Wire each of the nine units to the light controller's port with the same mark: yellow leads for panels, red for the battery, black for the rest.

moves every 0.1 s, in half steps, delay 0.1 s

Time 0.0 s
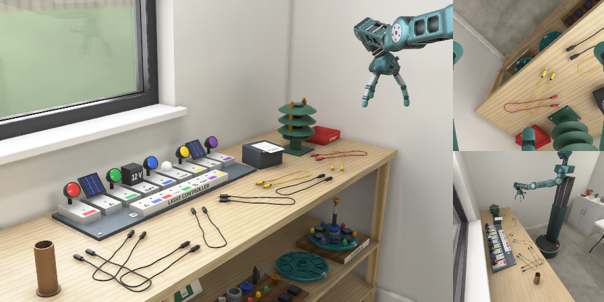C518 R632597688500600500408500538148t500416653i573542653m427542653e630535630

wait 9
R500500500502502501500
R501504507505508504500t500506500i495497500m505497500
R507512514509518508500t500512500i490494500m510494500
R511516524516532513500i490494500m510494500
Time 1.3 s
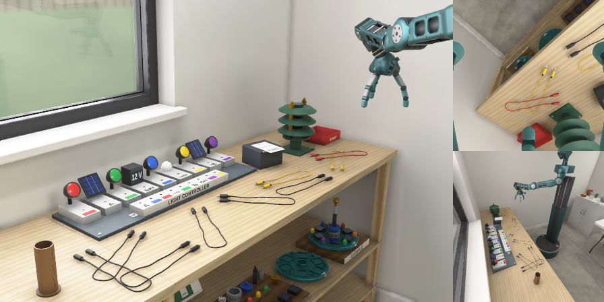C518 R632597689498600502409497542145t500419653i570540653m430540653e631535630

R518520529521542518500t500509500i491495500m509495500
R520518535524550521500t500506500i491495500m509495500
R524518534523556523500t500505500i491495500m509495500
R529514534523558523500t500505500i491495500m509495500
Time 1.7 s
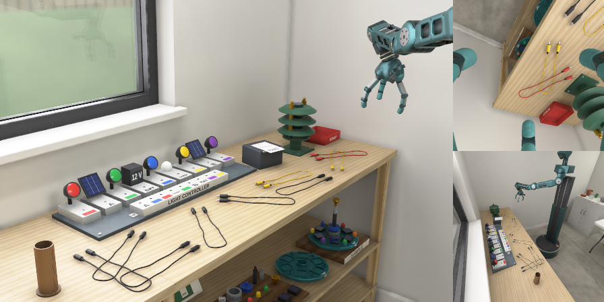C518 R635601696489598519428479566119t500431653i558533653m442533653e637537631

R532514531519560521500t500507500i491495500m509495500
R534510528517560522500t500508500i490495500m510495500
R535506524514560523500t500508500i490494500m510494500
R540506519511560524500t500508500i490494500m510494500
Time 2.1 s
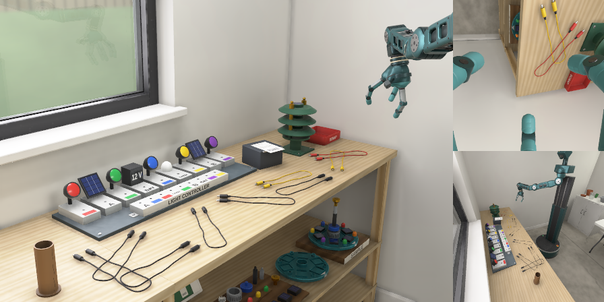C518 R641603702486592537466460585097t500439653i547527653m453527653e645542630

R541506515508562523500t500508500i490494496m510494496
R541504511505562524500t500508500i490494491m510494491
R543504507502562525500t500508500i490494487m510494487
R542502503500560526500t500511496i490494487m510494487
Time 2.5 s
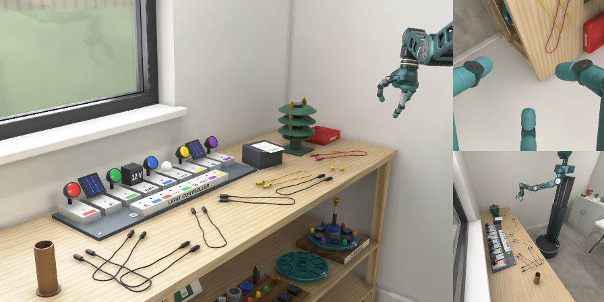C518 R650604706490588547512454588070t500449653i534520647m466520647e653546628

R542502498497560527500t500512491i491495491m509495491
R542502494494560528500t500512488i491495496m509495496
R541502489492558529500t500512487i492495499m508495499
R537500485489556530500t500511492i495497500m505497500
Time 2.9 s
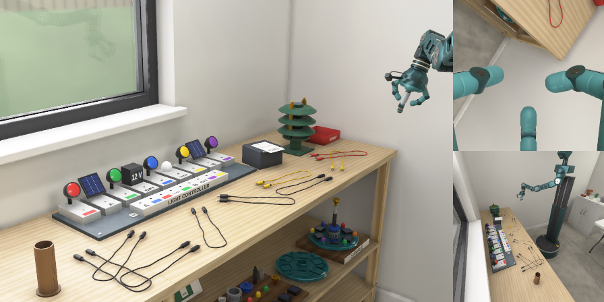C518 R659605705494587548556463574044t500463643i523514637m477514637e660550626

R535500480487556531500t500508496i495497500m505497500
R532496477486556533500t500506499i496498500m504498500
R528496475484552532500t500505499
R521494476485544530500t500505500
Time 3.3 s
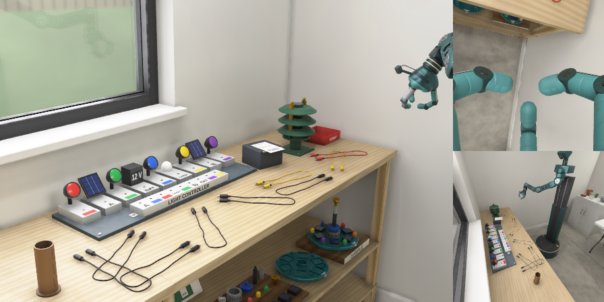C518 R665604701492590543587485547028t500474637i518510637m482510637e667555622

R515496480486534527500t500502499
R511496485490522518500t500505498i494496496m506496496
R506496492493514510500t500502500i499500500m501500500
R502498494498506506500t500503499i497498498m503498498
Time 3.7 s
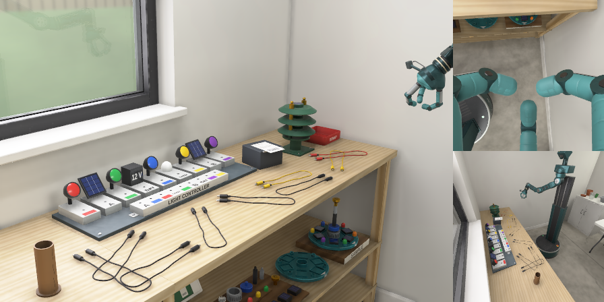C518 R668603697486592537596504527020t500479635i514508635m486508635e672557619

Rt500507497i493496495m507496495
R500500500500500500500t500501501i502501501m498501501
hold
hold
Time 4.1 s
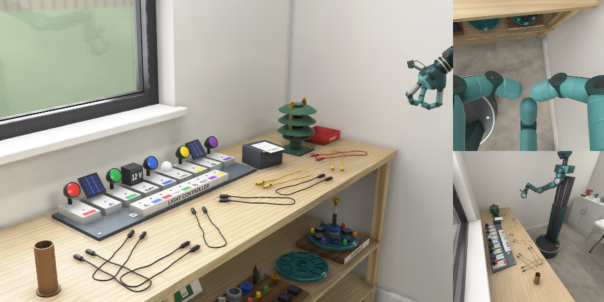C518 R669603697485592536597506525013t500483635i512507634m488507634e673558618

Rt500499501
B503500504
B507500511
B513500521
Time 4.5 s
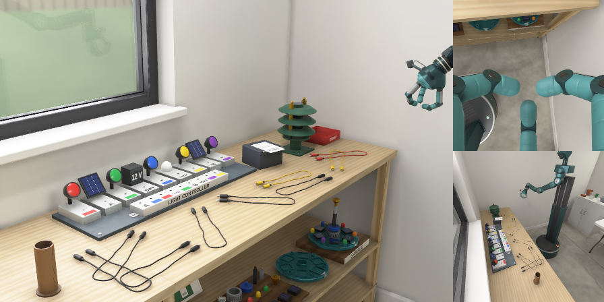C518 R666603697484592536596506527021t500481637i516509636m484509636e671558619

R493502501 B519501530
R491502501 B525501538
B530501545
B534502551
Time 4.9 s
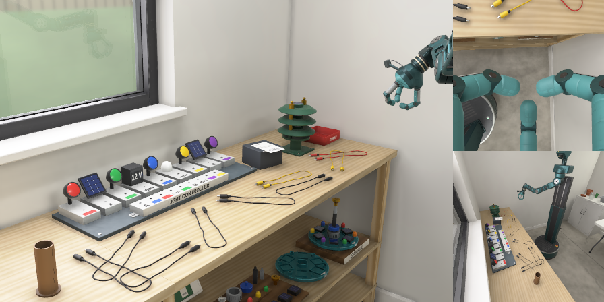C518 R645603699482592535594506535021t500481637i516509636m484509636e659558621

B538502560
B543503565
R496498498 B546503570
B549503575
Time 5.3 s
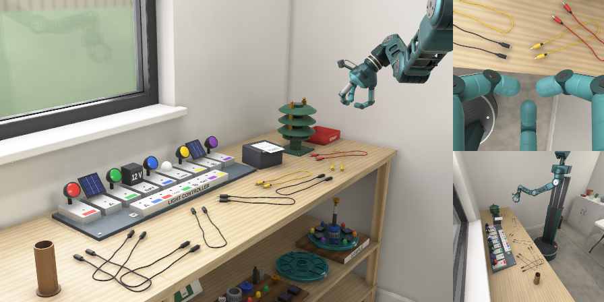C518 R603603698476592531586506551021t500481637i516509636m484509636e632558623

B552504579
B555504583
B556505585
B556505585
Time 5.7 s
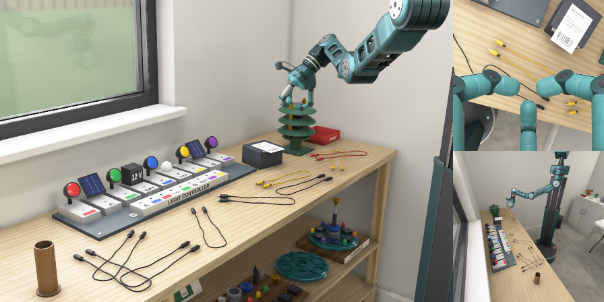C518 R547604685469592524572506569021t500481637i516509636m484509636e594558619

B556505586
B557505585
B556505584
B554505582
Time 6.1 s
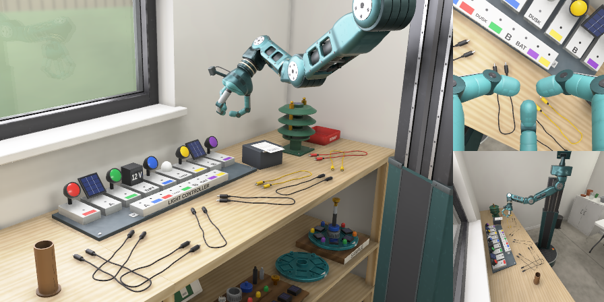C518 R492603657464592516553506585021t500481637i516509636m484509636e554558605

B552504580
B550504575
B547504571
B544503567
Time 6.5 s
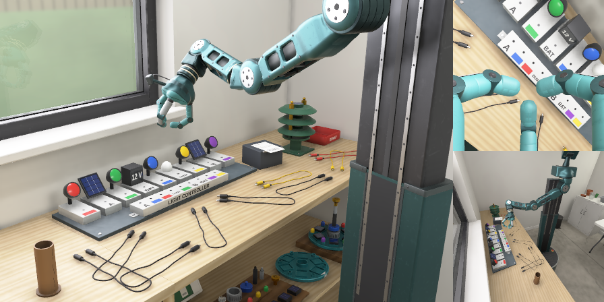C518 R450604619462592508532505595021t500481637i516509636m484509636e522558583

B540503560
B536503553
B531502547
B526502537
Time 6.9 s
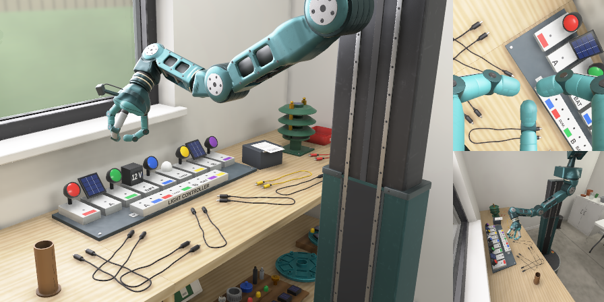C518 R424603585461592501515505599021t500481637i516509636m484509636e500558560

R505498504 B521501530
B516501522
B510501514
R502500505 B504501507
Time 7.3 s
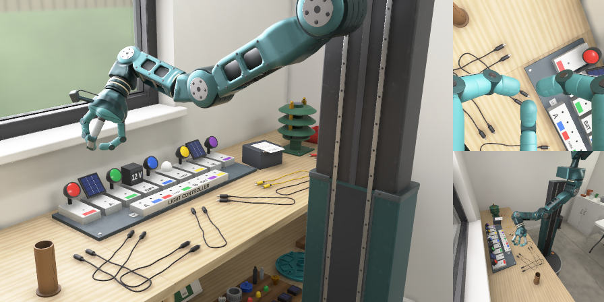C518 R414603567461592498507505600021t500481637i516509636m484509636e491558547

B497501503
B491501502
B484501504
R504498502 B477501506
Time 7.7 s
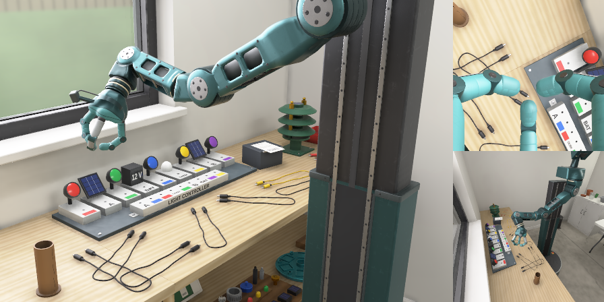C518 R416604571461592498507505600021t500481637i516509636m484509636e492558549

B470500508
B463500509
B458500509
B452500507
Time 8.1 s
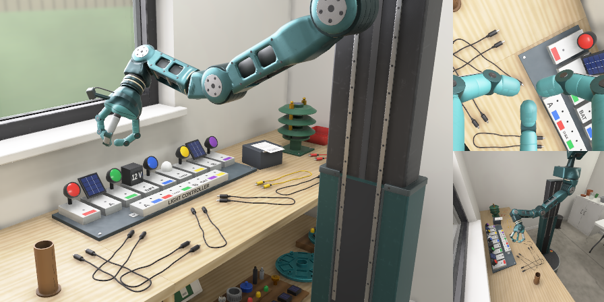C518 R424603579461592498507505600021t500481637i516509636m484509636e499558556

B446499508
B441499508
B437499506
B433499505
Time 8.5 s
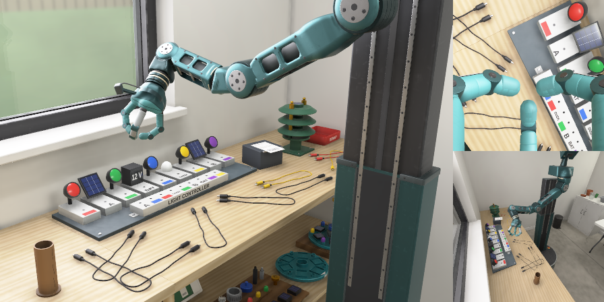C518 R439603595461592498506505600021t500481637i516509636m484509636e513558572

B430499505
B427498504
B425498503
B424499502
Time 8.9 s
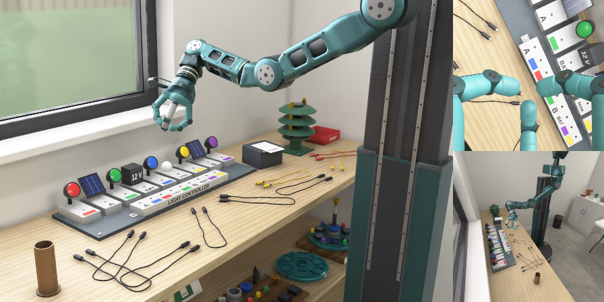C518 R458603616461592497505505600021t500481637i516509636m484509636e531558593

B423499500
B424499500
B424499500
B425499499
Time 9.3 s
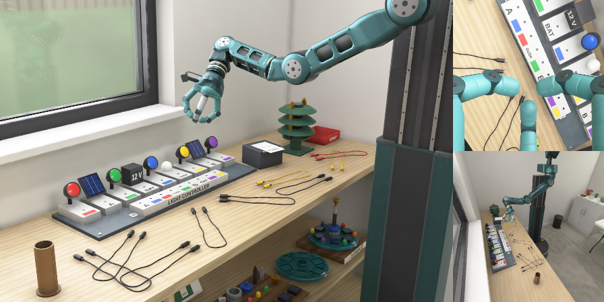C518 R478603640461592497505506600021t500481637i516509636m484509636e552558617

B427499499
B431499499
B434499499
B437499499
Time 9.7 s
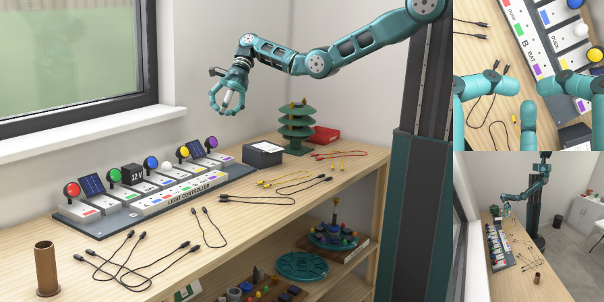C518 R497603662461592497505506600021t500481637i516509636m484509636e571558640

B441500499
B446500498
B451500499
B458500500
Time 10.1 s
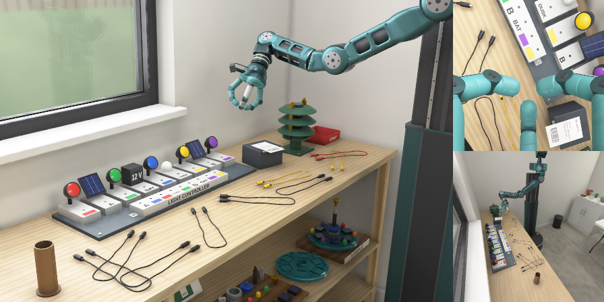C518 R512603681461592497505506600021t500481637i516509636m484509636e587558659

B464500500
B470500500
B477500501
B484500501
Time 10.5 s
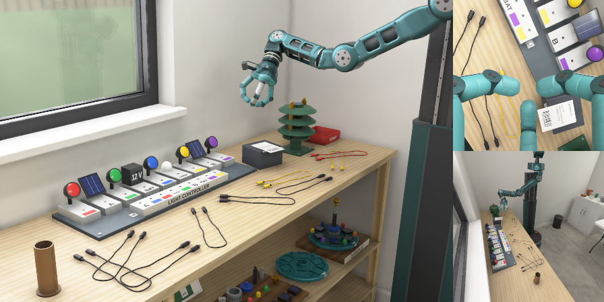C518 R522603692461592497505506600021t500481637i516509636m484509636e597558671

B491500501
hold
hold
hold
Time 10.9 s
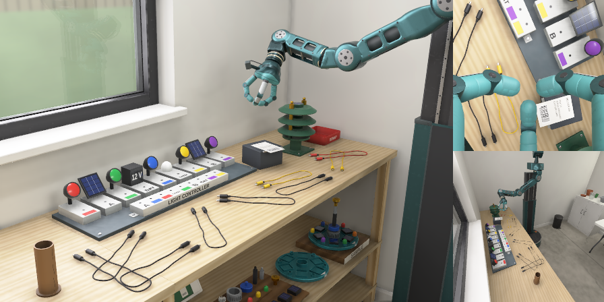C518 R524603694461592497505506600021t500481637i516509636m484509636e600558674

hold
hold
hold
R502502501
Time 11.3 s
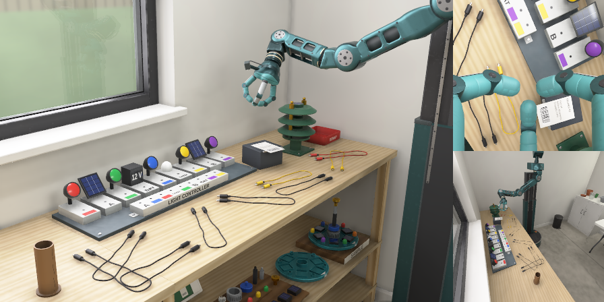C518 R523603694461592497505505600021t500481637i516509636m484509636e600558674

R500508500e500508500
R499520497e500520500
R498530499e500532500
R500538500e500540500
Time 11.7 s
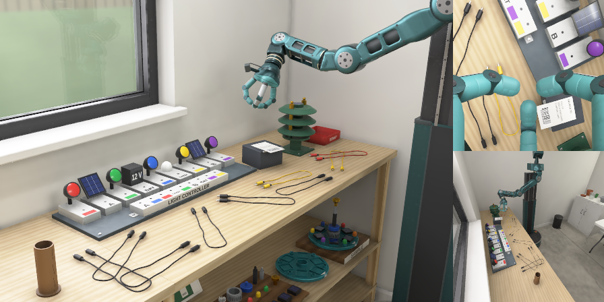C518 R523606694461592497505505600021t500481637i516509636m484509636e600560674

R502548501e500544500
R500554500e500544500
R500552500e500544500
R500546500e500544500
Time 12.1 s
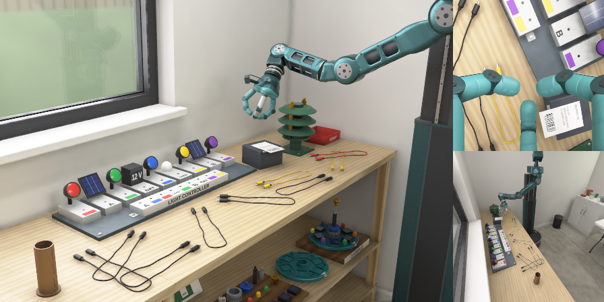C518 R523618694461592497505506600021t500481637i516509636m484509636e600571674

R500542500e500544500
R500544500e500546500
R501544498e500546500
R501542498e500544500
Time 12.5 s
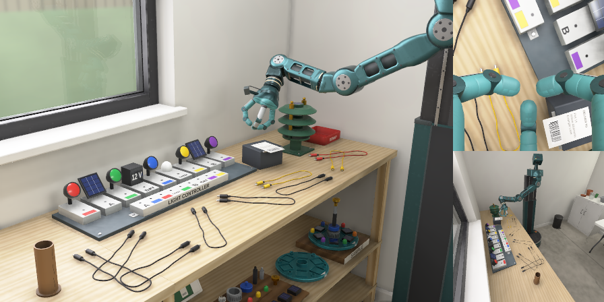C518 R523626694461592497505505600021t500481637i516509636m484509636e600578674

R500542500e500542500
R500540500e500542500
R500542500e500542500
R500540500e500542500
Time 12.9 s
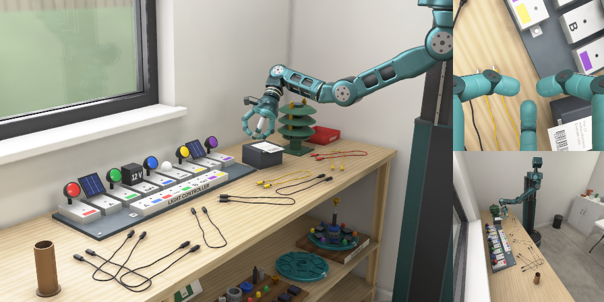C518 R523636694461592497505505600021t500481637i516509636m484509636e600589674

R500542500e500544500
R500544500e500546500
R500548500e500546500
R500546500e500546500
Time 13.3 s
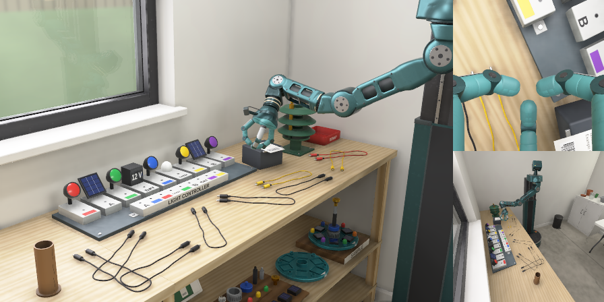C518 R523644694461592497505505600021t500481637i516509636m484509636e600596674

R500544500e500546500
R501544498e500546500
R501542498e500544500
R500536500e500542500
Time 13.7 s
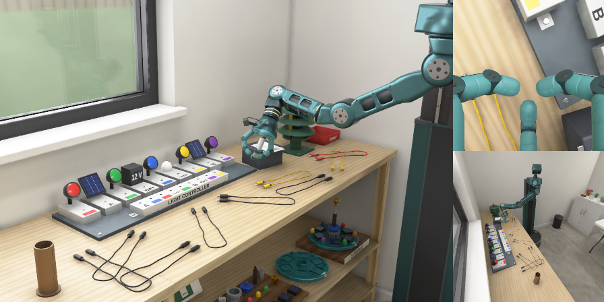C518 R523653694461592497505506600021t500481637i516509636m484509636e600605674

R500526500e499538502
R500516500e500524500
hold
hold
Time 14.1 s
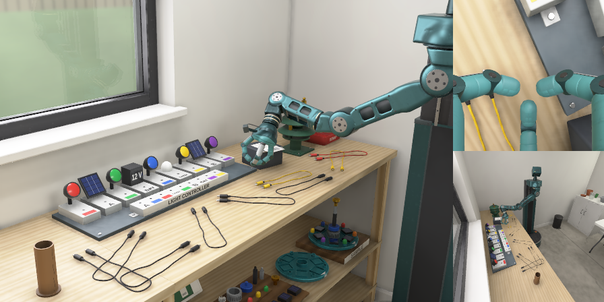C518 R523658694461592497505505600021t500481637i516509636m484509636e600613674

R508504501492506499500
R515506500485512496500
R522508501475520493500
R526508500469526491500
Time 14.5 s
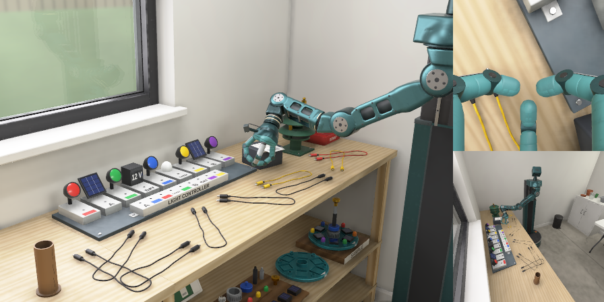C518 R525659693462592492510512599021t500481637i516509636m484509636e601613675

R533508499463530491500
R534506497459530489500
R535502495455530489500
R532498496455528489500
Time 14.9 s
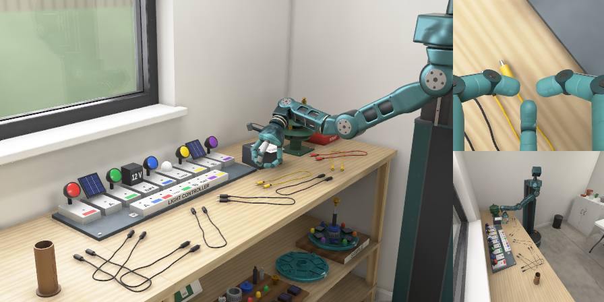C518 R532660693466590475532537587021t500481637i516509636m484509636e605616678

R528496497461524490500
R521494496468518493500
R516494498478512495500
R510496498486508496500
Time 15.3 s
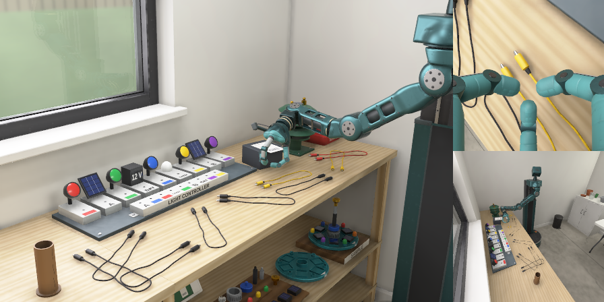C518 R537659691466583457547555569021t500481637i516509636m484509636e610618680

R504498500
hold
hold
hold
R490520483500496500500
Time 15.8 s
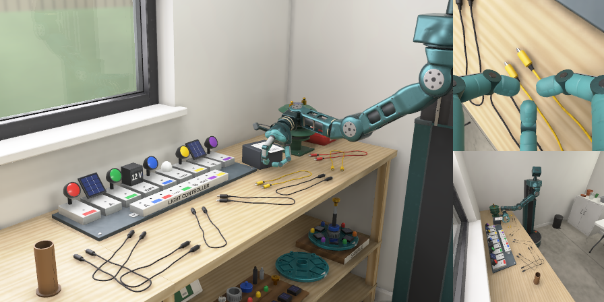C518 R538658691465582455550557565021t500481637i516509636m484509636e612619681

R481540468499494502500
R475552461499492502500
R476550464500492500500
R482538477
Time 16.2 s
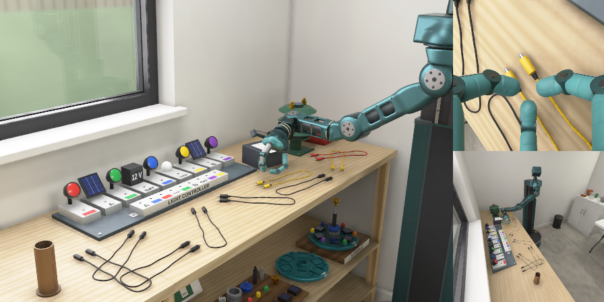C518 R535665686467582453547558567021t500481637i516509636m484509636e609618679

R491528490
R496518498
R501512498
R500506500
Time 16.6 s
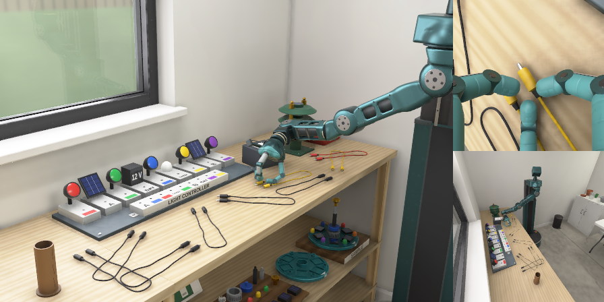C518 R532671683468582452545558568021t500481637i516509636m484509636e605613680

hold
Rm499501500
hold
Rm499501501
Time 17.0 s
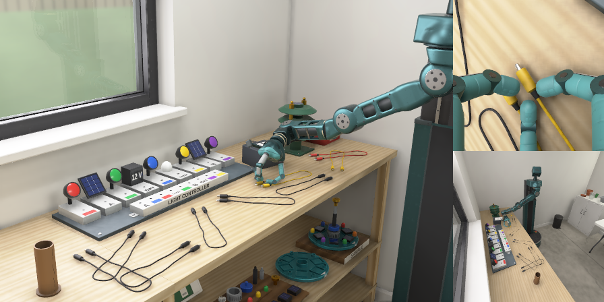C518 R532672683468582452546558568020t500481637i516509636m484509636e604612680

Ri501501501
R502504501t500503500i498499501m501499501
Rt500505499i496498500m504498500
Rt500505500
R501504498t500505500i495497500m504498500
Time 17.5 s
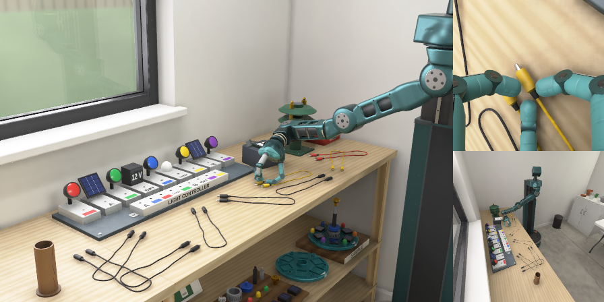C518 R532672683468582452546557568018t500483637i515508637m485509636e604611681

Rt500504500i496498500m504498500
Rt500504500i496498500m504498500
R501504498t500499500i499500499m501500500
Rt500502499i496498497m503498498
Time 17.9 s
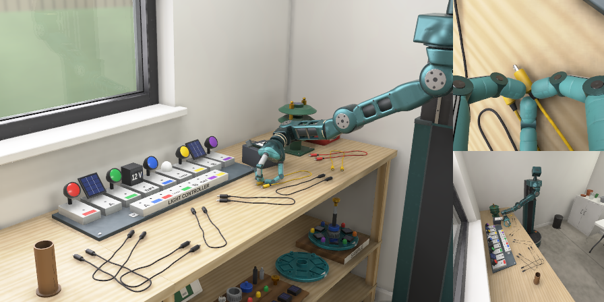C518 R532672683468582452546557568009t500488637i511506637m488507637e604612681

R501504498t500504498i494496496m505497497
R501498498t500504498m505497497
R501494498
R501486498
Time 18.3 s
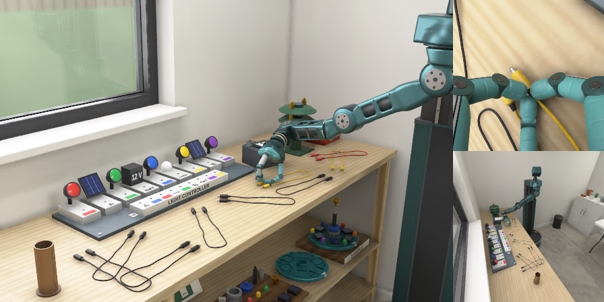C518 R532672683468582452546557568006t500490635i510506637m489506637e605612680

R500476500
R500462500t500501500i495497497
R500452500
R500448500
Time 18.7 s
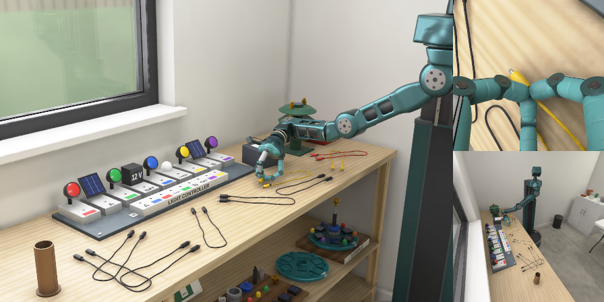C518 R532667683468582452546557568003t500492634i509505636m490506636e606616679

R502452501t500501500m504497497
R502470501
hold
hold
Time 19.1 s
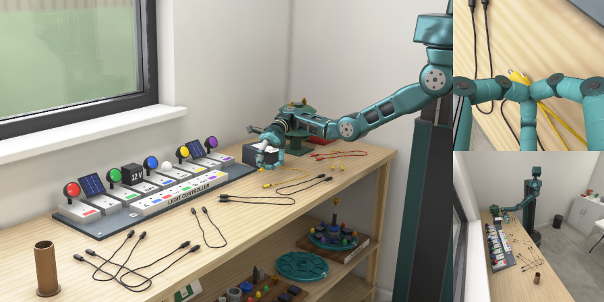C518 R532658683468582453546557568003t500492634i509505637m490506636e608618678

hold
hold
hold
hold
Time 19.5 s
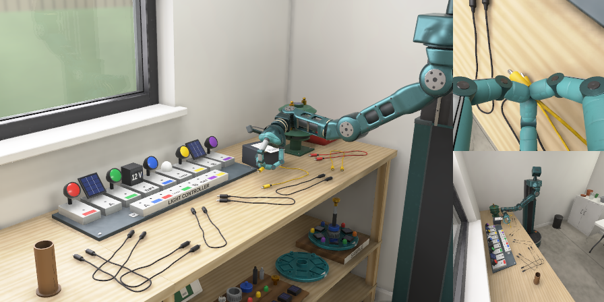C518 R533658683468582452546558568003t500493634i509505637m490506636e608618678

hold
R499492497499498502500t500502499i493496495m506496495
R499480493501494503500t500505497i488493491m511493492
R499462487504488506500t500509493i483490485m516491486
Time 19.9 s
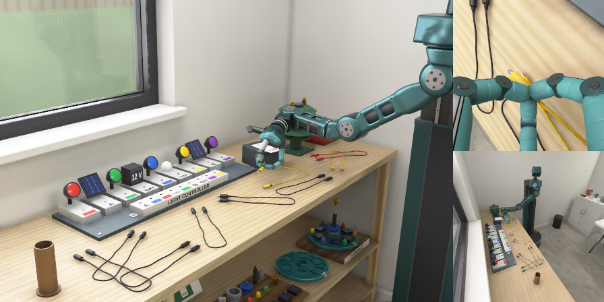C518 R532658683468582452545558568002t500493634i509505637m490506636e607618678

R497446481507484509500t500507495i485491487m515491488
R498424475512478514500
R497404471514476517500
R496384470516478524500t500506497i486492489m513493490
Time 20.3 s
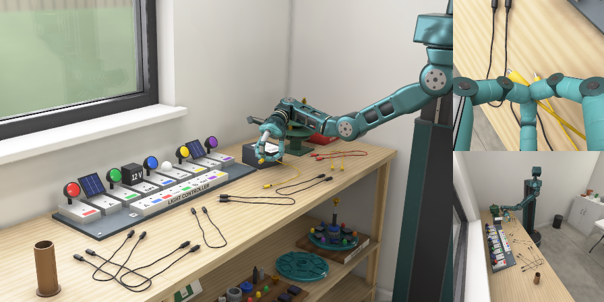C518 R532647680468582453534557575001t500494633i508505637m491505637e606617677

R496370470517484531500t500506496i485492488m514492488
R497360466520488539500t500508495i484491486m516491487
R500356465524490545500t500509494i482490484m517490485
R503354467532492548500
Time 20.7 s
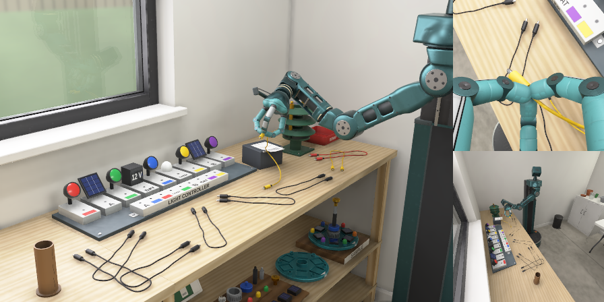C518 R531621673456580459512550586001t500494634i508505637m491505637e603616675

R506354470539494551500t500509493
R507354473543498553500
R505356478544502554500
R504364486542508550500
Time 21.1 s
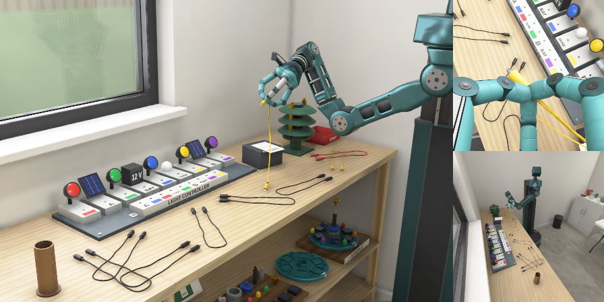C518 R531590668430568477494526596001t500494634i508505637m491505637e600611675

R503372493539510547500
R502388496532512542500t500508494i483490485m516491486
R502406501524512534500t500506496i486492489m513492489
R503428508519512528500
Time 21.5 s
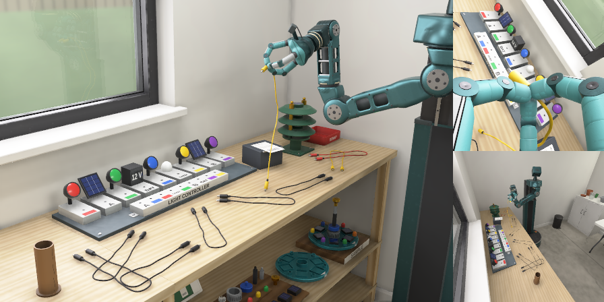C518 R531561666409541501498495600001t500494634i508505637m491505637e593600676

R506446516515514520500
R514468523512514514500
R520482530509516508500
R527494538506518507500
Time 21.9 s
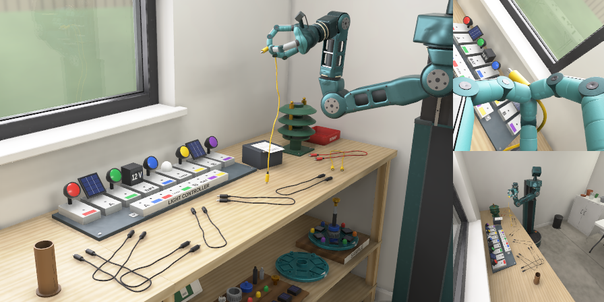C518 R532551669405529512508486599001t500494634i508505637m491505637e593597677

R535498545503522508500
R543502553502526510500
R550500561502530510500
R558500568502534510500
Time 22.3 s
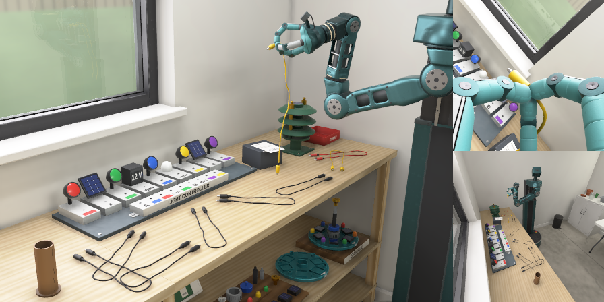C518 R539550679406523527523483596001t500494634i508505637m491505637e597600681

R566500574502538512500
R573502583501542513500
R580502593496548514500
R587500602493552512500
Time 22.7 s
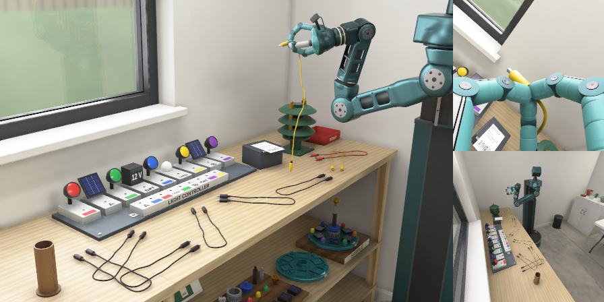C518 R553550695415515551549485586001t500494634i508505637m491505637e605604687

R590500610489554511500i485491487m514492488
R595500613487554510500
R599500610487556510500t500508495i484491486m515491487
R599500599487554510500t500509494i482490485m517490485
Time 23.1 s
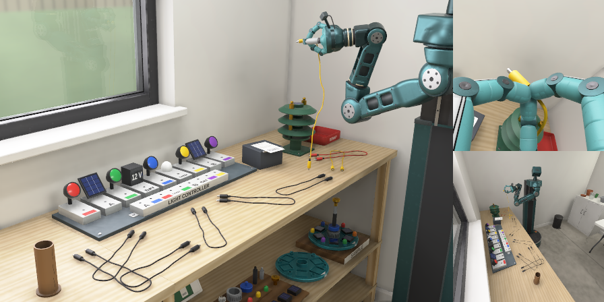C518 R572550718438514577578496563001t500494634i508505637m491505637e615606694

R595502588490550509500t500510493i482489483m518490484
R588502579491546507500
R579502575492542503500i481489483
R569500569493536501500
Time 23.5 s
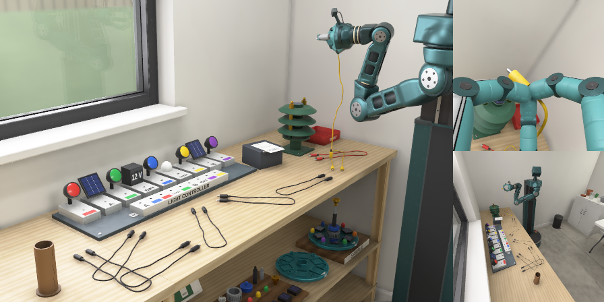C518 R595551739471519594596506528000t500494634i508505638m491505638e624606699

R562500564493532501500
R555498554493528501500t500509494i483490485m516491486
R548498546494524499500t500507495i485491487m514492488
R538500538494520499500i486492488
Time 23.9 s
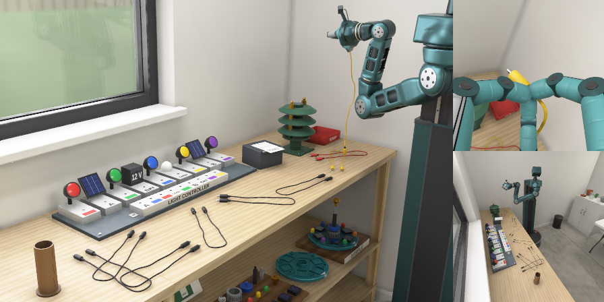C518 R607551751490523597599507508000t500494634i508505638m491505638e628604702

R530500532496516498500
R521500522496512498500
R515498515498508499500
R508500508
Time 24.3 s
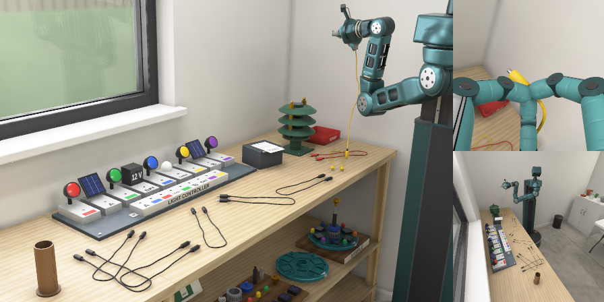C518 R614551758502527596600507496000t500494635i508505638m491505638e630603703

hold
hold
hold
B501500500
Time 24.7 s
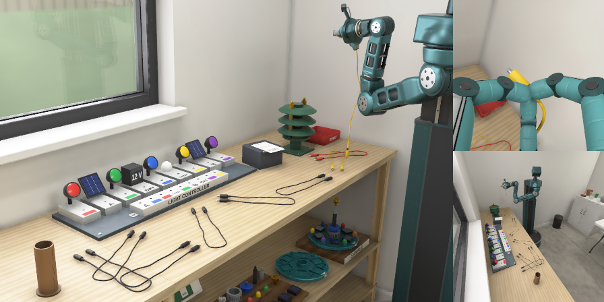C518 R615551759504527596600507494000t500494635i508505638m491505638e630603704

B505500500
B512500500
B520500500
R496498494501500498500 B526500500
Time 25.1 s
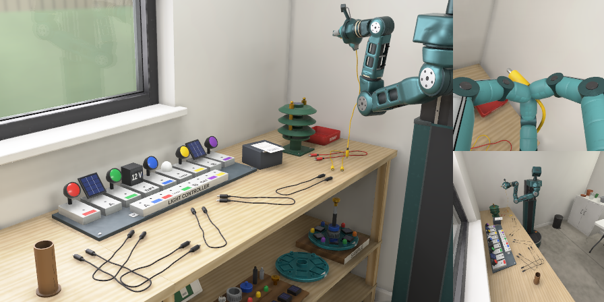C518 R614551758503527596600507495000t500494635i508505638m491505638e629603702

B533500500
B539500500
B545500500
B550500500
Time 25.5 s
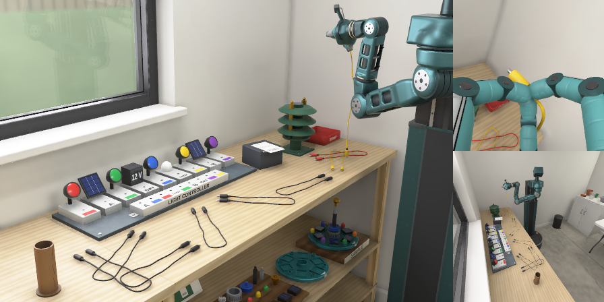C518 R604551746504527596600506495000t500494635i508505638m491505638e617602689

B556500500
B560500500
B564500500
B568500500
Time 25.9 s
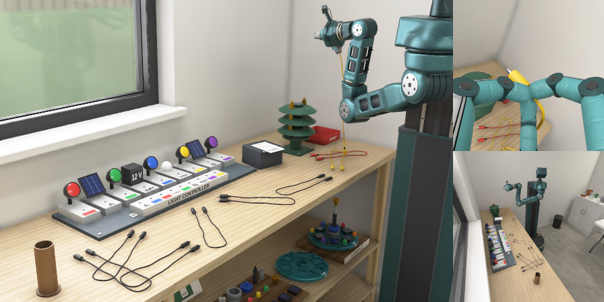C518 R591551730504527596600506495000t500494635i508505638m491505638e606602675

B571500500
B573500500
B575500500
B577500500
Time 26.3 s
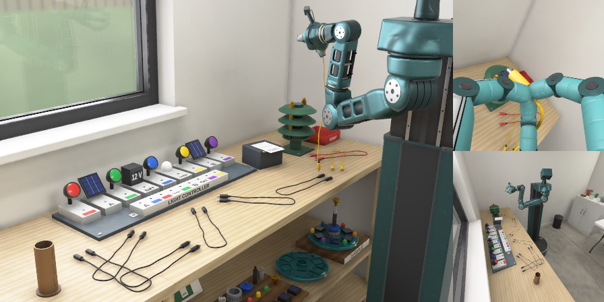C518 R572551708504527596600506495000t500494635i508505638m491505638e587602653

B577500500
B577500500
B576500500
B574500500
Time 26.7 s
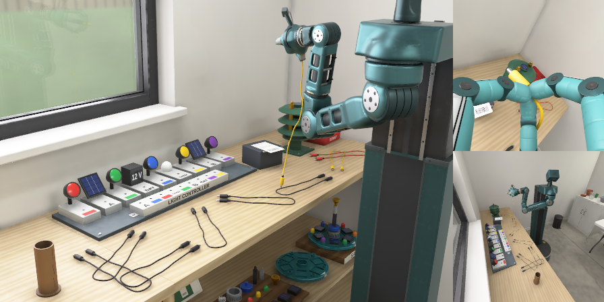C518 R552551684504527596600506495000t500494635i508505638m491505638e567602628

B573500500
B570500500
B567500500
B563500500
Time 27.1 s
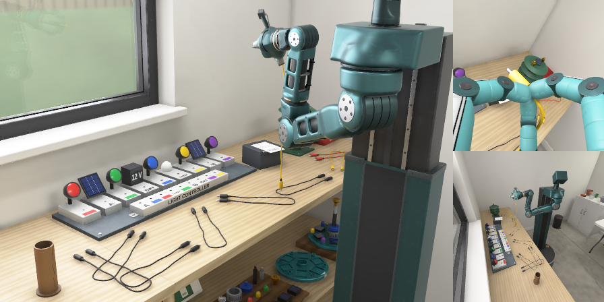C518 R533551660504527596600506495000t500494635i508505638m491505638e548602605

B558500500
B553500500
B548500500
B543500500
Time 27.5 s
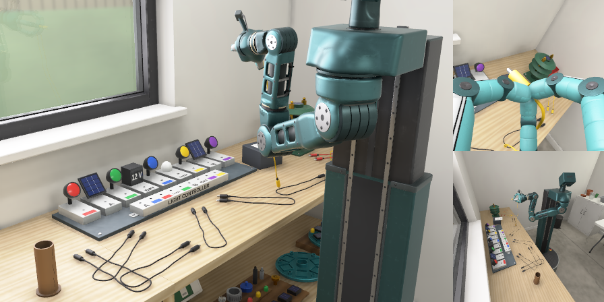C518 R515551639504527596600506494000t500494635i508505638m491505638e529602583

B536500500
B530500500
B523500500
B517500500
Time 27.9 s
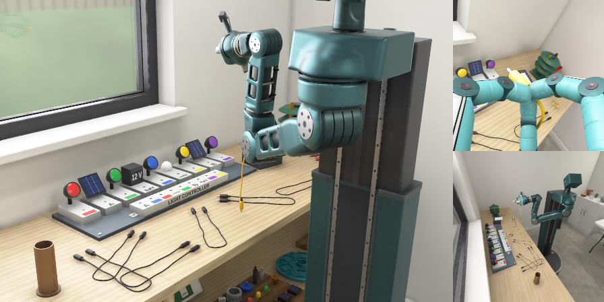C518 R506551628504527596600506494000t500494635i508505638m491505638e520602573

R503500503 B510500500
hold
hold
hold
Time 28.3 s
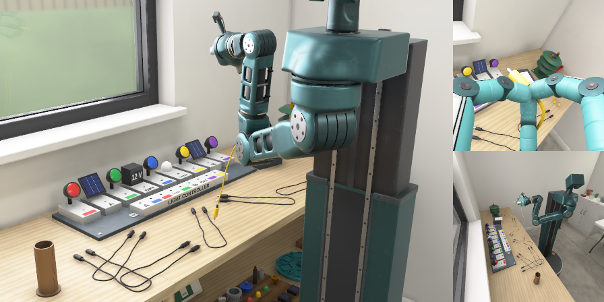C518 R503551625504527596600506494000t500494635i508505638m491505638e519602571

hold
hold
hold
hold
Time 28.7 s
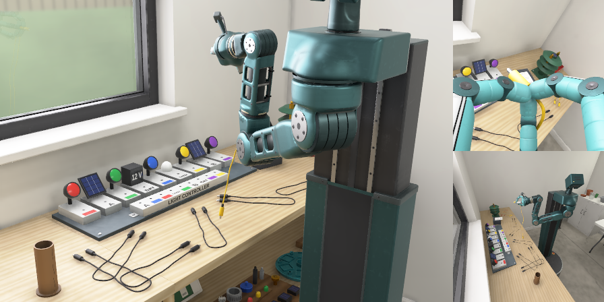C518 R504551626504527596600506495000t500494635i508505638m491505638e519602571

hold
hold
hold
R482510506496496494500
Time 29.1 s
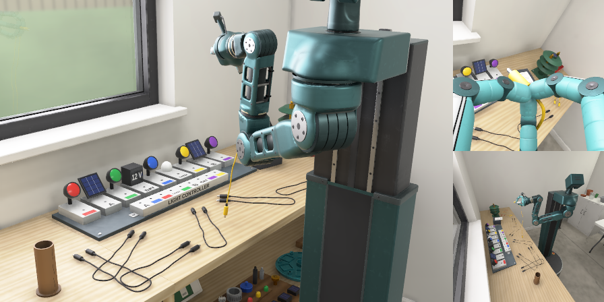C518 R504551626504527596600506495000t500494635i508505638m491505638e519602571

R463522515491494490500
R440540524486490483500
R424554530482486477500
R415570535475482472500
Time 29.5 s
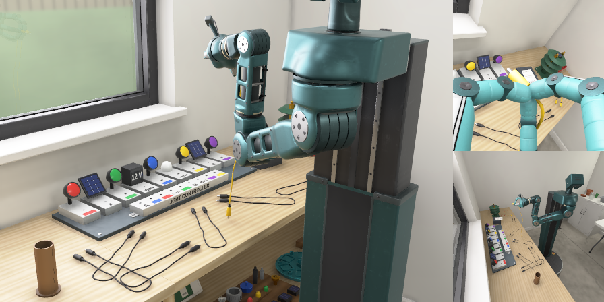C518 R497555629502532595600499498000t500494635i508505638m491505638e516602569

R417582536474482469500t500508494i484491486m515491486
R426596529475482467500t500509493i482490484m517490485
R434606522478480465500t500510492i481489482m518490483
R439612511483476462500
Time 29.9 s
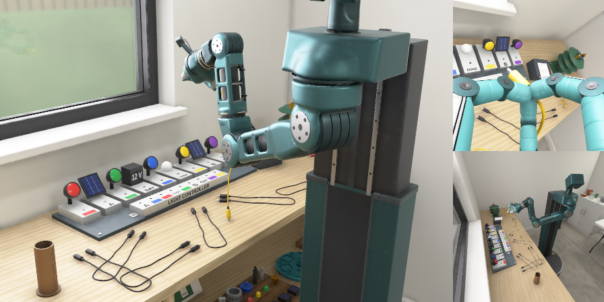C518 R480572636500548588597479512000t500494635i508505638m491505638e509602566

R441614501488472462500
R443614491492468462500t500509494i483490485m516491486
R445612485495462461500t500507495i486492488m514492488
R450606485500458459500
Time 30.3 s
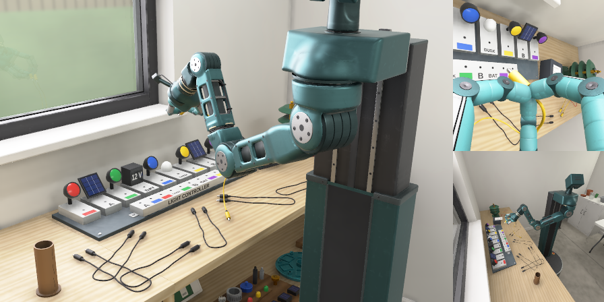C518 R468596637498556583583456533000t500494635i508505638m491505638e506608561

R452594486505454459500i485491487
R454580487507450459500
R456568486508448462500
R457556488508446466500t500508494i483490485m516491486
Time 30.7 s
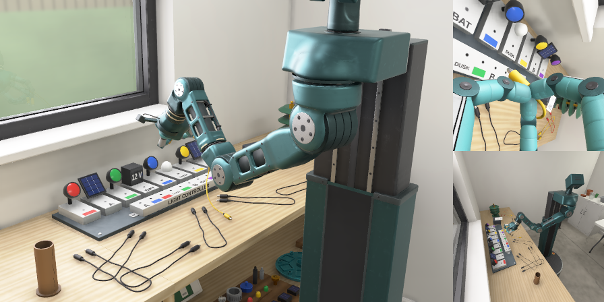C518 R457616634488557582553434554000t500494635i508505638m491505638e504614555

R458548491510446467500t500510493i482489484m517490484
R459540493507446468500t500510492i481489482m518490483
R459538493505444467500
R459540495498446469500
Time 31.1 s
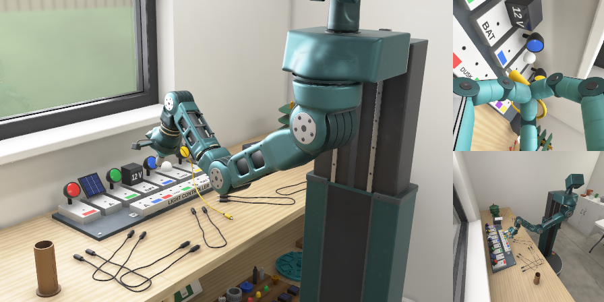C518 R448627631471557577512422562000t500494635i508505638m491505638e502614554

R459548493491448466500t500507495i485491487m514492488
R461558485486454468500t500508494i484491486m515491486
R463566473484460471500t500509493i482490484m517490485
R469568465486474481500t500510492i481489482m518490483
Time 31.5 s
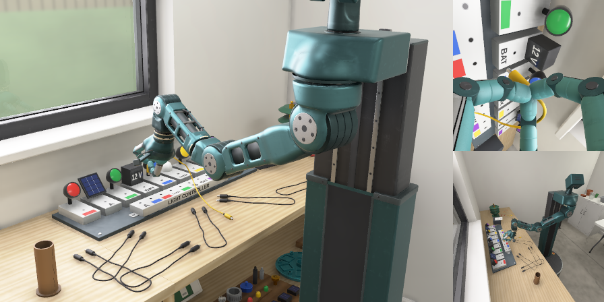C518 R438639629460570559467429562000t500494635i508505638m491505638e496602557

R475562463491486490500
R482548471495494496500t500509494i483490485m516491486
R489530480t500507495i485492488m514492488
R495514491
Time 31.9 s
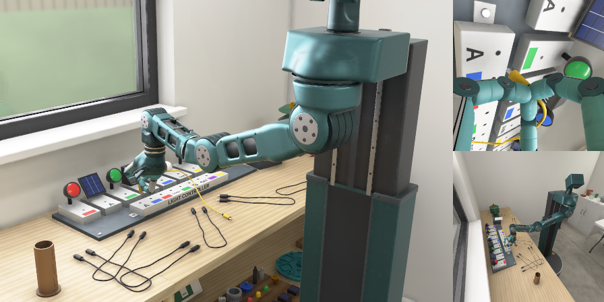C518 R434650622460576551456435562000t500494635i508505638m491505638e494601556

R499506497498500499500
hold
R500498500
hold
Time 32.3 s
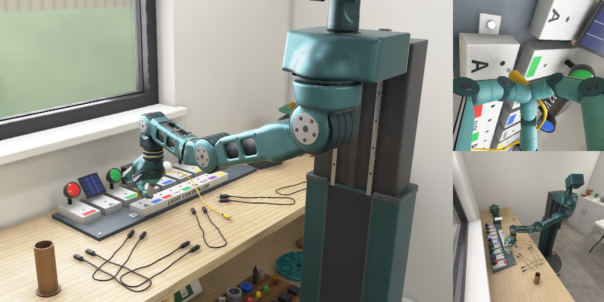C518 R433652621460577550456436563000t500494635i508505638m491505638e493601555

hold
R500498500
hold
R500498500
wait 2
R501508498
R502516496
R503518497
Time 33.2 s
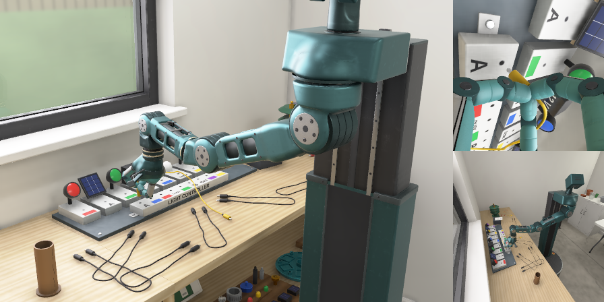C518 R433652621460577550456436563000t500494635i508505638m491505638e493601555

R501512498
R500510500
R501508498
R501506498
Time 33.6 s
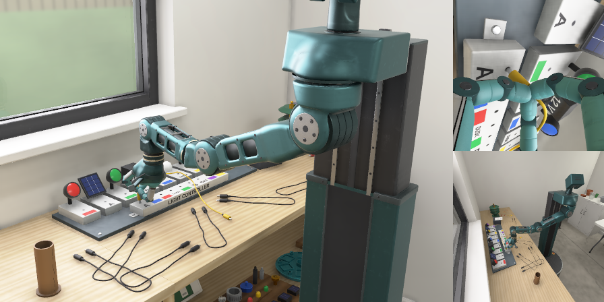C518 R433655621460577550456436563000t500494635i508505638m491505638e494602555

Ri485491487
R503504497t500508494i483490485m516491486
R506504492t500510493i482489484m518490484
R507504490t500510492i481489482m518489483
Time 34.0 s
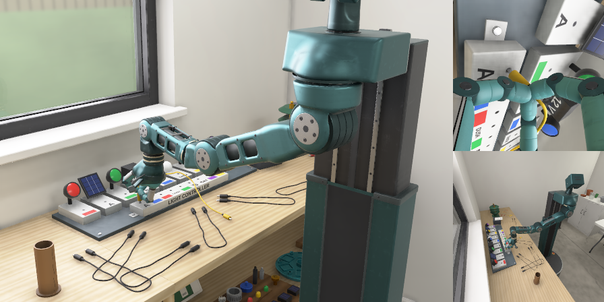C518 R433656621460576550456436563000t500494635i508505638m491505638e494604554

R507502490
hold
R502504494
hold
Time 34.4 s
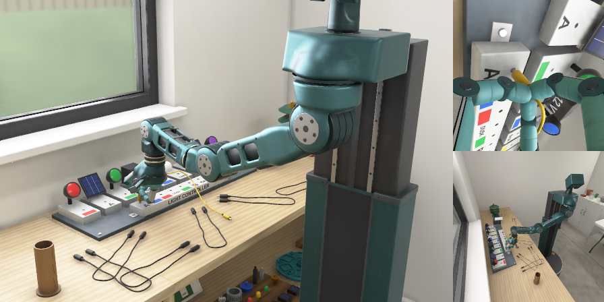C518 R434655619460576550456436563000t500495635i508505638m491505638e495606553

hold
hold
R501508498
R501512498t500516487i475485473m525486474
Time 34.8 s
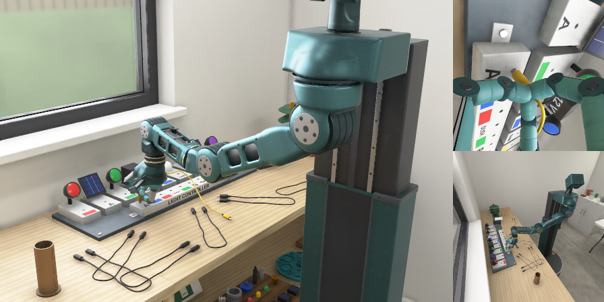C518 R434656619460576550456436563000t500494635i508505638m491505638e495607553

R501516498t500519483i471483466m528484467
R501518498t500519482i471483465m528484466
R502520496m529483466
R502520496
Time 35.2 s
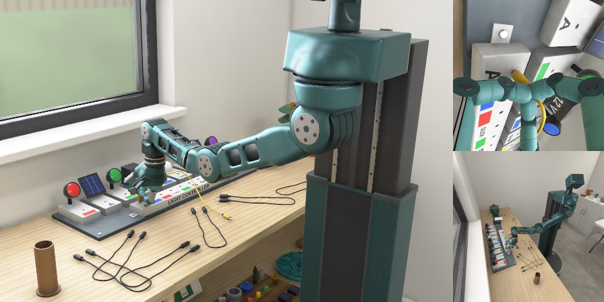C518 R434656619459576551456435562000t500495634i509505638m491505638e495607553

R502520496
hold
hold
R502504496
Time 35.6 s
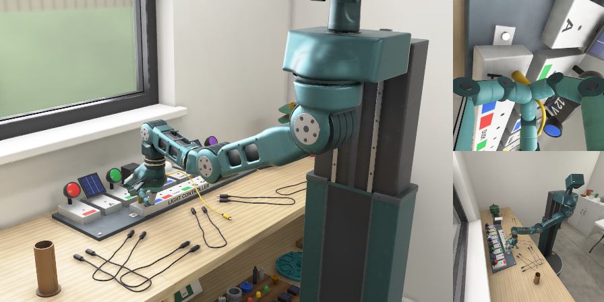C518 R434657619459576551456435562000t500495634i509505638m491505638e495607553

R501496498
R501494498
Rt500519482
Ri470483464m529483465
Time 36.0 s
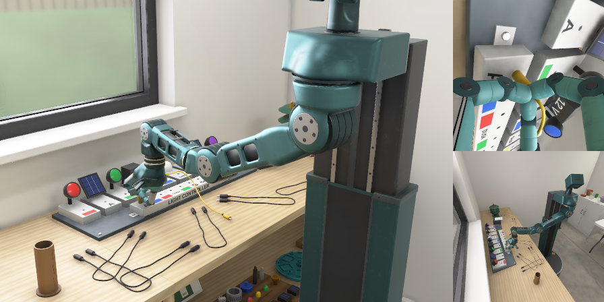C518 R434657619460577550456436563000t500495635i508505638m491505638e495607553

hold
Rt500520482
hold
Rt500519482i471483466m528484467
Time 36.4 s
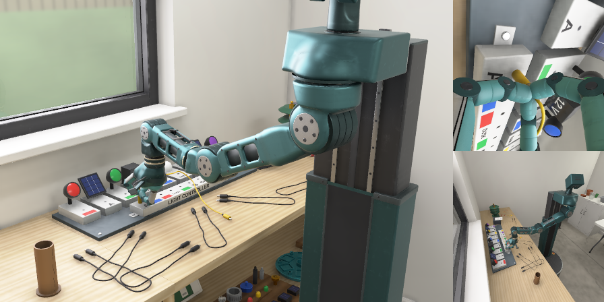C518 R434657619460577550456436563000t500495635i509505638m491505638e495607553

Rt500516486i474485473m525486473
Rt500514487i475486475m523486476
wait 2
Rt500511490i479488480m520489481
Rt500500496i492495490m508496490
Rt500489500i505503497m495503497
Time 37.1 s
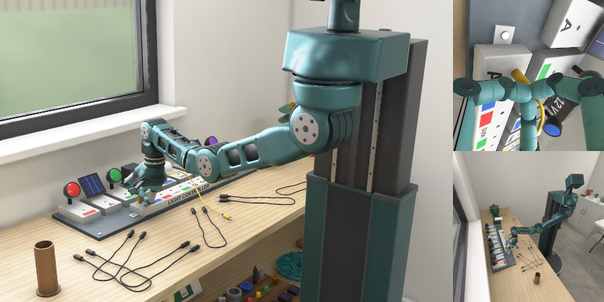C518 R434656619460577550456436563000t500495636i508505638m491505638e495607553

Rt500486501i508505499m492505499
Ri510505500m491505500
Ri507504501
Ri502501500m498501500
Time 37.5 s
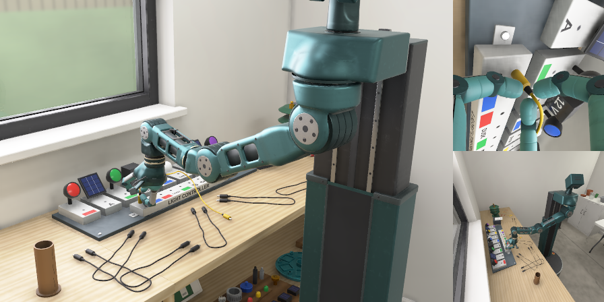C518 R434656619460577550456436563017t500483636i514508636m485508636e495607553

hold
R503496499502500501500t500494500i504503500m496503500
R504488495t500488501i510506500m490506500
R506478492504500502500t500486503i512507503m488507503
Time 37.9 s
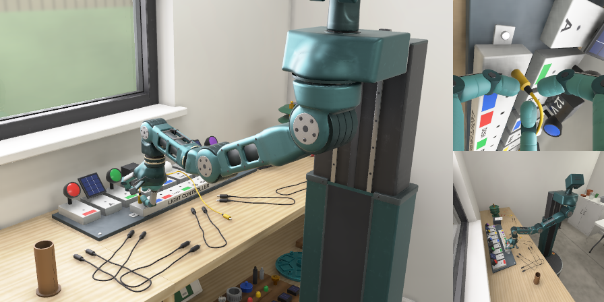C518 R434656619460576550456436563023t500480636i517510636m483510636e495607553

R507468488505500504500t500490502
R510466487506500507500
R510466487509500510500
R510466487513502514500
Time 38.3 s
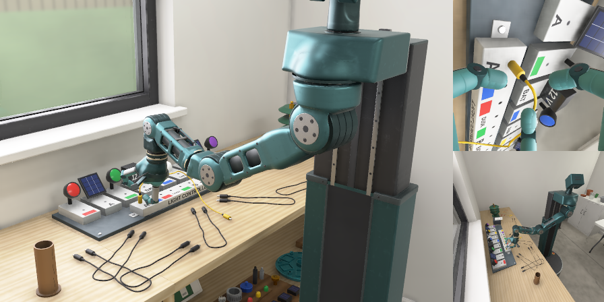C518 R436650617457574553458432560050t500466639i528516639m471516639e497612551

R510466487516502518500
R513466486517502520500
R515462485517502520500
R517458481517502522500
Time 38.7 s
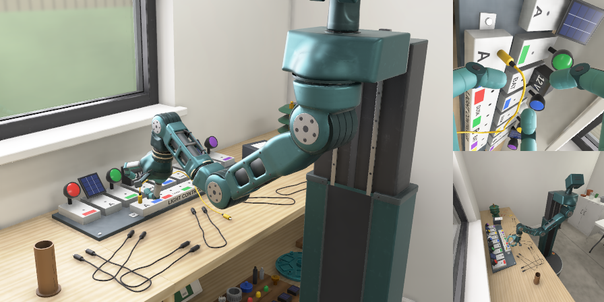C518 R438643614450562560467422553051t500466639i529517639m471517639e502622546

R518452477515502526500
R519444471516498529500
R519438465516494529500
R504438454520482519500
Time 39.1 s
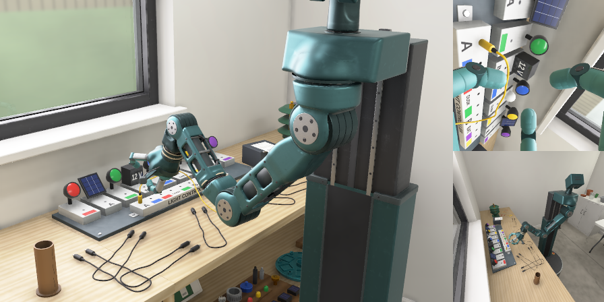C518 R441633610441545567482412544051t500466639i529517639m471517639e508630540

R482444446527468507500
R461460444533458494500
R447480445533452484500
R444494448534450476500
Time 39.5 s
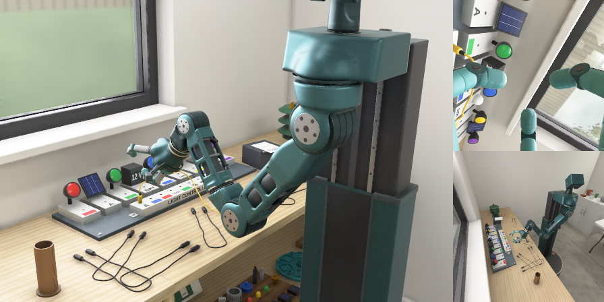C518 R438621599425529560482405524051t500466639i529517639m471517639e510634536

R446500449533450473500
R449504446532452470500
R453506443532452470500
R460510441532450470500
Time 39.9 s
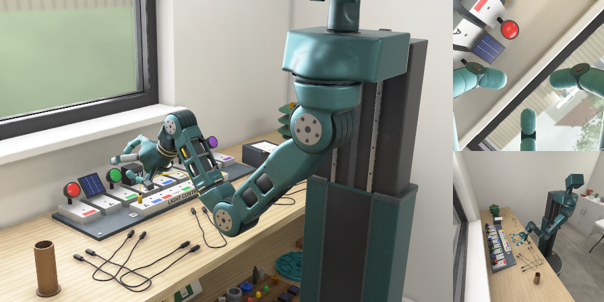C518 R427620587414533538461408491051t500466639i529517639m471517639e505632534

R465514439530450470500
R471514440530450470500
R475516441529450469500
R481518444529452469500
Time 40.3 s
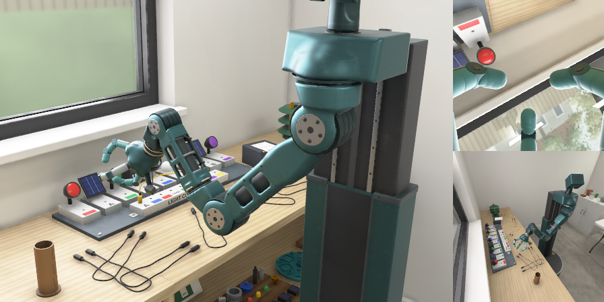C518 R419623575413546516452424457051t500466639i529517639m471517639e499630531

R485518444529452469500
R491520444528450466500
R494518447528450466500
R500518450528452466500
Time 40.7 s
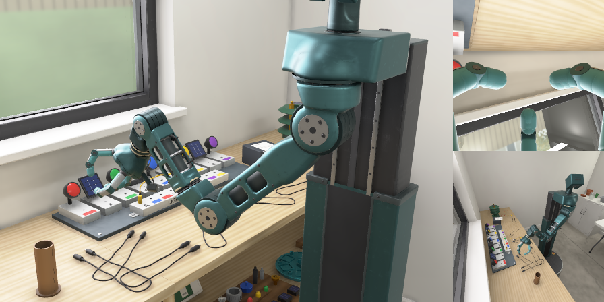C518 R416628562423564498458446427051t500466639i529517639m471517639e494627528

R504518454526452465500
R510514456527452463500
R513512460527452463500
R518510464527452463500
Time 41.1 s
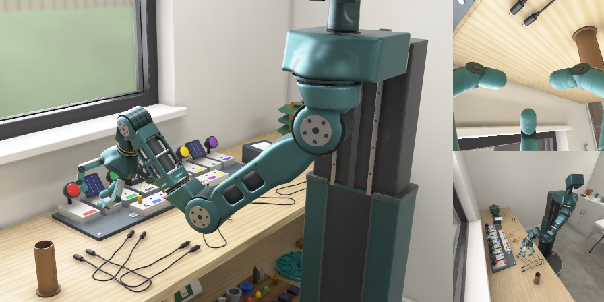C518 R417632553444582489476471407051t500466639i529517639m471517639e489625523

R520506469525452463500
R517502475521458466500
R516502478519466471500
R513500486513476480500
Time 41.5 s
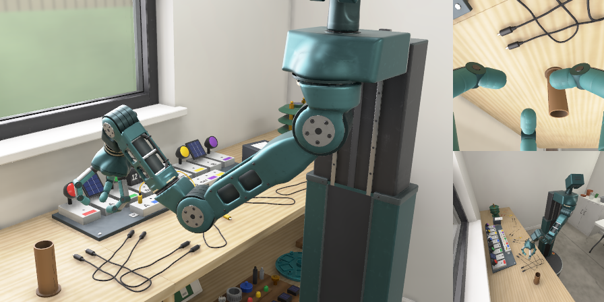C518 R422634546474596491506492401051t500466639i529517639m471517639e484622518

R509498493508484486500
R505498498
hold
R501500498500500500500
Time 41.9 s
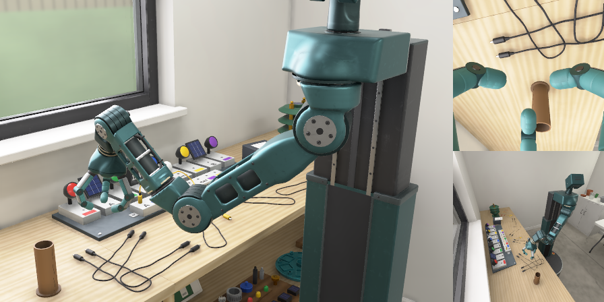C518 R424634544483598494516497401051t500466639i529517639m471517639e483621517

hold
hold
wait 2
R500502500
hold
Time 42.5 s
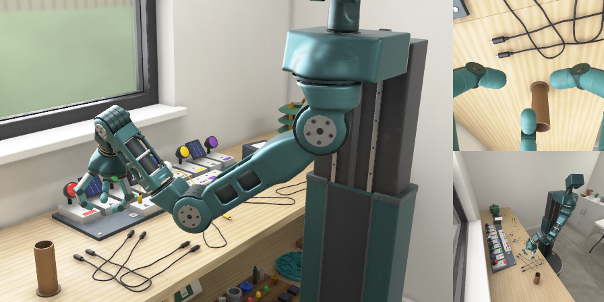C518 R424634544483598494516497401051t500466639i529517639m471517639e483621517

hold
hold
B500500499
B500500492
B500500481
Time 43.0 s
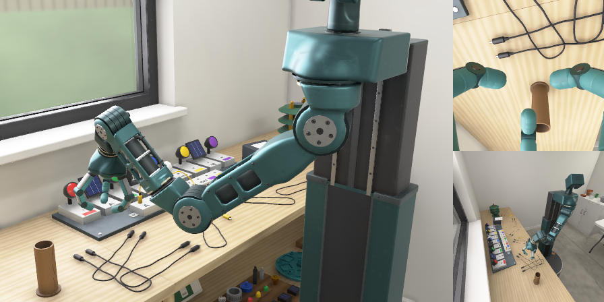C518 R424634544483598494515497401051t500466639i529517639m471517639e483621517

R501500503 B500500468
B500500457
R500500504 B500500447
R501500503 B500500438
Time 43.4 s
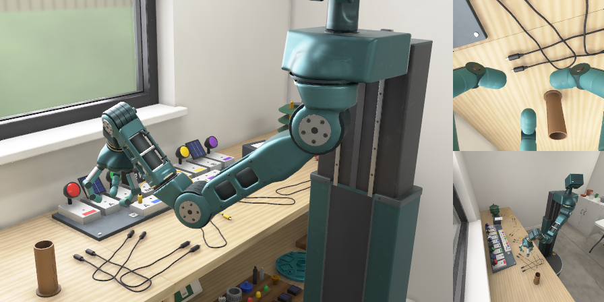C518 R429634560483598496504497400051t500466639i529517639m471517639e484621526

B500500430
B500500425
B500500421
B500500418
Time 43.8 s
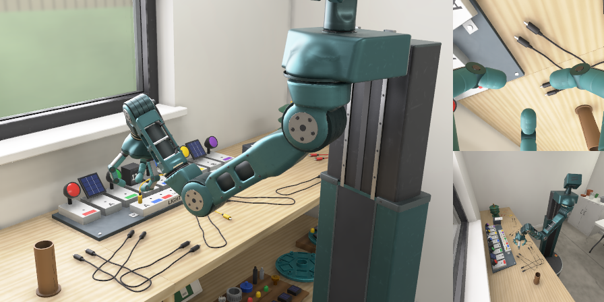C518 R440634583482598499485497401051t500466639i529517639m471517639e487621537

R502498501 B500500417
B500500419
B500500422
B500500427
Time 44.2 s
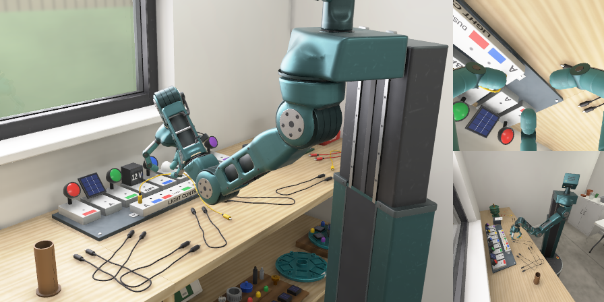C518 R459634610482598503463496407051t500466639i529517639m471517639e495621554

R498500499 B500500434
B500500443
B500500453
R499500497 B500500463
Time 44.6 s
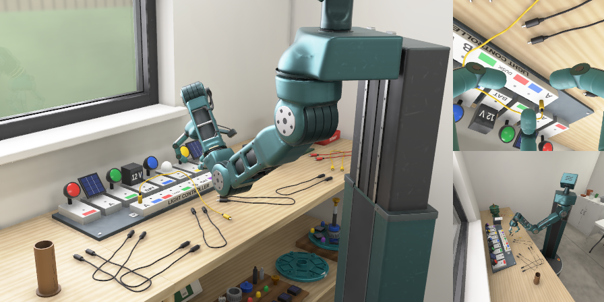C518 R478634626483598506447496416051t500466639i529517639m471517639e504621565

B500500474
B500500487
R496500498
hold
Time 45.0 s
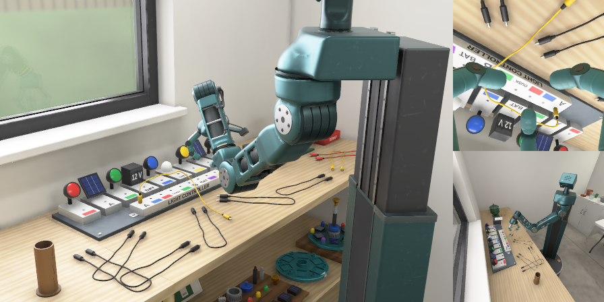C518 R486634631484598508441496419051t500466639i529517639m471517639e508621570

hold
hold
hold
R501508498496494494500t500505498i498499498m502499498
R501516494490488487500t500510498i493496498m507496498
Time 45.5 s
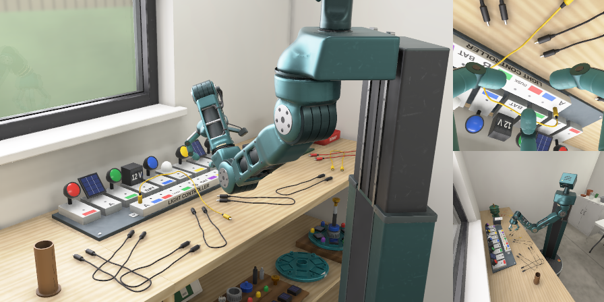C518 R485634631484598508441497419051t500466639i529517639m471517639e508621569

R500524489483482480500t500512498i490494498m510494498
R501530487479478473500
R504534485474474469500t500505499
R508532482473470467500i499499499m501499499
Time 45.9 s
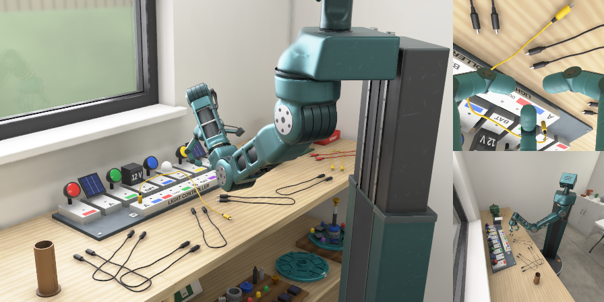C518 R486639629497600496451495413031t500477637i521512637m479512637e506619570

R510530481471468466500t500506497i493496495m507496495
R510528481470468468500t500500501i498499500m502499500
R510530482471470470500t500501499i496497498m504498498
R512536483471470470500t500508495i487493492m513493492
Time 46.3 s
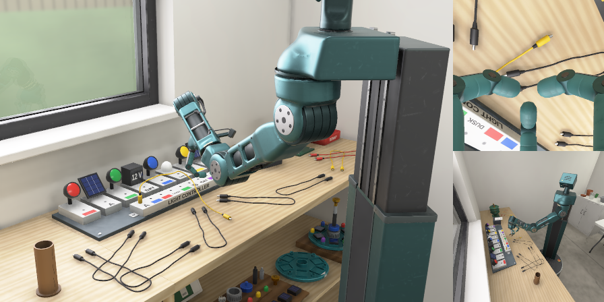C518 R488645624523595477468485406020t500482635i516509634m484509634e502616571

R511546485476474475500t500502499i498499499m502499499
R507552488484482482500t500507497i492495495m509495495
R506546492491490490500t500495504i508504506m493504506
R504530495495494496500
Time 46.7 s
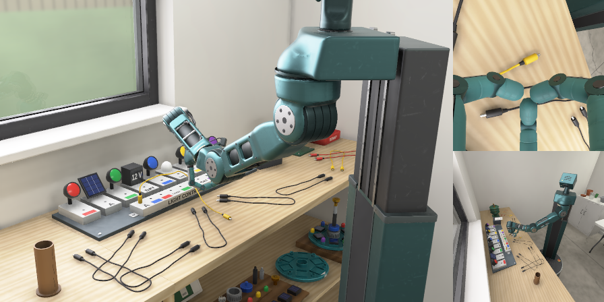C518 R491654621544584468482473405009t500485633i510506632m490506632e499615570

R503514499
Rm496502502
R500500500
hold
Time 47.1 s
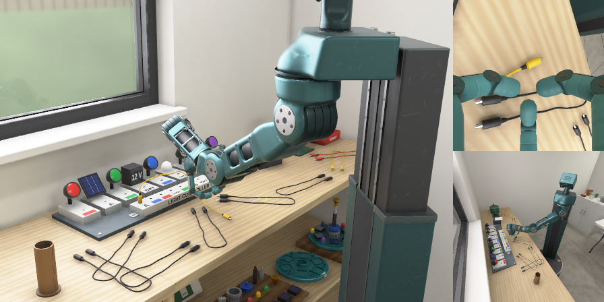C518 R492658621547582467484471406021t500481636i516509636m484509636e499615569

R503504499
R515520491
R528538481
R536550476498502499500
R536550476
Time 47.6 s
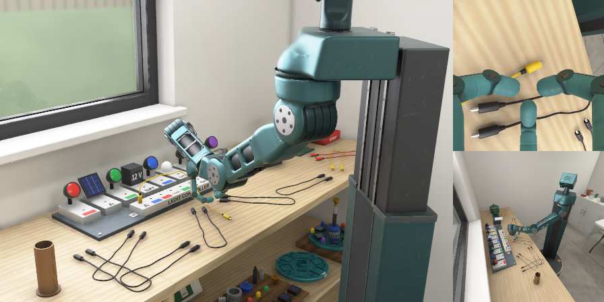C518 R494662619547582467484472406021t500481636i516509636m484509636e502619567

R524540484
R511530489
R502520496
R501514498
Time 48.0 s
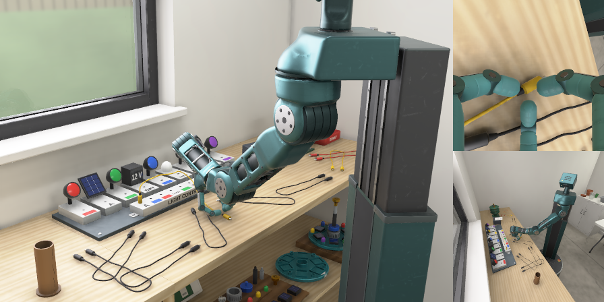C518 R500670615547582466483471406021t500481636i516509637m484509636e506626563

R500506500
hold
hold
R500504500
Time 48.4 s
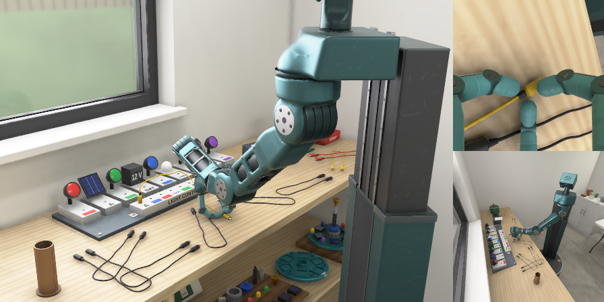C518 R500672615547582466483471406021t500481636i516509637m484509636e506626563

Rt500503500i498499500m502499500
Rt500505500i496497500m504498500
Rt500505500
Rt500504500i496497500m504498500
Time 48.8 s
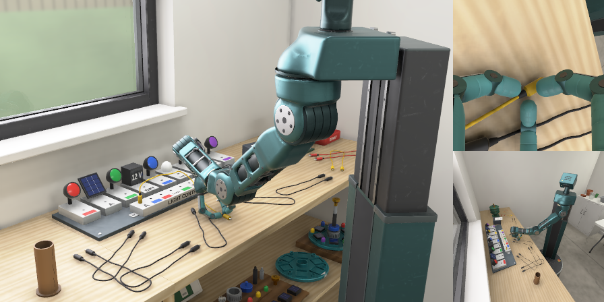C518 R500672615546582466483471406018t500483636i515509637m485509636e506626563

Rt500504500i495497500m504498500
Rt500504500m504498500
Rt500504500i495497500m504498500
Rt500501499i498499498m502499499
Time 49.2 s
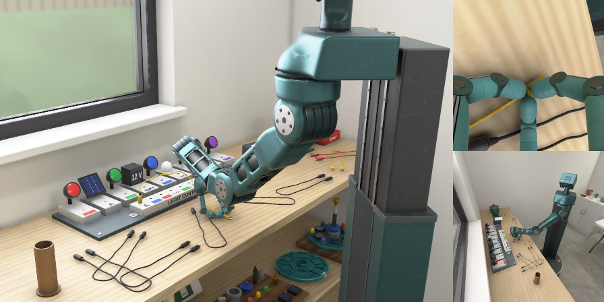C518 R500672615546582466483471406008t500488637i511506637m489507637e506626563

Rt500503498i495497497m505497497
Rt500503497i494497496m505497496
hold
R500498500
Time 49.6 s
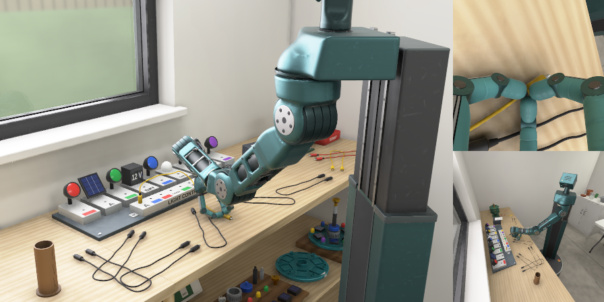C518 R500672615547582466483471406006t500488637i508505635m490506637e506626563

R500494500i497499499
R500484500t500504497
R500476500t500503498m504498498
R500464500t500502499i501500501m502499499
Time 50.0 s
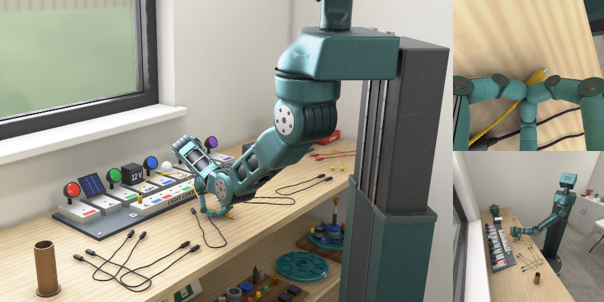C518 R500671615547582466483471406002t500489636i505503634m490505636e506626563

R500452500i500500501
R500448500m503498498
R500452500
R500470500
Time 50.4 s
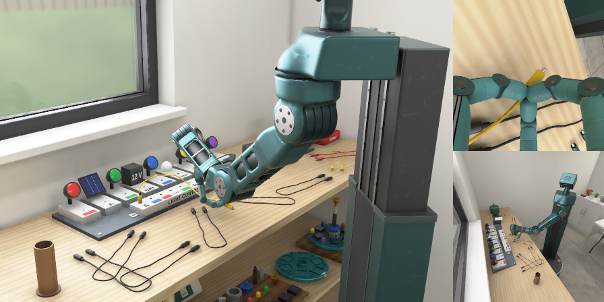C518 R500662615547582466483471406002t500489636i506503634m491505636e505625564

hold
R501498498
hold
hold
R485484504t500503498i498499499m504498497
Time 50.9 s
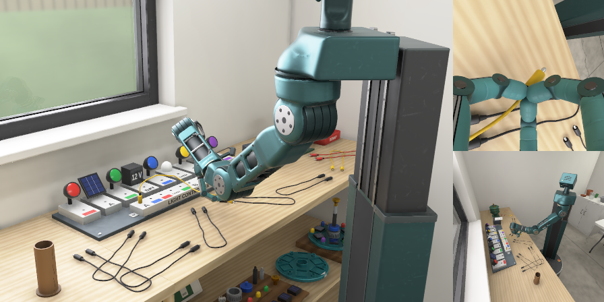C518 R500658615547582466483471406002t500489636i506503634m491505636e505624565

R468464508t500506496i495497496m508495494
R448438510502500501500t500509494i491495493m512493491
R435422509503500503500
R425406513508498508500
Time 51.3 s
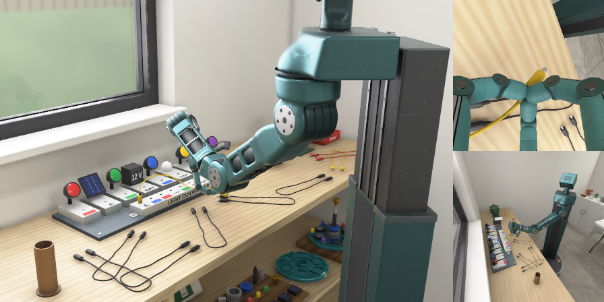C518 R494651616547582466483471406001t500490636i505503634m491505636e500618567

R418400519514496513500t500510493i491495493
R410408531523494523500
R403426543531490535500
R394454550538488544500
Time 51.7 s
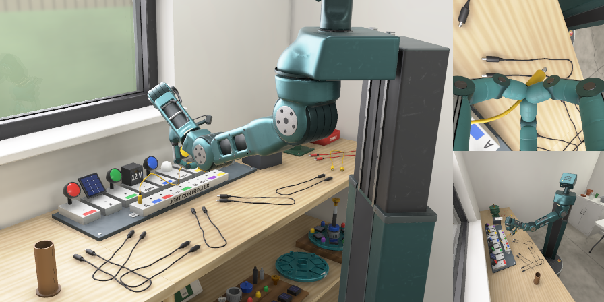C518 R477632621540589476488479403001t500490637i505503634m491505636e490604571

R387476550540488550500i490494492m513492489
R381490540535488554500t500512492i489494491m515491488
R376496532532488557500t500513491i487493489m516491486
R373502522529488558500t500514490i487492488m517490485
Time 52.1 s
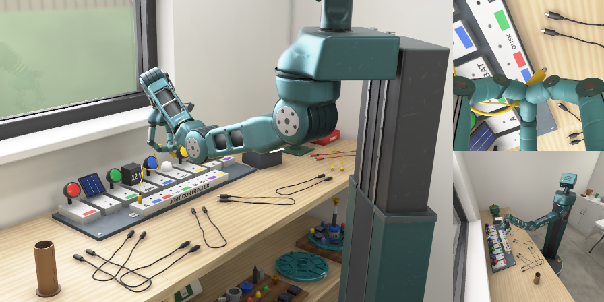C518 R453626632508600503499503400001t500490637i505503634m491505637e487601570

R373510513527488559500
R379534498523488558500i486492488
R388558482517490551500
R405580464512492538500
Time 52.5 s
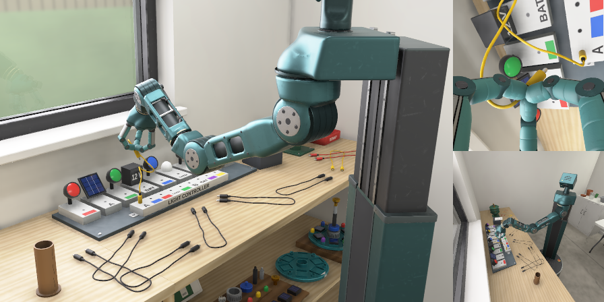C518 R426627635468593520502522402001t500490637i505503635m491505637e486608565

R421592451506496527500t500514489m518490484
R443590450503498514500i486492487
R463576458502498505500t500513490i488493489m516491486
R480552472t500511492i490494492m513492489
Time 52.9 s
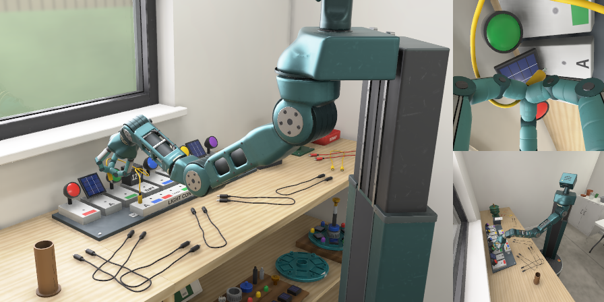C518 R408646626450583523501527404001t500490637i505503635m491505637e487619554

R490534483
R495514491
hold
hold
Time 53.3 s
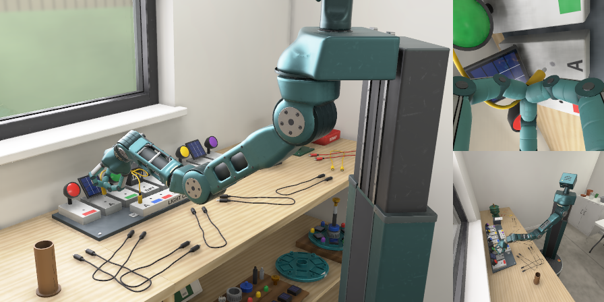C518 R405652622449583523501528404001t500490637i505503635m491505637e487620552

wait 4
R502500501
hold
hold
hold
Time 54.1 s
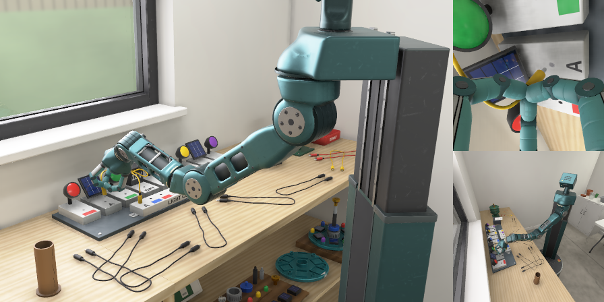C518 R406652622449583523501528404001t500490637i505503635m491505637e487620552

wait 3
R500506496
R501512494
R501512494
R500508496
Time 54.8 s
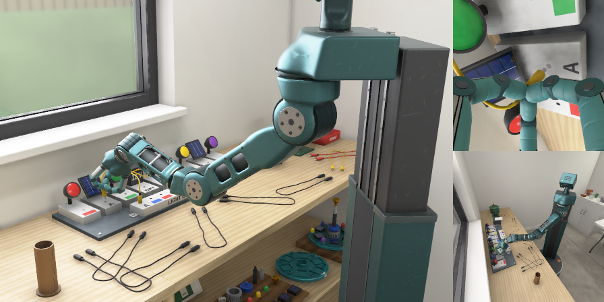C518 R406654622449583523501528404001t500490637i505503635m491505637e487621552

R499508497
R500510500
R500510500
R500508500
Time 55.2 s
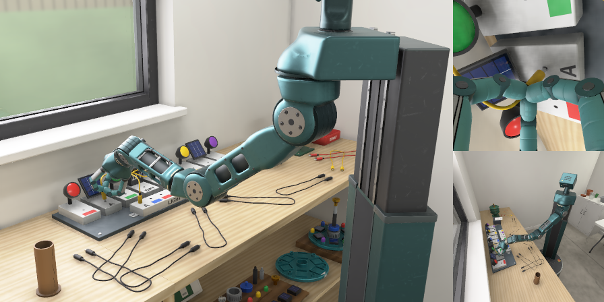C518 R406655621449583523501528404001t500490637i505503635m491505637e487622551

Ri489494491m514492488
R502506501t500513490i488493489m516491486
R504506500t500514490i487492488m517490485
R508506497t500514489i486492487m518490484
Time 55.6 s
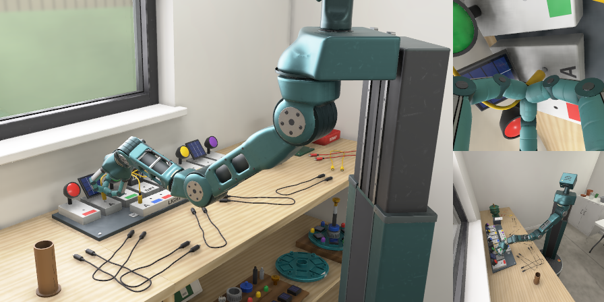C518 R406656621449583524501528404001t500490637i505503635m491505637e487622551

R509506495
R509506495
hold
hold
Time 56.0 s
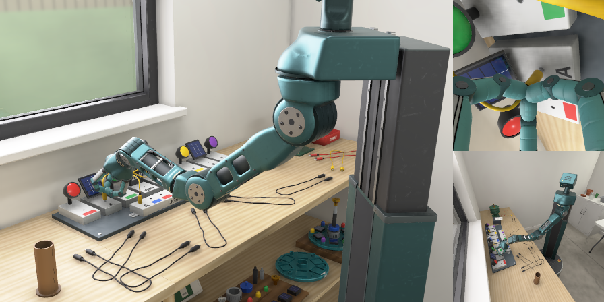C518 R407655621449583524501528404001t500490637i505503635m491505637e488623551

R503506499
hold
hold
hold
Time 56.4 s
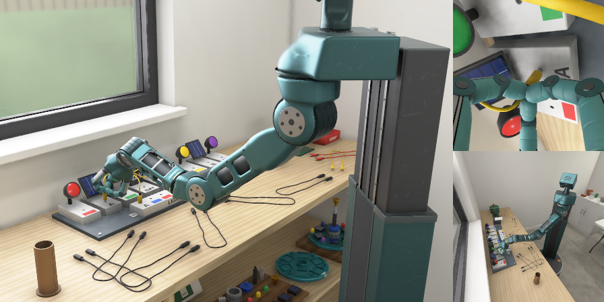C518 R407655621449583524501528404001t500490637i505503635m491505637e489623550

hold
hold
R500510500t500520483i480488478m524486475
R500514500t500523479i476486472m528484468
R503518499t500523478i476486471m528484467
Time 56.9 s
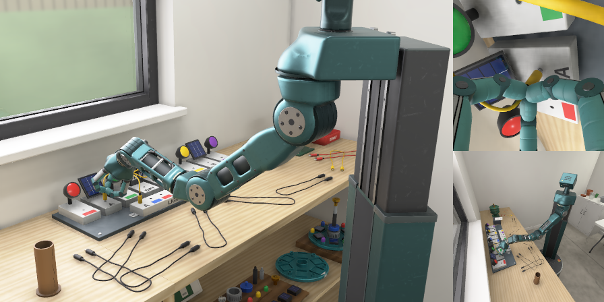C518 R407656621449583524501528404001t500490637i505503635m491505637e489623550

R503522499
R503524499
R503524499
hold
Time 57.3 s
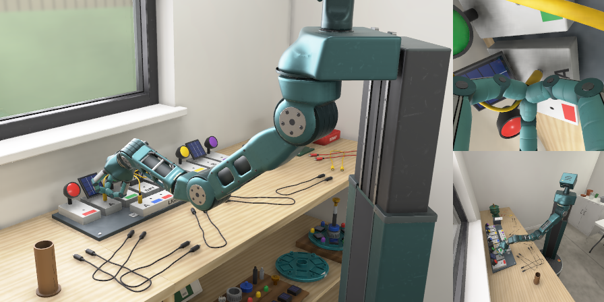C518 R407656621448582524501529404001t500490637i505503635m491505637e489624550

hold
R503528499497500497500
R503532499
hold
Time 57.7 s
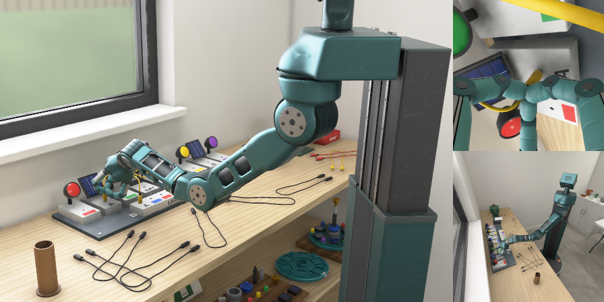C518 R407656621447582524501529404001t500490637i505503635m491505637e489624550

hold
R503536499
R504538500
R504536500
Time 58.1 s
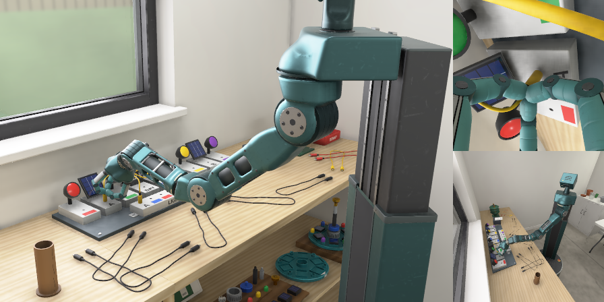C518 R407657621447582524501529404001t500490637i505503635m491505637e489624550

hold
hold
R503514499
R501500498
R501496498
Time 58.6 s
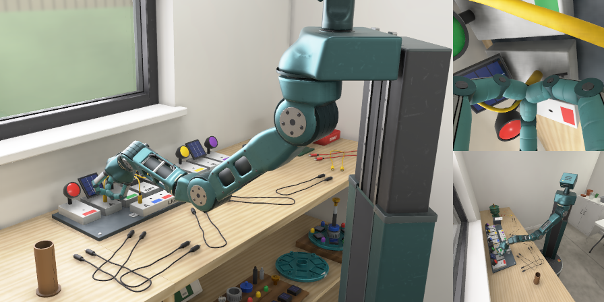C518 R407657621448582524501529404001t500490637i505503635m491505637e489624550

hold
Rt500521481i478487475m526485472
Rt500518485i481489481m523487478
Rt500519484i481489479m523486476
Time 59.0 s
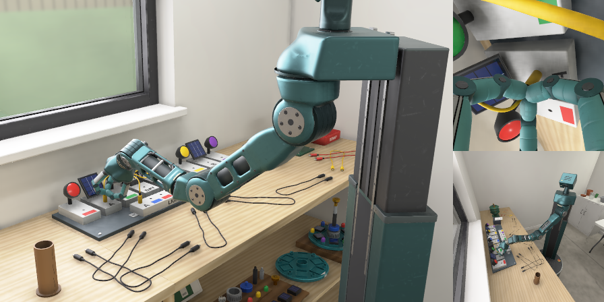C518 R407657621449583523502528404000t500490637i505503635m491505637e489624550

Rt500513488i487492486m517490483
R500498500t500501496i500500496m504498493
Rt500492499i511506501m494504499
Rt500490499i512507501m492505499
Rt500490501i511506503m491505501
Rt500496501m495503501
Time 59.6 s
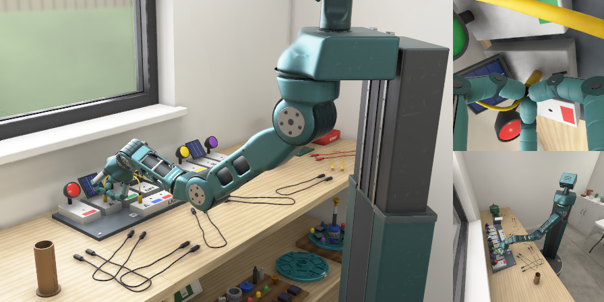C518 R407657621449583523502528404012t500484636i511506635m488507635e489624550

Rm499501501
R500498500t500499500i503502500m498501500
R507480499499500497500t500493500i507504500m494504500
R517456496498502495500t500487501i512507501m489506501
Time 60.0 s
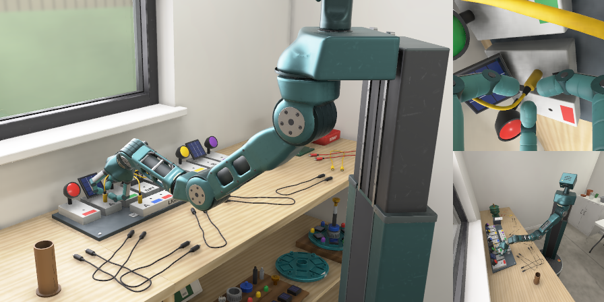C518 R407657620449583523502528404024t500480637i517510636m482510636e489624551

R527428494497502488500t500487503i511506503m489506503
R533408490492500479500t500492502
R537392485486500468500
R541388481482500460500t500499500
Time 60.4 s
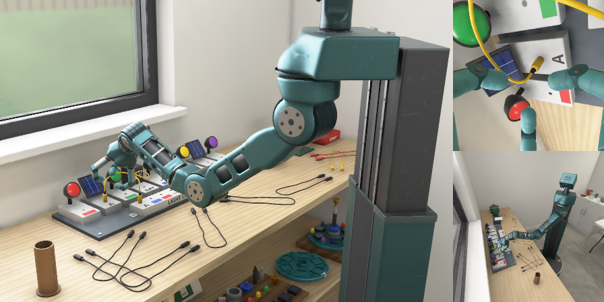C518 R412644619456587521503525403049t500467639i528516638m472516639e487621552

R537400479482498460500
R532420481484498467500
R522446485486500477500
R514466488491500485500
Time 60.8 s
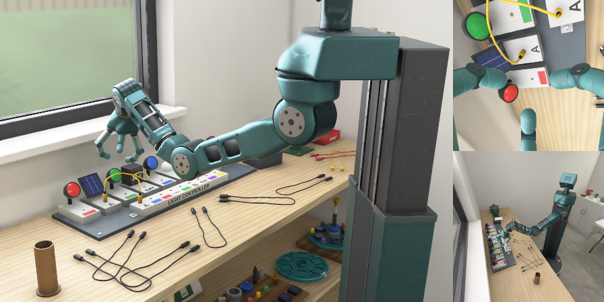C518 R420624615480597510508512401051t500466639i529517639m471517639e478605558

R507484494
hold
hold
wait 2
R517510507507502499500t500503497i498499497m502499497
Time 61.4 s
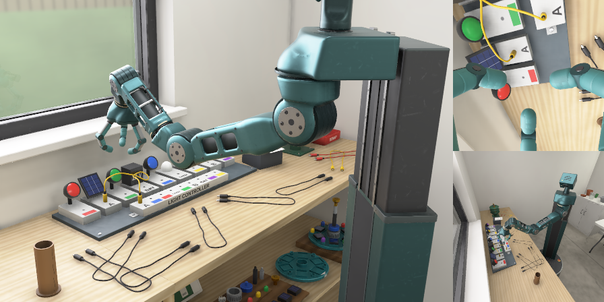C518 R423620614486599506509508401051t500466639i529517639m471517639e476600559

R534520512514502497500t500509497i493496497m507496497
R561536515522504499500t500512498i490494498m510494498
R581546515531506498500i490494499m509495499
R600560510534508497500i496497500m505497500
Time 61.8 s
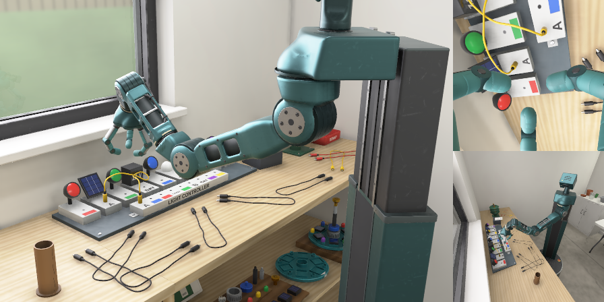C518 R429623616487598515507516402038t500473636i524514637m476514637e480608557

R611562500535508495500t500504500i496498500m505497500
R618562489533508494500t500506497i494497496m507496496
R616560482532508492500t500499500i498499500m502499500
R612564478527506492500t500501499i496498498m504497498
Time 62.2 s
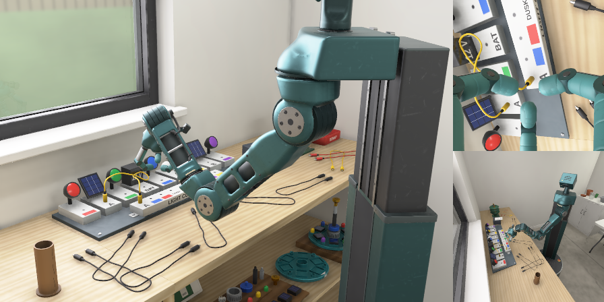C518 R451636617491592539503540408023t500480636i517510636m483510636e497632546

R604572475524504491500t500507495i488493492m512493492
R579574479518504493500t500501499i498499499m502499499
R550570484511502494500t500499502i503502503m496502503
R526554489506500496500
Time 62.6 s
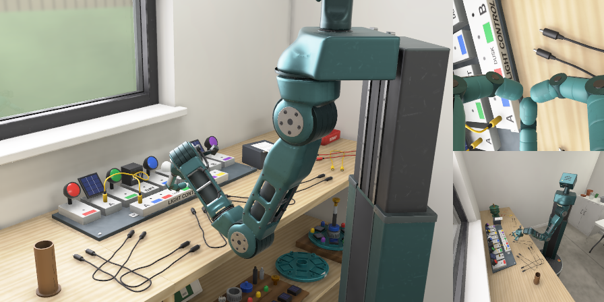C518 R472649613497584555502555416006t500485632i509505631m492505631e517647531

R514538493
Rm498501501
R501506498
hold
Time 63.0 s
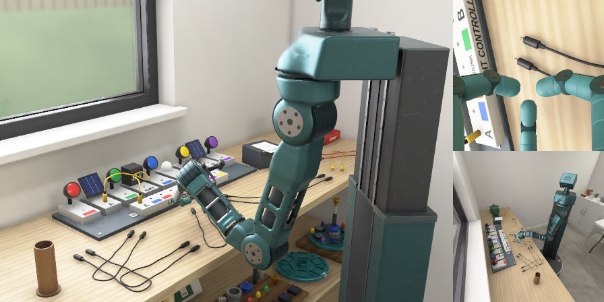C518 R476658611498582557503557418021t500481636i516509637m484509637e523649526

hold
R499520517
R500540535502500501500
R502552542
R501552539
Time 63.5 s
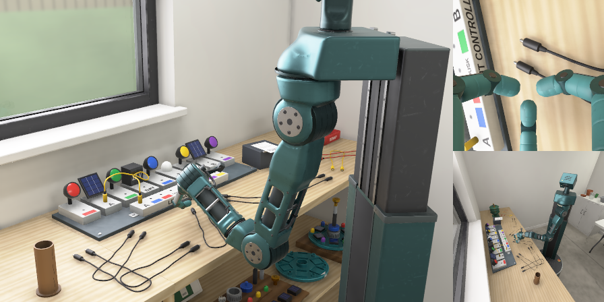C518 R476662614498582557503557418021t500481636i516509637m484509637e523649526

R500542526499502502500
R499530513
R498518504
R499514502
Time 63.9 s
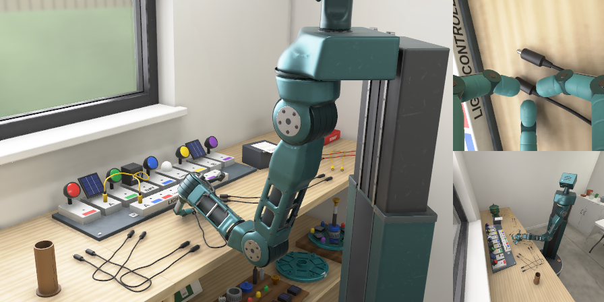C518 R476670620498582557502557418021t500481636i516509637m484509637e523649528

hold
hold
R500504500500500500500t500503500i498499500m502499500
Rt500506500i496498500m505497500
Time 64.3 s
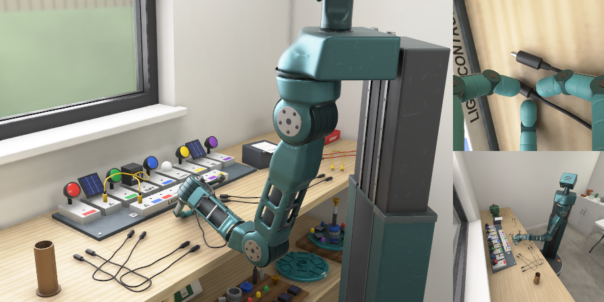C518 R476672621498582557502557418021t500481636i516509636m484509637e523649528

hold
Rt500505500i496497500m505497500
Rt500504500i496497500m505497500
Rt500504500i496498500m505497500
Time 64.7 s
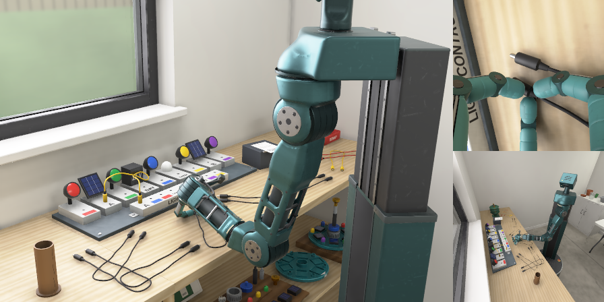C518 R476672620499582557502557418011t500487636i513507636m489507637e523649528

Rt500500499i499499499m502499498
Rt500502499i495497497m505497496
Rt500503498i494497496m506497495
R500498500
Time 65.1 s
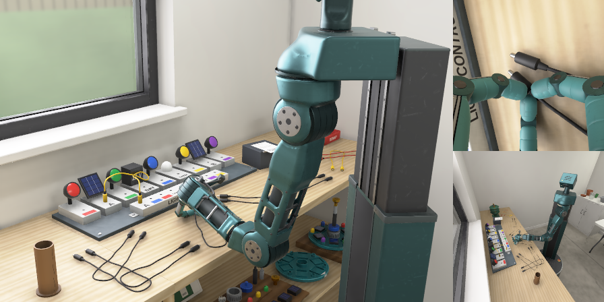C518 R476672620498582557502557418006t500489636i511506637m491505637e523649528

R500494500
R499486502i495497497m505497497
R500476500t500501500i496498497m504498497
R500464500
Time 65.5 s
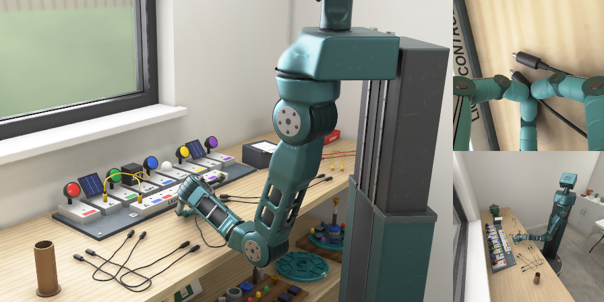C518 R476671620498582557502557418004t500491635i510506637m491505637e523649528

R500454500m504498497
R500448500
R500450500
R500466500
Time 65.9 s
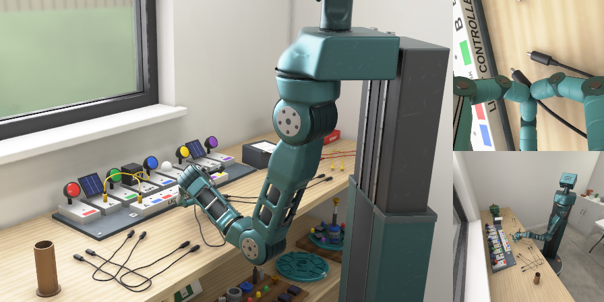C518 R476661620498582557502557418003t500492634i510506637m491505637e521648530

hold
hold
hold
hold
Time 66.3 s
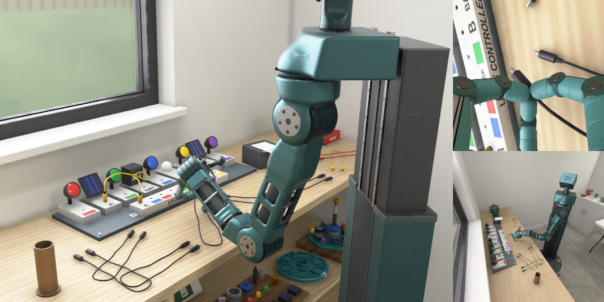C518 R476658620498582557502557418003t500492634i510506637m491505637e520648531

hold
hold
R501492503501502503500
R504480506502504505500t500502499i494496495m507496495
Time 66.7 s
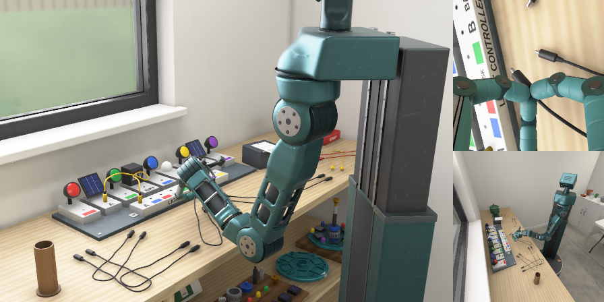C518 R476658621498582557502557418003t500492634i510506637m491505637e520648531

R508462512502508512500t500505498i490494492m511494492
R510446517502514516500t500506496i488493490m513493490
R513424521503518523500i487493490
R516404524504520530500t500505497m513492489
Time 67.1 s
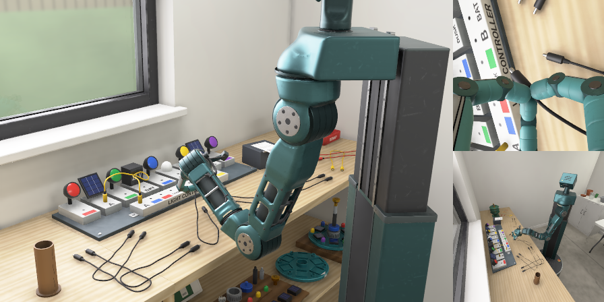C518 R478649623495581559491558419001t500494634i509505636m491505637e518646535

R520382528508520538500
R522368529508520543500
R523360527508520547500
R522356525509518550500
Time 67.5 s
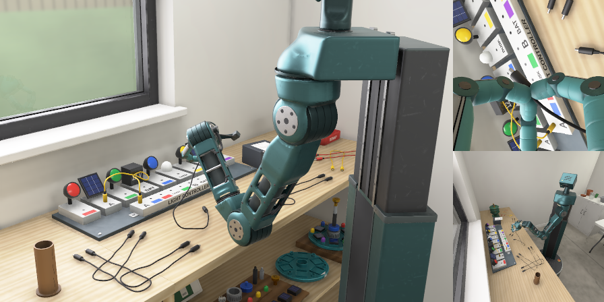C518 R481628628484576564467557424001t500494634i509505637m491505637e514642543

R519354521512514549500
R515356520513508547500
R515358515513506545500
R512358512512502542500t500506496i486492488m515491488
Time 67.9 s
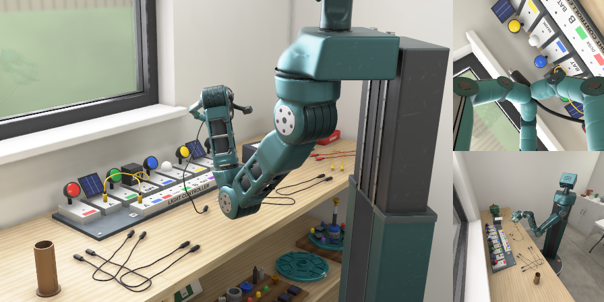C518 R485594634464559572440544434001t500494634i509505637m491505637e507627563

R508362506511500540500t500507495i484491487m517490486
R506372502511498535500t500509494i483490485m518490484
R503388499512496529500
R500406496509494524500i482490484m519489483
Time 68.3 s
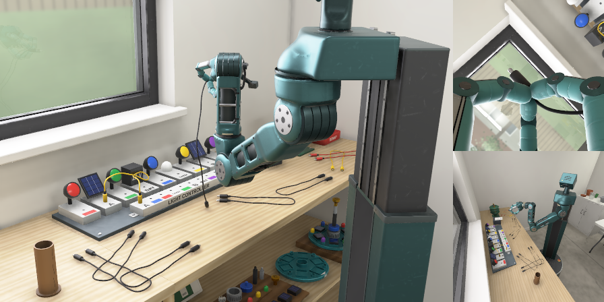C518 R486566635450541576429532437001t500494634i509505637m491505637e505612576

R493428491507490520500
R487446486504486515500t500506496i486492489m515492488
R478466480504482511500i487492489
R471482472503478508500
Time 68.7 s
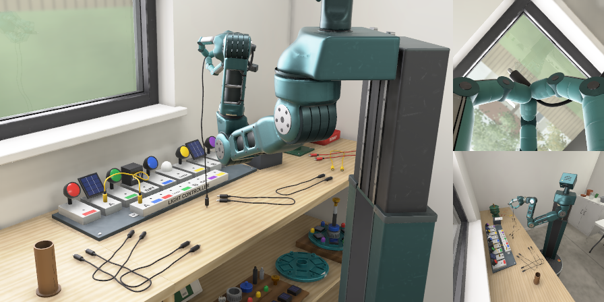C518 R484552633441532574430526433001t500495634i509505637m491505638e505605580

R464494463499474506500
R461498455498470506500
R457500449498464504500
R452500445498462504500
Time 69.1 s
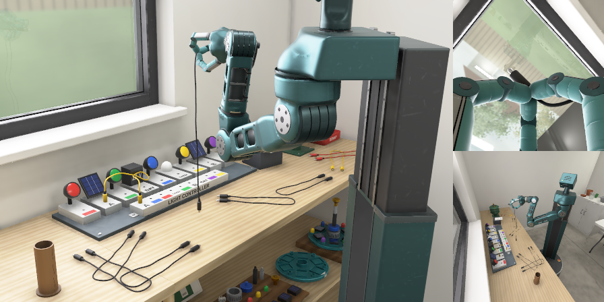C518 R476550624425528560444523420001t500494634i509505637m491505638e506603581

R449500441497460503500i486492488
R448500439497460501500t500508495i484491487m517490486
R449502437496458500500t500506496i486492488m515491488
R451500438493460501500t500508494i484491486m517490485
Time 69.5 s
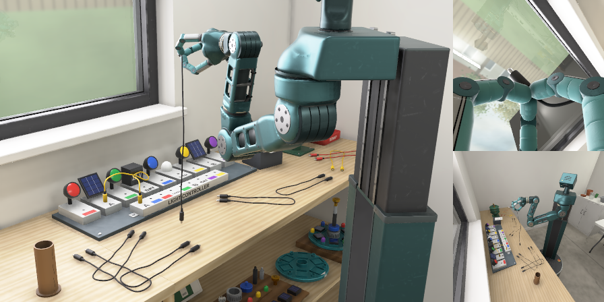C518 R466550613413528540465521409001t500495634i509505637m491505638e507603582

R454500441491462501500t500509493i482490484m519489483
R456500444491464501500i482489483
R460500450491468501500
R467500455491472501500
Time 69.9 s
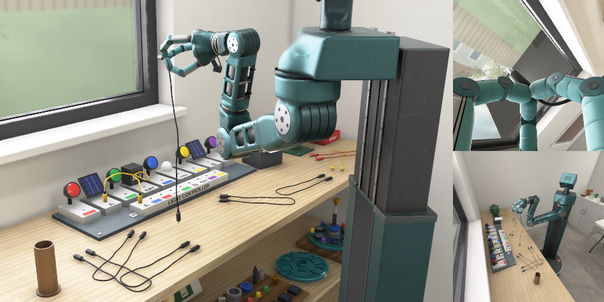C518 R456550600405529514491516402000t500495634i509505638m492505638e506602582

R472500464491478501500t500507496i486492488m515491488
R479498473491482501500t500506496
R487498484
R492500492498494499500
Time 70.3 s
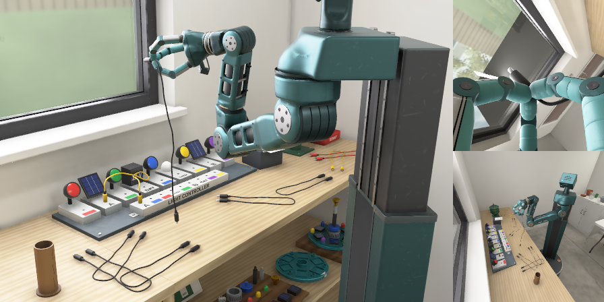C518 R450550592404529496507509401000t500495635i509505638m492505638e504601581

R497500497
hold
hold
hold
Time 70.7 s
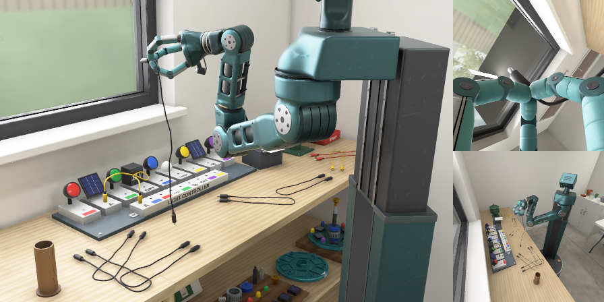C518 R449550591405529493510508401000t500495635i509505638m492505638e504601581

B500500497
B500500486
B500500469
B500500452
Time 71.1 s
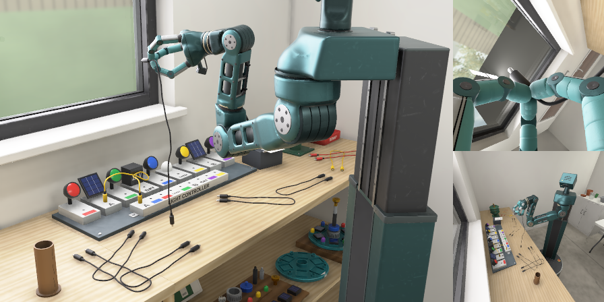C518 R450550592404529494509509401000t500495635i509505638m492505638e504601582

R503500503 B500500439
B500500431
R504500502 B500500428
B500500429
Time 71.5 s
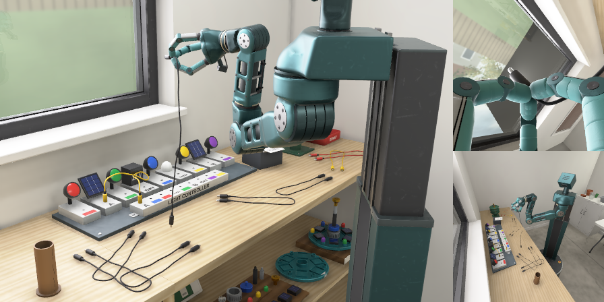C518 R464550609405529510492508401000t500495635i509505638m492505638e516601590

B500500435
B500500446
B500500460
R496498498 B500500476
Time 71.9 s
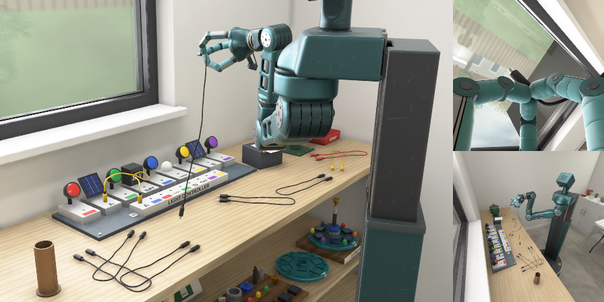C518 R484550625408529527474508404000t500495635i509505638m492505638e532601597

hold
R494500498
hold
hold
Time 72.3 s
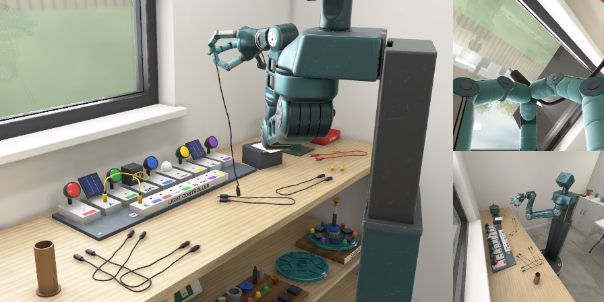C518 R488550628409529531470508405000t500495635i509505638m492505638e535601598

hold
hold
hold
hold
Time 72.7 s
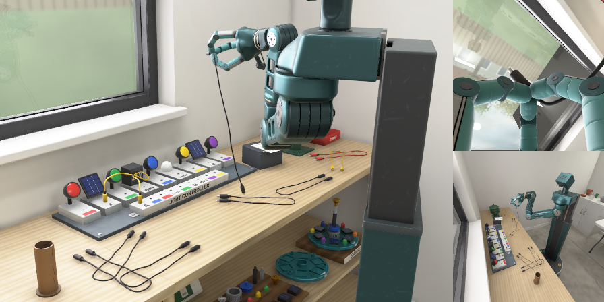C518 R488550628409529531470508405000t500495635i509505638m492505638e535601598

R485510511490500502500
R470524524481500505500
R450542535470500504500
R436558542462500503500
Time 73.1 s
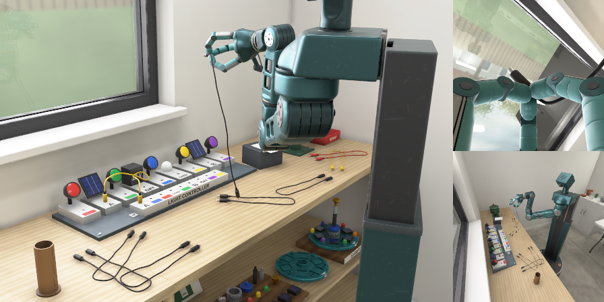C518 R485552630409529529470502405000t500495635i509505638m492505638e532602597

R427572543457500499500
R426584540456500496500t500508495i484491487m517490486
R431594534457502494500t500509493i483490485m518490484
R442602529457504493500t500510492i481489483m519489482
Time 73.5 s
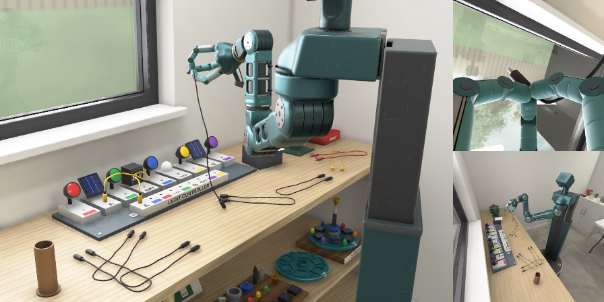C518 R471567639409536519471474408000t500495635i509505638m492505638e523605594

R453610523461508490500m520489482
R464616519463510489500
R474618515466512488500
R479618513467514486500
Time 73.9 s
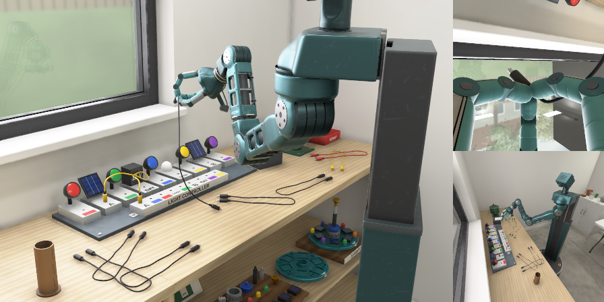C518 R461590644412546511465451420000t500495635i509505638m492505638e517610590

R482618512466514483500t500509493i483490484m518489484
R482618512465514481500t500510492i481489482m520489482
R484614513462512477500
R484608513461512475500
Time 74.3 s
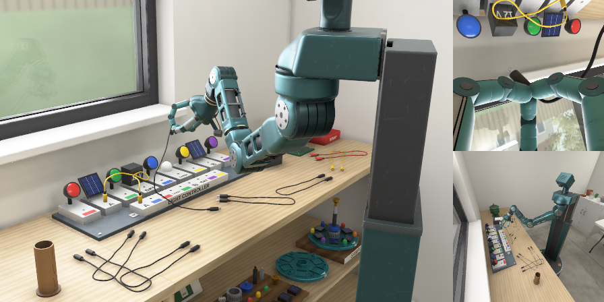C518 R456618646420559505450437441000t500495635i509505638m492505638e513613586

R487586510463510475500
R488568503465506476500
R486556487466504477500
R478554469468504478500
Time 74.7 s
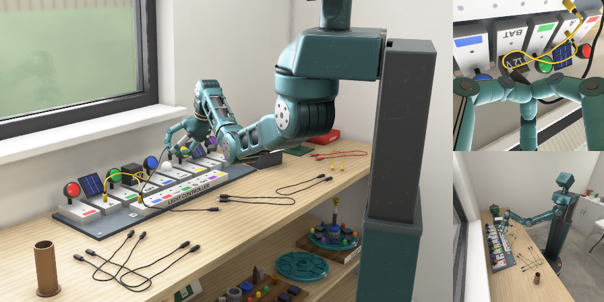C518 R454634648429570493438433459000t500495635i509505638m492505638e509606589

R459554443477504483500t500509493i483490484m518490484
R445554426485502489500t500507495i486492488m515491487
R445550424
R457538438499500497500
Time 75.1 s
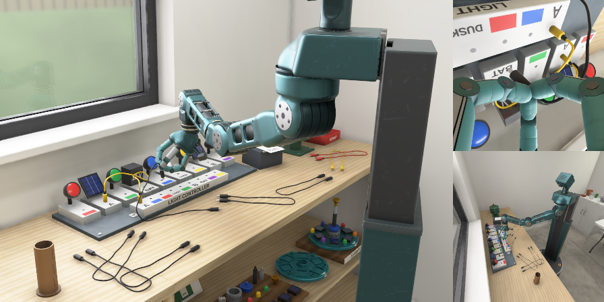C518 R447645637438576481429435473000t500495635i509505638m492505638e502603587

R472528458
R482518475
R492508488
hold
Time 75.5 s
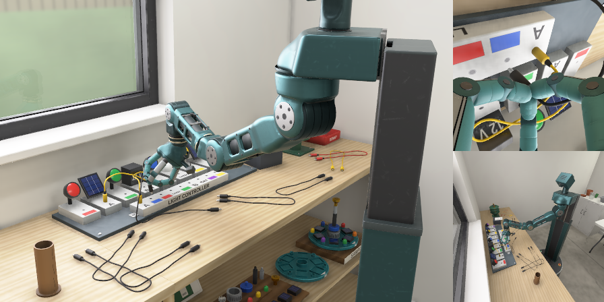C518 R440652628439577481428436473000t500495635i509505638m492505638e499610581

hold
hold
R500508504494496499500
R500516504490492498500
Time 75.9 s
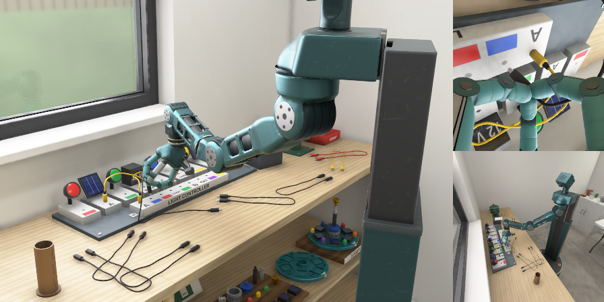C518 R440652627439577480428436473000t500495635i509505638m492505638e499611580

R501516503
R500512500
R500510500
R500508500
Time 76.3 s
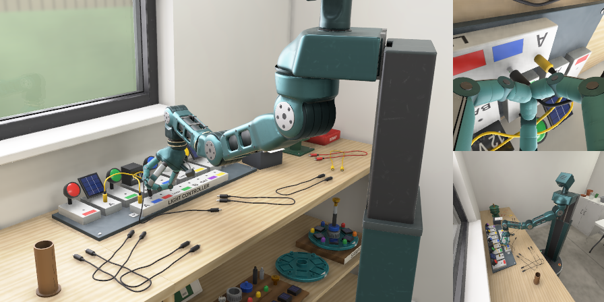C518 R440655627440576475429435473000t500495635i509505638m492505638e498607582

hold
Rt500508494i484491486m517490485
R504504502t500509493i483490484m518489484
R508504501t500510492i481489482m520489482
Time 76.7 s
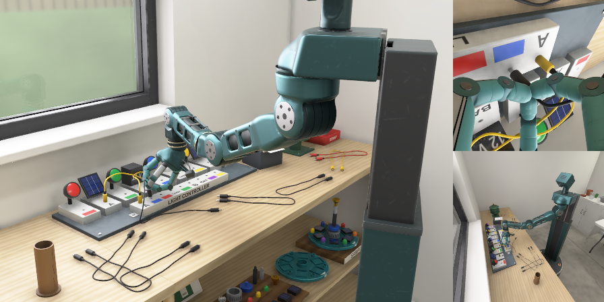C518 R440656628440576475429435473000t500495635i509505638m492505638e498607582

R510504502
R510504502
R507504503
hold
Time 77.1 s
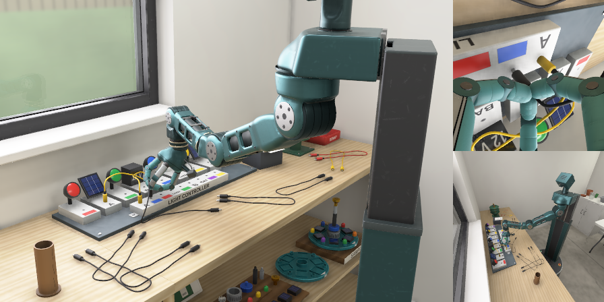C518 R441655628440576475429435473000t500495635i509505638m491505638e499607583

hold
hold
R503508499t500516486i475486473m526485472
R503514499t500519482i471484466m530483465
R504520500499500497500i471483465m530483464
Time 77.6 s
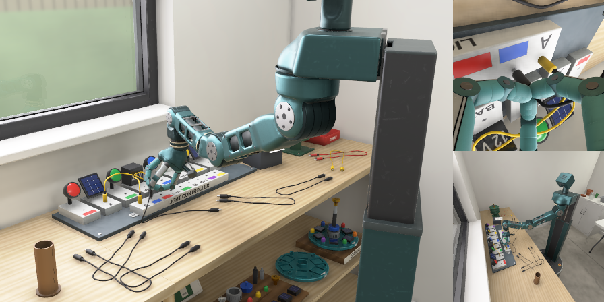C518 R441656628440576475429435473000t500495635i509505638m491505638e499607583

R504526500
R504532500t500519482
R504534500
R504528500
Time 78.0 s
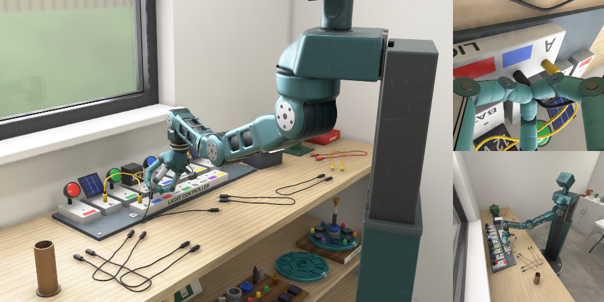C518 R441657628440576475429435472000t500495634i509505638m491505638e499607583

hold
hold
hold
R503512499
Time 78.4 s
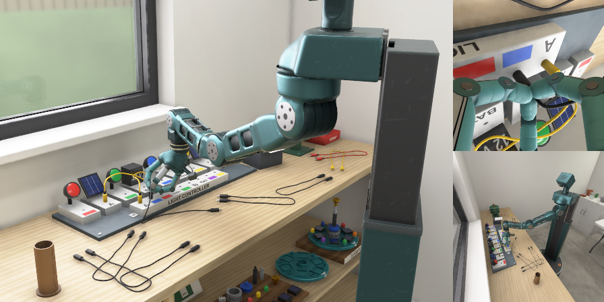C518 R441657628439576475430435472000t500495634i509505638m491505638e499607583

R502498501
R502496501
hold
hold
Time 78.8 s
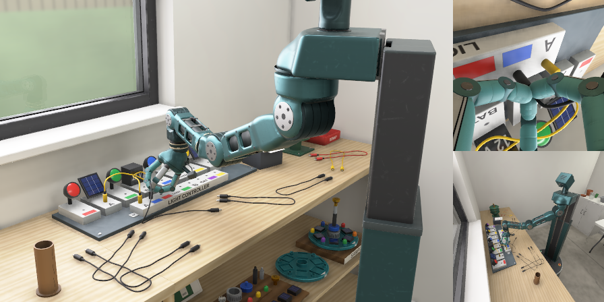C518 R441657628441576475428436473000t500495635i509505638m491505638e499607583

Rt500519482
Ri471483464
hold
Rm531482463
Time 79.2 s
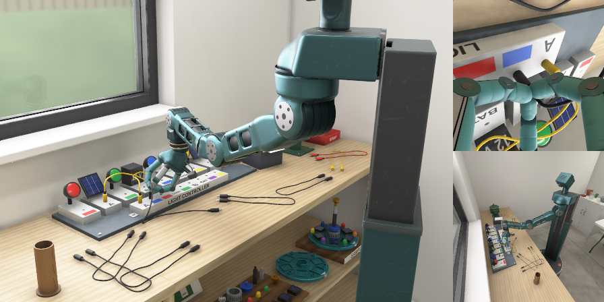C518 R441657628441577475428436473000t500495635i509505638m491505638e499607583

Ri471483465m530483464
Rt500512488i477487475m523486474
Rt500498497i493496490m507496490
Rt500487501i506503497m494503497
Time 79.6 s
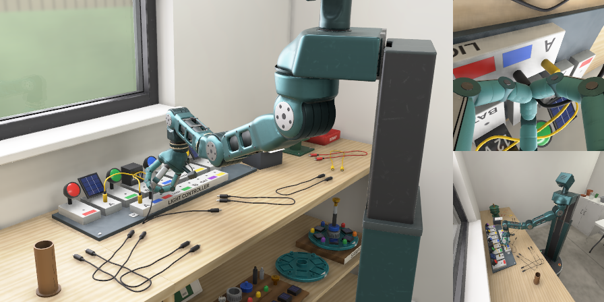C518 R441657628441576475428436473000t500495635i509505638m491505638e499607583

Rt500486502i508505498m492505498
Ri509505500m490506500
Rm494503501
Ri502501501m498501501
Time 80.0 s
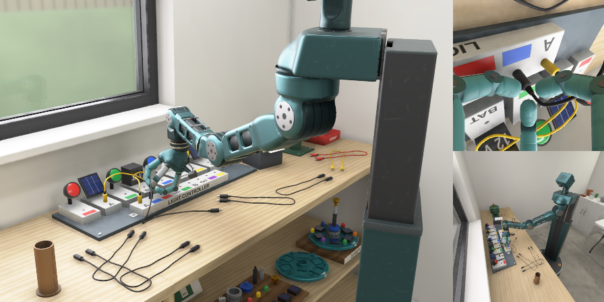C518 R442657628441576475428436473021t500482636i516509636m484509636e499607583

R500500500t500498500i502501501m499501501
R505488504t500492500i506503500m494503500
R512474507499498497500t500487501i511506500m489506500
R520456513499496491500t500487502i511506502m489506502
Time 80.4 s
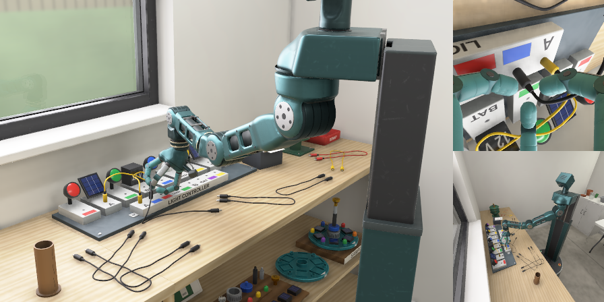C518 R442655629441577475428436473030t500477637i520511636m480511636e499607583

R525442517497494486500
R529434519498490480500
R529432514498484475500t500499501
R528434510504478471500
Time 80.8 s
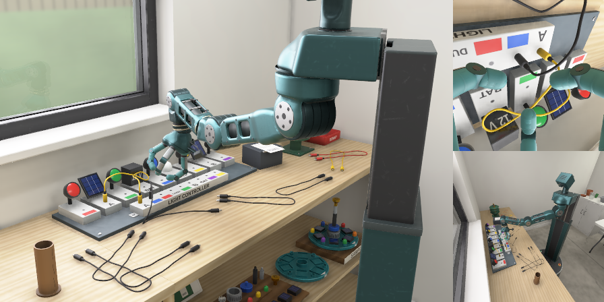C518 R449642632454583470422446469051t500466639i529517638m471517638e497592589

R527438509508474471500
R525446507513472471500
R523450508514470471500
R522454505514468473500
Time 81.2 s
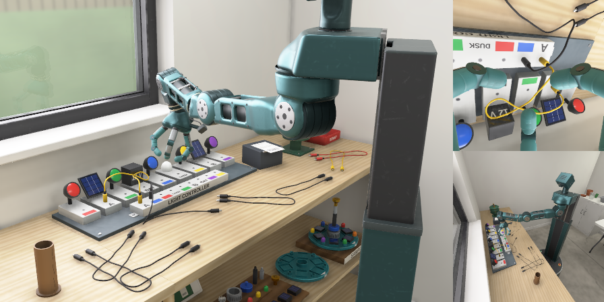C518 R454632634475592469420462453051t500466639i529517638m471517639e493581589

R521458502510464476500
R522470494505456478500
R526484489499448476500
R529510482492444477500
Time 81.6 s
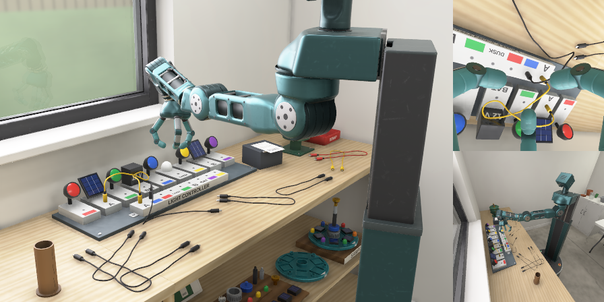C518 R460624634499596471432479429051t500466639i529517638m471517639e489577587

R532534477489442480500
R537554475486440481500
R539564475487440479500
R543572477485440478500
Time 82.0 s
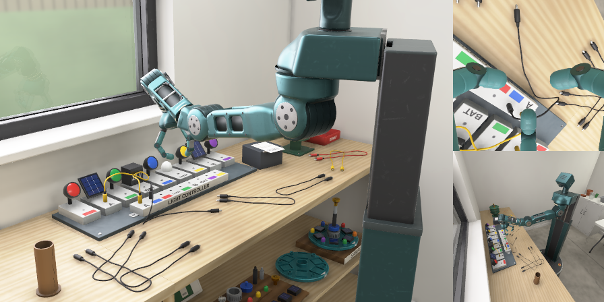C518 R468631629526592470464480409051t500466639i529517638m471517639e487590583

R545578480486444477500
R542576483489452480500
R533568488492460483500
R523550492494472489500
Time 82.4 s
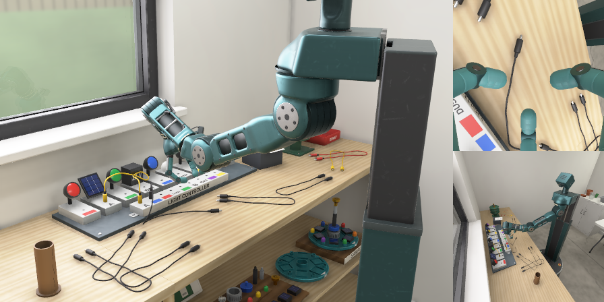C518 R477647626549584476496475403051t500466639i529517638m471517639e490608576

R516532494497484492500
R508514497499492497500
R503506499
R500500500500500500500
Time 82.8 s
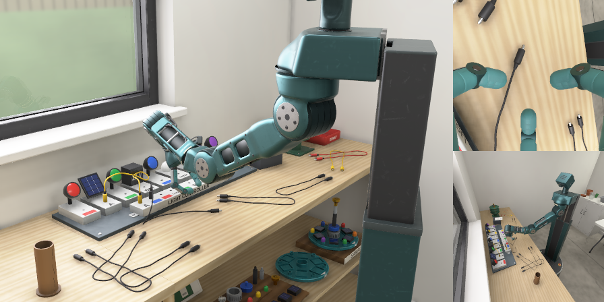C518 R480652625556581480506472404051t500466639i529517638m471517639e492615572

R500500500
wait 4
R498500499
hold
hold
hold
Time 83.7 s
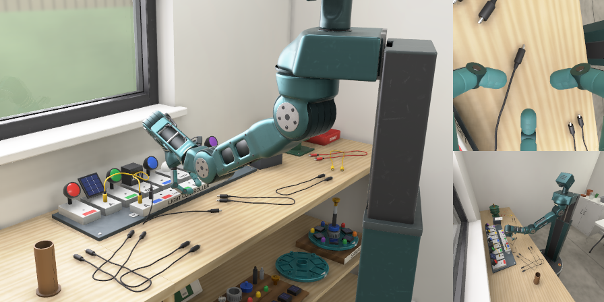C518 R480653625556581480506472404051t500466639i529517638m471517639e492615572

R500496500
R500484500e500484500
R500468500e500468500
R500454500e500456500
R501446498e499454502
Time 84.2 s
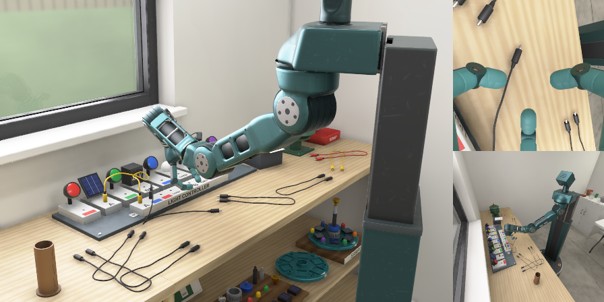C518 R480648625556581480506472404051t500466639i529517638m471517639e492611572

R500446500e499454502
R500454500e500456500
R500458500e500458500
R500462500e500460500
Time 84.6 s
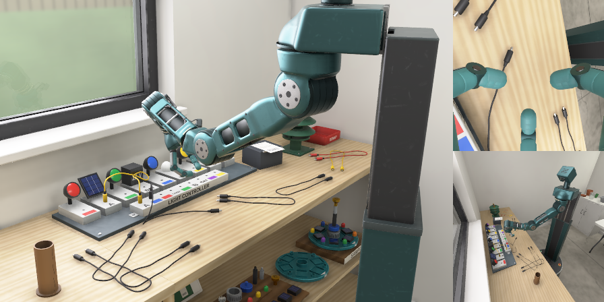C518 R480637625556581480506473404051t500466639i529517638m471517639e492602572

R500464500e500462500
R501464498e501462498
R500466500e501460498
R500476500e501466498
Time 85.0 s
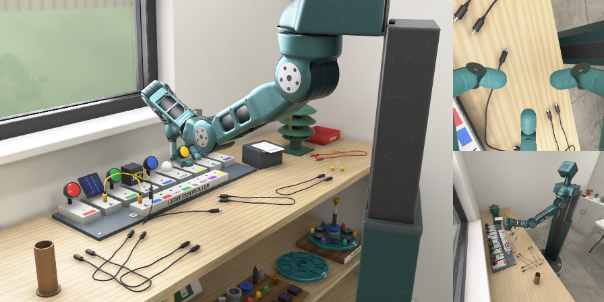C518 R480629625556581480506473404051t500466639i529517638m471517639e492592572

hold
hold
hold
hold
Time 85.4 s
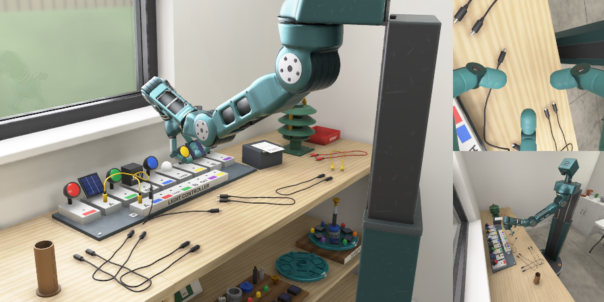C518 R480628625556580480506472404051t500466639i529517638m471517639e492590572

hold
R500514500500496500500t500506497i496498498m504498498
R501534503500492500500t500512497i491495498m509495498
R501556503499488502500t500512498i490494498m510494498
R498570504498486504500t500507499i491495499m506497499
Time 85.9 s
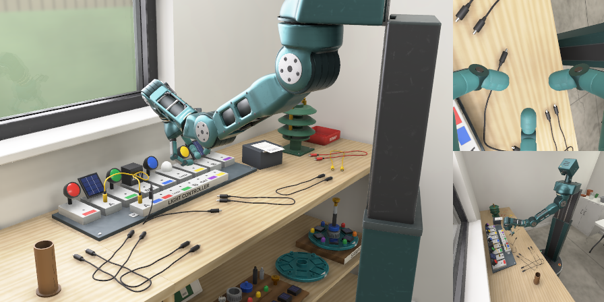C518 R480631625556580482508472404043t500471637i526515637m474515637e493591571

R500584500499484502500t500505500i495497500m505497500
R500588500499486502500t500502500i500500499m501500500
R499578497498490504500t500507496i494496495m508496495
R499560497500494504500t500499500i498499500m502499500
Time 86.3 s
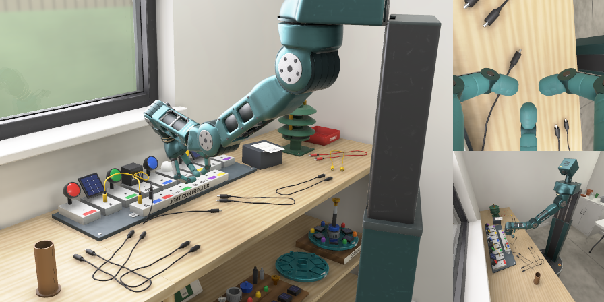C518 R480647625557581486518471406026t500480637i518511636m481511637e495595568

R502542496501496503500t500502498i494497498m506496497
R502528496t500508495i487493492m513493492
R500512500500498500500t500502500i498499499m503498499
R500504500t500498502i504502503m496502503
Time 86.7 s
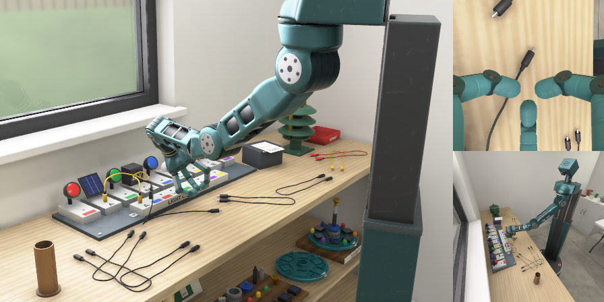C518 R480657625556582488522471407014t500483634i512507633m488507633e496597567

Rt500494505
hold
R503502499t500499501
R515520496499502502500
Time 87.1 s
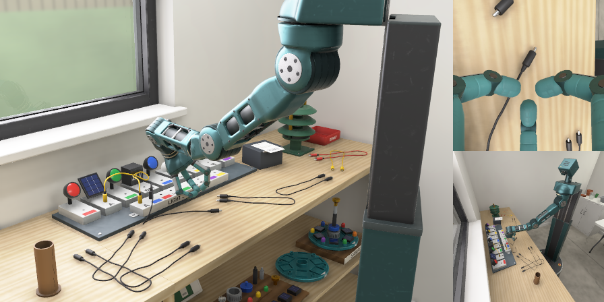C518 R480658625556582488522471407019t500481636i515509636m485509636e496597567

R532540492
R542552488500504500500
R541550489500504500500
R527540492
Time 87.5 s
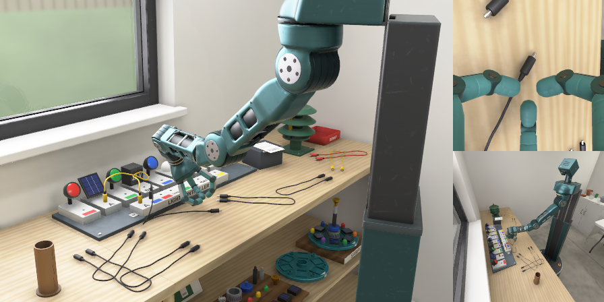C518 R485664623556582487521471407020t500481636i516509636m484509636e500602565

R514532497
R504522500
R502514501
hold
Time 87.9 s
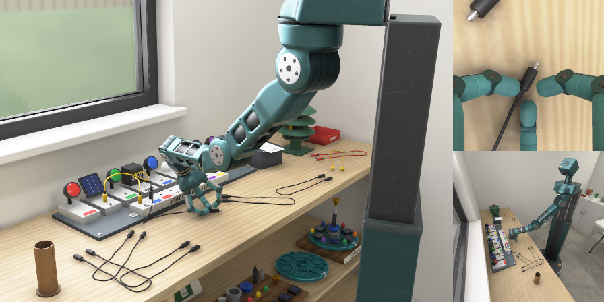C518 R489672622556582486520471406021t500481636i516509636m484509636e502603565

hold
Rt500503500i498499500m502499500
Rt500505500i496498500m504498500
Rt500505500
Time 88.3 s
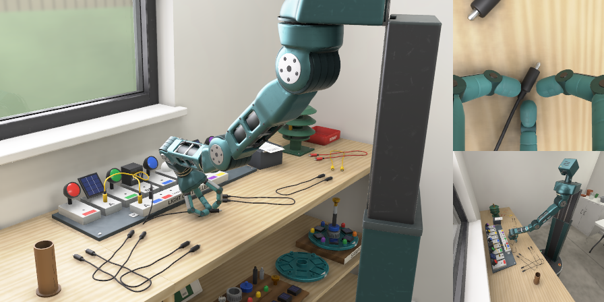C518 R489672623555582487520471406019t500483636i515509636m485509636e502603565

Rt500505500i496498500m504498500
Rt500504500i496498500m504498500
Rt500504500i496498500
Rt500504500i496498500m504498500
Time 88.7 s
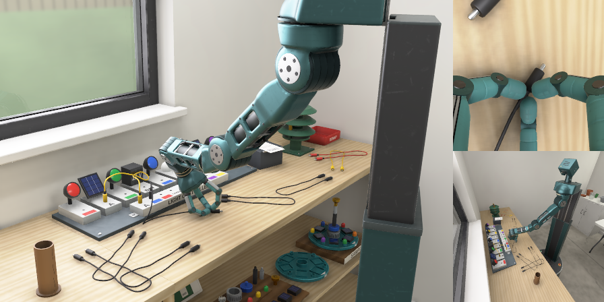C518 R489672622555582486520471406007t500489637i511506636m489506636e502603565

Rt500500499i499500499m501500499
Rt500502497i497498497m503498497
Rt500502497m504498496
Rt500503498i497498498
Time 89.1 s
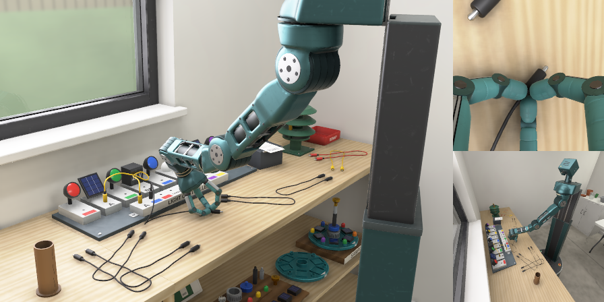C518 R489672623555582486520471406006t500489636i509505635m490506636e502603565

R500496500t500502499i499499500m503498498
R500492500i500500502
R500484500i500500501
R500478500t500502499
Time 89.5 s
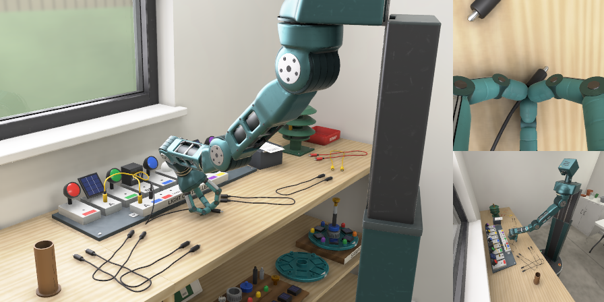C518 R489671623556582487520471406004t500490636i507504635m490506636e502604565

R500464500m502499499
R500454500
R500448500
R500452500
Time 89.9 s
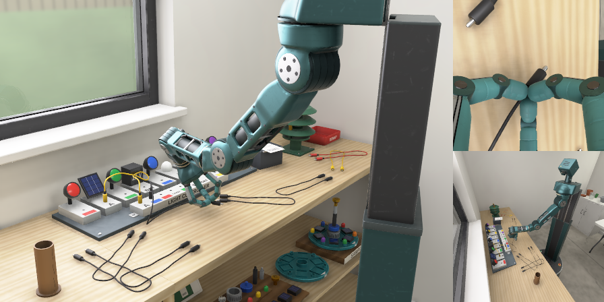C518 R489663623555582487520471406003t500490636i507504635m490506636e503605564

R500468500
hold
hold
hold
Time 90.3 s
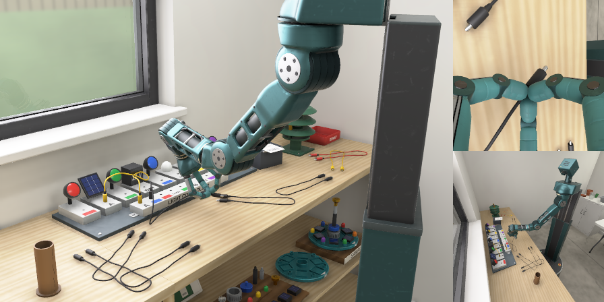C518 R489658623555582487520471406003t500490636i507504635m490506636e503605563

R488484503t500504498i498499498m505497497
R471466507t500506496i495497496m507496495
R450442511502502501500
R438428513501502503500t500507495i494496496m509495493
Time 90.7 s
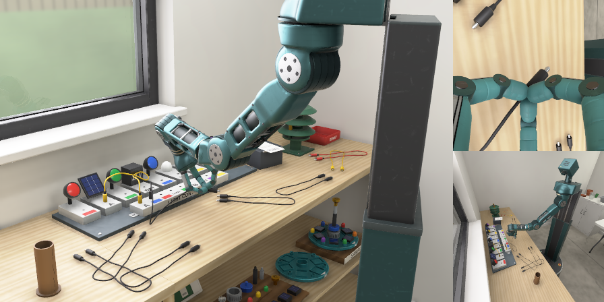C518 R484652624555582487519472406002t500490636i506503633m491505636e499601566

R425416518506504511500t500508494i493496495m511494492
R420416524511508520500t500509494i492495494m511493491
R421426538519514532500
R426438551525520543500
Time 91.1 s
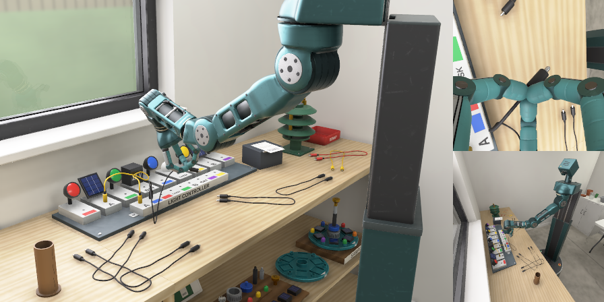C518 R470637628547588489518479404001t500490636i506503634m491505636e492592569

R434446559526522550500t500510493i491495493m512493490
R437444560527520553500t500509494i492495494m512493491
R442438560527520553500
R445434557525518552500
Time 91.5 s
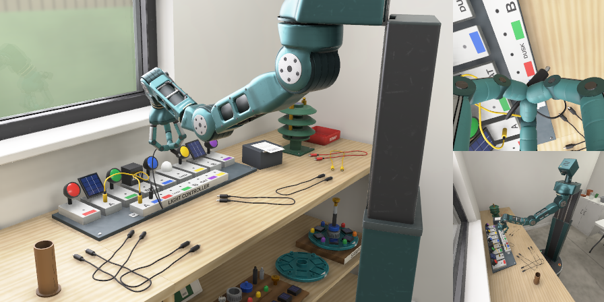C518 R455626640512599503507502400001t500490636i506503634m491505636e491587573

R454436548522516546500
R462446538517512538500
R474460526511508526500
R485474515508504517500
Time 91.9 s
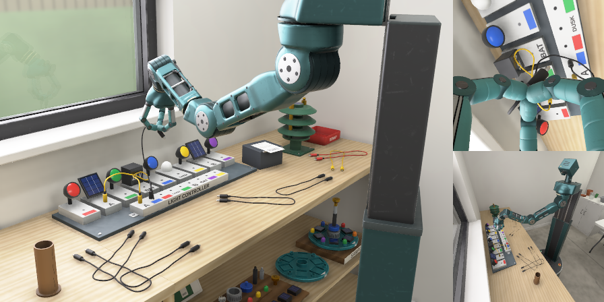C518 R445613650483597517493516402001t500490636i505503634m491505636e493585576

R495488507503502508500
hold
R500500500500500500500
hold
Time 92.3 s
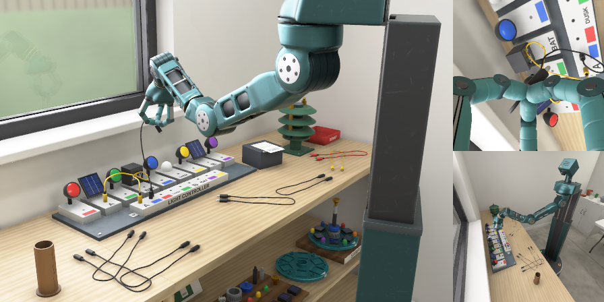C518 R443611652478596519491518402001t500490636i505503634m491505636e493585577

hold
R500508500e500508500
R500522500e500524500
R500540500e500540500
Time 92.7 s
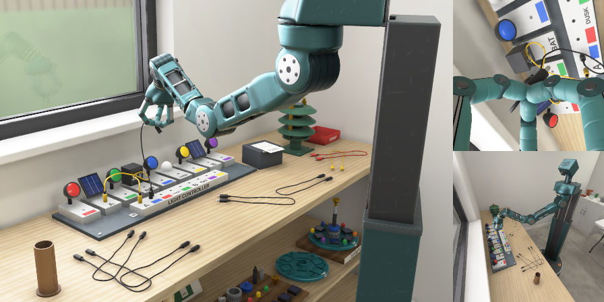C518 R443612652478596520491518402001t500490636i505503634m491505636e493585576

R500550500e501548498
R500556500e503550497
R500550500e501546498
R500544500e500544500
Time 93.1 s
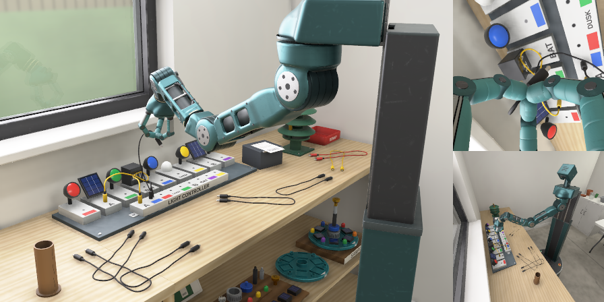C518 R443623652478596519491518402001t500490636i505503634m491505637e493594576

R500544500e500546500
R500544500e500546500
R500544500e500546500
R500534500e499542502
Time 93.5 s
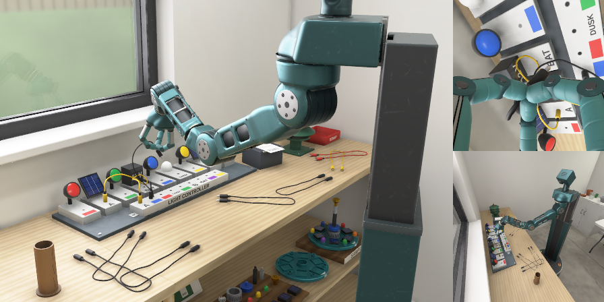C518 R443632652478596519491518402001t500490636i505503634m491505637e493604576

R500520500e500530500
hold
hold
R501502498
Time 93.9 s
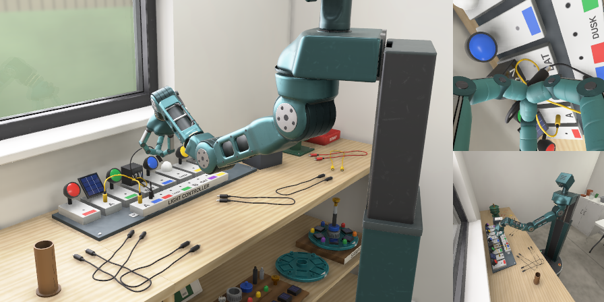C518 R443635652478596520491518402001t500490636i505503634m491505637e493610577

hold
hold
R492500508503502508500
R486500518506504518500
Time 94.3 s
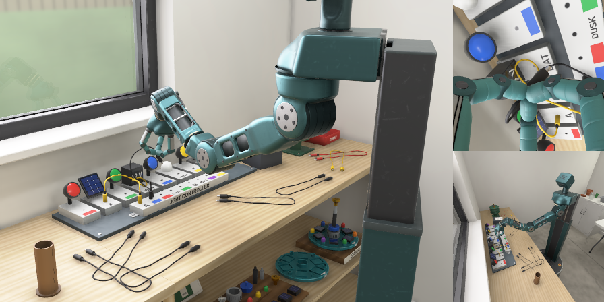C518 R443636652478596520491518402001t500490636i505503634m491505637e493610576

R481504533510506528500
R481512544512506533500
R494536554513506532500t500511492i491495492m513493489
R509562556509506525500t500512492i489494491m514492488
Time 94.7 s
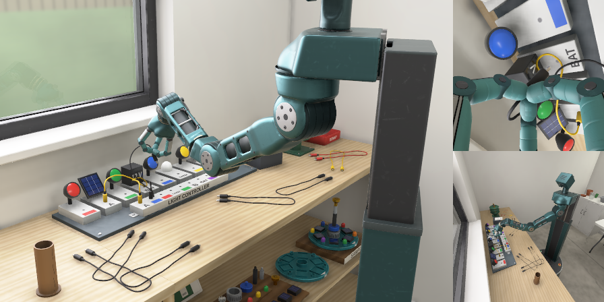C518 R439638661459587528482523404001t500490636i505503634m491505637e497613577

R518570545504504515500t500513490i488493489m516491486
R520560530i487492488m517490485
R515544515501500503500t500514490
R510528507t500510493i491495493m513493490
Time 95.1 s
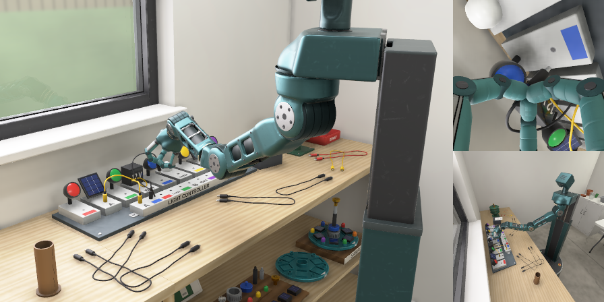C518 R442650668454583530479523405001t500491637i505503634m491505637e501615579

R506514502
hold
hold
hold
R498502504
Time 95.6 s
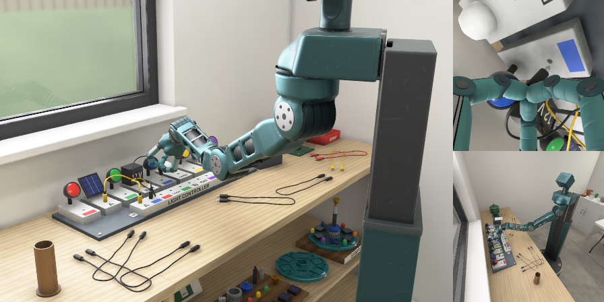C518 R443653668453583531479523405001t500490637i505503634m491505637e502615579

R498506506
R498508506
R499508502
R500508500
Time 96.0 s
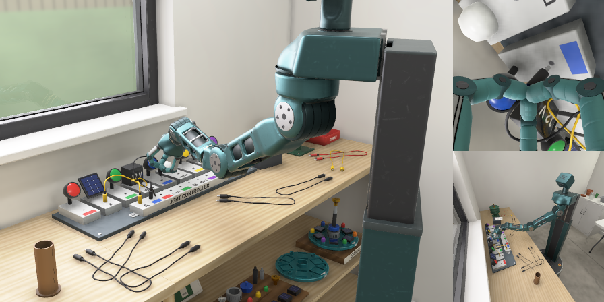C518 R443653669453583531479523405001t500490637i505503634m491505637e502614579

R500510500
R500510500
R500508500
hold
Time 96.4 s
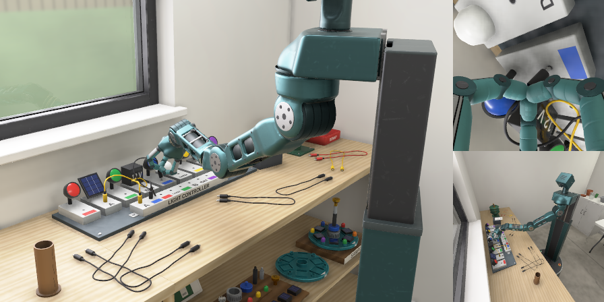C518 R443655669453583531479523405001t500490637i505503634m491505637e502614579

R503504499
R505502493t500511492i490494492m513492489
R509500489t500512491i489494490m515491487
R513500486t500513490i487493488m516491485
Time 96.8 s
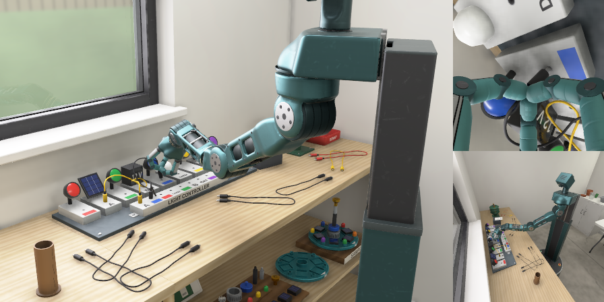C518 R443655669453583531479523405001t500491637i505503635m491505637e502615579

R512502488t500514490i487492488m517490485
R508502492
R503502497
hold
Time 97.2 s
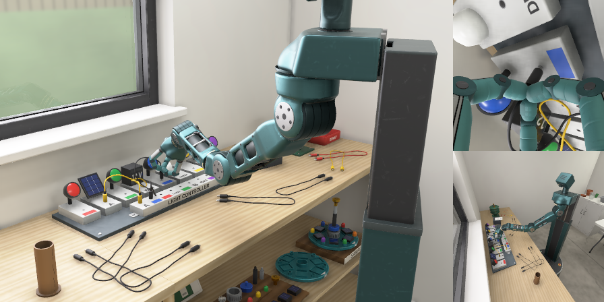C518 R445655667453583531479524405000t500491637i505503635m491505637e504619577

Rt500513490i488493489m516491486
R501504498t500516487i484491484m520489481
R501508498t500522480i477487474m527485470
R500512500t500523479i476486472m527484468
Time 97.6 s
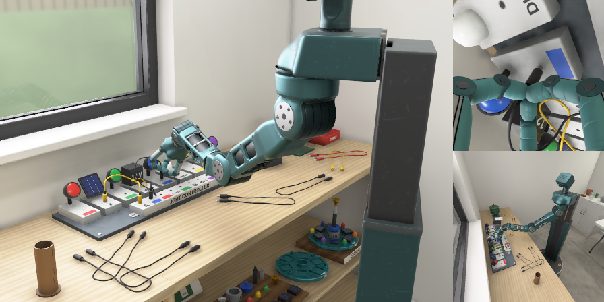C518 R445655667453583531479523405000t500491637i505503635m491505637e504619577

R500520500
R503526499i476486471m528484467
R503530499
R503530499
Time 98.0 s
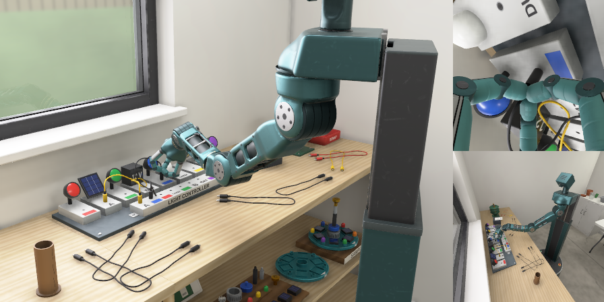C518 R445657667452582531479524405000t500491637i505503635m491505637e504619577

R503530499
hold
hold
R502512496
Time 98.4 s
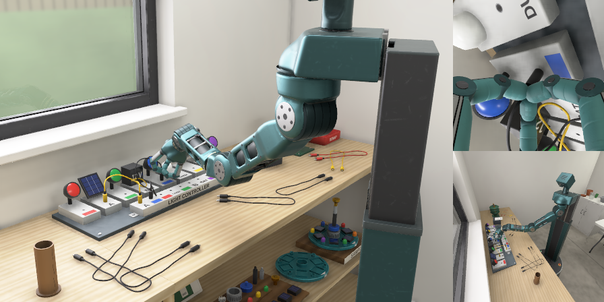C518 R445657667452582532479525405000t500491637i505503635m491505637e504619577

R499498497
R498494499
hold
Rt500521481i478488476m525485472
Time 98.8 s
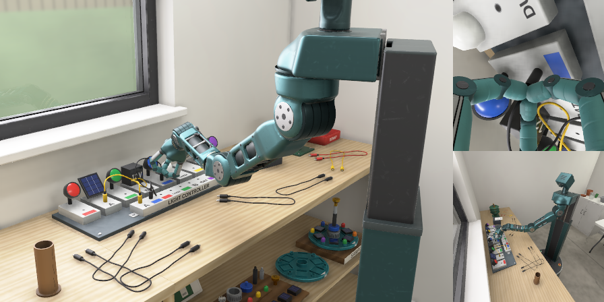C518 R445657667453583530479523405000t500491637i505503635m491505637e504619577

Rt500518485i482490481m522487478
Rt500519484i481489480m523487476
Rt500513489i487493487m517490484
Rt500500496i500500496m503498494
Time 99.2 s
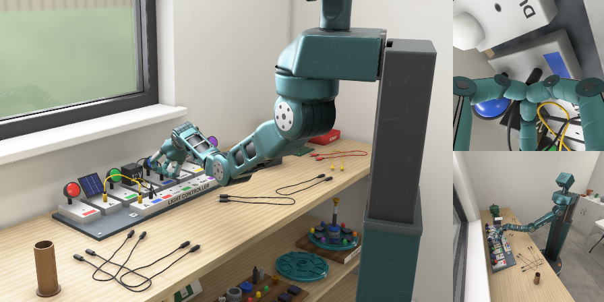C518 R445657667453583530479523405000t500491637i505503635m491505637e504619577

Rt500491500i510506501m493504499
R501496498t500490500i512507501m491505499
Rt500489501i510506503m490506501
Rt500496500m495503501
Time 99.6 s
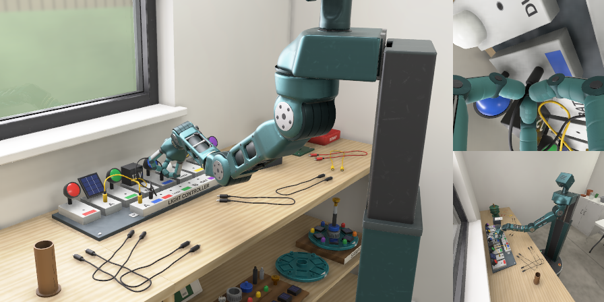C518 R445656667453583531479523405012t500484636i511507635m488507635e504619577

Rm499501501
R500498500t500499500i503502500m499501500
R508480497499500497500t500493500i507504500m494504500
R516456494498502495500t500487501i512507501m489506501
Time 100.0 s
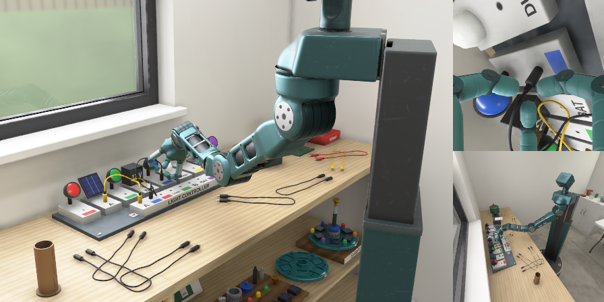C518 R445656667453583531479523405023t500480636i517510636m483510636e504619577

R524430489494502489500t500488503i511506503m489506503
R530410485489500480500
R537392479480498470500
R539386475475500463500t500499500
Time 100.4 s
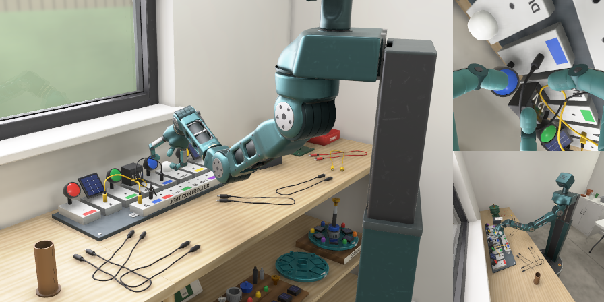C518 R450643665460587528480521404049t500467639i528516638m472516639e503616578

R533398475476500464500
R525420476478500469500
R519444482485500478500
R512464488490500487500
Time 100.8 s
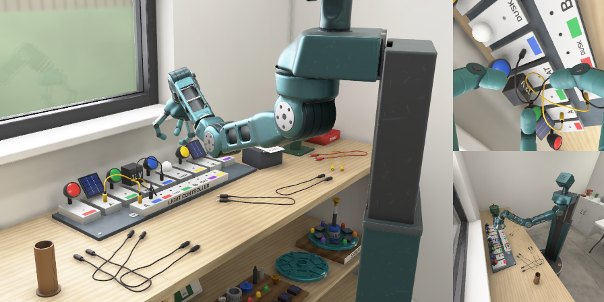C518 R457623659482597513484510402051t500466639i529517639m471517639e497600586

R508486492
hold
R500500500
hold
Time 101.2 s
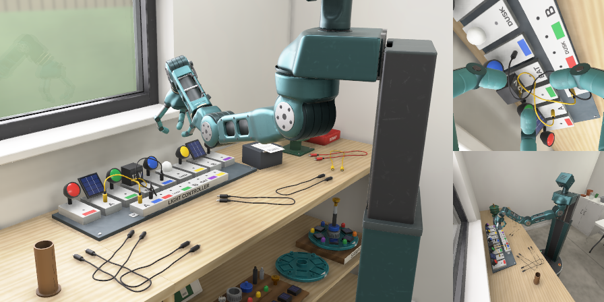C518 R459619657487599509484507401051t500466639i529517639m471517639e496595587

Rt500503498i498499498m502499498
R496504500499506508500t500509498i493496498m507496498
R490508502497512518500t500512498i490494498m510494498
R485512504494522530500t500509499
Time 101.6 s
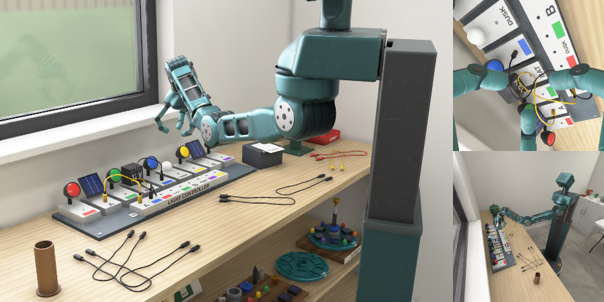C518 R459619657486599509483506402046t500469637i527516638m473516638e496595587

R482512507490528539500
R479510508487534545500t500502500i499500499m501499499
R480506511486538548500t500507497i493496495m507496495
R484502513486540548500t500501500i498499500m502499500
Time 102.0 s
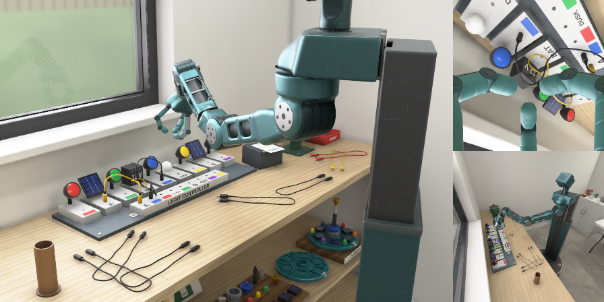C518 R454621659459591508462490408027t500478637i519511636m481511637e501599588

R485498515486540548500t500501499i496498498m505497498
R488496517484540548500t500508495i487493492m513492492
R494492519482540547500t500501499i498499499m502499499
R499490522482542547500t500507497i491495495m508495495
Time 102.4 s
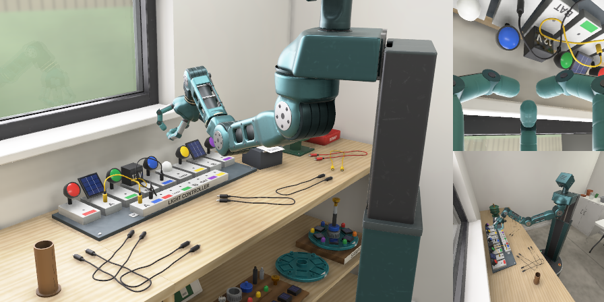C518 R450620662436576513447468422016t500482635i514508634m487508634e505602589

R503490523480542546500t500495504i507504506m492505506
R509488525478540545500
R512488527478540545500
R519488528478542545500
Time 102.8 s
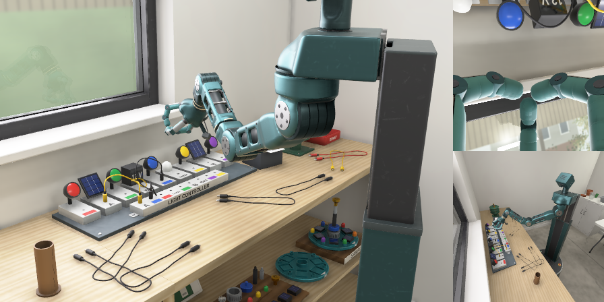C518 R450618667420555525442440445014t500483635i513507634m487507635e510606589

R523490527477542544500
R528490527475542544500
R532492527474540541500
R538494527472540540500
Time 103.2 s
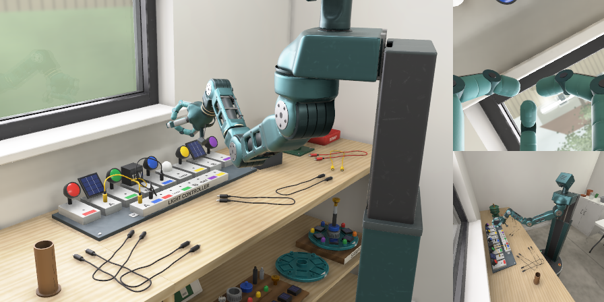C518 R455615673416534543452416473021t500481636i516509636m484509637e515611588

R541496526472540540500
R544502523471542542500
R547504522469542541500
R550508519468540539500
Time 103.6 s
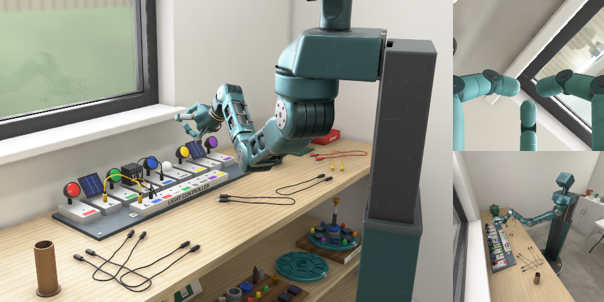C518 R463614679424521561476403503021t500481636i516509636m484509637e520615588

R551510518468538539500
R553516514466538538500
R554518512466538540500
R555522508464538539500
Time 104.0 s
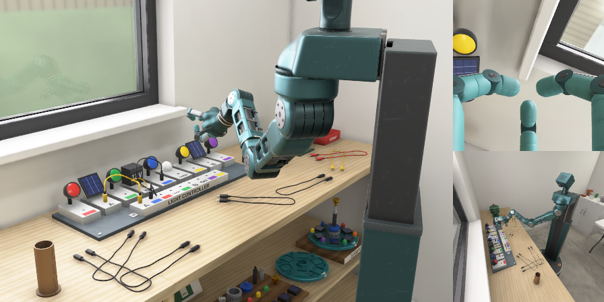C518 R474616683438517577508404528021t500481636i516509636m484509637e525618586

R555524504463538536500
R555526499463536536500
R553532494462536538500
R551534492460536537500
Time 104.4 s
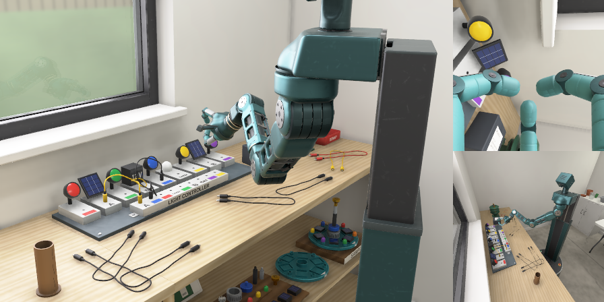C518 R486621684455525586542421545021t500481636i516509636m484509637e529622584

R548536486459534535500
R546538483459532535500
R543538477456532536500
R540538473456532536500
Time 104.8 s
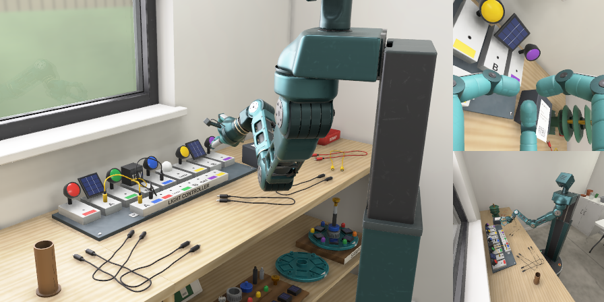C518 R497629682468540586571449549021t500481636i516509636m484509637e534625582

R536538467455530535500
R531538463455530535500
R528536460455528535500
R523534456453528534500
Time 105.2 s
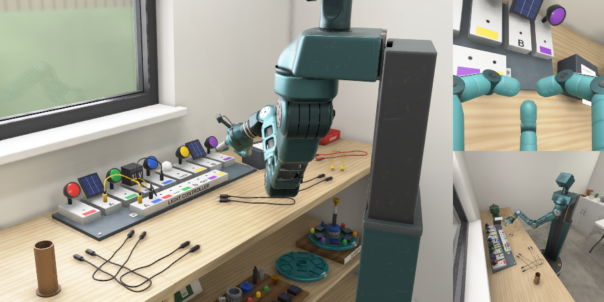C518 R504637675474559576590485542021t500481636i516509636m484509637e538629579

R520532452451526533500
R516528448451524533500
R513524445451522533500
R510520441448522534500
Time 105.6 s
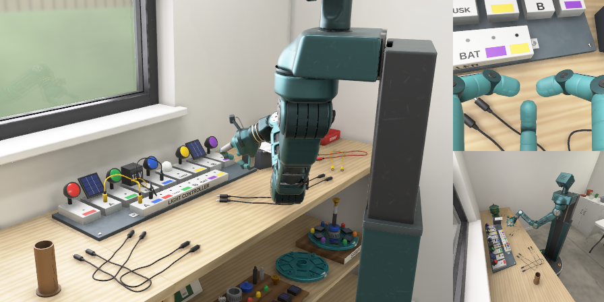C518 R509644665470575558595519524021t500481636i516509636m484509637e542632575

R506516440448520534500
R503514438448518534500
R501518437449516533500
R499530445456514527500
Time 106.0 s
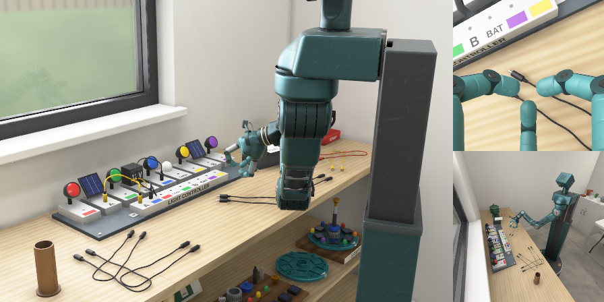C518 R510648652457584534589546498021t500481636i516509636m484509637e545635571

R498542458467510521500
R498542473479506513500
R499532487489502506500
R500516496
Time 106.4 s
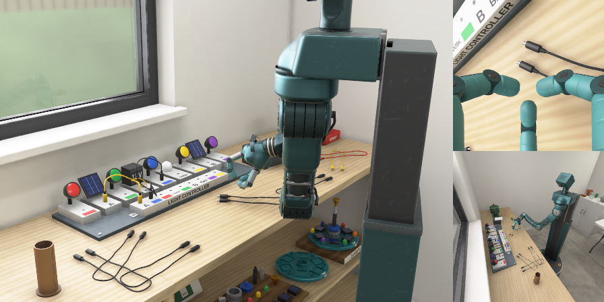C518 R509656642446582517579557478021t500481636i516509636m484509637e546639566

hold
hold
R500500500
R497504501
R485522504
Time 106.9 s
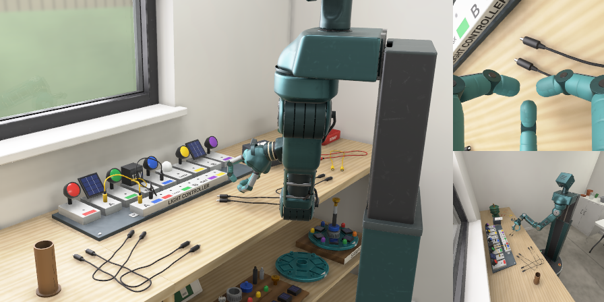C518 R509658641445582516579557477021t500481636i516509636m484509637e546639565

R470540509
R460552511
R462550512
R473542508
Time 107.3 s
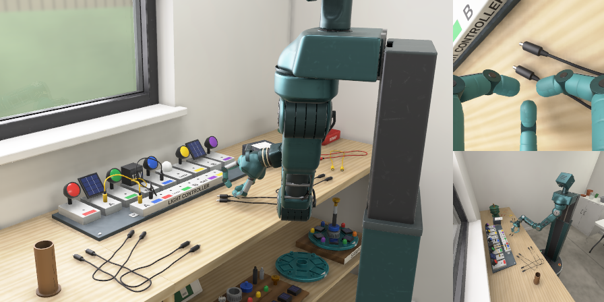C518 R504665643445582516579557477021t500481636i516509636m484509637e544639565

R488530503502502501500
R496520500
R501512498
R501506498
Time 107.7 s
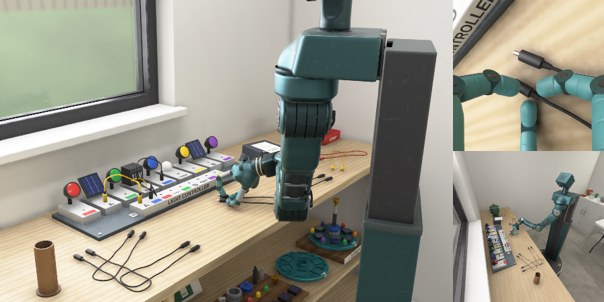C518 R500672644445582517579557477021t500481636i516509636m484509637e543639565

hold
Ri501501500
hold
Rt500503500i499499500m502499500
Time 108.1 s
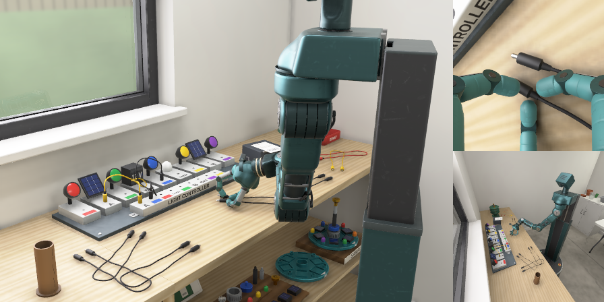C518 R500672644445582517579557477021t500481636i516509636m484509636e543639565

Rt500505500i496498500m504498500
Rt500505500
Rt500504500i496498500m504498500
Rt500504500i496498500m504498500
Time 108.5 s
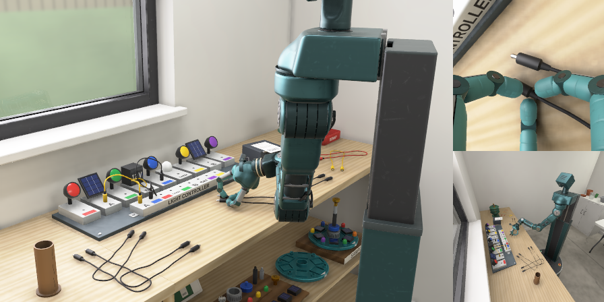C518 R500672644445582517579557477014t500485636i514508636m487508636e543640565

Rt500504500i496498500m504498500
Rt500502500i496498500m504498500
Ri498499499m502499499
Rt500503498i495497496m505497496
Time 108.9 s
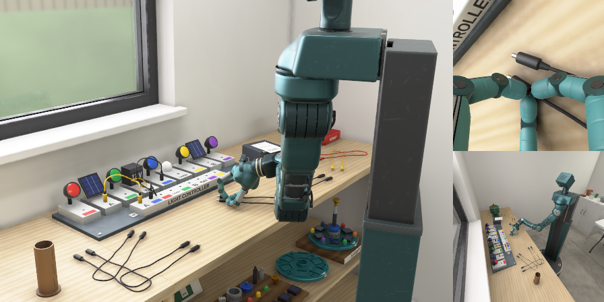C518 R500672644445582517579557477007t500489636i511506637m490506637e543640565

Ri495497496
hold
R500498500
R500494500
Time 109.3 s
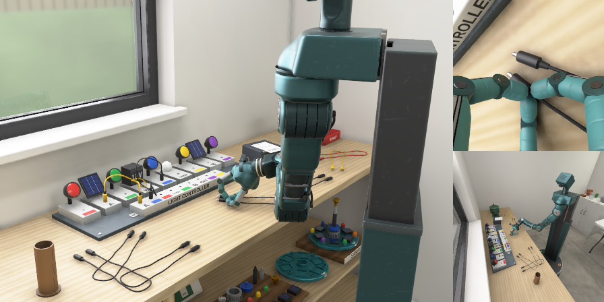C518 R500672644445582517579557477006t500490635i510506637m490506636e543640565

R500486500
R500476500
R500464500
R500452500
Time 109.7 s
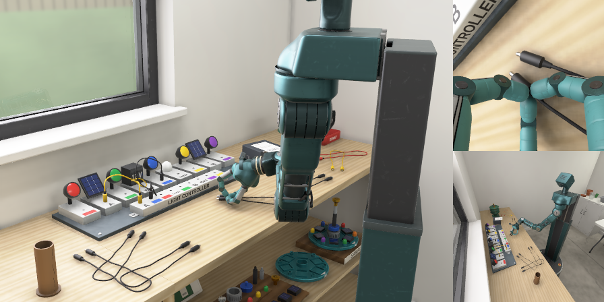C518 R500670644445582517579557477005t500491635i510506637m490506636e543639565

R500448500
R500450500
R500468500
hold
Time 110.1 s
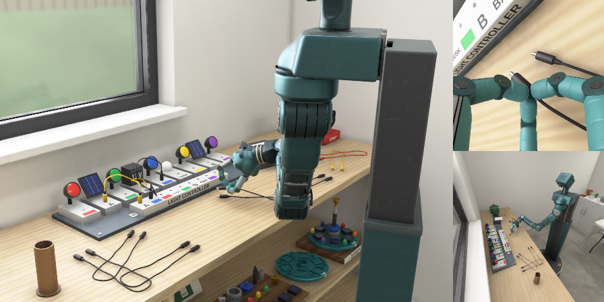C518 R500660644445582517579557477005t500491635i510506637m490506636e543638566

hold
hold
hold
Rm505498497
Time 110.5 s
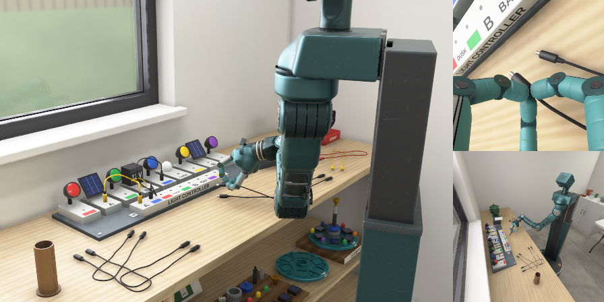C518 R500658644445582517579557477005t500491635i510506637m490506636e543638567

hold
hold
hold
R500498500
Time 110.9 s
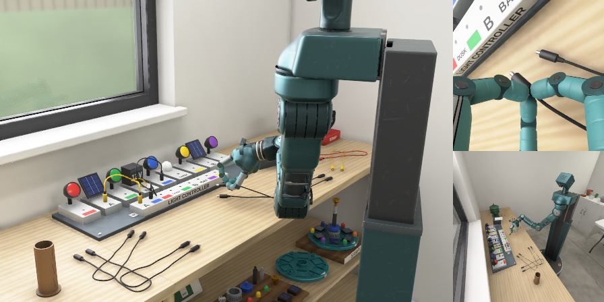C518 R500658644445582517579557477005t500491635i510506637m490506636e543638567

R500490500e500490500
R500476500i495498496e500476500
R500462500i495498496m505498497e500462500
R501450498i495498496m505498497e501456503
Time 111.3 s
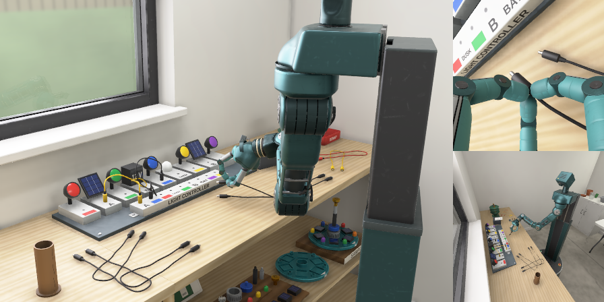C518 R500655644445582517579557477005t500491635i510506637m490506636e543636567

R501446498i495498496m505498497e501454503
R500448500i495498496m505498497e501454503
R500456500i494498496m505498497e499454502
R498456499i494498496m505498497e500454500
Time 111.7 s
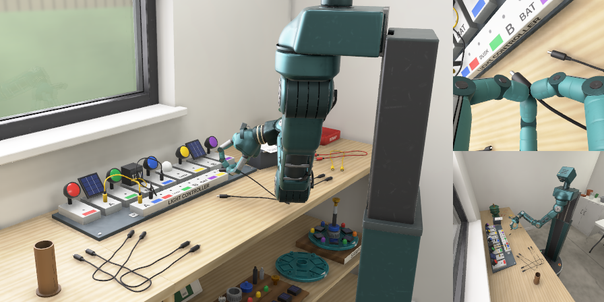C518 R500644644445582517579557477005t500491635i510506637m490506636e543627567

R498456499i494498496m505498497e500454500
R500454500t500501500e500454500
R500462500e500456500
R500476500e501466498
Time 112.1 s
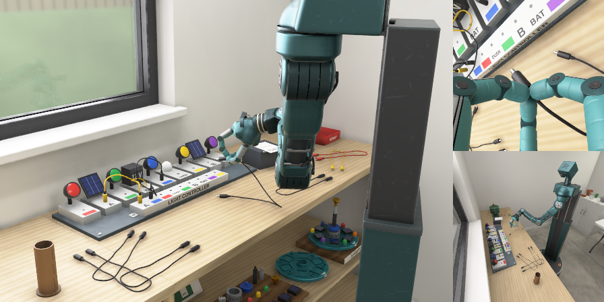C518 R500635644445582517579557477003t500492634i509505636m491505636e543617567

hold
hold
hold
hold
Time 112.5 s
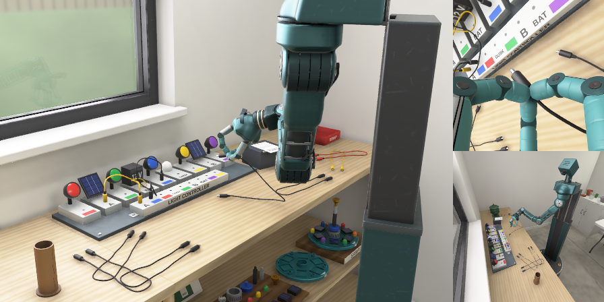C518 R500633644445582516579557477003t500493634i509505636m491505636e543613567

hold
hold
hold
R497492501503498499500t500501500i494497496m506496496
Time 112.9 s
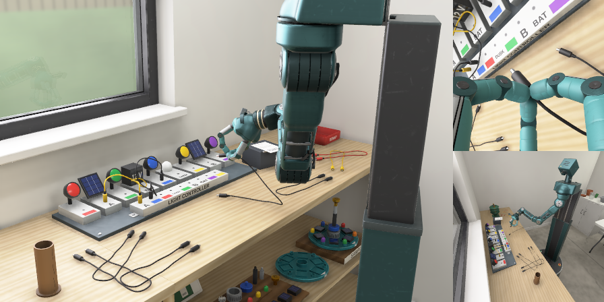C518 R500633644445582517579557477003t500493634i509505636m491505636e543613567

R492480503507496499500t500505497i489494492m511494492
R486462507514494497500t500509494i484491486m516491486
R478444510519490495500t500509494i483490486m517490486
R473422512529488493500
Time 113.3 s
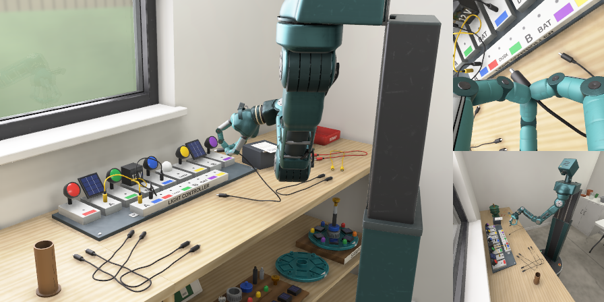C518 R498628645446581521580558483001t500494633i509505636m491505636e542613568

R468404514536486492500i483490485
R468384514545486491500t500509494m517490485
R468370514550486489500
R471360512555488489500
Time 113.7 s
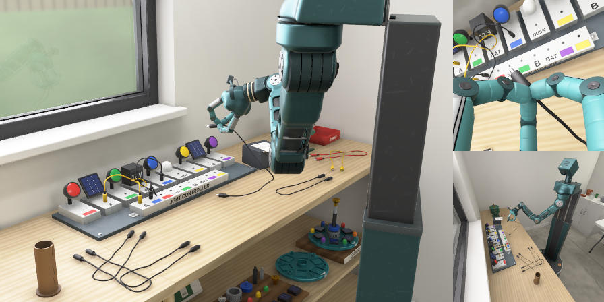C518 R491603649449576541585552510001t500495634i509505637m491505637e538608574

R473356508557492489500
R480358507557496489500
R486364503554498491500
R491378501549500493500
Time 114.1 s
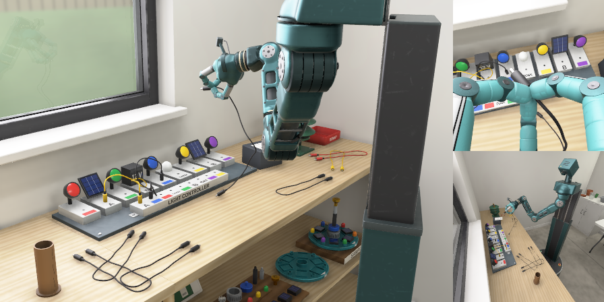C518 R487573651452558566588536532001t500495634i509505637m491505637e534600582

R496392498542502494500
R501414494535502495500
R501432487528498495500
R503454477521494496500
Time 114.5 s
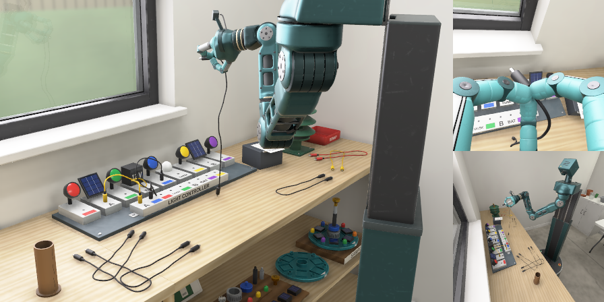C518 R487555651455542578589524538001t500495634i509505637m491505637e532596585

R503470468517488496500
R505486459513484495500
R506496450509480493500
R507500442509476493500
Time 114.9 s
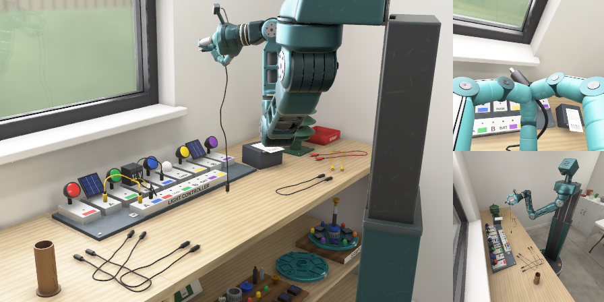C518 R487550642448535578585515550001t500495634i509505637m491505637e535595586

R508502436512474492500
R509502432515472491500
R508500430517470490500
R511500429518470488500
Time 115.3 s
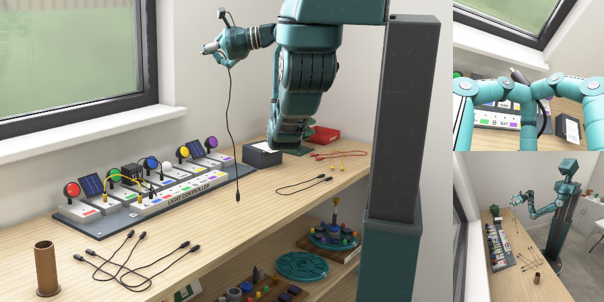C518 R489550628435530570574504567001t500495634i509505637m491505637e540597585

R511500429518472488500
R510502430518472488500
R510502435520474489500
R509500443520476489500
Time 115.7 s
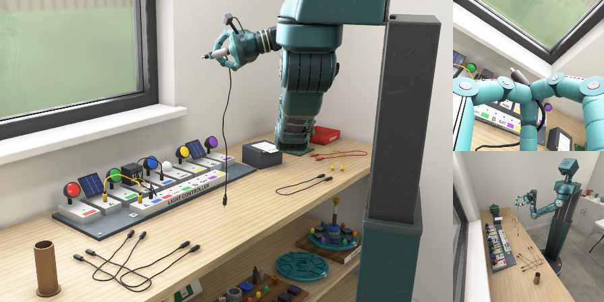C518 R491550615426527561561490578001t500495634i509505637m491505637e543598584

R509500449517478490500
R507500457515482491500
R506500466514484493500
R504500476509488495500
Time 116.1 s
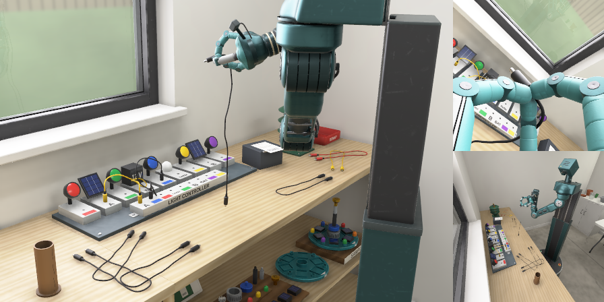C518 R492550605420525554549476584001t500495634i509505637m491505637e546597584

R503500484506492496500
hold
R499498497
hold
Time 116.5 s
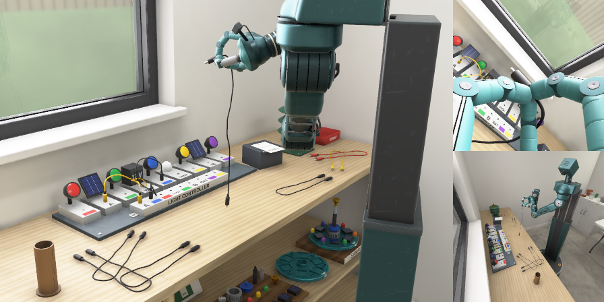C518 R493550602418525551544472585001t500495634i509505637m491505637e548597585

hold
R500500500
hold
R499502502
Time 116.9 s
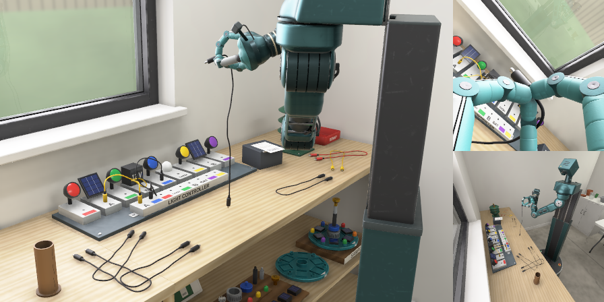C518 R492550602418525551544472585001t500495634i509505637m491505637e548596585

R488512508493498501500
R473526517483494504500
R453546528472490505500
R440564538465488505500
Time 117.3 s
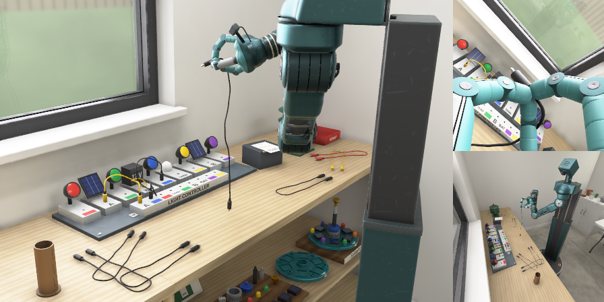C518 R487555605415528545541482589001t500495634i509505637m491505637e543600582

R431578540462488503500
R426586540461488501500
R431594540466492498500
R437600540476496496500
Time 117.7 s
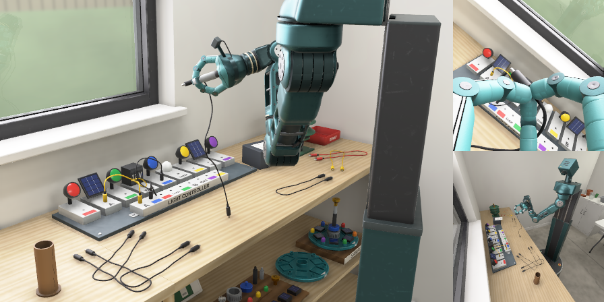C518 R473573613412537528533507594001t500495634i509505637m491505637e534606575

R446606540485502494500
R455608539498504490500
R464612539510506487500
R468612539520506483500
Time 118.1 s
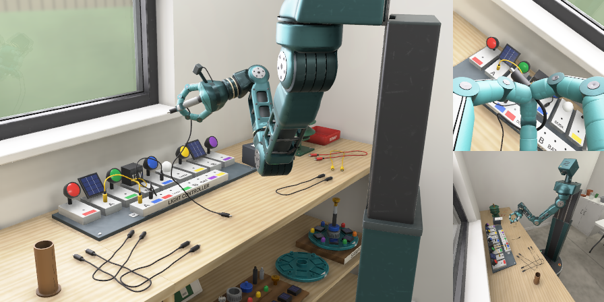C518 R463595621414544528535509593001t500495634i509505637m491505637e530611569

R475608539535502480500
R478598541547496477500
R484582537552492475500
R488564534555488473500
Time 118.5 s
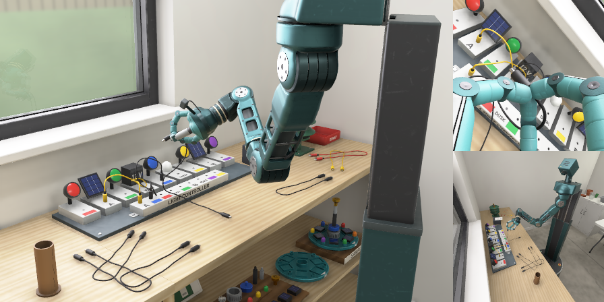C518 R458614629420546538534481592001t500495634i509505637m491505637e528613566

R489550530553482473500
R491542531551478472500
R493532532551474472500
R495524533549474471500
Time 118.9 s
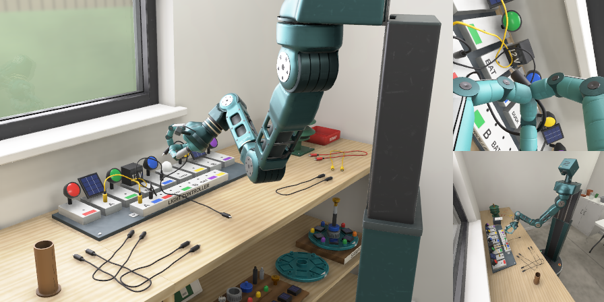C518 R456625636423545545514443581001t500495634i509505637m491505637e525612565

R496520531546470470500
R496520531541468465500
R497526533535466463500
R494532534528464460500
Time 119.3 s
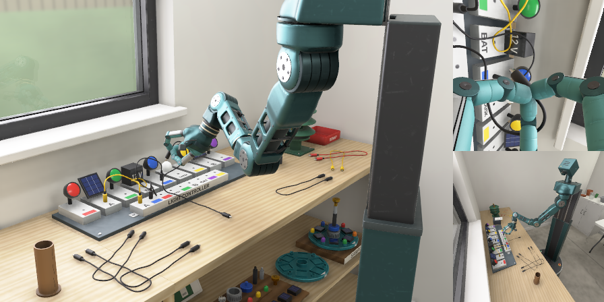C518 R456630642424548543483421559001t500495634i509505637m491505637e521609569

R494538534518460458500
R493540527507460457500
R485548500499462461500
R475556472498464464500
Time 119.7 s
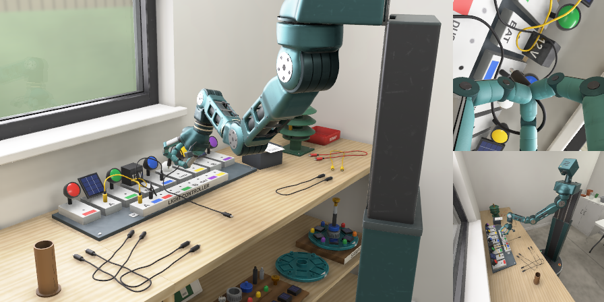C518 R454638648430566528446426540001t500495634i509505637m491505637e514598578

R466558453498476475500
R465552450499488487500
R473538460
R484524476
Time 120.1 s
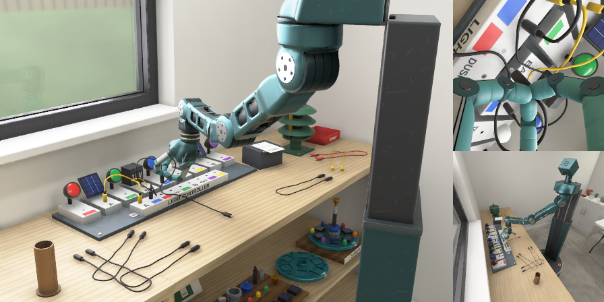C518 R448650639437576516430436532001t500495634i509505637m491505637e506593579

R493512491
hold
R500500500
hold
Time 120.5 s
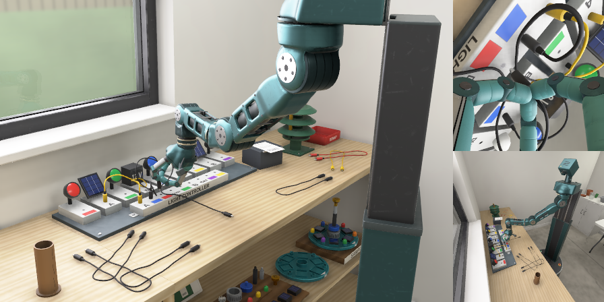C518 R447652637437576517430436532001t500495634i509505637m491505637e505595577

hold
hold
hold
hold
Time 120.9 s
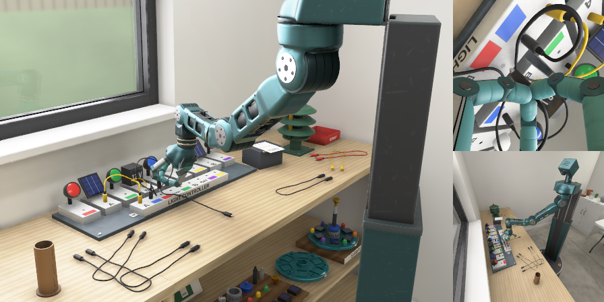C518 R447652637437576517430436532001t500495634i509505637m491505637e505595577

hold
hold
hold
hold
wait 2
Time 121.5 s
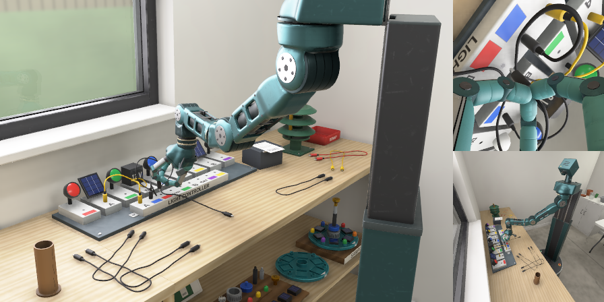C518 R447652637437576517430436532001t500495634i509505637m491505637e505595577

hold
hold
hold
hold
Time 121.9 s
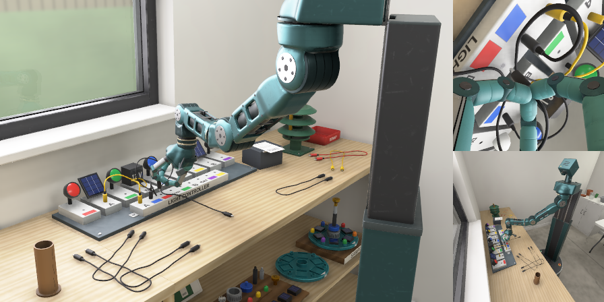C518 R447652637437576517430436532001t500495634i509505637m491505637e505595577

hold
R502506496508506497500
R504512495514512493500
R505512493511512494500
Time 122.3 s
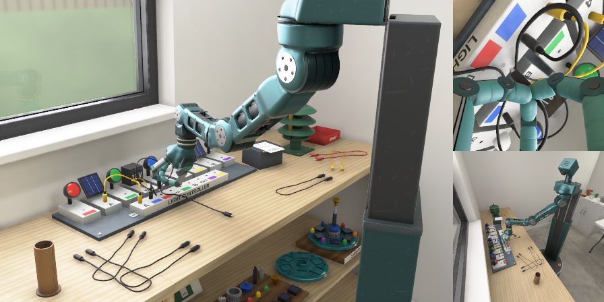C518 R447652637438576519430436532001t500495634i509505637m491505637e505596576

R501506498
R500508500
R500510500
R500510500
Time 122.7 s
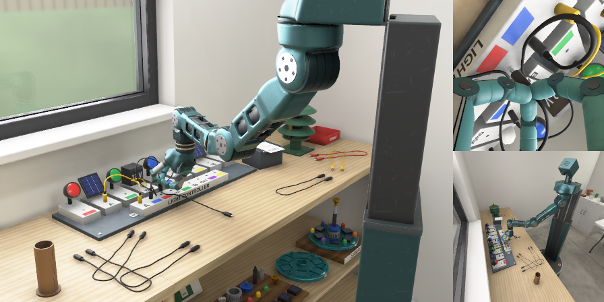C518 R447654636441577526430436532001t500495634i509505637m491505637e506600572

R500508500
hold
hold
R505504498
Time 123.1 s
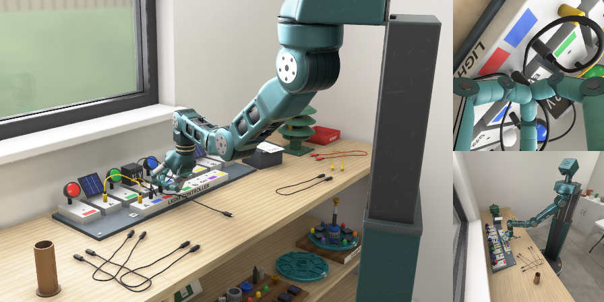C518 R447656636441576526431436532001t500495634i509505637m491505637e506599572

R508504497
hold
R504504495
hold
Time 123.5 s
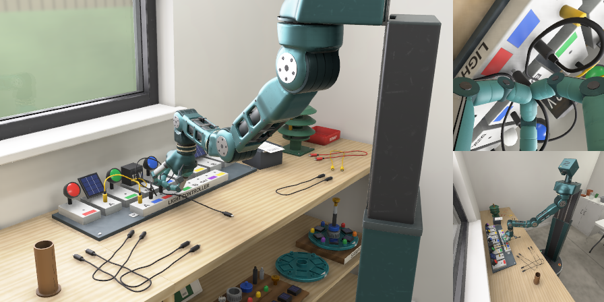C518 R448656636441576526431435532001t500495634i509505637m491505637e506600572

hold
hold
R500508500
R501514498t500514488i476486475m524486475
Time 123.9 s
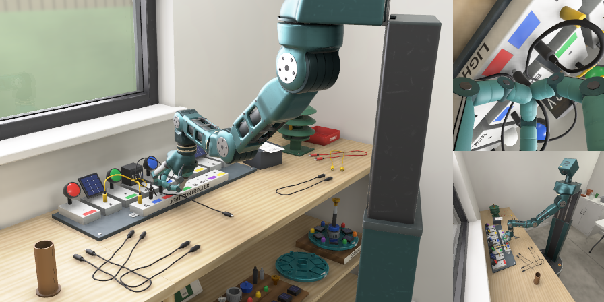C518 R448656636441576526431435532001t500495634i509505637m491505637e506601571

R503520499t500517484i472484468m528484468
R503528497t500518484i472484467
R503532497
R504534495
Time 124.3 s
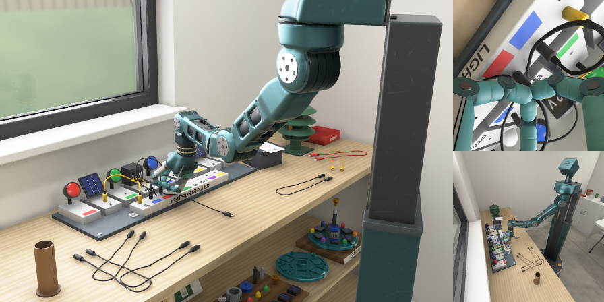C518 R448657636440576527431435531001t500495633i509505637m491505637e506600572

R502528496
hold
hold
hold
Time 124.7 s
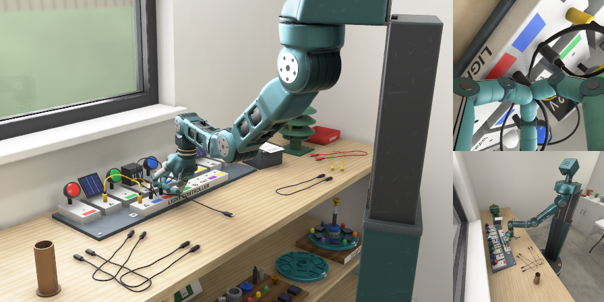C518 R448658636440575527432434531001t500495633i509505637m491505637e506601571

hold
R504512495
R503498497
R501496498
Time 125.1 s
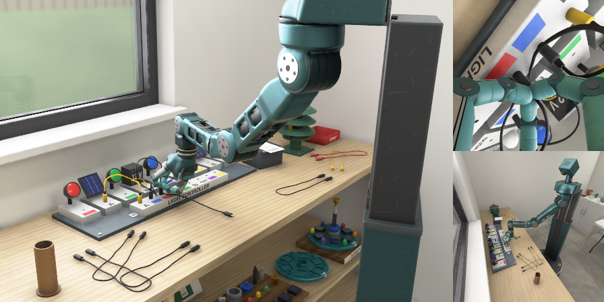C518 R448658636440576527431434531001t500495633i509505637m491505637e506601571

hold
Ri471483467m529483467
hold
R501498498
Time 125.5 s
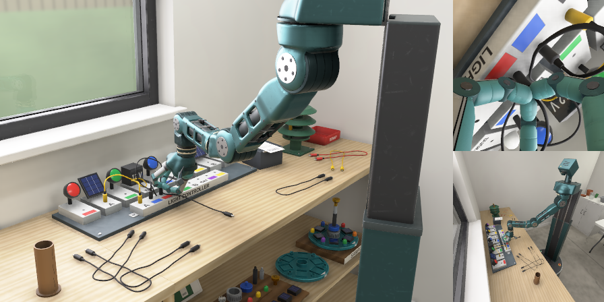C518 R448657636441577526430436532000t500495634i509505638m491505637e506601572

Rt500518483i471483465m529483466
Rt500514487i475486473m525486473
Rt500500496i490494488m510494488
Rt500488502i504502497m496502497
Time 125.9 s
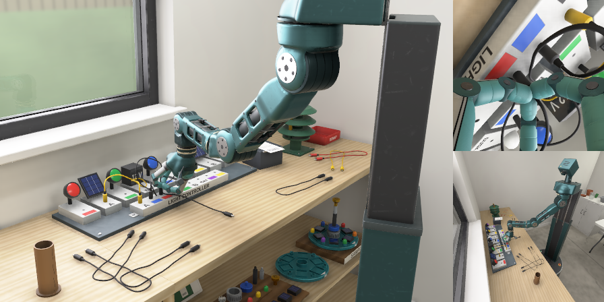C518 R448657636441577526430436532000t500495634i509505638m491505638e506601571

Rt500485503i508505499m492504499
Ri509505500m491505500
Rt500494501
Ri502501501m498501501
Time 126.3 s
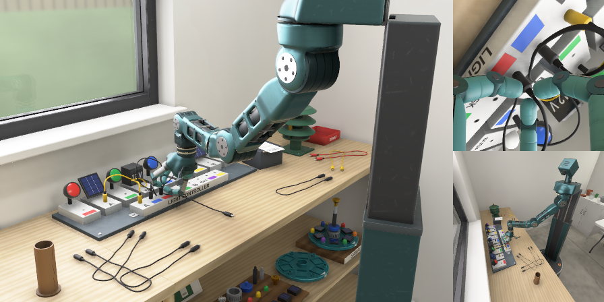C518 R448657636441577526430436532018t500482637i514508636m486508636e506601571

Ri501500500m499500500
R504490500502500501500t500494500i505503500m495503500
R512476498504498500500t500488501i511506500m490506500
R522458494508498501500t500486503i513507503m488507503
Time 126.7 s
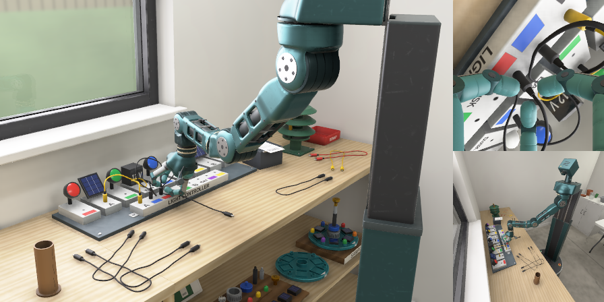C518 R449657636441576526430436532024t500480636i517510636m482510636e507601571

R528444490510498502500
R532434487518496503500i505503502
R533428484527494503500
R535426480538492499500
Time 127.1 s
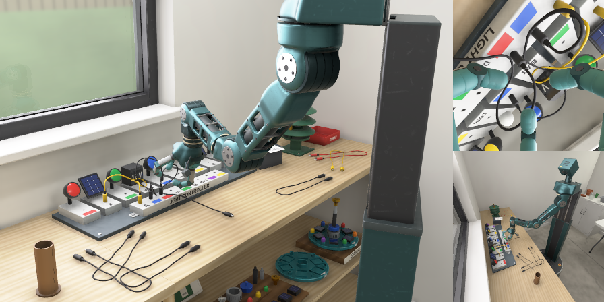C518 R454646634440573531431432525051t500466639i529517639m471517639e511607567

R538420477547492492500
R536426476546494489500
R533434479542496488500
R526452485531498489500
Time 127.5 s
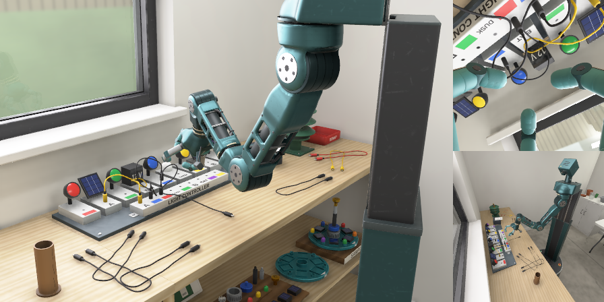C518 R463628630441563550427432499052t500466639i530517639m470517639e516616554

R519468491520500493500
R509484495510500498500
R503494499
hold
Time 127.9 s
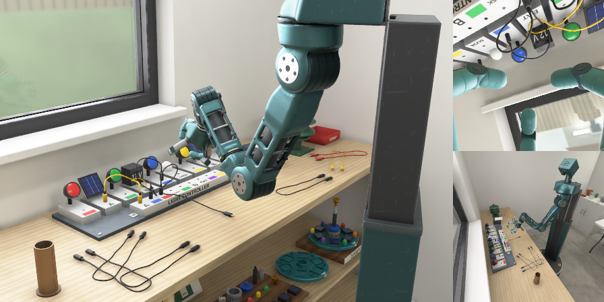C518 R466622628443559558424436490052t500466639i530517639m470517639e517617551

hold
R496502500499492493500t500501498i498499498m501499498
R494504499500482485500t500508497i493496497m506497497
R489506500499472476500t500512498i489494498m510494498
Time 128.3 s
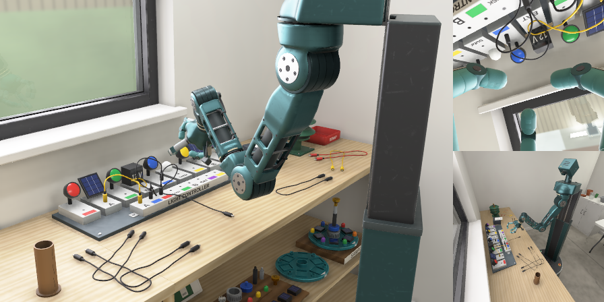C518 R465622628443561555422439487050t500467638i529517638m471517638e516617552

R489510500497464471500t500510499m510494499
R490516498493456465500i495497500m505497500
R496524498491454461500t500505500i495497500m505497500
R502530496488454458500t500504498i497498498m503498498
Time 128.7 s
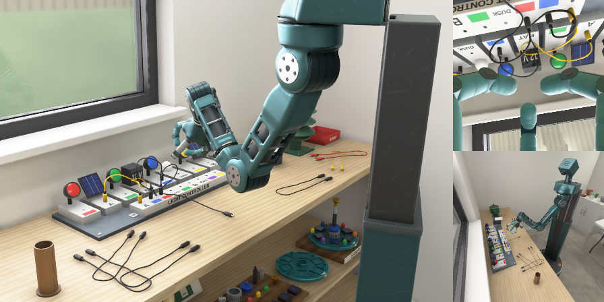C518 R464625627445575538417456466029t500478637i520511637m480511637e513614556

R507536494485454459500t500511494i488493491m512493491
R512536492485454459500t500501500i499499500m502499500
R517536490482454460500t500504498i492495496m508495496
R524532491480454461500t500496503i504503504m496503504
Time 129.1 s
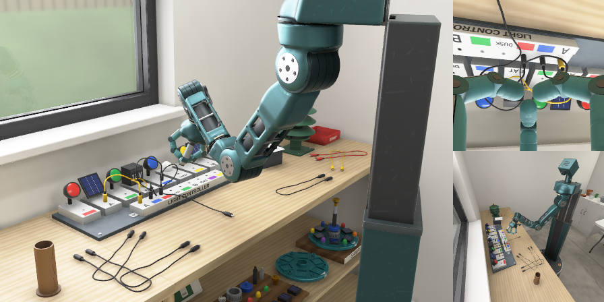C518 R466634625464593510423477440014t500484635i513507634m487507634e508608562

R528528490480454461500t500497502i503502503
R532524492482454462500
R534520493481454464500
R537518494478454465500
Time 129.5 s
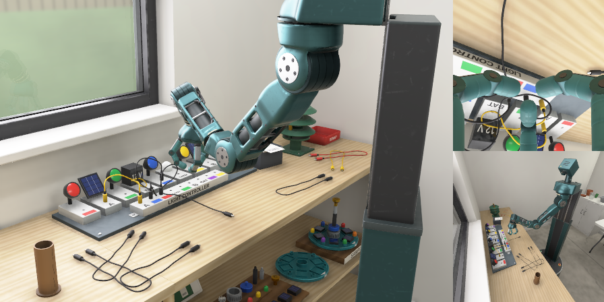C518 R473639623488599491439485422020t500481636i515509636m484509636e506605565

R540516498478454465500
R543518501478452465500
R541520505478452465500
R543532506476452466500
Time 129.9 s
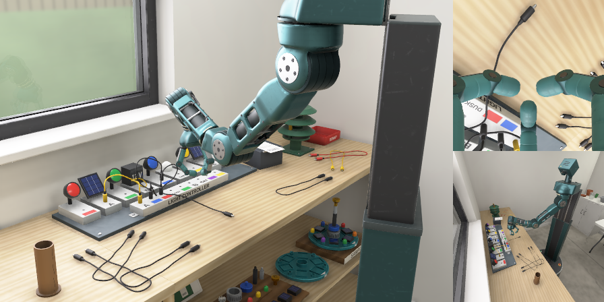C518 R482643622518595476464483408021t500481637i516509636m484509636e504601569

R543542507475454467500
R534554506481464474500
R524558506488474482500
R514550502493486491500
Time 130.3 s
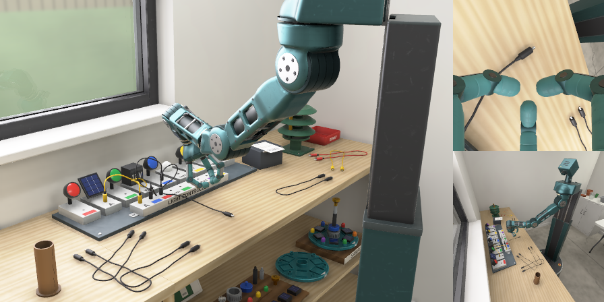C518 R490652623545584470487473405021t500481637i516509636m484509636e502598571

R507534499497492497500
R503518499
R500506500500500500500
R500500500
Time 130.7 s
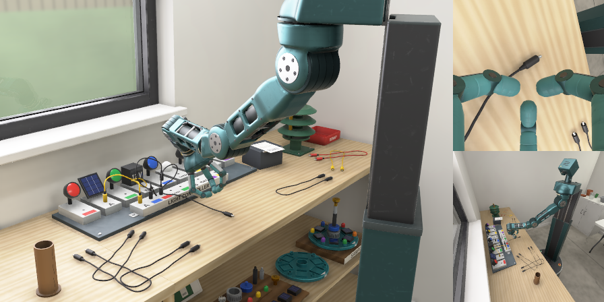C518 R492658624550582471491471405021t500481637i516509636m484509636e501598571

hold
R503504499
R514520493
R528540486
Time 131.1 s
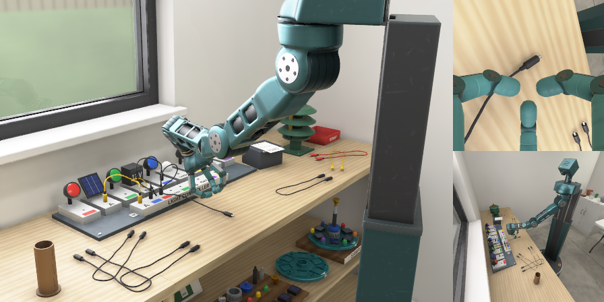C518 R492658624550582471491471405021t500481637i516509636m484509636e501598571

R536550481
R536548483
R525540487
R512532492502498501500
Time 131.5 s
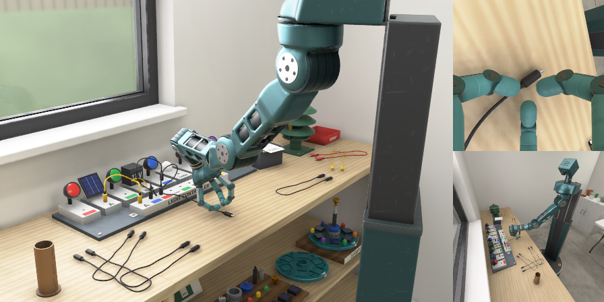C518 R499668620550582470491471405021t500481637i516509636m484509636e506604568

R503522497
R501514498
R500506500
Rm499500501
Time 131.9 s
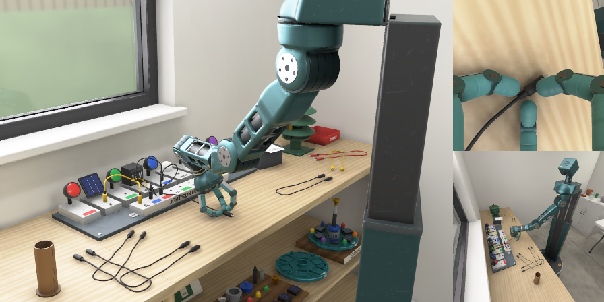C518 R500672619549582472492472404020t500481637i516509636m484509636e507605566

hold
hold
Rt500505500i496497500m503498501
hold
Rt500505500m504498501
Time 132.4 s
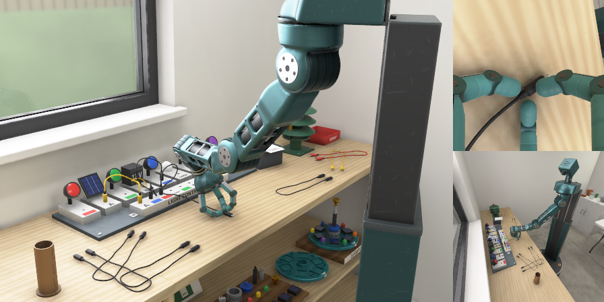C518 R500672619549582472492472404017t500483637i514508637m485509636e508605566

Rt500504500i495497500m504498500
Rt500504500m504498500
Rt500504500i496497500m504497500
Rt500502500i500500499m502499500
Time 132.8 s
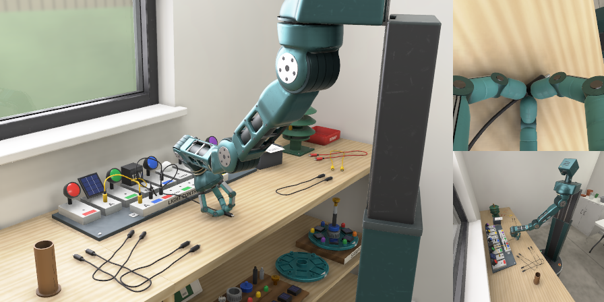C518 R500672619549582472492472404008t500488637i510506637m489506637e507605566

Rt500501498i497498498m503498498
Rt500502497i495497496m505497496
Rt500502497
R503500499i497498499
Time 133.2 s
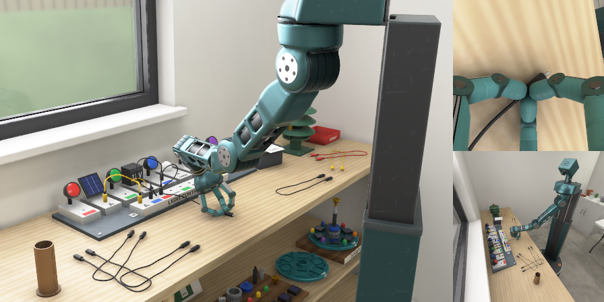C518 R500672619549582472492472404005t500489636i508505635m490506637e507605566

R503496499i499499501
R500490500i501500502m503498497
R500482500t500502498i502501502
R500470500t500502499i501500502
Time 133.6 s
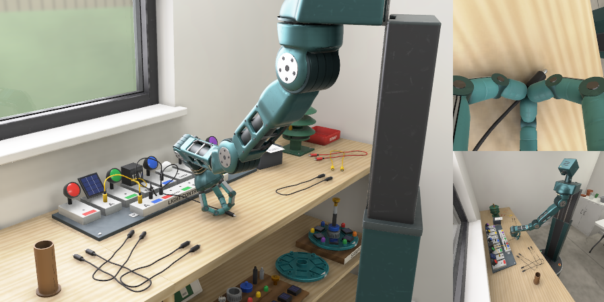C518 R500670619549582471492472404004t500489635i507504635m491505636e508606566

R500458500i499499499m502499498
R500450500m502499499
R500448500
R500460500
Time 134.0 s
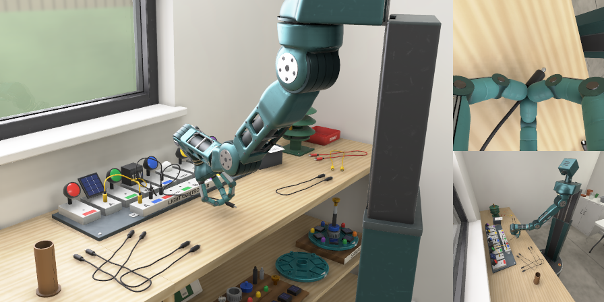C518 R500662619549582472492472404003t500489636i507504635m491505636e508607565

R500480500
hold
hold
R487484505t500502499i499499499m503498498
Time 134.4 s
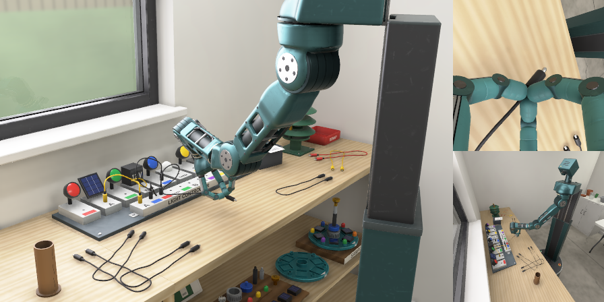C518 R500658619549582472492472404003t500489636i507504635m491505636e509607565

R473466512t500504498i496498498m506497496
R455446518t500505497i495497496m507496495
R443434521502500501500
R428420521505502504500t500507496i494496496m509495494
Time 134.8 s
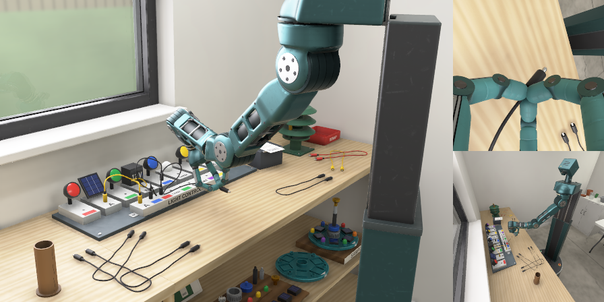C518 R492648623549582472492472404002t500490636i505503634m491505636e502600570

R420416520510502507500t500508495i492496494m511494492
R410424516519504512500t500509494i492495493m511493491
R405434514524504519500i491495493m512493491
R399440511529504523500
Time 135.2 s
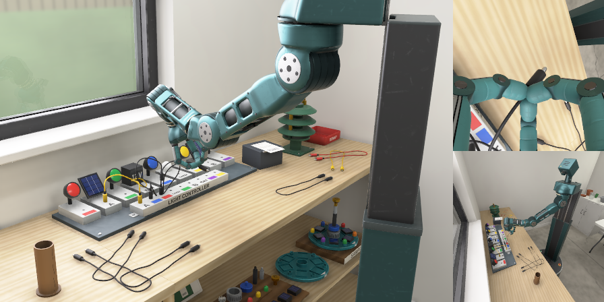C518 R474633627542589481491483402001t500490636i505503634m491505636e493589572

R397442508532504527500
R396444503532506531500
R396444499532506533500
R398440495529504534500
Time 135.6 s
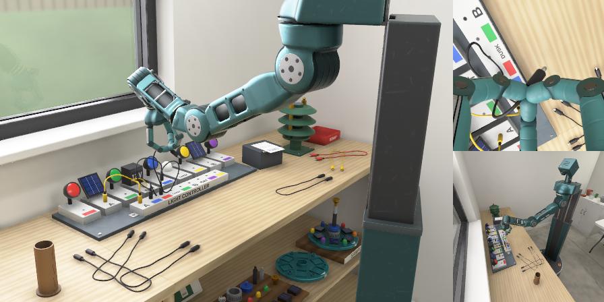C518 R452621628521598501489504401001t500490636i505503634m491505637e485585568

R401438492527504533500
R405434488524504534500
R409434485523502534500
R424442485518500529500
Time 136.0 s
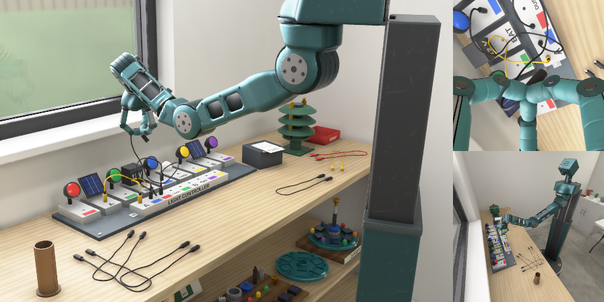C518 R434610627501599517485517403001t500490636i505503634m491505637e480582565

R439452485513500525500
R459466489510502517500
R475478492506502511500
R491492496502500505500
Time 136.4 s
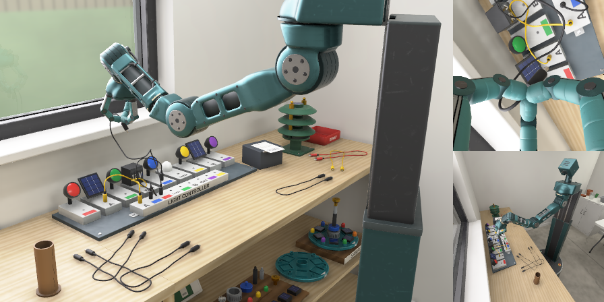C518 R422601625486595526481523405001t500490636i505503634m491505637e476580561

R496498498
hold
hold
hold
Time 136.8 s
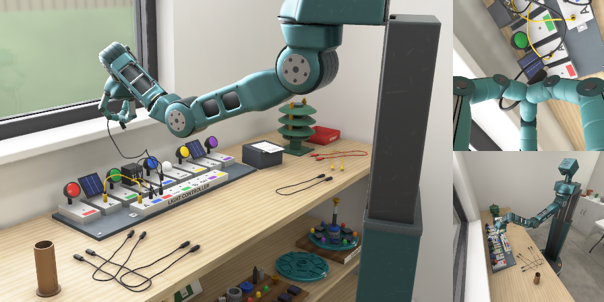C518 R421600624484595527480523405001t500490636i505503634m491505637e476580561

R500508500e500508500
R502520501e500522500
R502538501e500538500
R500550500e501546498
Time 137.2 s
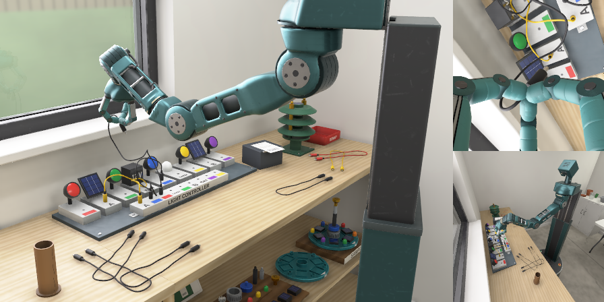C518 R421603624484595527481523405001t500490636i505503634m491505637e476582561

R498554499e501548498
R500550500e501546498
R500544500e500544500
R500540500e500542500
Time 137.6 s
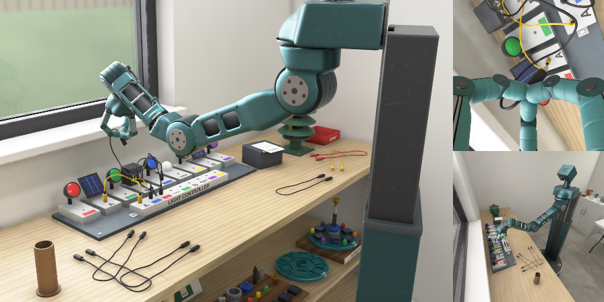C518 R421614624484595526481523405001t500490636i505503634m491505637e476592560

R500540500e500542500
R500540500e500542500
R500538500e499542502
R500528500e497536503
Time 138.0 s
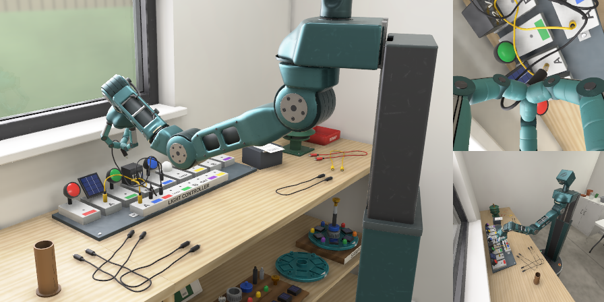C518 R421622624484595526481523405001t500490636i505503634m491505637e476600561

R500514500
hold
hold
hold
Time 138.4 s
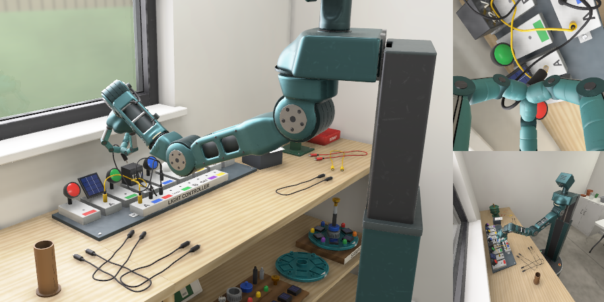C518 R421625624484595527481523405001t500490636i505503634m491505637e476605561

hold
R485508496504500506500
R466516488508500512500
R446526479509498519500
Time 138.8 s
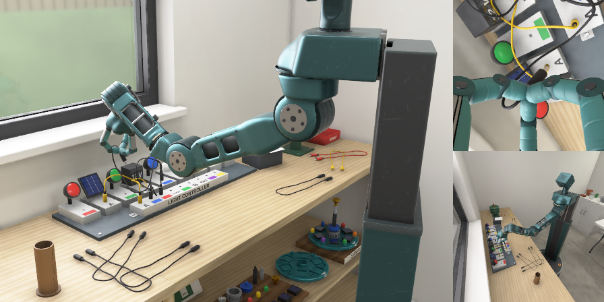C518 R419626624482594528480524405001t500490636i505503634m491505637e476606560

R434532472511496526500
R425544461512496529500
R426552455511496526500
R434566452507496520500
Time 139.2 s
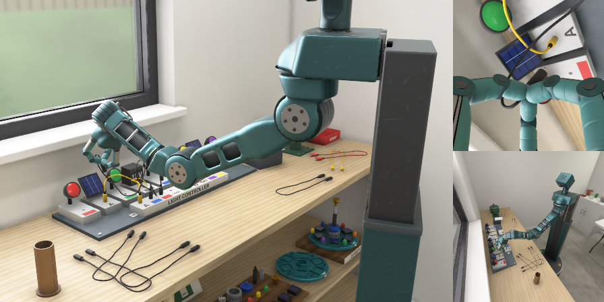C518 R405633618465587534477528407001t500490636i505503634m491505637e476611554

R444574452503498514500
R461570459501498507500
R476560470
R486544481
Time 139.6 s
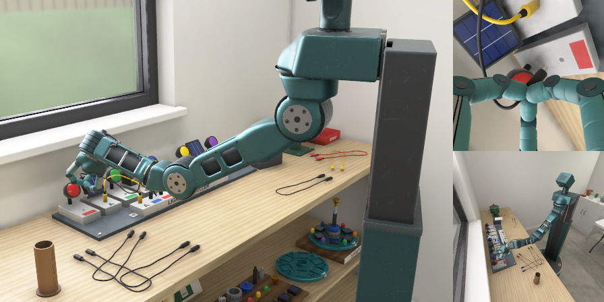C518 R394647609458583536477528407001t500490636i505503634m491505637e475614547

R494528489
R498512495
hold
hold
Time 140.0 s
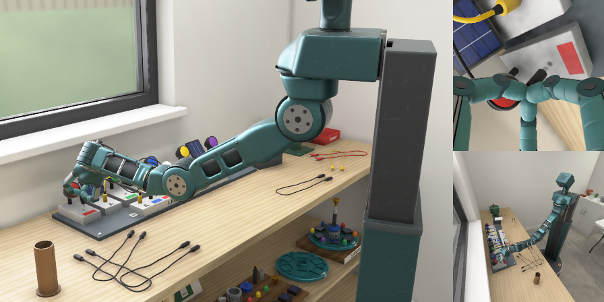C518 R393653607457583536477528407001t500490636i505503634m491505637e475615545

hold
R497504501
R496512500
R496514498
R498514499
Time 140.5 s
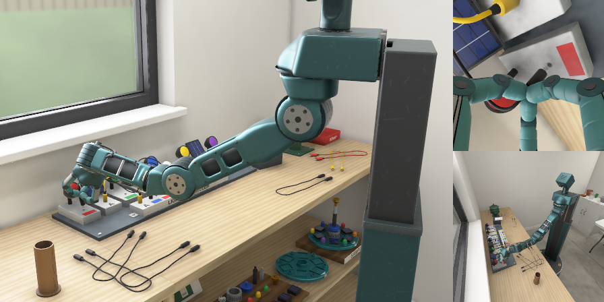C518 R392654607458583536477528407001t500490636i505503634m491505637e474614546

R500510500
R502508501
hold
R502506501500500500500t500510493i490494492m513493489
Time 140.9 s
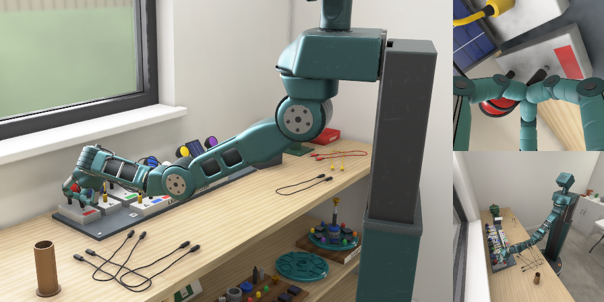C518 R392655607457583536477528407001t500490636i505503634m491505637e474614545

R505504498t500511492i489493490m514492487
R509504495t500512491i487493489m516491486
R512504492t500513490i487492488m517490485
R510504491
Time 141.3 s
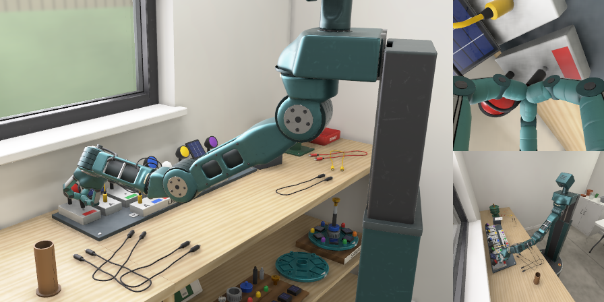C518 R393655606457583536477528407001t500490636i505503634m491505637e475616545

R507504494
hold
hold
hold
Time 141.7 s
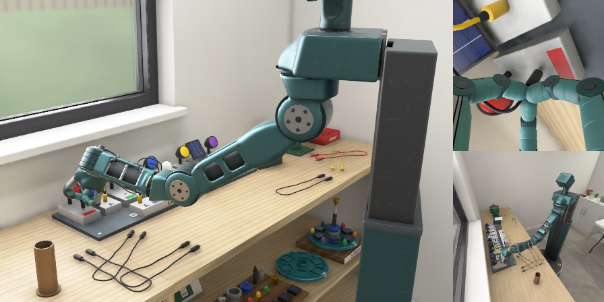C518 R394655605457583536477528407001t500490636i505503634m491505636e476618544

R502510501t500518485i480489480m523487476
R502516501t500522481i477486474m527485470
R502522501i476486473m527484469
R504530500t500522480i476486472
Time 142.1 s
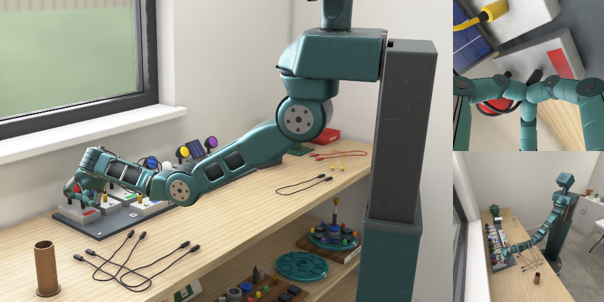C518 R394655605456582536477528407001t500490636i505503634m491505636e476618544

R504534500
R504538500
R504538500
R504538500
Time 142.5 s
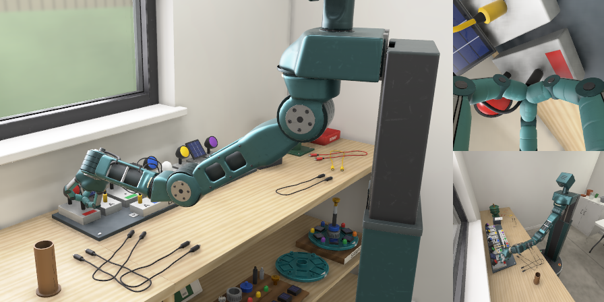C518 R394657605455582536477529407001t500490636i505503634m491505636e477618544

hold
hold
R502512501
R500498500
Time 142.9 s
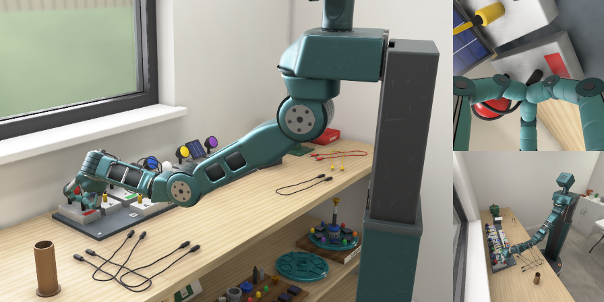C518 R394657605455582536477529407001t500490636i505503634m491505636e477618544

R500494500
hold
Rt500520483i478487477m525486473
Rt500518485i480489480m523487477
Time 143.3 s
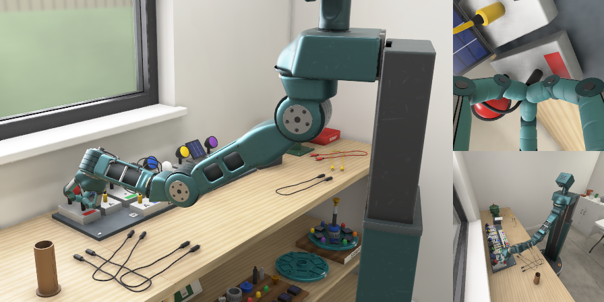C518 R394657605457583535477528407000t500490636i505503635m491505637e476618544

Rt500519484i480488478m524486475
Rt500513488i486492485m517490482
Rt500501496i500500496m504498493
Rt500492499i510506501m494504499
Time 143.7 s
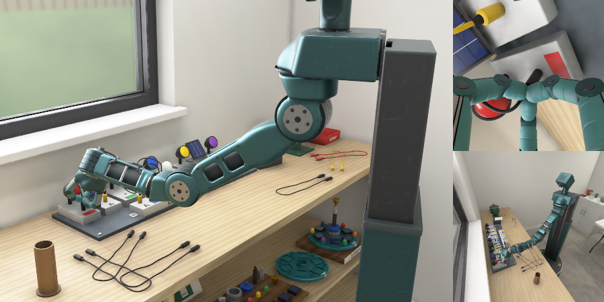C518 R394657605457583536477528407000t500490637i505503635m491505637e476618544

R500496500t500490501i512507502m492505500
Rt500489501i510506503m490506501
Rt500495501m495503501
Rt500499500
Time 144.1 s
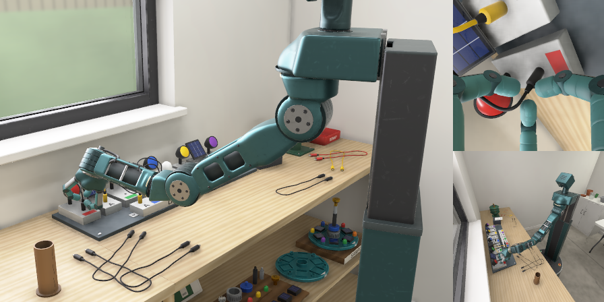C518 R394656605457583536477528407021t500480636i515509636m484509636e476618544

R501500498t500499500i503502500m499501500
R506482496499500497500t500493500i507504500m494503500
R514458493497502497500t500488500i512507500m489506500
R521428487493502491500t500488503i511507503m489506503
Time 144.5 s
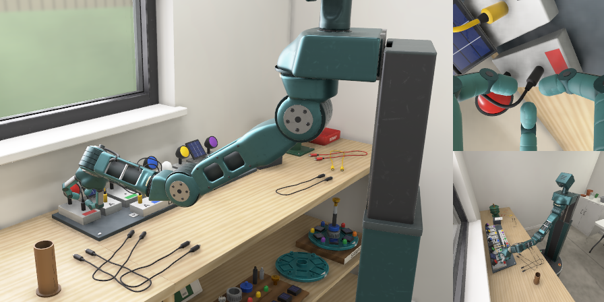C518 R395652604458584535477528407034t500474637i522512636m478512636e476618544

R528408480487502484500
R533390475479502473500t500496502i504502502
R534388471471500466500
R532400472471498466500
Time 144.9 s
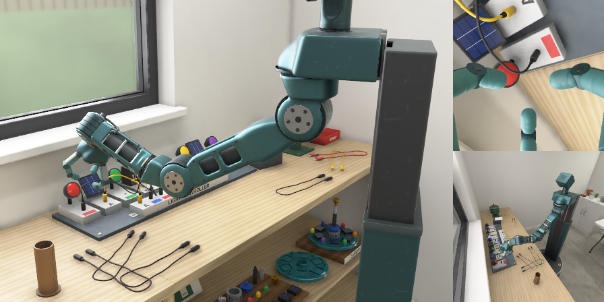C518 R401635600470592526479521404051t500466639i529517639m471517639e473613545

R528422475475498472500
R519446482483498480500
R512464488488498486500
hold
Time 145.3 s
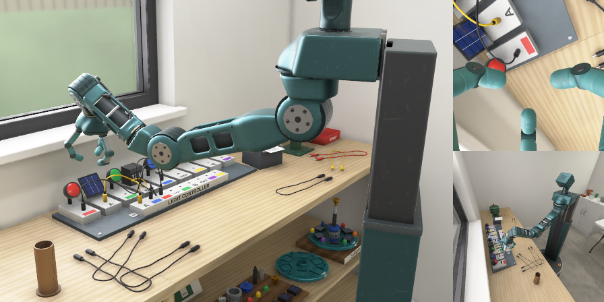C518 R407620595487599511483509402051t500466639i530517639m471517639e466597549

R503496499
R500500500
hold
R498500499499502502500t500504497i498499497m502499497
R491502496501508509500t500510497i493496497m506496497
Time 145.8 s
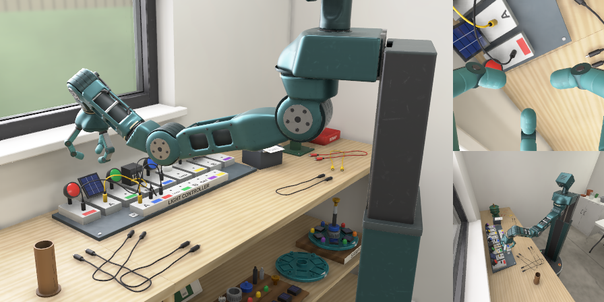C518 R407619594489599510483508402051t500466639i529517639m471517639e465594550

R483506495501516518500t500513498i490494498m509495498
R472510490499524528500t500509499i490494499m509495499
R466510488499530539500t500504500i496498500m504497500
R462506486498536545500t500504500i496498500m505497500
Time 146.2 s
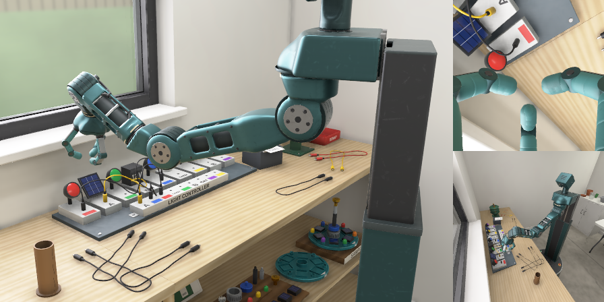C518 R402620593475596511470504405029t500478636i520511636m480512637e465596549

R462504488497540547500t500503499i498499498m503498498
R463500491497542549500t500509495i488493492m512493492
R468498493496542550500t500501500i498499500m501499500
R474494495496542550500t500505497i491495496m509495495
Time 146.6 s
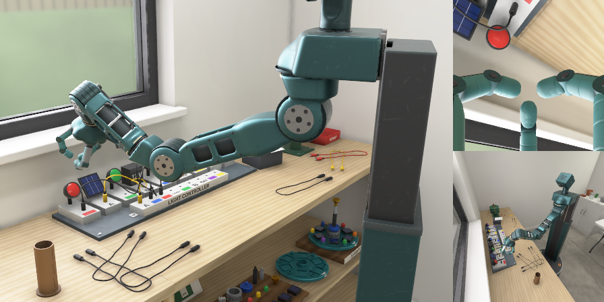C518 R394620591449583521446488417015t500484634i514508633m487508633e467603546

R481492498494544550500t500496503i504502504m496502504
R487490499492544549500
R494488499492542549500i505503504
R499486502492542549500t500499501m497502502
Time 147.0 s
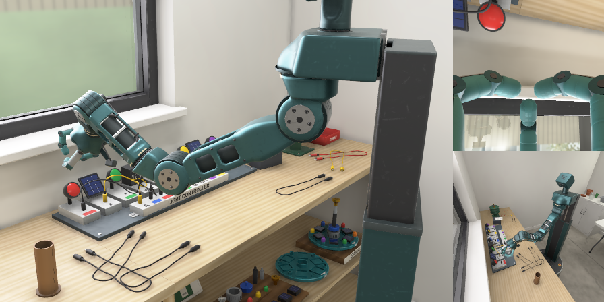C518 R390618591432563537432462438018t500482636i515508635m486508635e470610542

R505486504492542549500
R512488503490544548500
R518488503490542548500
R524488504488542547500
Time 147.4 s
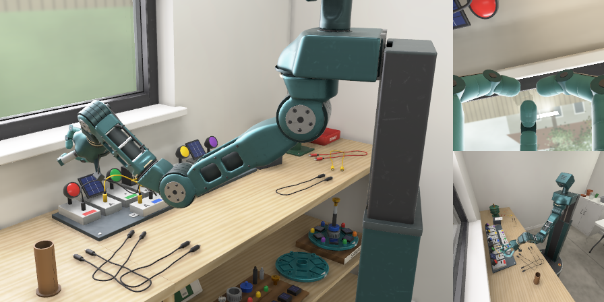C518 R392614592428539558435432464021t500481636i516509637m484509636e474618538

R531490504488544547500
R538494503488544547500
R543496501487544546500
R548498501486542548500
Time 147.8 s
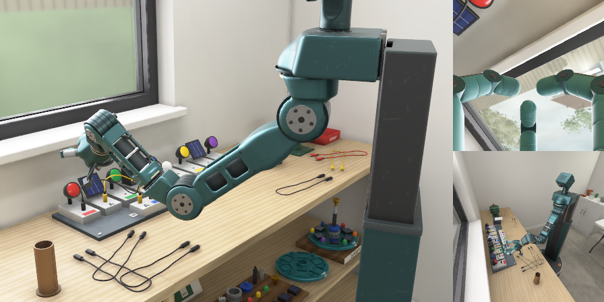C518 R400612593439522576455412489021t500481636i516509637m484509636e478624535

R553502499486544548500
R556508496485544546500
R559510495483544545500
R562514492483542545500
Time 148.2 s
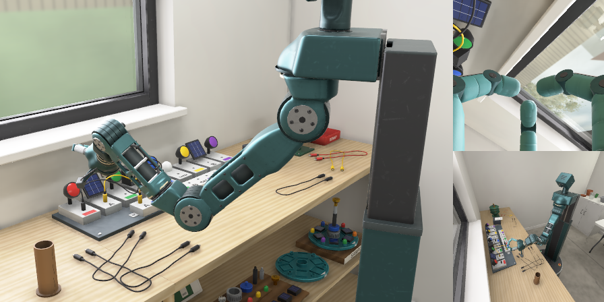C518 R411613593459513590486401508021t500481636i516509637m484509636e483629532

R566518489483544545500
R566520487482544547500
R568524483480544546500
R568530479479544543500
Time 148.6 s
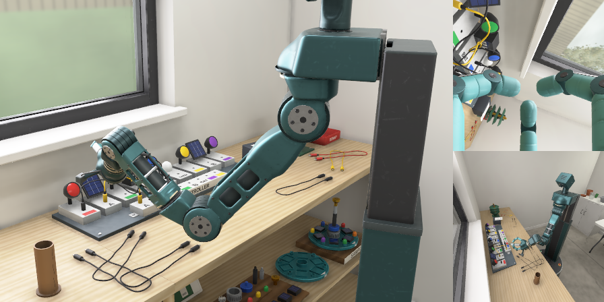C518 R426617590483516597523405520021t500481636i516509637m484509636e489634529

R569534477479544543500
R566536472479544543500
R565538469477544543500
R562540466477544543500
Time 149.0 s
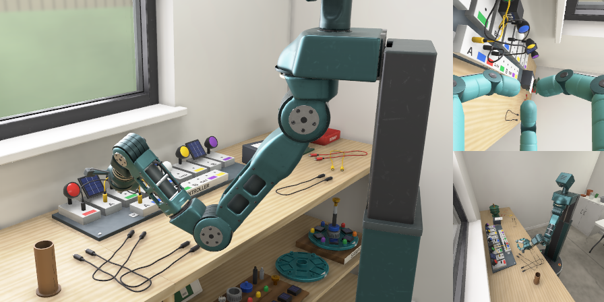C518 R439624585504528596553418521021t500481636i516509637m484509636e493638527

R561544463476544542500
R558544457476544542500
R555544454476544542500
R552546450474544541500
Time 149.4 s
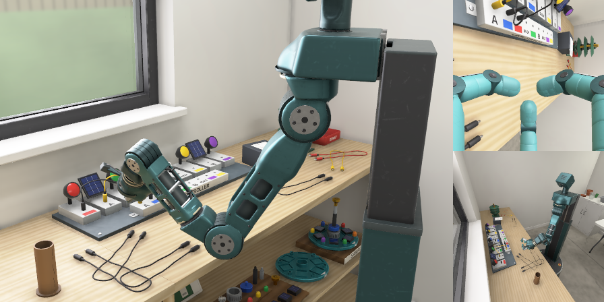C518 R451634577521547586580441513021t500481636i516509637m484509636e499642525

R547548451472544540500
R542550448471546538500
R535556448470544535500
R527562457471538522500
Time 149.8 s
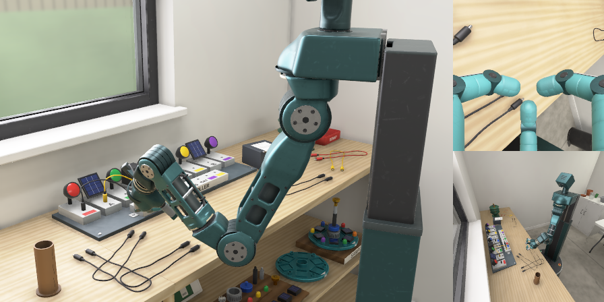C518 R461644566529570566594467494021t500481636i516509637m484509636e506645523

R517564470474528511500
R509554484480518502500
R504536491487510499500
R502518496494504499500
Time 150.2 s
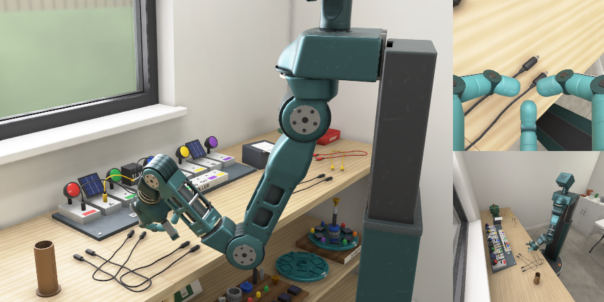C518 R464657560533581548594472482021t500481636i516509637m484509636e512647523

hold
hold
hold
R512520514
R522540529
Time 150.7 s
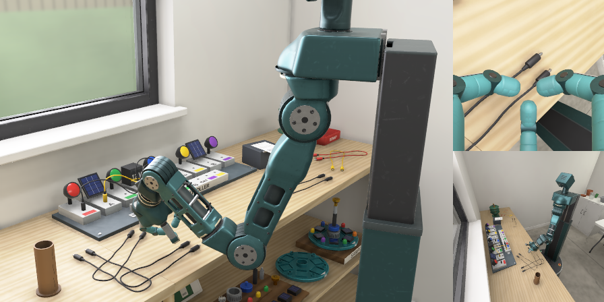C518 R465658559534582546594472481021t500481636i516509637m484509636e512648523

R530550537
R527548533
R518540523
R508530512
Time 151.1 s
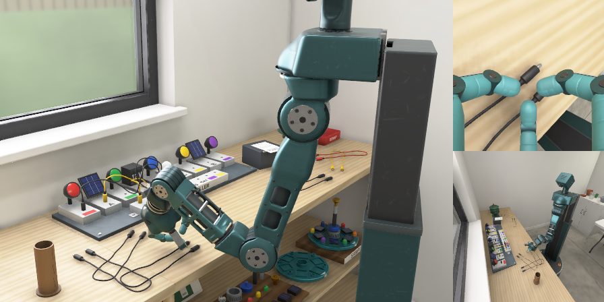C518 R470667566534582546594471481021t500481636i516509637m484509636e521650524

R503520503
R502514501
R500508500
hold
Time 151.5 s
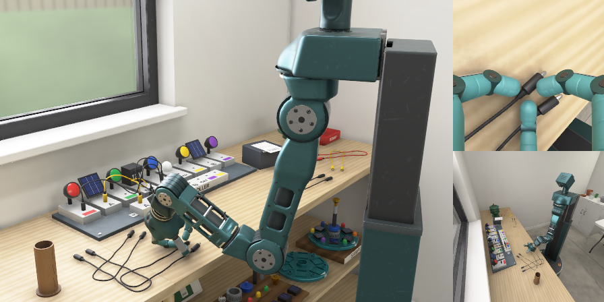C518 R471672567534582546594472481021t500481636i516509637m484509636e524651524

hold
Rt500506500i496497500m503498501
hold
Ri495497500
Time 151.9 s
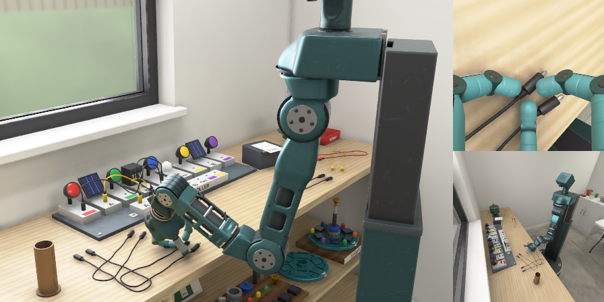C518 R471672567534582546594471482017t500484637i515508637m485509636e524651524

Rt500504500i495497500m504498500
Rt500504500i495497500m505497500
Rt500504500i495497500
Rt500505500i495497500m505497500
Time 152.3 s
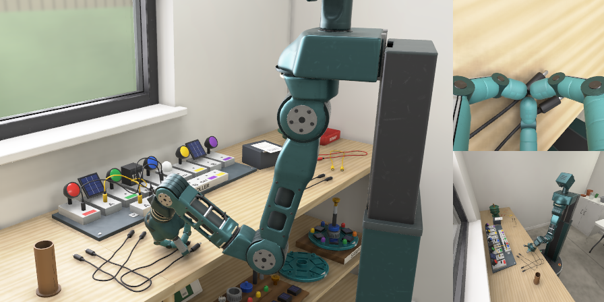C518 R471672567534582546594471482007t500489637i509505637m488507637e524651524

Rt500501499i498499498m502499498
Rt500504497i495497496m506497496
Rt500505496i494497496m507496495
R501502503
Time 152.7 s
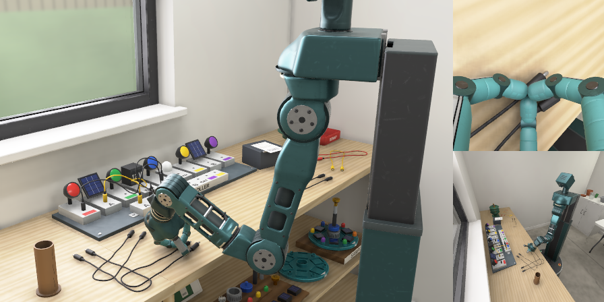C518 R471672567534582546594472482004t500490637i507504635m488507637e524651524

R501496503
R501490503
R499482502
R500470500t500504498i499499499m505497497
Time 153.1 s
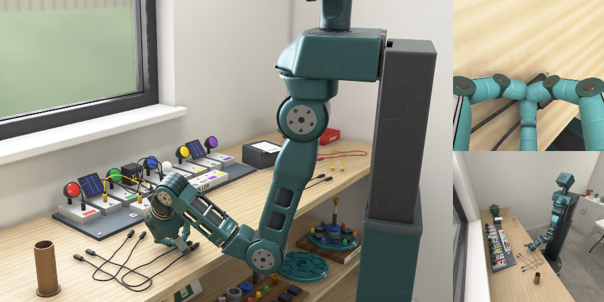C518 R471670567534582546594471481002t500490637i505503635m489506637e524651524

R501458498m504498497
R500450500
R500448500
R500460500m502499498
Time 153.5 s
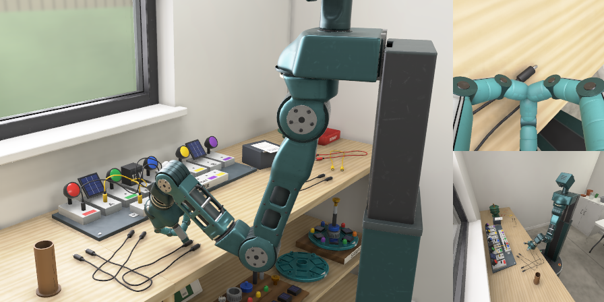C518 R471662567534582546594472481000t500491637i506503636m492505636e520650525

R500480500t500503498i497498498m503498498
hold
Rt500504498i496498498
Rt500502499i498499499m502499499
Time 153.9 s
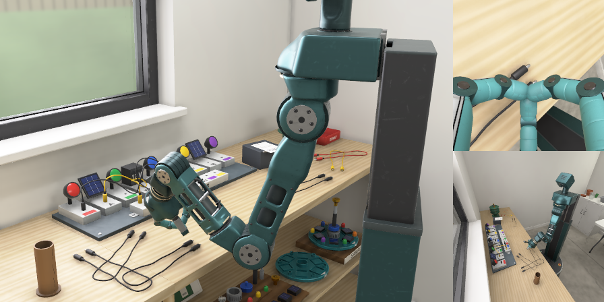C518 R471658567534582546594472481000t500491637i506503636m492505636e516649525

R493500495t500501499i499499499m501499499
R487500486t500496499i504502500m497502500
R480500476t500491500i509505501m493504500
R477500468501500498500t500490500i510506501m492505500
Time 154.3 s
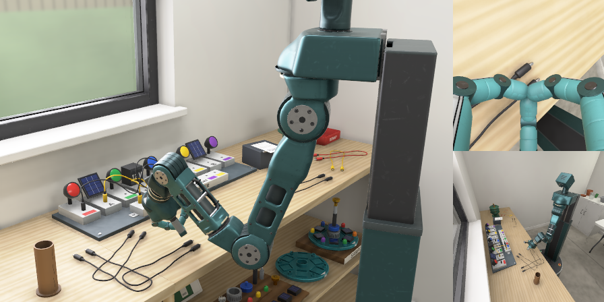C518 R469658565534582546594472481003t500490636i507504635m491505636e516648525

R476500470
R483500478t500497500
R490500487
hold
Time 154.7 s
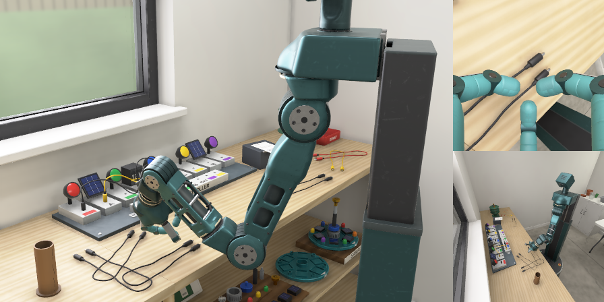C518 R465658560535581547594471481021t500481637i516509637m484509636e512648523

hold
hold
R514522517498502499500
R529542534498504499500
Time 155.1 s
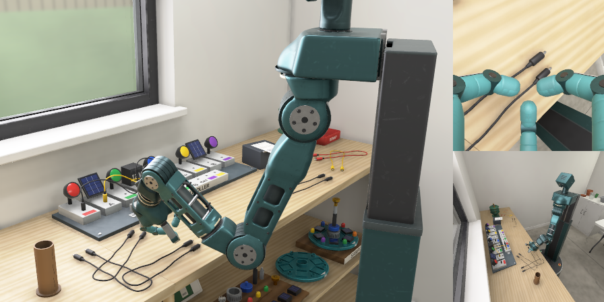C518 R466659561535582546594471481021t500481637i516509637m483510636e513648523

R538552544499506502500
R535548541499506502500
R523542527
R512532514
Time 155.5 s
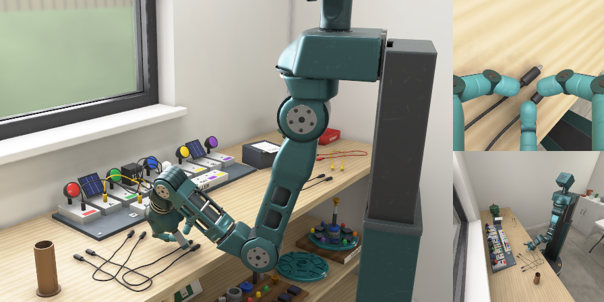C518 R472668568536582544593471477022t500481637i516509637m483510636e521650524

R503522503
R500512500
R500506500m500500501
hold
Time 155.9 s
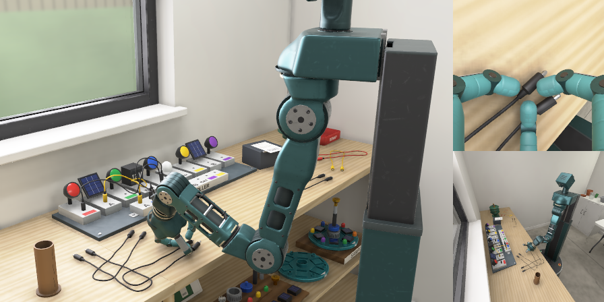C518 R473672569536582544593471478021t500481637i516509637m484509635e524651524

hold
Rt500505500i495497500m503498501
hold
R499504502502500501500t500505500
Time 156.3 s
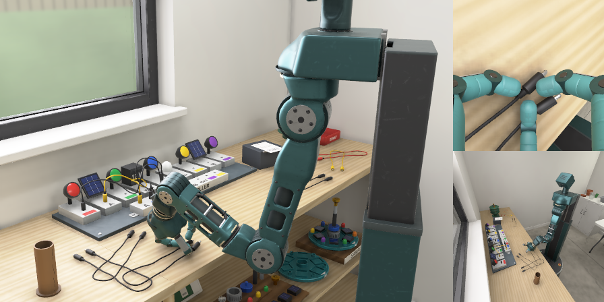C518 R473672569536582544593471478017t500483637i515508637m485509636e524651524

Rt500504500i495497500m504498501
Rt500504500i495497500
Rt500504500m504498501
Rt500502500i499500500m504498500
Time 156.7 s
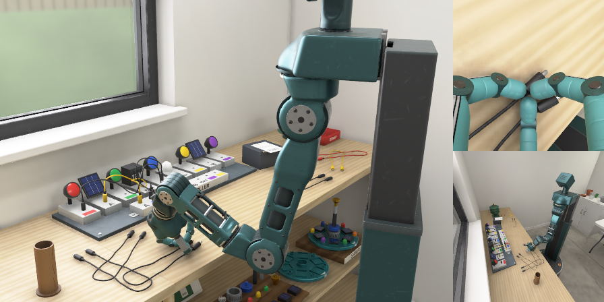C518 R473672569536582544593471478007t500488637i509505637m489507637e524651524

Rt500499500m502499500
Rt500503498i496498498m503498498
Rt500504497i494497496m505497496
R501502503
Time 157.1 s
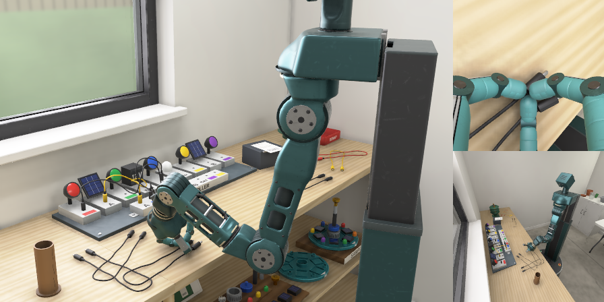C518 R473672569536582544593471478006t500488637i508505636m489506637e524651524

R501498503
R501492503
R500482500
R500470500i500500501m504498498
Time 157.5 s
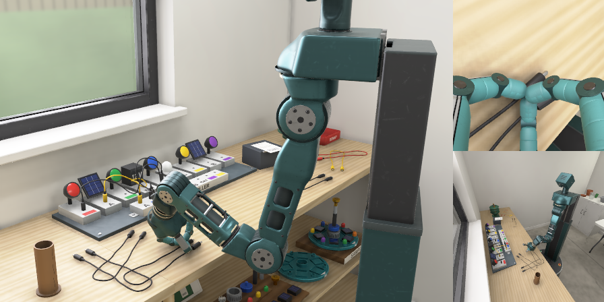C518 R473671569536582544593471478003t500488637i505503634m489506637e524651524

R500458500t500503498
R500450500
R500448500
R500460500
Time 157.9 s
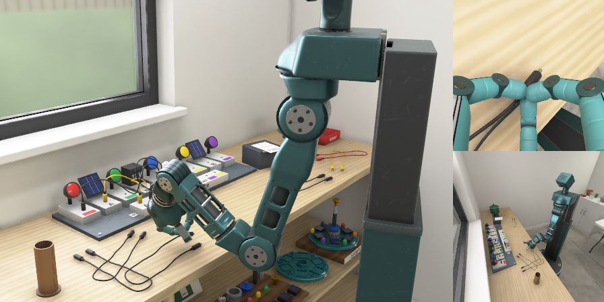C518 R473661569536582544593471478002t500489637i505503635m491505637e518649526

R500480500
Rt500502499m502499498
Rt500502500i499500501m502499500
R500500500t500505500i498499501m504498500
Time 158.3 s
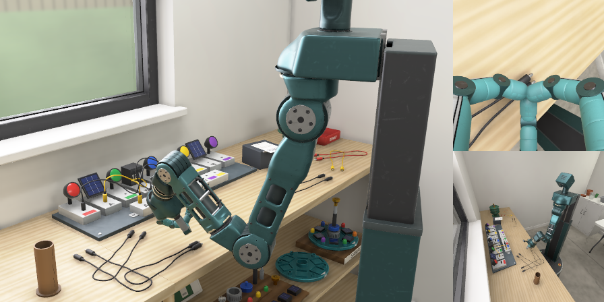C518 R473658569536582544593471478001t500490636i505503635m491505636e517649526

R503502503
R513510516t500501499i499500500m501499499
R519522526t500508493i490494492m510494491
R515532520t500505497i495497497m505497496
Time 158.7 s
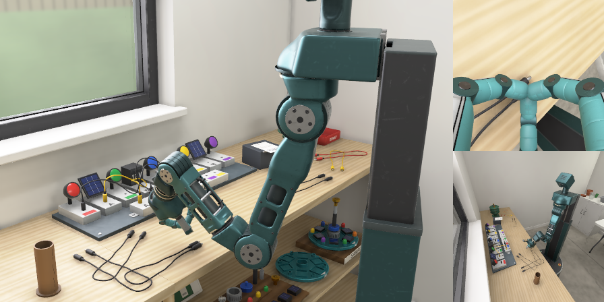C518 R474659571536582544593471478000t500491638i506503637m492505638e518649526

R508524508t500504498i496498498m504498497
Rt500503498
hold
R500496500
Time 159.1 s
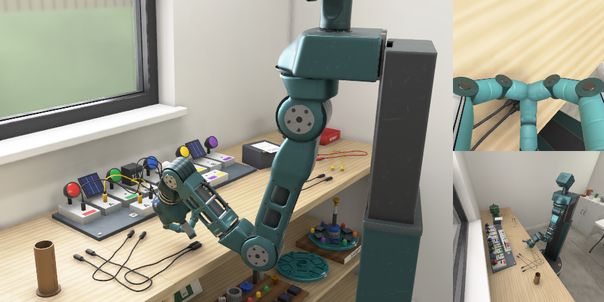C518 R476663573536582544593471478000t500492637i506503637m493504637e522650526

R500474500t500502498i497498498
R500446500
R500426500
R500438500
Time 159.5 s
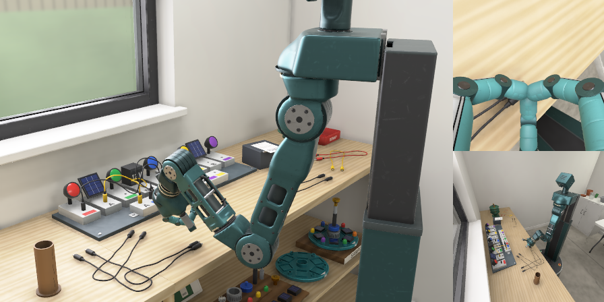C518 R476656573536582544593471478000t500491637i505503637m493504637e518649527

R499468502
hold
R500500500i498499498m503498498
hold
Rt500501498i499499499m502499498
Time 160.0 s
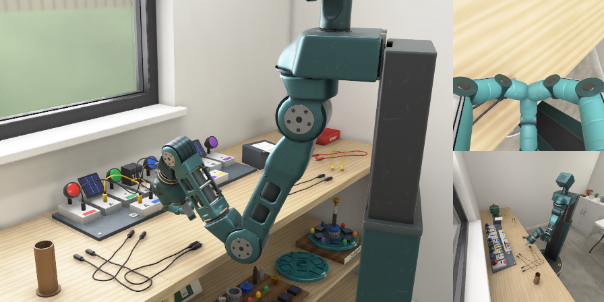C518 R476650573536582544593471478000t500491637i506503636m493504637e512647529

Rt500507500i502501505m502499502
Rt500521504i501501513m496502513
Rt500534502i508505521m494503521
Rt500536496i509505520m489506520
Rt500530489i505503511m497502511
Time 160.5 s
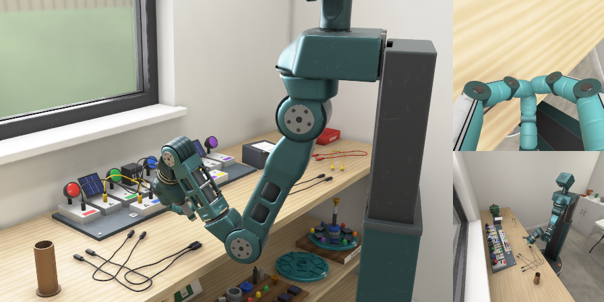C518 R476650573536582544593471478004t500503647i512507650m487507650e512647529

Rt500512494m499500504
Ri497498500m499501502
Rt500497503i495497496m501500498
Rt500489508i494497485m505497487
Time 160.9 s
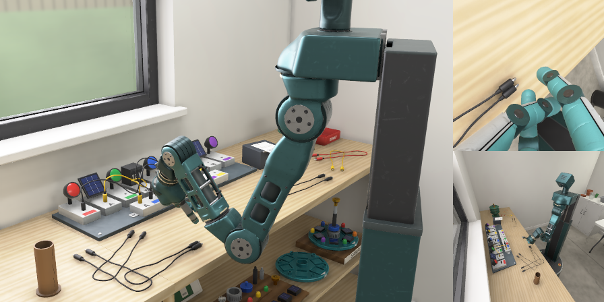C518 R476650573536582544593471478031t500531637i517510661m482510662e512647529

Rt500481511i499499467m506496467
Rt500477511i503502458m500500456
Rt500480509i506504469m493504464
Rt500481510i504502479
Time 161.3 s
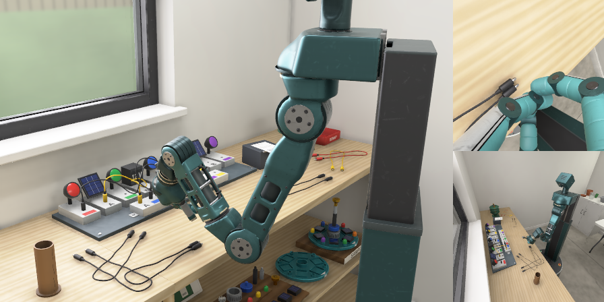C518 R476650573536582544593471478018t500523640i513507635m488507637e512647529

Rt500487507i503502493m497502493
Rt500495502i503502497m498501497
R500498500i502501497
R496490498506496507500m500500498
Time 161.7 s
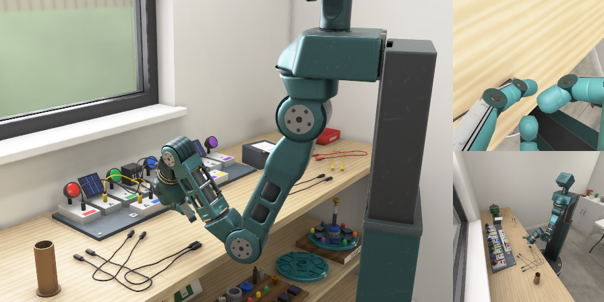C518 R476650573536582544593471478011t500502652i517510615m483510615e512647529

R491480496511492515500t500499500
R480486491501482524500
R469498487486474527500
R467512481472468525500
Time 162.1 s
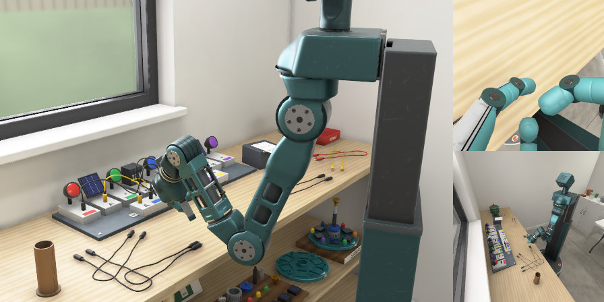C518 R472647572522585548598483486010t500500652i517510612m483510613e515648529

R467518475463466521500
R474514469459466519500
R481506464458466521500
R489498459458464521500
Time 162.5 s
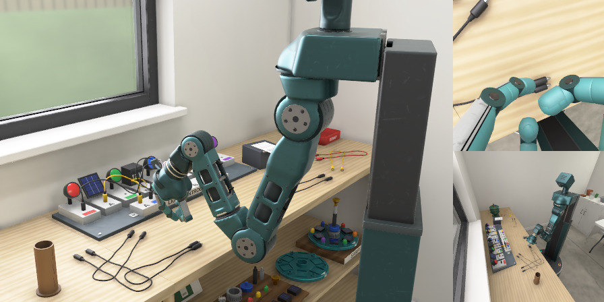C518 R466650567501595531600496508010t500500652i517510612m483510613e517648532

R497496455461464520500
R504504460466466518500
R506516466471472516500
R507522475479482513500
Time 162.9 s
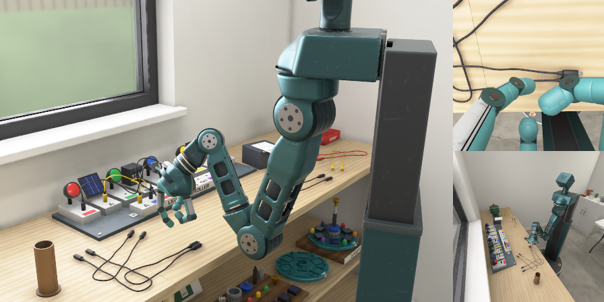C518 R465651557482598500593517533010t500500652i517510612m483510613e523649535

R505524483488490508500
R501516492494496504500
R501506498
hold
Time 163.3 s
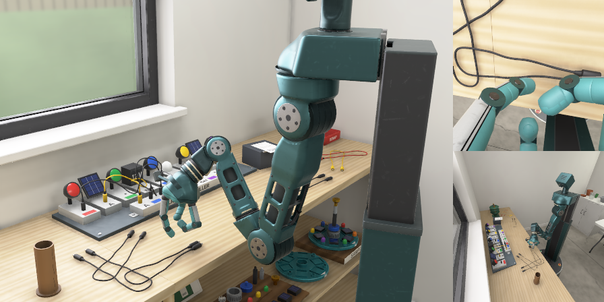C518 R465655553477597491589525537010t500500652i517510612m483510613e527650533

hold
R506528502
R512556503501498498500
R512564503
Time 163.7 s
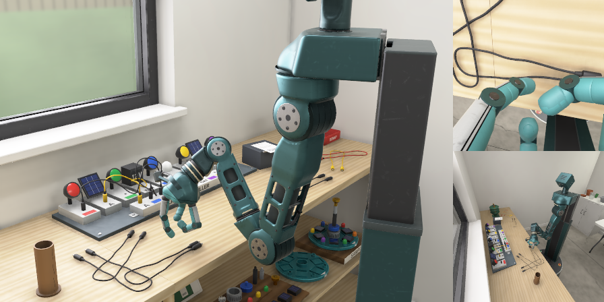C518 R466656554477597491589525537010t500500652i517510612m483510613e528651532

R506552502
R502538501
R500526500
R500516500
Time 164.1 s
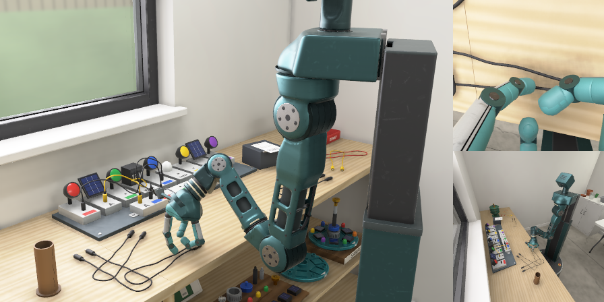C518 R467668554478597490589524538010t500500652i517510612m483510613e534652526

R499510502
R504504511
R507500518
R509500524
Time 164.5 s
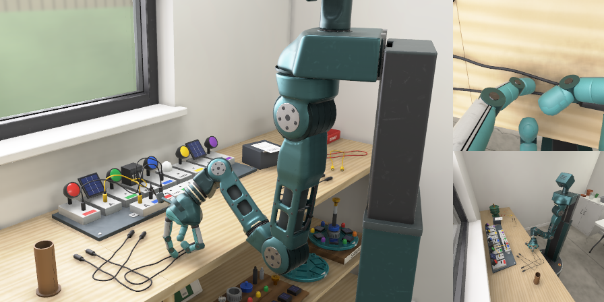C518 R468670555478597491589524538010t500500652i517510612m483510613e535652526

R511500526
R511500526
R511500526
R507500529
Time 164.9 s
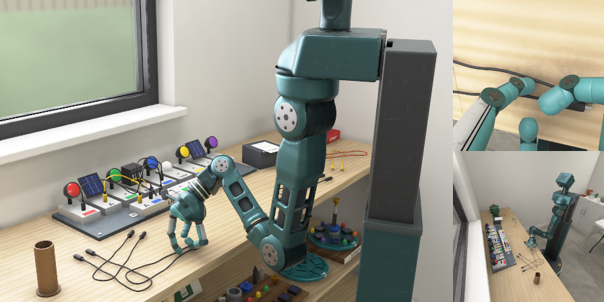C518 R470670560478597490589524538010t500500652i517510612m483510613e534652528

R508500532
R507500534
R506500533
R496500531
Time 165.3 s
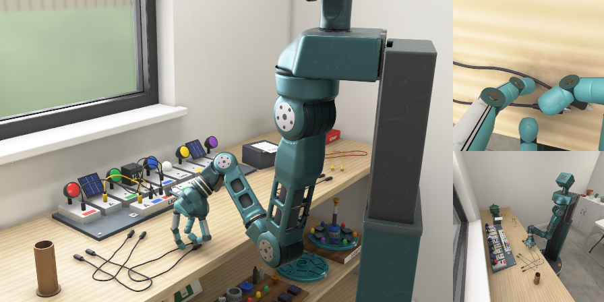C518 R471670566478597490589524538010t500500652i517510612m483510613e532651531

R484500528
R477500527
R476500527
R476500527
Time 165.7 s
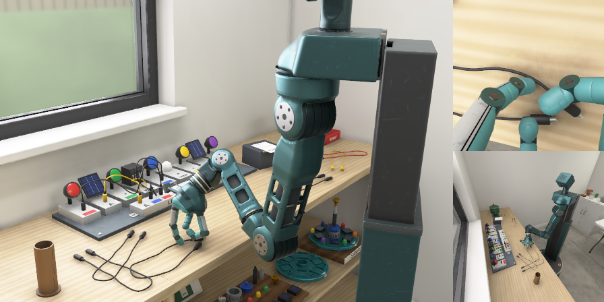C518 R469670572478597490589524538010t500500652i517510612m483510613e529650536

R476498525
R487494514
R497486501
R503470497
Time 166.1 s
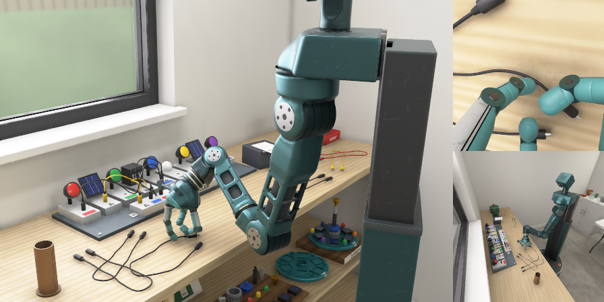C518 R465669577478597490589524538010t500500652i517510612m483510613e526648541

R501452498
R500434500
R500420500
R500408500
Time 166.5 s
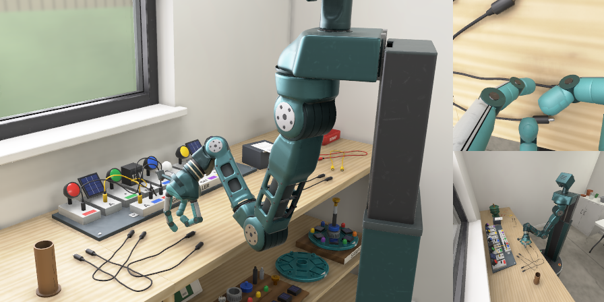C518 R465660576478597491589524538010t500500652i517510612m483510613e524647544

R500408500
R498424499
R498452499499500502500
R498478499
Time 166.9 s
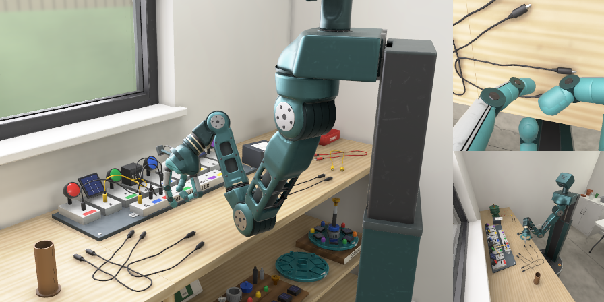C518 R465641576477597491589524538010t500500652i517510612m483510613e517641555

hold
hold
hold
Rt500496502i500500504m499500504
Rt500475508i508505522m492505522
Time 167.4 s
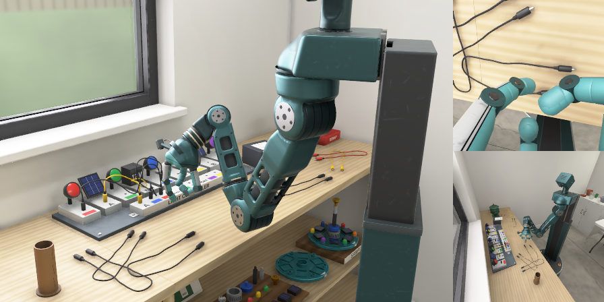C518 R465640576477597491589525538010t500500652i517510612m483510613e516641555

Rt500451509i529517539m471517538
Rt500432501i544526535m456526535
Rt500441494i547527519m453527519
hold
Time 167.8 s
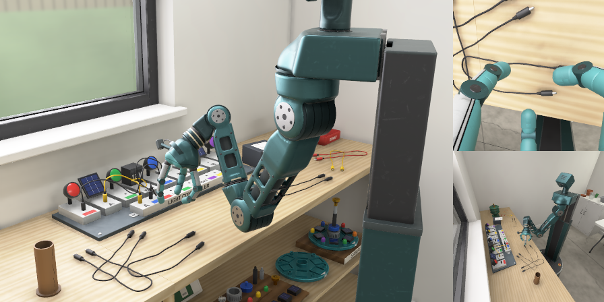C518 R465640576477597491589525538097t500444660i549529652m450529652e516641555

Rt500481494i515509499
Ri506503499m495503499
hold
R496504500503502497500t500505500i495497500m504497500
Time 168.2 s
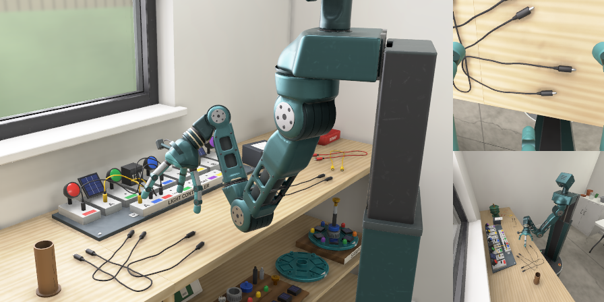C518 R465640576477597491589525538148t500417653i572542652m428541653e516641555

R490514498507508494500t500512500i489494500m510494500
R485524496512514488500t500513500
R480532496519518482500t500509499i490494499m509495499
R481536494527522479500t500506500i490494500m509495500
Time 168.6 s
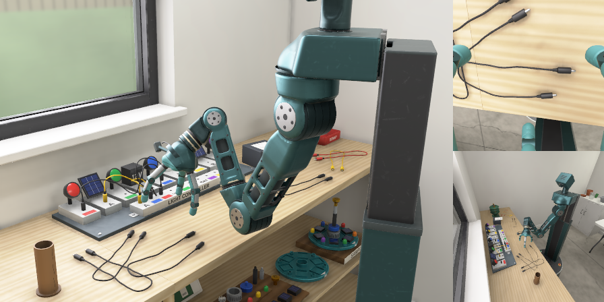C518 R463642576481598496592519534130t500426653i563537653m436537653e515642553

R487536494532524477500t500505500i490494500m510494500
R497530492534524476500t500505500i489494500m510494500
R503520493538524477500t500506500i489494500m510494500
R512512492540524478500t500507500i489494500m510494500
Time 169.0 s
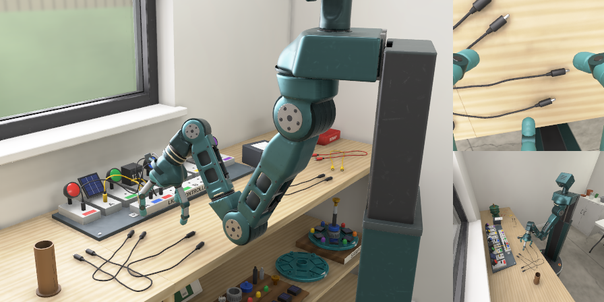C518 R461650576501598521598495518106t500435653i551529652m448530653e511644540

R521508492542524479500t500508500i489494500m510494500
R525512491537522479500t500509500i490494496m510494498
R525524491530518480500t500509500i490494491m510494493
R522532494520512485500t500509500i490494487m510494489
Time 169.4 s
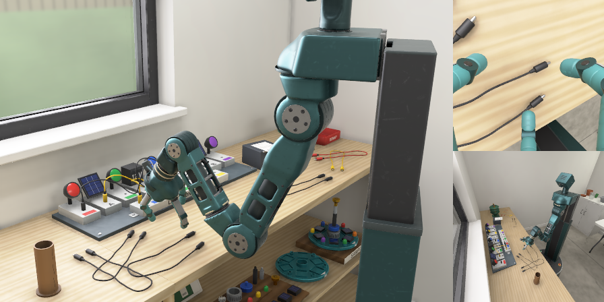C518 R465652575518589543598480501084t500443653i540523652m459524652e512646532

R514532497511506489500t500509500i490494488m511494486
R507522499505502493500t500512494i490494492m510494490
Rt500512490i491495496m509495494
R500502500t500512487i492495499m509495498
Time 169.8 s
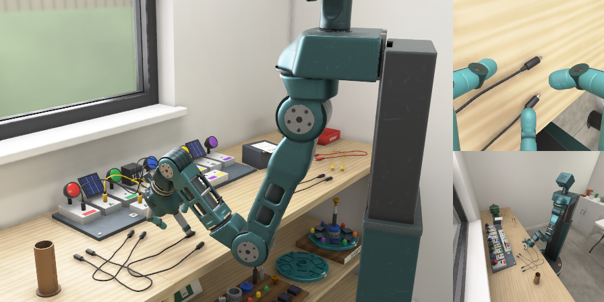C518 R468657574528582550596472493056t500455652i527515638m472516638e516649528

Rt500511488m505497499
Rt500510493i495497500m505497500
Rt500508497m504497500
Rt500506499
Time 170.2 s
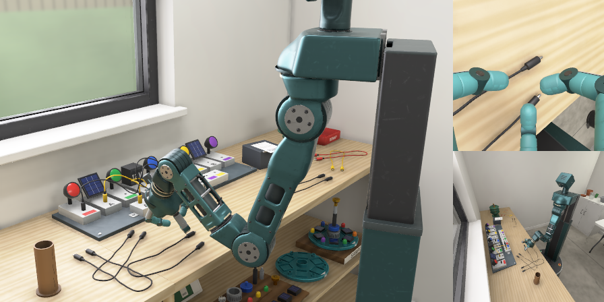C518 R468658574528582550596471493034t500470637i519511637m480512636e516649528

Rt500505500
Rt500507500
Rt500503499i497498498m503498498
Rt500508495i489494493m511494493
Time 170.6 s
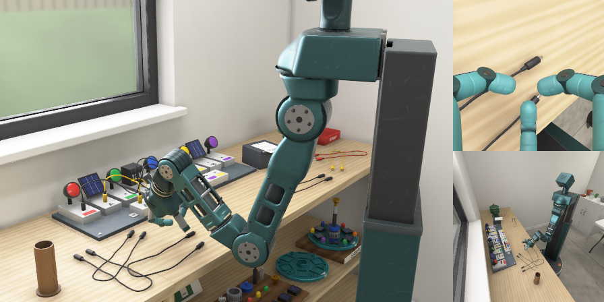C518 R468658574528582550596471493025t500477637i517510637m483510637e516649528

Rt500500499i499500500m501500500
R505512509t500505498i495497497m505497497
R512532523t500499503i506503504m494503504
R521548533
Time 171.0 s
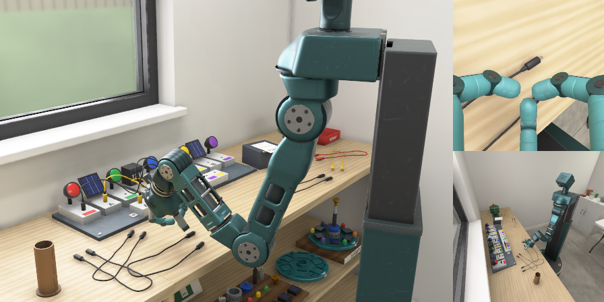C518 R469659575528582550596471493013t500482634i512507634m488507634e519649528

R522552535
R518546529500502500500
R512536518
R506526507499500502500
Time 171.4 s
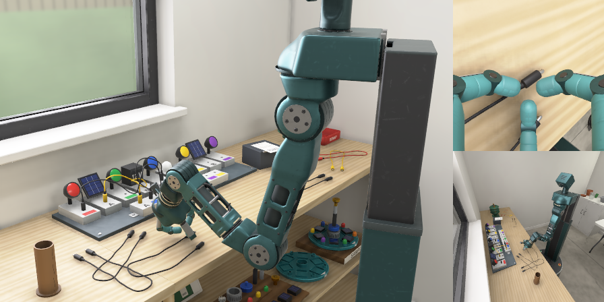C518 R473668581529582550595471492020t500481637i516509637m484509636e524650527

R502516501
R500510500
hold
hold
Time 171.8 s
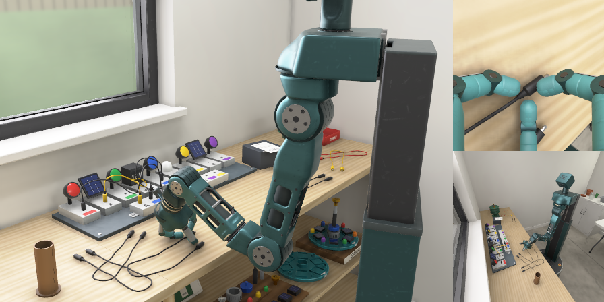C518 R473672582528582549596472493020t500481637i516509637m484509636e526651527

Rt500504500i497498500m502499501
Rt500506500i495497500m504498501
hold
Rt500505500i495497500m504498500
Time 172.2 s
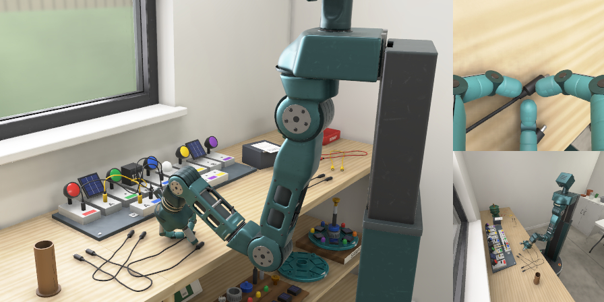C518 R473672582528583549596472493016t500484637i514508637m485508636e526651527

Rt500504500i495497500m504497500
Rt500504500i495497500m504498500
Rt500500499i499499499m501500499
Rt500502497i497498497m503498497
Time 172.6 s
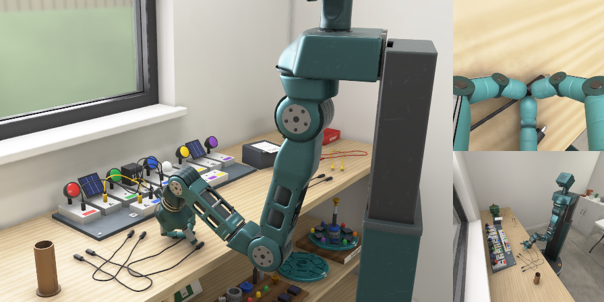C518 R473672582528582549596472493007t500489638i510506637m489507637e526651527

Rt500503496i496498496m505497495
R500500500i496498498m504497497
R500494500t500503498i498499499
R499486502i499499501
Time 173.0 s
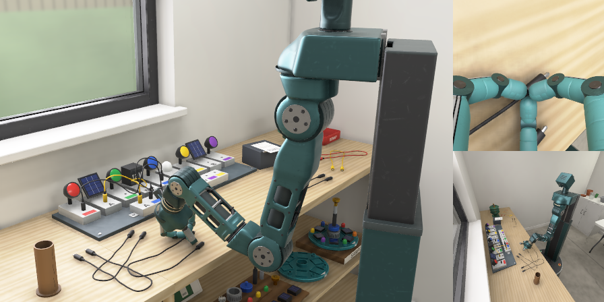C518 R473672582528582549596472493006t500489636i508505634m489506636e526651527

R500476500t500502498i501501501m503498498
R502464501i501501502m502498499
R500452500
R500448500
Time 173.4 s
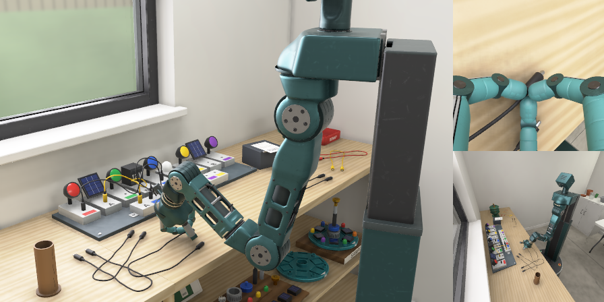C518 R473668582528582549596472493005t500489636i508505635m490506636e524650528

R500452500t500502499i499499500m502498498
R500470500
R500488500
Ri498499498
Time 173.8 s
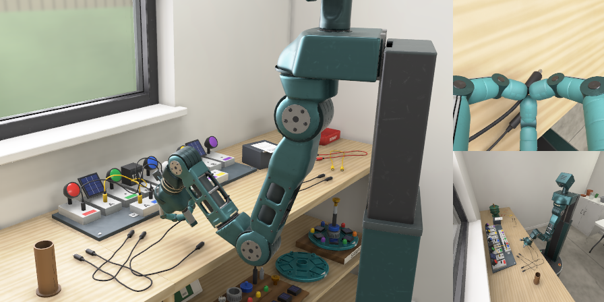C518 R473658582528582549596472493005t500489636i509505636m490506636e519649530

hold
R498500499t500503499i497498498m504498498
R494494493503498499500t500505497i494497496m507496495
R488482482503494499500t500505497
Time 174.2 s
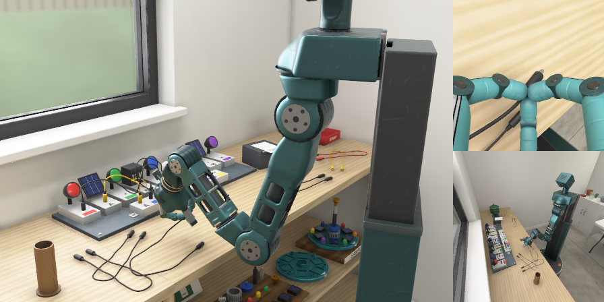C518 R473658582528582549596472493003t500490636i507504635m490506636e519649530

R478464465506488501500t500506496i495497496m508495494
R469448450509482504500t500508495i493496495m510494493
R458426434517476512500t500509494i492495494m511493491
R452408423523474518500
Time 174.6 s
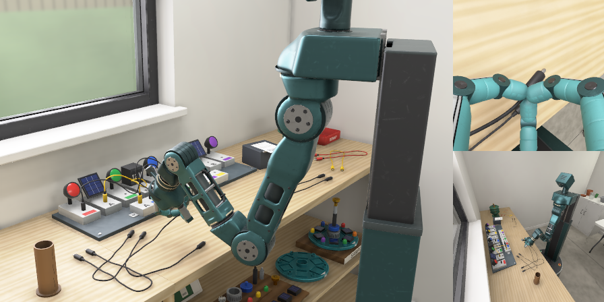C518 R469651576523580555596473499002t500490636i505503634m491505636e516648528

R445392411530476522500t500510493i491495493m513493490
R441378405534478521500t500511492i489494491m514492488
R447366401535484524500t500512491i488493490m516491487
R457358403530492526500t500513491i487493489m516491486
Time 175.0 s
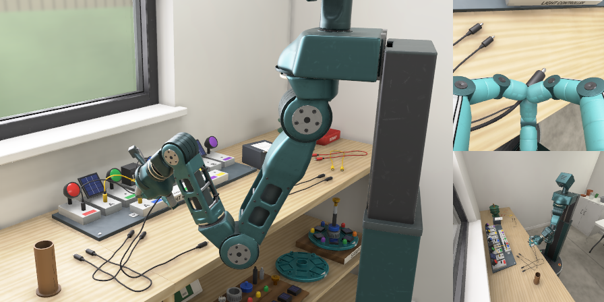C518 R457629559501569573598485512001t500490636i505503634m491505636e506645519

R472352412520498528500
R484350426513502530500t500513490m517490485
R495354446504504532500
R502362464497506532500
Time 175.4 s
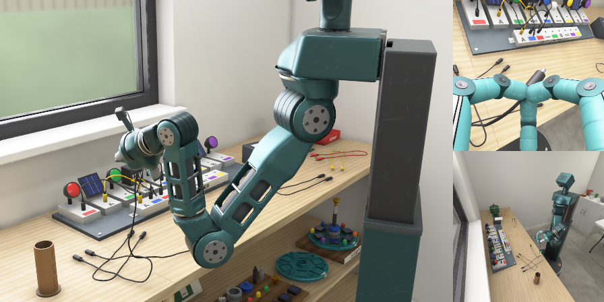C518 R450599541486555583599503514001t500490637i505503634m491505637e489632500

R507380483494506530500
R507398494495506526500
R506420501495504522500
R504438502496500515500
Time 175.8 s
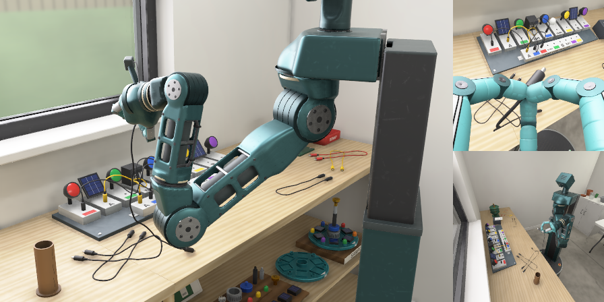C518 R451571535477553581596527510001t500490637i505503634m491505637e474609486

R501460503498498510500
R499476502497498507500
R499482502498500506500
R499476502497500507500
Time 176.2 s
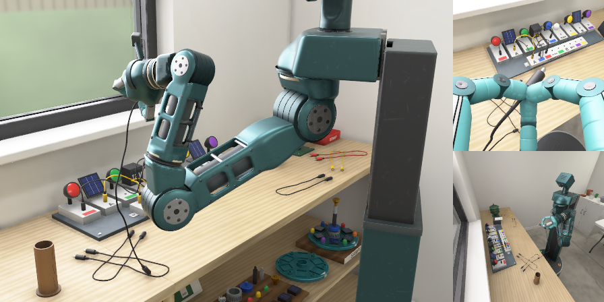C518 R451563536472554579594534510001t500490637i505503634m491505637e470602485

R502466501498498510500
R504458502499498513500
R511452511501502513500
R516450524502506512500
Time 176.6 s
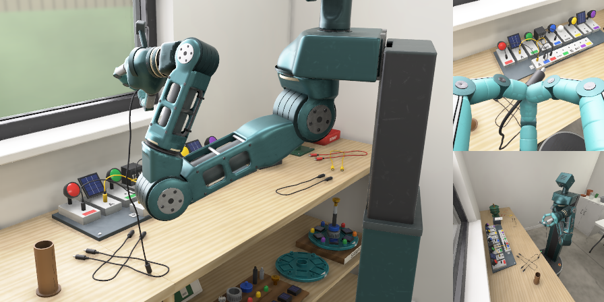C518 R452556536468553579591541510001t500490637i505503634m491505637e468595483

R522456544501512509500
R530466563500520504500t500514490i487492488
R540480580500530500500
R549490593499536497500
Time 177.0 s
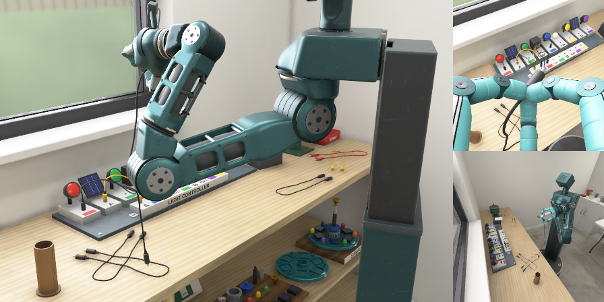C518 R456548544472551581589545503001t500490637i505503634m491505637e464587488

R561496607501542494500
R570498615504544491500
R575500619506546487500
R579500621508544486500
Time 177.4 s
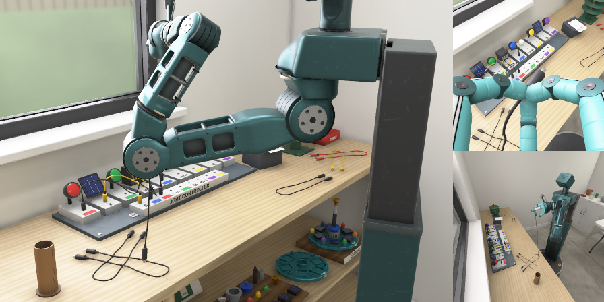C518 R469547565498551586588542477001t500490637i505503634m491505637e457584508

R581500622512540483500t500513491i488493490m515491487
R580502619514536478500t500511492i490494492m513492489
R572502616512530472500t500512491i489493490m515491487
R566502611507524468500t500514489i487493488m517490485
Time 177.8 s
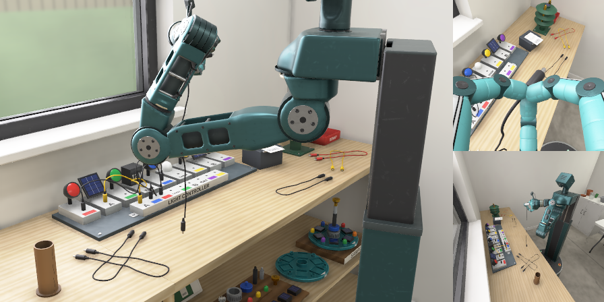C518 R486547590529543585583534455001t500490637i505503635m491505637e460589539

R558500603503518468500i486492487m517490484
R551502594502514470500
R540500578500508474500
R530500561501506478500
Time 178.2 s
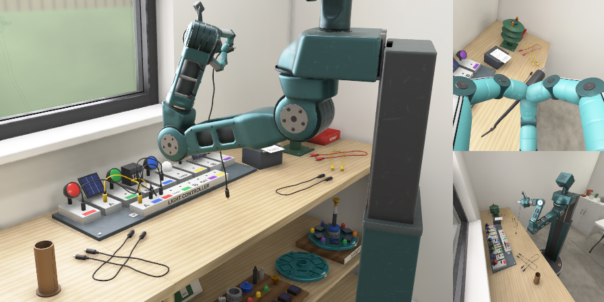C518 R499547612550532581581517443001t500490637i505503635m491505637e473596563

R520500544500502485500t500513491i488493490m516491487
R512502527499500491500t500514490i487493489m517490485
R505500513t500514489i486492487m517490484
Rt500515489i486492487m518490484
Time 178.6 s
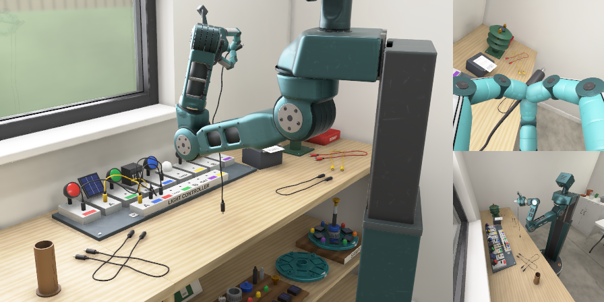C518 R504547622555526579581507441001t500490637i505503635m491505637e480599571

hold
Rt500511492i490494492m514492489
Rm513492489
hold
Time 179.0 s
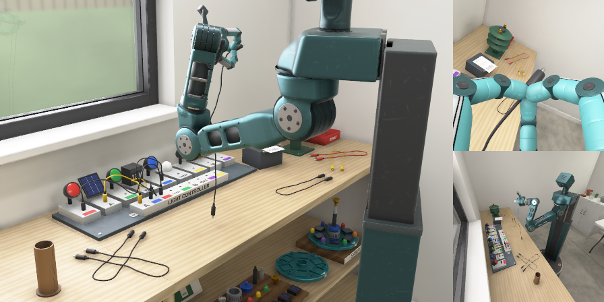C518 R505547623555526579581507441001t500490637i505503635m491505637e481599572

hold
hold
R488508508495498491500
R472518519487498479500
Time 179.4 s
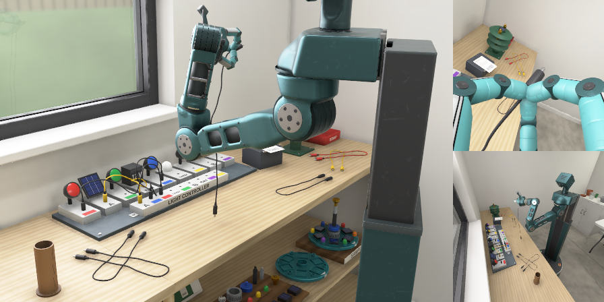C518 R504547623555526579581507441001t500490637i505503635m491505638e481599572

R452532532477496466500
R435544540472494460500
R421560547466490453500
R415572551465486450500t500512491i489493490m515491487
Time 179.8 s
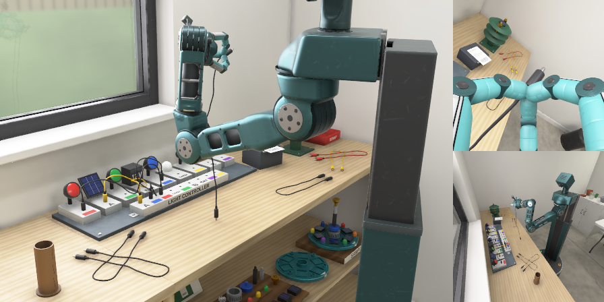C518 R496553628559525577581482444001t500490637i505503635m491505638e481601570

R415586551465478450500t500514489i487493488m516491485
R420596549467472451500t500515489i486492487m518490484
R433600541468468452500
R446602535470464452500
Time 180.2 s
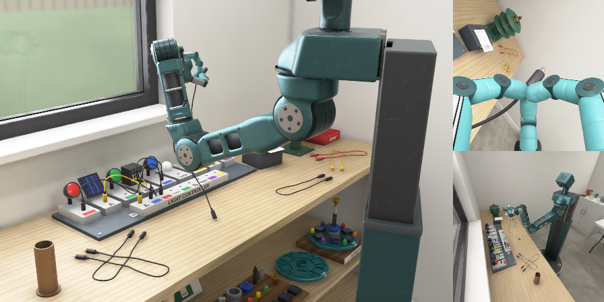C518 R479570639557523579573442464001t500490637i505503635m491505638e481605568

R457602529474458454500
R463600525478456456500m518490483
R466594518480454456500
R470588513482454455500
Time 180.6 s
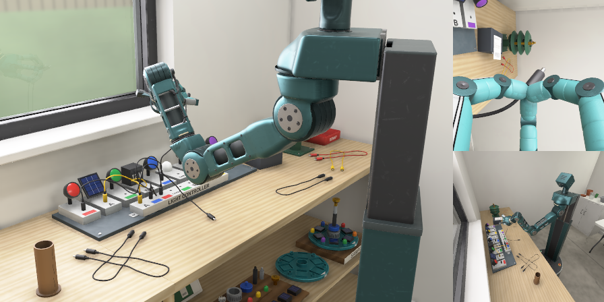C518 R468591645541522588554416495001t500490638i505503635m491505638e486614566

R474576511486454452500
R476562509490456452500t500514490i487493489m516491486
R477546508493458449500t500514489i486492487m517490484
R480538507496460448500t500514490i487493489m516491486
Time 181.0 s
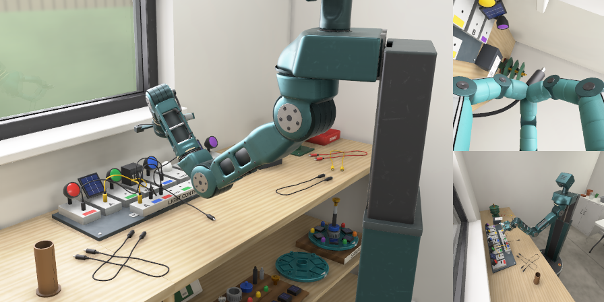C518 R462607648519521596521404517001t500490638i505503635m491505638e491622563

R479538504496460448500t500512491i489494491m514492488
R480540500494460447500t500511492
R481540498492460447500i490494491
R482540497492460447500t500512491i489494490
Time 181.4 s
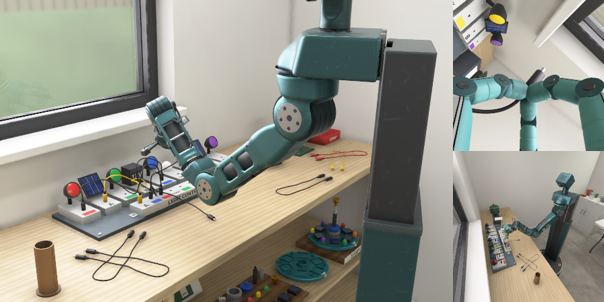C518 R457616649496522597473406520001t500490638i505503635m491505638e494626561

R484534497494460447500t500513490i488493489m516491486
R486528498494458447500t500511491i490494491m514492488
R487522499494458447500t500513491i488493490m515491487
R489518500494460447500t500512491i489494490m514492487
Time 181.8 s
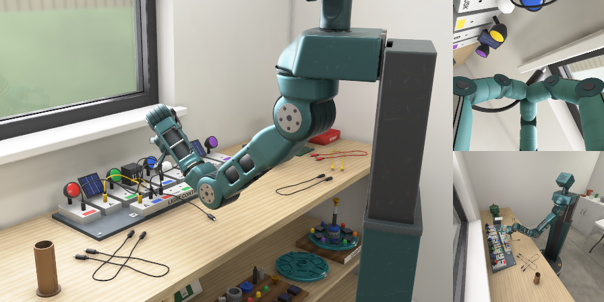C518 R453623649480530593440421513001t500490638i505503635m491505638e495627560

R494516499494460447500
R498516499492462447500
R503518499491462444500t500513490i488493489m516491486
R503522499489464445500t500515489i486492487m517490484
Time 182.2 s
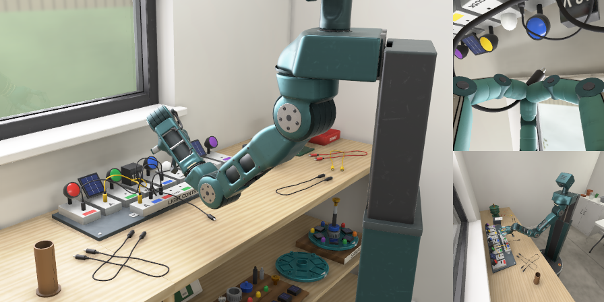C518 R451627648469544584414449495001t500490638i505503635m491505638e496627561

R503528499485468444500t500515488m518490483
R502530501482470445500
R502532501481470444500
R506532502478470445500t500514490i487493489m516491486
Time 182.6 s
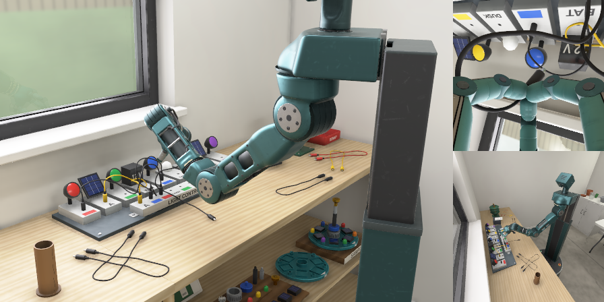C518 R452633648472565571404485476000t500490638i505503635m491505638e494624563

R506534501476472444500t500512491i489494491m514492488
R510540498477474447500i490494491
R506554492481480457500i489494490
R505562489485486470500i490494491
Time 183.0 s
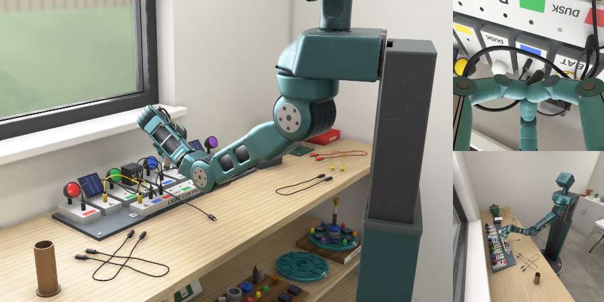C518 R454641648489583554411516457001t500490638i505503635m491505638e490618566

R502554490492492483500
R501536494497496492500
R500518496499498497500
hold
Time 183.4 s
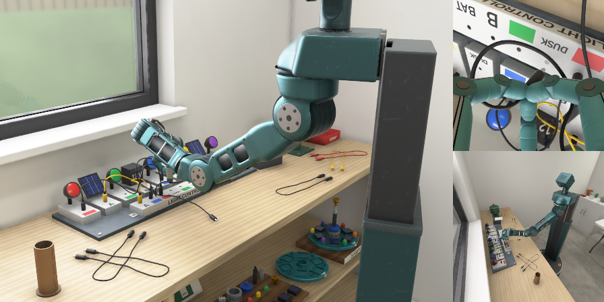C518 R455652646498588547418526449001t500490638i505503635m491505638e490618566

hold
R500500500
hold
hold
hold
R500500500
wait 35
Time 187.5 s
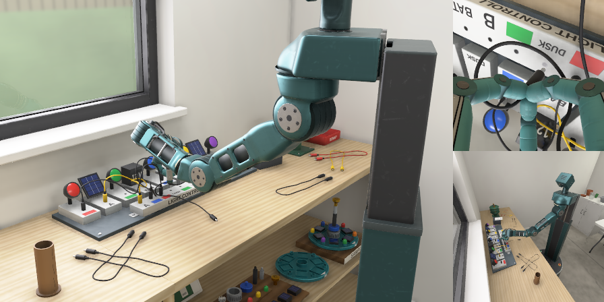C518 R455652645498588547418526449001t500490638i505503635m491505638e490618566

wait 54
R500504504
R499510506
R499510506
R499506502
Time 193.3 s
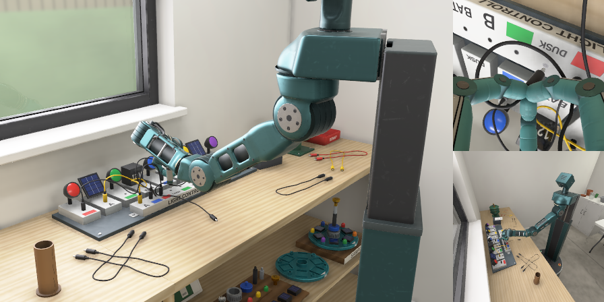C518 R455653646498588547418526449001t500490638i505503635m491505638e490618566

R500506500
R500510500
R500510500
R500508500
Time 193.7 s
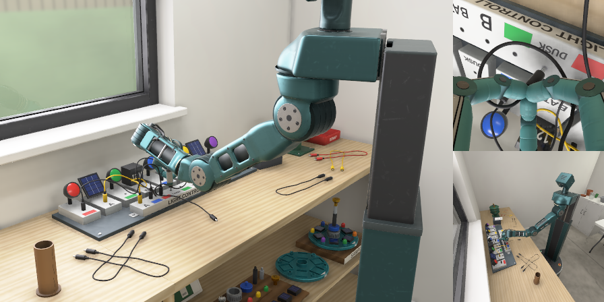C518 R455655646498588547418526449001t500490638i505503635m491505638e490618566

hold
R501506498i489494490
R501504494t500513490i487493489m516491486
R502502490t500514489i486492487m517490484
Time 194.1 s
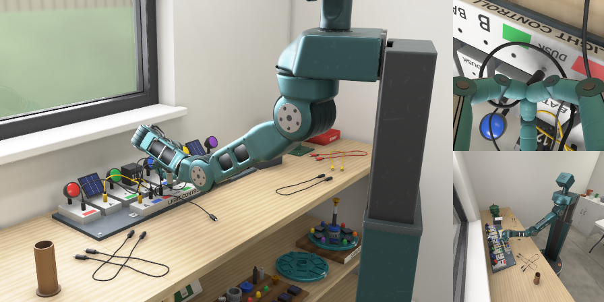C518 R455656647498588548418526449001t500490638i505503635m491505638e490618566

R502502486t500515488i485492486m518490483
R502504486
hold
R501504494
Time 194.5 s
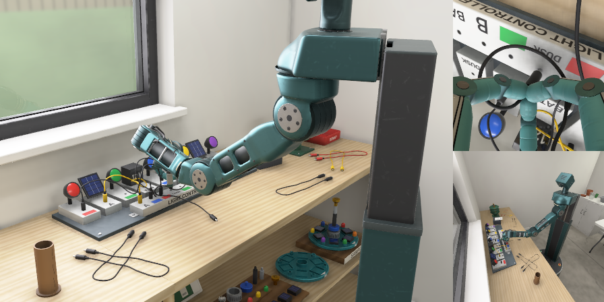C518 R455655645498588548418526449000t500490638i505503635m491505638e490620564

hold
hold
R501510498t500517486i483490483m521488480
R501514498t500523479i476486472m527484468
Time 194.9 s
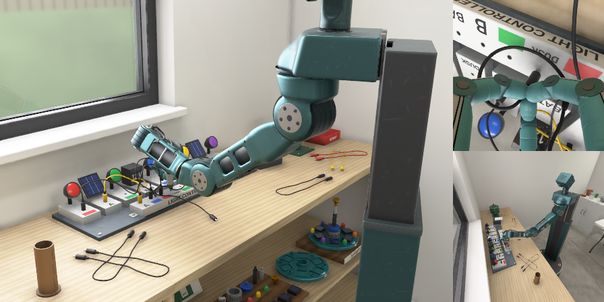C518 R455655644498588548418526449000t500490638i505503635m491505638e490620564

R501522498t500524477i475486470m528484466
R502530496
R502534496
R501536494
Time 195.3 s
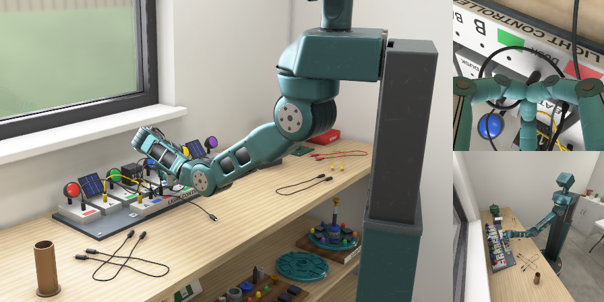C518 R455656644497587549418526449001t500491637i505503635m491505637e491620564

R500530496
hold
hold
R502514496
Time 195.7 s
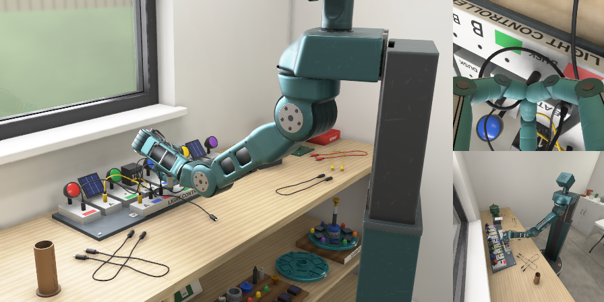C518 R455657644497587549418526449001t500491637i505503635m491505637e491621564

R499498497
R499496497
hold
Rt500522481i478487475m526485472
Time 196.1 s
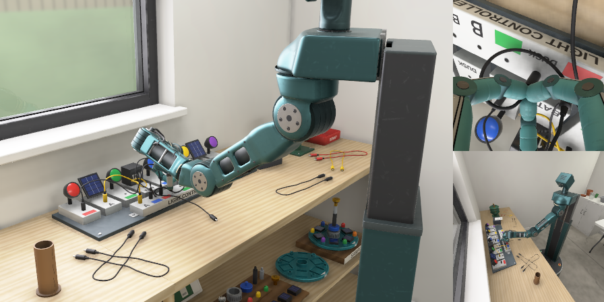C518 R455657644498588547418526449000t500491638i505503635m491505638e491620564

Rt500521482i479488477m525486474
Rt500521481i478487475m526485472
Rt500515486i485491483m519489480
Rt500501495i499499495m505497492
Rt500491499i510506500m494503498
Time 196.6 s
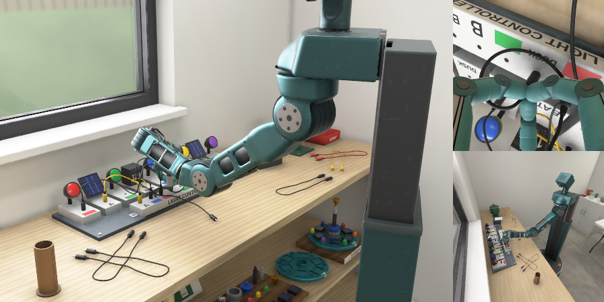C518 R455657644498588547418526449000t500491638i505503636m491505638e491620564

Rt500490500i512507501m492505499
Rt500490501m491505501
Rt500496500m495503501
hold
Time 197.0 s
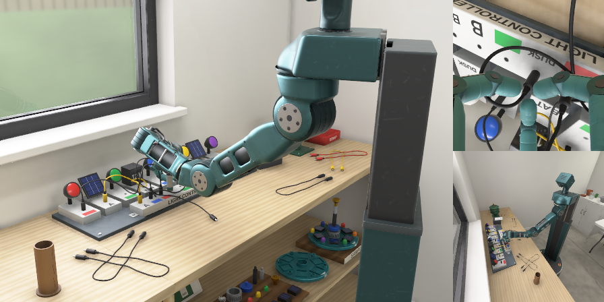C518 R455657644498588547418526449019t500481637i514508636m485509636e490620564

R500498500t500499500i502501500m499501500
R500478496498500499500t500493500i507504500m494503500
R501456487496500498500t500487501i511506500m489506500
R501426478493500497500t500487503i512507503m489507503
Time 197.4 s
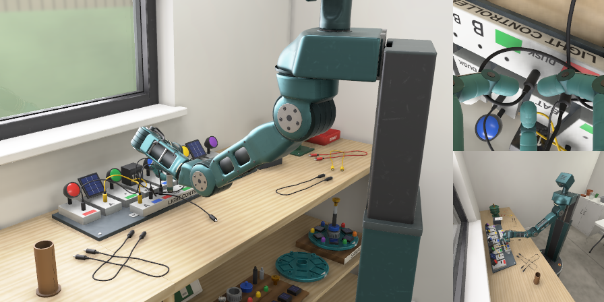C518 R455655643498588547418526448026t500479637i518510636m482510636e490620564

R499406471488498497500
R498388464487492494500
R499386461487486490500t500499500
R501400461489484489500
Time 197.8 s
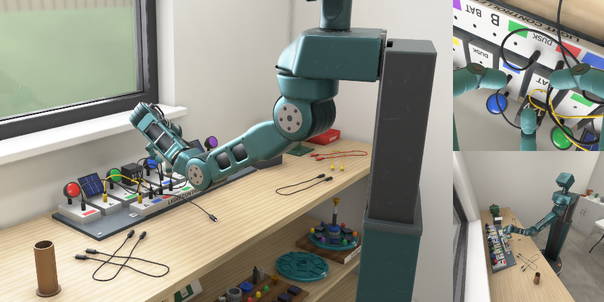C518 R455637638499591541420524445051t500466639i529517639m471517639e487616565

R503420467491484490500
R504446476495488491500
R504466486498492495500
R502484494
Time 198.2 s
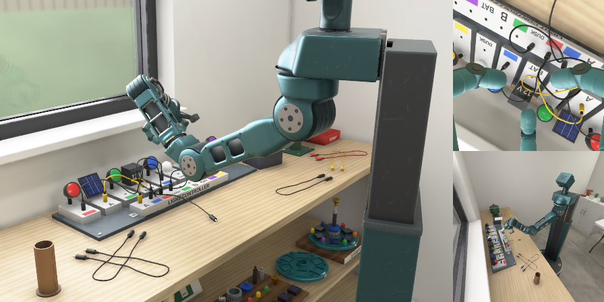C518 R456619630502594535429526435052t500466639i530517639m471517639e483610566

hold
R500500500501500498500
hold
hold
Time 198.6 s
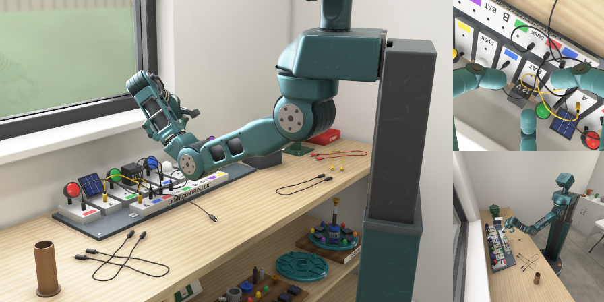C518 R456618630502594535430526434052t500466639i530517639m471517639e482610566

R504492502494496493500t500504497i498499497m502499497
R510484502487490484500t500509497i493496497m507496497
R520480504479484473500t500512498i490494498m510494498
R528486506473480467500i490494499m509495499
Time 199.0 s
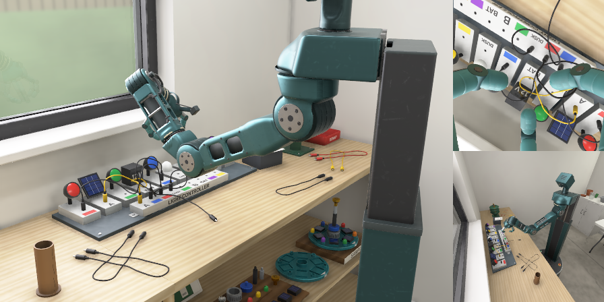C518 R457616630506595532433528431046t500469637i528516637m473516637e482607567

R533504505466478464500i495497500m505497500
R536524502459478463500t500504500i495497500m505497500
R536540502452482464500t500503499i497498498m503498498
R534544502448486469500t500510494i488493491m512493491
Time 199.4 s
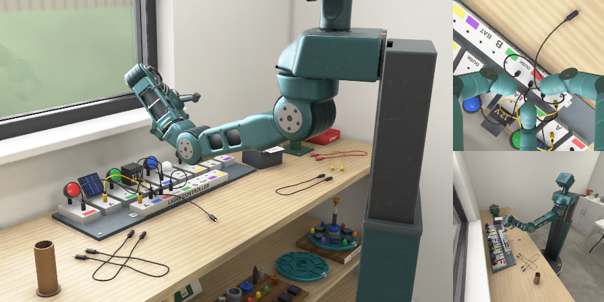C518 R464617630527596511452524416027t500479636i519511637m481511637e482601572

R534544497447490475500t500501500i499499500m501499500
R536544492448494480500t500504498i492495496m508495496
R545558480446500488500t500496504i505503505m495503505
R553576473450506494500t500497502
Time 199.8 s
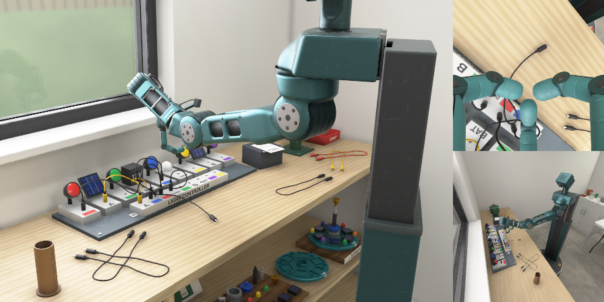C518 R472626629546587479461498408014t500484634i513507634m487507634e483591578

R549598471463510504500t500497502
R539608475478510510500
R528602481492508514500
R516582487503506514500
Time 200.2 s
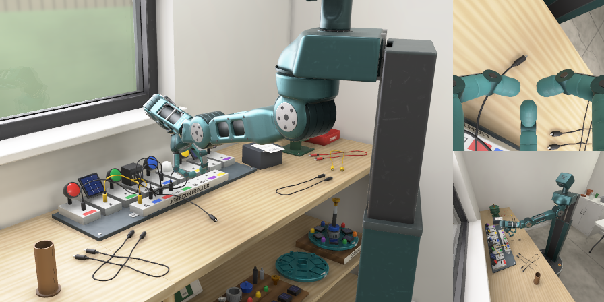C518 R481644622543577454457473414021t500481636i516509636m484509637e490596582

R510556491506504511500
R505534493506502507500
R503516499
hold
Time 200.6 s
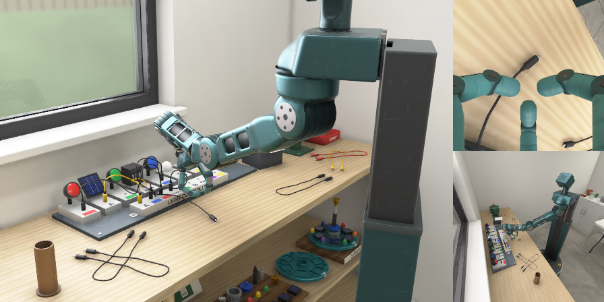C518 R484658620535582454456471415021t500481636i517510637m484509637e495609579

R500500500
hold
R502502496
R510520487499496502500
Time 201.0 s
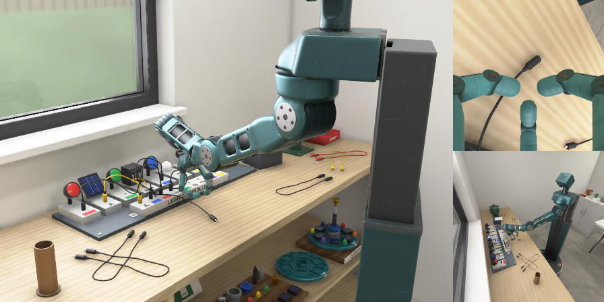C518 R484658620535582455456472415021t500481636i517510637m484509637e496609579

R518538473499492502500
R524550465500492500500
R523548466500492500500
R517540477500494500500
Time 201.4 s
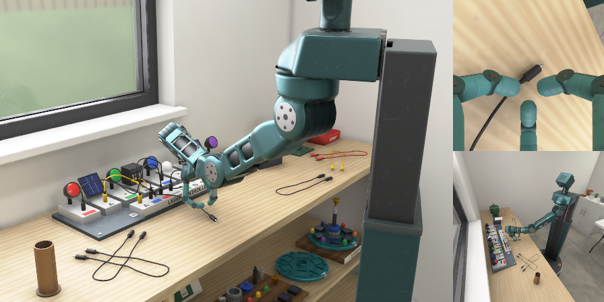C518 R487666615537582456460471413021t500481636i517510637m484509637e499618574

R509530489
R502522496
R501516498
hold
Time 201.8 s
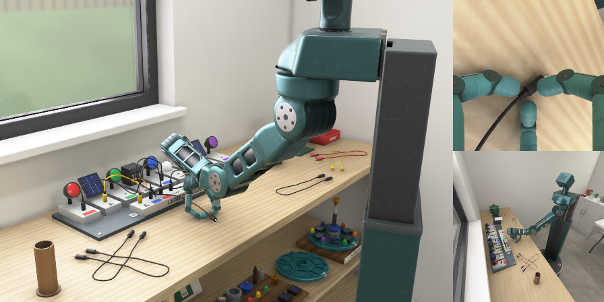C518 R489672613538582457462471412021t500481636i517510637m484509637e501624570

hold
Rt500506500i496497500m504498500
hold
hold
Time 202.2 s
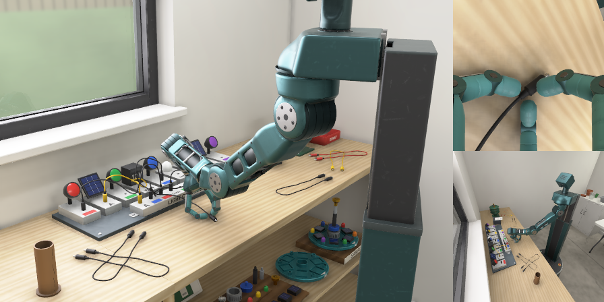C518 R489672612537582457462471412017t500484636i515509637m485509636e501624570

Rt500504500i495497500m504498500
Rt500504500m504498500
Rt500504500i495497500m504498500
Rt500500499i499499499m501500500
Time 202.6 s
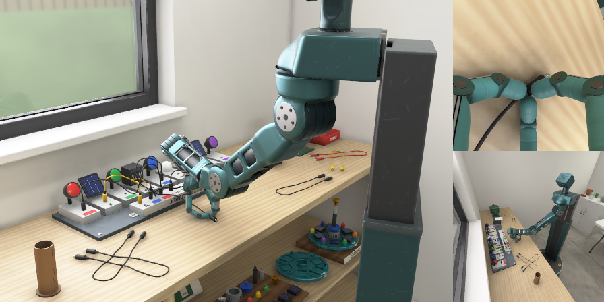C518 R489672612537582457462471412008t500489637i511506637m489506637e501624570

Rt500501497i497498497m503498497
Rt500503497i495497496m505497496
Ri496498498m504498497
R500498500i498499499
R500494500i500500501
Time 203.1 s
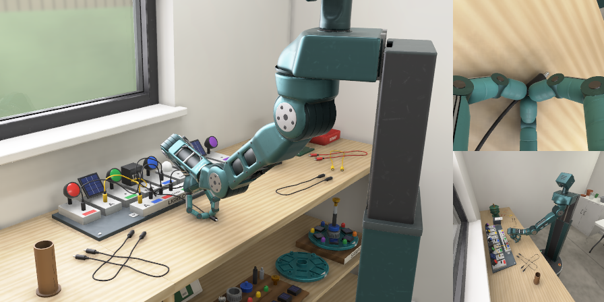C518 R489672612537582457462471412005t500489636i508505634m489506636e501624570

R500488500m504497497
R500482500t500502498i502501502m502498498
R500470500m502498498
R500458500i501500501m502498498
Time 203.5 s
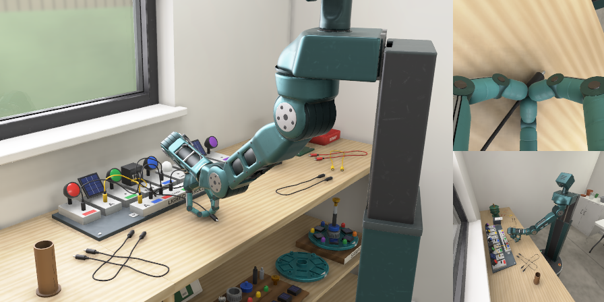C518 R489670612538582457462471412005t500489636i508505635m490506636e501624570

R500450500t500501499m502498498
R499452502
R499466502
R501484503
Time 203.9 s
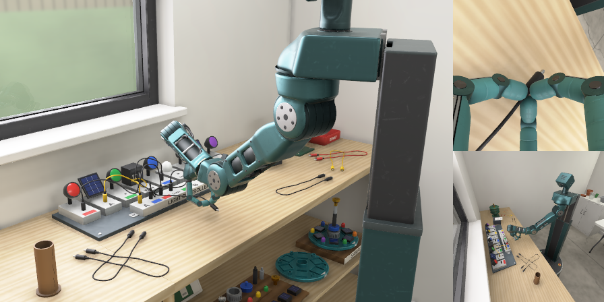C518 R489661613537582457462471412006t500489636i509505636m490506636e501623571

hold
R500500500
hold
hold
hold
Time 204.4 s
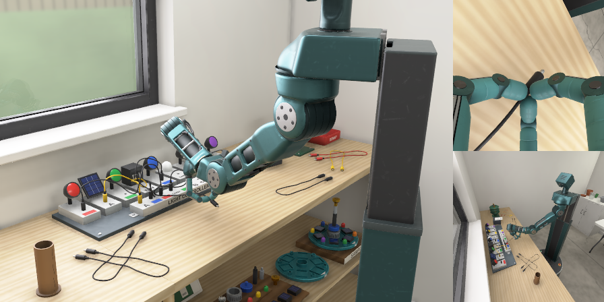C518 R489659613538582457462471412006t500489636i509505636m490506636e500622571

hold
R489484511t500503497i496498497m504496496
R476466525t500506495i492495494m508494493
R461444540t500508495i489494491m511494492
R454428548502500501500
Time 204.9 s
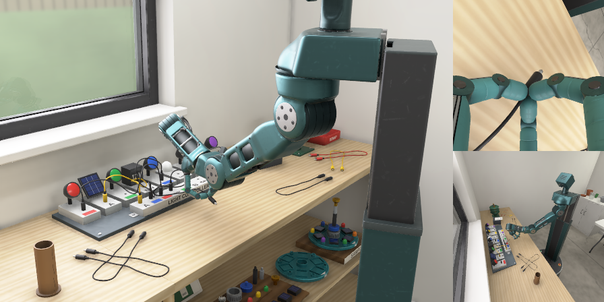C518 R487656615538582457462471412003t500490635i507504634m490506635e498618574

R449410554508498508500t500508495i493496495
R450402561514498513500i493496495m511494492
R455410574525496524500
R459428587536494533500
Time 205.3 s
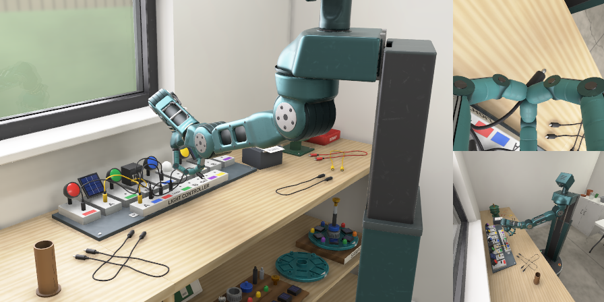C518 R476636628533587463465475410002t500490635i505503633m491505636e490594584

R459458596544492540500t500509494i492495494m512493491
R457482595545492541500
R456494592546494544500t500511493i490494492m514492489
R454496587546494546500t500512492i488493490m515491487
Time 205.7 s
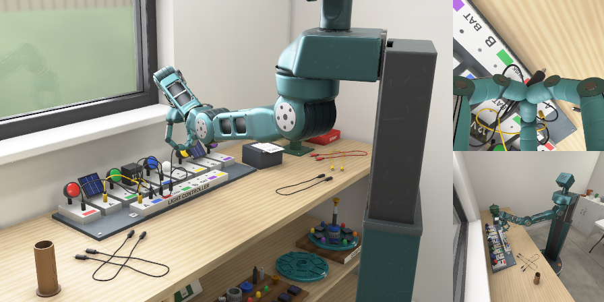C518 R468629646512599488473492404001t500490636i505503634m491505636e492593585

R455496581548494546500t500513491i487493489m516491486
R457500575547492548500
R461516570545492548500m517490485
R471538568542492544500
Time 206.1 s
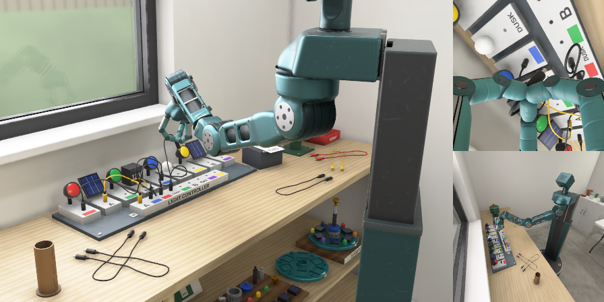C518 R457628664480596520477515404001t500490636i505503634m491505636e498602585

R490570563533494536500
R510592559523496527500
R522594546513498516500
R524582530
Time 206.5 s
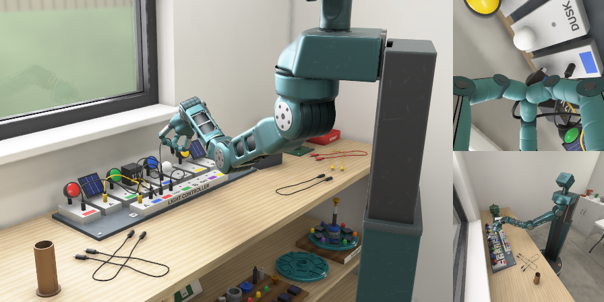C518 R454639678456580540475531408001t500490636i505503634m491505637e506613583

R519560517501500503500
R512540507t500512491i488493490m515491487
R507518503t500510493i491495493m512493490
hold
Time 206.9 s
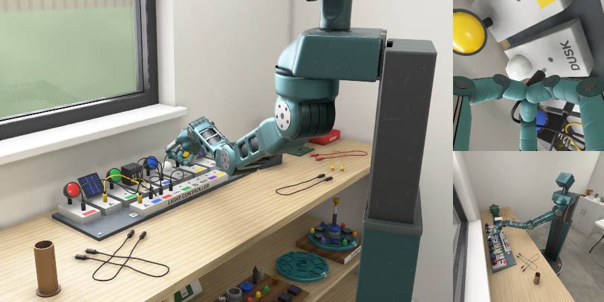C518 R457651683452578541474532409001t500490636i505503634m491505637e509614584

hold
hold
R498508499
R498516499
R498518499
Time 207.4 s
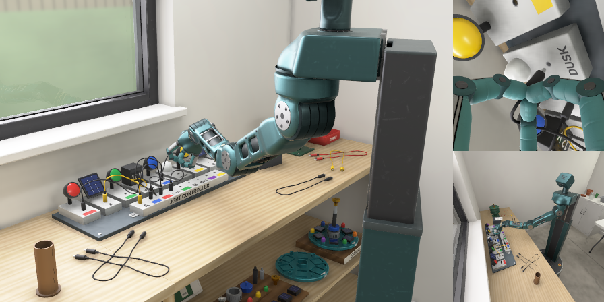C518 R458653683453578541474532409001t500490637i505503634m491505637e509614584

R500514500
R500510500
R500508500
R503508499t500511493i490494492m513492489
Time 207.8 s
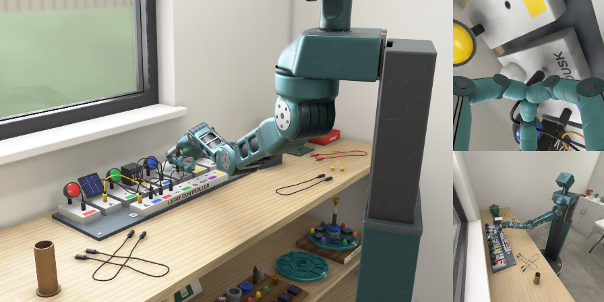C518 R457655683452578541474532409001t500490637i505503634m491505637e509614584

Rt500512491i489494490m515491487
R503508497t500513491i487493489m516491486
Rt500514490i487492488m517490485
R503506499
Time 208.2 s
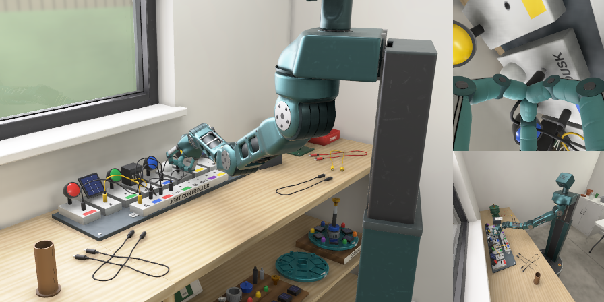C518 R457656683452578541474533409001t500490637i505503634m491505637e509615583

hold
Rt500516487i484491484m520488481
R503510499t500522480i477487474m527485470
R503516499t500523479i476486472m527484468
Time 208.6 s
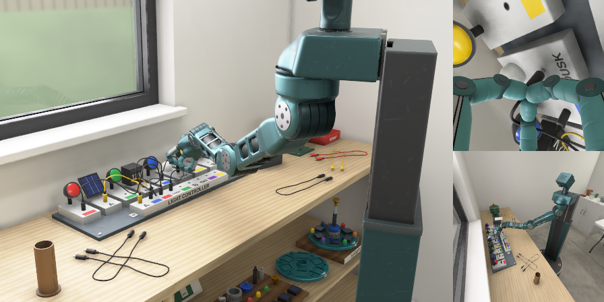C518 R458656683452578541474533409001t500490637i505503634m491505637e509615583

R503524499
R503530499m528484468
R505536498
R505540498
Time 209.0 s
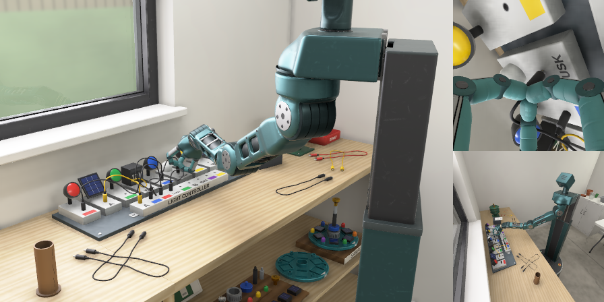C518 R457656683452577542474533409001t500490637i505503634m491505637e509614584

hold
R503532497497500497500
hold
hold
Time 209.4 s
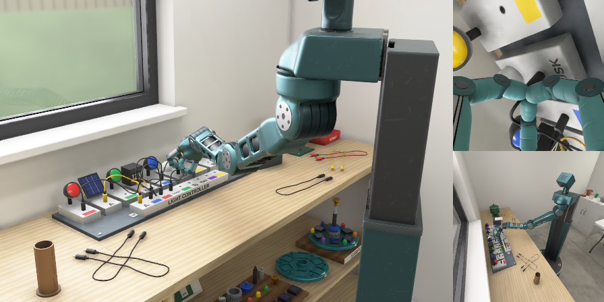C518 R458658683451576543474534410001t500490636i505503634m491505637e510614584

R501514498
R501500498
R500496500
hold
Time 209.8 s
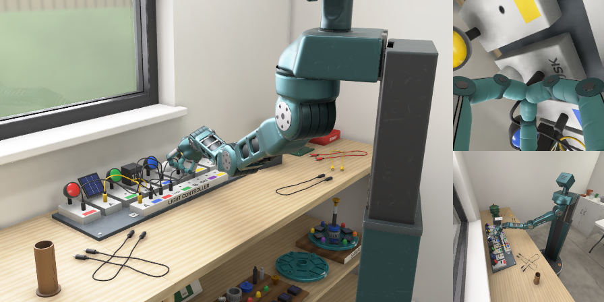C518 R458658683452577542474533409001t500490637i505503634m491505637e510615583

hold
Rt500521482i478488477m525485472
Rt500520483i480488478m524486474
Rt500518485i482490481m522487477
Rt500508492i493496491m512493488
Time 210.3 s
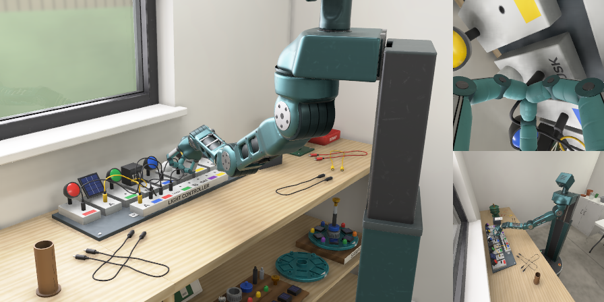C518 R458657683453578541475533409000t500490637i505503635m491505638e509615583

Rt500495498i506504499m498501496
Rt500491500i512507502m493504499
Rt500490501m491505500
R501500498t500493501m491505502
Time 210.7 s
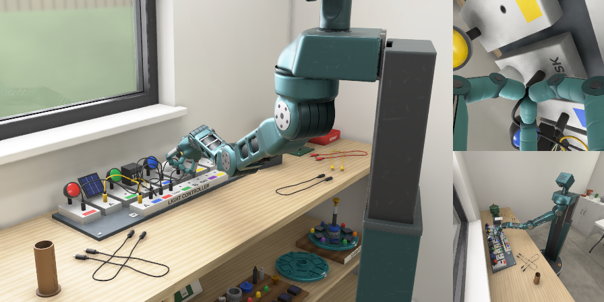C518 R458657683453578541474533409011t500485636i511506635m488507635e509615583

Rt500498500i503502501
Rm496502501
R501496498t500496500i504502500m494504500
R505486498t500490501i509505500m488507500
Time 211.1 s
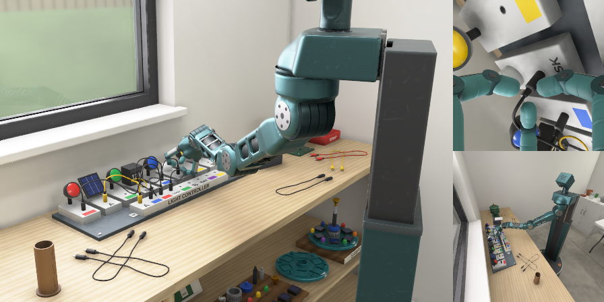C518 R458657683453578541474533409023t500481636i516509636m481511637e510615583

R513470495499502497500t500486503i513507503m483510502
R519456491496502494500m484509502
R522444485493502491500
R523438482488500486500m501499501
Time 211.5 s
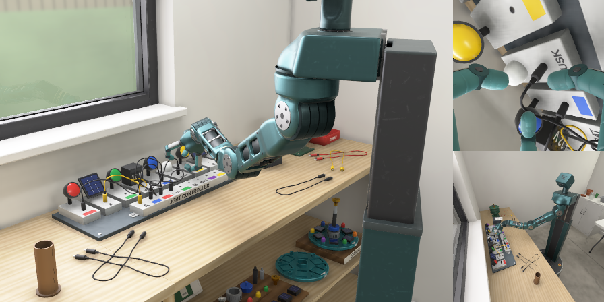C518 R461650681455580540474532409053t500467639i528516639m465520638e510617582

R522432479482500481500m506497501
R522430479478500475500
R518428477476498475500
R515428470472500475500m502499500
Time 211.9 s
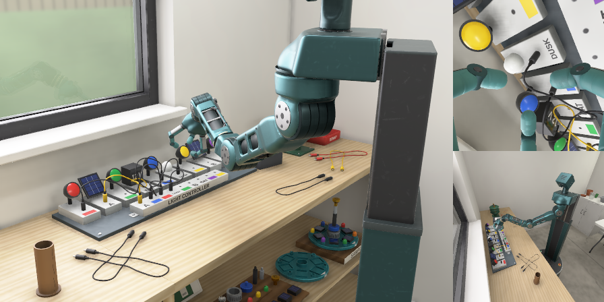C518 R466637677467590530478524405052t500466639i529517639m469518639e509611585

R498436458468504484500
R471450442464508498500
R441474429465514516500
R417496425468520530500
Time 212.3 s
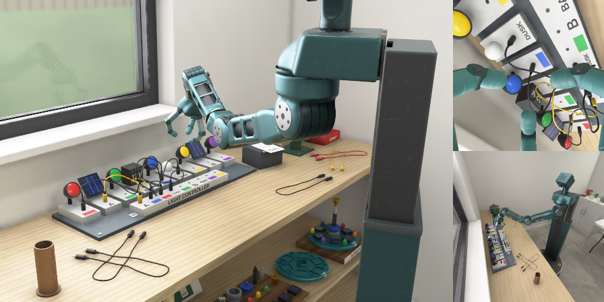C518 R463625666474596509476503403052t500466639i529517639m470517639e503598590

R406510425471526538500
R403514426470528539500
R405512422468530539500
R408510419464530539500
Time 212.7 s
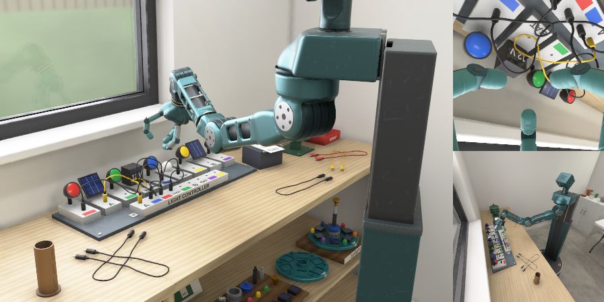C518 R441627648447585496460471413052t500466639i529517639m470517639e497601585

R412508417461532535500
R418506417460534533500
R425506416458536528500
R432508414455538524500
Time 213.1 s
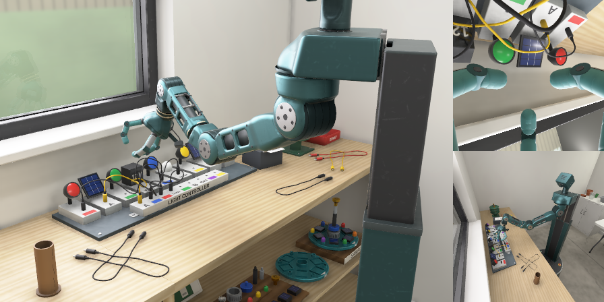C518 R423628631427568490452439437052t500466639i529517639m470517639e494607579

R444506422457534519500
R458508434464528513500
R471506451473522508500
R482506466481514505500
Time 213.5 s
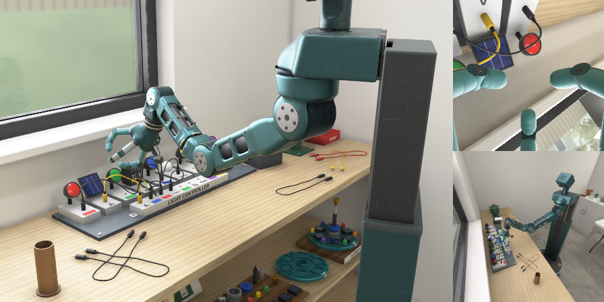C518 R414629618419558490449422464052t500466639i529517639m470517639e492611574

R492502483488508502500
R497502492
hold
R500500500
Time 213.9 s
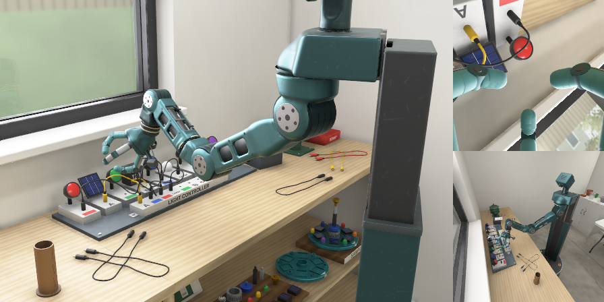C518 R412629614418556491448419472052t500466639i529517639m470517639e491613572

hold
R501496503
R500488500e502488501
R500474500e502476501
R500460500e500464500
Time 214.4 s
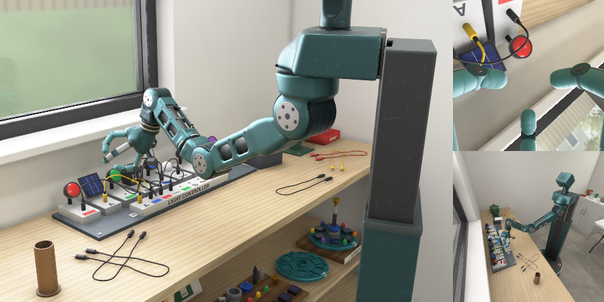C518 R412627614418556491448419472052t500466639i529517639m470517639e491612572

R500450500e499458502
R500452500e499458502
R500462500e502462501
R500464500e503462499
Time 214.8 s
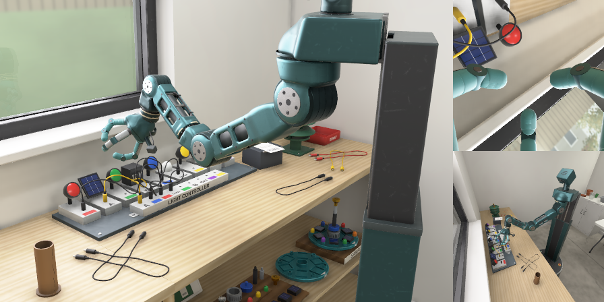C518 R412618615418556491448419472052t500466639i529517639m470517639e490604573

R500460500e503460499
R501460498e503460499
R501456498e502458501
R500458500e502458501
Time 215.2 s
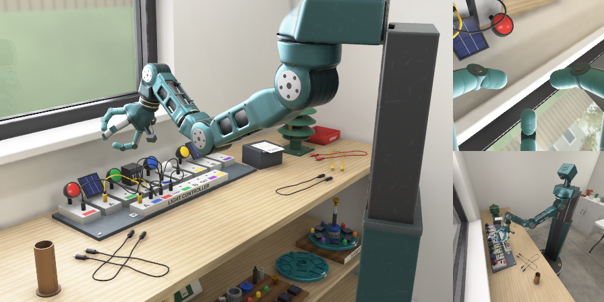C518 R412610614418556491448419472052t500466639i529517639m470517639e490595573

R500458500e502460501
R500462500e502462501
R500462500e502462501
R500462500e502462501
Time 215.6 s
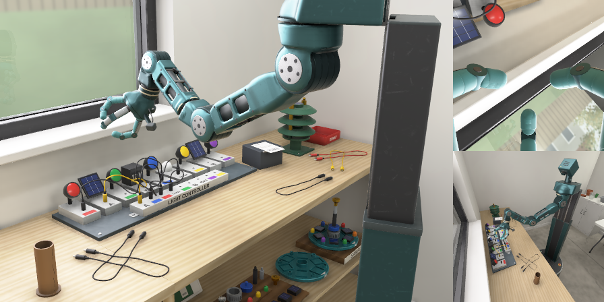C518 R412601614418556491448419472052t500466639i529517639m470517639e490587573

R500460500e502462501
R500462500e503462499
R500468500e503464497
R500480500e503472497
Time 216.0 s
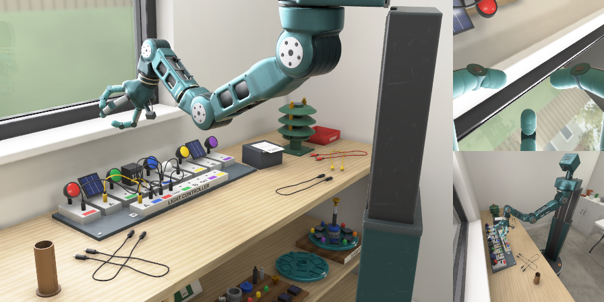C518 R412593615418556491448419472052t500466639i529517639m470517639e490579573

hold
hold
hold
hold
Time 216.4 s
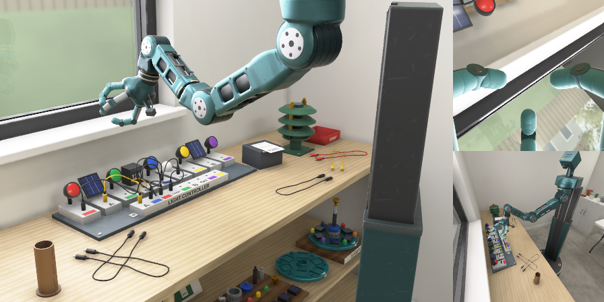C518 R412592615418556491448419472052t500466639i529517639m470517639e491575572

hold
R494512484492506503500t500503497i497498497m504498497
R486528468483514504500t500509497i492496497m508495497
R479550447471522501500t500511498i490494498m510494498
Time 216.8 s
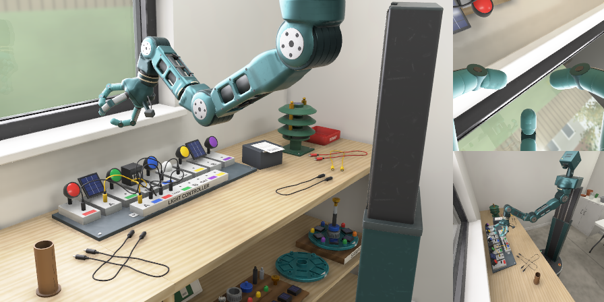C518 R411594613417555491448418476048t500468638i528516638m472516638e491576572

R477562436463528499500i491495499m510495499
R481576422456534496500i495497500m504497500
R488582416456538492500t500505500i496498500m504497500
R498588412455538487500t500507497i494497496m505497496
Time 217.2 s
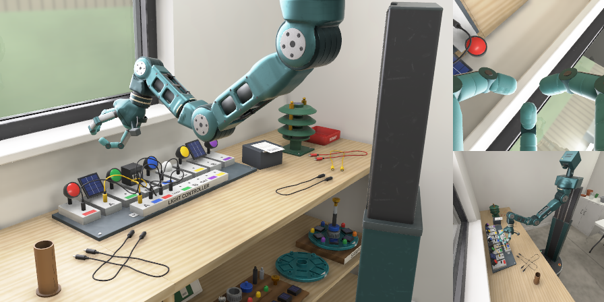C518 R407607599416554494446417510028t500477637i519511637m481511636e492584564

R505588413454538485500t500500499i498499500m502499500
R515586415456536481500t500501499i496497498m504498498
R522584414457534477500t500507496i488493493m512493493
R530582415461532475500t500501500i498499499m502499499
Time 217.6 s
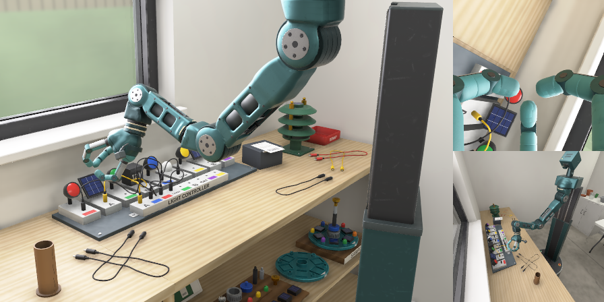C518 R410628579423564498445436553015t500482635i513507634m487508634e496595552

R536582415464532472500t500499501i504502502m497502502
R540584421469528471500t500496503
R540586428472524475500t500498502
R532580446478518480500
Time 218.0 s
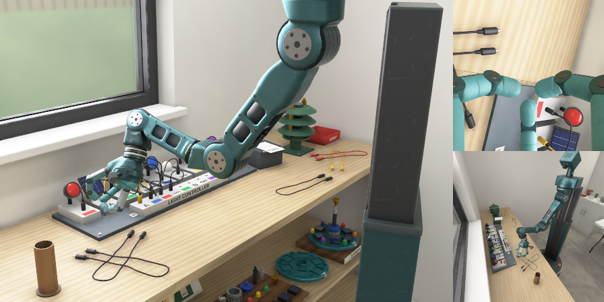C518 R418645562437577496448461577020t500482636i516509636m484509636e501602544

R523568466487512486500
R514550482493506491500
R508534491495502496500m500500501
R503516497
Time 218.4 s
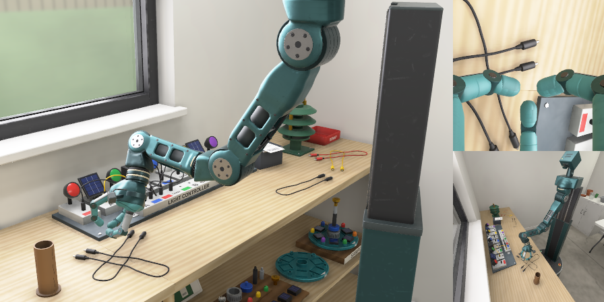C518 R421656557442582495451470582021t500481637i516509636m484509636e503603542

hold
hold
hold
R484520497
R467542495501500498500
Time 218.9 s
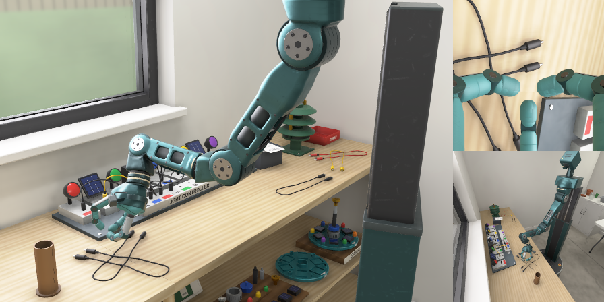C518 R422658557442581494451471582021t500481637i516509636m484509637e503603542

R461552494
R462550497
R473542497
R487530501
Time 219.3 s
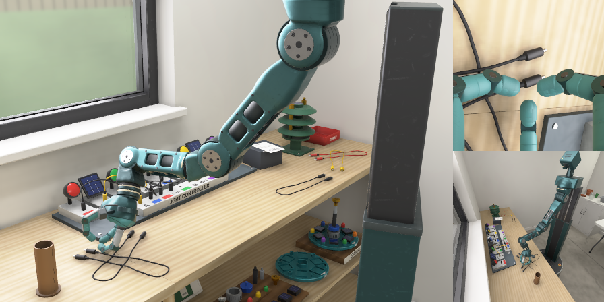C518 R414667556443582494450471582021t500481637i516510636m484509637e495598544

R497520501
R502512501
hold
hold
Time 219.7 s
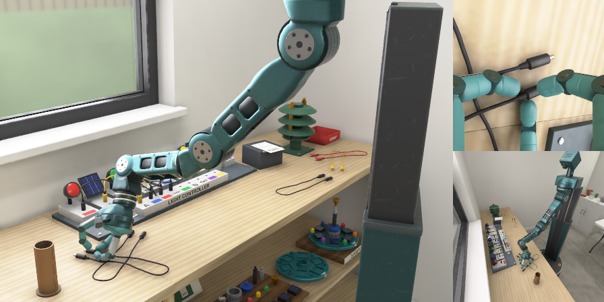C518 R413672556443582494450471582021t500481636i516510636m484509637e491594546

hold
Rt500505500i496498500m505497500
hold
hold
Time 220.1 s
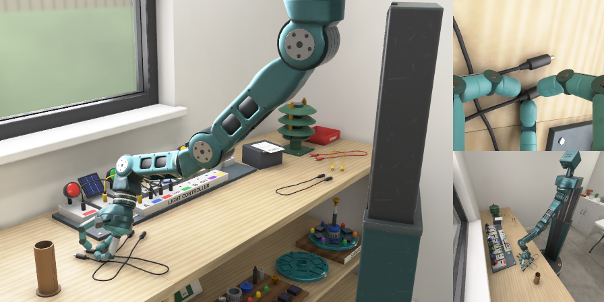C518 R413672556443582494450472582017t500483636i515509636m486508637e491594546

R499504502t500504500i496498500m505497499
Rt500504500i496498500m505497499
Rt500504500i496498500m505497500
Rt500504500i496498500m504498500
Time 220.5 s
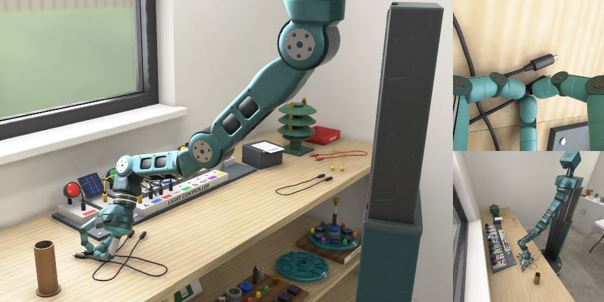C518 R413672556443582494450472582008t500488636i511507636m490506636e491594546

Rt500502499i498499499m503498498
Rt500504497i495497497m506497495
Rt500505497
R500500500
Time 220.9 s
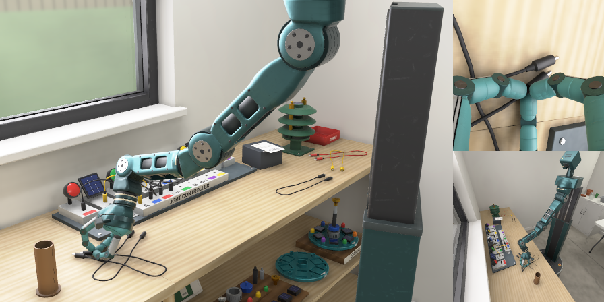C518 R413672556443582494450471582004t500489637i508505635m491505638e491594546

R500494500
R500488500
R500480500
R500472500
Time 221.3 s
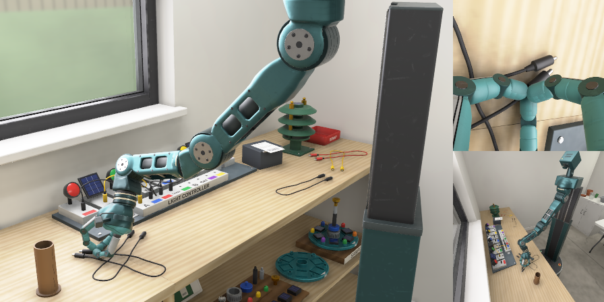C518 R413671556443582494450471582002t500490637i506504634m491505637e492595545

R500460500
R500450500
R500448500
R500458500
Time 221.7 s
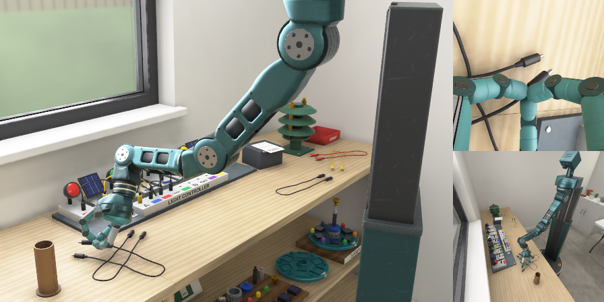C518 R413663556443582494450471582002t500490637i506504634m491505637e494597544

R500478500
hold
hold
hold
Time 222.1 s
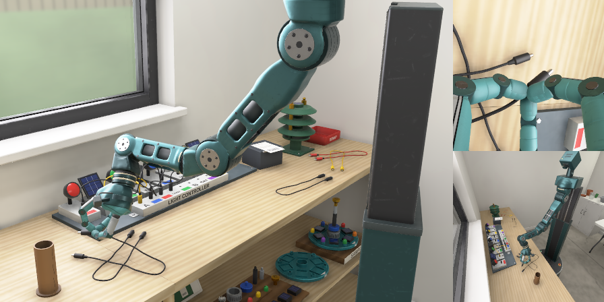C518 R413658556443582494450471582002t500490637i506504634m491505637e495598543

hold
R501492498499496502500t500505496i497498498m508495494
R502482494500490504500t500509494i492495494m513493490
R505466489498480510500t500513490i487493489m518490484
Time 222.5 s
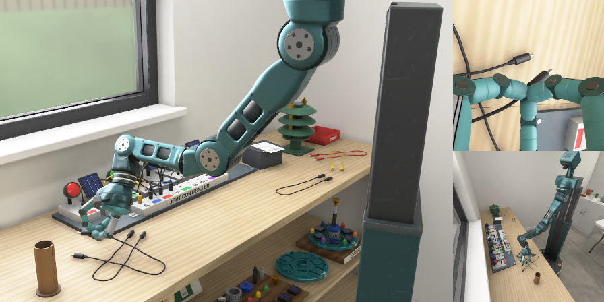C518 R413657556442581493449471581002t500490637i506503634m491505637e495598543

R507452483498472519500
R512432481498466534500t500510493i491495493m514492488
R518414477500462550500m515491488
R528392475508458569500t500512491i489494491m516491486
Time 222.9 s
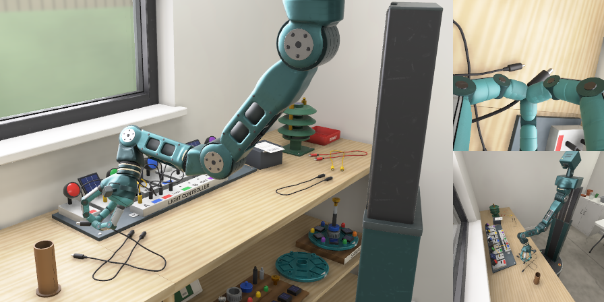C518 R414647553434573482440464572000t500490637i505503634m491505637e499601543

R537374470518454584500t500513490i488493489m518490484
R545360467530452587500t500514490i487493489m519489483
R549354467542454585500
R548352470554454582500
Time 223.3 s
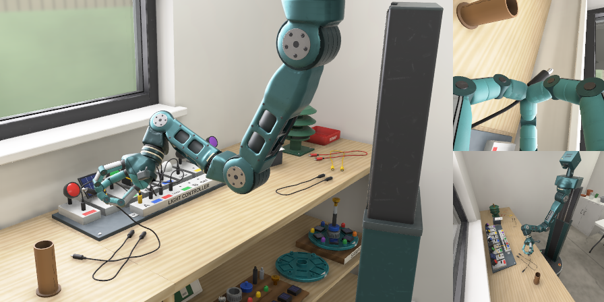C518 R421622546414535464451427547000t500490637i505503634m492505638e513608539

R542354472562454579500
R535356480571458574500
R528362486575464569500
R520378493571472559500
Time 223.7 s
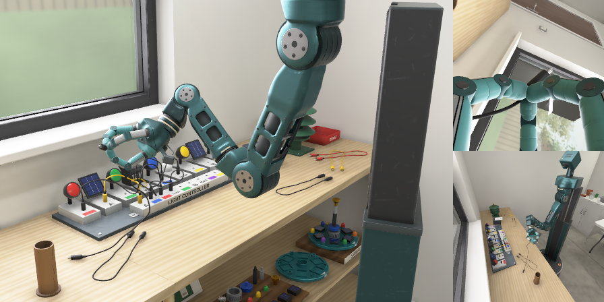C518 R430591540417507444493400498000t500490637i505503635m492505638e517609539

R512398497565478547500
R506420501552484535500
R502440501540488528500
R499460502527494518500t500514489i487492487
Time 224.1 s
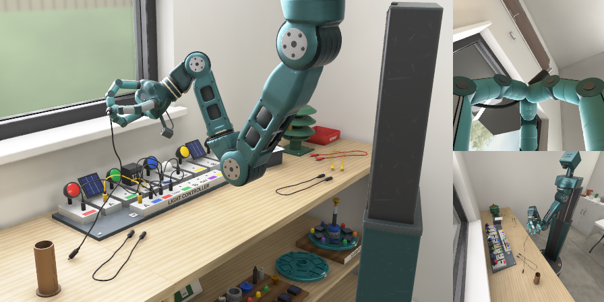C518 R433569539425509434530416455000t500490637i505503635m492505638e509604546

R499476502517496512500
R499478502516498509500
R501472503519498512500
R501458503529496519500
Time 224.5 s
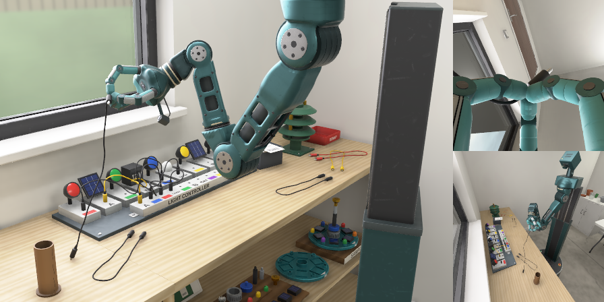C518 R433562540427512433540428443000t500490637i505503635m492505638e505602549

R500446504536494522500
R499434506543496527500
R501432509545498528500
R501436518544502523500
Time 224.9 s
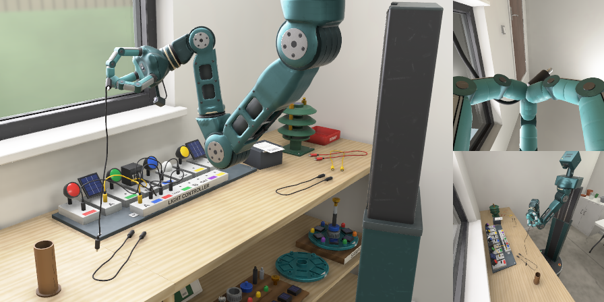C518 R433552541427517434551451430000t500490637i505503635m492505638e499596554

R503444528540504517500
R508460543534508512500
R516474555527510507500
R528486566523510501500
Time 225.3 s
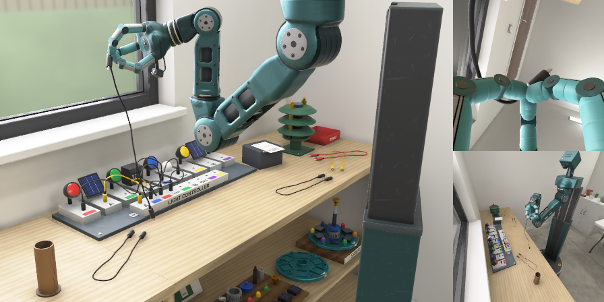C518 R434540548421526444553483417000t500490637i505503635m492505638e494587563

R539494576522512501500
R550498587522514499500t500511492i491495492m515491487
R560500593522516499500
R571498598523518497500
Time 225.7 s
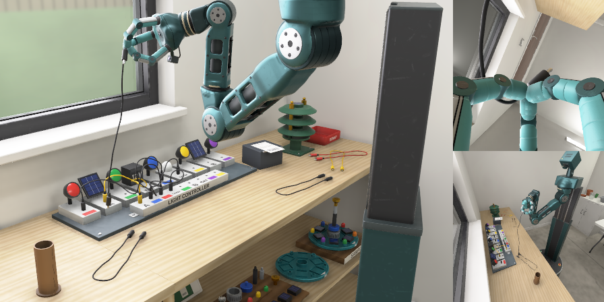C518 R441539562418534454547495412000t500490637i505503635m492505638e499585570

R579498599523522497500
R585498597520524493500
R587500596518526494500
R586498589515528496500
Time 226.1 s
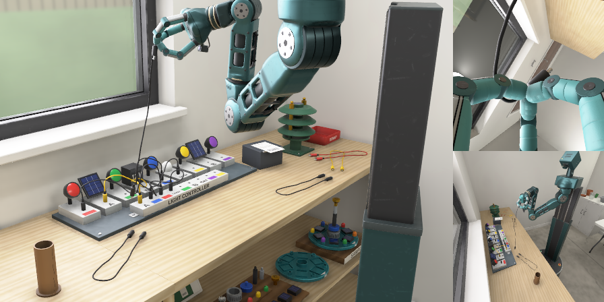C518 R457539583413542473533508406000t500490637i505503635m492505638e513582581

R583500581513530495500
R577498570511528496500
R569500558507526494500
R557500544506520496500
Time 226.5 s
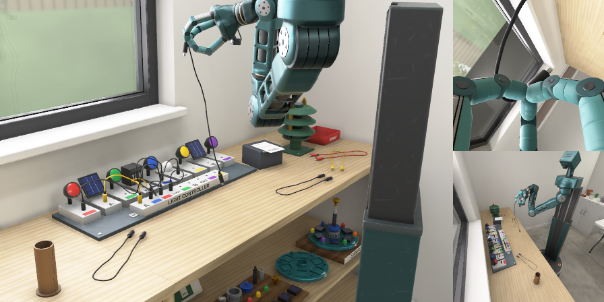C518 R476539602412547497512517402000t500490637i505503635m492505638e530581587

R547500533503514497500
R533500519503508499500
R522498505
R510500498501500498500
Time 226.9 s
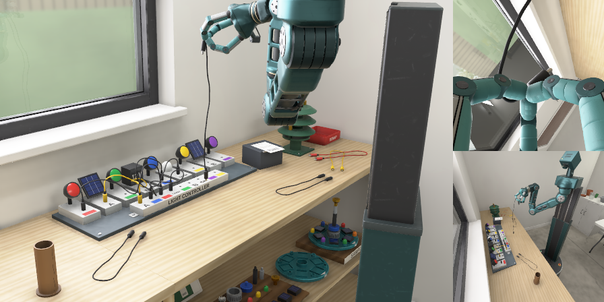C518 R485539608413548506504519402000t500490637i505503635m492505638e536581588

R503500499501500498500
hold
hold
hold
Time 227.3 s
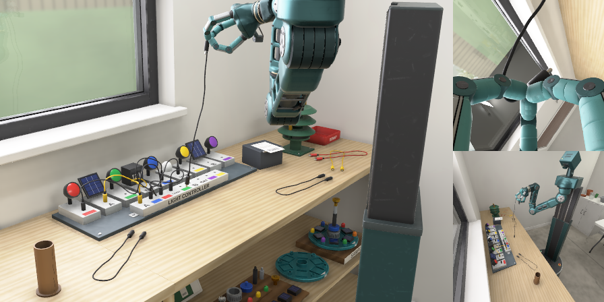C518 R486539608413549507504520402000t500490637i505503635m492505638e537580588

R500508500e500508500
R501524498e500524500
R499542497e501542498
R498552499e501552494
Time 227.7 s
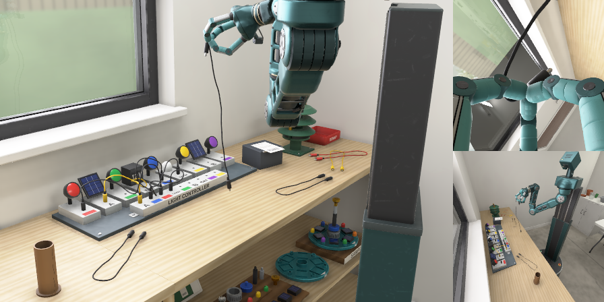C518 R486541608413549507504520402000t500490637i505503635m492505638e537583588

R499554502e499554491
R500548500e500548496
R500542500e500542500
R500536500e500536504
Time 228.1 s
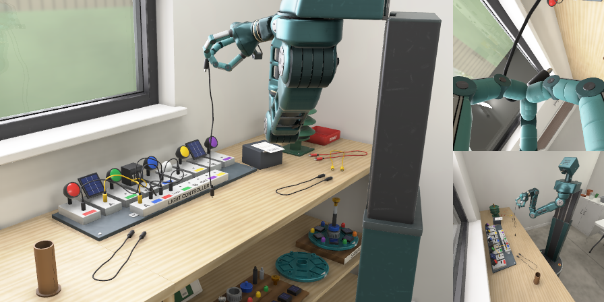C518 R486553608413549507504520402000t500490637i505503635m492505638e537596587

R500526500e500526511
hold
hold
hold
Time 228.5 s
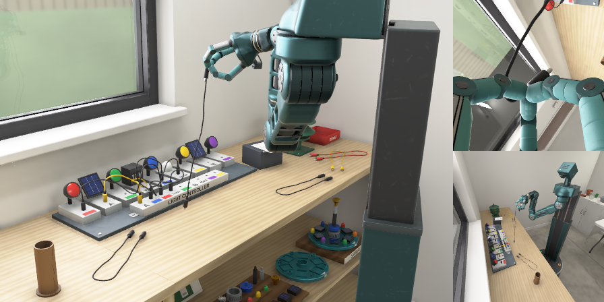C518 R486558608413549506504520402000t500490637i505503635m492505638e537599588

hold
hold
hold
hold
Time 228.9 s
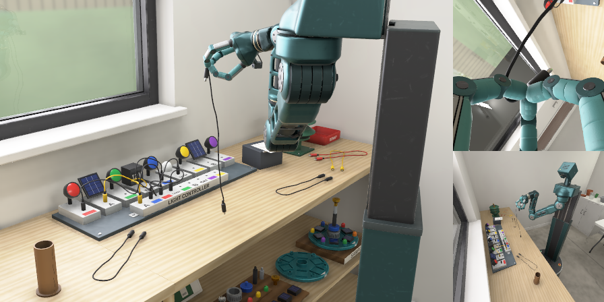C518 R486558608413549507504520402000t500490637i505503635m492505638e537599588

R509504489492494503500
R517508475484490506500
R520516467472486510500
R512526468461484514500
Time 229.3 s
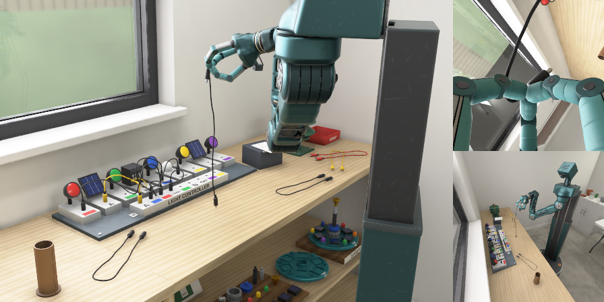C518 R487558606412547501507515401000t500490637i505503635m492505638e540600588

R476544490452488514500
R438562513449498513500
R414576528452510506500
R412584534461520499500t500512491i489494491m516490486
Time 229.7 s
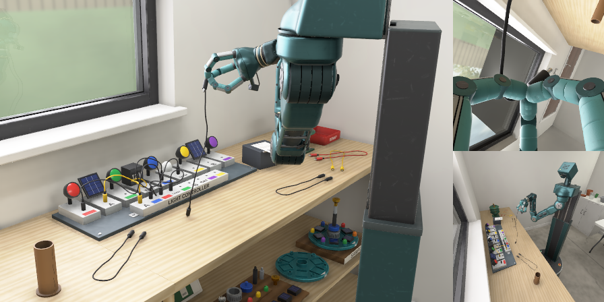C518 R483566603408535481514484402000t500490637i505503635m492505638e539607581

R420592535473528493500t500513490i488493489m518490484
R430596535480534487500t500514489i487492487m519489482
R440596538486540481500
R446594544492544477500
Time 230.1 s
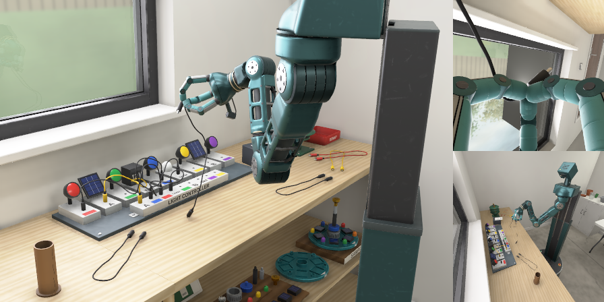C518 R466585610407535489497462408000t500490637i505503635m492505638e528616569

R453588549500546474500
R459582554506544470500
R465576557511542463500
R467574556514540458500
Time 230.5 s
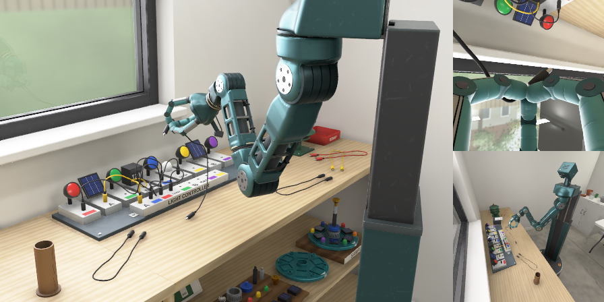C518 R457604621415550515463463415000t500490637i505503635m492505638e519620560

R469572556516536452500
R472572555516530448500
R475564553517524444500
R481560550518520442500
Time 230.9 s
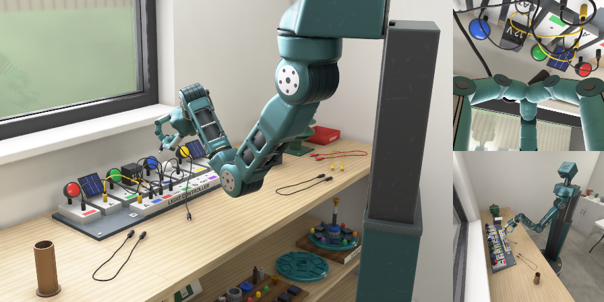C518 R451622634446574540433491426000t500490637i505503635m492505638e505616558

R491556551518514442500
R503556554516508448500
R523564564512504462500
R540574569508502477500
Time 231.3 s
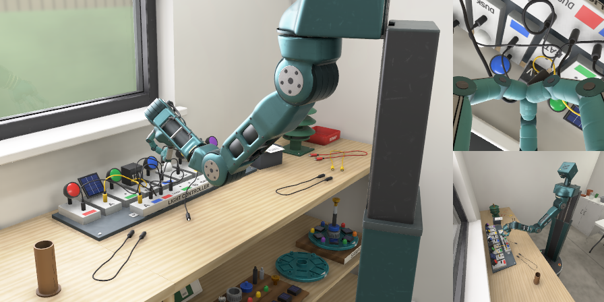C518 R450634643476583551430522432000t500490637i505503635m492505638e498610559

R546574561
R539562545503500497500
R526544526
R516530513500500500500t500513490i488493489m518490484
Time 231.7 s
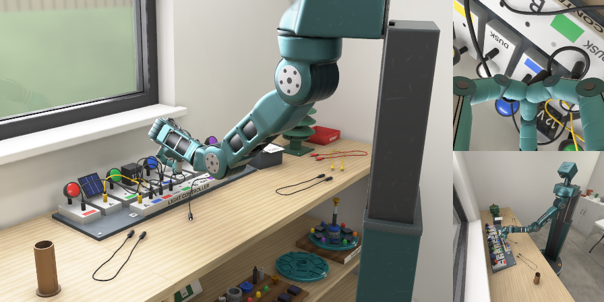C518 R458648655485583554433532433000t500490637i505503635m492505638e499608564

R506514507t500511492i491495492m515491487
R503504503
hold
hold
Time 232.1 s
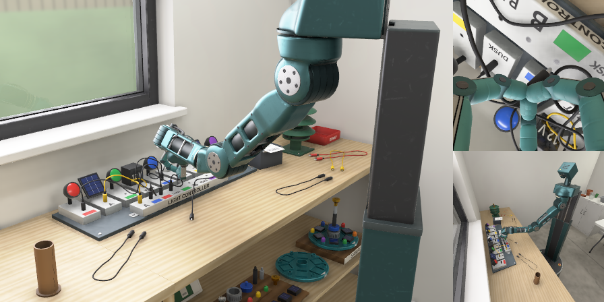C518 R460652657485583554433532433000t500490637i505503635m492505638e500608565

hold
hold
hold
hold
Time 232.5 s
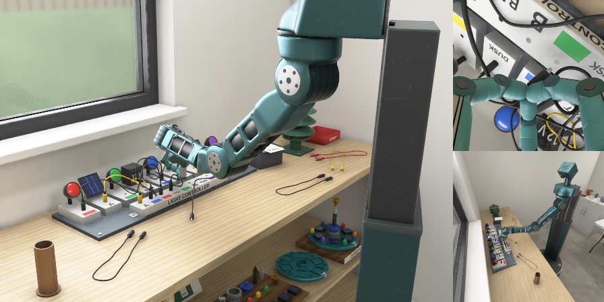C518 R460652657485583554433532433000t500490637i505503635m492505638e500608565

hold
hold
hold
hold
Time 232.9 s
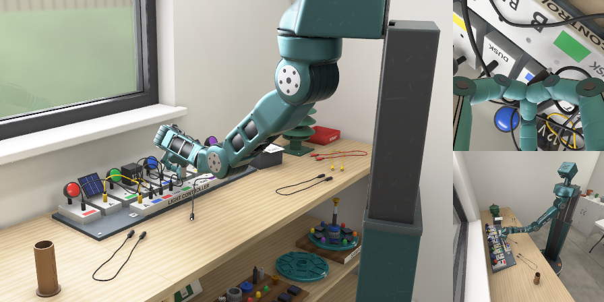C518 R460652657485583554433532433000t500490637i505503635m492505638e500608565

hold
R501492494501502498500
R503482484503506497500
R507466468507510494500
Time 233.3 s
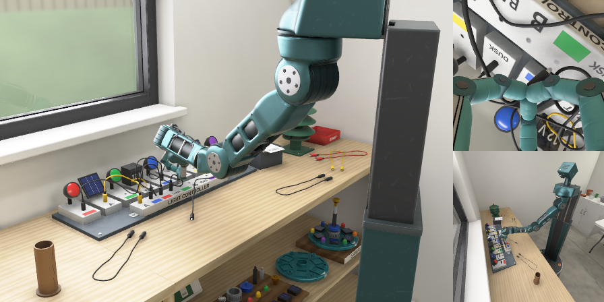C518 R460652657486583554432532434000t500490637i505503635m492505638e500608564

R512448453508514491500
R515426435512520492500i490494491m516491487
R518404423517526496500t500512491i489493490m517490485
R521384411519528506500t500514490i487493488m519489483
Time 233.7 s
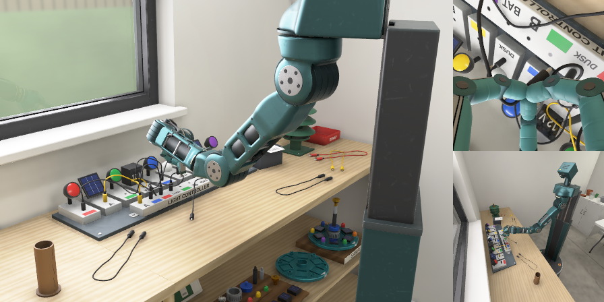C518 R462641648495580560428539443000t500490637i505503635m492505638e500612558

R522366403521530518500t500514489i486492487m519489482
R522356403522528531500
R520354407522524540500
R517354416523516547500
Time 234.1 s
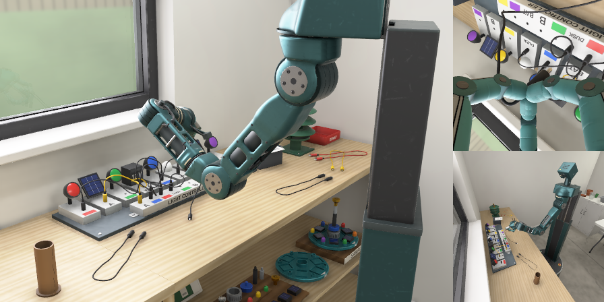C518 R467615629499570572414536464000t500490637i505503635m492505638e498616549

R513354425524508551500
R510356441525502554500
R506358455525496552500
R503366473524492545500
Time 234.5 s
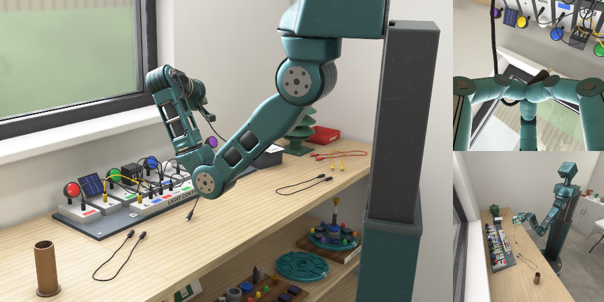C518 R469581613479551584404504474000t500490637i505503635m492505638e489611546

R501382487520492539500
R501402498517492531500
R504420506513494525500
R512440514510498517500
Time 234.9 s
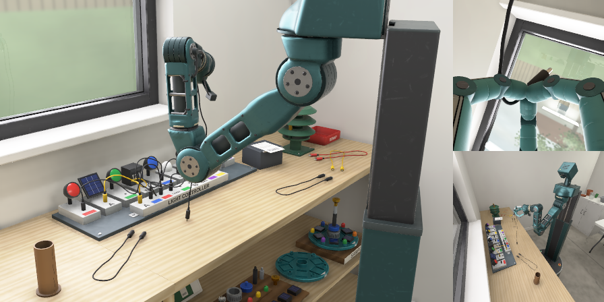C518 R469560610465533587407485468000t500490637i505503635m492505638e482603549

R522458520508502512500
R534478528505506509500
R547490533502510505500
R556498537501514503500
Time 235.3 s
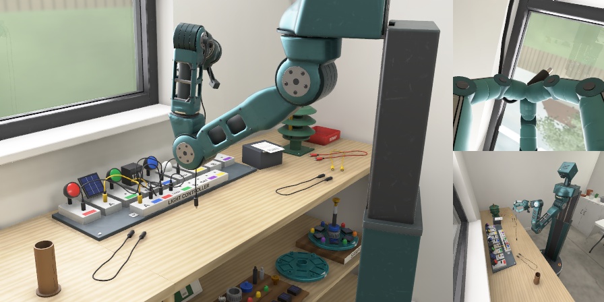C518 R473550614462525589408478467000t500490637i505503635m492505638e481598555

R563500540502516501500
R571500543504518502500
R574500545502518501500
R576500546502518501500
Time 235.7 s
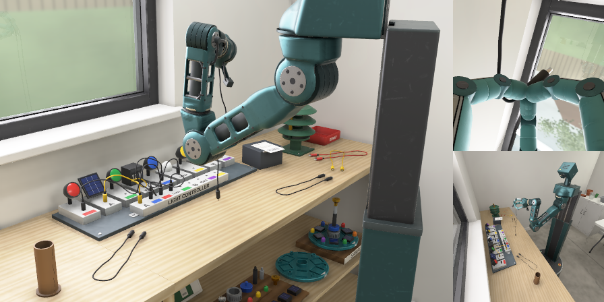C518 R486550622472523593406477477000t500490637i505503635m492505638e487599563

R578500546500518500500
R577500544500516500500
R575500543499516497500
R570500539499514497500
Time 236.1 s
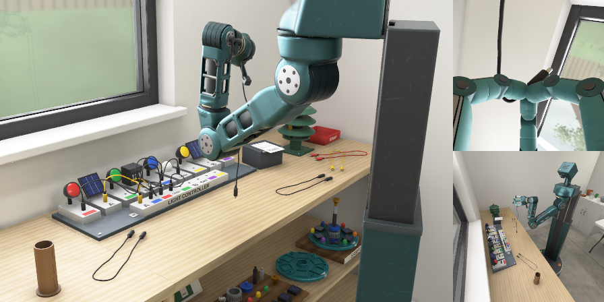C518 R502550632483522596404476488000t500490637i505503635m492505638e497599573

R563500536499512497500
R555498530499510497500
R546498524499508497500
R535498519499506497500
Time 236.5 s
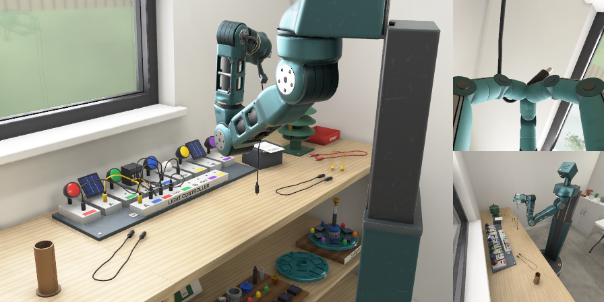C518 R516550639492524597402478497000t500490637i505503635m492505638e506598579

R527500514498504499500
R514500508
R506500502500502500500
hold
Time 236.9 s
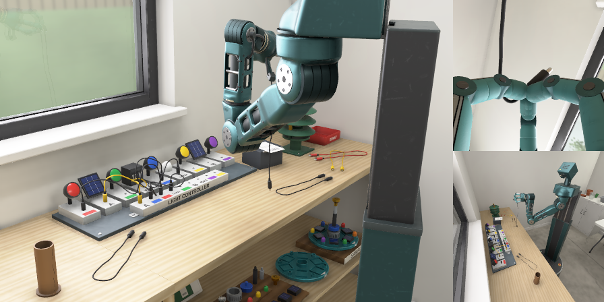C518 R522550643495525597402479500000t500490637i505503635m492505638e510598582

hold
hold
hold
R490518502496496494500
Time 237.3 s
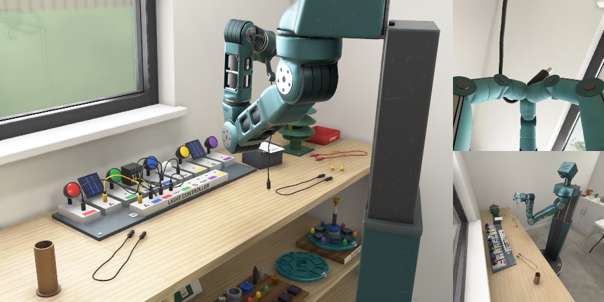C518 R522550643496525597402479501000t500490637i505503635m492505638e510598582

R476540505495492487500
R458564506491488481500
R443580506489484476500
R430590507485480474500
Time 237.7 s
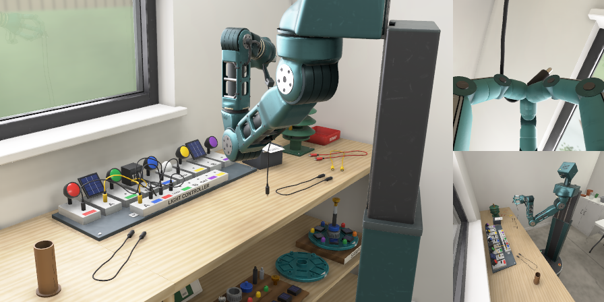C518 R518557644493529595401487497000t500490637i505503635m492505638e510603577

R421596507483476473500
R420598509481476472500
R424602511482478471500
R430606516482478471500
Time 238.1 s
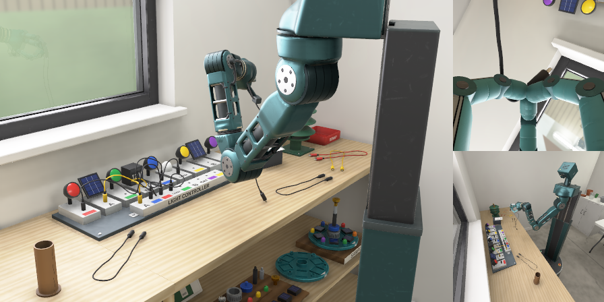C518 R500580645485544589402507480000t500490637i505503635m492505638e510614563

R435608520482478471500
R434606526481478472500
R435606531481478472500
R435606535481478474500
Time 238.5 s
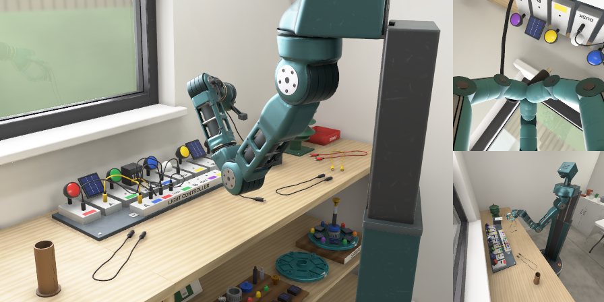C518 R486603650483558579410523463000t500490637i505503635m492505638e510617559

R435606535481478474500
R435604535480478476500
R436604533477478477500
R439604526478480480500
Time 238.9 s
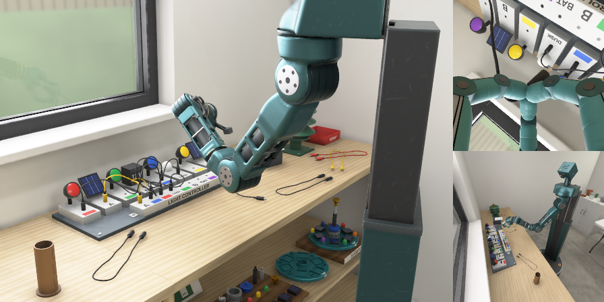C518 R474623656483571569420531448000t500490637i505503635m492505638e507615560

R444602515479484482500
R456592501485488489500
R469576491492494494500
R483554488494496498500
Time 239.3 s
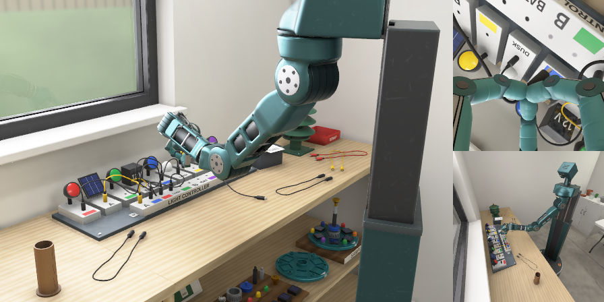C518 R463644659485582556431532435000t500490637i505503635m492505638e502609565

R489532491
R495514496
hold
hold
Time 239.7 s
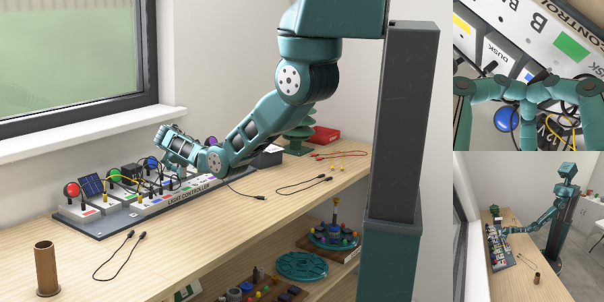C518 R460653657485583554433532433000t500490637i505503635m492505638e500608565

R503508499498498504500
R503514497499496508500
R503516497499496508500
R501512498
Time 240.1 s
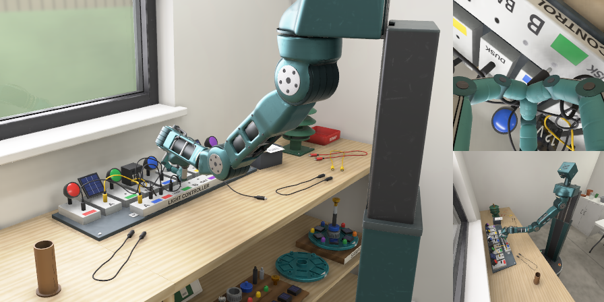C518 R460654657483583553433529432000t500490637i505503635m492505638e502610564

R502510501
R499508502
R500508500
R501506498
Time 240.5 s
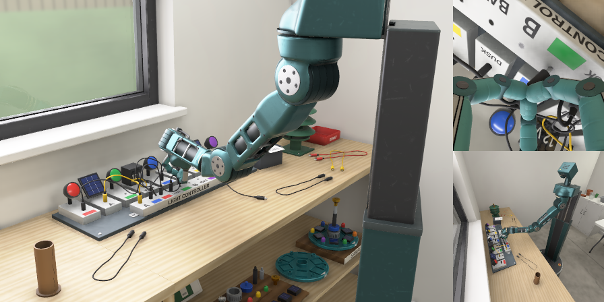C518 R460656657480583553433528431000t500490637i505503635m492505638e503610564

R503504493
R506502485
R509502478
R510502476
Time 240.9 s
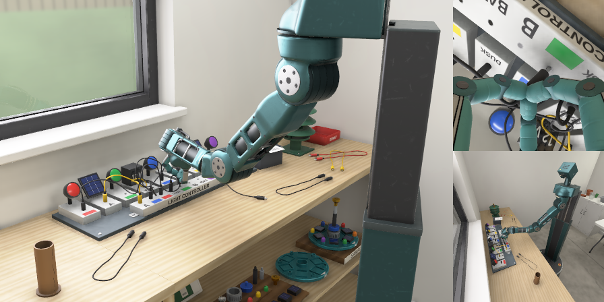C518 R461655656480583553433528431000t500490637i505503635m492505638e503612563

R507504483
hold
hold
hold
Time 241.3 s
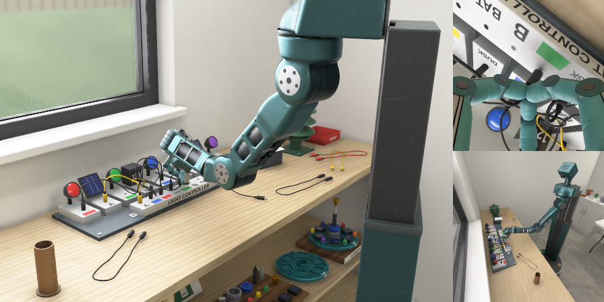C518 R462655653480582553433528431000t500490637i505503635m491505638e505614560

R501510498t500520483i480488478m526485473
R501516498t500523479i476486472m529483466
R501524498t500523478i476486470m530483464
R502530496
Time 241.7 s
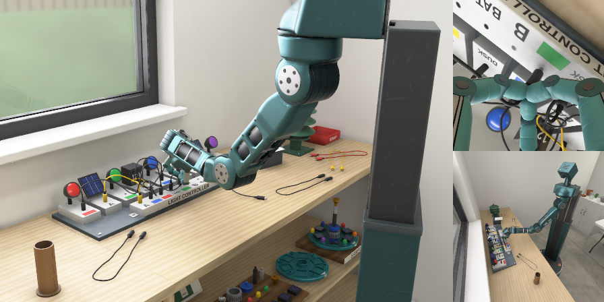C518 R462655653480582553433528431000t500491637i505503635m491505638e505614560

R504534495t500524478
R504538495
R503532499
hold
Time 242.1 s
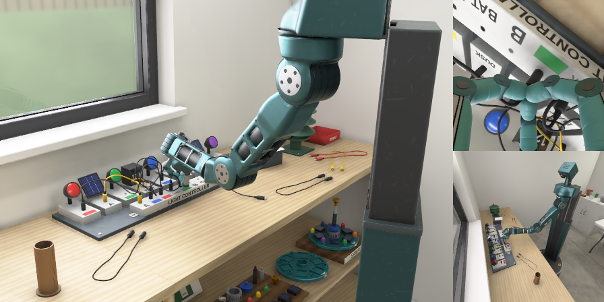C518 R462657653479581554433529432000t500491637i505503635m491505638e505614560

hold
R502514496
R499498497
R499496497
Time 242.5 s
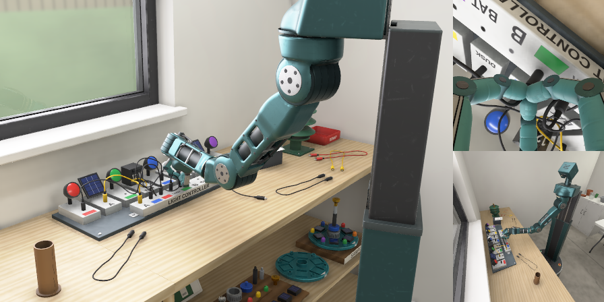C518 R462657653479582554433528431000t500491637i505503635m491505638e505614560

hold
Rt500521482i478488476m527484470
R501496498t500518485i482490481m524486476
Rt500519484i481489479m525486474
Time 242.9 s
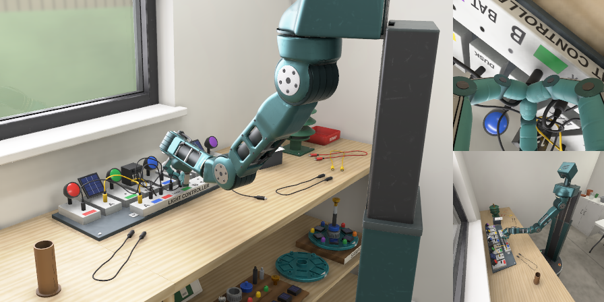C518 R462657653480583553433528431000t500491637i505503635m491505638e505614560

Rt500513488i487493485m518489481
Rt500500496i500500496m504498493
Rt500492499i510506501m493504498
Rt500490500i511507502m491505499
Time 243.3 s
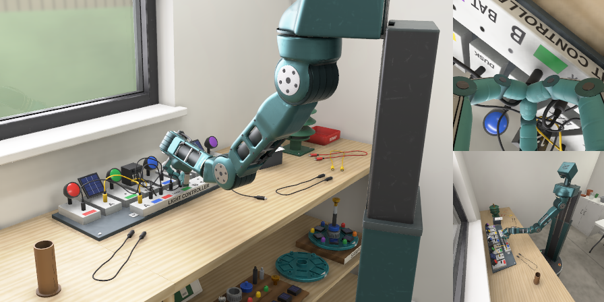C518 R462657653481583552433528431000t500490637i505503635m492505638e505614560

Rt500490501i510506503m490506500
Rt500495500m495503500
Rt500499500m499501500
R500498500t500499500i503502500m499501501
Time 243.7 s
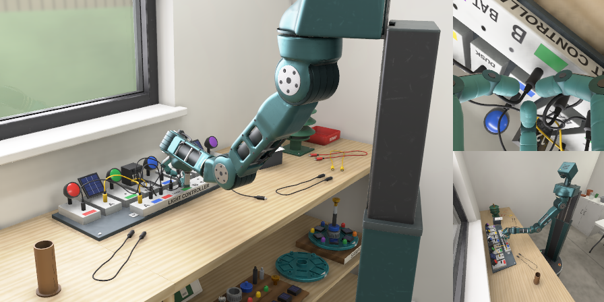C518 R462656653480583553433528431022t500480636i516509637m483510636e505614560

R502486496498500499500t500494500i507504500m494503501
R506470492497502497500t500487501i511507500m489506500
R509452484495502496500t500487502i511507502m489506502
R511436479492502494500
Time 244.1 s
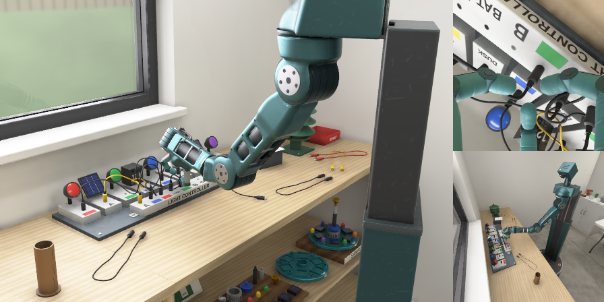C518 R463653652481583552433528431034t500474637i521512637m478512637e505614560

R513424475483502493500
R512418472476502490500t500499501i502501501m498501501
R510418467468500488500
R505420463464496487500
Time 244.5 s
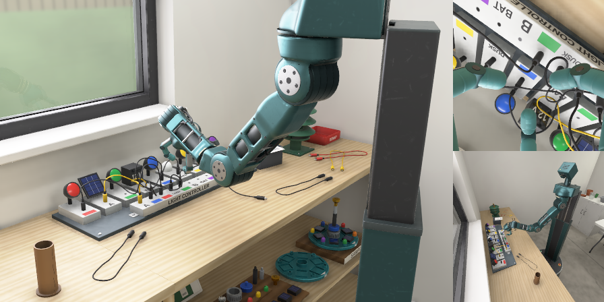C518 R465639647486589543433524429051t500466639i529517639m471517638e503612562

R497428455462490482500
R487442449461482479500
R470466439465468474500
R456490435469454471500
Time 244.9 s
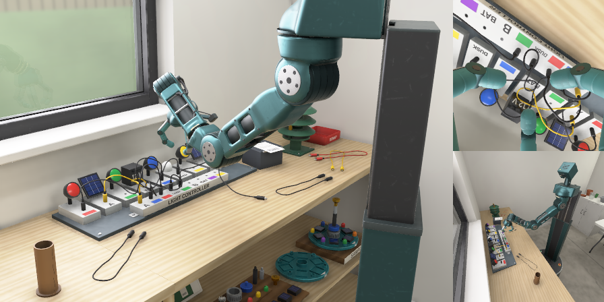C518 R465624637496598518441512420052t500466639i529517639m471517639e496601569

R448510434474446469500
R449518437478444471500
R451524438482444471500
R452522438484442471500
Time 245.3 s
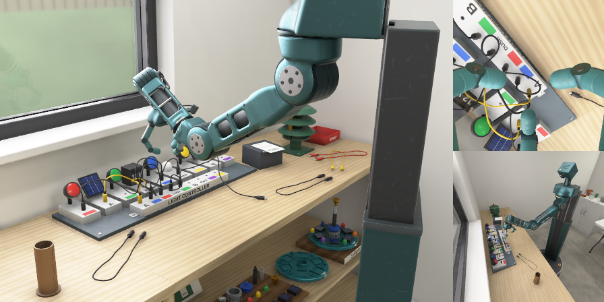C518 R456625623514599500474504403052t500466639i529517639m471517639e488597566

R454520439484442471500
R456518440485444474500
R463516449488452477500
R472514460491462481500
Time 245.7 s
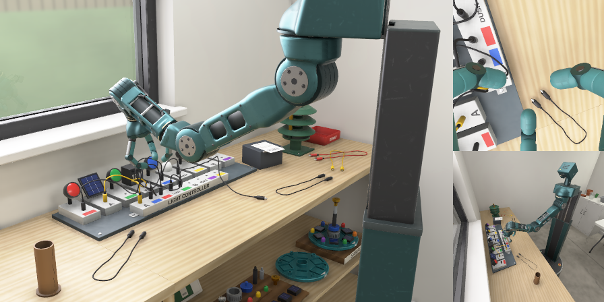C518 R447629610534594499515494401052t500466639i529517639m471517639e481596559

R481508472493474486500
R490504483497482492500
R496502494
hold
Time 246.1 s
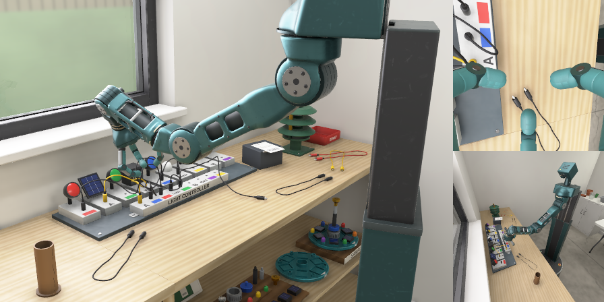C518 R443631604544590503535486407052t500466639i529517639m471517639e478595555

hold
hold
B500500497
R500500500498500499500 B500500489
B500500476
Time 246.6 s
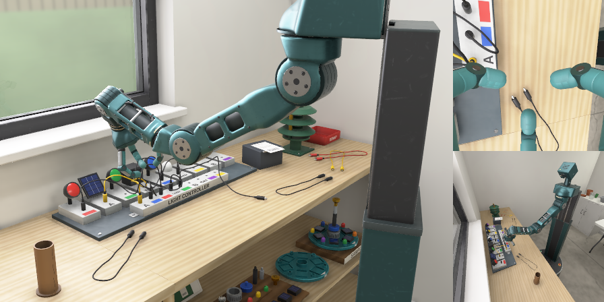C518 R443631604544590504535486408052t500466639i529517639m471517639e479595555

B500500462
R503500503 B500500450
B500500440
B500500431
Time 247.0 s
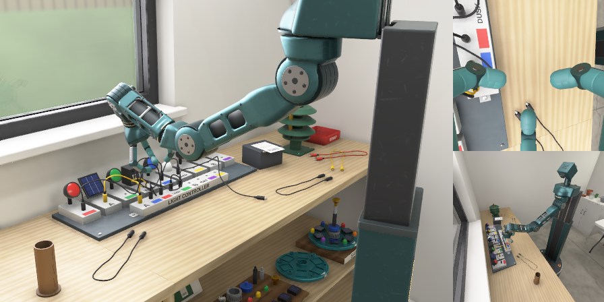C518 R454631617545589498524485404052t500466639i529517639m471517639e485595566

R502500501 B500500425
B500500421
B500500420
B500500419
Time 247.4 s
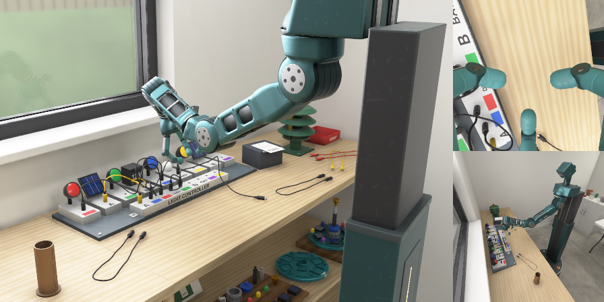C518 R476631635543589489506485401052t500466639i529517639m471517639e495595577

B500500422
B500500426
B500500433
B500500441
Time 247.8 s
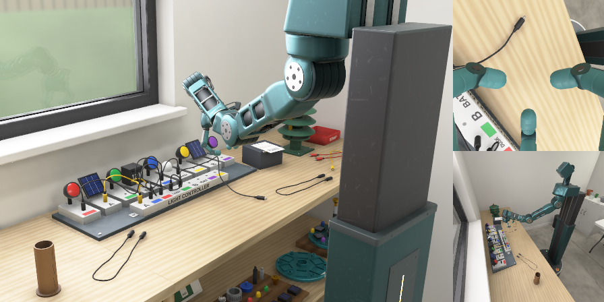C518 R505631651540589480484485402052t500466639i529517639m471517639e511595590

B500500451
R498500499 B500500464
B500500477
R496500498 B500500490
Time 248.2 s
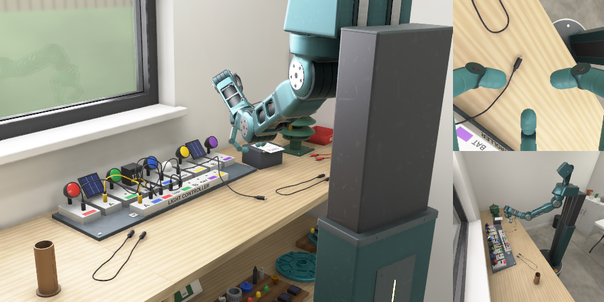C518 R527631658536590474469485406052t500466639i529517639m471517639e524595597

hold
R496500498
hold
hold
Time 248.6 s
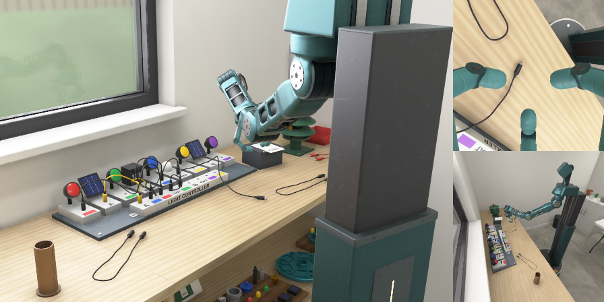C518 R528631658536590474468485406052t500466639i529517639m471517639e524595597

hold
R492512499496494498500t500506498i496498498m504497498
R485526496493486497500t500512498i491495498m509495498
R475544493490476493500t500512498i490494498m510494498
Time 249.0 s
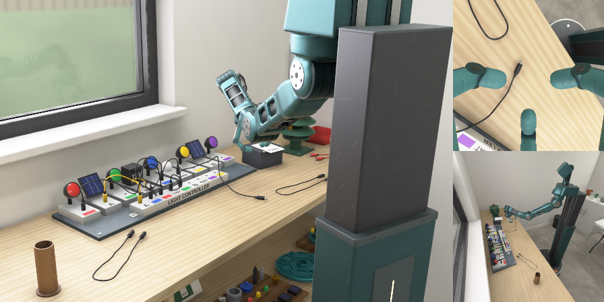C518 R527632658537589473469485406050t500467639i529517639m471517638e523595597

R466560492488468493500i492495499m509495499
R465574490485466494500t500505499i495497499
R468582488485470494500i499499499m501500499
R477576488489478495500t500507497i494497496m505497496
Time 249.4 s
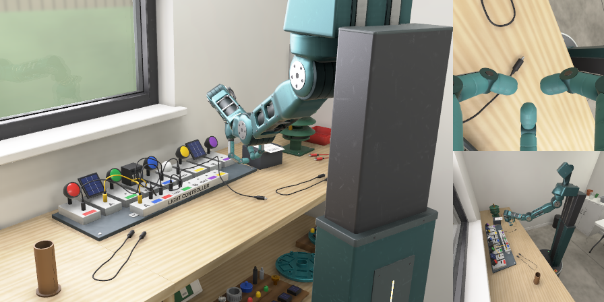C518 R522643656546585474488477403027t500479637i519511637m481511637e520597594

R484562491494484498500t500499500i498499500m502499500
R492542494498490499500t500502498i495497497m505497497
R495526496t500507495i488493492m512493492
R499512497499498502500t500502499i498499499m502499499
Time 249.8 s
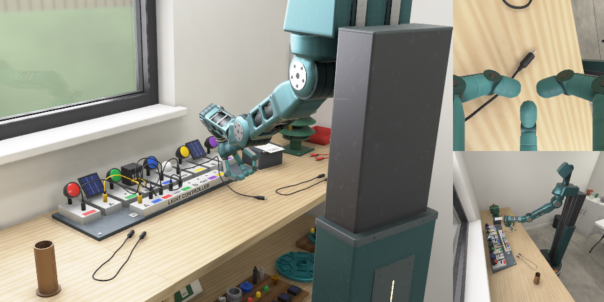C518 R518656654552582475499472404020t500481636i516509635m484509635e518597593

R500504500t500498503i503502504m496502504
hold
hold
R516520494t500499500i502501501m498501501
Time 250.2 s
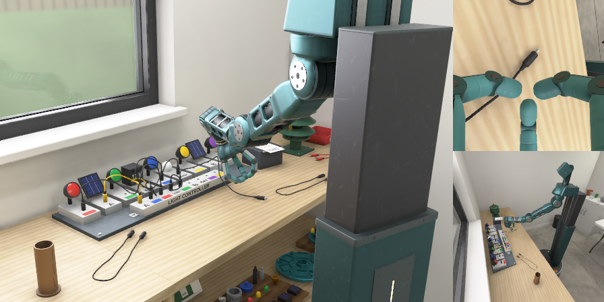C518 R518658654552582475500471404018t500482636i514508636m485508635e518597593

R532540486
R541552481
R537548485
R526540489501500498500
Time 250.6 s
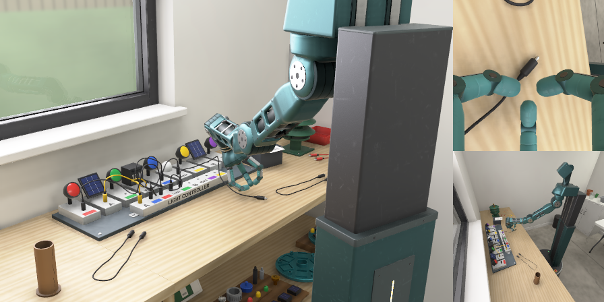C518 R523664652552582475500471404021t500481636i516509637m484509637e521603590

R513530495
R504520500
R502514501
hold
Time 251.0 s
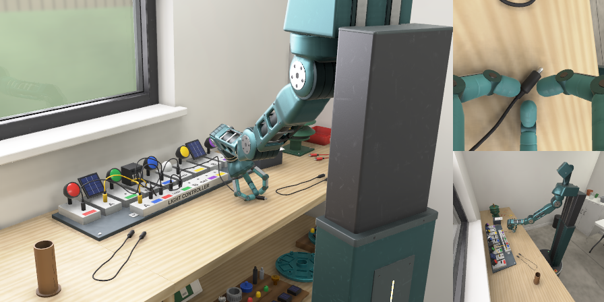C518 R527671650552582475500471404021t500481636i516509637m484509637e523605589

hold
R500504500t500503500i497499500m502499500
Rt500505500i496497500m504498500
hold
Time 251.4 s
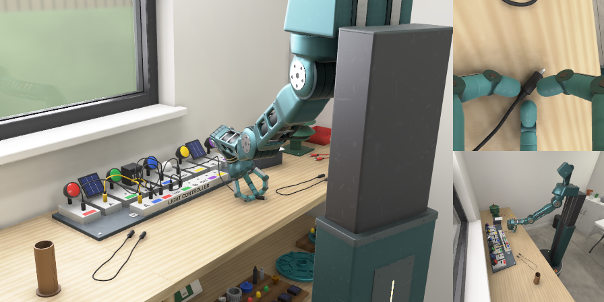C518 R527672650552582476500471404019t500483636i515509637m484509636e523604589

Rt500504500i495497499m504498500
Rt500504500i495497499m504498500
Rt500504500i496497500m504498500
Rt500504500i496498500m504498500
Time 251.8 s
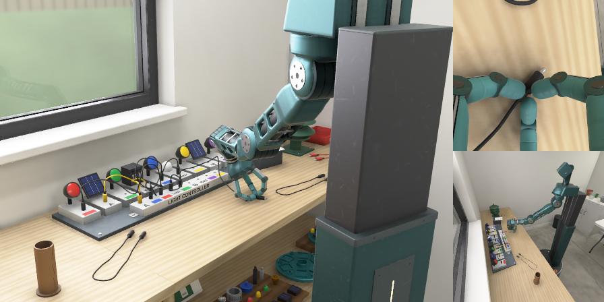C518 R527672650552582476500471404009t500487636i510506636m488507636e523604589

Rt500500499i499499499m501499499
Rt500502497i497498497m504498496
hold
hold
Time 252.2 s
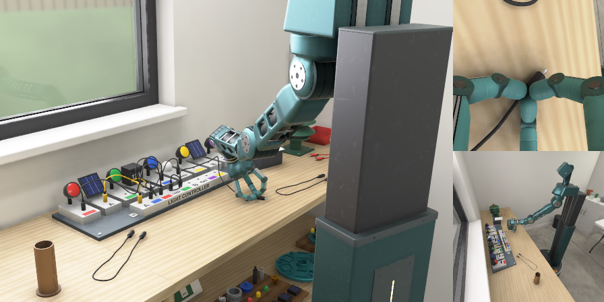C518 R527672651552582476500472404006t500488636i509505635m489506637e523604589

R500496500i499500500
R500492500i500500501
R500484500t500501499i501501502
R501476498t500501500m503498498
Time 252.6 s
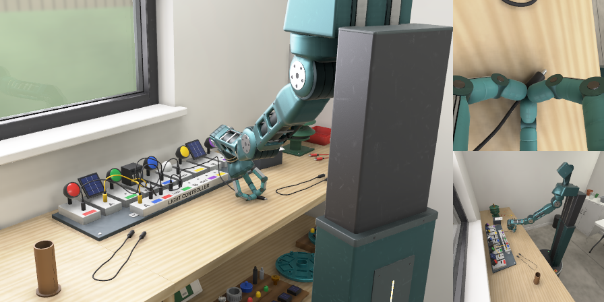C518 R527671651552582476500471404005t500489635i507504634m489506636e523605588

R501464498i499500500
R500454500m501499500
R500448500
R500450500
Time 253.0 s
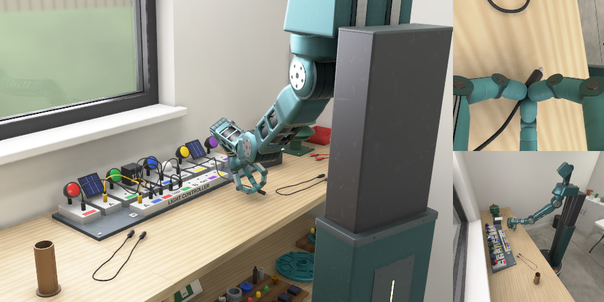C518 R527663650552582476500472404004t500489636i507504635m490505636e524607587

R500468500t500502499
hold
Rm502499499
hold
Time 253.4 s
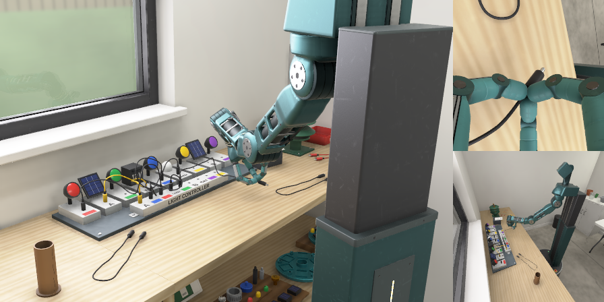C518 R527658650552582476500472404003t500489636i507504635m490506636e524607587

R497498501t500502499i498499499m503498498
R486484503500502500500t500504497i496498497m505497496
R472466505500504500500t500505497i495497496m507496495
R452444506501504498500i495497497
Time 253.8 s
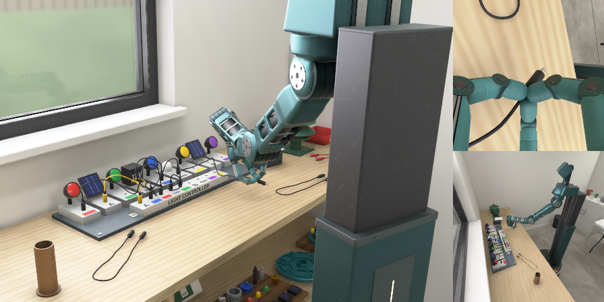C518 R526657651552582475500471404002t500490636i506503634m491505636e523606588

R437428506503506499500t500507496i494497496m509495494
R419420507507508503500t500508495i492496494m510494492
R408422506516510509500t500509494i491495493m511493491
R397436508525510517500
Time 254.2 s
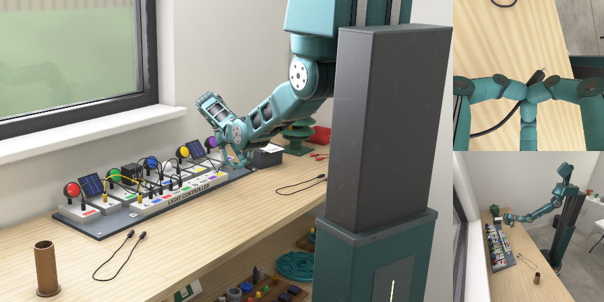C518 R511641652550583476495475403001t500490636i505503634m491505636e513595592

R388454508533510525500
R381474510539508532500m512493491
R379490507541508537500
R378498504537506540500t500510494i491495493m513493490
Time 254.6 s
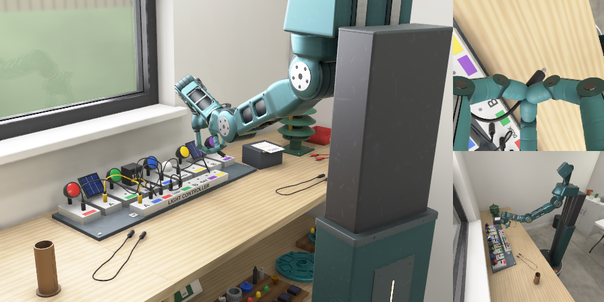C518 R487633655532595495491498400001t500490636i505503634m491505636e505594588

R378498500534504543500t500509494m512493491
R379496494530502546500
R379494487528500547500t500510493i490494492m513493489
R380494481525500548500
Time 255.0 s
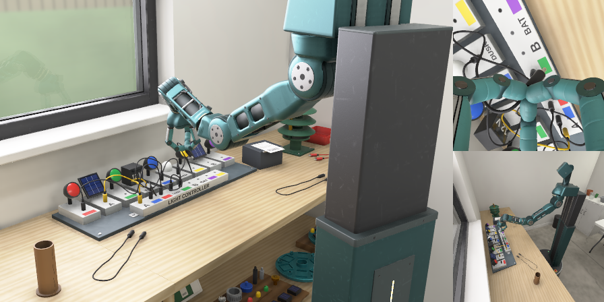C518 R464633655506599515486516402001t500490636i505503634m491505637e501596582

R382498476523500549500i491495493m512493490
R385510468519498547500t500511492i489494491m514492488
R391524460516496544500t500510493i491495493m512493490
R404550450509496534500i490494492m513492489
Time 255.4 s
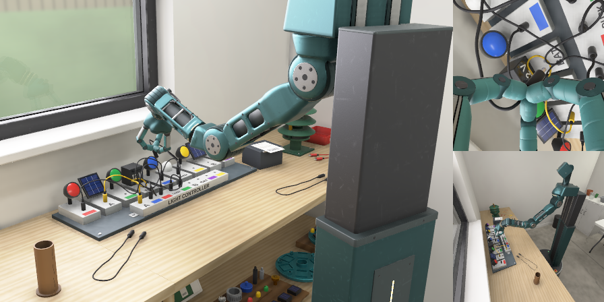C518 R438632651474591531479526406001t500490636i505503634m491505637e498601574

R421572446505496524500
R444576454503498514500i491495493m512493490
R466568464i490494492m513492489
R483548478m512493490
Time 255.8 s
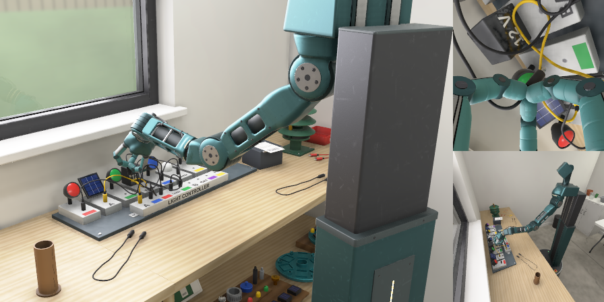C518 R421645641457583535477527406001t500490637i505503634m491505637e496604567

R493530486500498500500
R497514492
hold
R500500500
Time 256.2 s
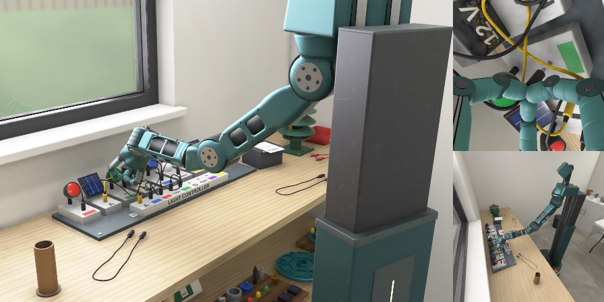C518 R418652637456583534477527406001t500490637i505503635m491505637e495604565

hold
R500502500
R503508499
R503512499
R503514499
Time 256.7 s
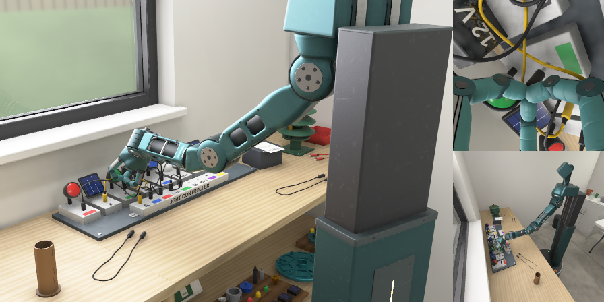C518 R419653637456583534477527406001t500490637i505503635m491505637e495604565

R500512500
R500512500
R500508500
Rm513492489
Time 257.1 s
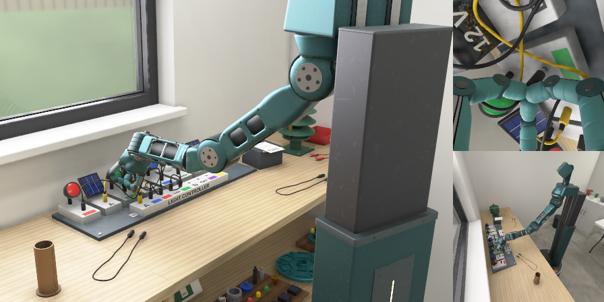C518 R419655637456583534477527406001t500490637i505503634m491505637e495604565

R503506499t500512491i488493490m515491487
R506506496500500500500t500513490i487492488m516491485
R509506493i486492488m517490485
R508506492
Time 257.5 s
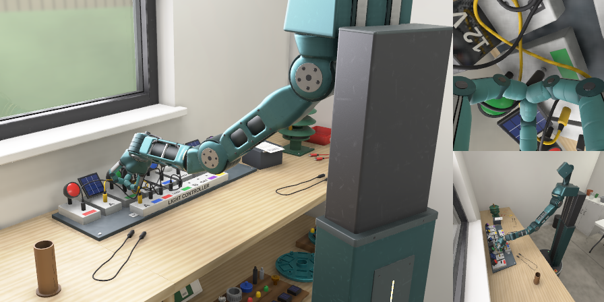C518 R419655637456583535477527406001t500490637i505503634m491505637e495605565

hold
hold
hold
hold
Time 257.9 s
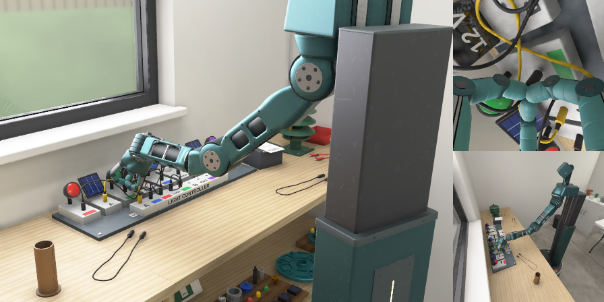C518 R420655636456583535477527406001t500490637i505503635m491505637e496606564

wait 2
R503506499
R503510499t500519484i480488479m524486476
R503514499t500523480i476486472m527484469
R503522499t500523479m528484468
R504530500i476486471
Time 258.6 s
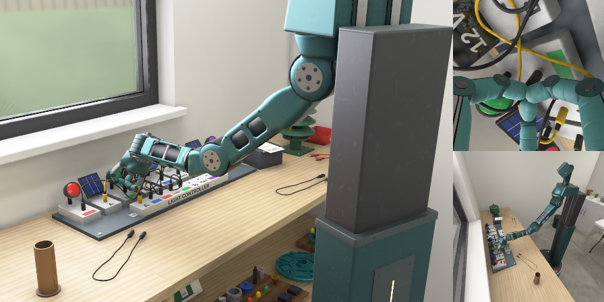C518 R419656636455582535477527407001t500490637i505503635m491505637e496606564

R505534498
R507538499
R507538499
hold
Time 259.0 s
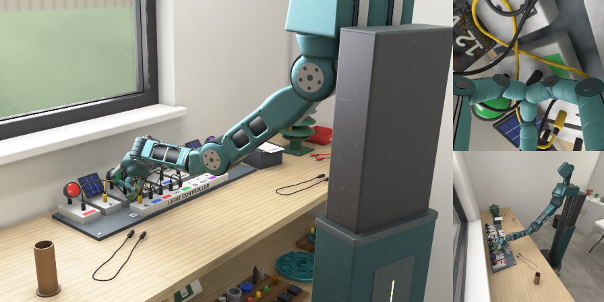C518 R419657636455582535477528407001t500490637i505503634m491505637e496606564

hold
R503514499
R503500499
R501496498
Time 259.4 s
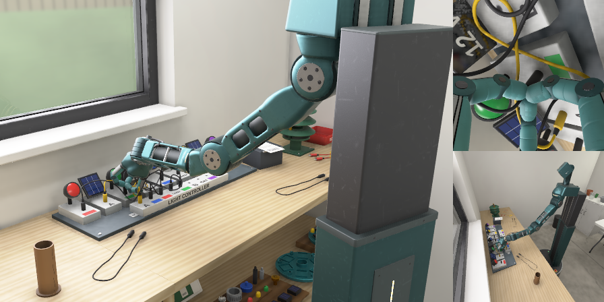C518 R420657636455582535477527407001t500490637i505503635m491505637e496606564

hold
Rt500522481i477487475m526485471
Rt500519484i480488479m523486476
Ri480489480
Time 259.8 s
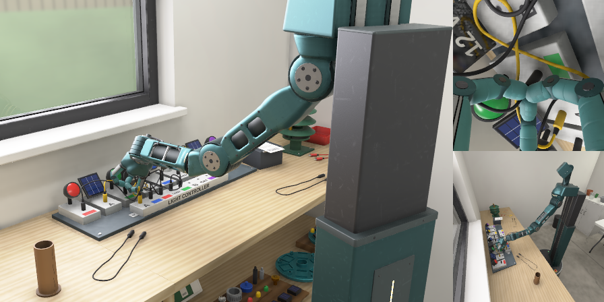C518 R420657636456583534477527406000t500490637i505503635m491505637e496606564

Rt500513489i487492486m517490483
Rt500501496i500500496m504498493
Rt500492499i510506501m494504499
Rt500490499i513507501m492505499
Rt500490501i514508503m491505501
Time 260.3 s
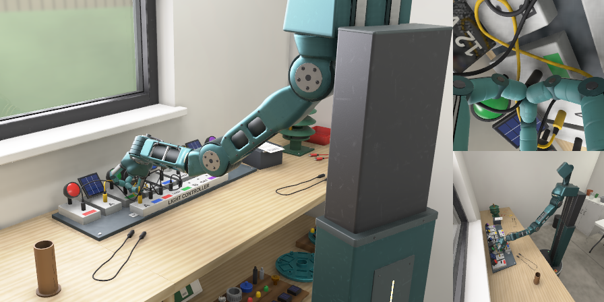C518 R420657636456583534477527406006t500487635i508505634m490506635e496606564

Rt500496501i511506502m495503501
Rm499501500
R502498501t500498500i507504501m498501500
R504490500t500493500i510506500m493504500
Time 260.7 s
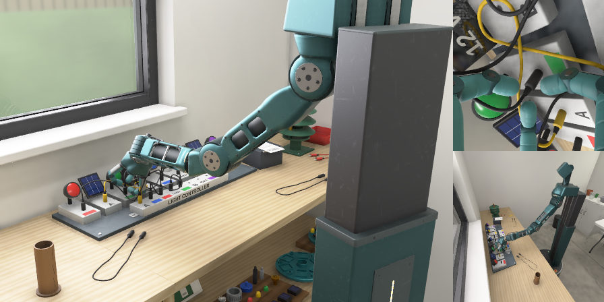C518 R420657636456583534477527406025t500480637i520512637m483510636e496606564

R508478497501502498500t500487501i515508500m489507501
R514460493500504496500t500488503i515509502m489506503
R517444490496504494500t500492502i512507502
R523432488492502488500i507504502
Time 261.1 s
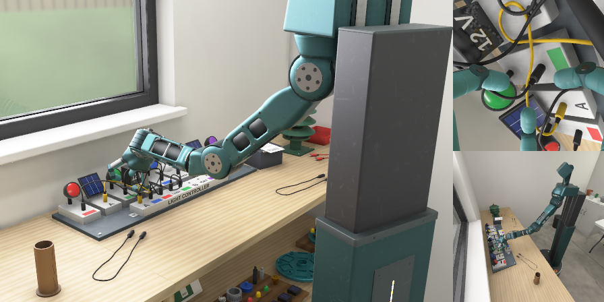C518 R422651635458584535476527407052t500468638i534520638m473516638e497608563

R524424484487502484500i502501501
R525418482482502477500i494497500
R526420481478502475500i492495500
R527420483473502477500i492495500
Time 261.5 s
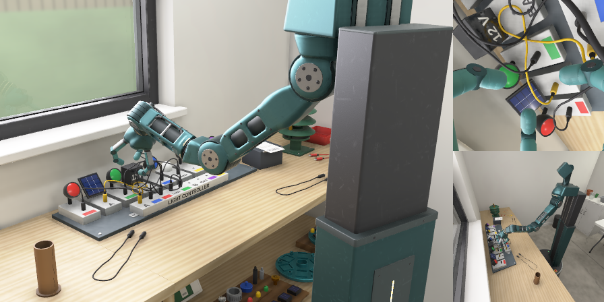C518 R427636632469591527478521405056t500466639i536521639m471517639e496605564

R530424491470506483500
R533434514469520502500
R534454538472534520500
R535472556477544534500
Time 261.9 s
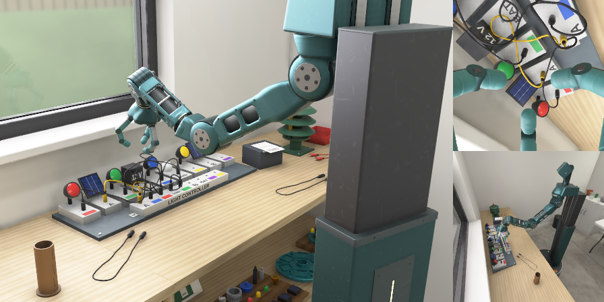C518 R434621633473596509466499406051t500466639i530517639m471517639e491593575

R533482564481546540500
R534486569485548541500
R535484570487548540500
R541480567487548540500
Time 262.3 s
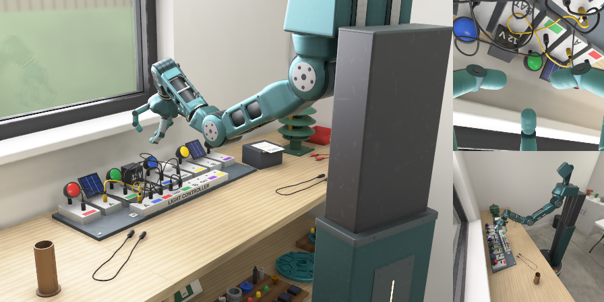C518 R440617645452587510443478420051t500466639i530517639m471517639e497593582

R548478571487548540500
R554478571487548540500
R559476571488548538500
R564474569486548538500
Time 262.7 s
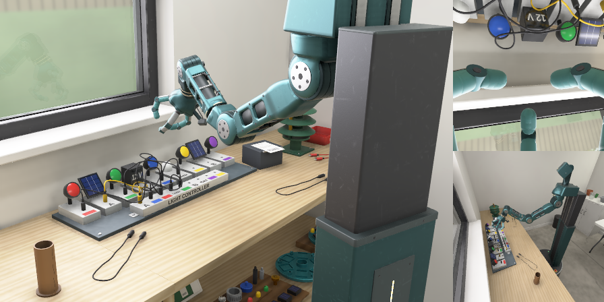C518 R449612659434572522430453446051t500466639i530517639m471517639e507594589

R570472569486548538500
R577472568486550538500
R583472566488550538500
R589474562488550538500
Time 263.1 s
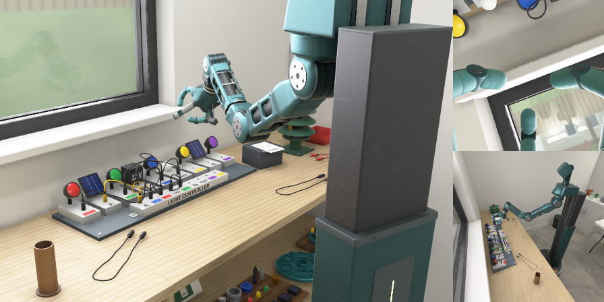C518 R466605676428554543434428480051t500466639i530517639m471517639e520595596

R595474558486550538500
R601476554486550538500
R606476552486548538500
R610478547486548538500
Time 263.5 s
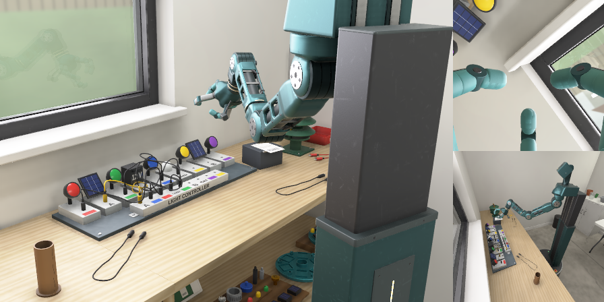C518 R484601687433542561451413506051t500466639i530517639m471517639e528596598

R615478543484550537500
R618482533484550537500
R621482528486548538500
R623486522486548538500
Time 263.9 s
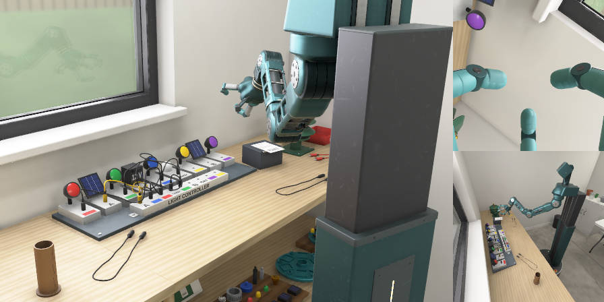C518 R509596695448533579481406528051t500466639i530517639m471517639e540597600

R624488516484546537500
R625490508484546537500
R626492502483546539500
R626496495483546539500
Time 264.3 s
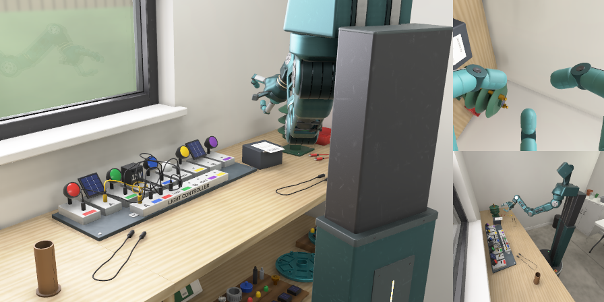C518 R535594698468531589518409538051t500466639i530517639m471517639e552598600

R625496488483546539500
R624500479482544538500
R623502472482544538500
R622502465483544539500
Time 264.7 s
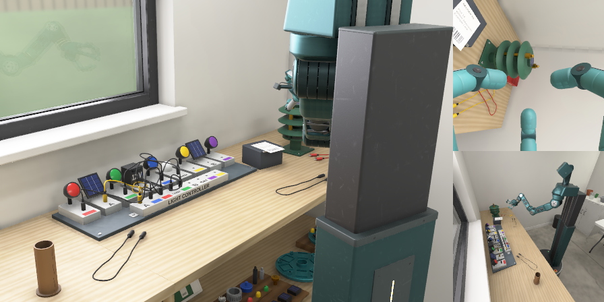C518 R562593695488537592554424537051t500466639i530517639m471517639e564598598

R618504457483544540500
R615506449482544542500
R612508441482542542500
R609508434482542542500
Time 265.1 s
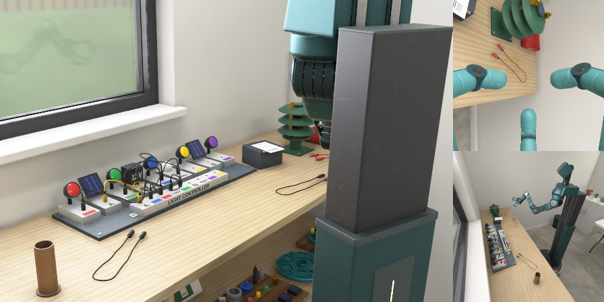C518 R587595686504547588583449523051t500466639i530517639m471517639e576600593

R600508430480540541500
R582508435482534538500
R563506444487528531500
R541504461491520520500
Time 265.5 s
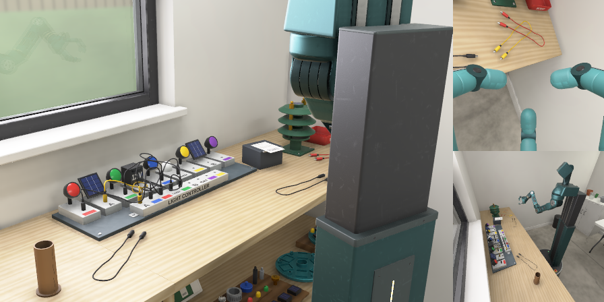C518 R607597670511561578598479502051t500466639i530517639m471517639e588601585

R524502475494512513500
R509500489
R504500495499502502500
R500500500
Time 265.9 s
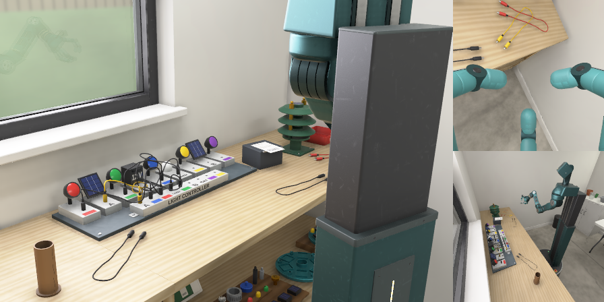C518 R611597667512564576599485498051t500466639i530517639m471517639e590601583

hold
hold
B500500503
B500500508
B500500515
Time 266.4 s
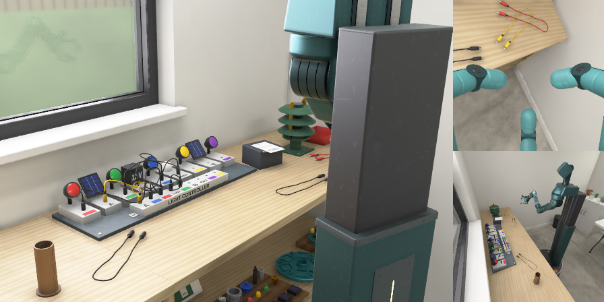C518 R610597667512564576599485498051t500466639i530517639m471517639e590601583

B500500521
R497500501 B500500527
B500500534
R498500499 B500500539
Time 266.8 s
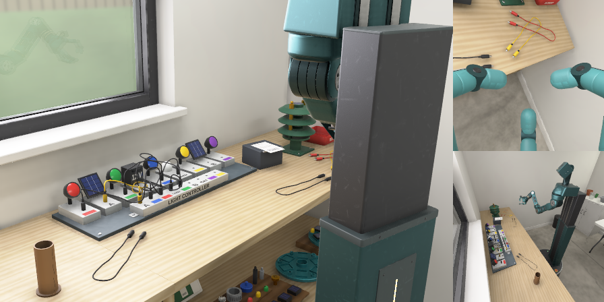C518 R600597670507564577599485504051t500466639i530517639m471517639e586601585

R498500499 B500500545
B500500550
B500500555
R498500499 B500500559
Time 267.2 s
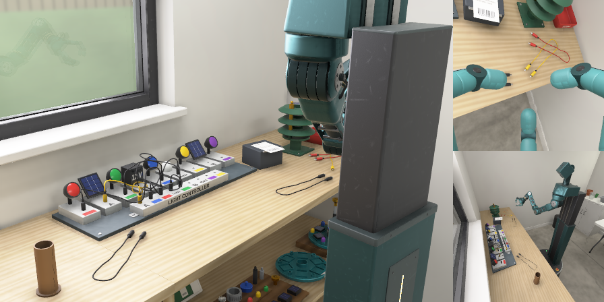C518 R579597674497564577597485517051t500466639i530517639m471517639e577601588

B500500564
B500500569
B500500573
B500500576
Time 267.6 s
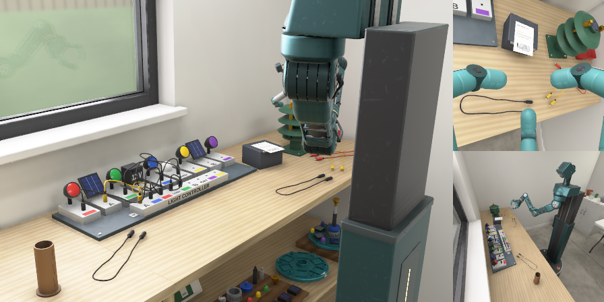C518 R548597675482564575592485535051t500466639i530517639m471517639e563601589

R498498499 B500500579
B500500582
B500500584
B500500587
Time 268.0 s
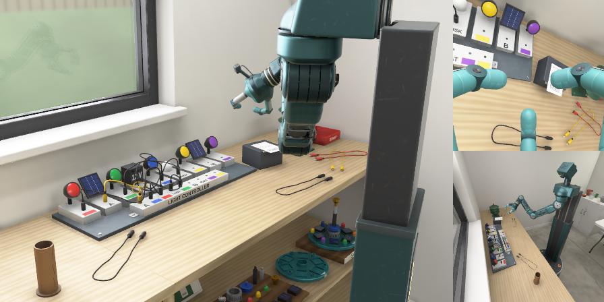C518 R511597668466564569582485555051t500466639i530517639m471517639e546601588

B500500589
B500500590
B500500590
B500500591
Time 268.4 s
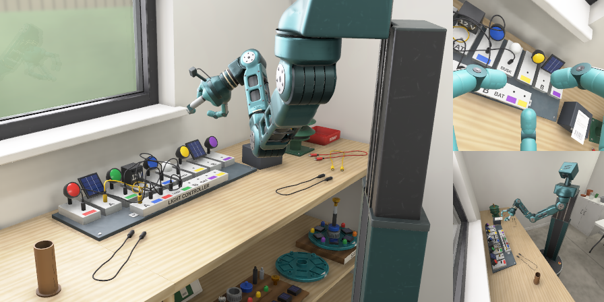C518 R474597651449564558565485574051t500466639i530517639m471517639e528601583

B500500591
B500500590
B500500589
B500500588
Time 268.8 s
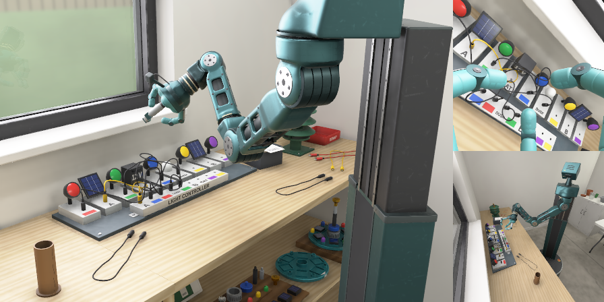C518 R442597624436564543544485588051t500466639i530517639m471517639e511601572

B500500586
B500500583
B500500580
B500500577
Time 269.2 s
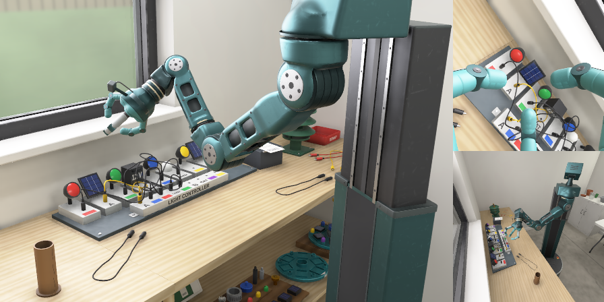C518 R418597592428564526522485596051t500466639i530517639m471517639e498601558

B500500574
B500500570
B500500566
B500500561
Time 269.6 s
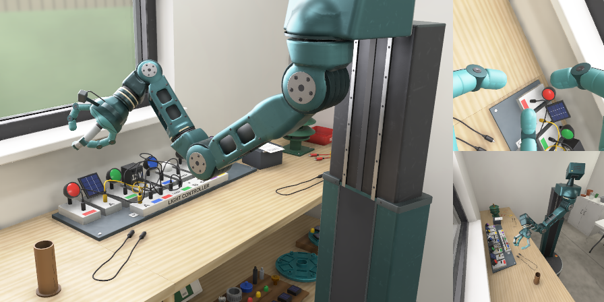C518 R405597561424564511501485599051t500466639i530517639m471517639e490601544

B500500556
R501500503 B500500551
B500500546
B500500541
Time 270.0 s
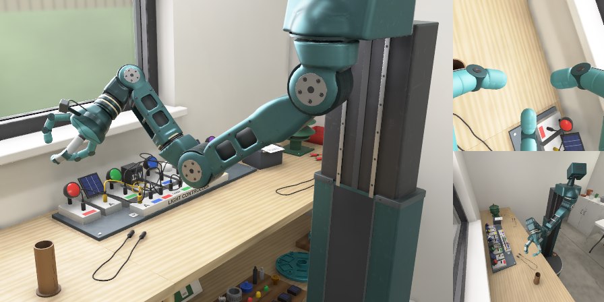C518 R400597536423564498485485598051t500466639i530517639m471517639e486601532

R500500500 B500500535
B500500529
B500500522
B500500516
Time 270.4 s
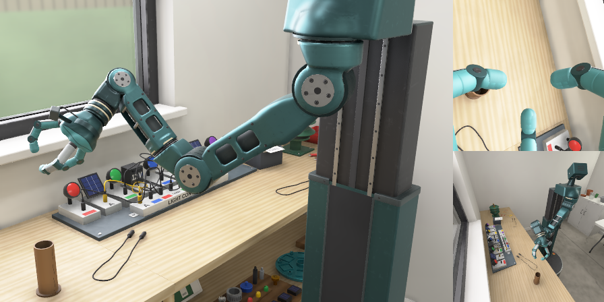C518 R398597521423564491476485596051t500466639i530517639m471517639e484601525

R501500503 B500500510
hold
B496500501
B490500500
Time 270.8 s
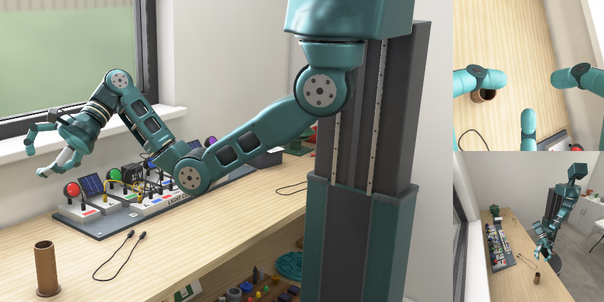C518 R398597517424564489473485595051t500466639i530517639m471517639e484601522

B483500500
B476500500
B468500500
B461500500
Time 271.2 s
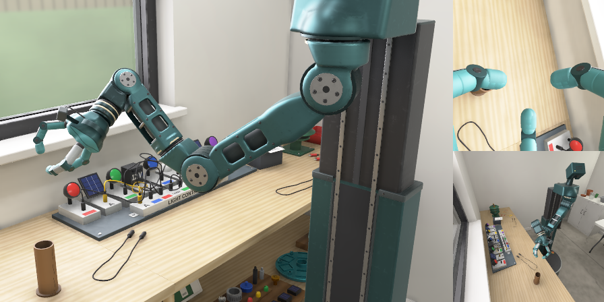C518 R403597522424564489473485595051t500466639i530517639m471517639e488601527

B455500500
B449500500
B444500500
B439500500
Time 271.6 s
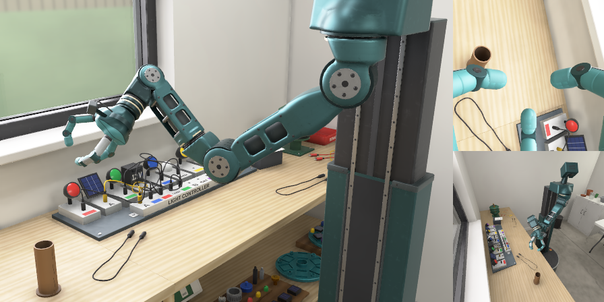C518 R415597537424564489473485595051t500466639i530517639m471517639e500601540

B435500501
B431500501
B429500501
B426500500
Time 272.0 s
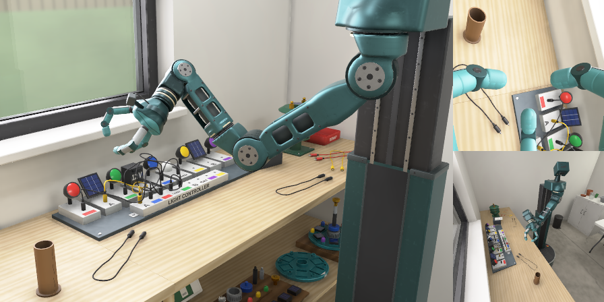C518 R436597560424564489473485595051t500466639i530517639m471517639e522601566

B425500500
B423500500
B423500501
B424500501
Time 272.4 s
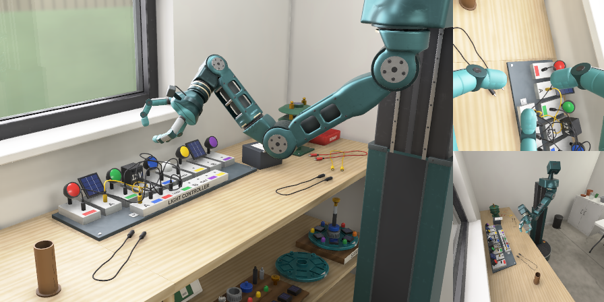C518 R454597581424564489473485595051t500466639i530517639m471517639e537601584

B427500501
B429500500
B431500500
B434500500
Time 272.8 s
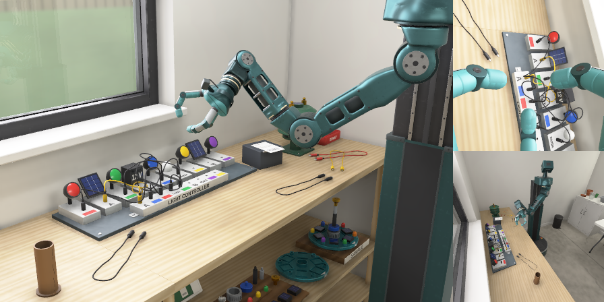C518 R473597604424564489473485595051t500466639i530517639m471517639e557601607

B438500501
B443500501
B449500500
B455500500
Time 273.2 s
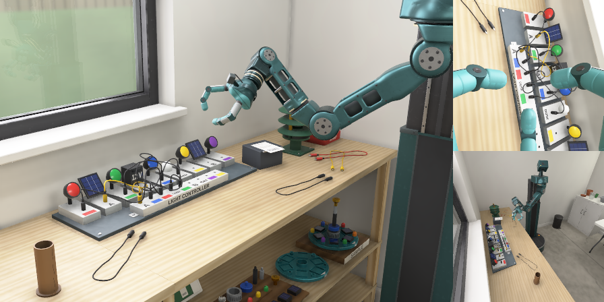C518 R490597623424564488473485595051t500466639i530517639m471517639e574601627

B461500500
B467500500
B474500500
B482500500
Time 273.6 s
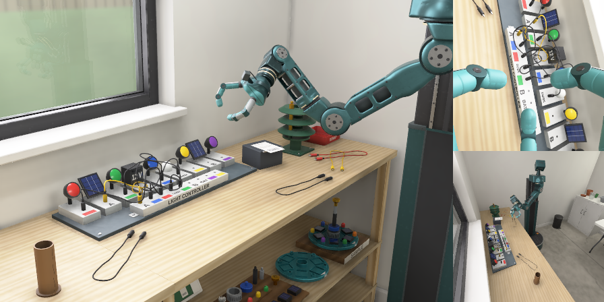C518 R500597635424564488473485595051t500466639i530517639m471517639e585601640

B489500500
B496500499
B499500493
B501500482
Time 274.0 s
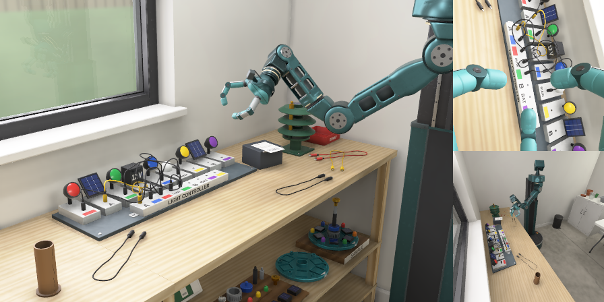C518 R502597638424564489473485595051t500466639i530517639m471517639e588601644

B500500468
R502498505 B500500457
B500500447
R500500504 B500500438
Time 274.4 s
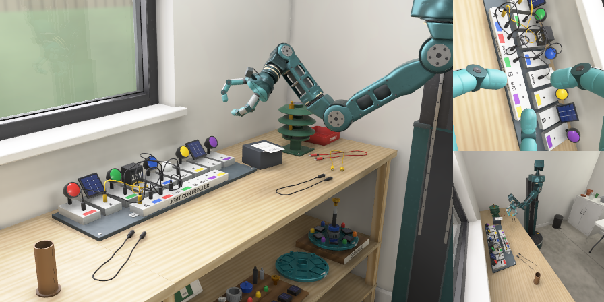C518 R503597654423564496482485597051t500466639i530517639m471517639e589601650

B500500430
R499500502 B500500425
B500500421
B500500418
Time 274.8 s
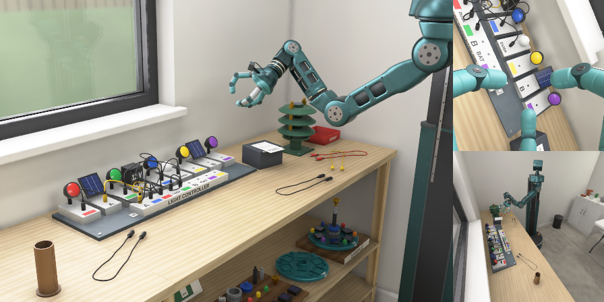C518 R511597691424564514505485599051t500466639i530517639m471517639e595601668

B500500417
B500500418
B500500421
B500500426
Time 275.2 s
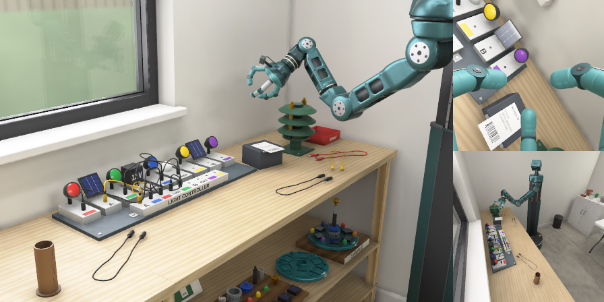C518 R526597721429564529525485596051t500466639i530517639m471517639e602601680

B500500432
B500500440
B500500449
R499500497 B500500461
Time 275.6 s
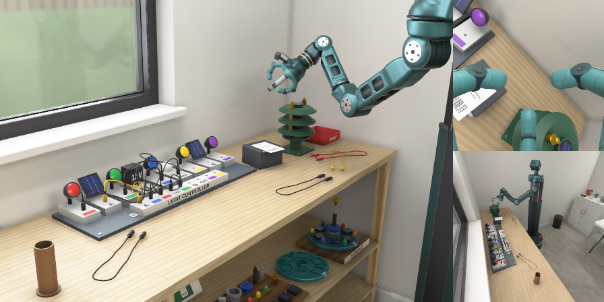C518 R545597745435564542543485589051t500466639i530517639m471517639e612601691

B500500472
R497500497 B500500484
R497500497
hold
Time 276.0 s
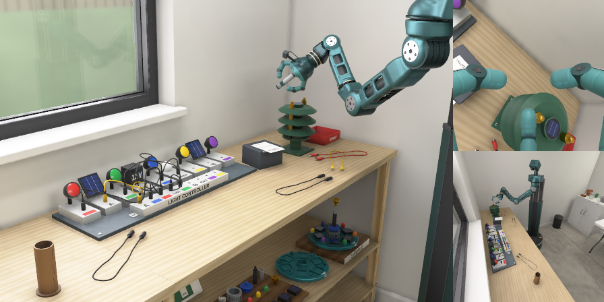C518 R553597753439564547549485586051t500466639i530517639m471517639e617601696

hold
hold
hold
R513484506492506503500i499499498m501499498
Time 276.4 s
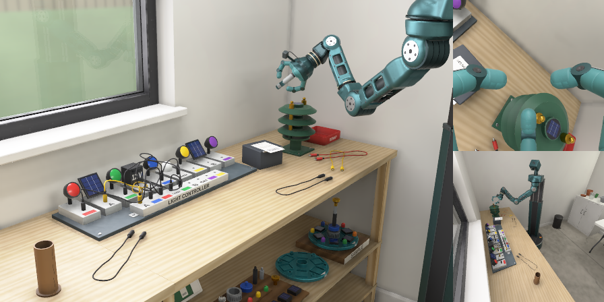C518 R553597753439564547549485586051t500466639i530517639m471517639e617601696

R529466514484512506500t500506497i494496497m506497497
R551452522475520509500t500511498i490494498m510494498
R570456524464526508500t500511498i490494499
R585486521455528504500i495497500m505497500
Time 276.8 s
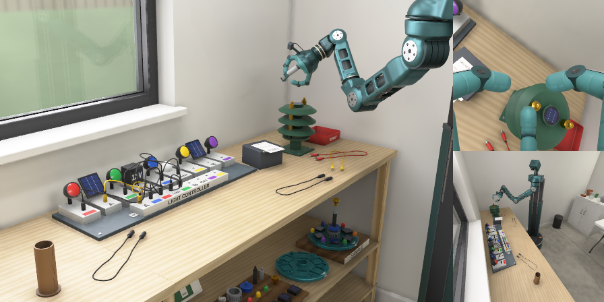C518 R560590756440567544558498581037t500473637i523513637m477513637e619598699

R592524518449530502500t500505500i495497500m505497500
R594558510445530501500t500503499i497498498m503498498
R592574504445530502500t500510494i488493491m512493491
R588584497446530505500t500502500i498499500m501499500
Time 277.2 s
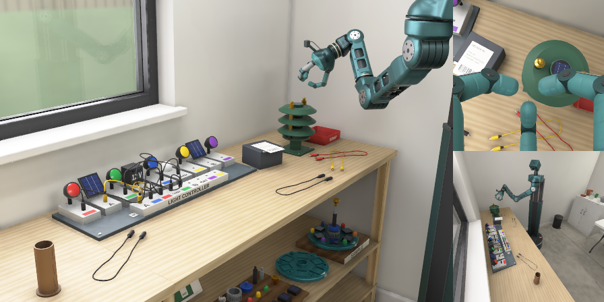C518 R579597758447580528573527562024t500480636i517510636m483510636e630597703

R584588492447530506500t500504498i492495496m508495496
R574598490451530507500t500497503i504503504m496502504
R563606490457528510500i504502503
R550616491464524508500t500497502
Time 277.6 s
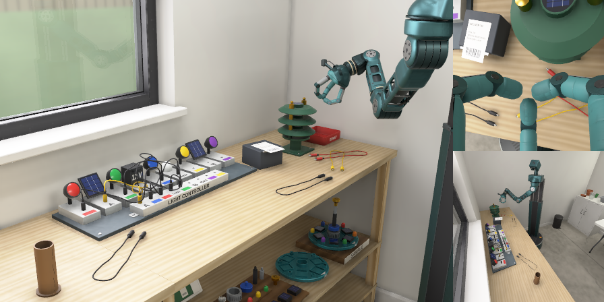C518 R595616756446584509582549532014t500483635i512507634m488507634e641604698

R540620489472520505500
R532622487477516503500
R523620486481514503500
R516604487488510502500
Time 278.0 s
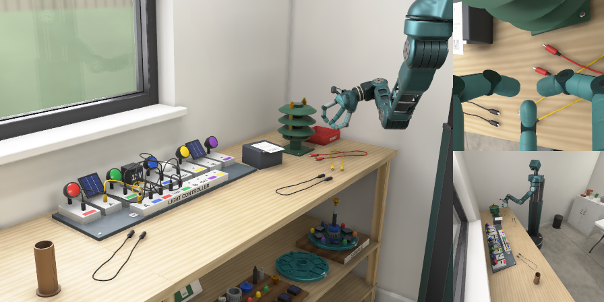C518 R603641754443582500582557510021t500481636i516509637m484509636e646612691

R511582489494506499500
R508558492496504498500
R504536495498502499500
R502516496
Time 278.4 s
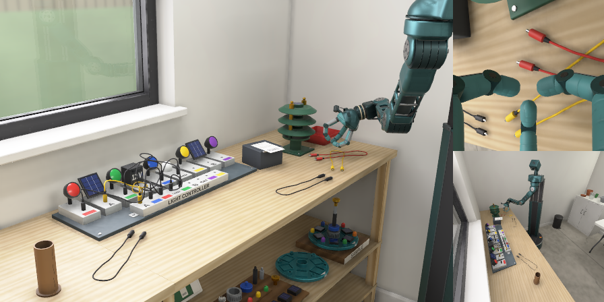C518 R605657752443582498582557503021t500481636i516509637m484509636e648614688

hold
hold
hold
R482520501
R467540501
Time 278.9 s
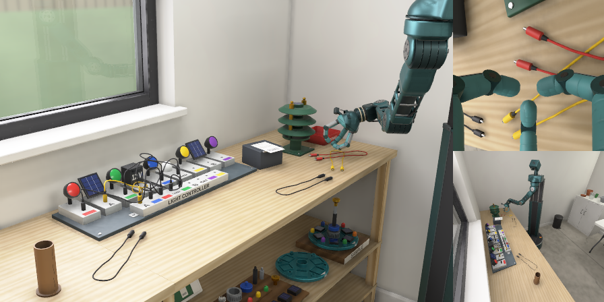C518 R605658751443582498582557503021t500481636i516509637m484509636e648614687

R458550502500502500500
R461548501
R472540499
R486530496
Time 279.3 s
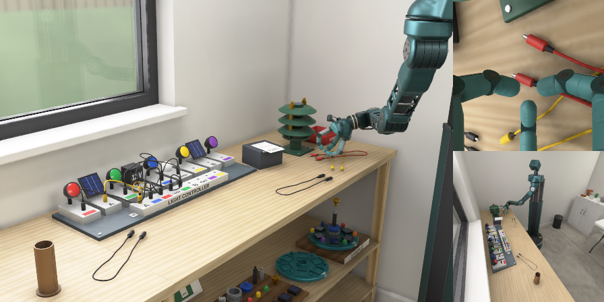C518 R598667752443582498582557502021t500481636i516509637m484509636e645613689

R496520498
R500514500
hold
hold
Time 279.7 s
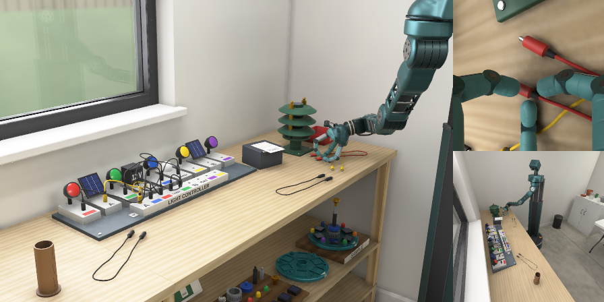C518 R596672751443582498582557502021t500481636i516509636m484509636e644612691

hold
Rt500505500i496498500m504498500
hold
Rt500505500i496498500
R498502499t500504500i496498500m504498500
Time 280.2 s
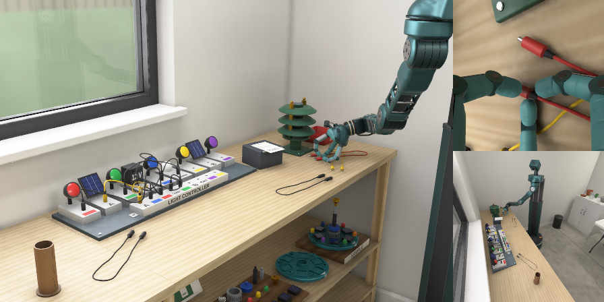C518 R596672752443582499582557502015t500484636i514508636m486508636e644612691

Rt500504500i496498500m504498500
Rt500504500i496498500
Rt500504500i501500500m499501500
Rt500500499i498499499m501499499
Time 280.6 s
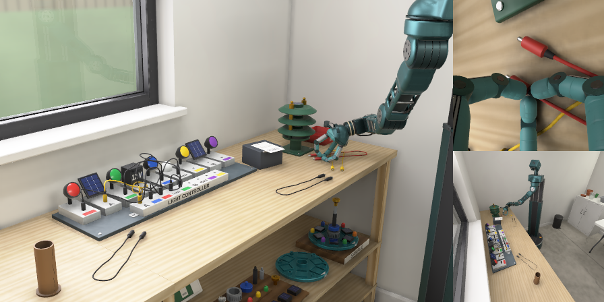C518 R596672751443582499582557502007t500489636i510506637m490506637e644612691

Rt500501498i496497496m504498497
Rt500501498m505497497
R500498500t500501500i497498498m503498499
R500494500t500500501
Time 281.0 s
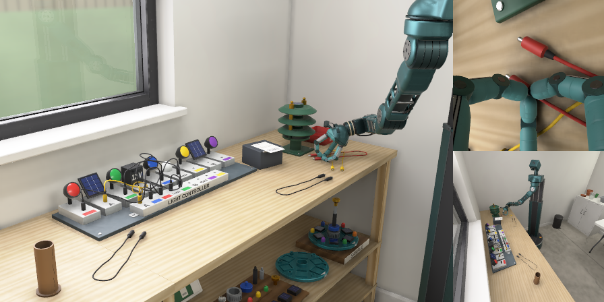C518 R596672751443582498582557502006t500490635i510506637m490506636e644612691

R500488500
R500480500i497498497
R500470500t500501500i496498498m503498498
R501458498
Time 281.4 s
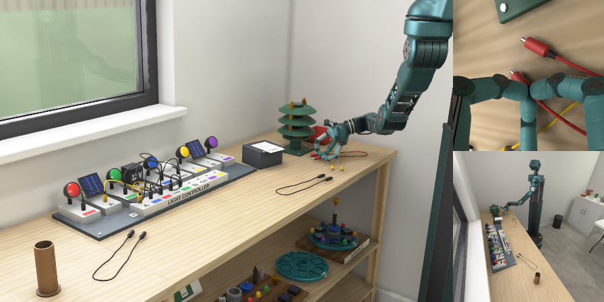C518 R596670751443582498582557502005t500490635i509505636m490506636e644613690

R501450498
R500448500t500501500m504498498
R500460500
hold
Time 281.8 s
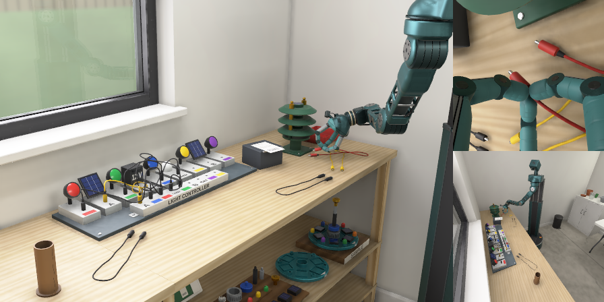C518 R596659751443582499582557502003t500491635i509505636m491505636e644615687

R500496500i496498498
Rt500501500
R500498500
hold
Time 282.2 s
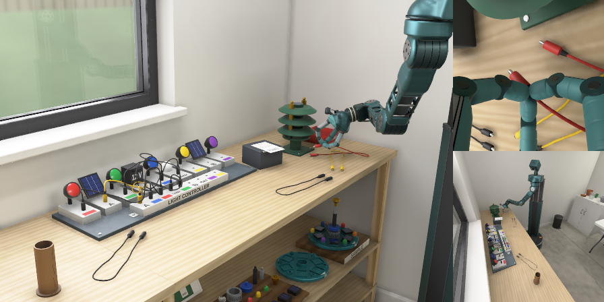C518 R596658751443582498582557502003t500492635i509505637m491505637e644615687

Rm504497497
hold
hold
hold
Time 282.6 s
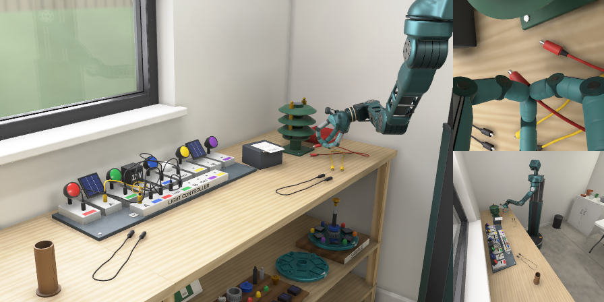C518 R596658751443582498582557502003t500492635i509505637m491505637e644615687

R501492503502498501500t500502499i495497496m506497496
R502482505504496500500t500505497i491495493m510494493
R505464509509494499500t500508494i486492489m514492489
R509446510516492498500
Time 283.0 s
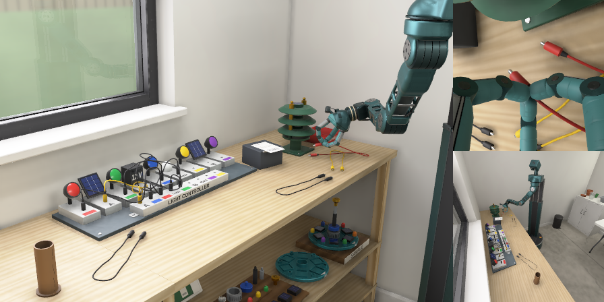C518 R596656752443582499582557504002t500493635i509505637m491505637e644615687

R514422513523488497500m514492488
R516404513530486496500
R517384516537484494500
R518370514545484491500t500507495i485491488m515491488
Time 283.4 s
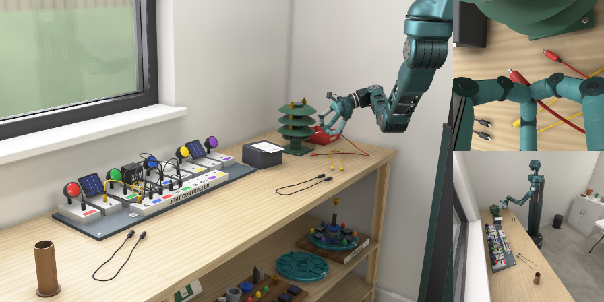C518 R599641755444583507582554519001t500494634i509505637m491505637e645614688

R518360514551488487500t500508494i483490486m517490486
R517356512556492487500t500509493i482490484m518490484
R513354510558494486500t500510493
R511356509561498485500
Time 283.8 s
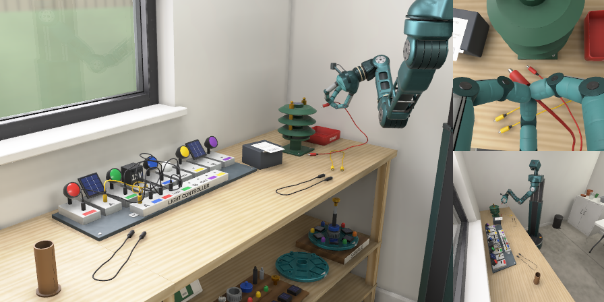C518 R603613758450580532583535542001t500494634i509505637m491505637e645610693

R508360508560502487500
R507368505557506489500
R504382502551506493500
R500400500544506495500
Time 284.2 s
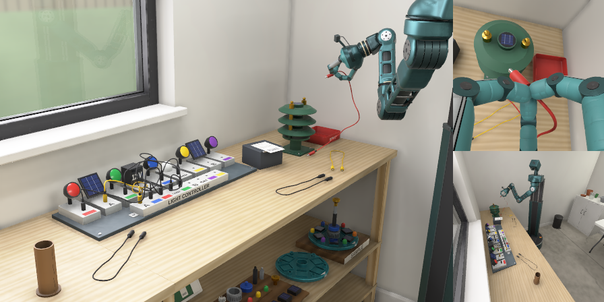C518 R605584761458564564586506551001t500495634i509505637m491505637e644604698

R499424502534506497500
R499442502525504498500
R499462502516504498500
R499476502511502500500
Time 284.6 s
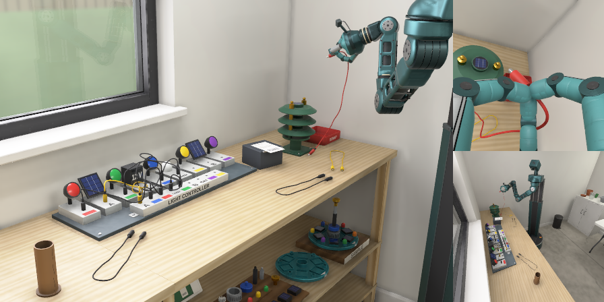C518 R605566761462547580588491547001t500495634i509505637m491505637e643600702

R499484502508502501500
R500480500509502499500
R499472497512502498500
R501464494513500499500
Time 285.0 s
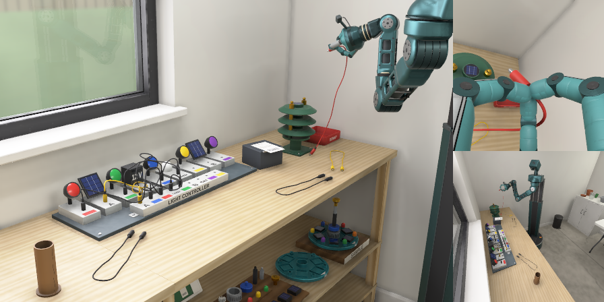C518 R605561762464540584589487544000t500495634i509505637m491505637e642598703

R500460485515498500500
R499460476517494501500
R499468467515488500500
R500476459513484499500
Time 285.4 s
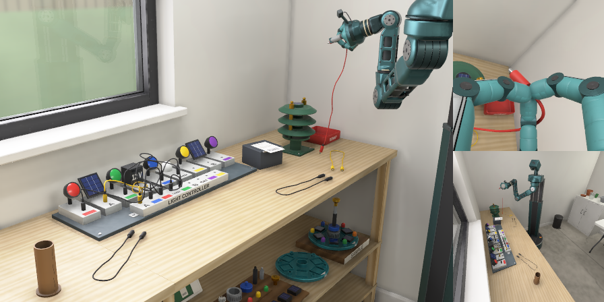C518 R605553759462532587588483544000t500495634i509505637m491505637e643597704

R500488450510480498500
R498496443507476499500
R498500438505474498500
R500500435505472498500
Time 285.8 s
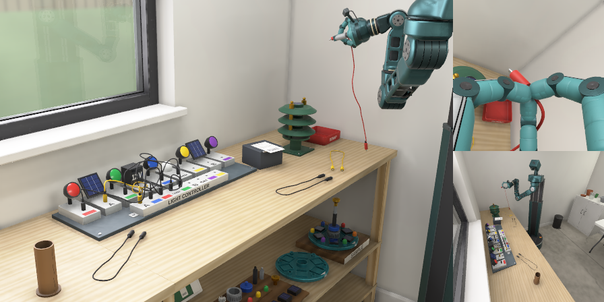C518 R605550749451526583581478554000t500495634i509505637m491505637e647597704

R501500433506470496500
R501500431506470496500
R501500431507470494500
R501500433505470493500
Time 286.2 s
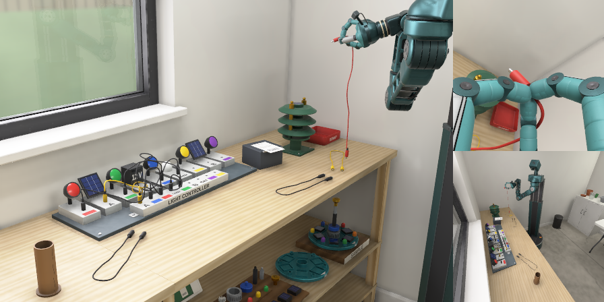C518 R604550735436523573568474568000t500495634i509505637m491505637e653598703

R502500440505472493500
R501500446505476493500
R501500452505478493500
R501500461504482495500
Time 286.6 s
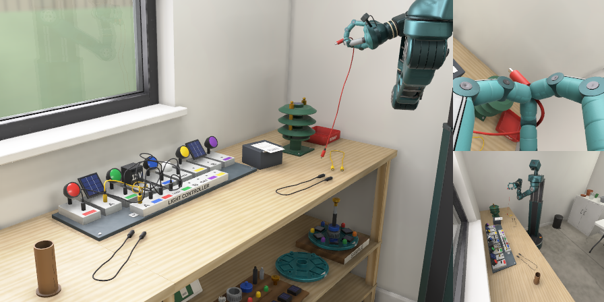C518 R604550722424524560552468579000t500495634i509505637m491505637e658597703

R502500470503486497500
R501498478503490497500
R498498488501494498500
hold
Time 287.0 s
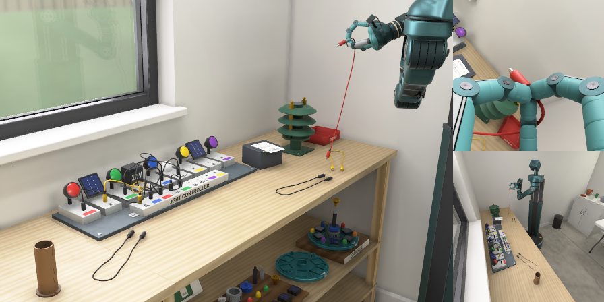C518 R604550715419524553543464583000t500495634i509505637m491505637e660596703

hold
R500500500
hold
hold
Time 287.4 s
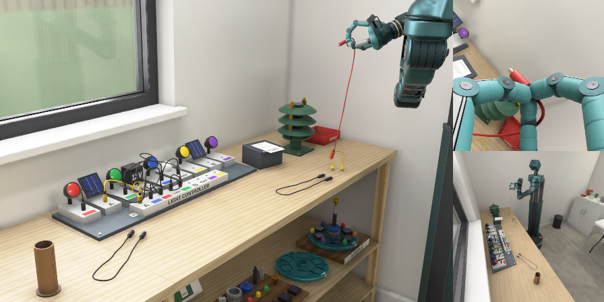C518 R604550714418525552542464583000t500495634i509505637m491505637e660595703

B500500502
B500500509
B500500521
B500500534
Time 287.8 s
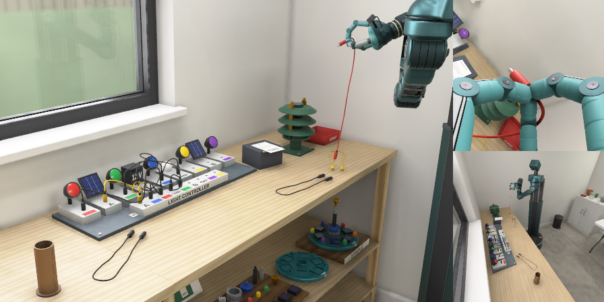C518 R604550714418525551541464584000t500495634i509505637m491505637e659595703

R499500497 B500500545
B500500554
R499500497 B500500563
R498500499500498500500 B500500571
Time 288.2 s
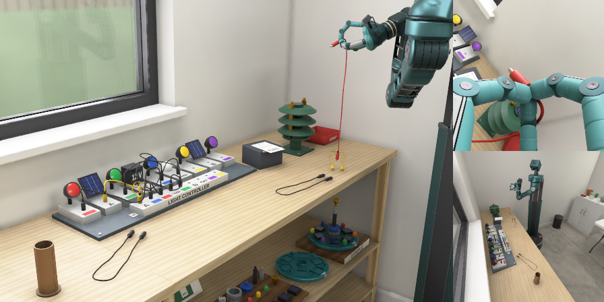C518 R595550706412525541531464588000t500495634i509505637m491505637e651595702

B500500576
B500500580
B500500582
B500500583
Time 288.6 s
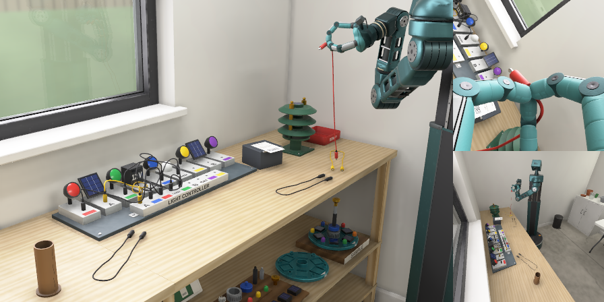C518 R581550690405525521511464593000t500495634i509505637m491505637e637595698

B500500582
B500500579
B500500574
B500500567
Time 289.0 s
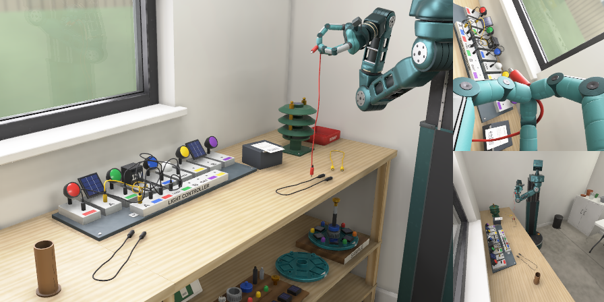C518 R571550669403525498489464593000t500495634i509505637m491505637e623595690

B500500559
B500500549
B500500539
B500500527
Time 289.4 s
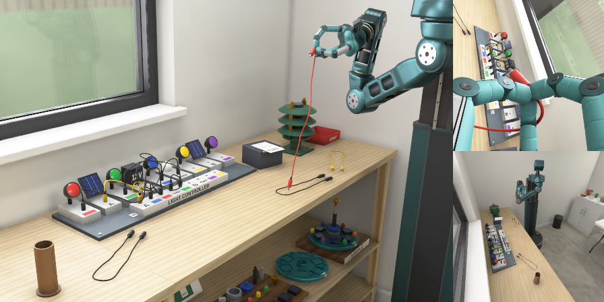C518 R566550652405525481473464589000t500495634i509505637m491505637e614595682

R501500503 B500500515
B502500505
B507500500
B516500499
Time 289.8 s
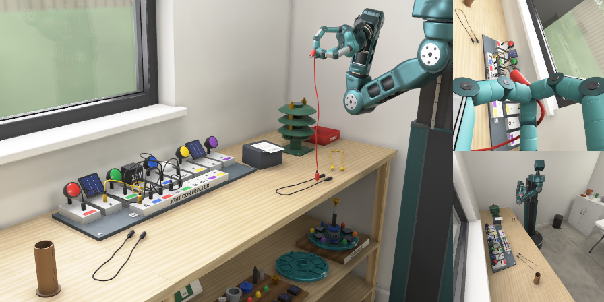C518 R565550647406525476468464588000t500495634i509505637m491505637e612595680

B527500499
B537500499
R495500491503502499500 B545500499
R496500494 B552500500
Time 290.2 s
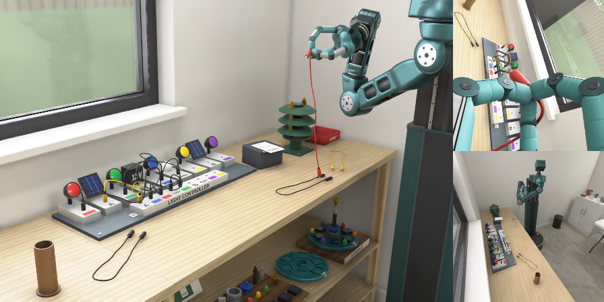C518 R560550640406524476468464588000t500495634i509505637m491505637e606595672

B558500500
B564500500
B568500500
B572500500
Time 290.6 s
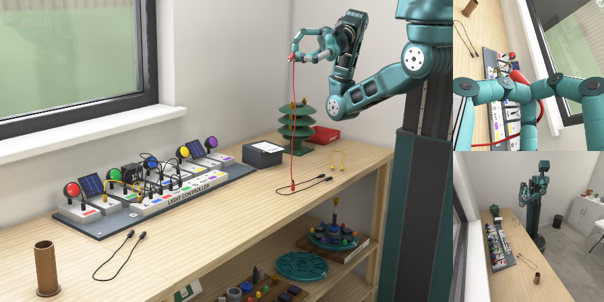C518 R545550622406525477469464588000t500495634i509505637m491505637e591595655

B573500499
B573500499
B572500499
B570500500
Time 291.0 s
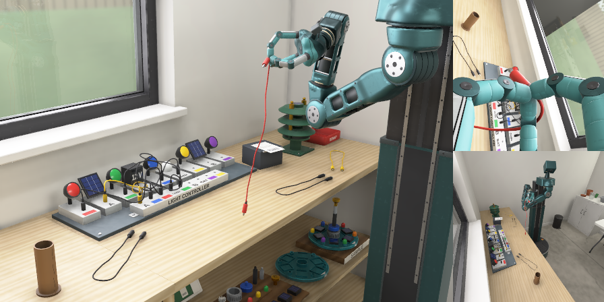C518 R525550599406525477469464588000t500495634i509505637m491505637e571595632

B567500500
B562500500
B556500500
B548500500
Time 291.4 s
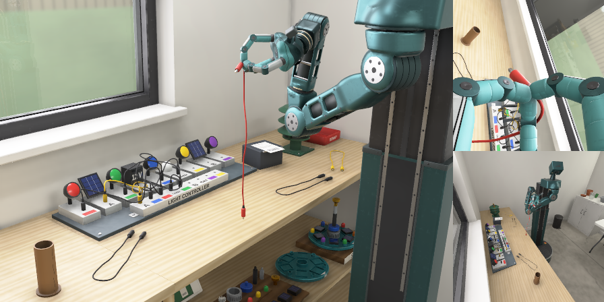C518 R507550577406525478469464588000t500495634i509505637m491505637e553595610

B541500500
B532500499
B523500499
B513500500
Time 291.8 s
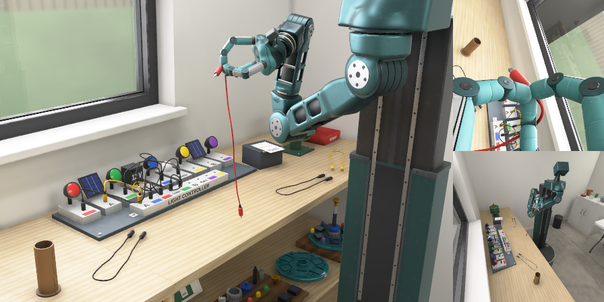C518 R495550564406525478469464588000t500495634i509505637m491505637e542595597

B505500499
B501500492
B499500480
B500500467
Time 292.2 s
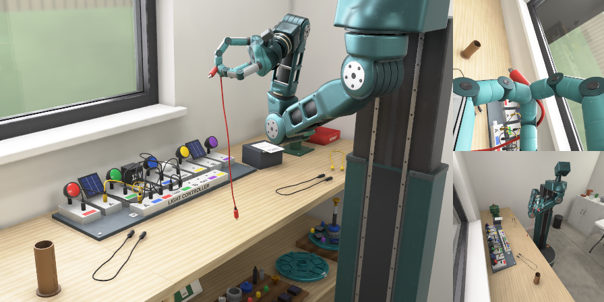C518 R493550562406525478470464588000t500495634i509505637m491505637e540595595

B500500456
B500500446
R499500502 B500500437
B500500430
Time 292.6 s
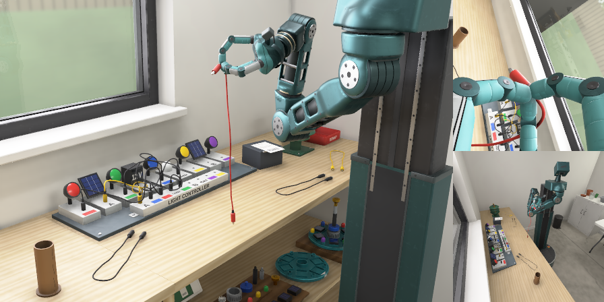C518 R496550574404525489480464591000t500495634i509505637m491505637e546595600

B500500424
B500500420
B500500417
B500500417
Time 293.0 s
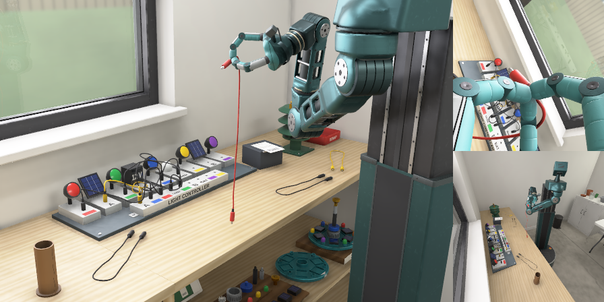C518 R503550594404525510500464593000t500495634i509505637m491505637e558595609

B500500419
R502500501 B500500423
B500500428
B500500435
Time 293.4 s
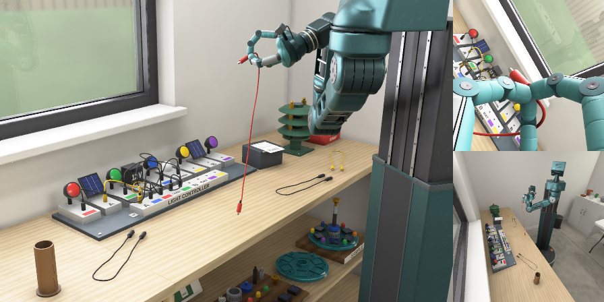C518 R516550613409525532522464591000t500495634i509505637m491505637e572595615

B500500443
R499500497 B500500453
B500500464
B500500476
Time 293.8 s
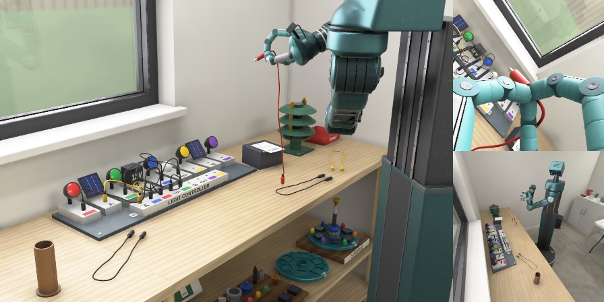C518 R528550625415525547537464586000t500495634i509505637m491505637e584595617

R498500499 B500500488
R496500498
hold
hold
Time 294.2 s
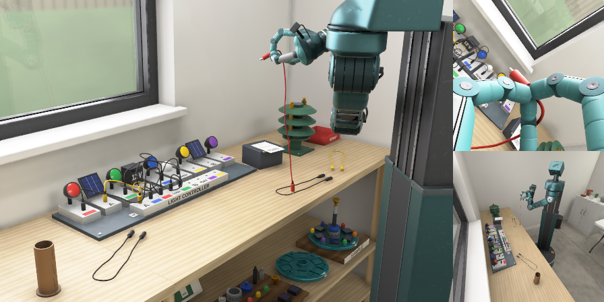C518 R531550628418525551541464584000t500495634i509505637m491505637e587595618

hold
hold
hold
hold
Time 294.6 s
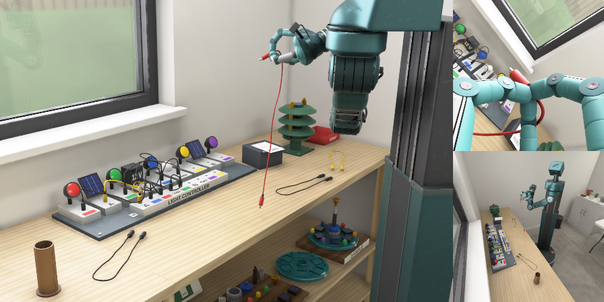C518 R531550628418525551541464584000t500495634i509505637m491505637e586595618

R489504511490496502500
R475508522480492507500
R456516536466488507500
R441526546457484508500
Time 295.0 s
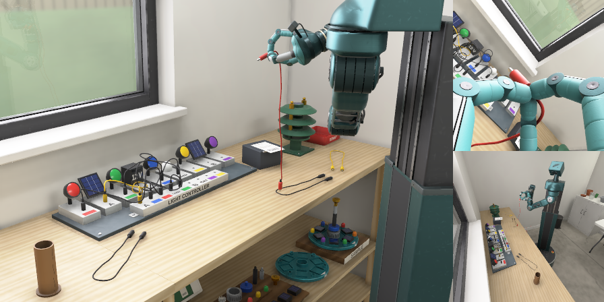C518 R527551630415527545538473588000t500495634i509505637m491505637e581597617

R425544553449482507500
R415560555444484504500
R414572553447488501500
R418582550452490499500
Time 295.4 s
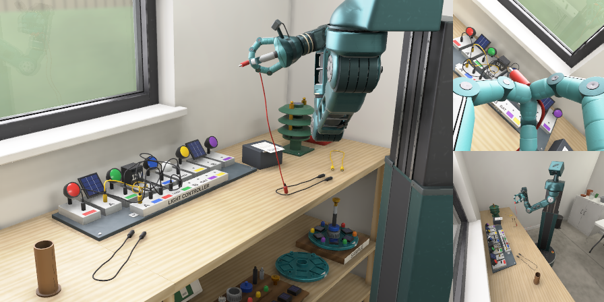C518 R512561641410536522527509596000t500495634i509505637m491505637e568601614

R425592544460496496500
R433598541469502491500
R440602538481506488500
R447608536494508484500
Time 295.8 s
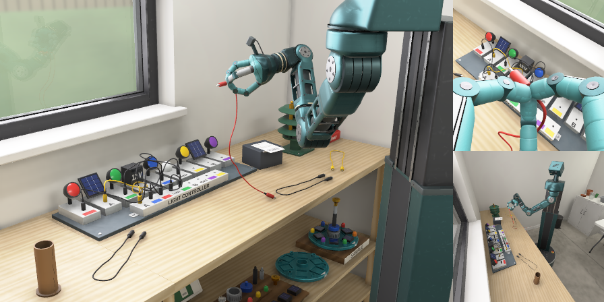C518 R498578648410543509525532592000t500495634i509505637m491505637e562604611

R456610536506510481500
R461612535516510478500
R465610535531508474500
R468604534541504470500
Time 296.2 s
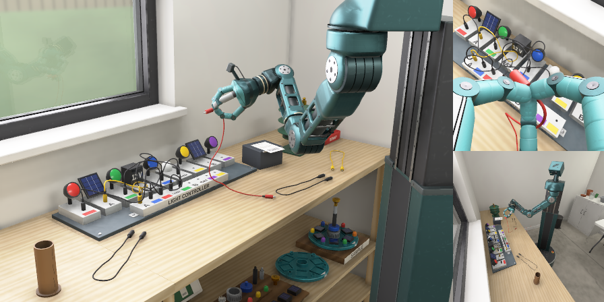C518 R488601656417553515534527590000t500495635i509505637m491505637e556607607

R473584532551498467500
R478566532554492466500
R483552530554488466500
R485542530551486467500
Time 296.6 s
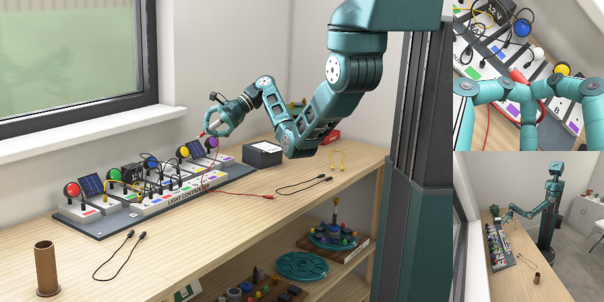C518 R483620663429562533534489593000t500495635i509505637m491505637e551609604

R487534529550482465500
R489528530546478463500
R490526533543476462500
R490528535538474457500
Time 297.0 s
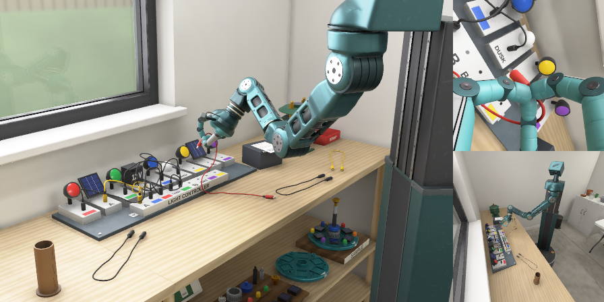C518 R480628670439564547515450586000t500495635i509505637m491505637e545607603

R490532533527472453500
R490540528515470450500
R490548518505470452500
R488554502501472457500
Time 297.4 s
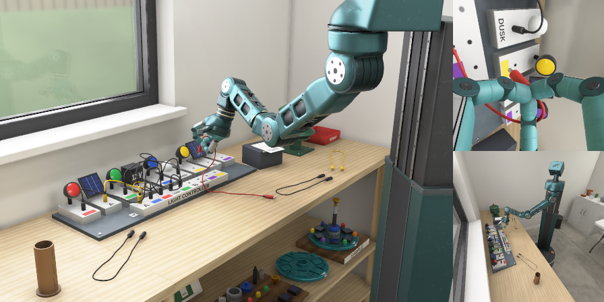C518 R478635677451572549479435573000t500495635i509505637m491505637e536599607

R485558480499480467500
R482560471500488480500
R486548472499494491500
R491532481500498496500
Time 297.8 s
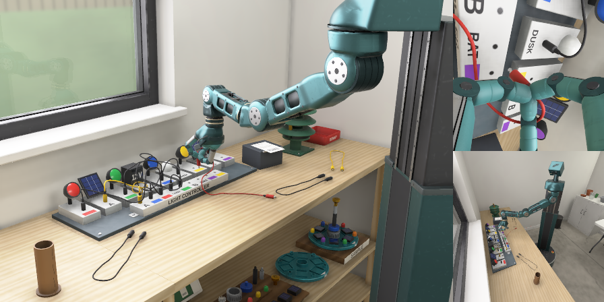C518 R475647674462582543453443568000t500495635i509505637m491505637e528590608

R495514491
hold
hold
hold
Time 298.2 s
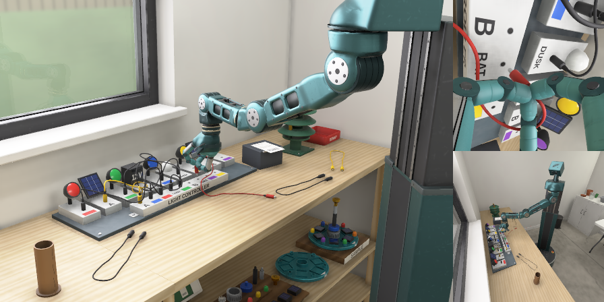C518 R474652672463583542452444567000t500495635i509505637m491505637e527591607

hold
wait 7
R500502500
R504508500
R506514501
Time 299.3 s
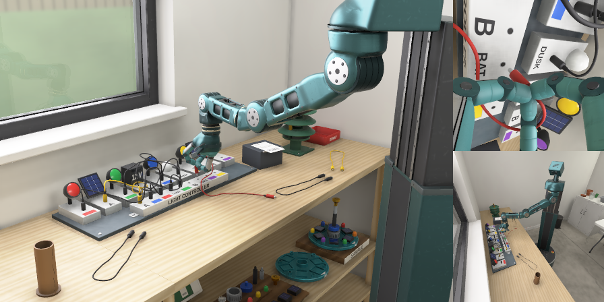C518 R474652672463583542452444567000t500495635i509505637m491505637e527590607

R506514501
R502508501
R500506500
R498508499
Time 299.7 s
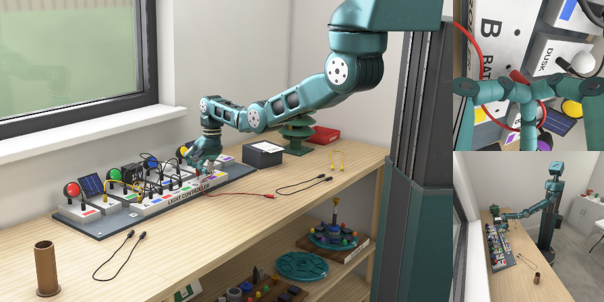C518 R475654672463583542452444567000t500495635i509505637m491505637e527591607

R500510500
R500508500
hold
R502506496
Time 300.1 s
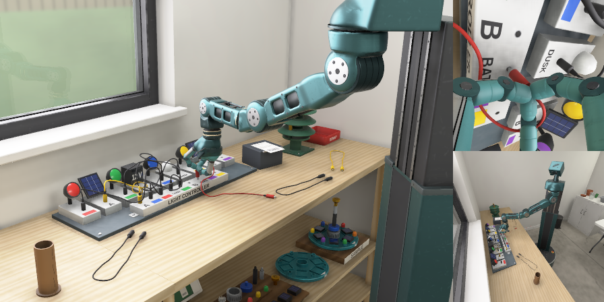C518 R475655672463583542452444567000t500495634i509505637m491505637e527590607

R503506493
R505506489
R508504486
R509504484
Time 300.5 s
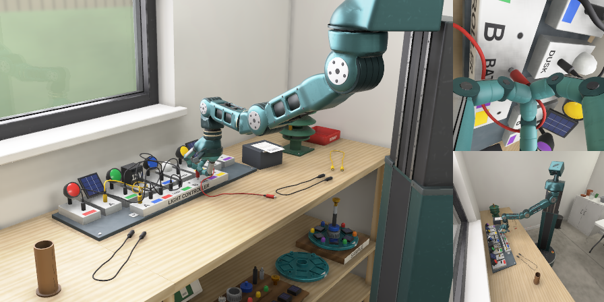C518 R475655671463583542452444567000t500495635i509505637m491505637e528592606

hold
R502504494
hold
hold
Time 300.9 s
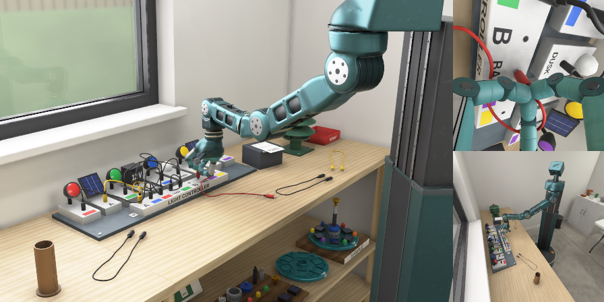C518 R476655670463583542452444567000t500495635i509505637m491505637e529596604

hold
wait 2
R501508498
R501514498t500515486i475486474m525486474
R501522498t500518482i472484467m528484467
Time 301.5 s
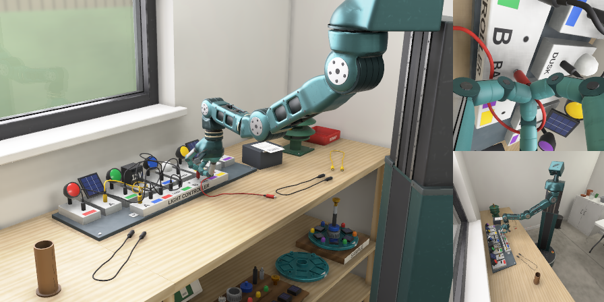C518 R476656670463582543452444567000t500495635i509505637m491505637e529596604

R500528496t500519482i471483466
R500530496
R502532494m529483467
hold
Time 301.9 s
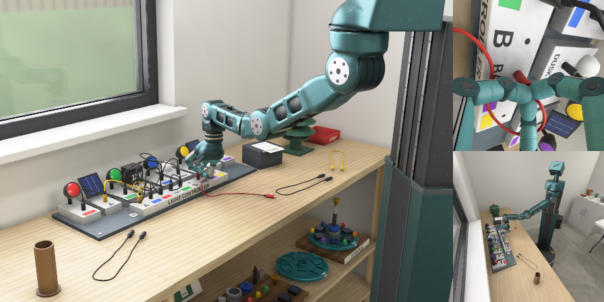C518 R476657670462582543452442567000t500495634i509505637m491505637e529596604

R503532493
hold
hold
R502514494
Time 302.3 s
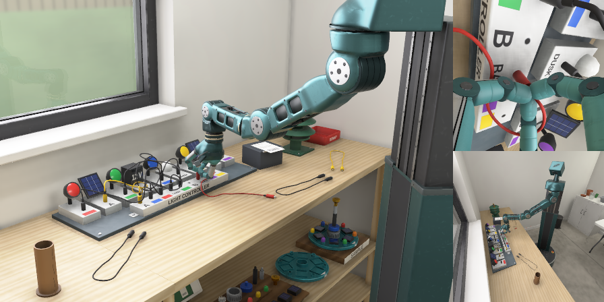C518 R476657670462581544453442566001t500495634i509505637m491505637e529596604

R502500496
R501498498
R501498498
hold
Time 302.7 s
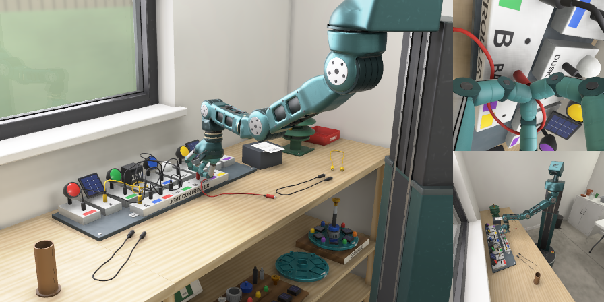C518 R476657670463583542452444567000t500495635i509505638m491505637e529596605

hold
Rm529483466
Rt500512488i477487476m522487476
Rt500498497i493496491m507496491
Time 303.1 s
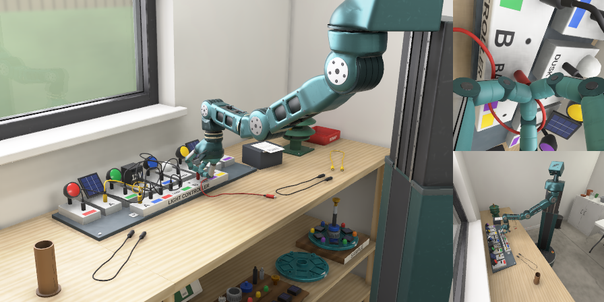C518 R476657670463583542452444567000t500495635i509505638m491505638e529596605

Rt500487501i506504498m494503498
Rt500486502i508505499m492505499
R501498498i510506500m490506500
Ri506503501m494504501
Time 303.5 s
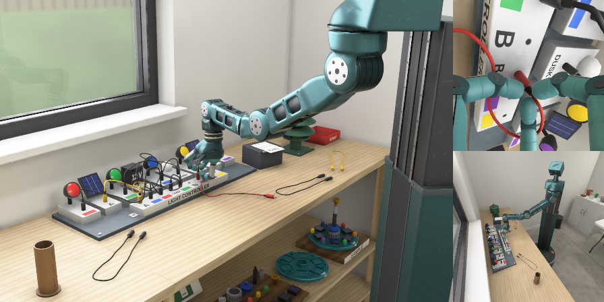C518 R476657670463583542452444567015t500483636i513508636m487508636e529596605

Rt500499500i502501501m498501501
R500498500t500498500i501501501m499501501
R501490498t500492499i506503500m494503500
R504478495501500503500t500487501i511506500m489506500
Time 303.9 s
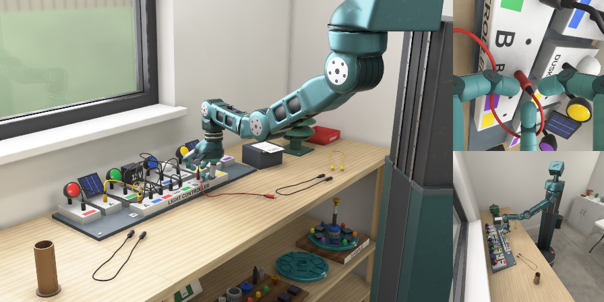C518 R476656669463583542452444567024t500480637i518510637m482510637e529596604

R508466491505500504500t500487502i511506502m489507502
R512458488510500507500
R513452486517502512500
R513452484521502518500i502501501
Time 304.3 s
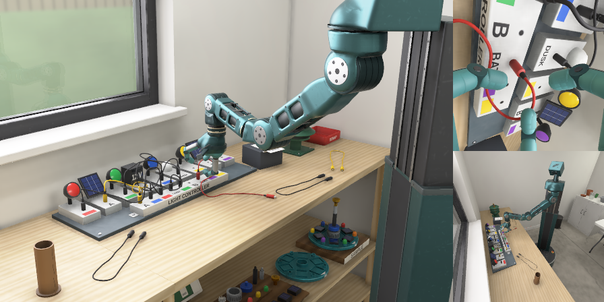C518 R478649668460579546454439565050t500466638i528516638m471516638e532601601

R517448481525502522500
R519442480527502523500
R523432473531502524500
R526424470531502524500
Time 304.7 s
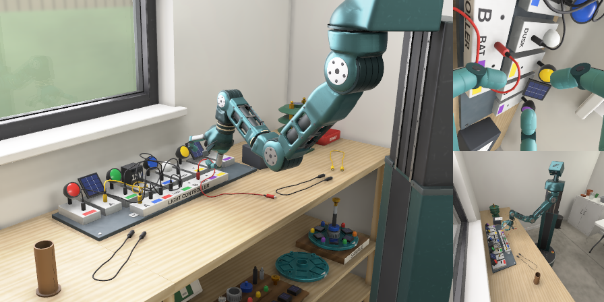C518 R482635663449560562467420550051t500466639i529517639m471517638e541616589

R526428470527502523500
R524436473523502518500
R518454479516502513500
R512470488510502507500
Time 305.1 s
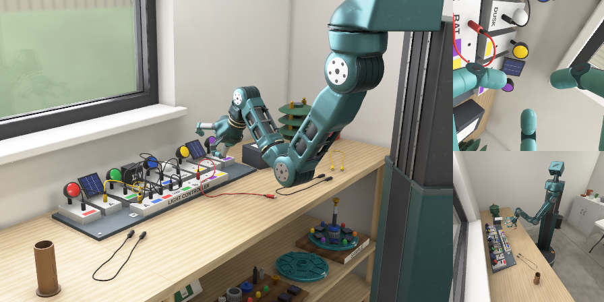C518 R486622658443543570478410538051t500466639i529517639m471517638e546621583

R505486493505500504500
hold
hold
hold
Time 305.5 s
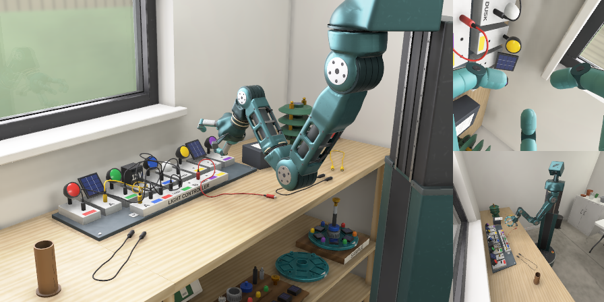C518 R487620657443539572481408535051t500466639i529517639m471517638e547623581

R494498504505492493500t500506498i495497498m505497498
R488496508510482487500t500512498i490494498m510494498
R483496510515472480500t500512498i490494498m510494498
R480496511517464475500t500507499i494497499m505497499
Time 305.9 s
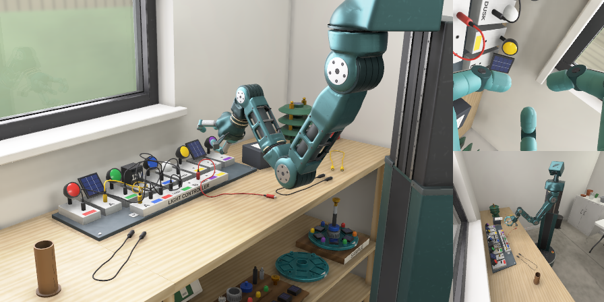C518 R485619658438540567470408526034t500476637i522513637m478513637e546622583

R478500510520456469500t500505500i495497499m505497500
R482506507519452465500t500504499i497498498m503498499
R487516505516452463500t500510495i488493492m511493493
R490524502512452462500t500501500i498499500m502499500
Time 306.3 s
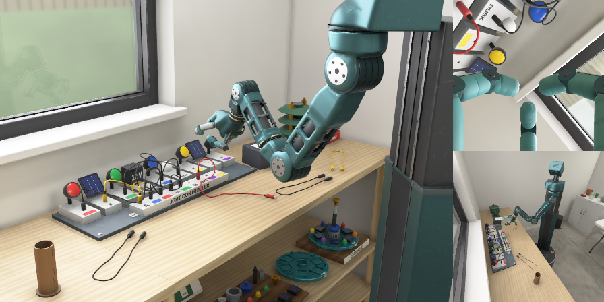C518 R481620659429547553447415504024t500481636i518510636m482510636e544619586

R496532500509452458500t500505497i491495495m509495495
R501536498507452457500t500496503i504502504m497502504
R506540496503450458500
R513540495500450459500
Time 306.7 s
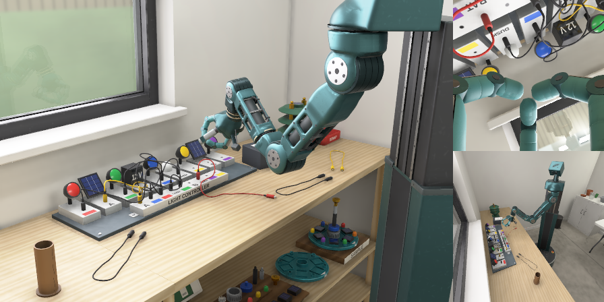C518 R481627659431565532428434477013t500484635i512507634m488507634e541615591

R520538493500450459500
R527536492499452461500
R532532492498450460500
R538530492496450459500
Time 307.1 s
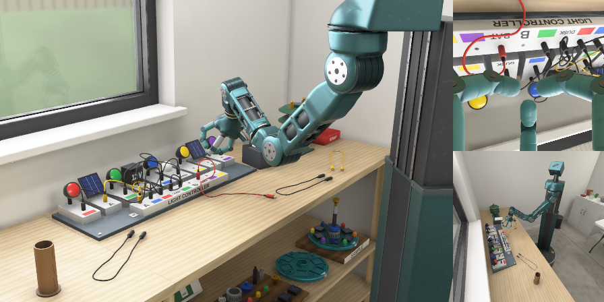C518 R486636657445583509425455451020t500481636i516509636m484509637e538611595

R542526494493450460500
R547526496493450460500
R551520498493450460500
R555518498491450461500
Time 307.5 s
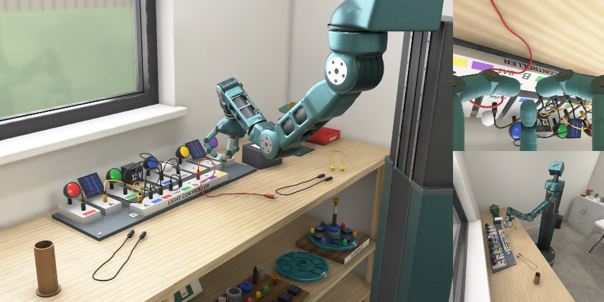C518 R496642655471595489437473427021t500481636i516509636m484509637e536607598

R556514500489452460500
R559514504487452460500
R560514506484452461500
R561516509482452462500
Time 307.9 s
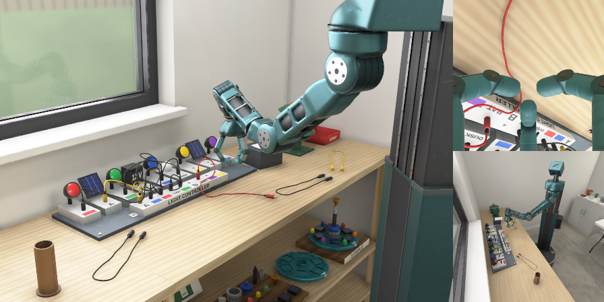C518 R510645655509596475462480410021t500481636i516509636m484509637e534603602

R561520509482452462500
R560526513483454462500
R549540512486462468500
R537550511488472477500
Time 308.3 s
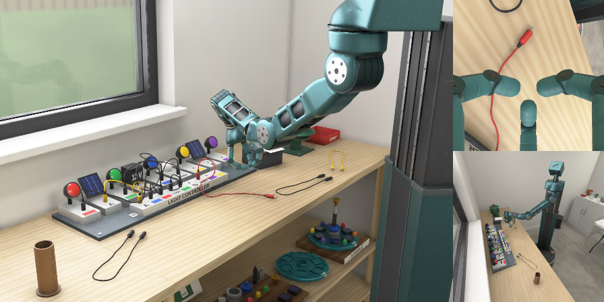C518 R523651658542586471486475404021t500481636i516509636m484509637e534601603

R522546505493482486500
R513532501496490494500
R503516499
R500506500
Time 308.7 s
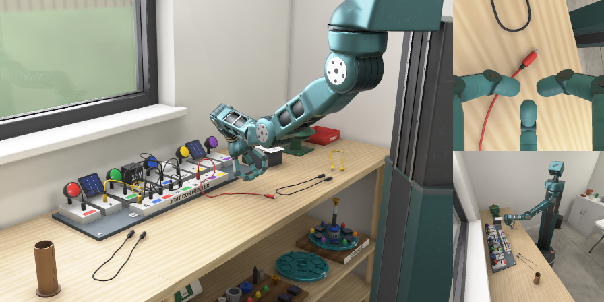C518 R527657658550582471493471405021t500481636i516509636m484509637e534601603

hold
hold
R515520491
R531540483500502500500
R540552478500504500500
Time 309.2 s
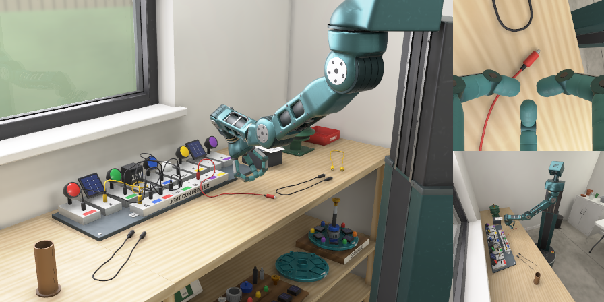C518 R527659658550582472493472404021t500481636i516509636m484509637e534602603

R536550481
R525542487
R514532493
R504520500
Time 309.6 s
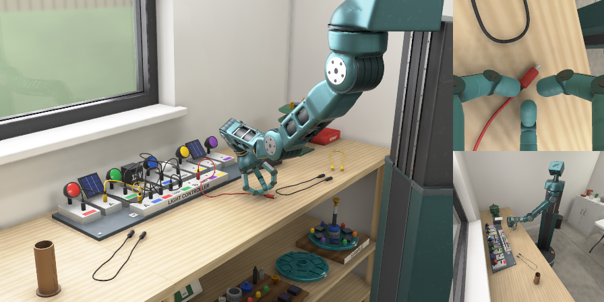C518 R535669654549582471491471405021t500481636i516509636m484509637e539609599

R502514501
hold
hold
Rt500503500i498499500m502499500
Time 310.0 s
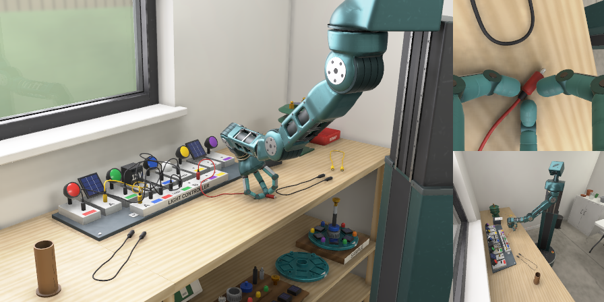C518 R535672654549582471491471405020t500481636i516509636m484509636e540609599

R500502500501502498500t500506500i496498500m504498500
hold
Rt500505500i496498500m504498500
R501502498t500504500i496498500m504498500
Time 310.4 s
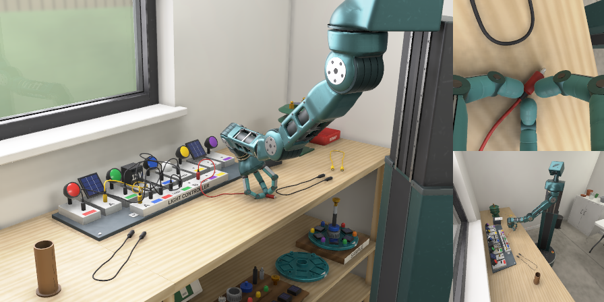C518 R535672654549582471490472405012t500487636i513507636m488507636e540609599

Rt500504500i496498500m504498500
Rt500505500i496498500m504498500
Rt500501499i499499499m501499499
R500502500t500502497i497498497m504498496
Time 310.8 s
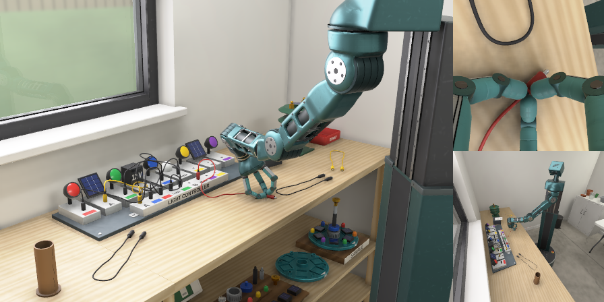C518 R535672654549582471490472405006t500489637i510506637m490506637e540609599

Rt500503496m505497495
Rt500503497
R500498500i499499500
R500492500
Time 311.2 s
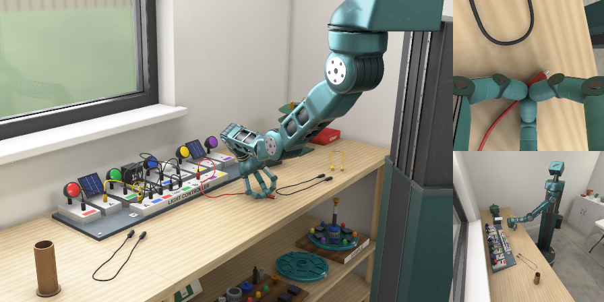C518 R535672654549582471490472405005t500489636i508505634m490506637e539608599

R500484500t500502498i500500502m504497497
R500476500i501501501m503498497
R501464498m503498497
R501454498i498499499m503498498
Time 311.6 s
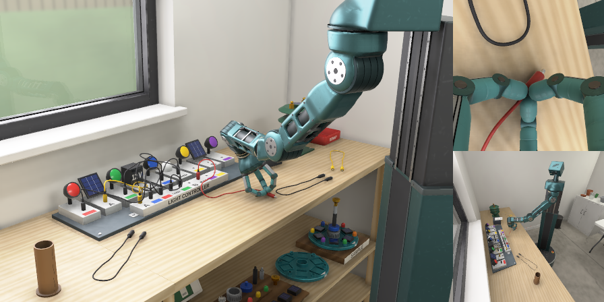C518 R535669654549582471490472405005t500489636i509505635m490506636e540609598

R500448500
R500452500
R500468500
hold
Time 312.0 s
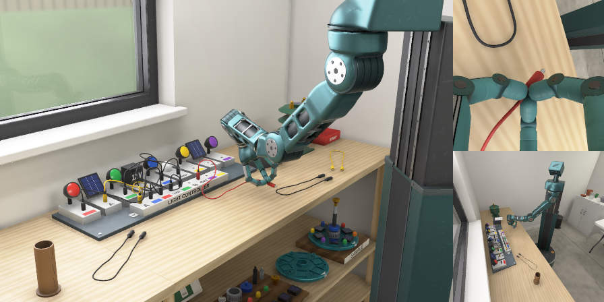C518 R535659654549582471490472404005t500489636i508505635m490506636e540610598

hold
hold
R487486505t500503498m504497497
R471466512t500506496i494497496m508495494
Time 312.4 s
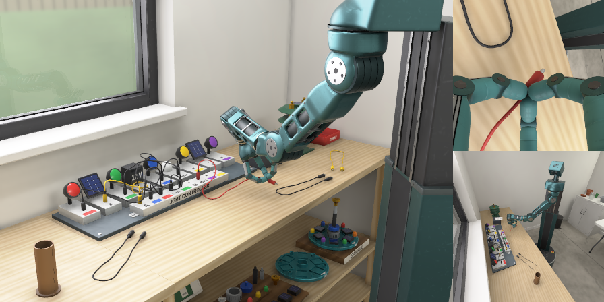C518 R535658654549582471490472405005t500489636i508505635m490506636e540610598

R453444519t500509494i490494493m512493491
R439432520501500503500i491495493
R425422522506498507500t500509494m512493491
R415422525512498512500
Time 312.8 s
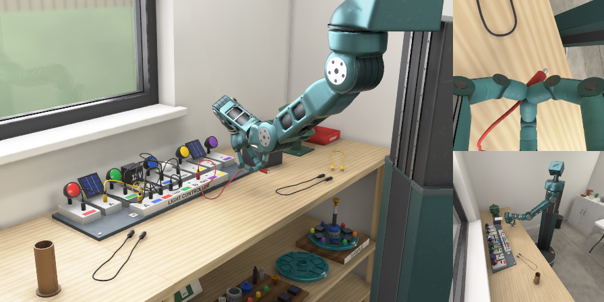C518 R525646658549583472491472404001t500490636i505503633m491505636e532599604

R403436528522496520500i493496494
R395456531530496530500
R390476529534494538500t500510493i492495493m513493489
R386490527534494543500
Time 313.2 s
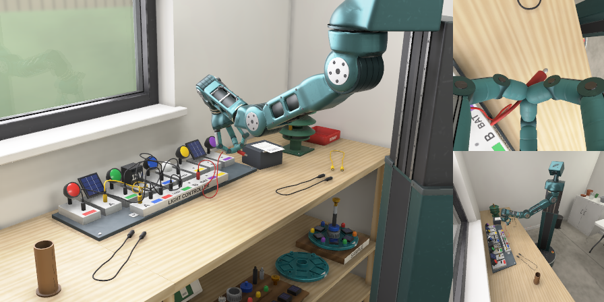C518 R507635663538591485496485401001t500490636i505503633m491505636e525592605

R385498520532494546500
R384498516530494548500t500511492i490494492m514492488
R384496507525492548500t500513491i489494490m516491486
R382492502523492549500i488493489m517490485
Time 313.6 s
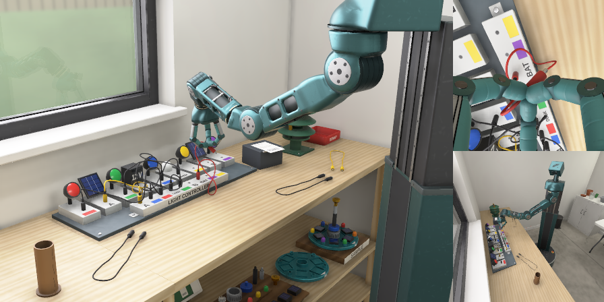C518 R482634669507599508501507400001t500490636i505503633m491505636e522594600

R381494493520492550500t500513490
R384498485518492549500
R387512474514490548500
R395528461511490541500
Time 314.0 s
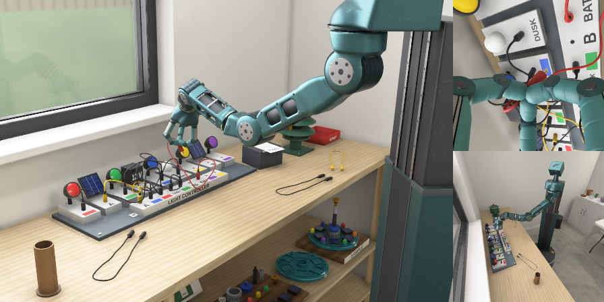C518 R457632668473594521502523403001t500490636i505503633m491505637e520597595

R410552451506494531500
R426568444503496519500
R448574449502498510500
R465562459502498505500t500512491i489494491m515491487
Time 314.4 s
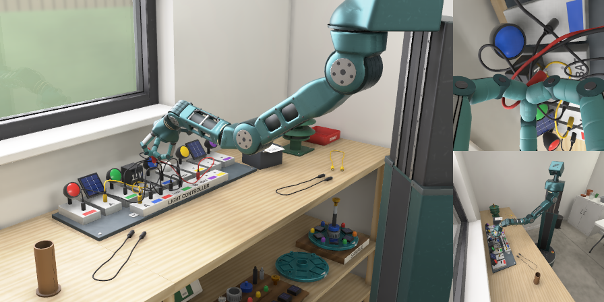C518 R437642659452584524501528404001t500490636i505503633m491505637e518600589

R481546472t500510493i492496494m512493490
R490528483499498502500
R497514492
hold
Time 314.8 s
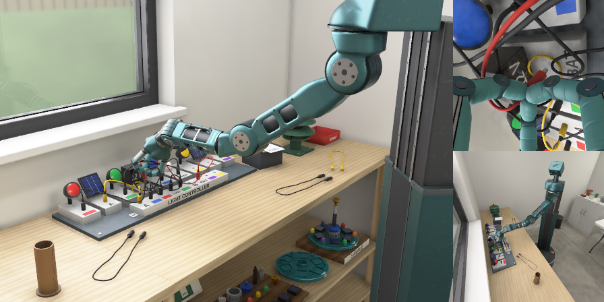C518 R431652653449583524501529404001t500490636i505503634m491505637e515600585

hold
hold
hold
hold
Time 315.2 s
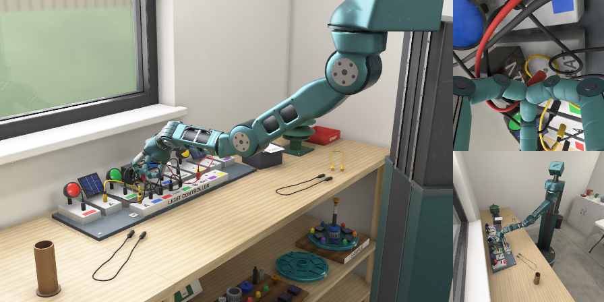C518 R431652652449583524502528404001t500490636i505503634m491505637e516601585

R501498503
hold
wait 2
R497510501
R495518502
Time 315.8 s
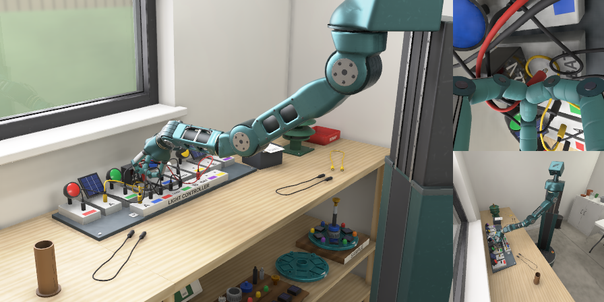C518 R432652652449583524502528404001t500490636i505503634m491505637e516600585

R496518500
R498514499
R498510499
R500506500
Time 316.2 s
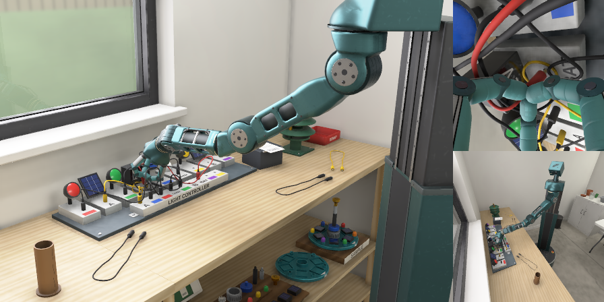C518 R431656653449583524501528404001t500490636i505503634m491505637e514598586

R501504498
R503504499
R505504498t500511493i491495493m513492489
R509504495t500512492i490494492m515491488
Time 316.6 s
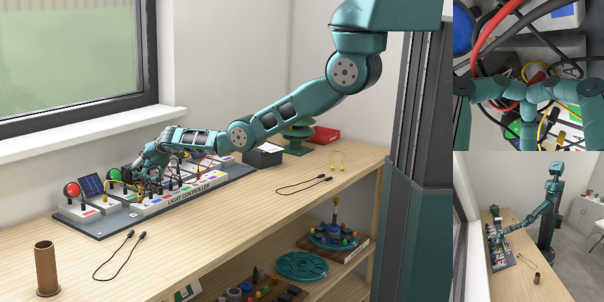C518 R431656653449583524501528404001t500490636i505503634m491505637e514598586

R511504494t500513491i488493490m516491486
R513504495t500514490i487493489m517490485
Rm518490484
hold
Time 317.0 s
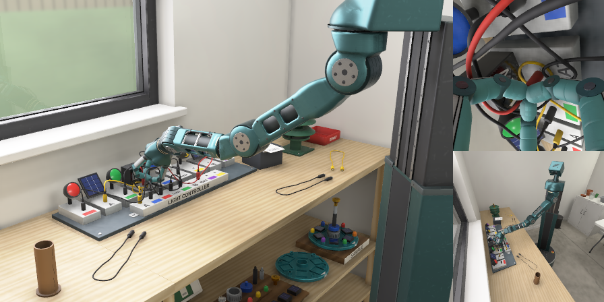C518 R432656652449582524501528404001t500490637i505503634m491505637e516601585

hold
R503508499t500520484i481489480m524486475
R503514499t500523479i477487473m528484468
R504522500499500497500m528484467
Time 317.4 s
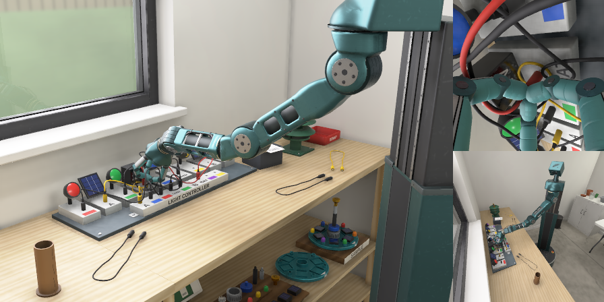C518 R432656652448582524501529404001t500490637i505503634m491505637e516602585

R504528500
R507534499
R507536499
R507530499
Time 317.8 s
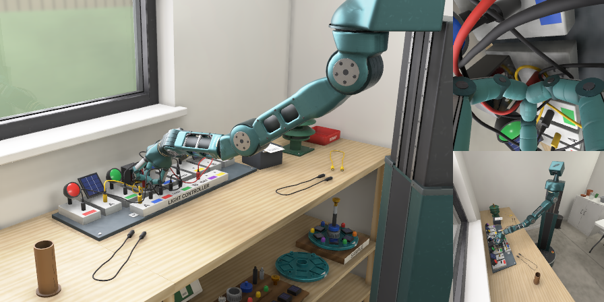C518 R432658652448582524501529404001t500490637i505503634m491505637e515600586

hold
hold
R504514500
R503500499
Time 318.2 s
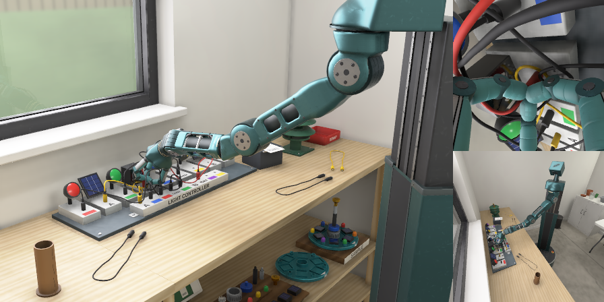C518 R432658652448582524501529404001t500490637i505503634m491505637e515600586

R503498499
hold
R503498499
R503498499
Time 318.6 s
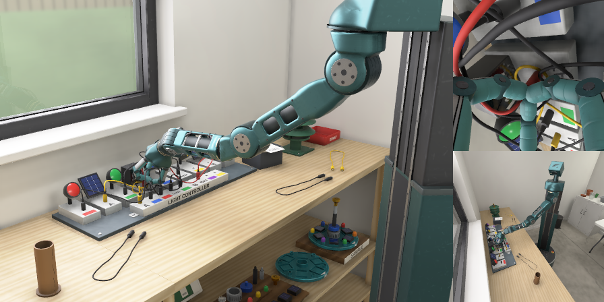C518 R432658652449583523502528404001t500490637i505503634m491505637e516601585

hold
Rt500524478i476486472
Rt500519483i481489479m524486474
Rt500506493i495497493m510494489
Rt500493499i509505501m496502498
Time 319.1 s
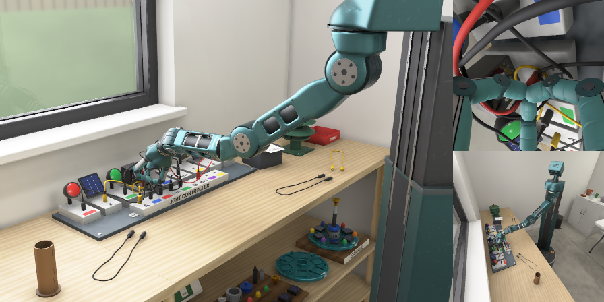C518 R433657652449583523502528404001t500490637i505503635m491505637e516601585

Rt500490499i512507502m492504499
Rt500489501m491505500
Rm493504501
Rm498501501
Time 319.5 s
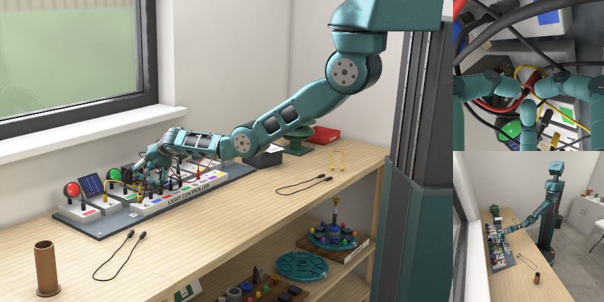C518 R433657652450583524502528404020t500481636i515509636m484509636e516601585

Rt500497500m499500500
R502492501t500492500i506503500m495503500
R506480501501502498500t500485500i510506500m490506500
R515462500499504497500t500482502i512507503m488507503
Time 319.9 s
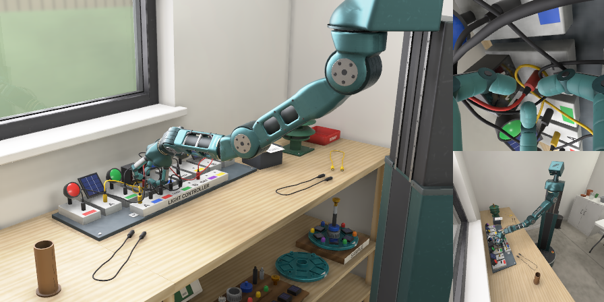C518 R433656652450583524502528404029t500475637i519511637m481511636e516602585

R520444498499504493500t500485502
R527424494496502485500t500490502i505503502m495503502
R531410489491500476500t500498501
R533402484486500468500t500506501
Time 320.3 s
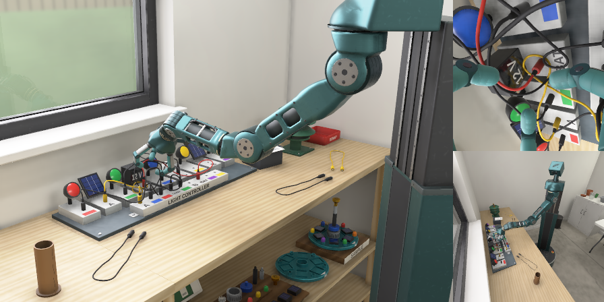C518 R438644651456587523501526404057t500457639i529517639m471517639e518604584

R535402480482498462500t500508500
R531414478481498464500t500507500
R526428481482498471500
R520450485487498479500
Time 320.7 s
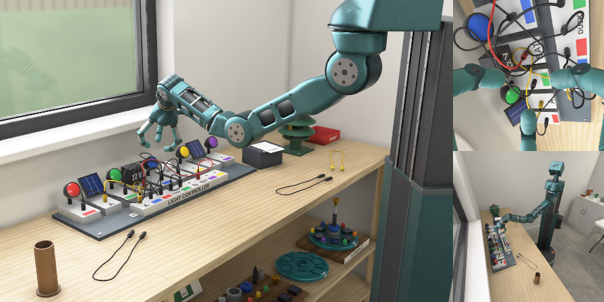C518 R445626647478597512507513401052t500465639i529517639m470517639e512595587

R513468490493498486500
R507486494
R501494498499500497500
hold
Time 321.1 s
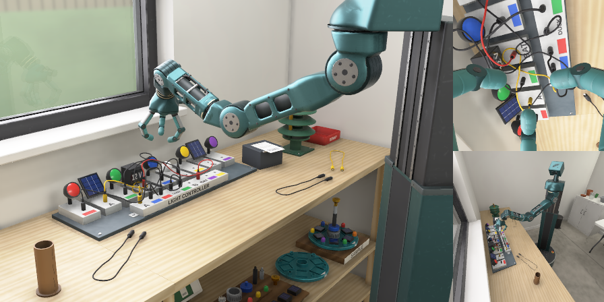C518 R448620645486599507509508401052t500466639i529517639m470517639e509589589

R500500500
hold
Rt500506503i498499503m503499503
Rt500524509i499499513m502499513
Rt500543508i494496520m507496520
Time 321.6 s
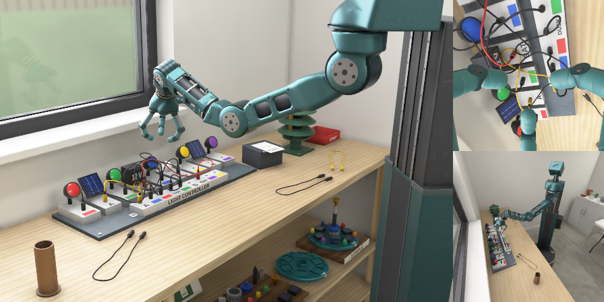C518 R448620645487599507509508401049t500469641i529517641m471517641e509588589

Rt500555497i487493518m512493518
Rt500548487i488493510
Rt500530486i488493503m511494503
Rt500511494i495497500m505497500
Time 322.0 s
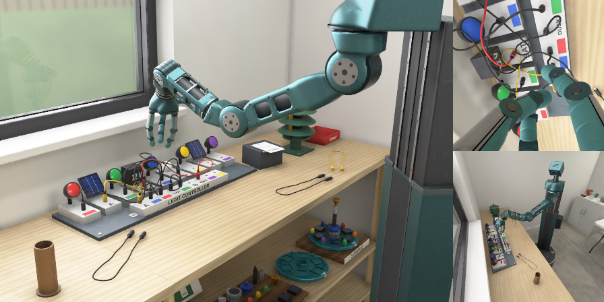C518 R448620645487599507509508401033t500527641i521512661m479512661e509588589

Rt500501500i496498498m504498498
Rt500492506i494497488m506497488
Rt500481511i496498469m504498469
Rt500473513i501501456m498501458
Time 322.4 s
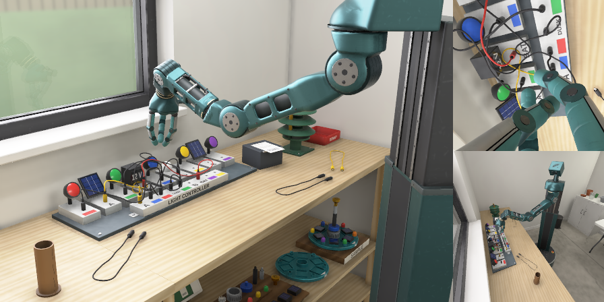C518 R448620645487599507509508401021t500529640i512507655m488507655e509588589

Ri504502464m493504464
Rt500480510i505503479
Rt500490505i503501490m497501492
Rt500493502i503502497m498501496
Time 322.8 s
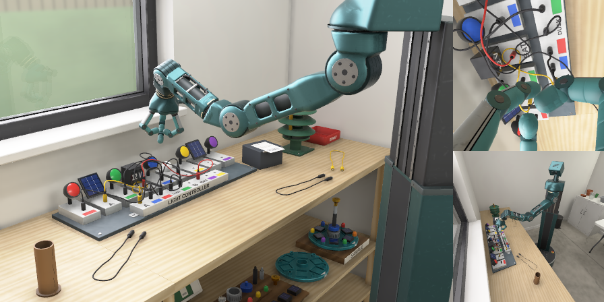C518 R448620645487599507509508401011t500505651i515508616m484509615e509588589

Ri502501497
R515506506501502498500m500500498
R532514516502506494500
R557526529503508493500
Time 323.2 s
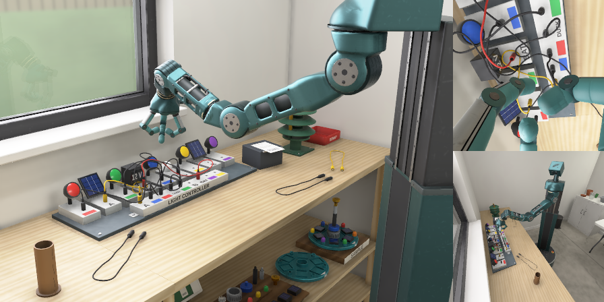C518 R450621645488599507508508401010t500500652i517510613m483510613e509589589

R576532537505510489500
R594540540506514487500
R605540539506516485500
R612542533506516485500
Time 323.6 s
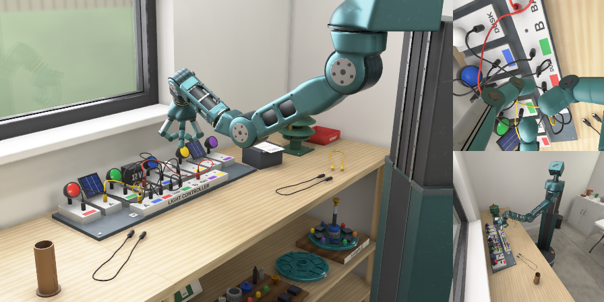C518 R466628653496599511500511401010t500500653i517510612m483510613e516596591

R616540528506516485500
R619536523507518483500
R620534514505518483500
R619532507503518484500
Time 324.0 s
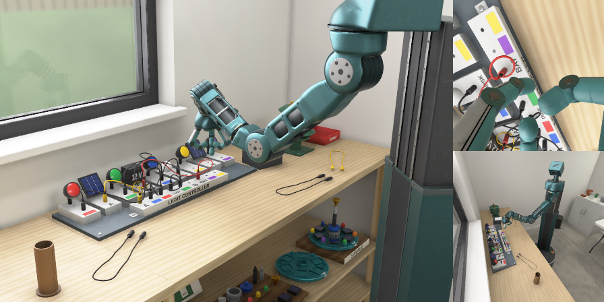C518 R491636658508598516490516402010t500500653i517510612m483510613e527607590

R621530502503518484500
R622526496503518484500
R621524487503518484500
R622522480501518483500
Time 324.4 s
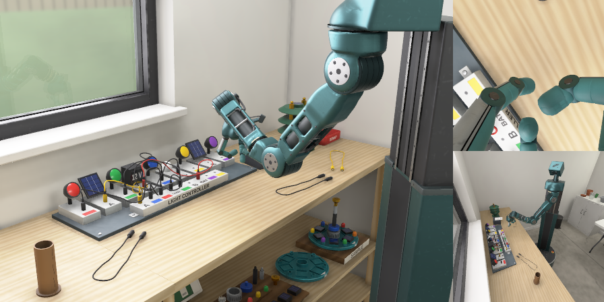C518 R516641658521597516480520404010t500500653i517510612m483510613e538616587

R619520475501520483500
R603516472500518485500
R583510475501514487500
R558506481499510491500
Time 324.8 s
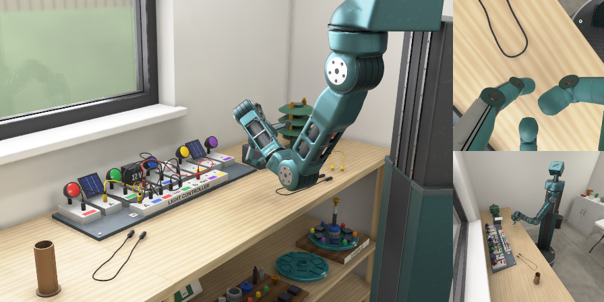C518 R540645653532594513470523407010t500500653i517510612m483510613e548623581

R539504486499506493500
R518502493
hold
hold
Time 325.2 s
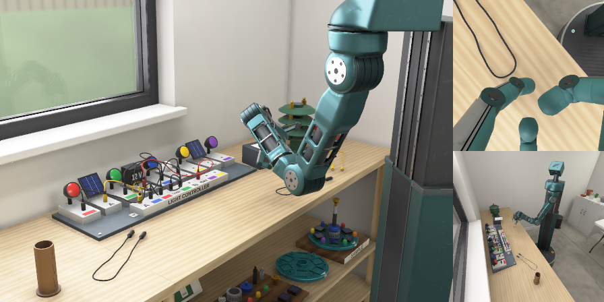C518 R547646651537592511467524409010t500500653i517510612m483510613e552625578

hold
hold
R498500499
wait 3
B500500501
B500500508
B500500519
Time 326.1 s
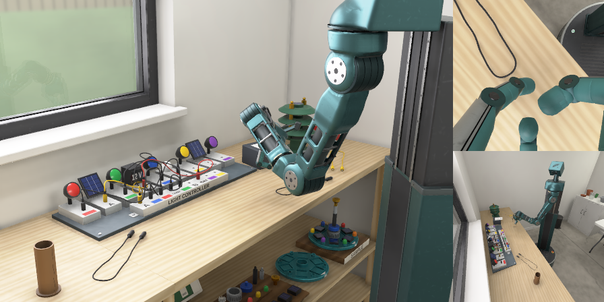C518 R546646651537592511467524409010t500500653i517510612m483510613e552625578

R498500499 B500500532
B500500543
B500500553
R499500497 B500500562
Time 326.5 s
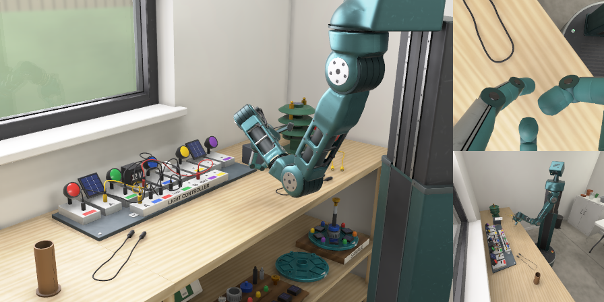C518 R537646646535592515477524406010t500500653i517510612m483510613e549625573

B500500569
B500500575
B500500579
B500500582
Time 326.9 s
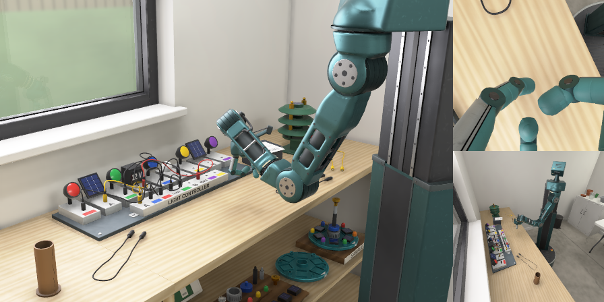C518 R521646635532592521493524403010t500500653i517510612m483510613e546625566

B500500583
B500500583
B500500580
B500500575
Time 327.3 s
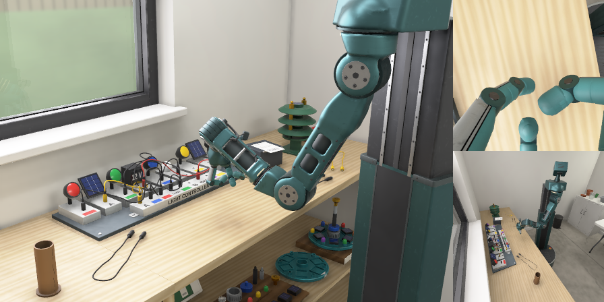C518 R503646615526592528516524404010t500500653i517510612m483510613e543625555

B500500570
B500500563
B500500554
B500500543
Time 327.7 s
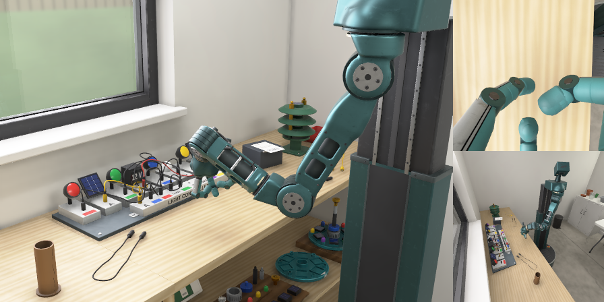C518 R491646596520592532535524410010t500500653i517510612m483510613e543625545

B500500532
B500500521
R501500503 B500500510
B496500502
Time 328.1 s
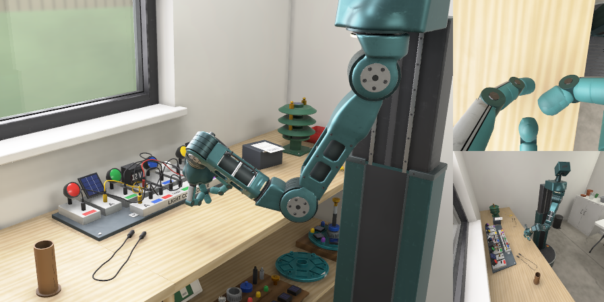C518 R487646586517592534544524414010t500500653i517510612m483510613e544625540

B487500499
B476500498
B466500499
R504498506499502502500 B457500499
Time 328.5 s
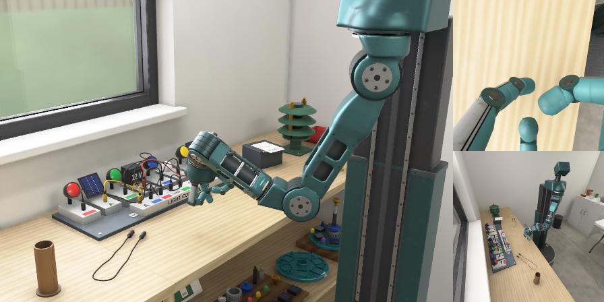C518 R491646590517592535545524414010t500500653i517510612m483510613e549625547

B449500499
B441500499
B436500499
B431500499
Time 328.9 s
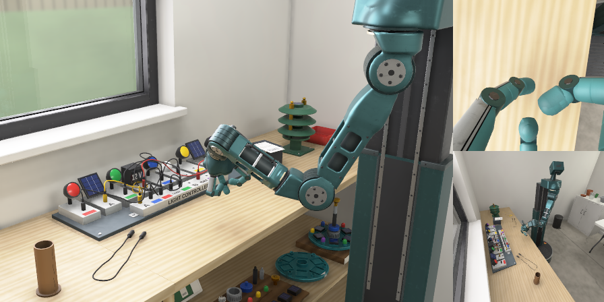C518 R502646605517592534544524413010t500500653i517510612m483510613e559625560

B429500499
B428500499
B428500499
B430500499
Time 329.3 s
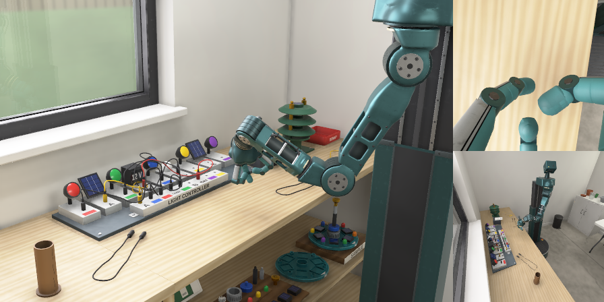C518 R521646629517592534543524413010t500500653i517510612m483510613e577625583

B434500500
B439500500
B446500499
R499500497 B454500499
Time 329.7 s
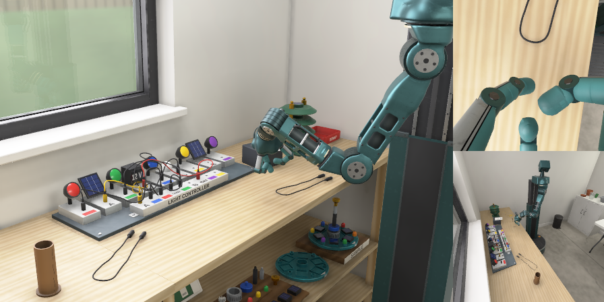C518 R538646650517593534543524413010t500500653i517510612m483510613e594625604

B463500499
B472500500
B482500500
hold
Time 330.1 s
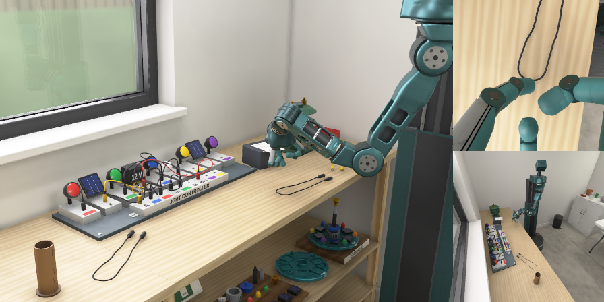C518 R549646664517593534543524413010t500500653i517510612m483510613e605625617

B499500494
B501500485
B500500472
B500500460
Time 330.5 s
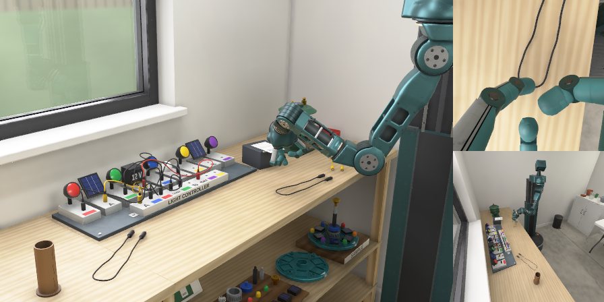C518 R550646666518592534542524412010t500500653i517510612m483510613e606625620

R502500505 B500500449
B500500440
R500500500 B500500433
B500500427
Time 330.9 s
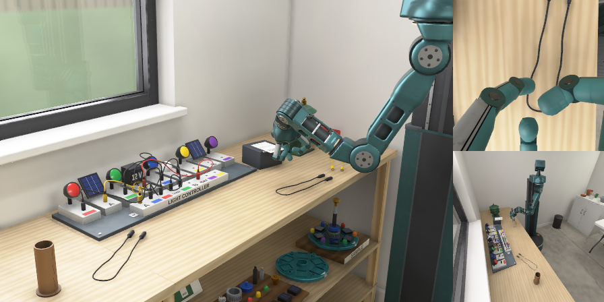C518 R556646680522592531529524408010t500500653i517510612m483510613e605625626

R502500501 B500500422
B500500419
B500500418
B500500418
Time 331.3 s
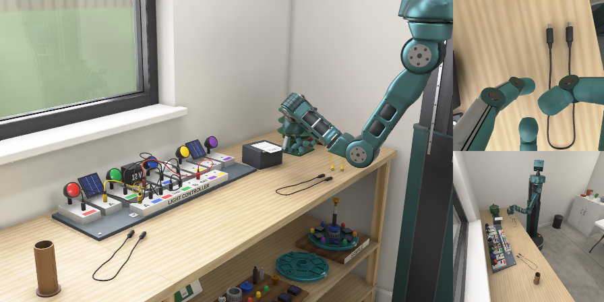C518 R570646700528592526508524403010t500500653i517510612m483510613e606625637

B500500419
B500500423
B500500429
B500500436
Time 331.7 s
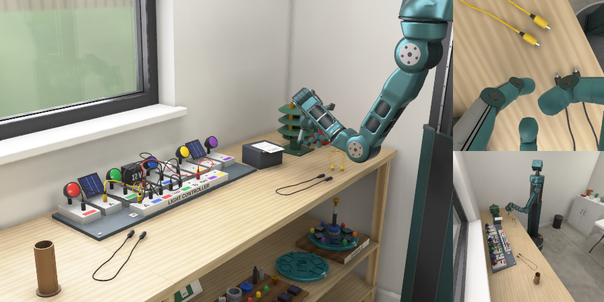C518 R589646717533592518486524404010t500500653i517510612m483510613e609625647

B500500444
B500500454
R498498499 B500500465
B500500477
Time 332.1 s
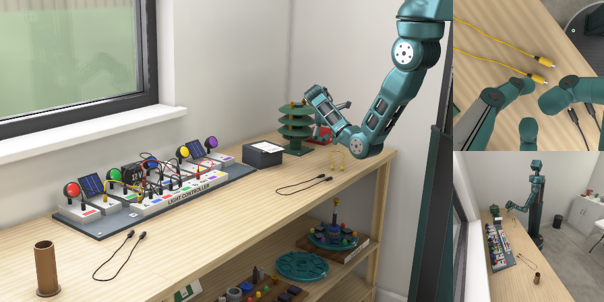C518 R605646727536593513470524408010t500500653i517510612m483510613e613625655

R498500499 B500500488
R498500499
hold
hold
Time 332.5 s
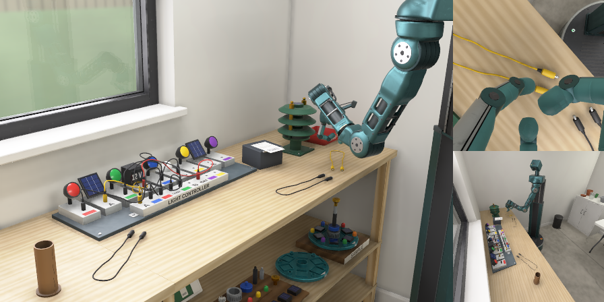C518 R609646729536593511466524409010t500500653i517510612m483510613e614625656

hold
R502522501
R502544501
R503548499
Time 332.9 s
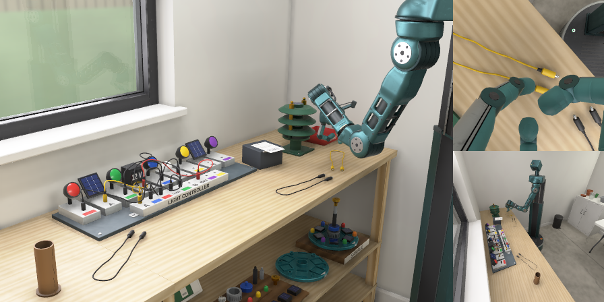C518 R609647729536592511466524409010t500500653i517510612m483510613e614626656

R503536499
R500518500
R500506500
R500500500500498500500
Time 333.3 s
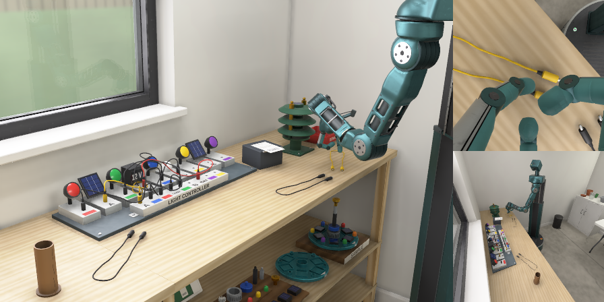C518 R609655729537592511466524409010t500500653i517510612m483510613e616627654

R500500500
R500504500
R498528495
R498552490502500501500
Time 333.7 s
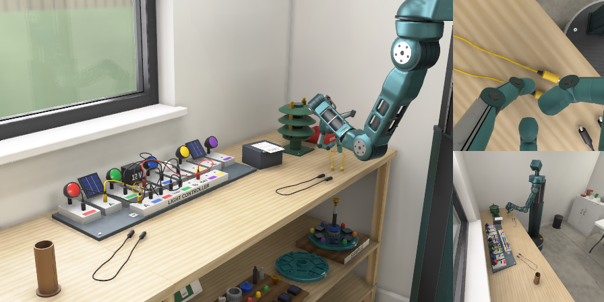C518 R609655729536592511467524409010t500500653i517510612m483510613e616627654

R499560491
R499552497
R500538500
R500526500
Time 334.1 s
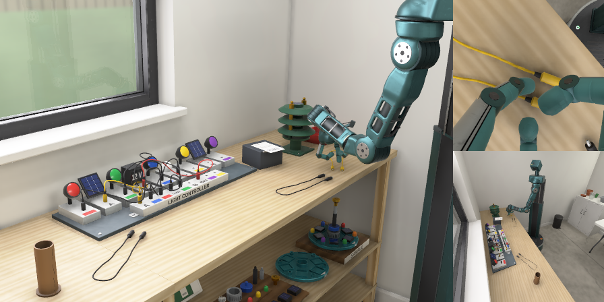C518 R609666728536592512467525409010t500500653i517510612m483510613e618628650

R500516500
R498510499
R487504499
R475502498
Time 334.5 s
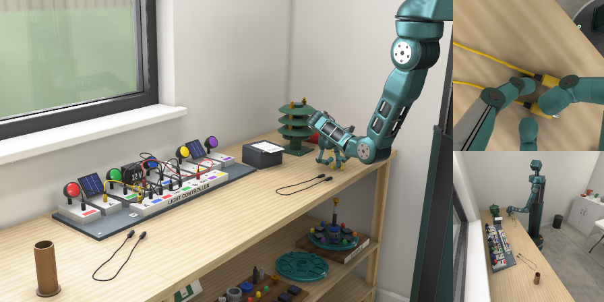C518 R609670728536592512467525409010t500500652i517510612m483510613e618628650

R468502497
R468502497
R467502497t500501500
R467502497
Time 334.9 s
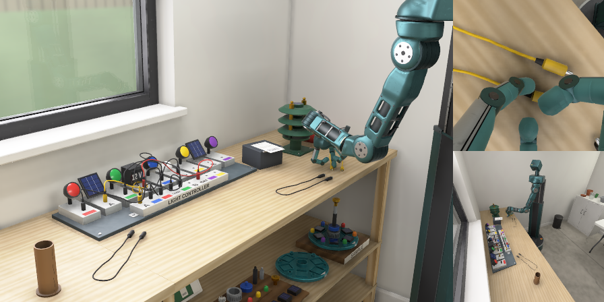C518 R604670727536592512467525409010t500500653i517510612m483510613e615627651

R468502497
R470502498
R483498499
R496490500
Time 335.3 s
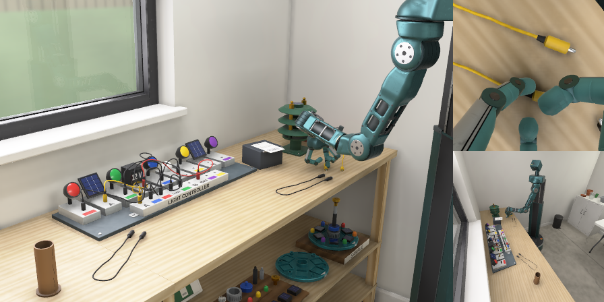C518 R598670727536592512467525409010t500500652i517510612m483510613e612626653

R503470499
R503452499
R501432498
R500418500
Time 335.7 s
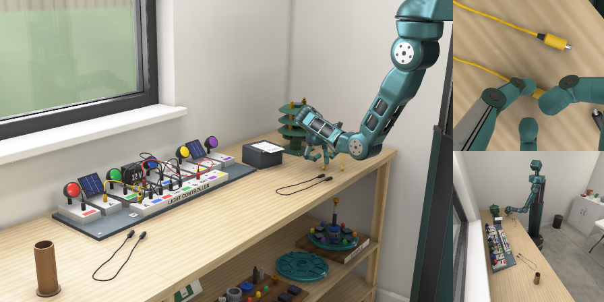C518 R597664727536592512467525409010t500501652i517510612m483510613e612626653

R499408502
R499408502
R500424500
R501444498
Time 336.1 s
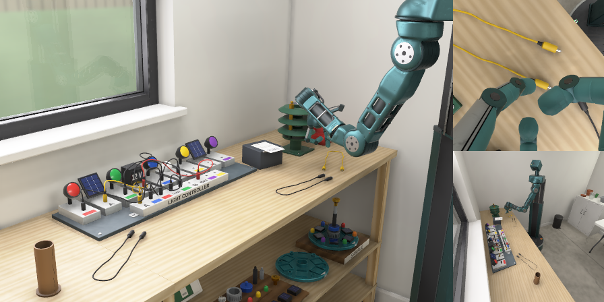C518 R597646727536593512467525409010t500501652i517510612m483510613e609624657

R501470498
hold
hold
hold
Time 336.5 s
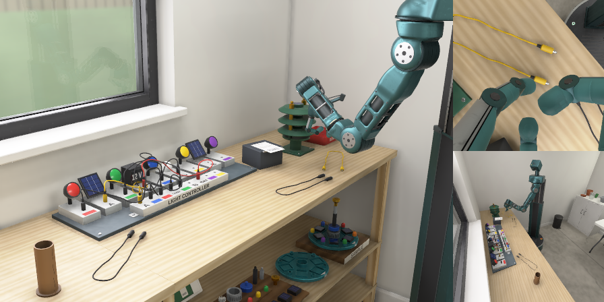C518 R597639727536593512467525409010t500501652i517510612m483510613e607622659

hold
Rt500499500i500500501
Rt500487504i503502511m497502511
Rt500460509i518510532m482510532
Rt500440506i541524539m459524539
Rt500434498i550529528m450529528
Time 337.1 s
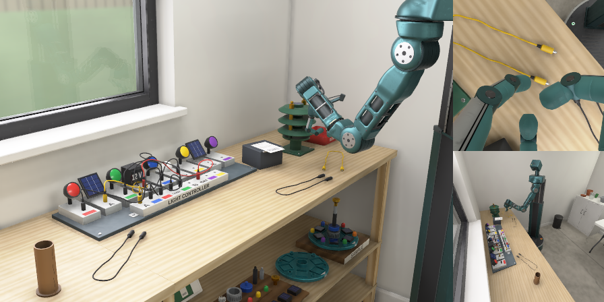C518 R597639727536592512467525409024t500487657i521512625m480512625e607622659

Rt500452492i537521511m463521511
Rt500471492i522512500m478513500
hold
hold
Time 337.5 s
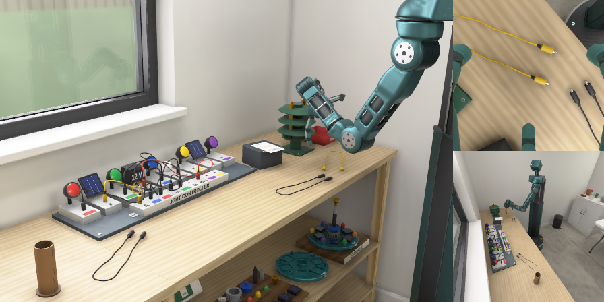C518 R597639727536592512467525409142t500420654i569540653m431540653e607622659

R502508510493506501500t500505500i497499500m503499500
R506520518485512504500t500512500i492495500m508495500
R510530528478522506500t500514500i490494500m510494500
R517536531471530507500i491495499m509495499
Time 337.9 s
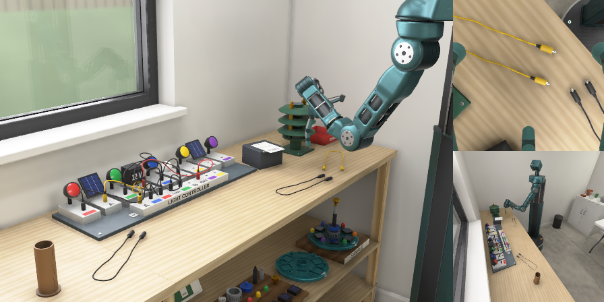C518 R598641728535593506463520409143t500421653i569540653m430540653e606620662

R526534531466536509500t500506500i491495500m509495500
R533530525463540510500t500504500i490494500m510494500
R538522518465544511500t500504500i490494500m510494500
R541516511465544511500t500505500i490494500m510494500
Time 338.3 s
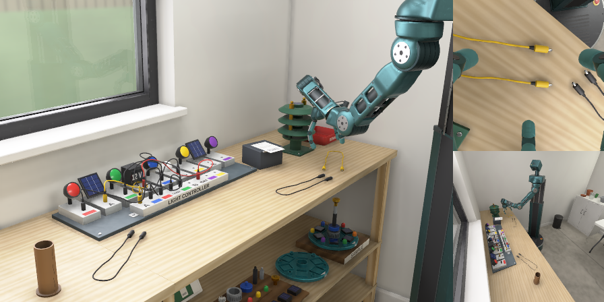C518 R602648733528593476441497419118t500432653i558533653m442533653e606611677

R540516504468540508500t500507500i490494500m510494500
R534522502472536505500t500508500i490494500m510494500
R525530498481526505500t500508500i490494500m510494500
R517532496488516503500t500508500i490494496m510494496
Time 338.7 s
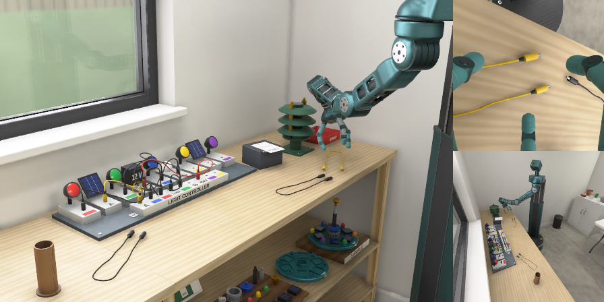C518 R610652734511585449421476443094t500440653i546526653m454527653e611599691

R509530493493510501500t500508500i490494491m510494491
R504520495t500508499i490494487m510494487
R502510496500502500500t500510497i490494487m510494487
Rt500512493i491495492m510494492
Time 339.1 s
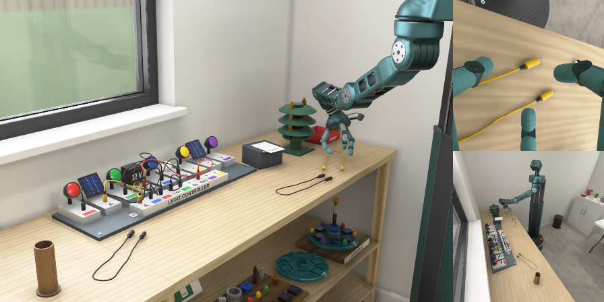C518 R612657733505582443417471452067t500449653i532519645m467519645e613594695

R500500500t500512490i491495496m510495496
Rt500512487i492495499m508495499
Rt500512490i495497499
Rt500509494i495497500m505497500
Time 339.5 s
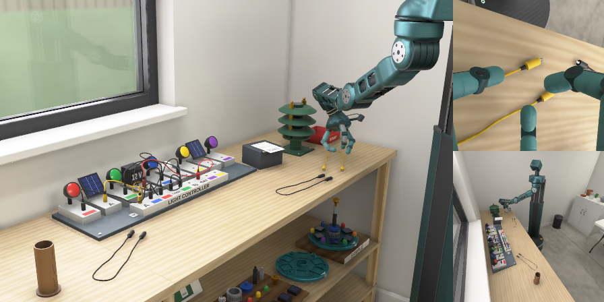C518 R612658733505582443417472452041t500464642i522513637m478512637e613595695

Rt500507498i496498500
Rt500505500
Rt500505500
Rt500504500
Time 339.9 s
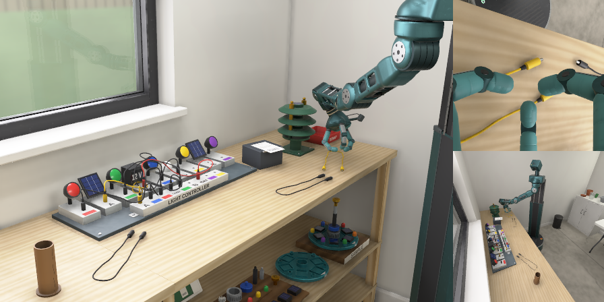C518 R612658733505582443417472452027t500474637i517510637m483510637e613595695

Rt500505498i495497497m506497497
Rt500501500i499500500m501500500
R501502498t500502499i497498498m503498498
R502518486t500501501i502501501m497501501
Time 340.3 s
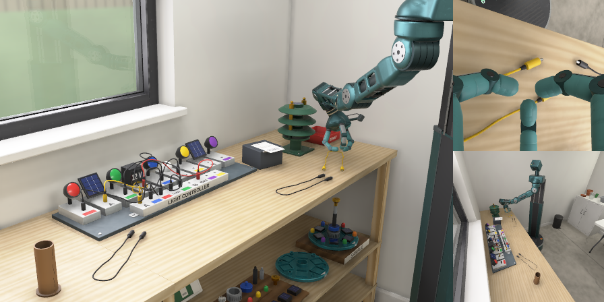C518 R612658733505582443417472452019t500480636i514508635m486508635e613595695

R504538469500504500500i502501501
R506552457
R506552457499504502500t500501500
R503542468
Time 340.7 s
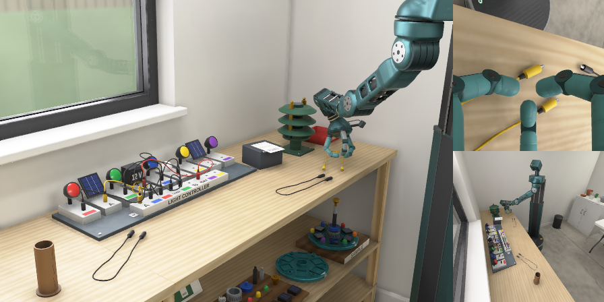C518 R613664728504582443416472454021t500480637i516509636m484509636e614601690

R502532486500502500500
R500522496
R498514499
R498506499
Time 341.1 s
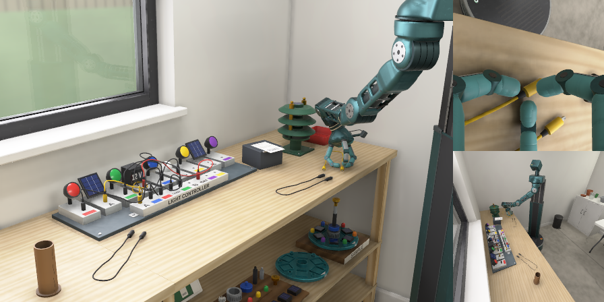C518 R613671723503582443416471455021t500481636i516509636m484509636e615605687

R500504500
hold
hold
Rt500502500i498499500m501499501
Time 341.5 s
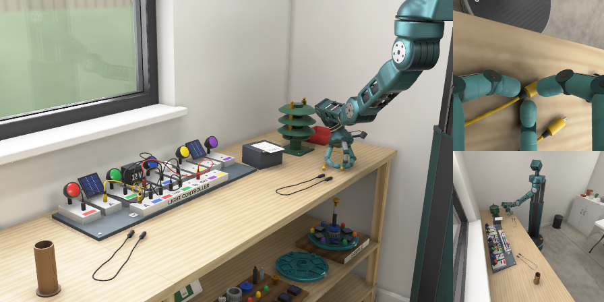C518 R613672723503582443416471455020t500481636i516509636m484509636e615605687

Rt500505500i496498500m503498501
hold
Rt500504500i496498500m504498500
Rt500504500i496498500m504498500
Rt500504500i496498500m504498500
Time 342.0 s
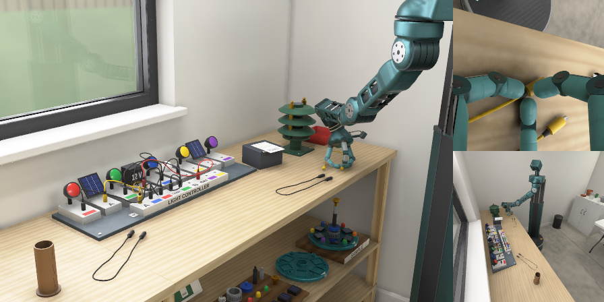C518 R613672724502582443416471455012t500486636i512507636m487508636e615605687

Rt500504500i499500500m500500501
Rt500500499i498499499m502499499
Rt500501498i496498497m505497496
Rt500502497i495497496m506497495
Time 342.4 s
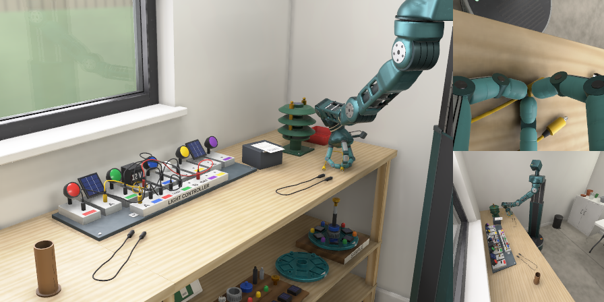C518 R613672724502582443416471455009t500489637i511507637m488507637e615605687

R501502498t500503498i496498498m506497496
R501498498i499499500m503498498
R501494498
R500486500i500500502
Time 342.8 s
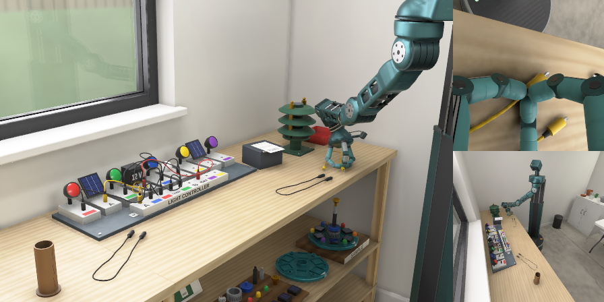C518 R613672723503582443416471455005t500489636i508505634m490506636e615605687

R500478500i501501502m502498499
R500464500t500502499
R501454498i498499498m503498498
R500448500i498499499m503499499
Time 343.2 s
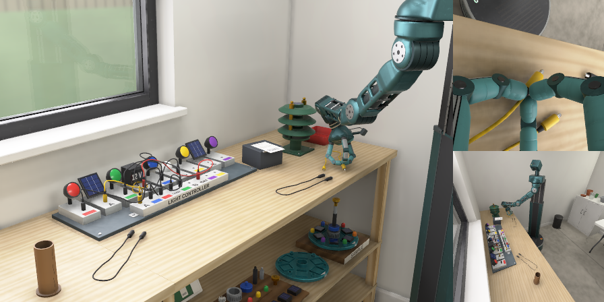C518 R613666724503582443416471455005t500489636i509505636m490506636e616607685

R500450500
R500466500
Rm503498498
hold
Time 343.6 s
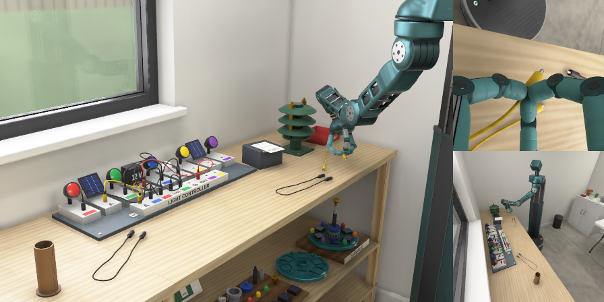C518 R613658724503582443416471455004t500489636i508505635m490506637e616607685

Rt500503499
Rt500503498i498499499m504498497
R497494501500496500500t500506497i495497497m507496495
R495488502499490497500t500508495i492495494m511494492
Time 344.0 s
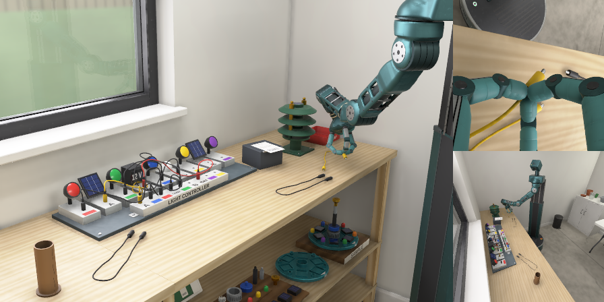C518 R613658723503582443416471455003t500490636i507504635m490506636e616607685

R490474502499476491500t500509493i491495493m512493490
R486460503502464486500t500509493
R480438502506450476500m513493490
R477418499512444466500t500510493i491495493
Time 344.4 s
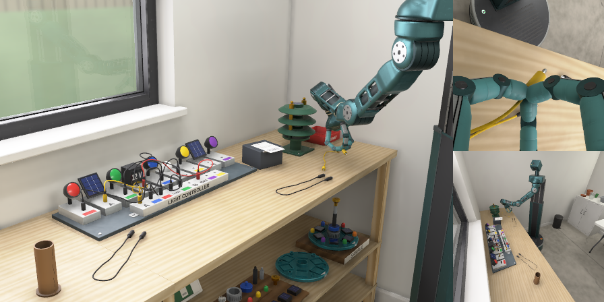C518 R612653724516581444422476442001t500490636i505503634m491505636e612607684

R472390490529450458500t500511492i490494491m515491488
R468366478547460457500t500513491i488493490m516491486
R467348466562478472500t500513490i487493489m517490485
R467340460571494491500
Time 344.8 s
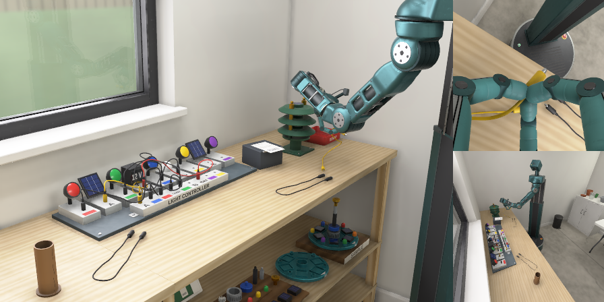C518 R607632724553580472445508417001t500490636i505503634m491505637e601611674

R471340461576506515500t500514490
R470344468576512535500
R473348476575512549500
R477352483571510557500
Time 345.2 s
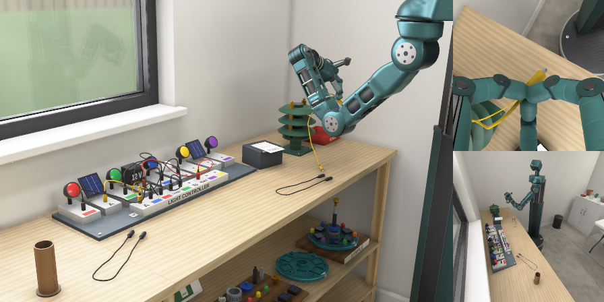C518 R600599717547587517441545433001t500490637i505503634m491505637e591610667

R484358491567506557500
R487366499561504555500
R490384502552500546500
R490402502543498538500
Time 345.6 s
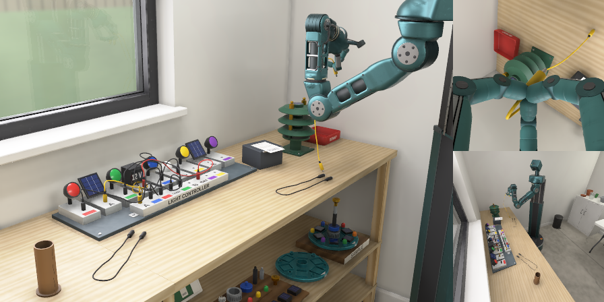C518 R595570716514581557420543458001t500490637i505503634m491505637e579597671

R483424495536494528500
R473442486529492523500
R461466470522488516500t500511492i490494492m514492488
R454482456516486509500t500510493i491495493m513492490
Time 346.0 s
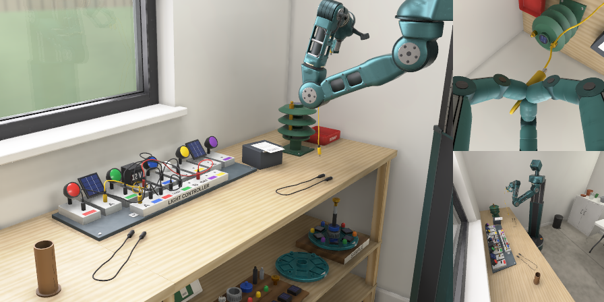C518 R591553716494564577413534465001t500490637i505503634m491505637e572587670

R442494443511482500500
R434498430509482493500m513492489
R428500419509478489500
R426500409510474487500
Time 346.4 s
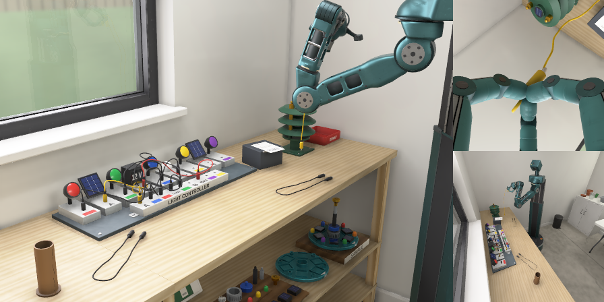C518 R578550703483556581418537457001t500490637i505503635m491505637e563590648

R426500403513468484500
R425502400516464483500
R425502400520460485500
R425500405521458487500
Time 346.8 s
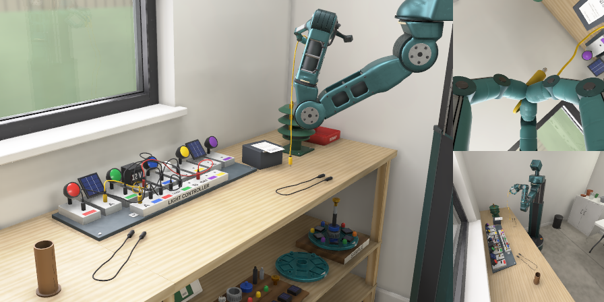C518 R564550685472551581432549446001t500490637i505503635m491505637e562595629

R429500411523460488500
R434502420523462488500
R441502429520466489500
R448502439517470492500
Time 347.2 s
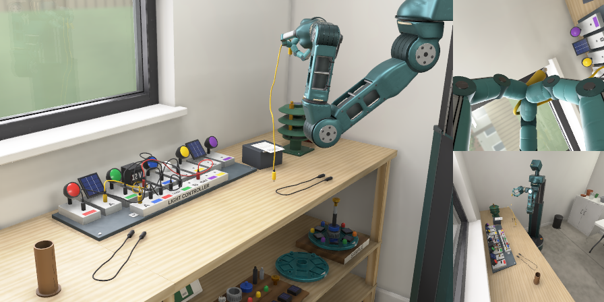C518 R548550666454542578454564439001t500490637i505503635m491505637e570603611

R456500451514474493500
R464500463512480497500
R477500477507486499500
R487500490504492502500
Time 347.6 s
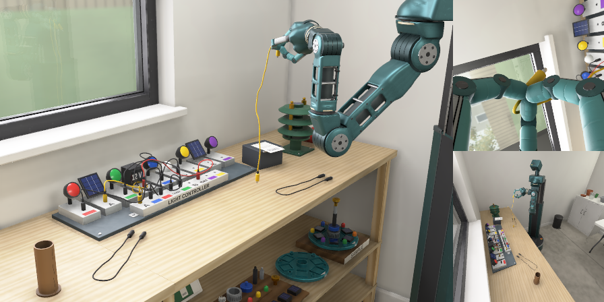C518 R538550655442537573469573439001t500490637i505503635m491505637e575607606

R494500498
hold
hold
hold
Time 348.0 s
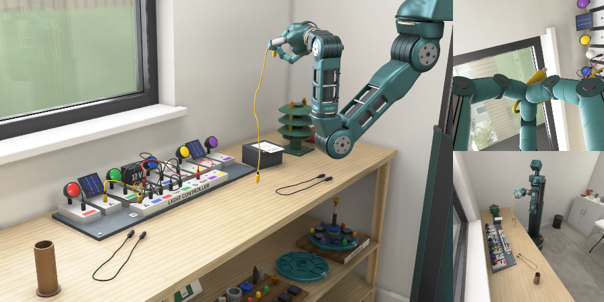C518 R536550654440535572470573439001t500490637i505503635m491505637e576608605

R498504499500498500500
R487518499504492495500
R475536498507484490500
R457558494510474482500
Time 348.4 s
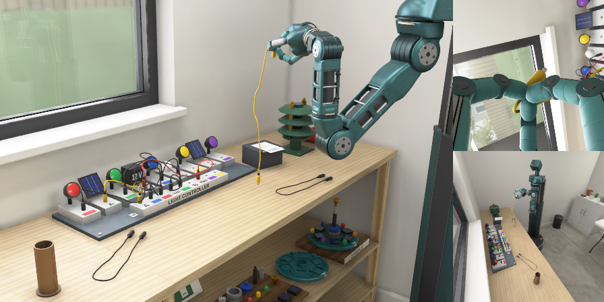C518 R535551653438535570473574439001t500490637i505503635m491505637e577609606

R444576489511468479500
R431588483509466473500
R424594480506468470500t500512491i489494491m515491487
R422598484504472469500t500513490i488493489m516491485
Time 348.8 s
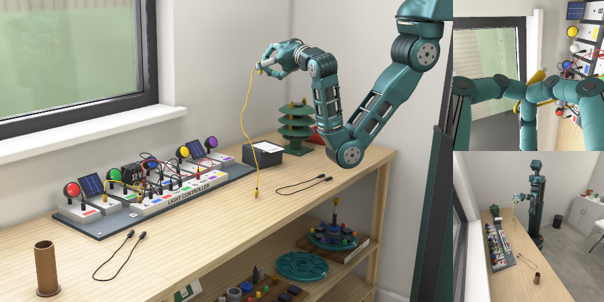C518 R522568651430542558500581442001t500490637i505503635m491505637e589620615

R423602491500474470500t500514489i486492487m518490483
R427604508494476473500m518490484
R433604525489480476500
R436600547481484479500
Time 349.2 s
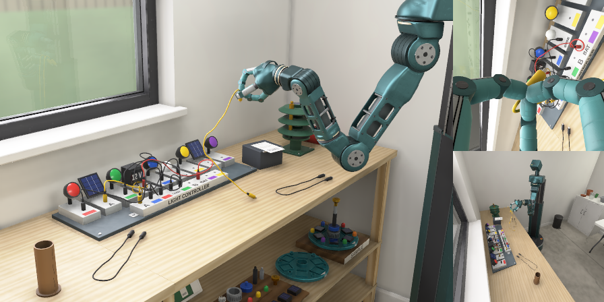C518 R508587649431555547524579444001t500490637i505503635m491505637e592622619

R439594561476486481500
R440592570471488486500
R441592572467492486500
R441592572462494486500
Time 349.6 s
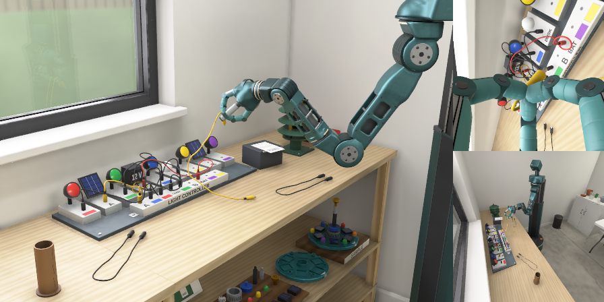C518 R496608660436570530541565436001t500490637i505503635m491505637e591622628

R440590568460496487500
R438590554461498490500
R435586531464500493500
R431586492474502495500
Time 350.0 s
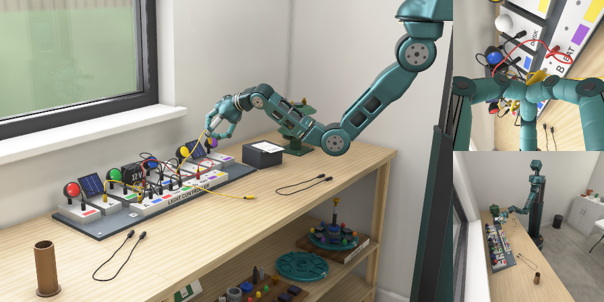C518 R484628672442581507548541422001t500490637i505503635m491505637e584616639

R434584461486502498500
R447576447
R463562449500500500500
R476542464500498500500
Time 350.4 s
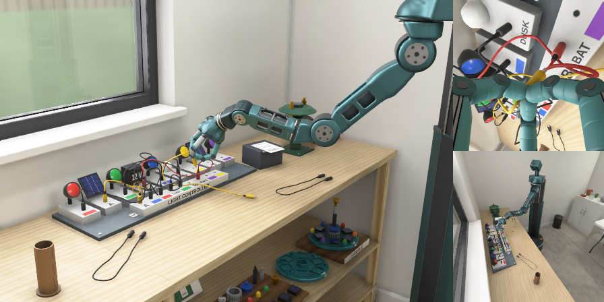C518 R471646667444583496548528417001t500490637i505503635m491505637e576610640

R487524479t500513491i488493490m516491486
R493510491t500511493i491495493m513492489
Ri491495492
Rt500511492
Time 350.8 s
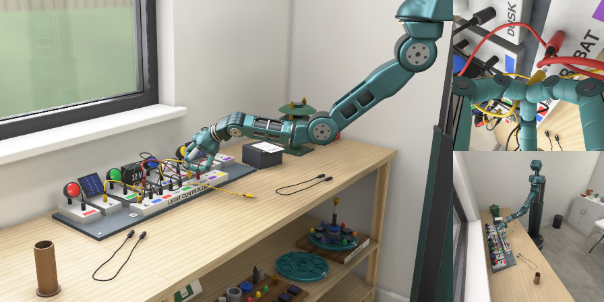C518 R468652662445583495549528418001t500490637i505503635m491505638e574608637

hold
R500500500
R499508502
R497514501
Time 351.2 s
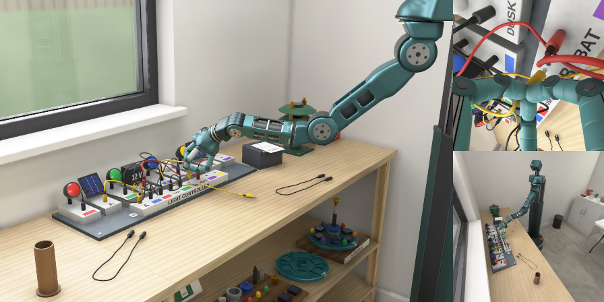C518 R468652662444583496549528418001t500490637i505503635m491505638e573608637

R497516501
R498512499
R500510500
R500508500
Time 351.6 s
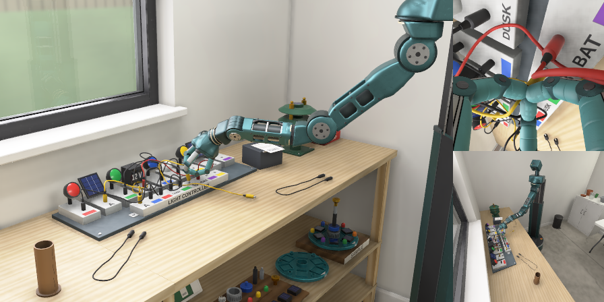C518 R467656662445583496549528418001t500490637i505503635m491505638e573607638

hold
Rt500512491i489494490m515491487
R504504500t500513490i487493489m517490485
R510504502t500515489i486492487m518489483
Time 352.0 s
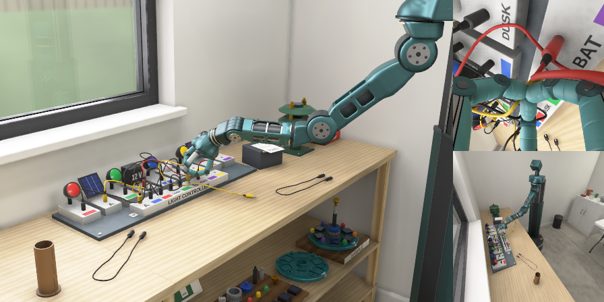C518 R467656662444583496549529418001t500490637i505503635m491505638e573607638

R513504501
R514504502
hold
hold
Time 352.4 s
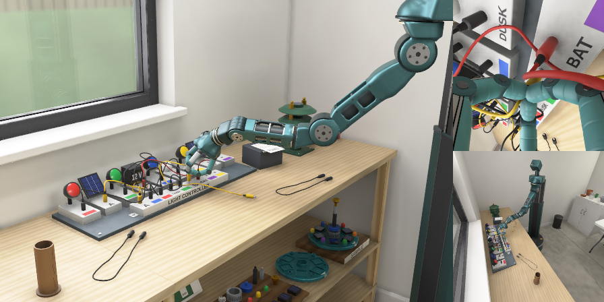C518 R469655662444583496549529418001t500490637i505503635m491505638e575609637

R502506501
hold
hold
hold
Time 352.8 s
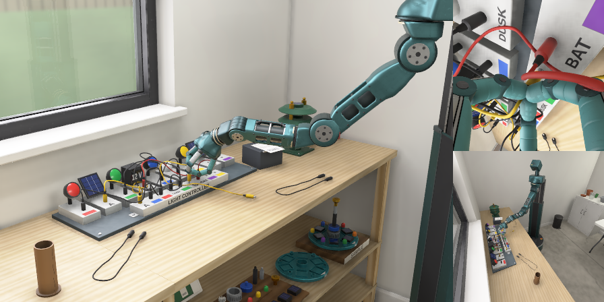C518 R469655662444583496549529418001t500490637i505503635m491505638e575609637

hold
hold
R502510501t500517486i483490483m521488479
R502514501t500523479i477487473m528484468
R504522502t500524478i476486471m528484466
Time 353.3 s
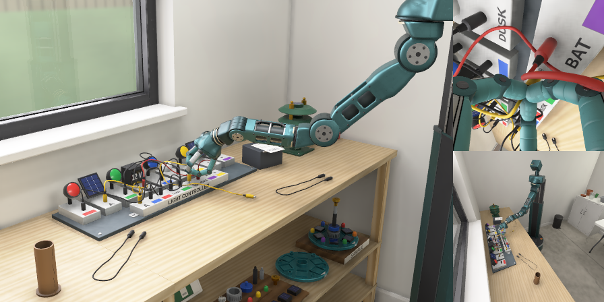C518 R469656662444583496549529418001t500490637i505503635m491505638e575609637

R504530502m529483466
R506534502
R506538501
R508538501
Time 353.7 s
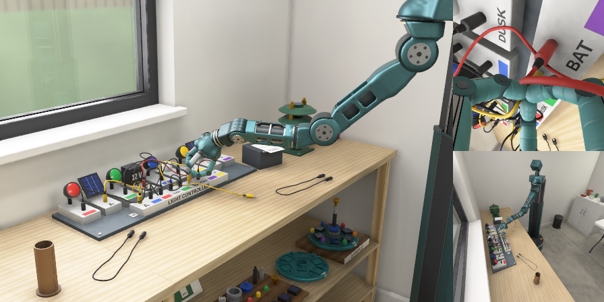C518 R469656662443582496549530418001t500490637i505503635m491505637e575609638

R508538501
hold
hold
R504512502
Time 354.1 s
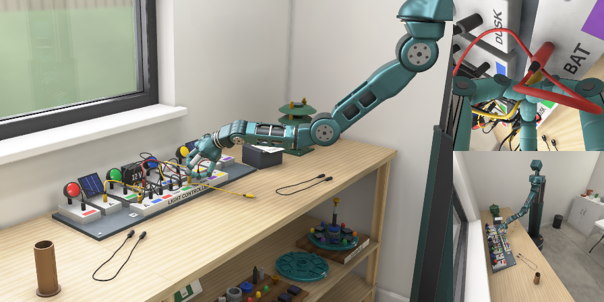C518 R469658662442582495549530418001t500490637i505503635m491505637e575609638

R503498499
R503496499
hold
Rt500522481i478487476m526485471
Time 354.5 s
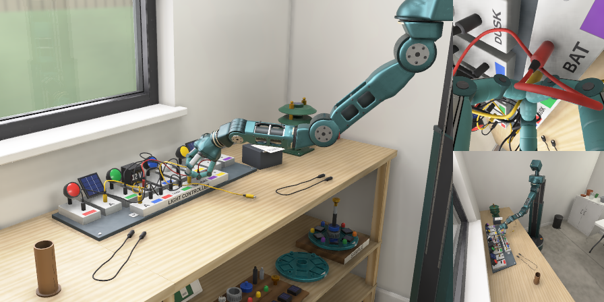C518 R469657662444583495549528418000t500490638i505503635m491505638e575609637

Rt500520483i480489479m524486475
Rt500520482i480488477m525486473
Rt500514487i486492485m519489481
Rt500501495i500500495m505497492
Rt500492499i510506501m494504498
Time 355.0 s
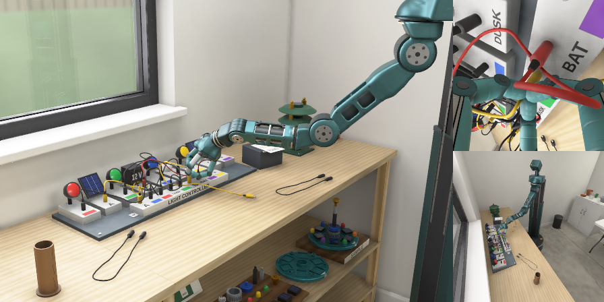C518 R469657662445583496549528418000t500490638i505503635m491505638e575609637

Rt500490500i512507502m492505499
Rt500490501i510506503m491505500
Rt500496500m495503501
hold
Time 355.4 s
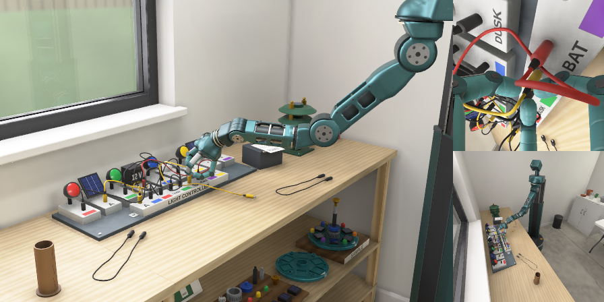C518 R470657662444583496549529418019t500481637i514508636m485509636e575609637

R499498502t500499500i503502500m499501500
R503488503t500493500i507504500m494503500
R508474506501502498500t500487501i512507500m489506500
R517456505502502494500t500487503i512507503m489507503
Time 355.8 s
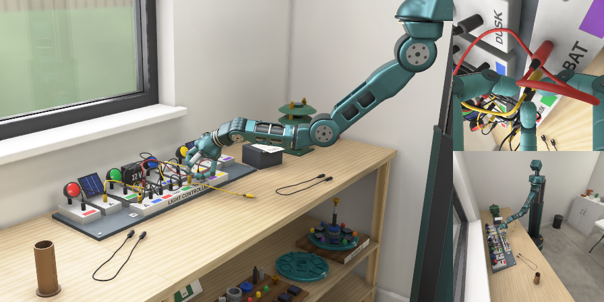C518 R470656662445583496549528418026t500479637i518510636m482511636e575609637

R522440505502502490500
R526428505503502484500
R527422503503500477500t500499500
R530422500504498471500
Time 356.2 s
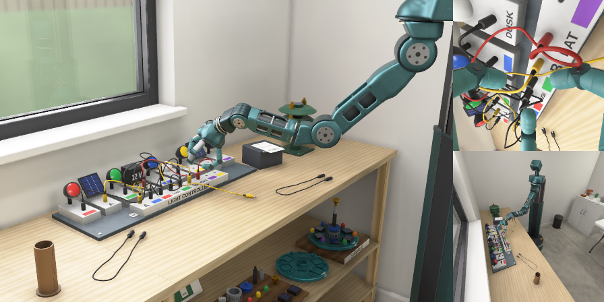C518 R474645663450587498550526417051t500466639i529517639m471517639e576610637

R532426496502498466500
R534432486501498461500
R539440471503496458500
R546464439503490453500
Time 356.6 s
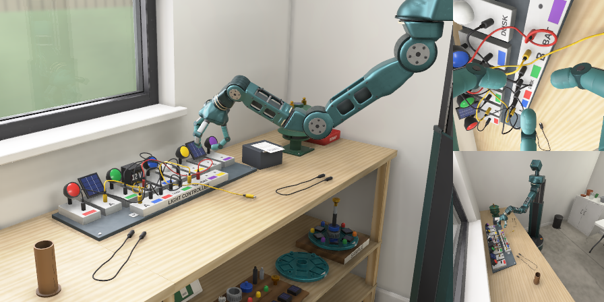C518 R482630662471596499555516418052t500466639i530517639m471517639e569602638

R551490406504486450500
R554516388505482452500
R556528385506482455500
R561534387507482457500
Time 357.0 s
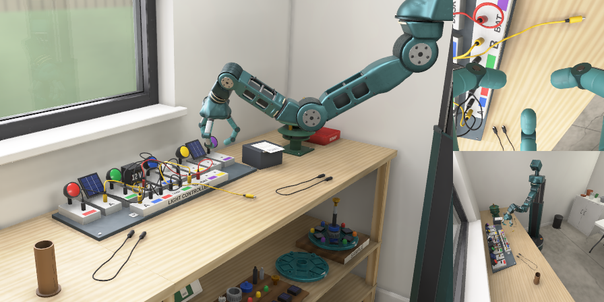C518 R494627643507600502566496425052t500466639i530517639m471517639e562595626

R564528390508482460500
R559524408508484466500
R550516428507488473500
R536510452506492481500
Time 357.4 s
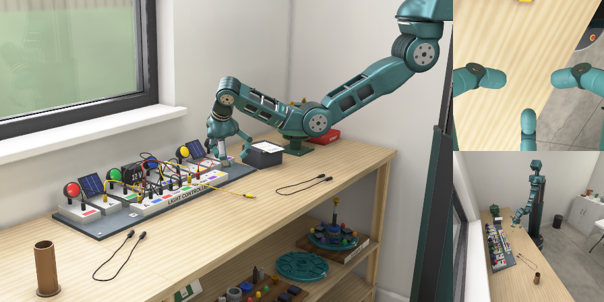C518 R507633622532594510572482433052t500466639i530517639m471517639e564596614

R523504471505494489500
R512502488
hold
hold
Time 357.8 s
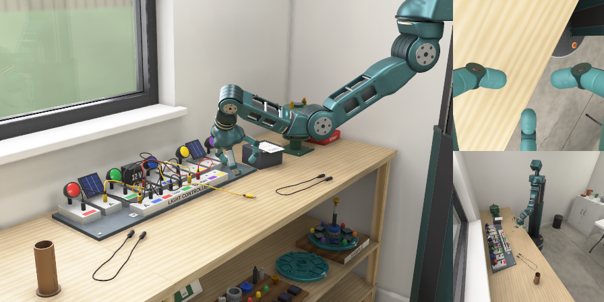C518 R512634617538591514573479435052t500466639i530517639m471517639e564596611

hold
B500500502
B500500510
B500500521
R499500497 B500500534
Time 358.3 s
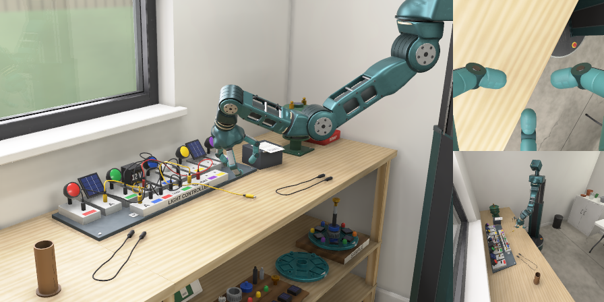C518 R512634615538591514574479436052t500466639i530517639m471517639e565596609

R500500496 B500500545
B500500555
B500500563
R501500498 B500500570
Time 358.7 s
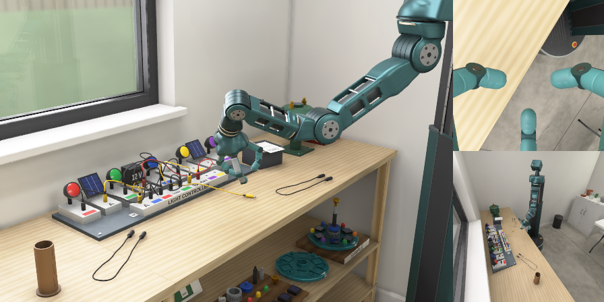C518 R514634599536591518581479445052t500466639i530517639m471517639e567596600

B500500576
B500500580
B500500582
B500500583
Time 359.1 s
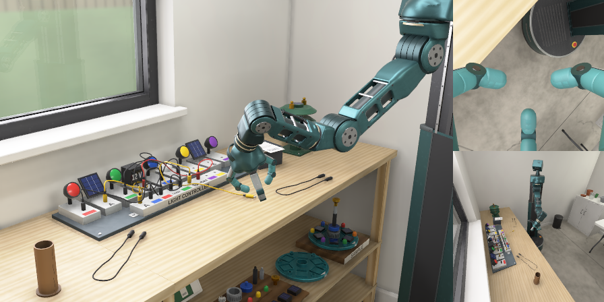C518 R524634569532591526591479463052t500466639i530517639m471517639e575596582

B500500582
B500500579
B500500575
B500500569
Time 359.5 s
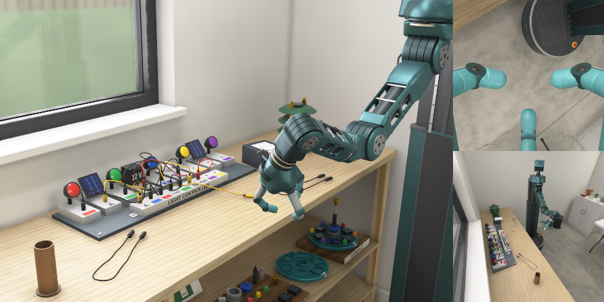C518 R541634541525591532597479485052t500466639i530517639m471517639e588596565

B500500562
R499500502501500498500 B500500552
B500500542
B500500531
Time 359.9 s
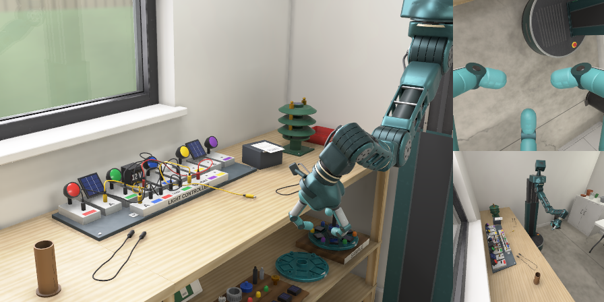C518 R559634522519591537598479503052t500466639i530517639m471517639e601596554

B500500520
R499498502 B501500508
R497498503 B508500501
R497500501 B520500499
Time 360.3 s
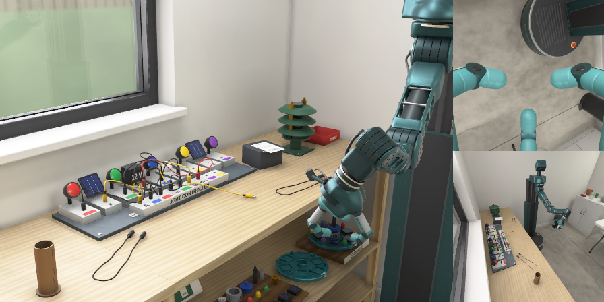C518 R566633516516591538597479509052t500466639i530517639m471517639e605596550

B535500499
B548500500
B558500500
B563500500
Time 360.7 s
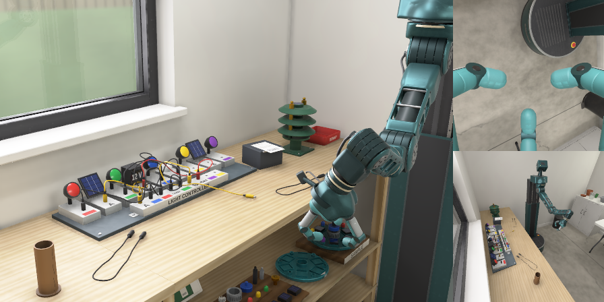C518 R558633507516591537597479509052t500466639i530517639m471517639e597596541

B564500500
B560500500
B552500500
B541500500
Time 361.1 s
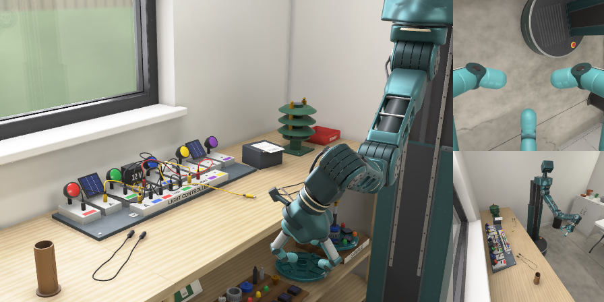C518 R541634486517591538597478509052t500466639i530517639m471517639e581595521

B528500500
B513500500
B502500497
B498500491
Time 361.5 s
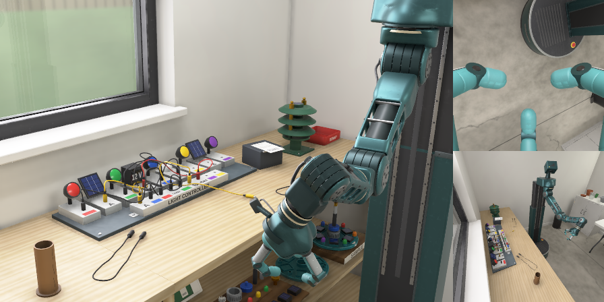C518 R533634475517591538597478509052t500466639i530517639m471517639e573595511

B499500483
B500500475
R494504498 B500500468
B500500461
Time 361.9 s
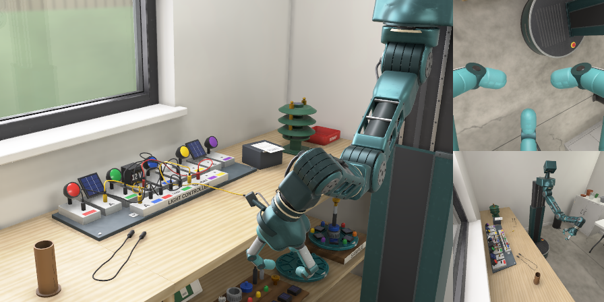C518 R530633480518591537598479505052t500466639i530517639m471517639e571595513

R498498504 B501500454
B500500448
B500500442
B500500437
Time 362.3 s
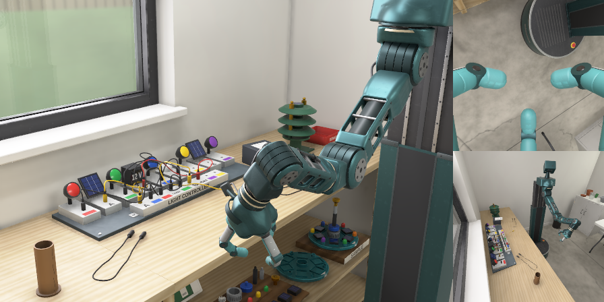C518 R514633495523591534597479491052t500466639i530517639m471517639e558595523

B500500432
R499502502 B500500427
B500500423
B500500419
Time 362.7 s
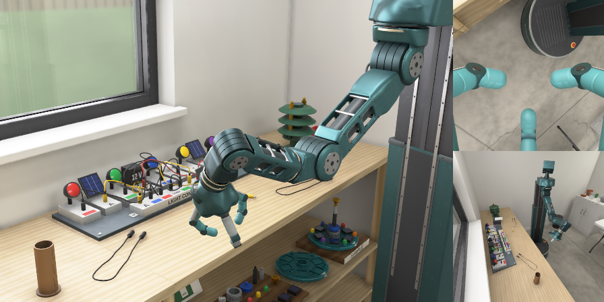C518 R500634515529591530594479474052t500466639i530517639m471517639e549596533

B500500416
B500500414
B500500413
B500500412
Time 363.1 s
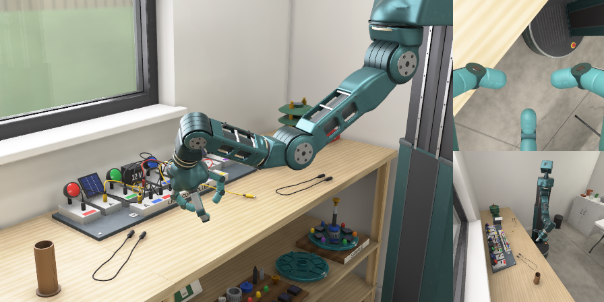C518 R486634546535591522585478453052t500466639i530517639m471517639e539596552

B500500411
R500498500 B500500411
B500500412
B500500414
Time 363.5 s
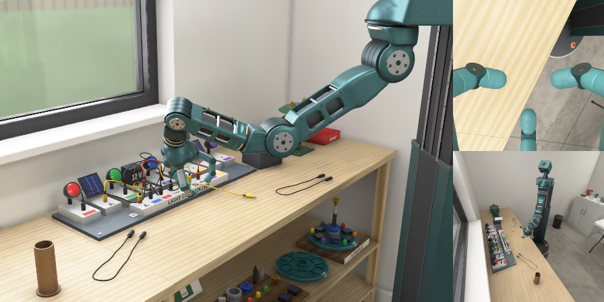C518 R480634582540591512571478433052t500466639i530517639m471517639e532596574

B500500415
B500500419
B500500422
B500500426
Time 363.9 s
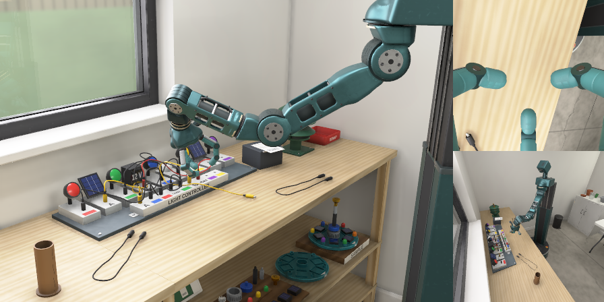C518 R484634620541591501550478416052t500466639i530517639m471517639e532596601

B500500431
B500500436
B500500442
B500500447
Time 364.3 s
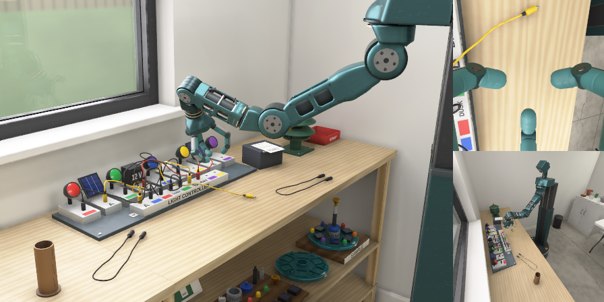C518 R491634644541591494534478409052t500466639i530517639m471517639e535596614

B500500454
R499500497 B500500460
B500500467
B500500474
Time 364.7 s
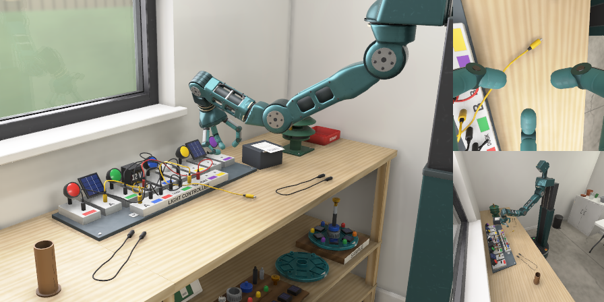C518 R500634661540591488522478405052t500466639i530517639m471517639e540596626

B500500481
B500500489
R499500497
hold
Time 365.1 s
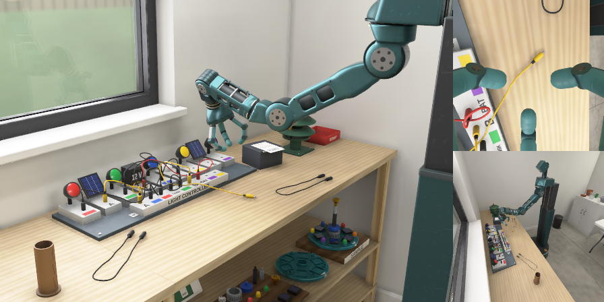C518 R505634668539591486516478404052t500466639i530517639m471517639e542596631

hold
hold
hold
R503518488498498495500t500501499i499499498m501500498
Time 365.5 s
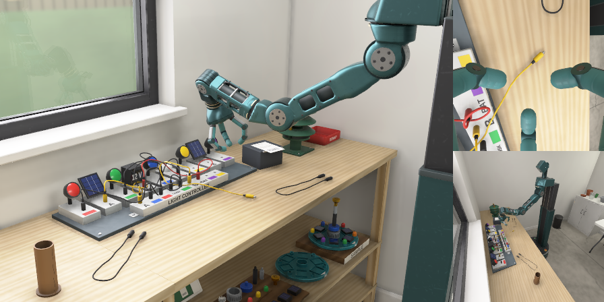C518 R505634668539591486516479404052t500466639i530517639m471517639e542596631

R505538474497496488500t500507497i494497497m505497497
R507564457496492483500t500512498i490494498m510494498
R510580452495490481500i490494499m510494499
R512584457496492483500i494496500m506496500
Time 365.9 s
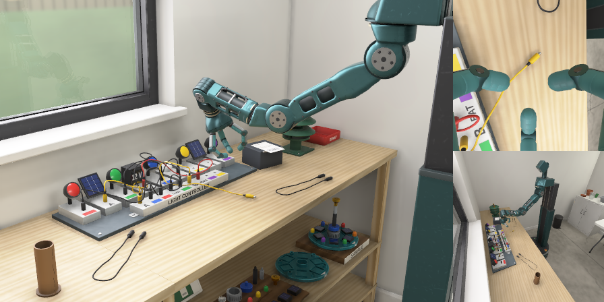C518 R506641663546588486517476405041t500472637i525515637m475515637e542597628

R512574468497494488500t500504500i495497500m505497500
R508554482499498493500t500504499i497498498m503498498
R505534489500498496500t500510494i489493491m511493491
R502516496t500502500i498499500m501499500
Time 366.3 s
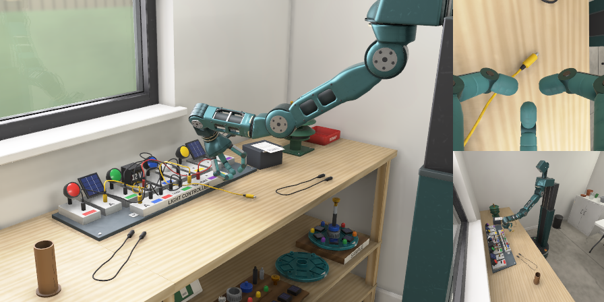C518 R508657656556582486518471406023t500480636i517510636m483510636e541598624

Rt500503497i492496496m508496496
Rt500496503i504502504m496502504
Rm497502503
R503502499
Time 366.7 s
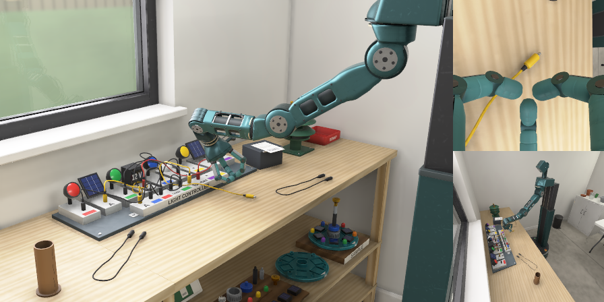C518 R509658656556582486519471406014t500483635i512507634m488507634e541599623

R517520496
R532540492i501501501
R541550491
R538548492
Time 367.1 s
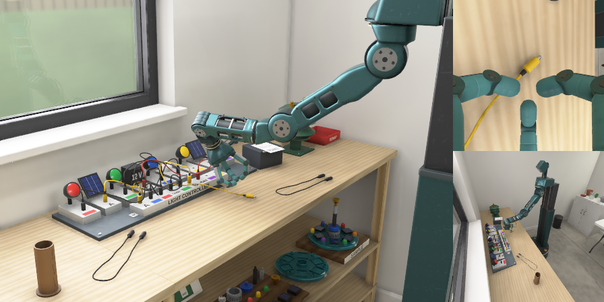C518 R513663654556582486519471406021t500481636i516509636m484509637e546605622

R528542495
R515532496
R505520498
R500514500
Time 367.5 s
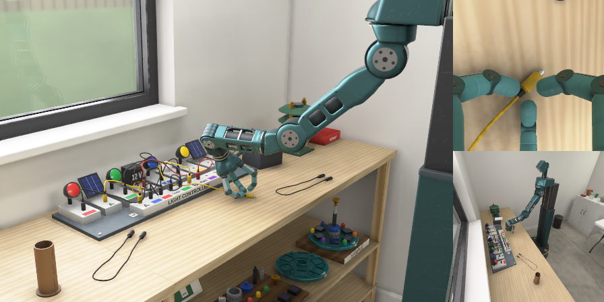C518 R518670654556582486519471406021t500481636i516509636m484509637e550609621

hold
hold
Rt500503500i498499500m502499500
Rt500505500i496498500m504498500
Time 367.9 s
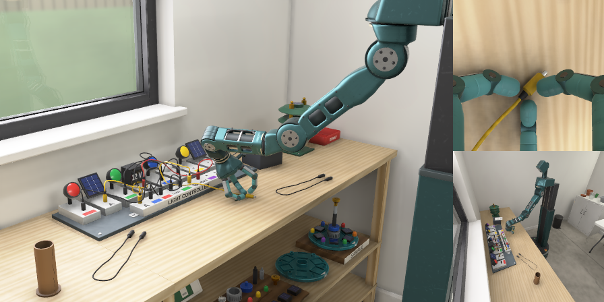C518 R518672653556582486519471406021t500481636i516509636m485509636e550609621

Rt500505500
Rt500504500i496498500m504498500
R502502501500500500500t500504500i496498500m504498500
Rt500504500i496498500m504498500
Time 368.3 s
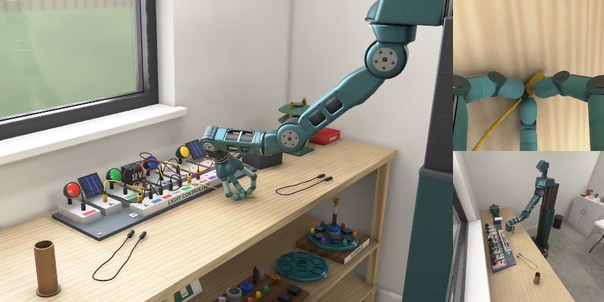C518 R518672653555582486519471406012t500486636i513507636m488507636e550609621

Rt500504500i496497500m504498500
Rt500500499i499499499m501499499
Rt500502498i497498497m504498497
Rt500502497i496498497m505497496
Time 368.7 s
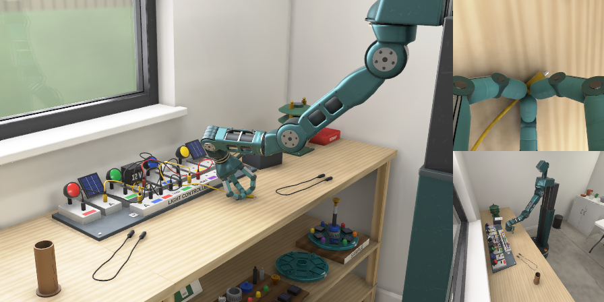C518 R518672654555582486519471406007t500488637i510506636m490506637e550609621

Ri497498498
R500496500
R500492500t500503498i500500501
R500484500t500502498m503498497
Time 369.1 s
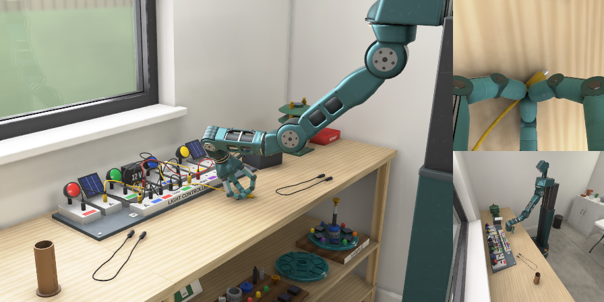C518 R518672654555582486519471406005t500488636i508505634m490506636e550609621

R500476500t500502499i501501502
R500464500m502498497
R501454498m502498498
R500448500i498499498
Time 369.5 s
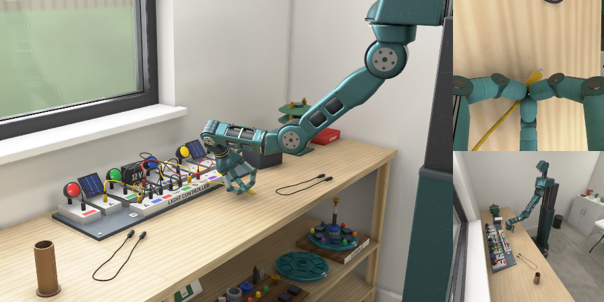C518 R518666654555582486519472406005t500489636i509505636m491505636e550610621

R500452500i498499499
R500470500
Ri498499499
R500498500t500502499
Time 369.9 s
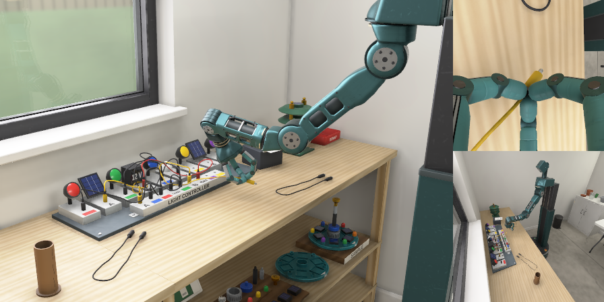C518 R518658653555582486519471406005t500489636i508505635m490506636e551610621

hold
R497498501t500503498i498499498m504498497
R486486503t500506497i494497496m508495495
R471470507t500509494i490494493m512493491
R451446512t500507496i494496496m510494493
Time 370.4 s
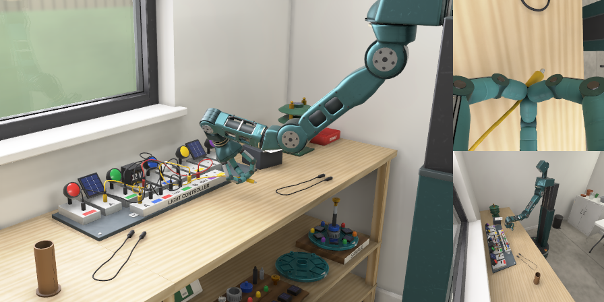C518 R517657654555582486519471406003t500489636i506504634m491505636e549609621

R439430515501502503500t500508494i493496495m511493491
R432414521503502508500t500509494i492495494m512493490
R435406531504502515500
R439408552508504527500
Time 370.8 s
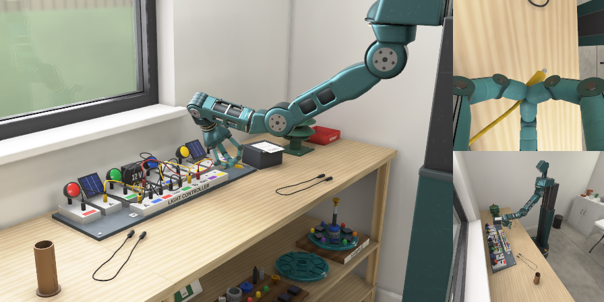C518 R503641657553584487519473406001t500490636i505503634m491505636e537592626

R446424570513508540500m513493490
R450450585517510551500
R456474592520510554500t500510493i491495493m514492489
R458490593521510557500
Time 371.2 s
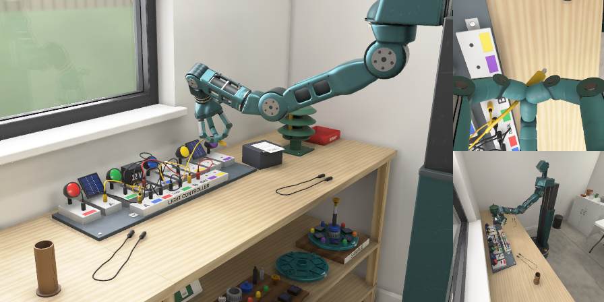C518 R493628670530595492520486403001t500490636i505503634m491505637e537588631

R461496590521508557500t500511492i490494491m515491487
R464496589521508557500t500513491i488493490m517490486
R469500587521508557500t500513490i487493489m517490485
R476518586521508557500
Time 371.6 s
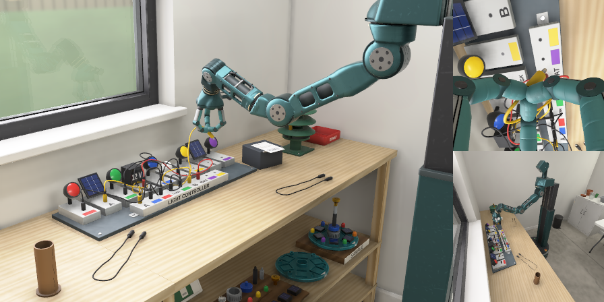C518 R482626692485599508514510401001t500490637i505503634m491505637e546596637

R486542583520506554500m518490484
R502574572516504544500
R513596560511502531500
R519596541506502518500
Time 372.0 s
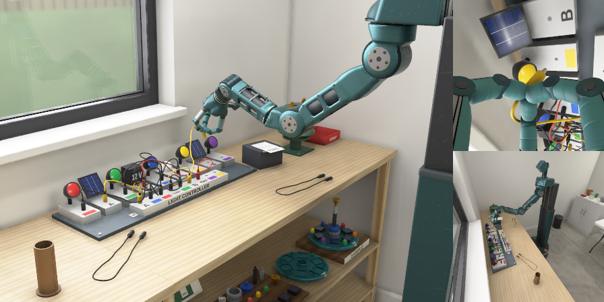C518 R479636709454586521504525403001t500490637i505503634m491505637e558607639

R519582526503500508500
R514558513
R509538504t500510493i491495493m514492489
R506516502
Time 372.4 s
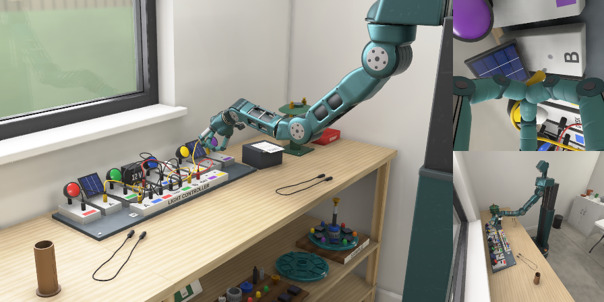C518 R482650714449583522502527404001t500490637i505503634m491505637e561609639

hold
R500500500
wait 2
R500500500
hold
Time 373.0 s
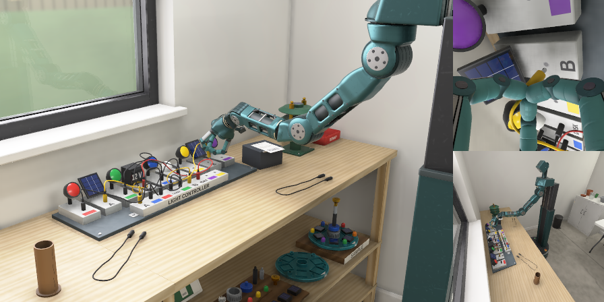C518 R483652714449583522502527404001t500490637i505503634m491505637e561609639

R497504501
R494510504
R493510501
R497508501
R500508500
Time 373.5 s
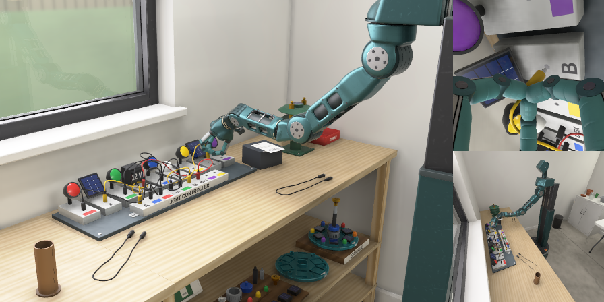C518 R482654714449583522502527404001t500490637i505503634m491505637e561608640

R500508500
R500508500
R500508500
R500506500
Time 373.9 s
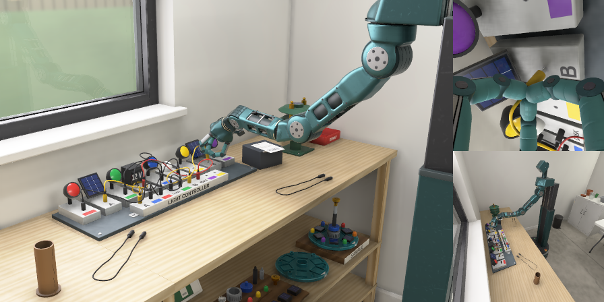C518 R482656714449583522502527404001t500490637i505503634m491505637e560608640

hold
R505504498t500512491i490494491m515491487
R508504497t500513490i488493489m517490485
R511504496t500514489i487492488m518490484
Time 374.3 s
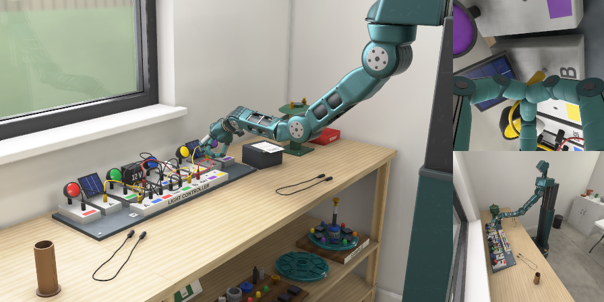C518 R482656714449583523502527404001t500490637i505503634m491505637e561608640

R511504494
hold
hold
hold
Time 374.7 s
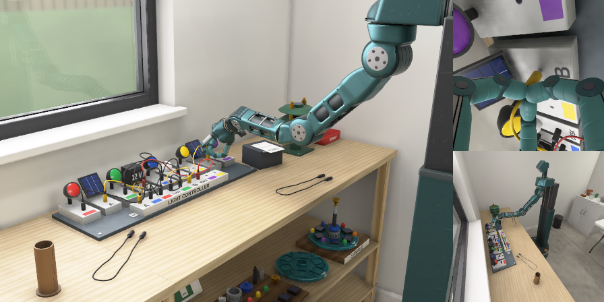C518 R483656713449583523502528404001t500490637i505503634m491505637e562610639

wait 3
R503508499t500516487i484491484m521488480
R503514499t500522480i477487474m528484469
R503522499t500523479i477486472m528484467
R504528500
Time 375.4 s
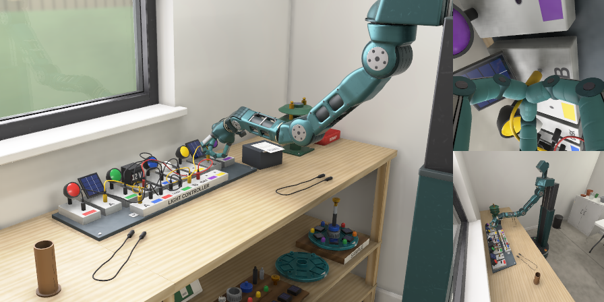C518 R483656713448583523502528404001t500490637i505503634m491505637e562610639

R504534500i476486472m529483466
R507538499
hold
hold
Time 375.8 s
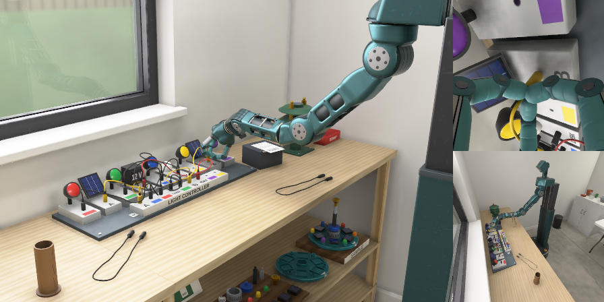C518 R483658713448582523502528404001t500490637i504503634m491505637e562609639

hold
hold
R503514497
R503500499
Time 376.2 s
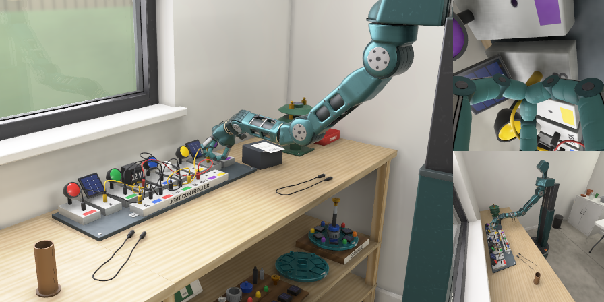C518 R483658713448582523502528404001t500490637i504503634m491505637e562610639

R503498499
R503498499
hold
Rt500524478
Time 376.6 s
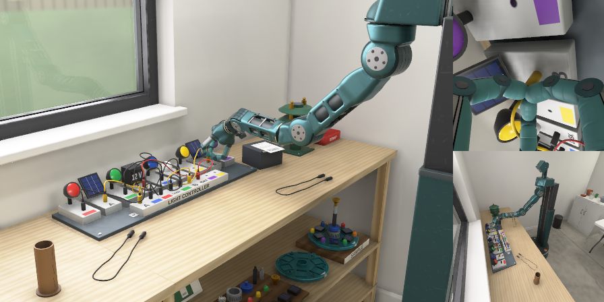C518 R483658713449583522502527404000t500490637i504503635m491505638e562610639

hold
Rt500517484i483490481m522487476
Rt500503495i498499495m507496491
Rt500492498i510506501m494503498
Rt500490499i512507502m492505499
Rt500490501m491505500
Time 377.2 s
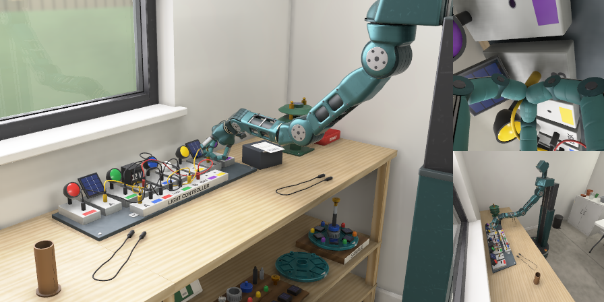C518 R484658713449583522502527404006t500487635i508504634m490506635e562610639

Rt500495501m494503501
Rt500499500m498501500
R500496500t500499500i503502500m498501500
R506480501501502498500t500494500i507504500m494503500
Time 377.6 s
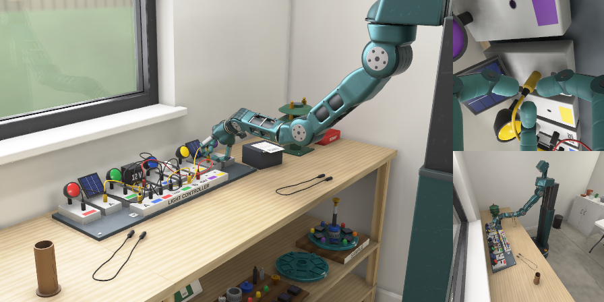C518 R484657713449583522502527404023t500480636i517510636m483510636e562610639

R515460500498502495500t500488500i511507500m489506500
R524430495496502489500t500487503i511507503m488507503
R533406490493502480500m489506503
R537392485487500468500t500496502m494503503
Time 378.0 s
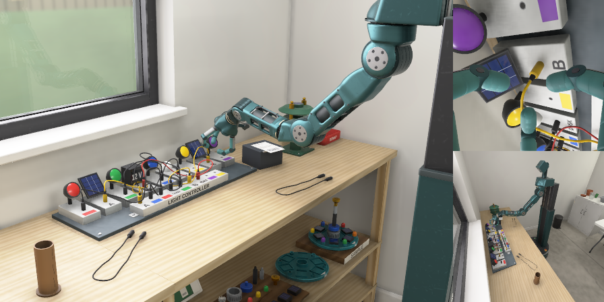C518 R488647713454586522502526403047t500468638i527516638m473516637e563611638

R538388482482498460500m499501501
R537400479480498461500
R531418478482498466500
R522442483487498475500
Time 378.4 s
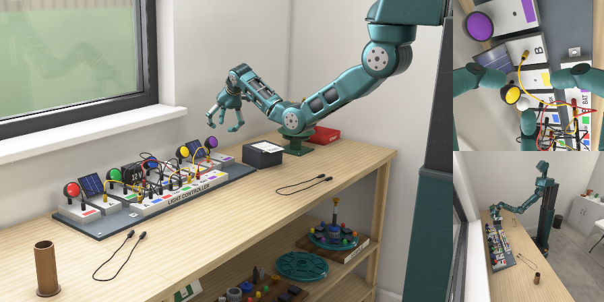C518 R496627709477597511508513401052t500466639i529517639m470518639e556602644

R514462488492500483500
R507484494495500491500
hold
hold
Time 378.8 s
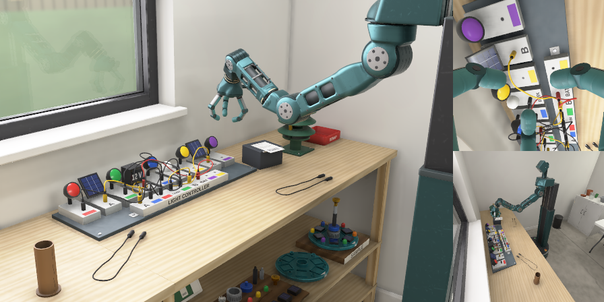C518 R499620706487599506509507401052t500466639i529517639m470517639e552595647

hold
R514512502503504499500t500504497i498499497m503498497
R532528503505510498500t500509497i493496497m508496497
R556548502507518494500t500512498i490494498m511494498
R572558500510524491500i491495499m509495499
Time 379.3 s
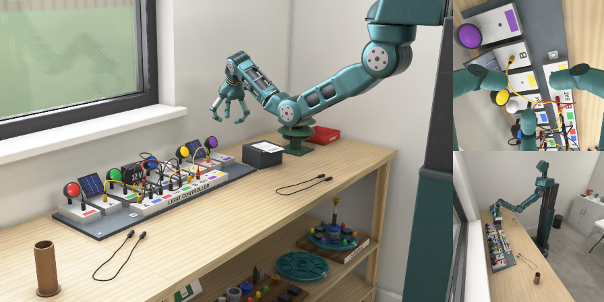C518 R502623707488599508506509401046t500469637i527516637m472516637e554598646

R586566498513526490500i495497500m505497500
R595566493514528488500t500504500i495497500m505497500
R602562489515528489500t500506497i494496496m506496496
R607556485515528489500t500499500i498499500m502499500
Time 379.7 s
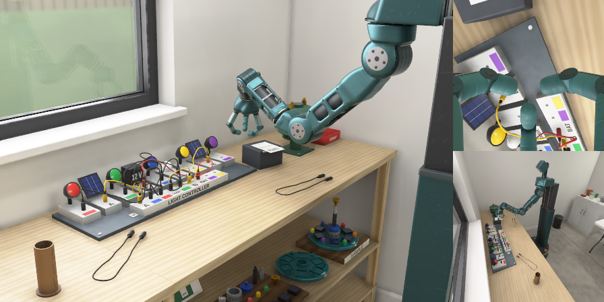C518 R519635707496598517489517402027t500479636i519511637m481511637e563610639

R609548479517528490500t500501499i496497498m504497498
R609540475518528488500t500507495i488493492m512493492
R611534469518526488500t500501500i498499499m502499499
R613526466518526488500t500499502i504502503m496502503
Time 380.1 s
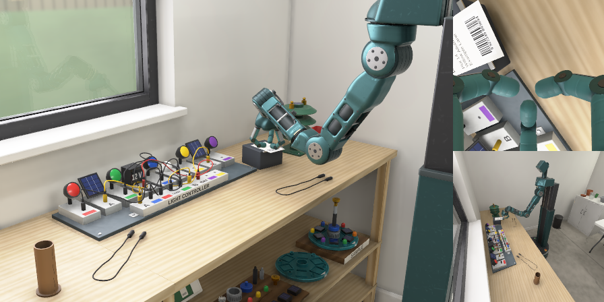C518 R542645703507595529472530409015t500482634i513507634m487507634e576623628

R612520463518526488500
R611514460518524488500i505503503
R612512457520524489500m498501501
R607512454520522489500
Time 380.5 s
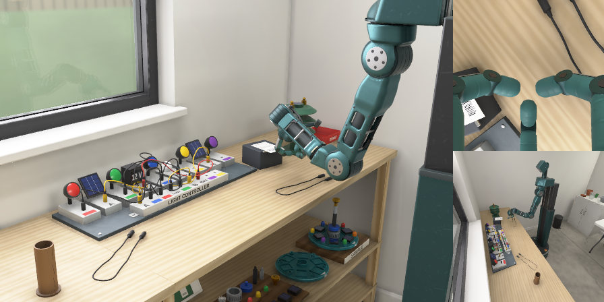C518 R565650696521590539459544420020t500481636i516509636m484509636e589630615

R586524463515518489500
R562536472510512491500
R535536484507506494500
R517528490503504497500
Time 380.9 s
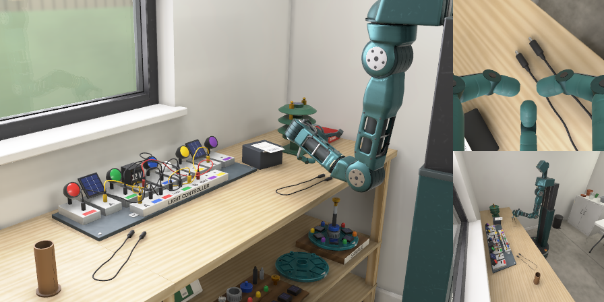C518 R584654688531583546453556432021t500481636i516509636m484509637e601633603

R506516496
hold
hold
hold
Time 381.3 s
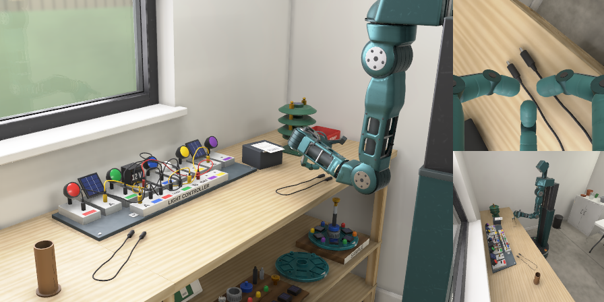C518 R586658687533582547452557433021t500481636i516509636m484509637e604633601

R509520515
R519540528
R524550534500502500500
R523548534
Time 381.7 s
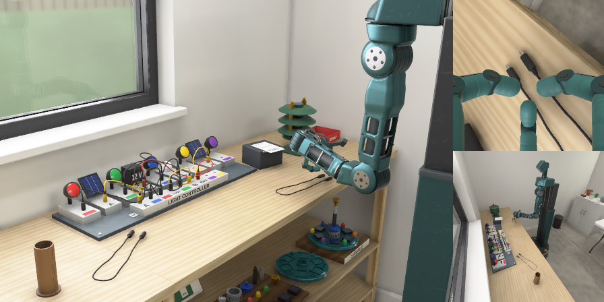C518 R588662689533582546452557433021t500481636i516509636m484509637e603633601

R517542522
R509532510
R503520503
R502512501
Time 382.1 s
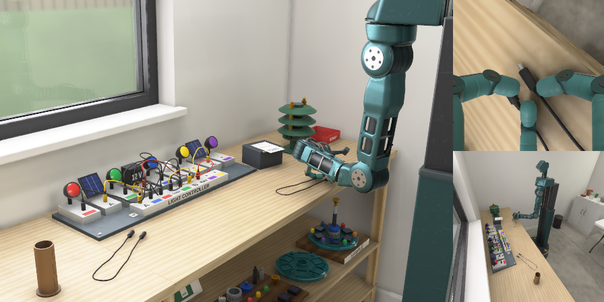C518 R592671694534582546452557434021t500481636i516509636m484509637e603633603

hold
hold
Rt500503500i498499500m502499500
Rt500505500i496498500m504498500
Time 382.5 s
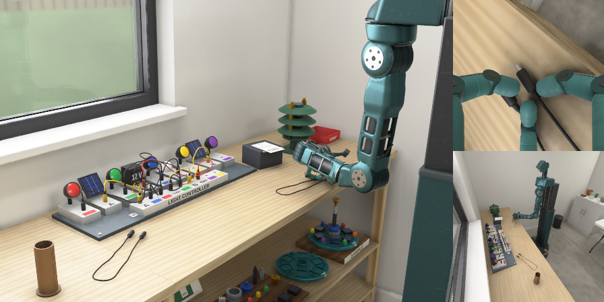C518 R592672694533582547452557434021t500481636i516509636m484509636e603633603

Rt500505500
Rt500505500i496498500m504498500
Rt500504500i496498500m504498500
Rt500504500i496498500m504498500
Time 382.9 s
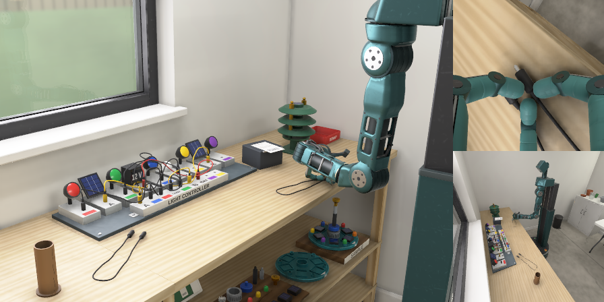C518 R592672694533582547451557434013t500486636i513507636m487508636e603633603

Rt500504500i496498500m504497500
Rt500500499i499500499m501499499
Rt500502499i496498498m504498497
Rt500503498i495497497m506497496
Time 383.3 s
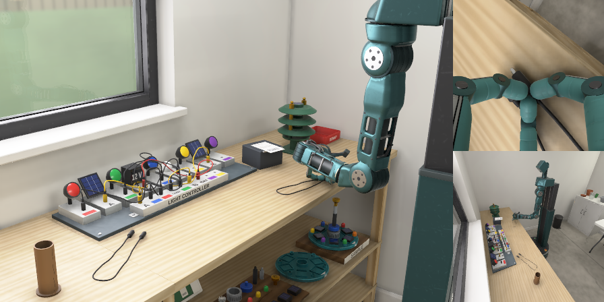C518 R592672694533582547452557434006t500490636i510506637m489506638e603633603

Ri495497497
R500498500
R500492500
R500484500
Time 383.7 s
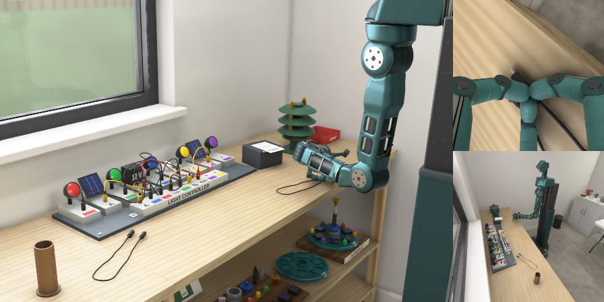C518 R592672694533582546452557434004t500492635i509505637m489506637e603633603

R500476500
R500464500t500501500
R500454500
R500448500
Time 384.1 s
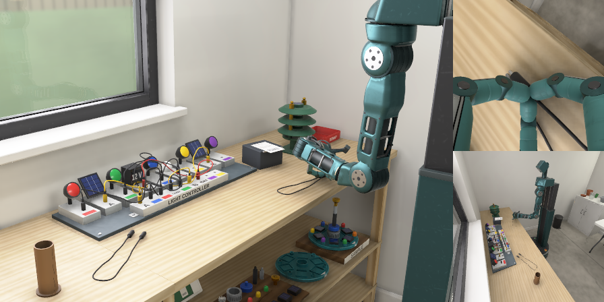C518 R592667694534582546452557434003t500493634i509505636m490506637e603633603

R500452500i495497497m505497497
R500468500
hold
Rt500501500
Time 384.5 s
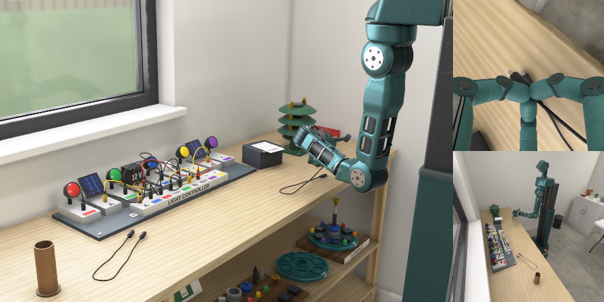C518 R592658694534582546452557434002t500493634i509505637m490506637e602633603

hold
hold
Rm505497496
hold
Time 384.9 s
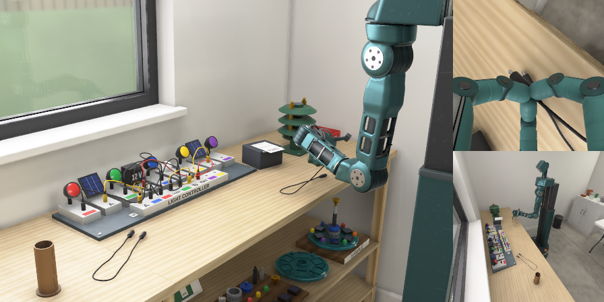C518 R592658694534582546452557434002t500493635i509505637m491505637e602633603

hold
R501492503502502501500
R502482505506506502500t500504498i491495493m509495493
R504462511509510504500t500508495i486492488m514492488
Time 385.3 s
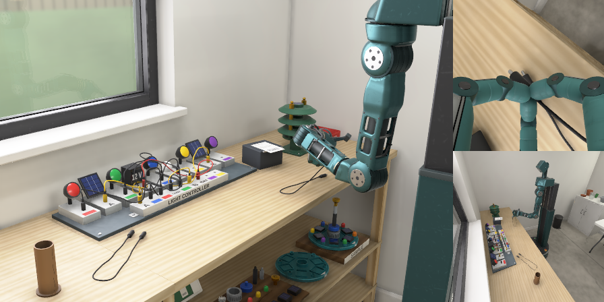C518 R592657695534582547451558435002t500494635i509505637m491505637e602633604

R507446514515514506500t500510493i483490485m517490485
R510422517521520511500
R511404520526526515500
R513384521533532520500i482490484m517490484
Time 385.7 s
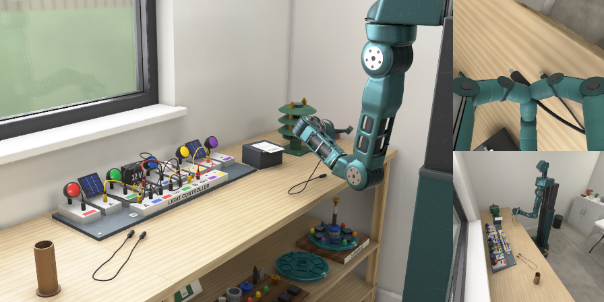C518 R593646697535579551442561445001t500495634i509505637m491505637e600633607

R515370522537536525500t500510493
R514362517541536531500
R514356517546534535500
R514358513549532538500
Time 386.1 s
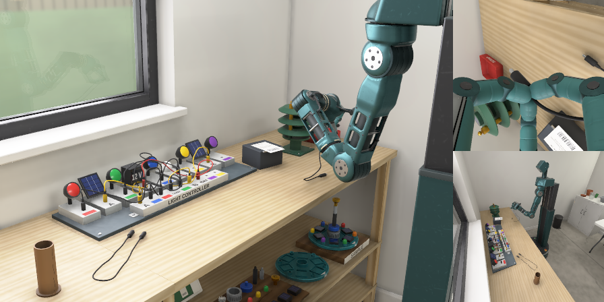C518 R596620702535570562422558477001t500495634i509505637m491505637e592630618

R513358510550532541500
R510358507550528545500
R507358505549524547500
R504364502549520547500
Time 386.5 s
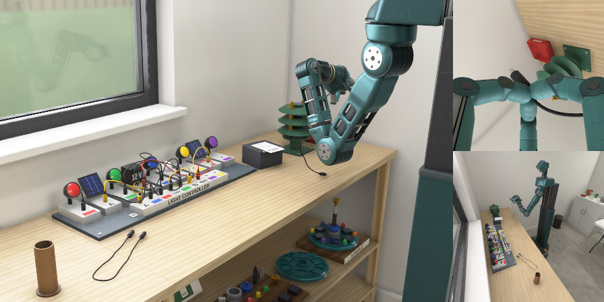C518 R599590704531555577407534513001t500495634i509505637m491505637e582622635

R503372499548516545500
R502388496544512540500
R498404495535508535500
R489428491526504526500
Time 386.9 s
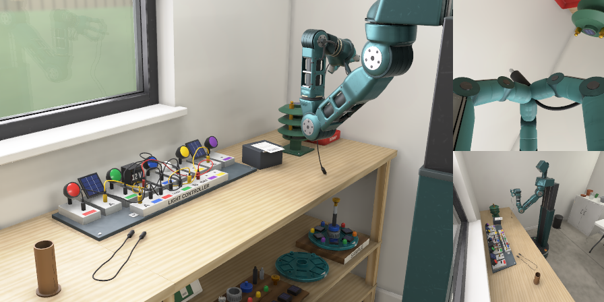C518 R599563704526536590405495530001t500495634i509505637m491505637e572607651

R481446488520502519500
R473468482513502514500
R465482474507502509500
R458492467504502506500
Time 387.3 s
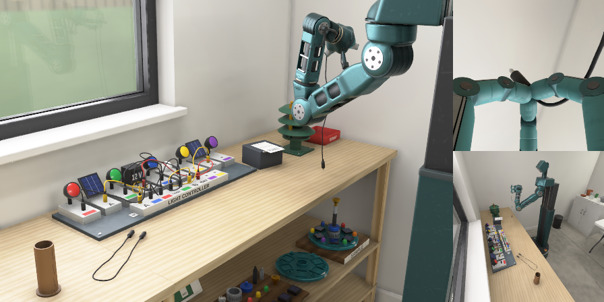C518 R596551702523526594408475530001t500495634i509505637m491505637e564598655

R453498462502500505500
R446500457501498507500
R444500452501496507500
R441500449501496507500
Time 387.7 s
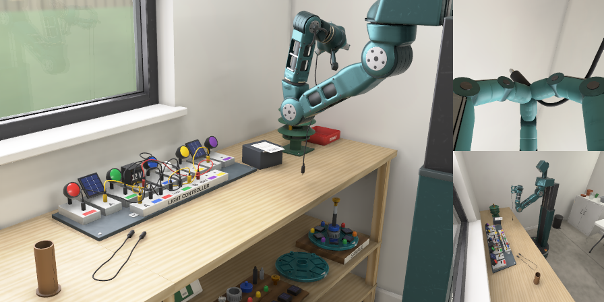C518 R585550693522525594409469529001t500495634i509505637m491505637e552596645

R441500449501494507500
R440500448501490507500
R443500450500488504500
R446500453500488504500
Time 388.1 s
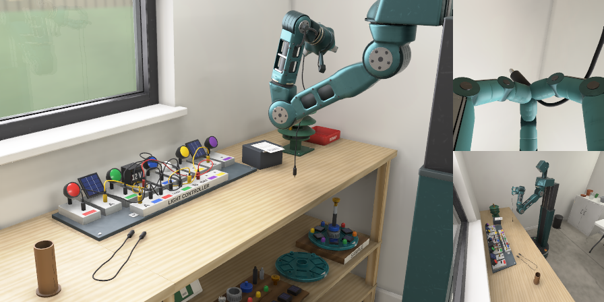C518 R574550684516525595410465525001t500495634i509505637m491505637e544595635

R451500457499490502500
R455500463499490502500
R461500468500490500500
R470500474500492500500
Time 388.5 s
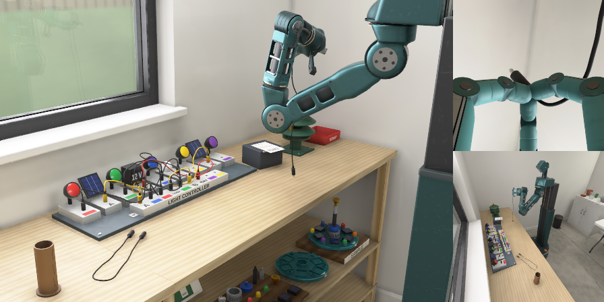C518 R563550675509525596409464518001t500495634i509505637m491505637e538595623

R476500481500492500500
R485500489
R493500497
R498500499
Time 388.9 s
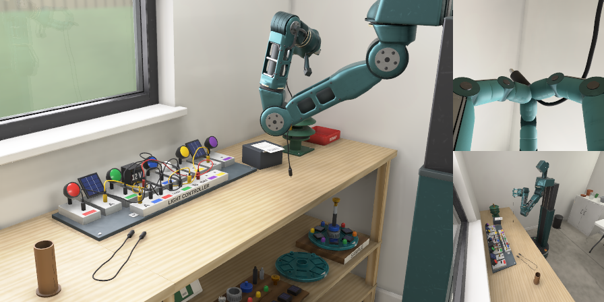C518 R557550670503525597408463513001t500495634i509505637m491505637e537595618

hold
hold
R500500500
hold
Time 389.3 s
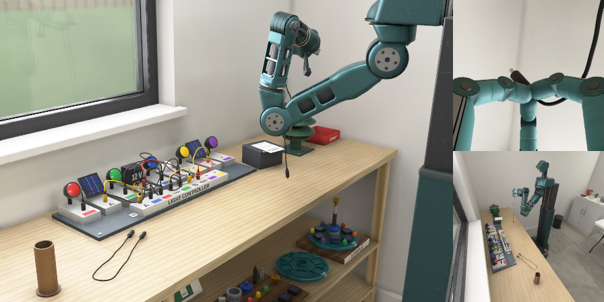C518 R557550670504525597408463513001t500495634i509505637m491505637e537595617

hold
R491510505499496493500
R480522511497494481500
R461538525494490469500
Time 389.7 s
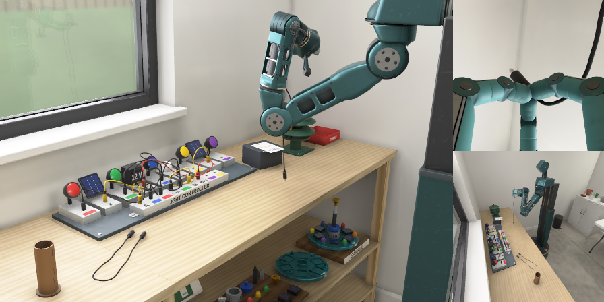C518 R557551671503525597407465512001t500495634i509505637m491505637e537596617

R442552538491484459500
R429568550487474460500
R420580555485468463500
R423588554483464473500
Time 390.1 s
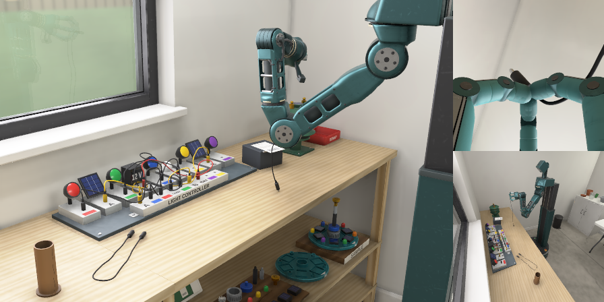C518 R546561678499531595400490502001t500495634i509505637m491505637e545605618

R427596549480460481500
R431602544476458490500
R434606542471456496500
R434608537466456503500
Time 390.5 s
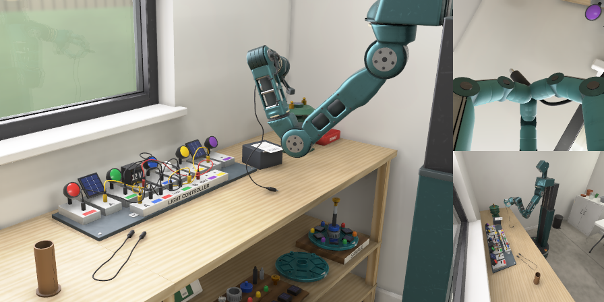C518 R530581688481545587403504477001t500495634i509505637m491505637e554613620

R434608533462458508500
R434608526457462510500
R433608524450464511500
R435608520443468511500
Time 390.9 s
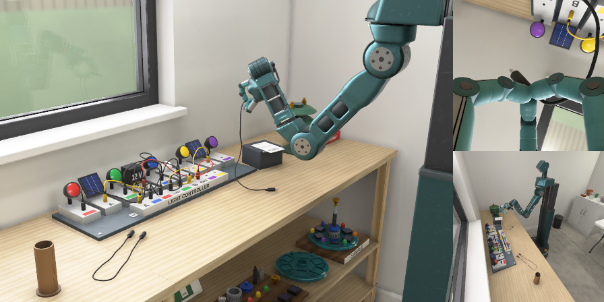C518 R516605694457564564414492450001t500495634i509505637m491505637e562616626

R438602519440474509500
R443592517439480506500
R451578514442486503500
R461562509446492499500
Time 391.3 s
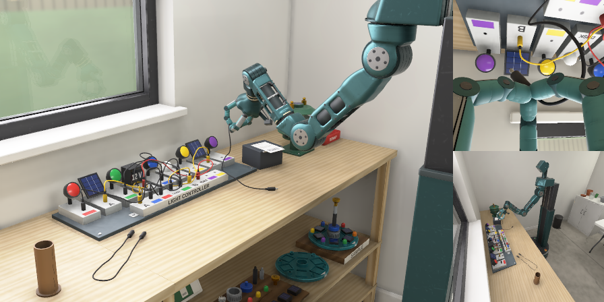C518 R502627697445580524425465445001t500495634i509505637m491505637e562611637

R471548507450496494500
R475536498453500493500
R478532484456502492500
R464536456464502493500
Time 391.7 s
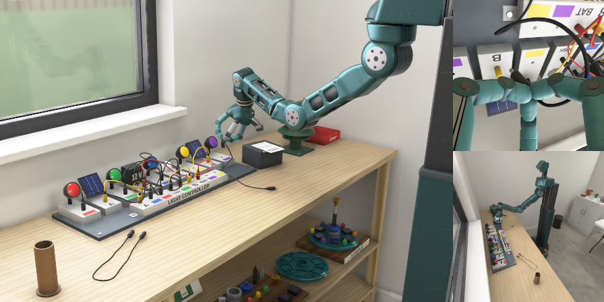C518 R495639696447584489425447460001t500495634i509505637m491505637e556595651

R446542429474502495500
R440546418486502498500
R446542427
R464534447498500499500
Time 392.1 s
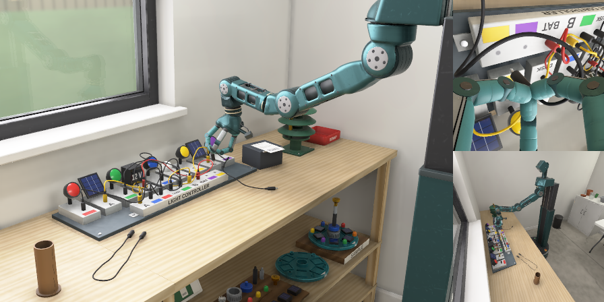C518 R485648683449583475423444471001t500495634i509505637m491505637e550592647

R477522468
R488510486
hold
hold
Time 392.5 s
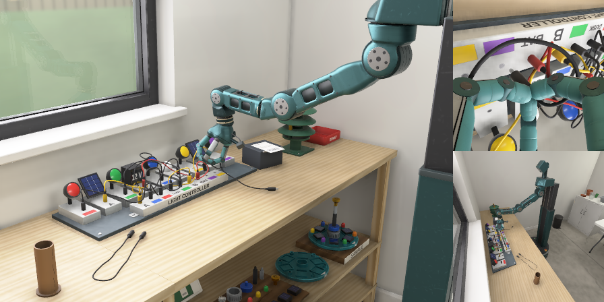C518 R481652677449583475423444471001t500495634i509505637m491505637e548591645

R503506503
R507512509
R507512509
R502508505
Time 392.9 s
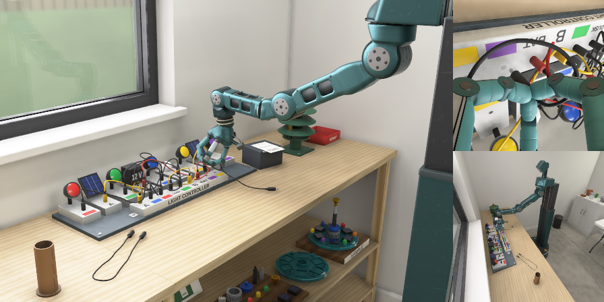C518 R481653677449583475423444471001t500495634i509505637m491505637e548591645

R499508502
R500510500
R500510500
R500508500
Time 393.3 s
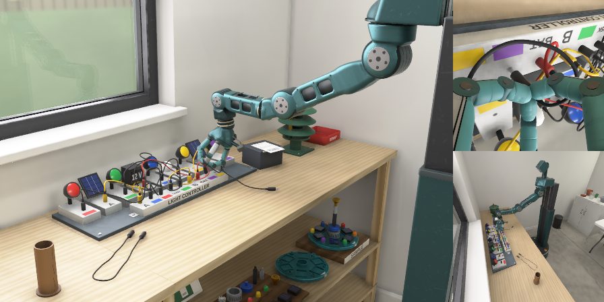C518 R481655678449582475423444471001t500495634i509505637m491505637e548590646

R500506500
hold
R504504500
R510504502
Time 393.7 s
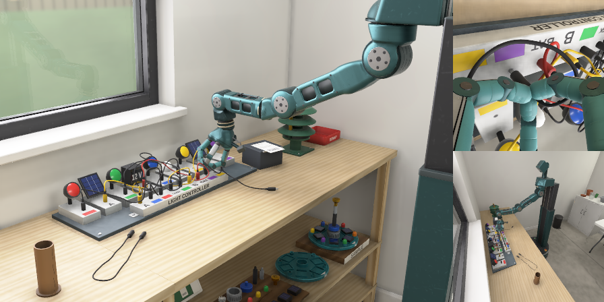C518 R481656678449582475423444471001t500495634i509505637m491505637e548590646

R514504502
R514504502
hold
hold
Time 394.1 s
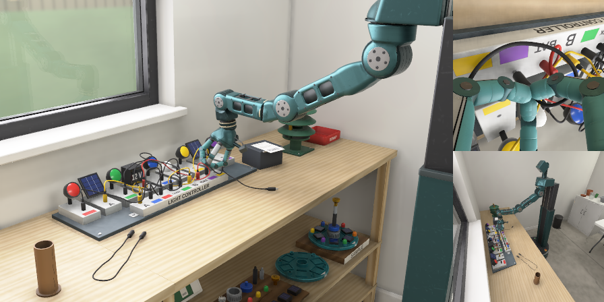C518 R483656678449582475423444471001t500495635i509505637m491505637e550593646

hold
R503508499t500512490i479488480m521488480
R503512499t500518483i472484469m527484469
R503520499t500519482i472484467m528484467
R503526499
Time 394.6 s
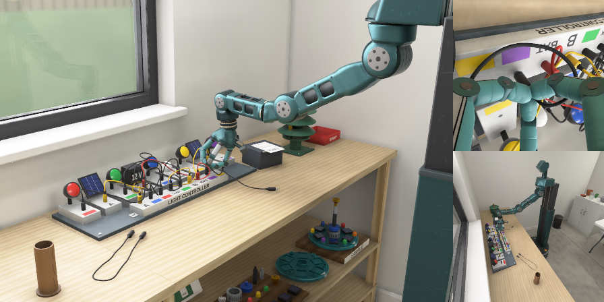C518 R484656679449582475423443471001t500495634i509505637m491505637e550593646

R505532498i471483467
R505530498
hold
R505532498
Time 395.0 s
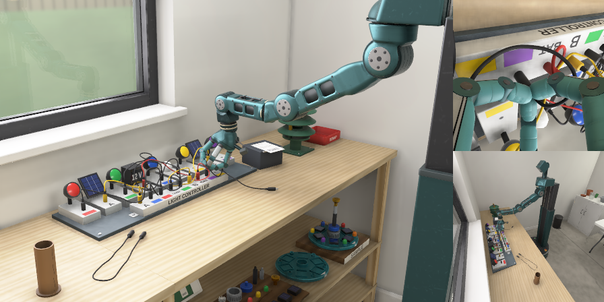C518 R483657679448582476424442470001t500495634i509505637m491505637e550592646

hold
hold
R505514498
R503500497
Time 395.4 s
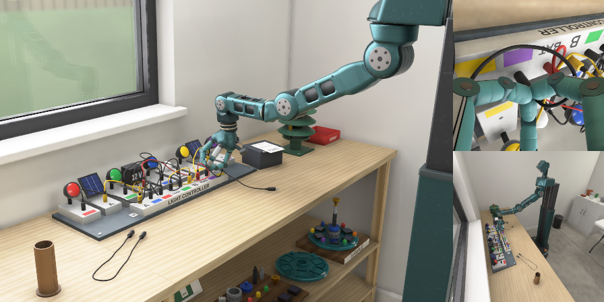C518 R483657679448582476424442470001t500495634i509505637m491505637e549592646

R503498499
R503498499
hold
hold
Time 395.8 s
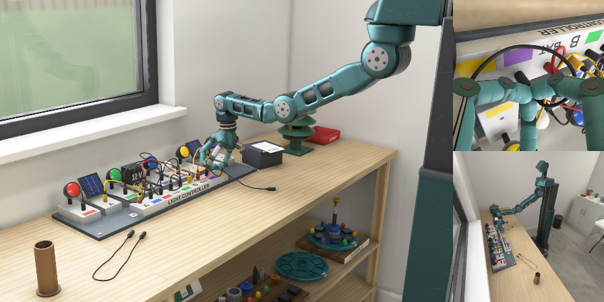C518 R484657679449582475423444471000t500495634i509505637m491505637e550593646

hold
Rt500519482i471483466m529483466
Rt500515486i475485472m525486472
Rt500502495i488493487m512493487
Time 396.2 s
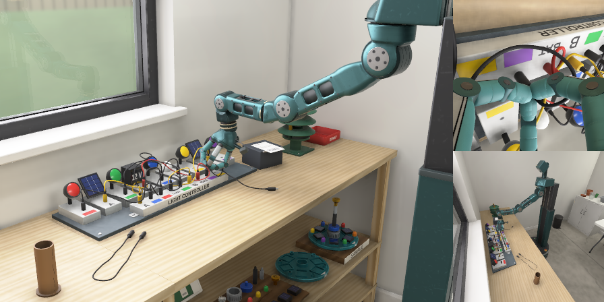C518 R484657679449583475423444471000t500495635i509505637m491505638e550593646

Rt500489501i503502497m497502497
Rt500485503i508504499m493504499
Rt500487503i509505500m491505500
hold
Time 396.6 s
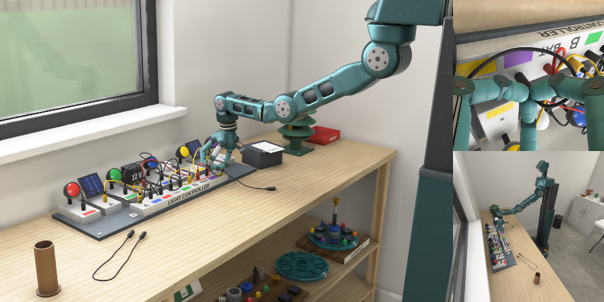C518 R484657679450583475423444471008t500487635i510506635m489506635e550593646

Rm497502501
Ri502501501
R503488503501500498500t500494500i506504501m496502500
R509468508500498496500t500489501i512507501m491505500
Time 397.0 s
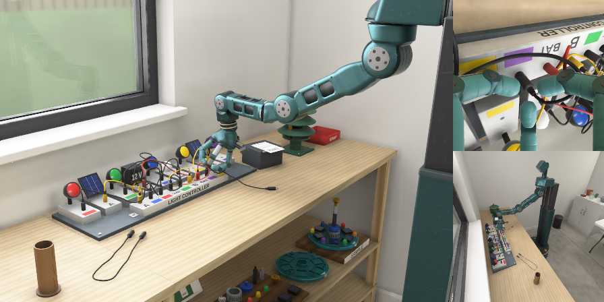C518 R484657679449583475423444471023t500481637i517510636m483510637e550593646

R520442515498496488500t500486502i517510502m488507502
R526422520498492480500t500490502i516510502
R529408519499482471500i510506502
R530406515502470466500i500500501
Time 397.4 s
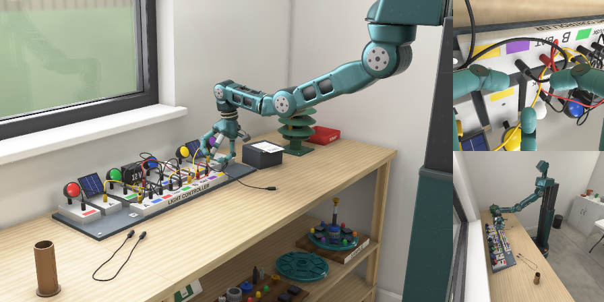C518 R488647681457586473419450469050t500468638i531518638m473516638e548588648

R529412514508460466500i495497500
R527422514513452471500i495497500
R523438512512454477500
R519448510510462482500
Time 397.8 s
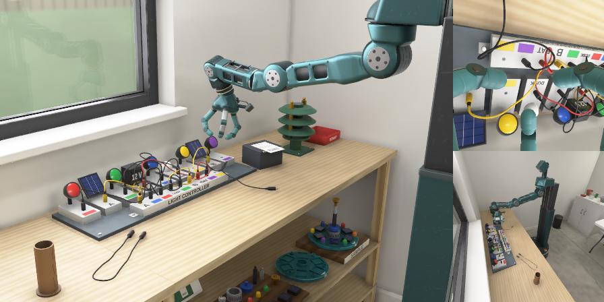C518 R494629685485594470422470446053t500466639i531518639m471517639e541569651

R514464508506474487500
R508476506504482491500
R506488502502490494500
hold
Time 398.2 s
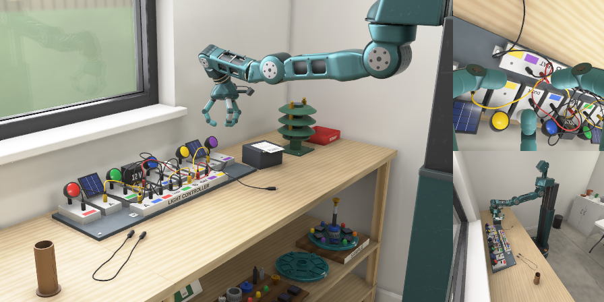C518 R498621686501596473432481429052t500466639i530517639m470517639e538564650

hold
R502512494498492499500i498499498m501499498
R507524488494480498500t500506498i494496498m506497498
R514540478493466495500t500512498i489494498m511494498
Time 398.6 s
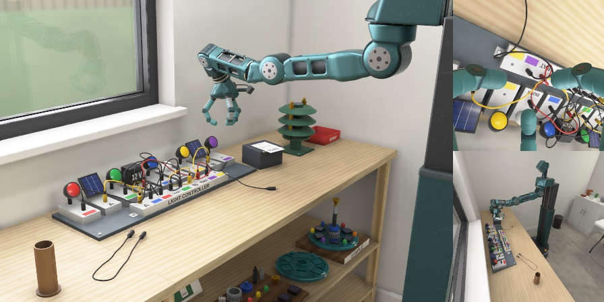C518 R499621686504596473436481425051t500466639i529517638m471517638e538567649

R519548471492456492500i490494499
R526554465491450490500i495497500m505497500
R532554466491446490500t500505500i495497500m505497500
R540554467490444487500t500504498i497498498m503498498
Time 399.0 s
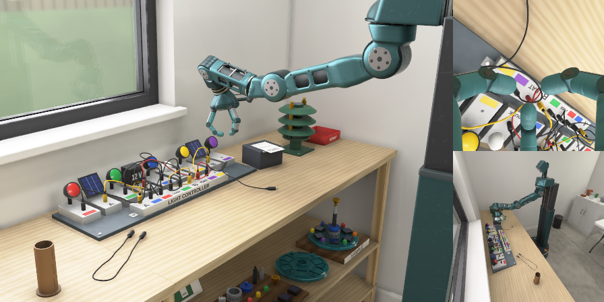C518 R503630681516594471457480412029t500477637i520511637m480511637e540579645

R548552468491444485500t500510494i488493492m512493492
R553548473494444484500t500501500i499499500m501499500
R557546474494444482500t500504497i492495495m509495495
R559546475495444481500t500496503i504502504m496502504
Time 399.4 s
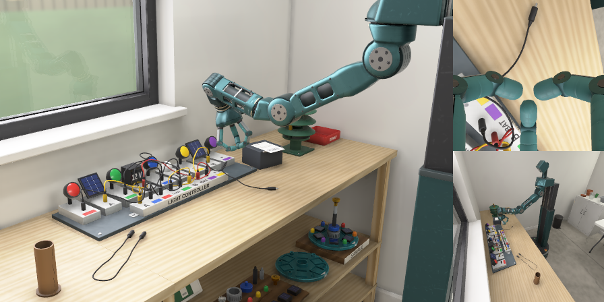C518 R514641674538589477498476403014t500484634i513507633m487507633e548600635

R560550478495448481500
R551558483496458483500i505503504
R537560490498470488500m497502502
R521548496501482494500
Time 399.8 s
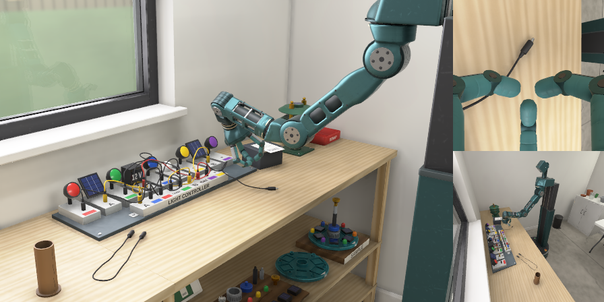C518 R526652670555583491526472408020t500481636i515509636m485509636e556612627

R512532498499490497500
R505516498
hold
hold
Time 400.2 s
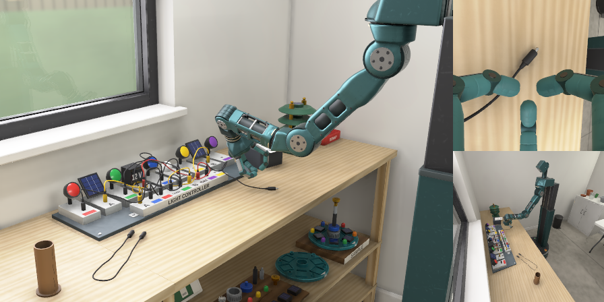C518 R528658670557582494532471410021t500481636i516509636m484509637e558614625

hold
R515520500
R532540501500498500500
R545550502
R542548503502498501500
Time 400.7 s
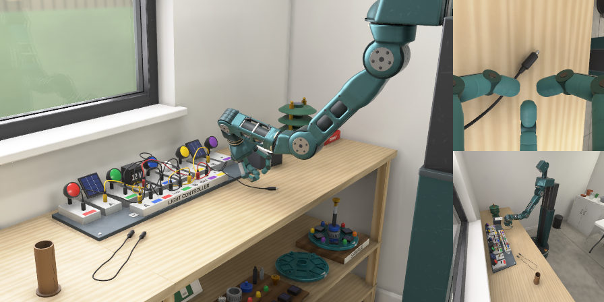C518 R532663670557582494533471410021t500481636i516509636m484509637e563618624

R530540500
R515530500
R504520502
R500514500
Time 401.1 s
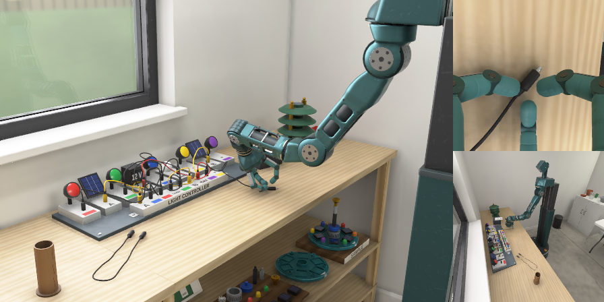C518 R537670670557582495533472410021t500481636i516509636m484509637e567620623

hold
R500504500
hold
hold
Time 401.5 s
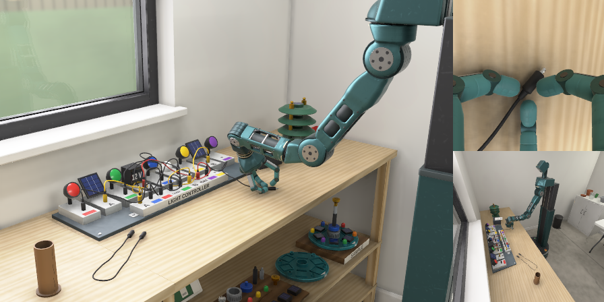C518 R537672670557582495533472410021t500481636i516509636m484509636e567620623

Rt500503500i498499500m502499500
Rt500506500i496498500m504498500
R500502500501500498500
Rt500504500i496497500m504498500
Rt500504500i496497500m504498501
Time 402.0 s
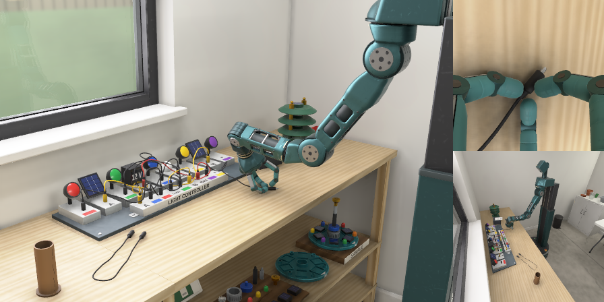C518 R537672670556582495533472410013t500486636i513508637m487507636e567620623

Rt500504500i496497500m504498501
Rt500504500i496497500m504498500
Rt500500499i498499499m502499498
Rt500502497i496498497m504498495
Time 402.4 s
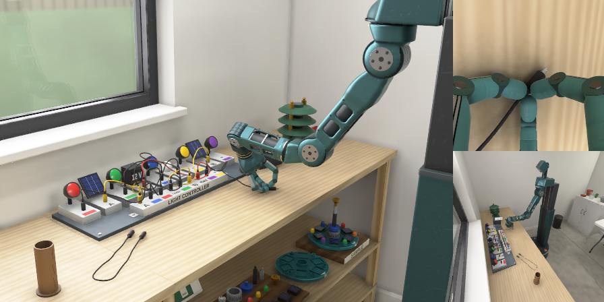C518 R537672670557582495533472410007t500489637i510506637m490506638e567620623

hold
hold
R500498500i499499500m504498497
R500492500m504497496
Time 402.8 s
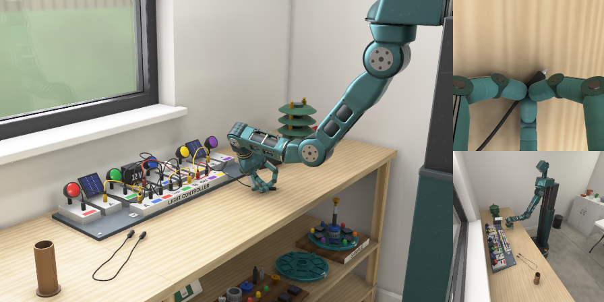C518 R537672670557582495533472410005t500489636i508505634m490506636e567620623

R500484500t500502499i501500502m504497497
R500476500t500501499m503498497
R500464500
R500454500t500501500i499499499m502499499
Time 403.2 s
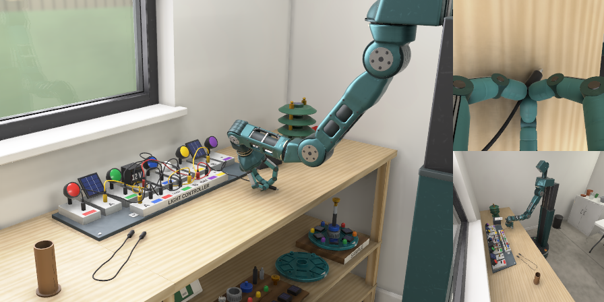C518 R538669670557582495533472410005t500489636i508505636m491505636e567620622

R500448500t500502500
R500452500
R500468500
Ri499499500
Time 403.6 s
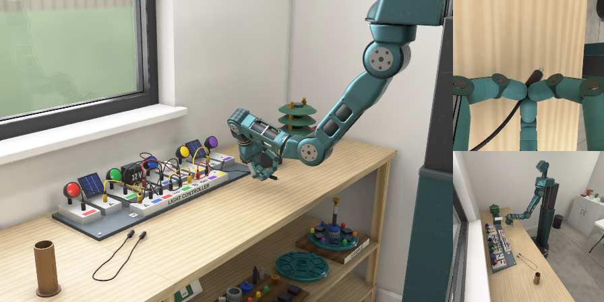C518 R538659670557582495533472410004t500489636i508504635m491505636e566620623

hold
Rm503498499
R497498501t500502499i498499499m504498498
R485484504t500505497i496498497m506496496
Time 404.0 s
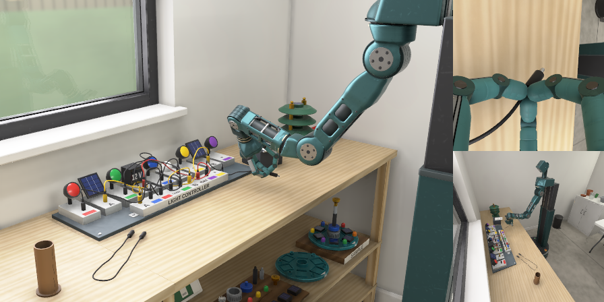C518 R538658670557582495533472410003t500489636i507504635m491505636e566619623

R468466508t500506496i494497495m508495494
R447442512i495497496
R434426517501502503500t500507495i494496495m510494493
R423416532505504513500t500508494i492495494m511493491
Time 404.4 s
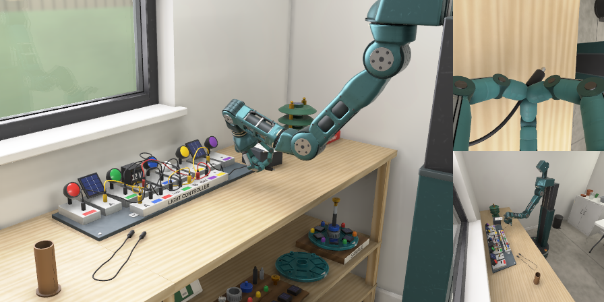C518 R532651671557582495533472410001t500490636i505503634m491505636e560615626

R422418549511506526500t500509494i491495493m512493490
R425438572515510541500
R434464589518512554500
R439484598520514561500t500510493i490494492m513492489
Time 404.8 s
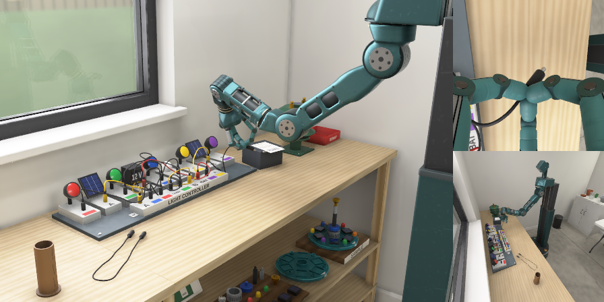C518 R515636681542591499533483407001t500490636i505503634m491505636e550603633

R441496597521516563500t500511492i489494491m515491488
R443498593518516564500t500512491i487493489m516491486
R447496588516514565500t500513490i487492488m517490485
R451496588516514565500
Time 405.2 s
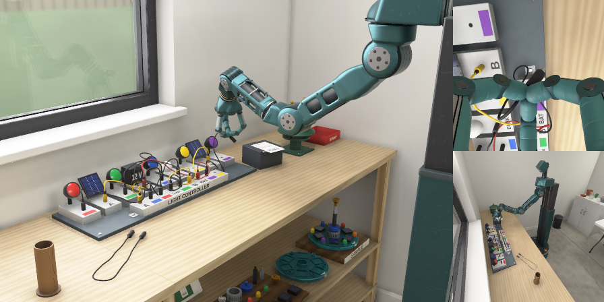C518 R502634701501600509524509403001t500490636i505503634m491505637e553602640

R460508587514514565500
R477538588512512558500
R495566583510508548500
R510582559507504529500
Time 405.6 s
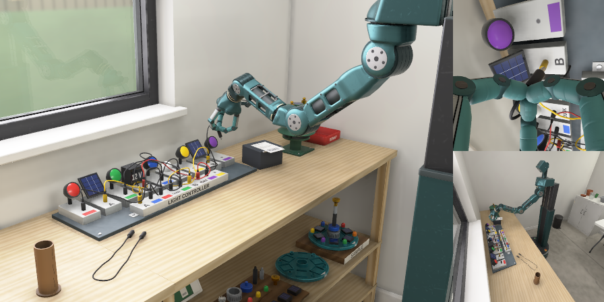C518 R492635720461590520508525403001t500490636i505503634m491505637e561604645

R516580535503502514500
R513562514
R510540507501502503500
R506520502t500510493i491495492m513492489
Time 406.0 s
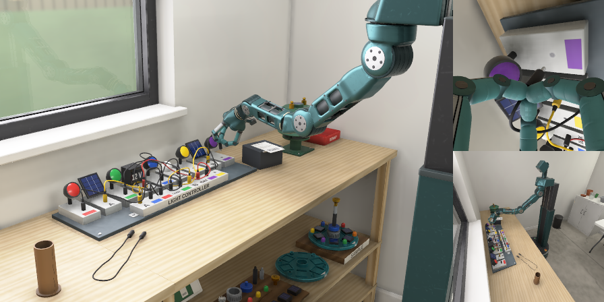C518 R494650729450583523502527404001t500490636i505503634m491505637e565605648

Ri491495493m513493490
hold
R501500498
hold
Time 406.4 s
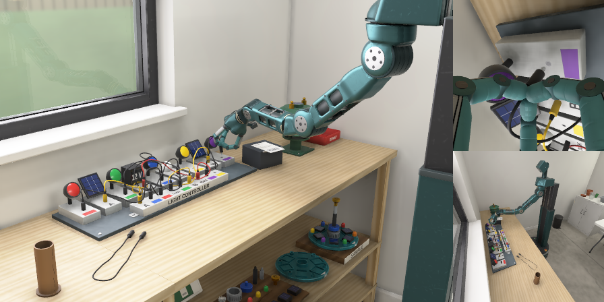C518 R495652729449583523502528404001t500490637i505503634m491505637e566606648

hold
hold
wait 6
R500506500
R502512501
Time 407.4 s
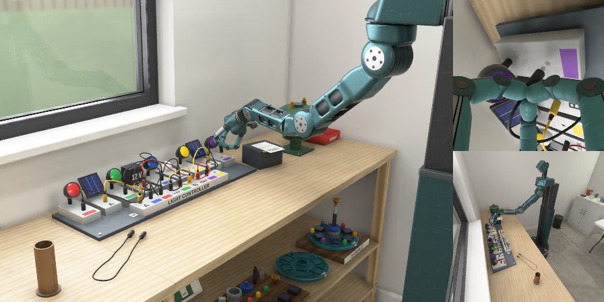C518 R495652729449583523502528404001t500490637i505503634m491505637e566606648

R502514501
R500510500
R500508500
R500508500
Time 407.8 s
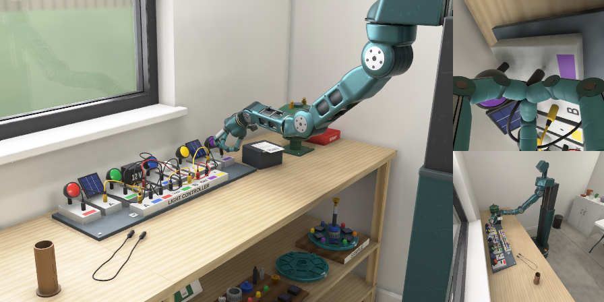C518 R495655729449583523502528404001t500490637i505503634m491505637e566606648

hold
Ri490494492m514492489
R505504498t500512491i488493490m515491487
R511504496t500513490i487493488m517490485
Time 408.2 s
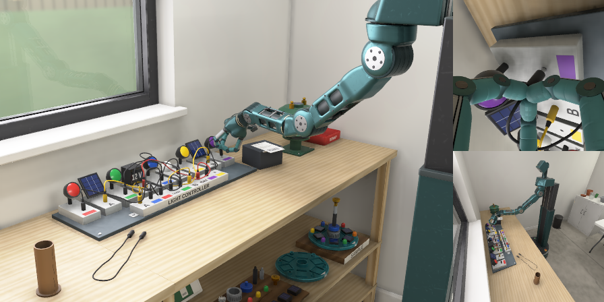C518 R495655729449583524501528404001t500490637i505503634m491505637e566606648

Ri486492488
hold
hold
hold
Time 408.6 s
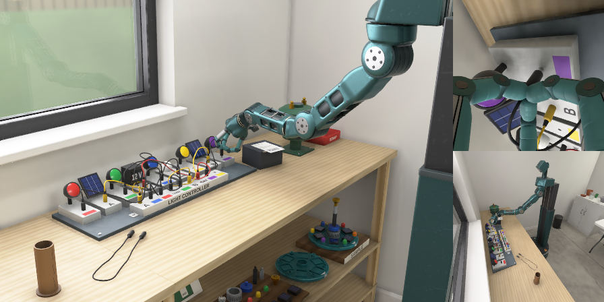C518 R496655729449583524501528404001t500490637i505503635m491505637e567607647

R502510501t500519484i480488479m524486475
R503514499t500522480i476486473m528484469
R504522500i476486472m528484468
R504530500t500523479m528484467
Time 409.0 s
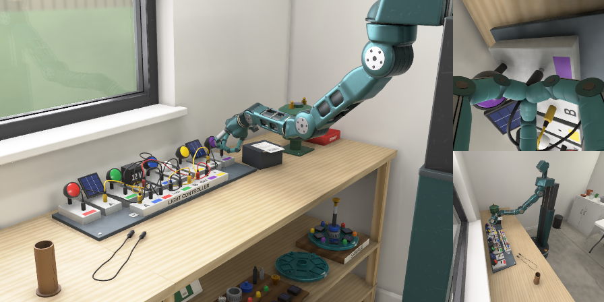C518 R496656729449582524501529404001t500490637i505503635m491505637e567607647

R504536500
R507538499
R508538497
hold
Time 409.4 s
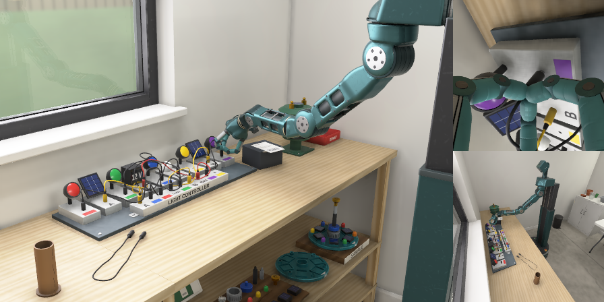C518 R496656729447581525501530405001t500490637i505503634m491505637e567606648

hold
hold
R503512499
R501498498
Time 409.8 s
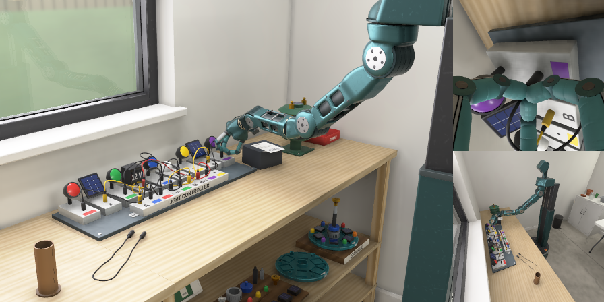C518 R496657729448582525501530404001t500490637i505503634m491505637e567607647

R501496498
R501496498
Rt500521482i478487476m526485472
Rt500518486i482489482m523487478
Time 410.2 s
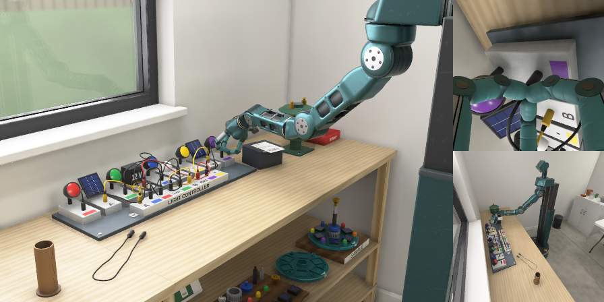C518 R496657729449583523502528404000t500490637i505503635m491505637e567607647

Rt500518485
Rt500519484i480489479m524486475
Rt500515487i485491484m519489480
Rt500503494i497499494m507496491
Rt500493499i509505500m495503498
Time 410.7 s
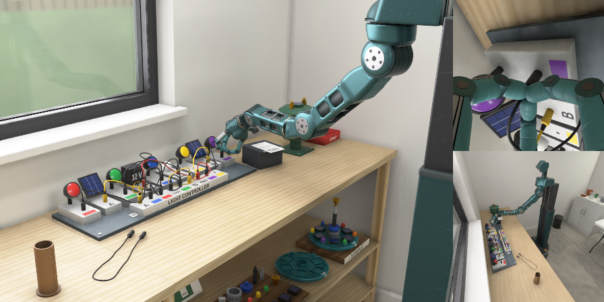C518 R496657729449583523502528404000t500490637i505503635m491505638e567607647

Rt500490500i512507501m492505499
Rt500490501m491505500
Rt500495500
Rt500499500m498501501
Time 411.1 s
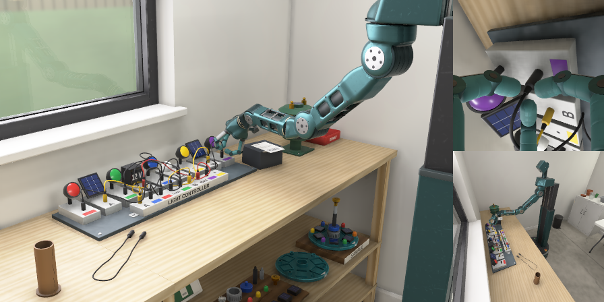C518 R496657729449583524502528404022t500480636i516509636m483510636e567607647

R500500500t500499500i502501501m499501501
R504492502t500494500i506503500m495503500
R508480501499500497500t500488500i510506500m490506500
R516462498498500495500t500487502i512507502m488507502
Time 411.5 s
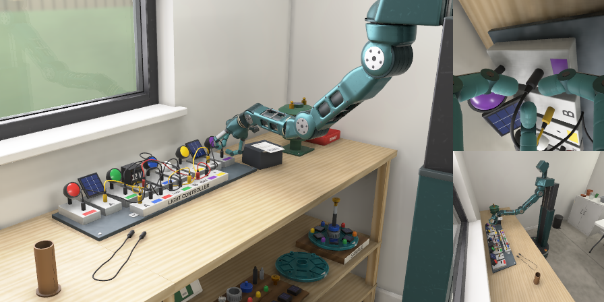C518 R497656729449583523502528404028t500477636i519511636m481511636e567607647

R520446493497502492500i509505503m491505503
R525434491495500487500t500496502
R525426491493500482500
R525424491490500478500
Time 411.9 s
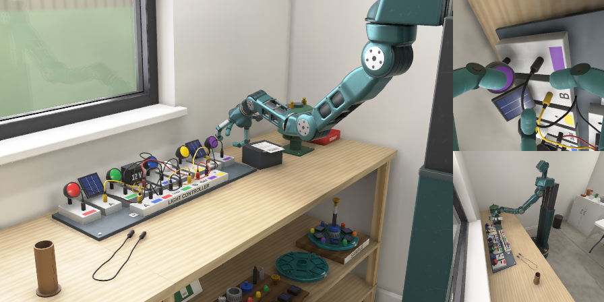C518 R501644728456587521503525403051t500466639i529517639m471517639e568608646

R526426489488500473500
R533424490487500470500
R538422492487502470500
R553420503488510473500
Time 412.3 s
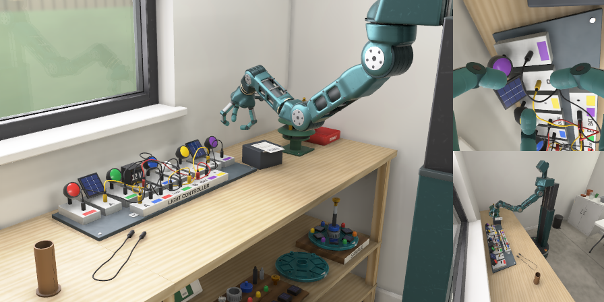C518 R508629725473595514507516402051t500466639i529517639m470517639e564602651

R572416515489518474500
R592422529494528478500
R604438536500534485500
R615464541505538489500
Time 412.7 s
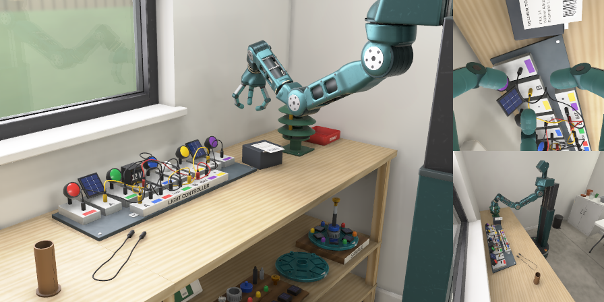C518 R524613729491599511494511401051t500466639i529517639m470517639e562592658

R620488540506540492500
R623506538507540490500
R624514531507540490500
R624518525509540489500
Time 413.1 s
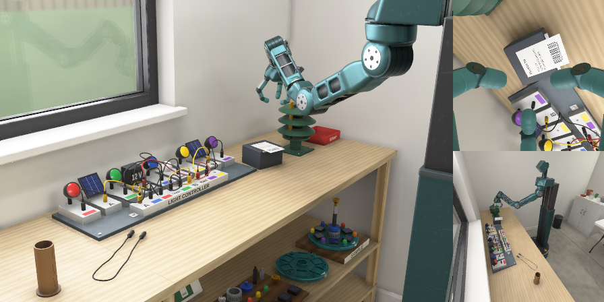C518 R550610737501599517467516407051t500466639i529517639m470517639e569592663

R627520519509540489500
R627520513509540489500
R628520507509540489500
R626526502510538487500
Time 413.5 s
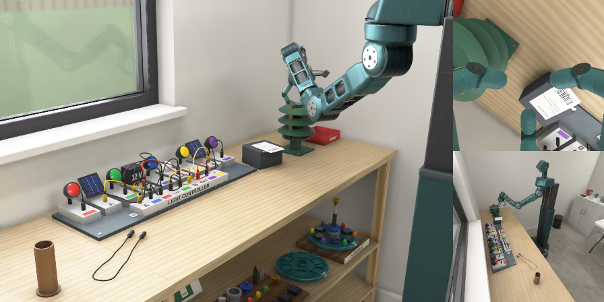C518 R580615741515597521441526424051t500466639i529517639m470517639e581599663

R623536498510536487500
R617552491508534486500
R608566486507532488500
R590568484507526490500
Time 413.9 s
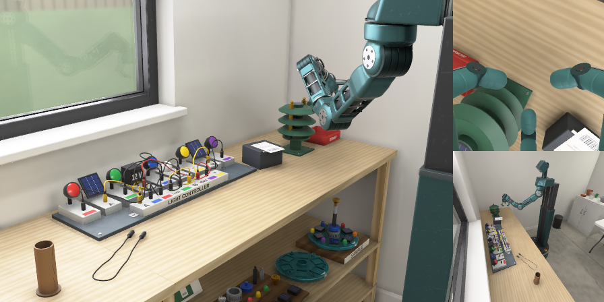C518 R602623740527594522428535440051t500466639i529517639m470517639e588604661

R569558486504520491500
R549542488503512493500
R530528491502508494500
R515514496
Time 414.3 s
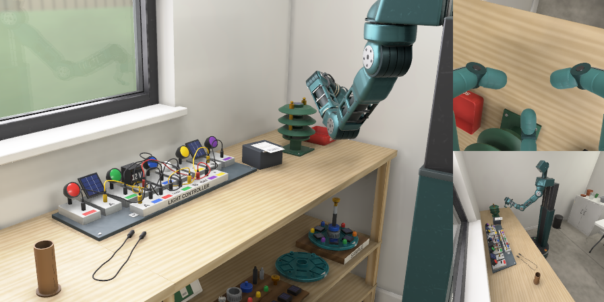C518 R616634737535591521423540450051t500466639i529517639m470517639e594611656

hold
hold
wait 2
B500500505
B500500512
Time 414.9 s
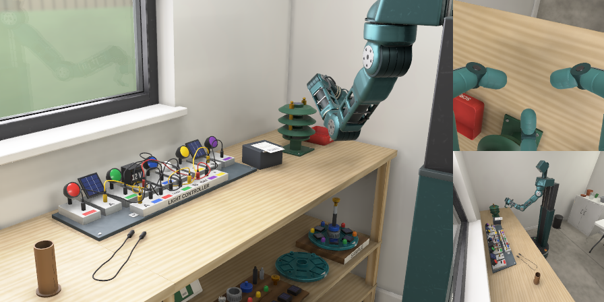C518 R616635737536591521423541451051t500466639i529517639m470517639e594611655

B500500521
B500500529
R498500499 B500500536
B500500543
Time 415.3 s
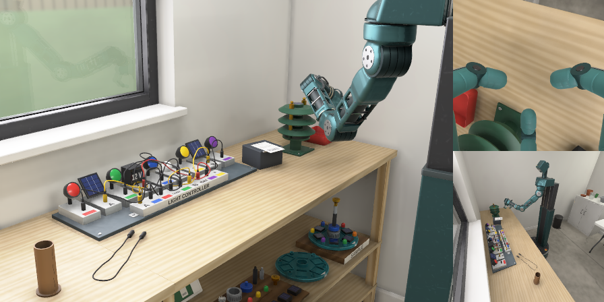C518 R607635736534591523426541446051t500466639i529517639m470517639e591611654

R499500497 B500500549
R499500497 B500500555
B500500561
R498498499 B500500567
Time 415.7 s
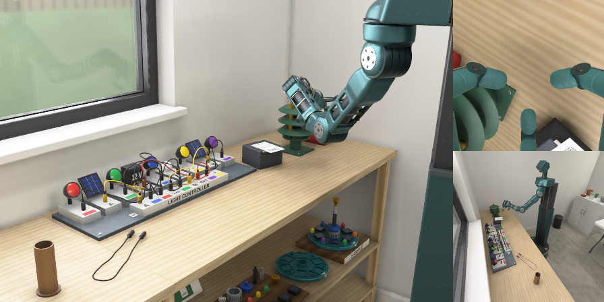C518 R586635732531591528435541436051t500466639i529517639m470517639e582612649

B500500572
B500500575
R498500499 B500500579
B500500582
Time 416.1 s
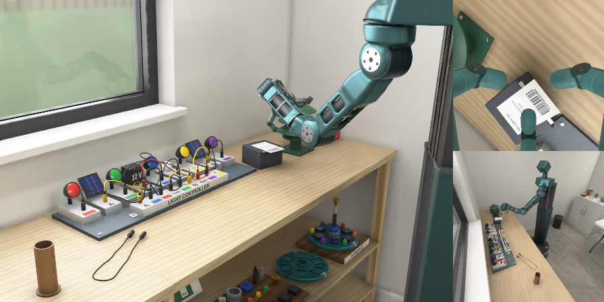C518 R556635721524591533449541424051t500466639i529517639m470517639e571611639

B500500585
B500500587
B500500589
B500500589
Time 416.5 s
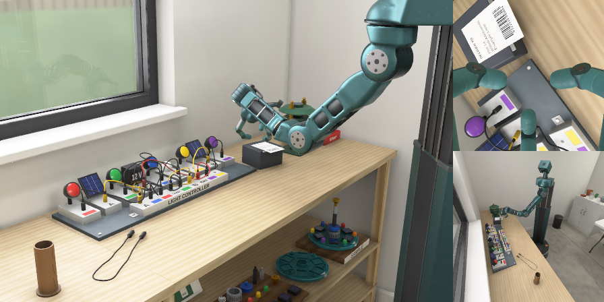C518 R525635701516591538469541414051t500466639i529517639m470517639e560611626

B500500589
B500500588
B500500587
B500500584
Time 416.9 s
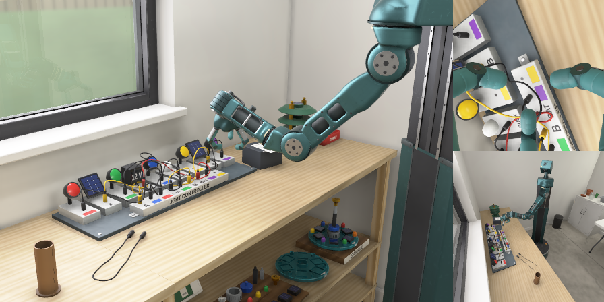C518 R500635673505591541492541409051t500466639i529517639m470517639e552611609

B500500582
B500500578
B500500574
B500500569
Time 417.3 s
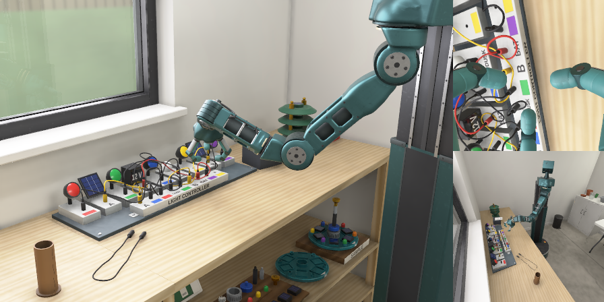C518 R483635643496591541513541410051t500466639i529517639m470517639e549611592

B500500564
R501500503 B500500559
B500500553
B500500546
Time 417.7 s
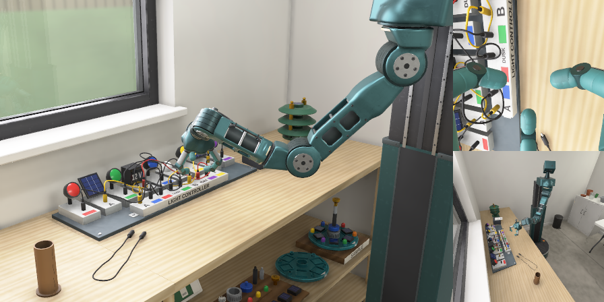C518 R475635614488591540531541414051t500466639i529517639m470517639e550611575

B500500539
B500500532
B500500526
R501500503 B500500518
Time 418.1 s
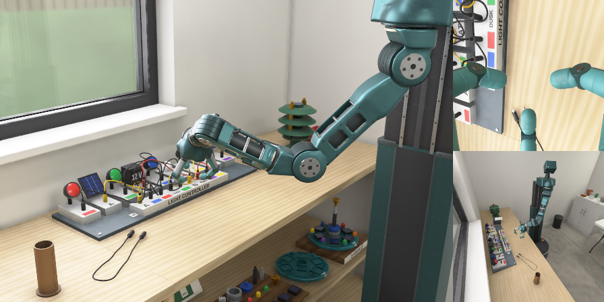C518 R474635600484591538539541418051t500466639i529517639m470517639e552611568

B500500510
B502500503
B510500499
B522500499
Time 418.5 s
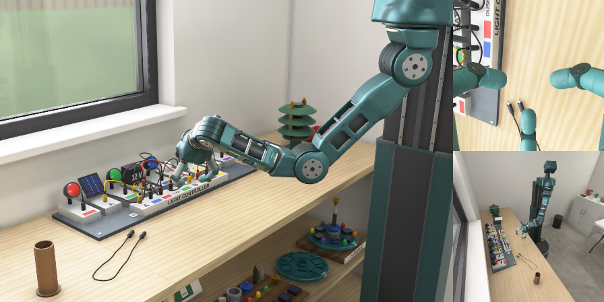C518 R473635597483591538540541418051t500466639i529517639m470517639e552612567

B535500499
B546500499
B555500499
B561500500
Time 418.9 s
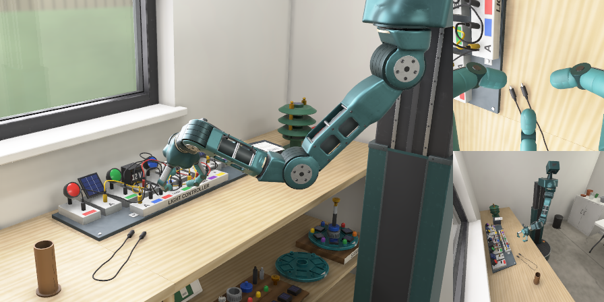C518 R463635586483591538540541418051t500466639i529517639m470517639e544612557

B566500500
B568500500
B568500499
B565500499
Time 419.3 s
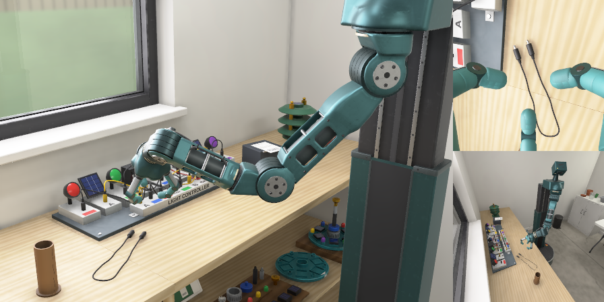C518 R443635562483591538540541418051t500466639i529517639m470517639e522612532

B560500499
B552500500
B542500500
B531500500
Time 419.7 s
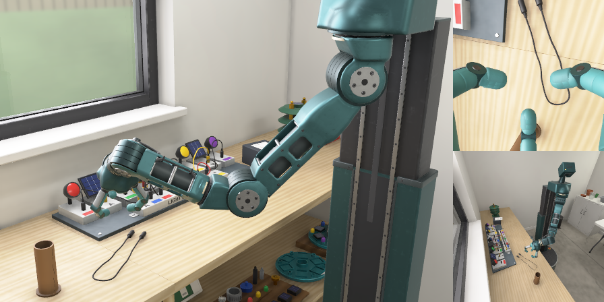C518 R430635547484591538540541418051t500466639i529517639m470517639e511611518

B519500500
hold
hold
hold
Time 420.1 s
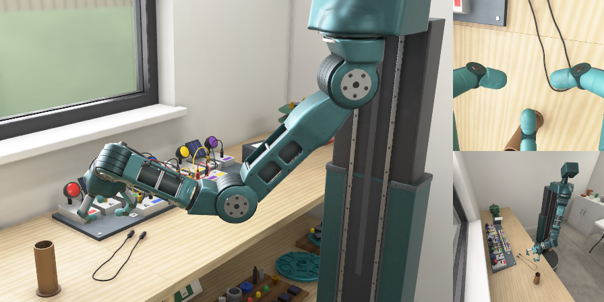C518 R426635542484591538540541418051t500466639i529517639m470517639e505611511

hold
hold
hold
hold
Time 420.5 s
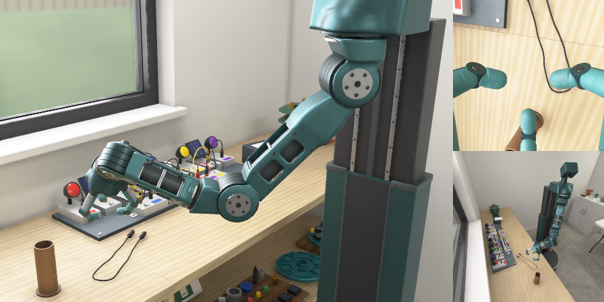C518 R426635542483591538540541418051t500466639i529517639m470517639e505612511

hold
R509508519502506501500t500501499i499500498m501500498
R517518538506512502500t500508497i494497497m506497497
R528532562511518505500t500513498i490494498m510494498
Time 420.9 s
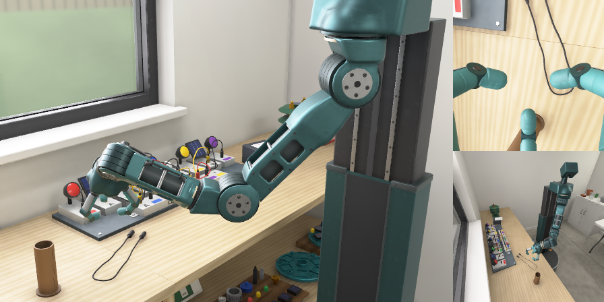C518 R427636545484591539538542418050t500467638i529517638m471517638e505612512

R536540579513522506500t500510499i490494499m510494499
R548554590515526506500i495497500m506496500
R551560589517524507500t500504500i495497500m505497500
R543564568515518506500t500504498i497498498m503498498
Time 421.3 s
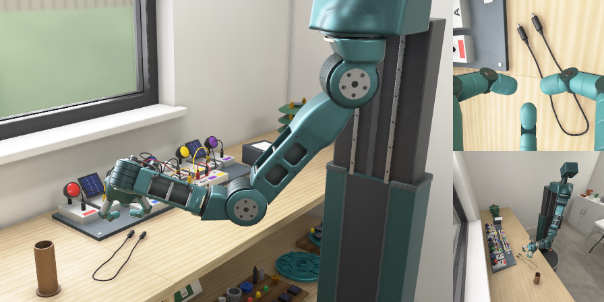C518 R435645561488586550522551417028t500478637i520511637m481511637e510616516

R529562545511512505500t500510494i488493492m511494492
R518550525t500501500i498499500m501499500
R510534513504504502500t500504498i492495496m508495496
R505516504t500496503i504502504m496502504
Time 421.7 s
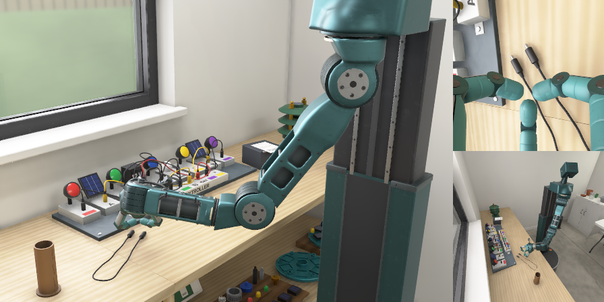C518 R441656570489582556515557419014t500484634i513507634m487508633e516620519

R502504501
Ri505503503
hold
R499502502
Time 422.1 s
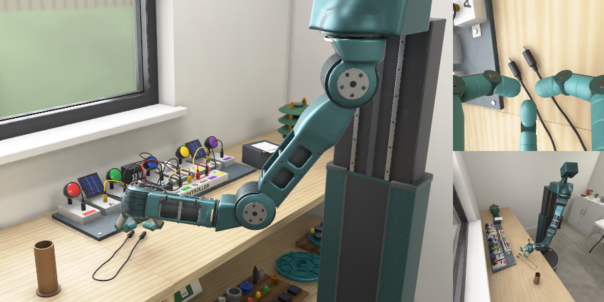C518 R441658570489582557514558419020t500482636i515509636m484509636e516620519

R497520516
R496540531499500497500
R494552539
R492550538
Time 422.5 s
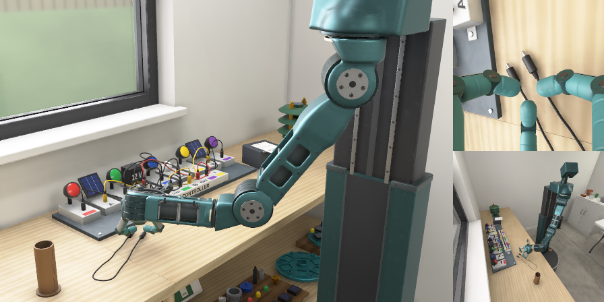C518 R441663575491582556515557419021t500481636i516509636m484509636e515619521

R495542526
R499530513
R500520504
R502512501
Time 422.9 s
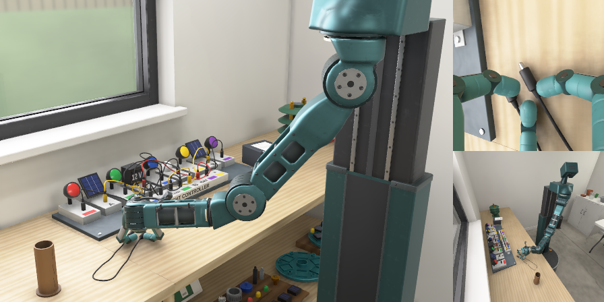C518 R440671579491582556515557419021t500481636i516509636m484509636e511617524

R500506500
hold
hold
Rt500503500i498499500m502499500
Rt500505500i496498500m504498500
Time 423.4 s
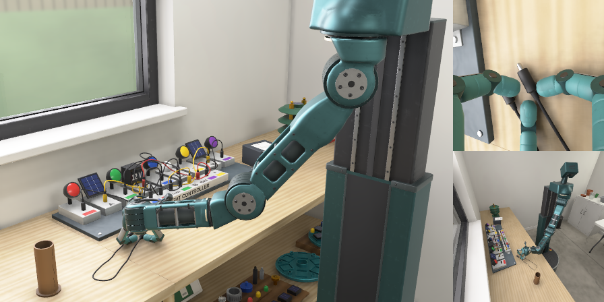C518 R440672580490582556515557419021t500481636i516509636m484509636e511616524

Rt500505500
R502504501t500504500i496498500m504498500
Rt500504500i496498500m504498500
Rt500504500i496498500m504498500
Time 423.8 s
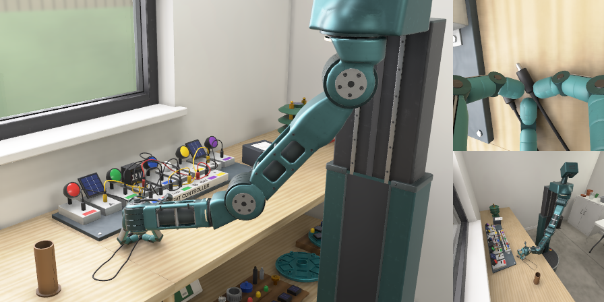C518 R440672579490582556515557419011t500487636i512507636m488507636e511616524

Rt500499500i499500500m501500500
Rt500502499i496498498m503498498
Rt500503498i494497496m505497496
R500498500
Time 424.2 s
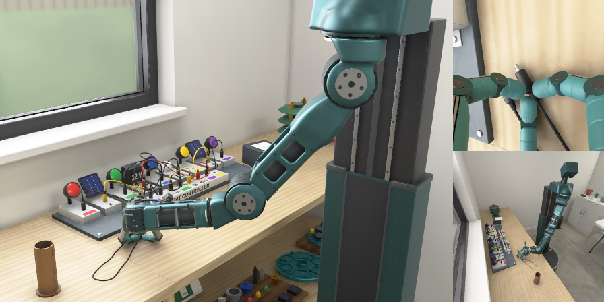C518 R440672580490582556515557419009t500488636i512507637m489506637e511616524

R500492500
R500484500
R501478498
R501464498
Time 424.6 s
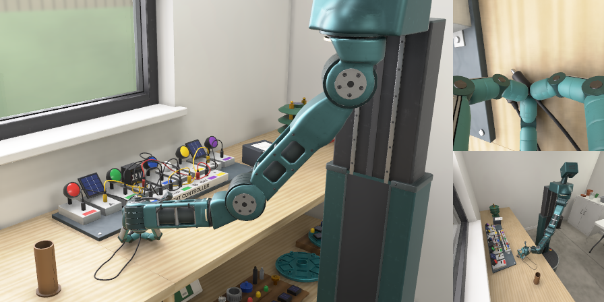C518 R440671580490582556515557419005t500490635i510506636m490506636e512617524

R500452500
R500448500
R500452500
R500470500
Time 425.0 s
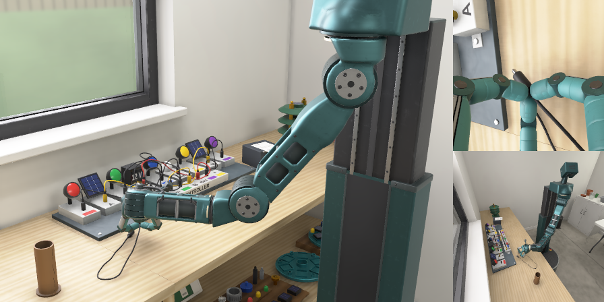C518 R440662579490582556515557419005t500490635i510506636m490506636e513618523

R500488500
hold
hold
hold
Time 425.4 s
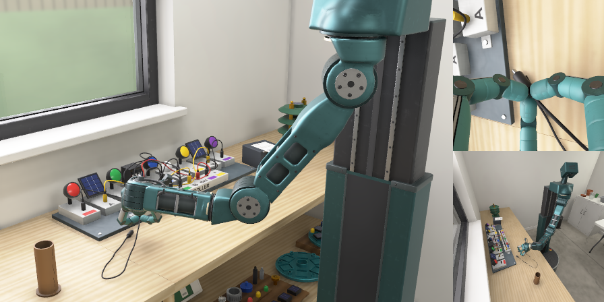C518 R440658579490582556515557419005t500490635i510506636m490506636e514618523

R500496500
R500484500e500484500
R500468500e500466500
R500456500e500454500
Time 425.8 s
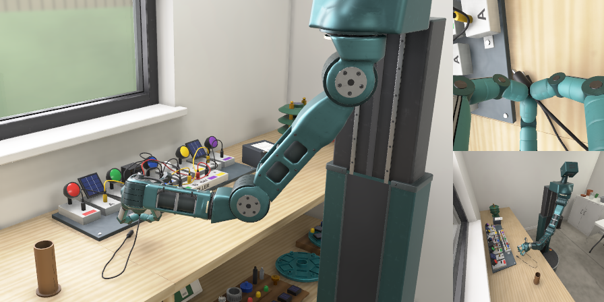C518 R440656579490582556515557419005t500490635i510506636m490506636e514617523

R502452501e500454500
R502456501e500454500
R500470500e500466500
hold
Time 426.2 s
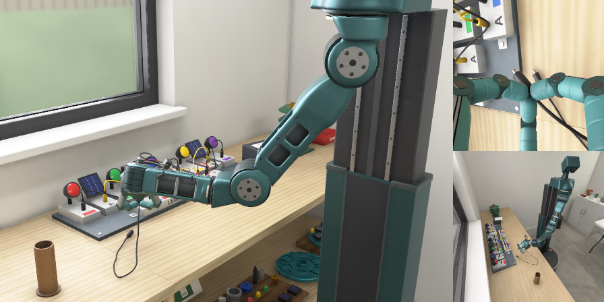C518 R440646580490582556515557419005t500490635i510506636m490506636e514608523

hold
hold
hold
R499490502501502503500
R499480506499504506500t500504498i493496495m507496495
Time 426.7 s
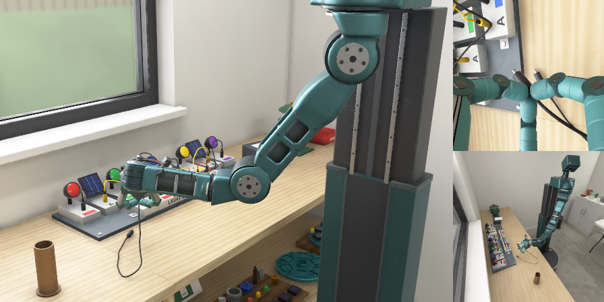C518 R440646579490582556515557419005t500490635i510506636m490506636e514606523

R496462514499508513500t500508495i487493490m513493490
R494446519498512519500t500510493i485491487m515491487
R491424527499516528500t500508495i484491487m516491487
R490406528498518536500i484491486
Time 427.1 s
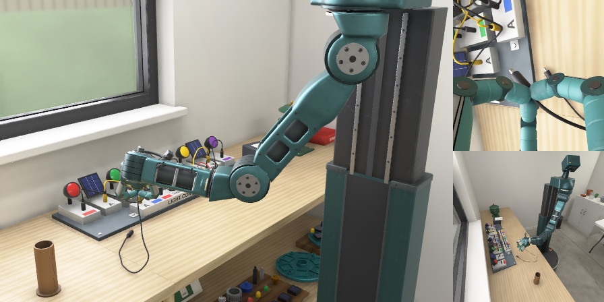C518 R439639582486581556506557418001t500494632i509505636m491505636e513605524

R491384531494518543500
R491368531494518550500t500508495m517490486
R493358532493516556500i483490486
R493356527494512559500
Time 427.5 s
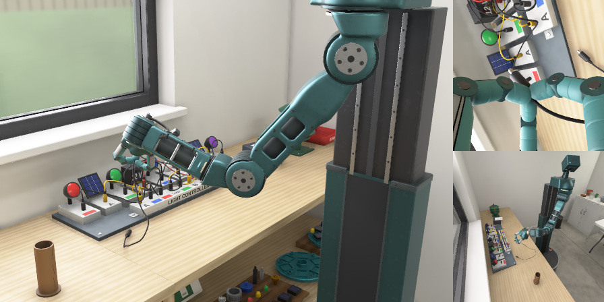C518 R437616588470577556478552417001t500494633i509505636m491505636e511603528

R496356524494508559500
R496356520494504559500
R496362514495500557500
R499366508494496554500
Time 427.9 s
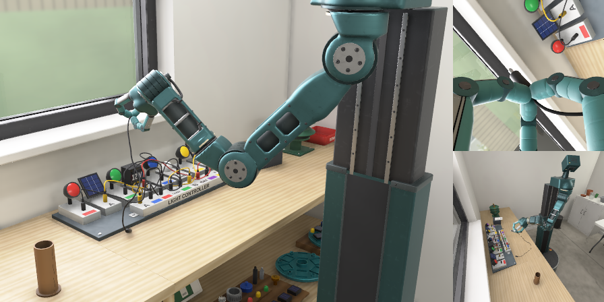C518 R435586593444561556455534417001t500494633i509505637m491505637e507600532

R501380503497494549500
R502398501498494540500
R501420494497494532500
R502438486497492527500
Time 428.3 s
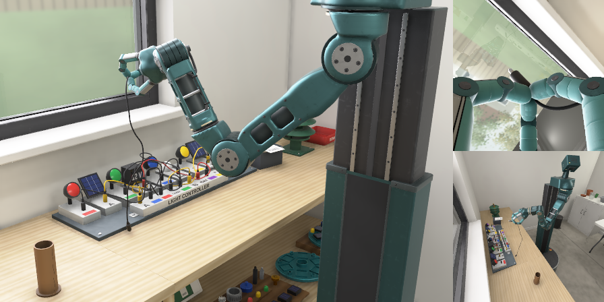C518 R434560594424539552449515415001t500494633i509505637m491505637e503595537

R505460478496490520500
R508478471496488514500
R510490461493486510500
R512498451492482509500
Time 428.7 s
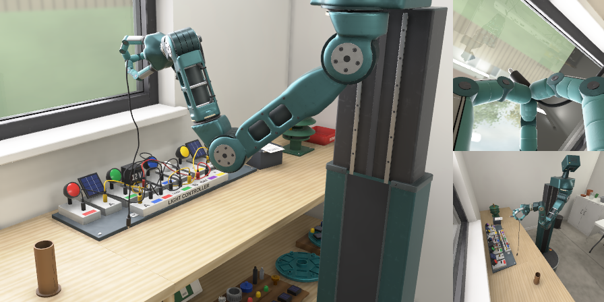C518 R435550590416529546453505412001t500494633i509505637m491505637e503594538

R517500440492478509500
R519502430492474509500
R524502419492468509500
R523502410492464508500
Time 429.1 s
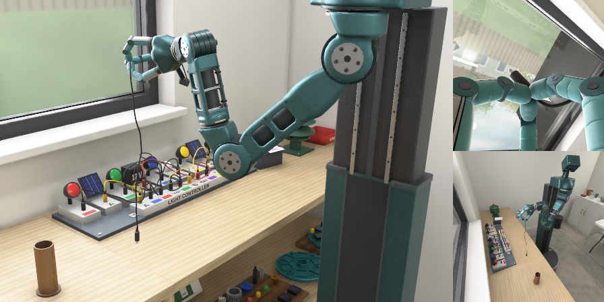C518 R438550578408524531467497406001t500494633i509505637m491505637e506597536

R514502402492456503500
R503504392492444494500
R503502377496426483500
R511500363501410477500
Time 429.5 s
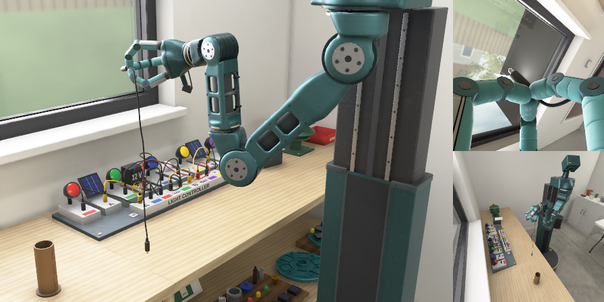C518 R441551556403523500497490401001t500494633i509505637m491505637e508600534

R529500351510400482500
R547498344512396492500
R564496340509402499500
R571494343504410502500
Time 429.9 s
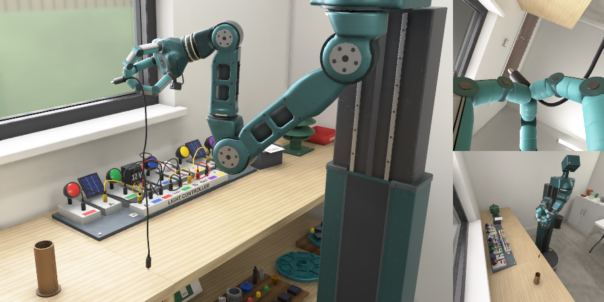C518 R446551525426536443558492419001t500494633i509505637m491505637e505595540

R573496351498420499500
R568496357495430496500
R561498367492440492500
R555498378491448490500
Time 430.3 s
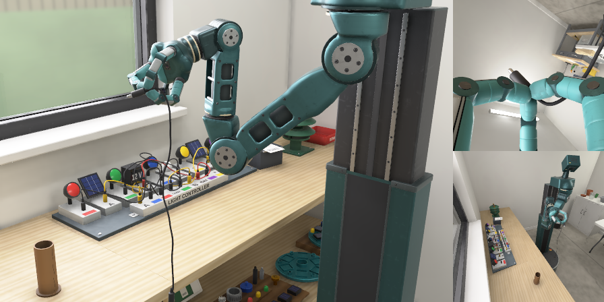C518 R462551493468536412593493463001t500494633i509505637m491505637e502594535

R547498390491456485500
R543498401492460483500
R538500412492466483500
R533500423494472484500
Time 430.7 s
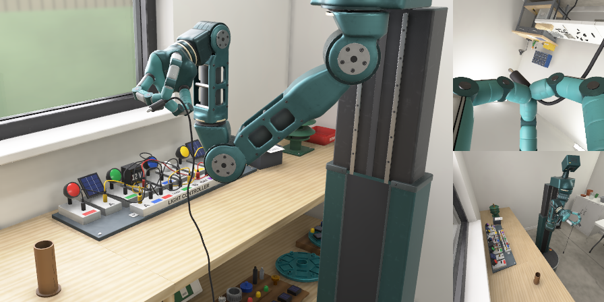C518 R473550469502532405598483496001t500494633i509505637m491505637e499594522

R528500434496478485500
R524500445497482486500
R520500454497486488500
R513500464498490490500
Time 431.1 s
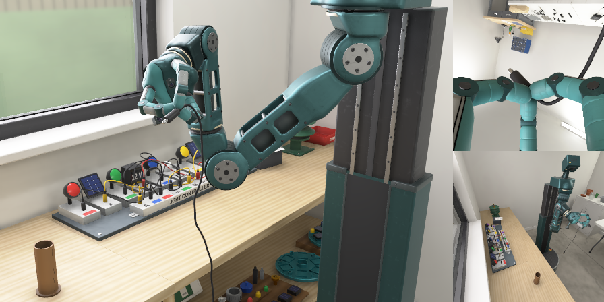C518 R480550455521528406595472513001t500494633i509505637m491505637e499594512

R508500475499494493500
R504500486
R502500494
R501500498498500499500
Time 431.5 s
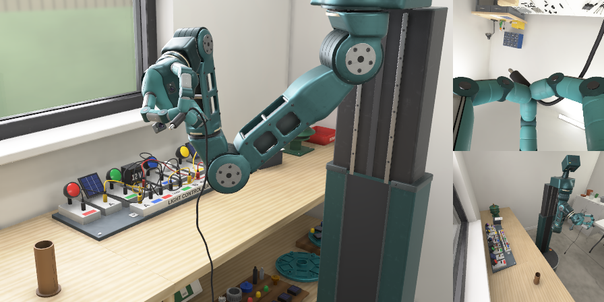C518 R482550449528525407593467519001t500494633i509505637m491505637e499594508

hold
hold
B499500500
B492500500
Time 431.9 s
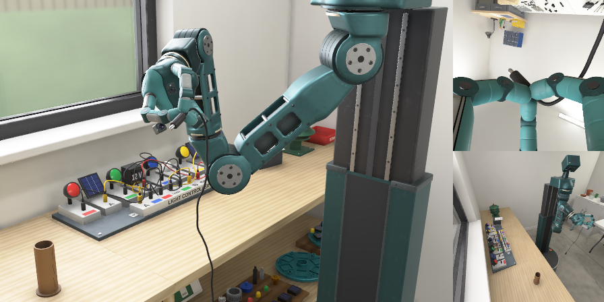C518 R482550449528524407592467519001t500494633i509505637m491505637e500594508

B479500500
B464500500
B452500500
B443500500
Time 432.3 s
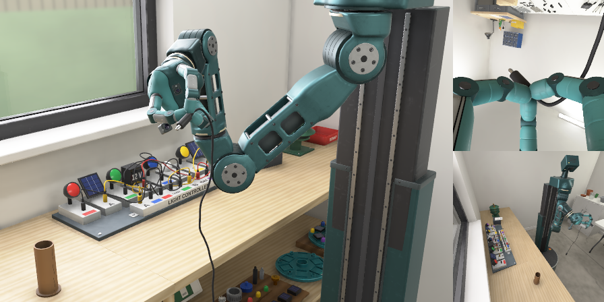C518 R486551453528525407592467519001t500494633i509505637m491505637e505594514

B438500500
B438500500
B441500501
B449500501
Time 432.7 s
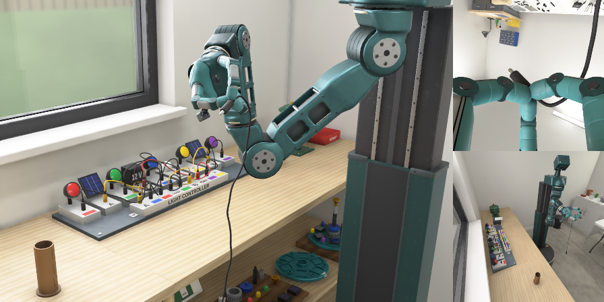C518 R503550474528524407593467519001t500494633i509505637m491505637e521594533

B461500500
B476500500
B490500499
B499500496
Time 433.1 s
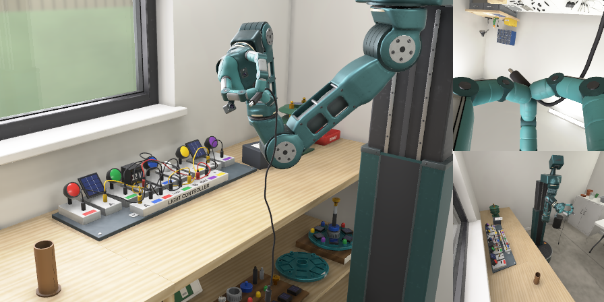C518 R515550488528524407593468519001t500494633i509505637m491505637e532594546

B501500489
B501500481
B500500473
R505496509 B500500466
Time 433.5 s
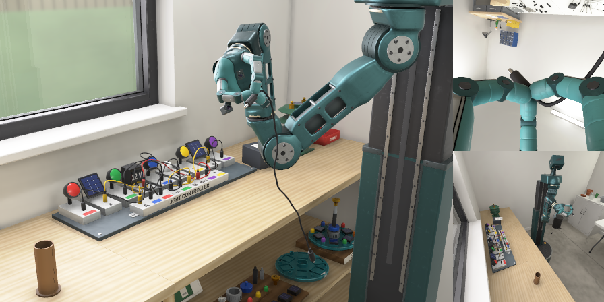C518 R512551488525525407593467516001t500494633i509505637m491505637e531594548

B499500459
B500500453
R496502498 B500500447
B500500441
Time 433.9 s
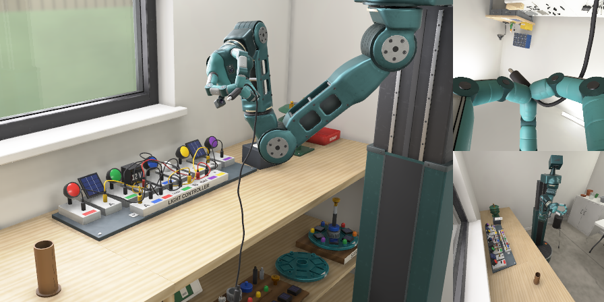C518 R503550502513525404594467504001t500494633i509505637m491505637e529594560

B500500435
B500500430
B500500426
R500500500 B500500422
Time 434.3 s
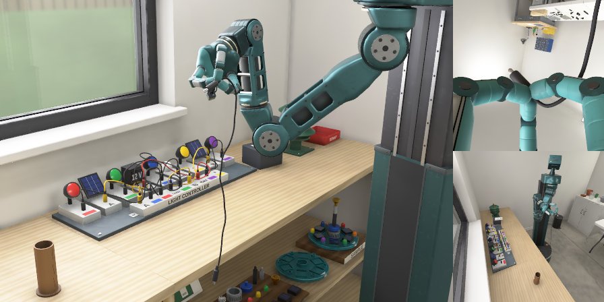C518 R493550520497524403594467489001t500494633i509505637m491505637e528594571

B500500419
B500500415
B500500414
B500500412
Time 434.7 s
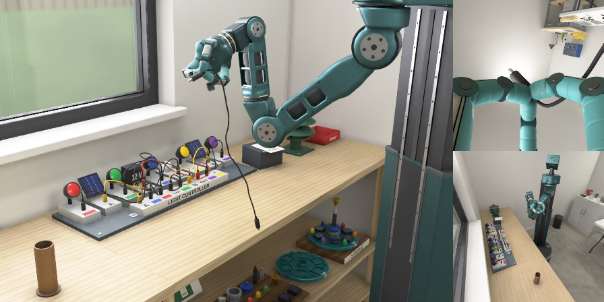C518 R484550552472525407588467465001t500494633i509505637m491505637e532594594

B500500411
R500500500 B500500410
B500500411
B500500413
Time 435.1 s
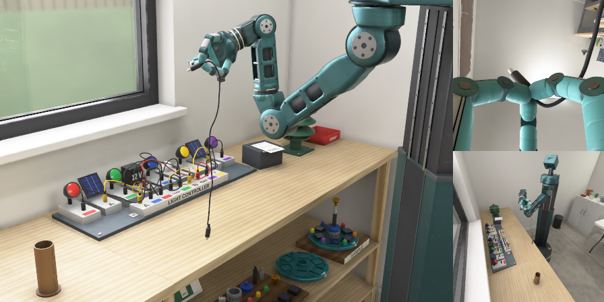C518 R483550579452525416578467446001t500494633i509505637m491505637e538594608

B500500414
B500500416
B500500419
B500500424
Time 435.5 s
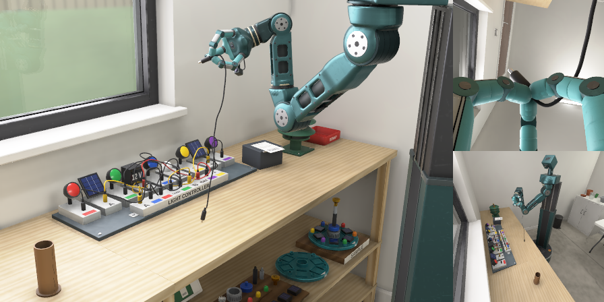C518 R489550610433525430562467429001t500494633i509505637m491505637e550594623

B500500428
B500500433
B500500438
B500500444
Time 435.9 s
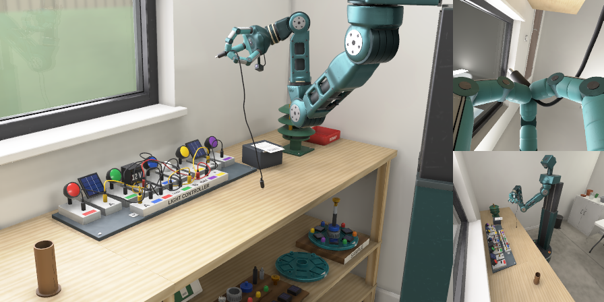C518 R500550633420524446546467417001t500494633i509505637m491505637e562594634

R499498497 B500500449
B500500456
B500500463
B500500471
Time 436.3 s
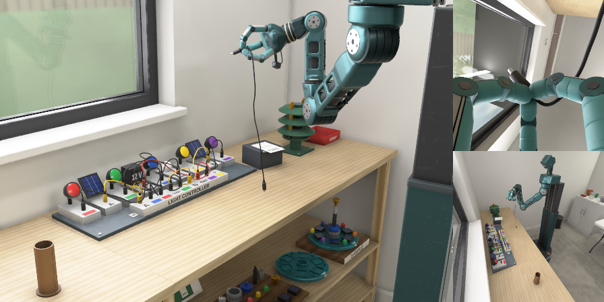C518 R511550648412525458533467411001t500494633i509505637m491505637e572594640

B500500478
R498500499 B500500485
R497500497 B500500492
hold
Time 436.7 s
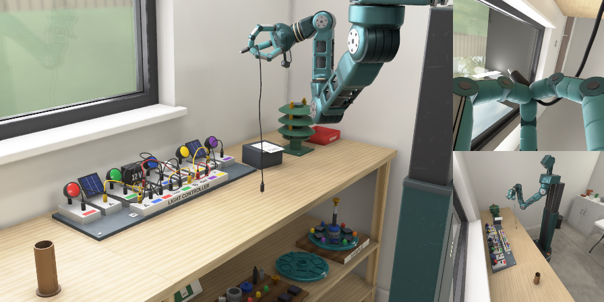C518 R517550655410525464527467409001t500494633i509505637m491505637e577594642

hold
R500500500
hold
hold
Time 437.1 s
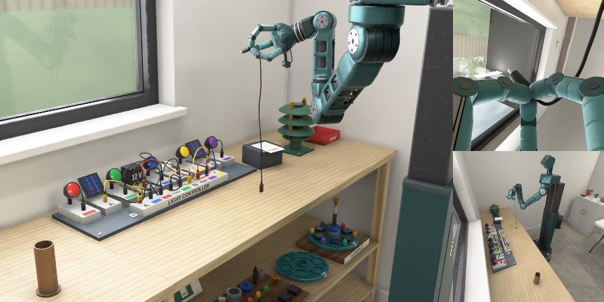C518 R517550655410525465526467409001t500494633i509505637m491505637e577594642

hold
hold
R485512509493506497500
R471528518483510495500
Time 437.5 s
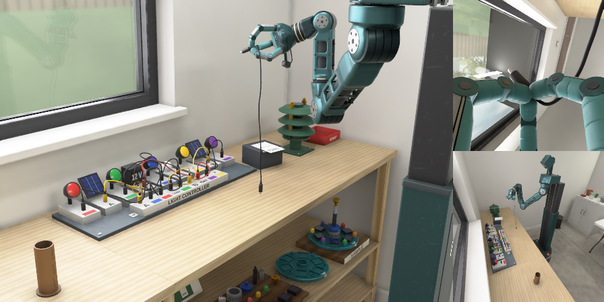C518 R517550655410525465526467409001t500494633i509505637m491505637e577594642

R451548529471516492500
R439564537462518486500
R429580539456518481500
R428588537452516480500
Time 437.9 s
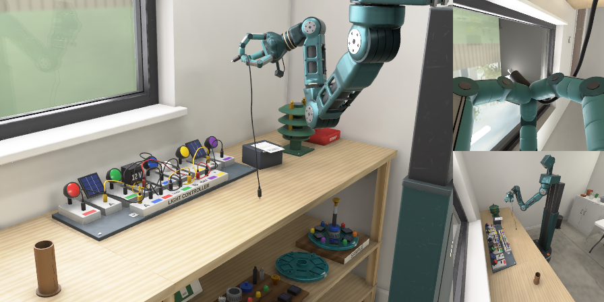C518 R508559660408524469515449415001t500494633i509505637m491505637e572597638

R435598535453518478500
R445604533455522474500
R458610532461528470500
R469614532466532468500
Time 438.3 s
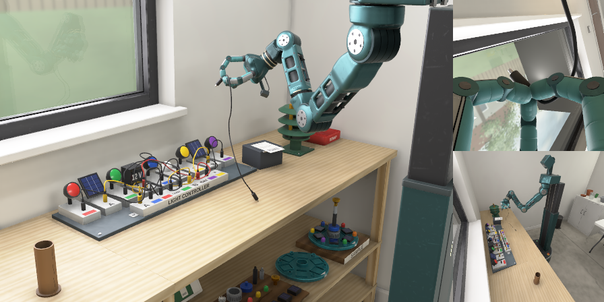C518 R493582669408530473492421439001t500494633i509505637m491505637e564599632

R479616534471536466500
R484614537472538464500
R487612540473536460500
R489612541477534457500
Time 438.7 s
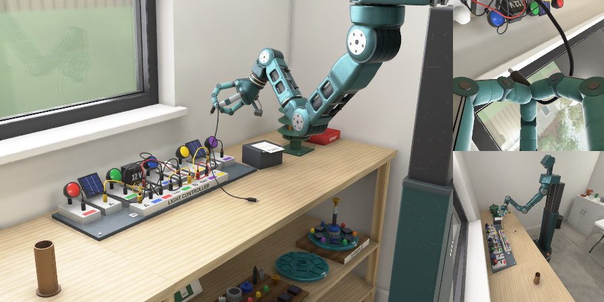C518 R489606677413547487460416464001t500494633i509505637m491505637e560599630

R491610535480532456500
R493606532481528457500
R500606526485520463500
R504608521490512472500
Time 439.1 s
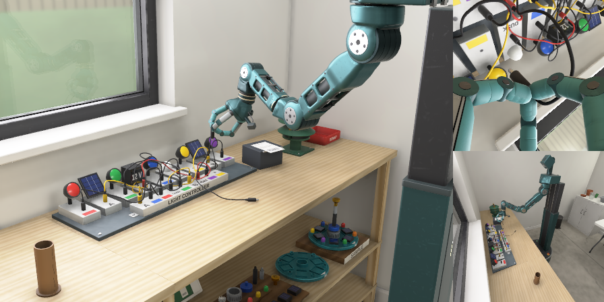C518 R488627683426567494434426485001t500494633i509505637m491505637e555594632

R508600512494506484500
R507582505497504492500
R506556501
R504536500
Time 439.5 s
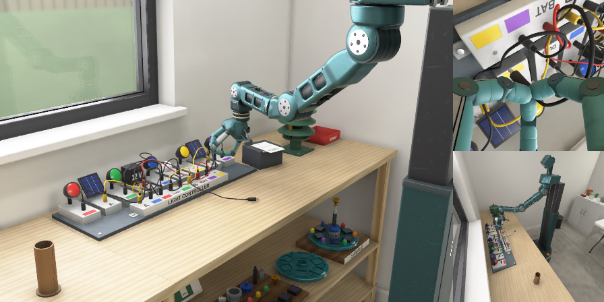C518 R489647687436576494424435493001t500494633i509505637m491505637e552590635

R503518499
hold
hold
hold
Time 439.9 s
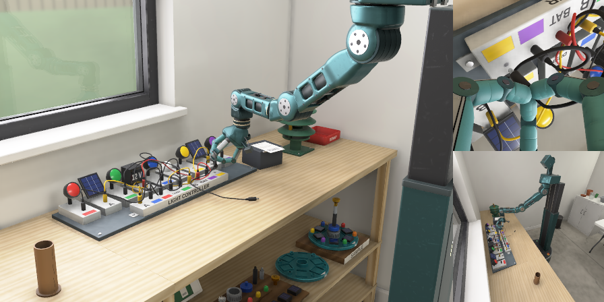C518 R490652687436576495424436493001t500494633i509505637m491505637e552590635

R497506503
R492512503
R492510503
R497506501
R500508500
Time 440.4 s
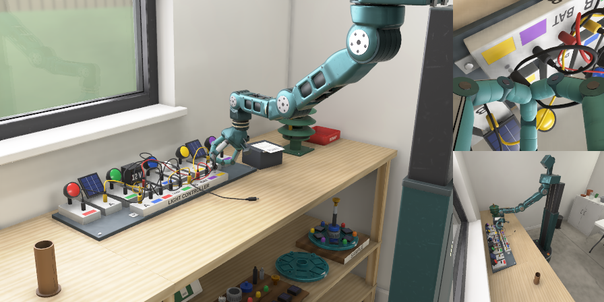C518 R489654687436577495424436493001t500494633i509505637m491505637e550588636

R503510499
R500510500
R500508500
Rt500507495i485491487m515491487
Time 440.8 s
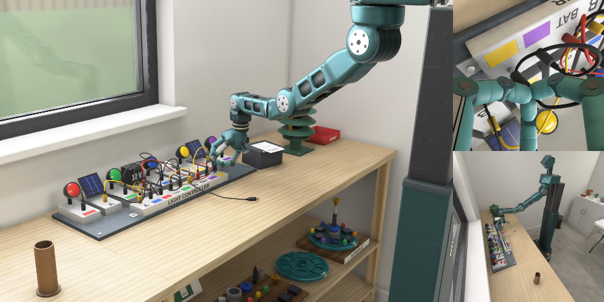C518 R489656687436576495424436493001t500494633i509505637m491505637e550587636

Rt500508495i484491486m516491486
R504504500t500509494i483490484m518490484
R506504501
R509504499
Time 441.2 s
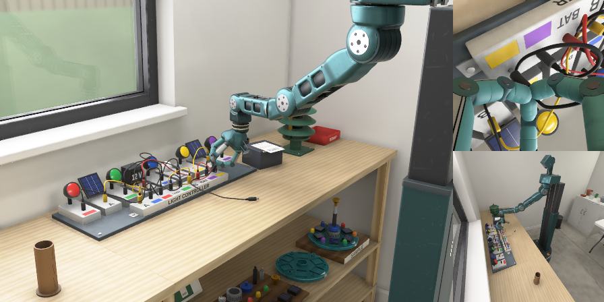C518 R489656687436576495424435493001t500494634i509505637m491505637e550587636

R511502500
hold
hold
hold
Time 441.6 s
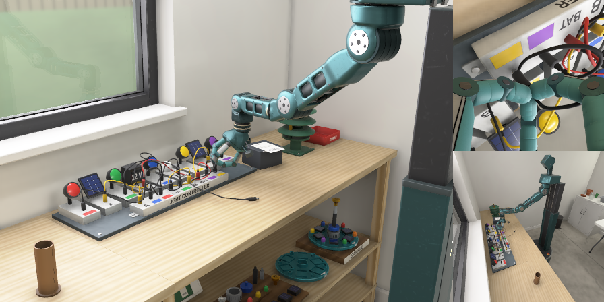C518 R490656687436576495424435493001t500494634i509505637m491505637e551588636

hold
R500498500
R500496500
R500492500
R502490501
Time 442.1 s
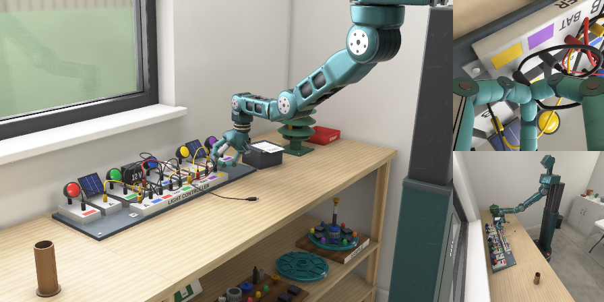C518 R490656687436577495424436493001t500494634i509505637m491505637e551588636

R502490501
R505494504
R509498510
R510500513
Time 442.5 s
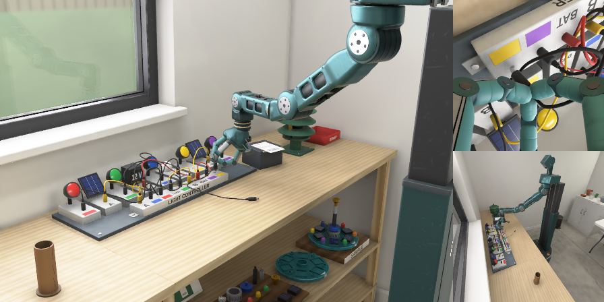C518 R490654687436577495424436493001t500495634i509505637m491505637e552589636

R508500512
R506500507
R502500501
R496500494
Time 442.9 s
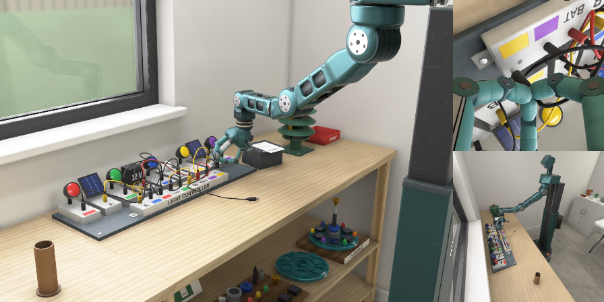C518 R492654690436576495424436493001t500495634i509505637m491505637e552587638

R491500490
R490500487
R489500489
R494500493
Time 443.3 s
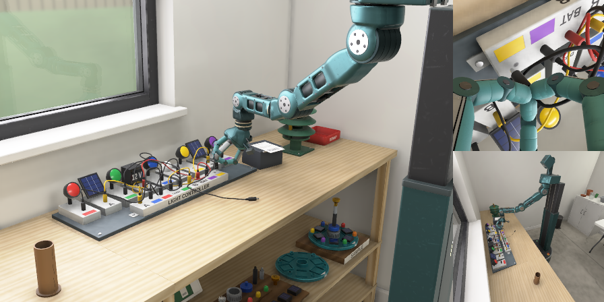C518 R491654688436577495424436493001t500495634i509505637m491505637e552588636

hold
hold
hold
R498498499
R497500497
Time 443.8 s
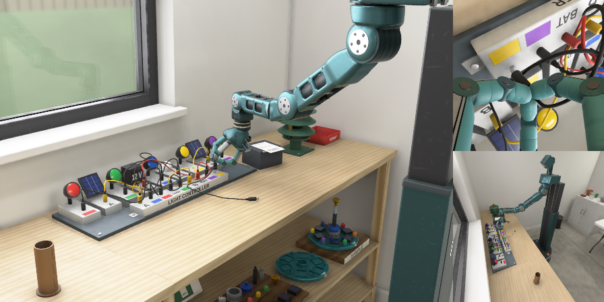C518 R490654687436577495424436493001t500495634i509505637m491505637e552589636

R497504497
R498508499
R498508499
R500508500
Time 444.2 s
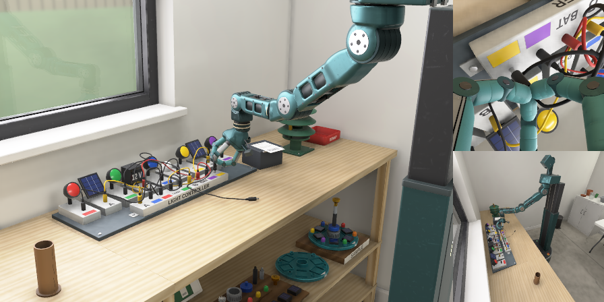C518 R490655687436576495424436493001t500495634i509505637m491505637e551589636

R502506501t500508495i484491486m516491486
R506504502t500506496i487492489m513492489
Rt500507495i485491487m515491487
Rt500508495i484491486m516490486
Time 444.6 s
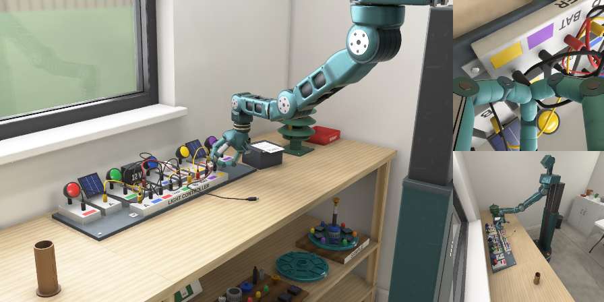C518 R490656687436576495424435493001t500495634i509505637m491505637e551588636

Rt500509493i482490484m518490484
hold
Rt500512491i479488480m521488480
R502506501t500517485i473484469m527484469
R502512501t500518483i472484467m528484467
R503518499
R503524497
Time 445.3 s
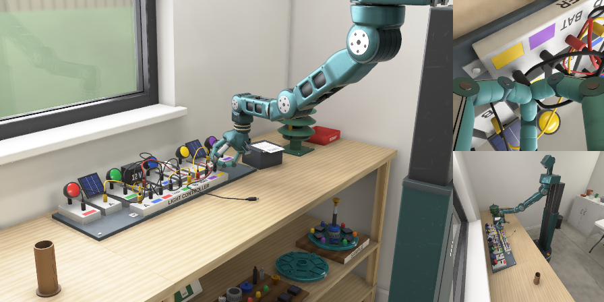C518 R490656687435576495424435493001t500495634i509505637m491505637e551588636

R503530497
R503528499
R505528498
hold
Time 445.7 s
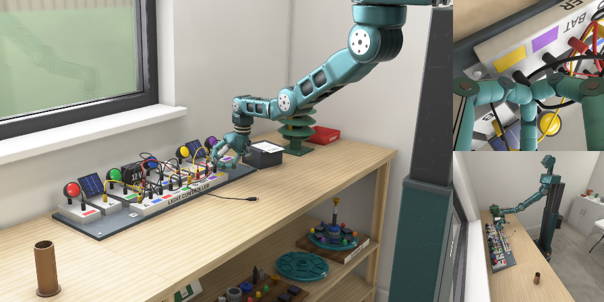C518 R490658687435575495425434492001t500495633i509505637m491505637e551587637

hold
R503512499
R503498499
R502496501
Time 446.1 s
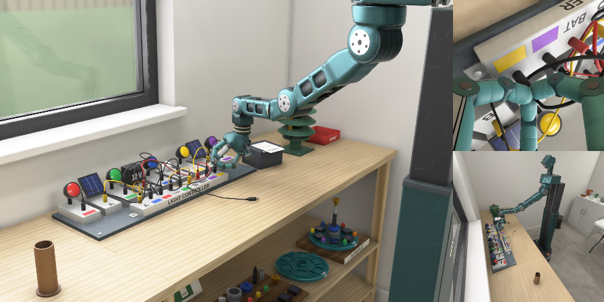C518 R490658687435576495424435492000t500495633i509505637m491505637e551587637

R503496499
R503496499
hold
Rt500518484
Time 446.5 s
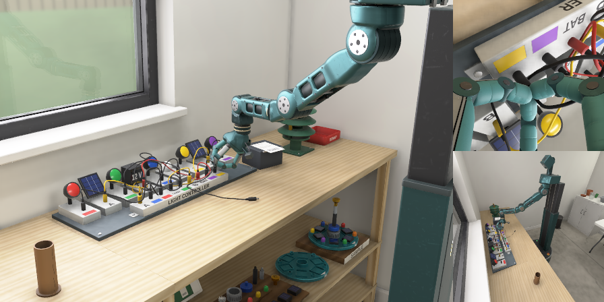C518 R490657687436577495424436493000t500495634i509505637m491505637e551588636

Rt500512489i477487475m523487475
Rt500499498i492495490m508495490
Rt500488502i505503498m495503498
Rt500486503i508505499m492505499
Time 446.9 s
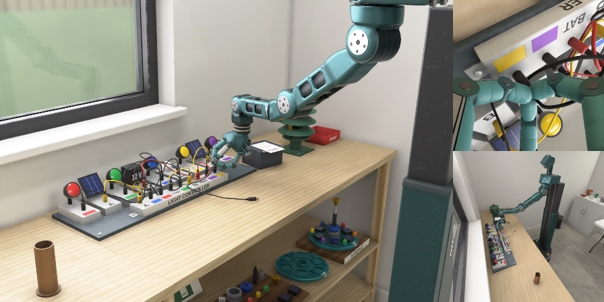C518 R490657687436577495424436493001t500494633i509505637m491505637e551588636

Ri509505500m491505500
hold
Ri502501501m498501501
R500500500t500498500i501501501m499501501
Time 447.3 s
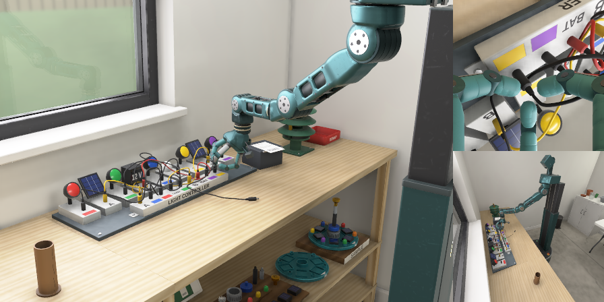C518 R490657687436576495424436493022t500481637i517510636m483510636e551588636

R506488501501498498500t500493500i506503501m495503501
R515472504502498496500t500488500i510506500m490506500
R528446506504498491500t500487502i512507502m488507502
R539426506507496483500
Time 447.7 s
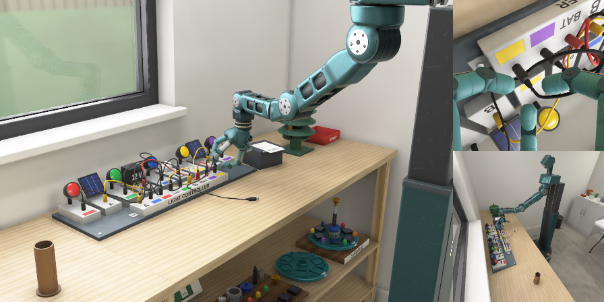C518 R492653688437578495423437492037t500473637i523513637m477513637e552589636

R541412505518492477500
R541410505529488473500
R538416503541486474500
R534426502548484479500
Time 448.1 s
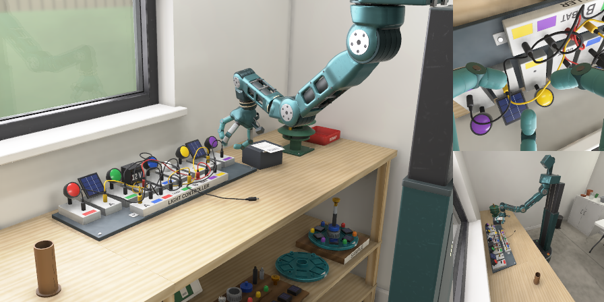C518 R502633690452588508414455475052t500466638i530517638m470517638e553595631

R532442496544484484500
R529454493536488487500
R522466494526492489500
R515478496518496494500
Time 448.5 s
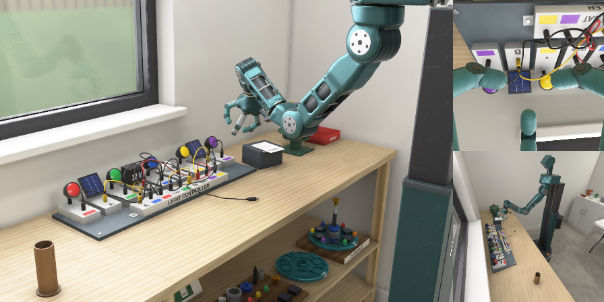C518 R508624689459587526413471459052t500466638i530517638m470517638e554600624

R508490497508498497500
R503498499
hold
hold
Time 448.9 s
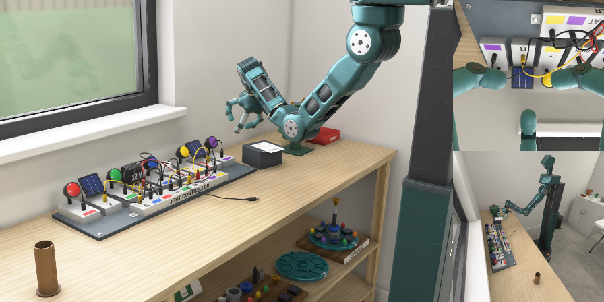C518 R510622689460587530413475456052t500466638i530517638m470517638e555602622

R493508491498492495500t500503498i498499498m503499498
R487516479496482489500t500509498i493496498m507496498
R482526466492470483500t500512498i489494498m511494498
R481534457488464477500i490494499
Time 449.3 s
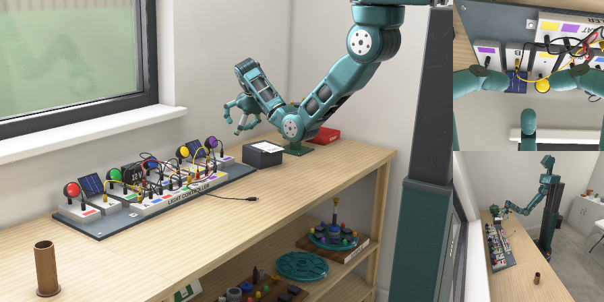C518 R508624686462589525416479450043t500471637i526515637m474515637e554602621

R480540450486456472500i495497500m505497500
R483540447487452470500t500504500i496497500m504497500
R486538446487452470500t500503499i497498498m503498498
R491536446485452470500t500509494i488493491m512493491
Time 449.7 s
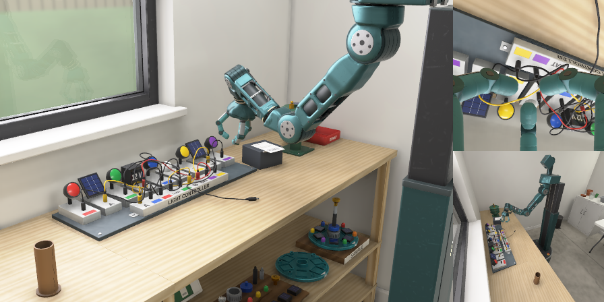C518 R505632675476597506433488427026t500479636i518511637m481511637e551602619

R494534447485452470500t500501500i499499500m502499500
R500532450487450470500t500504498i492495496m508495496
R503530453487450470500t500496504i505503505m496503505
R504528454485452470500
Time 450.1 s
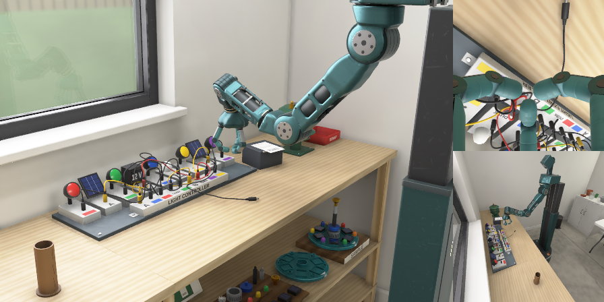C518 R504640664499600491460491409012t500484634i512507633m488507633e548601615

R506524457485452470500
R507522459487452470500
R507520464487452470500
R508520466487450468500
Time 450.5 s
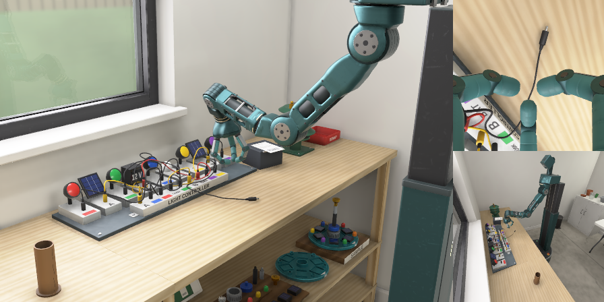C518 R506644655525596485491487401021t500481637i516509636m484509636e545601612

R511522470487450468500
R509528473487452470500
R507540479489462476500
R504550486493472482500
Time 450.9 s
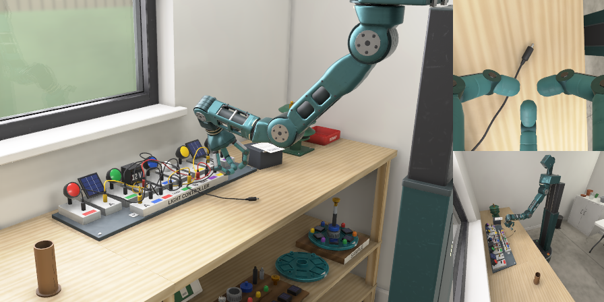C518 R509649649550586489521476405021t500481637i517510637m484509637e542601608

R504546491496482489500
R504532495
R503518499500498500500
hold
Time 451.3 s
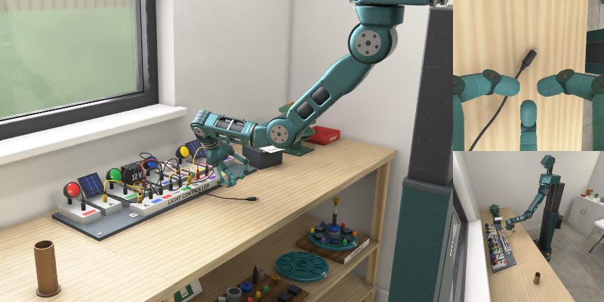C518 R510658648557582493529472409021t500481637i517510637m484509637e541601606

R498500499
hold
hold
hold
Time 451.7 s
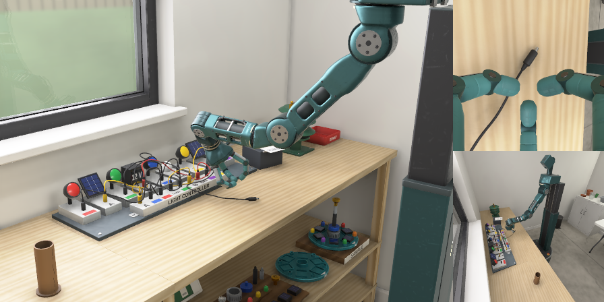C518 R510658648557582493529472409021t500481637i517510637m484509637e541601606

R518520499498498499500
R537540496
R546552494
R541550496
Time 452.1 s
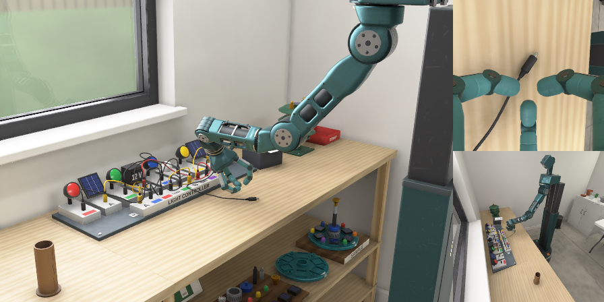C518 R514663647557582493530471409021t500481637i517510637m484509637e544603605

R529542497
R515532500
R504520500
R502514501
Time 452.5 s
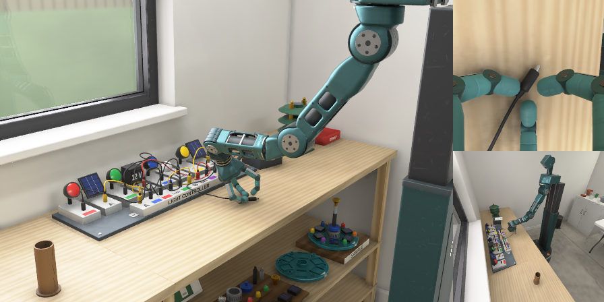C518 R520671647557582493530471409021t500481637i517510637m484509637e549607604

R500506500
hold
hold
Rt500506500i496497500m504498500
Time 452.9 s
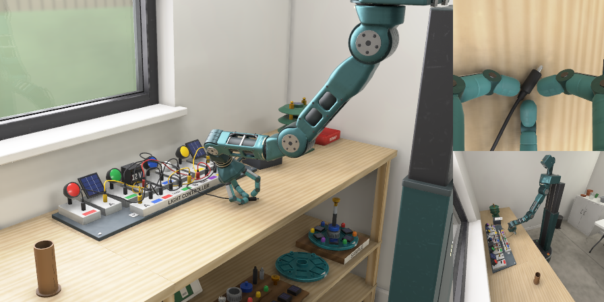C518 R520672647557582493530471409021t500481637i517510637m484509636e549607604

hold
hold
Rt500505500i495497500m504498501
Rt500504500m504498501
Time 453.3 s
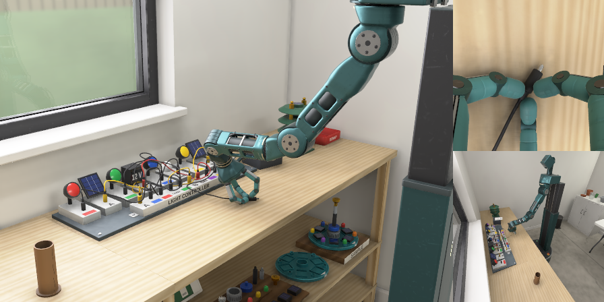C518 R520672647557582493530471409012t500487637i513507637m488507636e549607604

Rt500505500i495497500m504498500
Rt500500499i499499499m501500499
Rt500502497i497498497m503498496
Rt500503496i496498496m505497495
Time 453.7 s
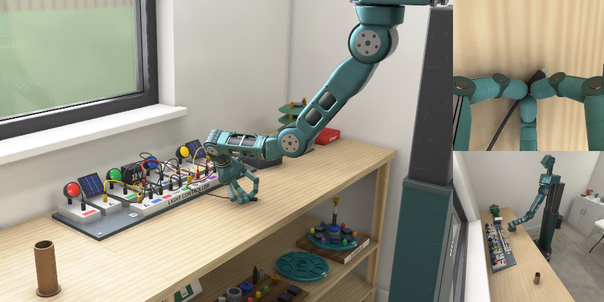C518 R520672647557582493530471409007t500489637i510506637m489506637e549607604

Rt500503498i496498498
R500500500500498500500i498499499m504497497
R500496500i499499501
R500488500500500500500i500500501
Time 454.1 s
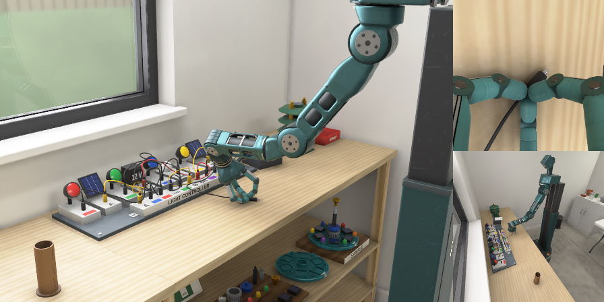C518 R520672647557582493531471409005t500489636i508505634m490506636e549607604

R500480500t500502499i501501502m503498498
R502470501t500502499i499499500
R503458499
R500450500
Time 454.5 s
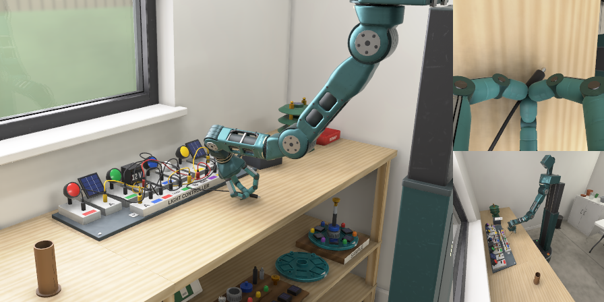C518 R520667647557582493530471409004t500490636i508504635m490506636e550608603

R500448500
R500460500
R500480500
hold
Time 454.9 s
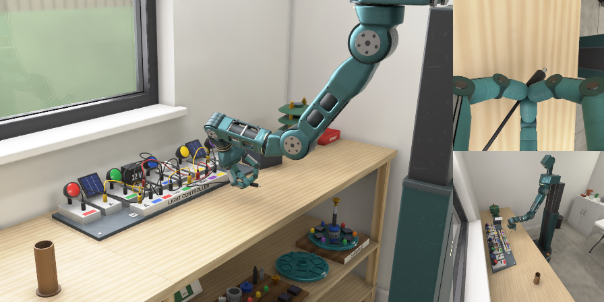C518 R520658647557582493530471409003t500490636i507504635m490506636e551608603

hold
hold
R491484511t500504497i497498498m506497496
R479466524t500507495i493496495m509495493
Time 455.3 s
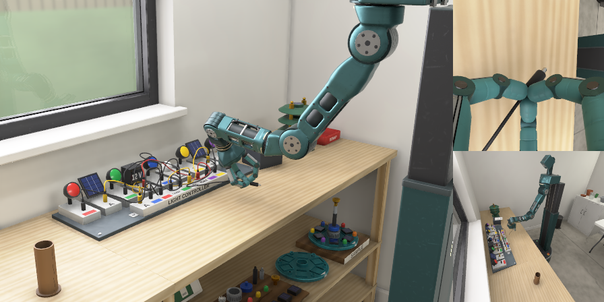C518 R520658647557582493530471409003t500490636i507504635m490506636e550608603

R466442540t500509494i491495493m512493491
R458428552501502503500
R451420568506506511500t500509494
R447422577513512521500
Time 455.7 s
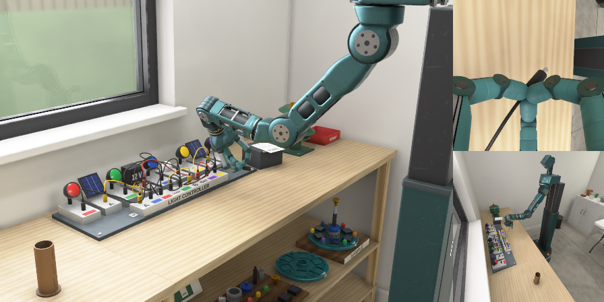C518 R512645656556583493530472409001t500490636i505503634m491505636e543601609

R443438582520518535500
R443456582526524546500t500510493i491495493m513493490
R446466581528526551500t500511492i490494491m514492488
R446466579527526553500t500510493i491495493m513493490
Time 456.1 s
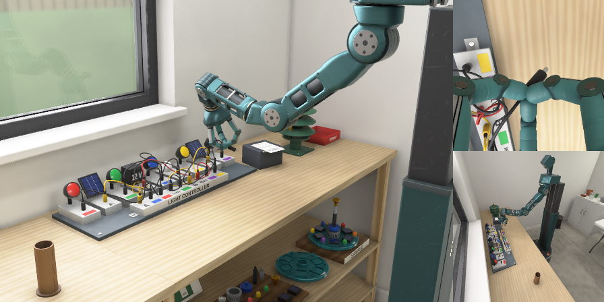C518 R499633675527596502519496402001t500490636i505503634m491505636e538592619

R448460580527526553500t500512492i490494491m514492488
R451456579525524552500t500513491i488493490m516491487
R458454567522520546500t500512492i489494491m515491488
R468460554517514538500t500511493i491495493m513492490
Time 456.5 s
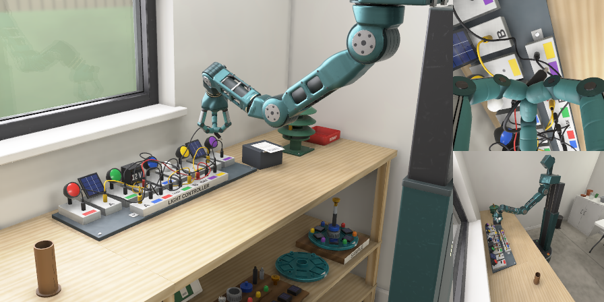C518 R488625691493598517499517401001t500490637i505503634m491505637e540590624

R480470537512510527500t500510493
R488480523508506517500
R493490510503502508500
hold
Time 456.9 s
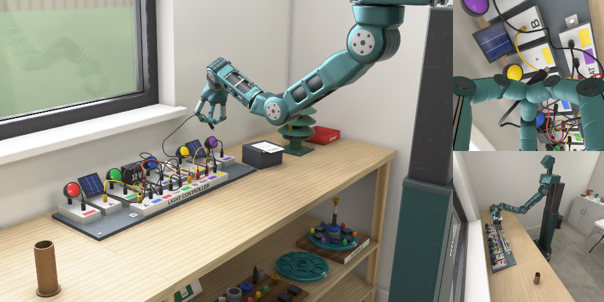C518 R484620697481595523492522403001t500490637i505503634m491505637e541590625

hold
hold
hold
hold
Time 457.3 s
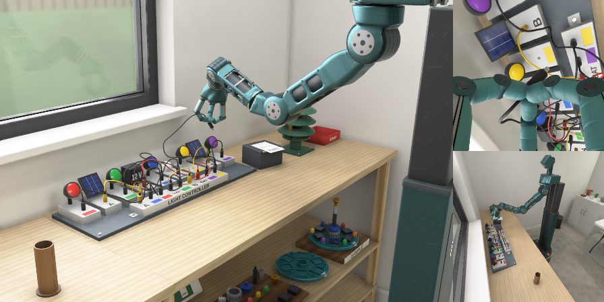C518 R484620697481595523492522403001t500490637i505503634m491505637e541590625

R501502498
hold
hold
hold
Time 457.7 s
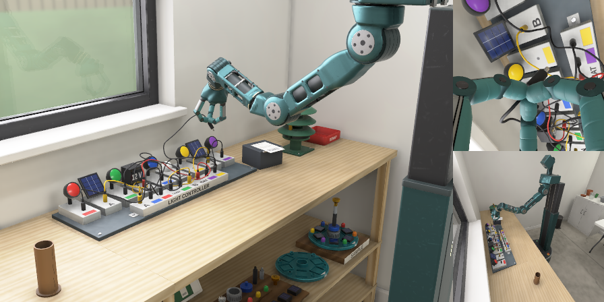C518 R484620697481595523492522403001t500490637i505503634m491505637e541590625

R500504500
R500518500e500518500
R502536501e500536500
R503548499e501548498
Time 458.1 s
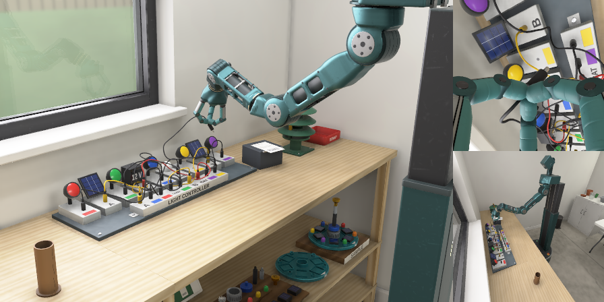C518 R484623697481595523492522403001t500490637i505503634m491505637e541591625

R500546500e501544498
R498542499e498542499
R500528500e497534501
R500510500
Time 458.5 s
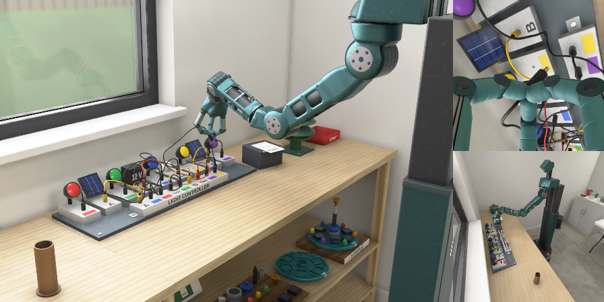C518 R484632697481595523492522403001t500490637i505503634m491505637e541600625

hold
hold
hold
hold
R493504510503504508500
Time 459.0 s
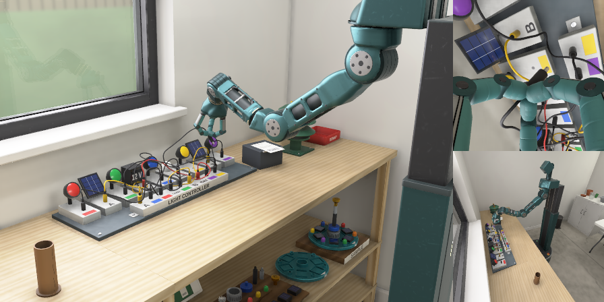C518 R484633697481595523492522403001t500490637i505503634m491505637e541602625

R483506523507506518500
R472514534510508528500
R463524536512510533500
R455548518511508531500t500511492i490494492m514492489
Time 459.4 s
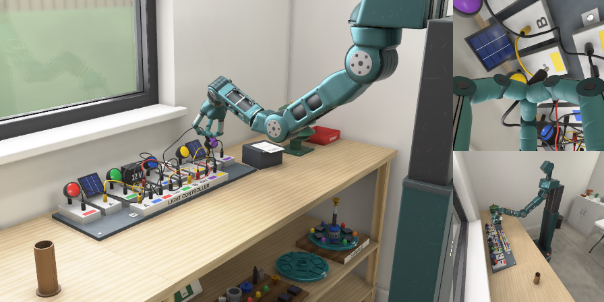C518 R481634701471592528486525404001t500490637i505503634m491505637e542603625

R452568495509506525500t500512491i489493490m515491487
R459572478t500514490i487493489m517490485
R472562475504500506500t500514489i486492488m517490484
R484542482t500511492i490494492m513492489
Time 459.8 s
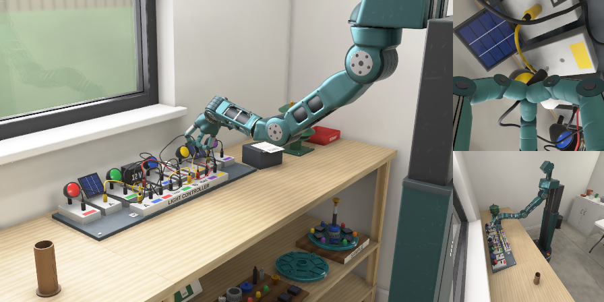C518 R471647701457584535477527406001t500491637i505503635m491505637e542605622

R494530489i491495492
R498512495
R499506497
hold
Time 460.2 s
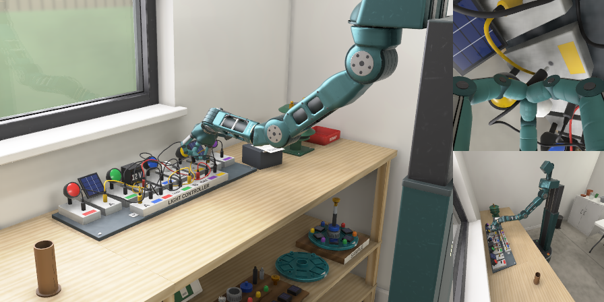C518 R469652699457583535477528407001t500490637i505503635m491505637e541606621

hold
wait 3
R499498502
hold
hold
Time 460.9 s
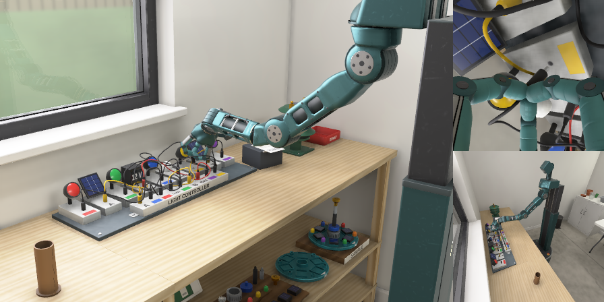C518 R469652699457583535477528407001t500490637i505503635m491505637e541605621

hold
R500506500
R498514499
R498516499
R498514499
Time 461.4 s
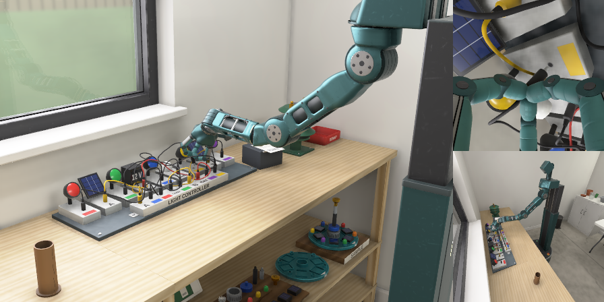C518 R469654700457583535477528407001t500490637i505503635m491505637e541605621

R500510500
R500508500
hold
R501504498
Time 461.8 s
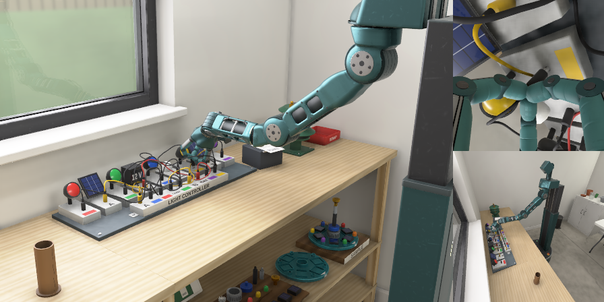C518 R469656700456583535477528407001t500490637i505503635m491505637e541605621

R506504496t500512491i489494491m515492487
R509502493t500513490i488493489m516491486
R513502490t500514489i486492488m518490484
R513502490
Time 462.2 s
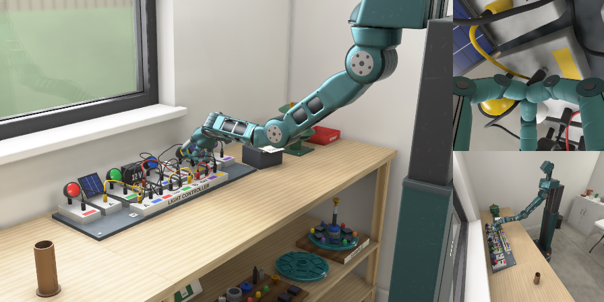C518 R469655699456583535477528407000t500491637i505503635m491505637e542607620

R509502493
R503504497498500499500t500513490i488493489m516491486
Rt500514490i487492488m517490485
Rt500515489i486492487m518490484
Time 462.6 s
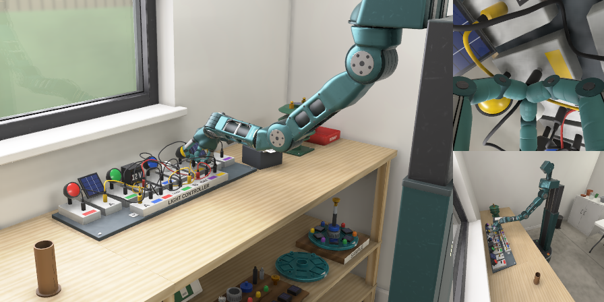C518 R471655697456583535477528407000t500490637i505503635m491505637e543608619

Rt500517486i484490483m521488480
R502508501t500523479i477487473m527484469
R502512501t500524478i476486471m528484467
R503520499
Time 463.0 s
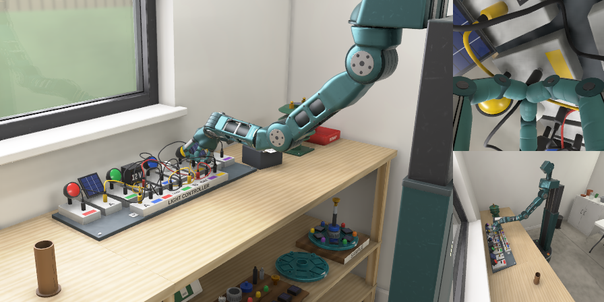C518 R471655698456583535477527407000t500491637i505503635m491505637e543608619

R503526499
R505532498
R505534498
R505530498
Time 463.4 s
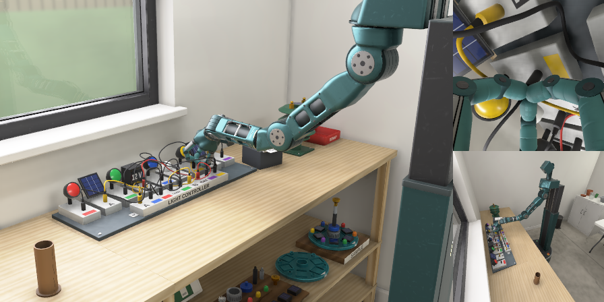C518 R471657698455582536477528407000t500491637i505503635m491505637e543608620

hold
R505530498497500497500
hold
hold
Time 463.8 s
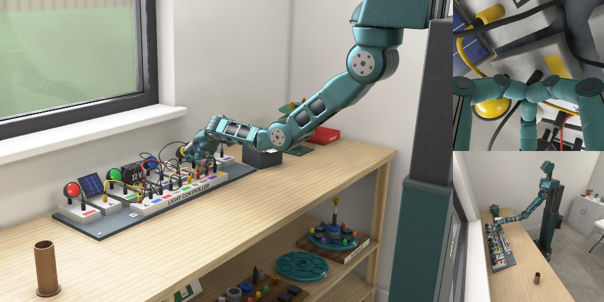C518 R471657698455582536477528407000t500491637i505503635m491505637e543608620

hold
hold
R503512497
R503498497
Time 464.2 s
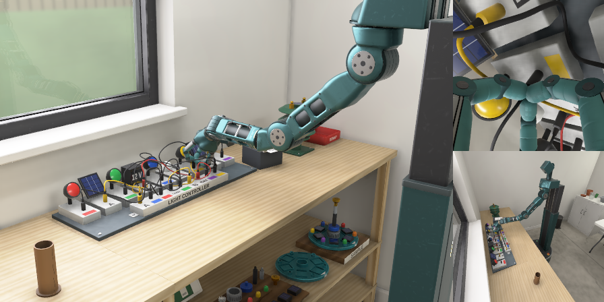C518 R471657698455582536477528407000t500491637i505503635m491505637e543608620

R501496498
hold
hold
Rt500522481i478487476m526485472
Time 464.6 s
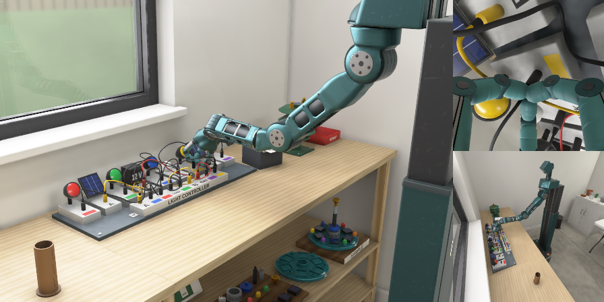C518 R471657698456583535477527406000t500491637i505503635m491505637e543608619

Rt500520483i480489479m524486475
Rt500514488i487492486m518490482
Rt500501495i500500496m504498493
Rt500492498i510506500m494504498
Rt500490499i511507501m492505499
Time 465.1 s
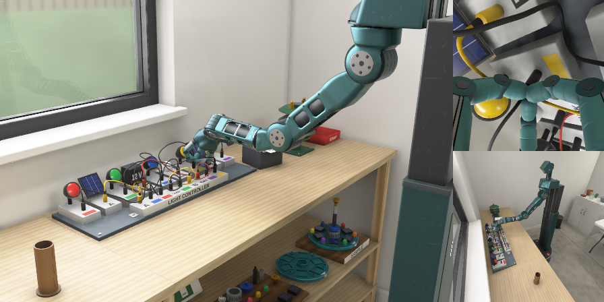C518 R471657698456583535477527406001t500490636i505503634m491505636e543608619

Rt500489501m491505501
Rt500495501m495503501
Rt500499501
R500500500t500499500i504502500m498501500
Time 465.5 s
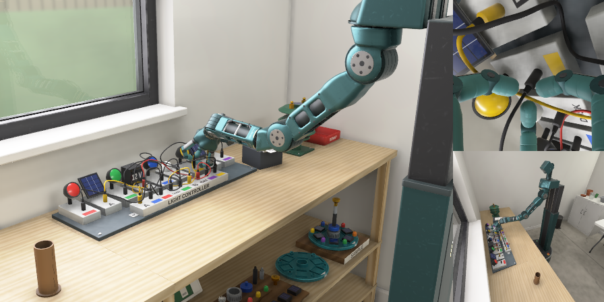C518 R471657698456583535477527407022t500480636i516509636m483510636e543608619

R504490500t500493500i508505500m494504500
R508476497499502497500t500488500i512507501m489506501
R514458493498504495500t500486506i518510509m485508508
R517444490496502494500t500488508i518510510m488507508
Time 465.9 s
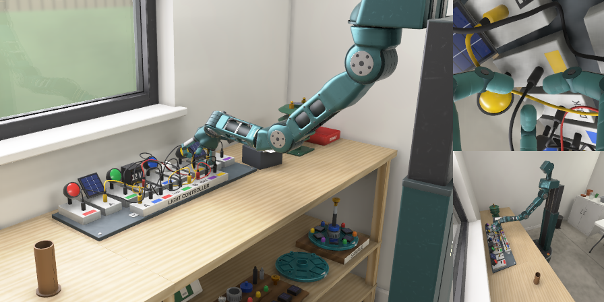C518 R472653697458584535477527407039t500472637i524514637m476514637e544609619

R523432488492502488500i515509510m493504507
R525424487487502484500i510506505
R525420482483500478500i503502502
R524422480482500475500i495497498
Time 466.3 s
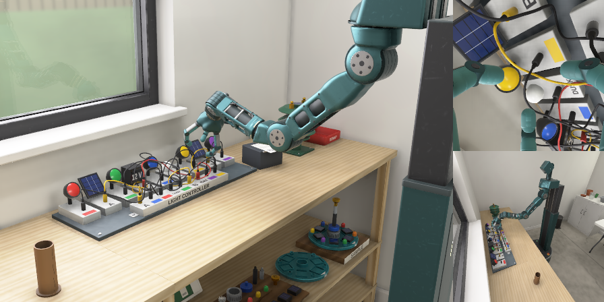C518 R477639694465589530477523405066t500462644i541524648m467519645e543608619

R523422477482498475500i492496497
R525420476484498476500
R534408471490496478500t500499501
R543398462496496479500
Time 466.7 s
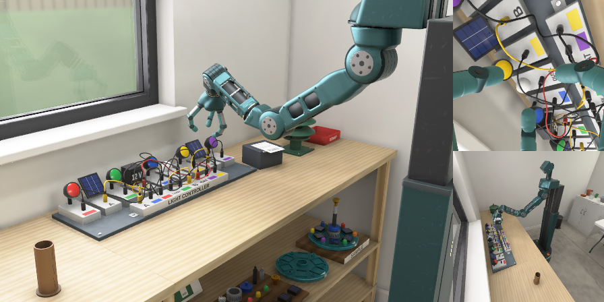C518 R483623689481596519482516403061t500462645i535520645m467519645e538600624

R551398452506498485500t500499500
R560406447517498492500
R567420440519500497500
R572432437517502501500
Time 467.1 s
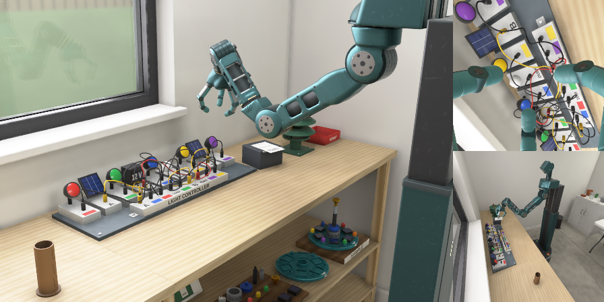C518 R496601678489596527486525404061t500461645i534520645m467519645e535600620

R567450444514502504500
R557466453512502503500
R541480465
R525488478504502502500
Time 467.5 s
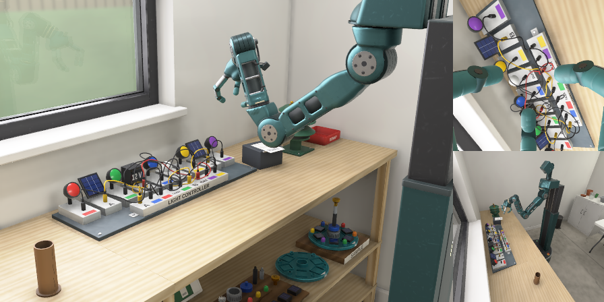C518 R508592668487593535484533407061t500461645i534520645m467519645e536604616

R513496490
hold
hold
hold
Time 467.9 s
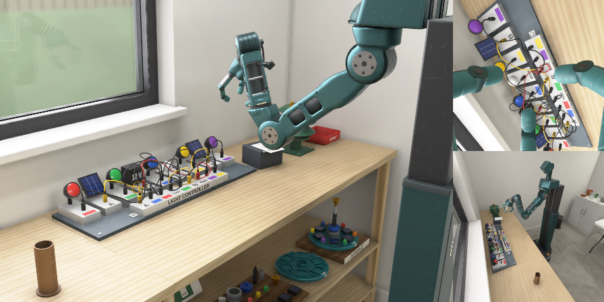C518 R509592666486592536483533407061t500461645i534520645m467519645e536605615

hold
hold
hold
hold
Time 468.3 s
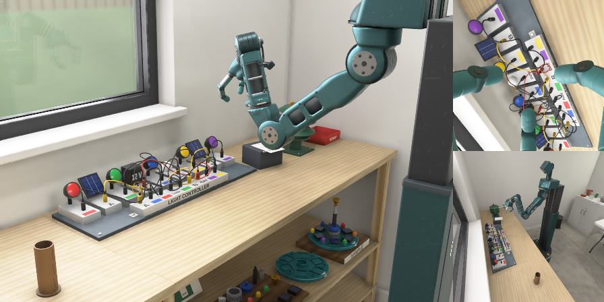C518 R509592667486592535483533407061t500461645i534520645m467519645e536605615

hold
hold
hold
hold
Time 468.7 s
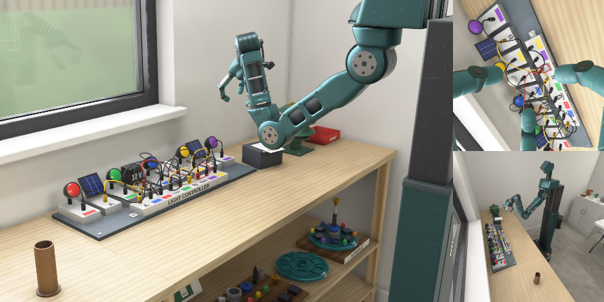C518 R509592667486592535483533407061t500461645i534520645m467519645e536605615

done
